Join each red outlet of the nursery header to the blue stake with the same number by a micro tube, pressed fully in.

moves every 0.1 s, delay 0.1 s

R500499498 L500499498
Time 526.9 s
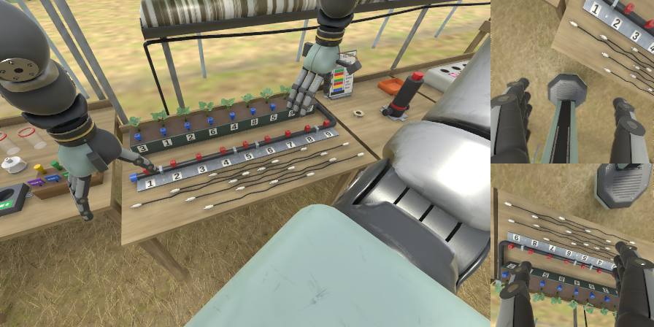C549 R549583385500600500429500430126t500425645i523574647m500574647r477574647e589496322 L434594313500600500572500570126t500576645i523426647m500426647r477426647e408503243 E457549

Li500498499r500498499
Li500490495r500490495
Li500486493r500486493
Li500480489r500480489
Li500484491r500484491
Li500487491r500487491
Li500491492r500491492
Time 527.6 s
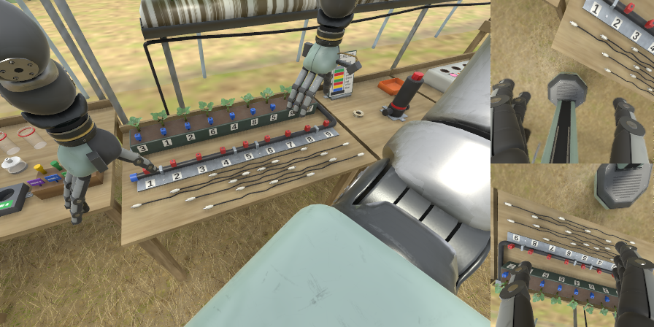C549 R549583385500600500429500430126t500425645i523574647m500574647r477574647e589496322 L434594312500600500572500570126t500576645i523407637m500426647r477407637e408503243 E457549

hold
hold
Ri500503499r500503499
Ri500511495r500511495 Li500499500r500499500
Ri500517491r500517491
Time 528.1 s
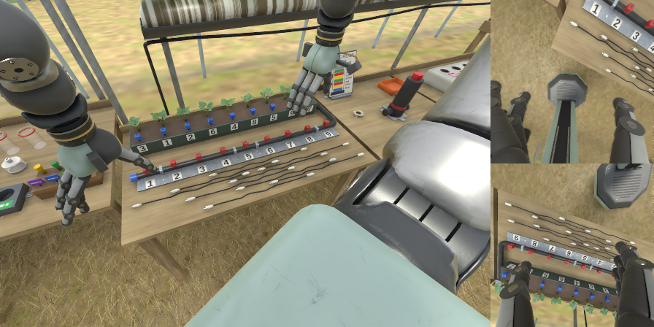C549 R549583385500600500429500430126t500425645i523574647m500574647r477574647e589496322 L434594312500600500572500570126t500576645i523398629m500426647r477398629e408503243 E457549

Ri500519489r500519489
Ri500514491r500514491
Ri500512491r500512491
Ri500509493r500509493
hold
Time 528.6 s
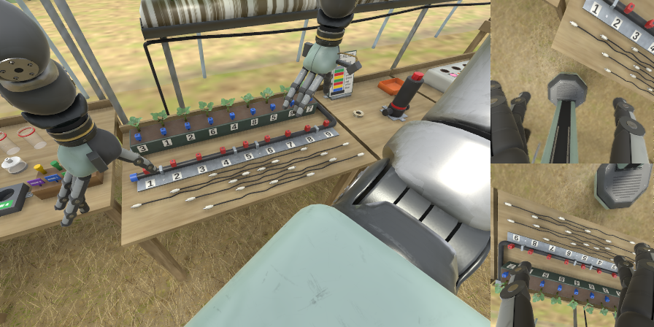C549 R549583385500600500429500430126t500424645i523596635m500574647r477596635e589496322 L434594312500600500572500570126t500576645i523397629m500426647r477397629e408503243 E457549

Ri500504497r500504497
R500497498t500504500m500496500 L500498499t500496500m500504500
R500496498t500507500m500493500 L500496499t500493500m500507500
R500496499t500510500m500490500 L500496498t500490500m500510500
R500497499t500511500m500490500 Lt500489500m500510500
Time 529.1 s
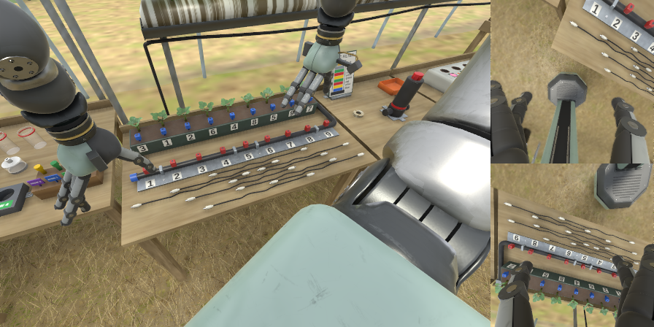C549 R549582385500600500429500430124t500428645i523603629m500570647r477603629e589496321 L434594313500600500572500570124t500572645i523397629m500430647r477397629e409503243 E457549

Rt500510500m500490500 Lt500491500m500511500
Rt500508500m500489500 Lt500492500m500511500
R500499498t500506499m500489499 Lt500494500m500511500
Rt500506499m500489499 Lt500494499m500511499
Rt500506500m500489500 Lt500494499m500511498
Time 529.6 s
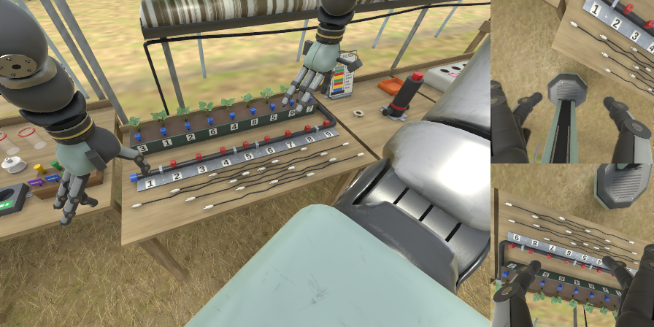C549 R549582385500600500429500430098t500440646i523603629m500556647r477603629e588496321 L434593313500600500572500570098t500560646i523397629m500445647r477397629e409502243 E457549

R500498497t500507500m500489500 L500499497t500493499m500511493
R500498496t500508500m500489500 Lt500492500m500511490
R500498497t500509500m500488500 Lt500491500m500511487
Rt500509499m500488500 L500499498t500491497m500511490
Rt500509500m500488500 Lt500491494m500510494
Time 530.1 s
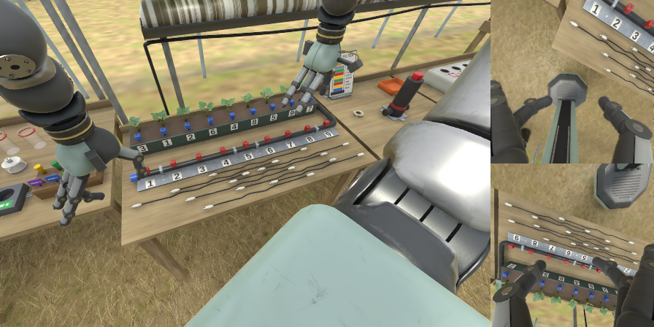C549 R549581384500600500429500430070t500450645i523603629m500538646r477603629e589495321 L434593312500600500572500570068t500550645i523397629m500464637r477397629e409502243 E457549

Rt500509500m500488500 Lt500491490m500510497
Rt500509500m500495500 Lt500491488m500506499
Rt500510500m500495500 Lt500490489m500505500 B500498499
Rt500511500m500497500 Lt500490492m500505500 B502492496
Rt500512500 Lt500492496 B503485493
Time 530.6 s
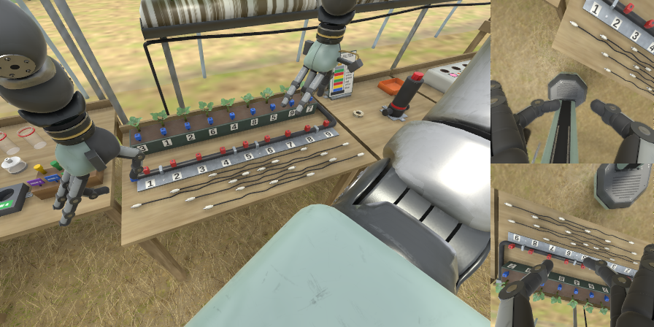C549 R549581384500600500429500430047t500460645i523603629m500525647r477603629e589495321 L434593312500600500572500570043t500537635i523397629m500476631r477397629e409502243 E457549

Rt500512500 Lt500493499 B504477489
Rt500507498i500498501m500488496r500498501 Lt500494501m500502500 B505470486
Rt500501500i500499500m500500501r500499500 Lt500494501 B507464483
Rt500502500i500500499m500501501r500500499 B508459480
Ri500502499m500506502r500502499 Lt500496500 B508454478
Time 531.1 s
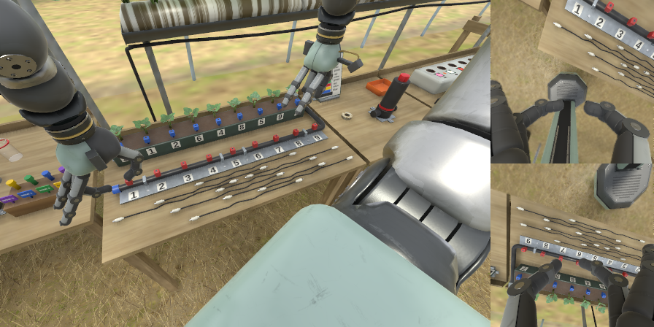C549 R549581385500600500429500430025t500474644i523601630m500517645r477601630e589496322 L435593312500600500572500570026t500525629i523397629m500481631r477397629e409502243 E457549

Rt500503500i500501500m500503500r500501500 Lt500499498m500504498 B509449476
Rt500502500m500501500 Lt500501500m500499500 B510445474
Ri500499501r500499501 Lt500501500m500501500 B510441471
Lt500498501m500498501 B510438470
Lt500498500 B511437470
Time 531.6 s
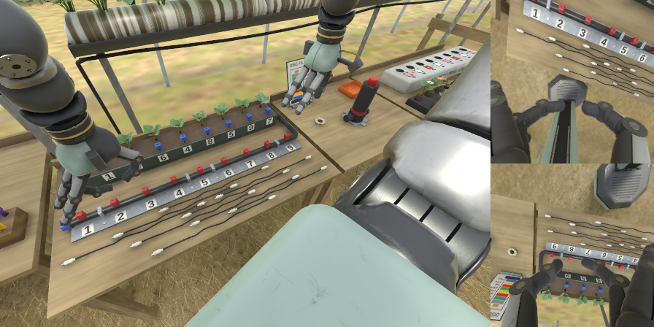C549 R549581385500600500429500430028t500476645i523603629m500522647r477603629e589496322 L435593312500600500572500570023t500523629i523397629m500482630r477397629e409502243 E457549

B511438471
B510439471
B510439471
B510441471
B510442472
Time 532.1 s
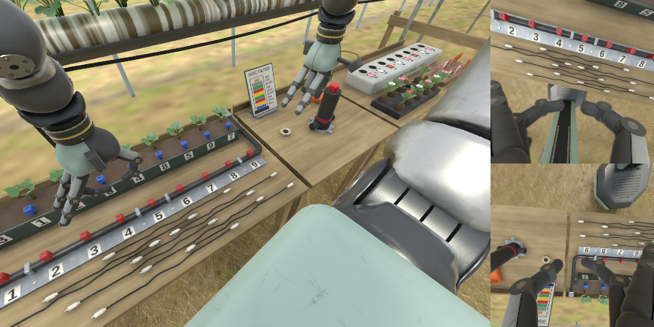C549 R549581384500600500429500430028t500476645i523603629m500522647r477603629e589495320 L434593312500600499572500570022t500521629i523397629m500481631r477397629e408502242 E457549

B510447475
B509450476
B508456479
B507462482
B506468484
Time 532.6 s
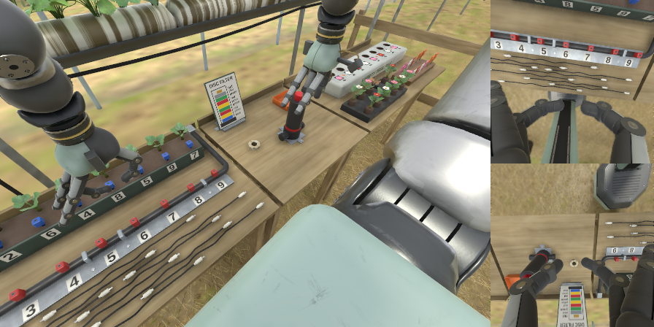C549 R549582384500600500429500430028t500476645i523603629m500522647r477603629e588495320 L434593312500600499572500570022t500521629i523397629m500481631r477397629e408502242 E457549

B505474487
B503481491
B502488494
hold
hold
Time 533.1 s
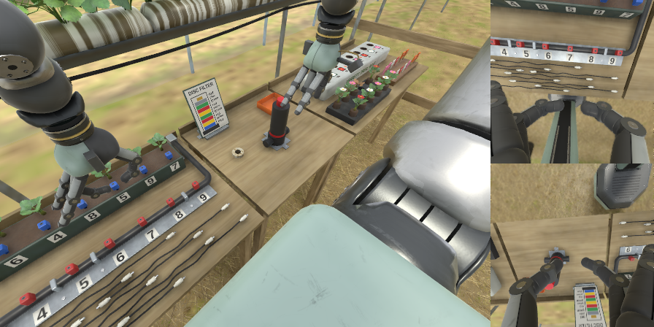C549 R549582384500600500429500430028t500476645i523603629m500522647r477603629e588495320 L434593312500600499572500570022t500521629i523397629m500481631r477397629e408502242 E457549

hold
hold
hold
hold
hold
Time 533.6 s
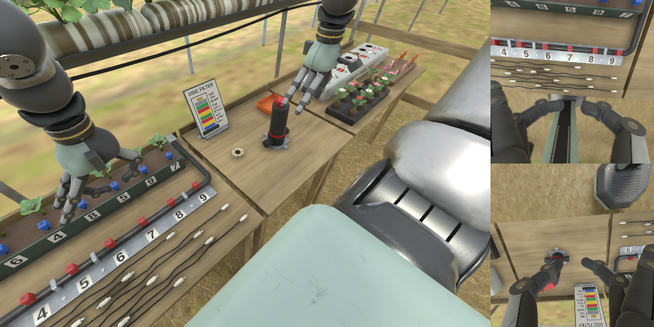C549 R549581385500600500429500430028t500476645i523603629m500522647r477603629e589495321 L434593312500600500572500570022t500521629i523397629m500481631r477397629e409502243 E457549

hold
hold
hold
E501500
E516500
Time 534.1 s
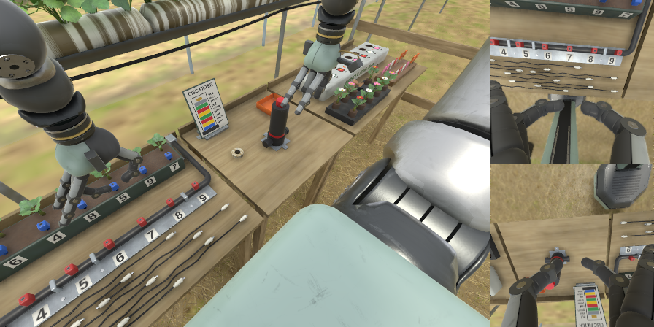C549 R549581384500600500429500430028t500476645i523603629m500522647r477603629e589495321 L434593312500600500572500570022t500521629i523397629m500481631r477397629e409502243 E457549

E544499
E577498
E603497
E614496
E604496
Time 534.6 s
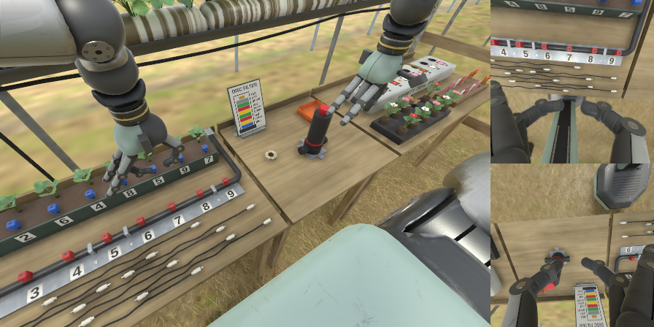C549 R588582367500600500413500451028t500476645i523603629m500522647r477603629e610496295 L459593327500600500588500548022t500521629i523397629m500481631r477397629e415502267 E472549

E578497
hold
hold
hold
hold
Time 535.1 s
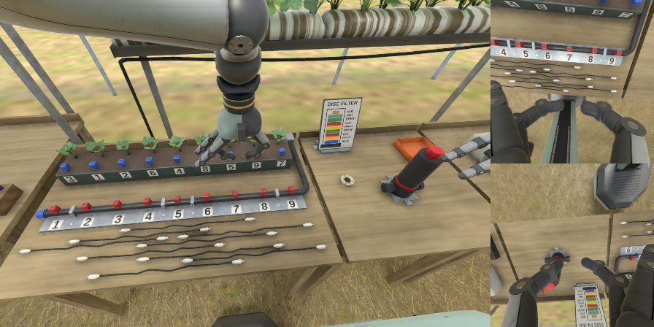C548 R634582324500600500401500489028t500476645i523603629m500522647r477603629e626496249 L499594337500600500599500511022t500521629i523397629m500481631r477397629e436503298 E495548

hold
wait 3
R499500499501499500500
R499503500502498501500
R500506501503497503500
R500508502504496503500
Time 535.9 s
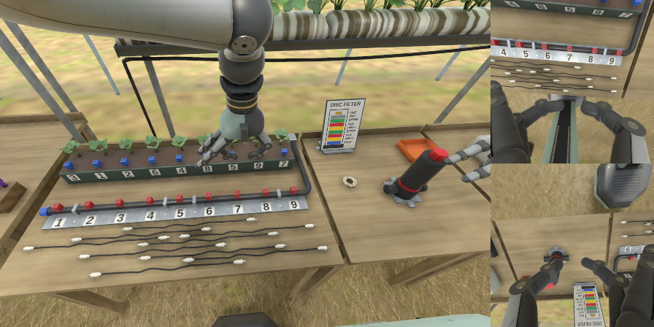C548 R635583323499600502401499487028t500476645i523603629m500522647r477603629e627497248 L500594337500600500599500510022t500521629i523397629m500481631r477397629e437503299 E495548

R498510505506495504500
R496513507507493505500
R494515509509491505500e517525493
R491517512510491506500e519530493
R487518517512490507500e518532495
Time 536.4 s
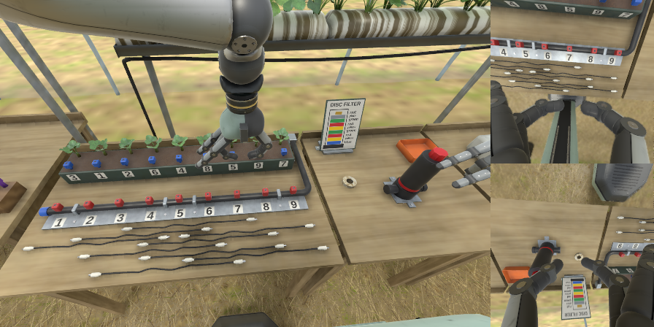C548 R633591328489598514404493474028t500476645i523603629m500522647r477603629e634506244 L500594337500600500599500510022t500521629i523397629m500481631r477397629e437503299 E495548

R482519521513488507500e518535497
R476518525514487507500e518540500
R470517529516486507500e516542504
R464515531516487507500e514544507
R460513532515488508500e511545514
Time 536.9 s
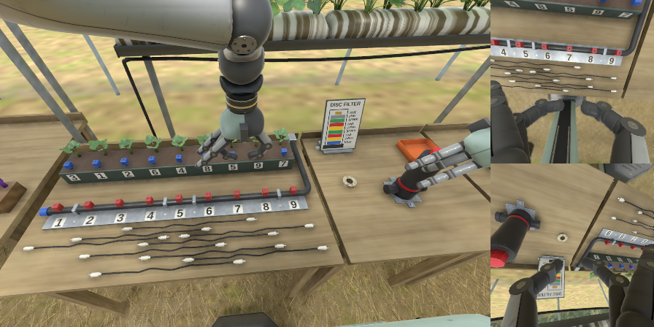C548 R620601342470590533414489450028t500476645i523603629m500522647r477603629e643525243 L500594337500600500599500510022t500521629i523397629m500481631r477397629e436503299 E495548

R456511534515488508500e508545519
R452509534513489508500e505544525
R448507533510490508500e502541532
R446506531508490508500e496536535
R443505528506490507500e493531538
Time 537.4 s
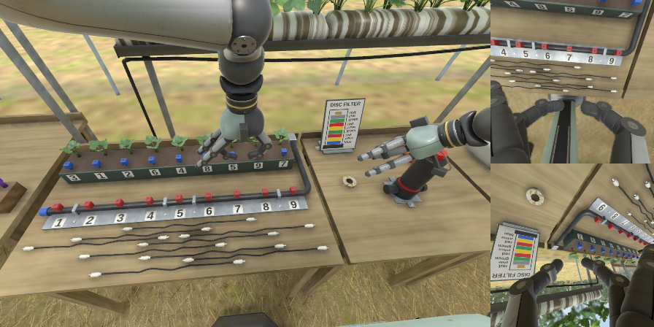C548 R594607361449575542429490431028t500476645i523603629m500522647r477603629e647549254 L500594337500600500599500510022t500521629i523397629m500481631r477397629e436503299 E495548

R440502527505490506500e489524543
R439497525505490504500e486516546
R437495523504489502500e481512548
R437492520504488500500e478505547
R439490517505488498500e476497545
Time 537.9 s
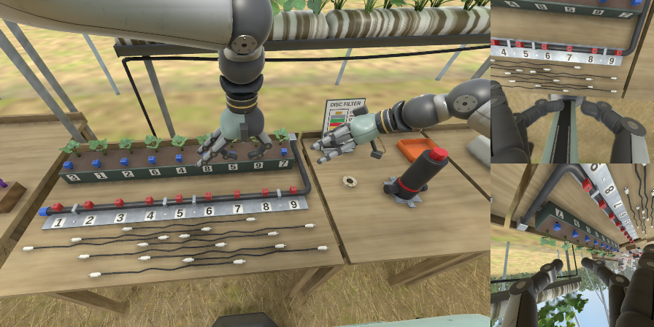C548 R560607374434566536445491417028t500476645i523603629m500522647r477603629e639560277 L500593337500600500599500510022t500521629i523397629m500481631r477397629e437503298 E495548

R442488514505488497500e474492542
R447488511504489495500e472487542
R452489509504490494500e472484538
R459490507504492493500e473481531
R465491506503493492500e472478528
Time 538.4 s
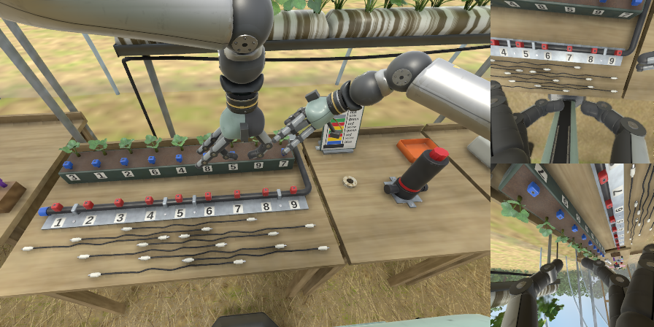C548 R532602381433569527464502407028t500476645i523603629m500522647r477603629e625555299 L500593337500600499599500510022t500521629i523397629m500481631r477397629e437502298 E495548

R471491505503494492500e472478524
R477492505503496491500e475479520
R482492504503497491500e477478516
R486494503502497492500e479481513
R489493504502498493500e480481511
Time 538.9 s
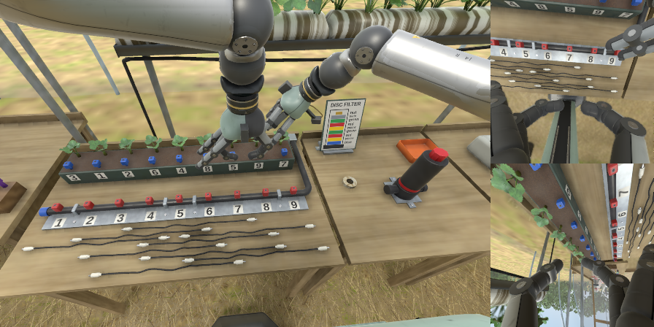C548 R519599384443578525474512404028t500476645i523603629m500522647r477603629e612543310 L500594337500600499599500510022t500521629i523397629m500481631r477397629e437503298 E495548

R493494503501499494500e484485508
R495495502501499495500e487488506
R496497501501500497500e491493504
R497497500501500498500e493495503
hold
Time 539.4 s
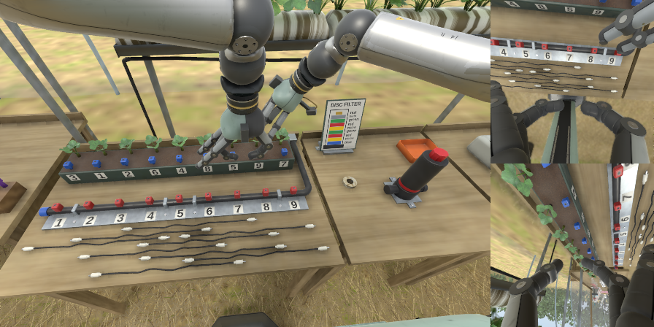C548 R516596386449582526477516404028t500476645i523603629m500522647r477603629e605535314 L500594337500600500599500510022t500521629i523397629m500481631r477397629e437503298 E495548

R499498499
hold
hold
L501504496500496500500
L502509494500491500500
L504514492500487500500
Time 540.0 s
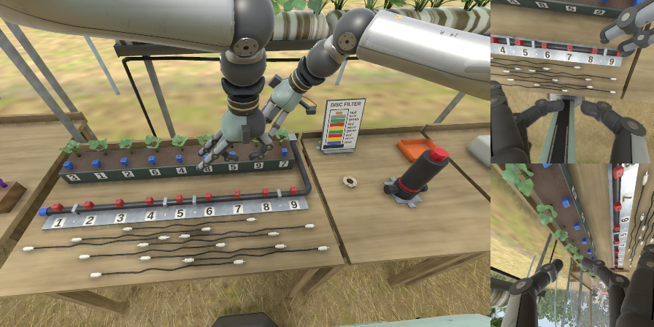C548 R516596387450582526477517404028t500476645i523603629m500522647r477603629e604535314 L501595336500600500599500515022t500521629i523397629m500481631r477397629e437503299 E495548

L505516491500485500500
L506518489500484500500
L506519489501483500500
L506520489500482500500
L506519489500482499500
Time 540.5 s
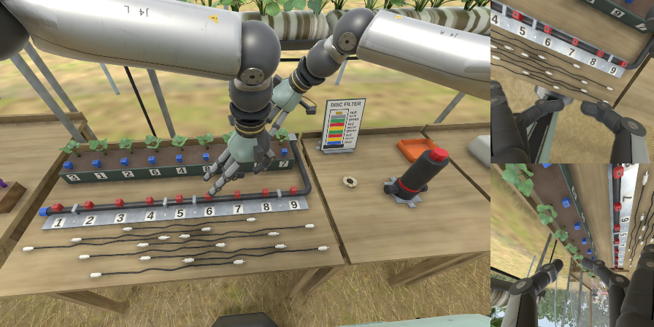C548 R516596387450582526477517404028t500476645i523603629m500522647r477603629e604535314 L504605331500600500590500543022t500521629i523397629m500481631r477397629e438510303 E495548

L506519489500482500500
L505518489500483500500
L506519489500483500500
L506519489501482500500
L506519489501482500500
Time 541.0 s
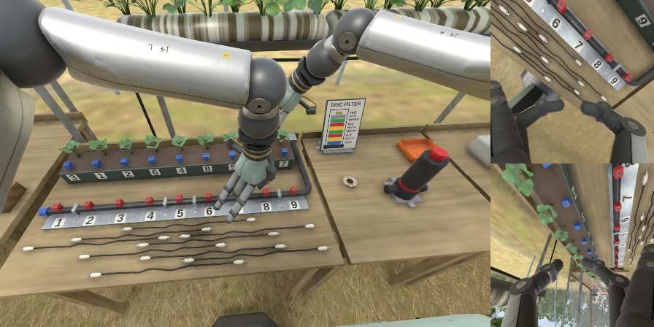C548 R516596387450582526477517404028t500476645i523603629m500522647r477603629e604535314 L508615326500600499571501571022t500521629i523397629m500481631r477397629e440518307 E495548

L506519489500483500500
L506519490500483500500
L506519490500482500500
L506519489500482499500
L506519489501482499500
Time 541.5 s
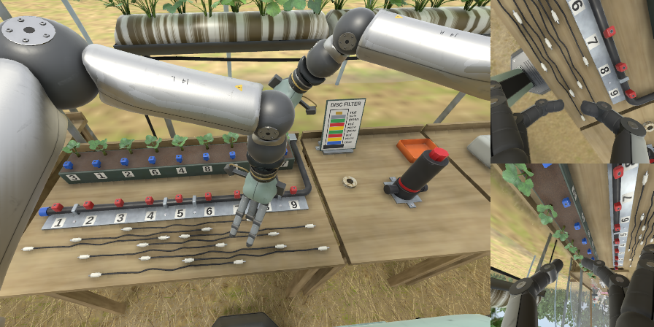C548 R516596387450582526477517404028t500476645i523603629m500522647r477603629e604535314 L512626321500600500543501590022t500521629i523397629m500481631r477397629e443527311 E495548

L505518490501483500500e509513503
L505519489500483500500e512507501
L506519489500483500500e511506501
L506518490500483500500e512509501
L506519490500482500500
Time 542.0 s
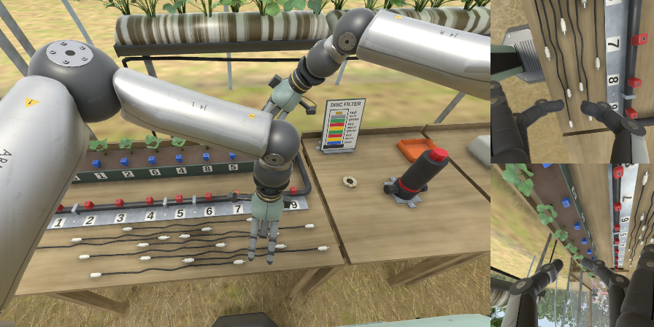C548 R516596387450582526477517404028t500476645i523603629m500522647r477603629e604535314 L516637316500600500511500599022t500521629i523397629m500481631r477397629e448534312 E495548

L506519490500483500500
L505519489500483500500
L505517490501484500500
L504514492501487499500
L503511493500490499500
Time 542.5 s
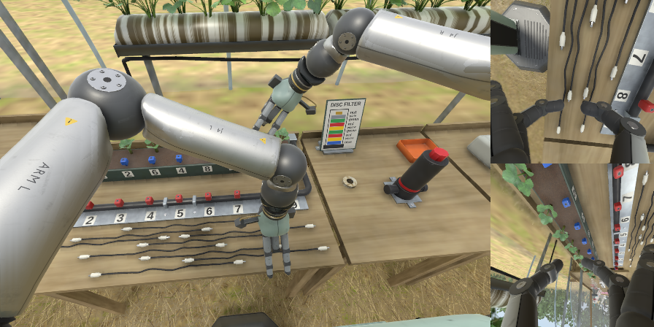C548 R516596387450582526477517404028t500476645i523603629m500522647r477603629e604535314 L520647311500600500479500598022t500521629i523397629m500481631r477397629e453542313 E495548

L501505496500494500500
hold
hold
L499501498t500502500m500498500
L499503496t500505500m500494500
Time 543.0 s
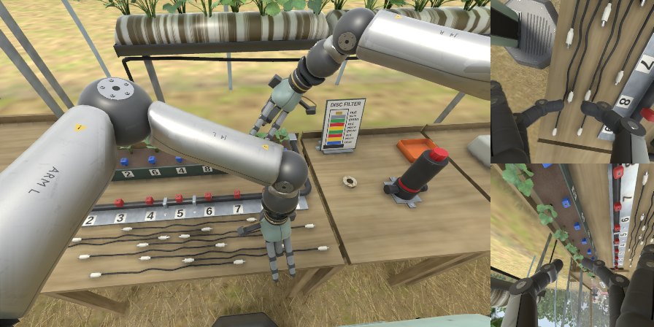C548 R516596387450582526477517404028t500476645i523603629m500522647r477603629e604535314 L520650310500600500472500596022t500521629i523397629m500481631r477397629e454545313 E495548

L499505494500501500500t500508500m500491500
L498506493t500511501m500489500
L498507493t500512504m500489504
L498508493t500513509m500488509
L498508492500501500500t500512512m500488513
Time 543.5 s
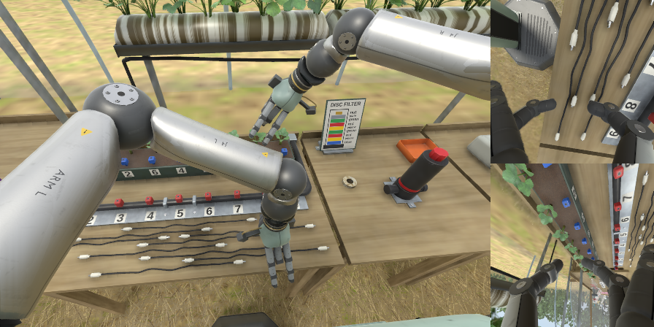C548 R516596387450582526477517404028t500476645i523603629m500522647r477603629e604535314 L520653307500600500473500596047t500533631i523397629m500468633r477397629e455548314 E495548

L498508492t500508509m500492509
L498508493
L498508492500501499500
L498507492
L498507493500501500500
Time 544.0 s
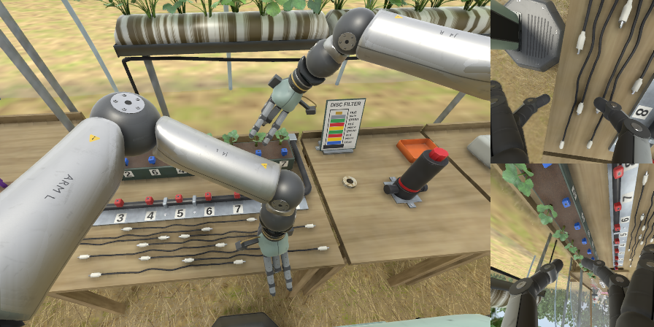C548 R516596387450582526477517404028t500476645i523603629m500522647r477603629e604535314 L519658303500600500474500597068t500544643i523397629m500458644r477397629e455551314 E495548

L498508493t500500499
L499508492
L499508492
L498508493500501500500
L498508494
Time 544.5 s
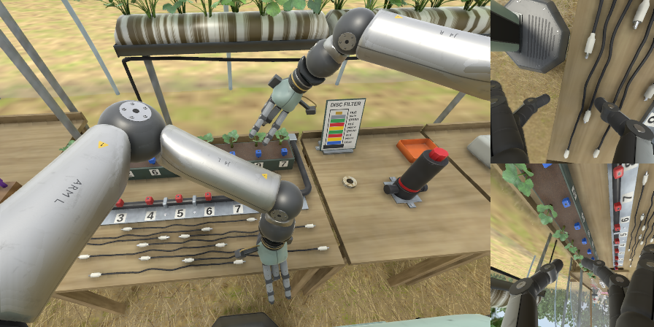C548 R516596387450582526477517404028t500476645i523603629m500522647r477603629e604535314 L519663300500600500475500597068t500544642i523397629m500458644r477397629e456555314 E495548

L498509495
L498509496
L498509496
L499509496
L499510497
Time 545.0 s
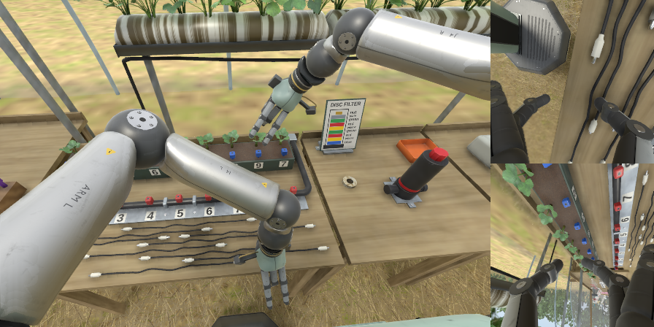C548 R516596387450582526477517404028t500476645i523603629m500522647r477603629e604535314 L519668298500600500476500597068t500544642i523397629m500458644r477397629e457558313 E495548

L499510499
L499510499
L499511499t500501501e503505499
L499512499498501500500
L499512499
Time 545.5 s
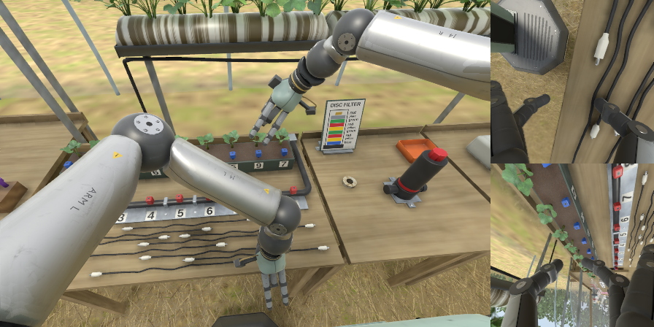C548 R516596387450582526477517404028t500476645i523603629m500522647r477603629e604535315 L519671298500600503476497597067t500543640i523397629m500458644r477397629e459560314 E495548

Lt500501503
hold
Lt500502504
L499510498
L500506496t500503504
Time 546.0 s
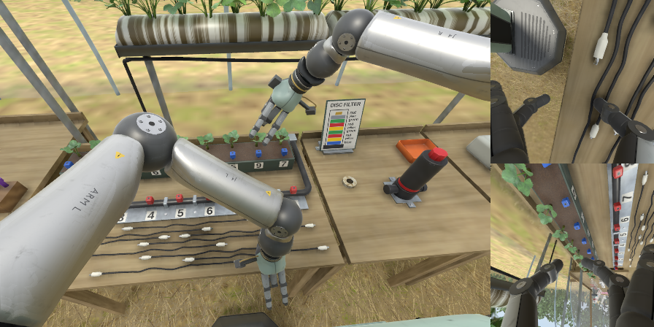C548 R516596387450582526477517404028t500476645i523603629m500522647r477603629e604535315 L519671299499600505476495597066t500542640i523397629m500458644r477397629e460560314 E495548

L500502495
L501502493t500502503
L501503492
L501503492t500499501
L501503493t500497500
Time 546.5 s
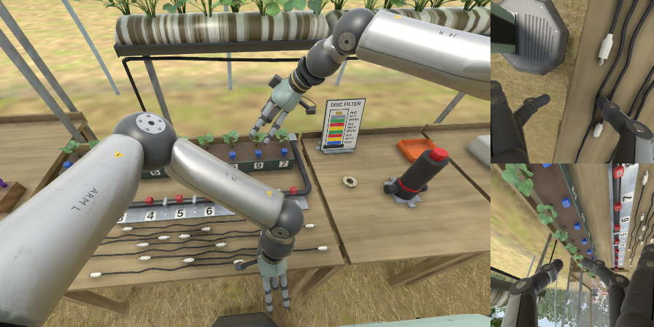C548 R516596387450582526477517404028t500476645i523603629m500522647r477603629e604535314 L519670296499600503476497597073t500548644i523397629m500458644r477397629e460559313 E495548

L500501497t500494500
L499499500t500495502m500502498
L499499503t500495501m500506493
L498499504m500509489
L498501504499500499500m500510489
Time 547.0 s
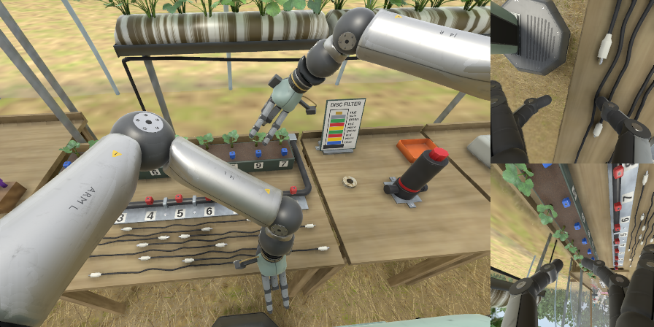C548 R516596387450582526477517404028t500476645i523603629m500522647r477603629e604535314 L519669296499600501476499597066t500546644i523397629m500462640r477397629e459559313 E495548

L498502505m500510493
L498503506t500501500m500510497
L498504506m500506499
L498505506m500505500
L497506507t500511502m500505500
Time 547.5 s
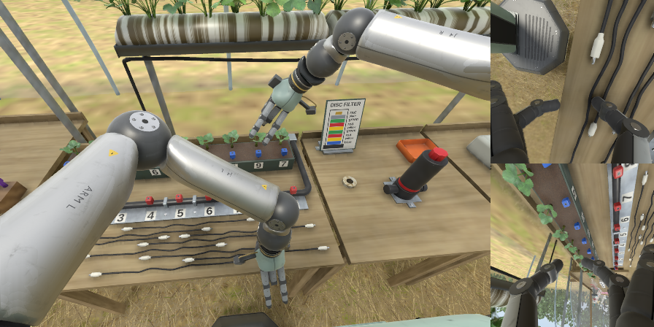C548 R516596387450582526477517404028t500476645i523603629m500522647r477603629e604535314 L518670299500600501476499597046t500539643i523397629m500476631r477397629e457559314 E495548

L497506507t500506499m500501499
L497506508t500499494i500501501m500504498r500501501
L497506508t500494493i500504503m500507497r500504503
L497505506t500493493i500507506m500510496r500507506
L498502503t500494495i500507505m500510497r500507505
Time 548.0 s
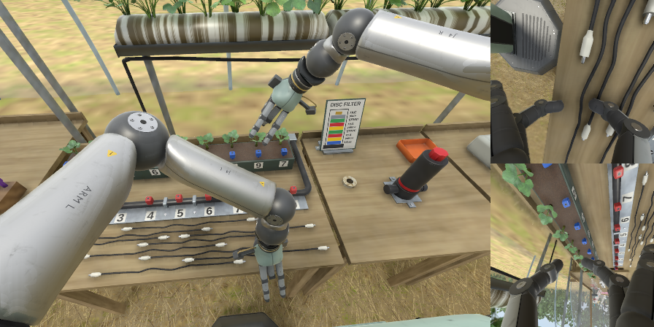C548 R516596387450582526477516404028t500476645i523603629m500522647r477603629e604535314 L518671302500600501476499597033t500533636i523400632m500482629r477400632e456559313 E495548

L498502500t500495495i500506505m500508498r500506505
L499502498t500503496i500494495m500494504r500494495
L499503498t500501497
L499504499t500498498
L499504500t500493499m500498501
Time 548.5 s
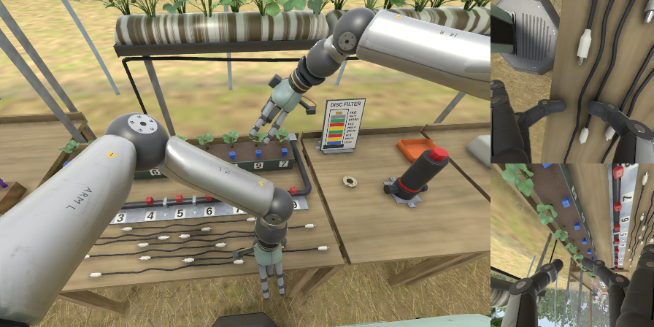C548 R516596387450582526477517404028t500476645i523603629m500522647r477603629e604535314 L517672303500600500476500597029t500530629i523399631m500483630r477399631e456560313 E495548

L499505499t500490500m500504500
L500505498t500496501m500505500
L500505496m500505500
Lt500499501m500505500
Lm500505500
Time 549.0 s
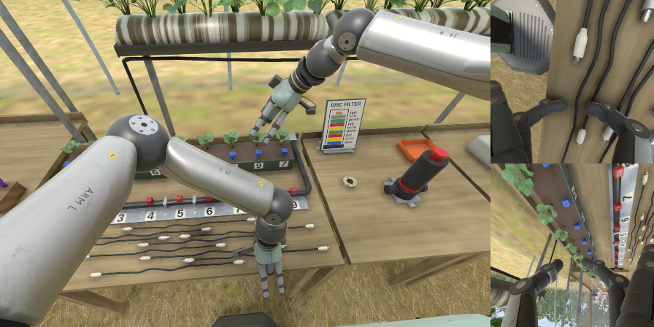C548 R516596387450582526477517404028t500476645i523603629m500522647r477603629e604535314 L517673304500600502476499597022t500526628i523397629m500487631r477397629e456561313 E495548

Lm500505500
Lm500505500
Lm500505500
Lm500505500
Lm500505500
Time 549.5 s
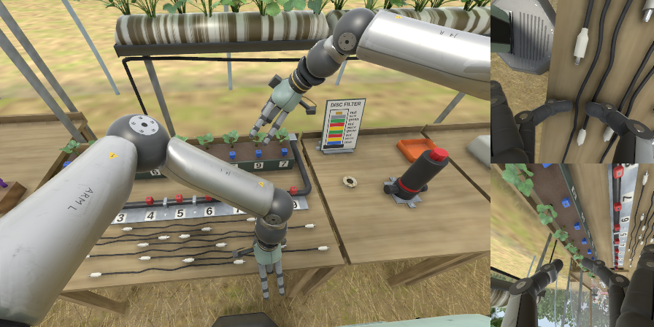C548 R516596387450582526477517404028t500476645i523603629m500522647r477603629e604535314 L517673304500600502476498597015t500527627i523397629m500494631r477397629e456561313 E495548

Lm500505500
Lt500495501m500502499
Lt500492500i500502502m500505497r500502502
Lt500495501i500500499m500501499r500500499
Lt500493500i500501501m500504498r500501501
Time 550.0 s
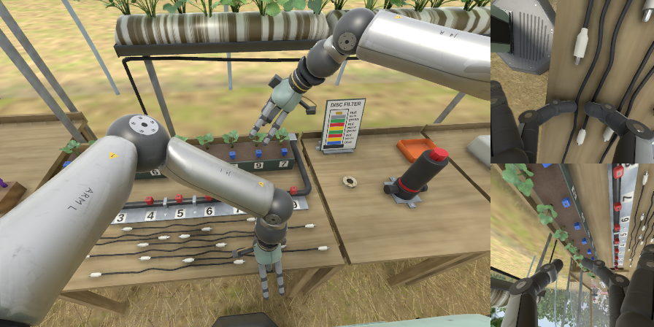C548 R516596387450582526477517404028t500476645i523603629m500522647r477603629e604535314 L517673304500600502476498597008t500525627i523398630m500499629r477398630e456561313 E495548

Lt500497502i500499499m500500502r500499499
Lt500494501m500501500
Lt500492500i500501500m500504498r500501500
Lt500494501i500498498m500501500r500498498
L500502495t500496501m500499501
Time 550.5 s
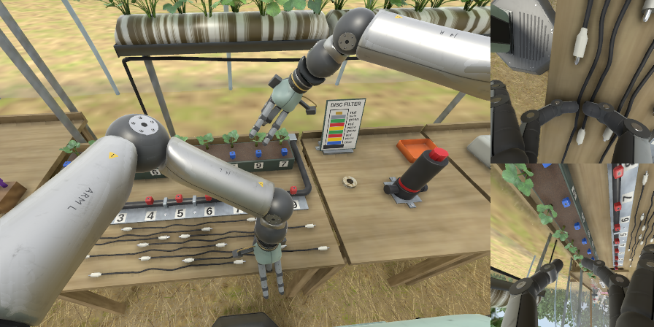C548 R516596387450582526477517404028t500476645i523603629m500522647r477603629e604535314 L517673304500600502476498597002t500523628i523401632m500502629r477401632e456561313 E495548

L500500495t500494500i500497497m500502500r500497497
L500500496t500492498i500501500m500506496r500501500
Lt500491497i500504503m500508494r500504503
Lt500492498i500505504m500506495r500505504
Li500504503r500504503
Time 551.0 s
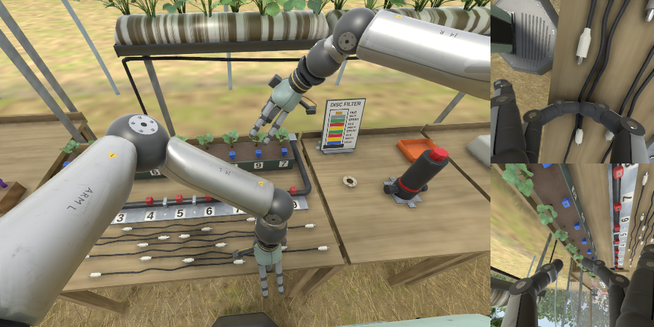C548 R516596387450582526477517404028t500476645i523603629m500522647r477603629e604535314 L517673303500600500476500597000t500517627i523406637m500504628r477406637e456561313 E495548

Li500503502r500503502
Lm500506496
hold
L499499498i500499499r500499499
L499496498
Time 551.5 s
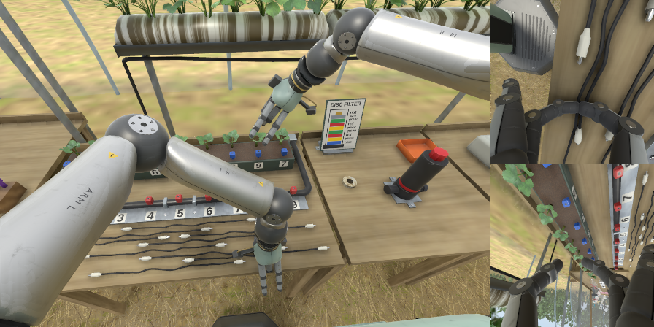C548 R516596387450582526477517404028t500476645i523603629m500522647r477603629e604535314 L517673303500600500476500597000t500516627i523413641m500503628r477413641e456561313 E495548

L499491499
L499488500i500497498r500497498
L499487499
L500485499
L500483499m500503496
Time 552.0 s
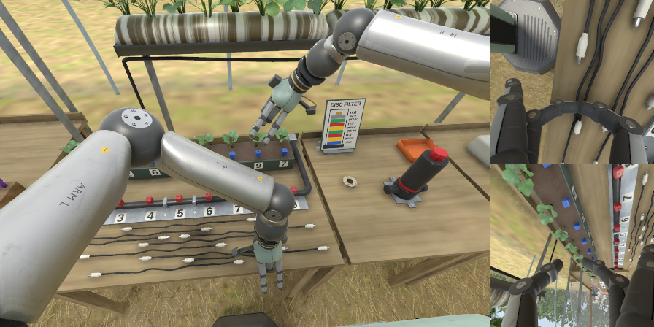C548 R516596387450582526477517404028t500476645i523603629m500522647r477603629e604535314 L517667303500600500476500597000t500516628i523415642m500503629r477415642e455558314 E495548

L499483499t500499500i500499500m500497500r500499500
L499485499t500501500i500496497m500495500r500496497e499488501
L499492499t500501500i500493495r500493495
Lm500498500
Lt500498499i500497498m500503498r500497498
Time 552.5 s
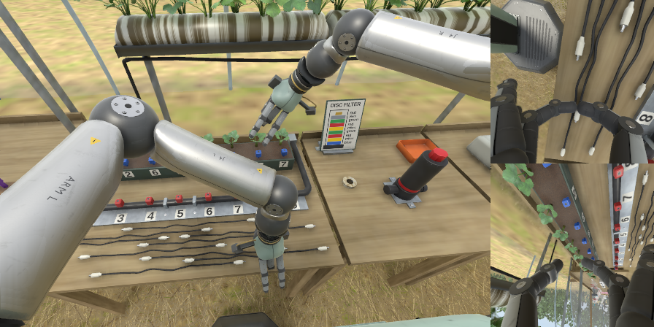C548 R516597387450582526477517404028t500476645i523603629m500522647r477603629e604535314 L517661303500600500476500597000t500516628i523411640m500498629r477411640e454553314 E495548

Lt500495498i500502501m500507496r500502501
Li500504503r500504503
Lt500495498i500505503r500505503
Lt500499500i500507504m500501500r500507504
Lt500502501i500502501m500497502r500502501
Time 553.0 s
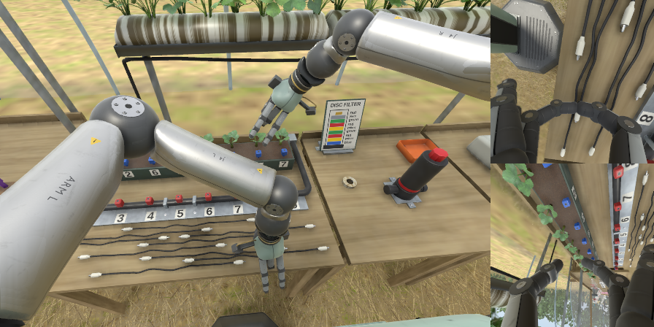C548 R516597387450582526477517404028t500476645i523603629m500522647r477603629e604535314 L517661303500600500476500597000t500514627i523413641m500501628r477413641e454553314 E495548

hold
Li500495497m500496501r500495497
Lt500503501i500490493m500490502r500490493
Lt500505501i500488492m500484502r500488492
Lt500505501i500488491m500485501r500488491
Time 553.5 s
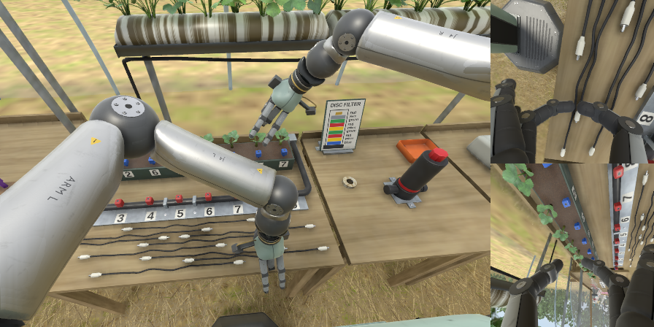C548 R516597387450582526477517404028t500476645i523603629m500522647r477603629e604535314 L517661303500600500476500597005t500517628i523409638m500493630r477409638e454553314 E495548

Li500491492r500491492
Li500494495r500494495
hold
hold
hold
L499498499
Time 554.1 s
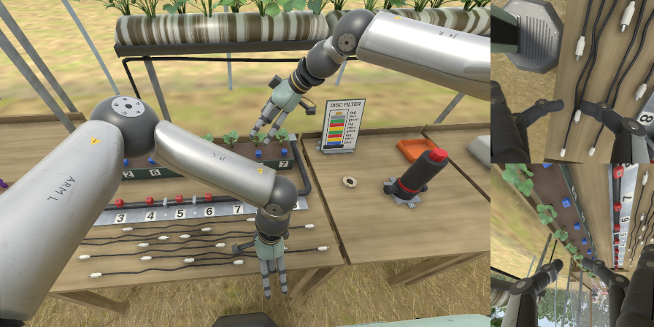C548 R516597387450582526477517404028t500476645i523603629m500522647r477603629e604535314 L517661303500600500476500597022t500521629i523397629m500481631r477397629e454553314 E495548

L499497501
L498497505
L498497506
L498497504
hold
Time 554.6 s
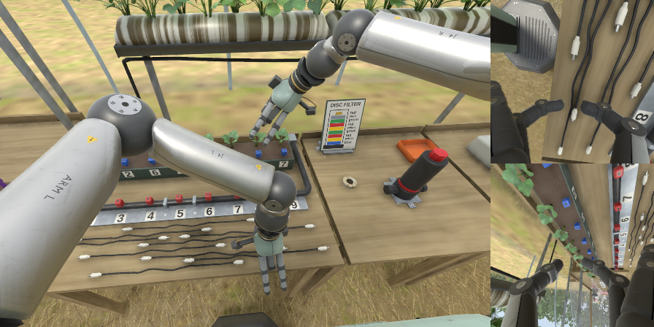C548 R516597387450582526477517404028t500476645i523603629m500522647r477603629e604535314 L517660305500600500476500597022t500521629i523397629m500481631r477397629e453552314 E495548

hold
L500500497
L500502496t500503500m500497500
L500503493t500507500m500493500
L500504492500501500500t500510500m500490500
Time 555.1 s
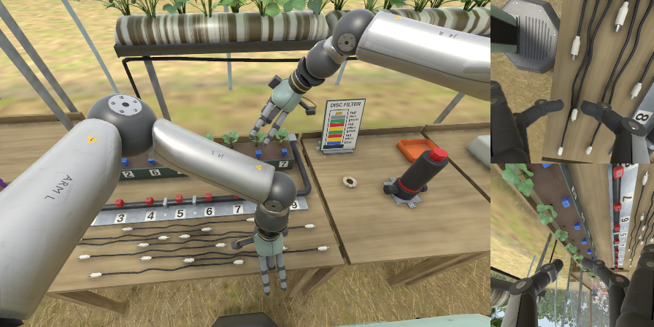C548 R516597387450582526477517404028t500476645i523603629m500522647r477603629e604535314 L517661305500600500476500597024t500522629i523397629m500480631r477397629e453552314 E495548

L501505491t500512501m500489501
L501505490500501500500t500512506m500488506
L501505490t500513510m500488510
L501506491500501500500t500510512m500489512
L501506491m500494508
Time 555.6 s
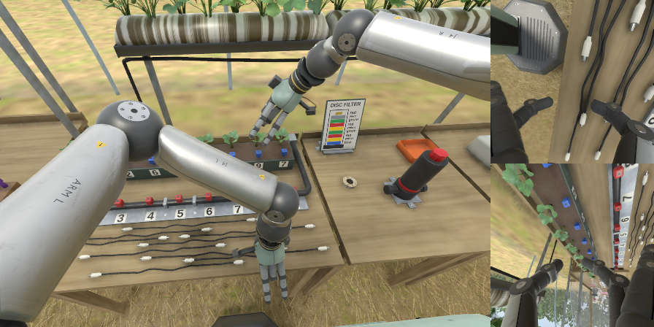C548 R516597387450582526477517404028t500476645i523603629m500522647r477603629e604535314 L518664300500600500478500598058t500538635i523397629m500462638r477397629e455555314 E495548

L500506492500501500500
L500508493
L500508494
L500508496t500499499
L500509497t500500499
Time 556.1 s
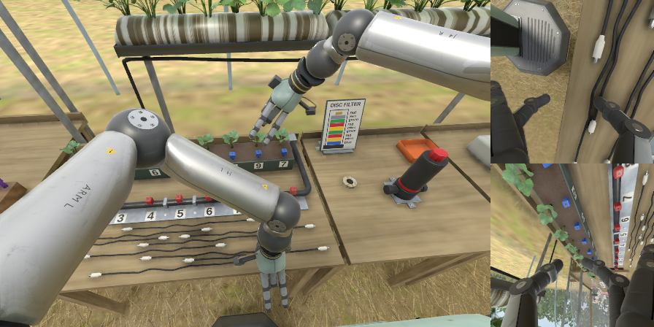C548 R516597387450582526477517404028t500476645i523603629m500522647r477603629e604535314 L518668296500600500479500598067t500543643i523397629m500458644r477397629e457558313 E495548

L499507498
L499504499t500501500
L499504497
L500503496t500502501
L500503494
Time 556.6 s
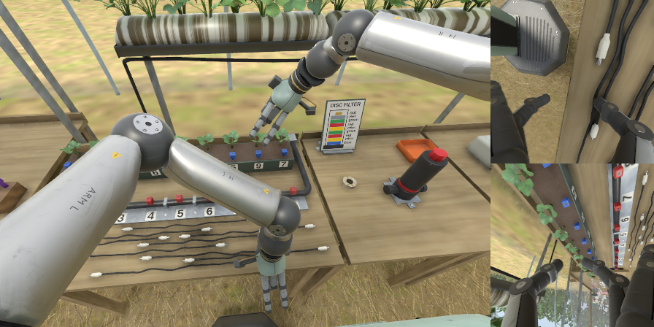C548 R516597387450582526477517404028t500476645i523603629m500522647r477603629e604535314 L519670296500600501479499598067t500543642i523397629m500458644r477397629e458560313 E495548

L500503493t500501501
L500503493
L500502494t500498501
L499500497t500496501
L499499501t500495500m500501498
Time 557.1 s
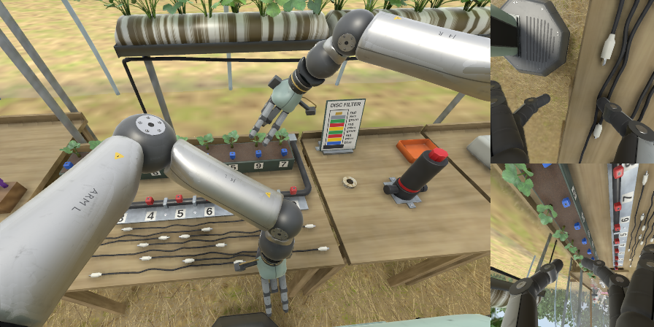C548 R516597387450582526477517404028t500476645i523603629m500522647r477603629e604535314 L519670294499600501479498598072t500548642i523397629m500458644r477397629e459560313 E495548

L498499503m500505493
L498499504m500508488
L498500505m500510489
L498501505m500510493
L498502505m500510497
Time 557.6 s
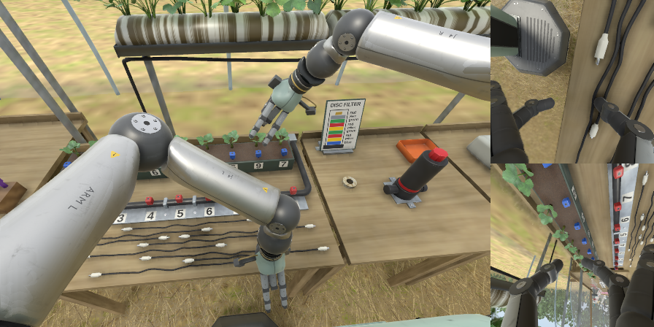C548 R516597387450582526477517404028t500476645i523603629m500522647r477603629e604535314 L519670297500600500479500598059t500544642i523397629m500467634r477397629e458560313 E495548

L498502505m500510499
L498503506m500506499
L498504507m500505500
L498504507t500498496i500501501m500502499r500501501
L497504507t500496495i500503502m500506498r500503502
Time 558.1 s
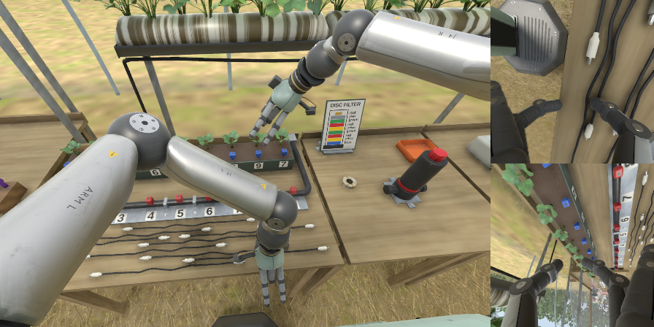C548 R516596387450582526477517404028t500476645i523603629m500522647r477603629e604535314 L518671300500600500479499598040t500536640i523397629m500479631r477397629e457560314 E495548

L497504507t500494494i500506505m500509496r500506505
L498503505t500502496i500499499m500501501r500499499
L498502502t500500495
L499501500t500498496
L499502499t500493497
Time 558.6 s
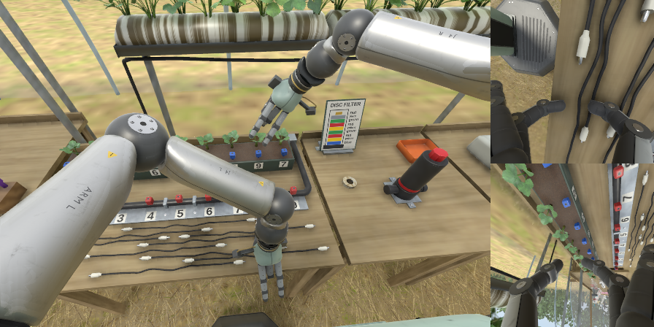C548 R516597387450582526477517404028t500476645i523603629m500522647r477603629e604535314 L517672302500600500479500598032t500532631i523398630m500482630r477398630e456560313 E495548

L499503499t500492499m500499500
L499503499t500492500e501499500
L499504498m500501500
L500506497t500499500m500505500
L500507496
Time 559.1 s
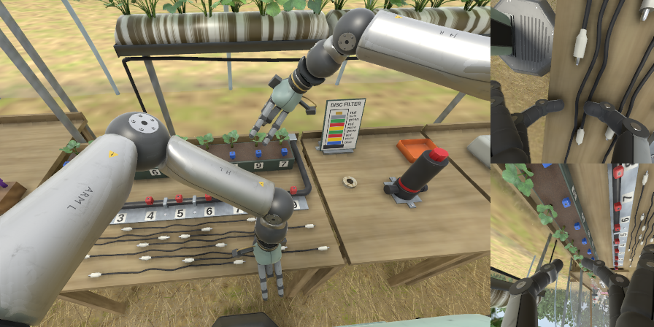C548 R516596387450582526477517404028t500476645i523603629m500522647r477603629e604535314 L517673303500600501479499598025t500525628i523398629m500481631r477398629e456560313 E495548

Lt500501501m500505500
Lm500505500
Lm500505500
Lm500505500
Lm500505500
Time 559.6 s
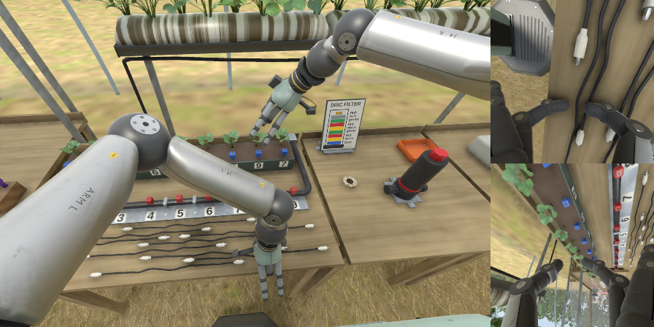C548 R516596387450582526477517404028t500476645i523603629m500522647r477603629e604535314 L517673304500600501479499598019t500526626i523398629m500489631r477398629e457560313 E495548

Lm500505500
Lm500505500
Lm500505500
Lm500505500
Lm500505500
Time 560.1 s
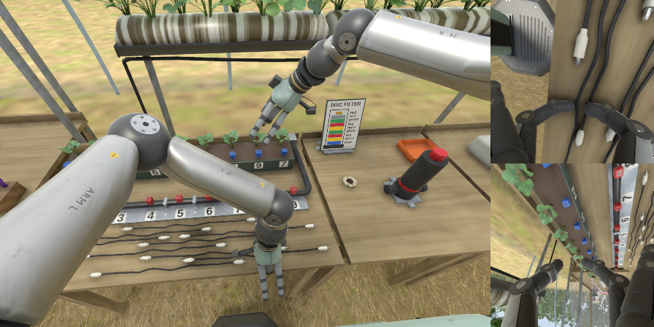C548 R516596387450582526477517404028t500476645i523603629m500522647r477603629e604535314 L517673303500600501479499598012t500526626i523398629m500496630r477398629e457560313 E495548

Lt500495502i500501501m500502499r500501501
Lt500492501i500504504m500505496r500504504
Lt500489500i500506505m500508494r500506505
L500504495i500507505m500508495r500507505
L500502494t500498503i500497497m500497503r500497497
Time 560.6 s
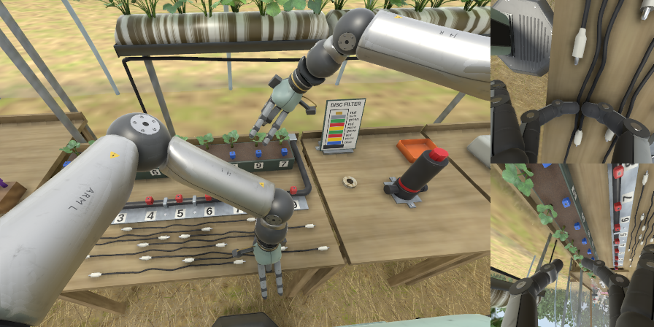C548 R516596387450582526477517404028t500476645i523603629m500522647r477603629e604535314 L517673304500600501479499598002t500522626i523401632m500502627r477401632e457560313 E495548

L500499495t500497502i500494495m500499502r500494495
Lt500495500i500495496m500503499r500495496
Lt500492499i500502501m500507496r500502501
Lt500493498i500506505m500507496r500506505
Li500506505r500506505
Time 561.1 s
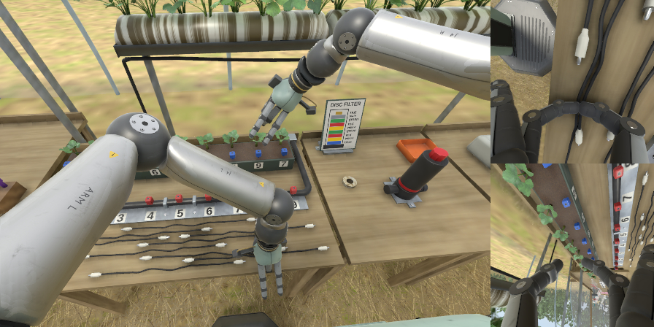C548 R516596387450582526477517404028t500476645i523603629m500522647r477603629e604535314 L517673303500600500479500598000t500517627i523405636m500504628r477405636e456560313 E495548

Li500503502r500503502
Li500503502r500503502
Li500501500m500506496r500501500
Lt500497500i500496497m500499499r500496497
Lt500501501i500488491m500487502r500488491
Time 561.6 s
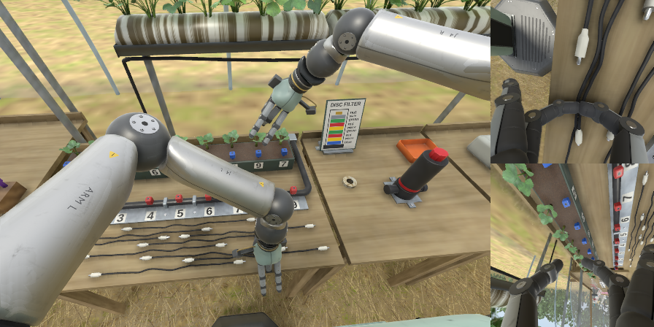C548 R516596387450582526477517404028t500476645i523603629m500522647r477603629e604535314 L517673303500600500479500598000t500517627i523413641m500504628r477413641e456560313 E495548

Lt500504502m500479503
Lm500480502
Lt500505502i500495496m500487501r500495496
Li500496497r500496497
Lt500505503i500496497r500496497
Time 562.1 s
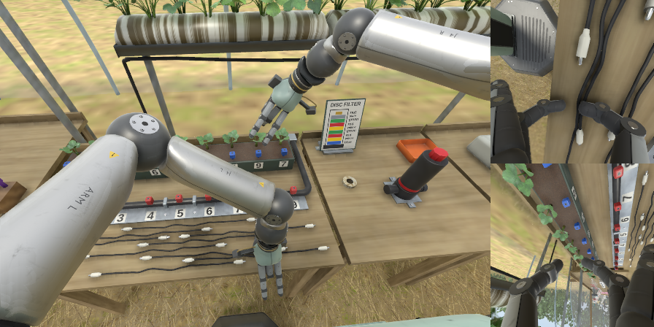C548 R516596387450582526477517404028t500476645i523603629m500522647r477603629e604535314 L517673303500600500479500598018t500519627i523403634m500482630r477403634e456560313 E495548

L499500499i500496496r500496496
Lt500505504i500496497r500496497
Li500496497r500496497
hold
L499500500
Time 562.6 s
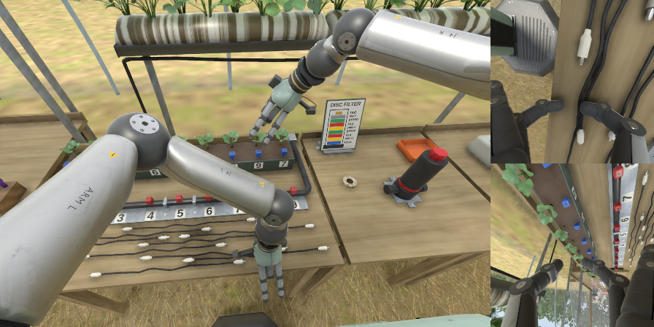C548 R516596387450582526477517404028t500476645i523603629m500522647r477603629e604535314 L517673302500600500479500598021t500520628i523398630m500481631r477398630e456560313 E495548

L499497501t500504504
L498492502
L498488502
L499486501t500500499
L499483502t500498498
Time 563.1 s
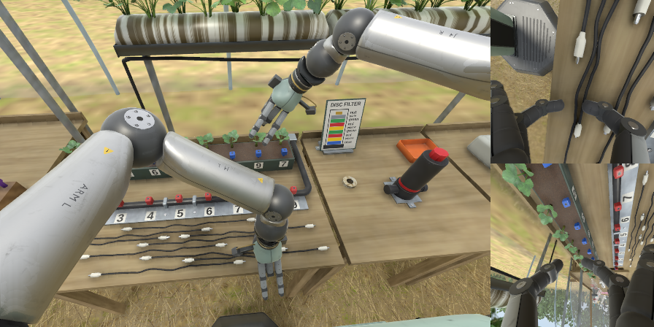C548 R516596387450582526477516404028t500476645i523603629m500522647r477603629e604535314 L517669303500600500479500598025t500524632i523398630m500481631r477398630e455558313 E495548

L499480503t500497498
L499481502
L499484502
L499490501t500499499
hold
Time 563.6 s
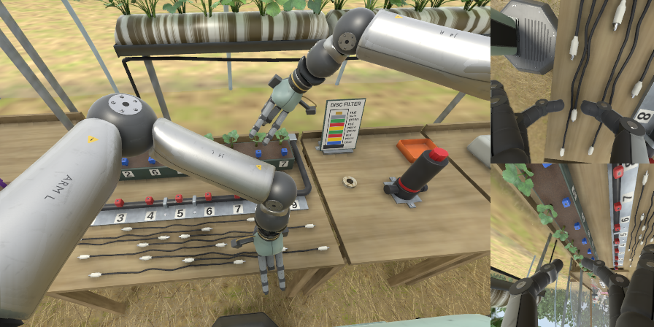C548 R516596387450582526477517404028t500476645i523603629m500522647r477603629e604535314 L517660305500600500479500598022t500521630i523398630m500481631r477398630e453552314 E495548

hold
hold
L504500498t500504500m500496500
L508500497500501500500t500507500m500493500
L512500496501502500500t500510500m500490500
L516500496501502500500t500512502m500488502
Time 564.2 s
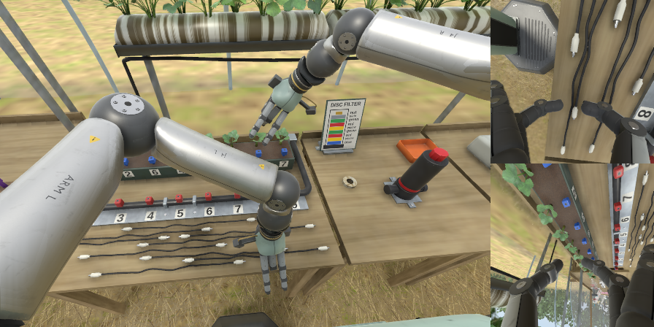C548 R516596387450582526477517404028t500476645i523603629m500522647r477603629e604535314 L519660305500600500480500598027t500523629i523398630m500478631r477398630e455552314 E495548

L518500496500502500500t500513506m500488506
L519500496500502499500t500513511m500488511
L518500496500502499500t500510511m500490511
L518501496500502500500
L518501496500502500500
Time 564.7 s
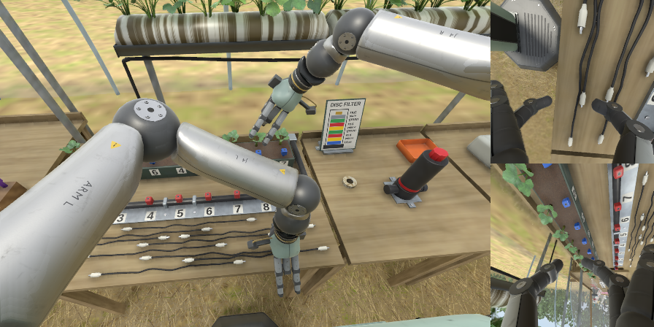C548 R516596387450582526477517404028t500476645i523603629m500522647r477603629e604535314 L528660303500600500484500599062t500540638i523398630m500460641r477398630e464553312 E495548

L518500496500502500500e519499494
L518500496500502500500
L518501496501502500500
L516505496501502499500t500500499e513513495
L514509497500502499500e507527496
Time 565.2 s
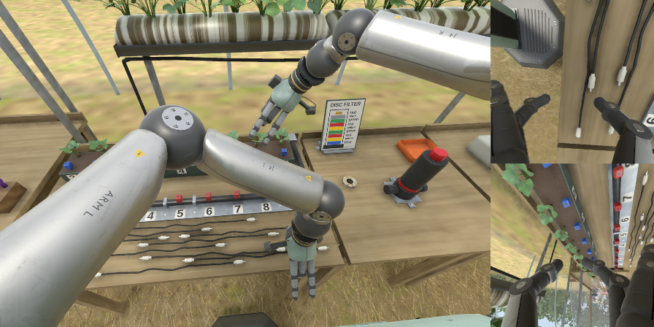C548 R516596387450582526477517404028t500476645i523603629m500522647r477603629e604535314 L539661302499600500487500599067t500543642i523398630m500458644r477398630e474554309 E495548

L509511498t500501500e502530497
L503511498e502524497
L500509498e500515498
L499508498e502510498
L499508499e502510498
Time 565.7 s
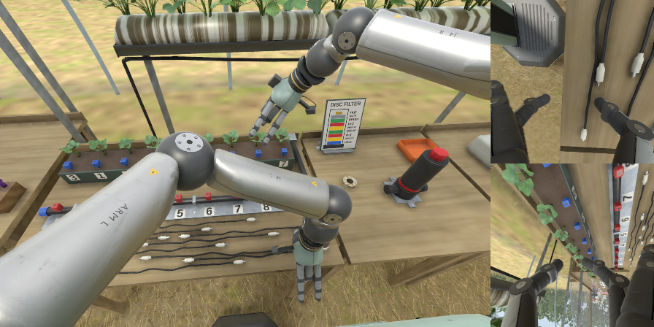C548 R516596387450582526477517404028t500476645i523603629m500522647r477603629e604535314 L543666301500600500489500599068t500544642i523398630m500458644r477398630e476565307 E495548

L499507499
L499504499
hold
hold
hold
L499500497
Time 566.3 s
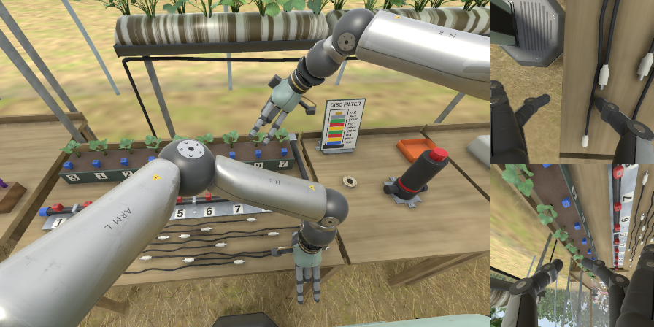C548 R516596387450582526477517404028t500476645i523603629m500522647r477603629e604535314 L543670301500600500489500599068t500544642i523398630m500458644r477398630e476568307 E495548

L499500493
L499500489t500499500
L499500487
L495500486
L491500487t500498500
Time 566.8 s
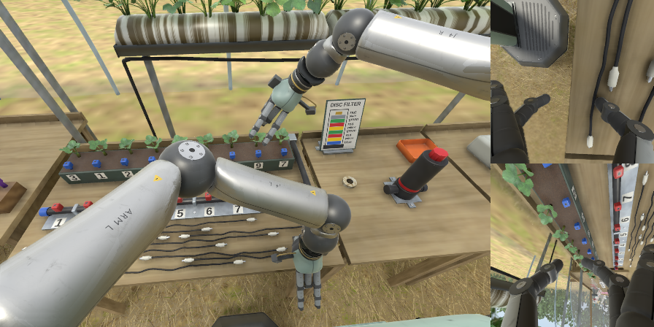C548 R516596387450582526477517404028t500476645i523603629m500522647r477603629e604535314 L543670297500600500489500599069t500545642i523398630m500458644r477398630e476569307 E495548

L488500491
L486500495
L484500496
L484500496
L484500496
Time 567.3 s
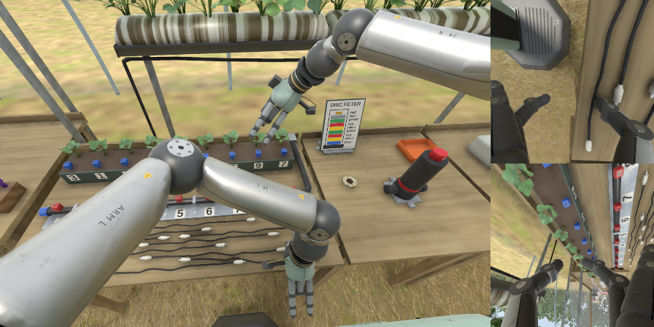C548 R516596387450582526477517404028t500476645i523603629m500522647r477603629e604535314 L536670293501600500489500599068t500544642i523398630m500458644r477398630e471569308 E495548

L485500497
L485500497
L484500497
L484500497
L484500498
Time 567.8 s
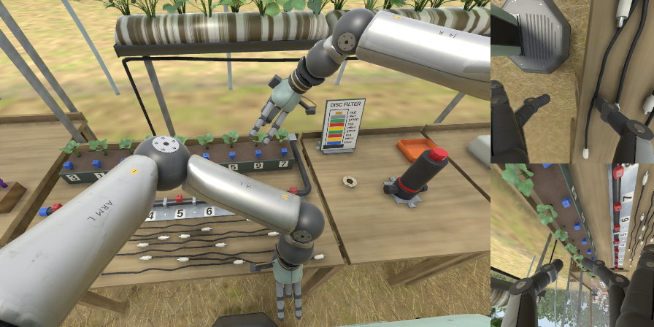C548 R516596387450582526477517404028t500476645i523603629m500522647r477603629e604535314 L529670292501600500489500599067t500543642i523398630m500458644r477398630e464570310 E495548

L485500498
L486500497
L489500497
L492500499
L496497501t500499500
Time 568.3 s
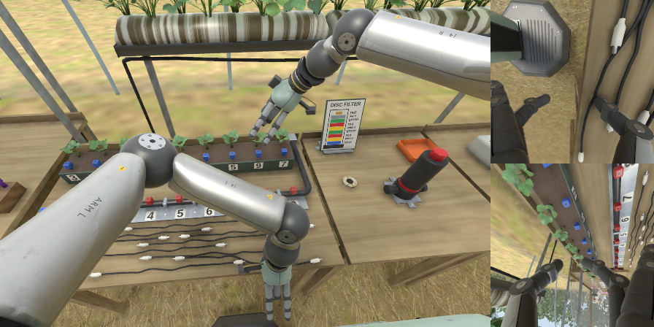C548 R516596387450582526477517404028t500476645i523603629m500522647r477603629e604535314 L522670291501600500489500599067t500543642i523398630m500458644r477398630e458570312 E495548

L499495504t500497498i500499499m500502498r500499499e499491502
L500493505t500494493m500505493
L500493505t500492488m500508488
L500495505t500490489m500510489
L500498505t500492492m500510493
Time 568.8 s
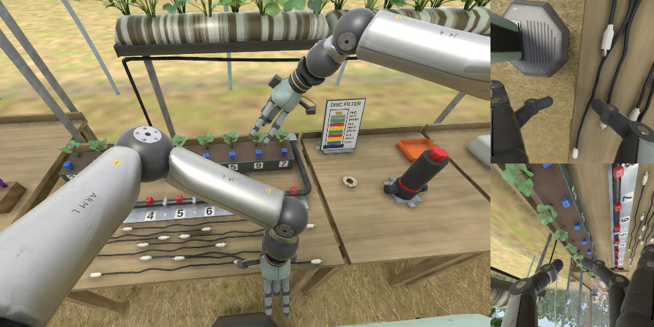C548 R516596387450582526477517404028t500476645i523603629m500522647r477603629e604535314 L521667293500600500489500599053t500536635i523399631m500465635r477399631e457566312 E495548

L500499505m500510497
L500499505m500510499
L500500505t500498500m500505500
L500500505t500496502m500505500
L500499505t500493501m500503500
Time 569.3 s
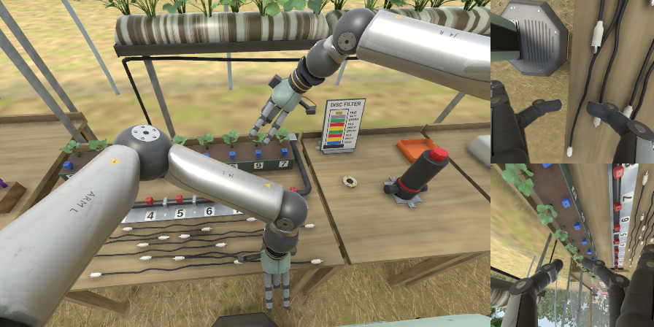C548 R516596387450582526477517404028t500476645i523603629m500522647r477603629e604535314 L522667297500600500489500599033t500529628i523399631m500478631r477399631e457565313 E495548

L500499505t500495501m500503500
L500499505t500496500
L499499504t500497500
L499499502t500500499m500502499
Lt500498499i500501500m500505498r500501500
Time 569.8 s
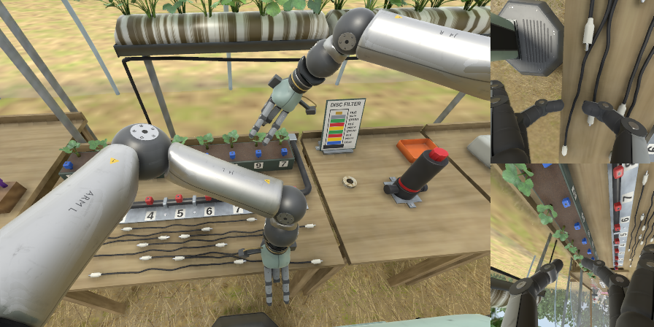C548 R516596387450582526477517404028t500476645i523603629m500522647r477603629e604535314 L522667300500600500489500599024t500523629i523399631m500481631r477399631e456565313 E495548

Lt500498500i500498498m500500501r500498498
Lt500498499i500498498m500502499r500498498
Lt500499500m500497501
Li500496496r500496496
Lm500498501
L493499499500502500500
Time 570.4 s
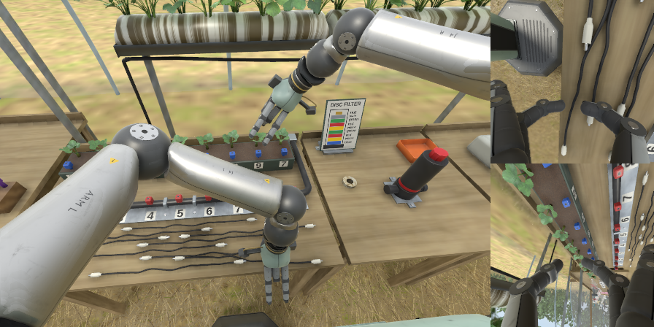C548 R516596387450582526477517404028t500476645i523603629m500522647r477603629e604535314 L522667300500600500489500599021t500521629i523401632m500482630r477401632e456565313 E495548

L487500499500504500500
L484503500500504500500
L485506500500504500500
L490509499500503500500
L496510499t500498500i500497497m500502500r500497497
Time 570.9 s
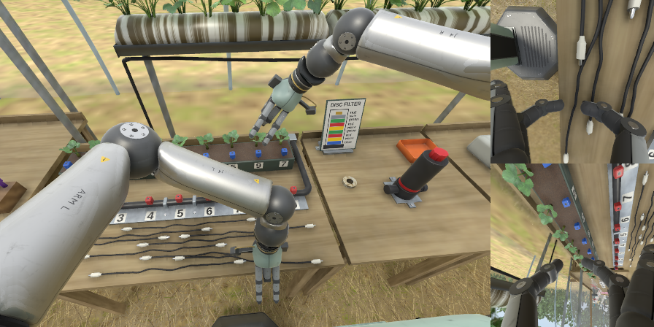C548 R516596387450582526477517404028t500476645i523603629m500522647r477603629e604535314 L516668300500600500495500600022t500521629i523401632m500481631r477401632e451565313 E495548

L498510499t500495500m500505500
L499509499t500495500m500505500
Lt500496500m500505500
L499501499t500497500m500505500
Lt500497500m500505500
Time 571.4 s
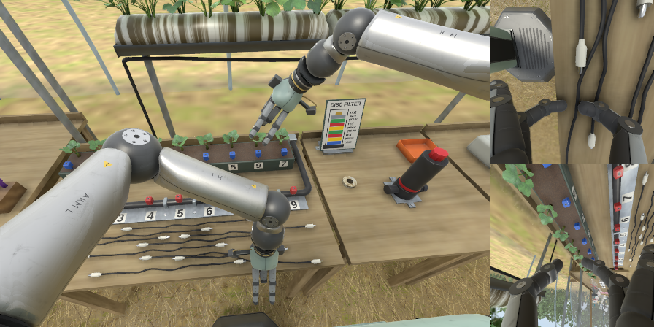C548 R516596387450582526477517404028t500476645i523603629m500522647r477603629e604535314 L515673300500600500496500600014t500517629i523402633m500486631r477402633e451568313 E495548

Lt500497500m500505500
Lt500496500m500505500
Lt500496500m500505500
Lt500496500m500505500
Lt500496500m500505500
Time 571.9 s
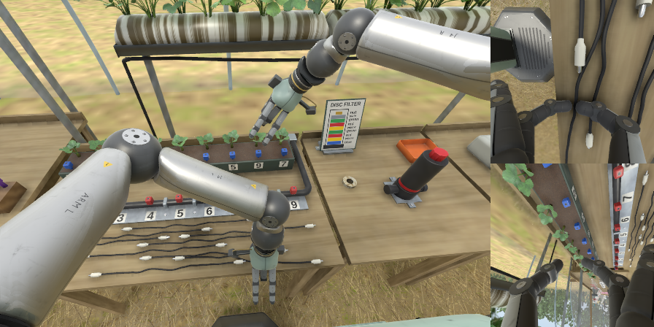C548 R516596387450582526477517404028t500476645i523603629m500522647r477603629e604535314 L515673300500600500496500600003t500514629i523402633m500493630r477402633e451568313 E495548

Lt500496500m500505500
Lt500495500m500505500
Lt500498499m500503498
L499500499t500496497i500498498m500507495r500498498
L499496499t500493496i500502501m500511493r500502501
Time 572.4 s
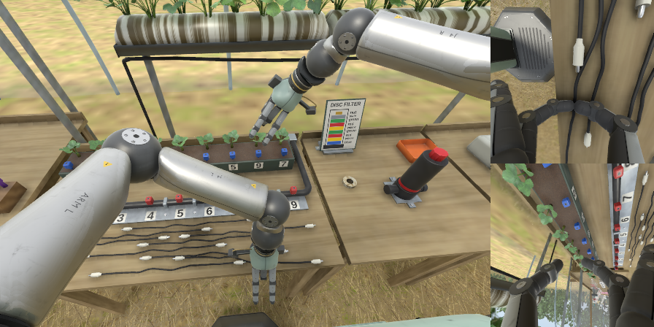C548 R516596387450582526477517404028t500476645i523603629m500522647r477603629e604535314 L515673300500600500496500600000t500512630i523402633m500495632r477402633e451568313 E495548

L500490499t500492496i500505504m500512493r500505504
L500486499i500505504r500505504
L499483499i500504502r500504503
L499477499i500502502m500512492
L500469499i500502501r500502501e500470503
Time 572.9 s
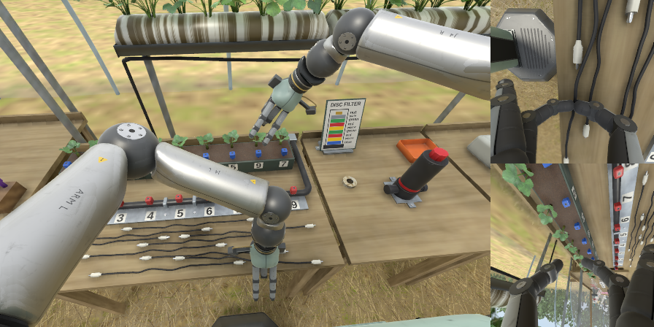C548 R516596387450582526477517404028t500476645i523603629m500522647r477603629e604535314 L515668300500600500496500600000t500511630i523409639m500495632r477408638e450565313 E495548

L499460500i500506503r500502501e501458503
L500452501501500500500i500505503e500450500
L500448503504501497500i500506503r500503502e495449497
L498450504508503495500i500505503r500504502e485456496
L497448507511504493500
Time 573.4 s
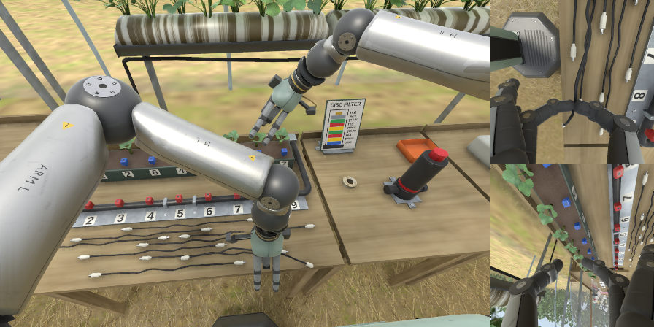C548 R516596387449582526477517404028t500476645i523603629m500522647r477603629e604535314 L515646301502600503497497600000t500511630i523415642m500495632r477412640e449543314 E495548

L497450508512504492500i500504502
L497450509513504492500i500502501r500504502
L497449510513504492500r500504502
L498450509512504492500i500501500r500504502
L498454508511503493500r500503501e476473487
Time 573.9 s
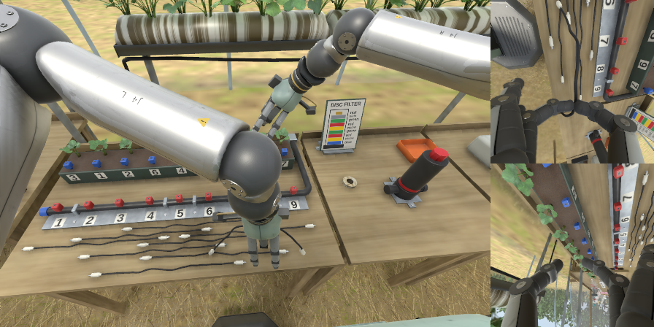C548 R516596387450582526477517404028t500476645i523603629m500522647r477603629e604535314 L514618307517595525502474597000t500511630i523420644m500495632r477418643e437523309 E495548

L498462507510503494500i500501500r500503501e481479488
L498472505507502496500i500502500r500503501e485486491
L499486502503501498500
hold
hold
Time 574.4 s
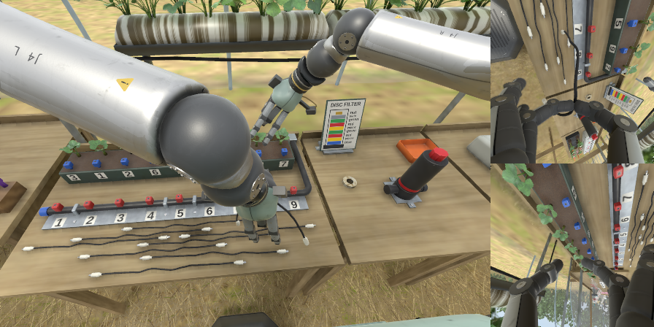C548 R516596387450582526477517404028t500476645i523603629m500522647r477603629e604535314 L514600311527589538504460591000t500511630i523423645m500495632r477422645e429513303 E495548

L499500499
hold
L499499499501500500500
L499499499 B500503500
B500509500
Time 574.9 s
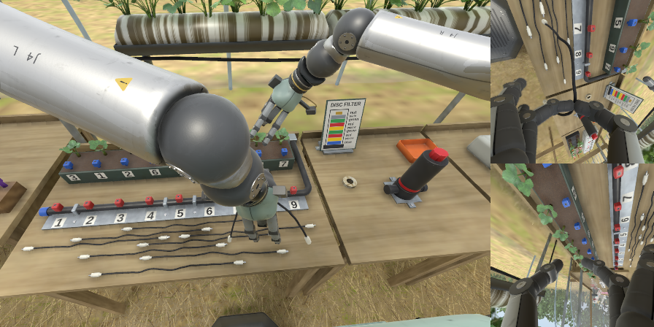C548 R516596387450582526477517404028t500476645i523603629m500522647r477603629e604535314 L514600311527588538504459591000t500511630i523423645m500495632r477422645e429513303 E495548

B500517500
B499525500
B499533500
L497499498500500499500 B499540500
B499547500
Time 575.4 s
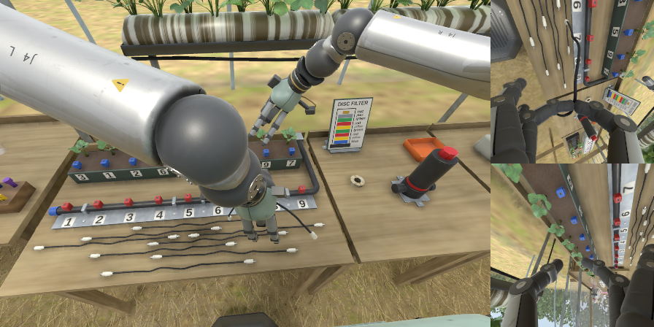C548 R515596387449582526477516404028t500476645i523603629m500522647r477603629e603535314 L513600311527588539504459591000t500511630i523423645m500495632r477422645e428513303 E495548

B499551500
B499556500
B499562500
B499564500
B498567501
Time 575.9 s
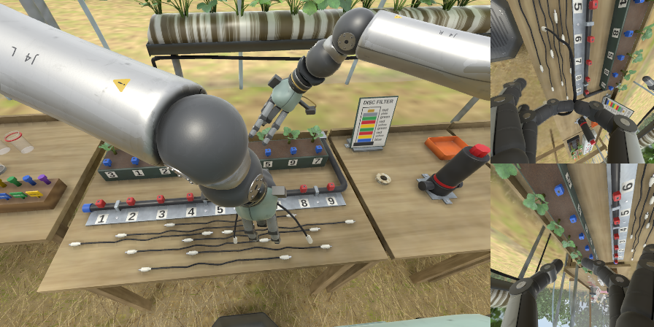C548 R516596387449582526477516404028t500476645i523603629m500522647r477603629e603535314 L514600311527588539503459591000t500511630i523423645m500495632r477422645e428513303 E495548

B498570501
B499571500
B499572500
B498569500
B498569500
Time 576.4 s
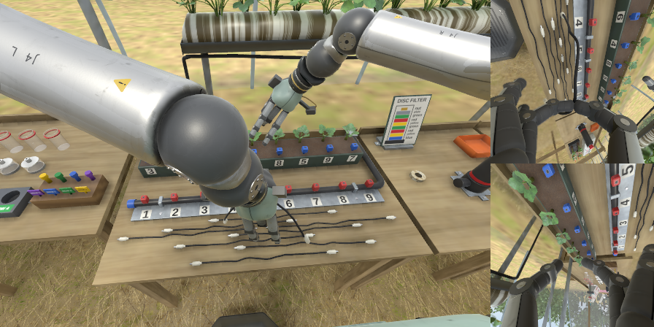C548 R516596387450582526477517404028t500476645i523603629m500522647r477603629e605535314 L514600311527588539503459591000t500511630i523423645m500495632r477422645e429513303 E495548

B499565500
B499562500
B499558500
B499554500
B499548501
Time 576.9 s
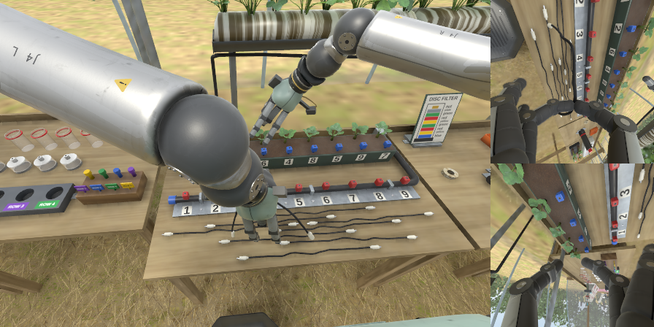C548 R516596387450582526477517404028t500476645i523603629m500522647r477603629e605535314 L514600311527588539503459591000t500511630i523423645m500495632r477422645e429513303 E495548

B499542500
B499535500
B499528500
B500520500
B500512500
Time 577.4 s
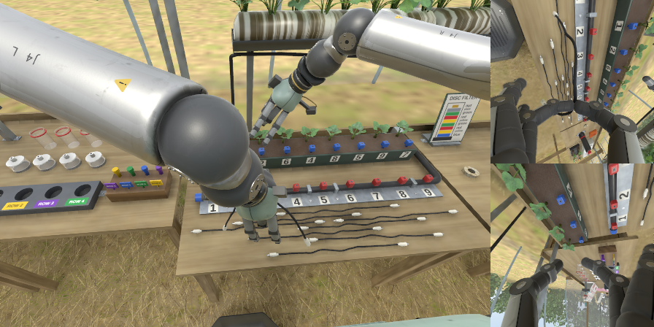C548 R516596387450582526477517404028t500476645i523603629m500522647r477603629e605535314 L514600311527588539503459591000t500511630i523423645m500495632r477422645e430513303 E495548

B500505500
hold
hold
hold
hold
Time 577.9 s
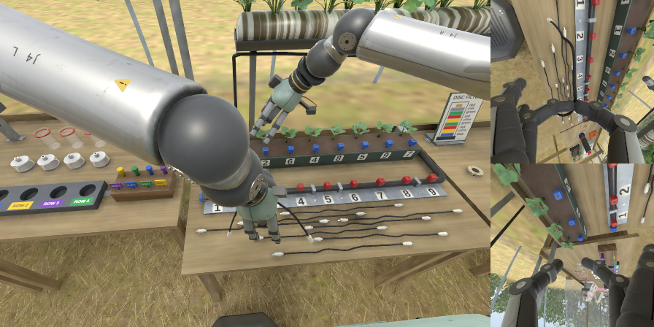C548 R516596387450582526477517404028t500476645i523603629m500522647r477603629e604535314 L514600311527588539503459591000t500511630i523423645m500495632r477422645e428513303 E495548

hold
hold
hold
hold
hold
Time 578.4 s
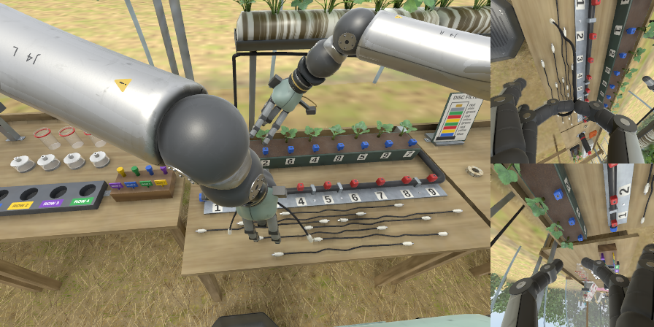C548 R516596387450582526477517404028t500476645i523603629m500522647r477603629e604535314 L514600311527588539503459591000t500511630i523423645m500495632r477422645e429513303 E495548

L496495504502503501500
L493491510504507502500
L489486516506510503500
L486483521508513504500
L485481523509515504500
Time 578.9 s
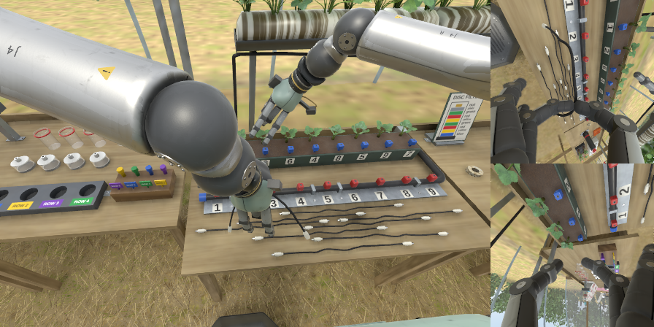C548 R516596387450582526477517404028t500476645i523603629m500522647r477603629e604535314 L511597315528587541513455588000t500511630i523423645m500495632r477422645e423512302 E495548

L485480524509515504500
L485480524509515504500
L485480524509516505500
L485482523509516505500
L485484523510515505500e474505489
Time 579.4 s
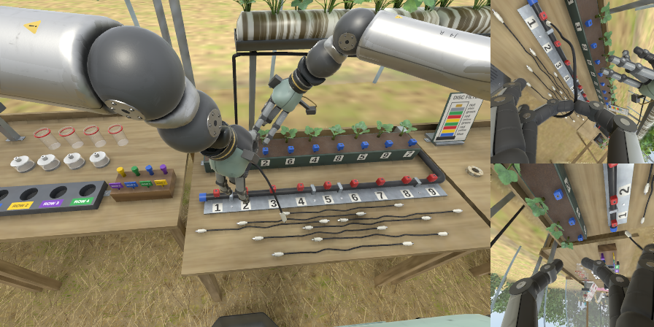C548 R516596387450582526477517404028t500476645i523603629m500522647r477603629e604535314 L504586329533583546541444572000t500511630i523423645m500495632r477422645e408514296 E495548

L485486521509515504500e476505488
L485486520509516505500
L485488519509516505500
R498500499 L484489521509515505500
R491502500 L481489525506514508500
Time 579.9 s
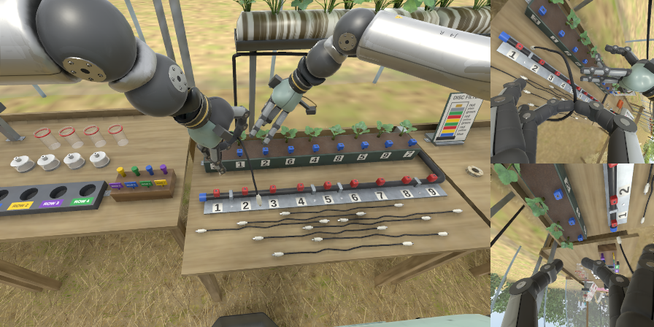C548 R516596387450582526477517404028t500476645i523603629m500522647r477603629e604535314 L495579341540578548564439546000t500511630i523423645m500495632r477422645e395516289 E495548

R482505500 L477489529504513512500
R472509501 L475490530503512514500
R465512503 L476493528503511514500
R459514503 L476496526503511514500
R457514503 L478499522503511512500
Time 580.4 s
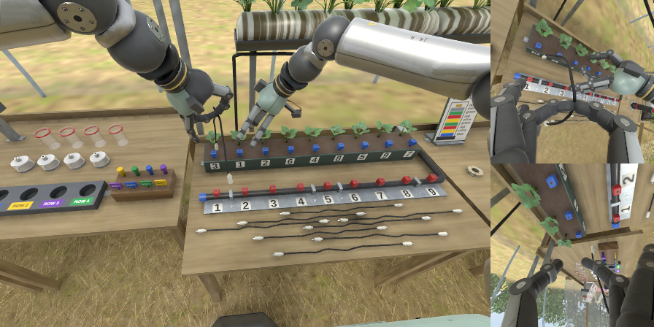C548 R505600388450582526477516404028t500476645i523603629m500522647r477603629e596537319 L483574357534583545585452524000t500511630i523423645m500495632r477422645e393515287 E495548

R458514502 L483500517502509510500
R462512502 L488500511502506507500e508494502
R470510501500501501500 L494499505501503504500
R478507500
R489503499
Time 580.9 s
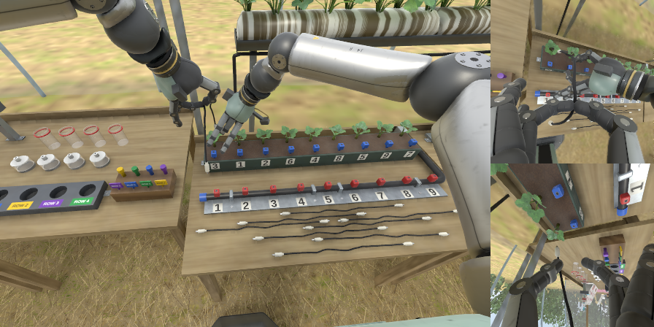C548 R484608389450582526477516404028t500476645i523603629m500522647r477603629e579540325 L475574365527586543594466510000t500511630i523423645m500495632r477422645e397512288 E495548

R497500499
hold
hold
hold
hold
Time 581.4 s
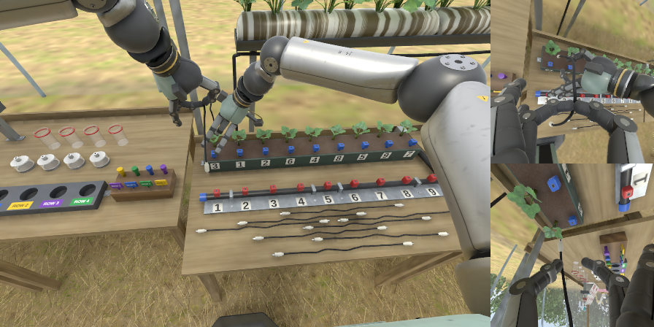C548 R481609390450582527476516404028t500476645i523603629m500522647r477603629e576541325 L475574365526586543594466510000t500511630i523423645m500495632r477422645e397512288 E495548

R502499499 L501500498
hold
L501499499
hold
hold
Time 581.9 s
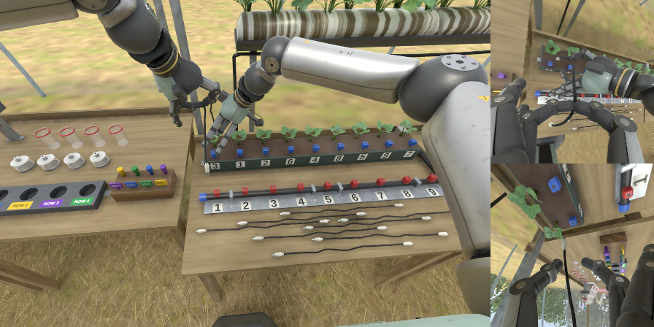C548 R481609390450582527476516404028t500476645i523603629m500522647r477603629e577541325 L475574365526586543594466510000t500511630i523423645m500495632r477422645e397512288 E495548

hold
hold
hold
hold
hold
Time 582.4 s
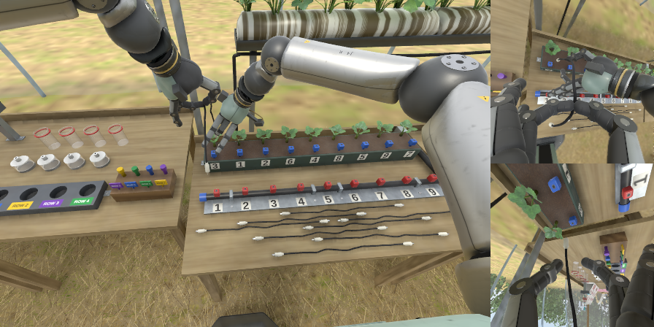C548 R481609390450582527476516404028t500476645i523603629m500522647r477603629e577541325 L475574365526586543594466510000t500511630i523423645m500495632r477422645e397512288 E495548

hold
hold
hold
hold
R500506503500500499500t500502500m500498500
R499514507499500498500t500505500m500495500
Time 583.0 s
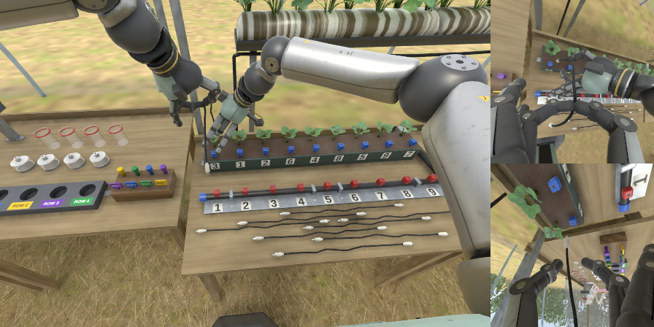C548 R481609390450582526477516404028t500476645i523603629m500522647r477603629e577541325 L475574365526586543594466510000t500511630i523423645m500495632r477422645e397512288 E495548

R496519509498500498500t500502500m500498500
R492520509498500498500t500510497i500499501m500484494r500499501
R489518508t500501500i500500499m500499500r500500499
R488511505t500505499i500499500m500493498r500499500
R493505502t500513495i500498502m500483492r500498502
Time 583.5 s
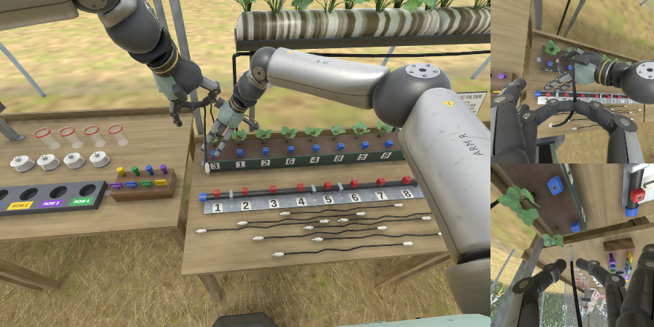C548 R478618395452585524477515404011t500483644i523602630m500512644r477602630e567545327 L475574365526586543594466510000t500511630i523423645m500495632r477422645e397512288 E495548

Rt500499501i500504496m500504501r500504496
Ri500504496m500508503r500504496
Rt500494503m500512505
Ri500504496m500506502r500504496
Rt500498501i500504496m500502501r500504496
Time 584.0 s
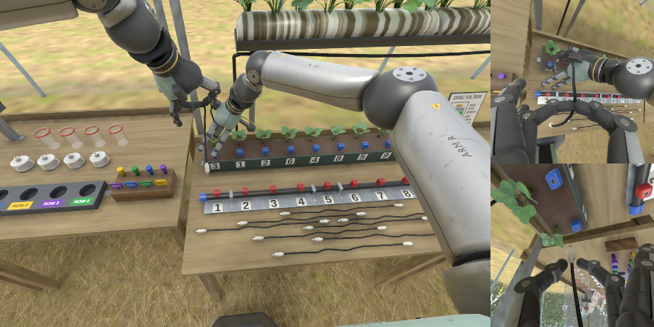C548 R476620396452584524477515404015t500483644i523599632m500516646r477599632e564546327 L475574365526586543594466510000t500511630i523423645m500495632r477422645e397512288 E495548

Ri500504496m500499500r500504496
R501499498
R502500498
R502500498
R502500498i500504496r500504496
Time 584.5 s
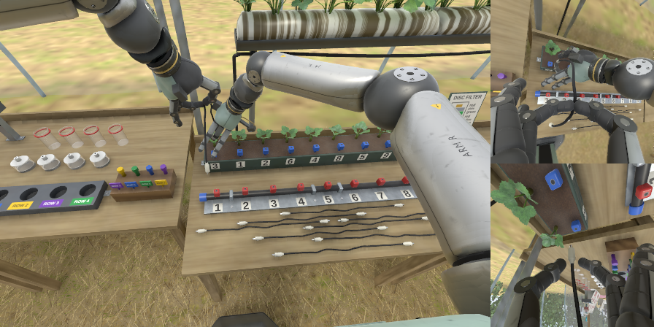C548 R476620395452584524477515404018t500481645i523599633m500517647r477599633e565547327 L475574365526586543594466510000t500511630i523423645m500495632r477422645e397512288 E495548

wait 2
Rt500503500i500504496m500498500r500504496
Rt500506500m500494500
hold
Rt500506500m500494500
Rt500506500m500494500
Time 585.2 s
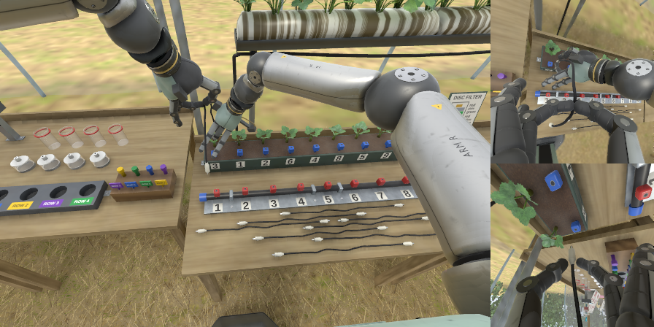C548 R476620395452584524477515404010t500485645i523598633m500513647r477598633e565547327 L475574365526586543594466510000t500511630i523423645m500495632r477422645e397512288 E495548

Rt500506500m500494500
Rt500502499m500497499
Rt500513494i500503498m500482491r500503498
Rt500522488i500499500m500468480r500499500
Rt500529483i500496503m500459471r500496503
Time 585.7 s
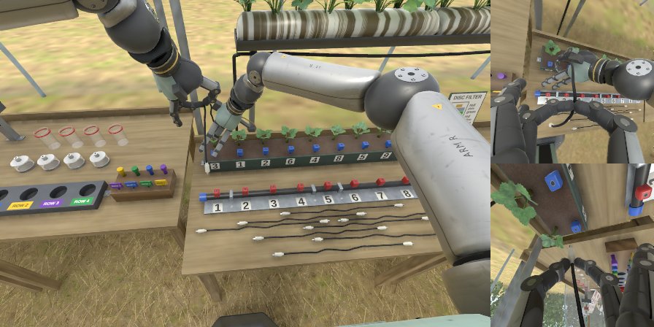C548 R476620395452584524477515404002t500489646i523598633m500509647r477598633e565547327 L475574365526586543594466510000t500511630i523423645m500495632r477422645e397512288 E495548

Ri500494505m500459471r500494505
Rt500528483i500493505m500459471r500493505
Ri500493505r500493505
Rt500522487i500493504m500466478r500493504
Rt500516492i500493504m500474486r500493504
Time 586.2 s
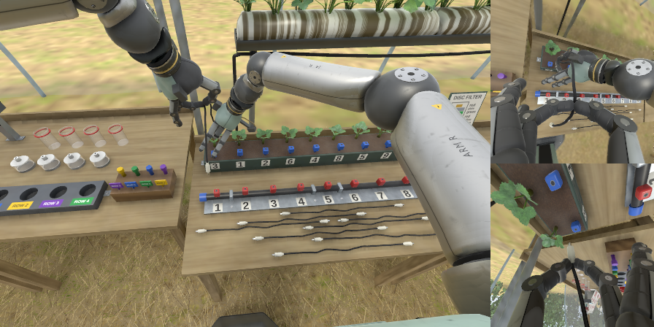C548 R476620395452584524477515404000t500492644i523591638m500507646r477591638e565547327 L475574365526586543594466510000t500511630i523423645m500495632r477422645e397512288 E495548

Rt500514494i500493504m500478489r500493504
Ri500493504r500493504
Ri500494503r500494503
hold
hold
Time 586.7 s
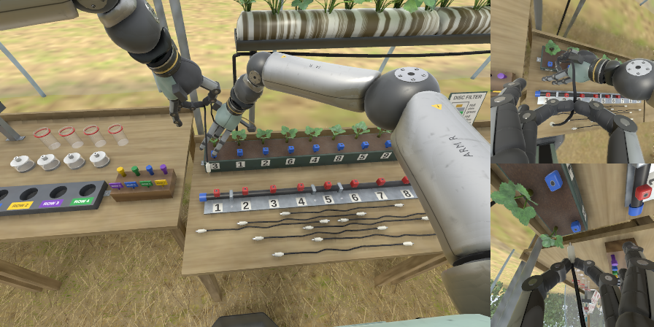C548 R476620395452584524477515404000t500492645i523582644m500508647r477582644e565547327 L475574365526586543594466510000t500511630i523423645m500495632r477422645e397512288 E495548

Ri500498501r500498501
hold
R499500499499501502500 L500501499499500501500
R497503500497502504500 L498505501497500501500
R495507502495502507500 L496511504495500500500
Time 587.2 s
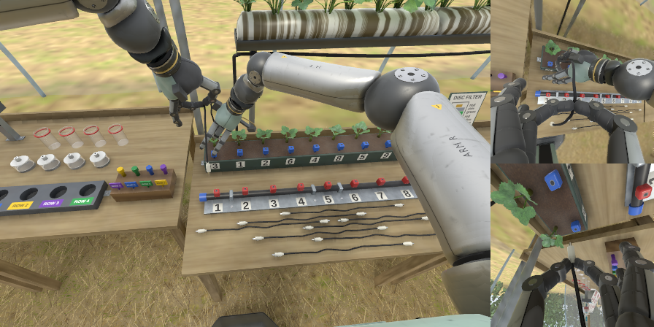C548 R476620395452584524476514404000t500492645i523578645m500508647r477578645e565547327 L475575365526587543594467510000t500511630i523423645m500495632r477422645e397512288 E495548

R493511503492503509500 L494516506493499500500
R492515504491504510500 L494520507491499501500
R492518503492503510500 L494524507490499502500
R493519502495502507500 L497525506490500502500
R497519500 L500526504490500501500
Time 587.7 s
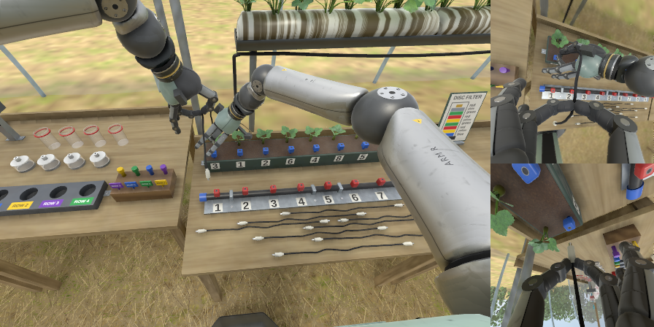C548 R472628397440578516470497405000t500492645i523578645m500508647r477578645e562556327 L471585368525592530594470516000t500511630i523423645m500495632r477422645e401516293 E495548

R498514499 L501519502493499501500
R500506498 L501508500497499500500
hold
R501498498 L500499498500500500500
hold
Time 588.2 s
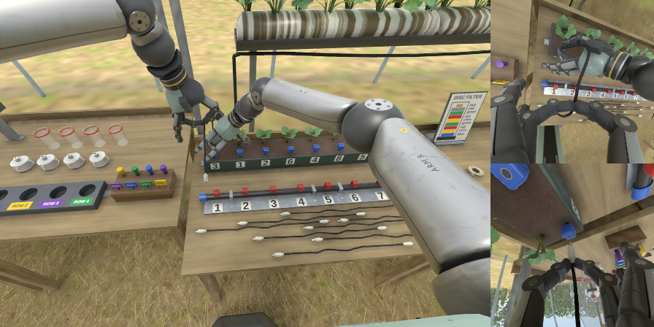C548 R471634397438577515470494405000t500492645i523578645m500508647r477578645e560561327 L471593370524595520594472520000t500511630i523423645m500495632r477422645e406519297 E495548

hold
hold
L501499498
hold
hold
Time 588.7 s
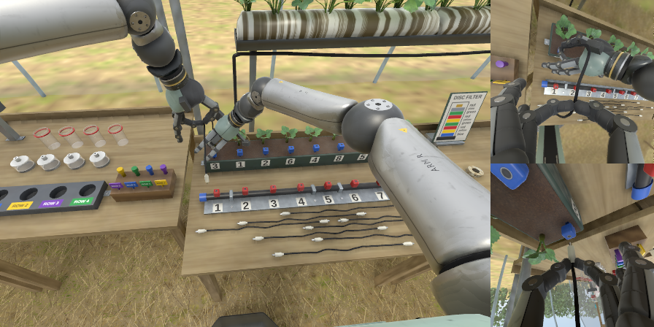C548 R470634398438577515470494405000t500492645i523578645m500508647r477578645e560561327 L471593370524595520594472520000t500511630i523423645m500495632r477422645e406519297 E495548

hold
hold
hold
R501500498
R501502498500500501500
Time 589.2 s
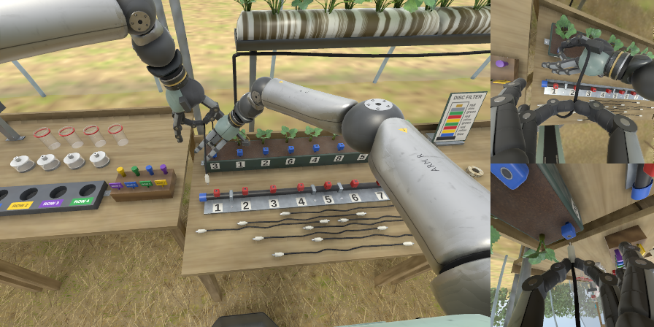C548 R471634398438577515469494405000t500492645i523578645m500508647r477578645e560560327 L471593370524595520594472520000t500511630i523423645m500495632r477422645e406519297 E495548

R501504499
R501505499
R500506498
R500506498
R501505498
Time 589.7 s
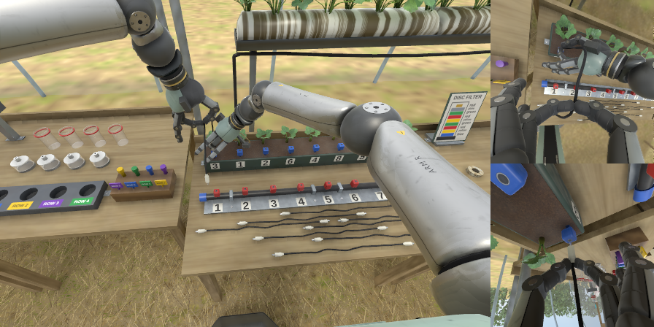C548 R471637398438577515470494405000t500492645i523578645m500508647r477578645e560562326 L471593370524595520594472520000t500511630i523423645m500495632r477422645e406519297 E495548

R502505498
R502507498t500516492m500475486
R502509499500500500500t500518490m500471483
R503512499t500521488m500467479
R503513498t500523486m500464476
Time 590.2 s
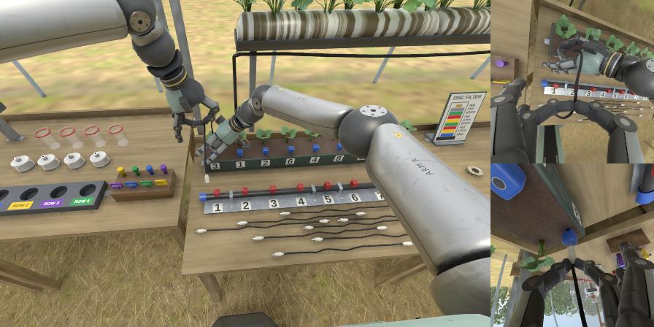C548 R470639398437576516470495405000t500492645i523578645m500508647r477578645e559564327 L471593370524595520594472520000t500511630i523423645m500495632r477422645e406519298 E495548

R504515498t500526484m500461472
R505518498t500528482m500458468
R505519497
R504516498m500458469
hold
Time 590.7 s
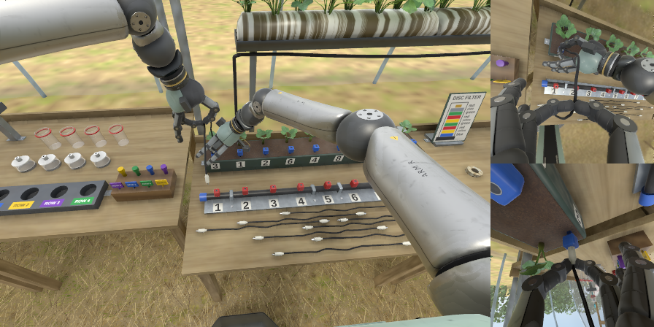C548 R470641399436575516470495405000t500493644i523578645m500507645r477578645e558566327 L471593370524595520594472520000t500511630i523423645m500495632r477422645e406519299 E495548

hold
hold
hold
R505510497
R504505497
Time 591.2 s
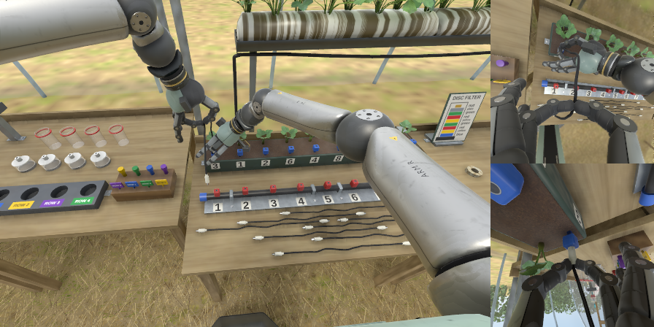C548 R470641399436575516470495405000t500493644i523578645m500507645r477578645e558566327 L471593371524595520594472520000t500511630i523423645m500495632r477422645e406519299 E495548

R502500497
R502496497
R502495497
hold
hold
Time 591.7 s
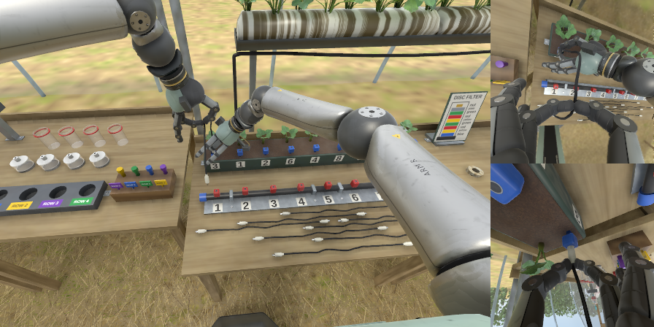C548 R470640397438577515470494405000t500493644i523578645m500507646r477578645e559564326 L471593370524595520594472520000t500511630i523423645m500495632r477422645e406519297 E495548

hold
Rt500527483m500459470
Rt500518489i500506497m500470481r500506497
Rt500499497i500517490m500494495r500517490
Rt500486501i500517490m500513501r500517490
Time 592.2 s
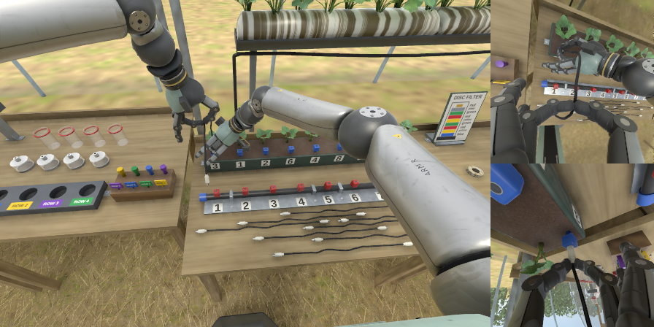C548 R471640397438577515470494405000t500492644i523581644m500507646r477581644e559564326 L471593370524595520594472520000t500511630i523423645m500495632r477422645e406519297 E495548

Rt500484501i500513491m500516501r500513491
Rt500484502i500511491m500519502r500511491
Rt500492501i500508493m500509501r500508493
Rt500497500m500502500
hold
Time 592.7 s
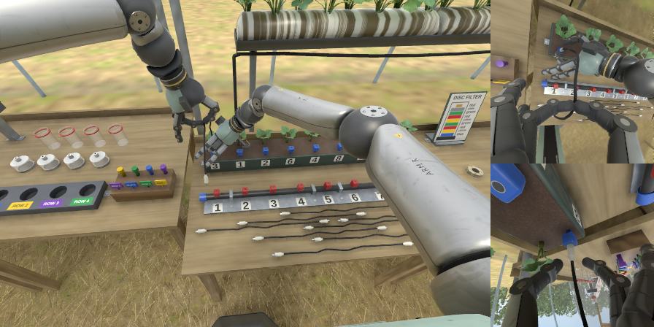C548 R471639398438577515470494405030t500476645i523601631m500523647r477601631e559564326 L471593370524595520594472520000t500511630i523423645m500495632r477422645e406519297 E495548

hold
R501498498
R505495497e502495501
R510491496
R514489496
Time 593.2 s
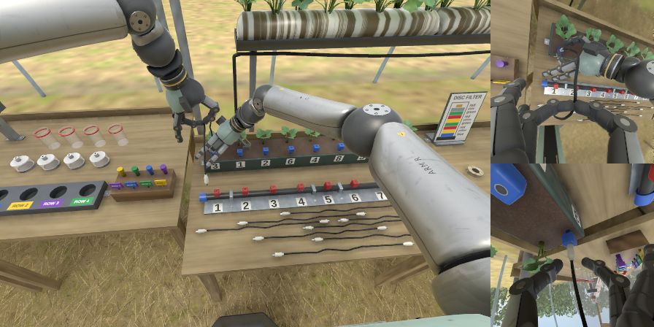C548 R471639397438577515470494405028t500476645i523602629m500522647r477602629e561563326 L471593370524595520594472520000t500511630i523423645m500495632r477422645e406519297 E495548

R516487494
R523482491
R529477488
R536473483
R539473478
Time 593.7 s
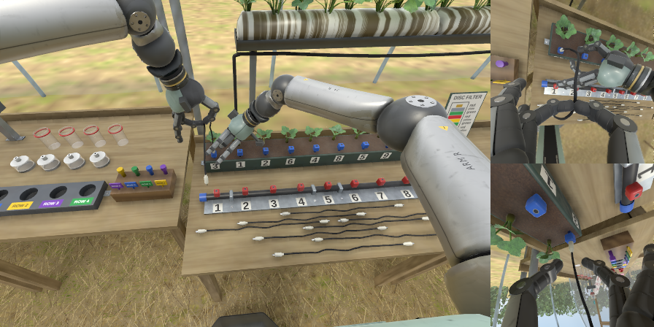C548 R484629393438577516469494405028t500476645i523602629m500522647r477602629e576558326 L471593370524595520594472520000t500511630i523423645m500495632r477422645e406519297 E495548

R538474471500499500500
R532478464500500499500
R524482457496502497500e534489485
R515487452492504495500e523487489
R508491449491505494500
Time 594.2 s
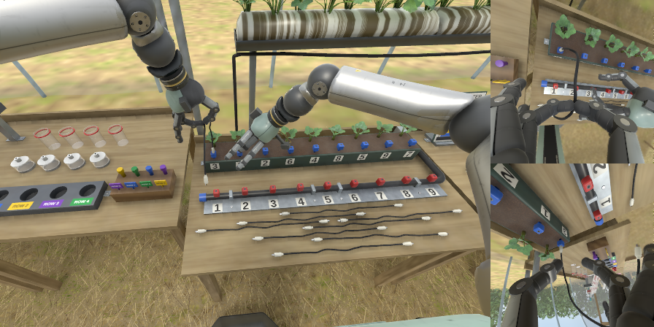C548 R501617375440579514467492406028t500476645i523602629m500522647r477602629e600552318 L471593370524595520594472520000t500511630i523423645m500495632r477422645e405519298 E495548

R504493447491505494500
R502493448491506494500
R498494449490506493500
R486493456489507492500
R472491468487508491500e463484520
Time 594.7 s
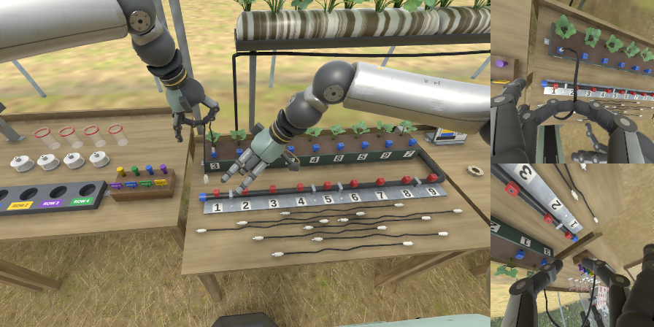C548 R503614347451587506455481413028t500476645i523602629m500522647r477602629e607547314 L471593370524595520594472520000t500511630i523423645m500495632r477422645e406519298 E495548

R460491487487507492500e446481524
R454492503489507493500e438485523
R462494508491505494500
R474495507494503496500
R487497503
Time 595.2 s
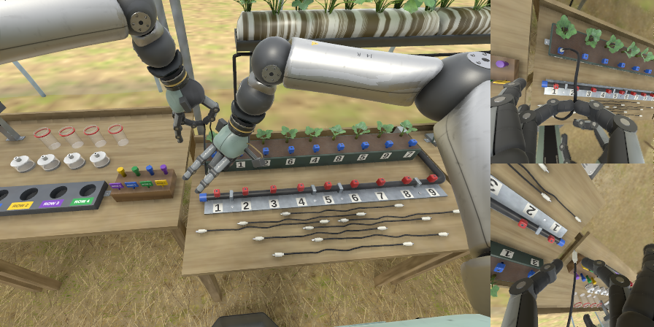C548 R485610343463593495442472424028t500476645i523602629m500522647r477602629e582540324 L471593370524595520594472520000t500511630i523423645m500495632r477422645e407519298 E495548

R497498500500501500500
hold
hold
hold
hold
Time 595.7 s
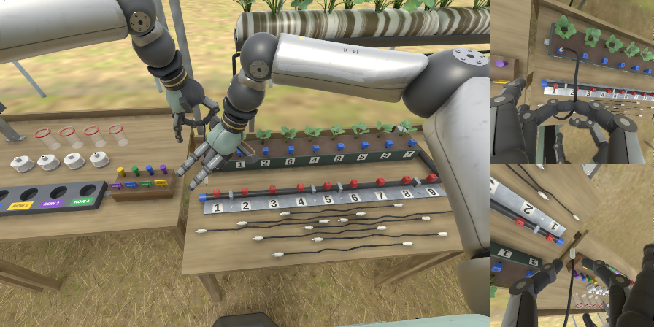C548 R481610345464593493440471425028t500476645i523602629m500522647r477602629e576539325 L471593370524595520594472520000t500511630i523423645m500495632r477422645e406519298 E495548

R500500499
R500500499
R500500499
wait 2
R496505500499500500500t500502500m500498500
R491511502499500501500t500505500m500495500
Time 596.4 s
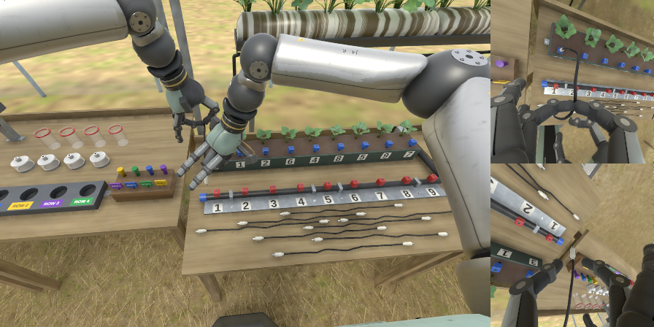C548 R481610345464593493440471425028t500476645i523602629m500522647r477602629e576539325 L471593370524595520594472520000t500511630i523423645m500495632r477422645e406519298 E495548

R487516503499500501500t500507498i500499501m500489497r500499501
R485517503499500501500t500501500i500501500m500499500r500501500
R486516502t500502500m500499500
R489513502t500509497i500498502m500488495r500498502
R494507501500500500500t500500501i500499500m500500501r500499500
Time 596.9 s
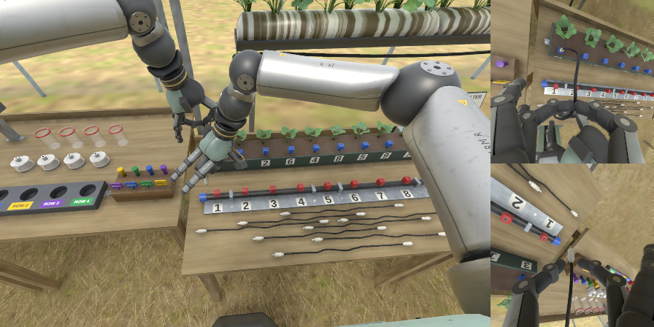C548 R474618346463592491440469426019t500480644i523603629m500517646r477603629e570544326 L471593370524595520594472520000t500511630i523423645m500495632r477422645e406519298 E495548

Rt500504499i500499501m500495499r500499501
Rt500497502i500501499m500507503r500502499
Rt500498501
hold
hold
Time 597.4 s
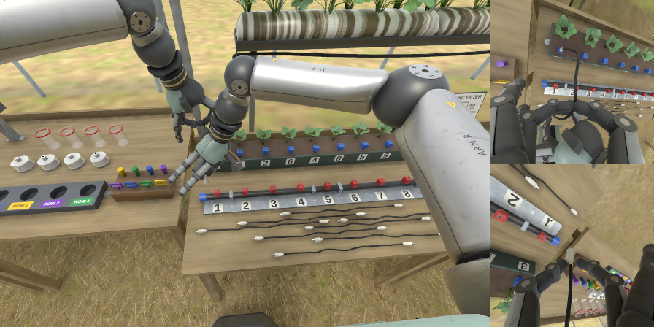C548 R473620347463592491440469426014t500483645i523602630m500515646r477603629e568545327 L471593370524595520594472520000t500511630i523423645m500495632r477422645e406519298 E495548

hold
R501498499
Rr500502498
hold
hold
R502500498t500503500m500497500
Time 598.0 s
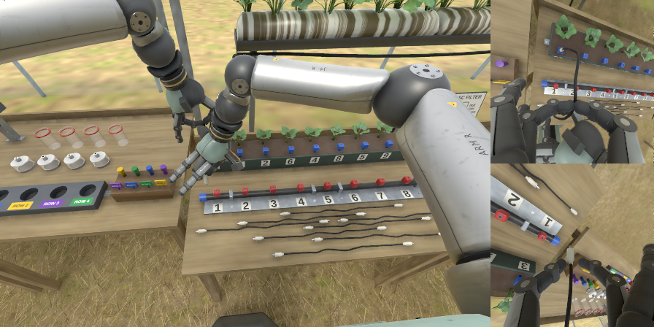C548 R473620347463592491440469426017t500482645i523602629m500517647r477601631e568545327 L471593370524595520594472520000t500511630i523423645m500495632r477422645e406519298 E495548

Rt500505500m500495500r500502498
hold
R501499499t500505500m500495500
Rt500505500m500495500r500502498
Rt500505500m500495500
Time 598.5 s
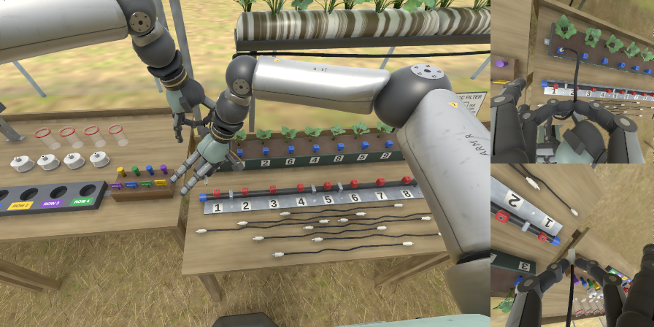C548 R473620347463592491440469426007t500487645i523602629m500512647r477601631e568545327 L471593370524595520594472520000t500511630i523423645m500495632r477422645e406519298 E495548

Rt500501499m500498499
Rt500511495i500498502m500483492r500501499
Rt500521489i500494505m500469482r500498502
Rt500528484m500460473r500495504
Ri500494505m500461473r500493505
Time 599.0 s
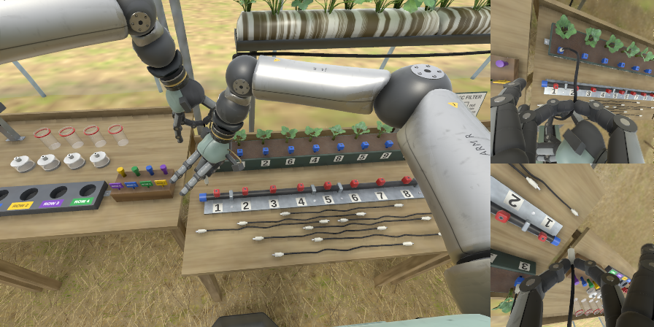C548 R473620347463592491440469426001t500490644i523599632m500509646r477599633e568545327 L471593370524595520594472520000t500511630i523423645m500495632r477422645e406519298 E495548

Rt500527484i500494505m500461472r500493505
Ri500493505m500460471r500493505
Rt500528483i500493505r500493504
Rt500528482i500494504m500459469r500493504 Lt500493495i500499500
Ri500494504r500495503 Lt500497497i500494498m500506495r500494497
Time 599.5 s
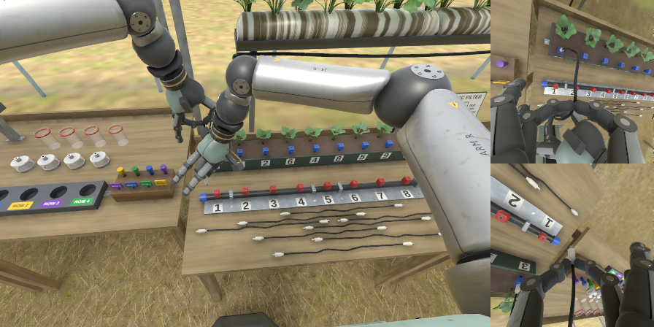C548 R473620347463592491440469426000t500490644i523590639m500509646r477588640e568545327 L471593370524595520594472520000t500511630i523423645m500495632r477422645e406519298 E495548

Rr500494503 L500499499t500504498i500486493m500494498r500483491
Lt500509499i500481489m500487499r500482489
Lt500510500i500483489m500485500r500484490
Ri500500499r500496502 Lt500507501i500487490m500489501
Li500492494r500494495
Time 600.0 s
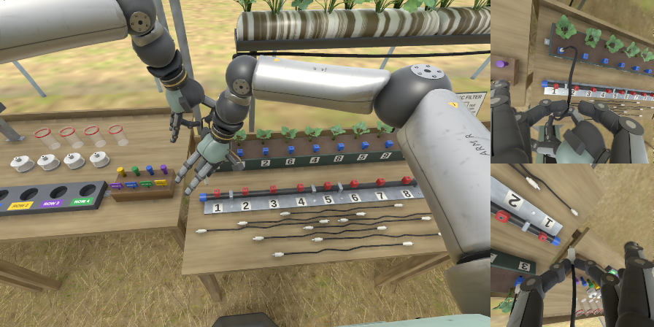C548 R473620347463592491440469426000t500491644i523585643m500509646r477581644e568545327 L471593370524595520594472520017t500519629i523403634m500484631r477405636e406519298 E495548

Ri500499500r500497501
Ri500496502
Ri500494503 Lr500496496
hold
hold
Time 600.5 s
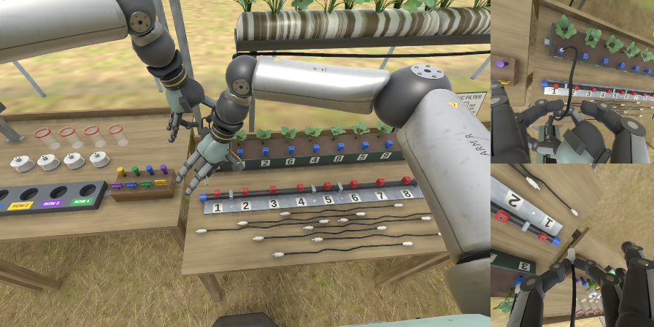C548 R473620347463592491440469426000t500491644i523580644m500509646r477577645e568545327 L471593370524595520594472520022t500521629i523399630m500481631r477402633e406519298 E495548

L501498499i500498498r500495496
L501493498502500500500
R502499499 L501486498504500501500
R511501499502501500500 L499481497506500501500
R521503499505502500500 L497479495507500500500r500498498
R533506500507504501500 L493479491507497498500
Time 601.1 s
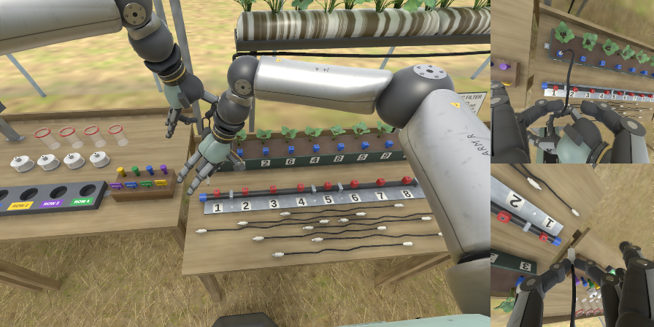C548 R475621347463593492440470426000t500491644i523579645m500509646r477578645e571546326 L471588370523594525594472518022t500521629i523399631m500481631r477399630e405517295 E495548

R542508501508505501500 L489480488505493495500
R547510501509505500500e547505487 L486485486502490492500r500498498
R548510501510505500500e548503483 L484490485499488490500r500497497
R548510502510505500500 L481494484498487489500
R549510502510506500500 L479497482498486489500
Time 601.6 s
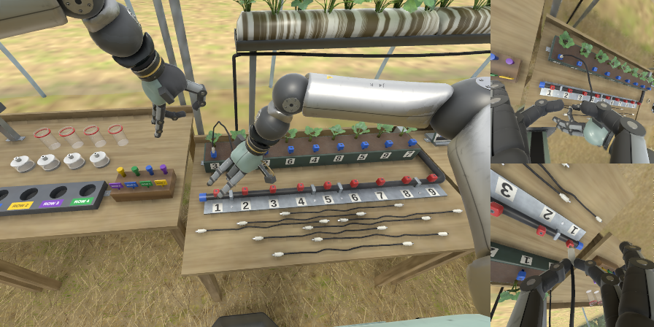C548 R497625349462592510434481427000t500491644i523579645m500509646r477578645e594548321 L464579364528589535587461529022t500521629i523399631m500481631r477399631e391517286 E495548

R549511502510506500500 L478498480499486489500e469514475
R549511503511506501500 L477500479500486489500e468516471
R543514507510505501500 L476502478502486490500e468518467
R535519512508505500500 L475504477503486491500
R523523520505503500500 L474505477503487491500
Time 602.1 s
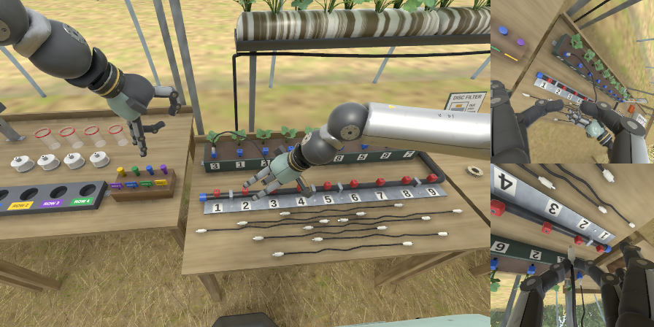C548 R523632352463587531427493432000t500491644i523579645m500509646r477578645e618554307 L452579354535583544567445550022t500521629i523399631m500481631r477399631e373526270 E495548

R511524525 L476506479503488491500
R503520522 L481505484503490493500
R499515516 L487503488502493495500
R499507508 L495501493
L499500497500499500500
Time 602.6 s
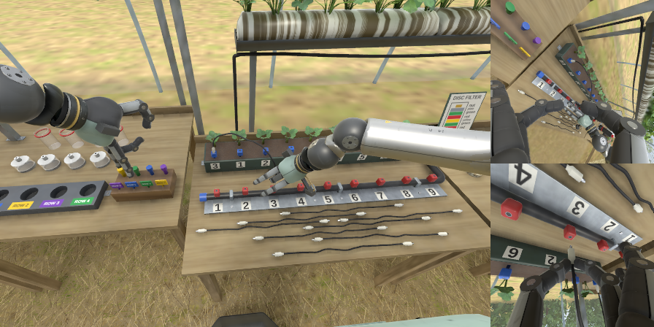C548 R529644363464586536425496434000t500491644i523579645m500509646r477578645e619560306 L441581345536574556547433558022t500521629i523399631m500481631r477399631e363537252 E495548

L501499499
L501499499500500500500
hold
R500500499501501500500
R500502498
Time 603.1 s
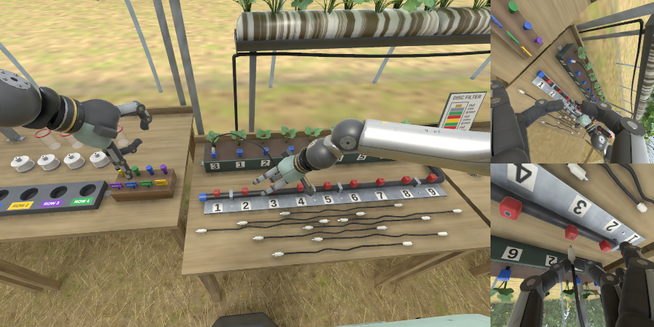C548 R529644364464586536425496434000t500491644i523579645m500509646r477578645e619560306 L441581344536574556546433559022t500521629i523399631m500481631r477399631e362537251 E495548

R499504497500501501500
R499504497
R500504497501500501500
R500504498501500501500
R500504499
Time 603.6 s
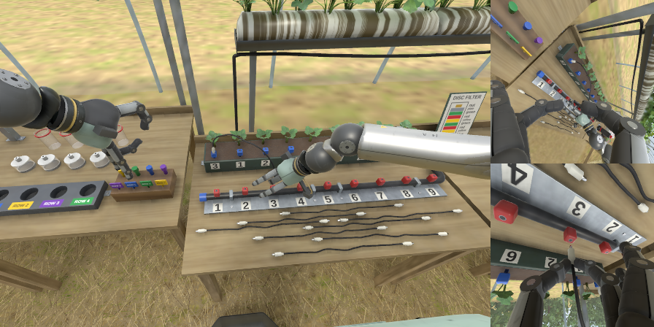C548 R529646363464585537424496435000t500491644i523579645m500509646r477578645e619562305 L441581344536574556546433559022t500521629i523399631m500481631r477399631e362537251 E495548

R500505499
R500506499
R500506499
R501506499
R503506498
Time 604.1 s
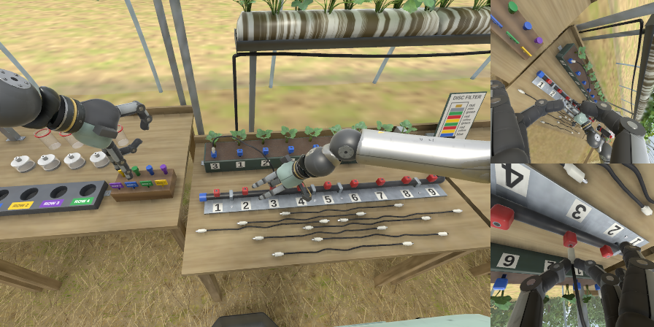C548 R529649363463585538424496435000t500491644i523579645m500508646r477578645e619563305 L441581344536574556546433559022t500521629i523399631m500481631r477399631e362537251 E495548

R504507498e499500501
R504509498
R504511498
R505513497
R505514497
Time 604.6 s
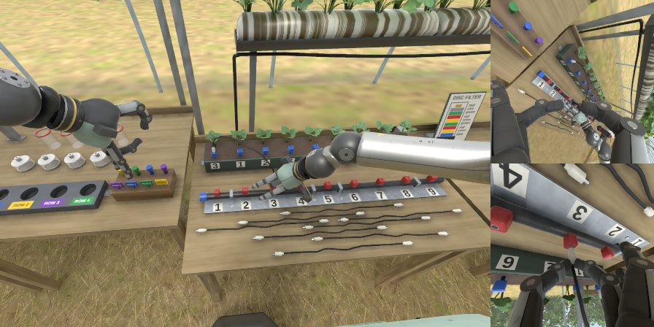C548 R529650364462584538424496435000t500492643i523579645m500508645r477578645e620563305 L441581344536574556546433558022t500521629i523399631m500481631r477399631e362537252 E495548

R506516497
hold
hold
hold
R504508497
R503504497
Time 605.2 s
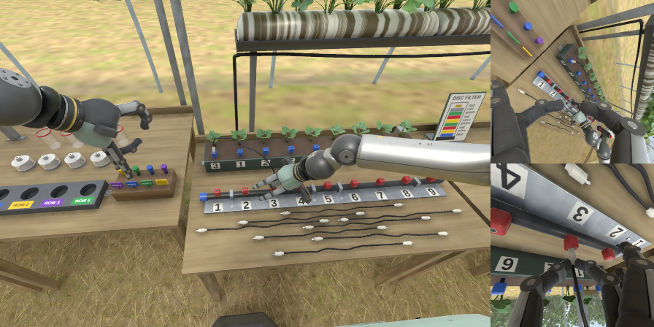C548 R529652364462584539424496435000t500492643i523579645m500508645r477578645e620564305 L441581345536574556546433558022t500521629i523399631m500481631r477399631e363537252 E495548

R501500497
R500497498
R500496498
hold
hold
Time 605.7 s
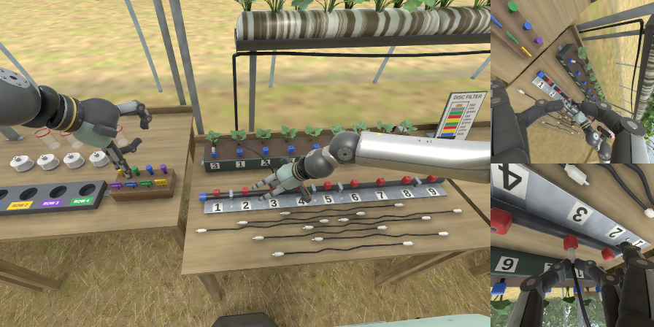C548 R529651363463585538424496435000t500492643i523579645m500508645r477578645e619563305 L441581344536574556546433559022t500521629i523399631m500481631r477399631e362537251 E495548

hold
Rt500526484i500499500m500460471
Rt500518490i500505497m500470481r500507497
Rt500500498i500514492m500494495r500514492
Rt500487501i500519489m500512501r500519489
Rt500485501i500517489m500515501
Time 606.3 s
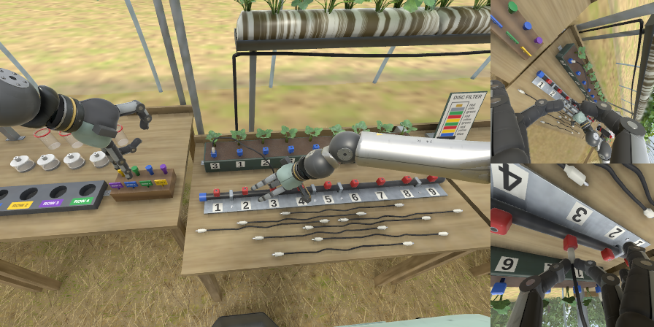C548 R529651363463585538424496435002t500489644i523586641m500509645r477586641e619563305 L441581344536574556546433559022t500521629i523399631m500481631r477399631e362537251 E495548

Rt500484501i500513490m500516502r500512491
Rt500492501m500508501r500508494
Rt500497500m500502500
Rt500501500m500499500
R500499499t500501500
R501498498
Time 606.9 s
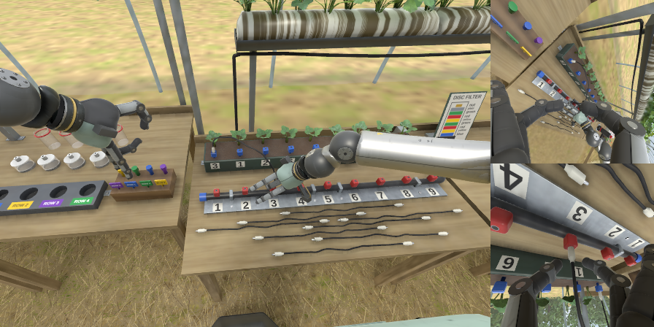C548 R529650363463585538424496435030t500475645i523603629m500523646r477602630e619563305 L441581344536574556546433559022t500521629i523399631m500481631r477399631e362537251 E495548

R503495495
R507492492
R510489490
R511485489
R512476485
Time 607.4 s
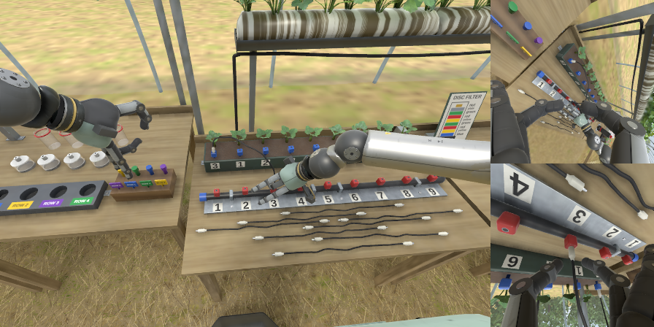C548 R531647361463585538424496435028t500476645i523603629m500522646r477601630e622562303 L441581344536574556546433559022t500521629i523399631m500481631r477399631e362537251 E495548

R514467482
R514458482502496499500e515478482
R512452483503492498500
R509448485503490498500
R506448489503490498500
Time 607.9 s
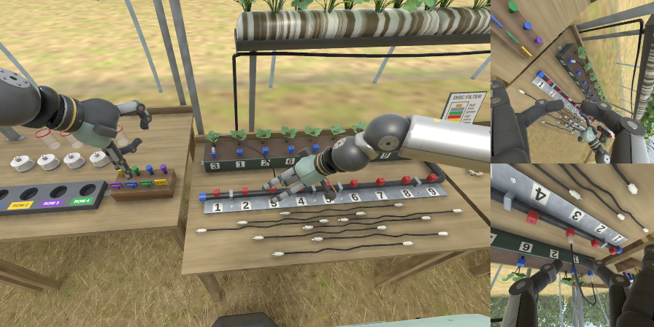C548 R538628352462584538428498431028t500476645i523603629m500522646r477601630e631553293 L441581344536574556546433558022t500521629i523399631m500481631r477399631e362537251 E495548

R503447498503489498500
R499449508503488498500
R495457522504486498500
R491467534505484497500e484483520
R488478544505484497500
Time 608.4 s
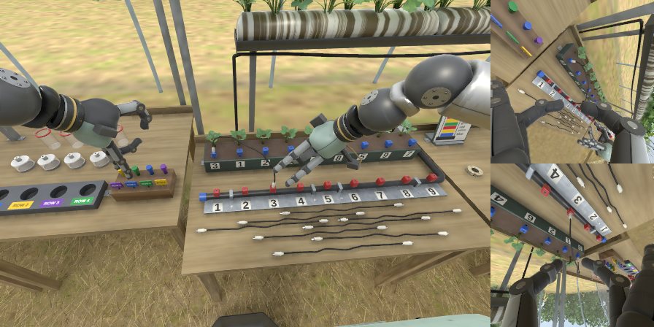C548 R538601355456583534445505417028t500476645i523603629m500522646r477601630e632544291 L441581344536574556546433558022t500521629i523399631m500481631r477399631e362537252 E495548

R486488548504486498500
R486493549504487498500
R487494547504487498500
R490495537504490499500
R493496526503493500500
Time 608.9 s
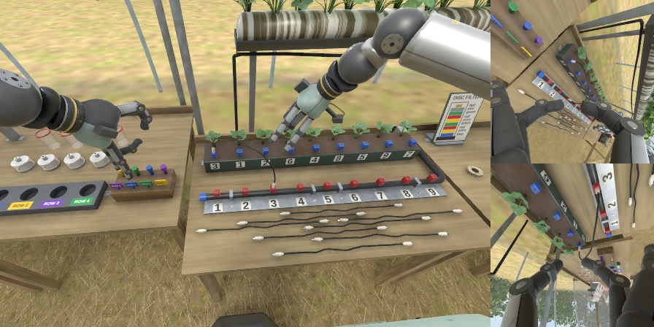C548 R531594380451583527471514405028t500476645i523603629m500522646r477601630e617539306 L441581344536574556546433559022t500521629i523399631m500481631r477399631e362537251 E495548

R496498513502497500500
R499499503
R501499499
hold
hold
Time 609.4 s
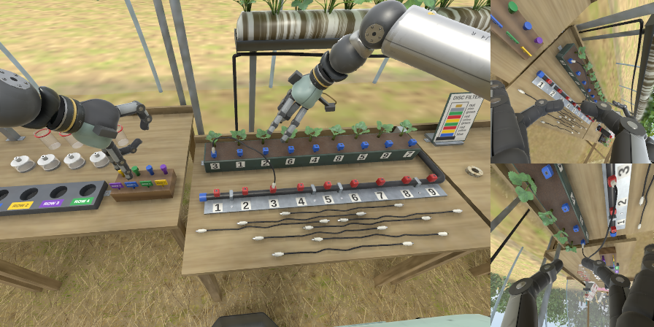C548 R529594387450582526477516404028t500476645i523603629m500522646r477601630e612538310 L441581344536574556546433558022t500521629i523399631m500481631r477399631e362537251 E495548

B500494500
B500483500
B500470501
B500458500
B500449500
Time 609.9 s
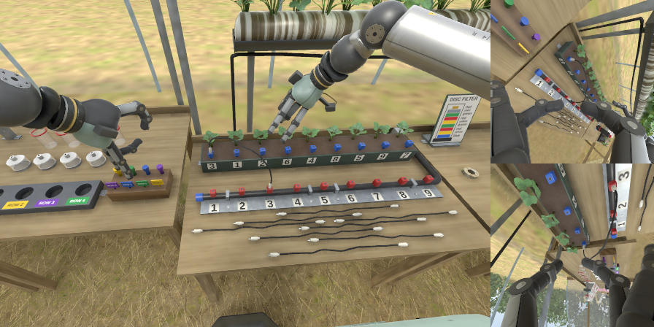C548 R530593387450582527477517404028t500476645i523603629m500522646r477601630e614538310 L442582344537574556546433559022t500521629i523399631m500481631r477399631e365537252 E495548

B500442500
B499439500
B499437500
B500438501
B500440501
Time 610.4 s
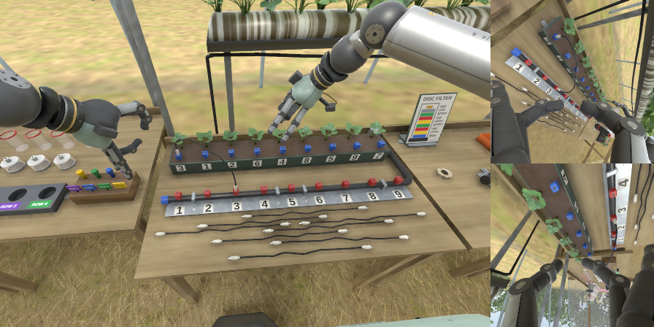C548 R529594387450582527476516404028t500476645i523603629m500522646r477601630e612538310 L441581344536574556546433559022t500521629i523399631m500481631r477399631e362537251 E495548

B500447500
B500454500
B500464500
B500475500
B500488500
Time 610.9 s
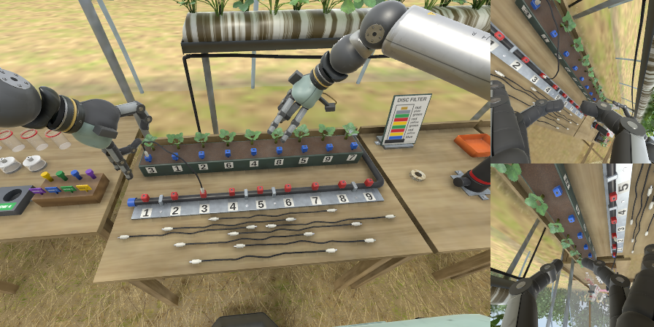C548 R528594387449582527476516404028t500476645i523603629m500522646r477601630e610538310 L440581344536575556546434559022t500521629i523399631m500481631r477399631e361537251 E495548

hold
hold
hold
hold
hold
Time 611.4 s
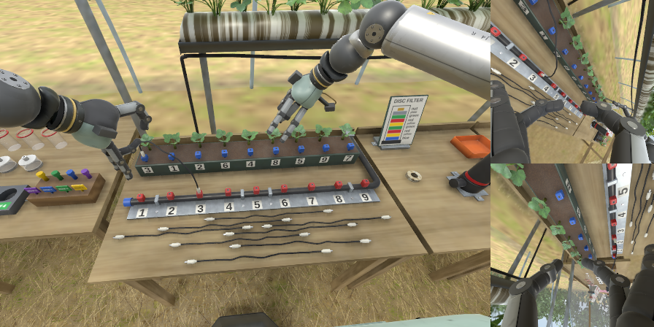C548 R529594387450582527477517404028t500476645i523603629m500522646r477601630e613538310 L441582344536574556546433559022t500521629i523399631m500481631r477399631e363537251 E495548

L512504495499498500500
L520510491497496499500
L530516487495495499500
L537519485495494499500
L541521484494493499500
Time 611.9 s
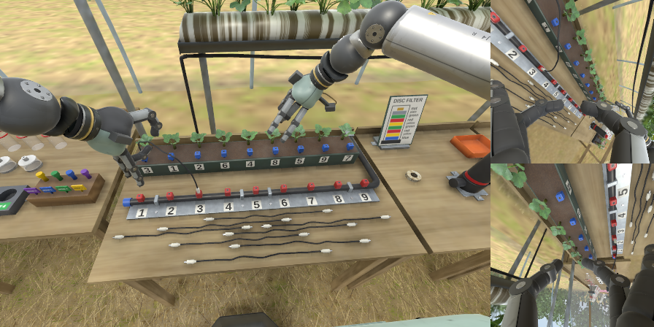C548 R529594387450582527476517404028t500476645i523603629m500522646r477601630e612538310 L449586341534576555542435564022t500521629i523399631m500481631r477399631e365535257 E495548

L544523482494492498500e528486543
L544523482494492498500e533485544
L543522482494492498500
L543522482493492498500
L543523482493493499500
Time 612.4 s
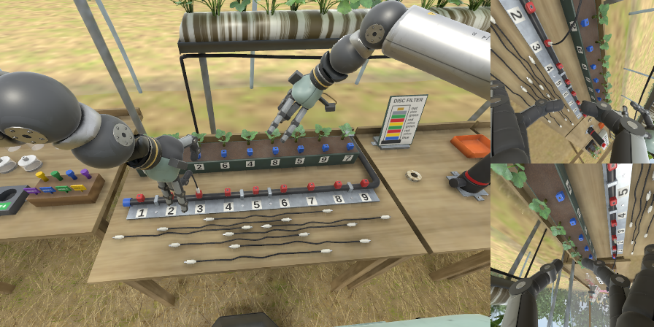C548 R529594387450582527476517404028t500476645i523603629m500522646r477601630e612538310 L472598333529581551530442576022t500521629i523399631m500481631r477399631e380528280 E495548

L543523482494493499500
L542523483494492498500e556498536
L542523483494492498500e558500531
L542522482494492498500
L543523482493492498500
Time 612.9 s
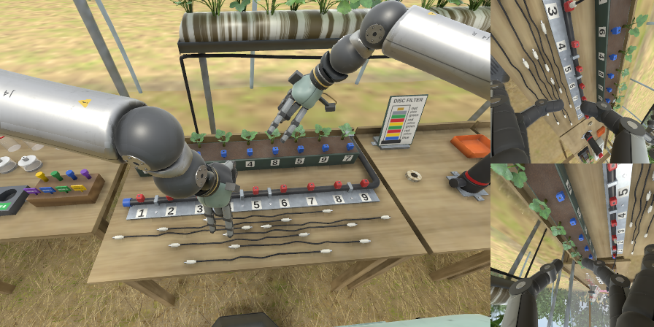C548 R529594387450582527476517404028t500476645i523603629m500522646r477601630e612538310 L493610325525586545518450585022t500521629i523399631m500481631r477399631e409526302 E495548

L541524483493491498500
L537529482492490498500
L533532482490489499500
L527535484488490502500
L521538485487491505500
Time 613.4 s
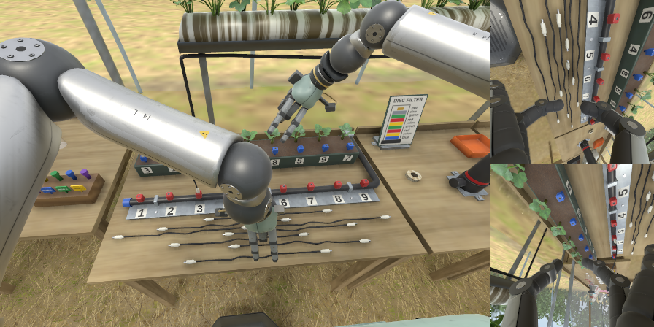C548 R529594387450582527476517404028t500476645i523603629m500522646r477601630e611538310 L517627315520592535499465594022t500521629i523399631m500481631r477399631e439534312 E495548

L515539486486491507500e533527502
L510538488486491507500e527524500
L505537490486492506500
L502534491487492506500
L500527493490493505500
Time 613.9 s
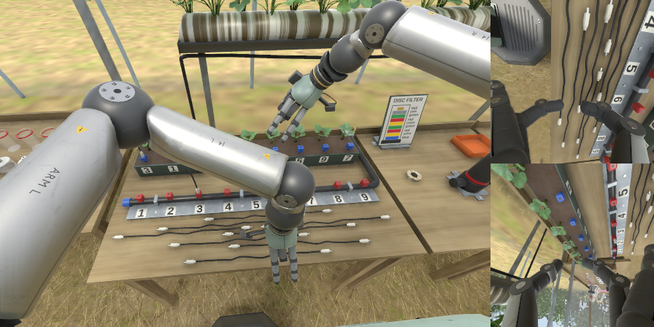C548 R528594387450582527476517404028t500476645i523603629m500522646r477601630e611538310 L525648308505599512485489598022t500521629i523399631m500481631r477399631e455548314 E495548

L499518495493496503500
L499509497496498501500
hold
hold
hold
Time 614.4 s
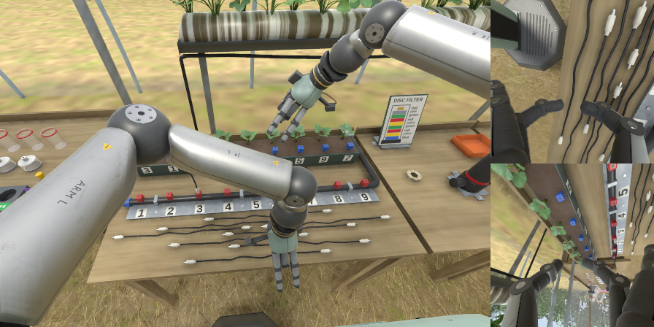C548 R528594387450582527476517404028t500476645i523603629m500522646r477601630e611538310 L525658305500600500478500598022t500521629i523399631m500481631r477399631e459556313 E495548

hold
hold
L498499500
hold
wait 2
L499508499
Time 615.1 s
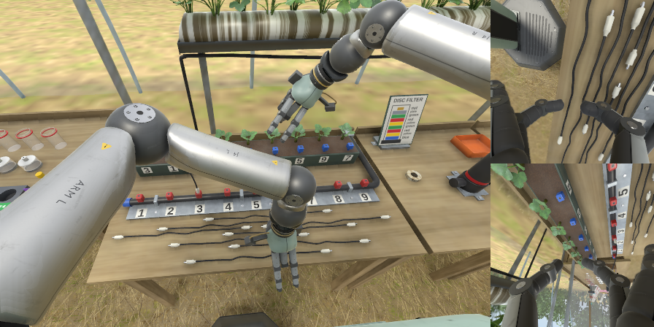C548 R529594387450582527476517404028t500476645i523603629m500522646r477601630e611538310 L525657306500600500478500598022t500521629i523399631m500481631r477399631e458556313 E495548

L498518499
L497523498
L498524498500501500500
L498521499
L499516499t500498500i500498498m500502500r500498498
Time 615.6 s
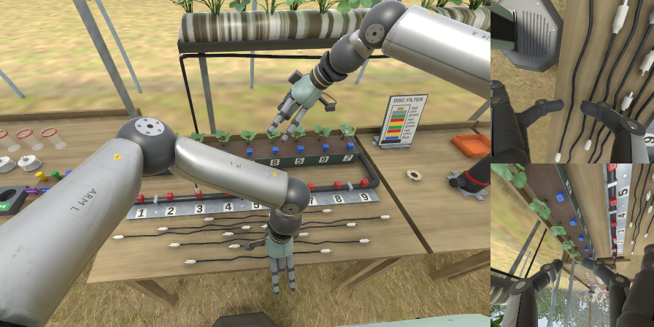C548 R529594387450582527476517404028t500476645i523603629m500522646r477601630e611538310 L525668306499600500479500598022t500521629i523399631m500481631r477399631e459562313 E495548

L499512499t500495500m500505500
L499510499m500505500
L499506499t500496500m500505500
Lt500496500m500505500
Lm500505500
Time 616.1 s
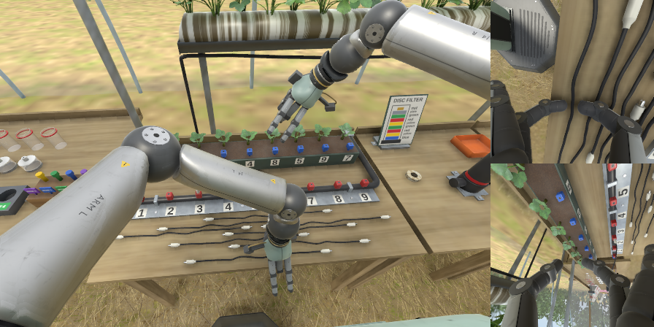C548 R528594387450582527476517404028t500476645i523603629m500522646r477601630e611538310 L524673306500600500479500598013t500517629i523400631m500486631r477400632e460566312 E495548

R499499499 Lm500505500
Lt500496500m500505500
Lt500496500m500505500
Lt500496500m500505500
Lt500496500m500505500
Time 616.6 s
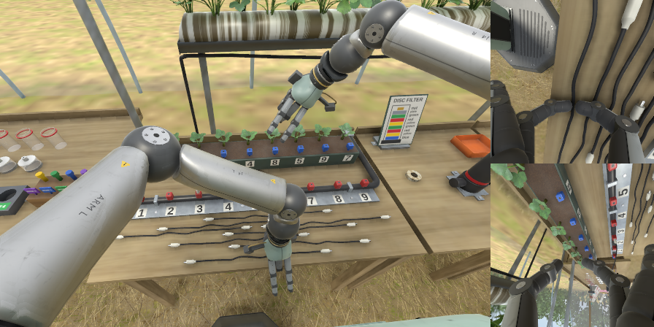C548 R528594387450582527476517404028t500476645i523603629m500522646r477601630e611538310 L524673306500600500479500598002t500513629i523400631m500493630r477400632e460566312 E495548

Lt500496500m500505500
Lt500496500m500505500
L500500498t500499499m500502499
L500496498t500496497i500499499m500506496r500499499
L500491498t500493495i500503502m500510493r500502502
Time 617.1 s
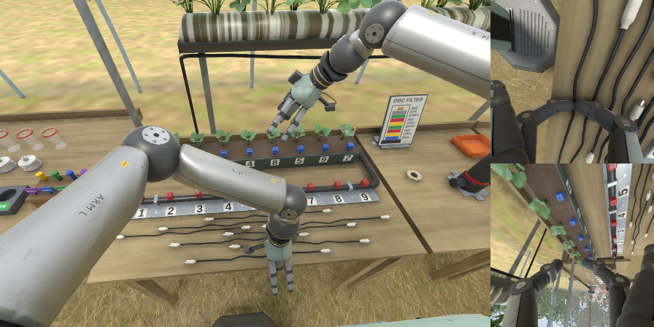C548 R528594387450582527476517404028t500476645i523603629m500522646r477601630e611538310 L525673306500600500479500598000t500512630i523400631m500495632r477400632e460565312 E495548

L499485499t500492495i500506505m500512492r500506505
L499482499i500507505r500507505
L499476499i500505504m500511493r500507505
L499469499i500504503r500505504
L500458501r500506504e497469502
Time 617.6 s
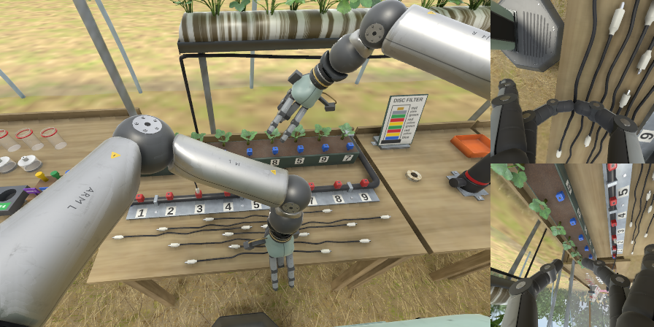C548 R528594387450582527476517404028t500476645i523603629m500522646r477601630e611538310 L525663306500600500479500598000t500511629i523410639m500495631r477408638e459561313 E495548

L500451502501500500500r500506504e498455501
L499449503505503498500i500501500r500504502e494454499
L498452503508506496500r500502501e488462498
L497451506511508494500r500502501e482464497
L497450508513509493500i500504502r500503502e480463495
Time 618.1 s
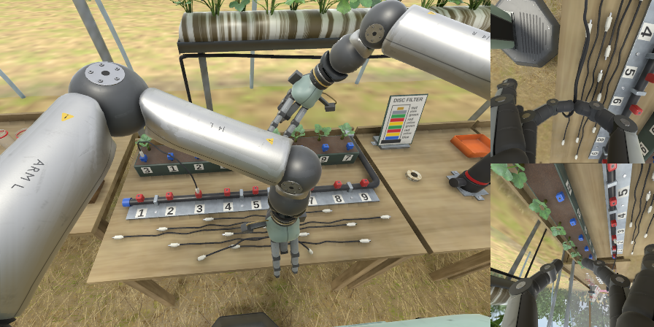C548 R528594387450582527476517404028t500476645i523603629m500522646r477601630e611538310 L524637308504600509485492598000t500511629i523412640m500495631r477414642e455540313 E495548

L498449510514509493500i500506503e481453490
L498449510513509493500i500506503e480453486
L498450509513509493500i500505503
L498454508512509494500i500505502r500499499
L498462507510507495500
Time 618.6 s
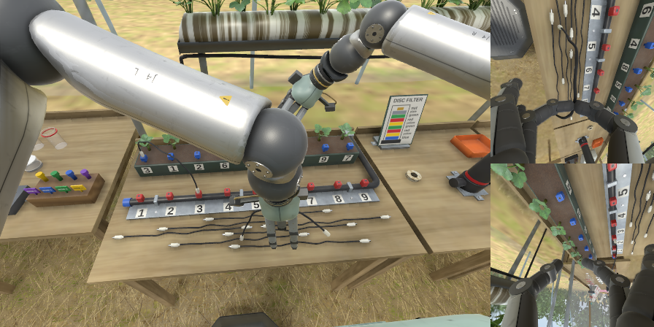C548 R529594387450582527476517404028t500476645i523603629m500522646r477601630e611538310 L524610314520593532499468595000t500511629i523418644m500495631r477417643e444517307 E495548

L498472505507505496500r500499499
L499484502504503498500r500502501
Lr500503501
hold
Lr500503501
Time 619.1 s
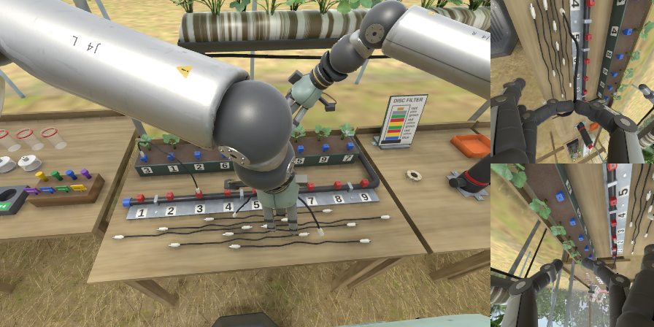C548 R529594387450582527476517404028t500476645i523603629m500522646r477601630e611538310 L524600316526588538504459591000t500511629i523422645m500495631r477419644e437511304 E495548

Lr500503501
hold
hold
L498500498
hold
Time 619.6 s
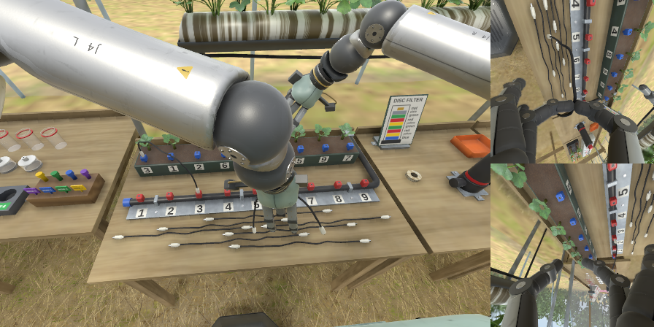C548 R529594387450582527476517404028t500476645i523603629m500522646r477601630e611538310 L523600316526588538504459591000t500511629i523422645m500495631r477422645e437511304 E495548

hold
hold
hold
B500502500
B500509500
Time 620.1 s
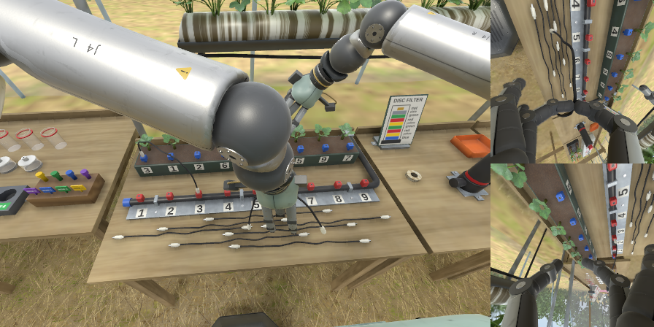C548 R529594387450582527476517404028t500476645i523603629m500522646r477601630e611538310 L523600316526589538504459591000t500511629i523422645m500495631r477422645e437511304 E495548

B500522500
B500537500
B500549500
B500556500
B500557500
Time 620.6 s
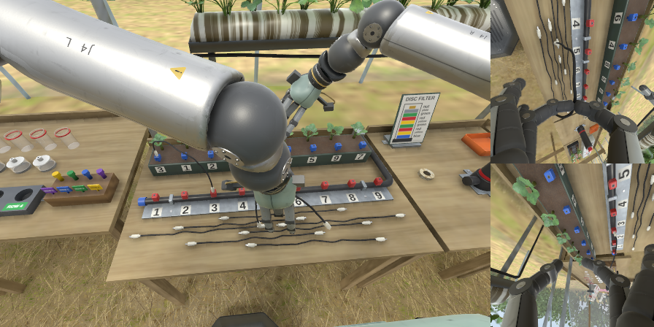C548 R527594387449582527477517404028t500476645i523603629m500522646r477601630e613538311 L522600316526589538503459591000t500511629i523422645m500495631r477422645e438511304 E495548

B499553500
B499545500
B500534500
B500519500
hold
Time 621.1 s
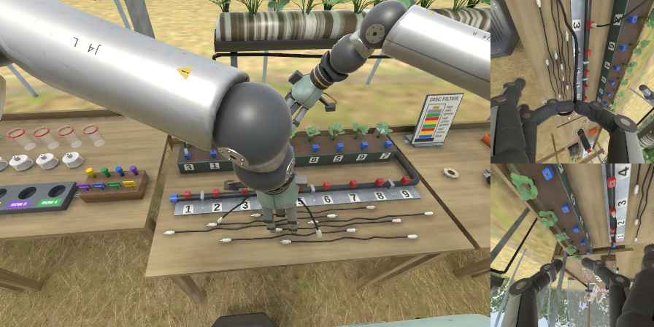C548 R529593387450582527476517404028t500476645i523603629m500522646r477601630e614538310 L524600316527588538503459591000t500511629i523422645m500495631r477422645e440511304 E495548

hold
hold
hold
hold
hold
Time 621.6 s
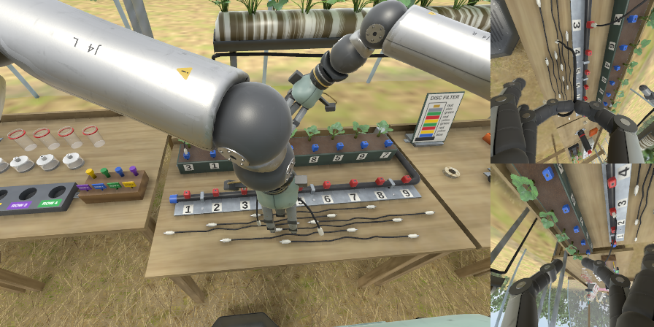C548 R528594387449582527476516404028t500476645i523603629m500522646r477601630e610538310 L523600316526589538504459591000t500511629i523422645m500495631r477422645e436511304 E495548

L498499499
hold
hold
hold
hold
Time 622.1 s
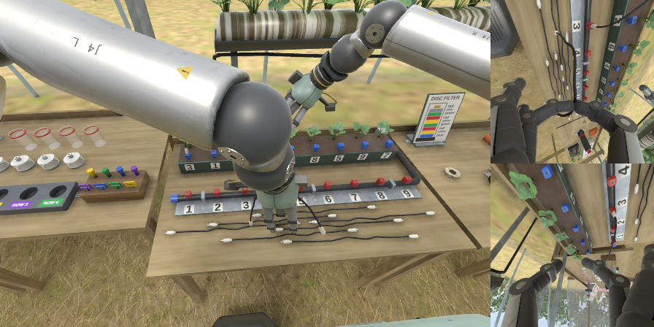C548 R529594387450582527476517404028t500476645i523603629m500522646r477601630e611538310 L523600316526589538504459591000t500511629i523422645m500495631r477422645e437511304 E495548

hold
hold
hold
hold
hold
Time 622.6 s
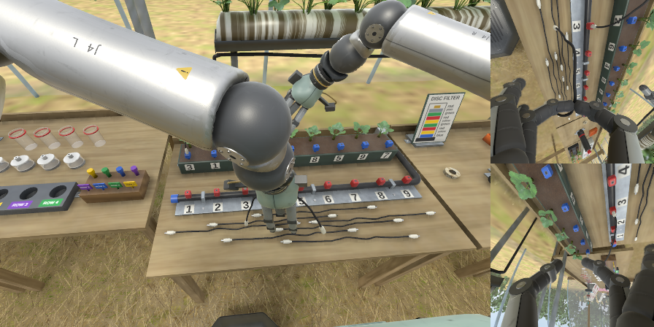C548 R529594387450582527476517404028t500476645i523603629m500522646r477601630e611538310 L523600316526589538504459591000t500511629i523422645m500495631r477422645e437511304 E495548

hold
hold
hold
hold
hold
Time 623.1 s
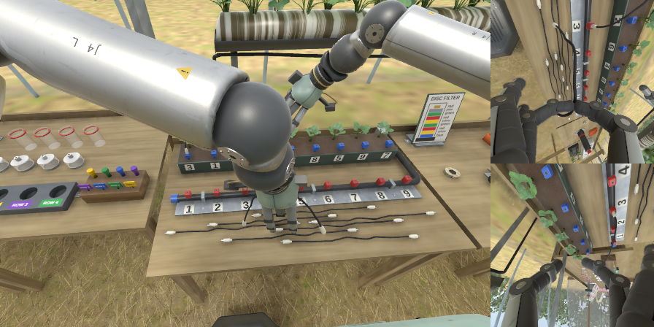C548 R529594387450582527476517404028t500476645i523603629m500522646r477601630e611538310 L523600316526589538504459591000t500511629i523422645m500495631r477422645e437511304 E495548

L498493501502503501500
L497487504504506502500
L497480506506510503500
L496475508507512504500
L496473510508514504500
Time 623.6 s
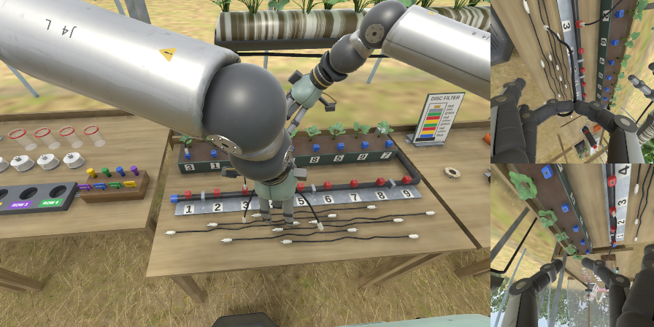C548 R529594387450582527476517404028t500476645i523603629m500522646r477601630e611538310 L523594319528587541515454587000t500511629i523422645m500495631r477422645e435509302 E495548

L496471511508515505500
L495471510509515505500
L495471510509514505500
L495473510509514505500
L495474512509515504500e483493490
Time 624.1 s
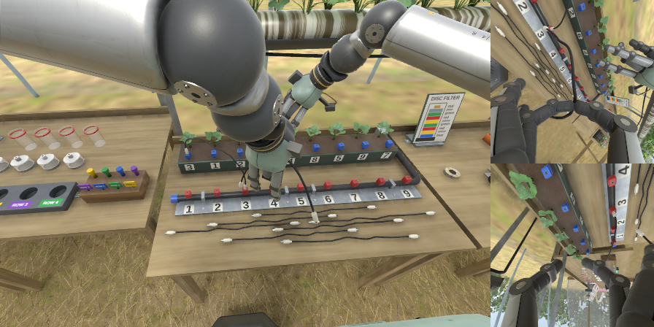C548 R529594387450582527476517404028t500476645i523603629m500522646r477601630e611538310 L521578325531583546543444571000t500511629i523422645m500495631r477422645e427502296 E495548

L494477513508515504500
L493479513508515505500
L493481512509514505500
L493483514509514505500
L492485515509515504500
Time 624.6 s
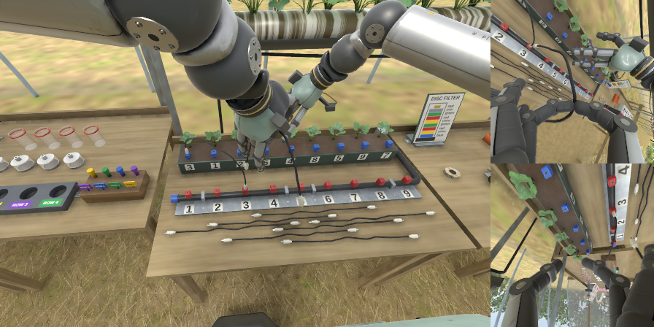C548 R529594387450582527476517404028t500476645i523603629m500522646r477601630e611538310 L518567333537578550565440546000t500511629i523422645m500495631r477422645e419500291 E495548

L491487516508515505500
L486486526506513508500
R498499499 L482486537504511510500
R493501502 L480492542504509511500e502499500
R486504505 L478499544504509512500e507499502
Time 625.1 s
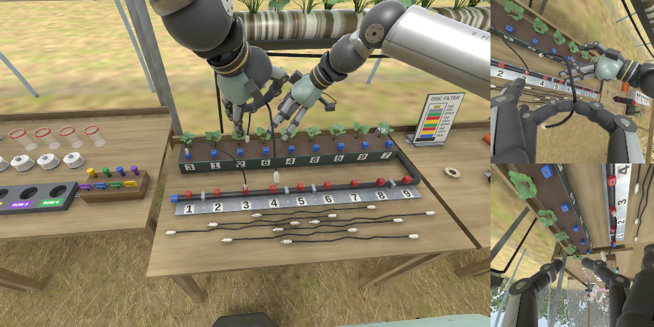C548 R528594388450582527476517404028t500476645i523603629m500522646r477601630e611538310 L511560349538578549582447522000t500511629i523422645m500495631r477422645e412501290 E495548

R478507509 L478505542503508511500
R471508512 L478508539503507510500
R469509513 L482508531502506508500
R470508512 L487505520502504506500
R476506509 L494502509502502503500
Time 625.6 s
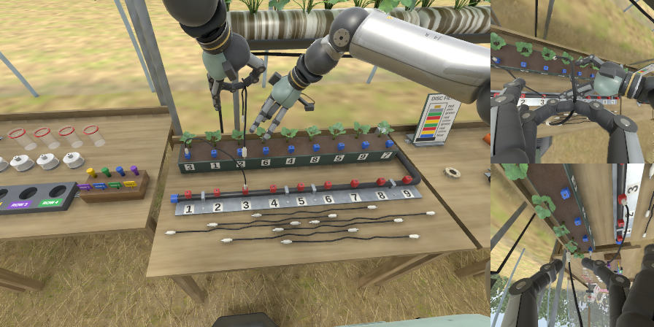C548 R515598394450582526477516404028t500476645i523603629m500522646r477601630e601539316 L500563369530583547592462508000t500511629i523422645m500495631r477422645e416502292 E495548

R484504505
R492502502
hold
R500499499
L499499499
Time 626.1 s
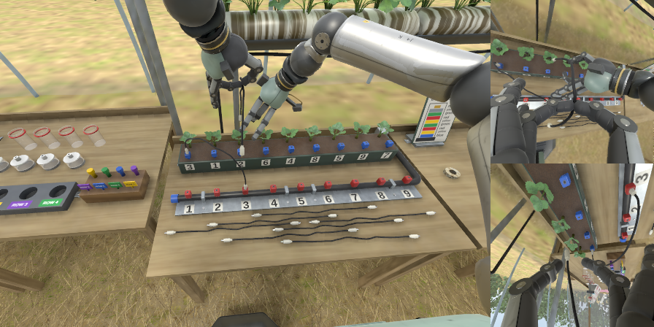C548 R509600396450582527476517404028t500476645i523603629m500522646r477601630e593540320 L499564371529583548593464507000t500511629i523422645m500495631r477422645e416502292 E495548

hold
hold
R499498498 L500499498
hold
hold
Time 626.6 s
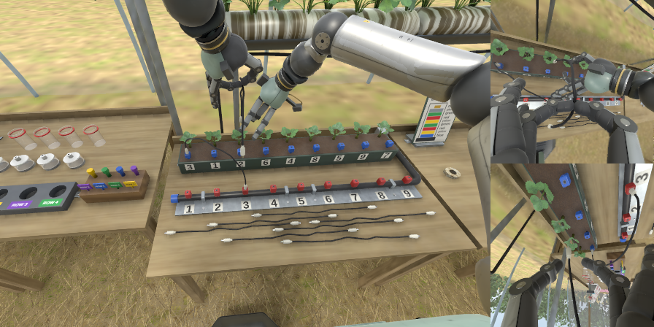C548 R509600396450582527476517404028t500476645i523603629m500522646r477601630e594540320 L499564371529583548593464507000t500511629i523422645m500495631r477422645e416502292 E495548

hold
hold
hold
hold
hold
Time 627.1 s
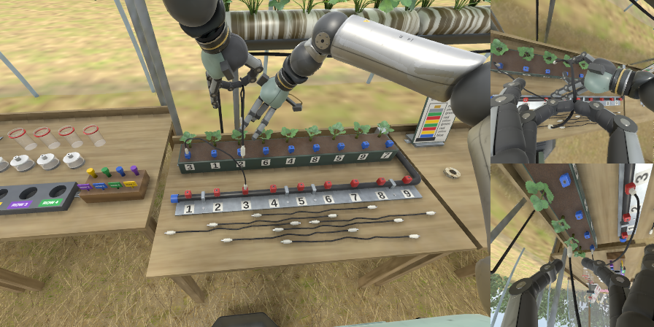C548 R509600396450582527476517404028t500476645i523603629m500522646r477601630e594540320 L499564370529583548593464507000t500511629i523422645m500495631r477422645e416502292 E495548

hold
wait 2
R494504502
R489510505t500504500m500496500
R484514506499500499500m500495500
R482515507t500505500
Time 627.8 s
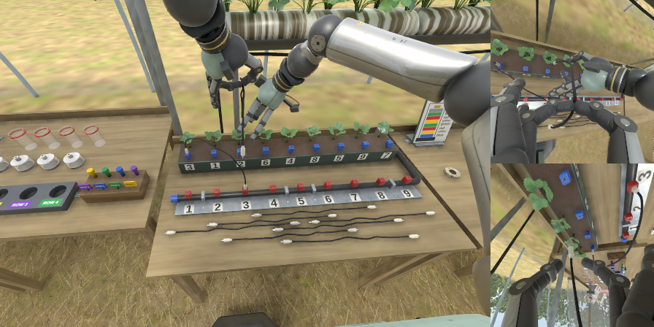C548 R506602398450582527477517404027t500477645i523603629m500522646r477601630e591541321 L499564371529583548593464507000t500511629i523422645m500495631r477422645e416502292 E495548

R482513506499500500500t500507498i500498502m500490497r500500499
R486509504t500501500i500500501m500499500r500501499
R492504501t500504499m500494498
Rt500499501m500503502r500504496
R500499499
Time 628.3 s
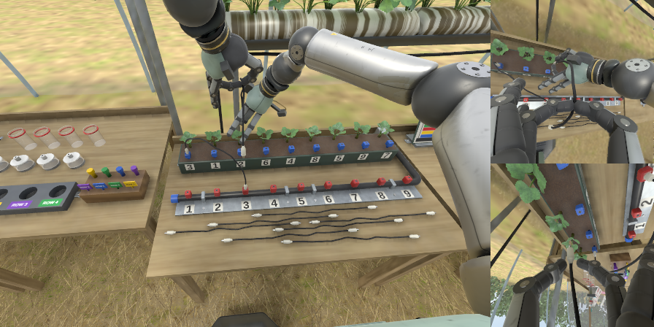C548 R499608401450583525477515404014t500482644i523603629m500514645r477600632e582543324 L499564370529583548593464507000t500511629i523422645m500495631r477422645e417502292 E495548

Ri500501499
Rm500502500r500503498
R501499498
R503499498t500501500m500497500
Rt500505500m500495500
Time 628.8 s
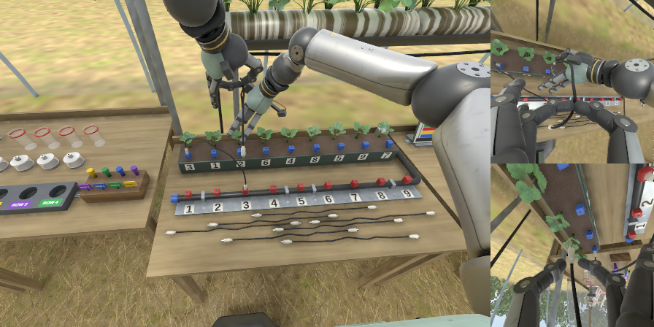C548 R500608401450583526477516404017t500482645i523601630m500517646r477602630e582543324 L499564370529583548593464507000t500511629i523422645m500495631r477422645e416502292 E495548

hold
Rt500505500m500495500
Rt500505500m500495500
Rt500505500m500495500
Rt500505500m500494500
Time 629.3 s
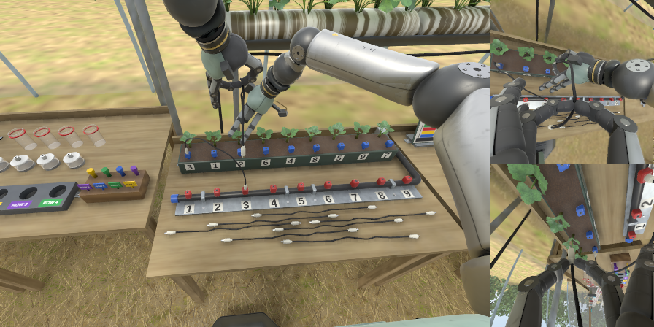C548 R500608401450583526477516404006t500487645i523601630m500511647r477602629e583544324 L499564370529583548593464507000t500511629i523422645m500495631r477422645e416502292 E495548

Rt500506497i500501499m500489495r500499501
Rt500518491i500498501m500472484r500495504
Rt500529483i500495504m500459470r500494505
Rt500530481i500493505m500457467r500494505
Ri500494504r500494505
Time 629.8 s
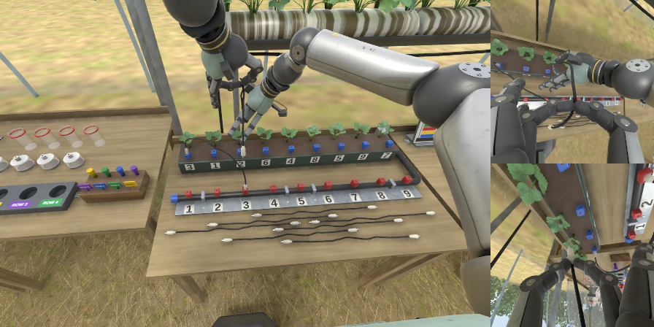C548 R500608401450583526477516404001t500490645i523595635m500509647r477598633e583544324 L499564370529583548593464507000t500511629i523422645m500495631r477422645e416502292 E495548

Ri500497502r500494505
Rt500529482i500499501r500493505
Rr500493504
Rr500496503
Ri500501499r500495503
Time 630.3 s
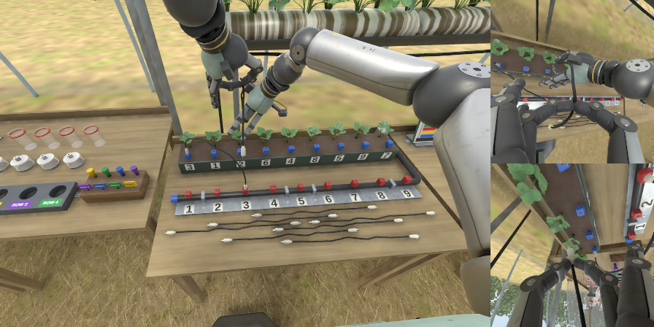C548 R500608401450583526477516404001t500490644i523588640m500509647r477588640e583544324 L499564370529583548593464507000t500511629i523422645m500495631r477422645e416502292 E495548

Rr500494503
Rr500498501
Ri500498501r500498501
Ri500496502r500497502
Rr500497502
Ri500496502r500498501
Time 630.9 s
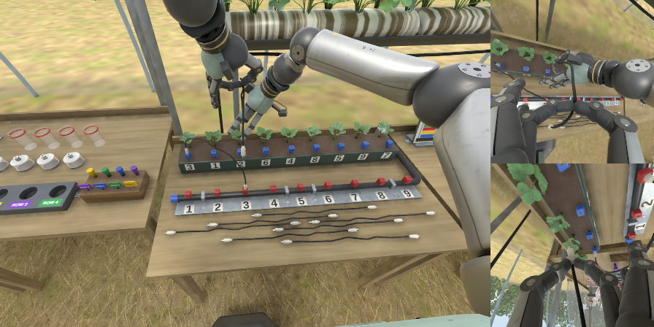C548 R500608401450583526477516404001t500490644i523587641m500509647r477584643e583544324 L499564370529583548593464507000t500511629i523422645m500495631r477422645e416502292 E495548

R500501498i500496502 L500501499499500500500
R500508498497502500500i500496502r500501499 L500509499498500500500
R500518499494504500500i500496502r500499500 L501519500496500501500
R499529499490505500500i500497501 L501531501494500501500
R498537499488507501500i500497501r500498501 L499540501493499501500
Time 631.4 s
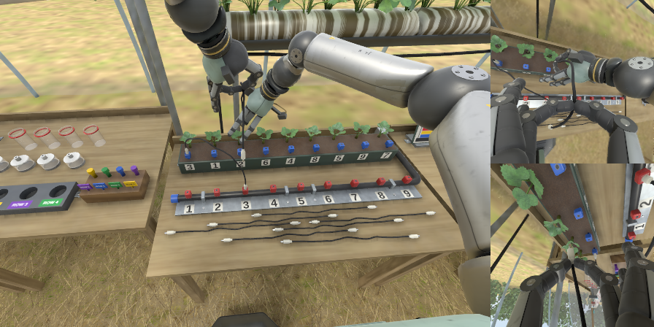C548 R500612401451584523474511404001t500490644i523581644m500509647r477582644e581545325 L499568371529584545593464508000t500511629i523422645m500495631r477422645e417504294 E495548

R490539498487507501500r500497501 L491542501492499501500
R479534496489506500500 L481537500492499501500
R465524494494504500500i500499500 L466528498491499502500
R456513493 L456517497491500502500e483506497
R455507492 L456511497492500501500
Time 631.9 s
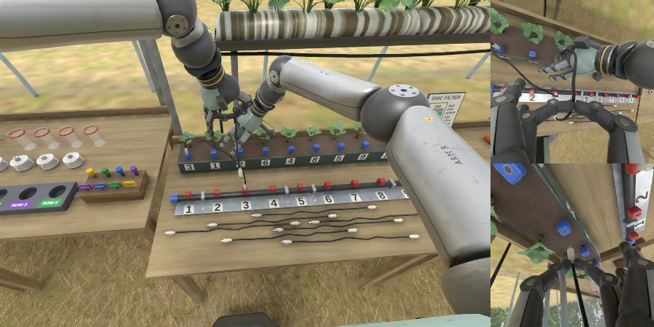C548 R492631399452587512464492407001t500490644i523578645m500509647r477578645e564554327 L491588371526591532594468515000t500511629i523422645m500495631r477422645e415513298 E495548

R460505493500500500500 L461508498492499501500
R469504495 L470506499493499501500
R478502496 L480504499495500501500
R490500497 L491502499
L498500499
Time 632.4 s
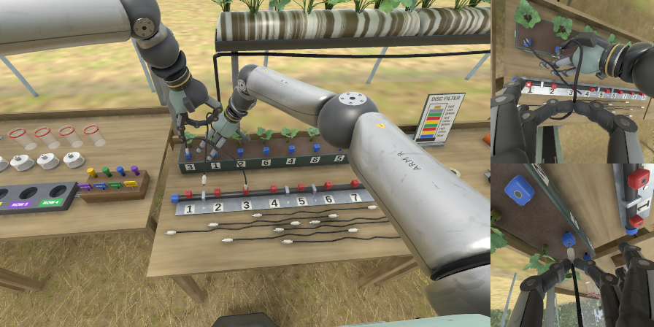C548 R472634397452587511463492407001t500490644i523577645m500509647r477578645e547557326 L473594370525595520594471519000t500511629i523422645m500495631r477422645e408515296 E495548

hold
R502499498
hold
hold
R502499498 L501499499
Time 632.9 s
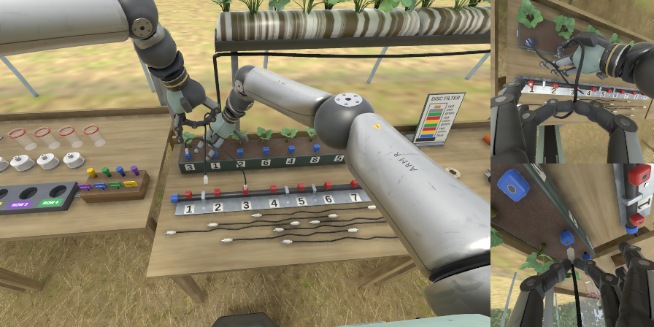C548 R471634397452587512463492407001t500490644i523577645m500509647r477578645e545557325 L472594370524595519594472519000t500511629i523422645m500495631r477422645e408515296 E495548

hold
L502499499
hold
hold
hold
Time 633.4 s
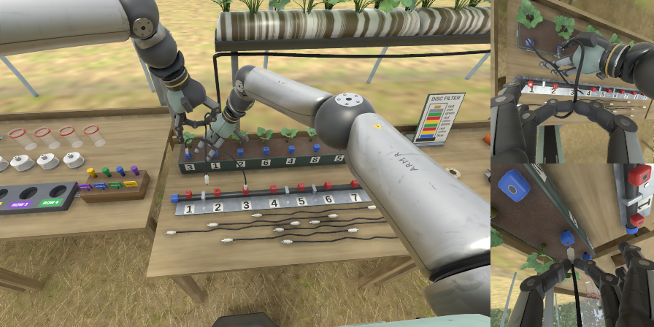C548 R471634397452587512464492407001t500490644i523577645m500509647r477578645e546557325 L472594370524595519594472519000t500511629i523422645m500495631r477422645e408515296 E495548

hold
hold
R502500499
R502502500
R501504499
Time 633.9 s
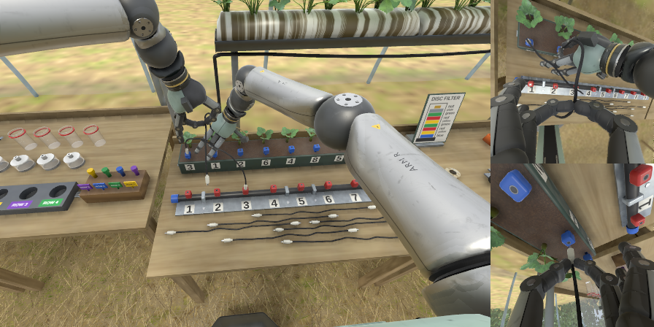C548 R472635398452587512463492407001t500490644i523577645m500509647r477578645e545557325 L472594370524595519594472519000t500511629i523422645m500495631r477422645e408515296 E495548

R500504498
R501505497
R501506497
R502506497
R503508497
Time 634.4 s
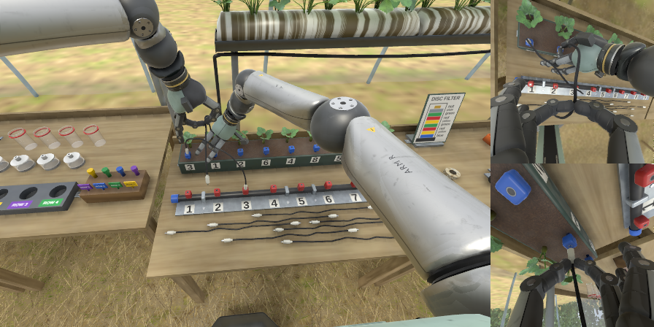C548 R472637398452587512464493407001t500490644i523577645m500509647r477578645e544559325 L472594370524595519594472519000t500511629i523422645m500495631r477422645e408515297 E495548

R503510498
R503512498
R503514498
R504517497
R504519497
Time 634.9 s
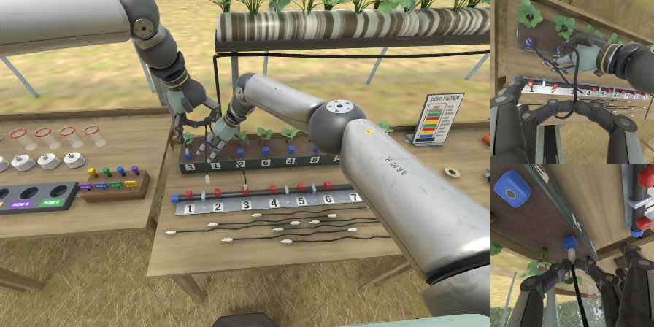C548 R472639400451586512464493407001t500491644i523577645m500509646r477578645e543560326 L472594371524595519594472519000t500511629i523422645m500495631r477422645e408515298 E495548

R504519498
R505518497
R505517497
R504512497
R503507497
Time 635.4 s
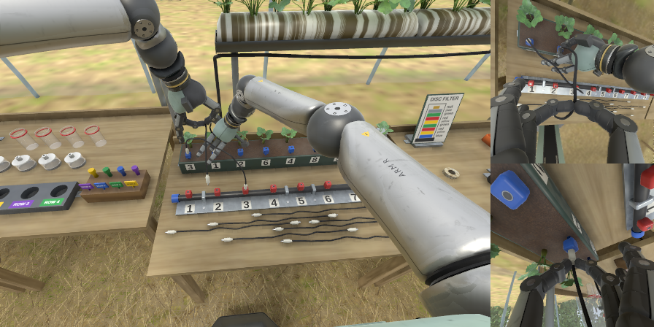C548 R472640400451586512464493407001t500491644i523577645m500510646r477578645e543561326 L472594371524595519594472519000t500511629i523422645m500495631r477422645e408515298 E495548

R502501497
R501497496
R501497496
R501497497
hold
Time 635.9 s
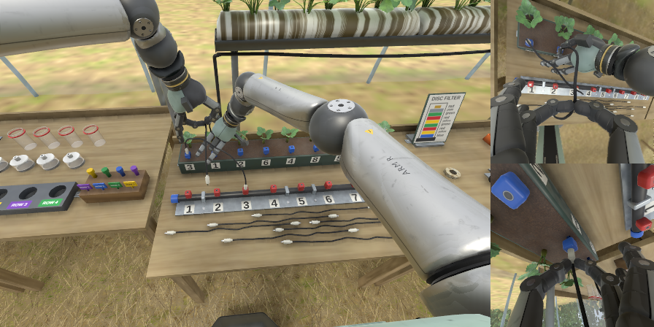C548 R472639398452587512463492407001t500491644i523577645m500509646r477578645e544560325 L472594370524595519594472519000t500511629i523422645m500495631r477422645e408515296 E495548

hold
hold
hold
R502497497
R502496496
hold
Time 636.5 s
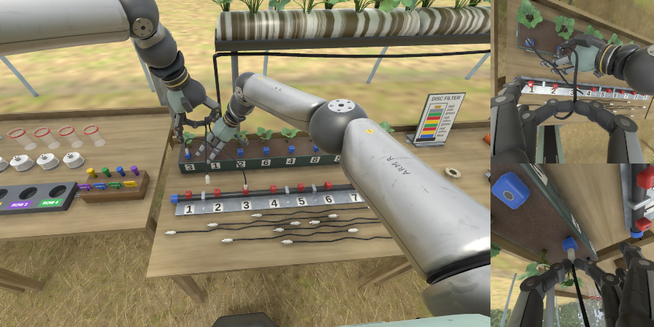C548 R472639398452587512463492407001t500491644i523577645m500509646r477578645e544560325 L472594370524595519594472519000t500511629i523422645m500495631r477422645e408514296 E495548

R501496497
hold
hold
hold
Rt500525485i500503499m500460472r500502499
Rt500511494i500510495m500479488r500512494
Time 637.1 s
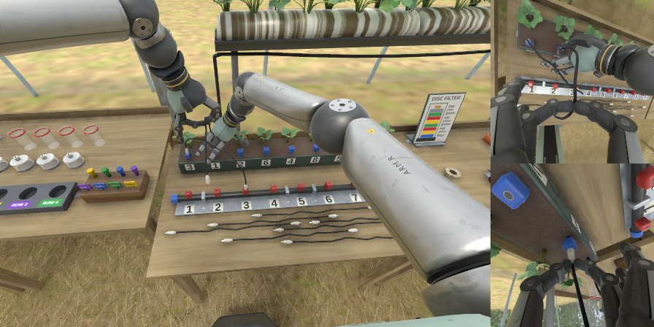C548 R472639398452587512463492407001t500491644i523577645m500509646r477578645e544560325 L472594370524595519594472519000t500511629i523422645m500495631r477422645e408514296 E495548

Rt500493499i500518490m500503498r500514492
Rt500486501i500518489m500513500r500518489
Rt500485500i500513491m500516500r500514490
Rt500489501i500510492r500511491
R502501497t500495501m500505501
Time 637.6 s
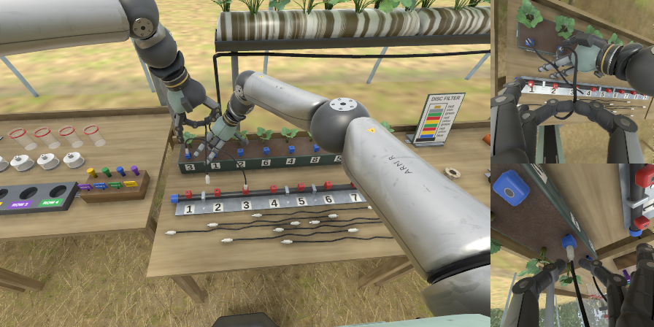C548 R472638398452587512464493407024t500479644i523597633m500520646r477598633e544559325 L472594370524595519594472519000t500511629i523422645m500495631r477422645e408515296 E495548

hold
hold
Rt500501500m500499500
R504498498
R510498499
R515497501
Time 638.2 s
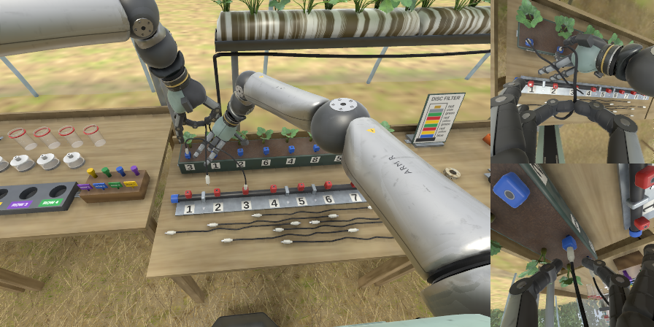C548 R472638398452587512464492407029t500476645i523602629m500523647r477602629e545559325 L472594370524595519594472519000t500511629i523422645m500495631r477422645e408515296 E495548

R518496502
R523495503
R531493504
R539491506
R545490508
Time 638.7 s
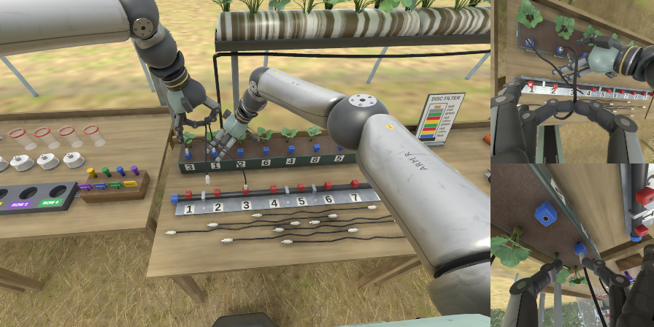C548 R483636400452587512463492407029t500476645i523602629m500522647r477602629e554558327 L472594370524595519594472519000t500511629i523422645m500495631r477422645e408515296 E495548

R546485509
R542476507
R532465504
R518455501e506472499
R508450498
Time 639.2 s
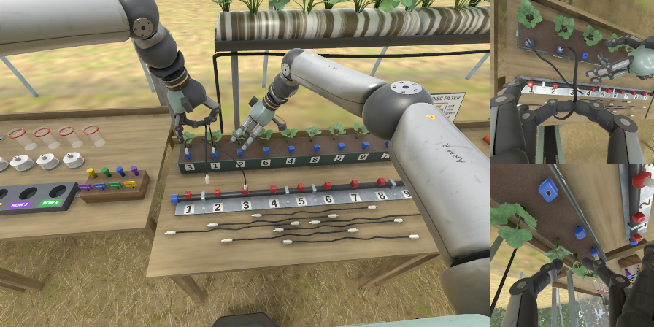C548 R505625406452587512463492407029t500476645i523602629m500522647r477602629e567551327 L472594370524595519594472519000t500511629i523422645m500495631r477422645e408515296 E495548

R505447497
R503452490500500499500
R502456480
R502466468498501499500
R501480457496503499500
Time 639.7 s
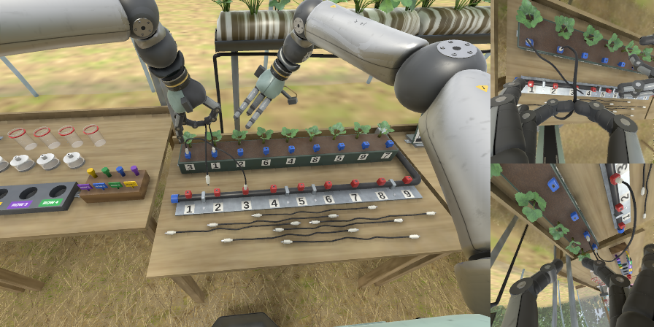C548 R508599402453587512463493407029t500476645i523602629m500522647r477602629e574536324 L472594370524595519594472519000t500511629i523422645m500495631r477422645e408515296 E495548

R500492450495504498500
R499498448495503498500e531500490
R497501447495503498500e527496489
R497502447495503498500
R498502447495503499500
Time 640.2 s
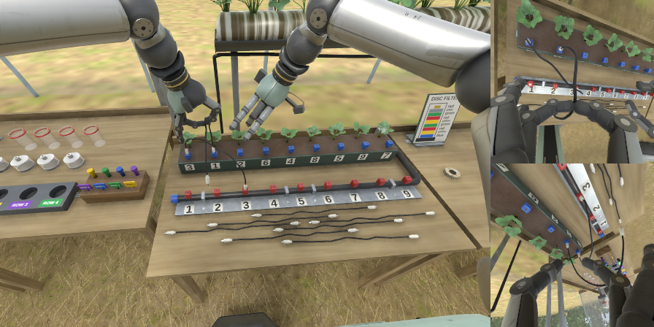C548 R508594377456589508457487411029t500476645i523602629m500522647r477602629e592534319 L472594370524595519594472519000t500511629i523422645m500495631r477422645e408515296 E495548

R498502447495503499500
R495504450495503498500e510497494
R490506451494504498500e503491496
R479510459493505498500e489497505
R466516475492505497500e471504516
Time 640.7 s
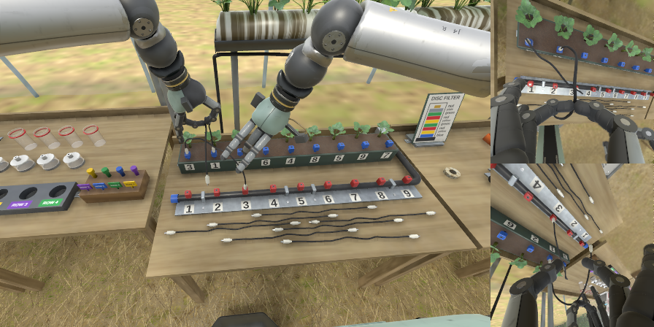C548 R505597349459591503450480416029t500476645i523602629m500522647r477602629e601533315 L472594370524595519594472519000t500511629i523422645m500495631r477422645e408515297 E495548

R459521491492505497500e459506520
R458522503493504498500
R463519506495504498500
R472514505496503499500
R483507502498502500500
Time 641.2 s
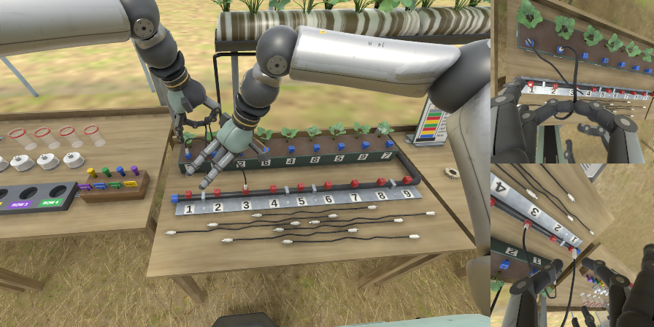C548 R486607344464593494441473424029t500476645i523602629m500522647r477602629e581536323 L472594370524595519594472519000t500511629i523422645m500495631r477422645e408515296 E495548

R494502500
hold
hold
hold
R500499499
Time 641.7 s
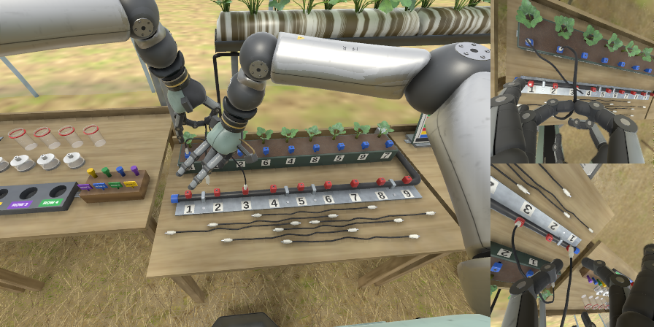C548 R481610345464593493440472425029t500476645i523602629m500522647r477602629e576537325 L472594370524595519594472519000t500511629i523422645m500495631r477422645e408515297 E495548

hold
R499500500
hold
R500500500
hold
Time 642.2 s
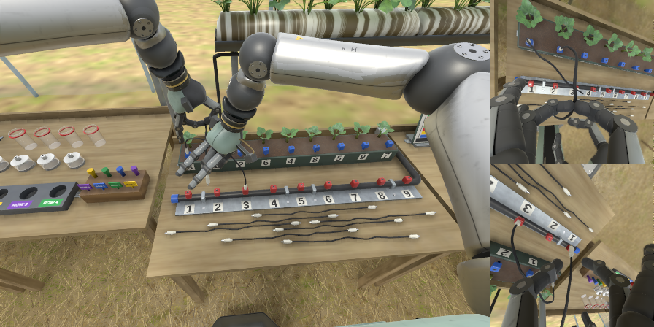C548 R481610345464593493440472425029t500476645i523602629m500522647r477602629e576537325 L472594370524595519594472519000t500511629i523422645m500495631r477422645e408515297 E495548

hold
R497506499499500500500t500502500m500499500
R494513500498500501500t500505500m500495500
R490518502498500501500t500504499m500494499r500500501
R488519503498500501500t500514495i500496503m500480492r500498502
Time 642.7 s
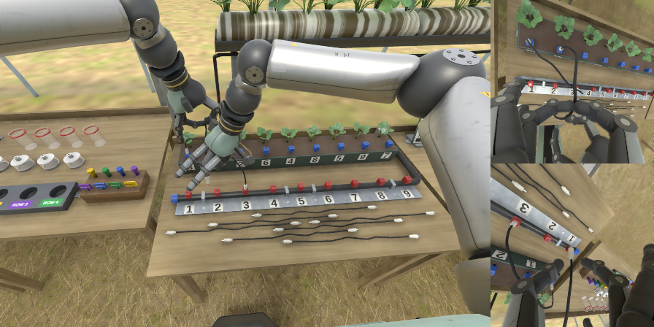C548 R479614346463593492440470426024t500479645i523602629m500520647r477602629e574539325 L472594370524595519594472519000t500511629i523422645m500495631r477422645e408515297 E495548

R488517502t500502500i500501500m500498500r500500501
R490513501t500507498i500499501m500490497r500498502
R494507500500500501500t500496502i500502498m500508504r500501499
hold
Ri500501499
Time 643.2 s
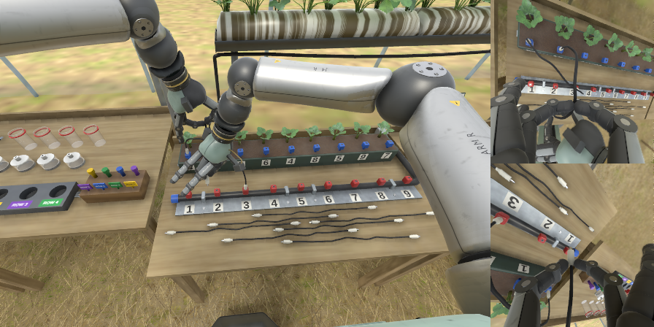C548 R474621347463592490441468426010t500484644i523601630m500512645r477601630e569545326 L472594370524595519594472519000t500511629i523422645m500495631r477422645e408515297 E495548

hold
Rt500501500m500498500
R501498500t500505500m500495500
hold
Rm500495500
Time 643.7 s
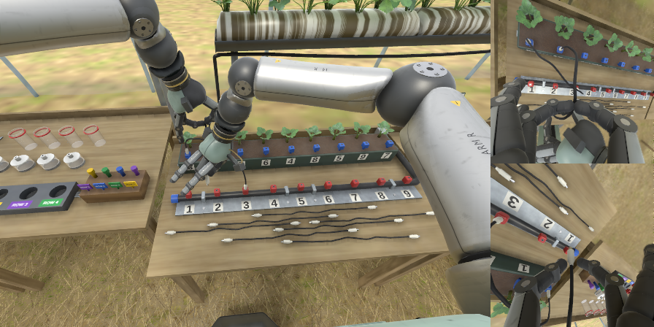C548 R474621348462592490441468426012t500484645i523602629m500514647r477602629e569545327 L472594370524595519594472519000t500511629i523422645m500495631r477422645e408515297 E495548

R500499499t500505500m500495500
Rm500495500
Rt500505500m500494500
Rt500505498i500499501m500490496r500499501
Rt500516493i500496503m500475487r500495504
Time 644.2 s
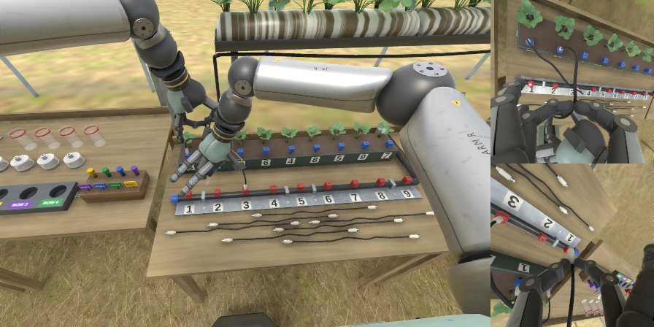C548 R474621348462592490441468426004t500488645i523602629m500510648r477602629e569544327 L472594370524595519594472519000t500511629i523422645m500495631r477422645e408515297 E495548

Rt500526486i500494505m500462475r500494505
R501499499t500528483i500494505m500459470r500494505
Rt500528483i500494505r500494505
Ri500494505m500459469r500494505
Ri500493505m500458468r500493505
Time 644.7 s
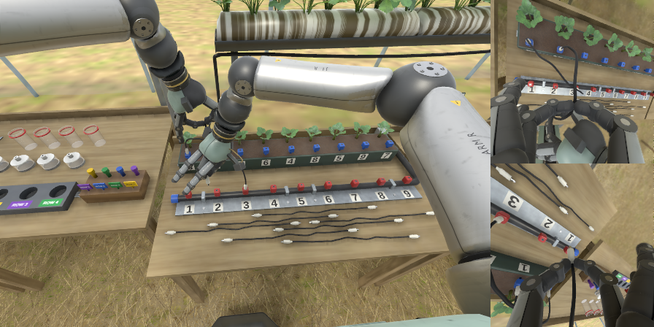C548 R474621348462592490441468426001t500490645i523595635m500508647r477595635e569544326 L472594370524595519594472519000t500511629i523422645m500495631r477422645e408515297 E495548

Rt500529482i500493504r500493504
Ri500493504m500457467r500493504 Lt500493496
Ri500493504r500493504 Lt500497497i500494497m500505495r500494497
Ri500493504r500493504 Lt500504499i500486492m500494498r500486492
Ri500493504r500493503 Lt500509499i500481489m500487499r500481489
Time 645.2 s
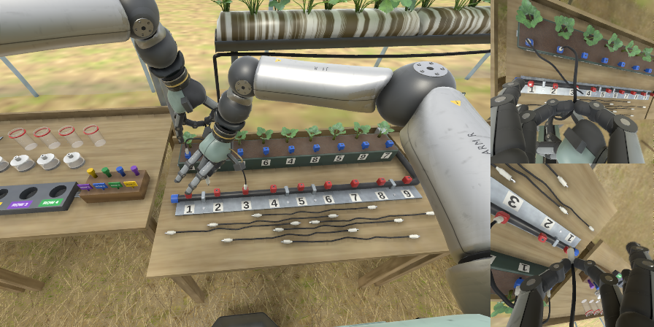C548 R474621348462592490441468426000t500490645i523585641m500508647r477585642e569544326 L472594370524595519594472519000t500511629i523420644m500495631r477420644e408515297 E495548

Ri500493503 Lt500510500i500485490m500486500
Rr500496502 Li500489492r500489492
Lt500504501i500492494m500495501r500493494
hold
hold
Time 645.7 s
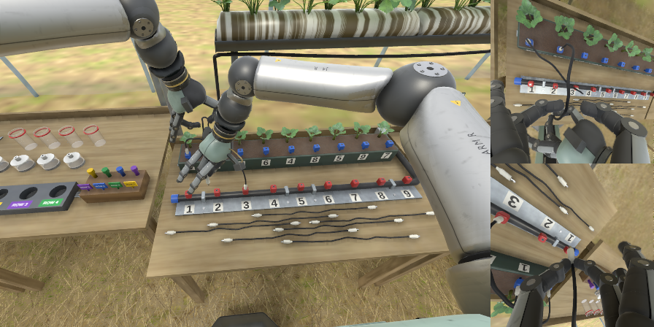C548 R474621348462592490441468426000t500490645i523577645m500508647r477578645e569544326 L472594370524595519594472519022t500521629i523399630m500481630r477400631e408515297 E495548

hold
L500497498
L500492498502500501500
R499500498 L500486498505500501500
R494502497503502500500 L499482497506500500500
R488506496507505500500 L495480494507499500500
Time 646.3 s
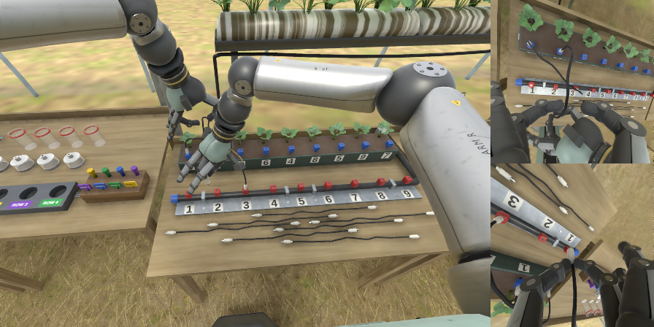C548 R474621347462592490441468426000t500490645i523577645m500508647r477578645e569544326 L472591370523595523594472518022t500521629i523397629m500481631r477398629e407513295 E495548

R480511494510508499500 L488479491507497498500
R474515492512510499500 L481480488505494496500
R471517492514511500500 L475485486502490493500
R472518494515511500500e471505500 L472489485499487490500
R476519498515511500500e468508499 L469493483498486488500
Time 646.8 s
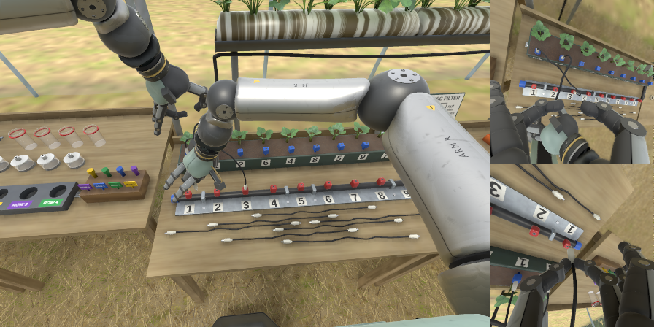C548 R463628346463592513430482431000t500490645i523577645m500508647r477578645e560548327 L464581366526590534591465524022t500521629i523397629m500481631r477398629e395512286 E495548

R479519503513510500500e468511498 L466495481498487489500
R483524512508506500500 L464497480499487489500
R487528521 L463499479500486489500
R494525521 L461502477501486490500
R499517518 L459503477503486491500
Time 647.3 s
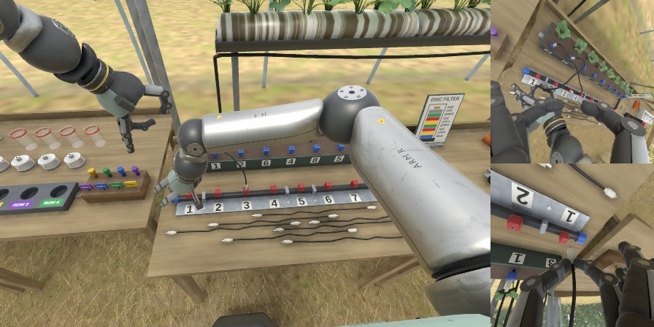C548 R452641351467588535421494439000t500490645i523577645m500508647r477578645e546555326 L446579356535584541572448546022t500521629i523397629m500481631r477398629e374522267 E495548

R500507509 L460504476503486491500
R501501501 L463504477503487491500
L470504482503490493500
L480503488502493496500
L491501494
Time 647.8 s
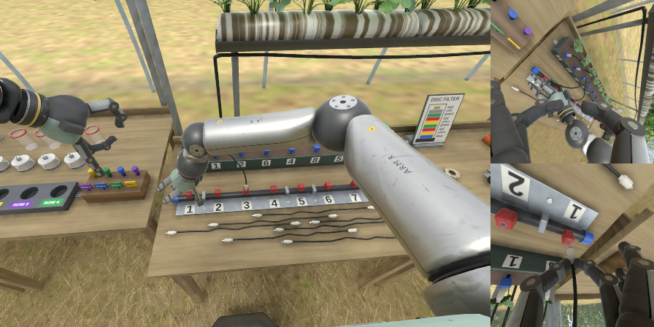C548 R451646356467588535421494439000t500490645i523577645m500508647r477578645e545558326 L424581345537575555549434557022t500521629i523397629m500481631r477398629e361539242 E495548

hold
R501499500
L501499499500500500500
hold
hold
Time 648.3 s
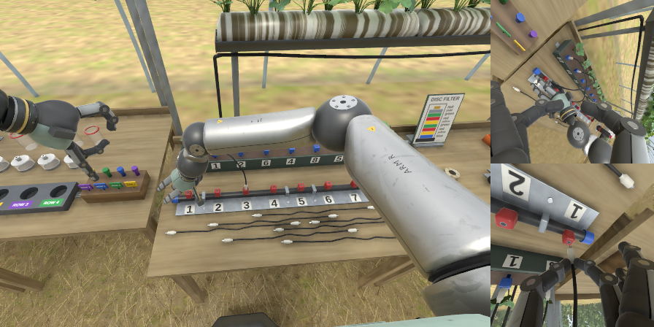C548 R451646356467588535421494439000t500490645i523577645m500508647r477578645e545558326 L422582343536574556546433558022t500521629i523397629m500481631r477398629e359541238 E495548

R501501500500500501500
R501503501
R501505501501500501500
R501505499
R501505499
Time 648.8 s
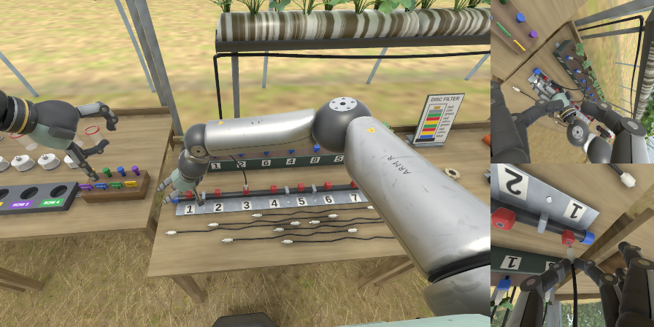C548 R451647357466587535421494439000t500490645i523577645m500508647r477578645e545559326 L421582343536574556546433558022t500521629i523397629m500481631r477398629e359541238 E495548

R501505499
R502506499
R503506499
R504508499
R504510500499500500500
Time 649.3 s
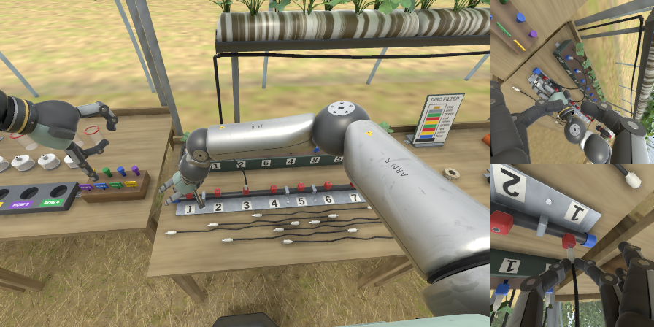C548 R451650357466587536421494439000t500490644i523577645m500508647r477578645e546561326 L421582343536574556546433558022t500521629i523397629m500481631r477398629e359541238 E495548

R504511500
R505513500
R505515499
R506517499e497506499
hold
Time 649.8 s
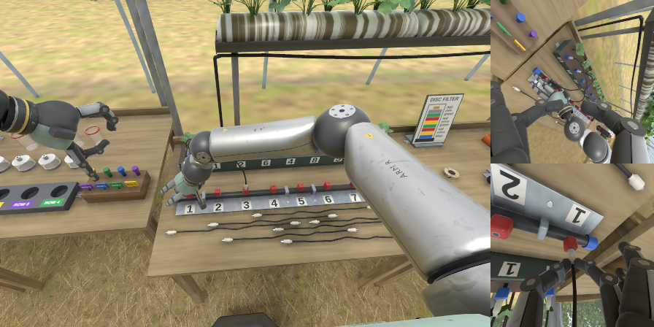C548 R451652358464586536421493439000t500491644i523577645m500509646r477578645e546563326 L421582344536574556546433558022t500521629i523397629m500481631r477398629e359541239 E495548

hold
R504509499
R502504498
R500500498
R499496497
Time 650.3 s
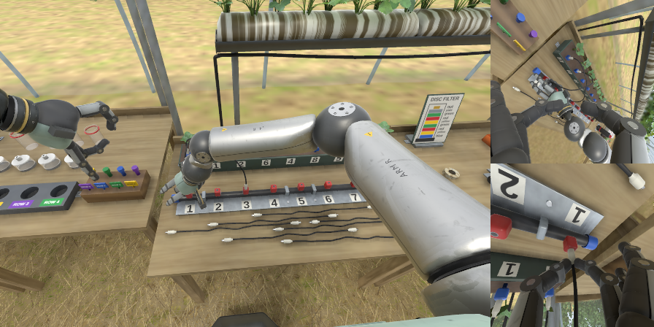C548 R451651357465587535421493439000t500491644i523577645m500509646r477578645e546561326 L421582344536574556546433558022t500521629i523397629m500481631r477398629e359541239 E495548

hold
R500496498
R500496498
hold
Rt500528483i500501500m500458469
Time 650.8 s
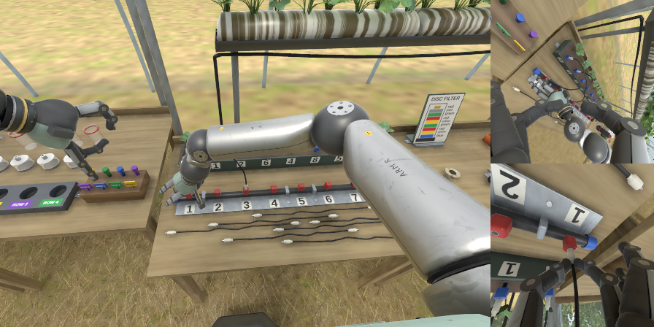C548 R451651356466587535421493439000t500490644i523577645m500508646r477578645e545561325 L422581343536574556546433558022t500521629i523397629m500481631r477398629e359541238 E495548

Rt500519489i500507497m500468479r500507497
Rt500501497i500514493m500492494r500517490
Rt500488501i500517490m500511500r500517489
Rt500486501i500513491m500515500r500514491
Rt500486501i500513490m500517501r500512490
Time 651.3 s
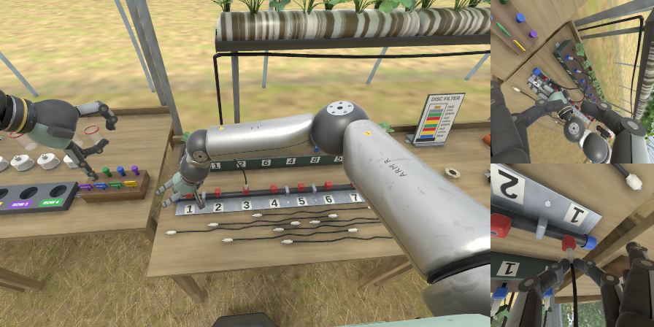C548 R451651356466587535421493439004t500487644i523589639m500508645r477590639e545561325 L422581343536574556546433558022t500521629i523397629m500481631r477398629e360541238 E495548

Rt500492500m500509501
Rt500497500m500503500
Rt500501500i500503498m500499500r500502498
Rt500501500
R502498498r500502498
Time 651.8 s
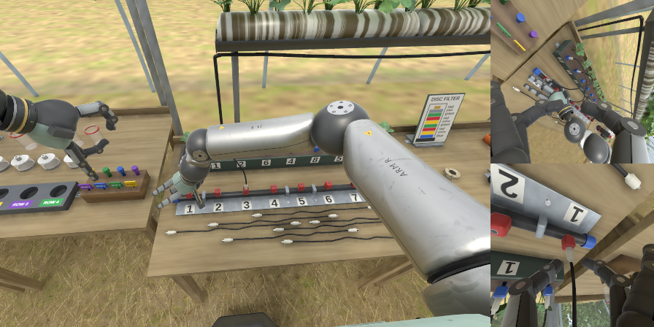C548 R451650356466587535421493439030t500475645i523602629m500523646r477598633e545561325 L421581343536574556546433558022t500521629i523397629m500481631r477398629e359541238 E495548

R505495495
R508491493r500505496
R510488490
R513486489
R517478486
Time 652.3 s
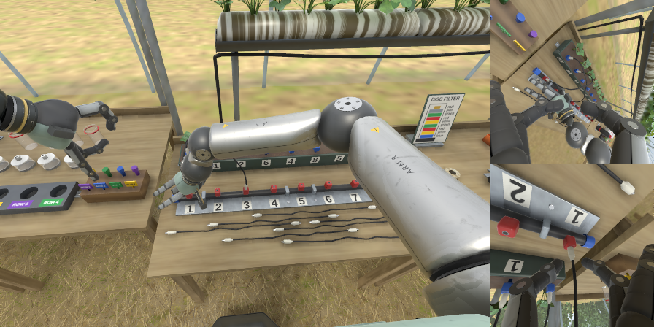C548 R454647354465587535421493439028t500476645i523603629m500522646r477599632e549559326 L422581343536574556546433558022t500521629i523397629m500481631r477398629e360541238 E495548

R522469485501499500500r500502498e521479503
R526462484502496499500e525473501 Le501496501
R528457485503493499500e529472500
R528454488503491499500r500502498e533470497
R528453491503490499500r500503497
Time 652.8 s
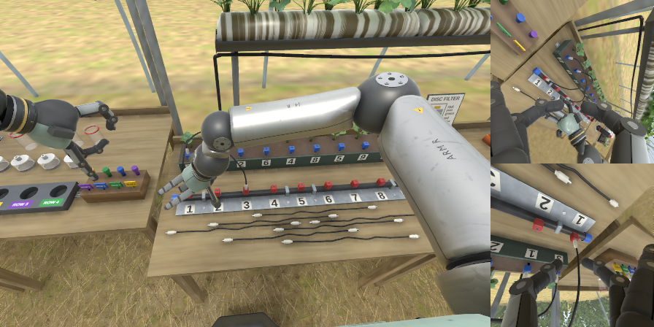C548 R465630346464586535424495435028t500476645i523603629m500522646r477600631e562547327 L421581343536574556546433558022t500521629i523397629m500481631r477398629e360540238 E495548

R529453494503491498500
R530455498503491498500
R533459506504490498500
R537463515504489499500
R539471525504488499500e544492483
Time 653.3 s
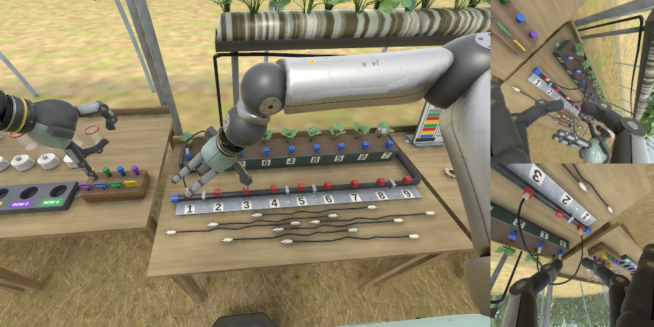C548 R481605345460585534437501422028t500476645i523603629m500522646r477601631e582533323 L421581343536574556546433558022t500521629i523397629m500481631r477398629e359540238 E495548

R539480532504487498500e540496483
R537488537504488498500
R536494540504489499500
R535496541504489499500
R535496541504490499500
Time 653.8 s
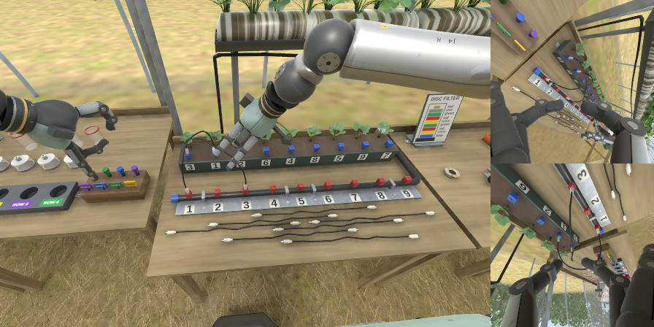C548 R501596364454584530457509410028t500476645i523603629m500522646r477600631e602532315 L421581343536574556546433558022t500521629i523397629m500481631r477398629e359541238 E495548

R534496539504490499500
R533497538504490499500
R526497530503492499500
R520498522503494499500 L501499499
R510498510
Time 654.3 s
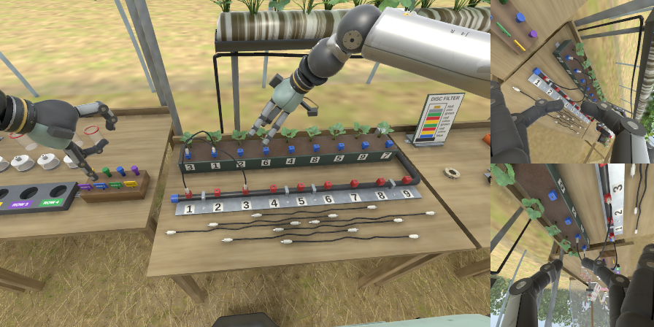C548 R517594385450582526474515405028t500476645i523603629m500522646r477600631e606534313 L421581343536574556546433558022t500521629i523397629m500481631r477398629e359541238 E495548

hold
hold
hold
hold
B500494500
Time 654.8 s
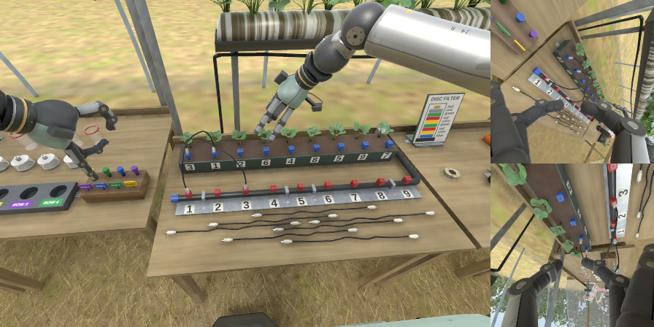C548 R520594387450582527477517404028t500476645i523603629m500522646r477600631e607534313 L421581343536574556546433558022t500521629i523397629m500481631r477398629e359540238 E495548

B500484500
B500472501
R507500500 B500462500
Re497496501 B499452500
B499445500
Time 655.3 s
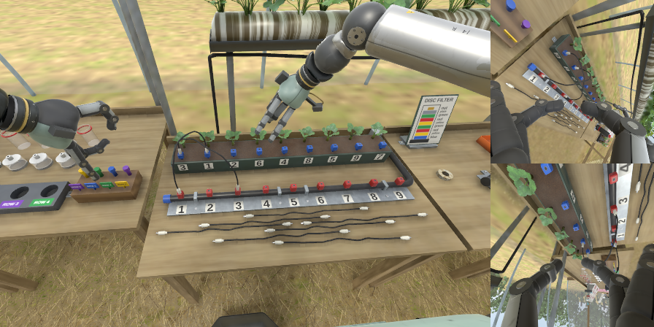C548 R521594388450582527477517404028t500476645i523603629m500522646r477600631e609534313 L422581343536574556546433558022t500521629i523397629m500481631r477398629e361540239 E495548

B500439501
B500437501
B499435500
B499435500
B500438500
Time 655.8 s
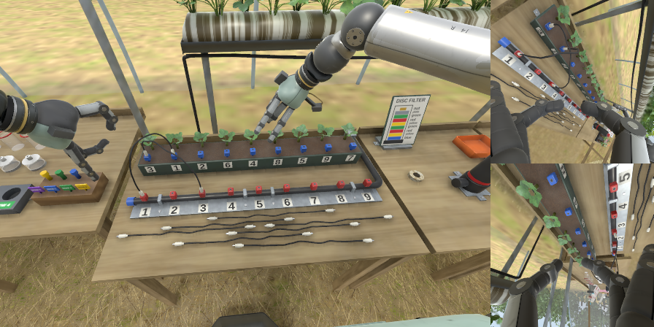C548 R520594388450582527477517404028t500476645i523603629m500522646r477600631e607533313 L421582343536574556546433558022t500521629i523397629m500481631r477398629e359540238 E495548

B500443500
B500450500
B499459500
B499469500
B500480500
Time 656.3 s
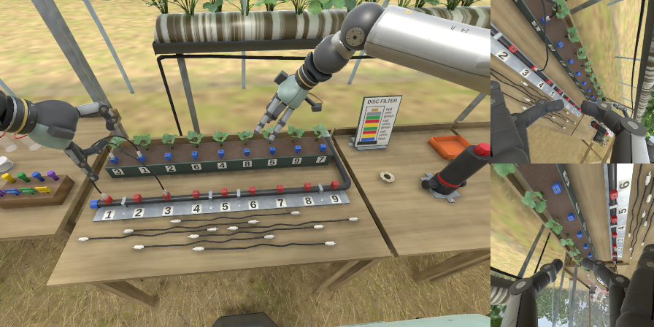C548 R519594388449582527477517404028t500476645i523603629m500522646r477600631e605533312 L421581343536574556546433559022t500521629i523397629m500481631r477398629e358540238 E495548

B500490500
hold
hold
hold
hold
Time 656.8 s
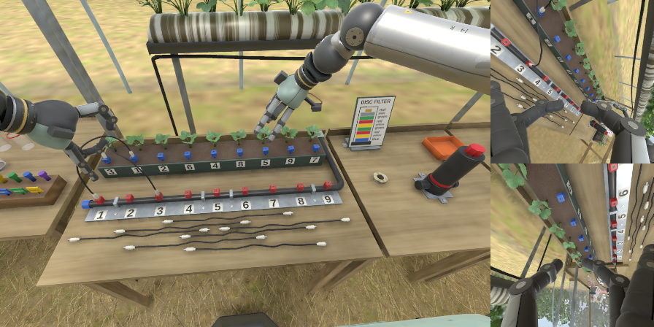C548 R520594388450582527477517404028t500476645i523603629m500522646r477600631e606533313 L421582343536574556546433559022t500521629i523397629m500481631r477398629e359541238 E495548

hold
hold
hold
hold
L510504496499499500500
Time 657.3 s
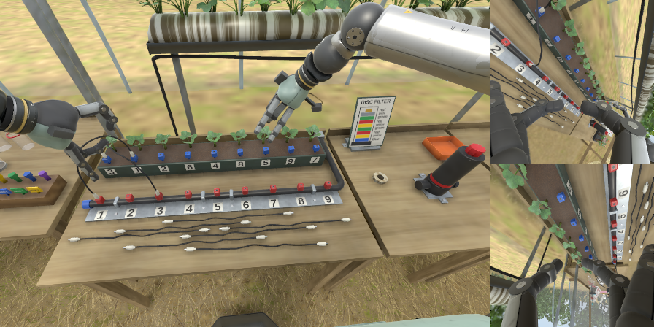C548 R520594388450582527477517404028t500476645i523603629m500522646r477600631e606533313 L421581343536574556546433558022t500521629i523397629m500481631r477398629e359541238 E495548

L522508494498497499500
L533513491496495499500
L539516490495494499500
L544519489495494499500
L546520488495494499500e514480535
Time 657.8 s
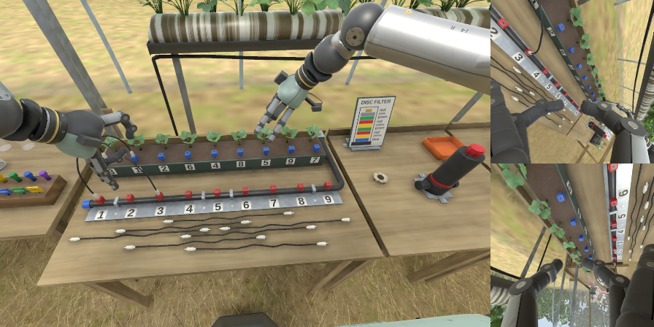C548 R520594388450582527477517404028t500476645i523603629m500522646r477600631e606533313 L434587340534577555541436565022t500521629i523397629m500481631r477398629e361537245 E495548

L545519487495493498500e519480539
L545518488494493498500e523481543
L545520488494494499500
L545520488495493499500
L545519488495493498500
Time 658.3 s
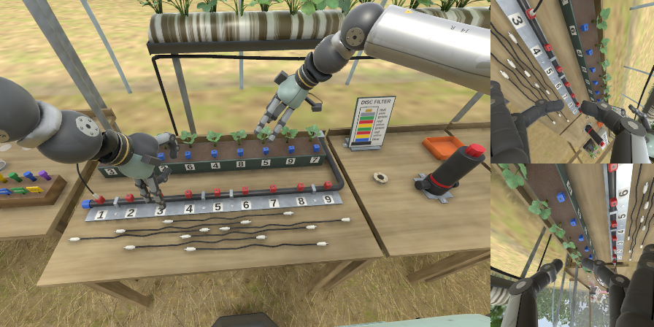C548 R520594388450582527477517404028t500476645i523603629m500522646r477600631e606533313 L459599335529581550531442576022t500521629i523397629m500481631r477398629e371527267 E495548

L546520488494493498500
L545519488494493498500e549490544
L544519488495494498500e552492539
L544520488495494499500
L544520488495493499500
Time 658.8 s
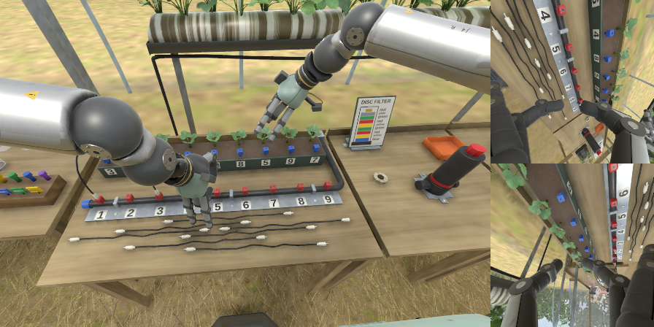C548 R520594387450582527477517404028t500476645i523603629m500522646r477600631e606533312 L483610329526585545518450584022t500521629i523397629m500481631r477398629e396521292 E495548

L545519488495493498500
L544520488494493498500
L542524488492491498500
L538528488491491498500e549518515
L533532487490495502500e544520512
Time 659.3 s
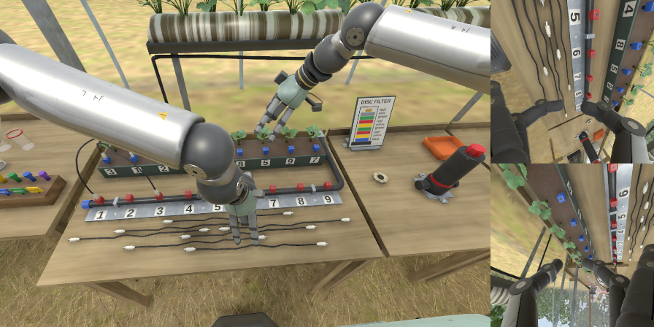C548 R520594387450582527477517404028t500476645i523603629m500522646r477600631e606533312 L508622323522590538504460592022t500521629i523397629m500481631r477398629e426525308 E495548

L527536487489500506500
L520541487487503509500
L513542488486504510500
L507539490487504509500
L503536491488504508500
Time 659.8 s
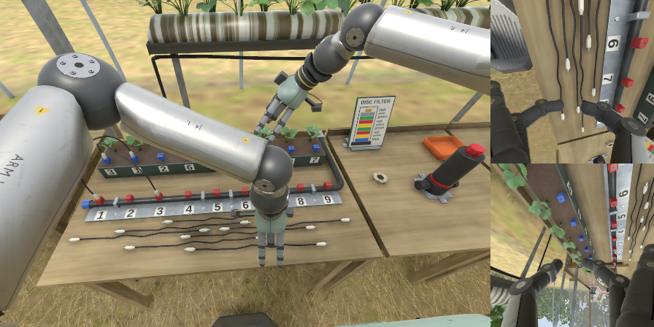C548 R520594387450582527477517404028t500476645i523603629m500522646r477600631e606533312 L521644317511598517506483598022t500521629i523397629m500481631r477398629e449539313 E495548

L500529492490503507500
L500520495493502505500
L499510497496501503500
hold
L499499499
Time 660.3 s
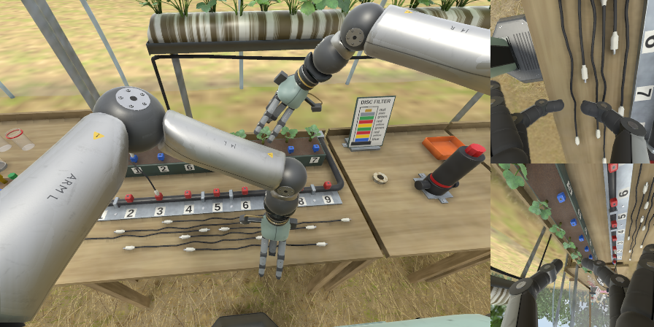C548 R519594387450582527477517404028t500476645i523603629m500522646r477600631e606533312 L522658313500600500512500599022t500521629i523397629m500481631r477398629e458549313 E495548

hold
L500500499501499500500
L501503499501496500500
L503507499500492500500
L505512499500488500500
L507516499500485499500
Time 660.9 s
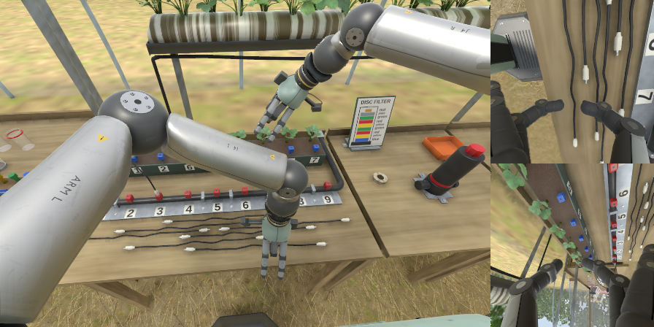C548 R519594387450582527477517404028t500476645i523603629m500522646r477600631e606533312 L523659313500600500506500600022t500521629i523397629m500481631r477398629e459551313 E495548

L507518499501484499500e509515498
L506518499501486500500e510515497
L504516499500492500500
L502516499t500497500m500502500e502518498
L500513499t500494500m500505500e499519498
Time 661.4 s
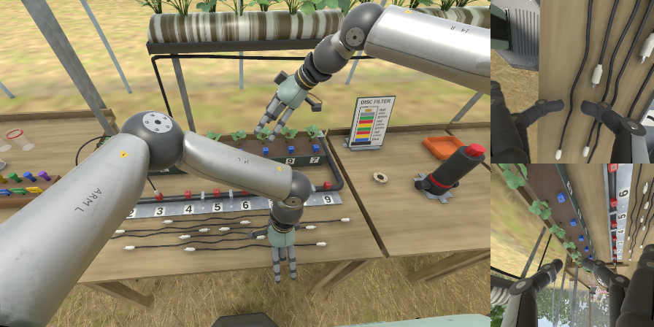C548 R519594387450582527477517404028t500476645i523603629m500522646r477600631e606533312 L527669313500600500481500598022t500521629i523397629m500481631r477398629e463559312 E495548

L499510499e498517498
L499506500t500495500m500505500e499509499
L499502499m500505500
Lt500498500m500505500
Lt500497500m500505500
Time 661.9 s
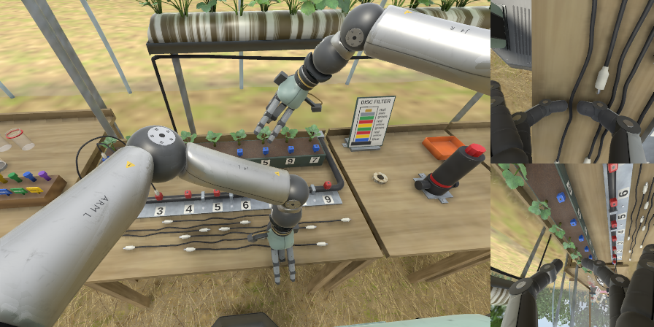C548 R520594387450582527477517404028t500476645i523603629m500522646r477600631e606533313 L527674314500600500481500598011t500515629i523397629m500487630r477398629e463565312 E495548

Lt500497500m500505500
Lt500496500m500504500
Lm500504500
Lt500496501m500504501
Lm500504501
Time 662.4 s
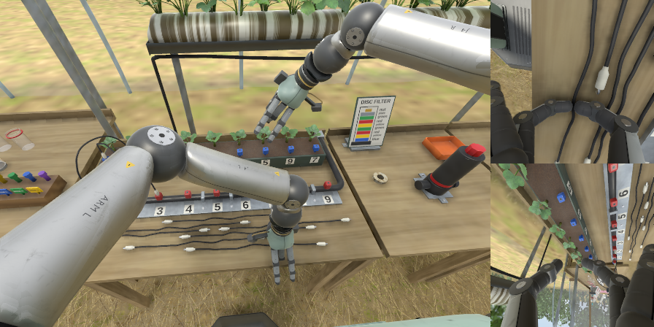C548 R519594387450582527477517404028t500476645i523603629m500522646r477600631e606533312 L527674314500600500481500598001t500512628i523397629m500493630r477398629e463565311 E495548

Lt500496500m500504500
L499500498t500500499m500501500
L499496498t500497498i500502501m500505497r500501501
L499490498t500495497i500505504m500509495r500506505
L500485499t500493496i500506505m500511493
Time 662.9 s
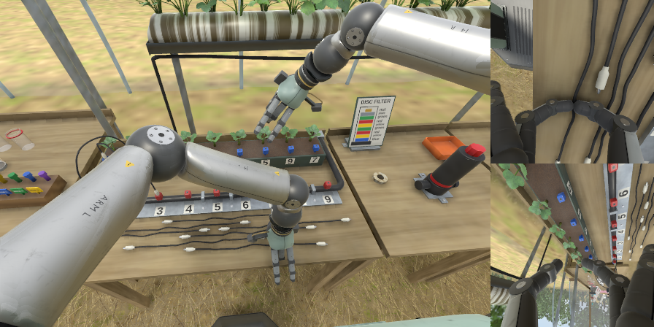C548 R519594387450582527477517404028t500476645i523603629m500522646r477600631e606533312 L527673313500600500481500598000t500511629i523398629m500494631r477398629e463565312 E495548

L499483499i500506505r500506505
L499476499i500506505r500506505
L499468499i500506505r500507505
L499458501i500507505r500507505
L500450502501500500500i500507504r500507504e495461502
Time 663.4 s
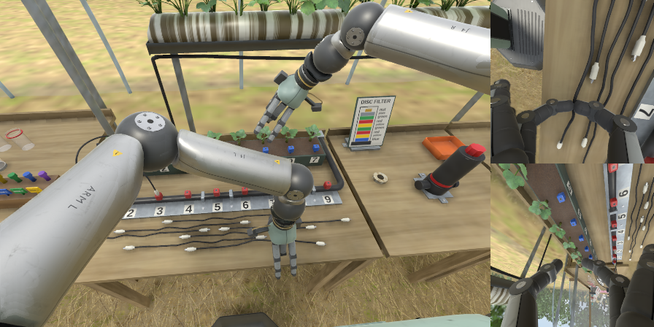C548 R519594387450582527477517404028t500476645i523603629m500522646r477600631e606533312 L527662313500600500481500598000t500511629i523406636m500494631r477406637e460558313 E495548

L499450503504502498500i500504503r500507504e494453499
L498451504508505496500i500505503r500506504e488457498
L497452505511507494500i500506503r500507504
L497450508513509493500i500502501
L498448509514509493500i500502501r500502501
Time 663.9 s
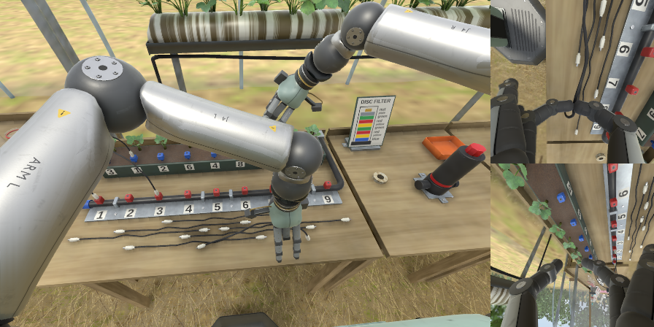C548 R519594387450582527477517404028t500476645i523603629m500522646r477600631e605533312 L527635316506599511487490599000t500511629i523415642m500494631r477416643e454536312 E495548

L498448510513509493500i500503501r500501500
L498449509513509493500i500503501r500501500
L498452509513508493500i500503501
L498462507510506494500i500504501r500503501e479480492
L498472505507505496500
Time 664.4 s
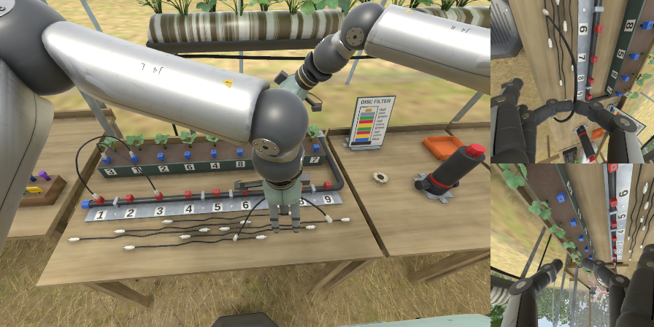C548 R520594387450582527477517404028t500476645i523603629m500522646r477600631e606533312 L526608322522592534501465594000t500511629i523419644m500494631r477420644e441520308 E495548

L498485502
hold
L500499499501500500500
hold
hold
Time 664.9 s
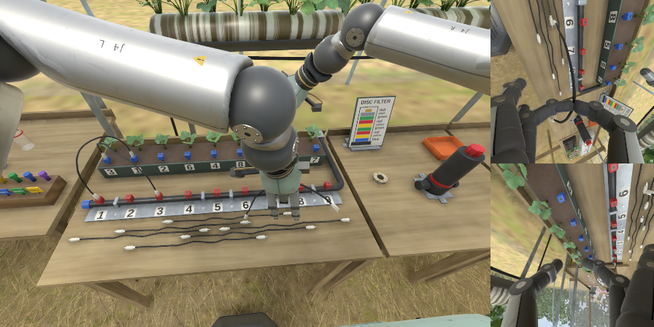C548 R520594388450582527477517404028t500476645i523603629m500522646r477600631e606533312 L526600324527588538503459591000t500511629i523423645m500494631r477422645e437516306 E495548

hold
hold
L498500498
hold
hold
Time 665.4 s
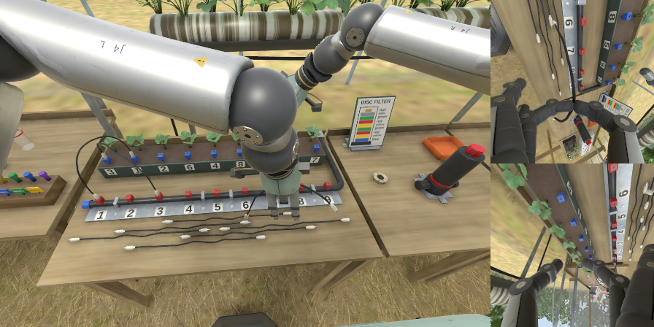C548 R520594387450582527477517404028t500476645i523603629m500522646r477600631e606533312 L526600324527588539504459591000t500511629i523423645m500494631r477422645e437516306 E495548

hold
hold
hold
B500507500
B501519500
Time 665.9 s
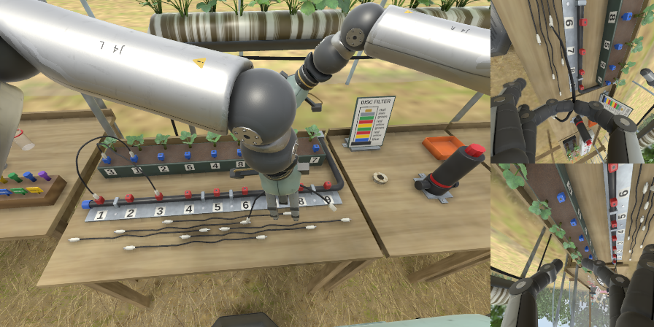C548 R520594387450582527477517404028t500476645i523603629m500522646r477600631e606533312 L526600324526588539503459591000t500511629i523423645m500494631r477422645e437516306 E495548

L496499499500500499500 B501533500
B501546500
B502555500
B502560500
B502559501
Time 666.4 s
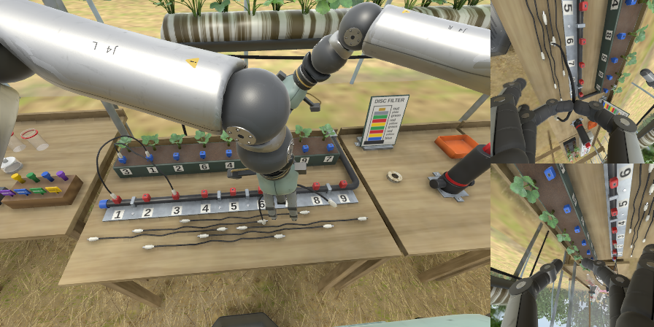C548 R518594387450582527477517404028t500476645i523603629m500522646r477600631e604533313 L524600324527588539503459591000t500511629i523423645m500494631r477422645e435516306 E495548

B502555501
B502549500
B501538500
B501526500
B500512500
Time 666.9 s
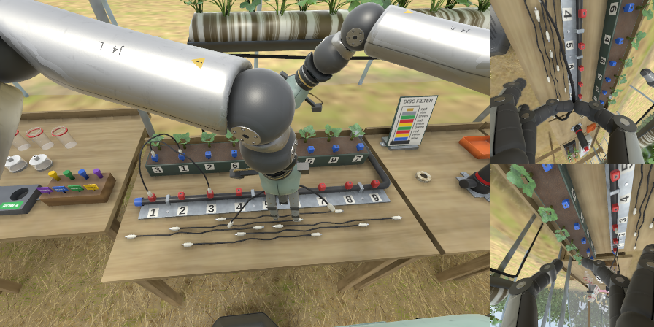C548 R520594387450582527477517404028t500476645i523603629m500522646r477600631e607533312 L526600324527588539503459591000t500511629i523423645m500494631r477422645e438516306 E495548

hold
hold
hold
hold
hold
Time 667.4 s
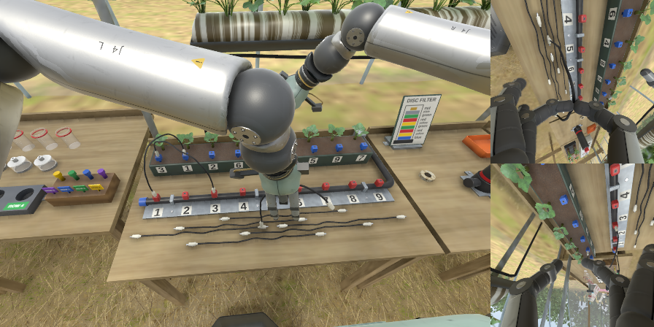C548 R520594388449582527476517404028t500476645i523603629m500522646r477600631e605533312 L525601324527588539503459591000t500511629i523423645m500494631r477422645e436516306 E495548

hold
hold
L501499498
hold
L499499499
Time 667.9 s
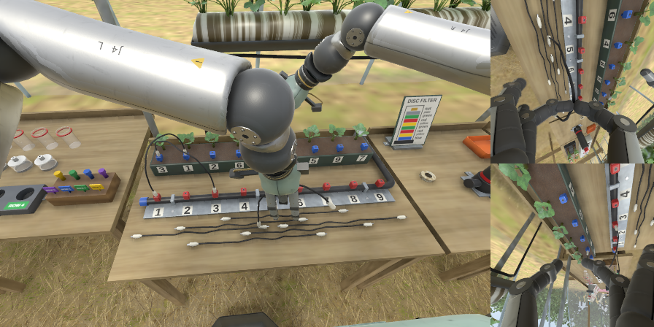C548 R520594387450582527477517404028t500476645i523603629m500522646r477600631e606533312 L526600324527588539503459591000t500511629i523423645m500494631r477422645e437516306 E495548

hold
hold
hold
hold
hold
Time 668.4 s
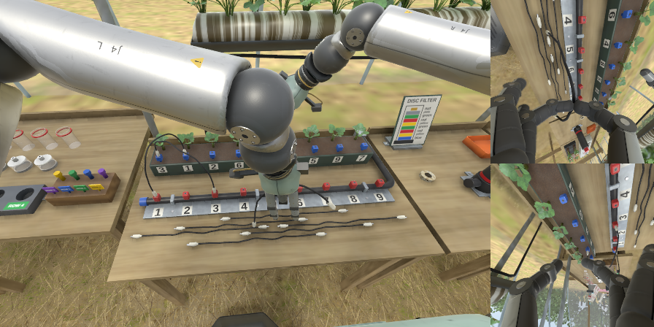C548 R520594387450582527477517404028t500476645i523603629m500522646r477600631e606533312 L526600324527588539503459591000t500511629i523423645m500494631r477422645e437516306 E495548

hold
L495494503502503501500
L491489508504507502500
L486483513506510503500
L482478517507513504500
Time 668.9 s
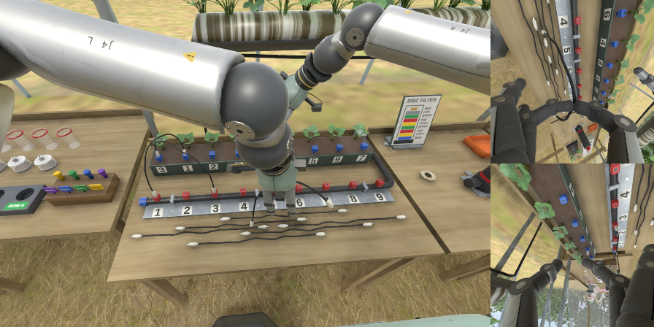C548 R520594387450582527477517404028t500476645i523603629m500522646r477600631e606533312 L524598326527588540508456590000t500511629i523423645m500494631r477422645e434515305 E495548

L480475520508515504500
L480475521509515504500
L480475520509515504500
L480475520509516505500
L480477520510516505500
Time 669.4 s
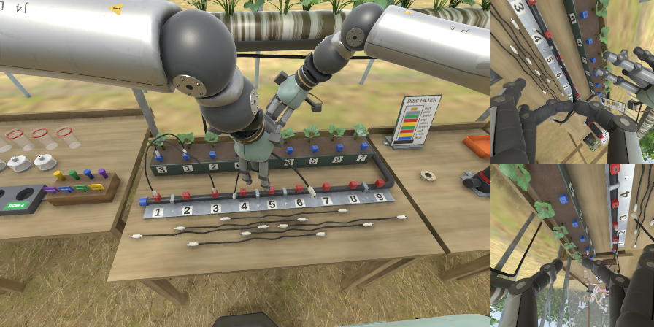C548 R520594387450582527477517404028t500476645i523603629m500522646r477600631e606533312 L514586337532583545535446576000t500511629i523423645m500494631r477422645e419512300 E495548

L480480519510515504500
L480482517509515504500
L480483516509516505500e476501488
L480485515509515505500e478502488
R498500499 L480486516509515505500e479504489
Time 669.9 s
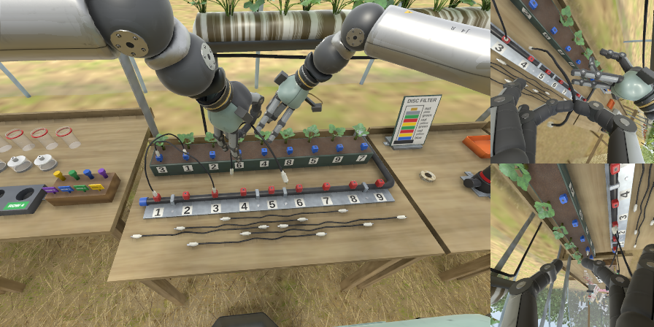C548 R520594387450582527477517404028t500476645i523603629m500522646r477600631e606533312 L503575348538579548560439552000t500511629i523423645m500494631r477422645e404512293 E495548

R490502500 L475487519506514508500
R480506502499500500500 L468485523504513512500
R469511504 L466487523503512514500
R462515505499500500500 L466493521502512514500
R456517505499500500500 L467496519503512514500
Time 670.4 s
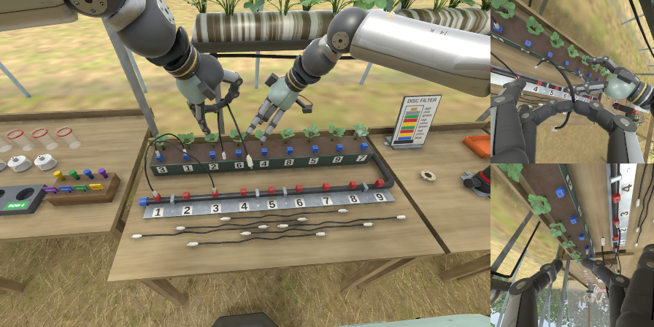C548 R512597389450582526477516404028t500476645i523603629m500522646r477600631e600534316 L488568359536581546580448528000t500511629i523423645m500494631r477422645e397510287 E495548

R454517505498500500500 L469499515503510513500
R456515505 L476499511502508510500
R459515505499501500500 L484499507501506507500
R467512503499501500500 L492500503501503504500
R477509502
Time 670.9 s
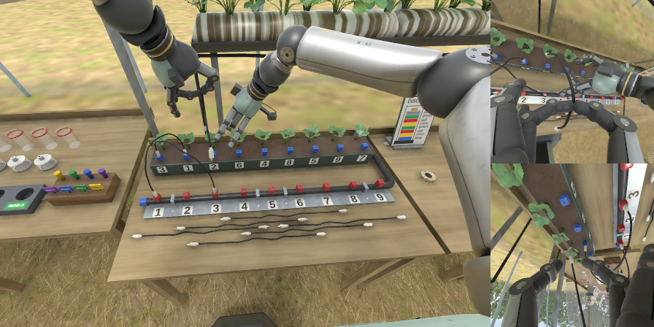C548 R488606392450583523477513404028t500476645i523603629m500522646r477600631e580539324 L474568367527586543593465511000t500511629i523423645m500494631r477422645e398508285 E495548

R489503501
hold
hold
hold
hold
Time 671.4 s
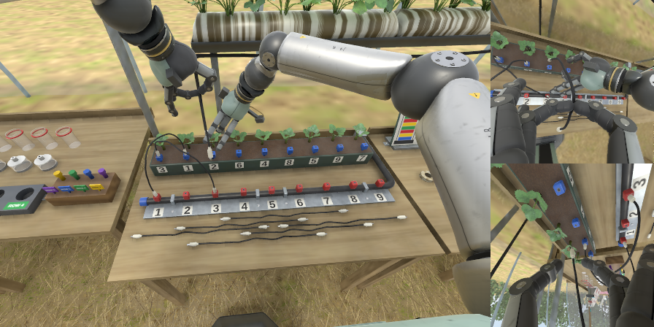C548 R482609393450584523476513404028t500476645i523603629m500522646r477600631e573540326 L473568367527586543594466510000t500511629i523423645m500494631r477422645e398508285 E495548

hold
L501499499
hold
hold
hold
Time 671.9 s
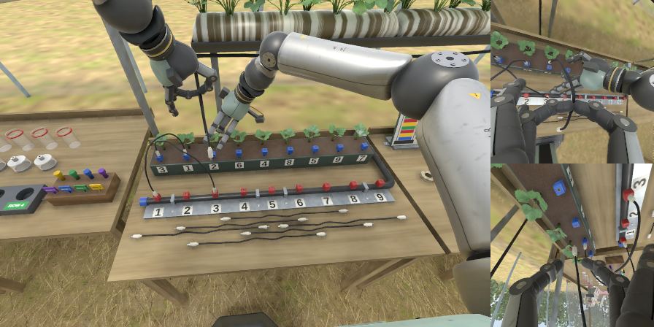C548 R482609393450584523476513404028t500476645i523603629m500522646r477600631e573540326 L473568367527586543594466510000t500511629i523423645m500494631r477422645e398508286 E495548

hold
hold
hold
hold
hold
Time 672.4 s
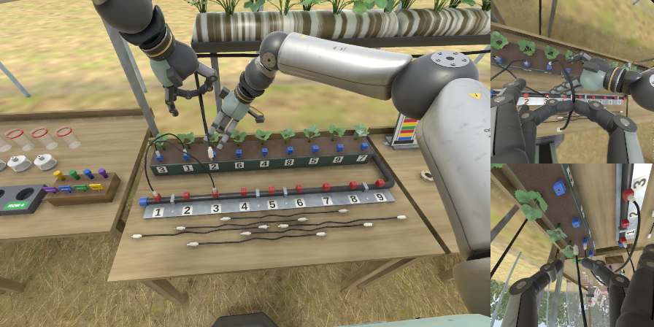C548 R482609393450584523476513404028t500476645i523603629m500522646r477600631e573540326 L473568367527586543594466510000t500511629i523423645m500494631r477422645e398508286 E495548

hold
hold
hold
hold
R494506498499500501500t500502500m500499500r500502498
R487514499t500505500m500496500
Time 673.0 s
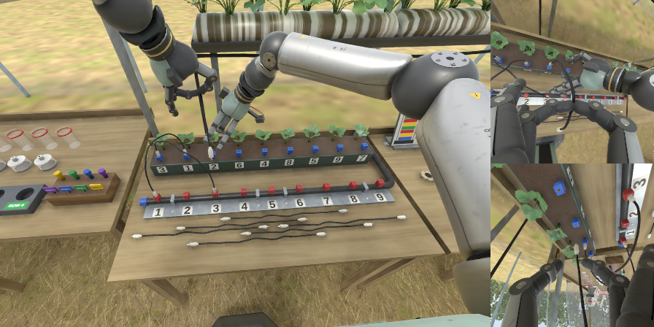C548 R482609393450584523476513404028t500476645i523603629m500522646r477600631e573540326 L473568367527586543594466510000t500511629i523423645m500494631r477422645e398508286 E495548

R481521500499500501500
R477522501499500501500t500501500m500499500e476512504
R479518502t500508497i500499501m500488496r500501499
R483512502t500501500i500500499m500499500r500503497
R491506501t500505498i500499500m500494498r500503498
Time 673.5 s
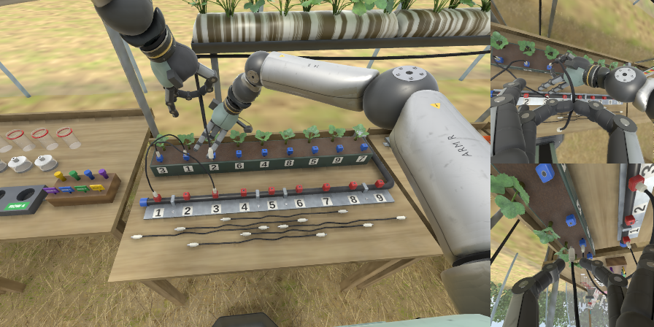C548 R472620394449583521476510403020t500480645i523602629m500518646r477600632e563547327 L473569367527586543593466510000t500511629i523423645m500494631r477422645e398508286 E495548

Rt500512496i500497502m500485494r500500499
R501499499t500499501i500502498m500503502r500504497
Ri500502498m500506503
Rt500494503i500506495m500510504
Rt500496501m500505501r500501499
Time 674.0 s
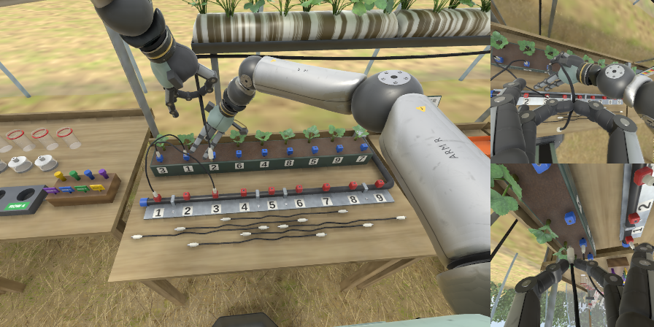C548 R469622394449583522476510403010t500485644i523597634m500513645r477602630e560548327 L473569367527586543594466510000t500511629i523423645m500494631r477422645e398508286 E495548

Rm500501500
Rt500499500
hold
R502499498t500504500m500497500
R503499498t500505500m500495500
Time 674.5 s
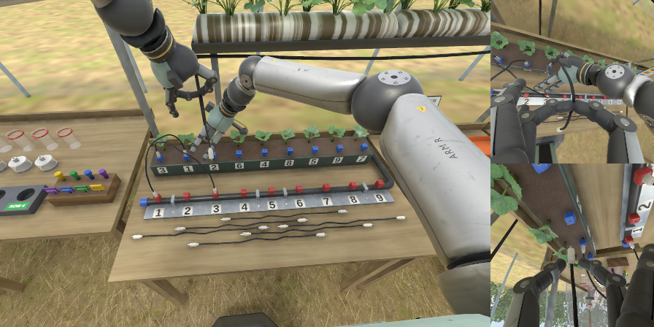C548 R469622394449583522476510403018t500481645i523602630m500517647r477603629e560548327 L473569367527586543593466510000t500511629i523423645m500494631r477422645e398508286 E495548

Rt500505500
Rt500505500m500495500
Rt500505500m500495500
Rt500505500m500495500
Rt500505500m500495500
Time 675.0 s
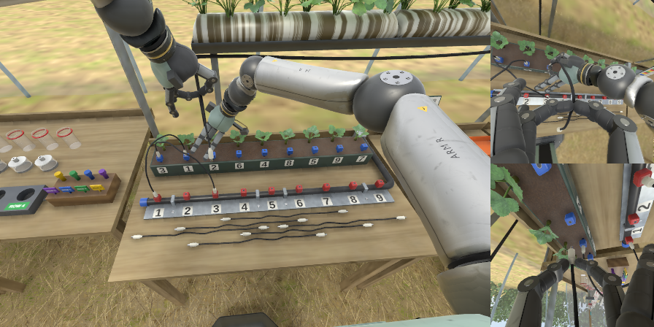C548 R470622394449583522476510403006t500487645i523602629m500511647r477603629e561548327 L473569367527586543593466510000t500511629i523423645m500494631r477422645e398508286 E495548

Rt500506498m500490496r500499501
Rt500518491i500497502m500473485r500496504
Rt500528483i500494505m500459471r500494505
Rt500530481i500494505m500457467r500494505
Ri500494505r500494505
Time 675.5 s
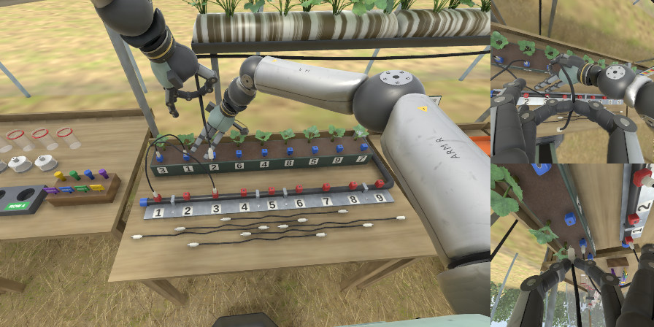C548 R470622394449583522476510403001t500490645i523600632m500509647r477600631e561548327 L473569367527586543593466510000t500511629i523423645m500494631r477422645e398508286 E495548

Ri500494505r500494505
Ri500493505m500457468r500493505
Ri500493505
Ri500496503
Ri500496502r500495503
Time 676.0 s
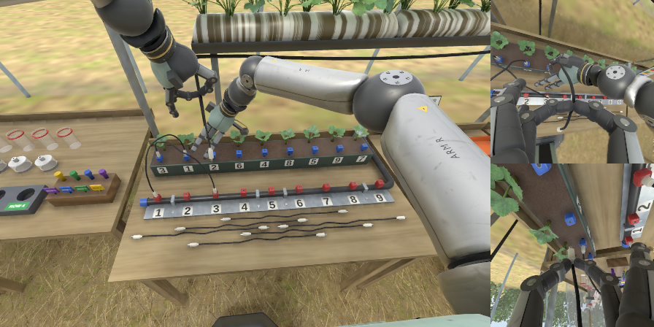C548 R470622394449583522476510403001t500490645i523591639m500509647r477590639e561548327 L473569367527586543593466510000t500511629i523423645m500494631r477422645e398508286 E495548

R502499498i500498501r500494503
Rr500494503
Ri500497502r500495502
Ri500496502r500495502
Ri500497502r500495502
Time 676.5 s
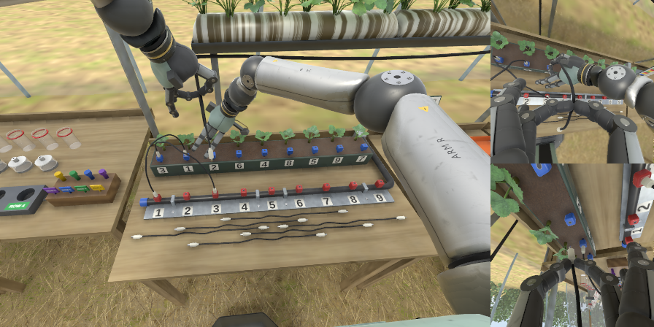C548 R470622394449583522476510403001t500490645i523587641m500509647r477583643e561548327 L473569367527586543593466510000t500511629i523423645m500494631r477422645e398508286 E495548

R500500499 L501500499
R502503500498501500500i500498501 L502505501498500501500
R503507501495503500500i500500499 L503511503495500501500
R504512504492505499500i500501499 L504517505493500501500
R504516505490506498500i500499500 L503522507491499501500
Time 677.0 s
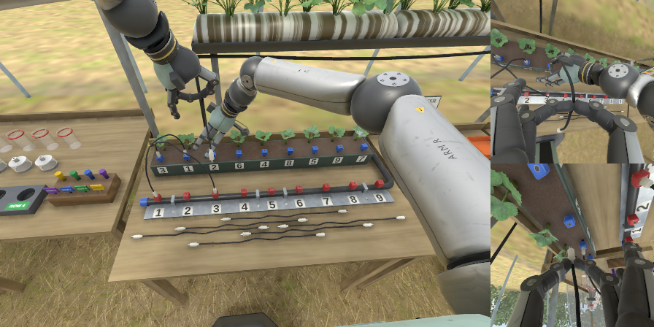C548 R471623395449584520474507404001t500490645i523582644m500509647r477578645e559549327 L474571368526588540594467511000t500511629i523423645m500494631r477422645e400509288 E495548

R503518504490506498500i500496502 L501525507490499501500
R501518503492505498500 L500526506490500501500
R497517500496503499500i500496502 L496524504491500501500
R495513499 L494520502492499501500
R497507498 L495512500495499501500
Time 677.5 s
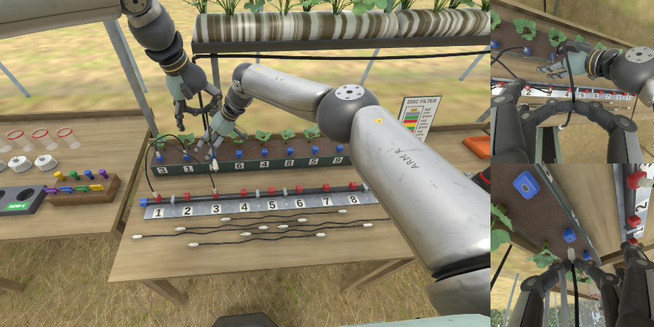C548 R471633397453588511465493406001t500490645i523580645m500509647r477578645e545554325 L474585371525594524594471518000t500511629i523423645m500494631r477422645e408513295 E495548

R499501497500500500500i500499500
Ri500499500
hold
hold
hold
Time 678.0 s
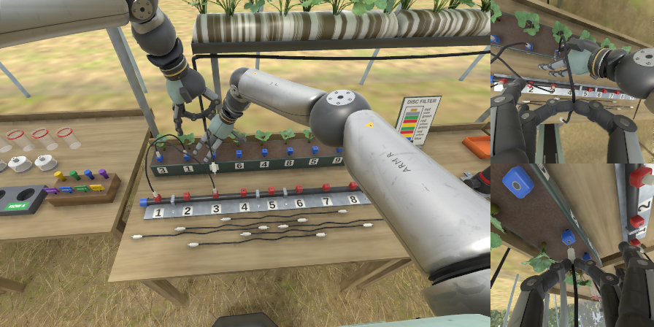C548 R470635397454588511465493406001t500490645i523578645m500509647r477578645e543555325 L472588372524595520594473520000t500511629i523423645m500494631r477422645e409515297 E495548

hold
hold
hold
hold
hold
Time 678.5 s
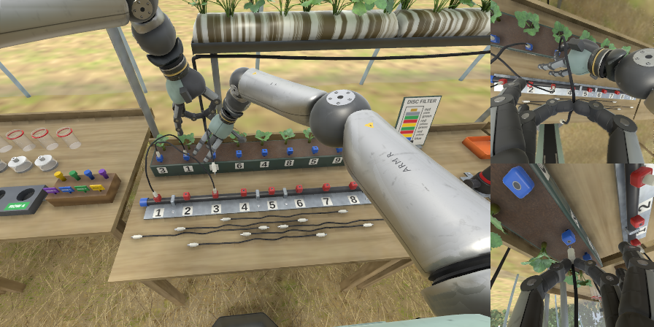C548 R470635397454588511465493406001t500490645i523578645m500509647r477578645e543555325 L472588372524595520594473520000t500511629i523423645m500494631r477422645e409515297 E495548

hold
R502501499
R503503499501500501500
R503504498
R502505497
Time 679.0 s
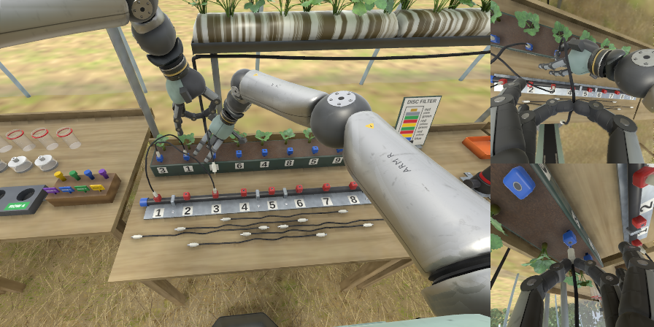C548 R470636397453587512465494406001t500490645i523578645m500509647r477578645e544556325 L472588372524595520594472520000t500511629i523423645m500494631r477422645e409515297 E495548

R501505497
R501506498
R502506498
R502508498
R503510498
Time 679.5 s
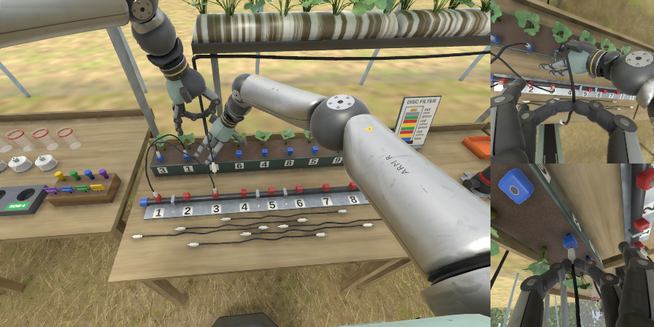C548 R470639398453587512466494406001t500491644i523578645m500509647r477578645e544558325 L472588372524595520594472520000t500511629i523423645m500494631r477422645e409515297 E495548

R503512498
R504514498
R504516498
R504519497
R503520498
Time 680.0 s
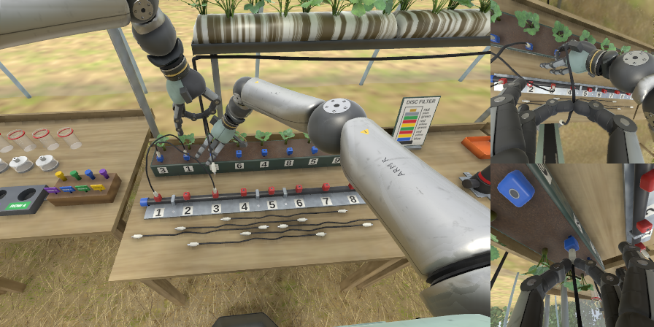C548 R470641399452587512466494406001t500491644i523578645m500510646r477578645e543559326 L472588372524595520594473520000t500511629i523423645m500494631r477422645e409515298 E495548

hold
R504516498t500527483m500457470
R503512498t500524487i500501500m500461476
R502507497t500520490i500503499m500466481r500502499
R502501497i500504498m500467481r500504499
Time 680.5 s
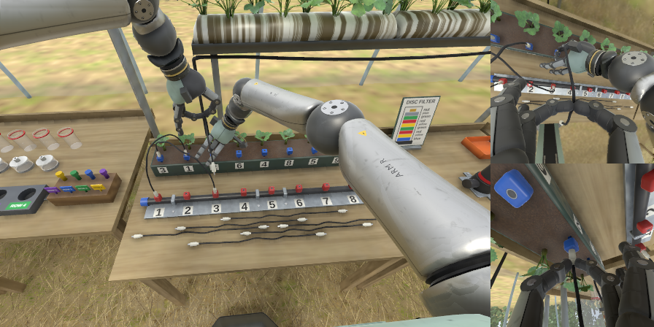C548 R470641399452587512466494406001t500491644i523578645m500510646r477578645e542560326 L472588373524595520594472520000t500511629i523423645m500494631r477422645e410515299 E495548

R501497497t500521489i500504498m500466480r500504498
R501497497t500522488m500465479r500503499
Rm500464478
Rt500524487m500463477
Rt500524486m500462475
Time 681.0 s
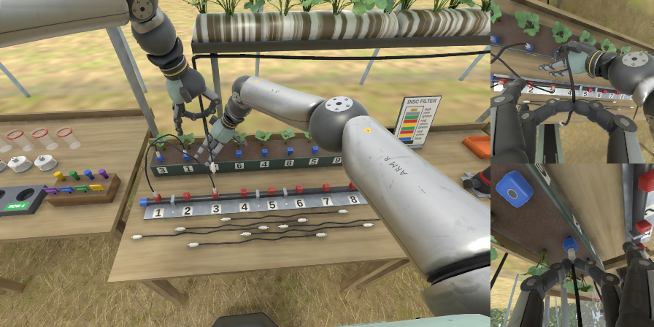C548 R470640397453587512465494406001t500491644i523582643m500509646r477583643e544559325 L472588372524595520594473520000t500511629i523423645m500494631r477422645e409515297 E495548

R501498498t500525485i500499500r500499500
Rt500526485m500461473r500498501
Rt500523487i500501499m500465477r500501499
Rt500509494i500510495m500482489r500510494
Rt500492499i500514492m500504498r500514492
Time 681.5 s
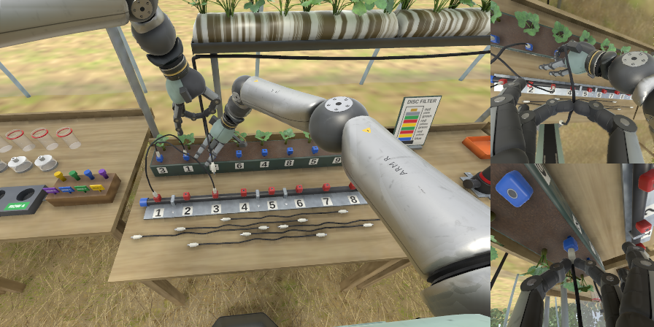C548 R470640397453587512465494406001t500490645i523582643m500509647r477582643e543559325 L472588372524595520594473520000t500511629i523423645m500494631r477422645e409515297 E495548

Rt500486500i500516489m500513500r500513491
Rt500485501i500511491m500515501r500513490
Rt500489501i500509493r500506495
Rt500495501m500505501r500504497
R501499498t500499500m500501500r500504496
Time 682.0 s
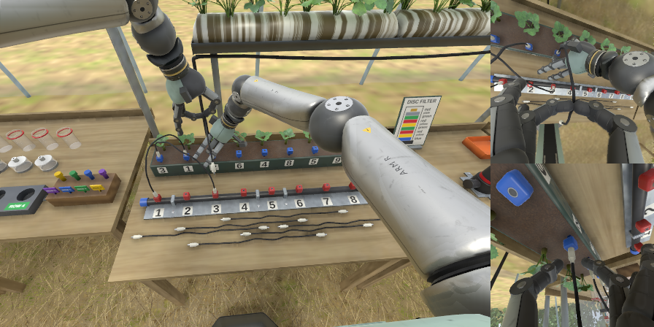C548 R470640397453587512465494406029t500476645i523601630m500523647r477598633e543558325 L472588372524595520594473520000t500511629i523423645m500494631r477422645e409515297 E495548

Rm500499500r500503497
Rr500503497
R505498498
R510497500
R516496502
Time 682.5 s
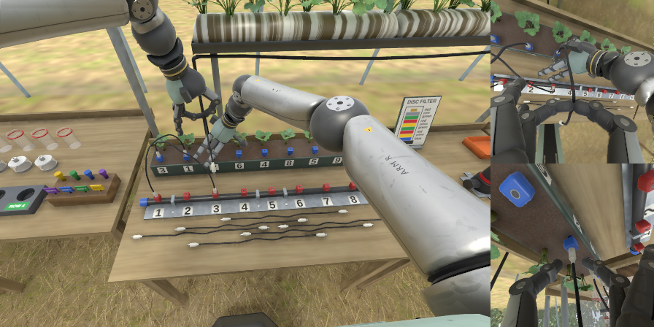C548 R471640398453587512465494406029t500476645i523603629m500522647r477602629e544558325 L472588372524595520594472520000t500511629i523423645m500494631r477422645e409515297 E495548

R519495502
R526493504
R534491507
R540484509
R542475509
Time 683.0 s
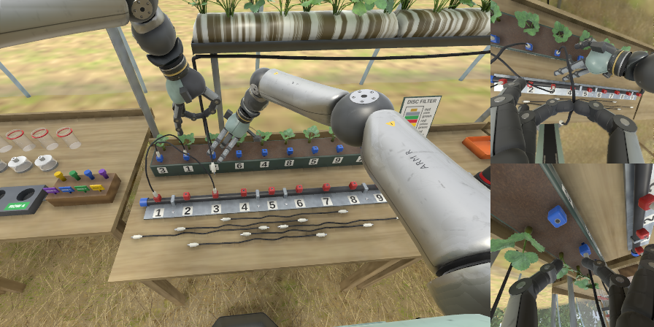C548 R485636401453587512465494406028t500476645i523603629m500522647r477602629e553556327 L472588372524595520594472520000t500511629i523423645m500494631r477422645e409515297 E495548

R535463507
R521454501
R512449493
R508451482
R507462469498501499500e529477493
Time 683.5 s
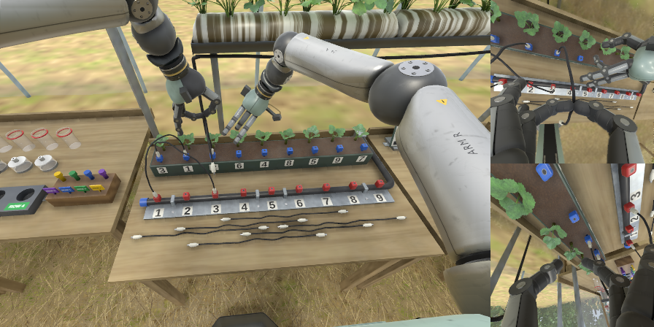C548 R498614403453587512465494407028t500476645i523603629m500522647r477602629e566544326 L472588372524595520594473520000t500511629i523423645m500494631r477422645e409515297 E495548

R507478456494503498500 Le505499500
R506491448492504497500
R505497446492503498500 L500499499500500500500
R504502445493503498500
R504503445493503498500
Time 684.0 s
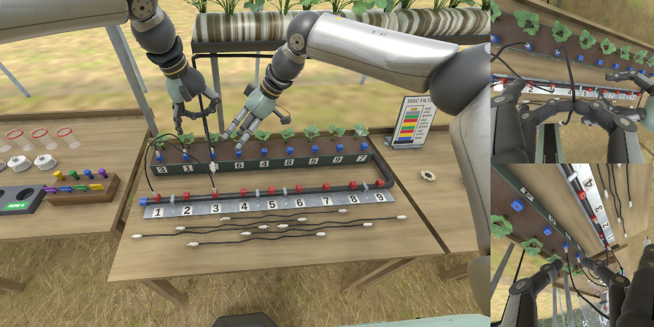C548 R501605378456590505459485410028t500476645i523603629m500522647r477602629e585536323 L472587372524595520594473520000t500511629i523423645m500494631r477422645e410513297 E495548

R504502446493503498500
R503501445492504498500
R494498450491504497500e505499498
R480493459488505497500e484491505
R465487476487506496500e464483511 L499499499
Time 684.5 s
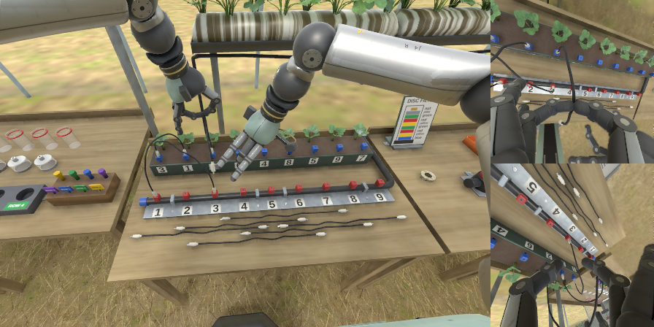C548 R501605350460592495452475416028t500476645i523603629m500522647r477602629e595538319 L472587372524595520594473520000t500511629i523423645m500494631r477422645e409513297 E495548

R457484497487506496500e448480513
R459484508490505497500e447482510
R468487509493504498500e456483505
R482492505496502499500e472487501
R493496501
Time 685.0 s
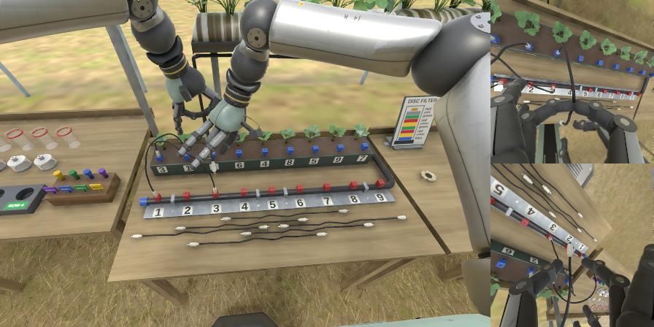C548 R483598349465592482442463427028t500476645i523603629m500522647r477602629e574529323 L472588372524595519594472520000t500511629i523423645m500494631r477422645e410513296 E495548

R500498499
hold
hold
hold
R500500499
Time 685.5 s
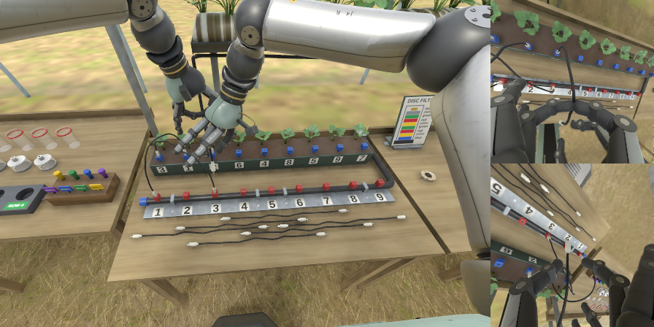C548 R481597349465592481442463427028t500476645i523603629m500522647r477602629e570527323 L472587372524595520594472520000t500511629i523423645m500494631r477422645e410513297 E495548

hold
R501500499
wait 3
R501503499497499499500t500503500m500496500
R501507499494498497500t500505500m500495500
R499512498492497496500e475500502
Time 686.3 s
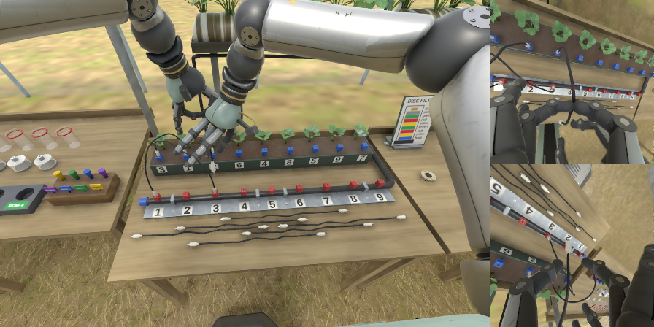C548 R481598350465592480442462428028t500476645i523603629m500522647r477602629e569527323 L472587372524595520594472520000t500511629i523423645m500494631r477422645e410513297 E495548

R498515498492497496500t500503499m500494498r500500501e471498501
R495516499495498498500t500512496i500497502m500481493r500496504e476501501
R492515499t500501500i500499500m500498500r500499500
R496509498500500500500t500507498i500498502m500490497r500498502
Rt500496502i500502498m500510503r500503498
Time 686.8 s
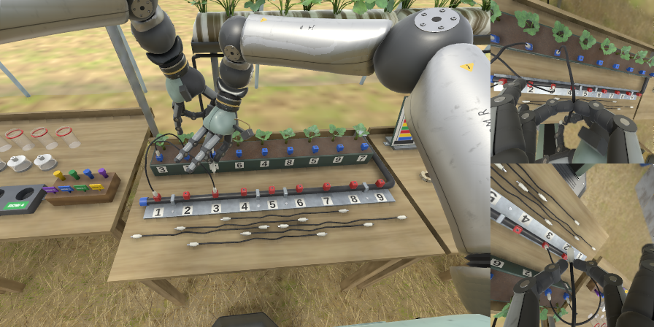C548 R480606349471590469443457430004t500485643i523600631m500507643r477600631e559528323 L472587372524595520594472520000t500511629i523423645m500494631r477422645e410513297 E495548

hold
R500499498m500509503r500503497
hold
Ri500502498m500501501r500502498
Rr500503497
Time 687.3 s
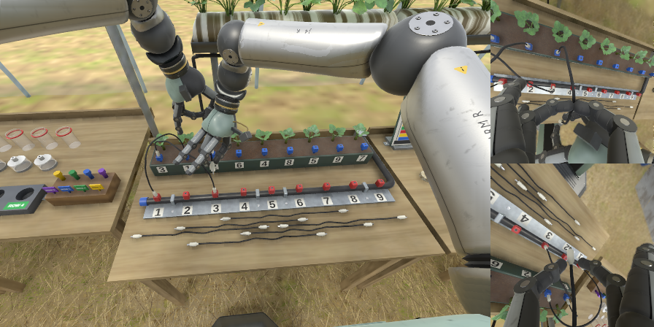C548 R479607349471590469443457430017t500482645i523599633m500517647r477600631e558528324 L472587372524595520594472520000t500511629i523423645m500494631r477422645e410513297 E495548

Ri500502498
R501499499t500503500i500505496m500496500r500502498
Rt500505500m500494500
R501499499
R501499499t500505500m500494500r500503497
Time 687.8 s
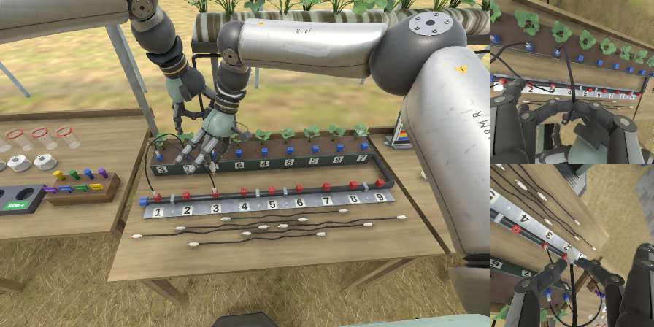C548 R479607349471590469443457430015t500483645i523598633m500516647r477600632e558528324 L472587372524595520594472520000t500511629i523423645m500494631r477422645e410513297 E495548

Rt500505500m500494500
Rt500505500m500494500
Rt500501500m500497499
Rt500509495i500499500m500483491r500502498
Rt500521489i500497503m500468480r500499501
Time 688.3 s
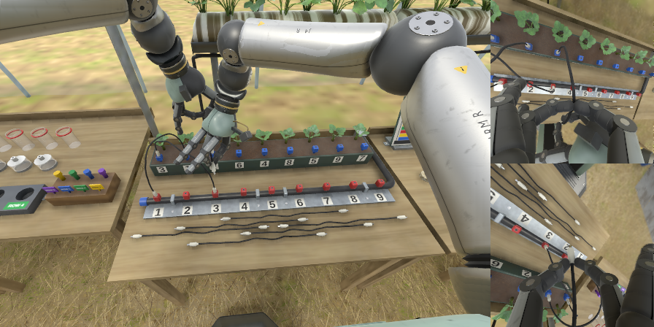C548 R479607349471590469443457430004t500488645i523602630m500510648r477599632e558528324 L472587372524595520594472520000t500511629i523423645m500494631r477422645e410513297 E495548

Rt500528484i500494505m500460471r500496503
Ri500493505m500460471r500494505
Ri500493505r500494505
Rt500520488i500493505m500470479r500493505
Rt500523486i500493504m500466475r500496503
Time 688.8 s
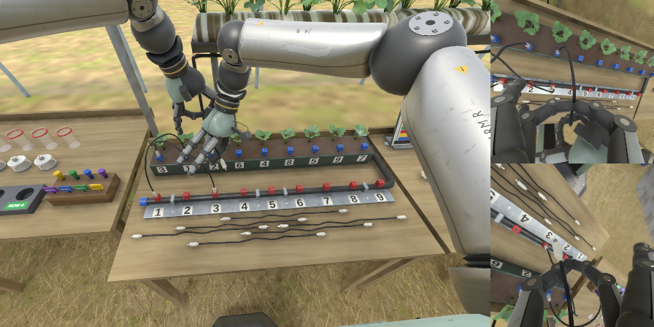C548 R479607349471590469443457430000t500493643i523593637m500502644r477594637e558528324 L472587372524595520594472520000t500511629i523423645m500494631r477422645e410513297 E495548

Rt500525484i500493504m500463471r500498502
Ri500495503
Ri500494503
R501499498r500499501
Rr500497502
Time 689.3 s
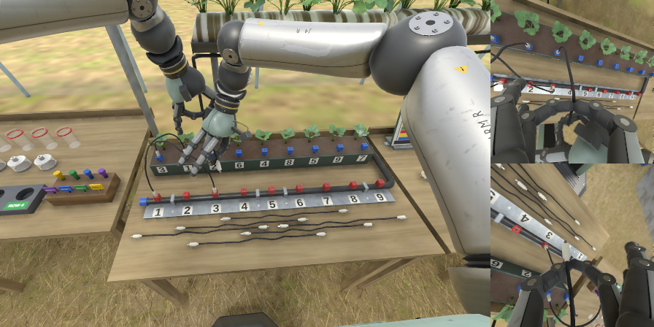C548 R479607349471590469443457430000t500493643i523584642m500503645r477589640e558528324 L472587372524595520594472520000t500511629i523423645m500494631r477422645e410513297 E495548

Ri500496502
R501499499r500499500
Ri500497501
Rr500500499
Rr500497502
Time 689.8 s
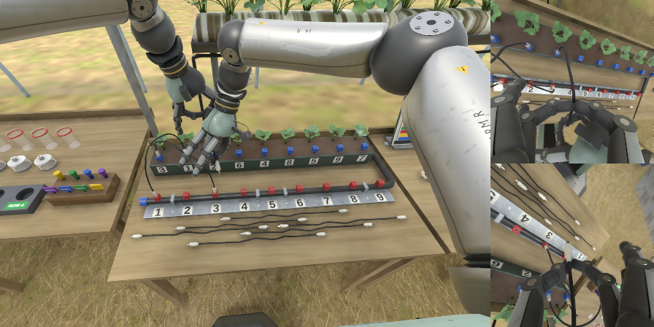C548 R479607349471590469443457430000t500493643i523578645m500503645r477586642e559528324 L472587372524595520594472520000t500511629i523423645m500494631r477422645e410513297 E495548

Rt500519488i500494502m500469478r500493504
Rt500513493i500493503m500477486r500493504
Rt500507496i500493503m500486492r500493504
Rt500501499i500493503m500496498r500493503
Rt500497500i500501500m500501500r500499500
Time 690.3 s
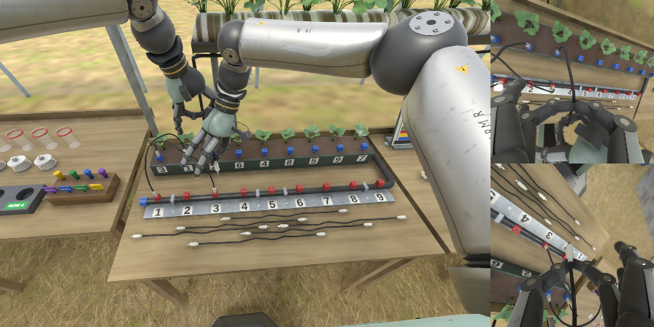C548 R479607349471590469443457430000t500492643i523572647m500503645r477580645e559528324 L472587372524595520594472520000t500511629i523423645m500494631r477422645e410513297 E495548

Ri500507497m500502500r500504498
Rt500496500i500514494m500505500r500511494
Rt500492500i500520490m500510501r500517490
Rt500490501i500524485m500513502r500521485
Rt500492501i500519487
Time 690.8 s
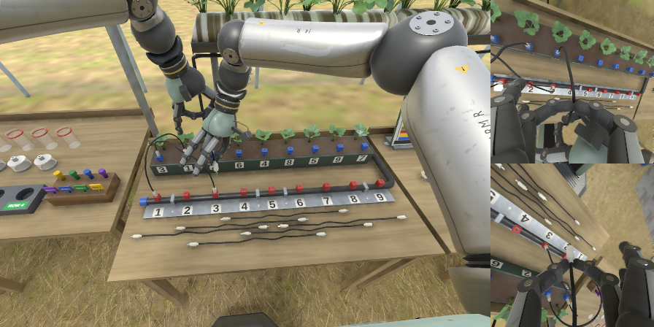C548 R479607349471590469443457430004t500487644i523582643m500509645r477585642e559528324 L472587372524595520594472520000t500511629i523423645m500494631r477422645e410513297 E495548

Rt500496501i500513490r500511492
Rm500502500
Ri500504497
hold
Rt500501500m500499500
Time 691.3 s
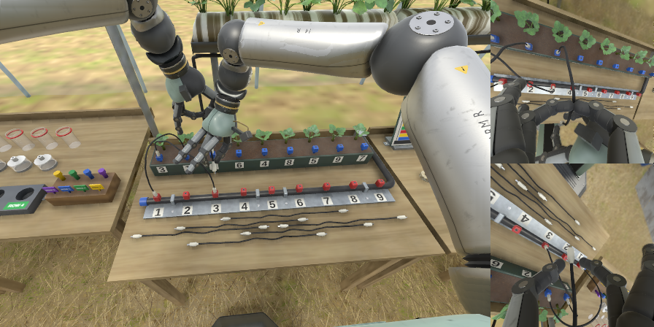C548 R479607349471590469443457430021t500480645i523602630m500518647r477602629e559528324 L472587372524595520594472520000t500511629i523423645m500494631r477422645e410513297 E495548

hold
hold
R502498498t500501500
R503498497m500497499
Rt500504501m500494500
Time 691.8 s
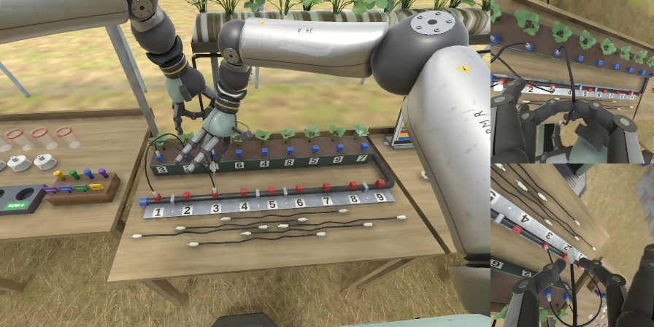C548 R480607349471590469443457430019t500481645i523603629m500517647r477601630e559528324 L472587372524595520594472520000t500511629i523423645m500494631r477422645e410513297 E495548

hold
R501499499t500504500m500495500
Rt500506500m500494500
Rt500506500m500494500
Rm500494500
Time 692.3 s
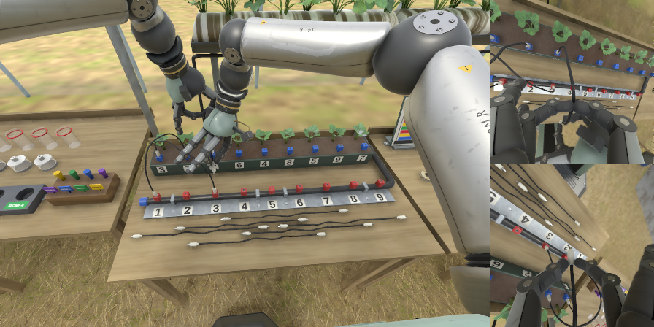C548 R480606349471590469443457430007t500486645i523603629m500510647r477601630e559528324 L472587372524595520594472520000t500511629i523423645m500494631r477422645e410513297 E495548

Rt500505498i500499501m500492496
Rt500513494i500497503m500480490r500499501
Rt500509496i500496504m500486494r500497502
Rt500509496m500486494
Rt500510496i500497503m500484493r500498502
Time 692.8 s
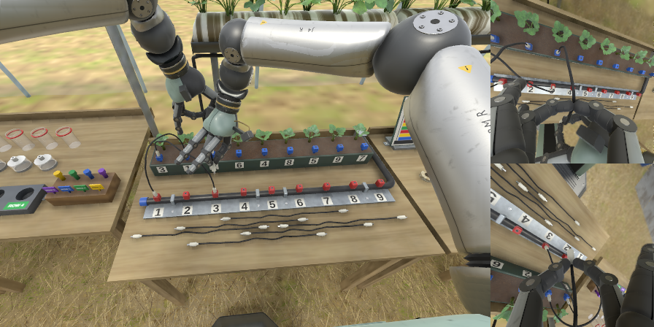C548 R480606349471590469443457430002t500488645i523600631m500508647r477599632e559528324 L472587372524595520594472520000t500511629i523423645m500494631r477422645e410513297 E495548

Rt500511495m500483492r500495504
Rt500512495i500498502m500482491r500494504
Rt500513495m500481491r500497502
Rt500513494m500480490r500497502
Rt500514494i500499500m500478489r500498502
hold
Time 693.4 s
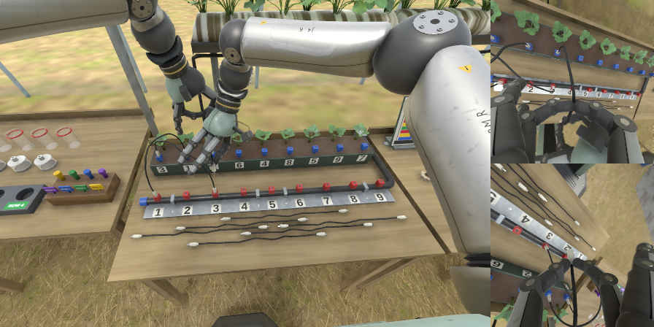C548 R480606349471590469443457430002t500488645i523597634m500508647r477594636e559528324 L472587372524595520594472520000t500511629i523423645m500494631r477422645e410513297 E495548

Rt500516493i500498501m500476488r500497502
Rt500517492i500494504m500475486r500499500
hold
Rt500518491i500494504m500473484r500498501
hold
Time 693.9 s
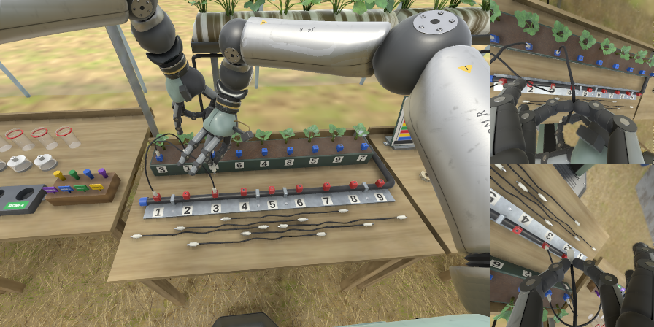C548 R480606349471590469443457430002t500488645i523593637m500508647r477590638e559528324 L472587372524595520594472520000t500511629i523423645m500494631r477422645e410513297 E495548

Rt500520490i500497502m500471483r500497502 Li500499500
Rm500470482r500497502 Lt500497497i500494498m500505495r500494497
Rt500521489i500498501m500469481 Lt500504498i500482491m500495498r500484491
Rt500522489i500498501m500468480r500497501 Lt500509499i500482489m500487499r500482489
Rt500522488i500498501m500467479r500498501 Lt500511500i500482487m500486500r500483489
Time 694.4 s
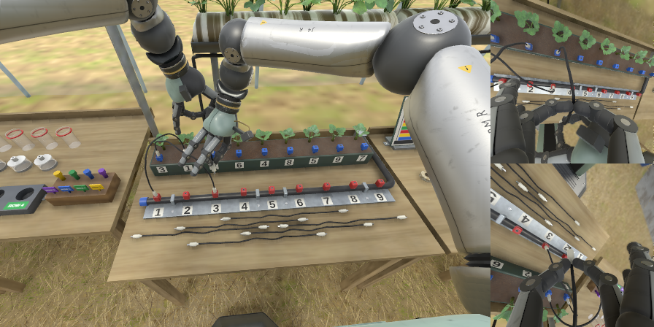C548 R480606349471590469443457430001t500489645i523587640m500508647r477587640e559528324 L472587372524595520594472520001t500512628i523411640m500493629r477413640e410513297 E495548

Rt500523488i500498501m500466478r500498501 Lt500508501r500487491
Rt500524487i500498501m500465477 Li500491492m500495501
Ri500498501m500464476r500498501 Lm500499501
Rt500525486i500498501m500463475r500498501 Li500496496
Rt500526485i500498501m500462474r500498501 Li500496496
Ri500497502m500461473r500498501 L501497499
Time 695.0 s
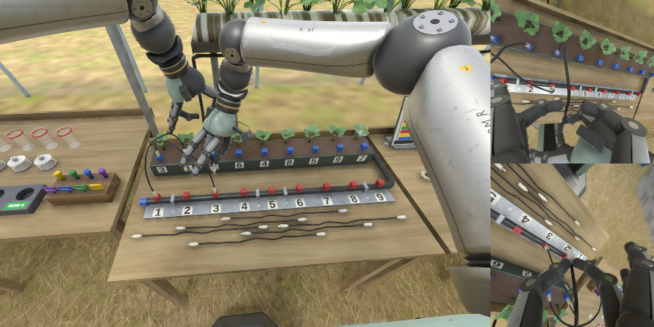C548 R480606349471590469443457430001t500489645i523584642m500508647r477584642e559528324 L472587372524595520594472520022t500521629i523400632m500481631r477399630e410513297 E495548

Rt500527484m500460472r500498501 L501492498502500500500r500498498
R500500498t500528483i500497501m500460470r500497502 L500487498504500500500
R495504496503501500500i500498501m500459469 L497482496506500501500
R490509495507503501500t500529482i500498501m500458468r500497501 L494480493507500501500
R484515494511505501500m500457467r500498501 L487480490507497498500
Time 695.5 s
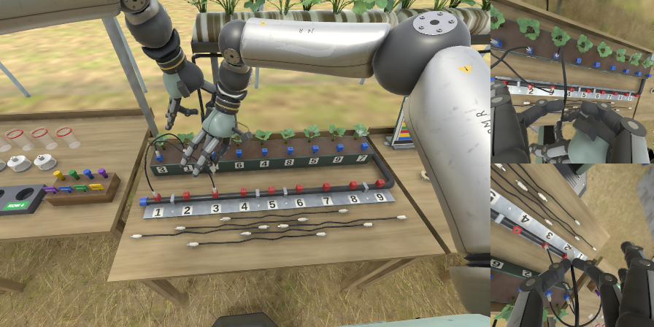C548 R479607349471591470443458429001t500489645i523580644m500508647r477581644e560529324 L472582371523594525594472518022t500521629i523400632m500481631r477399631e408511294 E495548

R479520492514507501500t500530482i500498501r500498501 L480483487505493495500
R475522491515508501500 L474488485502490492500
R474523491516508502500 L470494483499487490500
R473524491516508502500r500499500 L467498481498486488500
R475523492516508502500i500499500 L465501479498487489500
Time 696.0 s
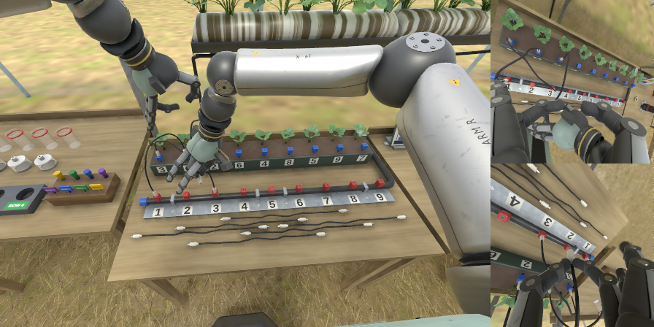C548 R467619346467594498434475429001t500489645i523579645m500507647r477579645e560535326 L460575365528589535587461530022t500521629i523400632m500481631r477399631e391513283 E495548

R477522493516508502500 L462502477499486489500
R480522494516507502500 L460504476500486489500e462523460
R482523499514506501500 L459506475502486490500
R484524505511505501500e475513498 L460508475503487491500
R488527514506503501500 L461510476503487491500
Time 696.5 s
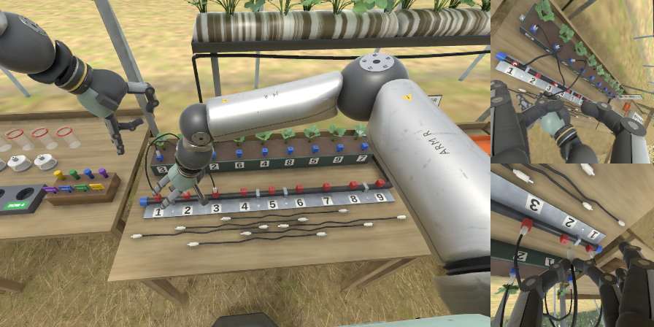C548 R455632344466590529425493434001t500489645i523578645m500507647r477578645e548542326 L439577353536582544566444550022t500521629i523400632m500481631r477399631e369526261 E495548

R491527521 L463511478502488492500
R496523521t500528483i500499501m500460470r500499501 L471509482502490494500
R499516516t500522488i500497501m500466478r500497501 L480506487502493496500
R501507508t500517492m500474486 L490502492501497498500
R501501502t500515493i500499501m500477488r500499501 L498499497500499499500
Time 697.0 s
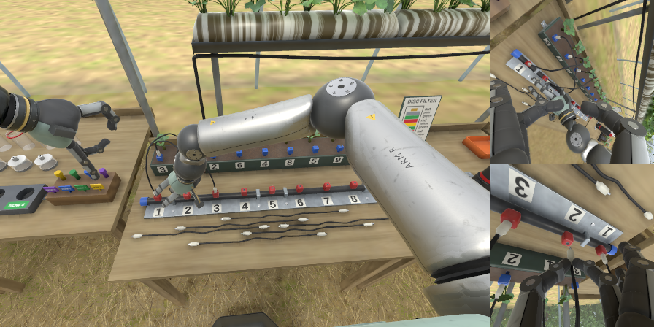C548 R450645354467588534424496435001t500489645i523577645m500508647r477577645e542551325 L421582343536575556547434558022t500521629i523400632m500481631r477399631e360541238 E495548

Ri500501500r500501500 L501498499
Ri500502500
hold
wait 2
L502498499
hold
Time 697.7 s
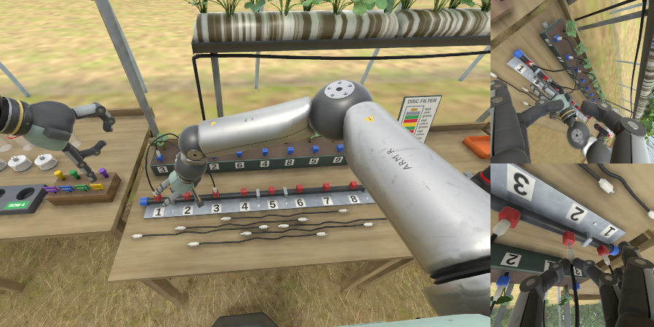C548 R450646354466588534424496435001t500489645i523577646m500508647r477576646e542551325 L420582342537574556546433559022t500521629i523400632m500481631r477399631e359542237 E495548

Rr500501499
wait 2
R500501500499501500500
R500503502498502500500
R500504501
R501504500
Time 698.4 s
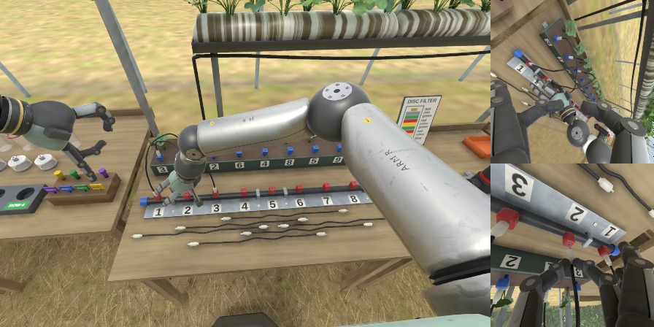C548 R450647355467588533423495437001t500489645i523577646m500508647r477577645e541552325 L420582342537574556546433559022t500521629i523400632m500481631r477399631e359542237 E495548

R501505499
R501506499
R502506499
R503506500
R503508500t500518491i500500499m500472484
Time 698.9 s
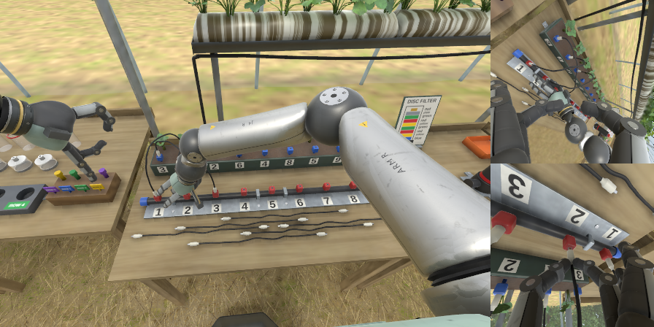C548 R450650355467588533423495437001t500489645i523577646m500508647r477577645e541554325 L420582342537574556546433559022t500521629i523400632m500481631r477399631e359542237 E495548

R503509500500500499500t500519490i500501499m500471483r500501500
R504511500t500516493i500503498m500475487r500503499
R505513499t500512495i500507497m500481491r500506497
R505515499t500507497i500509495m500487495r500509496
R506516500t500506498i500511494m500489496r500511494
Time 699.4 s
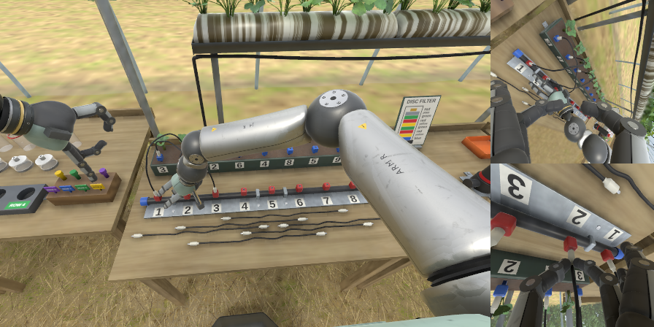C548 R450651356467588534423495437002t500489645i523581643m500508647r477581643e541555326 L420582343537574556546433559022t500521629i523400632m500481631r477399631e359542238 E495548

R505513500i500510494r500510494
R505512499i500509495r500508495
R504508499e495500499
R502503498i500504497r500504497
R500499498
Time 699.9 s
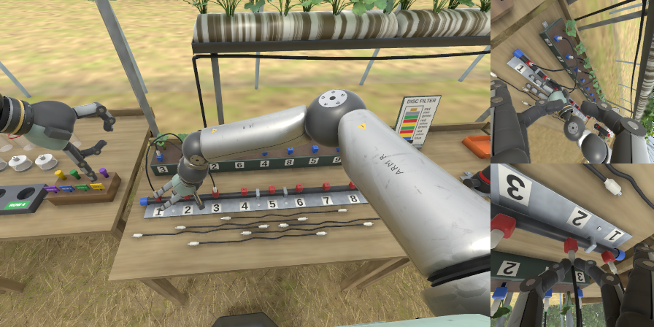C548 R450651356467588534423495437002t500489645i523595636m500509647r477594636e541555326 L420581343537574556546433559022t500521629i523400632m500481631r477399631e359542238 E495548

R499496498
R500496498
hold
R500497499t500508497m500487495
Rt500509496i500499501m500486493r500499501
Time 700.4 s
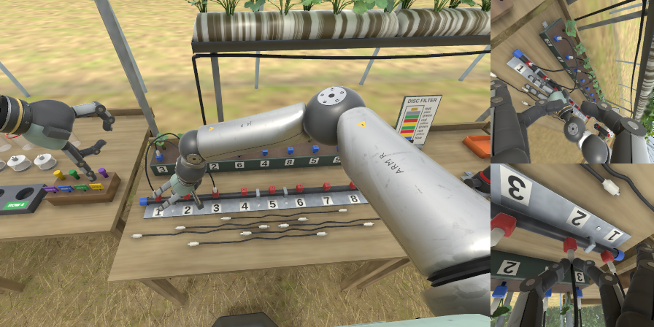C548 R450650355468589533423496437002t500488645i523596635m500508647r477595635e540554325 L420581342537574556546433559022t500521629i523400632m500481631r477399631e359542237 E495548

Ri500498501
Rt500504497i500501500m500493495r500501500
R501497499t500495499i500505496m500505498r500505496
Rt500489500i500508494m500513500r500507494
Rt500488500m500515500
Rr500504496
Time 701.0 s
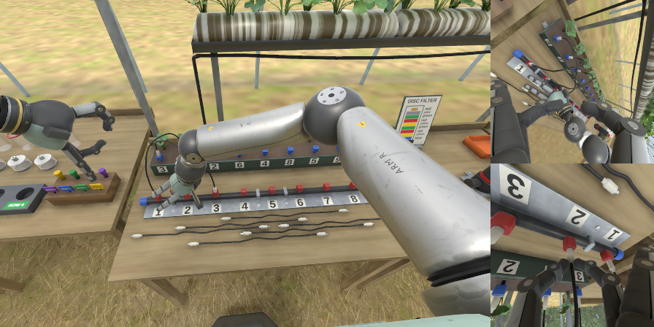C548 R450650355468588534423496437009t500485645i523598633m500511646r477598634e540553325 L420581342537574556546433559022t500521629i523400632m500481631r477399631e359542237 E495548

Rt500495500m500505500
hold
Rr500507494
hold
R502498498r500504496
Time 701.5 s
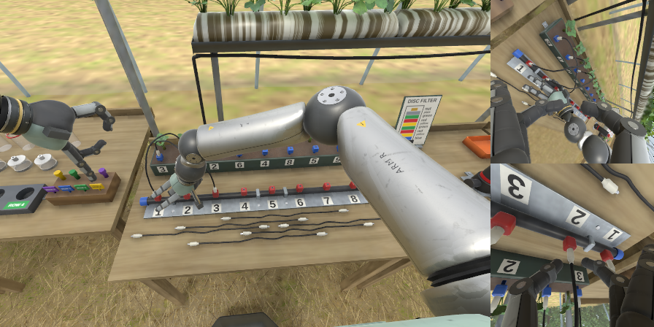C548 R450650355468589533423496437029t500476645i523602630m500522646r477600632e540553325 L420581342537574556546433559022t500521629i523400632m500481631r477399631e359542237 E495548

R504495495
R507492493
R510490491
R512487490
R515481488r500501500
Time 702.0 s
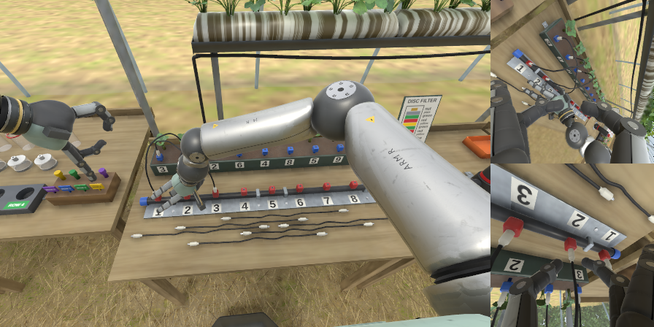C548 R453647352468589533423496437028t500476645i523602630m500522646r477602629e543551325 L420581342537574556546433559022t500521629i523400632m500481631r477399631e359542237 E495548

R519474486
R523466484501497500500e524475501
R526460485502494500500e528469499 L503500499
R527457487503493499500e530469497 L512503499499498500500
R527456490503492499500e532471495 L523508499497497500500
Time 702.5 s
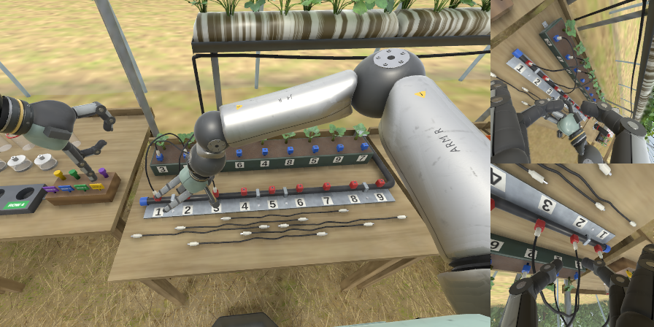C548 R464629345466588534426497432028t500476645i523602630m500522646r477603629e555540326 L421582342536574556545433559022t500521629i523400632m500481631r477399631e359542237 E495548

R526457493503491499500 L534513500495495500500
R528457495503491499500 L543518501493494499500
R531459500503492499500 L547520501493493499500e516480541
R534462505503492500500 L548520500493493499500
R537468512503491500500 L549520500493493499500
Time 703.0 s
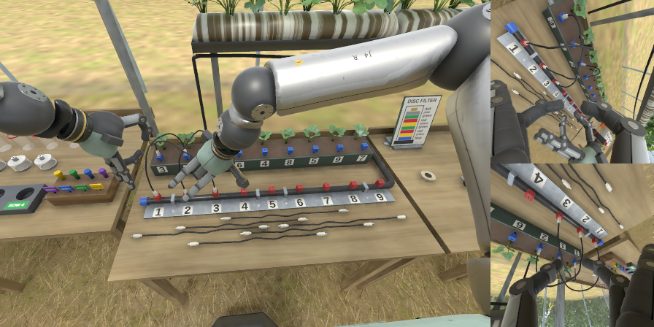C548 R479607343461586533438502422028t500476645i523602630m500522646r477603629e575525322 L441591343532580551538440570022t500521629i523400632m500481631r477399631e364535253 E495548

R540475518503490499500e545494483 L549520500492493499500
R541483525503491499500e542499483 L548520501492493499500
R540489529504492499500e538505484 L547520501493493499500
R539494531503492499500e533509486 L547521500493493499500
R539496532503492499500e528509487 L547520500493493499500
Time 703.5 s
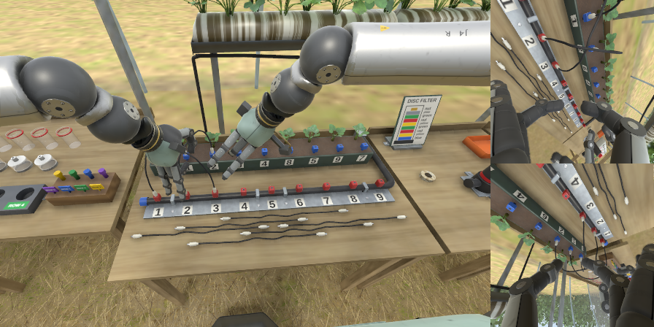C548 R500596356456584531452508412028t500476645i523602630m500522646r477603629e599523313 L467603344528586543526450583022t500521629i523400632m500481631r477399631e379527279 E495548

R539497532503492500500e525508487 L548520500493493498500
R539497532503492500500 L548520500492493498500
R538496533503492499500 L548520500492493499500
R538497532503493499500 L548520501493493499500
R537497531503493500500 L547522500493492499500e550512525
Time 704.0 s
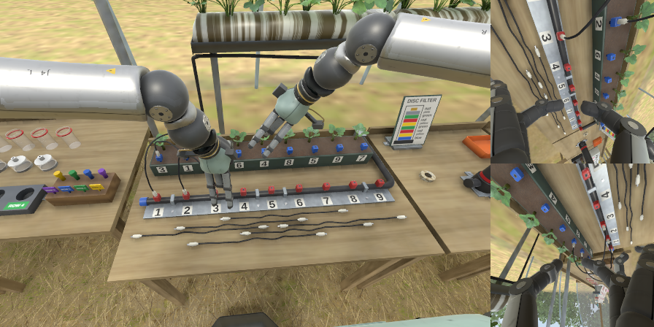C548 R520595374452583528466512407028t500476645i523602630m500522646r477603629e612528307 L494615345525591533513463592022t500521629i523400632m500481631r477399631e404528300 E495548

R534497529503493500500 L545523498492492498500e549513520
R528497523503494499500 L542525493491492499500
R519497516502496499500 L537528488491493501500
R509498508 L531533482491495504500
L524536476492498506500
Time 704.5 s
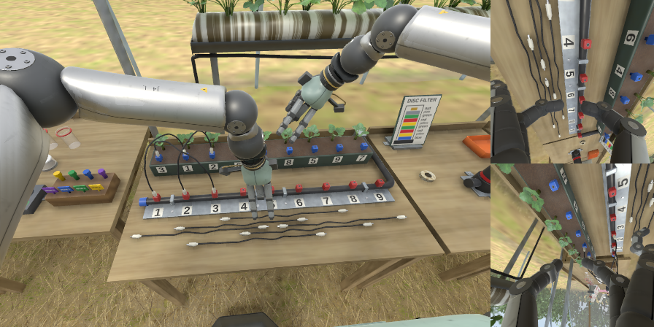C548 R536594388449582526476516404028t500476645i523602630m500522646r477603629e614529305 L517630342521596521499479598022t500521629i523400632m500481631r477399631e430536311 E495548

L516537471493500508500
L509537468492501509500
L505536466492501509500
L503534468493500508500
L502528474494500506500
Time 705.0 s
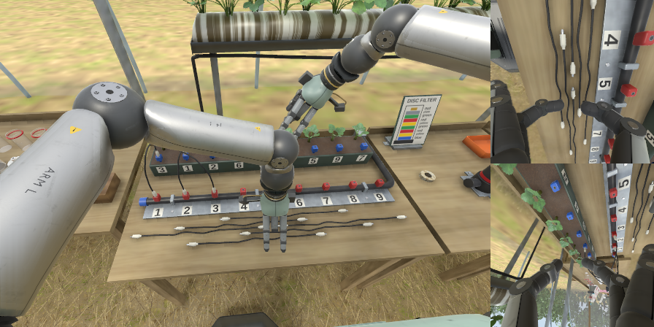C548 R535594388450582527476516404028t500476645i523602630m500522646r477603629e614529305 L524650326505600506501494600022t500521629i523400632m500481631r477399631e451547314 E495548

L500519482496500505500
L500509490
hold
hold
L499499499
hold
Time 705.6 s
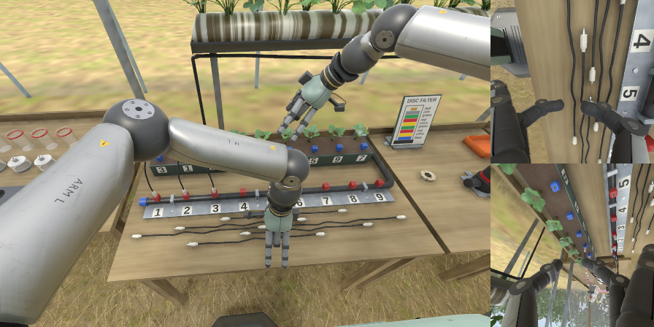C548 R535594388450582527476516404028t500476645i523602630m500522646r477603629e614529306 L525658319500600501501499600022t500521629i523400632m500481631r477399631e458554313 E495548

hold
R498498499 L498500499
hold
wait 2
L499500497499500500500t500501500m500498500
L499502495t500505500m500495500
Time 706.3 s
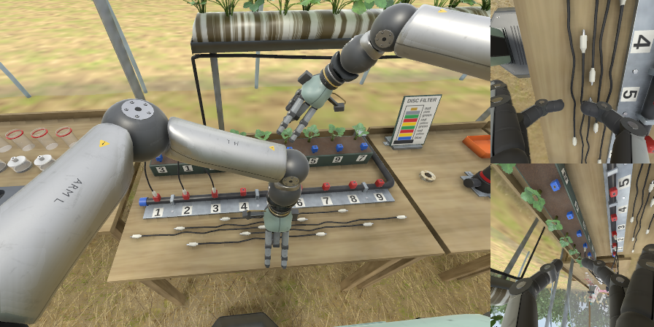C548 R535594388450582527476516404028t500476645i523602630m500522646r477603629e613529306 L524658319500600500501500600022t500521629i523400632m500481631r477399631e458554313 E495548

L499504493500499500500t500508500m500491500
L499505491t500511502m500489500e502501499
L499505491t500512504m500488504
L499505491500499500500t500513508m500488508
L498507490t500513512m500488512
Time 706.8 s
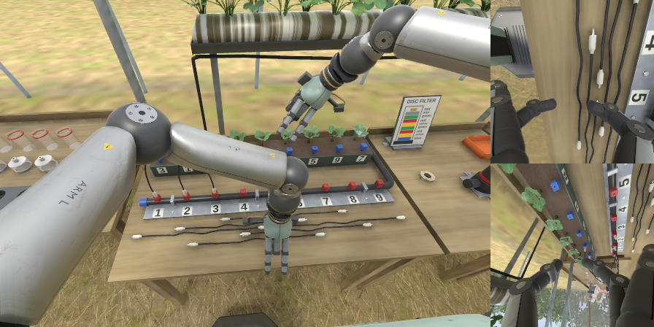C548 R535595388450582527476516404028t500476645i523602630m500522646r477603629e613529306 L524661316500600500500500600046t500532631i523400632m500468633r477399631e459555313 E495548

L498507491500499500500
L498507493
L499508493500499500500
L499509494
L499509496
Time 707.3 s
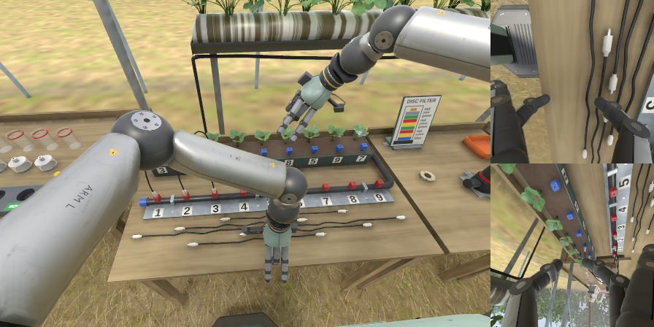C548 R535595388450582527476516404028t500476645i523602630m500522646r477603629e613529306 L524666311499600500498500600069t500545644i523400632m500458644r477399631e459559313 E495548

L499509498
L499509498
L499507498
L499504498
L499502497
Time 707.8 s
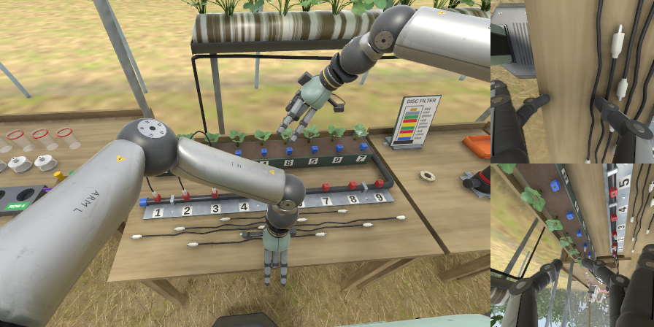C548 R535595388450582527476516404028t500476645i523602630m500522646r477603629e613529306 L524671311500600500498500600068t500543642i523400632m500458644r477399631e460562312 E495548

L499501495
L499501493
L500501491
L499501491m500498501
L499500493m500497501
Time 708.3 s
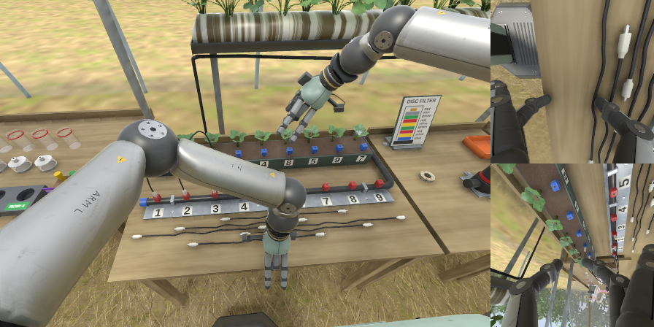C548 R535595388450582527476516404028t500476645i523602630m500522646r477603629e613529306 L524671309500600500498500600067t500545642i523400632m500460643r477399631e460563312 E495548

L499498498
L499496502t500496497i500497497m500499498r500498498
L499496505t500493492m500505492
L499498505t500491488m500509488
L499500505t500490489m500511489r500498498
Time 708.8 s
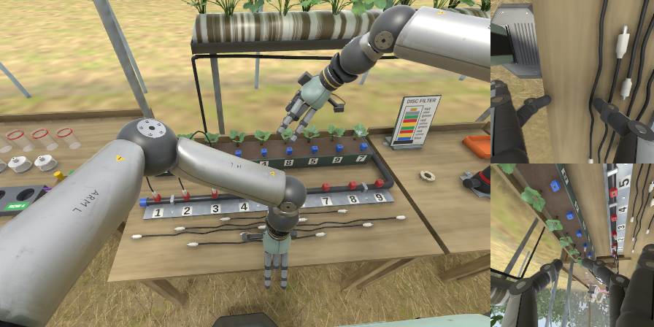C548 R535595388450582527476516404028t500476645i523602630m500522646r477603629e613529306 L524670309500600500498500600059t500539638i523401632m500462639r477399631e460562312 E495548

L499501505t500492492m500510493
L499501505m500510497
L499501505t500497498m500510499
L500502505t500498501m500505500
L500502505t500495502m500505500
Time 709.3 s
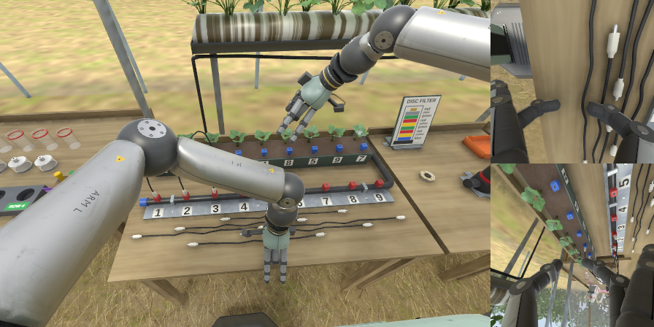C548 R535595388450582527476516404028t500476645i523602630m500522646r477603629e613529306 L524671313500600500498500600034t500529627i523401632m500477630r477400631e459562312 E495548

L499501504t500493501
L499500504t500495500
L499500505t500496500
L499500505t500497500
L500500503t500501500m500502500
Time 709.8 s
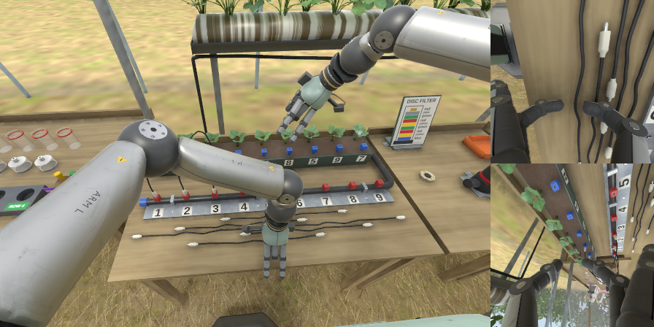C548 R535595388450582527476516404028t500476645i523602630m500522646r477603629e613529306 L524672316499600500498500600025t500523629i523401632m500481630r477400631e460563312 E495548

L500501500t500498499i500498498m500506498r500499499
L499502498t500498500i500496497m500500501r500497498
L499502499t500497499i500497497m500502499r500498498
L499503499t500499500i500496496m500497501r500497497
L499504499t500499500m500501500
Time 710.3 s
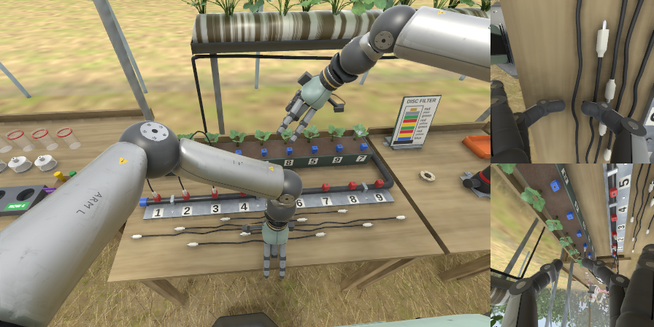C548 R535595388450582527476516404028t500476645i523602630m500522646r477603629e613529306 L524673316500600500498500600020t500521628i523399631m500483630r477399630e460563312 E495548

L499504499t500496501m500504501r500499499
L499503499t500495500
Lt500495500m500505500
Lt500495500m500505500
Lm500505500
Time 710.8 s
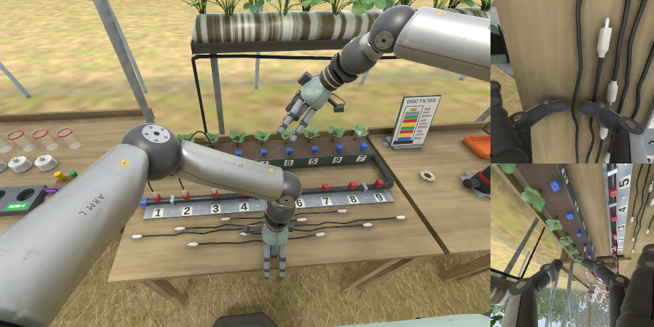C548 R535595388450582527476516404028t500476645i523602630m500522646r477603629e613529306 L524674317500600500498500600012t500518629i523398629m500487630r477398629e460565312 E495548

Lt500496500m500505500
L499501498t500496500m500505500
Lt500496500m500505500
Lt500495500m500505500
Lm500505500
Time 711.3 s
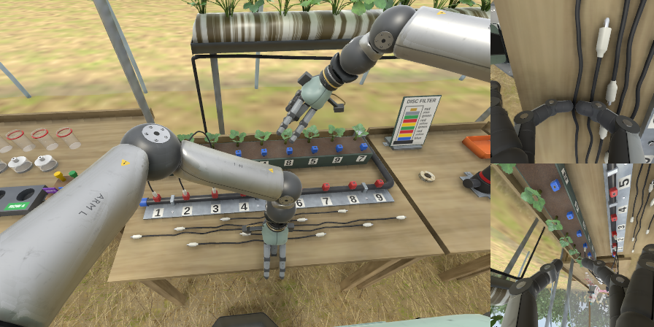C548 R535595388450582527476516404028t500476645i523602630m500522646r477603629e613529306 L524674317500600500498500600001t500514629i523398629m500494630r477398629e460564312 E495548

Lt500495500m500505500
Lt500499499m500502499
L499501498t500496497i500503503m500506496r500503502
L499496498t500493496i500505504m500510494r500506505
L499490498t500492496i500506505m500511493r500506505
L499486499i500506505r500506505
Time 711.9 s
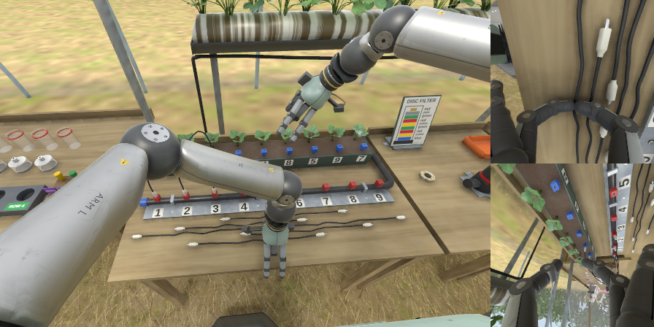C548 R535595388450582527476516404028t500476645i523602630m500522646r477603629e613529306 L524673316500600500498500600000t500512629i523401632m500496631r477401632e460564312 E495548

L499482499i500506505r500506505
L499475500i500507505r500507505
L499468500i500507505r500507504
L500457501i500507504r500507504e495472503
L499450503501500499500i500507504r500507504e493465501
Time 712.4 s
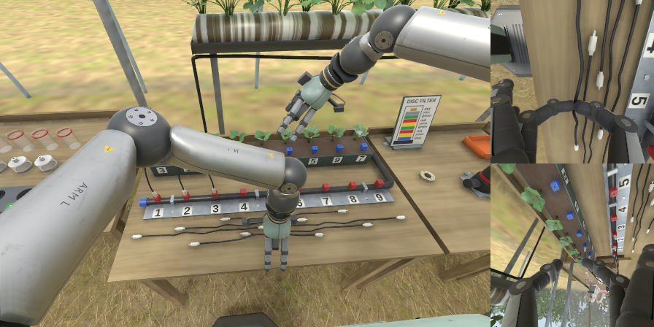C548 R535595388450582527476516404028t500476645i523602630m500522646r477603629e613529306 L524660317500600500498500600000t500512629i523410639m500496631r477411639e458557313 E495548

L498449504505503497500i500507504r500507504e488465500
L498451505509506495500i500507504r500507504e484461498
L498454506512508494500i500507503r500507503e483457495
L498453508514508493500e479460494
L497453509514509492500i500503501e475467493
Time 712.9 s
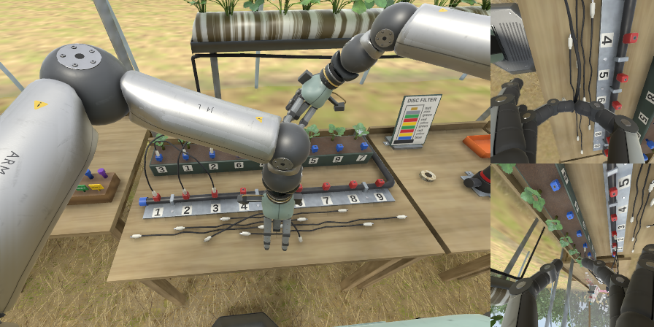C548 R535594388450582527476516404028t500476645i523602630m500522646r477603629e613529306 L523632321508599515507485599000t500512629i523420644m500496631r477421644e451535312 E495548

R499500499 L496451512514509492500
L494452514514509492500
L492453516514510492500e465486492
L492458517513512496500e467490493
L492463517511514501500e476487491
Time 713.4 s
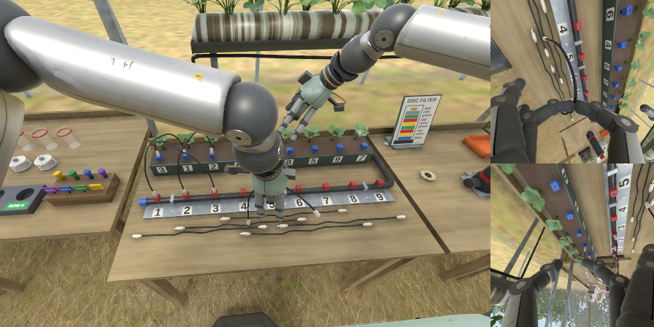C548 R535594388450582527476516404028t500476645i523602630m500522646r477603629e613529306 L521606329526589537520457588000t500512629i523422645m500496631r477423645e434520307 E495548

L492466517510516503500
L491468517510516504500
L489469519510516504500
L487469520510516504500
L487472520510515503500
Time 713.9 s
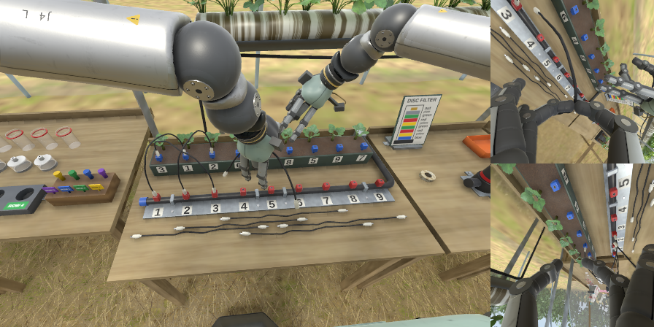C548 R535594388450582527476516404028t500476645i523602630m500522646r477603629e613529306 L516588340533583545547444568000t500512629i523422645m500496631r477423645e421513301 E495548

L487476519510516503500
L488480519510516504500
R498499499 L487482519510516504500
R492502500 L486484521507515507500e489496493
R484507502 L484484524505514511500
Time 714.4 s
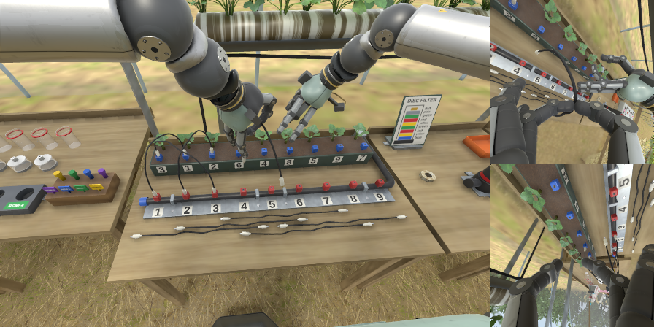C548 R535594388450582527476516404028t500476645i523602630m500522646r477603629e613529306 L509577351541578548569439540000t500512629i523422645m500496631r477423645e410512296 E495548

R475511505 L483488525504513513500
R468515507 L483491526503512514500
R463517508e472505520 L483496525503512514500
R461518507e470506520 L484498522503511514500
R462517507e471508518 L487499517502509511500
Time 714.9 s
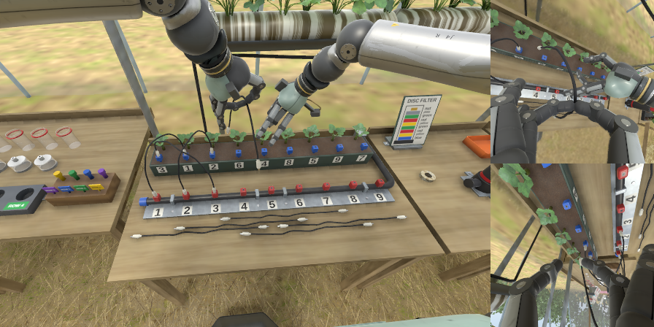C548 R519602392450583526476516404028t500476645i523602630m500522646r477603629e604531313 L500573365531584544589458518000t500512629i523422645m500496631r477423645e413507294 E495548

R465514506e472509516 L491499511502506508500
R473512504e476509513 L495500505501503504500
R480508503e482507509 L498499500
R490504501e490504505
Re496502502
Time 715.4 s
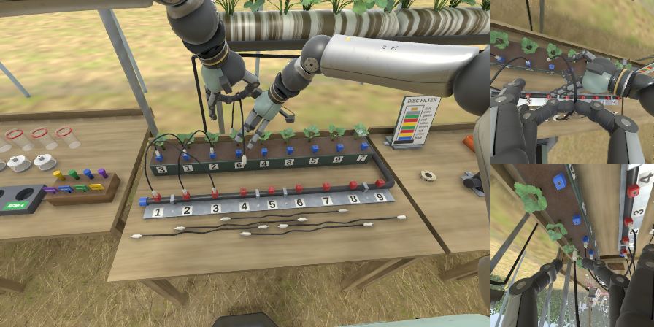C548 R505609395450582527476517404028t500476645i523602630m500522646r477603629e591535320 L497573370526586543594466510000t500512629i523422645m500496631r477423645e417505294 E495548

hold
hold
hold
hold
hold
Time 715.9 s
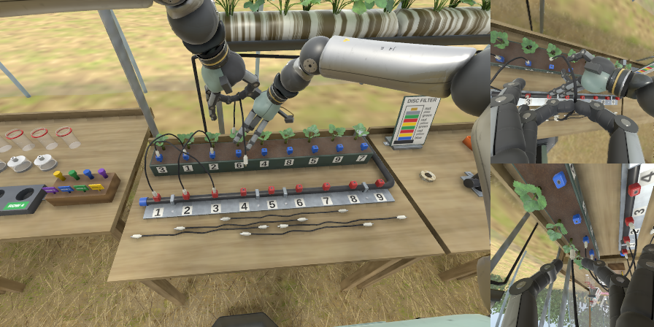C548 R504609395450582527476517404028t500476645i523602630m500522646r477603629e590535320 L497573370526586543594466510000t500512629i523422645m500496631r477423645e417505295 E495548

hold
hold
hold
hold
hold
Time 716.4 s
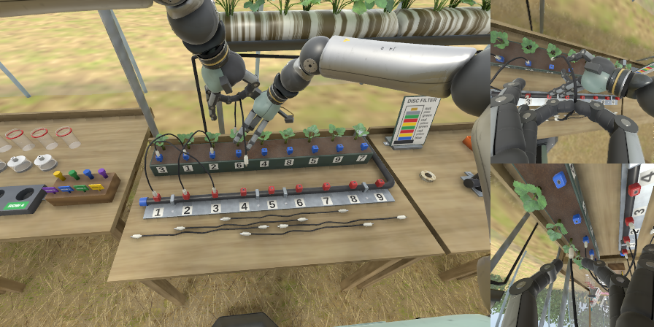C548 R504609395450582527476517404028t500476645i523602630m500522646r477603629e591535320 L497573370526586543594466510000t500512629i523422645m500496631r477423645e417505295 E495548

hold
hold
hold
hold
hold
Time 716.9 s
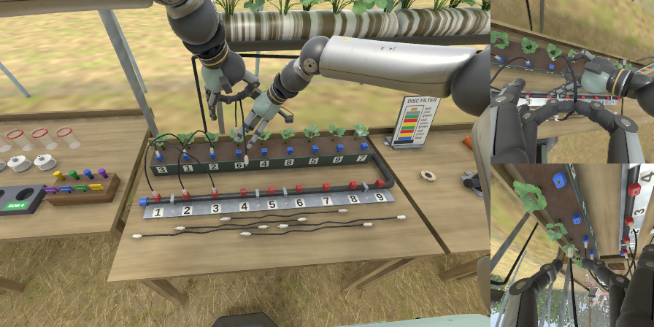C548 R504609395450582527476517404028t500476645i523602630m500522646r477603629e591535320 L497573370526586543594466510000t500512629i523422645m500496631r477423645e417505295 E495548

hold
R495504502499499501500t500503500m500498500
R489509505499499502500t500505500m500496500
R484514507498500502500t500505500m500496500
R482514508499500502500t500503499m500495499
R482513506t500513495i500498502m500481493r500497503
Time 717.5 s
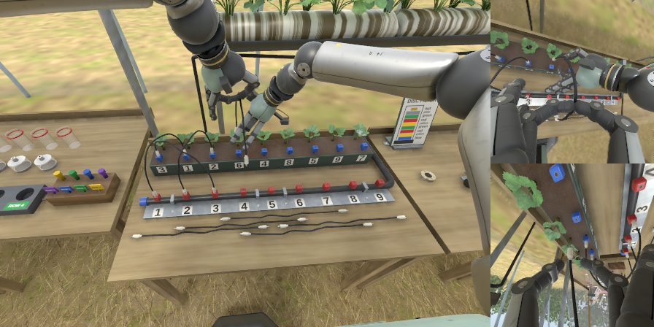C548 R500613397448582525477514404022t500479645i523602630m500519646r477603629e586538322 L497573370526586543594466510000t500512629i523422645m500496631r477423645e417505295 E495548

R485509504500500501500t500501500i500500499m500499500r500499500
R491504501t500509497i500499501m500489496r500498502
Rt500496502i500502498m500508503r500502498
hold
Rt500494502m500509503r500501499
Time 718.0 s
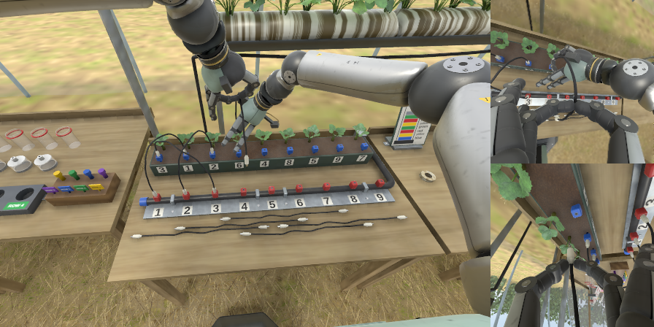C548 R494618399447581524477514404005t500486643i523600632m500509644r477602630e580542324 L497573370526586543594466510000t500512629i523422645m500496631r477423645e417505294 E495548

R500499499t500497501m500504502r500502498
hold
R500499499t500503500i500502498m500497500r500502498
Rt500504500m500495500
R501500499t500504500m500495500
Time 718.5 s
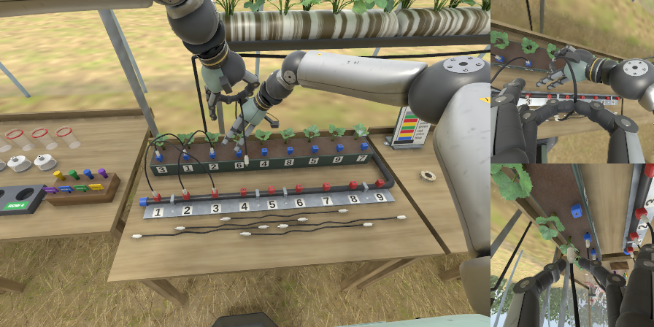C548 R494618400447581524477514404018t500482645i523601631m500517647r477601631e580542324 L497573370526586543594466510000t500512629i523422645m500496631r477423645e417505294 E495548

Rt500504500m500495500r500502498
Rt500504500m500495500
Rt500504500m500495500
Rt500504500m500495500
Rt500499500m500498499
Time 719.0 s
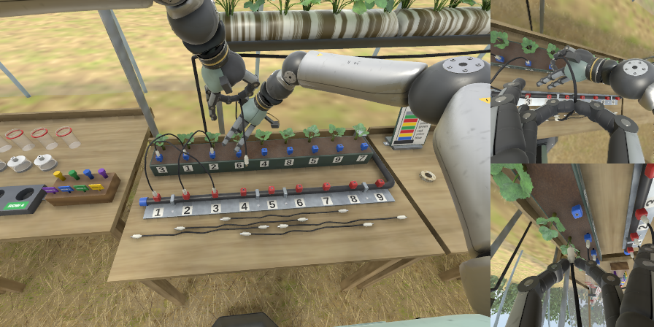C548 R495618400447581524477514404006t500487645i523600632m500510647r477600631e580542324 L497573370526586543594466510000t500512629i523422645m500496631r477423645e417505294 E495548

Rt500509496i500501499m500484492r500501499
Rt500516492i500497502m500475486r500497502
Rt500519491i500494505m500472484r500494505
Ri500494505m500472484r500493505
Rt500518491i500495503m500472483r500495503
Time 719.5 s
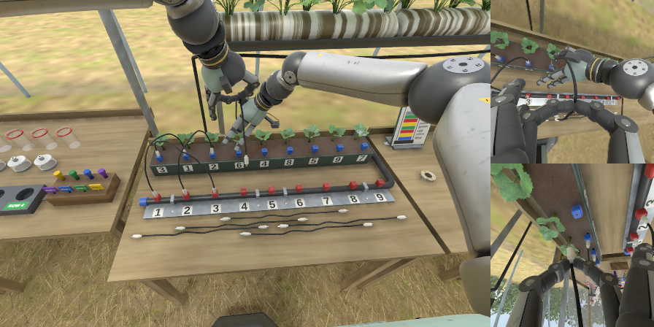C548 R495618400447581524477514404000t500489644i523595635m500507646r477595635e580542324 L497573370526586543594466510000t500512629i523422645m500496631r477423645e417505294 E495548

Rt500519491i500496503m500471483r500496503
Rt500519490m500470482r500494504
R500501498499501500500t500520490i500495503m500469481r500493504 L500502499499500500500
R500505498496502500500t500520489i500498501m500468480r500497502 L501507499498500501500
R500510498492504500500r500498501 L501514500495500501500
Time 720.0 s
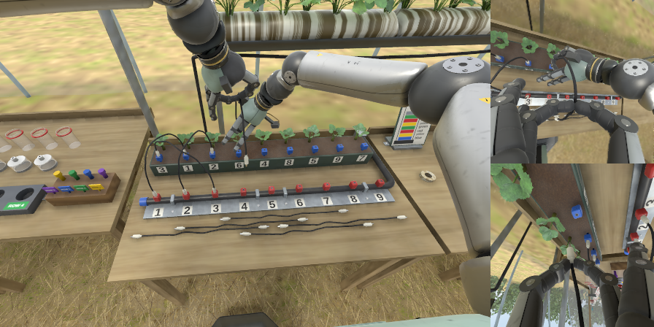C548 R495618400447581524477513404000t500490644i523590639m500507646r477589640e580542324 L497573370526586543594466510000t500512629i523422645m500496631r477423645e417505295 E495548

R501515498489505500500i500498501r500498501 L501520501493500501500
R501519498489506500500i500496502r500498501 L501526502491499501500
R501523498491505500500t500518491i500495503m500472483r500498501 L502530503489499501500
R501523498494503500500t500513494i500495502m500479489r500497501 L501529503489499501500
R501521498i500496502r500498501 L501526503490499501500
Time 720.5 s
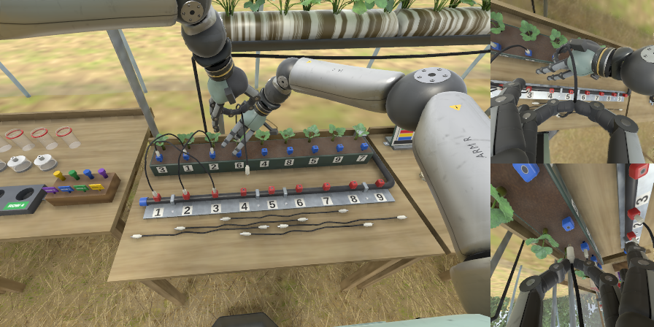C548 R495628399449585514468496405000t500490644i523585642m500507646r477584643e573547326 L498585371525592529594470516000t500512629i523422645m500496631r477423645e423510300 E495548

R500514498r500498501 L500519501493500501500
R500506498500500500500i500497501r500497501 L500508499
Rm500477488r500498501
Rt500515493m500477487 L499499498
Ri500499501m500476487r500498501
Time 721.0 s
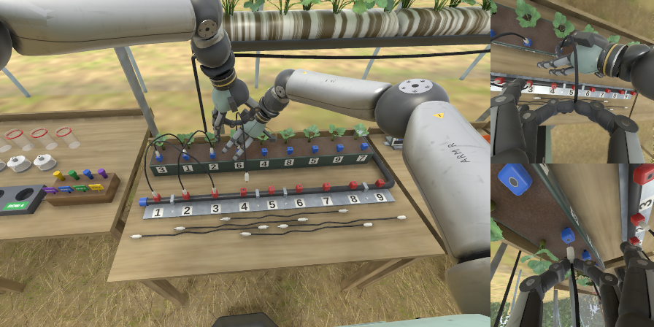C548 R495634399449585512467494406000t500490644i523579645m500507646r477580645e571551326 L498594371524595519594473519000t500512629i523422645m500496631r477423645e428515304 E495548

Rt500516492m500475486r500499500
Rm500474485
R501499499t500517492i500499500m500473485r500499500 L500499499
Rt500517491i500500499m500473484
Rt500518491m500472483
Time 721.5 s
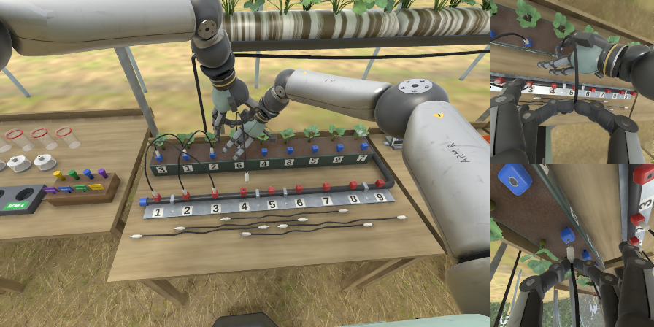C548 R495634399449585512467494406000t500490644i523578645m500507646r477578645e571551326 L498594372524595520594473519000t500512629i523422645m500496631r477423645e428515304 E495548

Rm500471483
Rt500519490m500470482
Ri500500501
R500501499501500502500
R500503499502499504500
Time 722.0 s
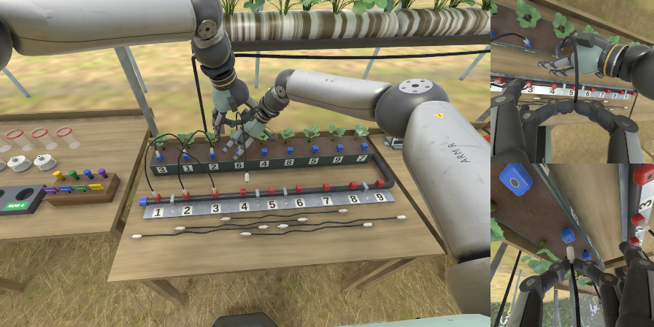C548 R496634399449585512467494406000t500490644i523578644m500507646r477578645e571551326 L498594372524595520594473519000t500512629i523422645m500496631r477423645e428515304 E495548

R500505499
R500505499
R499505499
R499506498
R500506498
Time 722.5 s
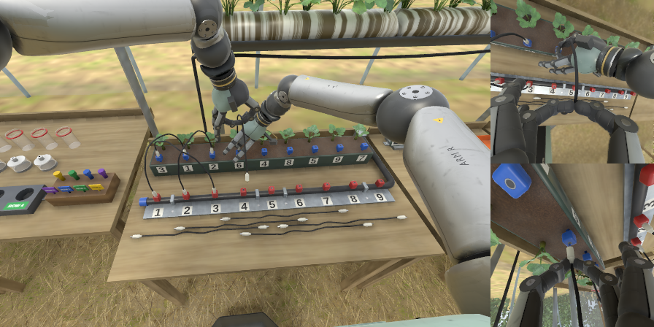C548 R495637399446583513468494405000t500490644i523578646m500507646r477578645e573554326 L498594372524595520594473519000t500512629i523422645m500496631r477423645e428515304 E495548

R502507498t500517492i500500499m500473485r500499500
R503510498t500518491m500472483
R503512498t500520489m500468480
R503514498t500523487m500465476r500501500
R503516498t500525485m500462472
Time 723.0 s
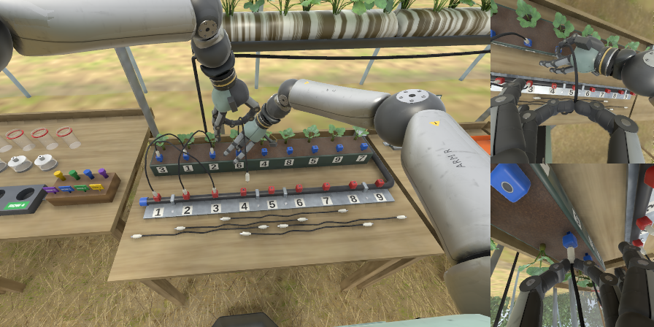C548 R496639400445582514468495405000t500490644i523578645m500507646r477576645e573556327 L498594372524595520594473519000t500512629i523422645m500496631r477423645e428515304 E495548

R503518497t500527484m500459470
R504518498
hold
hold
R504514497
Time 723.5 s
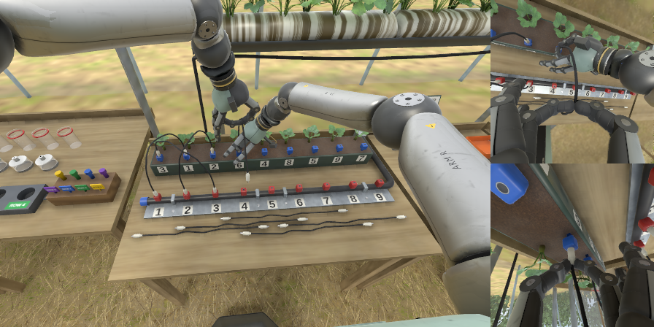C548 R496641401444582514469495405000t500491643i523578645m500507645r477578645e572557328 L498594372524595520594473519000t500512629i523422645m500496631r477423645e428515305 E495548

R504510497
R503506497
R502502497
R501499497
R501496498
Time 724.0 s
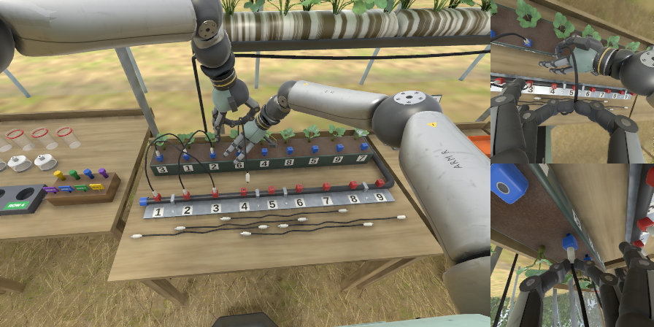C548 R496640400445583513468494405000t500491643i523578645m500507645r477578645e573556327 L498594372524595520594473519000t500512629i523422645m500496631r477423645e428515304 E495548

R501496498
R501496498
Rt500525486i500499501m500462473r500499500
Rt500526485m500461472
Rt500527483m500460469
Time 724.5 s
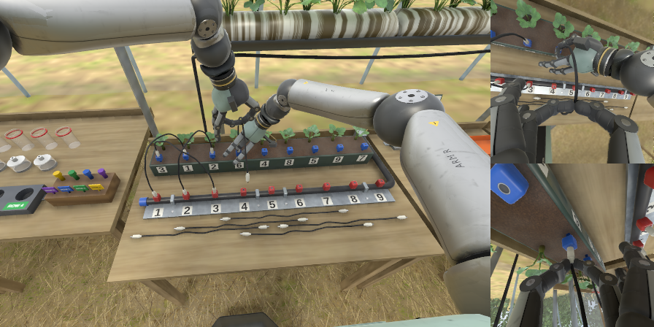C548 R496640399446583513468494405000t500491644i523578645m500506646r477577645e573556326 L498594372524595520594473519000t500512629i523422645m500496631r477423645e428515303 E495548

Rt500526484i500501500m500460470r500501500
Rt500518490i500507497m500471481r500507497
R500496498t500500498i500514492m500495495r500514493
Rt500487501i500523485m500513500r500519489
Rt500485501i500518488m500516500r500517489
Rt500485502i500512490m500518502r500512491
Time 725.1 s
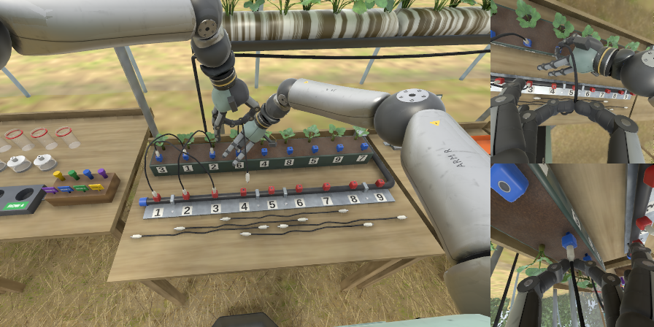C548 R495639399446583513468494405007t500486644i523595636m500511645r477593637e573555326 L498594372524595520594473519000t500512629i523422645m500496631r477423645e428515304 E495548

Rt500492501m500509501
Rt500498500i500503497m500502500r500504496
Ri500502498m500499500
Rr500504496
R501498498r500502498
R505495497
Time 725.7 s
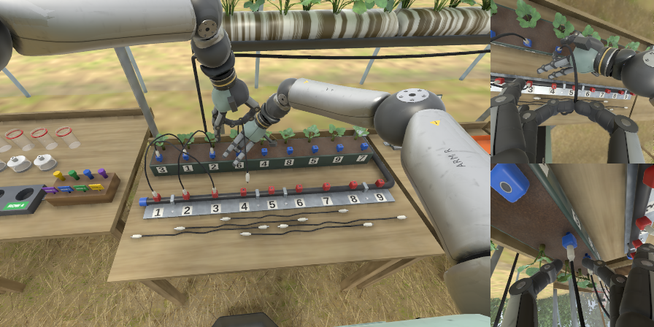C548 R495639399446583513468494405029t500476645i523599633m500522646r477598633e573555326 L498594372524595520594473519000t500512629i523422645m500496631r477423645e428515304 E495548

R509492496i500503498
R512490496r500505495e509493499
R514487495i500504496e511490498
R521482492i500503497e520487496
R528478488
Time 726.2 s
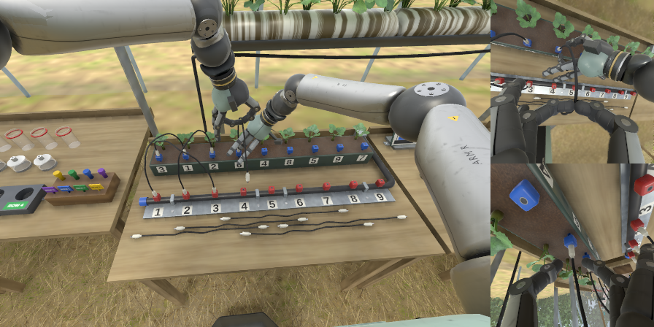C548 R501635398446583513468494405028t500476645i523600631m500522646r477597634e579551325 L498594372524595520594473519000t500512629i523422645m500496631r477423645e428515304 E495548

R534475484
R537473481
R537474474
R533477467500500499500
R525481459497502498500
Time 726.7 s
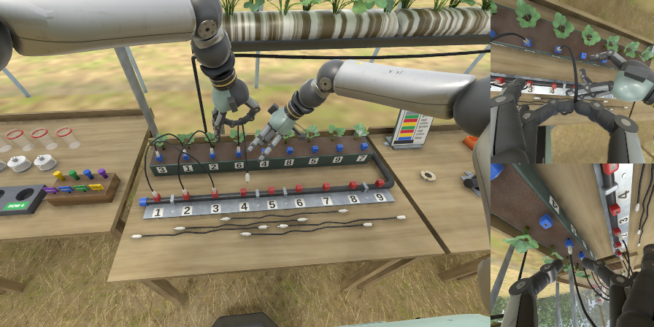C548 R519622389446583514468494406028t500476645i523602629m500522646r477598633e600543318 L498594372524595520594473519000t500512629i523422645m500496631r477423645e428515304 E495548

R517485453494504497500
R510490450493505496500e520492483
R506492449492505496500e516493485
R503493449492505496500e513495487
R500493450492505496500e511495489
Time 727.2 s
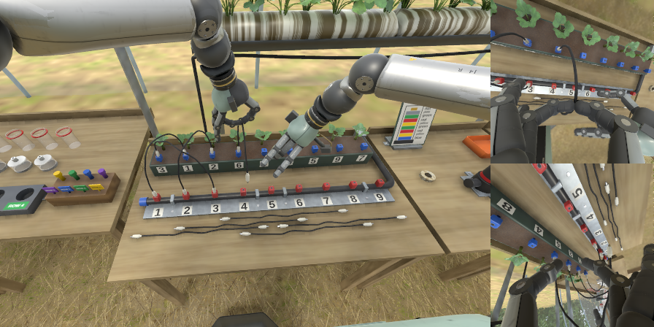C548 R528615364451587510460487409028t500476645i523602629m500522646r477598633e617539306 L498594372524595520594473519000t500512629i523422645m500496631r477423645e428515304 E495548

R490492455490507495500e497491500
R477491463488509494500
R464491483488508494500
R457491501489507494500
R462493508492505496500
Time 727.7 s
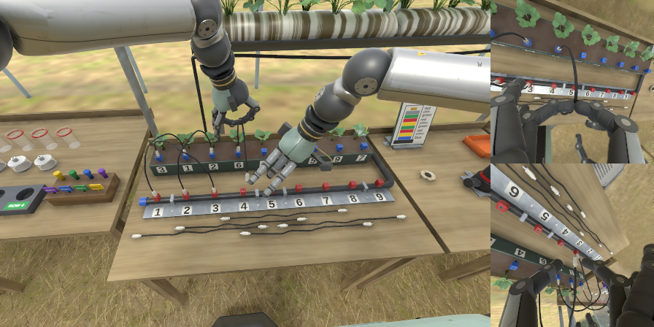C548 R520611344460592499446476419028t500476645i523602629m500522646r477598633e612534308 L498594372523595520594473519000t500512629i523422645m500496631r477423645e427515304 E495548

R473495508495504498500
R488497503497502499500
R497498499
hold
hold
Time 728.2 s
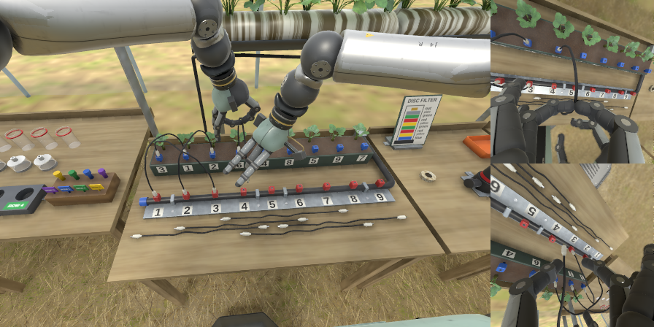C548 R509609347464593493440471425028t500476645i523602629m500522646r477598633e599531316 L498594372524595520594473519000t500512629i523422645m500496631r477423645e428515304 E495548

hold
hold
R499500499
R499500499
hold
hold
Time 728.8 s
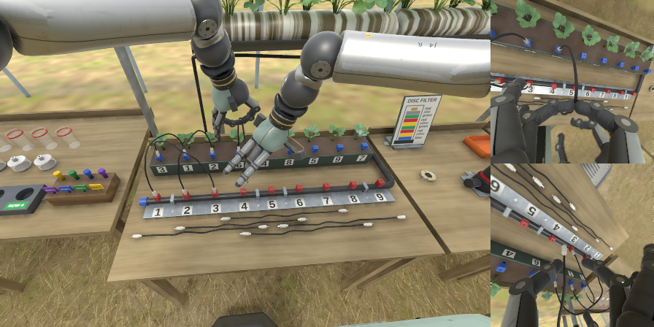C548 R509609347464593493440471425028t500476645i523602629m500522646r477598633e599531316 L498594372524595520594473519000t500512629i523422645m500496631r477423645e428515304 E495548

R498507502t500503500m500497500
R497516505t500505500m500496500
R494523508m500496500
R491524508t500503499m500496499e486510509
R490522507t500512496i500496503m500481493r500502498
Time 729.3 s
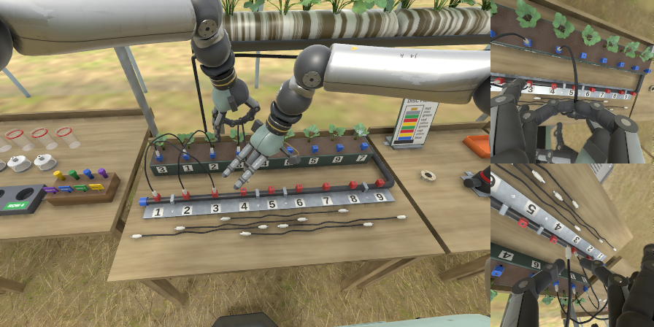C548 R507617350464593493440471425021t500480645i523602629m500519646r477598633e596534318 L498594372524595520594473519000t500512629i523422645m500496631r477423645e428515304 E495548

R489516504t500501500i500501500m500499500r500505496
R493508501t500508498i500498502m500490497r500504497
Rt500496502i500502498m500508504r500503498
Ri500501499r500503497
Rr500502498
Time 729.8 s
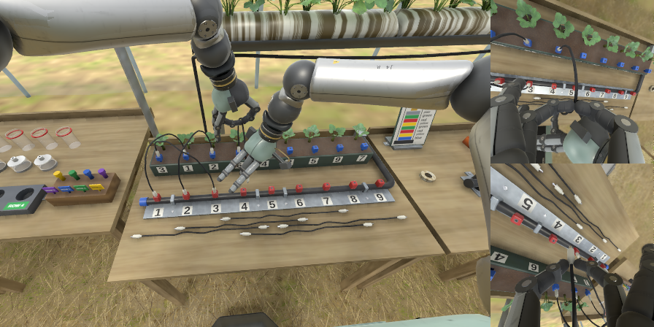C548 R504623352464593493440472425009t500485644i523601630m500512645r477600631e592538320 L498594372524595520594473519000t500512629i523422645m500496631r477423645e428515304 E495548

Rr500503497
hold
Rm500501500
R499498498r500504496
hold
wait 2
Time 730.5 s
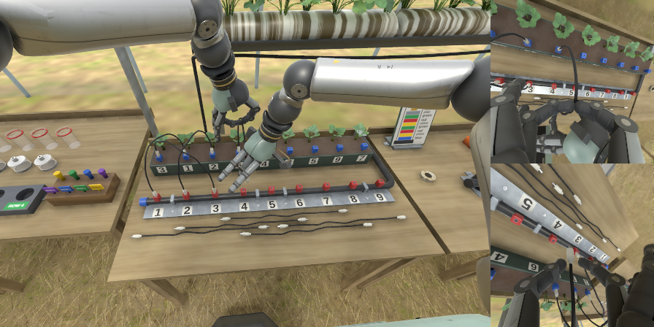C548 R504623352464593493440472425017t500482645i523602629m500517647r477600632e592538320 L498594372524595520594473519000t500512629i523422645m500496631r477423645e428515304 E495548

R501500499t500503500m500496500r500503497
Rt500505500m500494500
R501500499
Rt500505500m500494500r500503497
Rt500505500m500494500
Rt500505500m500494500
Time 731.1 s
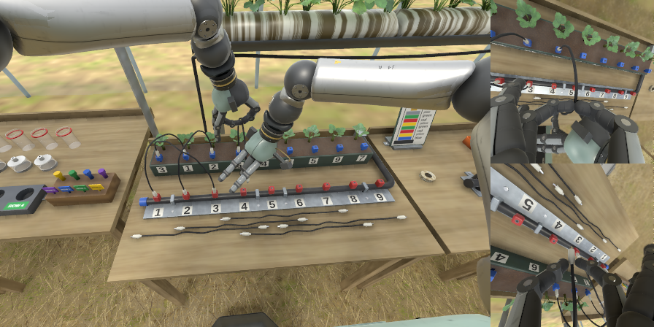C548 R504623352464593493440472425008t500486645i523602629m500511647r477599632e593538320 L498594372524595520594473519000t500512629i523422645m500496631r477423645e428515304 E495548

Rt500504498m500492496
Rt500515493i500496503m500476487r500501499
Rt500525487i500494505m500463476r500498502
Rt500528484i500494505m500460471r500495504
Ri500494505m500459471r500494504
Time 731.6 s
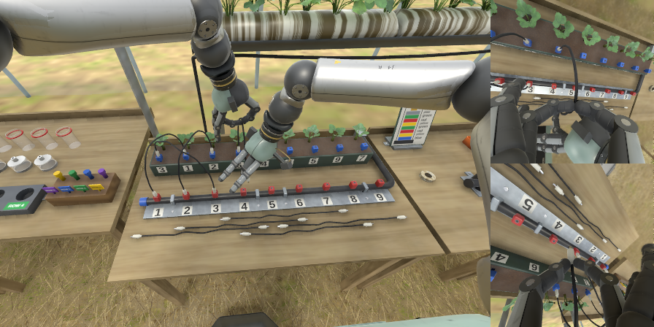C548 R504623352464593493440472425001t500489645i523600631m500508647r477597634e593538320 L498594372524595520594473519000t500512629i523422645m500496631r477423645e428515304 E495548

Rt500527484i500494505r500494504
Ri500493505r500495504
Ri500493504r500493504
Ri500493504
Ri500493504r500496502 Lt500497497i500494497m500505495r500493497
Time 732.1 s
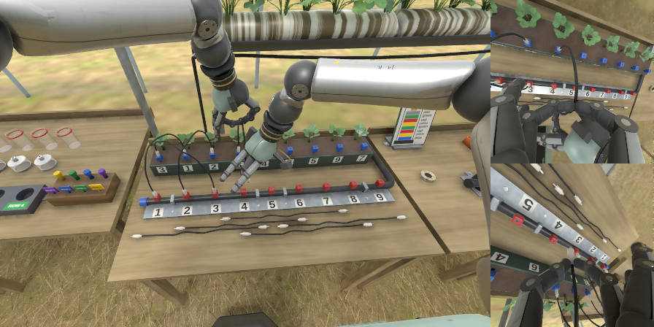C548 R504623352464593493440472425001t500490644i523590639m500508647r477589640e593538320 L498594372524595520594473519000t500512629i523422645m500496631r477423645e428515304 E495548

Ri500493504r500496502 Lt500503498i500486492m500494498r500486493
Ri500493504r500495502 Lt500508499i500479487m500486499r500482489
Ri500493503 Lt500509500i500485490m500485500
Rr500496502 Li500490493r500488491
Li500493495m500495501r500491493
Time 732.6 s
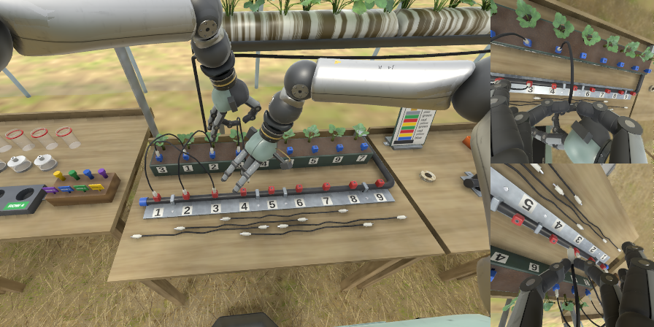C548 R504623352464593493440472425001t500490644i523580644m500508647r477581644e593538320 L498594372524595520594473519013t500517628i523404634m500486630r477407636e428515304 E495548

hold
hold
hold
L499498499
L499492498502500500500
R501499499501501500500 L499486498504500500500
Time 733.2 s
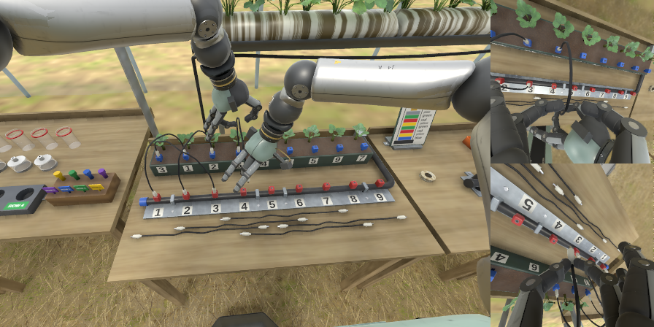C548 R504623352464593493440472425001t500490644i523577645m500508647r477579645e593538320 L498594372524595520594473519023t500521629i523397629m500481631r477398629e428515304 E495548

R510501498503502500500 L496481496506500500500
R521504498505503500500 L493478494508499500500
R535507499507505500500 L486478491507496498500
R545509499509507501500 L478480487504493495500
R549509499510508501500e546508470 L471486485501490492500e459500484
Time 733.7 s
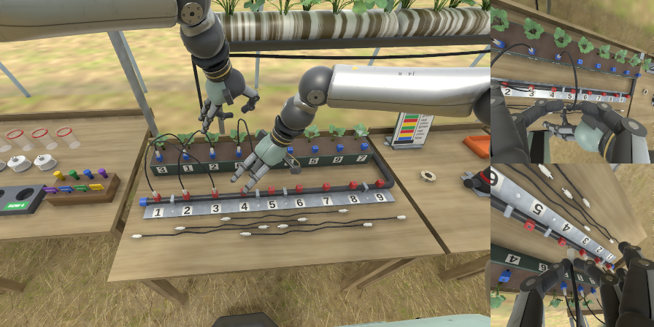C548 R513625352464593502436477426001t500490644i523577645m500508647r477579645e602539316 L495584370524592531593470519023t500521629i523397629m500481631r477398629e420510299 E495548

R550510499511508501500e545509466 L466491484499487490500
R551510499511508501500e543511462 L461494482498486489500
R550511499510508501500e538513461 L458496480498486488500
R546514504511508500500 L455498478499486488500
R538517509510507500500 L455500478500487489500
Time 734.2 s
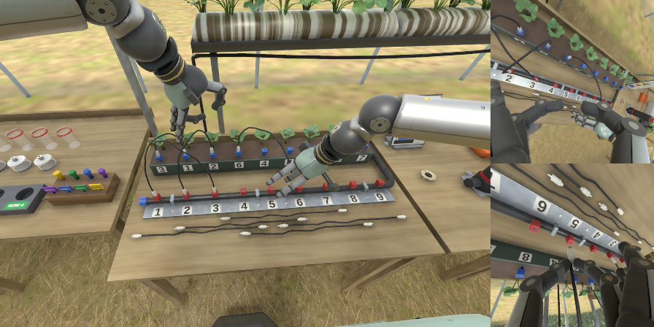C548 R541631353463590525426488434001t500490644i523577645m500508647r477579645e627545297 L476579361532587537579454540023t500521629i523397629m500481631r477398629e394513287 E495548

R526522518506505500500 L453502478502487490500
R514525525 L453504478503487491500
R504522523 L454506478503487492500e463524455
R499516517 L457506479503488492500e468524453
R498508508t500528483m500458469r500499500 L466504482502490493500
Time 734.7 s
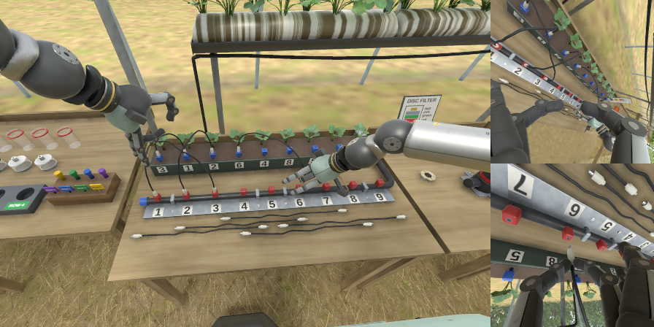C548 R554643364466587536422494438001t500490644i523577645m500508647r477579645e631552293 L451580350537578550557439555023t500521629i523397629m500481631r477398629e369527263 E495548

L477503487501493495500
L488501493
L497500498500499500500
hold
hold
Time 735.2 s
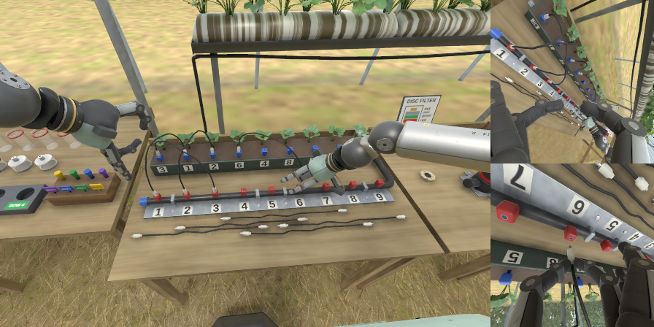C548 R554645366466587536422495438001t500490644i523577645m500508647r477578645e630553295 L440582345537574556546433559023t500521629i523397629m500481631r477398629e362535250 E495548

hold
R500500497501500501500
R500501495502500502500
R500503494503500502500
R500503495502500502500
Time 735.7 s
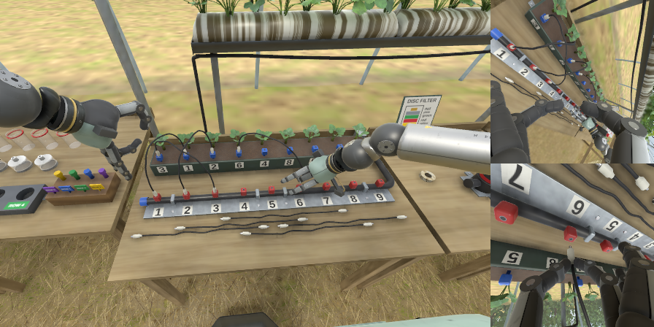C548 R554646365465586537422494438001t500490644i523577645m500508647r477578645e631553294 L440582345536574556546433559023t500521629i523397629m500481631r477398629e362534250 E495548

R500504497
R500505499
R500506499
R500506499
R501506499
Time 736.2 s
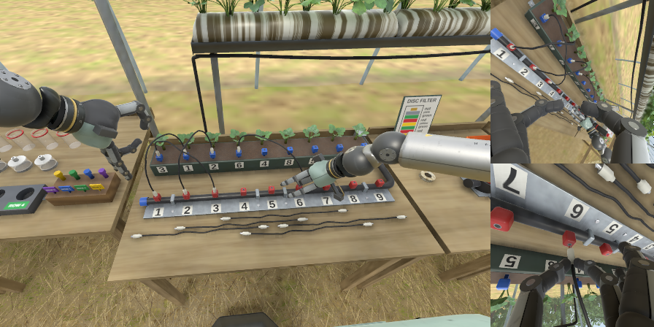C548 R554649364463585538422494438001t500490644i523577645m500508647r477578645e632555292 L440582345536574556546433559023t500521629i523397629m500481631r477398629e362534250 E495548

R502506498
R503508498t500529482m500457467
R503510497500500500500
R504512497
R504514497
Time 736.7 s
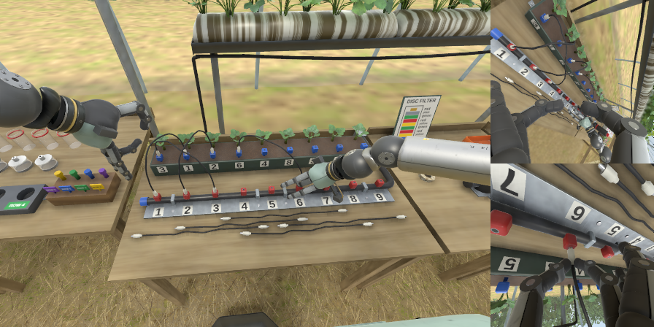C548 R554651365462584540422494438001t500490644i523577645m500509647r477578645e632556293 L440582345536574556546433559023t500521629i523397629m500481631r477398629e363534251 E495548

R505516497
R505515497
R506515495
R505514495
R503510496e497498505
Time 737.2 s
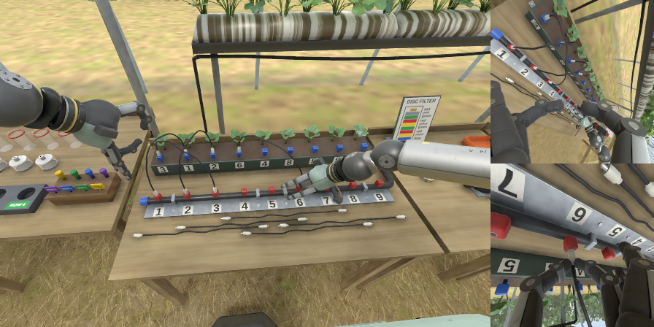C548 R555652365462583540422494438001t500491644i523577645m500509646r477578645e633557293 L441582345536574556546433559023t500521629i523397629m500481631r477398629e363535252 E495548

R502505497
R500500498
R499496498
R499496499
R499496499
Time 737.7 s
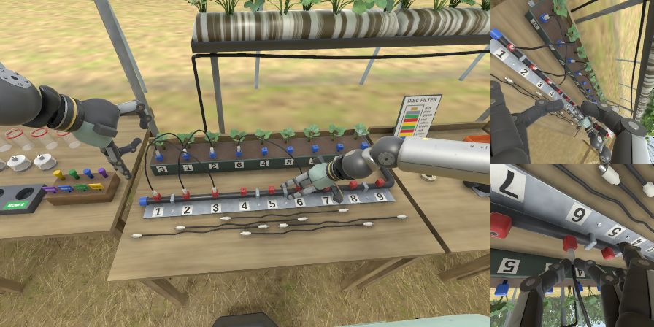C548 R554651364463584539422494438001t500490644i523577645m500508646r477578645e631555293 L440582345536574556546433559023t500521629i523397629m500481631r477398629e362534250 E495548

hold
Rt500526484m500459471r500499500
Rt500521489i500498501m500466479r500497501
Rt500516493i500496502m500474486r500496502
R500496499t500514494i500498501m500477488r500498501
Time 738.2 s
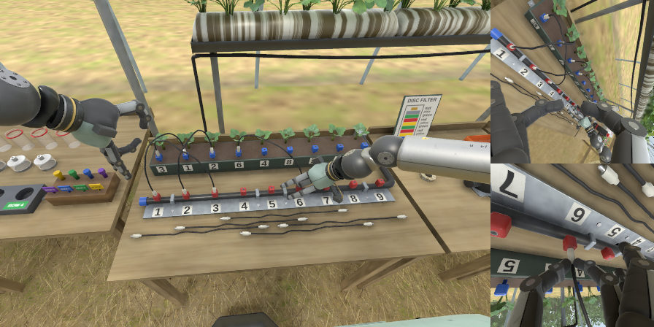C548 R554651364463584539422494438001t500490644i523577645m500508647r477577645e631555293 L440581344536574556546433559023t500521629i523397629m500481631r477398629e362534250 E495548

R499495499r500501500
Ri500502499
Rt500516492m500474486r500502499
R500496499t500519490i500502499m500469482r500502499
Rt500522488m500466478
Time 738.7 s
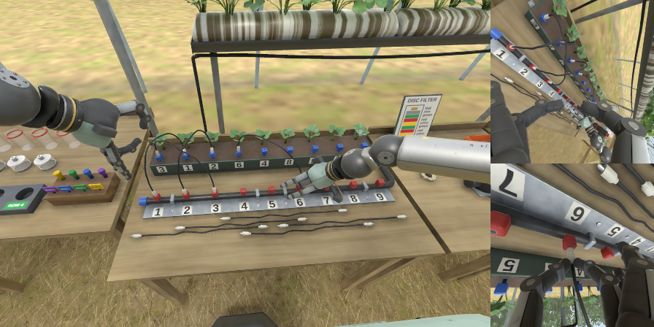C548 R553651364463584539422494438001t500489645i523576646m500508647r477576646e631555293 L440581344536574556546433559023t500521629i523397629m500481631r477398629e362534250 E495548

Ri500502499r500502499 L501502497500499500500
R500496499t500512493i500509496m500479487r500509496 L507509496498497499500
R500495499t500496499i500519490m500501497r500514492 L514518494495494499500
Rt500488500i500518489m500513499r500518489 L520527491493491498500
R501495498t500486500i500513491m500515500 L526534489491489498500
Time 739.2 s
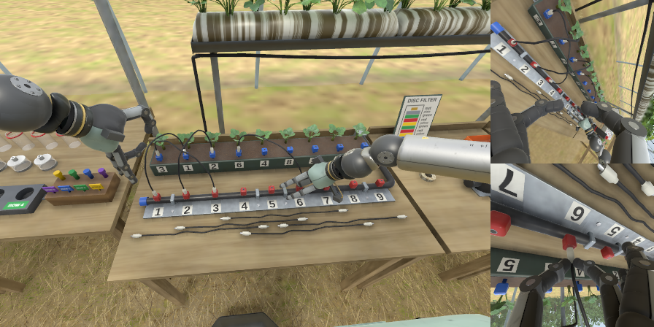C548 R553650364463584539422494438002t500488645i523585642m500508647r477584642e631555293 L444586343535576555542435563023t500521629i523397629m500481631r477398629e363534253 E495548

R506496493i500506495m500515501r500511492 L528537489490488497500e520491537
R508494491t500494500i500506495m500507501r500508494 L529539489489487497500
R509490489t500498500i500506495m500501500r500506495 L530539488489487497500
R511485487i500504496 L529539488489487498500
R512476484i500504497m500499500 L526538489489486497500
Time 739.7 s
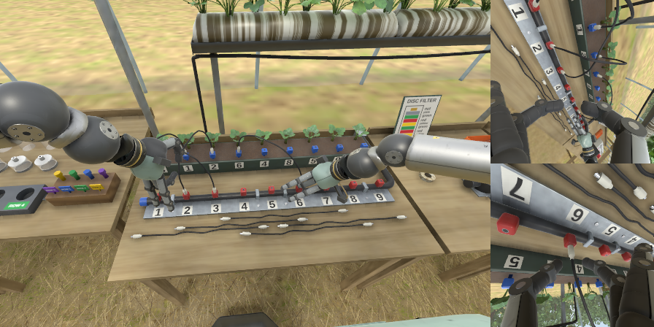C548 R556647362463584539422494438029t500476645i523597634m500523646r477601630e634554289 L459607338527584547522447582023t500521629i523397629m500481631r477398629e373531273 E495548

R513468482500498499500 L522537489489486497500
R513459482502495499500t500501500i500503498 L518536489489487499500
R511452483503492498500i500504496 L516537489488488501500e531509531
R508450485503490498500i500504496 L514539490487489503500e534510530
R505449489502490498500 L511540490487490506500
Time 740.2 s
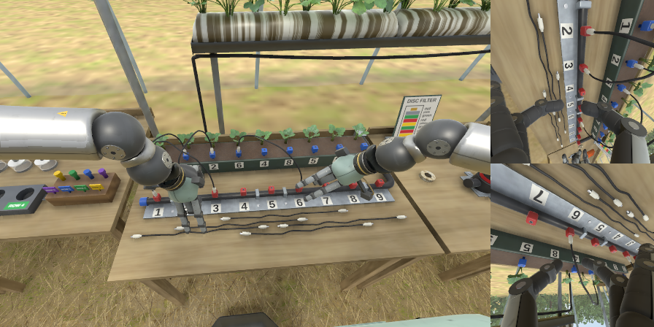C548 R563628353461584539426497433028t500476645i523599632m500522646r477602629e642550274 L471628333520592533498466594023t500521629i523397629m500481631r477398629e389536293 E495548

R500449495502490498500 L507540490486491507500
R493450503503488497500 L505538491486491506500
R483456514504486497500 L502536491487491506500
R475465526504485497500e485478534 L500532492488492506500
R471478534504486497500e478477541 L500524494491494505500
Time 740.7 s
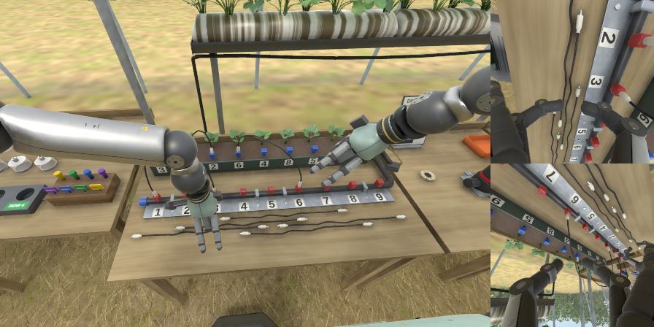C548 R560602354456583535442504418028t500477645i523602629m500522646r477602629e641545274 L475650327505599510483491598023t500521629i523397629m500481631r477398629e406546306 E495548

R469486539504487498500e473480543 L500516496494496503500
R467492540504488498500 L500507497
R467494540504489498500 L499501498
R468495539504489499500 L499498499500500500500
R471495536504490499500
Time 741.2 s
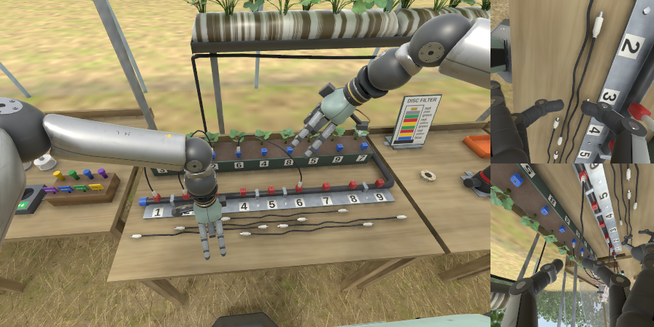C548 R546595372452583530462511408028t500477645i523603629m500522646r477602629e626535295 L475658325500600500477500597023t500521629i523397629m500481631r477398629e412551308 E495548

R477496528503493499500
R484497518502495499500
R492498508
hold
hold
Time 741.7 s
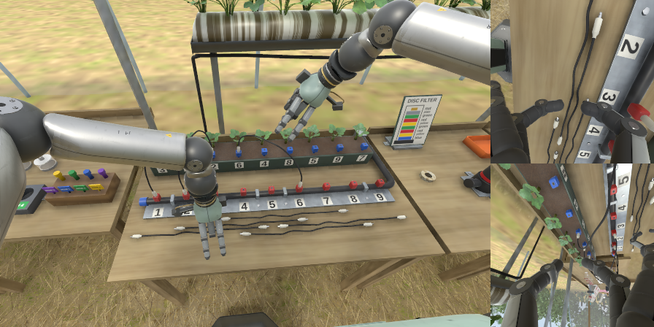C548 R534593388450582526477516404028t500477645i523603629m500522646r477602629e613532307 L475658325500600500477500597023t500521629i523397629m500481631r477398629e413551308 E495548

R500499498501500500500
hold
hold
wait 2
R500500498
R500501498
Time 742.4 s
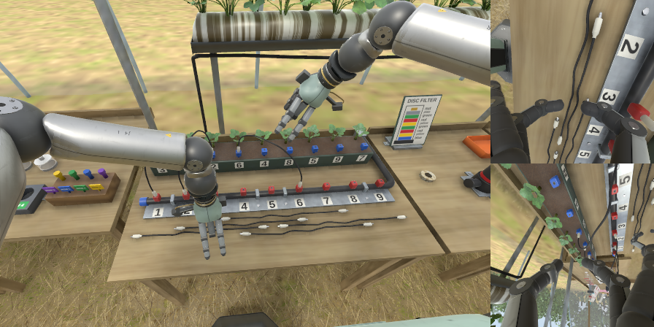C548 R534593388450582527477517404028t500477645i523603629m500522646r477602629e614532307 L475658325500600500477500597023t500521629i523397629m500481631r477398629e412551308 E495548

hold
hold
hold
L498501497t500502500m500497500
L497502495t500506500m500494500
L496503494500501500500t500510501m500491500
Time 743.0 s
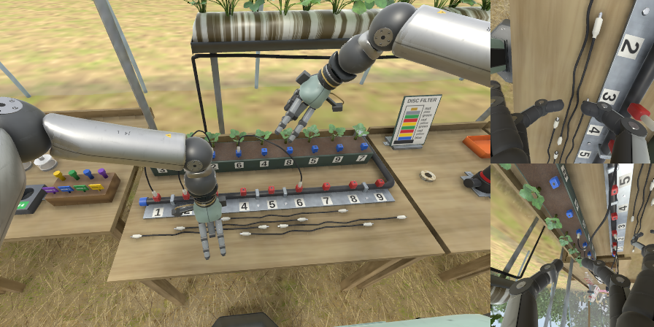C548 R534594388450582527477517404028t500477645i523603629m500522646r477602629e614532307 L475658325500600500477500597023t500521629i523397629m500480631r477398629e412551308 E495548

L495503493t500512502m500489501
L494504491500501500500t500512506m500488505
L494505490t500512510m500488510
L494505491t500511512m500489512
L495505491500501500500
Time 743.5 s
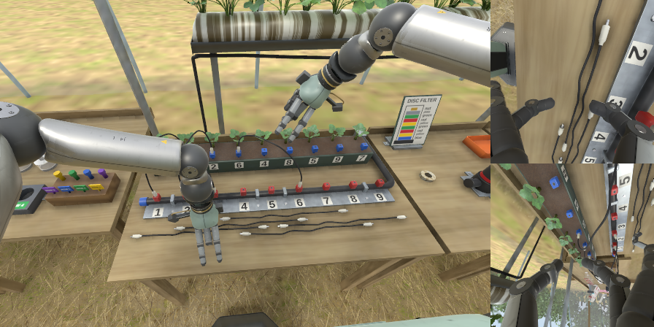C548 R534594388450582527477517404028t500477645i523603629m500522646r477602629e614532307 L473660321500600500478500598053t500536634i523397629m500465636r477398629e410552307 E495548

L495505491m500497504e498501500
L495505492500501500500
L495506493
L496508493
L496509494
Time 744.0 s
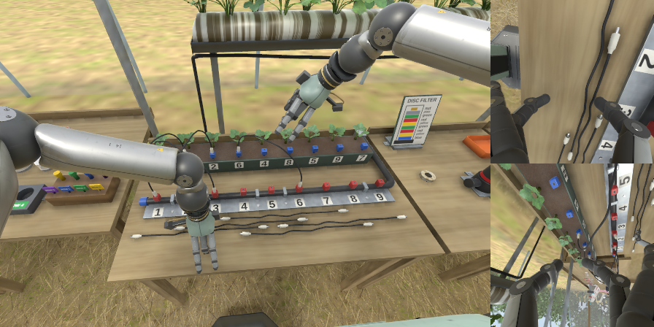C548 R534594388450582527477517404028t500477645i523603629m500522646r477602629e614532307 L470663317500600500480500598068t500544643i523397629m500458644r477398629e408553306 E495548

L497509496500501500500t500500499
L498509498
L499509498
L500507498
L500505499
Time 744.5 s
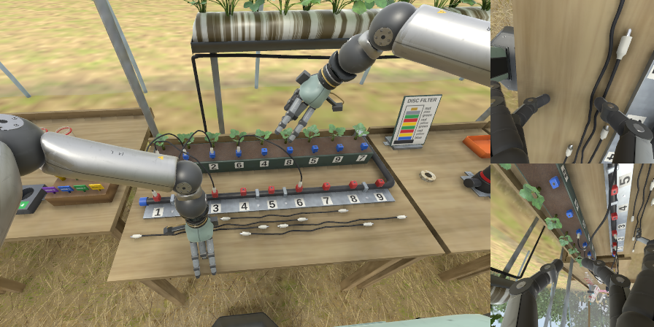C548 R534594388450582527477517404028t500477645i523603629m500522646r477602629e614532307 L469669316500600500481500598068t500544642i523397629m500458644r477398629e408557306 E495548

L500502498
L500501496
L500501494
L500501492
L500501492t500499500
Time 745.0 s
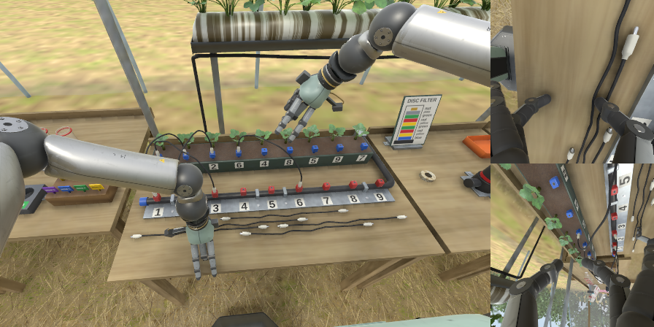C548 R534594388450582527477517404028t500477645i523603629m500522646r477602629e614532307 L470670315500600500481500598067t500544642i523397629m500460643r477398629e408558306 E495548

L500500494m500497501
L499498498
L499496503t500497497m500499498
L499496505t500494492m500505492
L499498505t500491488m500509488
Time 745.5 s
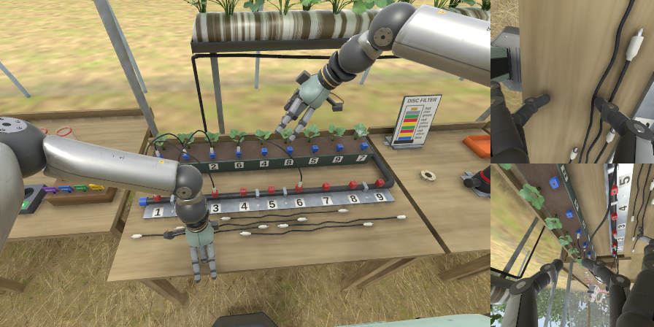C548 R534594388450582527477517404028t500477645i523603629m500522646r477602629e614532307 L470669314500600500481500598067t500543642i523397629m500458644r477398629e408558306 E495548

L498500505t500490489m500510489
L498501505t500491492m500510493
L498502505m500511497
L499502505t500497499m500510499
L499501505t500498501m500505500
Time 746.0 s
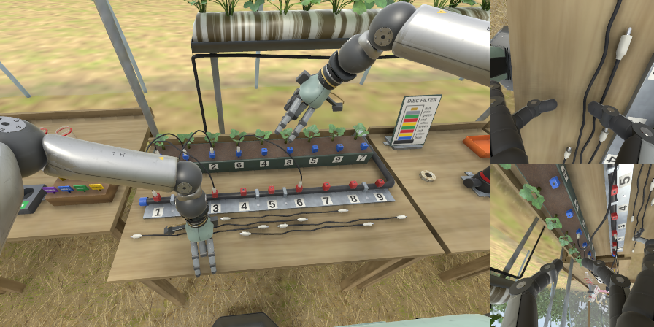C548 R534594388450582527477517404028t500477645i523603629m500522646r477602629e614532307 L469670317500600500481500598039t500530628i523397629m500473631r477398629e408558306 E495548

L498501505t500496502m500505500
L498501505t500493501
L498501504t500495500
L499501504t500496500
L499501505t500497500
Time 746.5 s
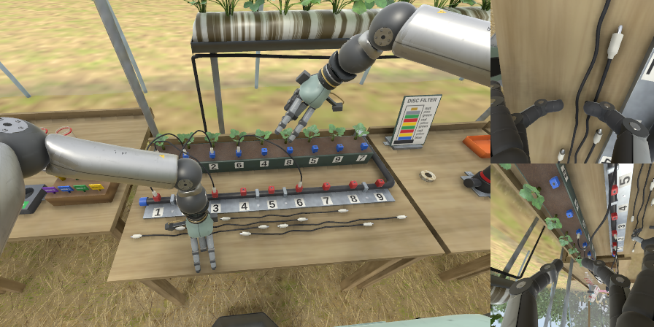C548 R534594388450582527477517404028t500477645i523603629m500522646r477602629e614532307 L468671320500600500481500598026t500524629i523397629m500480631r477398629e408558306 E495548

Lt500500499m500503499
L499500500t500498498i500503503m500507497r500503503
L499501499t500498500i500501500m500499500r500499500
L499503499i500500499m500498501
L500504499i500498498
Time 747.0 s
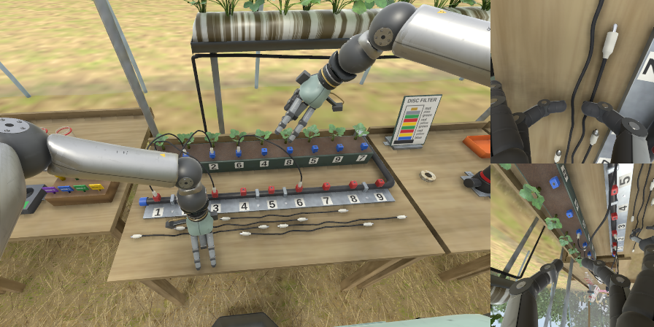C548 R534594388450582527477517404028t500477645i523603629m500522646r477602629e614532307 L468671322500600500481500598019t500522628i523399631m500485629r477398630e408559306 E495548

L500504499m500501501
L499503499t500496500m500505500
L499503499t500495500m500505500
Lt500495500m500505500
Lt500498500m500505500
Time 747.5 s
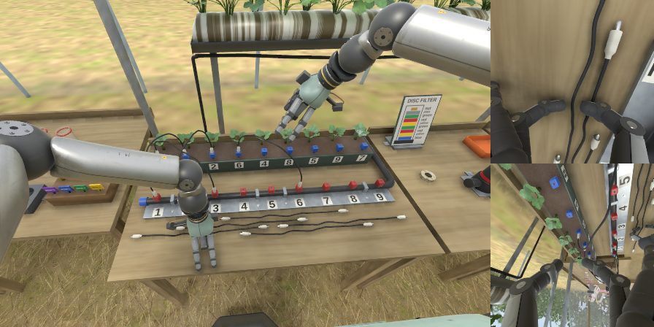C548 R534594388450582527477517404028t500477645i523603629m500522646r477602629e614532307 L468673322500600500481500598016t500519629i523397628m500485630r477399630e408560306 E495548

Lt500501500m500505500
Lm500505500
Lm500505500
Lm500505500
Lm500505500
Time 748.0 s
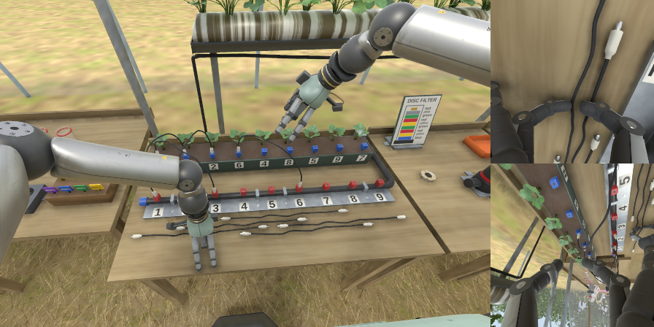C548 R534594388450582527477517404028t500477645i523603629m500522646r477602629e614532307 L468674322500600500481500598009t500519629i523397629m500492631r477399630e408560306 E495548

Lm500505500
Lm500505500
Lt500497500i500501501m500502499r500499499
Lt500494499i500504504m500504497r500501500
Lt500491497i500506505m500507494r500504503
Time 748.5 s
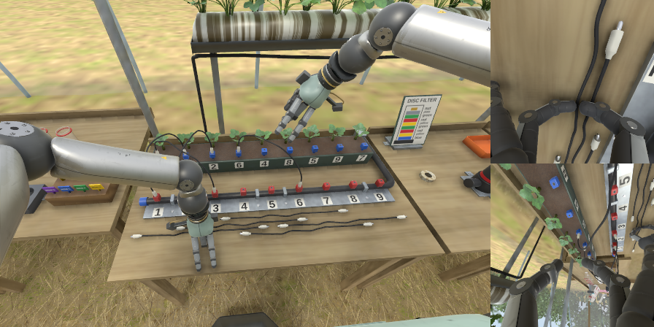C548 R534594388450582527477517404028t500477645i523603629m500522646r477602629e614532307 L468674322500600500481500598003t500519629i523397629m500498630r477399630e408560306 E495548

L500501497t500491497i500506505m500508495r500507506
L500501496i500506505r500508506
L500501496t500492497i500506505r500508506
L500502496i500506505m500509495
Li500506505
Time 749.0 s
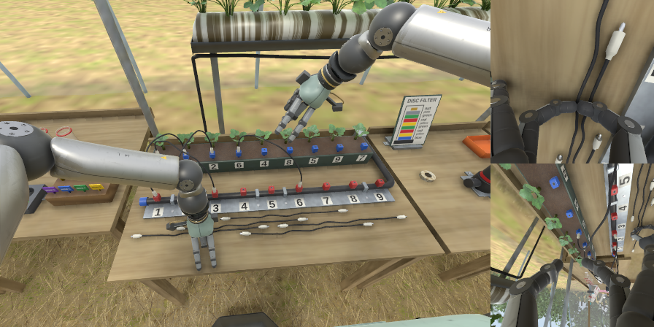C548 R534594388450582527477517404028t500477645i523603629m500522646r477602629e614532307 L468673321500600499481501598000t500515629i523403634m500499629r477403634e408560306 E495548

L499502497t500492496i500507505r500507505
Lm500510494e502499501
hold
L499503499r500507505
hold
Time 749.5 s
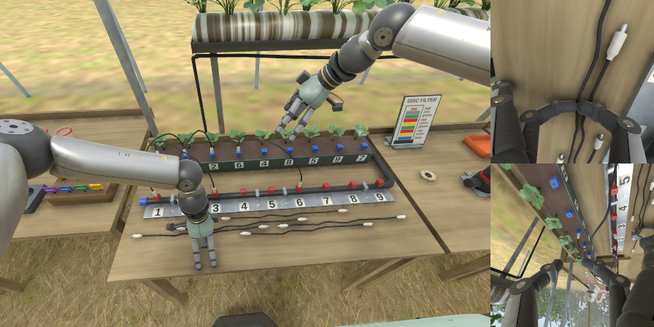C548 R534594388450582527477517404028t500477645i523603629m500522646r477602629e614532307 L468673320500600498481502598000t500515630i523406636m500499630r477406636e409559307 E495548

hold
L499498499r500506504
L499493499
L499489499i500505503
L500486499502500500500i500504502r500504503
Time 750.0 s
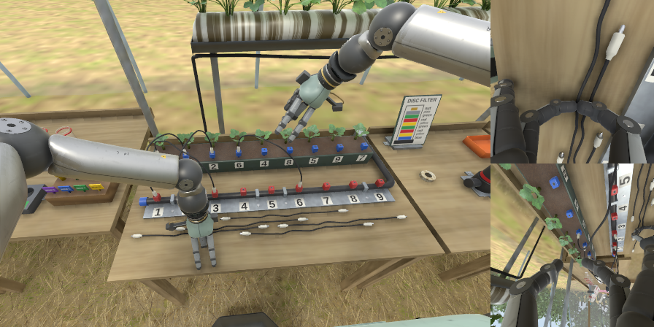C548 R534594388450582527477517404028t500477645i523603629m500522646r477602629e614532307 L468672320500600498481501598000t500515630i523409639m500499630r477410639e408558306 E495548

L500483499i500503502r500504502
L500480499i500504502r500503502
L500480499i500505502r500501500
L499483499i500503501r500502501
L499490499i500504502r500501500
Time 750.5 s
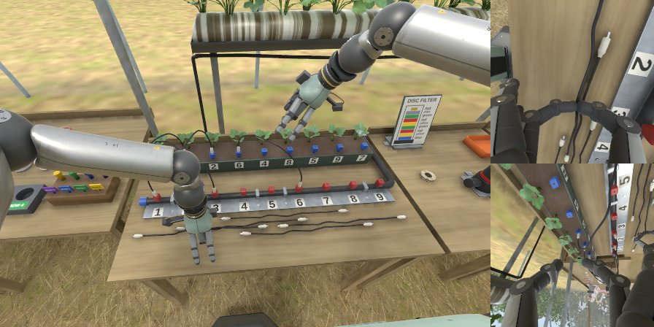C548 R534594388450582527477517404028t500477645i523603629m500522646r477602629e614532307 L469663320500600500481500598000t500515630i523416642m500499630r477414642e406553306 E495548

Li500505502r500503501
L500499499r500503501
Lr500504502
Lr500505502
hold
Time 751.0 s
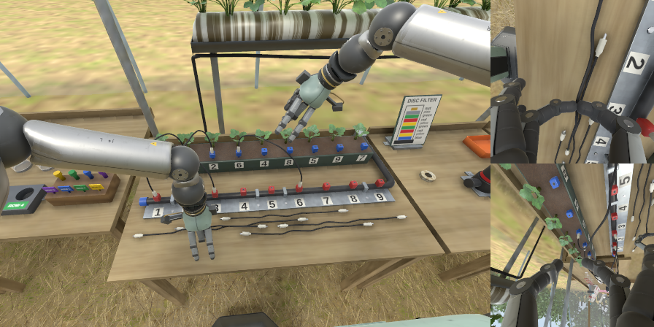C548 R534594388450582527477517404028t500477645i523603629m500522646r477602629e614532307 L469660320500600500481500598000t500515630i523422645m500499630r477418643e406551305 E495548

hold
hold
hold
hold
hold
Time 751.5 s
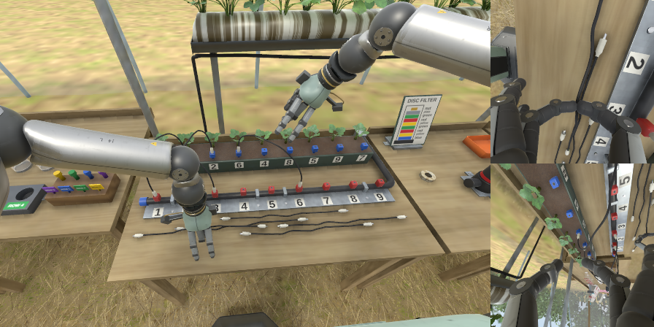C548 R534594388450582527477517404028t500477645i523603629m500522646r477602629e614532307 L469660320500600500481500598000t500515630i523422645m500499630r477422645e406551306 E495548

hold
hold
hold
hold
hold
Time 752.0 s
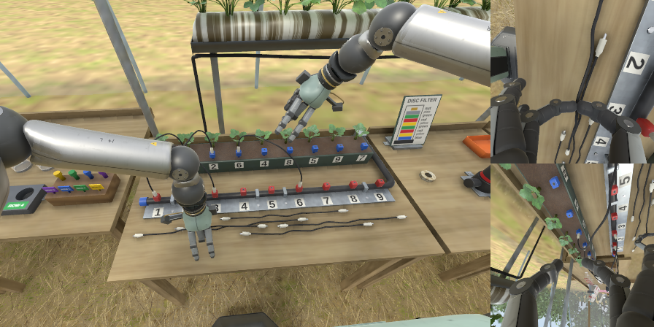C548 R534594388450582527477517404028t500477645i523603629m500522646r477602629e614532307 L469660320500600500481500598000t500515630i523422645m500499630r477423645e406551306 E495548

hold
hold
hold
L499494499
L499488499
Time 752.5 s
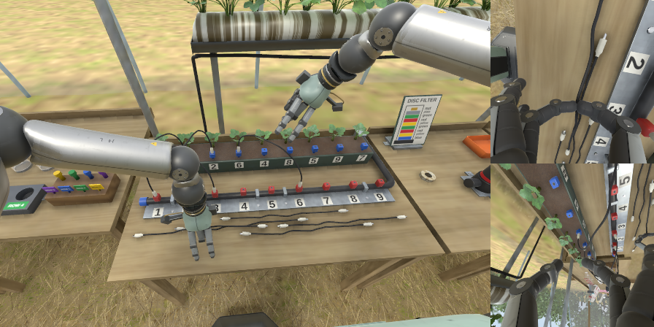C548 R534594388450582527477517404028t500477645i523603629m500522646r477602629e614532307 L469660320500600500481500598000t500515630i523422645m500499630r477423645e406551306 E495548

L499485499
L500483499
L500477500e498484498
Re497497502 L500471500e497479497
L499464500504502498500
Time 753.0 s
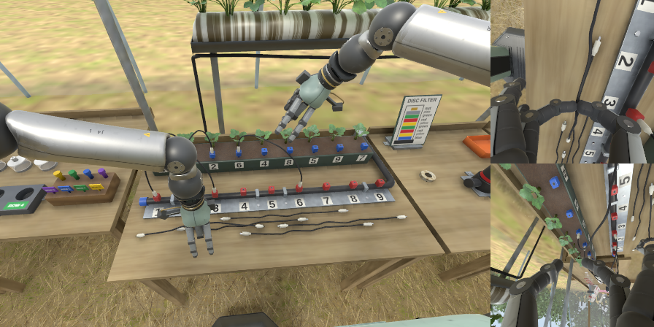C548 R534594388450582527477517404028t500477645i523603629m500522646r477602629e614532307 L468652320500600500481500598000t500515630i523422645m500499630r477423645e405546305 E495548

L499461501509505495500
L498457501512508494500
L498453502513509493500
L499450502514509493500t500491495e472477474
L499449503515509493500e472478471
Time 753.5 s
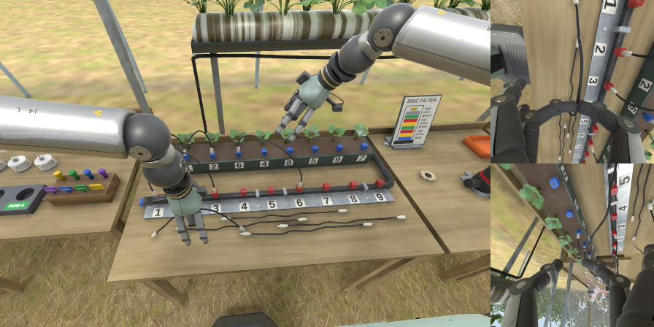C548 R534594388450582527477517404028t500477645i523603629m500522646r477602629e614532307 L468630322509598516490485598000t500515630i523422645m500499630r477423645e394534296 E495548

L499450503514509493500e472483469
L499452503513508493500
L499461502510507495500
L498472501507505496500
L499485501504503498500
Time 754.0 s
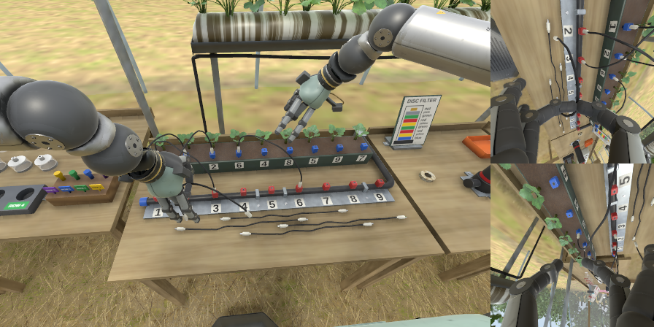C548 R534594388450582527477517404028t500477645i523603629m500522646r477602629e614532307 L468604324524589538502461592000t500515630i523422645m500499630r477423645e381525280 E495548

Lm500511493
hold
hold
hold
hold
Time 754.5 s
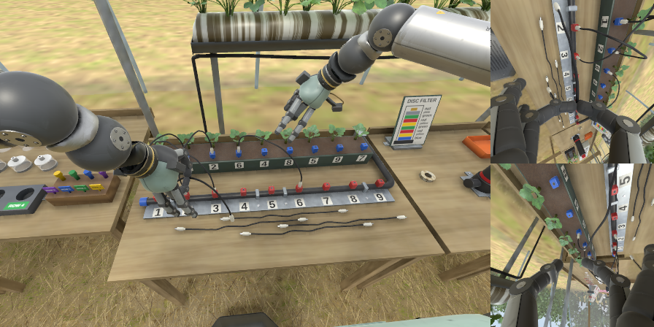C548 R534594388450582527477517404028t500477645i523603629m500522646r477602629e614532307 L468600325526588540504458590000t500515630i523422645m500499630r477423645e378525277 E495548

hold
B500498500
B500490500
B500476500
B500462500
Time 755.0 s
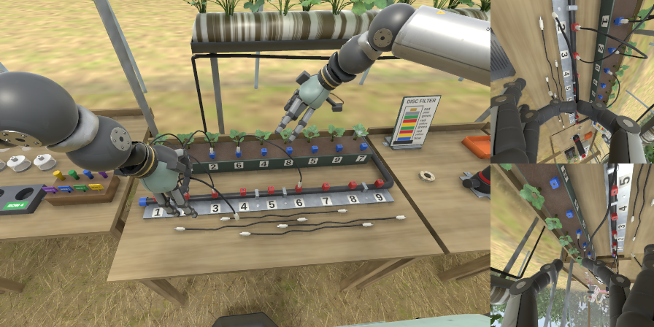C548 R534594388450582527477517404028t500477645i523603629m500522646r477602629e615532307 L468601325527588540504457590000t500515630i523422645m500499630r477423645e380525277 E495548

B499450500
B499443500
B499441500
B500444500
B500452501
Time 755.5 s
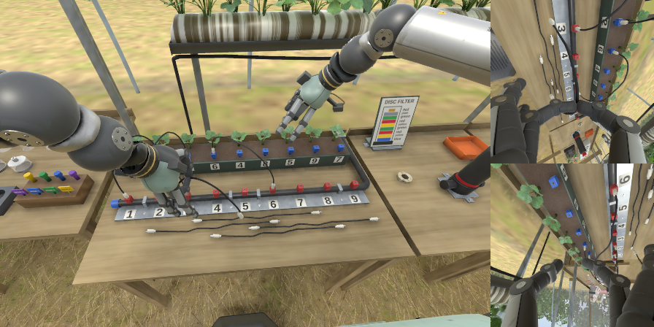C548 R534594388450582527476517404028t500477645i523603629m500522646r477602629e614532307 L468600325526588540504458590000t500515630i523422645m500499630r477423645e378525277 E495548

B500462500
B499475500
B500489500
hold
hold
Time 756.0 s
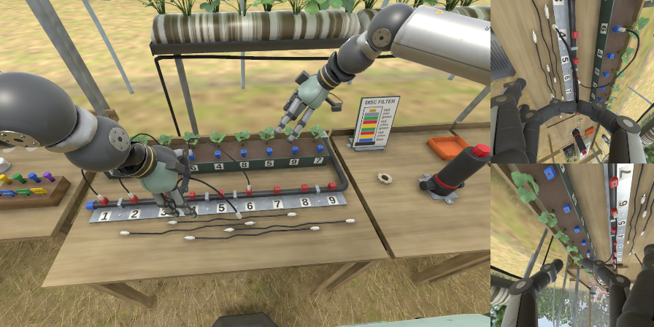C548 R533594388449582527477517404028t500477645i523603629m500522646r477602629e612532307 L467600325526588540504458590000t500515630i523422645m500499630r477423645e376525276 E495548

hold
hold
hold
hold
hold
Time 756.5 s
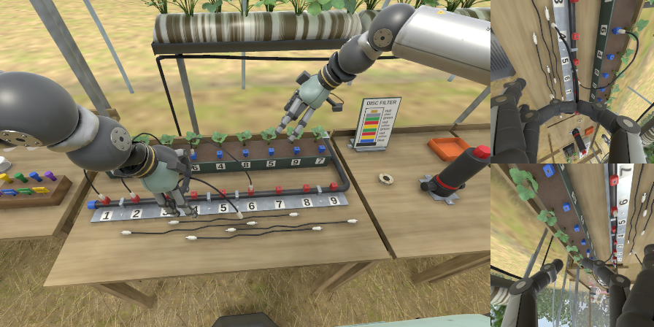C548 R534594388450582527477517404028t500477645i523603629m500522646r477602629e614532307 L468601325526588540504458590000t500515630i523422645m500499630r477423645e378525277 E495548

hold
hold
hold
hold
hold
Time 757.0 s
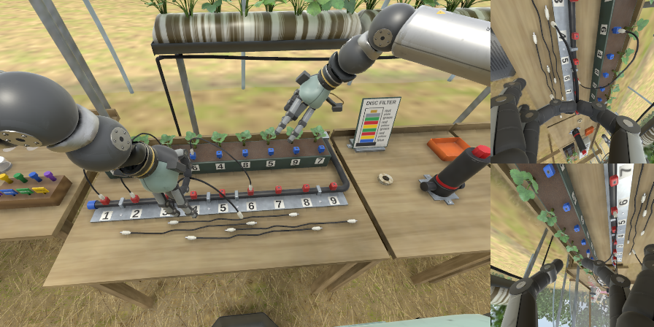C548 R534594388450582527477517404028t500477645i523603629m500522646r477602629e614532307 L468601325526588540504458590000t500515630i523422645m500499630r477423645e379525277 E495548

L501493500502503501500
L502487502504506502500
L503480503507510504500
L503475504508512505500
L504472505509514506500
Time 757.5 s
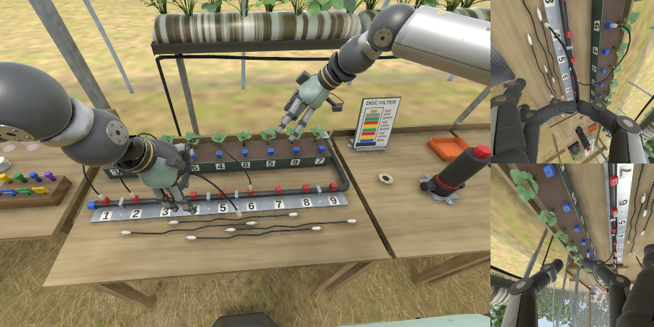C548 R534594388450582527477517404028t500477645i523603629m500522646r477602629e614532307 L468597326527587542510454588000t500515630i523422645m500499630r477423645e379523276 E495548

L504471506510514506500
L504471506510514505500
L504472506510514505500e499491492
L505474506510515505500
L505475506510515506500
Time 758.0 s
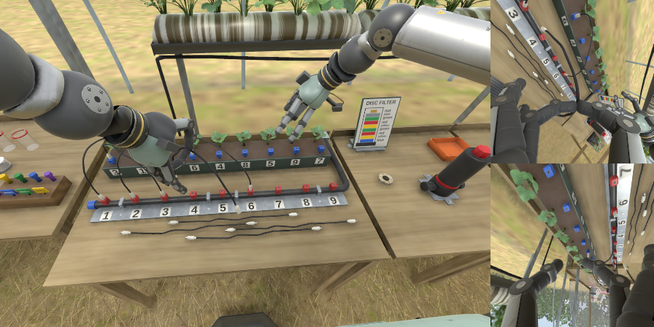C548 R534594388450582527477517404028t500477645i523603629m500522646r477602629e614532307 L471580330530581550540442570000t500515630i523422645m500499630r477423645e378517272 E495548

L506476507510514506500
L507478508510514505500
L508481509509514505500
L508483510510514506500
L509485510510514506500
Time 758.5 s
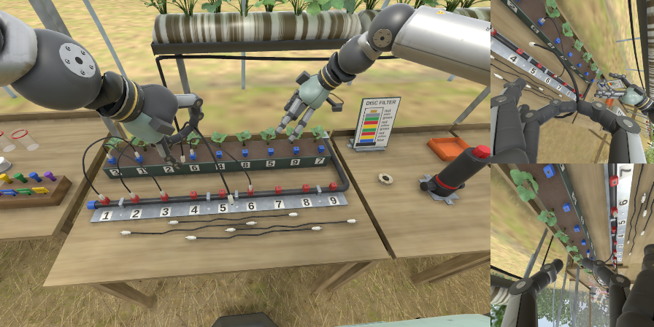C548 R534594388450582527477517404028t500477645i523603629m500522646r477602629e614532307 L474568335536575555563437545000t500515630i523422645m500499630r477423645e379515271 E495548

L512486512509514506500
L521485521507513508500e520488516
L529486530505511510500e536479525
L535491535504510511500
R500500500 L537500536504508511500
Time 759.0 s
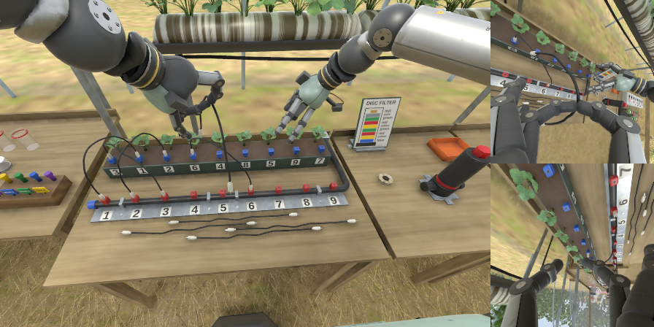C548 R534594388450582527477517404028t500477645i523603629m500522646r477602629e614532307 L484560346539573556581443518000t500515630i523422645m500499630r477423645e388510278 E495548

R490499501502500500500 L535506535504507510500
R478497504504500500500 L532509532503507509500
R466496507506499501500 L524508524502505507500
R460497509507499501500 L516506516502503505500
R463497508506500501500 L508502508
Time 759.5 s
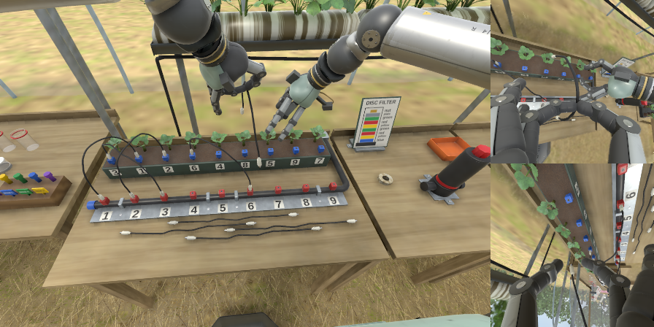C548 R525594390449580531477522405028t500477645i523603629m500522646r477602629e610532309 L501563365533578554591459504000t500515630i523422645m500499630r477423645e410505292 E495548

R473497505505500500500
R485498501503500500500 L499499498501500500500
hold
R500499499
hold
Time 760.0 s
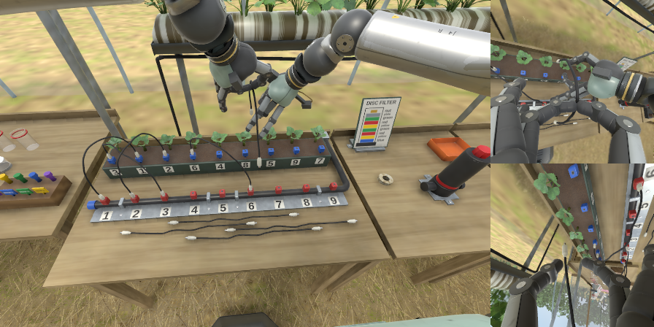C548 R514593393449578536477528407028t500477645i523603629m500522646r477602629e604533314 L504564367532577555592461501000t500515630i523422645m500499630r477423645e415505294 E495548

hold
hold
hold
hold
hold
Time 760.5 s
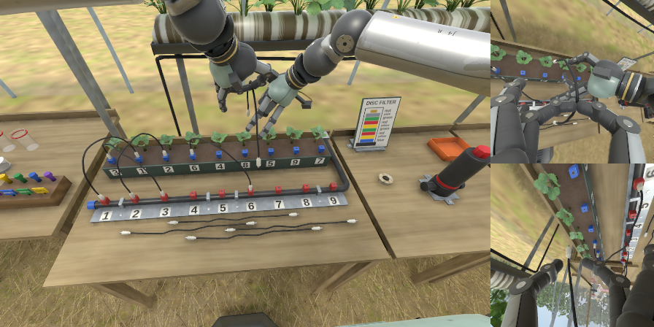C548 R514593393448578536477528407028t500477645i523603629m500522646r477602629e604533314 L504564367532577555592461502000t500515630i523422645m500499630r477423645e414505294 E495548

hold
hold
hold
hold
hold
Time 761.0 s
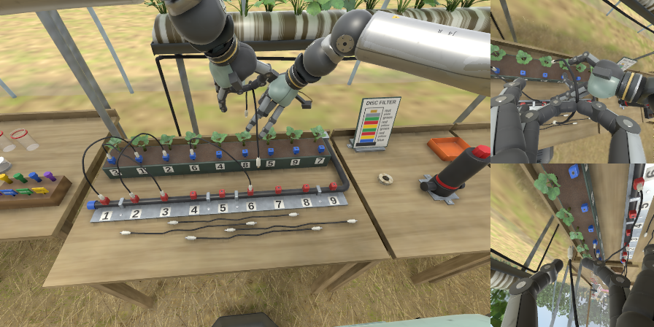C548 R514593393448578536477528407028t500477645i523603629m500522646r477602629e604533314 L504564367532577555592461502000t500515630i523422645m500499630r477423645e414505294 E495548

hold
hold
hold
hold
hold
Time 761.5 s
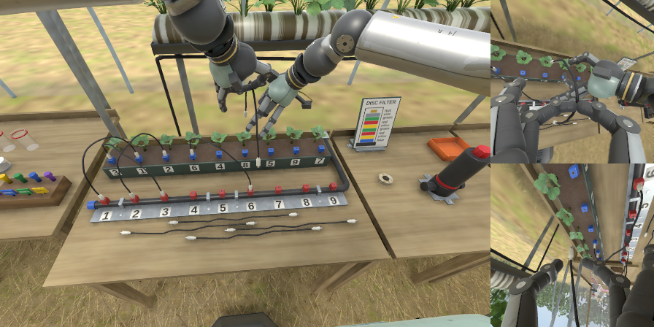C548 R514593393448578536477528407028t500477645i523603629m500522646r477602629e604533314 L504564367532577555592461502000t500515630i523422645m500499630r477423645e414505294 E495548

hold
R494503502499500500500
R487507506498500500500t500504500m500496500
R481511508497500500500
R479512509497500499500t500504500m500496500
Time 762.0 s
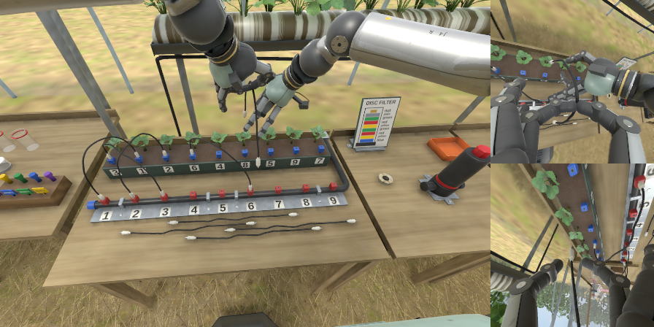C548 R511595395448578535477527406027t500477645i523603629m500522646r477602629e600533316 L504564367532577555592461502000t500515630i523422645m500499630r477423645e414505294 E495548

R481511507t500507498i500498502m500490497r500498502
R485508505500500500500t500501500i500500501m500499500r500501500
R492504502t500505499i500499501m500492498r500499501
Rt500513495i500495504m500482492r500495504
Rt500499501i500501499m500502501r500501500
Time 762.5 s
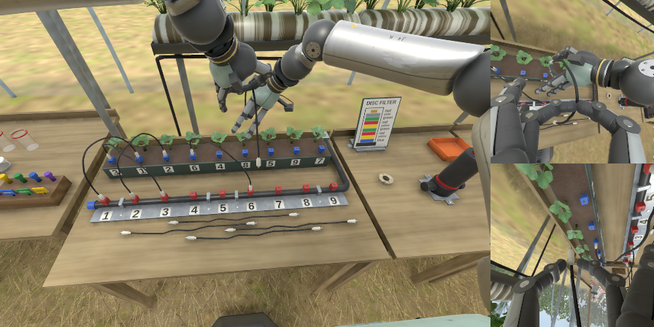C548 R503600398449579533477524406015t500482644i523603629m500515645r477602629e591535320 L504564367532577555592461502000t500515630i523422645m500499630r477423645e415505294 E495548

Ri500503498
Ri500503498m500512505
Ri500504497
hold
hold
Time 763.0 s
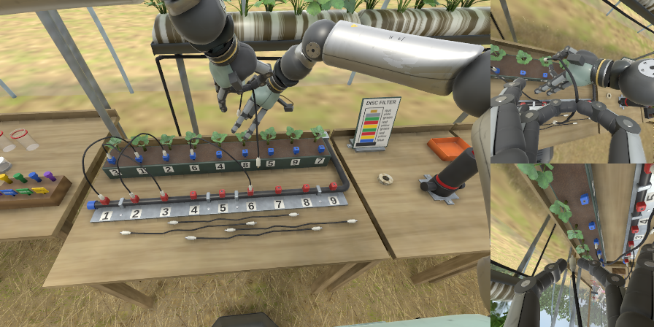C548 R503600398449579533477525406016t500482645i523601631m500516646r477602629e591535320 L504564367532577555592461502000t500515630i523422645m500499630r477423645e414505294 E495548

hold
R500499499
hold
hold
hold
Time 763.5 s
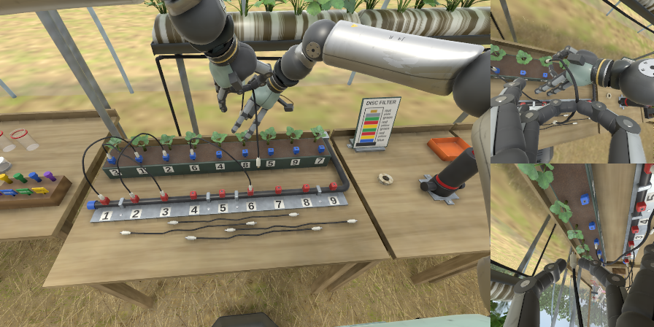C548 R503600399449579533477525406017t500482645i523603629m500516647r477603629e591535320 L504564367532577555592461502000t500515630i523422645m500499630r477423645e414505294 E495548

hold
hold
hold
hold
hold
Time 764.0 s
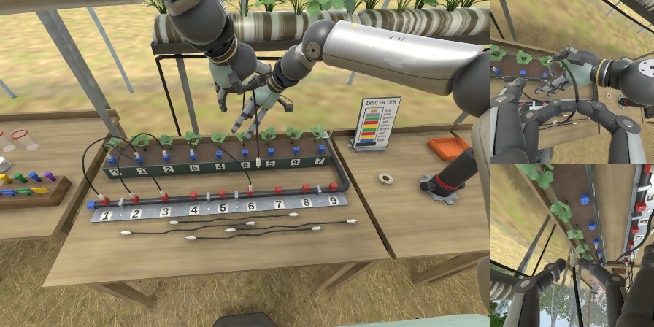C548 R503600399449579533477525406017t500482645i523603629m500516647r477603629e591535320 L504564367532577555592461502000t500515630i523422645m500499630r477423645e414505294 E495548

hold
hold
hold
hold
R498499498500500501500
R496500498500500502500
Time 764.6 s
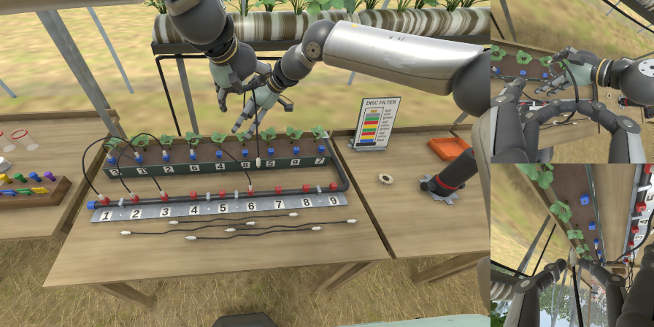C548 R503600399449579533477525406017t500482645i523603629m500516647r477603629e591535320 L504564367532577555592461502000t500515630i523422645m500499630r477423645e414505294 E495548

R495500498500500503500
R495499498500499503500
Re497499501
hold
hold
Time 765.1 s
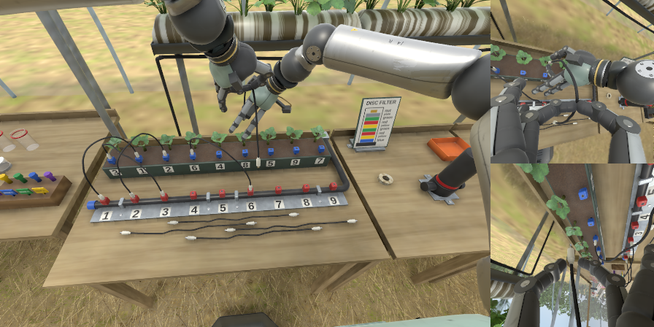C548 R501600398445577532477523406017t500482645i523603629m500516647r477603629e592536320 L504564367532577555592461502000t500515630i523422645m500499630r477423645e414505294 E495548

Rt500502500m500498500
R501499499t500505500m500495500
hold
Rt500505500m500495500
R499499498t500505500m500495500
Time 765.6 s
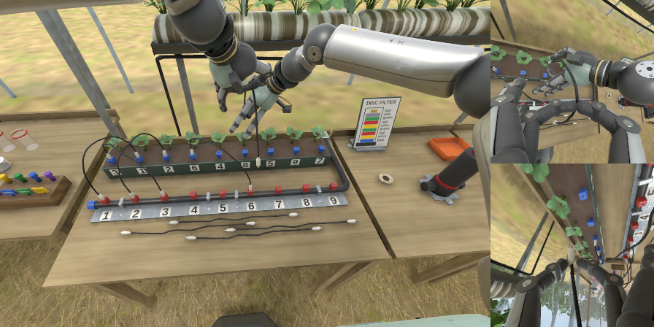C548 R501600398445577532477523406011t500485645i523603629m500513647r477603629e592536320 L504564367532577555592461502000t500515630i523422645m500499630r477423645e414505294 E495548

Rt500505500m500495500
Rt500505500m500495500
Rt500505498m500492497r500499501
Rt500513494i500495504m500480490r500496504
Rt500519490i500494505m500471483r500494505
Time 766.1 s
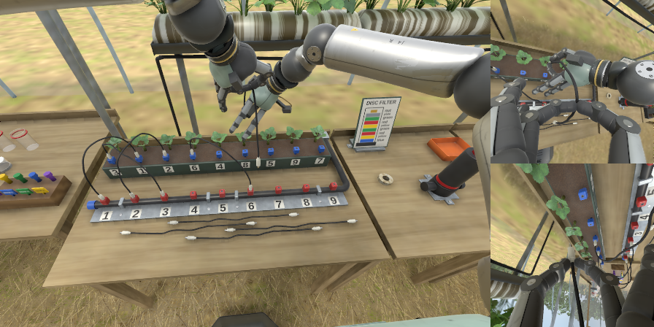C548 R501600398445577532477523406003t500489646i523603629m500510648r477603629e592536320 L504564367532577555592461502000t500515630i523422645m500499630r477423645e414505294 E495548

Rt500519490i500494505r500494505
Rt500519490i500494505m500471483r500494505
Rt500519490i500494505m500471483r500494505
Rt500520490i500493505m500470482r500493505
R500501499t500520489i500493504m500469481 L500501499499500500500
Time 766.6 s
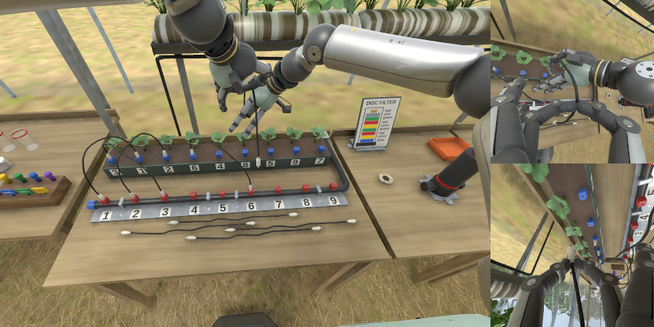C548 R501600398445577532477523406000t500491644i523595636m500508646r477595635e592536320 L504564367532577555592461502000t500515630i523422645m500499630r477423645e414505294 E495548

R501508499497501500500t500521489i500494504m500468480r500496503 L500508500498500500500
R502517500494503500500i500493504r500495503 L501518501496500501500
R503529502491504500500i500493504 L503531503494499501500
R504539503489504500500i500495503r500498501 L504540505492499501500
R503543503487505500500i500496502r500498501 L503545505491499502500e515518515
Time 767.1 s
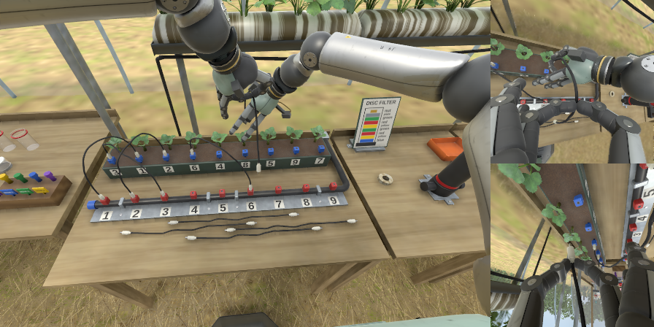C548 R502608399447580528474515405000t500491644i523584642m500508646r477586641e589540322 L505572368531581550592462504000t500515630i523422645m500499630r477423645e417509297 E495548

R500543502486505500500r500498501 L500546504491499502500e514519515
R490538500488504500500 L490540502491499502500e504519511
R478532498491503500500i500498500r500497501 L476534501491499501500
R464521495496502500500 L463523500491499501500
R456511494i500498501r500497501 L455514498490499502500
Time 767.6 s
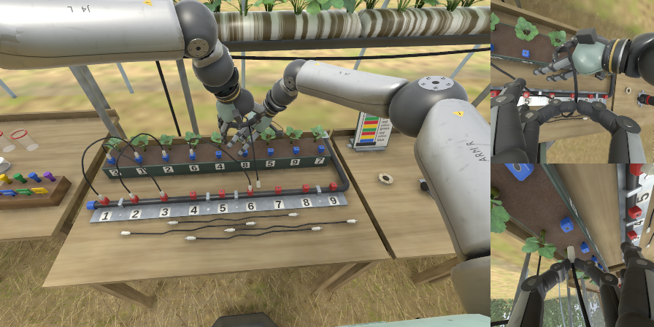C548 R500628400448584514467495406000t500491644i523580644m500508646r477584643e574550326 L502594370527589537593466512000t500515630i523422645m500499630r477423645e419518303 E495548

R457506494r500496502 L456508497491499502500
R464503495500500500500 L463505497492499501500
R472502495 L471504498494499501500
R480502496 L480503499496500501500
R490501498 L490502499498500501500
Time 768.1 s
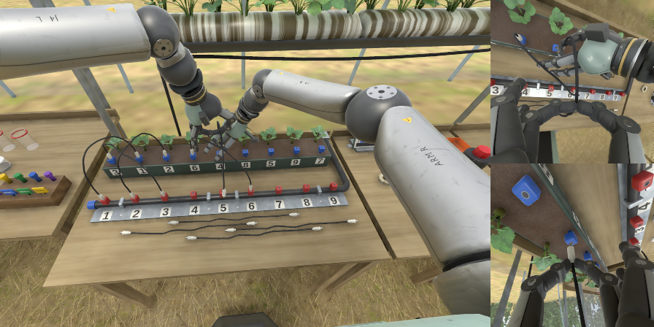C548 R479634397448585512466493406000t500491644i523578645m500508646r477579645e559554327 L480601369525594522594471519000t500515630i523422645m500499630r477423645e410521300 E495548

L498500499499500501500
hold
hold
hold
hold
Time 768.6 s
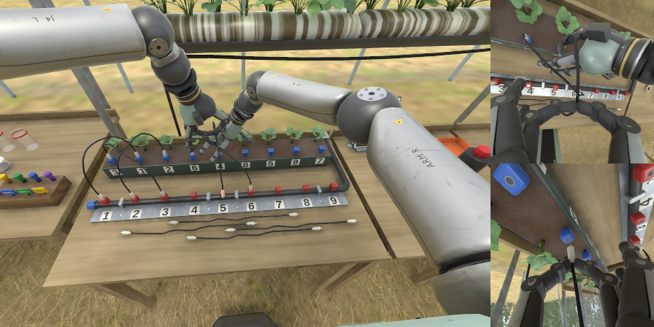C548 R476635397448585512466493406000t500491644i523578645m500508646r477578645e556555327 L477602369524595519594472519000t500515630i523422645m500499630r477423645e409521300 E495548

hold
L501499499
hold
hold
hold
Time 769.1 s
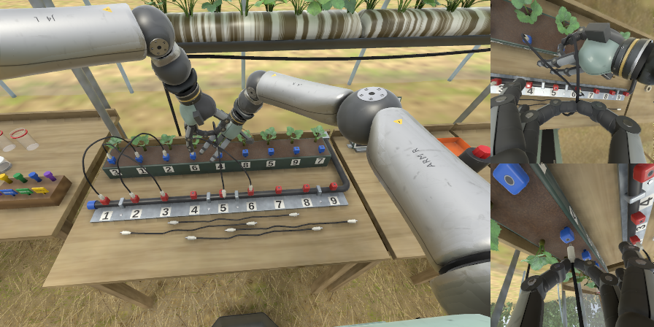C548 R476635397448585513466493406000t500491644i523578645m500508646r477578645e556555327 L478602369524595520594472519000t500515630i523422645m500499630r477423645e409521300 E495548

hold
hold
R501499499501500501500
R502500499501500503500
R502501499502499503500
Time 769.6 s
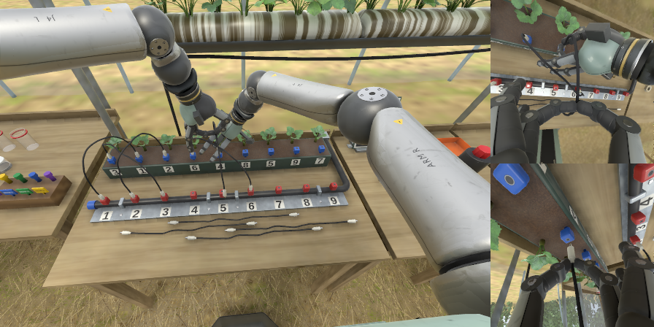C548 R476635397448584513466493406000t500491644i523578645m500508646r477578645e556555327 L478602369524595520594472519000t500515630i523422645m500499630r477423645e409521300 E495548

R502501500502499503500
R501502499
R501505498
R500506498
R500506499
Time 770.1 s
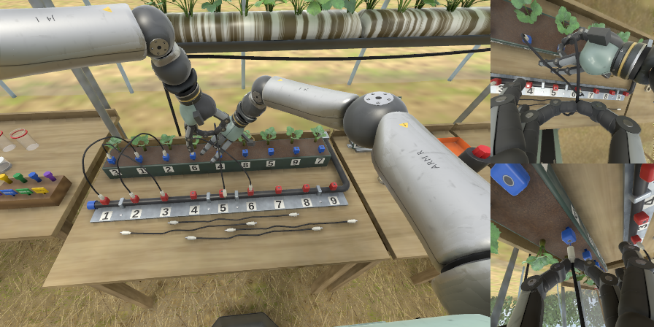C548 R476637398444582514467494406000t500491644i523578645m500508646r477578645e559557327 L478602369524595520594472520000t500515630i523422645m500499630r477423645e409521300 E495548

R501506499
R502507498t500522488m500466478r500499500
R503509498t500524485m500463474
R503512498t500527483m500460470
R503514498t500527483m500458469
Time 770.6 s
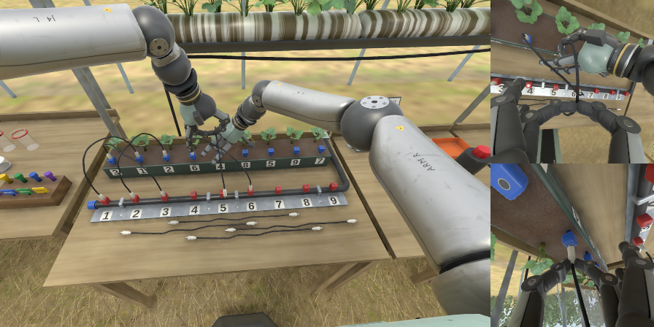C548 R476639398444581514467494406000t500492644i523578645m500508646r477578645e559559327 L478602369524595520594472519000t500515630i523422645m500499630r477423645e409521301 E495548

R504516498
R504518497m500459470
R504519497
R506517497
R506516497 L501500500
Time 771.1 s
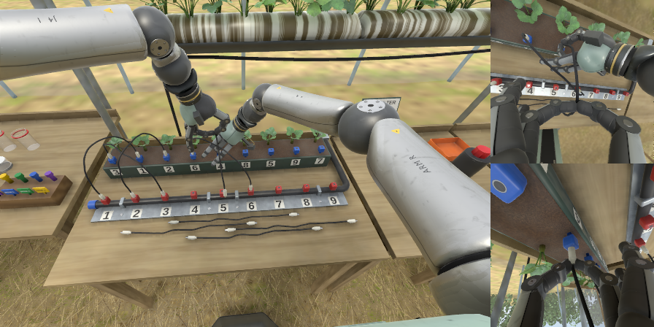C548 R476641399443581515468494406000t500493643i523578645m500507645r477577645e558561328 L478602370524595520594472519000t500515630i523422645m500499630r477423645e410521301 E495548

R505511497
R504505497
R502500497
R502496497
R502495497
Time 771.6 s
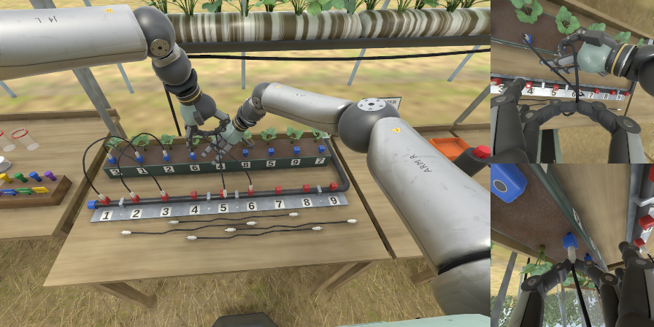C548 R476640398444582514467494406000t500493643i523578645m500506645r477577645e558560327 L478602369524595519594472520000t500515630i523422645m500499630r477423645e410521301 E495548

hold
hold
hold
hold
Rm500461471r500501500
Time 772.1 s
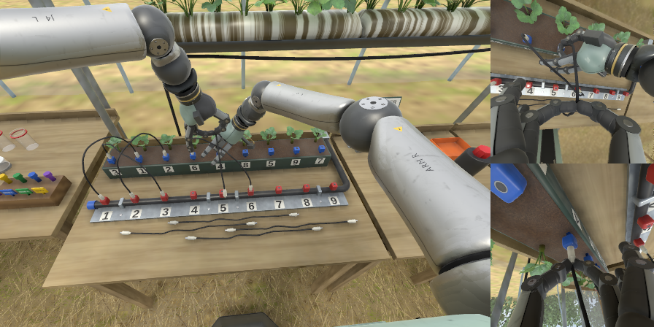C548 R476640398444582514467494406000t500493643i523578645m500506645r477577645e559560327 L478602369524595519594472520000t500515630i523422645m500499630r477423645e409521300 E495548

Rt500517490i500506497m500472481r500507497
R501496498t500499498i500517490m500495495r500514492
Rt500485501i500517490m500514501r500517490
Rt500484501i500513491m500516501r500516489
Rt500483502i500511491m500519503r500514490
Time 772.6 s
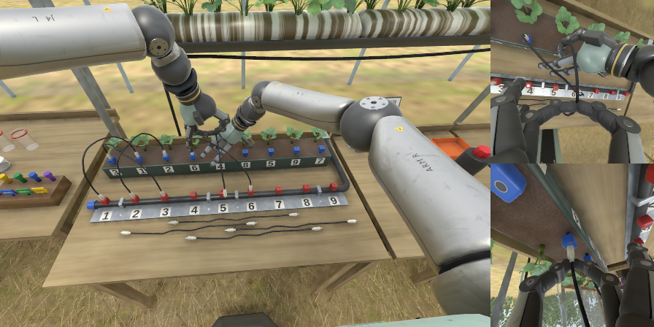C548 R476639398444582514467494406000t500490643i523591638m500507644r477589639e559559327 L478602369524595520594472520000t500515630i523422645m500499630r477423645e409521300 E495548

Rt500492501i500508493m500509501
hold
Rm500499500
Ri500502499
R502498498t500501500
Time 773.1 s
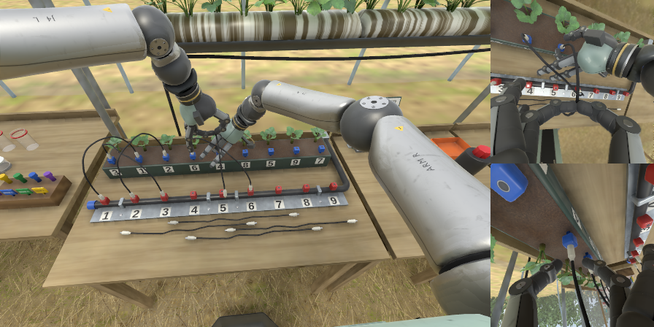C548 R476639398444582514467494406030t500476645i523602630m500523646r477603629e559559327 L478602369524595519594472520000t500515630i523422645m500499630r477423645e409521300 E495548

R507498499
R513497501
R517496503
R520495504
R529494505
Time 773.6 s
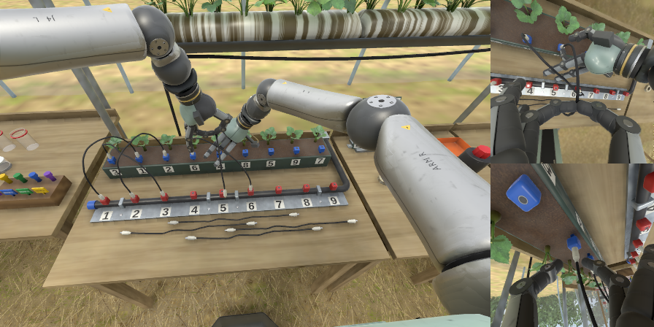C548 R480639398444582514467494406028t500476645i523603629m500522647r477603629e562559327 L478602369524595520594472520000t500515630i523422645m500499630r477423645e409521300 E495548

R539492507
R547490509
R549487509e521488498
R544475508
R534463506
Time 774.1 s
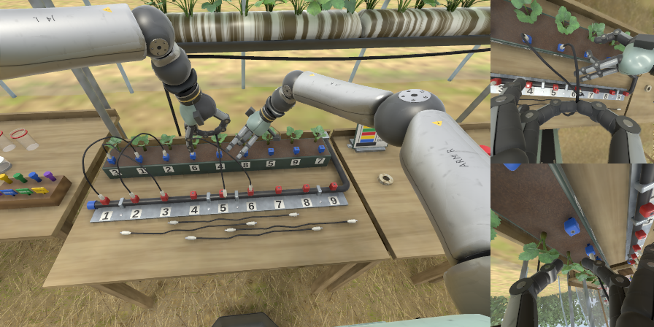C548 R501634404444582514467494406028t500476645i523603629m500522647r477603629e574554326 L478602369524595519594472520000t500515630i523422645m500499630r477423645e409521300 E495548

R520454502
R508449499
R504445496
R503448491500500499500
R503456477499501498500
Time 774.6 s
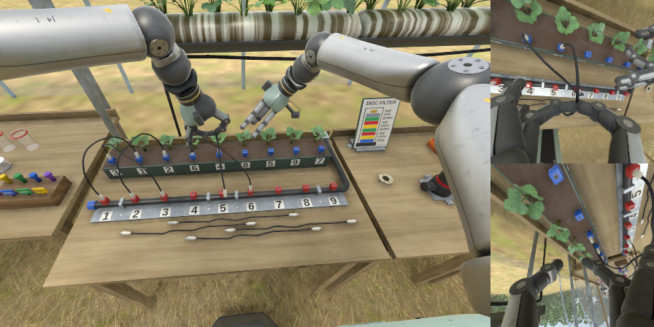C548 R512609406444582514467494406028t500476645i523603629m500522647r477603629e582540324 L478602369524595519594472520000t500515630i523422645m500499630r477423645e409521300 E495548

R501467462498503498500
R501483452497504498500
R499494447496504497500
R498500446496504497500e527498486
R497501446496504498500
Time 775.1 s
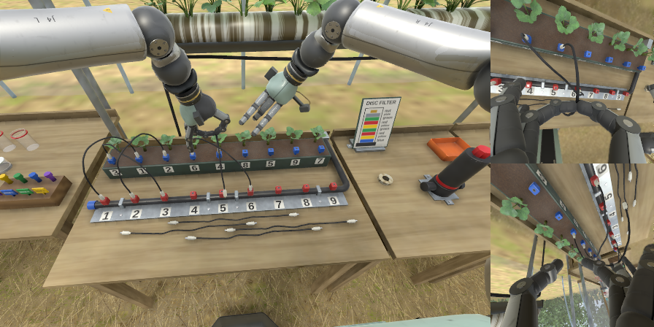C548 R512595386448584514461491408028t500476645i523603629m500522647r477603629e597533317 L478602369524595520594472519000t500515630i523422645m500499630r477423645e409521300 E495548

R497502445496504498500
R497502444496503497500
R497503446496503497500
R495506448496504497500e508499494
R487516454495506497500e498501502
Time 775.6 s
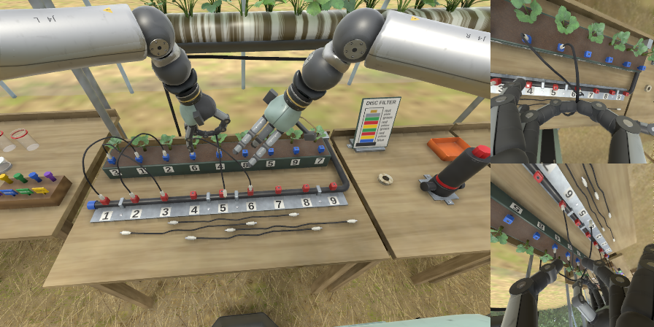C548 R511597357453587512454487412028t500476645i523603629m500522647r477603629e609533310 L478602369524595519594472519000t500515630i523422645m500499630r477423645e409521300 E495548

R477526466495506497500e484505513
R470536482495505497500
R467540496495505497500
R467540503495505497500
R469537504496504498500
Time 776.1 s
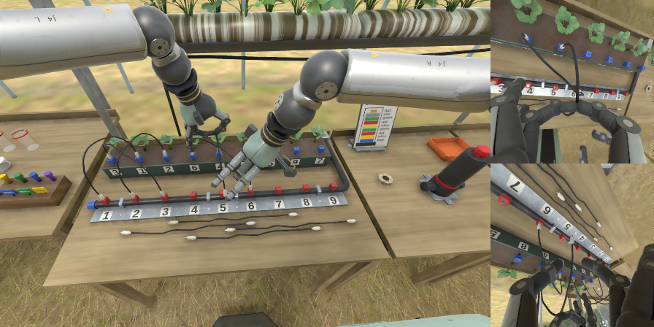C548 R500612342460591509444483419028t500476645i523603629m500522647r477603629e599537317 L478602369524595519594472520000t500515630i523422645m500499630r477423645e409521301 E495548

R475530502498504498500
R483521501499503499500
R492510500
hold
R500499499500500500500
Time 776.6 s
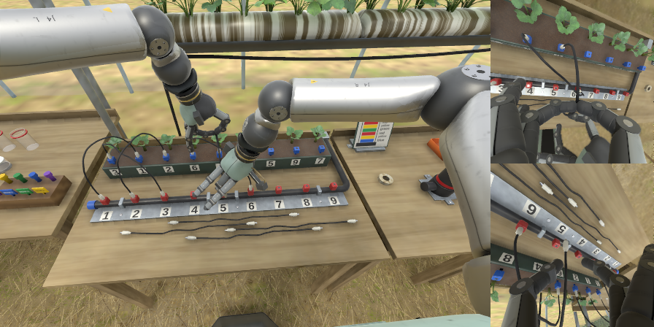C548 R489627343463593507438482423028t500476645i523603629m500522647r477603629e585544324 L478602369524595520594472520000t500515630i523422645m500499630r477423645e409521300 E495548

hold
R500500499t500502500m500498500
R502506501499500500500t500505500m500495500
R502513503498500499500t500507498i500499501m500489497r500499501
R500518505498499499500t500501500i500499500m500499500r500499500
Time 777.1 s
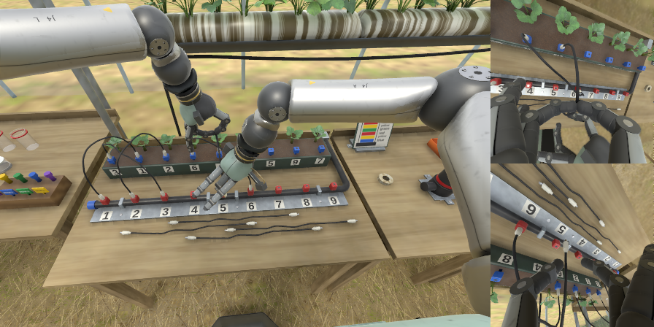C548 R489628344464593506438481424025t500478645i523603629m500521647r477603629e585545324 L478602369524595520594472520000t500515630i523422645m500499630r477423645e409521300 E495548

R496520505498499499500t500501500m500499500e489508504
R494518505t500510497i500498501m500486495r500498501
R492514504t500500501i500502498m500500501r500503498
R495507502500500500500t500505499m500493498r500504497
R498501500t500496502i500507494m500508503r500507494
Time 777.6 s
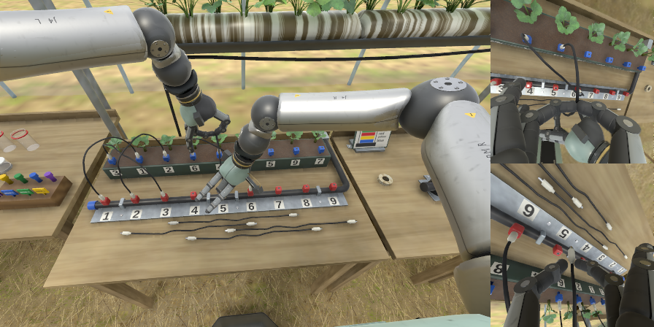C548 R487639347465594503439480424006t500485643i523597634m500509644r477598634e580550325 L478603369524595519594472520000t500515630i523422645m500499630r477423645e409521300 E495548

Rt500497501i500504496r500504497
Ri500504496
Rt500501501m500500501
R501499499t500505500i500501499m500495500
R502499498
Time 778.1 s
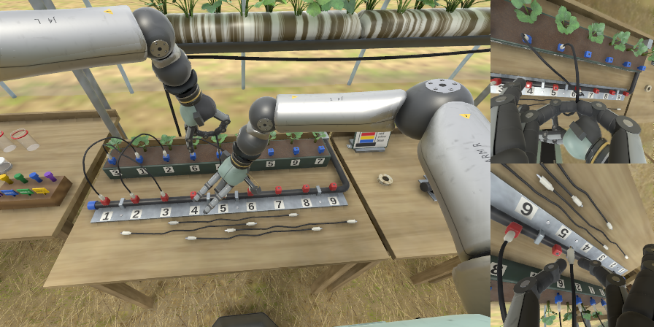C548 R486639347465594503439480424017t500482645i523602629m500516647r477603629e579551325 L478603369524595520594472520000t500515630i523422645m500499630r477423645e409521300 E495548

Rt500506500m500495500
Rt500505500m500495500
Rt500505500m500495500
Rt500501499m500498499
Rt500511495i500497503m500482491r500497503
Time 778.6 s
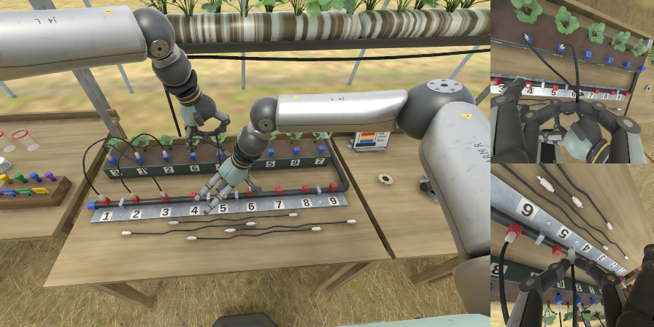C548 R486639347465594503439480424005t500488645i523602629m500511647r477603629e580550325 L478603369524595520594472520000t500515630i523422645m500499630r477423645e409521300 E495548

Rt500512494i500495504r500494505
Rt500507498i500494505m500489496
Rt500508497i500495504m500488495r500497503
Ri500496503m500487495r500497503
Rt500509496m500486494r500497502
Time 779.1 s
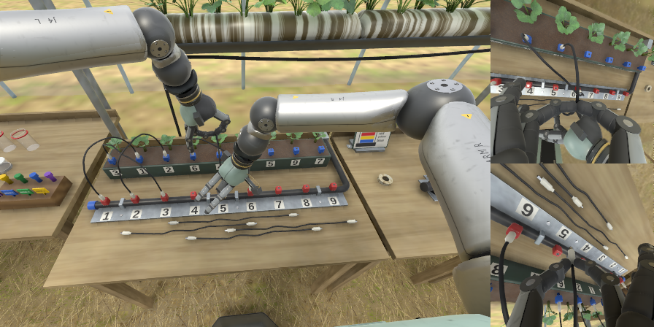C548 R486639347465594503439480424002t500489645i523597634m500509647r477597634e580550325 L478603369524595520594472520000t500515630i523422645m500499630r477423645e409521300 E495548

Rt500510496i500497502m500484493r500499501
hold
Rt500512495i500498502m500482492
Ri500498502m500481491 Lt500495496i500493497m500504496r500493497
Rt500513494i500498502m500480490 Lt500501498i500483491m500491499r500486492
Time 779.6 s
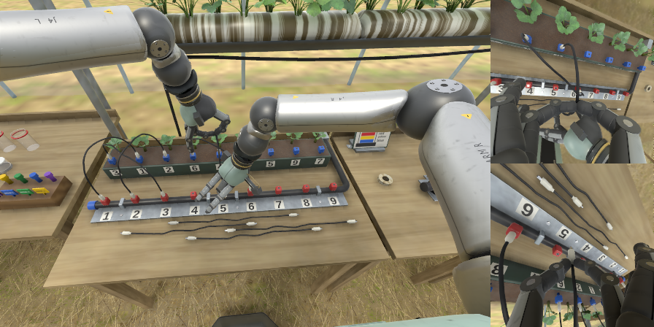C548 R486639347465594503439480424002t500489645i523594636m500509647r477596635e580550325 L478603369524595520594472520000t500515630i523422645m500499630r477423645e409521300 E495548

Rt500514493i500499501m500479489 Lt500506499i500481489m500483500r500479487
Rt500515493m500477488r500499500 Lt500507500i500484490m500482501
Rt500516492i500501499m500476487r500499501 Li500490492m500487501r500489492
Lt500503500i500493494m500494500r500493494
Rt500517492m500474486r500496503
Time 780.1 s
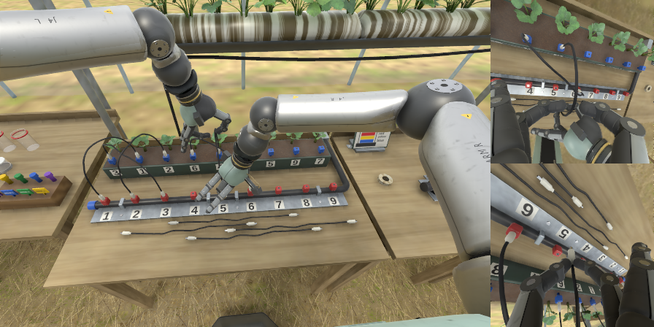C548 R486639347465594503439480424002t500490645i523592638m500509647r477595635e580550325 L478603369524595519594472520019t500520629i523401633m500482630r477402633e409521300 E495548

Rt500518491i500498501m500473485r500498501 Lr500497498
Rt500519491i500497502m500472484
Rt500519490i500496502m500471483r500499501
Rt500520489i500496502m500470482r500495503
Rt500521489i500496502m500469481r500495503 L500497499
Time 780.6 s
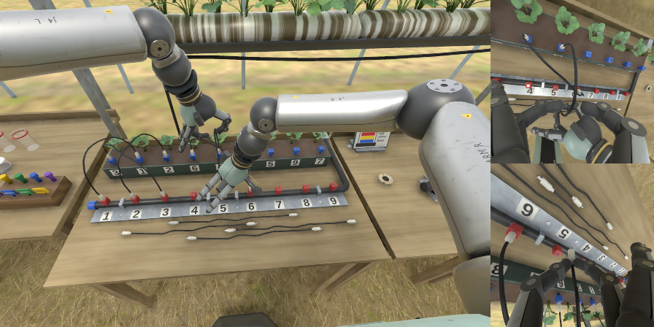C548 R486639347465594503439480424001t500490645i523590639m500509647r477593637e580550325 L478603369524595519594472520022t500521629i523398630m500481630r477397629e409521300 E495548

Ri500497502m500468480r500498501 L500492498502500500500
R499499499t500522488i500497502m500467479r500497502 L500486498504500500500
R492498497502502500500t500523487i500497502m500466478r500496502 L498482497506500501500
R483496495504504500500m500465477 L495479495507499500500
R472495493507505501500t500524486i500498501m500464476 L487477491506497498500
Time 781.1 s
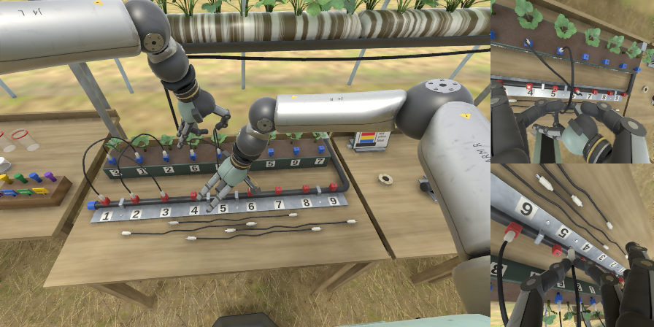C548 R485639347465594505438481424001t500490645i523585641m500509647r477587640e578551325 L477598369523594525594472518022t500521629i523398630m500481630r477397629e407519298 E495548

R463494492510507501500t500525486i500498501m500463475r500497501 L480477489505494496500
R458495492511508501500t500525485i500498501m500462474r500497502 L475481486503490493500
R459496494512509501500t500526484i500498501m500462473e456500503 L472485485500488490500
R464502500510508501500t500527484i500497501m500461472r500498501e459501500 L468489483498487489500
R470509507508506501500t500527483m500460471r500497501e464507499 L465490482498486489500
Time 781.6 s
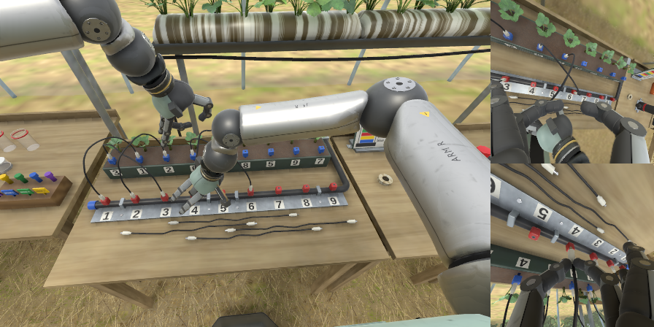C548 R466637344466590526428493431001t500490645i523583643m500509646r477583643e561551327 L467587363528589535588461529022t500521629i523398630m500481630r477397629e391518287 E495548

R481515515505503501500t500528483i500498501m500459470e477510499 L463492481499486489500
R490518520t500529482i500498501m500458469r500498501e488513499 L462493480499487489500e463517460
R496515518 L461494478501487490500
R499512513t500524486i500497502m500464476r500497501 L459496476503486490500
R501506506t500520489i500497501m500469481r500497501 L458499476503486491500
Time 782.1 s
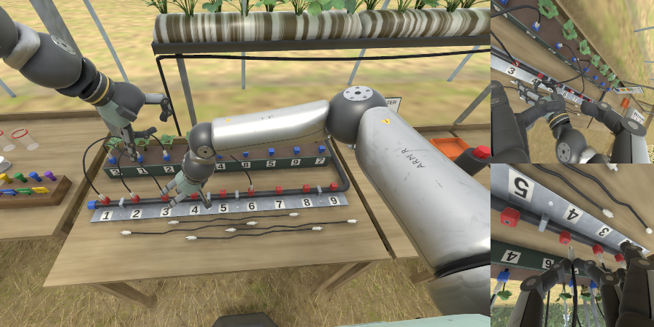C548 R456644352467588534425497434001t500490644i523579644m500509646r477579644e550555326 L446582353536583543567445550022t500521629i523398630m500481630r477397629e371527265 E495548

R501500502t500514493i500496502m500477488r500496502 L460500478503487492500
Ri500498501m500478489r500499501 L470500483503490494500
L480499488502493495500
Ri500501499r500501500 L491499495
L498500498
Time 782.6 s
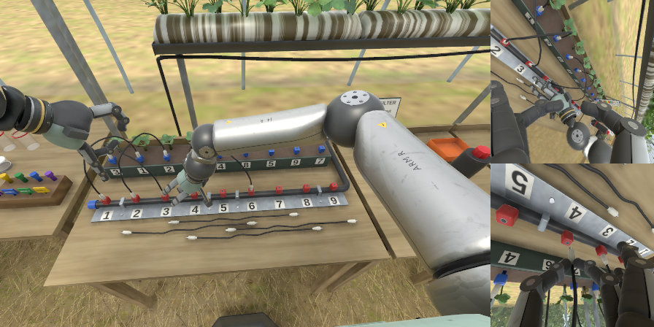C548 R456646355466588535425497434001t500490645i523576646m500509647r477576646e550556327 L427582343537574556547433558022t500521629i523398630m500481630r477397629e360541241 E495548

hold
L501499499
hold
hold
R501499499 L502498499
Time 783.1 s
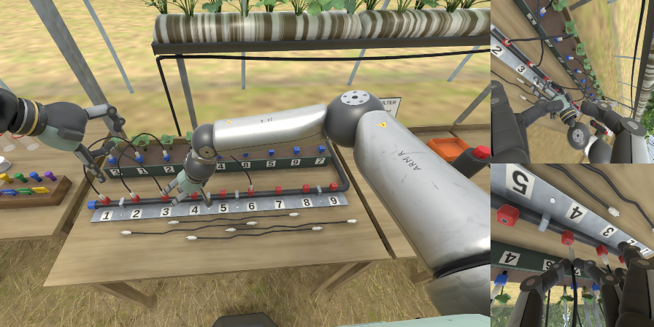C548 R456646354466588535425497434001t500490645i523577645m500509647r477577646e550556327 L426582343537574556546433558022t500521629i523398630m500481630r477397629e360541240 E495548

hold
hold
hold
R502500500500501501500
R503501501
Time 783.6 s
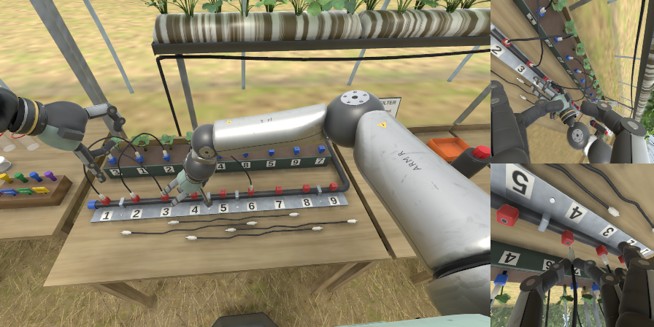C548 R456646354466588535425497434001t500490645i523577645m500509647r477577646e550556327 L426582343537574556546433558022t500521629i523398630m500481630r477397629e360541240 E495548

R503502502500501501500
R502503502500501501500
R501504501
R501505500
R501506499
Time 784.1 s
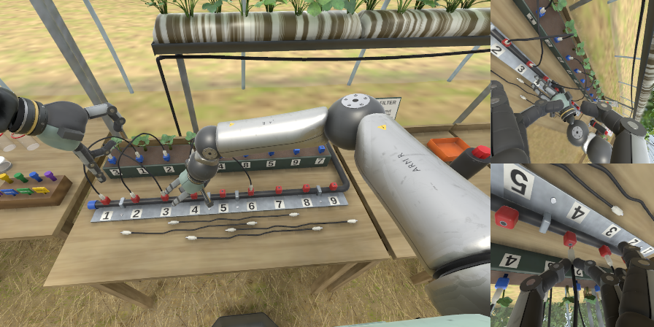C548 R457648356466587535424496436001t500490645i523577645m500509647r477577646e551558327 L426582343537574556546433558022t500521629i523398630m500481630r477397629e360541240 E495548

R501506499
R502505499
R503507499t500516492i500501500m500476487r500501499
R504509499t500519491m500472484
R504510500t500515493i500502499m500477488r500502499
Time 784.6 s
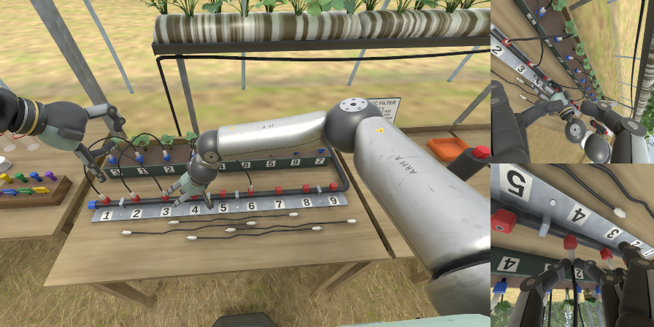C548 R457651356465587535424496436001t500490645i523577645m500509646r477577646e551560327 L426582343537574556546433558022t500521629i523398630m500481630r477397629e360541241 E495548

R504512500t500511495i500505498m500483492r500505497
R505514500t500507498i500509496m500489496r500509496
R506516500t500505499i500511494m500491497r500511494
R506517500i500511494r500511494
R506514500i500509494r500509494
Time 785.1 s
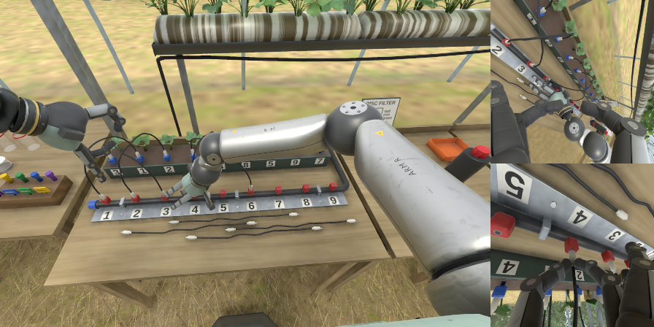C548 R457652357464586536424495435003t500491644i523587641m500511646r477587641e551561327 L426582343537574556546433558022t500521629i523398630m500481630r477397629e360541241 E495548

R505513499i500506496
R504509499
R502504498i500503498r500503498
R500500498
R499496498
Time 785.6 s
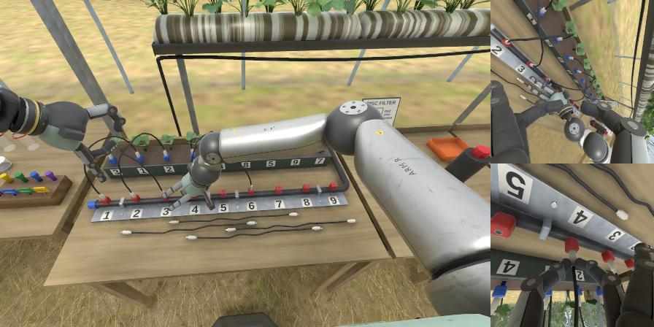C548 R457652356465587535424496435003t500490645i523595635m500511646r477595635e551561327 L426582343537574556546433558022t500521629i523398630m500481630r477397629e360541241 E495548

hold
R500497499t500506497m500490496
Re497496500
Rm500489496
Rt500507497m500488495r500499500
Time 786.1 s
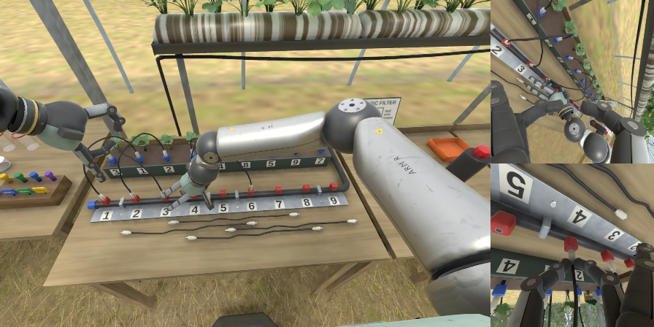C548 R457651356466587535424496436002t500490645i523596635m500510647r477596635e550560326 L426582343537574556546433558022t500521629i523398630m500481630r477397629e360541240 E495548

Rr500499501
Rt500502498i500502499m500494497r500501499
Rt500494500i500504496m500505499r500505496
Rt500488500i500506495m500512500r500506495
Rt500487500i500504496m500513500r500506495
Rt500490500
Rt500495500i500503497m500504500
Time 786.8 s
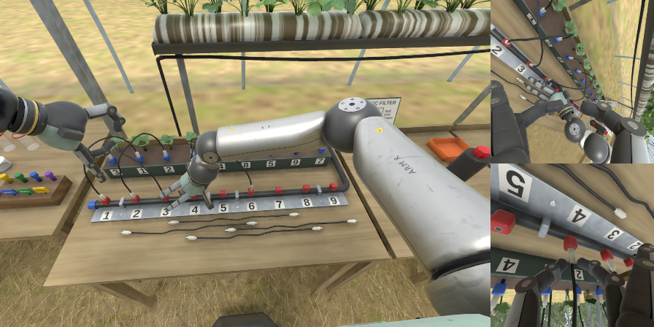C548 R457651356466587535424496436019t500481645i523600632m500518647r477601631e550560327 L426582343537574556546433558022t500521629i523398630m500481630r477397629e360541240 E495548

hold
Ri500501499
hold
R501498498
R504495495
R508491492
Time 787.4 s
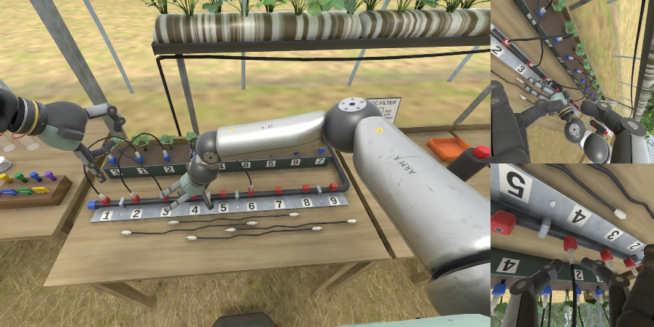C548 R457651355466587535424496435028t500476645i523602629m500522647r477602629e550559326 L426582343537574556546433558022t500521629i523398630m500481630r477397629e360541240 E495548

R511488491
R513485489
R517478486
R521470484501500500500
R525461485502497500500e525473500
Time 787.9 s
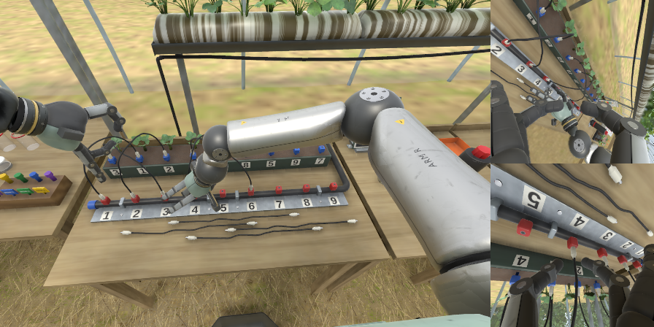C548 R464642349465587535424496436028t500476645i523602629m500522647r477602629e557555327 L426582343537574556546433558022t500521629i523398630m500481630r477397629e360541240 E495548

R528457486502493499500 L503500499500499500500
R528454488503491499500 L512504500498498500500
R528453490503491499500 L523509501496496500500
R529453494503492499500 L535515502494495499500e510484530
R531455498503492499500 L543519503493493499500
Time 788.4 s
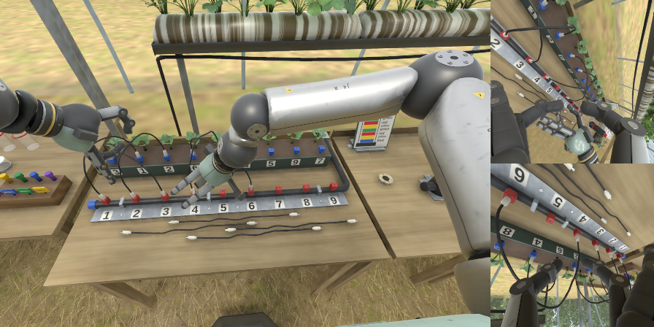C548 R476620344462586535432499427028t500476645i523602629m500522647r477602629e575540326 L430584343535576555544435562022t500521629i523398630m500481630r477397629e361539245 E495548

R535459504503491499500 L548521503492492499500
R539465511503491498500e545483480 L549522503492492499500
R542471519503490498500 L550522503492492499500
R543480526503490499500 L548522503492492499500e535488550
R542488531503490499500 L548522504492492498500e539491548
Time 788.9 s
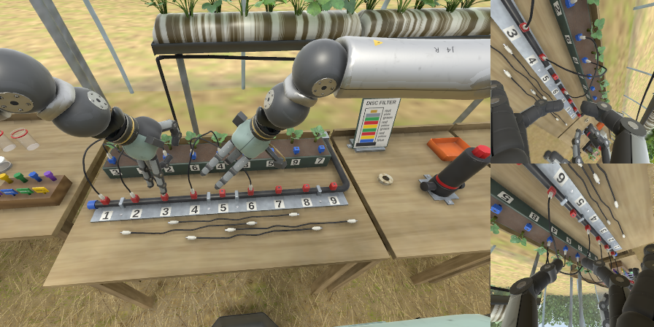C548 R497599350457584533447506415028t500476645i523602629m500522647r477602629e598530317 L458597346529583547531445578022t500521629i523398630m500481630r477397629e372530270 E495548

R541493534503491499500 L548522503492493498500e542495545
R540496536503492499500 L548523503492493499500
R540497535503492499500 L547522504492492499500
R540496535503492499500 L548522503492492498500
R540496535503492499500 L548522503492492498500
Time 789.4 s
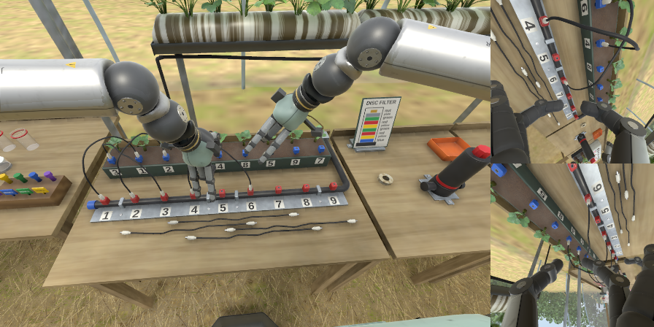C548 R519596369453583530462511408028t500476645i523602629m500522647r477602629e614534307 L484610349526589537517458589022t500521629i523398630m500481630r477397629e395528294 E495548

R539497534503492499500 L547523503492492499500
R536497532503492499500e501498499 L545524501491492499500e551512523
R529497527503493499500e497497502 L543527497490490498500
R520496519502496499500e496497503 L539529492489489499500
R510498508501498499500 L532533484490490503500
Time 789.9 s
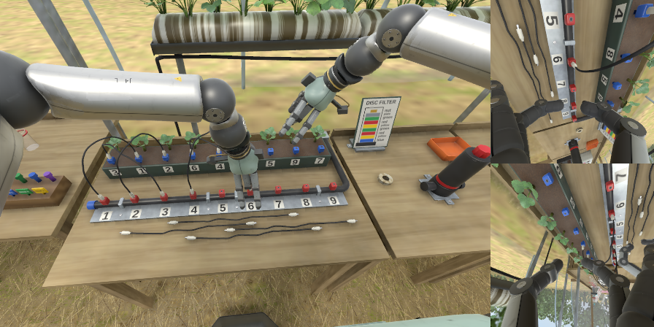C548 R538595386450582527475516404028t500476645i523602629m500522647r477602629e616534305 L509625349523594525500475597022t500521629i523398630m500481630r477397629e421535309 E495548

L526537477491490506500
L518539471491490507500
L511539467491489508500
L505537467491490508500
R498499499 L503535468491491507500
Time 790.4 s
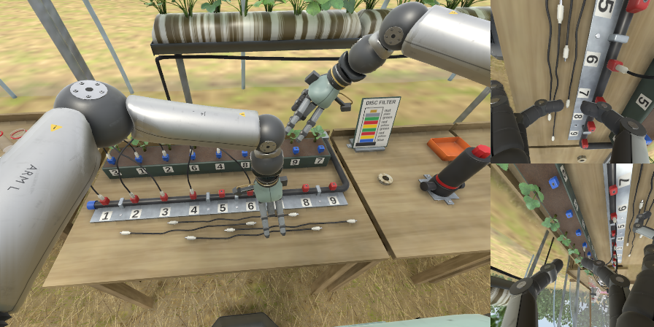C548 R540594388450582526476516404028t500476645i523602629m500522647r477602629e616534305 L520646335508599510483492598022t500521629i523398630m500481630r477397629e444547314 E495548

L502528473493492505500
L501519481496494504500
L499510489
L499503496499500501500
hold
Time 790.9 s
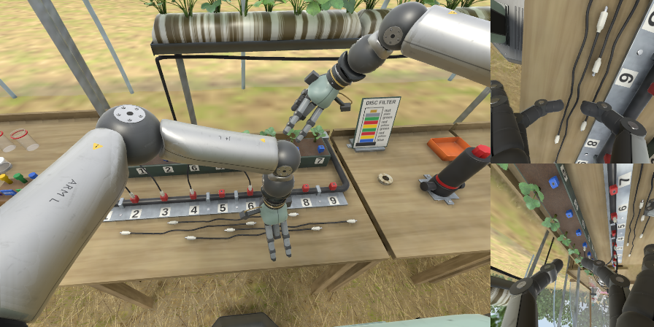C548 R540594388450582527476516404028t500476645i523602629m500522647r477602629e616534305 L521658325500600501473499596022t500521629i523398630m500481630r477397629e454557314 E495548

hold
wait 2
R498499499 L499499499
L498499499
hold
hold
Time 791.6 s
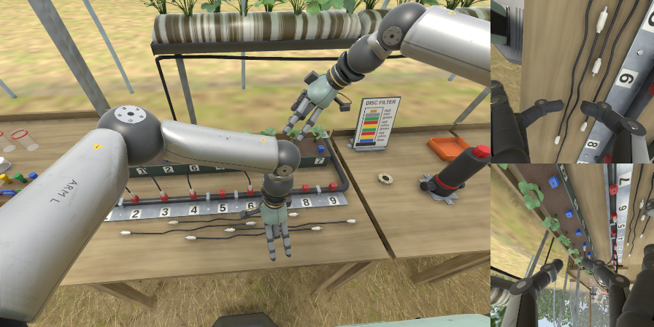C548 R539594388450582526476516404028t500476645i523602629m500522647r477602629e615534305 L521658325500600500473500596022t500521629i523398630m500481630r477397629e454557314 E495548

hold
L498500497t500504500m500496500
L497502495t500507500m500493500
L496503493500501500500t500510500m500490500
L495504492t500512502m500489502
L494504491500502500500t500513507m500488507
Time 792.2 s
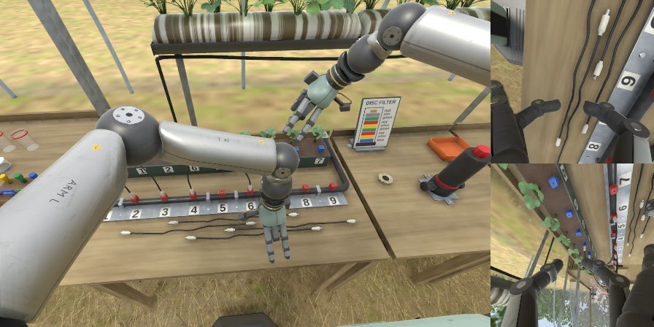C548 R539594388450582527476516404028t500476645i523602629m500522647r477602629e616534305 L520658324500600500473500596030t500524629i523398630m500476630r477397629e453557314 E495548

L494504490t500513511m500488511
L494505490500502500500t500511511m500490511
L494505491t500507508
L494505491500502500500
L495505491500502499500
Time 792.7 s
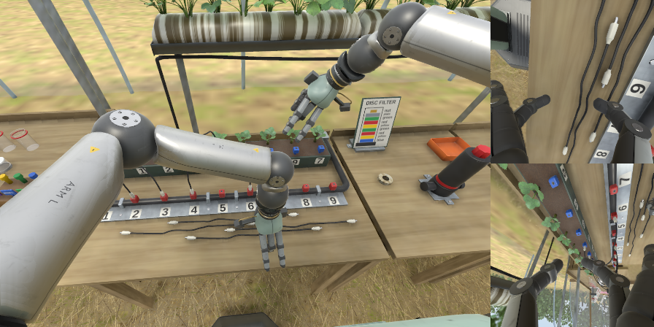C548 R539594388450582527476516404028t500476645i523602629m500522647r477602629e616534305 L517662319500600500477500597067t500543640i523398630m500458643r477397629e451559314 E495548

L495506492500502499500
L496507493e500502500
L496509494500501500500
L497509495
L498510497
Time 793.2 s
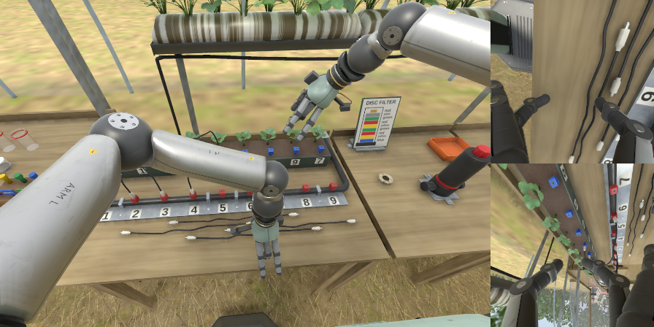C548 R539594388450582527476516404028t500476645i523602629m500522647r477602629e616534305 L515666315500600500479500598069t500544643i523398630m500458644r477397629e449561314 E495548

L499509498
L499507499
L499505499
L500502497
L500501494
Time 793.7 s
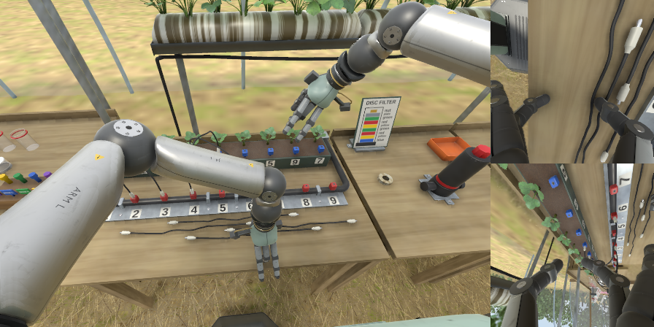C548 R539594388450582527476516404028t500476645i523602629m500522647r477602629e616534305 L515670314500600500480500598068t500544642i523398630m500458644r477397629e449564313 E495548

L501501491
L501500490m500498501
L501500490m500497501
L500500493t500499500
L499498498m500496501
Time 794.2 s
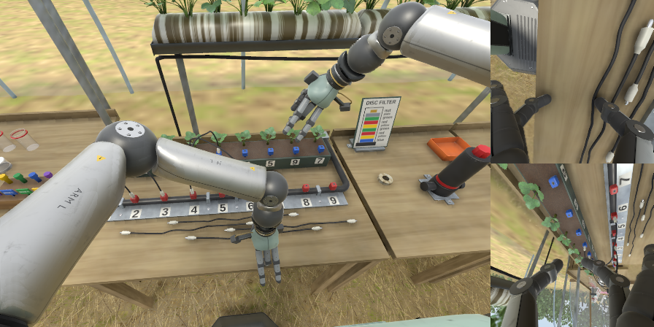C548 R539594388450582527476516404028t500476645i523602629m500522647r477602629e616534305 L516670311501600500480500598066t500544642i523398630m500460643r477397629e450564313 E495548

L498496502t500497497m500499498
L498496505t500494493m500505493
L498498505t500491488m500509488
L498500505t500490489m500511489
L498501505t500491492m500511493
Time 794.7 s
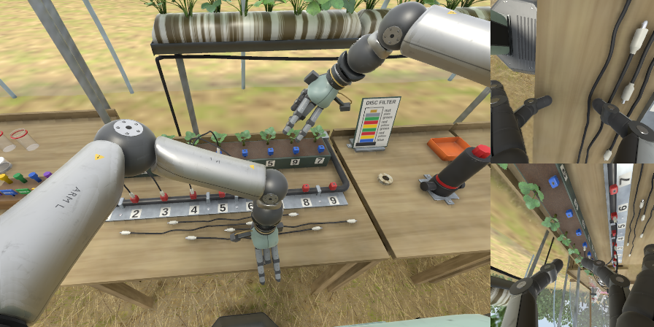C548 R539594388450582527476516404028t500476645i523602629m500522647r477602629e616534305 L515669312500600500480500598057t500538637i523398630m500464638r477397629e449564314 E495548

L498501505m500511497
L498502504m500510499
L498502505t500498501m500505500
L498501505t500496502m500505500
L498501505t500493501
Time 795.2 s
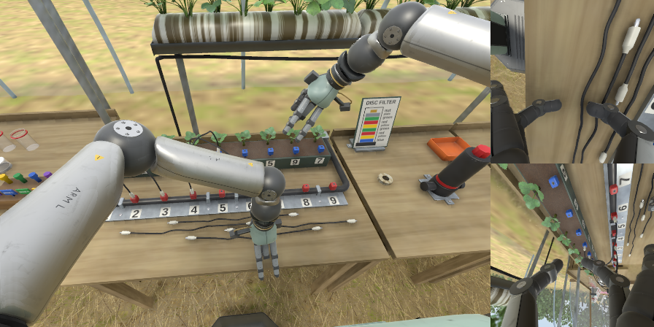C548 R539594388450582527476516404028t500476645i523602629m500522647r477602629e616534305 L515670316500600500480500598033t500529628i523398630m500478631r477397629e449564313 E495548

L498501505t500494500
L499500505
L499500504t500497500
L499500502t500500499i500500499m500504498r500501501
L499500500t500501500i500499499m500500499r500501500
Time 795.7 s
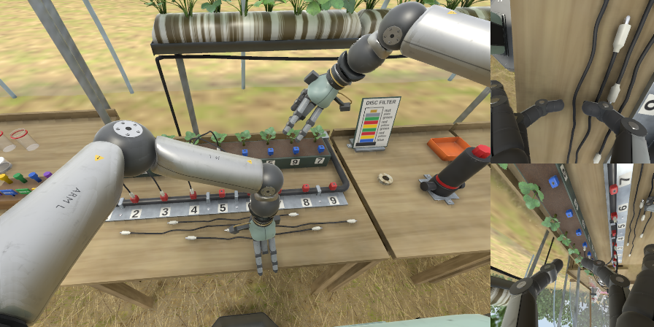C548 R539594388450582527476516404028t500476645i523602629m500522647r477602629e616534305 L514671319500600500480500598024t500523629i523398630m500481631r477397629e449564313 E495548

L499501499t500501500m500499500
L499502499t500498500m500498501r500499499
L499503499i500497497r500496496
L499504499i500498498m500501500r500496497
L499504499t500495500m500505500
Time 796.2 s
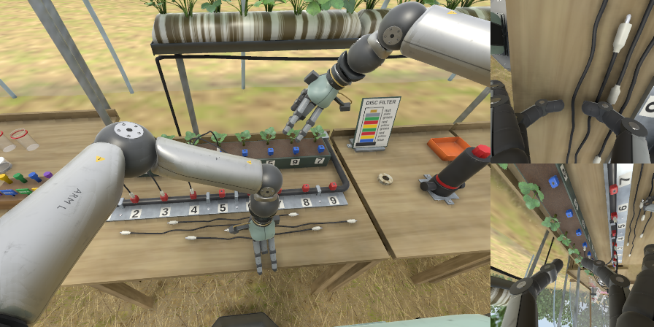C548 R539594388450582527476516404028t500476645i523602629m500522647r477602629e616534305 L514672319500600500480500598023t500522629i523399631m500481630r477400632e449565313 E495548

L499503499t500495500
Lm500505500
Lt500496500m500505500
L500501498m500505500
Lt500496500m500505500
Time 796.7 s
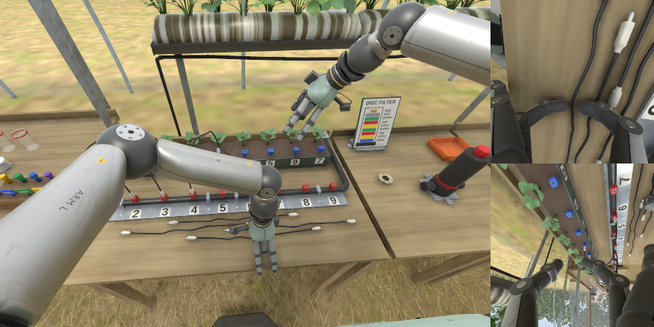C548 R539594388450582527476516404028t500476645i523602629m500522647r477602629e616534305 L514674319500600500479500598013t500518629i523400632m500487630r477398629e449566313 E495548

Lt500496500m500505500
Lt500496500m500505500
Lt500496500m500505500
Lt500496500m500505500
Lt500496500m500505500
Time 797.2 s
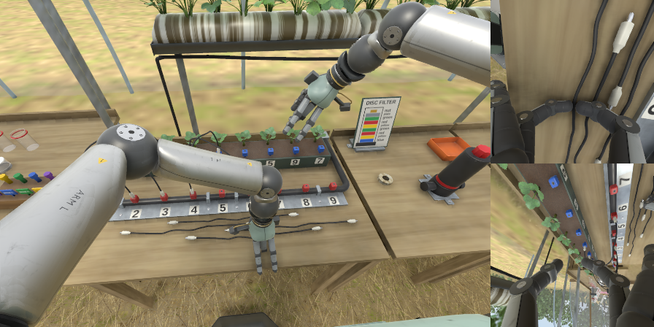C548 R539594388450582527476516404028t500476645i523602629m500522647r477602629e616534305 L514674319500600500479500598002t500514629i523400632m500494630r477397629e449566313 E495548

Lt500495500m500505500
L499500498t500499500m500501500
L499496498t500497498i500498498m500505497r500502501
L499491498t500494496i500502501m500509494r500505504
L499486499t500492495i500505504m500512492r500506505
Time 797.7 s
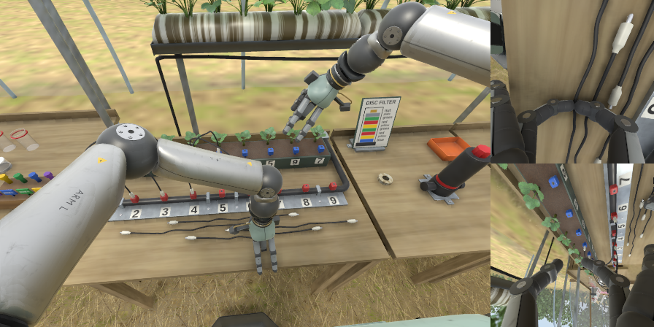C548 R539594388450582527476516404028t500476645i523602629m500522647r477602629e616534305 L514673319500600500480500598000t500512630i523400632m500496631r477398630e449565313 E495548

L499483499i500506505r500506505
L499478499i500505504m500511493r500506505
L499472499i500503502r500507505
L499461501i500503502r500507504e497471502
L499453502r500507504e499456501
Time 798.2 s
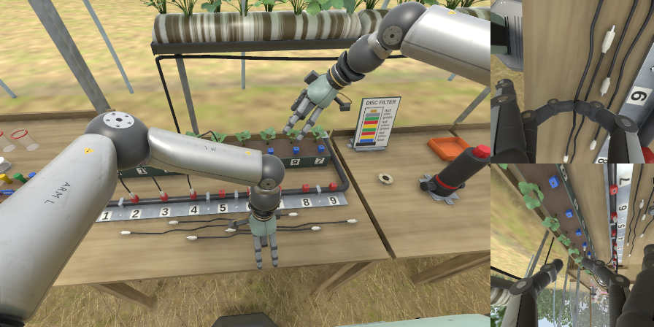C548 R539594388450582527476516404028t500476645i523602629m500522647r477602629e616534305 L514662319501600500480500598000t500512630i523409638m500496631r477407637e447559314 E495548

R499499498 L499450504502502499500i500502501r500507504e498456498
L499450504505505498500i500503502r500507504e494456496
L498453503508508497500r500507504e491454493
L498455504511511496500i500503502r500507504
L497456505512513495500i500501501
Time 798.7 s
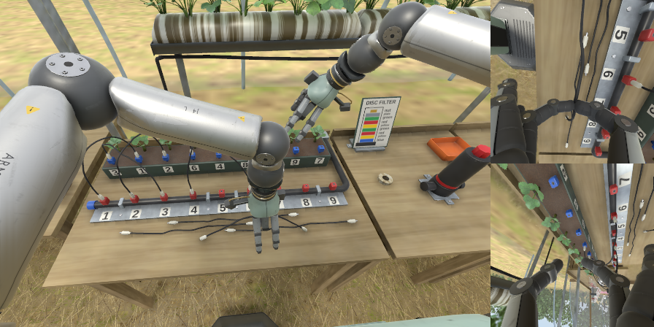C548 R539594388450582527476516404028t500476645i523602629m500522647r477602629e616534305 L514637322503600507486493599000t500512630i523412641m500496631r477417643e444535312 E495548

L498454507512513495500
L498451508512513495500i500499499
L498450507512513495500i500498499
L497450507512513495500e473473484
L497453507512513495500i500501500e473477484
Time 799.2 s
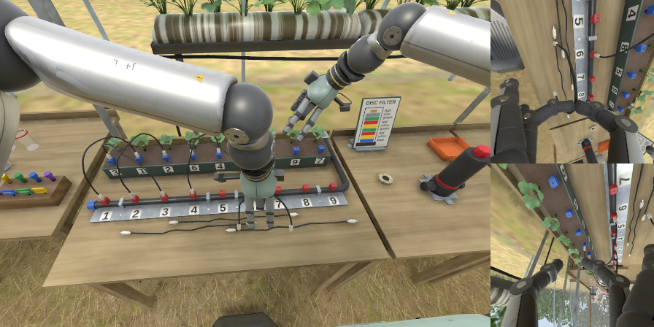C548 R539594388450582526476516404028t500476645i523602629m500522647r477602629e616534305 L513611326516595528509471595000t500512630i523413641m500496631r477422645e432518306 E495548

L497457506512513497500i500501500e477481485
L497460505512513499500e482483486
L498464504511514502500i500504502e487485487
L498466504510514504500i500505503e490485487
L498469503510514505500i500506503e492486487
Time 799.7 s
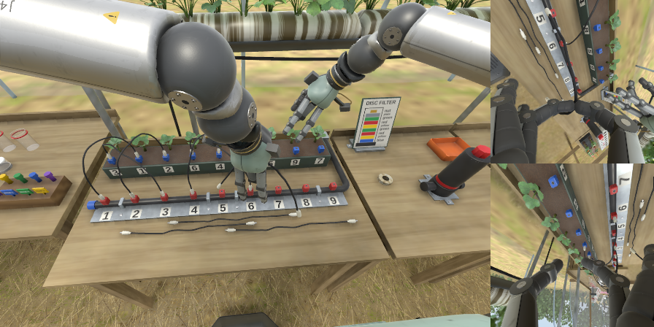C548 R539595388450582526476516404028t500476645i523602629m500522647r477602629e616534306 L512588330528586542531450581000t500512630i523414641m500496631r477422645e421506297 E495548

L498469503511514505500
L497470503511514505500
L496472503511514505500i500502501
L497476504511514504500i500503501
L497478506511514504500
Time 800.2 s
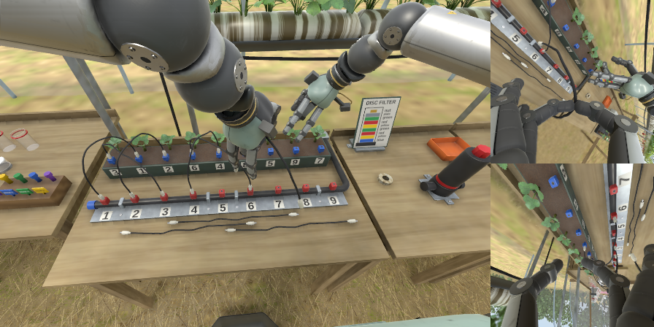C548 R539594388450582527476516404028t500476645i523602629m500522647r477602629e616534306 L511572333532580551555441558000t500512630i523420644m500496631r477422645e416499290 E495548

L496482507510514505500
L496485510510514505500
L496486515510514506500
R498499499 L495488520509514507500e492502498
R491498501501500500500 L494492530507512510500e500501501
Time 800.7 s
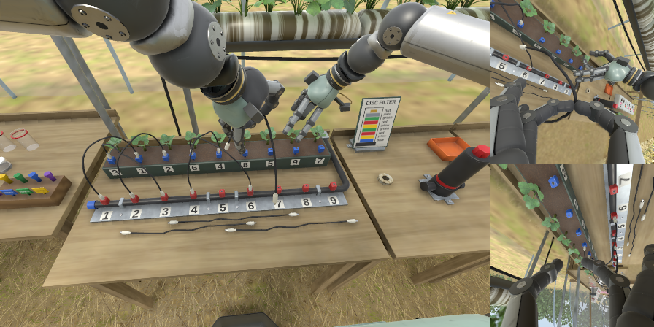C548 R539594388450582527476516404028t500476645i523602629m500522647r477602629e616534306 L510562339539573556574439529000t500512630i523423645m500496631r477422645e409499287 E495548

R482498502503500501500 L493496541505511513500e509502506
R472498504504500501500 L493503546504510513500e515504511
R465497506505499501500 L493508545504510512500
R461497507506499500500 L493510535503508510500
R461497506506500500500 L494508524502505507500
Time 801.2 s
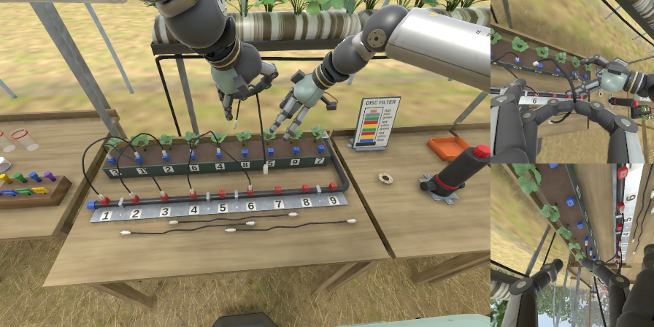C548 R528594391449580531477521405028t500476645i523602629m500522647r477602629e611534309 L506562361534577554589455507000t500512630i523423645m500496631r477422645e413500290 E495548

R469496503505500501500 L497502510
R479496501504500501500 L499499501
R489498500 L500499498501500500500
hold
hold
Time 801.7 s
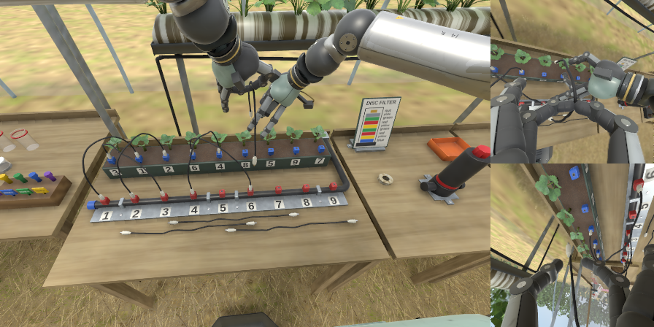C548 R514593393448577537477529407028t500476645i523602629m500522647r477602629e605535314 L505565368532578554592461502000t500512630i523423645m500496631r477422645e417501292 E495548

hold
hold
hold
hold
L499499497
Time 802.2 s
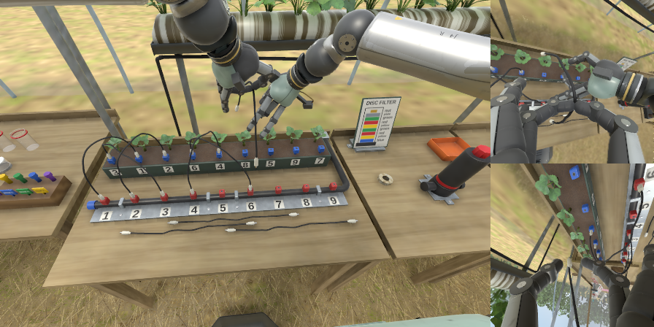C548 R514593393448577537477528407028t500476645i523602629m500522647r477602629e605535314 L505565368532578554592461502000t500512630i523423645m500496631r477422645e417501292 E495548

hold
hold
hold
hold
hold
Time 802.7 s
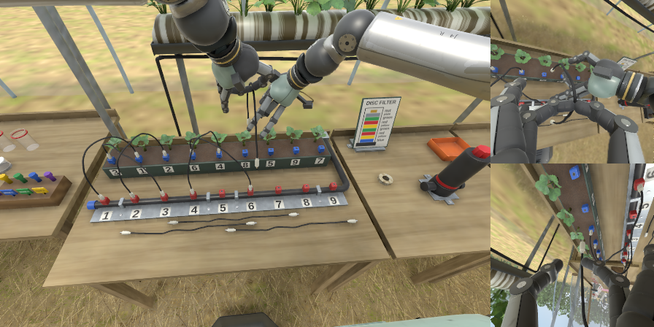C548 R514593393448577537477529407028t500476645i523602629m500522647r477602629e605535314 L505565367532578554592461502000t500512630i523423645m500496631r477422645e416501292 E495548

hold
hold
hold
hold
hold
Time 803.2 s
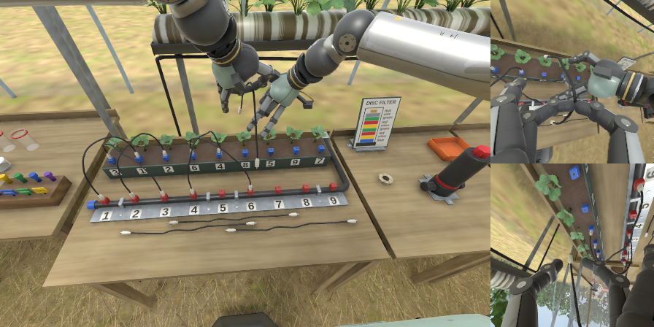C548 R514593393448577537477529407028t500476645i523602629m500522647r477602629e605535314 L505565367532578554592461502000t500512630i523423645m500496631r477422645e416501292 E495548

hold
hold
hold
hold
hold
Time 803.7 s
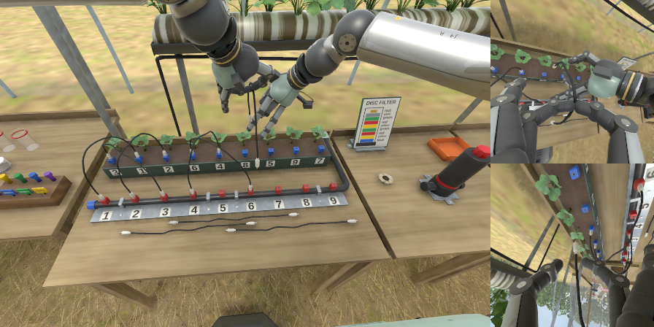C548 R514593393448577537477529407028t500476645i523602629m500522647r477602629e605535314 L505565367532578554592461502000t500512630i523423645m500496631r477422645e416501292 E495548

hold
hold
hold
hold
hold
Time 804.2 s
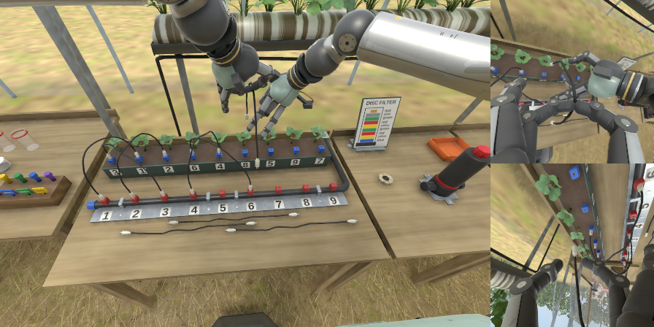C548 R514593393448577537477529407028t500476645i523602629m500522647r477602629e605535314 L505565367532578554592461502000t500512630i523423645m500496631r477422645e416501292 E495548

hold
hold
hold
hold
hold
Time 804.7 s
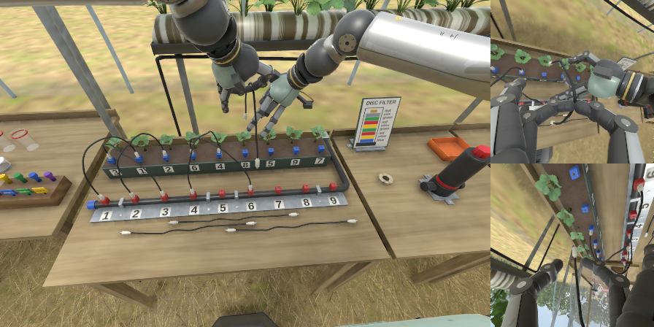C548 R514593393448577537477529407028t500476645i523602629m500522647r477602629e605535314 L505565367532578554592461502000t500512630i523423645m500496631r477422645e416501292 E495548

hold
hold
hold
hold
R493504501499500500500t500503500m500497500
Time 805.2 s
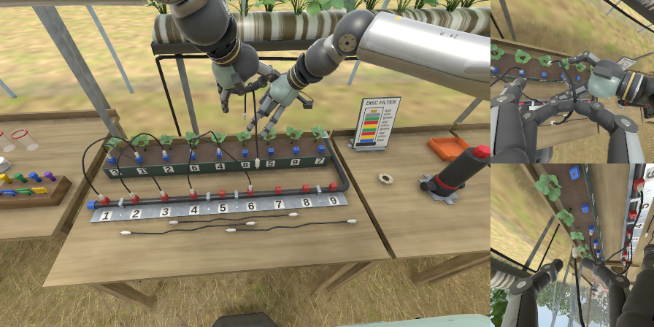C548 R514593393448577537477529407028t500476645i523602629m500522647r477602629e605535314 L505565367532578554592461502000t500512630i523423645m500496631r477422645e416501292 E495548

R485510503497500500500t500501500m500498500
R479514504496500499500t500509497i500498502m500487496r500498502 L499499499
R477515505496500499500t500502500i500501500m500499500r500501500
R478514505t500503499i500501500m500496499
R483509505t500512496i500496503m500483493r500498502
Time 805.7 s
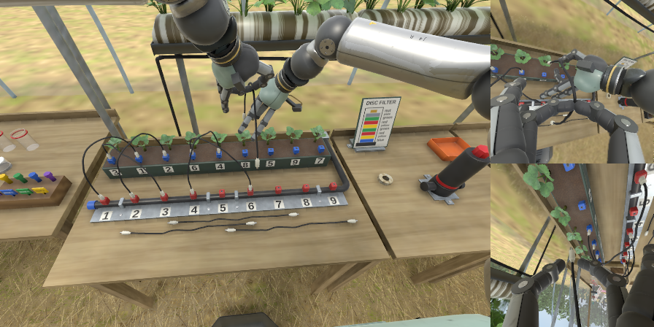C548 R507599395449580532477524406016t500481644i523602629m500514645r477602630e596536318 L505565367532578554592461502000t500512630i523423645m500496631r477422645e417501292 E495548

R491504502t500500501i500499500m500501501r500500499
Rt500504499i500499500m500495499r500500499
R500499498t500495502i500503498m500510504r500502498
Rr500504496
Rr500504496
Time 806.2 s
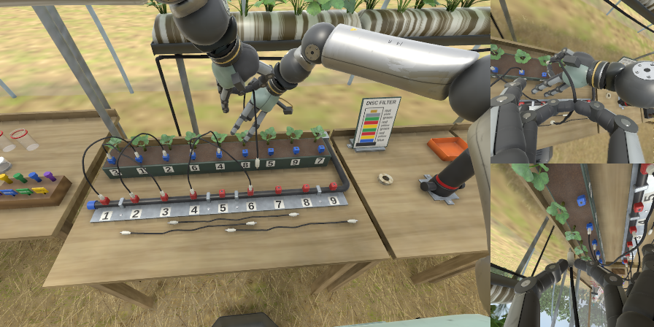C548 R502602397449580532477523406008t500485643i523601630m500511644r477599632e592538320 L505565367532578554592461502000t500512630i523423645m500496631r477422645e416501292 E495548

hold
R498498500500500501500r500504496
R497498500501500502500r500504496
R496498500r500504496e497499501
R496498500501499501500
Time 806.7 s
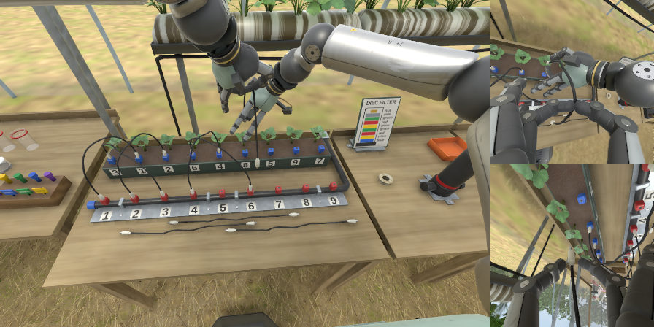C548 R502601397448579533477524406017t500482645i523603629m500516646r477599632e592538320 L505565367532578554592461502000t500512630i523423645m500496631r477422645e417501292 E495548

hold
R499499498500500501500
Rr500504496
hold
R500499499
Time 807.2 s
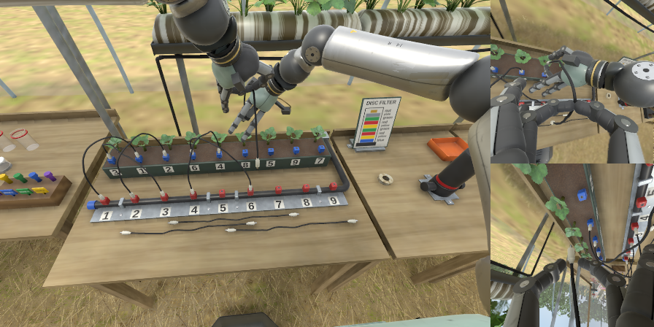C548 R501601398446578533477524406017t500481645i523602629m500516646r477599633e592538320 L505565367532578554592461502000t500512630i523423645m500496631r477422645e417501292 E495548

R500500499
R501500498t500501500m500499500
Rt500504500m500496500
hold
Rt500504500m500496500
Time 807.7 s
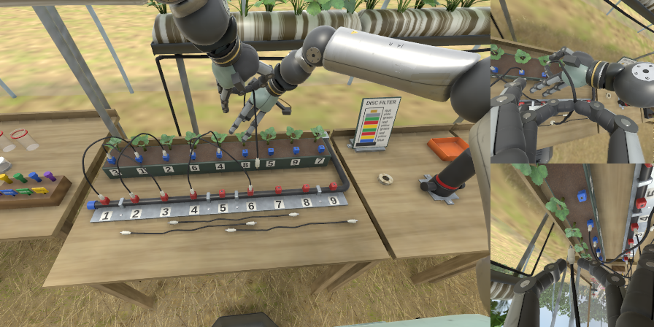C548 R501601397446578533477524406014t500483645i523602629m500515646r477598633e592538320 L505565367532578554592461502000t500512630i523423645m500496631r477422645e416501292 E495548

Rt500504500m500496500
Rt500504500m500496500
Rt500504500m500496500
Rt500504500m500495500
Rt500503499m500494498r500504496
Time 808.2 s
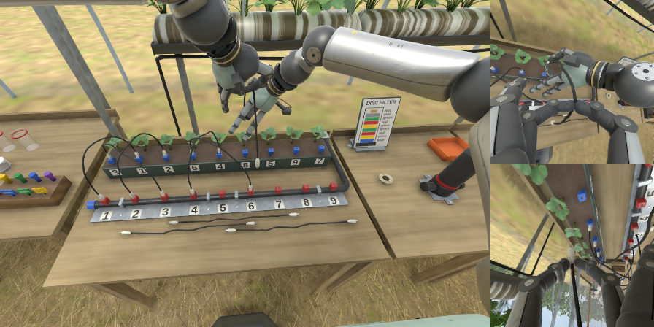C548 R501601397446578533477524406005t500488645i523602629m500510647r477598633e592538320 L505565367532578554592461502000t500512630i523423645m500496631r477422645e416501292 E495548

Rt500512495i500497502m500482491r500501499
Rt500515493i500493506m500477488r500497502
Rt500515493i500491507m500477488r500495504
Rt500515493i500493505m500476487r500495504
Ri500495504m500476487r500497502
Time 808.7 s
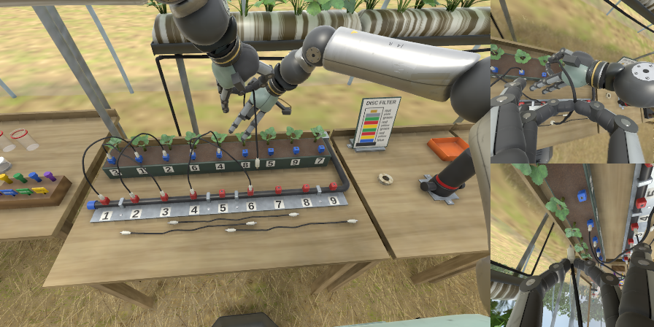C548 R501601397446578533477524406001t500490644i523593637m500508646r477592638e592538320 L505565367532578554592461502000t500512630i523423645m500496631r477422645e416501292 E495548

Rt500516492m500475486r500498501
Rm500474486r500498501
Rt500517492i500500499m500473485r500497502
Rt500518491i500499500m500473484r500495503
Ri500498501m500472484
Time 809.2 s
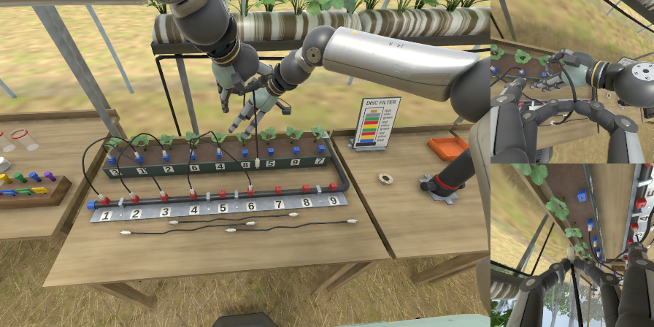C548 R501601397446578533477524406001t500490644i523589640m500508646r477588640e592538320 L505565367532578554592461502000t500512630i523423645m500496631r477422645e416501292 E495548

Ri500494503m500471483r500498501
Rt500519490i500493504m500470482r500498501
Rr500498501
Rt500520489i500495502m500469480
R500501499t500521489m500468480r500498501 L500500499499500500500
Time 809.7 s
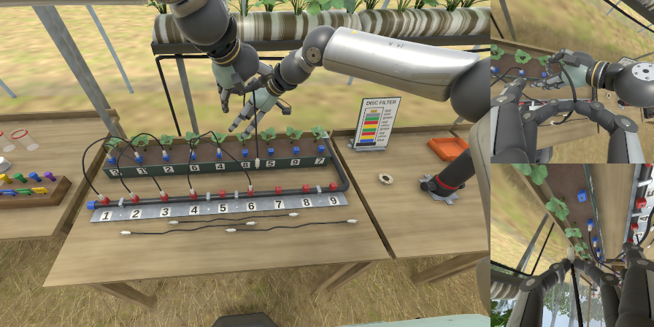C548 R501601397446578533477524406000t500490644i523582644m500508646r477584643e592538320 L505565367532578554592461502000t500512630i523423645m500496631r477422645e416501292 E495548

R501508500497501500500t500522488m500467479r500498501 L501508500497500501500
R502517501494502499500i500498501m500466478 L501519502494499501500
R503529502491503499500r500498501 L502532505490499502500
R505538502488504499500t500523487m500465477 L503541507487499503500
R505542503486505499500m500464476 L504545508485498503500
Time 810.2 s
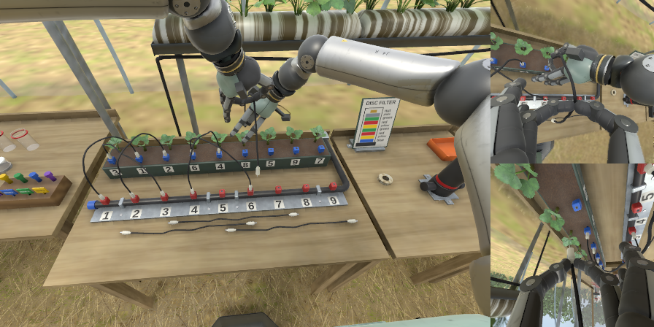C548 R502611399448581526474514405000t500490644i523578645m500508646r477582644e589541322 L506576369529584545593464507000t500512630i523423645m500496631r477422645e420505296 E495548

R505540503486505499500t500524486m500464475 L503544507486498503500
R502536501489504499500m500463474r500499500 L500539505488499502500
R498530499492503499500 L497532503490499502500
R495522498r500499500 L493524501492499501500
R493516498499500500500r500498501 L492518500493499501500
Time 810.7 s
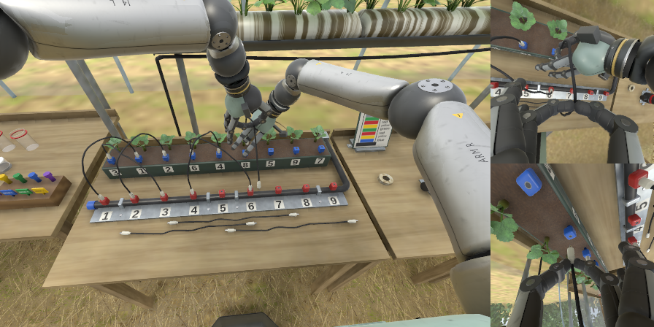C548 R504631399451586512467494406000t500490644i523578645m500508646r477580644e577551325 L507597372525594524594471518000t500512630i523423645m500496631r477422645e431516305 E495548

R495509498 L494510499
hold
R500498498
hold
hold
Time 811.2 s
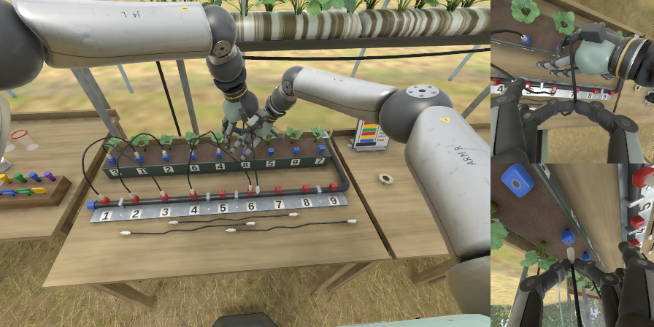C548 R502635399451586512467494406000t500490644i523578645m500508646r477578645e574553326 L505601372524595520594472520000t500512630i523423645m500496631r477422645e432519306 E495548

hold
hold
hold
hold
hold
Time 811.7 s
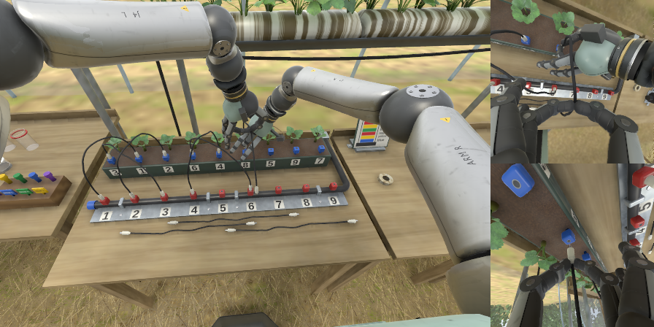C548 R502635399451586512467494406000t500490644i523578645m500508646r477578645e574553326 L505601372524595520594472520000t500512630i523423645m500496631r477422645e432519306 E495548

hold
hold
R500501499 L499499499
R500503500501501501500
R499505500
R499505499
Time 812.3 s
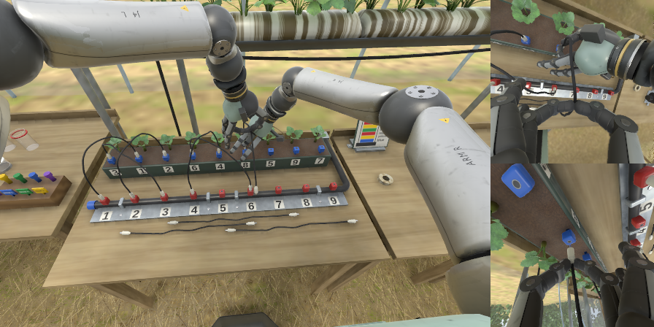C548 R502636400451586512467494406000t500490644i523578645m500508646r477578645e575554326 L505601372524595520594472520000t500512630i523423645m500496631r477422645e432519306 E495548

R499505498
R500506498
R501506498
R502508498t500525485m500461473
R502510498t500527483m500459469
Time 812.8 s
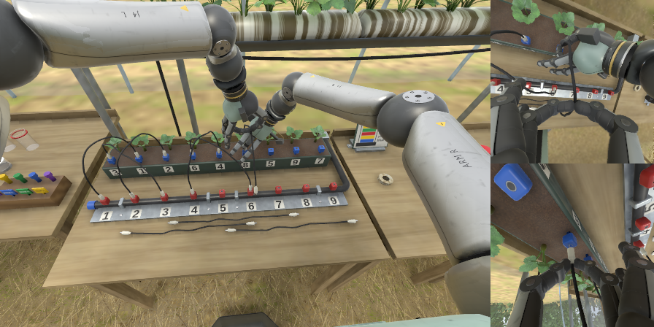C548 R502638400450586513466495406000t500490644i523578645m500508646r477578645e574556326 L505601372524595520594472520000t500512630i523423645m500496631r477422645e432519307 E495548

R502512498499500500500
R502515498m500459470
R503517498
R504519497
R505522497
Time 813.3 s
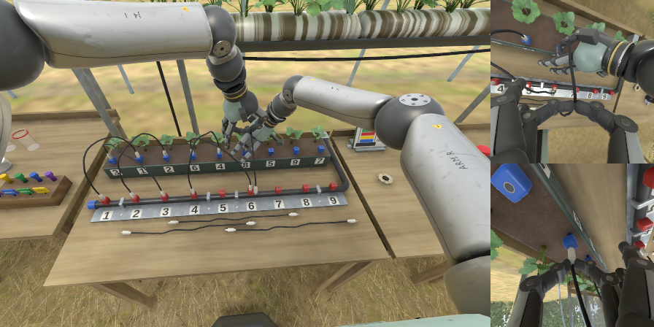C548 R502640401449585513467495406000t500491643i523578645m500508645r477578645e574558327 L505601373524595520594472520000t500512630i523423645m500496631r477422645e433519307 E495548

hold
R505517497
R504514497
R503510497
R503507497
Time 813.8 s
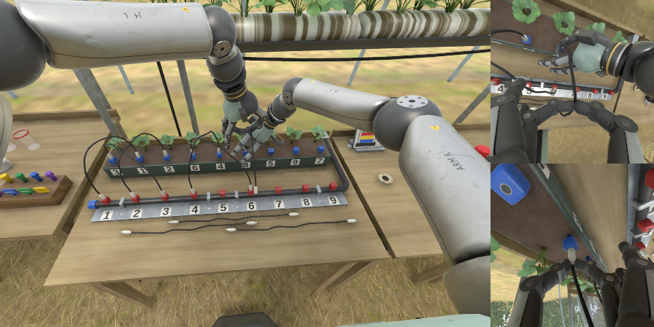C548 R502641401449585513467495406000t500492643i523578645m500508645r477578645e574558327 L505601373524595520594472520000t500512630i523423645m500496631r477422645e433519308 E495548

R502503497
R501499497
R501496497
R501496498
hold
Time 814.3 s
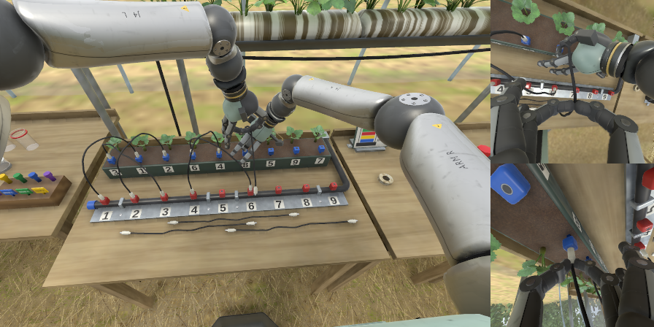C548 R502640400450586512467494406000t500491643i523578645m500508645r477578645e574557326 L505601372524595520594472520000t500512630i523423645m500496631r477422645e433519306 E495548

hold
Rt500524486m500463474r500499500
Rm500462473
Rt500516491i500506497m500472483r500506497
R500496498t500499499i500516491m500495496r500516491
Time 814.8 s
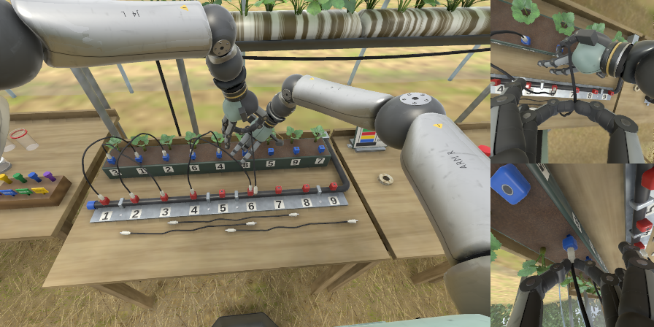C548 R502640400450586512466494406000t500491643i523578645m500508645r477577645e574557326 L505601372524595520594472520000t500512630i523423645m500496631r477422645e432518306 E495548

Rt500487501i500519489m500512501r500519489
Rt500485501i500517489m500515501r500517489
Rt500486501i500512491m500517501r500513490
Rt500493501m500508501
Rm500502500
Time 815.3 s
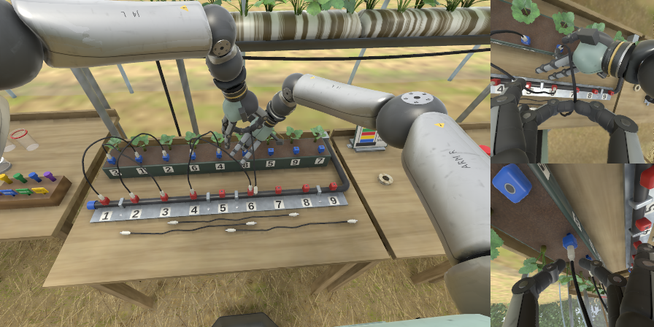C548 R502639400450586513466494406024t500479644i523599633m500520646r477599632e574557326 L505601372524595520594472520000t500512630i523423645m500496631r477422645e432519306 E495548

Ri500502498r500503497
hold
R501500499
R505499500t500498501i500502498
R511497502
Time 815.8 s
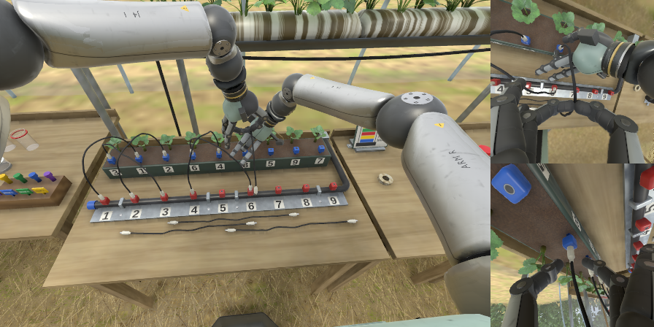C548 R502639400450586512466494406027t500477645i523601631m500523646r477600631e574557326 L505601372524595520594472520000t500512630i523423645m500496631r477422645e432519306 E495548

R516495503t500497501
R519494504
R527493506t500499500
R535489508
R540482509t500501499
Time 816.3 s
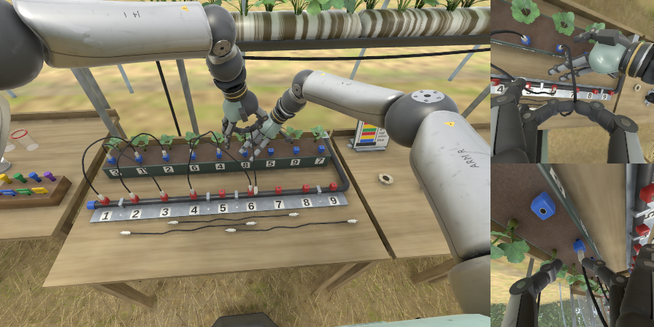C548 R512637402450586512466494406029t500475645i523601631m500523646r477600631e578555325 L505601372524595520594472520000t500512630i523423645m500496631r477422645e432519306 E495548

R539474509
R528462505e504476498
R517453500500500499500
R509449492
R507452483
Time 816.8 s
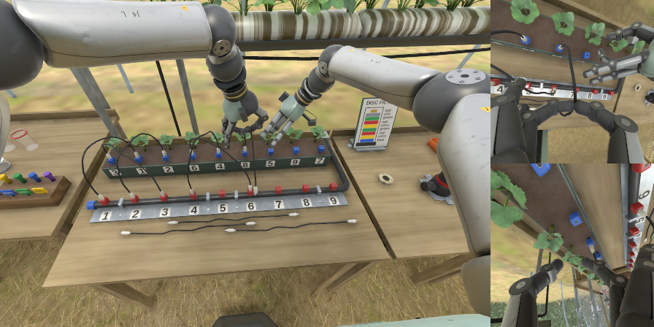C548 R529621407450586513466494406028t500477645i523601631m500523646r477600631e584544323 L504601372524595520594472520000t500512630i523423645m500496631r477422645e432519306 E495548

R507465468498502499500
R507478455497504498500
R507491449497504498500
R507498447497504498500
R506502446497504498500
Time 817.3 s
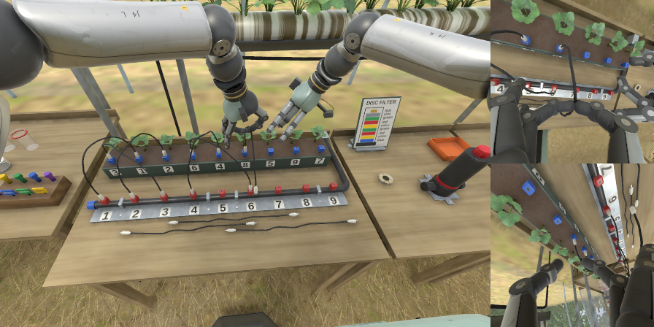C548 R533605389452587512462492408028t500477644i523601631m500522646r477600631e604536314 L505601372524595520594472520000t500512630i523423645m500496631r477422645e432519306 E495548

R505502448497504499500e530502477
R505502447496504499500
R504502446496504498500
R501506448496505498500
R495511452496506498500
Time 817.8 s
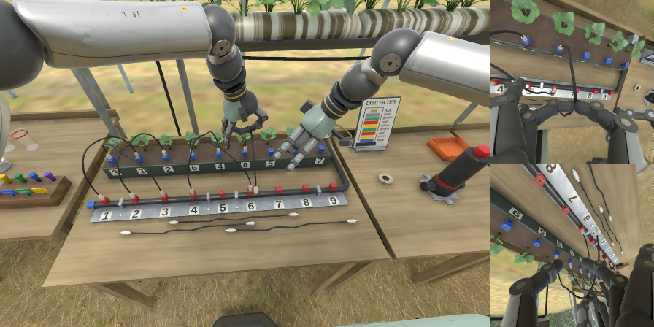C548 R537606361456589511453488412028t500477644i523601631m500522646r477600631e622538301 L504601372524595520594472520000t500512630i523423645m500496631r477422645e432519307 E495548

R482520465495506498500
R468528480495506498500
R462532494495506497500e470505531
R462530502495506498500
R470523504497504499500
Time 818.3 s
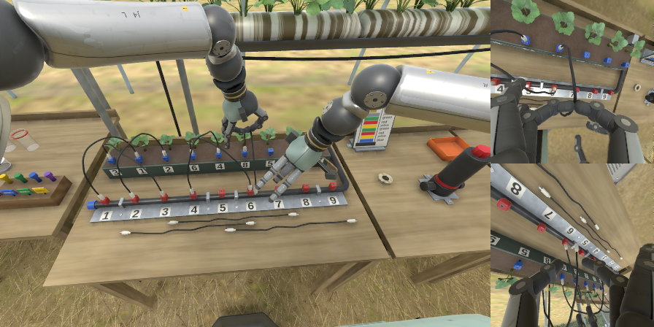C548 R526619345462592509443484420028t500477644i523601631m500522646r477600631e618542306 L504601373524595520594472520000t500512630i523423645m500496631r477422645e432519307 E495548

R479517502498503499500
R489507500
R496501499
hold
hold
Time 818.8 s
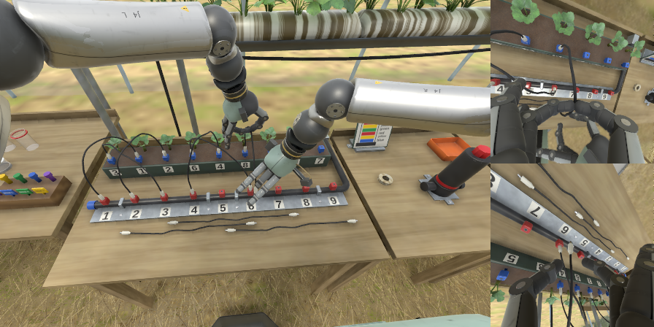C548 R517627347464593507438482423028t500477644i523601631m500522646r477600631e609545313 L505601372524595520594472520000t500512630i523423645m500496631r477422645e432519307 E495548

R498506501498500500500t500501500i500502498m500499500r500502498
R495513502497500499500t500504500m500495500
R492518503497499499500
R490519505497499500500t500504500
R489517505498500500500t500507498i500501499m500489496r500502498
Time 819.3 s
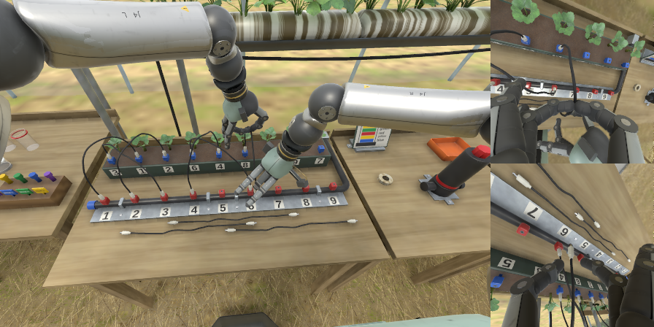C548 R515631348464593504438480424024t500478644i523600631m500520646r477600632e605547315 L504601372524595520594472520000t500512630i523423645m500496631r477422645e432519307 E495548

R489513504t500500501i500502498m500499500r500503497
R493506501t500503499m500494498r500503497
R498501499t500511496i500500499m500485494r500501499
Rt500499501i500504496m500503502r500504496
Ri500504496m500507503r500504496
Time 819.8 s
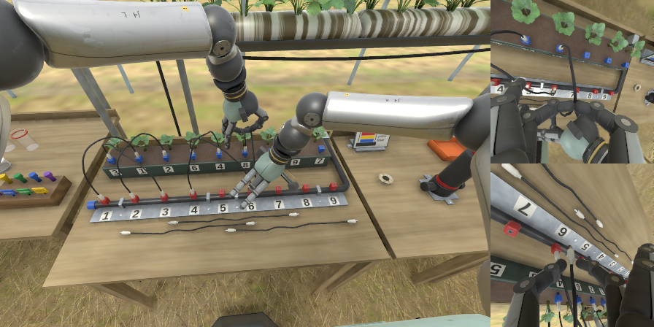C548 R511638350464593502439478424009t500484644i523599632m500510644r477599633e601551318 L505601372524595520594472520000t500512630i523423645m500496631r477422645e432519306 E495548

Ri500504496m500511504r500504496
Ri500504496m500505501
hold
Ri500504496
Rt500504500i500505496m500496500r500505496
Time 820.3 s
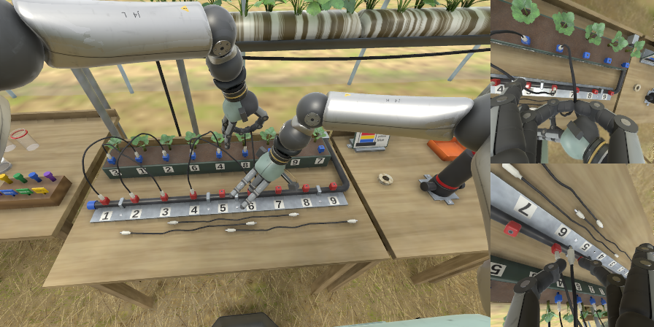C548 R511638350464593502439478424018t500482645i523598633m500517647r477598633e601551318 L505601372524595520594472520000t500512630i523423645m500496631r477422645e432519306 E495548

R499499499t500506500m500495500
Rm500495500
Rt500506500m500495500
Rt500506500m500495500
R499499499t500506500m500495500
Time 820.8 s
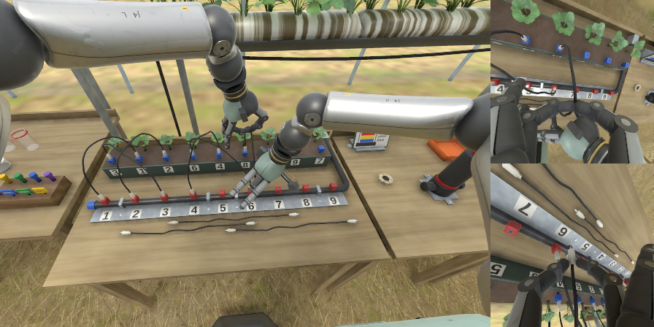C548 R511638350464593502439478424008t500487645i523601630m500512647r477601630e601551318 L505601372524595520594472520000t500512630i523423645m500496631r477422645e432519307 E495548

Rt500501499m500498499
Rt500512495i500499500m500482492r500499500
Rt500521489i500496503m500468482r500496503
Rt500528483i500494505m500460472r500494505
Rt500528483i500494505m500460472r500494505
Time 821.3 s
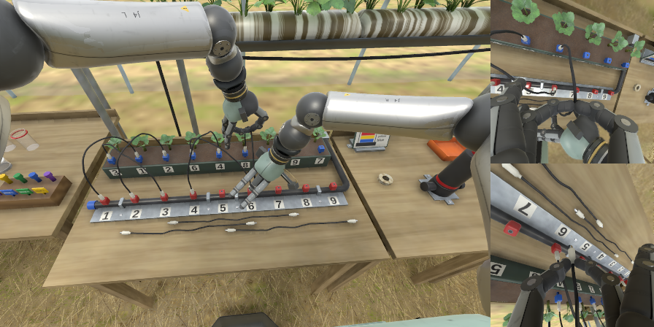C548 R511638350464593502439478424001t500490645i523598633m500510647r477598633e601551318 L505601372524595520594472520000t500512630i523423645m500496631r477422645e432519307 E495548

Ri500496503m500460471r500496503
Rt500528483i500496502m500459471r500496502
Rt500528482i500497502m500458470r500497502
Rt500529482i500497502m500458469r500497502
Ri500494503r500494503
Ri500496503r500496503
Ri500497502r500497502
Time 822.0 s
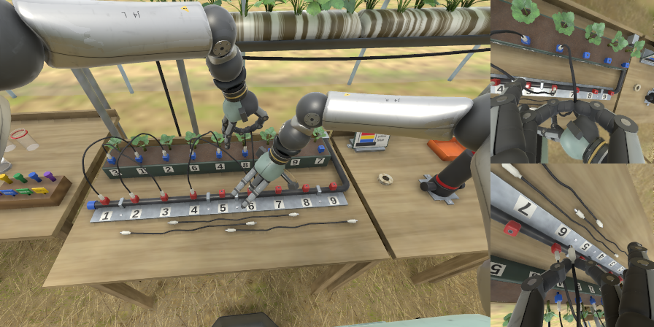C548 R511638350464593502439478424000t500491645i523586641m500509646r477586641e601551318 L505601372524595520594472520000t500512630i523423645m500496631r477422645e432519307 E495548

Ri500497502r500497501
Ri500502499r500502499
hold
hold
Lt500494496i500497499m500509494r500498499
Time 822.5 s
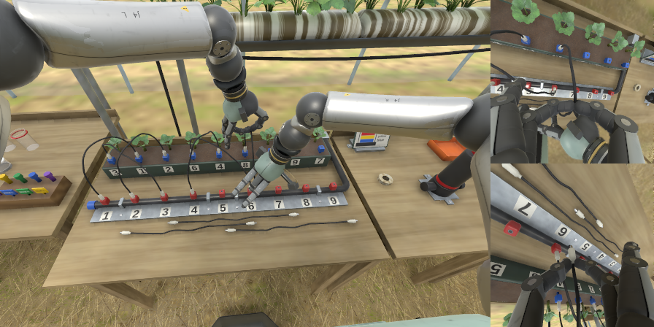C548 R511638350464593502439478424000t500491645i523586642m500509646r477586642e601551318 L505601372524595520594472520000t500512630i523423645m500496631r477422645e432519307 E495548

Lt500500498i500488494m500500497r500489494
Lt500506499i500478487m500489499r500482489
Lt500509500m500485500r500483490
Lt500509500i500485489m500486501r500487491
Lt500505500r500490492
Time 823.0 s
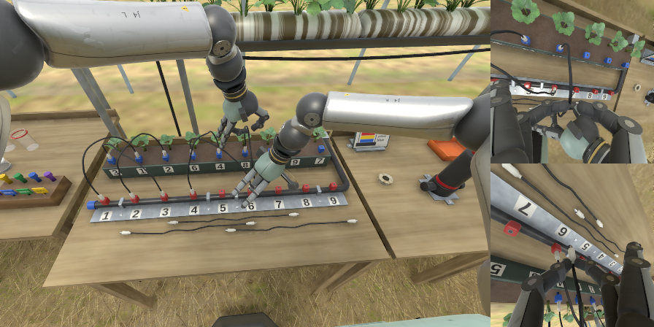C548 R511638350464593502439478424000t500491645i523587641m500509646r477587641e601551318 L505601372524595520594472520013t500517629i523403634m500486630r477405636e432519307 E495548

Lm500497500
hold
hold
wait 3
L499495498501500500500
L499488498503500500500
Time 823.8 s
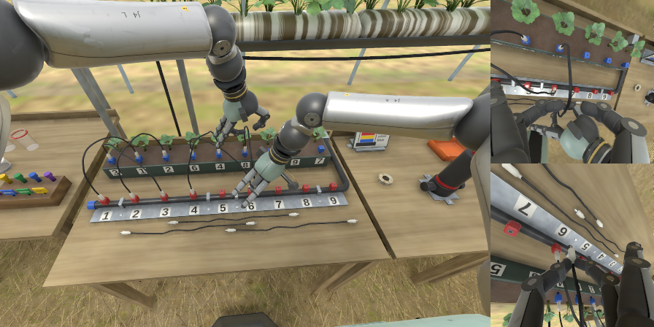C548 R511638350464593502439478424000t500491645i523587641m500509646r477587641e601551318 L505601372524595520594472520022t500521629i523398629m500481631r477397629e432519307 E495548

R505499499501501500500 L497482497506500501500
R515498500503502500500e513497493 L494479495507500501500e492485491
R527497500505503500500e523497486 L488476493507498499500
R538496500506505501500e535500477 L480477489505495496500
R545496501507506501500e541501470 L470480486503491493500
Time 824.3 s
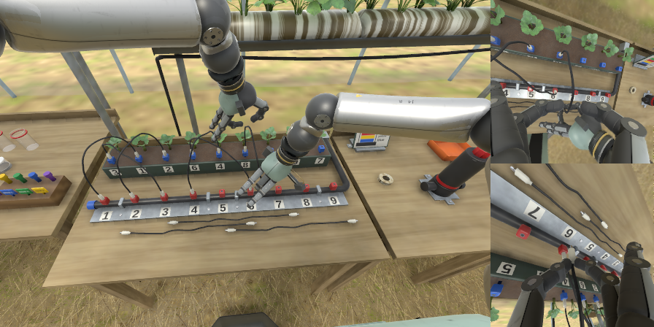C548 R518637350464593507437481425000t500491645i523587641m500509646r477587641e607550314 L502592371523593529594471518022t500521629i523398629m500481631r477397629e427512302 E495548

R549496502508506501500e541501465 L462485483500487490500
R549496502509506501500 L456487481498486488500
R549497501509507500500 L452489480498486488500
R548499504509507501500 L450492478499486489500
R545503509509507501500 L450494478500486489500
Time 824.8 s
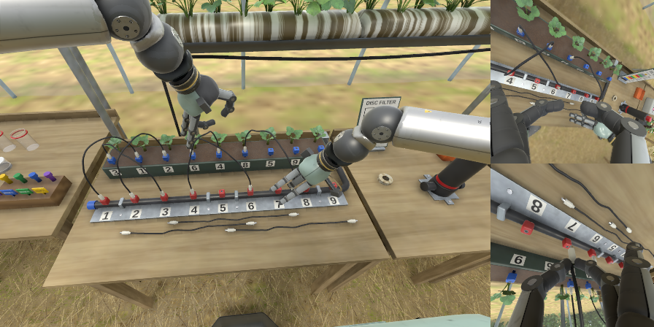C548 R544636352464590525428491431000t500491645i523587641m500509646r477587641e629551295 L481584362532587537580454538022t500521629i523398629m500481631r477397629e398514290 E495548

R536511516507505501500 L450496478501487490500
R520519523 L451498478502488491500e455519456
R508521525 L451499479502487491500
R500517521 L451501479502487492500
R498510512500501500500e492500513 L458500482503490493500
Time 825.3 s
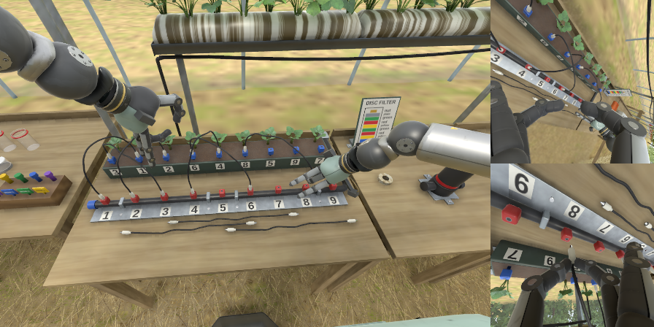C548 R560643363464586536424495435000t500491645i523587641m500509646r477587641e635555287 L455581351537579549558439554022t500521629i523398629m500481631r477397629e371525266 E495548

R499504503 L469499485502492495500
L481499489501495497500
L493499495
hold
hold
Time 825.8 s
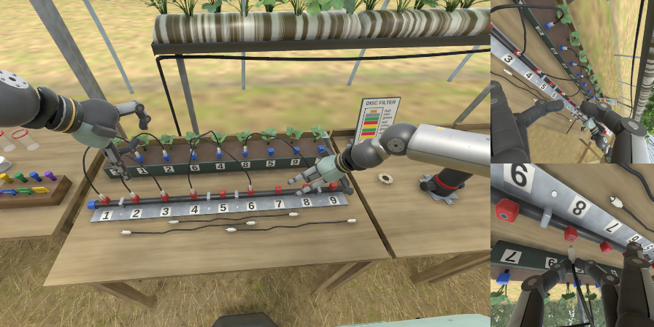C548 R560646367465586536423496436000t500491645i523587641m500509646r477587641e633555290 L440581344537574556546433558022t500521629i523398629m500481631r477397629e362534250 E495548

hold
hold
hold
R500498499
hold
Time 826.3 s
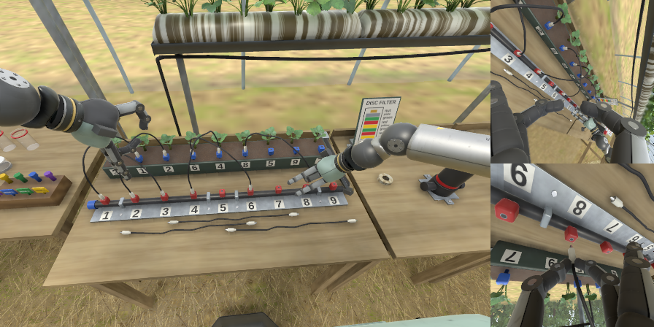C548 R560646366465586536423495436000t500491645i523587641m500509646r477587641e633555290 L440581344536574556546433559022t500521629i523398629m500481631r477397629e362534250 E495548

hold
hold
hold
R500500498501500500500
R501502497
R501502496501500501500
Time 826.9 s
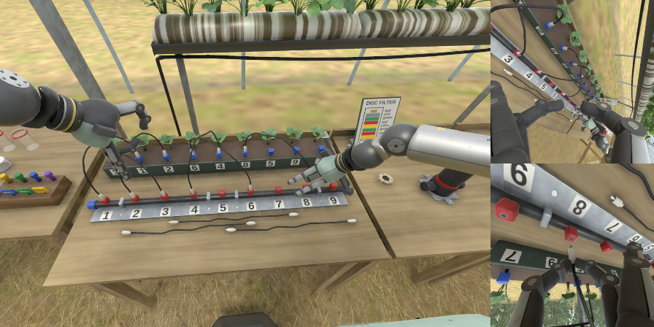C548 R560646366465586537423496436000t500491645i523587641m500509646r477587641e633555290 L440581344536574556546433559022t500521629i523398629m500481631r477397629e362534250 E495548

R500502496
R500504497501500501500
R500505498
R500506499
R500506500
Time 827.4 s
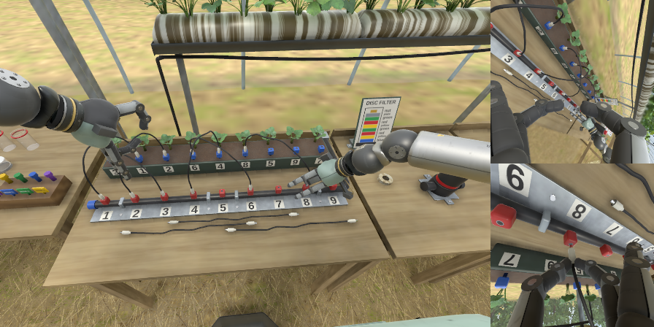C548 R560649365464585537423496436000t500491645i523587641m500509646r477587641e634557289 L440581344536574556546433559022t500521629i523398629m500481631r477397629e362534250 E495548

R501506499
R502507497
R503509497
R504511497
R504513497
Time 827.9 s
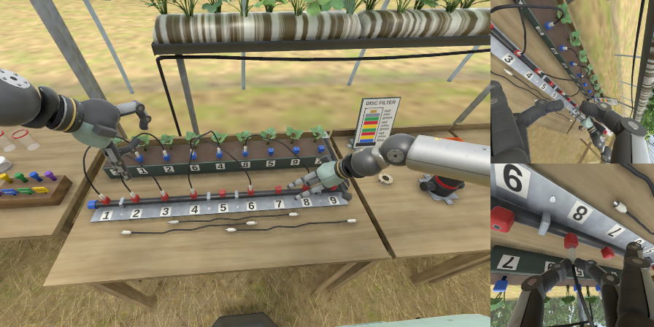C548 R561651366463585538424496436000t500492644i523587641m500510646r477587641e634558289 L440581345536574556546433558022t500521629i523398629m500481631r477397629e363534251 E495548

R504515496
R505517496
R506516496
R506516495
hold
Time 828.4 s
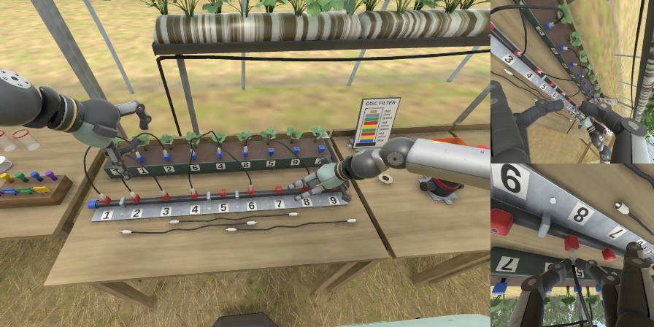C548 R561652366462584539424496435000t500492644i523587641m500510646r477587641e635559289 L440582345537574556546433558022t500521629i523398629m500481631r477397629e363534251 E495548

R504511496 L502500501
R502506497
R501501498
R499497498
R499497498
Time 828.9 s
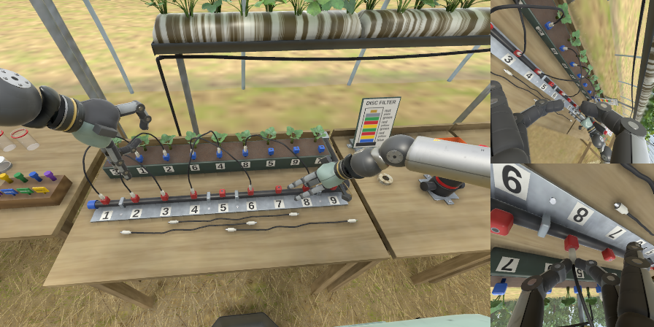C548 R561652365463585538424496436000t500492644i523587641m500510646r477587641e634558289 L440582345536574556546433559022t500521629i523398629m500481631r477397629e363534251 E495548

hold
R500497499
hold
Ri500502499m500458470r500502499 L500500498500499500500
Rt500519488i500504497m500468480r500504497 L504508497498497499500
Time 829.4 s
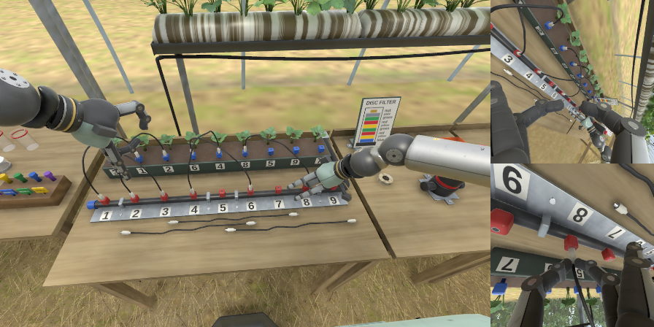C548 R560651365464585537423496436000t500492644i523587641m500510646r477587641e634558289 L440582344536574556546433559022t500521629i523398629m500481631r477397629e362534250 E495548

Rt500500497i500507495m500492495r500507495 L509517495495494498500
R500497499t500487500i500512491m500510500r500512491 L514527493493491498500
R501496499t500485501i500511491m500514501r500511491 L519535491491489498500e511494526
R504494495t500484501i500507494m500515501r500507494 L521540491489487497500e514494531
R507493491t500492501i500504496m500508501r500504496 L521541490489486497500e517498534
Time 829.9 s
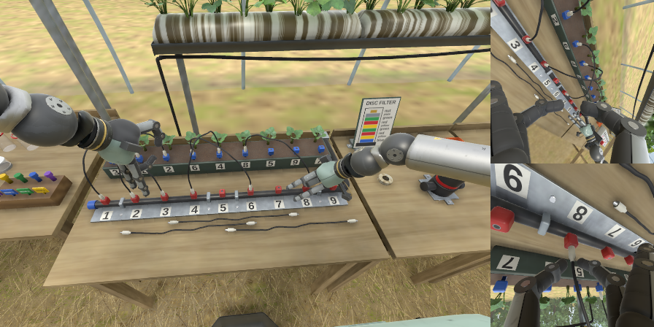C548 R561651365464585538423496436019t500481644i523599633m500518646r477599633e634558289 L447596342531580552533440573022t500521629i523398629m500481631r477397629e365533258 E495548

R509490490m500502500 L521542490489486497500e520501536
R509486488 L520540490489486497500
R512477485t500501500 L518539490488486497500
R514468482500499500500 L515537491488486497500
R513458482501496499500 L513537491488487499500
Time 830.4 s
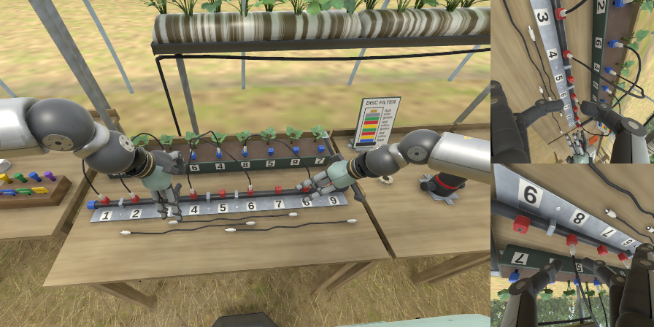C548 R565644360464585538423496436029t500476645i523598633m500523646r477598633e639556281 L457616337525587542511455588022t500521629i523398629m500481631r477397629e374534276 E495548

R511452483503492498500 L511538490488488501500
R508449485503490498500 L509538491488488504500e529509532
R505448488503490498500 L507538491487489505500e533507531
R500448495503490498500 L506537492487489506500e534511529
R493448502503489498500 L504536492487489506500e531517525
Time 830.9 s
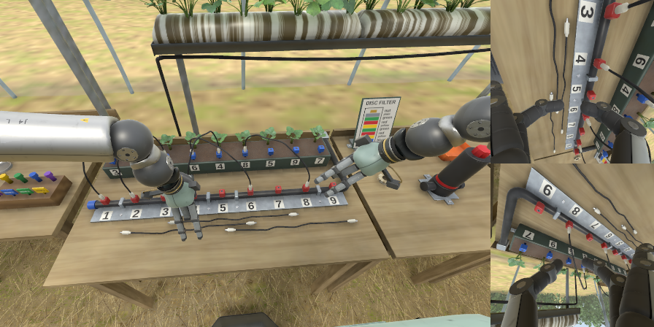C548 R570615352460584537434501425028t500476645i523598633m500522646r477598633e644551267 L463639332512597522488479597022t500521629i523398629m500481631r477397629e388539293 E495548

R482455514503487498500 L502534492487490506500e528518521
R473464524504485498500 L500532492488491505500e525517517
R467477533504486498500 L500525494490492504500
R465488537504488498500e475482545 L499517496493495503500
R463493538504489498500 L499508497497497502500
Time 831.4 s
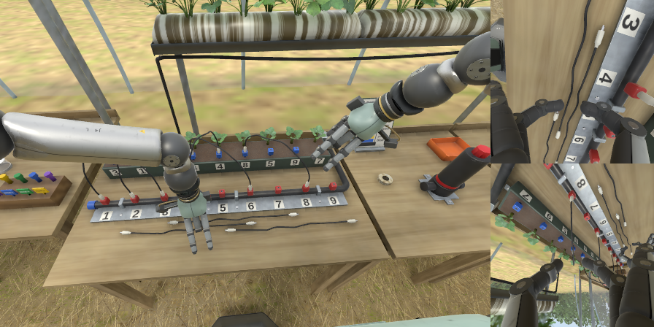C548 R558597364454583531455509411028t500476645i523598633m500522646r477598633e638544280 L465656328501600502472499596022t500521629i523398629m500481631r477397629e402548304 E495548

R464494538504489499500
R465495537503490499500 L500499498
R467496535503491499500
R473497529503492499500
R481497520503494499500
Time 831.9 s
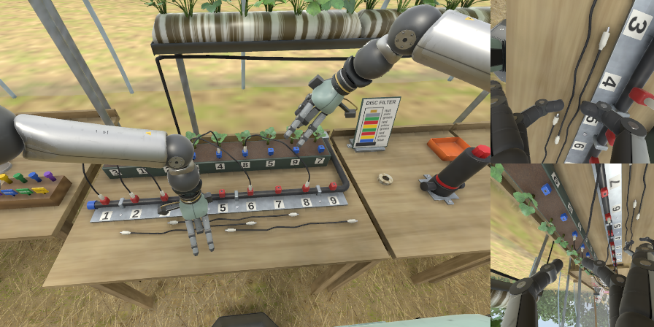C548 R540595384450583527473515405028t500476645i523598633m500522646r477598633e621537302 L465658328500600500470500596022t500521629i523398629m500481631r477397629e405549305 E495548

R490497509
hold
R500499498
hold
hold
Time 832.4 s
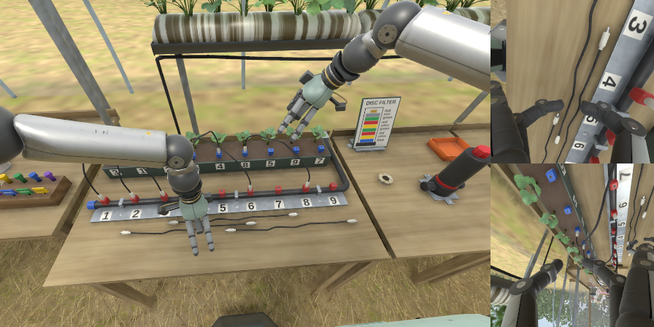C548 R536594388450582527477517404028t500476645i523598633m500522646r477598633e615536307 L465658328500600500470500596022t500521629i523398629m500481631r477397629e404549305 E495548

hold
R499500500 L499500500
hold
hold
hold
L495508497
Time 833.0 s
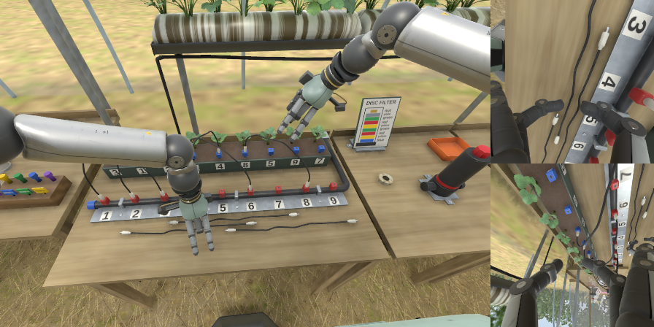C548 R536594388450582527477517404028t500476645i523598633m500522646r477598633e615536307 L465658328500600500471500596022t500521629i523398629m500481631r477397629e404549305 E495548

L491517495500499500500
L489523495500498500500
L490525495
L493522496
L497516498t500497500m500502500
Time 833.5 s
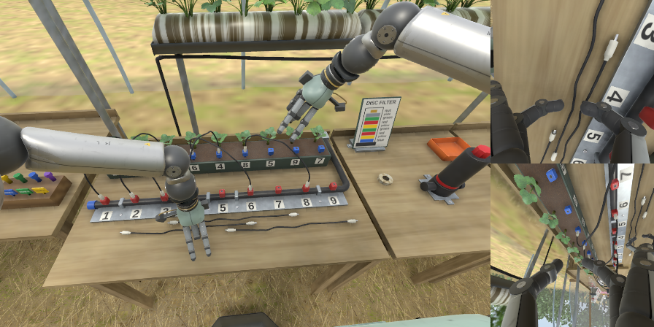C548 R536594388450582527477517404028t500476645i523598633m500522646r477598633e615536307 L461667326500600500469500595022t500521629i523398629m500481631r477397629e403555304 E495548

L499513499t500494500m500505500
L500510499
L499506498m500505500
Lt500497500m500505500
Lm500505500
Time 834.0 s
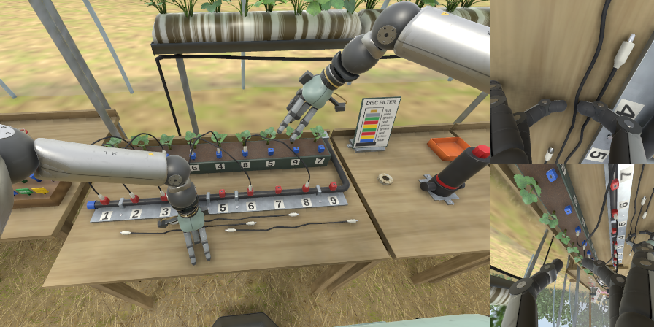C548 R536594388450582527477517404028t500476645i523598633m500522646r477598633e615536307 L460674326500600500469500595013t500516629i523398629m500485630r477397629e403559304 E495548

Lt500497500m500505500
Lt500496500m500505500
Lm500504500
Lt500496500m500504500
Lt500496500m500504500
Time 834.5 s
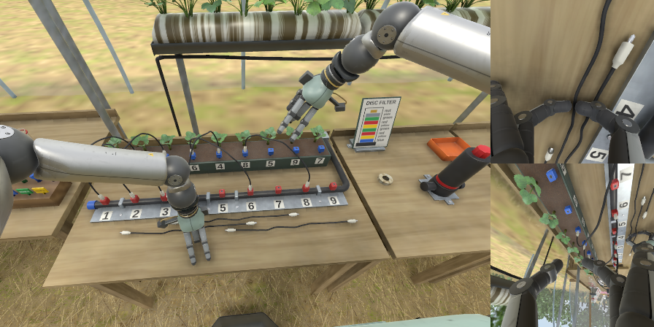C548 R536594388450582527477517404028t500476645i523598633m500522646r477598633e615536307 L460674326500600500469500595004t500513629i523398629m500492630r477397629e403559304 E495548

Lt500496500m500504500
Lt500496500m500505500
L499500499t500501500m500502500
L499496499t500498498m500504497r500501501
L499491499t500495497i500503503m500508495r500505504
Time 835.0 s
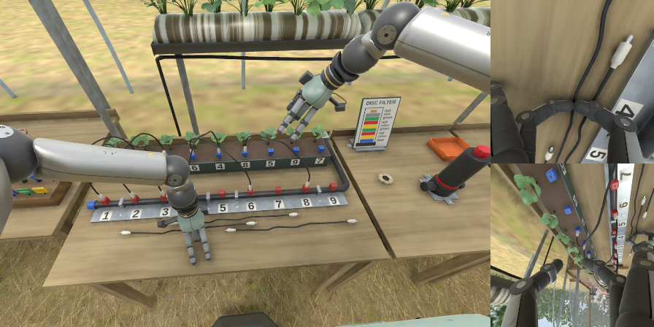C548 R536594388450582527477517404028t500476645i523598633m500522646r477598633e615537307 L460674326500600500469500595000t500511630i523398629m500494631r477397629e403559304 E495548

L500486499t500492496i500507506m500511493r500506505
L500484498i500508506r500506505
Re498501502 L500478499i500507506r500506505e498485500
L500471500i500506505r500506505e496480499
L500461499i500507504r500507505e495476497
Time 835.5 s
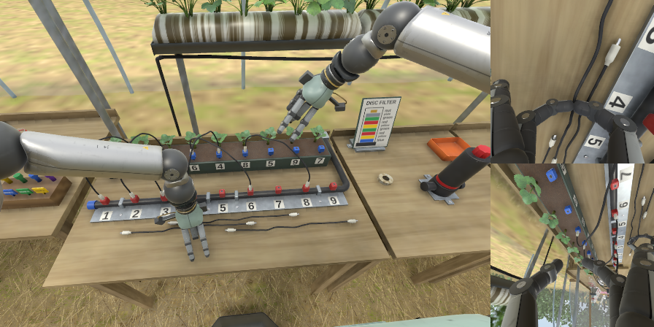C548 R536594388450582527477517404028t500476645i523598633m500522646r477598633e615537307 L460666326500600500469500595000t500511629i523405636m500495631r477404635e401554303 E495548

L500454498r500506504e493472495
L500452498503502499500i500503502e488470491
L499456497506505497500r500504503
L499458497509508496500r500504503
L499460497511510496500r500503502
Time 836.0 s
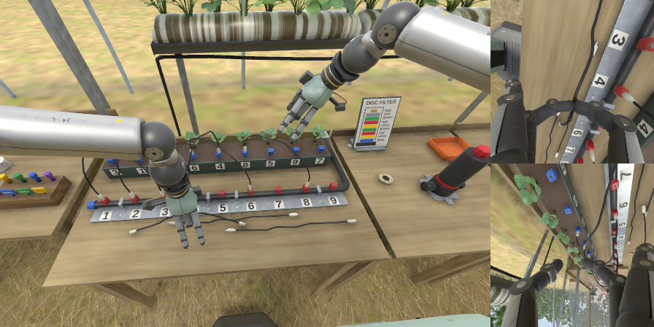C548 R536594388450582527477517404028t500476645i523598633m500522646r477598633e615537307 L460643325502600505472496596000t500511629i523415642m500494631r477411640e396540298 E495548

L499459497513511495500r500499499
L499457496513511495500
L499456496513511495500e474483471
L499458497512511495500e476486470
L500458497512510495500e476492470
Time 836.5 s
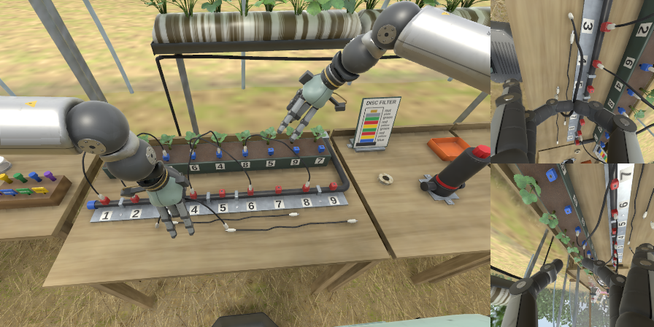C548 R536594388450582527477517404028t500476645i523598633m500522646r477598633e615537307 L460620325513595527490474596000t500511629i523414642m500494631r477416643e383530285 E495548

L500461497511509495500e478495470
R500499499 L499468498509508496500
L500477498507506497500
L501488499504503498500
L500496499
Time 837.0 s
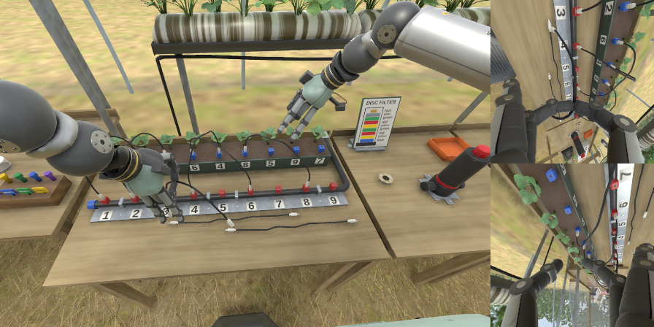C548 R536594388450582527477517404028t500476645i523598633m500522646r477598633e615537308 L460601324526587541503456590000t500511629i523414642m500494631r477416643e373527270 E495548

hold
hold
hold
hold
hold
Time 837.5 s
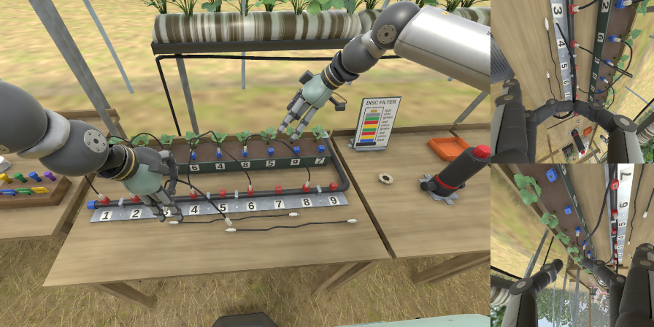C548 R536594388450582527477517404028t500476645i523598633m500522646r477598633e615537307 L460600324527587542503456590000t500511629i523414642m500494631r477416643e372527269 E495548

L501499498
hold
hold
hold
hold
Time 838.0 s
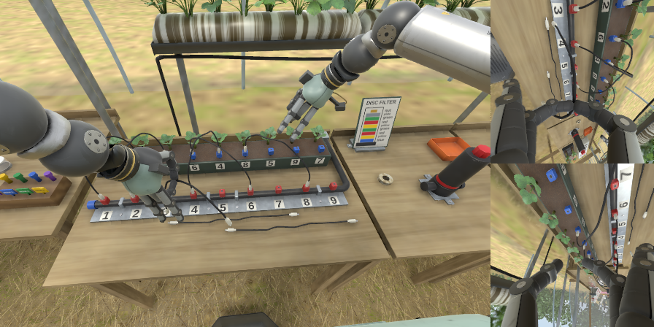C548 R536594388450582527477517404028t500476645i523598633m500522646r477598633e615537307 L460600324527587542503456590000t500511629i523414642m500494631r477416643e372527269 E495548

B500498500
B500490500
B500477500
B500463500
B499452500
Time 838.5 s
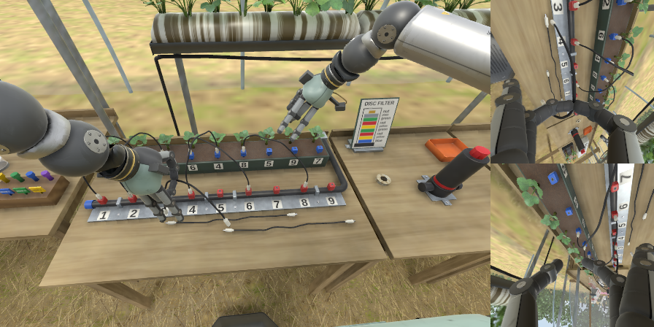C548 R537594388451583527477517404028t500476645i523598633m500522646r477598633e617537308 L461600324527586542503455589000t500511629i523413642m500494631r477416643e374527269 E495548

B499444499
B499440499
B499441500
B499446500
B500453500
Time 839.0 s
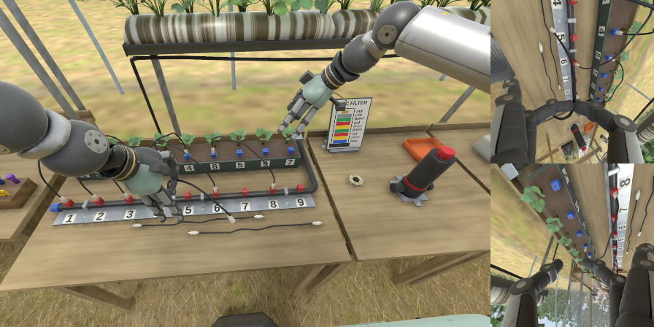C548 R536594388450582527476517404028t500476645i523598633m500522646r477598633e614537307 L460600324526587542503456590000t500511629i523413642m500494631r477416643e371527269 E495548

B500465500
B500479500
B500492500
hold
hold
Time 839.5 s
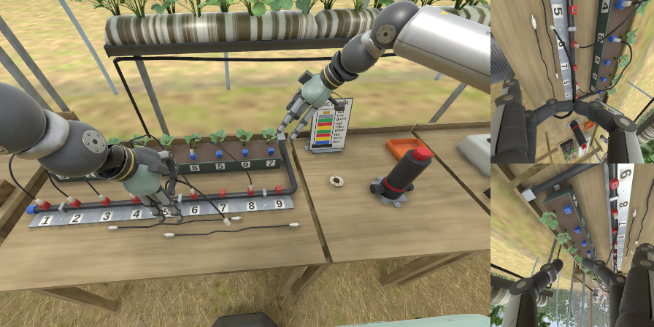C548 R535594388450582527477517404028t500476645i523598633m500522646r477598633e612536307 L459600324526587542503456590000t500511629i523413642m500494631r477416643e370527268 E495548

hold
hold
hold
hold
hold
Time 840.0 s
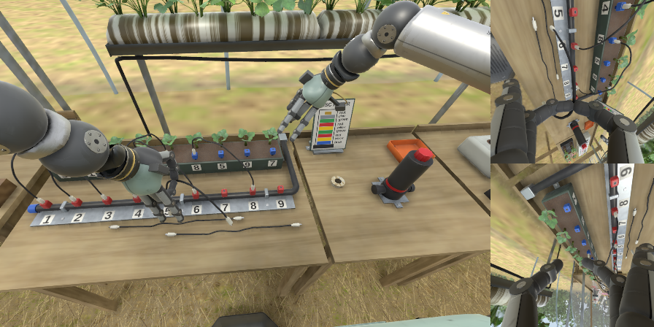C548 R536594388450582527477517404028t500476645i523598633m500522646r477598633e614537307 L460600324527587542503456590000t500511629i523413642m500494631r477416643e372527269 E495548

hold
L504493501502503501500
L511485503504507503500
L518478505507510504500
L523473506509512505500
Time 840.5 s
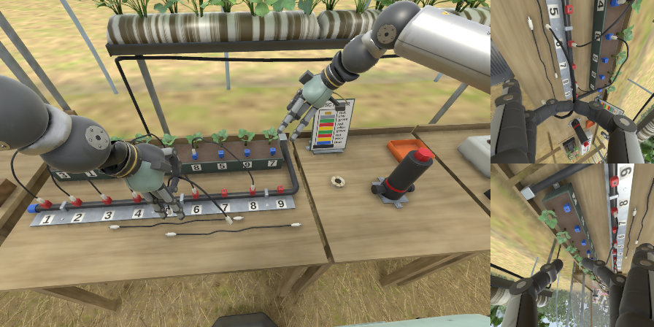C548 R536594388450582527477517404028t500476645i523598633m500522646r477598633e615537308 L463597325527586543509453588000t500511629i523413642m500494631r477416643e374525270 E495548

L524469507509514506500
L525467508509515506500
L525469508510515506500e518479507
L524468508510515506500
L524469508510515506500
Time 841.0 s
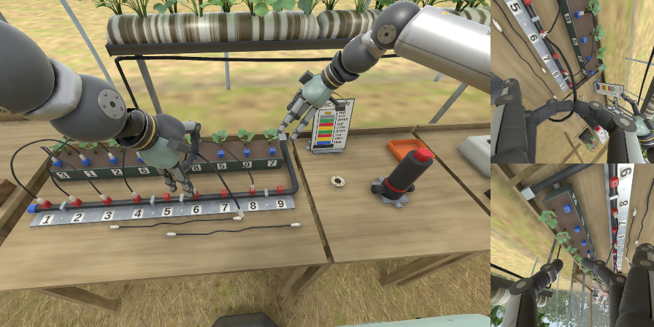C548 R536594388450582527477517404028t500476645i523598633m500522646r477598633e615537307 L475581330530581550536442573000t500511629i523413642m500494631r477416643e383514276 E495548

L524469508510515506500
L522473509510514506500
L520476510510514506500
L518480510510515506500
L516483511509515506500
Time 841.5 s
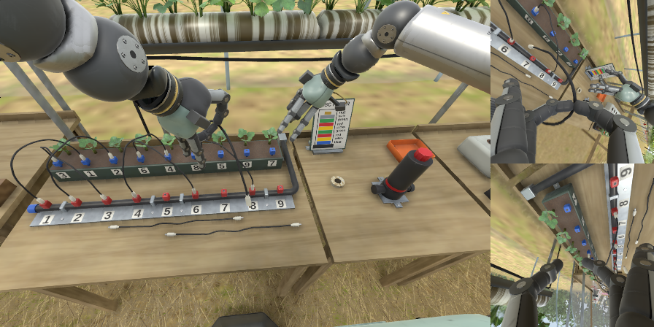C548 R536594388450582527477517404028t500476645i523598633m500522646r477598633e614537307 L488566336535576555561437548000t500511629i523413642m500494631r477416643e391506279 E495548

L516484514509515506500e509496505
R498499499 L518485518509514507500
R493499501501500500500 L522488528507513510500
R486498503502500500500 L525492538505511512500
R478497505503500501500 L523499543504510513500
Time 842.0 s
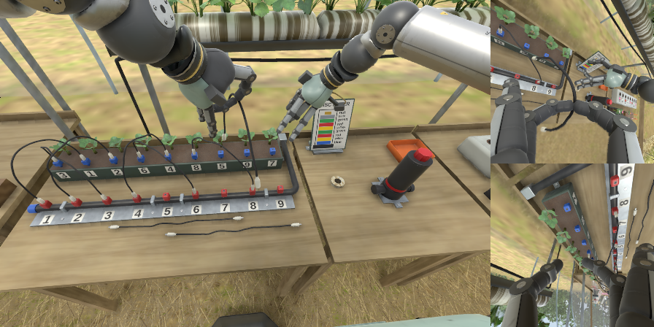C548 R535594389450582527477517404028t500476645i523598633m500522646r477598633e614537308 L499558347539573556580443519000t500511629i523413642m500494631r477416643e400503283 E495548

R471496507503499501500 L518506543504510513500e540496519
R467496507503499500500 L511508534504508510500
R466496507504500500500 L505507524503506507500
R473497505504500501500 L500504511502503504500
R482497503
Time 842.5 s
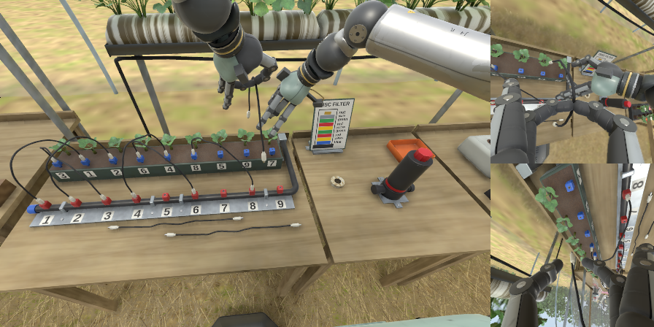C548 R519593393449580531477523405028t500476645i523598633m500522646r477598633e605536313 L507561367532578554592460502000t500511629i523413642m500494631r477416643e417501292 E495548

R490497500
R496498499501500500500
hold
R500499499 L500499499
hold
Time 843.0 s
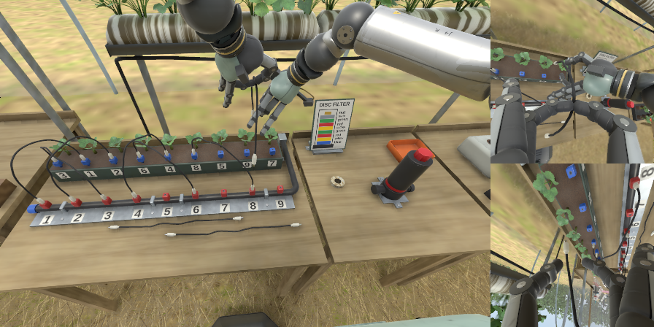C548 R515592394449579533477525406028t500476645i523598633m500522646r477598633e603537315 L507561368532578555592461501000t500511629i523413642m500494631r477416643e418501292 E495548

hold
hold
hold
hold
hold
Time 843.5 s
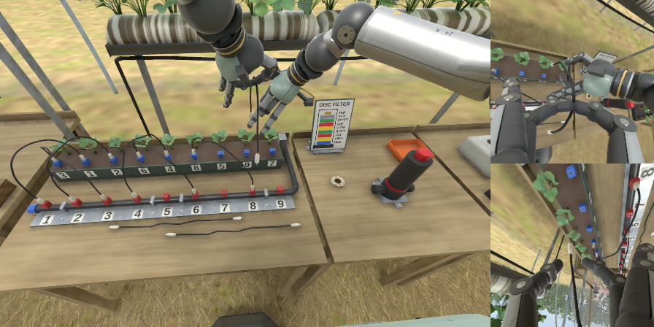C548 R515592394449579533477525406028t500476645i523598633m500522646r477598633e603537315 L507561368532578555592461502000t500511629i523413642m500494631r477416643e418501292 E495548

hold
hold
hold
hold
hold
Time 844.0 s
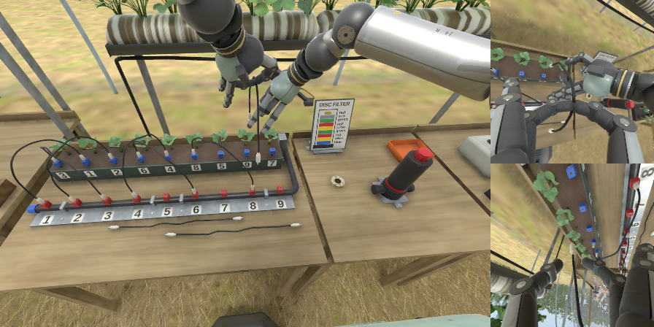C548 R515592394449579533477525406028t500476645i523598633m500522646r477598633e603537315 L507561368532578555592461502000t500511629i523413642m500494631r477416643e418501292 E495548

hold
hold
hold
hold
hold
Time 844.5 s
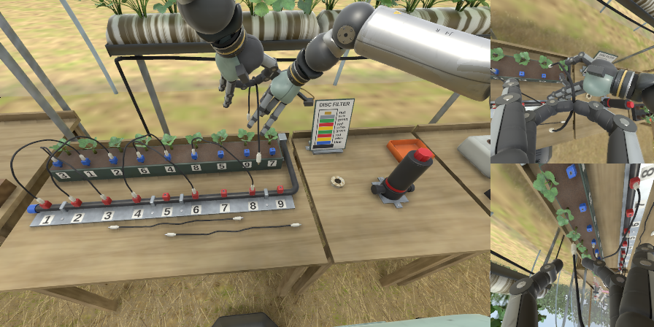C548 R515592394449579533477525406028t500476645i523598633m500522646r477598633e603537315 L507561368532578555592461502000t500511629i523413642m500494631r477416643e418501292 E495548

hold
hold
R495505500498500500500t500503500i500505496m500497500r500505496
R490512502497500499500t500505500m500495500
R485517504497500499500
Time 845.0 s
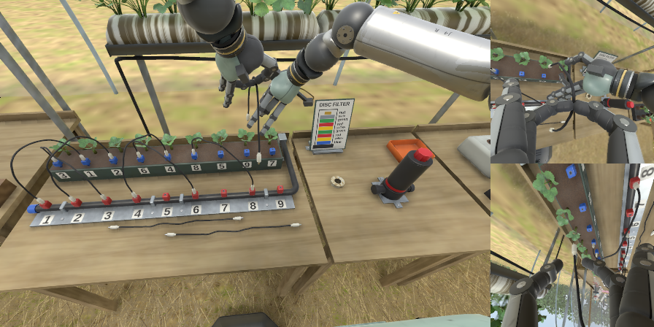C548 R514593394448579532477524406028t500477645i523598633m500522646r477598633e602537316 L507561368532578555592461502000t500511629i523413642m500494631r477416643e418501293 E495548

R482517505497501499500t500504499m500495499
R483514504498501499500t500513496i500499501m500481493r500499501
R485510503499500500500t500502499i500501499m500496499r500501499 L499499498
R492505501t500509497i500499501m500488495r500499501
Rt500495502i500502498m500509504r500502498
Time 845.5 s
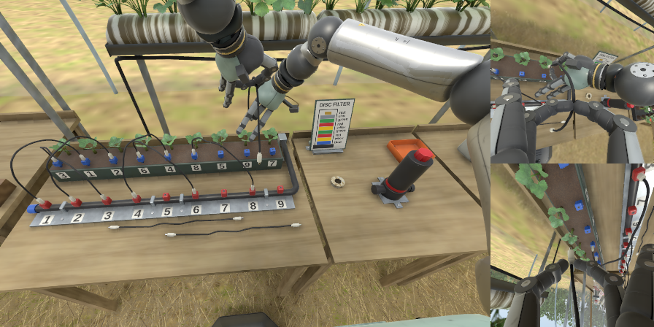C548 R506602397450582529477519405004t500486643i523601631m500508643r477601631e593540320 L507561368532578555592461502000t500511629i523413642m500494631r477416643e419501292 E495548

R500499499m500508503
hold
Ri500503497r500503497
hold
R498498499501500501500
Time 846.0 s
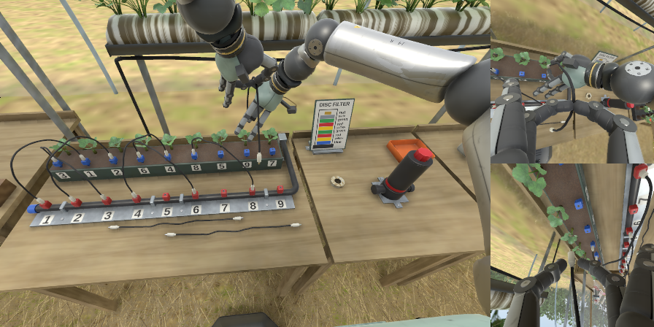C548 R505602397450581529477519405016t500482645i523601631m500516646r477601631e592540321 L507561368532578555592461502000t500511629i523413642m500494631r477416643e418501292 E495548

R497498499501500502500
R497498499501499502500
R497498499501499502500
R497499499
hold
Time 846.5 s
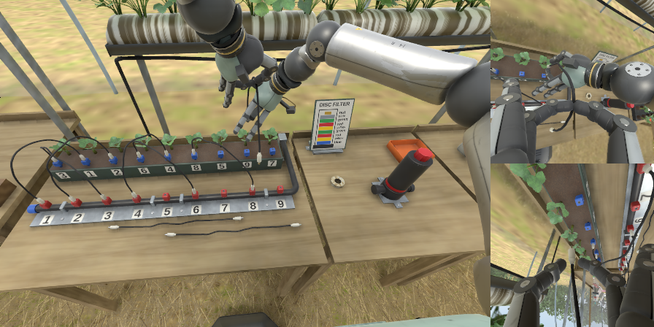C548 R504601397447580529477520405017t500482645i523601631m500516646r477601631e593541321 L507561368532578555592461502000t500511629i523413642m500494631r477416643e418501292 E495548

R499499499
hold
Rt500502500i500502498m500499500r500502498
R500500498t500505500m500496500
R500500497
Rt500505500m500496500
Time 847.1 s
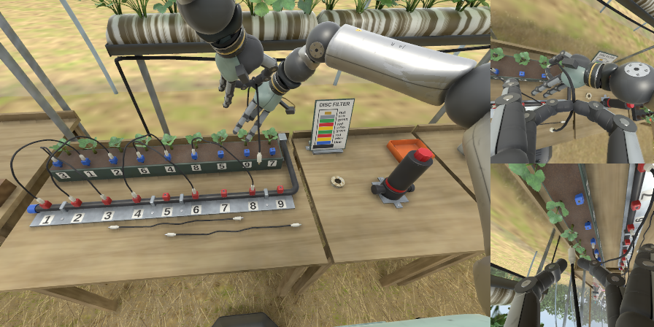C548 R504602397447579529477520405013t500484645i523600631m500515646r477600631e593541321 L507561368532578555592461502000t500511629i523413642m500494631r477416643e418501292 E495548

Rt500505500m500495500
Rt500505500
Rt500505500m500495500
Rt500504498m500494497
Rt500513494i500499500m500480490r500499500
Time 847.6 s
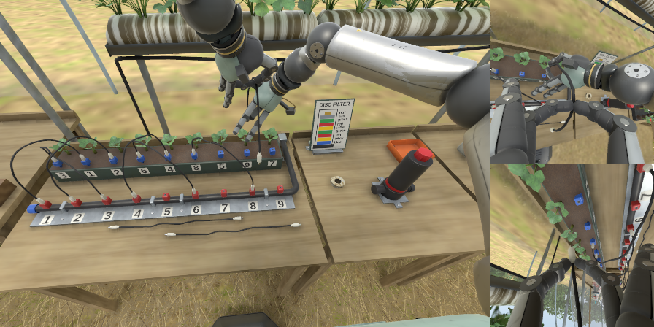C548 R504602397447579529477520405004t500489645i523600632m500511647r477600632e593541320 L507561368532578555592461502000t500511629i523413642m500494631r477416643e418501292 E495548

Rt500521489i500497503m500469482r500497503
Rt500523487i500494505m500466479r500494505
Ri500494504r500494504
Rt500523487i500494504m500465478r500494504
Rm500464477
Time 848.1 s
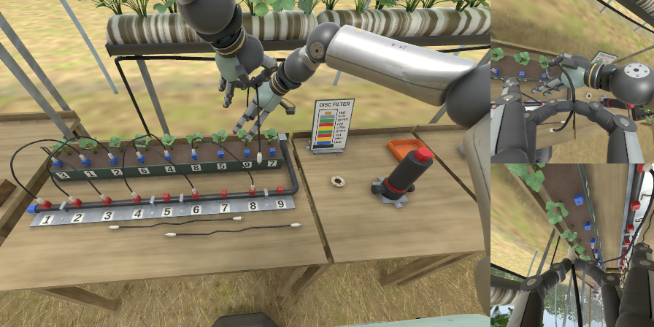C548 R504602397447579529477520405001t500491644i523593637m500509646r477593637e593541320 L507561368532578555592461502000t500511629i523413642m500494631r477416643e418501292 E495548

Rt500524486i500493504r500493504
R500501499499500500500i500493504m500463475r500493504 L500501499499500500500
R501510500497501500500t500525485i500493504m500462474r500493504 L500510500497500500500
R502521502494502500500i500494503r500494503 L501523503495499501500
R503534504491503499500t500526484i500495502m500461473r500495502 L502537506493499502500
R503545505488504498500i500496502m500460472r500496502 L502548507490499502500
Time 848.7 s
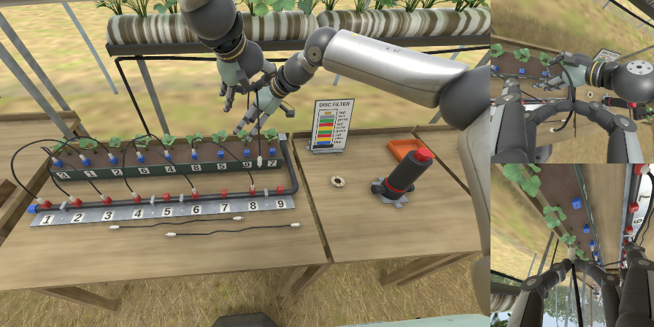C548 R504605398447580527476517404001t500491644i523584642m500509646r477584642e591543322 L507565368531579552592461503000t500511629i523413642m500494631r477416643e420503295 E495548

R497548504486505498500t500527483i500496502r500496502 L497551506489499502500
R487546502486505499500m500459471 L487549505489499502500
R471533498492503499500t500528483m500458470 L469536501490498502500
R456520495t500528482 L454523498489498502500e481510499
R452510493e459506504 L451513496489499501500e479505496
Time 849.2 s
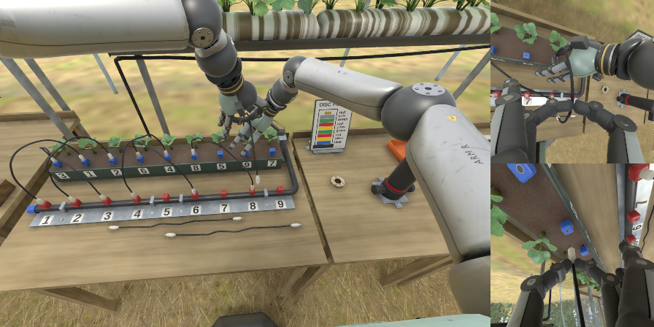C548 R499630399451586511469495405001t500491644i523578645m500509646r477578645e572553326 L501592371526590535594467513000t500511629i523413642m500494631r477416643e421515302 E495548

R455506493 L454509497490499501500
R466502495 L465506498493499502500
R477503496 L476505498495499502500
R489501498 L488502498497500501500
hold
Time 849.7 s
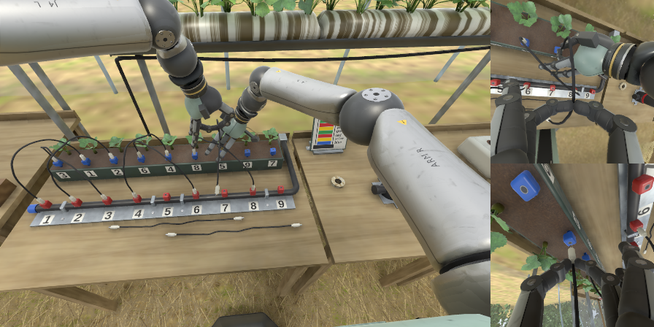C548 R479635397452587512469496405000t500491644i523578645m500509646r477578645e556556327 L481598370524595521594472520000t500511629i523413642m500494631r477416643e413516299 E495548

hold
hold
hold
hold
hold
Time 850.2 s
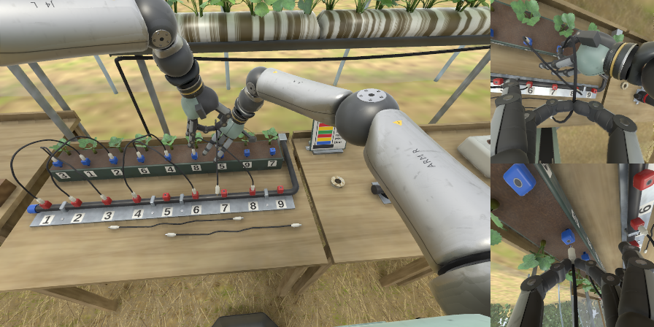C548 R478635397451587512469496405000t500491644i523578645m500509646r477578645e555556327 L479598370524595520594472520000t500511629i523413642m500494631r477416643e412516299 E495548

R502499498
hold
R501499498
hold
hold
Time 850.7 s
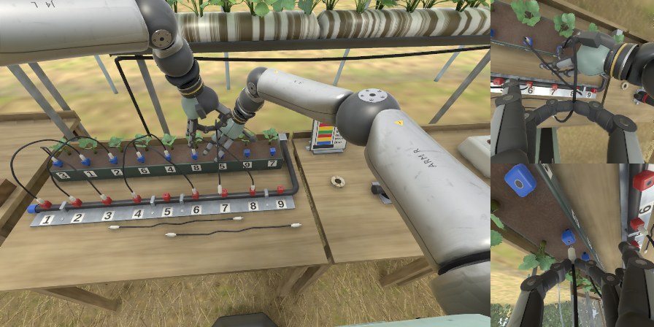C548 R478635397451587512469496405000t500491644i523578645m500509646r477578645e555556327 L479598370524595520594472520000t500511629i523413642m500494631r477416643e412516299 E495548

hold
hold
hold
hold
hold
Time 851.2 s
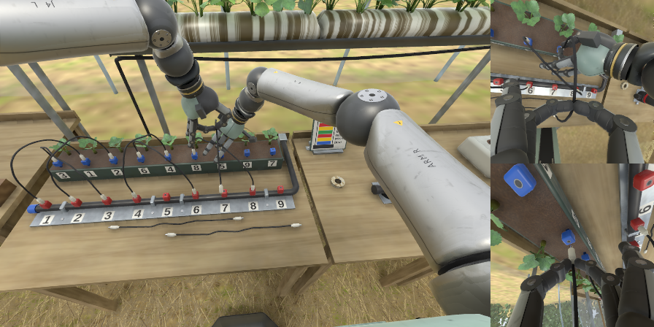C548 R478635397451587512469496405000t500491644i523578645m500509646r477578645e555556327 L480598370524595520594472520000t500511629i523413642m500494631r477415643e412516299 E495548

hold
hold
R501500499
R501500500
R501501500499501501500
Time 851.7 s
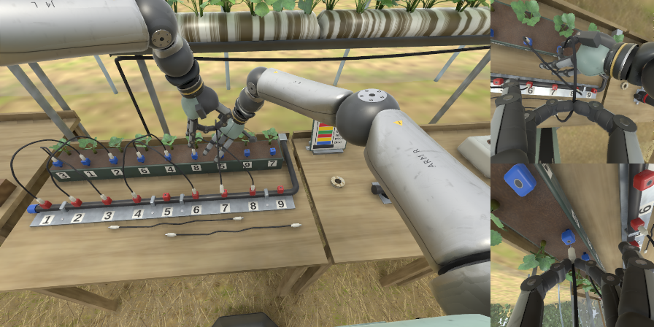C548 R478635397451587512469496405000t500491644i523578645m500509646r477578645e555556327 L480598370524595520594472520000t500511629i523413642m500494631r477415643e412516299 E495548

R500501500
R500503499
R501505499
R501506498
R501505498
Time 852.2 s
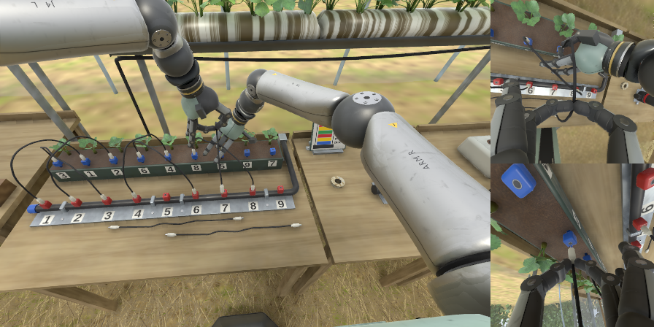C548 R478637398451586512468495405000t500491644i523578645m500509646r477578645e554557327 L480598370524595520594472520000t500511629i523413642m500494631r477415643e412516299 E495548

R501506498
R502508498
R503510498
R503512498
R503515498
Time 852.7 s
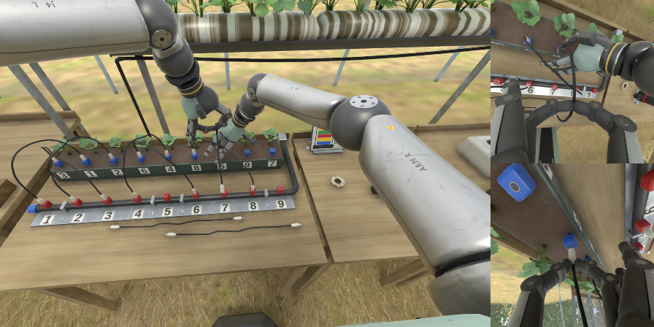C548 R478639399450586512468495405000t500492644i523578645m500510646r477578645e553559327 L479598370524595520594472520000t500511629i523413642m500494631r477415643e412517300 E495548

R504517498
R504519497
R504521497
R504521497
R505517498
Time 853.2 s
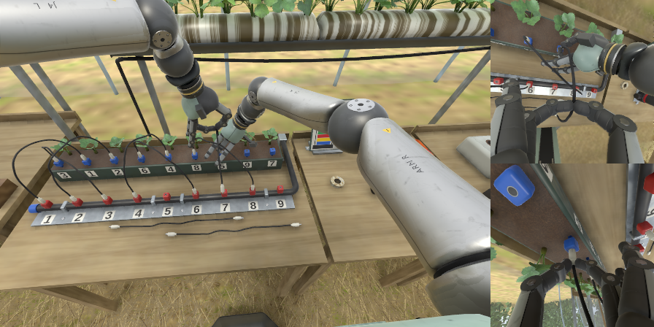C548 R478641400449585512469495405000t500492643i523578645m500510646r477578645e553561328 L479598371524595520594472520000t500511629i523413642m500494631r477415643e412517301 E495548

R504512498
R502506497
R501501497
R500497497
R501496497
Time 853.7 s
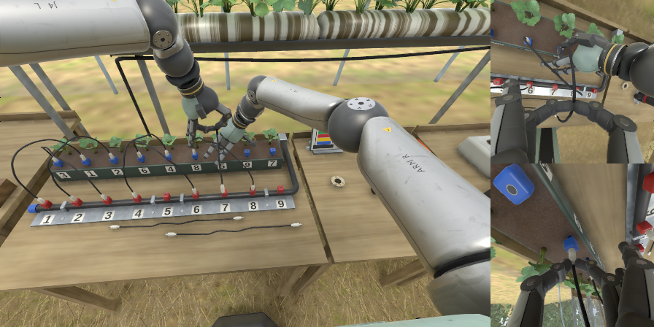C548 R478640398450586512469495405000t500492643i523578645m500510646r477578645e553560327 L480598371524595520594472520000t500511629i523413642m500494631r477415643e413517300 E495548

L500498498500500500500
hold
Rm500458470
L501499498
hold
R501496497
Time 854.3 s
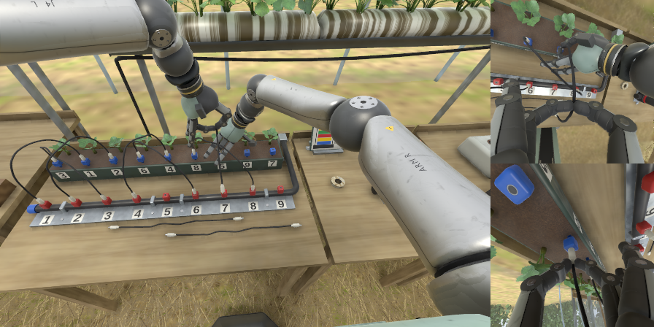C548 R478640398451586512468495405000t500491644i523578645m500510646r477578645e554559326 L480598370524595520594472520000t500511629i523413642m500494631r477415643e412516299 E495548

R501495497
hold
Rt500528483
hold
hold
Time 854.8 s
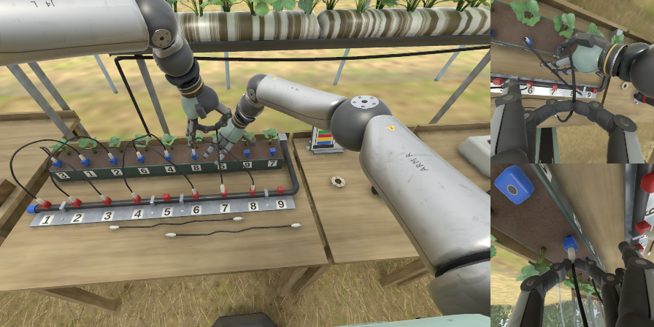C548 R478640397451586512468495405000t500491644i523578645m500509646r477578645e554559326 L480598370524595520594472520000t500511629i523413642m500494631r477415643e412516299 E495548

Rt500525485i500502499m500461473r500502499
Rt500512493i500511494m500477487r500511494
Rt500494499i500519488m500502498r500519488
Rt500486501i500516490m500513501r500516490
Rt500485501i500513491m500515501r500513491
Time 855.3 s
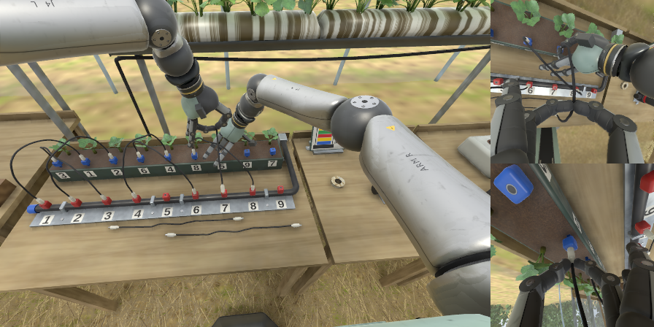C548 R478640397451586512468495405002t500489644i523586641m500509646r477586641e554559326 L480598370524595520594472520000t500511629i523413642m500494631r477415643e412516299 E495548

Ri500509493r500509493
Rt500494500i500507494m500505500r500507494
Rt500498500m500501500
hold
R501499498
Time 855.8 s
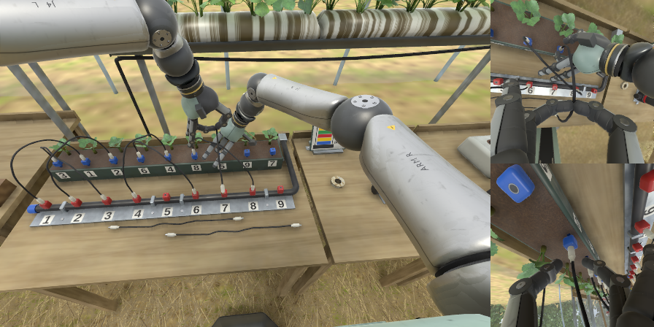C548 R478639398451586512468495405029t500476645i523602629m500523647r477602629e554559326 L480598370524595520594472520000t500511629i523413642m500494631r477415643e412517299 E495548

R504498498
R509497500
R514497502
R517497502
R523495503
R530493505
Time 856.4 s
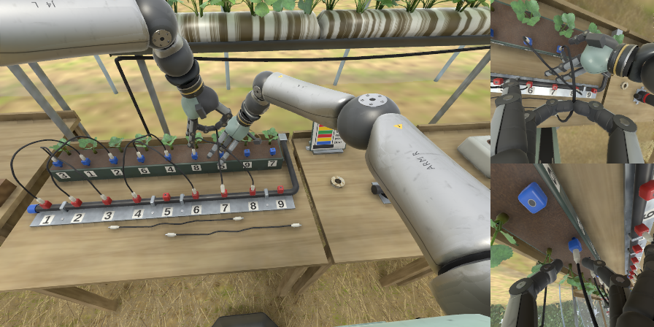C548 R484638399451586512468495405029t500476645i523602629m500522647r477602629e558558327 L480598370524595520594472520000t500511629i523413642m500494631r477415643e412517299 E495548

R538492507
R546491509
R547485509
R542474508
R531464505
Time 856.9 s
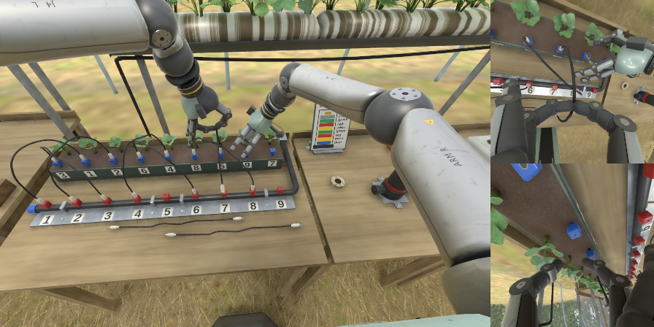C548 R505633404451586512468495405029t500476645i523602629m500522647r477602629e570554327 L479598370524595520594472520000t500511629i523413642m500494631r477415642e412517299 E495548

R518455501
R508450498
R504448496500499499500
R503450490500500499500
R503457478499501499500
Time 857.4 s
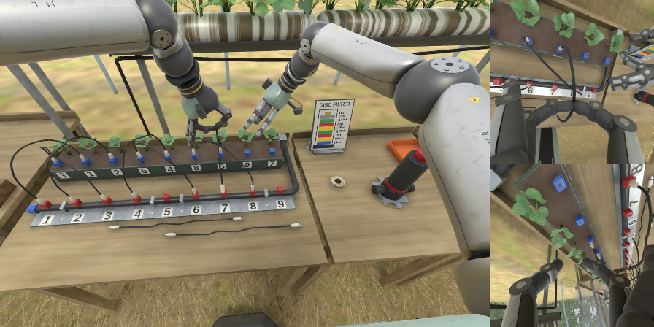C548 R514609406451586512468495405028t500476645i523602629m500522647r477602629e575541325 L479598370524595520594472520000t500511629i523413642m500494631r477415642e412517299 E495548

R503466465498503499500e529481489
R502481454497504499500
R501492448496504498500
R500499447496504498500
R498502447496504499500
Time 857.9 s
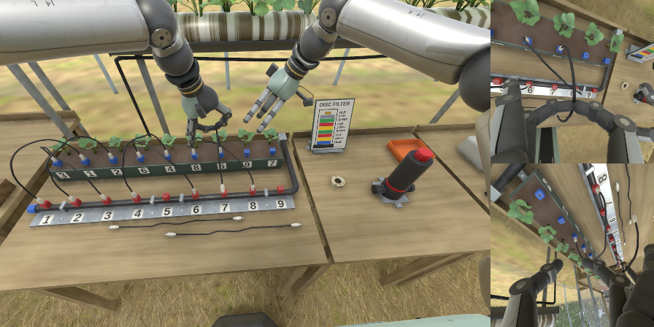C548 R515594387453588511463492408028t500476645i523602629m500522647r477602629e593533319 L479597370524595520594472520000t500511629i523413642m500494631r477415642e412516299 E495548

R498502448496504499500
R499502447496504498500
R499501447496504498500e518500489
R495505449496504499500
R488512453495505498500
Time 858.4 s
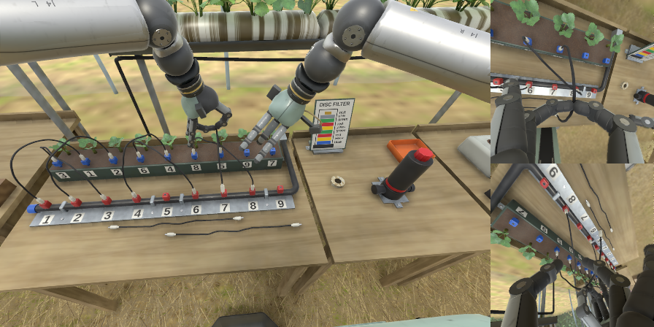C548 R515596358457590509455487412028t500476645i523602629m500522647r477602629e608536312 L479598370524595520594472520000t500511629i523413642m500494631r477415642e412516299 E495548

R480521464494506498500
R470528482494506498500
R464534494494506498500
R463534502495506498500
R468530504496505499500
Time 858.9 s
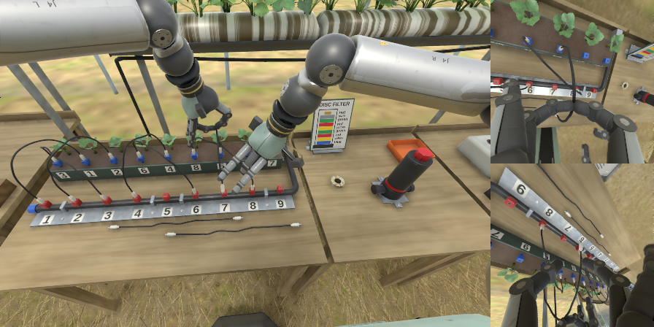C548 R503608343461592505444481419028t500476645i523602629m500522647r477602629e600541317 L479598370524595520594472520000t500511629i523413642m500494631r477415642e412517300 E495548

R477522503497504499500
R486514501
R494506500
R499500499
hold
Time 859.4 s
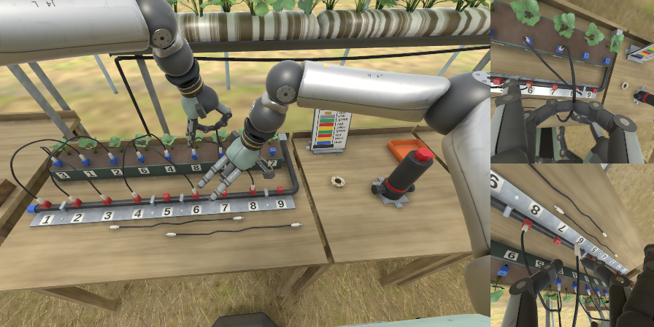C548 R492620345464593503439478424028t500476645i523602629m500522647r477602629e588546323 L480598370524595520594472520000t500511629i523413642m500494631r477414642e412516300 E495548

hold
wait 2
R499500500
R499501501
hold
hold
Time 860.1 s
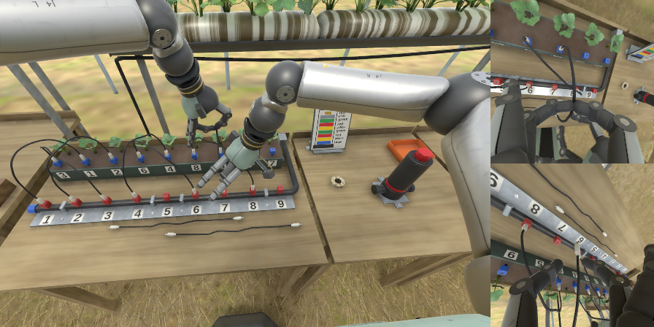C548 R492620345464593503439478423028t500476645i523602629m500522647r477602629e588546323 L479598370524595520594472520000t500511629i523413642m500494631r477414642e412516300 E495548

R500500498
R497502497497500500500t500504500m500496500
R494506496495500500500t500505500m500495500
R490511497494499499500t500501500m500499500e484502505
R488515498494499499500t500508498i500499501m500488496r500499501
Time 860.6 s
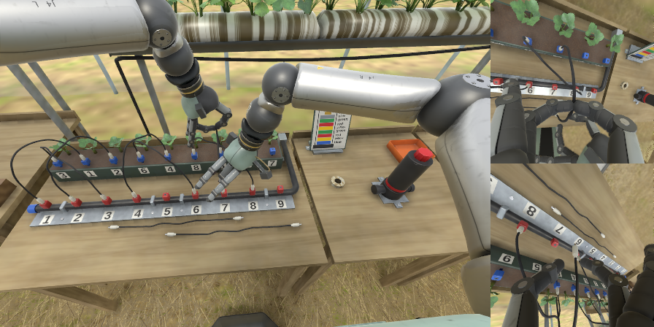C548 R490622345464593498439475425022t500479645i523602629m500519647r477602629e586547324 L479598370524595520594472520000t500511629i523413642m500494631r477414642e412516300 E495548

R487515499496499500500t500501500i500500501m500499500r500500501
R489513500t500506498m500491497
R494506500t500513495i500496503m500482492r500496503
Rt500499501i500499500m500503501r500499500
Ri500501499r500501499
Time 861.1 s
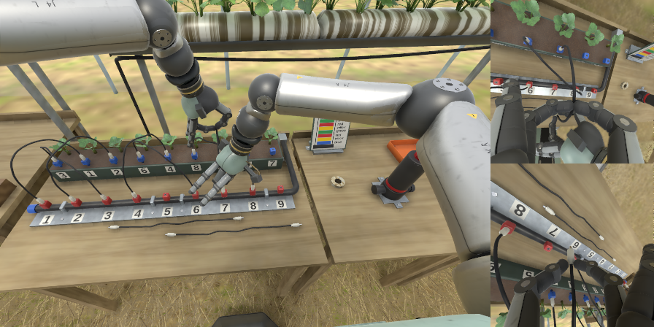C548 R485628345464593493440472425003t500487643i523600631m500507642r477600631e579550325 L480598370524595520594472520000t500511629i523413642m500494631r477414642e412516299 E495548

Rt500494503m500511505
Rm500506502
Rt500499500m500501500
hold
Rt500503500m500498500
R500500499t500505500m500496500
R499500500t500505500m500496500
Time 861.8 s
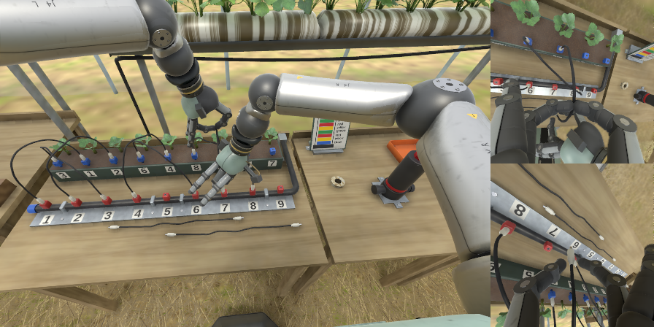C548 R485628345464593493440472425017t500482645i523603629m500517646r477603629e579550325 L479598370524595520594472520000t500511629i523413642m500494631r477414642e412516300 E495548

Rt500505500m500495500
Rt500505500m500495500
Rt500505500m500495500
Rt500505500m500495500
Rt500505498i500499501m500493497r500499501
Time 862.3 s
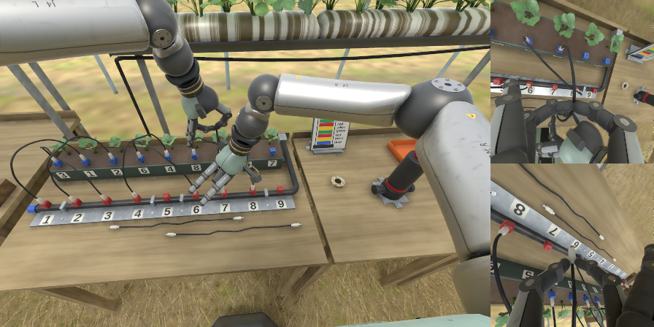C548 R485629345464593493440472425005t500488645i523603629m500511647r477603629e579550325 L480598370524595520594472520000t500511629i523413642m500494631r477414642e412516300 E495548

Rt500513494i500494505m500480491r500494505
Rt500519490m500472484
Rt500519490i500494505m500472484r500494505
Rt500519490i500494505m500472484r500494505
Rt500519490i500494505m500471483r500494505
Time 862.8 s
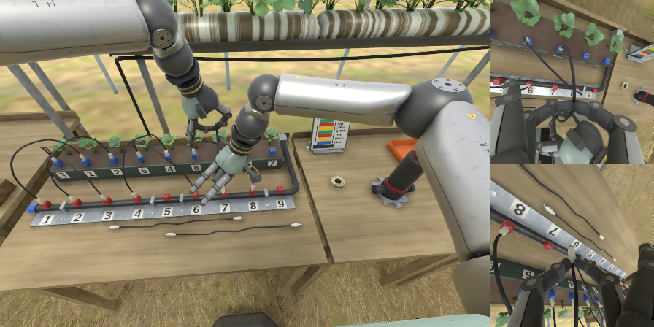C548 R485628345464593493440472425001t500491645i523598633m500509646r477598633e579550325 L480598370524595520594472520000t500511629i523413642m500494631r477414642e412516300 E495548

Rt500520490i500493505r500493505
Rt500520489i500493504m500470482r500493504
Rt500521489i500494504m500469481r500494504 Li500497498r500497498
Rt500521488i500494504m500468480r500494504 Lt500497497i500496497m500505495r500496497
Rt500522488i500493504m500467480r500493504 Lt500504499i500493495m500495498r500489492
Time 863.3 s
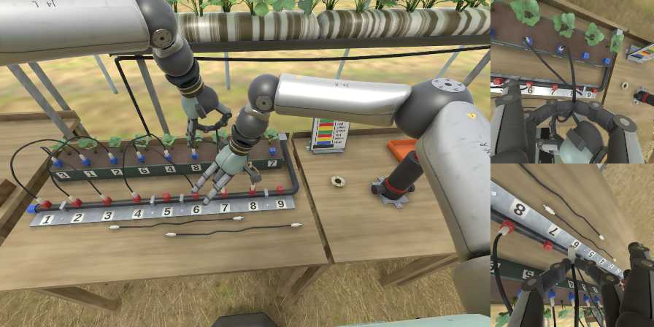C548 R485628345464593493440472425000t500491645i523588640m500509646r477588640e579550325 L479598370524595520594472520000t500511629i523413641m500494631r477414642e412516300 E495548

Ri500496502m500466479r500496502 Lt500510499i500488491m500487499
Rt500523487m500466478r500499500 Lt500511500i500488491m500486500r500484487
Ri500499500m500465477r500499500 Lt500508500m500490501
Rt500524486i500498501r500497501
Ri500497501m500464476r500496502 Lt500501500i500496497r500495496
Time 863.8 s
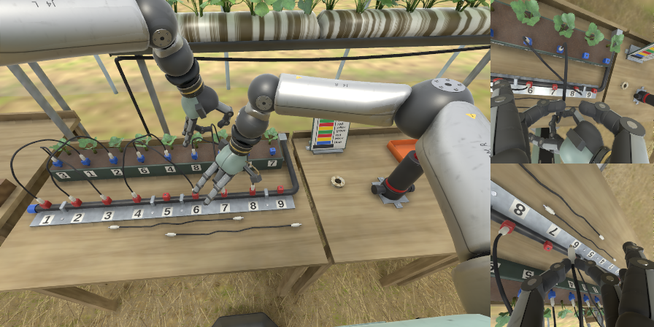C548 R485628345464593493440472425000t500491644i523583643m500509646r477583643e579550325 L479598370524595520594472520019t500519629i523404635m500482630r477402633e412516300 E495548

Rt500525485i500497501m500463475r500496502 Li500496497r500497498
Rm500463474 Li500496496r500496497
Rt500526485i500498501m500462474 L500498499i500497497r500498498
Rt500526484m500461473 L500492498502500500500i500496497r500499499
R498500498t500527484m500461472 L500485498505500501500i500497498
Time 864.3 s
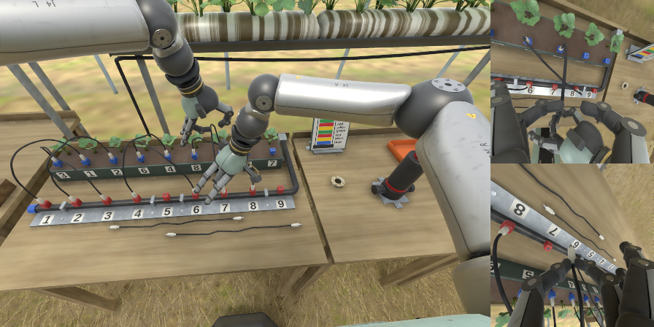C548 R485628345464593493440472425000t500491644i523579645m500508646r477578645e579550325 L479597370524595520594472520021t500521628i523401632m500481630r477398630e412516300 E495548

R489500497502501500500 L496480496507500501500i500496496
R477501496505503500500 L491477494507499500500i500499499
R463503495508505501500t500524486i500499500m500464476r500499500 L481477491506496498500i500498498
R453505494510506501500t500518490i500497501m500471483r500497501 L471480488504493495500
R448505494511506501500t500514493m500477488 L461485485502490492500
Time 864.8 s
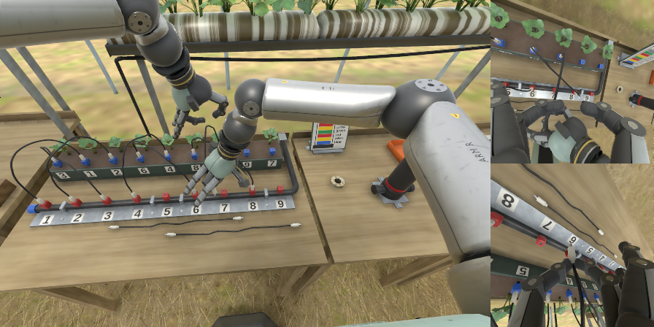C548 R475630344464593501437476426000t500492644i523578645m500508646r477578645e571551327 L475587368523592531593470519022t500521629i523399631m500481630r477397629e404512293 E495548

R446505493512506501500i500499500r500499500 L454490482499488490500
R445505492512507502500t500518491i500501500m500472485r500501500e446502497 L450492480498487489500e452514464
R447505494512507502500t500521489m500469481 L451493480498488490500
R452508498512507502500t500524486m500465477r500502499 L452494480499488490500
R458513503511506502500t500526484m500462473 L451496480499488491500
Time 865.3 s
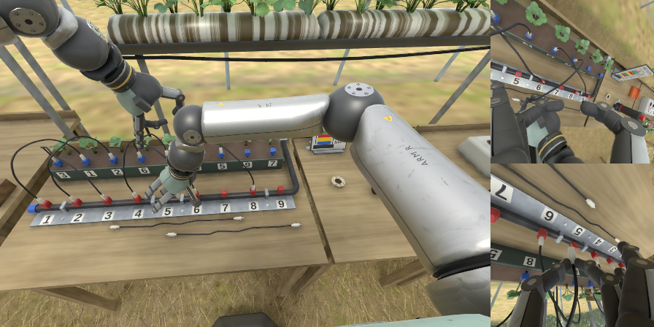C548 R447633342463590525429490430000t500491644i523577646m500508646r477577646e545553326 L451581359532587537580454539022t500521629i523399631m500481630r477397629e380518274 E495548

R469520514508504501500t500528482i500501500m500459469 L451498481500489492500
R479524523 L451499481502490492500
R490523524 L451501480503490493500
R498516518i500500499 L452502480503489493500
R502507509t500525484m500462473 L454502481502489494500
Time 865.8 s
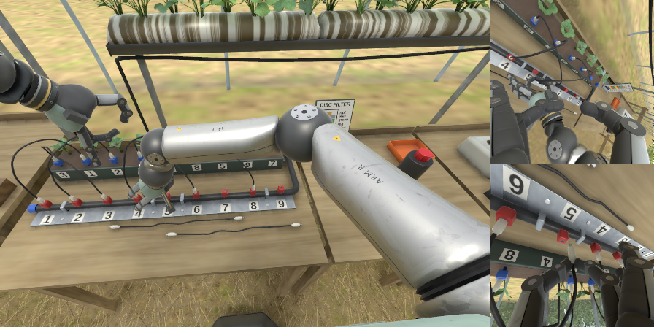C548 R431644350464586537425497434000t500492644i523578646m500508646r477578645e528560320 L424581349537580547562441552022t500521629i523399631m500481630r477397629e363533249 E495548

R502502503t500520489i500499500m500468481r500497501 L456501481502490494500
Rt500515493i500496502m500476488r500496502 L464501485502493495500
Rt500513494i500497501m500479490r500498501 L474501489501495496500
Ri500499500 L488500495501497498500
Ri500502499r500502499 L498500498
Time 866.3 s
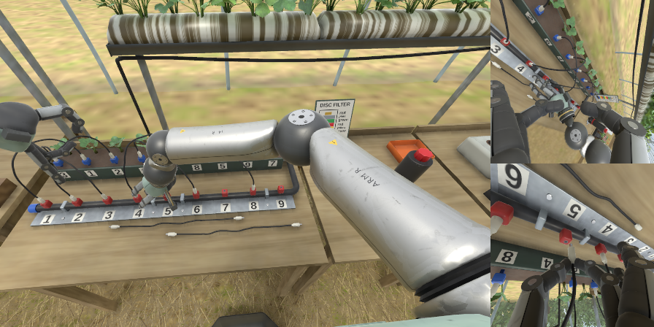C548 R431646353464585537425497434000t500491645i523575646m500509646r477575646e528562320 L402582340537574556546433558022t500521629i523399631m500481630r477397629e359547230 E495548

L502499499
hold
hold
hold
L502498499
hold
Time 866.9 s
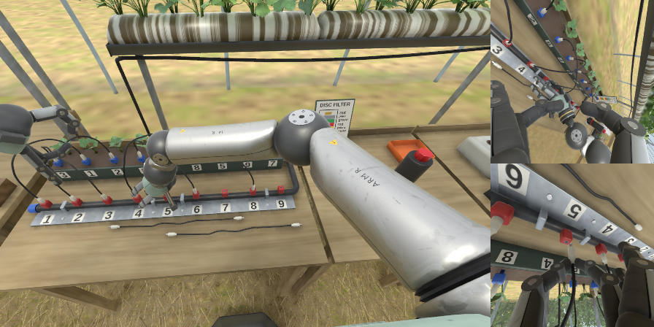C548 R431646353464585537425497434000t500491645i523577645m500509646r477577645e528562320 L401582340537574557545433558022t500521629i523399631m500481630r477397629e358548229 E495548

L502498500
hold
hold
hold
R502499501502500502500
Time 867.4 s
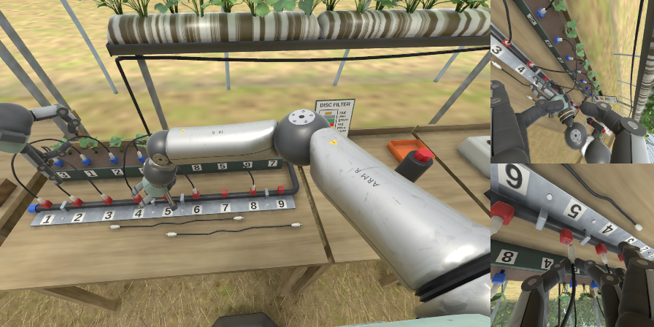C548 R431646353464585537425497434000t500491645i523577645m500509646r477577645e528562320 L401582340537574556545433558022t500521629i523399631m500481630r477397629e358547229 E495548

R504500503504500503500
R505501504504499504500
R503501502504499504500
R503503502e503501501
R501505499
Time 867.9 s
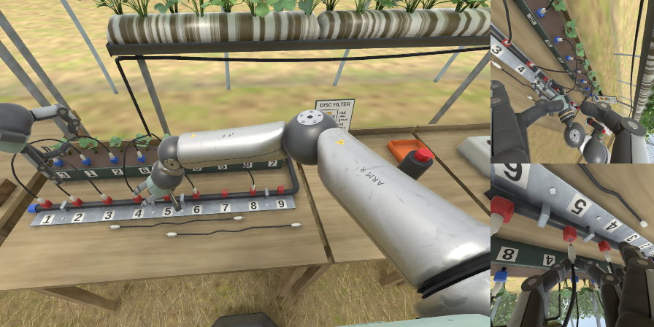C548 R432647354459581542426497433000t500491645i523577645m500509646r477577645e532563322 L401582340537574556545433558022t500521629i523399631m500481630r477397629e358547229 E495548

R500505499
R501506499
R502505500
R503506499t500515492i500501500m500476487r500501500
R504508500t500518490m500472484
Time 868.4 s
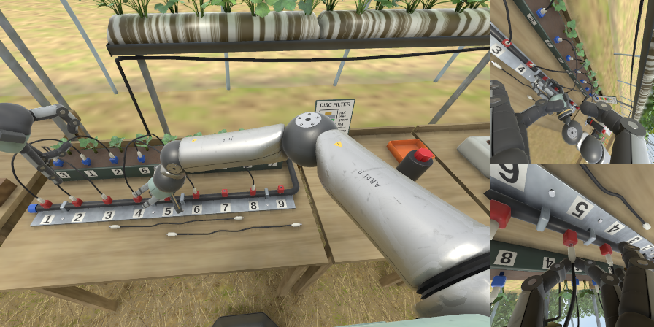C548 R432650355459581542426497433000t500491645i523577645m500509646r477577645e532564322 L401581340537574557545433558022t500521629i523399631m500481630r477397629e358547229 E495548

R504510500t500521488m500468480
R504511500t500523486m500465477
R505513500t500526485m500462474
R505515500t500528483m500459470
R506516500t500527483
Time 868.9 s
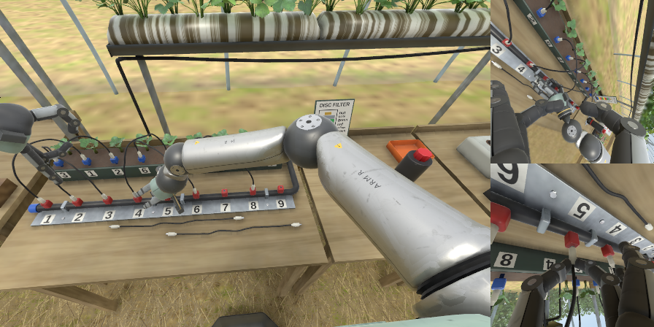C548 R432651356458580543426496433000t500492644i523578645m500509646r477578645e532565322 L401582341537574557545433558022t500521629i523399631m500481630r477397629e358547230 E495548

R505514500500500499500
R506512499
R505508499
R503504498
R501499497
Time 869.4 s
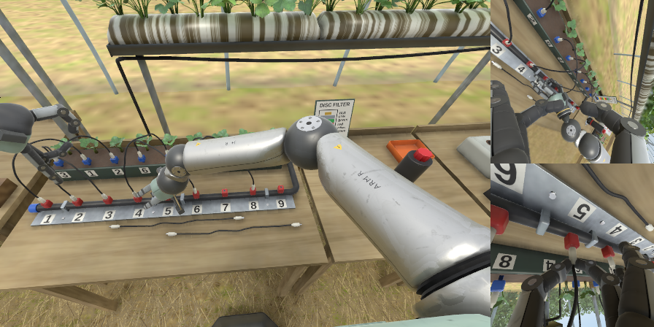C548 R432652356457580543426496433000t500493643i523578645m500509645r477578645e533566322 L401582341537574557545433558022t500521629i523399631m500481630r477397629e358547230 E495548

R500496497
R500495497
Rt500525485i500499500m500462474r500499500
Rt500520489i500497501m500469481r500497501
Rt500514493i500496501m500476488r500496501
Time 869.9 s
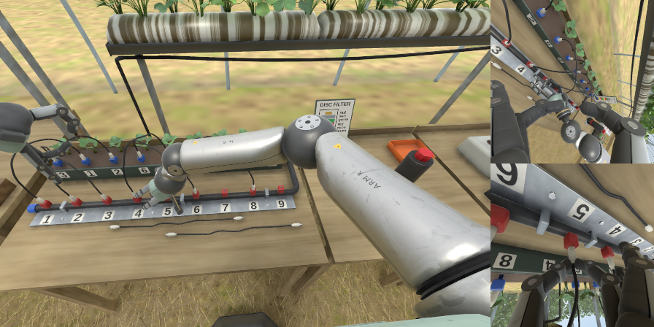C548 R432651355459580543426497433000t500492644i523577645m500508645r477577645e532565321 L401581340537574556545433558022t500521629i523399631m500481630r477397629e359547229 E495548

Rt500513494i500498501m500479490r500498501
Ri500501500r500501500
R502496499
R502495499
hold
Rt500516492i500501499m500476487r500501499 L502499498
Rt500519489m500471483
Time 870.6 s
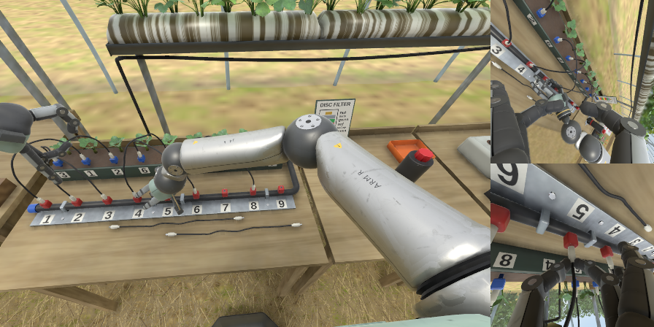C548 R432651354459581542426497433000t500491645i523577646m500509646r477577646e533565321 L401582340537574556545433558022t500521629i523399631m500481630r477397629e359547229 E495548

Rt500522488m500468480
Rt500521488i500502499r500502499
Rt500511493i500509496m500481488r500509496
R502495498t500495499i500517491m500501498r500517491
Rt500486500i500522486m500513500r500519489
Rt500485500i500518487m500515501r500515490
Ri500510492m500515502r500510492
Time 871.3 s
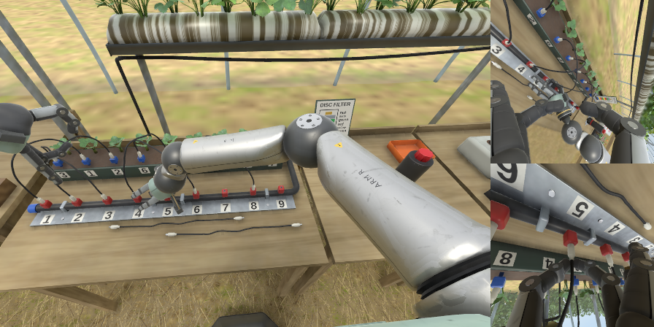C548 R432650355458580543426497433004t500488644i523592638m500509645r477592638e533564321 L401582340537574557545433558022t500521629i523399631m500481630r477397629e359547229 E495548

Rt500493501m500507501r500506495
Rt500498500m500502500
Ri500501499r500503497
hold
R502498497
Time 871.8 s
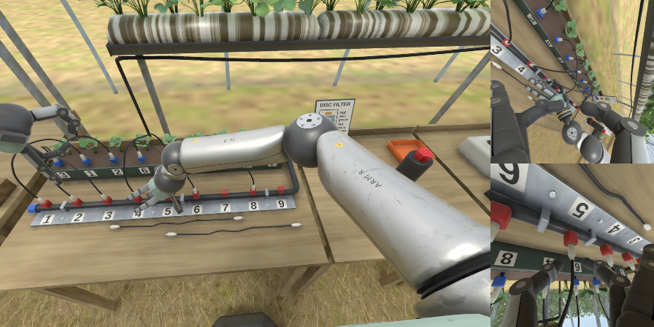C548 R432650355458580543426497433029t500476645i523602630m500523647r477601630e533565321 L401582340537574556545433558022t500521629i523399631m500481630r477397629e358547229 E495548

R505494495r500503497
R508491492
R511488490e509492504
R513484489e509488504
R517476486
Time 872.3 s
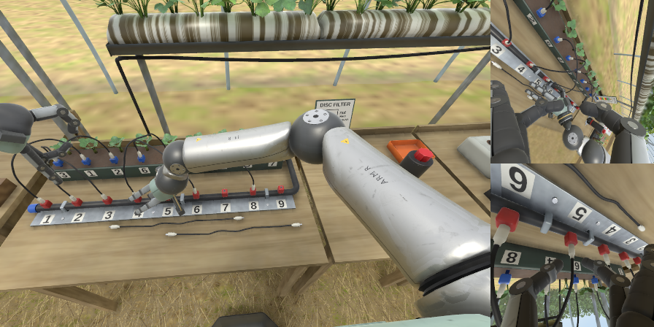C548 R434648352458580542426497433028t500477645i523603629m500522646r477600631e536562323 L401582340537574556545433558022t500521629i523399631m500481630r477397629e358547229 E495548

R522469485500499499500 L504500499499499500500
R526461485501496499500 L514504500498498500500
R528456487502493498500 L525509502496497500500
R528455489502492498500e527468503 L535514504495495500500e503484519
R528454491502492498500 L542518505493493499500e505481527
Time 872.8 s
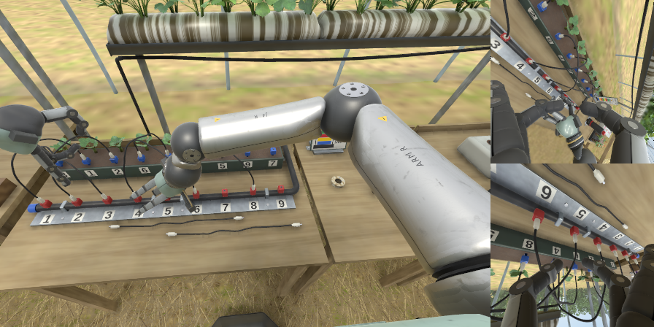C548 R446629345457580541430499429028t500477645i523603629m500522646r477600631e548551327 L406584341535576555544435562022t500521629i523399631m500481630r477397629e359546232 E495548

R529455494502492498500 L545518505493493499500e508481534
R531455497502492497500 L548521505492493499500e511480540
R535460502502493497500 L547520505493493499500
R539465507502493498500 L547519505493493499500
R544473514502492498500 L548520505493493499500
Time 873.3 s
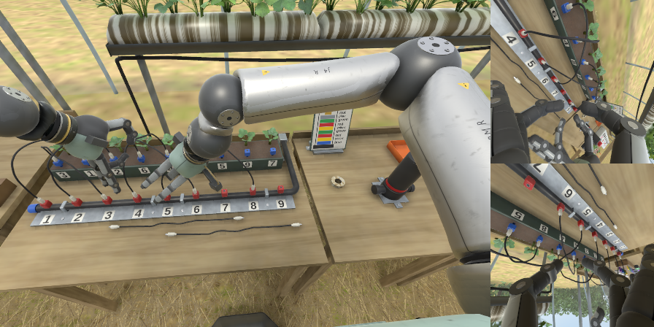C548 R462605342454580538441504420028t500477645i523603629m500522646r477600631e567535326 L430595345530582548533443575022t500521629i523399631m500481630r477397629e363535251 E495548

R546481520501492498500 L549520506493493499500
R547488524501493498500 L548520506492493499500e531486548
R546493526502494498500 L546520506492493499500
R546496527502494498500e540503484 L546520505493493499500
R546497527501494498500 L547520505493493498500
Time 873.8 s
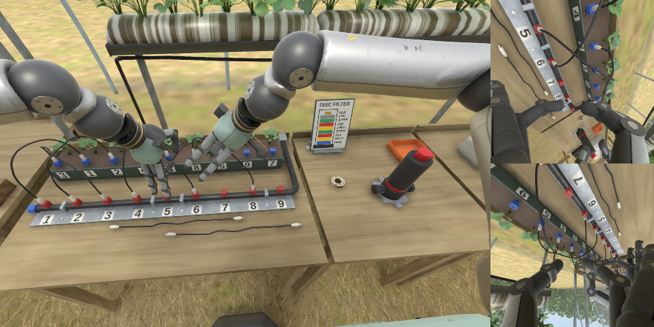C548 R486596354452581534453509412028t500477645i523603629m500522646r477600631e593534319 L455607348526588540521455587022t500521629i523399631m500481630r477397629e377528277 E495548

R545497527501494498500 L546520505493493498500
R545498528502494498500 L547521505493493499500
R545498527502494499500 L546521505492492499500
R546497527502494499500 L544523502491491499500e546510530
R545497527501495498500 L541526497491491499500e547513526
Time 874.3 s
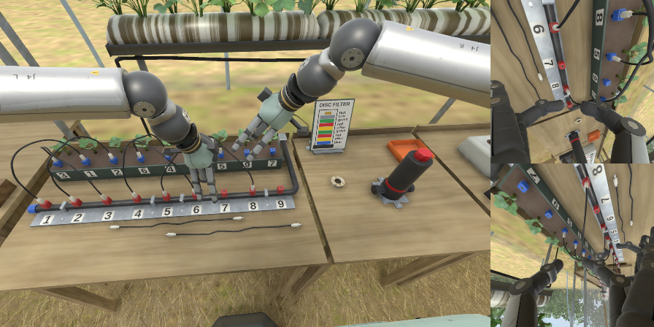C548 R511595370450581530464512408028t500477645i523603629m500522646r477600631e610537311 L481619352524592530507468594022t500521629i523399631m500481630r477397629e400530299 E495548

R544496527501495498500 L536530491490490501500e544516522
R542497526502494498500e506496494 L528534483491490504500
R538497524502495498500 L522536476491491506500
R531496520501496498500 L515538470491490507500
R521498513501497499500 L508537468491490508500
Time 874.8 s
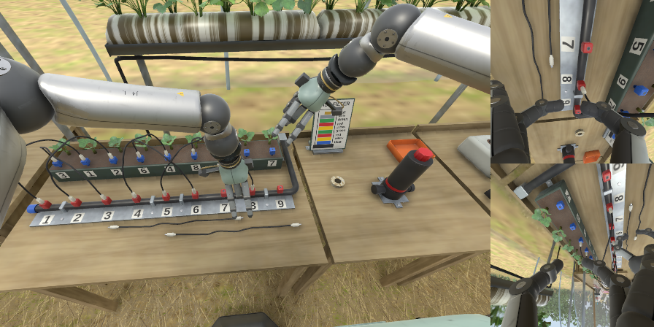C548 R534594385449582527474516405028t500477645i523603629m500522646r477600631e616536306 L499637345515598516490486598022t500521629i523399631m500481630r477398629e423538311 E495548

R509498506 L504535468492491507500
L503532470492491506500
L502525475493493505500
L500516483496496504500
L500508491498498502500
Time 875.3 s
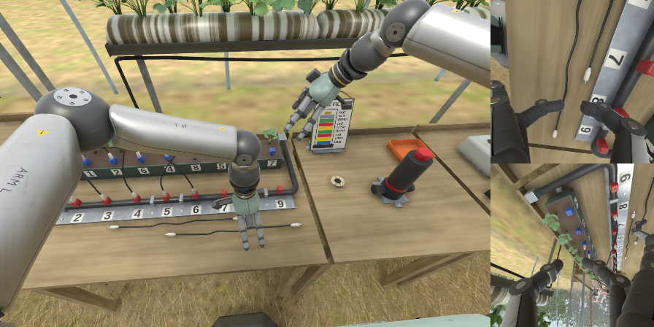C548 R540593389449582526477517404028t500477645i523603629m500522646r477600631e616536306 L503655330502600501475499597022t500521629i523399631m500481630r477398629e437550314 E495548

hold
hold
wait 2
L499499499
R498501498 L498499499
hold
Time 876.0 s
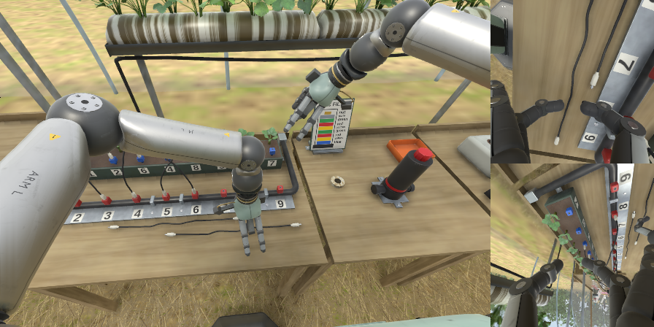C548 R540593389449582527477517404028t500477645i523603629m500522646r477600631e616536306 L503658328500600500473500596022t500521629i523399631m500481630r477397629e438552314 E495548

R498500499
hold
hold
L499501500
L503509500500502500500
L506517500500504500500
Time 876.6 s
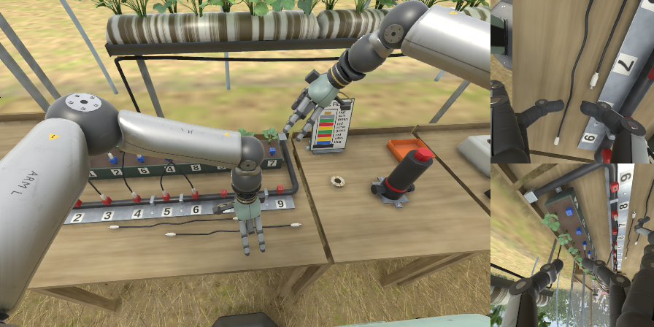C548 R540594389449582527477517404028t500477645i523603629m500522646r477600631e616536306 L503658328500600500473500596022t500521629i523399631m500481630r477397629e438552314 E495548

L508523500500505500500
L508524501501504500500e515512499
L505521500
L501516499t500498500i500498498m500501500
L499513499t500495500m500505500
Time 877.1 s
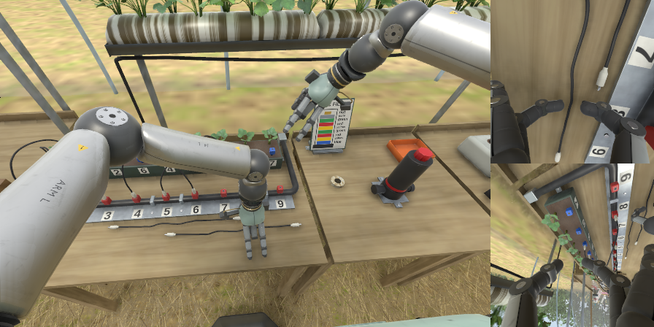C548 R540594389449582527477517404028t500477645i523603629m500522646r477600631e616536306 L506669329499600500479500598022t500521629i523399631m500481630r477398629e445559314 E495548

L499510499
L499505499i500498498m500505500
L499501499t500497500m500505500
hold
Lt500497501m500504501
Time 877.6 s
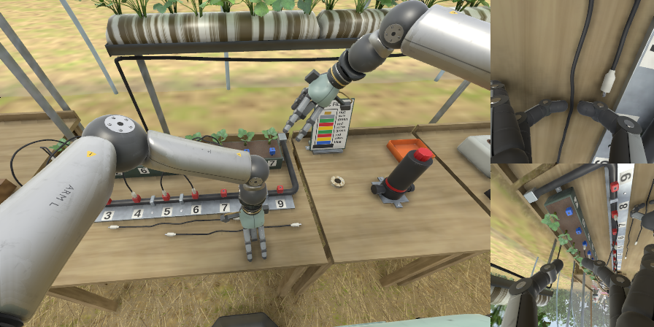C548 R540594389449582527477517404028t500477645i523603629m500522646r477600631e616536306 L507674329500600500479500598011t500516628i523399631m500487630r477397629e446562314 E495548

Lt500497501m500504501
Lt500497501m500504501
Lt500496500m500505500
Lt500496500m500505500
Lt500496500m500505500
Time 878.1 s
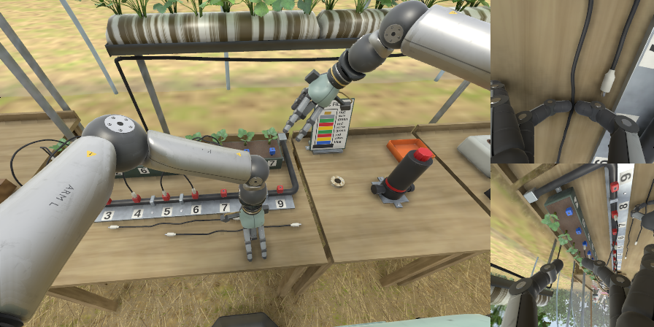C548 R540594389449582527477517404028t500477645i523603629m500522646r477600631e616536306 L507674329500600500479500598002t500512629i523399631m500492630r477397629e446562314 E495548

Lt500496500m500505500
Lt500496500m500505500
L499497498t500498499i500499499m500504498r500501501
L499491498t500495497i500502501m500508495r500504504
L499486499t500492495i500505504m500512492r500506505
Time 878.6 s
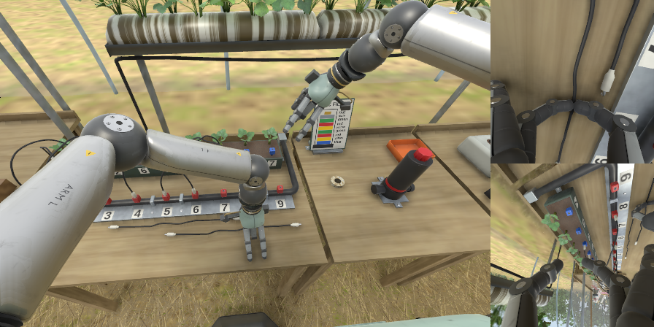C548 R540594389449582527477517404028t500477645i523603629m500522646r477600631e616536306 L507673328500600500479500598000t500511630i523400631m500494632r477398630e445561314 E495548

L499483499i500507505r500507506
L499478499i500505504r500508506
R499499498 L499471500i500503502r500506504
L500460501i500501501
L499452502500501500500r500505503
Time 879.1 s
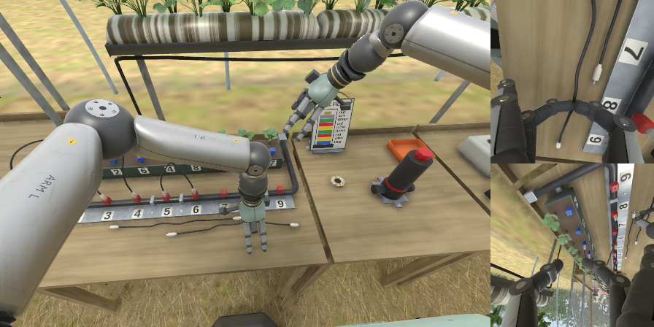C548 R540594389449582527477517404028t500477645i523603629m500522646r477600631e616536306 L506660329500600500479500598000t500511630i523410639m500494631r477409639e443555314 E495548

L499450503502503499500i500502501r500506504
L499451504504505498500i500501501r500506504e489468497
L498454504508508497500e486467495
L499455504511511495500i500502501r500501501e481469493
L498455505512513495500i500501501e478471491
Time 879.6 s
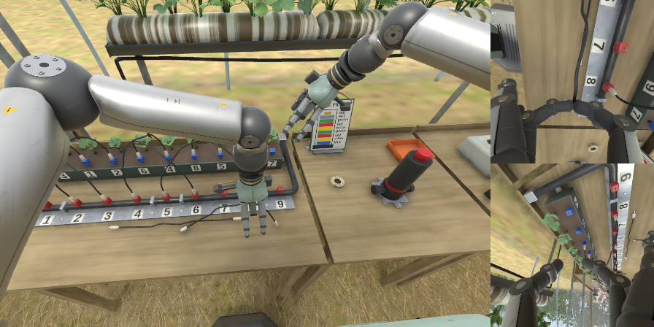C548 R540594389449582527477517404028t500477645i523603629m500522646r477600631e616536306 L506635331504599509489491599000t500511630i523411640m500495631r477416643e437538313 E495548

L498452507512513495500r500498499e477472490
L498450507512513495500i500501501r500497498e476472488
L497449507512513495500i500501500r500497498
L498447507513513495500i500499499
L498448506512513495500
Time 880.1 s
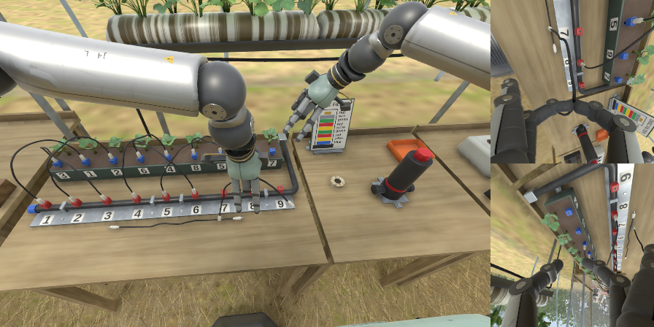C548 R540594389449582526477517404028t500477645i523603629m500522646r477600631e616536306 L506608336518594530511468594000t500511630i523414642m500494632r477414642e424522306 E495548

L498450504512513497500
L499452503512513500500e485478483
L500456503511513503500e492477484
L500457502511514504500
L499458501511514505500
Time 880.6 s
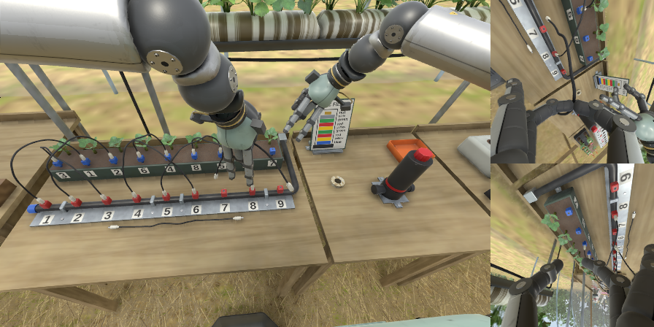C548 R540594389449582527477517404028t500477645i523603629m500522646r477600631e616536306 L506581339527586544533449579000t500511630i523416643m500494632r477414642e414509297 E495548

L499458500511514505500
L499458500511513505500
L499458500512513505500
L499461502512514505500e493486484
L500466503511514505500
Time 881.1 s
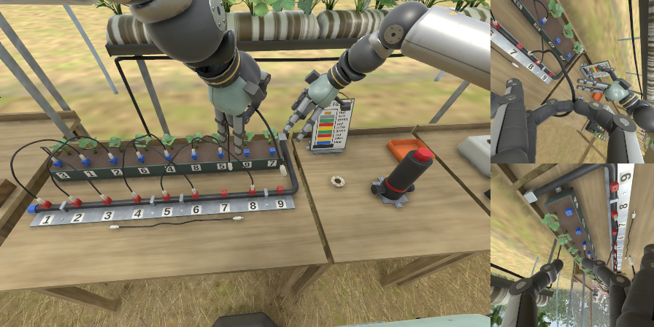C548 R540594389449582527477517404028t500477645i523603629m500522646r477600631e616536306 L506559340532578554557439555000t500511630i523416643m500494632r477414642e411500288 E495548

L500470505511514505500
L499475507511513505500
L499478510511513505500
R497498499 L500480513510513506500
R491496501 L500481523508513509500
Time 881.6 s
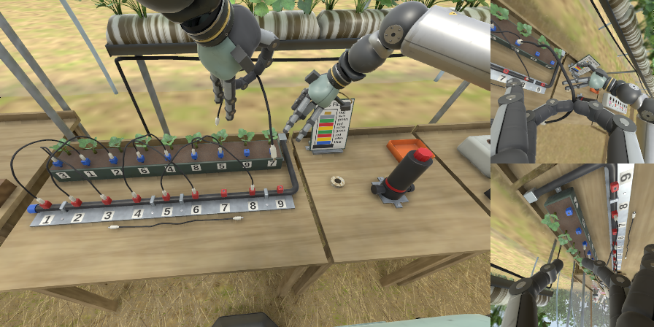C548 R540594389449582527477517404028t500477645i523603629m500522646r477600631e616536306 L506544345539570560574438525000t500511630i523416643m500494632r477414642e407496282 E495548

R483492504 L501485534506512512500
R474489507499500500500 L502495541505511513500
R467486509 L502505542504510512500
R462484509499500499500 L500508535504508510500e521501511
R463484508499500499500 L499507524503506507500e515501507
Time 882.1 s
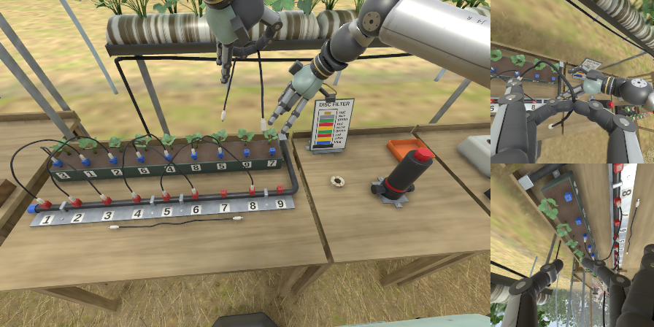C548 R527589393449582525477515404028t500477645i523603629m500522646r477600631e607533311 L507542366535574558589455503000t500511630i523416643m500494632r477414642e415496286 E495548

R470486506 L499502510502503503500
R479490504 L499500501
R489495501
hold
hold
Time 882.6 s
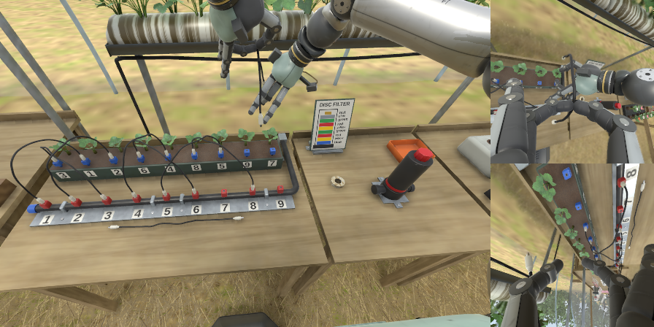C548 R516584396450583525477515404028t500477645i523603629m500522646r477600631e596529317 L507543370535574558591459498000t500511630i523416643m500495632r477414642e419496288 E495548

hold
hold
hold
hold
hold
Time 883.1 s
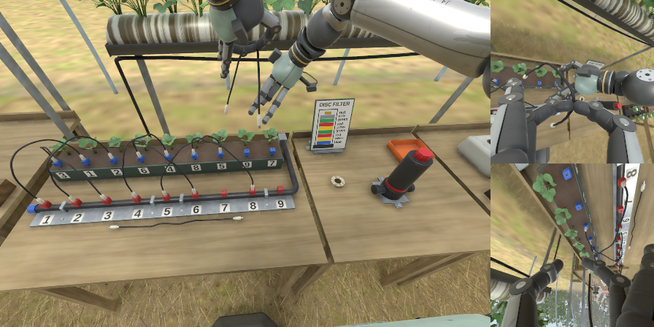C548 R516584396450583525477515404028t500477645i523603629m500522646r477600631e595529317 L507543370535574558591459498000t500511630i523416643m500494632r477414642e419496288 E495548

hold
hold
hold
hold
hold
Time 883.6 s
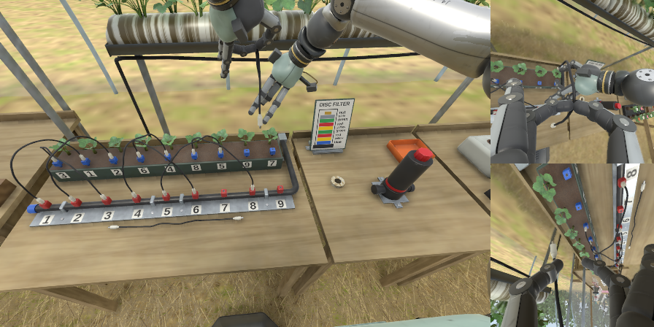C548 R516584396450583525477515404028t500477645i523603629m500522646r477600631e595529317 L507543370535574558591459498000t500511630i523416643m500494632r477414642e419496288 E495548

hold
hold
hold
hold
hold
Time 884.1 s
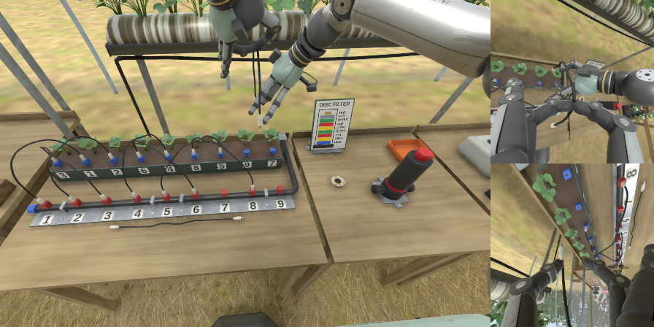C548 R516584396450583525477515404028t500477645i523603629m500522646r477600631e595529317 L507543370535574558591459498000t500511630i523416643m500494632r477414642e419496288 E495548

hold
hold
hold
hold
hold
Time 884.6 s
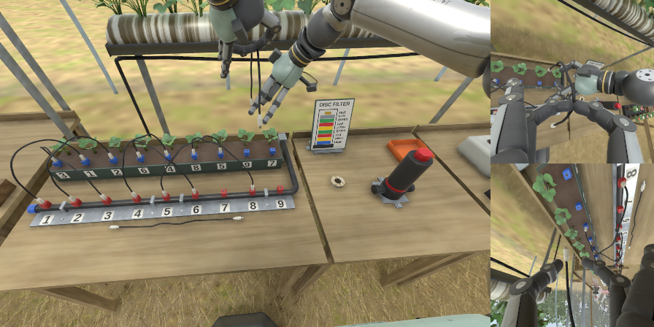C548 R516584396450583525477515404028t500477645i523603629m500522646r477600631e595529317 L507543370535574558591459498000t500511630i523416643m500494632r477414642e419496288 E495548

hold
hold
hold
hold
hold
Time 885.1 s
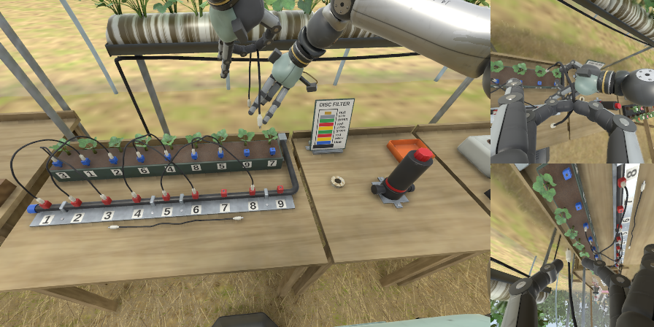C548 R516584396450583525477515404028t500477645i523603629m500522646r477600631e595529317 L507543370535574558591459498000t500511630i523416643m500494632r477414642e419496288 E495548

hold
hold
hold
hold
hold
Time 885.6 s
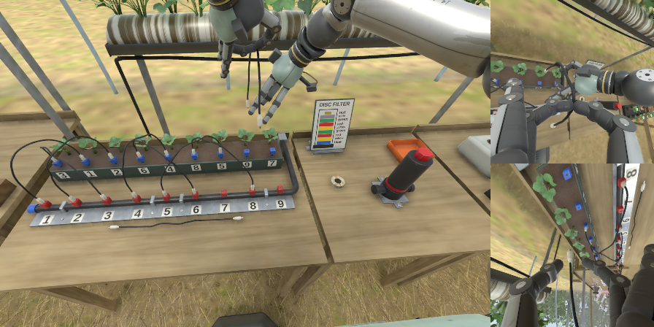C548 R516584396450583525477515404028t500477645i523603629m500522646r477600631e595529317 L507543370535574558591459498000t500511630i523416643m500494632r477414642e419496288 E495548

hold
hold
hold
hold
hold
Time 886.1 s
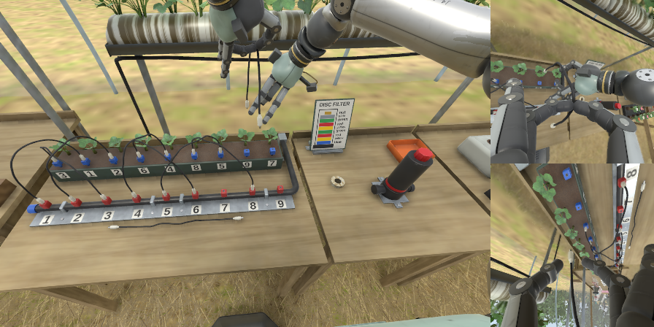C548 R516584396450583525477515404028t500477645i523603629m500522646r477600631e595529317 L507543370535574558591459498000t500511630i523416643m500494632r477414642e419496288 E495548

hold
hold
hold
R493502501499501499500t500503500m500497500r500502498
R485505504498501498500t500504500m500496500
R479509506m500496500
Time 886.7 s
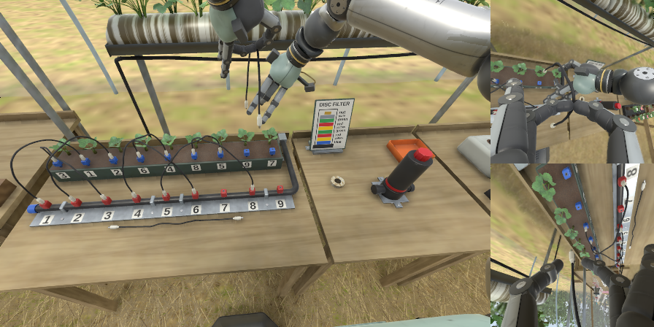C548 R513585396451584524476514404026t500478644i523603629m500521646r477600631e594529318 L507543370534574558591459498000t500511630i523416643m500494632r477414642e418496288 E495548

R477511507499500498500m500496499
R480511505t500512496i500496503m500482493r500501499
R485508503t500501500i500500499m500499500r500503497
R493504501t500508497i500498502m500488496r500502499
Rt500496502i500503498m500508504r500504496
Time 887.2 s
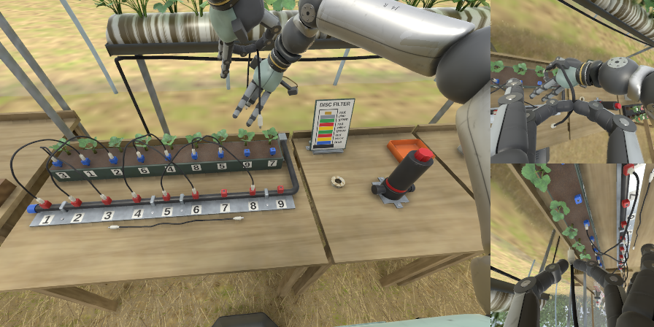C548 R504591400453585523477513404008t500485643i523600630m500511644r477599632e583531322 L507543370535574558591459498000t500511630i523416643m500494632r477414642e419496288 E495548

R500499499
Ri500501499m500508503
Rr500501499
R498499499
R497499499
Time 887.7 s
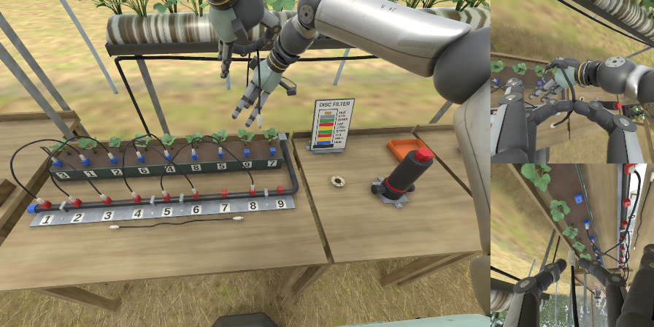C548 R504591400453585523477513404017t500482645i523602629m500517647r477603629e582531322 L507543370535574558591459498000t500511630i523416643m500494632r477414642e419496288 E495548

R497499499501500500500
R497499499
hold
hold
hold
hold
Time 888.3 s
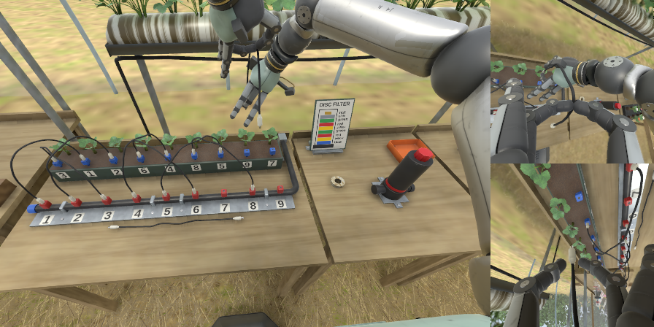C548 R503591400453585524477514404018t500482645i523603629m500517647r477602629e581531322 L507543370535574558591459498000t500511630i523416643m500494632r477414642e419496288 E495548

hold
hold
R501499498
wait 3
R498500498
R498501497t500502500m500498500
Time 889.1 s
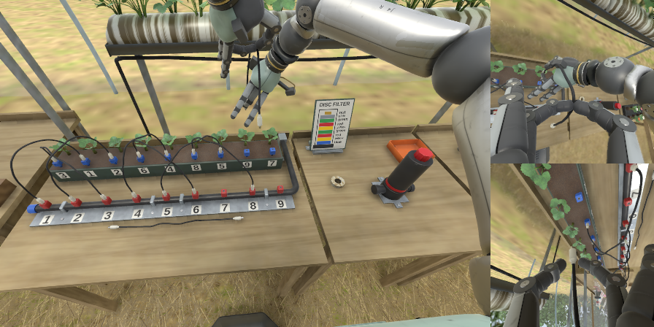C548 R503591400453585524477514404018t500482645i523603629m500517647r477602629e582531322 L507543370535574558591459498000t500511630i523416643m500494632r477414642e419496288 E495548

R498500497t500505500m500495500
hold
Rt500505500m500495500
R500499498t500505500m500495500
Rt500505500m500495500
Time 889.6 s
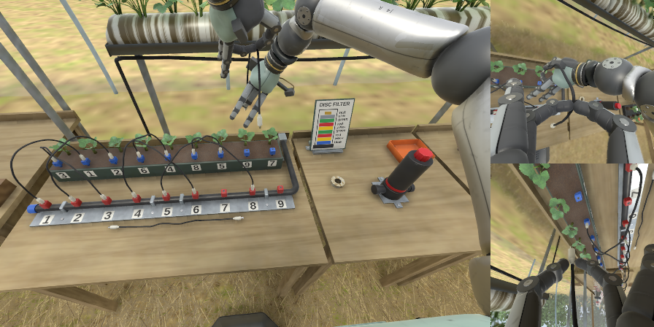C548 R503591400453585524477514404008t500486645i523603629m500512647r477602629e582531322 L507543370535574558591459498000t500511630i523416643m500494632r477414642e419496288 E495548

Rt500505500m500495500
Rt500504498i500499501m500493497
Rt500513494i500495504m500479490r500496503
Rt500521489i500494505m500468481r500494505
Rt500523487i500494505m500465478r500494505
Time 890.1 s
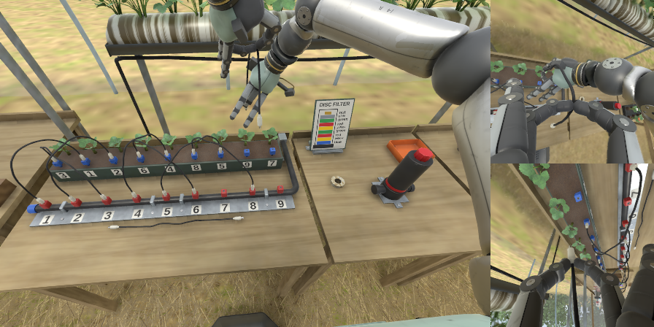C548 R503591400453585524477514404001t500490645i523600631m500509647r477601630e582531322 L507543370535574558591459498000t500511630i523416643m500494632r477414642e419496288 E495548

Rt500523487i500494505m500466477r500494505
Rt500523487i500494505m500465477r500494505
Ri500493505r500493505
Ri500493504r500493504
Ri500494504r500493504
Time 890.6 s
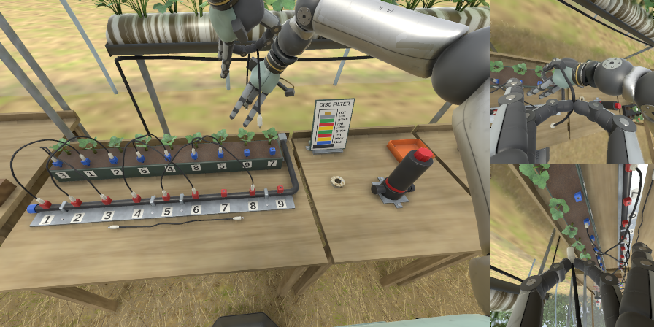C548 R503591400453585524477514404000t500491644i523591638m500508646r477592638e582531322 L507543370535574558591459498000t500511630i523416643m500494632r477414642e419496288 E495548

Ri500494504r500493504
Ri500493504r500493504
Ri500496502r500493504
Rr500493503
Ri500498501
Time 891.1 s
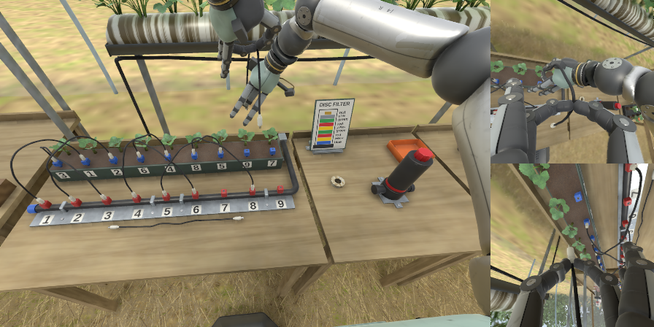C548 R503591400453585524477514404000t500491644i523583643m500508646r477582643e582531322 L507543370535574558591459498000t500511630i523415643m500494632r477414642e419496288 E495548

hold
hold
R500507499499500501500 L500508499498500501500
R501517499498501501500 L501518500495499502500
R503528499496502501500 L502529502491499502500
R504535500495503502500 L503536503489499502500
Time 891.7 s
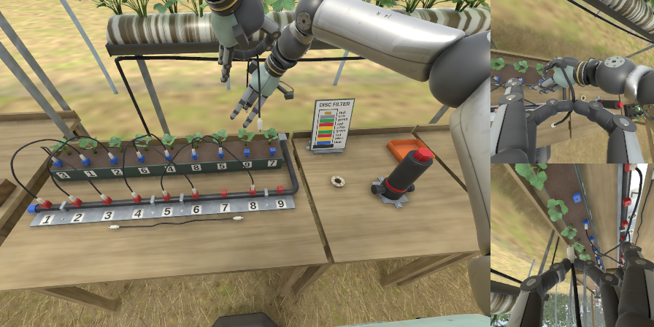C548 R503595400452585523476513404000t500491644i523581644m500508646r477577645e582533323 L507547371533576555592460500000t500511630i523415643m500494632r477414642e421497290 E495548

R504538500494503503500e498520504 L502541504488498503500
R504540499494503503500 L502543503487498503500
R504539499495503502500 L502542503488498503500
R503539499494503502500 L501541503488498503500
R501538498494503502500 L499541502488499503500
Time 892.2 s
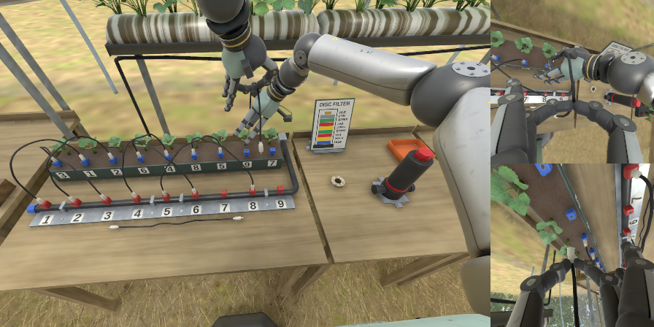C548 R505616400450585516470501405000t500491644i523581644m500508646r477577645e582544324 L508570373528589537593466512000t500511630i523415643m500495631r477414642e429505298 E495548

R499537498495503502500 L496539502489499502500
R494528498 L493530502491499502500
R492519498 L491521500493499502500
R494508498 L494509498
hold
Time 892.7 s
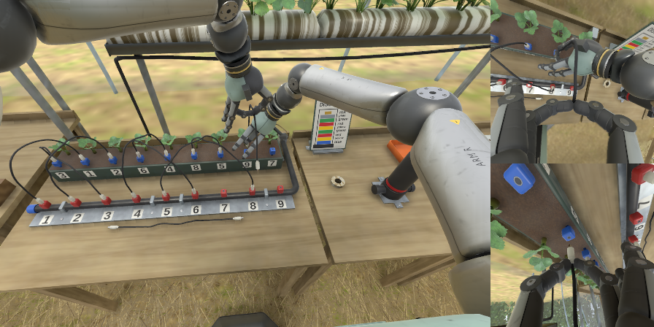C548 R504633400448585512467493406000t500491644i523581644m500508646r477577645e577554325 L506588374524595520594473519000t500511630i523415643m500495631r477414642e436513304 E495548

hold
hold
hold
hold
hold
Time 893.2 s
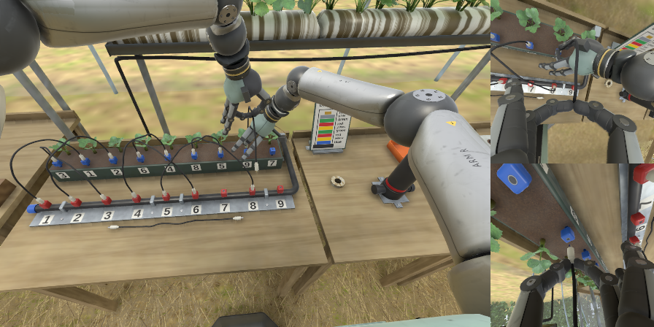C548 R503634400448585512467494406000t500491644i523581644m500508646r477577645e577555326 L506589374523595520594473520000t500511630i523415643m500495631r477414642e436514305 E495548

R500502499
R501505499
R501506499
R500505499
R499505498
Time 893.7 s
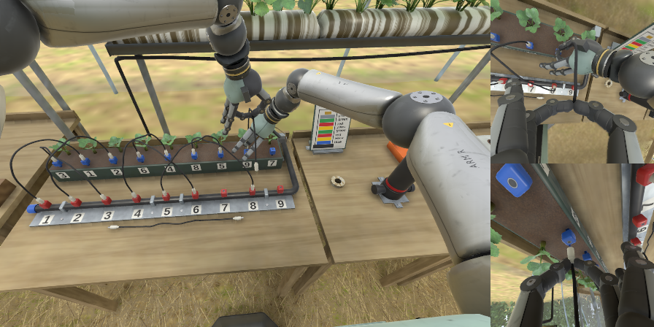C548 R504636400448585512467494406000t500491644i523581644m500508646r477577645e576556326 L506589374523595520594473520000t500511630i523415643m500495631r477414642e436514305 E495548

R499506498
R500506498
R501508498t500524486i500499500m500464475
R502511498t500527484m500461471
R503513498t500528483m500459469
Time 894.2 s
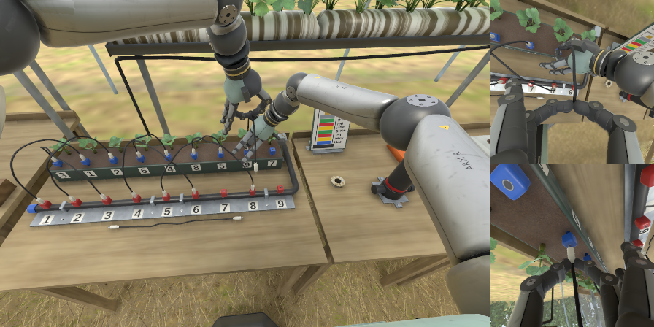C548 R504638400448584513467494406000t500491644i523580644m500508646r477577645e576558326 L506589374523595520594473520000t500511630i523415643m500495631r477414642e436514305 E495548

R504515498i500498501
R504518497
R504520497
R504522497
R504521497
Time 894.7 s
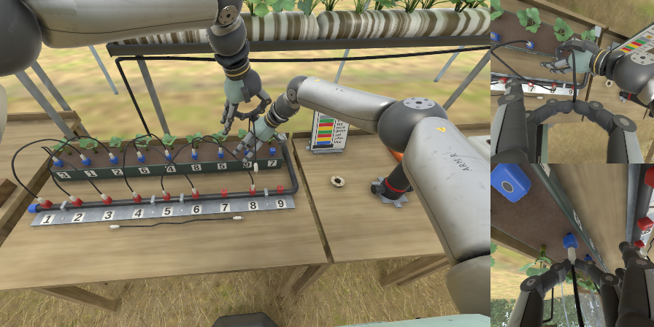C548 R504640402447584513467495406000t500492643i523578645m500508645r477577645e576559327 L506589374523595520594473520000t500511630i523415643m500495631r477414642e436514306 E495548

hold
R504515497
R503511497
R503507497
R502503497
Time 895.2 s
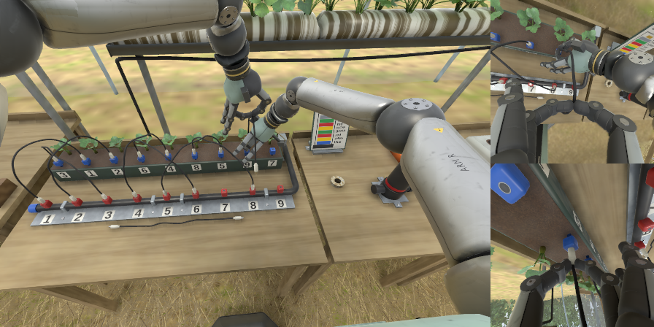C548 R504640401447584513467494406000t500492643i523578645m500508645r477577645e575559327 L506589375523595520594473520000t500511630i523415643m500495631r477414642e437514306 E495548

R501500497
R501497497
R501496497
hold
hold
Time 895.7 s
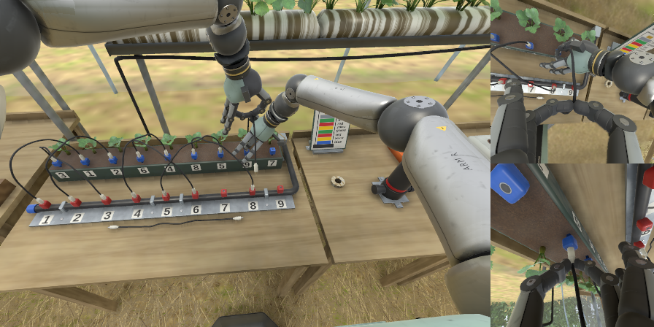C548 R504640400448585512467494406000t500491644i523578645m500508645r477577645e576558325 L506589374523595519594473520000t500511630i523415643m500495631r477414642e436514304 E495548

hold
Rt500524486i500502499m500463474r500503499
R500497498t500510494i500512493m500481489r500510495
Rt500492500i500516491m500505499r500518490
Rt500485501i500520487m500514501r500517489
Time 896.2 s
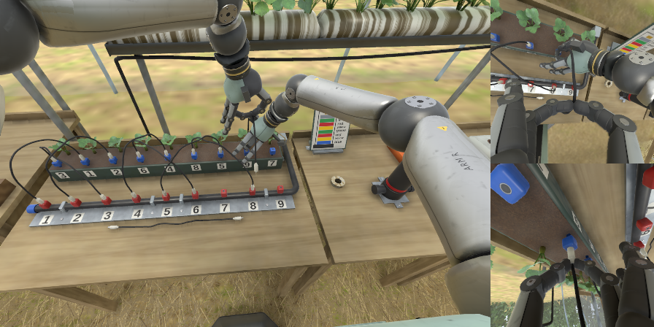C548 R504640400448585512467494406000t500491644i523580644m500508646r477580644e576558325 L506589373523595520594473520000t500511630i523415643m500495631r477414642e436513304 E495548

Rt500485501i500515490m500516501r500513491
Ri500510492r500509493
Rt500495501m500505501r500507495
Rt500499500r500504497
Ri500503498m500499500r500502498
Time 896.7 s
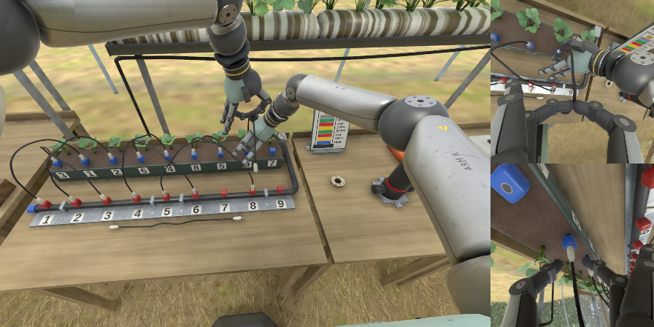C548 R504639400448585512467494406029t500476645i523601631m500523647r477601631e576558326 L506589374523595520594473520000t500511630i523415642m500495631r477414642e436514304 E495548

R500498498
R503498499i500502498
R509497501i500501499
R514496502
R517495503
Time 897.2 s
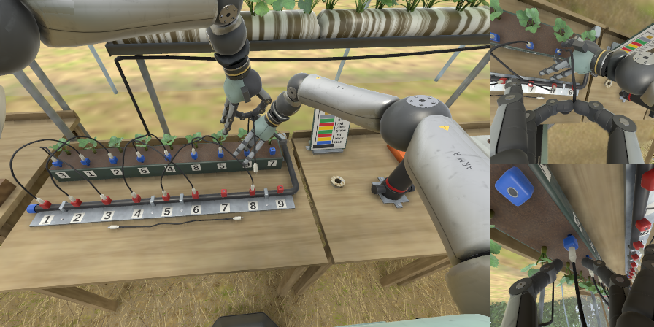C548 R505639400448585512467494406029t500476645i523603629m500522647r477602629e577558326 L506589374523595520594473520000t500511630i523415642m500495631r477414642e436514304 E495548

R523493505
R533491508
R539485509
R540476509
R533463507
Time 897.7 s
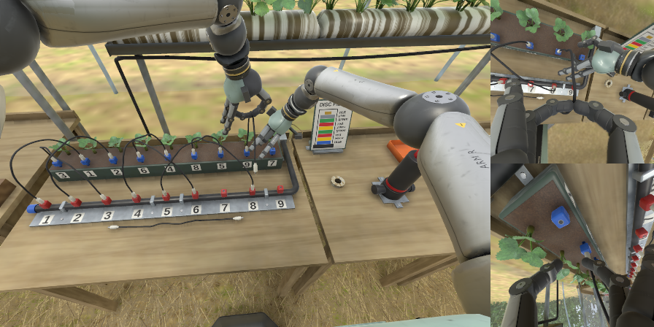C548 R521634405448585512467494406029t500476645i523603629m500522647r477602629e582555325 L506589374523595520594473520000t500511630i523415642m500495631r477414642e436514304 E495548

R519453502
R511449494
R507450482e518470490
R508460469498501498500e528476486
R508476456494503497500e532487484
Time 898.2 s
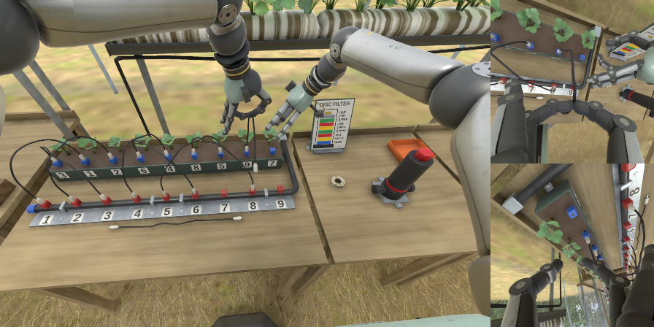C548 R532610404448585513467494406029t500476645i523603629m500522647r477602629e590541321 L506589374523595520594473520000t500511630i523415642m500495631r477414642e436514304 E495548

R507491449492504497500e532496483
R506499446493504497500
R505501445493504497500
R505501445493503497500
R505502445493503497500
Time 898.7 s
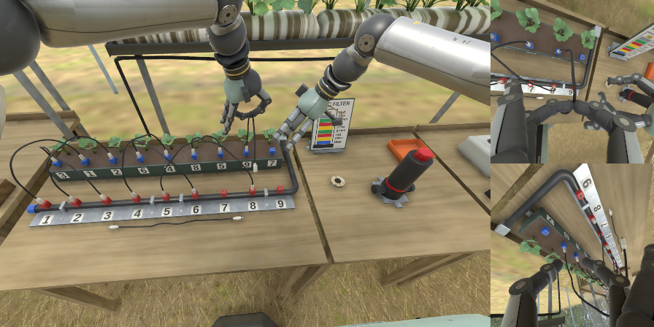C548 R536605378454588506459485410029t500476645i523603629m500522647r477602629e610538310 L506589374523595520594473520000t500511630i523415642m500495631r477414642e436514305 E495548

R506502445493503498500
R498500448491504497500e514501488
R485496456489506496500e497492501
R469492472487506495500e478481516
R457489493487506495500e459475528
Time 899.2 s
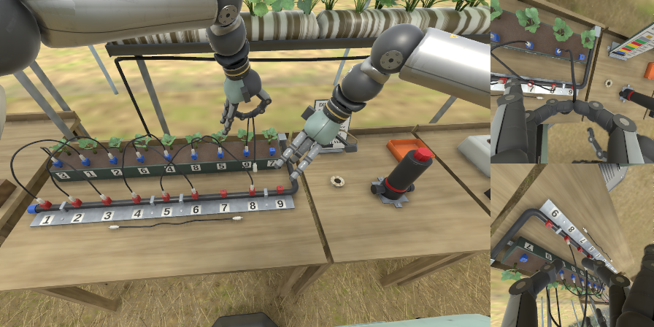C548 R536605350459591497451475417029t500476645i523603629m500522647r477602629e619539303 L506589374523595520594473520000t500511630i523415642m500495631r477414642e435514305 E495548

R456488506490505496500e453474528
R467491508493504497500
R481494505496503498500
R492496501498501500500
hold
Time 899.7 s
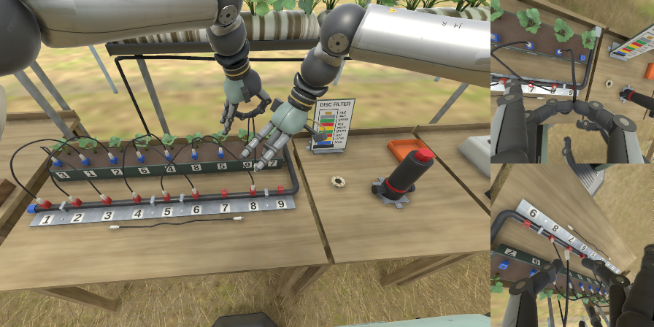C548 R519601350465592485441466427029t500476645i523603629m500522647r477603629e602528313 L506589374524595519594473520000t500511630i523415642m500495631r477414642e437514304 E495548

hold
hold
hold
hold
R498500499
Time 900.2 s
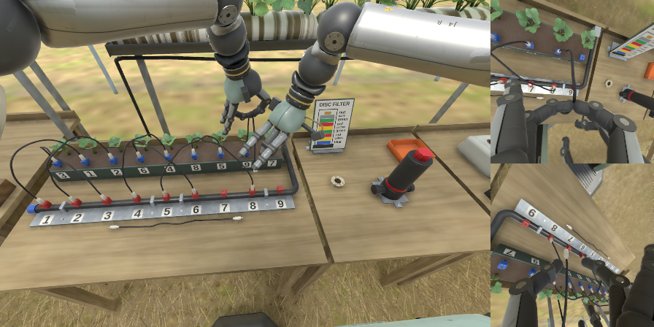C548 R518600351464592484442465427029t500476645i523603629m500522647r477603629e601528314 L506589374523595520594473520000t500511630i523414642m500495631r477414642e436514305 E495548

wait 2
R499499499
hold
R499500499t500501500m500498500
R496507501502500499500t500505500m500495500
R491516504503500498500m500495500
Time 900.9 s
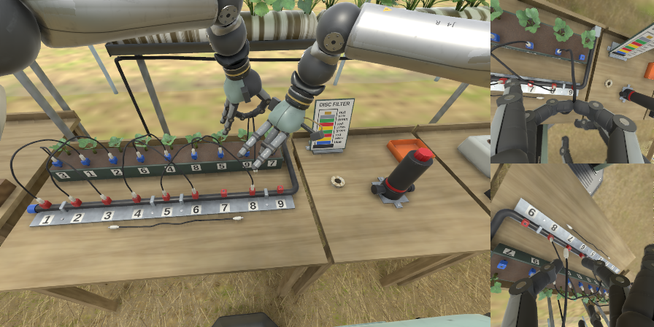C548 R518601351464592484442465427028t500476645i523603629m500522647r477603629e600529314 L506589374523595520594473520000t500511630i523414642m500495631r477414642e436514305 E495548

R486524507504500497500t500501500m500499500
R484527508504501497500t500507498i500497502m500488496r500498502
R484525506t500501500i500500501m500499500r500500501
R487518504502500500500t500505499i500499501m500492498r500499501
R493509501t500499501i500502499m500504502r500501500
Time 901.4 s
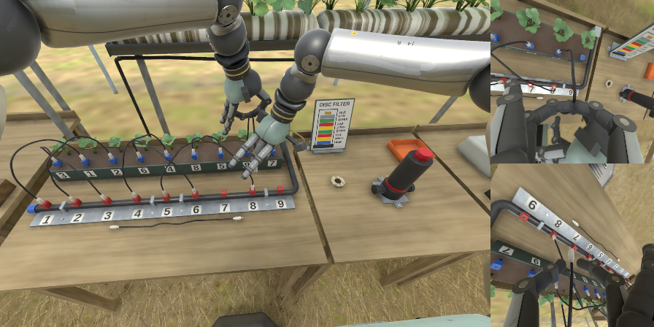C548 R511613355468594489440471425013t500482644i523601630m500513645r477602630e594533319 L506589374523595520594473520000t500511630i523414642m500495631r477414642e436514305 E495548

hold
hold
hold
Rm500501500
hold
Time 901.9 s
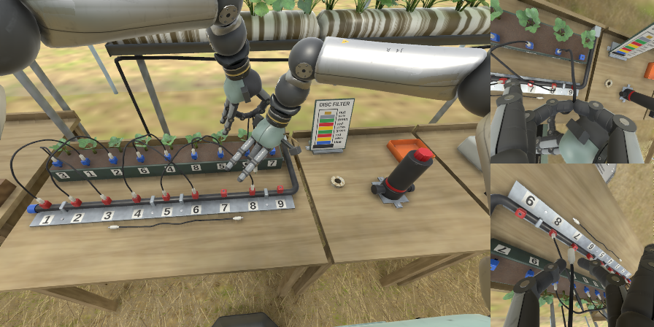C548 R510616356468594491440472425017t500482645i523603629m500516647r477603629e592535320 L506589374523595520594473520000t500511630i523414642m500495631r477414642e436514305 E495548

Rt500503500m500496500
R500499498t500505500m500495500
Rm500495500
Rt500505500m500494500
R499499498t500505500m500495500
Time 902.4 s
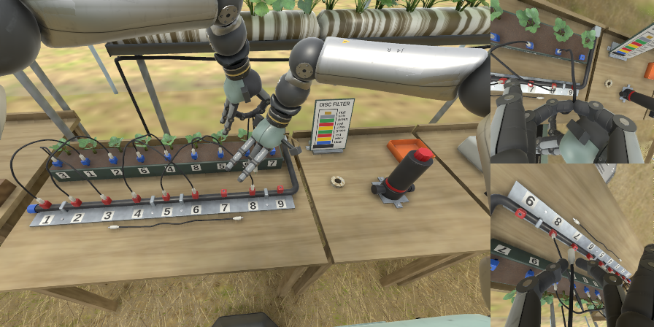C548 R510616355468594491440472425009t500485645i523603629m500512647r477603629e593535319 L506589374523595520594473520000t500511630i523414642m500495631r477414642e436514305 E495548

Rt500505500m500494500
Rt500501500m500498499
Rt500511495i500498502m500482491r500497503
Rt500521489i500495504m500468481r500494505
Rt500528483i500493506m500459471r500494505
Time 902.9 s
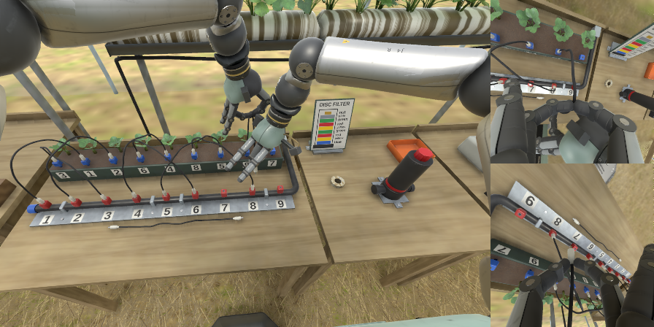C548 R510616355468594491440472425002t500488645i523602630m500508647r477602630e593535319 L506589374523595520594473520000t500511630i523414642m500495631r477414642e436514305 E495548

Ri500494505r500494505
Rt500528484i500494505m500460471r500494505
Ri500494505r500494505
Ri500493505r500493505
hold
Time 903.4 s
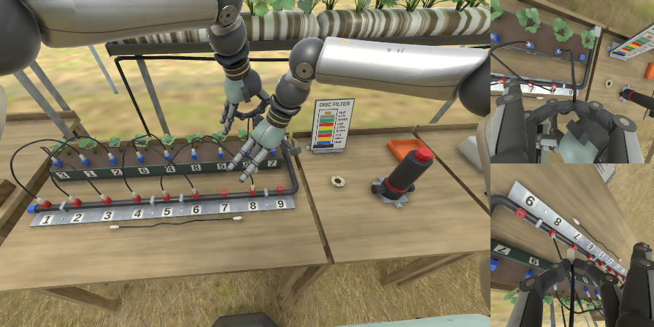C548 R510616355468594490440472425001t500489644i523593637m500508646r477593638e593535319 L506589374523595520594473520000t500511630i523414642m500495631r477414642e436514305 E495548

hold
Ri500497502r500498501
R500499498
Rr500498501
Rr500497502
Rr500496502
hold
Li500497498r500497498
Rr500497501 Lt500497497i500496497m500506495r500496497
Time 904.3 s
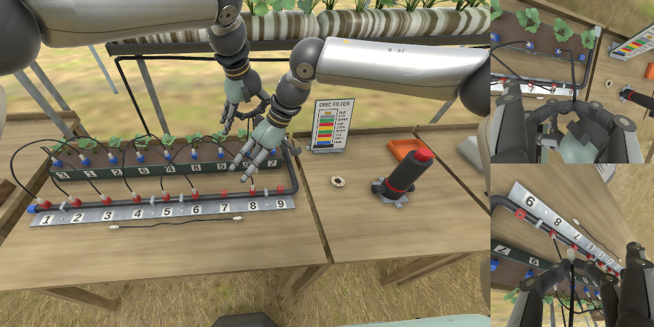C548 R510616355468594490440472425001t500489644i523587641m500508646r477583643e593535319 L506589374523595520594473520000t500511630i523413642m500494631r477413642e436514305 E495548

Lt500504498i500489492m500495498r500489492
Rr500497502 Lt500509499m500487499
Rr500496502 Lt500510500i500484487m500486500r500484487
Li500489490r500489490
Rr500499500 Lm500495500
Rr500499500 Li500495496m500499500r500495496
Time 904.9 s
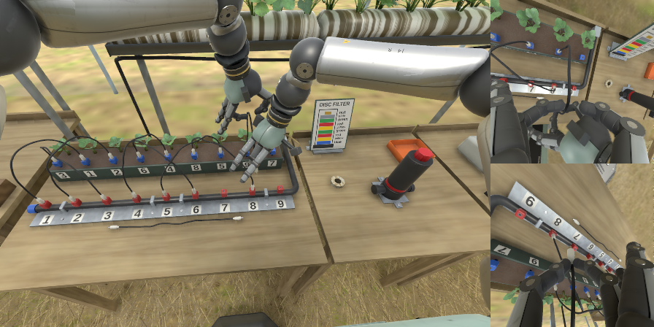C548 R510616355468594490440472425001t500489644i523587641m500508646r477578645e593535319 L506589374523595520594473520020t500519629i523402633m500481631r477402633e436514305 E495548

Li500498498r500498498
Li500497498r500497498
Li500496496r500496496
Li500496496r500496496
L499498499
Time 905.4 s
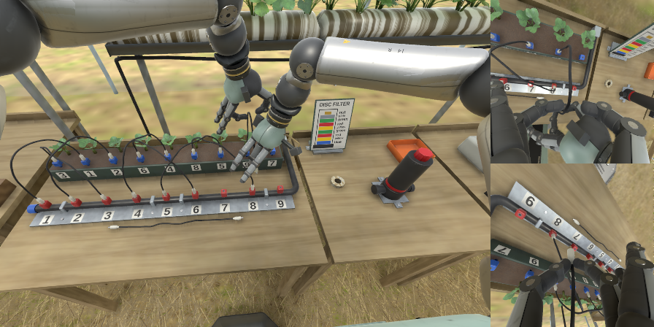C548 R510616355468594490440472425001t500489644i523587641m500508646r477577645e593535319 L506589374523595520594473520022t500521629i523399631m500481631r477399631e436514305 E495548

L499492498502500500500i500499499r500499499
R500500499 L498485497505500500500
R505503497502502500500 L495480496507500500500
R511507495505504501500 L490478493508499500500
R519512494509505502500 L481479490506495497500
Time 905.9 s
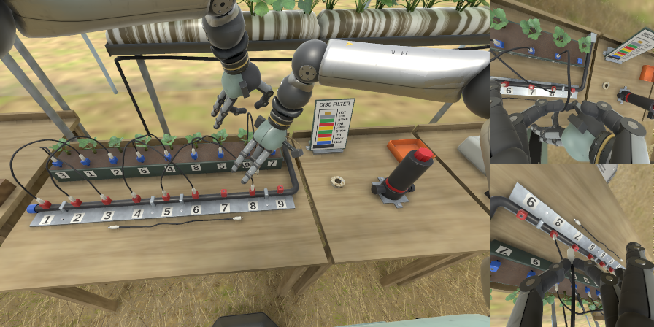C548 R512617355468594493439473425001t500489644i523587641m500508646r477577645e594535319 L505583373523593527594472518022t500521629i523397629m500481631r477397629e433511303 E495548

R525516493512507502500 L473483486503491494500
R528519492513508502500e538513478 L463489483501488491500e449502485
R529521492513508502500e537514476 L455494481499487489500e442508481
R526520493514508502500 L451498479498486488500e439514478
R523520496513508502500 L449500477498486488500
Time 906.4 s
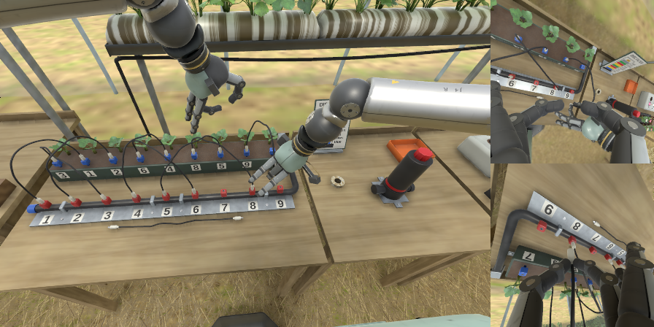C548 R526627352465592519430487430001t500489644i523587641m500508646r477577645e614542309 L486575365530588536584458534022t500521629i523397629m500481631r477397629e409509294 E495548

R520522501511507502500 L448502476499486489500
R516524508508506502500 L449504477501487490500
R510525515505503501500 L450507478502487491500
R505525520502501500500 L450508478502487491500
R500519518 L452509478503488492500
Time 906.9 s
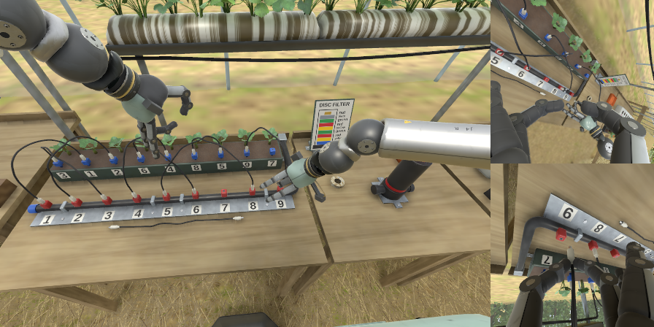C548 R535641357465586536423495436001t500489644i523587641m500508646r477577645e624552301 L459578353536581547562442553022t500521629i523397629m500481631r477397629e378522275 E495548

R499513514 L455509479503489493500e468526453
R499506507 L464506482502492494500e478520460
L475503487502494496500
L488502493501496498500
L497501498
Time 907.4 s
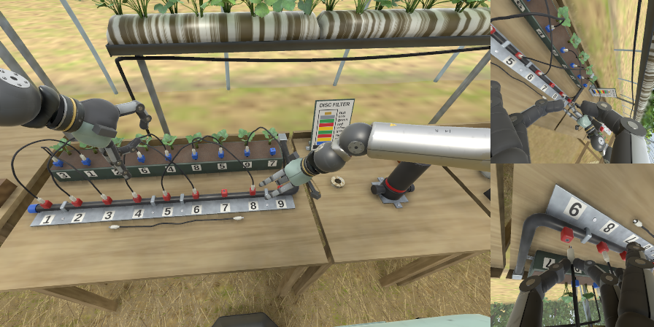C548 R535646363465586536423496436001t500489644i523587641m500508646r477577645e622555304 L440582344536574557546433558022t500521629i523397629m500481631r477397629e363535251 E495548

hold
hold
hold
hold
L501498498
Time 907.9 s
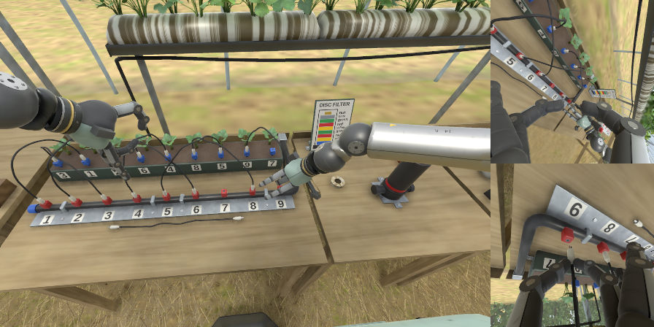C548 R535646362465586536423496436001t500489644i523587641m500508646r477577645e621555304 L439582344536574557545433559022t500521629i523397629m500481631r477397629e362536250 E495548

R501499499
hold
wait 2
R501500499
R502502500501500501500
R502503500
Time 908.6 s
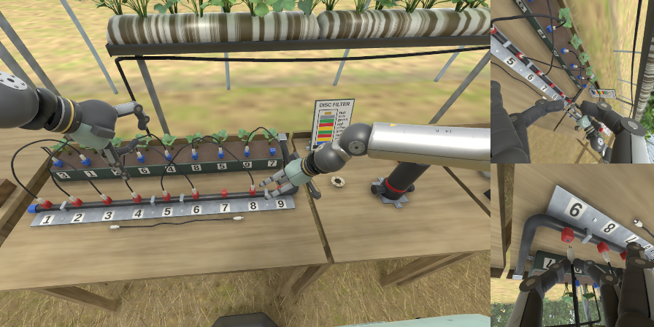C548 R535646362465586536423496436001t500489644i523587641m500508646r477577645e622555304 L439582344536574557545433559022t500521629i523397629m500481631r477397629e362536250 E495548

R502503500500501501500
R502504499
R501505499
R500506499
R500506499
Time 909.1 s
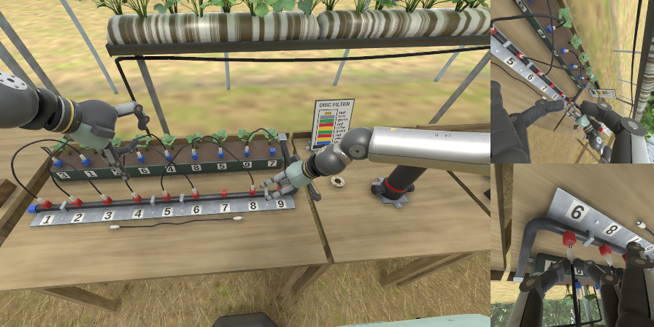C548 R536648363464586537423495436001t500489644i523587641m500508646r477577645e622557303 L439582344536574557545433559022t500521629i523397629m500481631r477397629e362536250 E495548

R501506499
R502507498t500529483m500458469
R503509497500500500500t500529482m500458468
R504511497
R504512497
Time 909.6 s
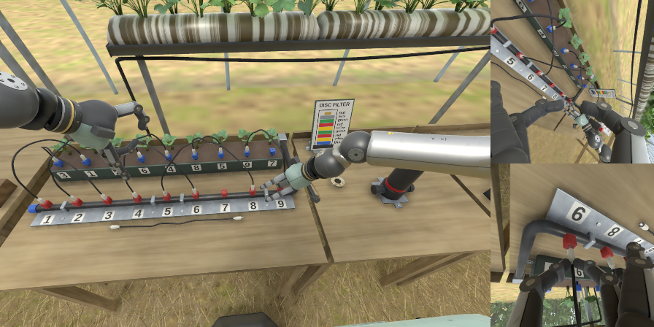C548 R536651363464585537423495436001t500490644i523587641m500508646r477577645e622558303 L439582344536574557545433559022t500521629i523397629m500481631r477397629e362536250 E495548

R505515497
R505517497e497503503
R505516497
hold
hold
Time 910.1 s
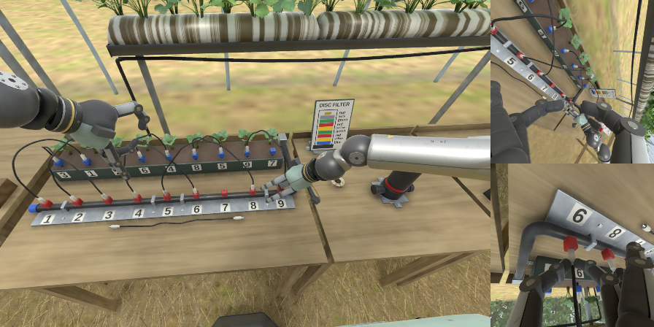C548 R537652364463584538423495436001t500490644i523587641m500509646r477577645e623558304 L439582345536574557545433559022t500521629i523397629m500481631r477397629e362536251 E495548

R504510497
R502505497
R500501498
R499497499
R499496499
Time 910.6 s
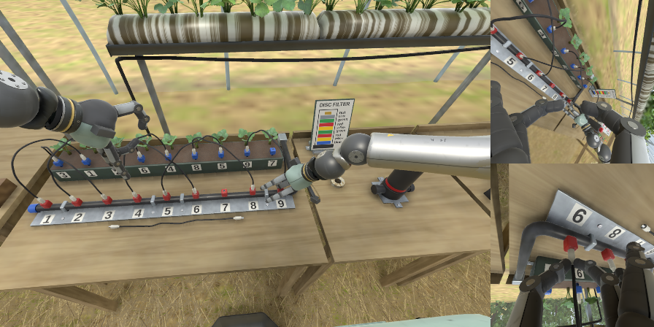C548 R536652363464585537423495436001t500490644i523587641m500508646r477577645e622558303 L439582345536574557545433559022t500521629i523397629m500481631r477397629e362536250 E495548

hold
hold
hold
hold
hold
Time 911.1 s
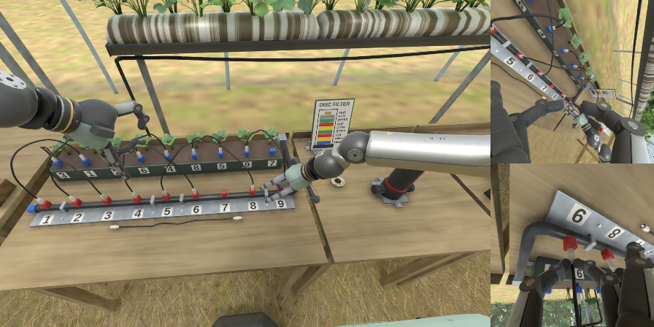C548 R536651363464586537423495436001t500490644i523587641m500508646r477577645e622557303 L439581344536574557545433559022t500521629i523397629m500481631r477397629e362536249 E495548

R499497499
R499496499
hold
Rt500526485m500460472
Rt500527484m500459471
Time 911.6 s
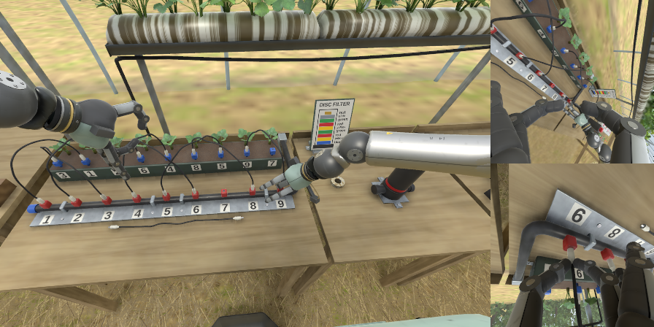C548 R536651363464586537423495436001t500490644i523587641m500508646r477577645e621557303 L439582344536574557545433559022t500521629i523397629m500481631r477397629e362536249 E495548

Rt500528483m500458469
Rt500525485i500502499m500462473r500502499 L501504498499499500500
Rt500511493i500507495m500480488r500512494 L504512497496496499500
R500496499t500494499i500510492m500505498r500520488 L506522496494493498500
Rt500487500m500514500r500518488 L509530496492490498500
R502495497t500486501i500508494m500517501r500513491 L510536495490488498500
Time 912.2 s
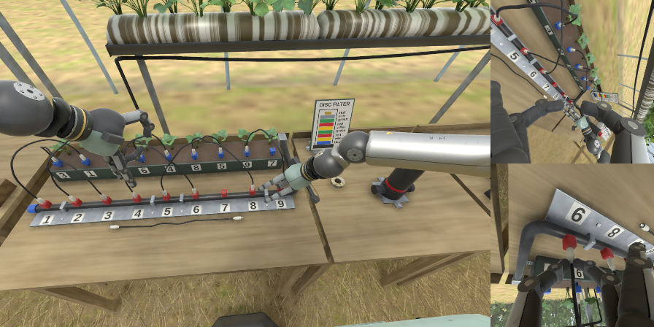C548 R535651363464586537423495436004t500487644i523592638m500509645r477591638e621557304 L441589343533577554539436567022t500521629i523397629m500481631r477397629e363536252 E495548

R506496493t500489501i500506495m500513502r500509493 L511540495489487497500
R509493491t500495501i500506495m500505501 L511541496489486497500e511501526
R510490490t500499500i500505496 L511540496489486497500e513501527
R510485488i500506495 L510538495489486497500e514504527
R512478486m500499500r500502498 L509537494489486497500e513507525
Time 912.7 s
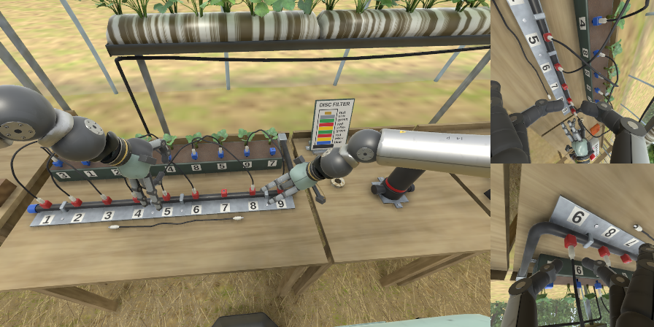C548 R539646360464586537423495436029t500476645i523600632m500523647r477601631e625556300 L447611341526586544516451586022t500521629i523397629m500481631r477397629e368537266 E495548

R513469484501498499500 L507536494489487498500
R513461483502496499500 L506536494488488500500
R511456484502493499500 L506537493488489502500
R509453486502491498500e512484481 L506539492487489505500
R507451489503490498500e508482484 L505539492487489506500
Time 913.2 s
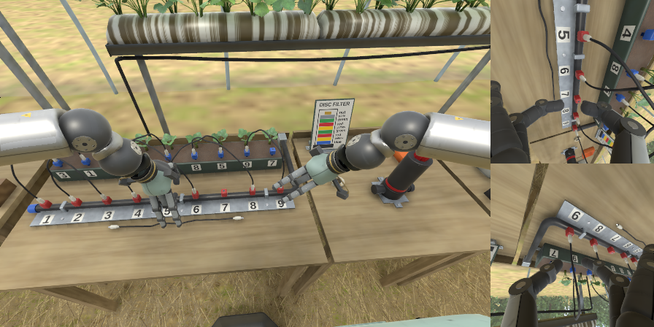C548 R545627352462585537428497431028t500476645i523603629m500522647r477601631e634550289 L451633338517594529494472596022t500521629i523397629m500481631r477397629e376541280 E495548

R505452494503490498500 L503537493487490506500
R503453502503490498500 L501536492487491506500
R502455513503488498500 L501533492487491506500e529512525
R501463525504486498500 L501528493489492505500
R500473537505485498500 L501521495492493504500
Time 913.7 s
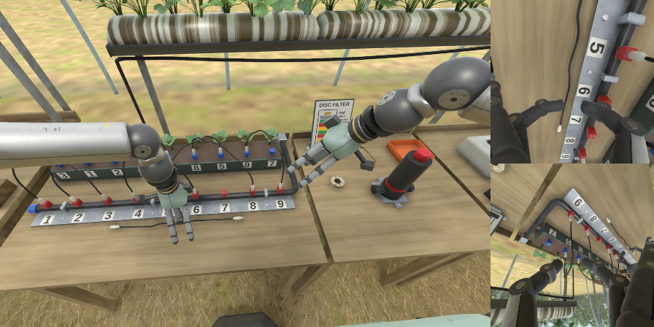C548 R547602354457584533444504417028t500476645i523603629m500522647r477601631e636542284 L452653334503600506478495597022t500521629i523397629m500481631r477397629e390549296 E495548

R499483543504486498500 L500513496495496503500
R498489547504487498500
R497493547505488499500 L499500498
R497495545505489499500e474492528
R498496538504490499500e474491525
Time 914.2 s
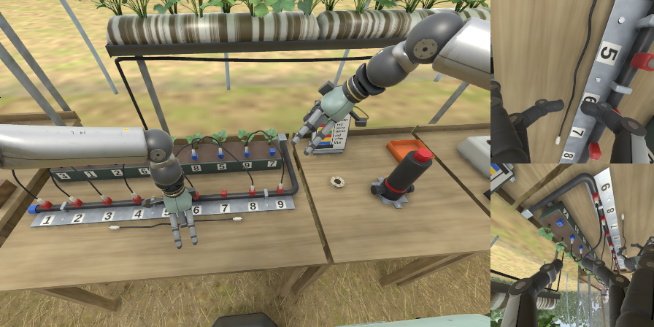C548 R546595378451582528467513406028t500476645i523603629m500522647r477601631e627537296 L452658332500600500473500596022t500521629i523397629m500481631r477397629e396552299 E495548

R499496530503492499500
R500497518502496499500
R500498506 L500499499
hold
hold
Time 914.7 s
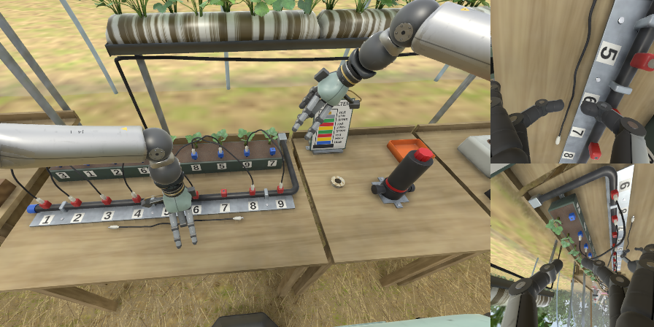C548 R546593390450582526477516404028t500476645i523603629m500522647r477601631e618533304 L452657332500600500473500596022t500521629i523397629m500481631r477397629e395551299 E495548

hold
R499500499
R499502499 L499501500
hold
R500500498
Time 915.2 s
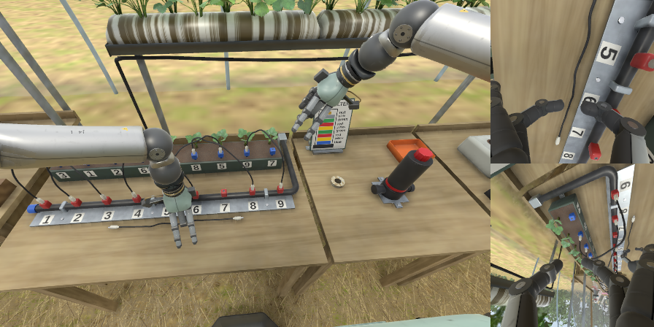C548 R546594390450582526477516404028t500476645i523603629m500522647r477601631e618533304 L452658333500600500473500596022t500521629i523397629m500481631r477397629e395551299 E495548

hold
hold
L500500498t500501500m500498500
L500502496t500505500m500495500
L501504493500501500500t500508500m500492500
L501505492t500511501m500489500
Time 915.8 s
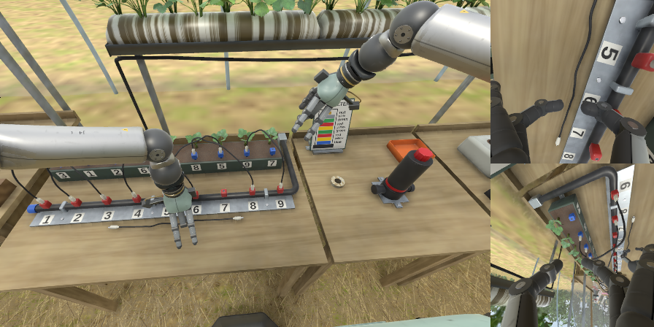C548 R546594390450582526477516404028t500476645i523603629m500522647r477601631e618533304 L452658332500600500473500596025t500522629i523397629m500479631r477397629e395552299 E495548

L502506492500501500500t500512503m500488503
L502506492500501500500t500513508m500488508
L502507491500502500500t500513512m500488512
L501507492t500509510m500492510
L501508493500501500500m500496506
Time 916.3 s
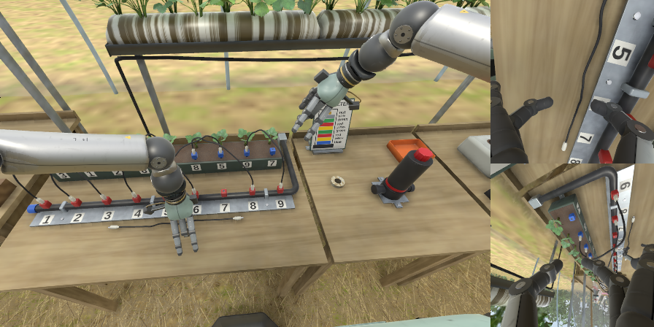C548 R546594390450582526477516404028t500476645i523603629m500522647r477601631e618533304 L453661329500600500475500597054t500536634i523397629m500464636r477397629e395554299 E495548

L501509494
L500509495e503502502
L500509497t500499499e504504502
L500509498t500499499e502505501
L500509498e502506501
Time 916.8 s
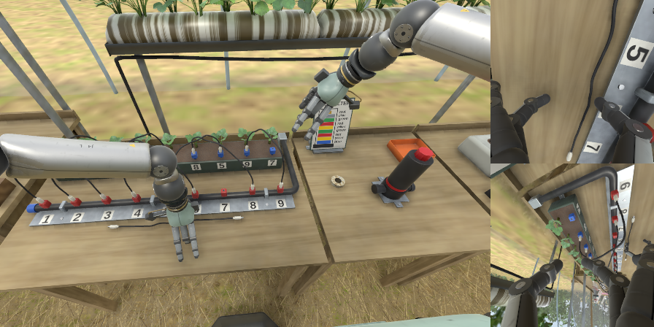C548 R546594390450582526477516404028t500476645i523603629m500522647r477601631e618533304 L454667326500600500476500597068t500544643i523397629m500458644r477397629e396556300 E495548

L499507498
L500503499
L500502496
L501501492
L502501487
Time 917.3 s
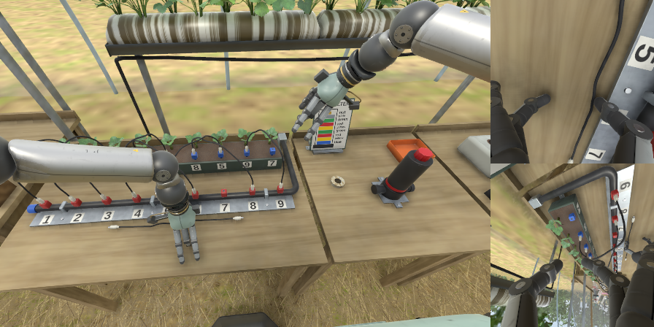C548 R546594390450582526477516404028t500476645i523603629m500522647r477601631e618533304 L454670325500600500476500597066t500544642i523397629m500459644r477397629e397558300 E495548

L502501485m500497501
L502501487
L501501490
L500499496m500495501
L499497501t500498497m500498498
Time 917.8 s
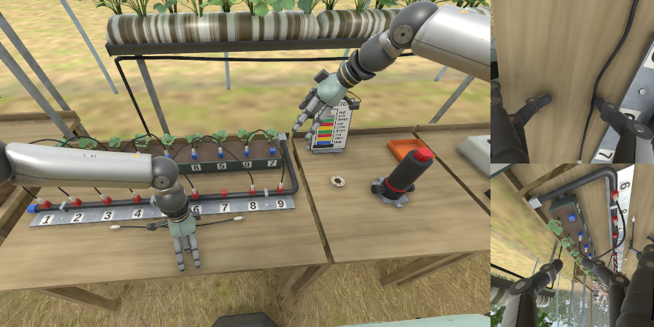C548 R546594390450582526477516404028t500476645i523603629m500522647r477601631e618533304 L456670320500600500476500597065t500544642i523397629m500461644r477397629e396559299 E495548

L499497505t500494492m500504492
L498498505t500491488m500509488
L498499505t500490489m500511489
L498501505t500491492m500510493
L499502505m500511497
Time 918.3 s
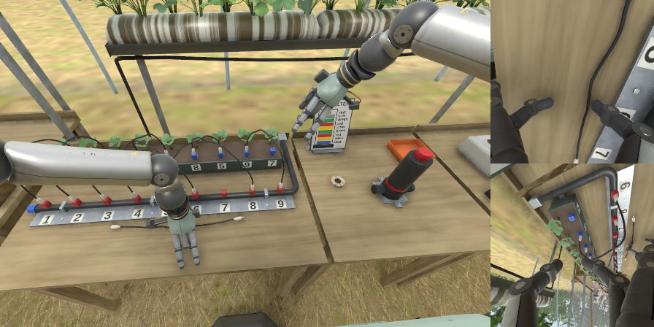C548 R546594390450582526477516404028t500476645i523603629m500522647r477601631e618533304 L455669322500600500477500597053t500537635i523397629m500465635r477397629e396558299 E495548

L498502505m500510499
L498501505t500498501m500505500
L499501504t500496502m500505500
L499501505t500493502
L498501505t500495501
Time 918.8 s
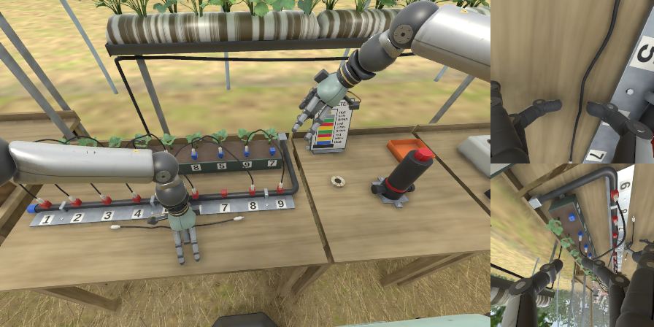C548 R546594390450582526477516404028t500476645i523603629m500522647r477601631e618533304 L454670325500600500476500597032t500528628i523397629m500478631r477397629e397559300 E495548

L498500505t500496500
L498500504t500497500
L499500503t500499499i500501501m500504499r500501501
L500501500i500500501m500501500r500500501
L500502499t500500499
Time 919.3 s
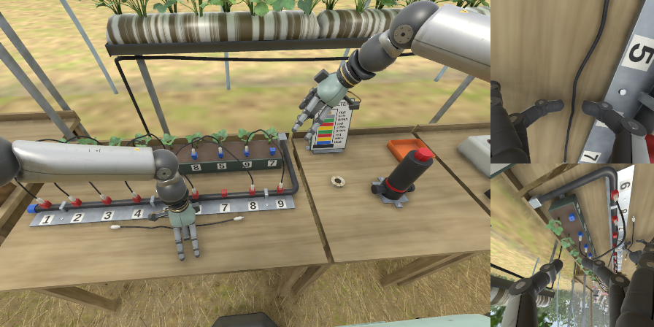C548 R546594390450582526477516404028t500476645i523603629m500522647r477601631e618533304 L454671328500600500476500597024t500523629i523397629m500481631r477397629e397559300 E495548

L499503499t500498500m500498500
L499503499
L500503499i500499499m500502500r500499499
L500504499t500496500m500505500
L499504499t500495500
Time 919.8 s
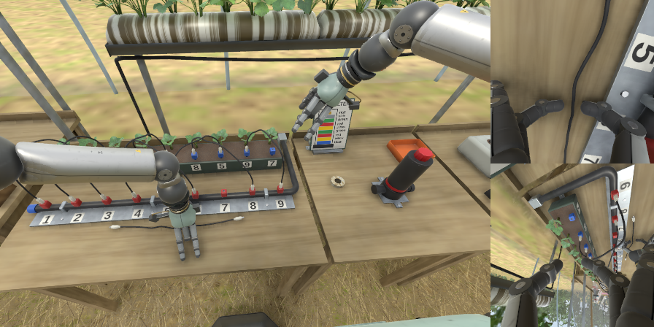C548 R546594390450582526477516404028t500476645i523603629m500522647r477601631e618533304 L454673328500600500476500597022t500521629i523399631m500481630r477399631e398560300 E495548

Lm500505500
Lt500497500m500505500
Lt500497500
Lt500497500m500504500
Lt500497500m500504500
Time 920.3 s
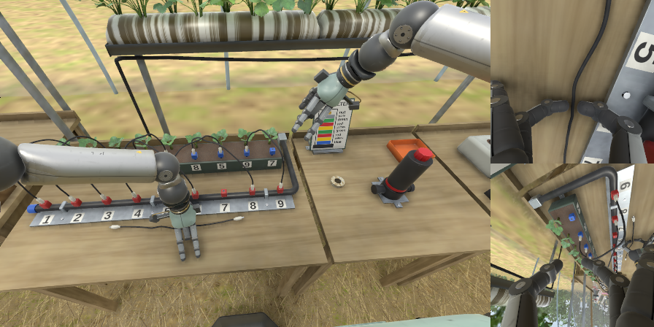C548 R546594390450582526477516404028t500476645i523603629m500522647r477601631e618533304 L453674328500600500476500597010t500516629i523399631m500488630r477399630e398561301 E495548

Lt500496500m500504500
Lm500504501
Lt500496501m500504501
Lt500496501m500504501
Lt500496500m500505500
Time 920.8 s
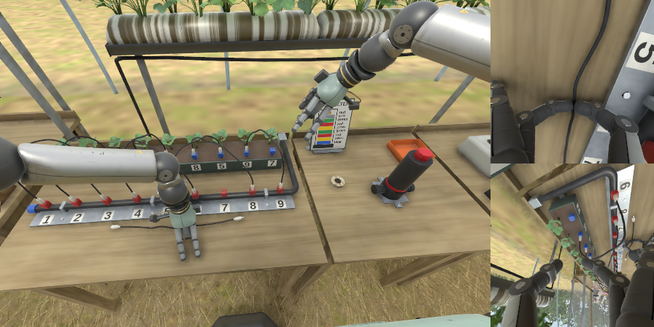C548 R546594390450582526477516404028t500476645i523603629m500522647r477601631e618533304 L453674328500600500476500597000t500512629i523399631m500494630r477399630e398561301 E495548

L500501498t500495500
L500497498t500499499m500503498
L500492498t500496497i500501500m500507496r500501500
L499487499t500493495i500504503m500511492r500504503
L499484499t500492495i500507505m500512492r500507505
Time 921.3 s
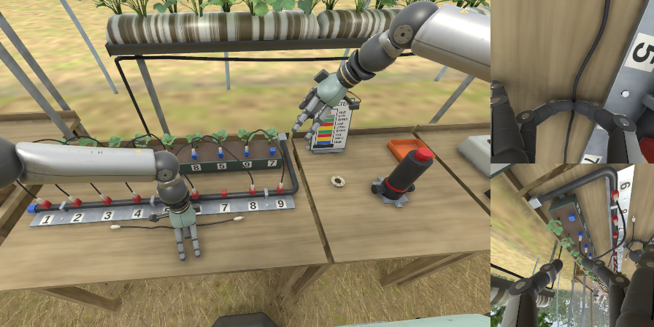C548 R546594390450582526477516404028t500476645i523603629m500522647r477601631e618533304 L454672328500600500476500597000t500511630i523399631m500494632r477399631e397560300 E495548

L500480499i500506505r500506505e500486501
L500474499i500504503r500504503
L500464499
L500457499i500501501r500501501
L500453498502502499500i500501501r500501501
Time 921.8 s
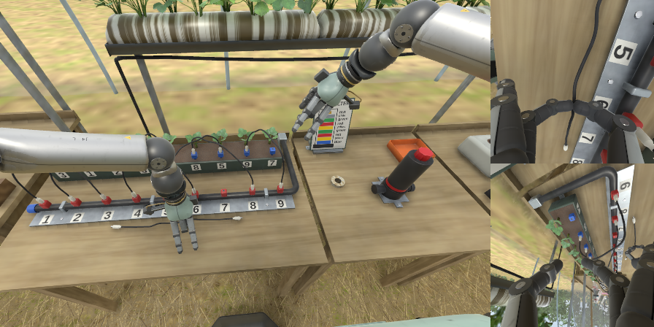C548 R546594390450582526477516404028t500476645i523603629m500522647r477601631e618533304 L454659328500600500476500597000t500510630i523410639m500494631r477410639e395551299 E495548

L499455496504504498500
L499457495508506496500
L500459494512508495500e477479478
L499458494513509494500e476480474
L500456494513509494500
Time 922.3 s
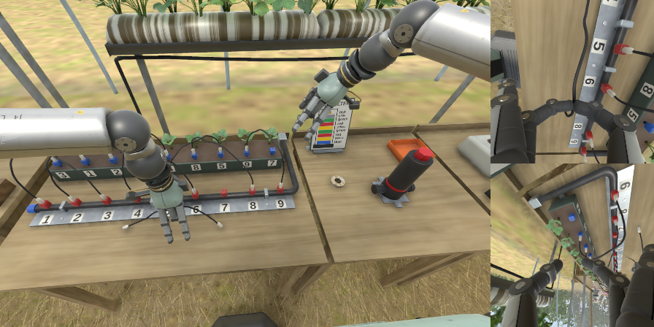C548 R546594390450582526477516404028t500476645i523603629m500522647r477601631e618533304 L454635327505599512485489598000t500510630i523411640m500494631r477411640e386539290 E495548

L499455494513508494500
L500455493513509494500
L500457493513509494500
L500460494512508495500
L500468496510506496500
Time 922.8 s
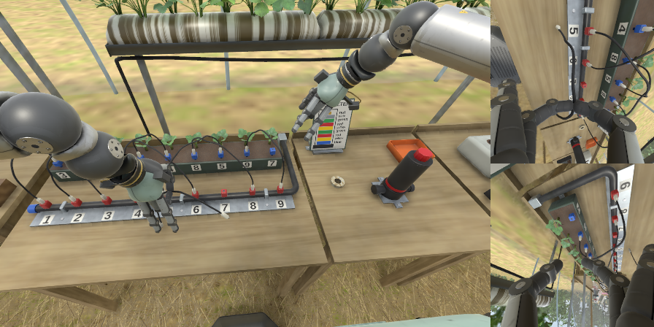C548 R546594390450582526477516404028t500476645i523603629m500522647r477601631e618533304 L454613325518593533498467594000t500510630i523411640m500494631r477411640e372533272 E495548

L500476497507504497500e489497480
L500488498503502498500
L500496499
hold
hold
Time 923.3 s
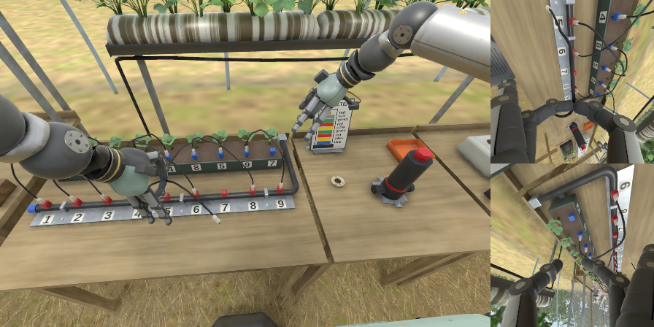C548 R546594390450582526477516404028t500476645i523603629m500522647r477601631e618533304 L454600324526586543503455589000t500510630i523411640m500494631r477411640e368532263 E495548

hold
hold
B500496500
B500485500
B499470500
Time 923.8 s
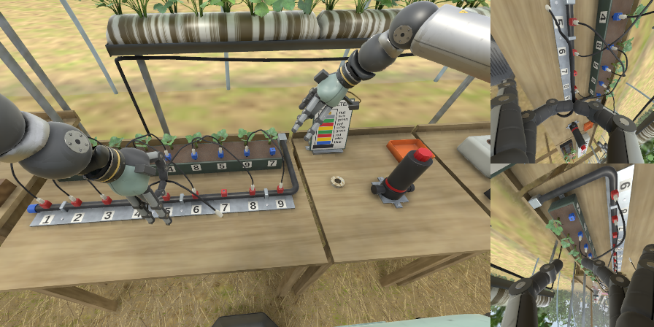C548 R546594390450582526477517404028t500476645i523603629m500522647r477601631e618533304 L454600324526586543503455589000t500510630i523411640m500494631r477411640e368532263 E495548

B499457500
B499452499
B499455499
B499467500
B500483500
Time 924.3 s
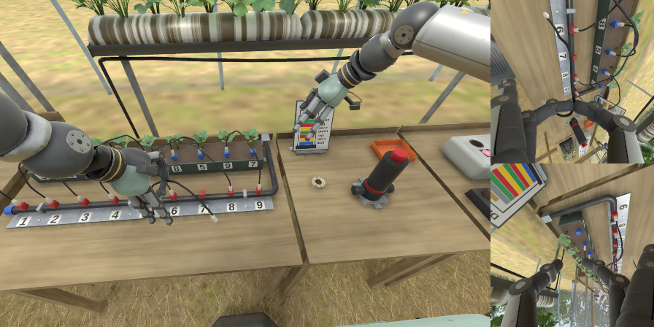C548 R546595390449582526476516404028t500476645i523603629m500522647r477601631e616533304 L454600324526587543503455589000t500510630i523411640m500494631r477411640e366532263 E495548

hold
hold
hold
hold
hold
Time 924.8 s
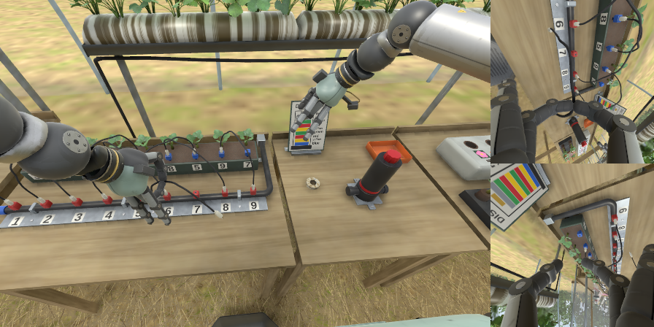C548 R546594390450583526477517404028t500476645i523603629m500522647r477601631e619533304 L454601324526586543502455589000t500510630i523411640m500494631r477411640e369532263 E495548

hold
hold
hold
hold
hold
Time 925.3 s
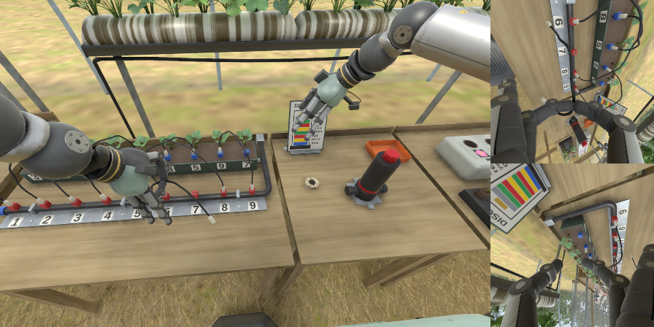C548 R546594390450582526477516404028t500476645i523603629m500522647r477601631e618533304 L454600324526587543503455589000t500510630i523411640m500494631r477411640e368532263 E495548

hold
hold
hold
hold
hold
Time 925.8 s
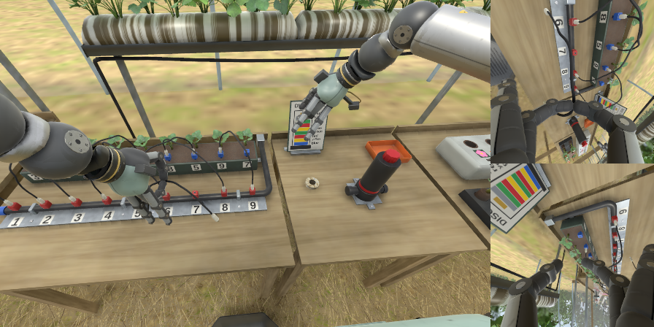C548 R546594390450582526477516404028t500476645i523603629m500522647r477601631e618533304 L454600324526586543503455589000t500510630i523411640m500494631r477411640e368532263 E495548

hold
hold
hold
hold
hold
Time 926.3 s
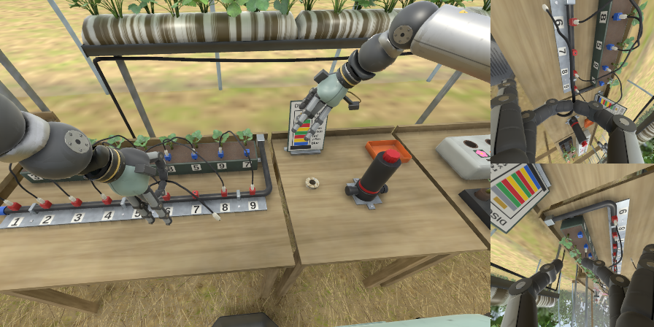C548 R546594390450582526477516404028t500476645i523603629m500522647r477601631e618533304 L454600324526586543503455589000t500510630i523411640m500494631r477411640e368532263 E495548

hold
hold
hold
hold
hold
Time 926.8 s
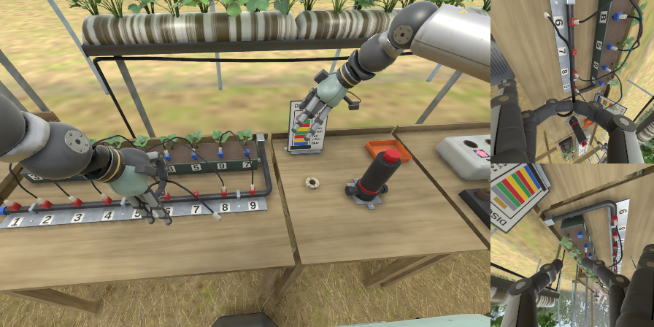C548 R546594390450582526477516404028t500476645i523603629m500522647r477601631e618533304 L454600324526586543503455589000t500510630i523411640m500494631r477411640e368532263 E495548

hold
hold
hold
hold
hold
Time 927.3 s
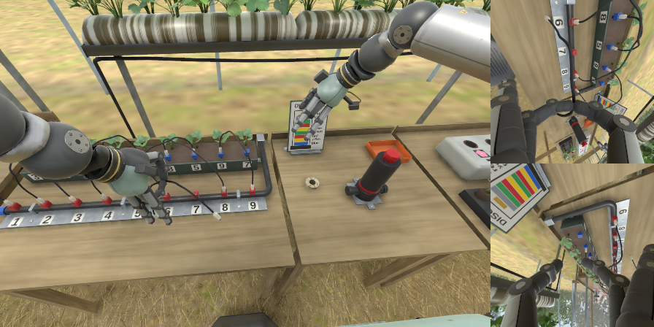C548 R546594390450582526477516404028t500476645i523603629m500522647r477601631e618533304 L454600324526586543503455589000t500510630i523411640m500494631r477411640e368532263 E495548

L504491501502503501500
L509481503505507503500
L514472505507510505500
L518465506509513506500
L519462507510514506500
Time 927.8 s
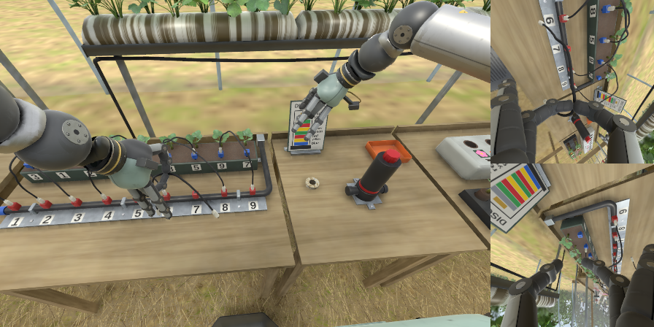C548 R546594390450582526477516404028t500476645i523603629m500522647r477601631e618533304 L458593325527585546513450585000t500510630i523411640m500494631r477411640e370528265 E495548

L519460508510514506500e513478506
L520460508510514507500e513475505
L520460507511515507500
L520460507511515506500
L519462508510514506500
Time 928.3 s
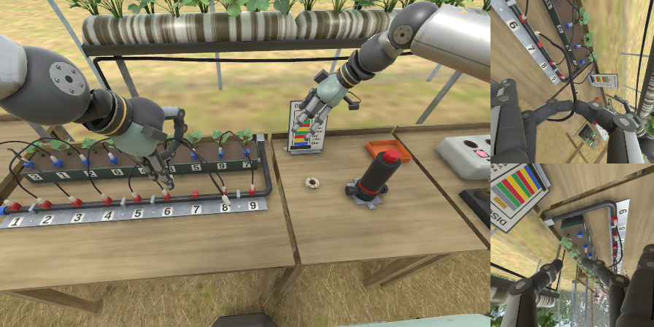C548 R546594390450582526477516404028t500476645i523603629m500522647r477601631e618533304 L468572330529579554542439567000t500510630i523411640m500494631r477411640e377516268 E495548

L519464509510515507500
L519466509510515507500
L519471510511515506500
L519476511511514506500e510491504
L519479513510514506500e512491506
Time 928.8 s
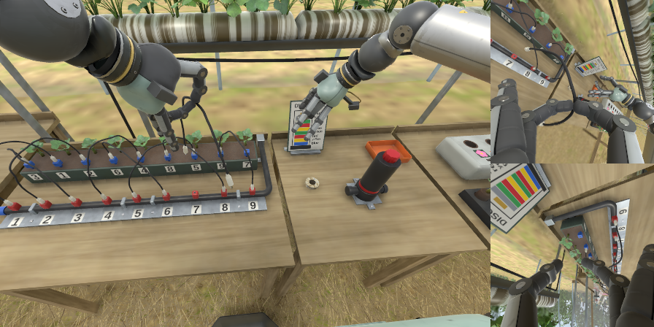C548 R546594390450582526477516404028t500476645i523603629m500522647r477601631e618533304 L479553336535573559565436540000t500510630i523411640m500494631r477411640e383508271 E495548

L522481516509514507500
L530483524507512508500
R499499499 L537486531505509509500
R493497501 L540493535504508510500
R485493504 L540501535503507510500
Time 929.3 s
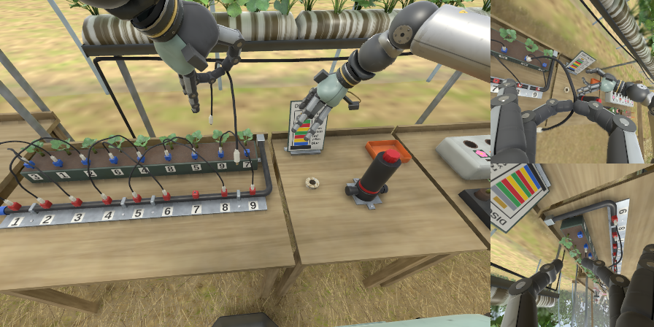C548 R546594390450582526477517404028t500476645i523603629m500522647r477601631e618533304 L494544349539570560581443514000t500510630i523411640m500494631r477411640e397501279 E495548

R474488506501500500500 L536506535503507509500e548494522
R466485507 L532509534504507508500e545497519
R463483508501499500500 L525508526503506506500
R464484508 L518506518502504504500
R471487506501500500500 L509503509
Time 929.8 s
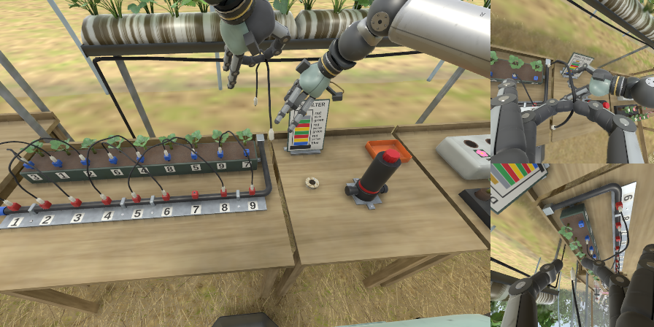C548 R532588394449582527477517404028t500476645i523603629m500522647r477601631e608530310 L513547367535574558591458500000t500510630i523411640m500494631r477411640e421498291 E495548

R479490504 L502500501501500500500
R489494501
R496497499501500500500 L498499498501500500500
hold
hold
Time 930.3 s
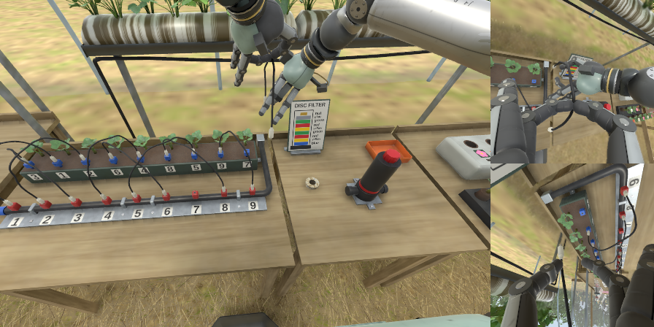C548 R523584396449582528477518404028t500476645i523603629m500522647r477601631e601528314 L515548370534574558591459498000t500510630i523411640m500494631r477411640e425498292 E495548

L499499498
L499499498
hold
hold
hold
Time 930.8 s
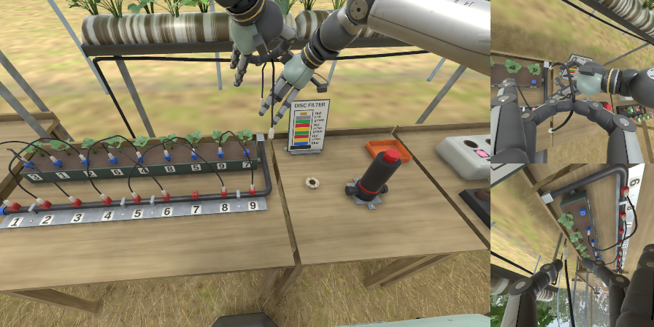C548 R523584396449582528477519404028t500476645i523603629m500522647r477601631e601528313 L515548370534574558591459498000t500510630i523411640m500494631r477411640e425498292 E495548

hold
hold
hold
hold
hold
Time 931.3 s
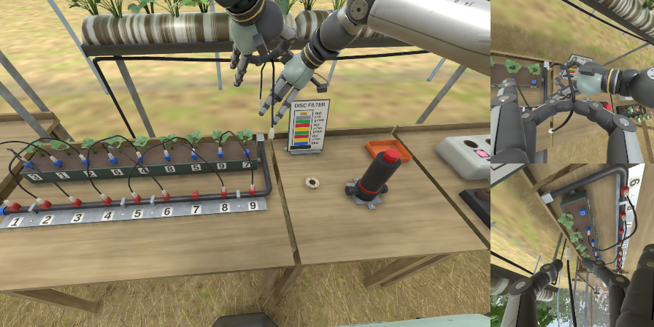C548 R523584396449582528477519404028t500476645i523603629m500522647r477601631e601528313 L515548370534574558591459498000t500510630i523411640m500494631r477411640e425498292 E495548

hold
hold
hold
hold
hold
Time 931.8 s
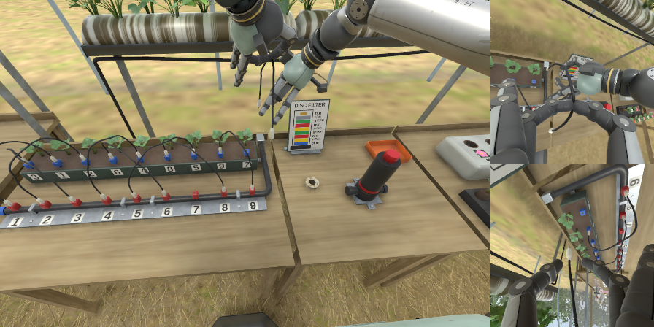C548 R523584396449582528477519404028t500476645i523603629m500522647r477601631e601528313 L515548370534574558591459498000t500510630i523411640m500494631r477411640e425498292 E495548

hold
hold
hold
hold
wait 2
R494503502499500500500t500502500m500497500r500502498
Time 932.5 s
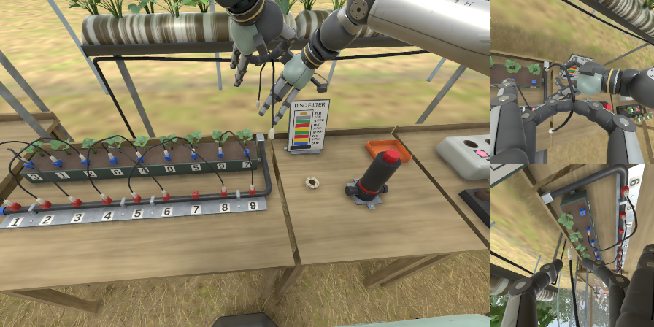C548 R523584396449582528477519404028t500476645i523603629m500522647r477601631e601528313 L515548370534574558591459498000t500510630i523411640m500494631r477411640e425498292 E495548

R488507505498500500500t500504500m500495500
R483511507497500499500
R482512507t500502500m500499500
R483510505t500507498i500499501m500489496r500501499
R486508503t500501500i500500499m500499500r500502498
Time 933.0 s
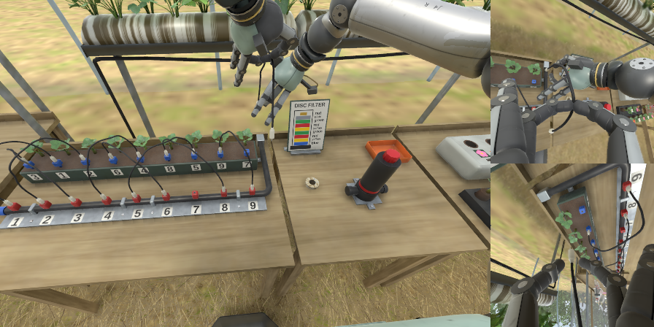C548 R517589399450583525477515404021t500479645i523603629m500518647r477600631e594529317 L515548370534574558591459498000t500510630i523411640m500494631r477411640e425498292 E495548

R492504501t500502500i500499500m500496499
Rt500509497i500498502m500488495r500500499
Rt500500501i500504496m500503501r500504496
Ri500504496r500504496
Rt500496502m500510504r500507494
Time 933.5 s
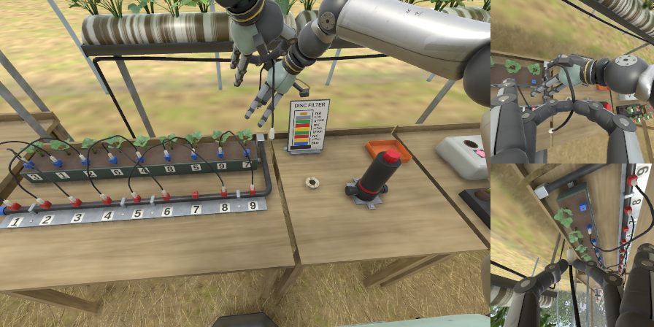C548 R513591401450583525477516404005t500485643i523599632m500508643r477598633e591530319 L515548370534574558591459498000t500510630i523411640m500494631r477411640e425498292 E495548

Ri500504496m500505502r500504496
Ri500504496r500504496
Rt500502500i500504497m500498500r500502498
R499499498t500505500m500494500
R498499498r500503497
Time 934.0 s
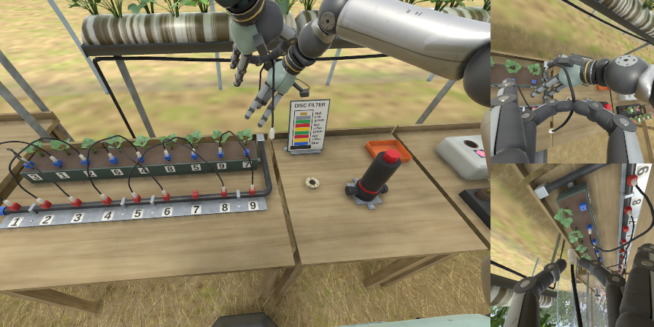C548 R513591401450583525477516404017t500482645i523600632m500517647r477600632e591530319 L515548370534574558591459498000t500510630i523411640m500494631r477411640e425498292 E495548

Rt500505500m500494500
Rt500505500m500494500
Rt500505500m500494500
Rt500503500m500496499
Rt500510496i500498502m500483492r500502498
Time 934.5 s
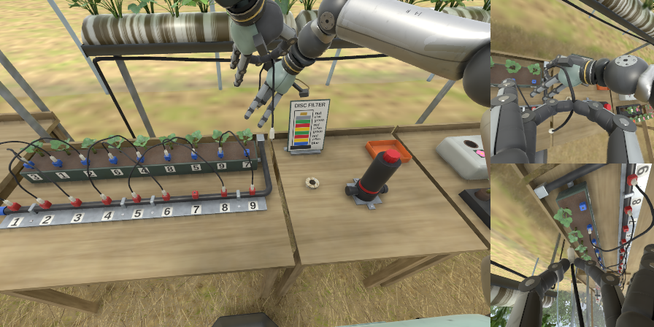C548 R513591401450583525477516404005t500488645i523603629m500510647r477599632e591530319 L515548370534574558591459498000t500510630i523411640m500494631r477411640e425498292 E495548

Rt500520489i500495505m500469481r500499500
Rt500528483i500494505m500459470r500496503
Rt500528483i500493505m500459470r500495504
Ri500494505m500458469r500496503
Rt500528483i500493505r500497502
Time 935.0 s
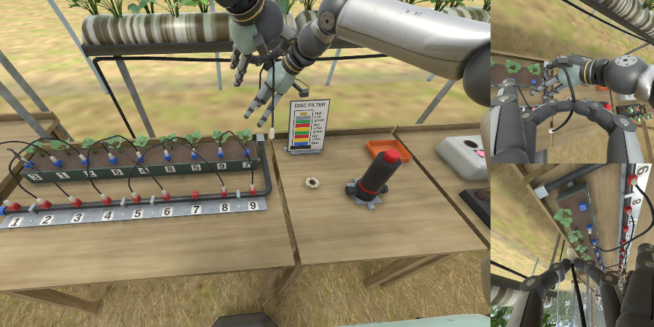C548 R513591401450583525477516404001t500490644i523597634m500508647r477593637e591530319 L515548370534574558591459498000t500510630i523411640m500494631r477411640e425498292 E495548

Ri500493504m500457468
Rt500529482i500493504m500457467
R499500499499500500500i500493504r500501499 L499500499499500500500
R500508499498501500500i500493504 L499508500497500500500
R500518498496502500500i500493504 L500519501495499501500
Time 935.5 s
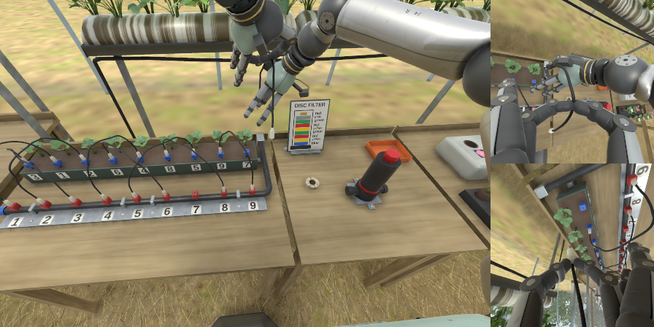C548 R513591401450583525477515404001t500490644i523587640m500508647r477587642e590530319 L515548370534574558591459498000t500510630i523411640m500494631r477411640e425498292 E495548

R501531499494504500500i500494503r500503498 L500532502492499502500
R501540500493505501500i500496502 L501541503489498503500
R501544500492505501500i500497501 L501546504487498503500
R501546499492505501500i500498501 L501549504486498503500
R499547498491506501500 L498548503487498503500
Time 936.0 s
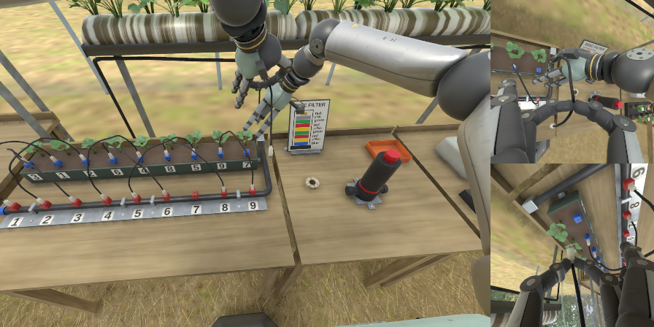C548 R513609401451585519471504405001t500490644i523579645m500508647r477585642e587539322 L516567372530584545593463507000t500510630i523411640m500494631r477411640e431505299 E495548

R495544498490506500500 L493545503488498503500
R486537497493504500500e473518508 L485539502488499502500
R479528496 L478530500489499502500
R478517496 L477518499492499501500
R481508496 L481509498495499501500
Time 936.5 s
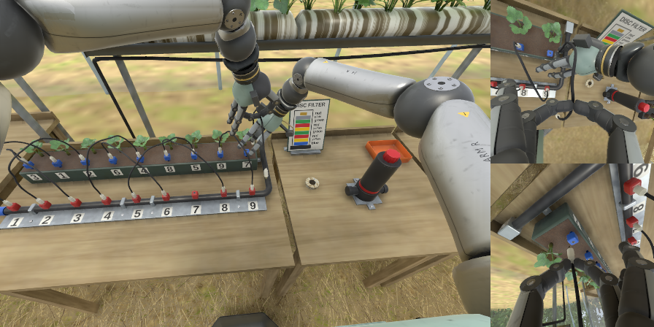C548 R509631400452587511463491407001t500490644i523578645m500508647r477586642e578550325 L510590373525594524594470518000t500510630i523411640m500494631r477411640e435516305 E495548

R489502497 L489504498497499501500
L496501499
hold
hold
hold
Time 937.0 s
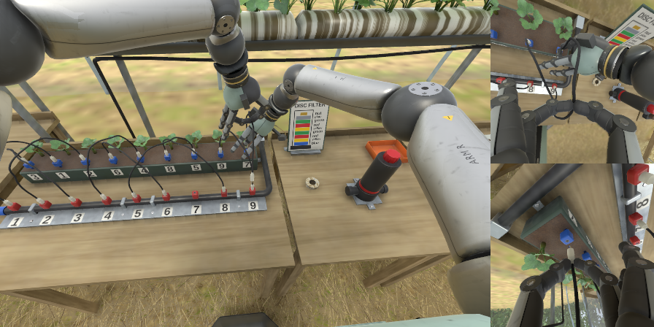C548 R504634399452587511463492407001t500490644i523578645m500508647r477586642e575552326 L505593373524595520594472521000t500510630i523411640m500494631r477411640e434517306 E495548

R499499498
L499498498
hold
L500499498
hold
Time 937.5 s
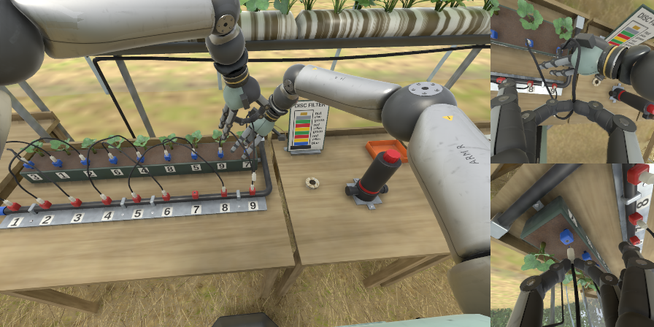C548 R504634399452587511463492407001t500490644i523578645m500508647r477586642e575552326 L505593373524595520594472521000t500510630i523411640m500494631r477411640e434517306 E495548

hold
L499499498
hold
hold
R500500499
R500501500500500499500
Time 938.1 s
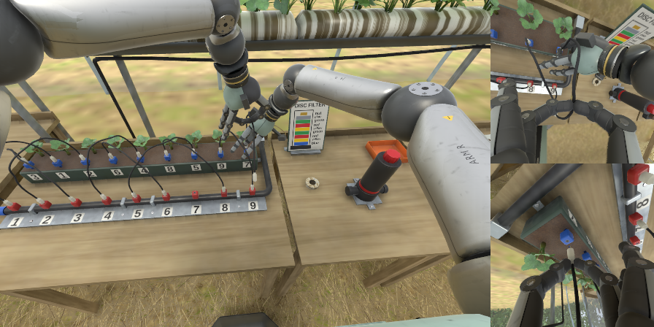C548 R504634399452587511463492407001t500490644i523578645m500508647r477586642e575552326 L505593373524595520594472521000t500510630i523411640m500494631r477411640e434517306 E495548

R500502500
R499503499500500499500
R500505498
R500505498
R500506499
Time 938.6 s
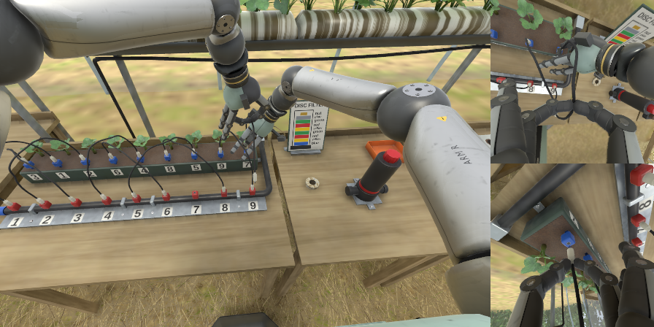C548 R504636400453588511463492407001t500490644i523578645m500508647r477586642e573553326 L505593373524595520594472521000t500510630i523411640m500494631r477411640e434517306 E495548

R500506499
R501507498
R502509498
R502511498
R502514497
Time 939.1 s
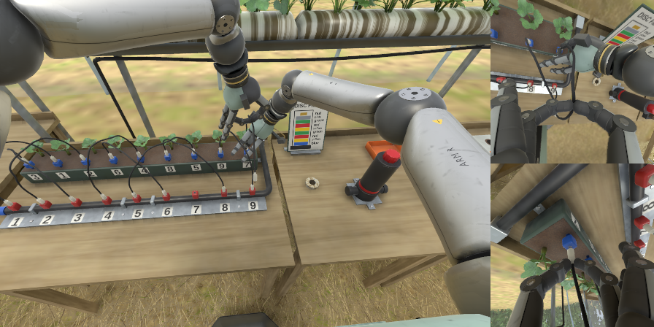C548 R504638401452587512463492407000t500490644i523578645m500509647r477586642e573555327 L505593373524595520594472521000t500510630i523411640m500494631r477411640e434517306 E495548

R502516497
R503518497
R504521497
R503519498
hold
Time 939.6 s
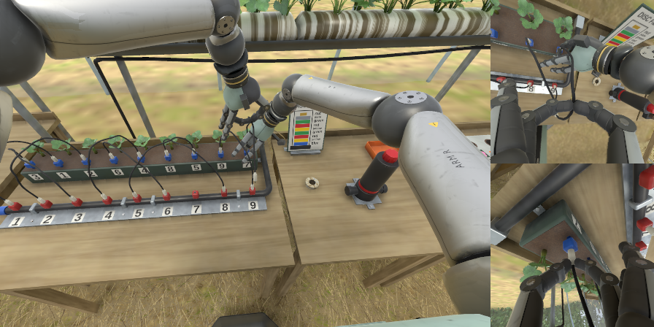C548 R504640402452587512464493407000t500491644i523578645m500509646r477586642e572557327 L505593374524595520594472521000t500510630i523411640m500494631r477411640e434517307 E495548

R503516496
R503512496
R502508497
R501505497
R500501496
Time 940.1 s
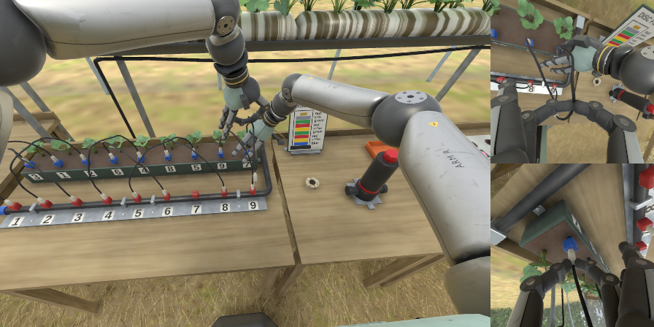C548 R504640401452587512463492407000t500491643i523578645m500509646r477586642e572556327 L505593374524595520594472521000t500510630i523411640m500494631r477411640e434517307 E495548

R500497497
R499496497
hold
hold
Rt500525485i500502499m500460472r500504497
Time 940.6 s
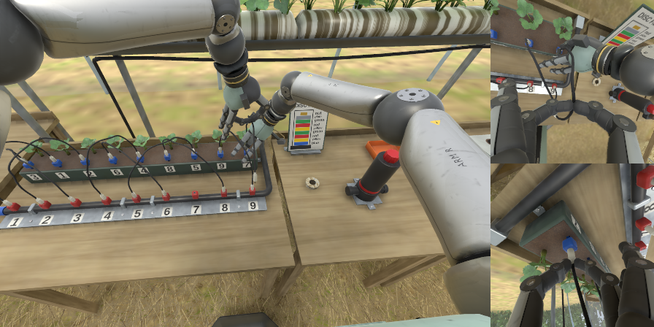C548 R504640400453588511463492407000t500491644i523578645m500509646r477586642e572555326 L505593373524595520594472521000t500510630i523411640m500494631r477411640e434517305 E495548

Rt500510494i500512494m500479488r500508494
Rt500492500i500518489m500503498r500514489
Rt500486501i500516490m500513500r500513490
Rt500485501i500512491m500516500
Rt500489501i500510492
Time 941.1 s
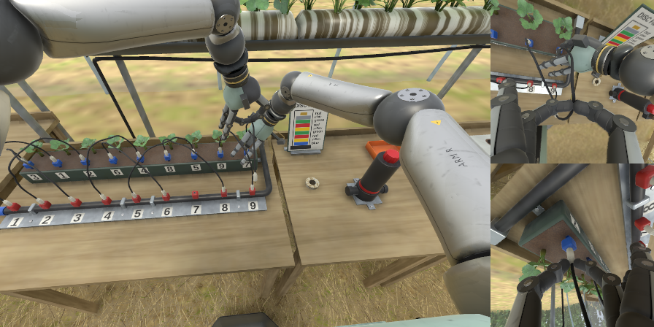C548 R504639400453587511463492407008t500486644i523593637m500511645r477593637e572555326 L505593373524595520594472521000t500510630i523411640m500494631r477411640e434517306 E495548

Rt500495501m500505501
Rt500499500r500504497
R500499498
R500498498m500499500r500504497
R503497499r500504496
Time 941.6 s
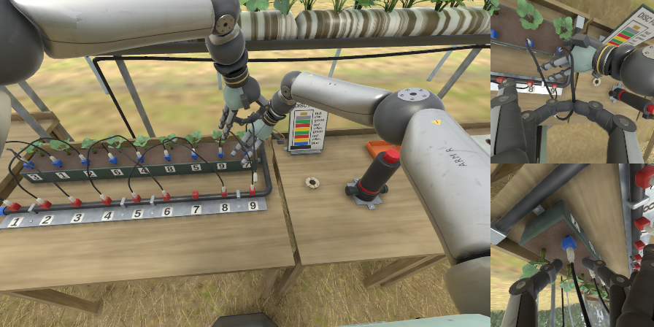C548 R504639400453588511463492407029t500476645i523602629m500523647r477598633e572555326 L505593373524595520594472521000t500510630i523411640m500494631r477411640e434517306 E495548

R508497501r500504497
R514497502
R518496503
R524493505
R532491508
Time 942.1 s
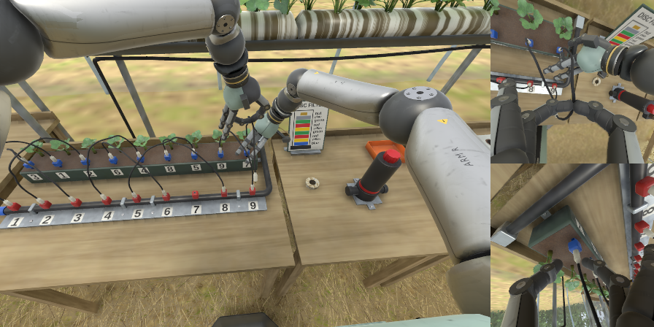C548 R510638401453588511463492407029t500476645i523602629m500522647r477602630e575554326 L505593373524595520594472521000t500510630i523411640m500494631r477411640e434517306 E495548

R539484510
R541476509
R533466506
R520455503
R510449495
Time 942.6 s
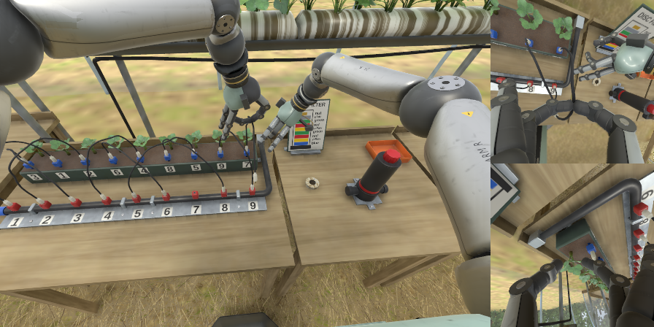C548 R529627407453587511463492407029t500476645i523602629m500522647r477602629e581548325 L505593373524595520594472521000t500510630i523411640m500494631r477411640e434517306 E495548

R507449484
R507460470498501499500
R507476457496503498500e535483483
R507490448495504498500
R506497446495504498500
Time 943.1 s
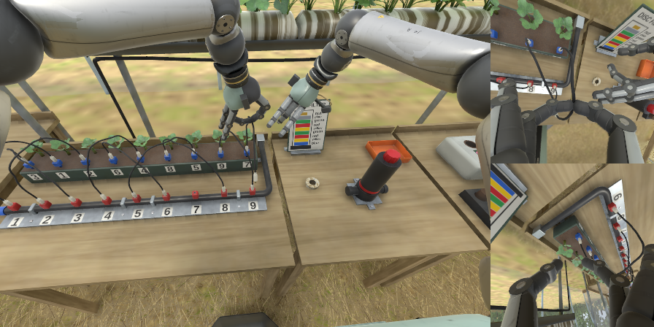C548 R534605396454588510461490409029t500476645i523602629m500522647r477602629e595535318 L505593373524595520594472521000t500510630i523411640m500494631r477411640e434517306 E495548

R505501446495503498500
R504502446495503498500
R504502445495503498500
R504502446495503498500
R498503448494504498500e515501486
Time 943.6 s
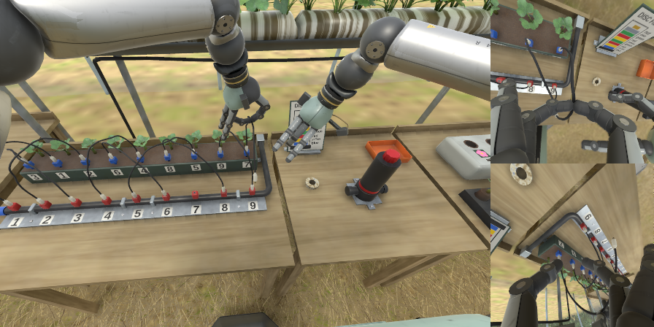C548 R537606367458591506454484413029t500476645i523602629m500522647r477602629e616536306 L505593373524595520594472521000t500510630i523411640m500494631r477411640e434517306 E495548

R485504453492505498500
R470505468491506497500
R458506489490506497500
R457506503492505497500
R465504506494504498500
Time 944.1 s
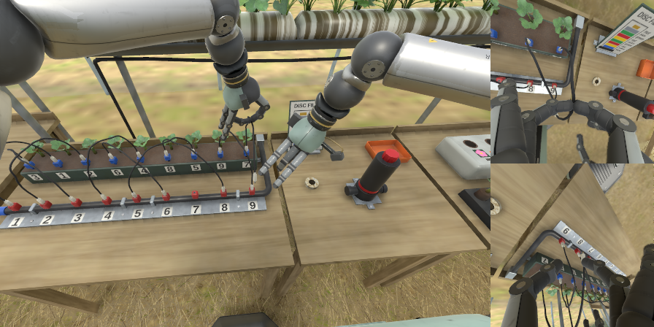C548 R527608348463593497444475421029t500476645i523602629m500522647r477602629e614537308 L505593373524595520594472521000t500510630i523411640m500494631r477411640e433517307 E495548

R478502504497502499500
R491500500
hold
hold
hold
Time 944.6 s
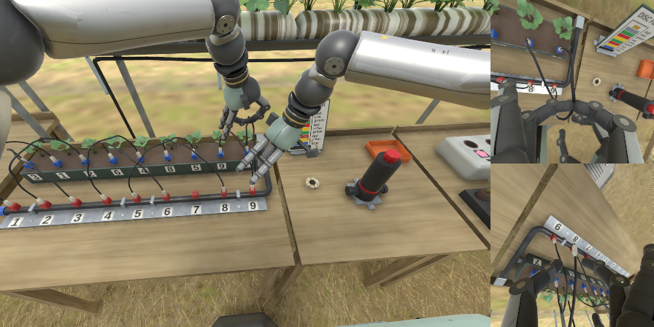C548 R517610350465593493441472425029t500476645i523602629m500522647r477602629e604536314 L505593373524595520594472521000t500510630i523411640m500494631r477411640e434517306 E495548

hold
hold
R500499500
R500499500
hold
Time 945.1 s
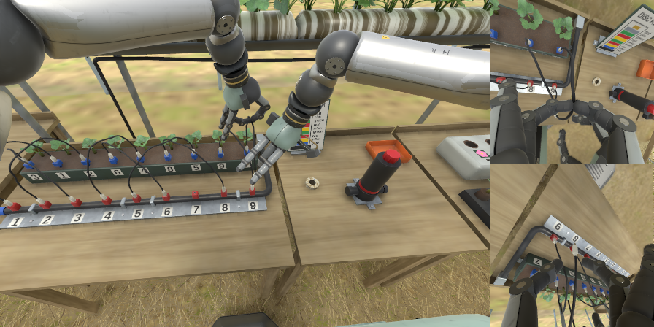C548 R517610350464593493441472425029t500476645i523602629m500522647r477602629e604536314 L505593373524595520594472521000t500510630i523411640m500494631r477411640e434517306 E495548

hold
R495505498499500500500t500504500m500496500
R490511496498500500500t500505500m500495500
R487516496498500500500t500502500m500498500
R486518498498500500500t500508498i500498502m500488496r500498502
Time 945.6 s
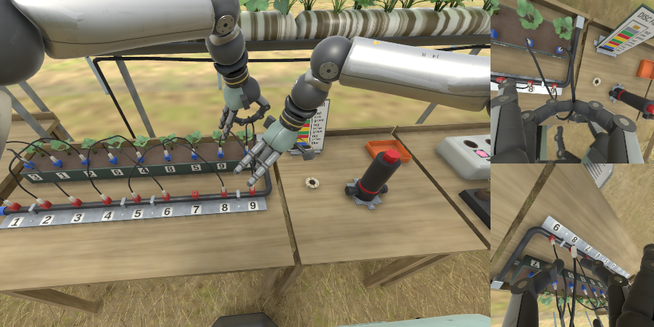C548 R515613349464593491441470425022t500479645i523602629m500519647r477602629e603538315 L505593373524595520594472521000t500510630i523411640m500494631r477411640e434517306 E495548

R486516500t500501500i500501500m500499500r500501500e486505508
R488512500t500506498i500499501m500491497r500499501
R493506500t500499501i500501499m500503502r500501499
hold
hold
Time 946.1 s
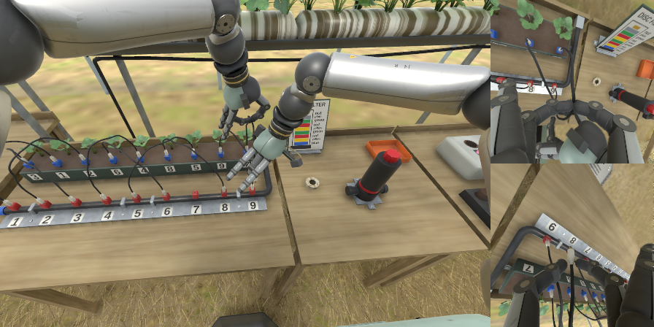C548 R510620350465593490441469426013t500483644i523601631m500513645r477601631e597540318 L505593373524595520594472521000t500510630i523411640m500494631r477411640e434517306 E495548

hold
hold
Rm500501500
R499499498
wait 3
R500498499t500504500m500496500
Rt500505500m500495500
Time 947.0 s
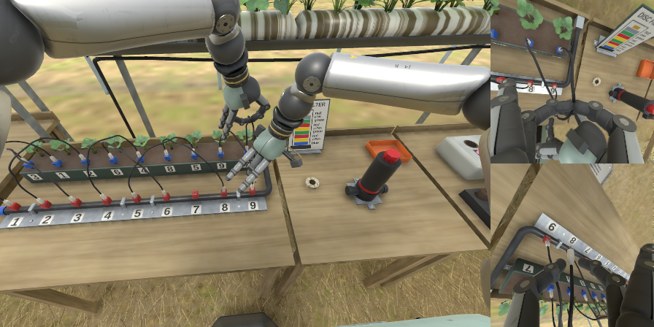C548 R510620349464593490441469426018t500481645i523601631m500517647r477601630e597540318 L505593373524595520594472521000t500510630i523411640m500494631r477411640e434517306 E495548

Rt500505500m500495500
Rt500505500m500494500
Rt500505500m500494500
Rt500505500m500494500
Rt500501499m500498499
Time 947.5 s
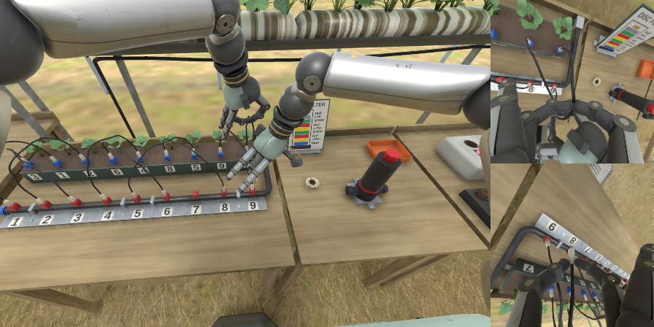C548 R510620350464593490441469426006t500487645i523601631m500510647r477601630e598540318 L505593373524595520594472521000t500510630i523411640m500494631r477411640e434517306 E495548

Rt500512495i500500499m500483492r500499500
Rt500521489i500497502m500469481r500497503
Rt500529483i500494505m500459471r500494505
Ri500494505r500494505
Rt500528483i500495503m500459470r500493505
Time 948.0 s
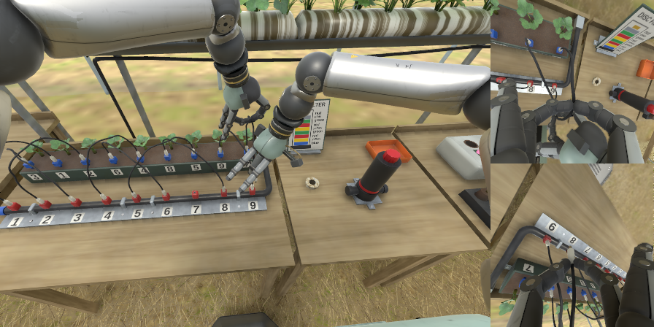C548 R510620350464593490441469426001t500490645i523595635m500508647r477597634e598540318 L505593373524595520594472521000t500510630i523411640m500494631r477411640e434517306 E495548

Ri500496502r500494504
Rt500529483i500497502m500458469r500496503
Rt500529482i500494504m500458468r500495503
Ri500493504r500495503 Lt500497497i500497498m500506495r500497498
Ri500496503r500498501 Lt500505499i500491493m500495498r500491493
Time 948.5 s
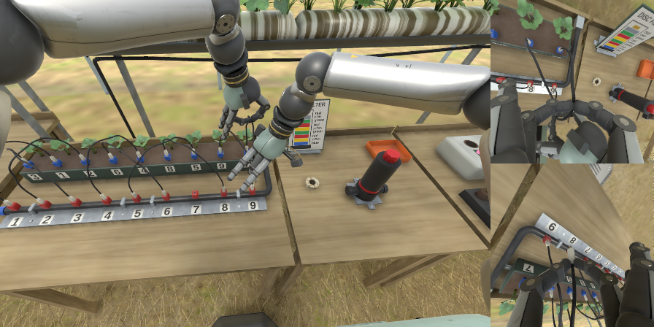C548 R510620350464593490441469426001t500490644i523589640m500508646r477590639e598540318 L505593373524595520594472521000t500510630i523411640m500494631r477411640e434517306 E495548

Ri500498501r500497501 Lt500510499m500488499
Ri500498501r500497501 Lt500511500m500486500
Ri500501499r500496502 Lt500508500i500495496m500489501r500495496
Ri500499500r500495503 Li500495496m500495500r500495496
Lt500501500m500499500
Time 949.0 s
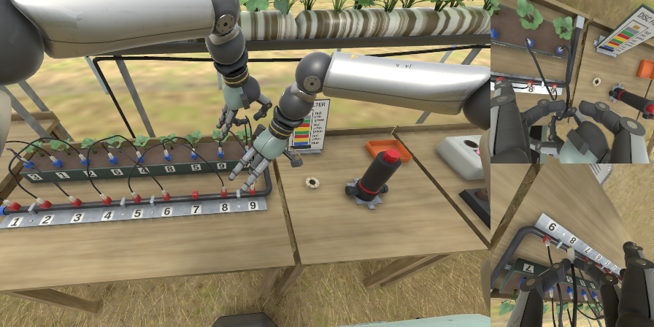C548 R510620350464593490441469426001t500490644i523583643m500508646r477583642e598540318 L505593373524595520594472521019t500519629i523405636m500482631r477405636e434517306 E495548

Ri500497501 Li500496497r500496497
Ri500497501r500499500 Li500496497r500496497
Ri500496502 Li500496496r500496496
Li500497497
Ri500497501r500498500 L499497499i500496497r500496497
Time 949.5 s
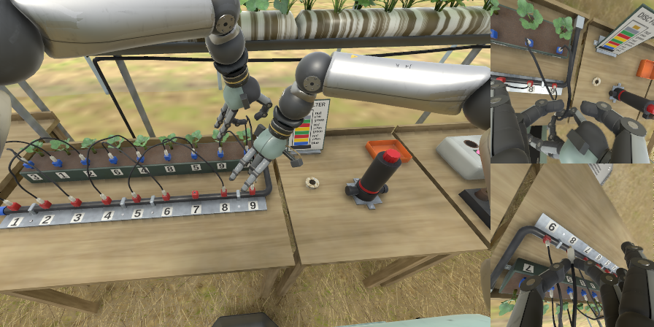C548 R510620350464593490441469426001t500490644i523580644m500508646r477579645e598540318 L505593373524595520594472521022t500521629i523400632m500481630r477400632e434517306 E495548

L499492498502500500500i500497498r500498498
R498499499 L499487498504501500500i500496496r500496496
R490501497502501500500 L497482497506500501500i500499499r500498498
R481504496504503500500 L493479496507500501500i500498498
R470508494506504500500 L486476492507498499500
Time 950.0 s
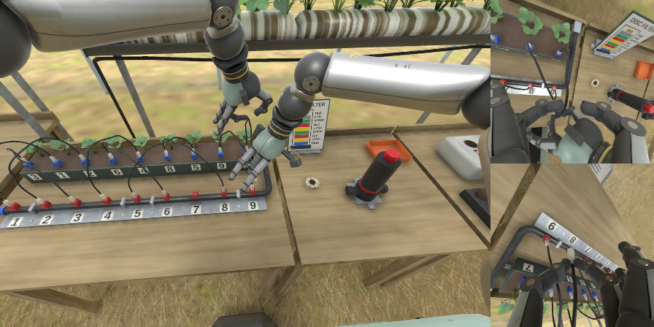C548 R508620349464593491440470426001t500490644i523577645m500508646r477577645e597541319 L505588373523594525594472519022t500521629i523399631m500481630r477398629e432514304 E495548

R460510494508506501500 L477474490506496497500
R455511493510507501500 L467477487503492494500e460493485
R453511493510507501500 L461481485500489491500e453498483
R452512491510507500500 L457484483498489490500
R453512492510507500500 L455484483498489490500
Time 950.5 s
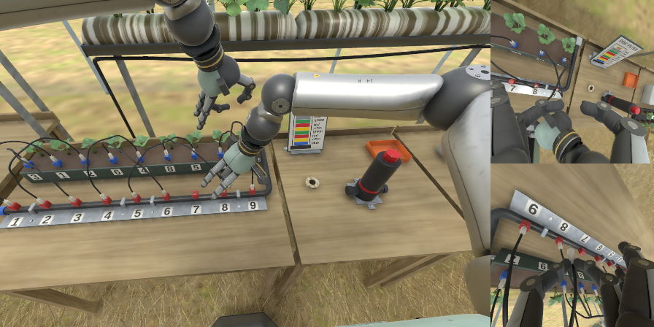C548 R488626347464593509433480429001t500490644i523577645m500508646r477577645e584545324 L492576368527590535589463527022t500521629i523399631m500481630r477397629e413509296 E495548

R454513493511507501500 L454485483498489491500
R456513495511507501500e452507505 L456486483498489492500
R461517500509506501500e453509503 L456487482499489492500
R468520508507505501500 L455489482500490492500
R479523516504503501500 L455491482501491493500
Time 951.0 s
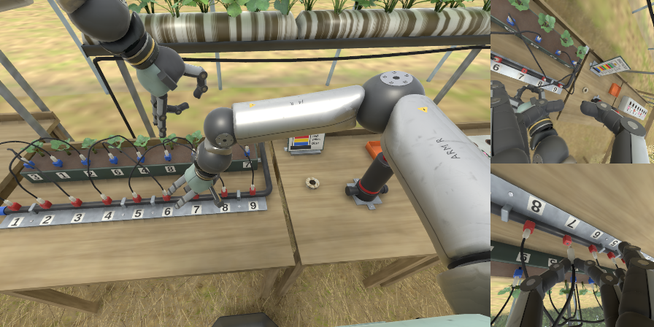C548 R464634345466589530424493435001t500490644i523577645m500508646r477577645e559549327 L467568359534585540574450545022t500521629i523399631m500481630r477397629e387515281 E495548

R489522521 L456491482502491494500
R496519519 L457492482503490494500e468517460
R499513514 L456493482503490494500e471519459
R501506507 L458493482502491494500e476521463
L460493484502491494500e480520464
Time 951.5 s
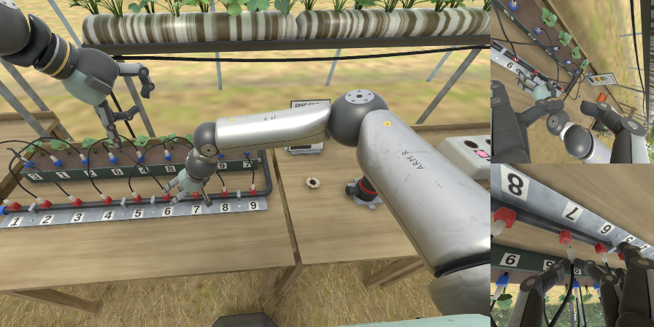C548 R457645355466588534422494437001t500490644i523577645m500508646r477577645e551556327 L443564349536579550557439554022t500521629i523399631m500481630r477397629e369525258 E495548

L468495487501493495500
L478496490501495497500
L490498495
hold
L502499500
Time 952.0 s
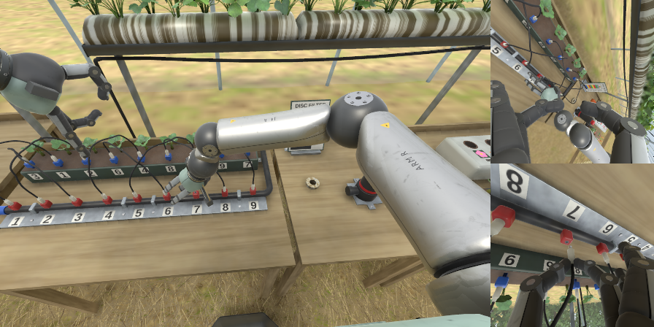C548 R457646356466587535422495437001t500490644i523577645m500508646r477577645e552557327 L427562343536574557546433559022t500521629i523399631m500481630r477397629e362533245 E495548

L502499499500500500500
hold
hold
L502498499
R502499499 L503498499
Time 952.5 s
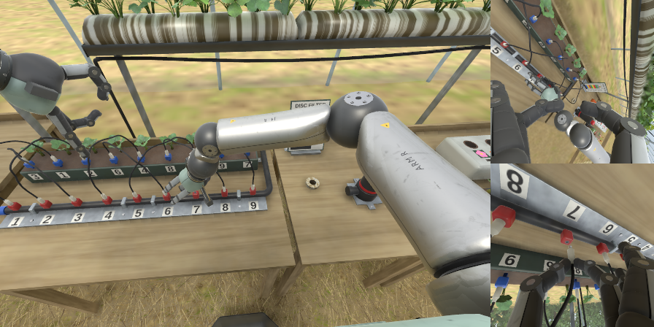C548 R457646356466587534422494437001t500490644i523577645m500508646r477577645e551557327 L427562343536574556546433559022t500521629i523399631m500481630r477397629e362533245 E495548

hold
hold
hold
R501500500501499500500
R502501501
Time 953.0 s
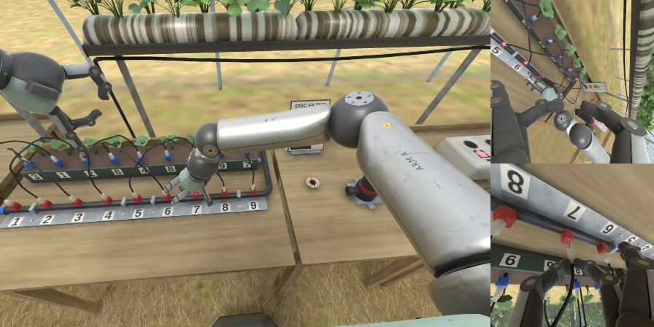C548 R457646356466587535423495437001t500490644i523577645m500508646r477577645e552557327 L427561343536574556546433559022t500521629i523399631m500481630r477397629e362533245 E495548

R503502502502499501500
R502502502
R502504500
R501505499
R501506499
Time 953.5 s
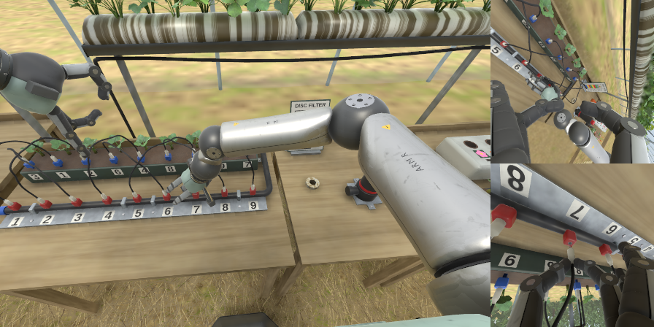C548 R458647357465586536423495436001t500490644i523577645m500508646r477577645e553558327 L427561343536574556546433559022t500521629i523399631m500481630r477397629e362533245 E495548

R501506499
R502505499
R503507499
R504509499
R504510499
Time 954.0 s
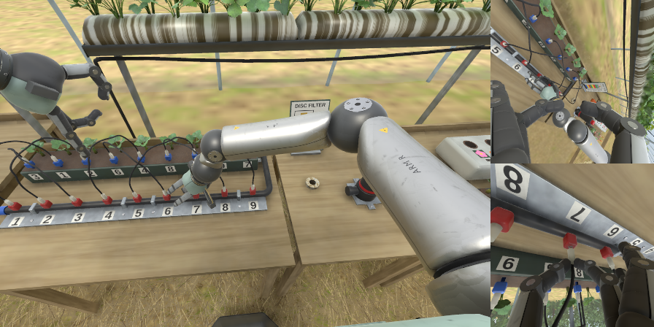C548 R458650357464586536423495436001t500490644i523577645m500508646r477577645e553560327 L427561343536574557546433559022t500521629i523399631m500481630r477397629e362533245 E495548

R504512499
R505514500
R506516499
R505516500
R506515499
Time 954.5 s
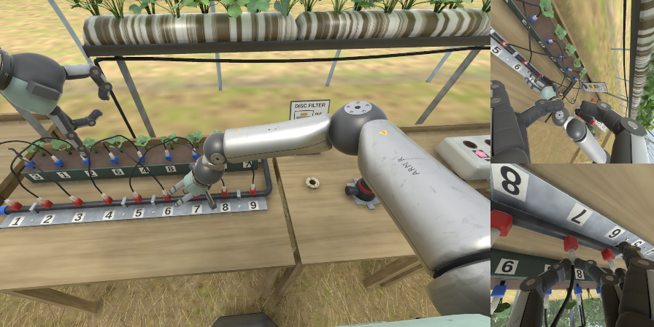C548 R458652358463586537424495436001t500491644i523577645m500509646r477577645e553561328 L427561344536574557546433559022t500521629i523399631m500481630r477397629e362533246 E495548

R506514499
R505510499
R503505498e495497500
R501500498e494496500
R500497498
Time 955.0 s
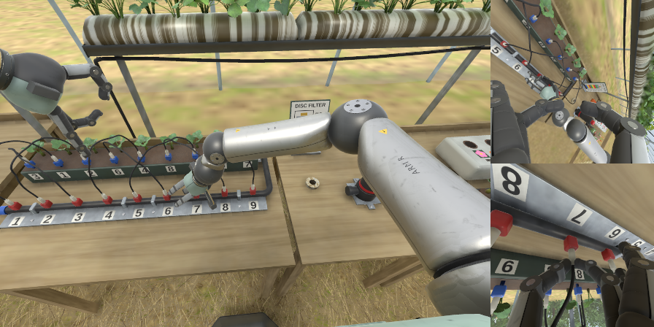C548 R458652357464586536424495436001t500491644i523577645m500509646r477577645e553561327 L427562344536574556546433559022t500521629i523399631m500481630r477397629e362533245 E495548

R500496498
hold
hold
hold
hold
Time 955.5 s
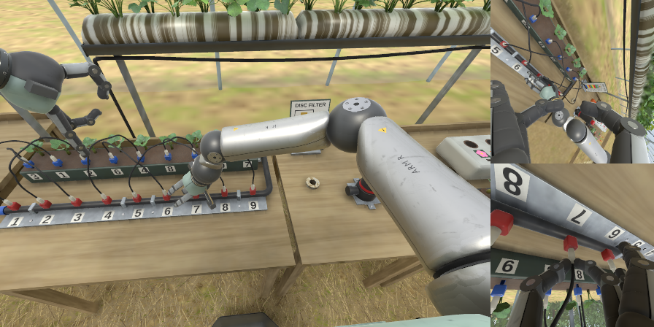C548 R458651357465587536423495436000t500490644i523577645m500509646r477577645e552560327 L428561343536574556546433559022t500521629i523399631m500481630r477397629e362533245 E495548

hold
hold
R500496499
hold
R501496499
hold
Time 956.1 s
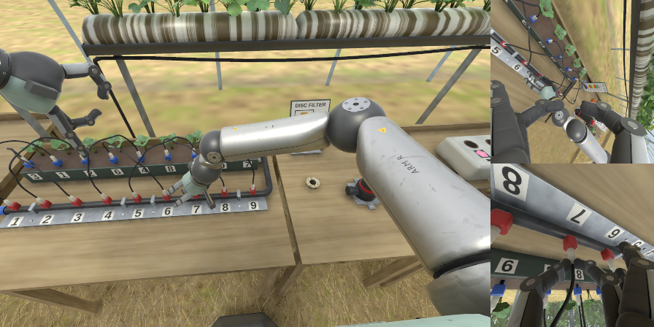C548 R458651356465587536423495436000t500490644i523577645m500509646r477577645e552560326 L427561343536574556546433559022t500521629i523399631m500481630r477397629e362533244 E495548

hold
Rt500525485i500503499m500461473r500503499
Rt500511494i500511495m500479488r500512494
Rt500493500i500520488m500504499r500520489
R501496499t500486501i500518488m500513501r500518489
Rt500485501i500515489m500516501r500513491
Ri500509493m500513501r500506494
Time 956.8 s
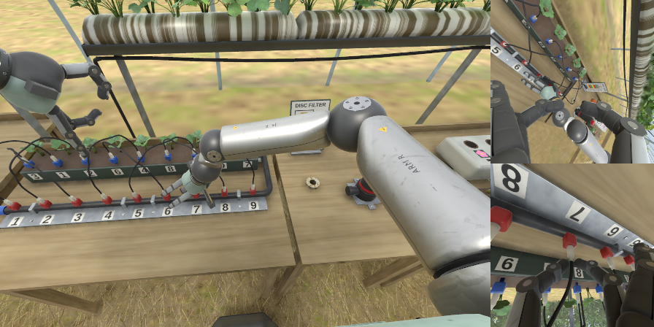C548 R457650357464586536423495436013t500483644i523596635m500514646r477597634e552559327 L428561343536574556546433559022t500521629i523399631m500481630r477397629e362533245 E495548

Rt500495500m500505500r500504497
Rt500499500r500504496
hold
Rt500501500
R503497496
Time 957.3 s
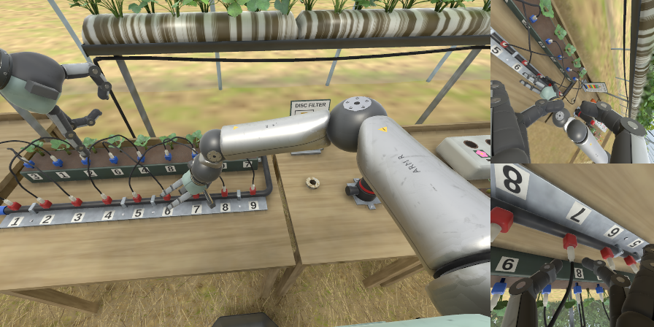C548 R458650357465586536423495436029t500476645i523602630m500523646r477601630e552559327 L427561343536574556546433559022t500521629i523399631m500481630r477397629e362533245 E495548

R506493493
R509490491
R511488490
R515482488
R520473485
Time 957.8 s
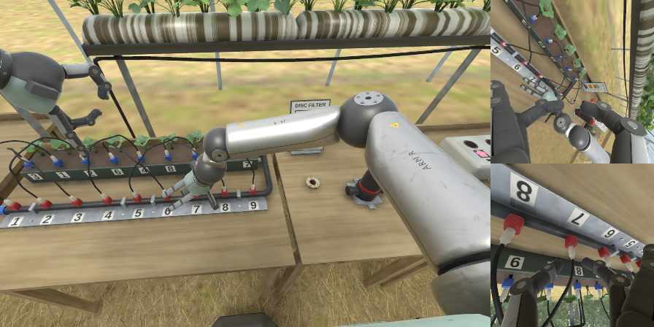C548 R462646353465586536423495436029t500476645i523602630m500523646r477602629e556557327 L428561343536574556546433559022t500521629i523399631m500481630r477397629e362533245 E495548

R523465485e522476499
R527459485e526472498
R527456487e527470496
R528453489
R528454491500500499500
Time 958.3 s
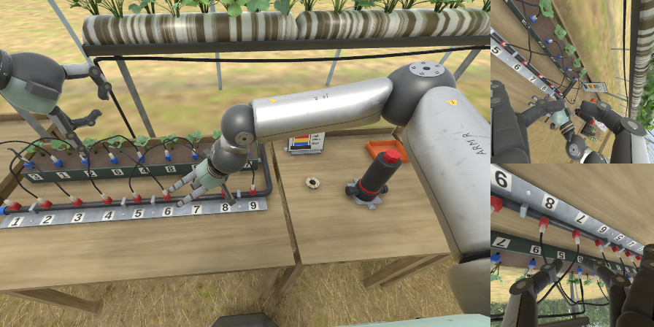C548 R474625346464586536423495436029t500476645i523602630m500523646r477602629e569544327 L427561343536574556546433559022t500521629i523399631m500481630r477397629e362533245 E495548

R529453492
R531456493
R535459494
R540463495500500500500e539481481
R544467496e543484477
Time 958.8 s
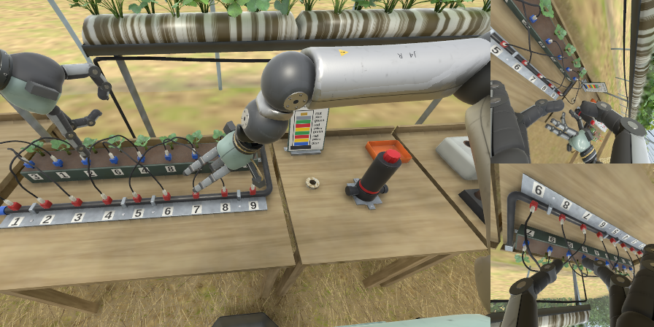C548 R491601342464586536423495436029t500476645i523602629m500523646r477602629e587531321 L427561343536574556546433559022t500521629i523399631m500481630r477397629e362533245 E495548

R547471497
R549476498500500499500
R551479499
R552482499
R551483499
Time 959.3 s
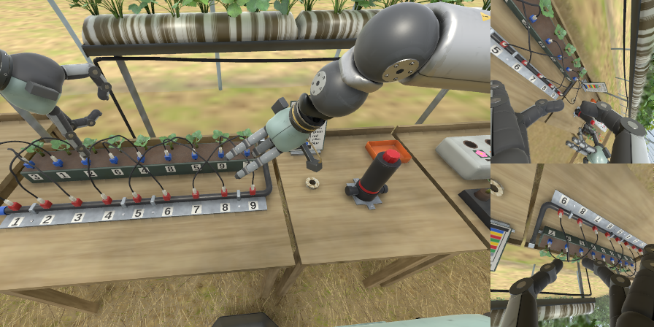C548 R517588342464586536424495436029t500476645i523602629m500523646r477602629e612527307 L427562343536574556546433559022t500521629i523399631m500481630r477397629e362533245 E495548

R550483498e536506463
R543485499
R533488499500500499500
R521493499e511500484
R508497499
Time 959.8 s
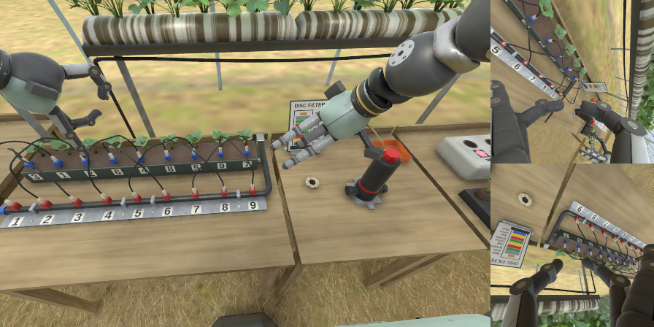C548 R540580342464586536424495435029t500476645i523602629m500523646r477602629e630531289 L427561344536574556546433559022t500521629i523399631m500481630r477397629e361533245 E495548

hold
hold
hold
R501499499
hold
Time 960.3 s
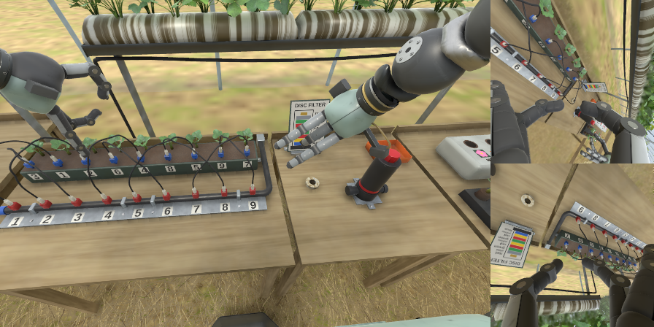C548 R541579342465586536424495436029t500476645i523602629m500523646r477602629e632530287 L427561344536574556546433559022t500521629i523399631m500481630r477397629e362533245 E495548

hold
hold
hold
hold
hold
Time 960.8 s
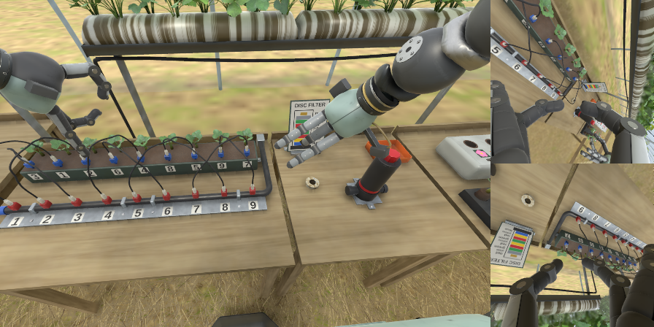C548 R541579342465586536424495436029t500476645i523602629m500523646r477602629e632530287 L427561344536574556546433559022t500521629i523399631m500481630r477397629e362533245 E495548

done
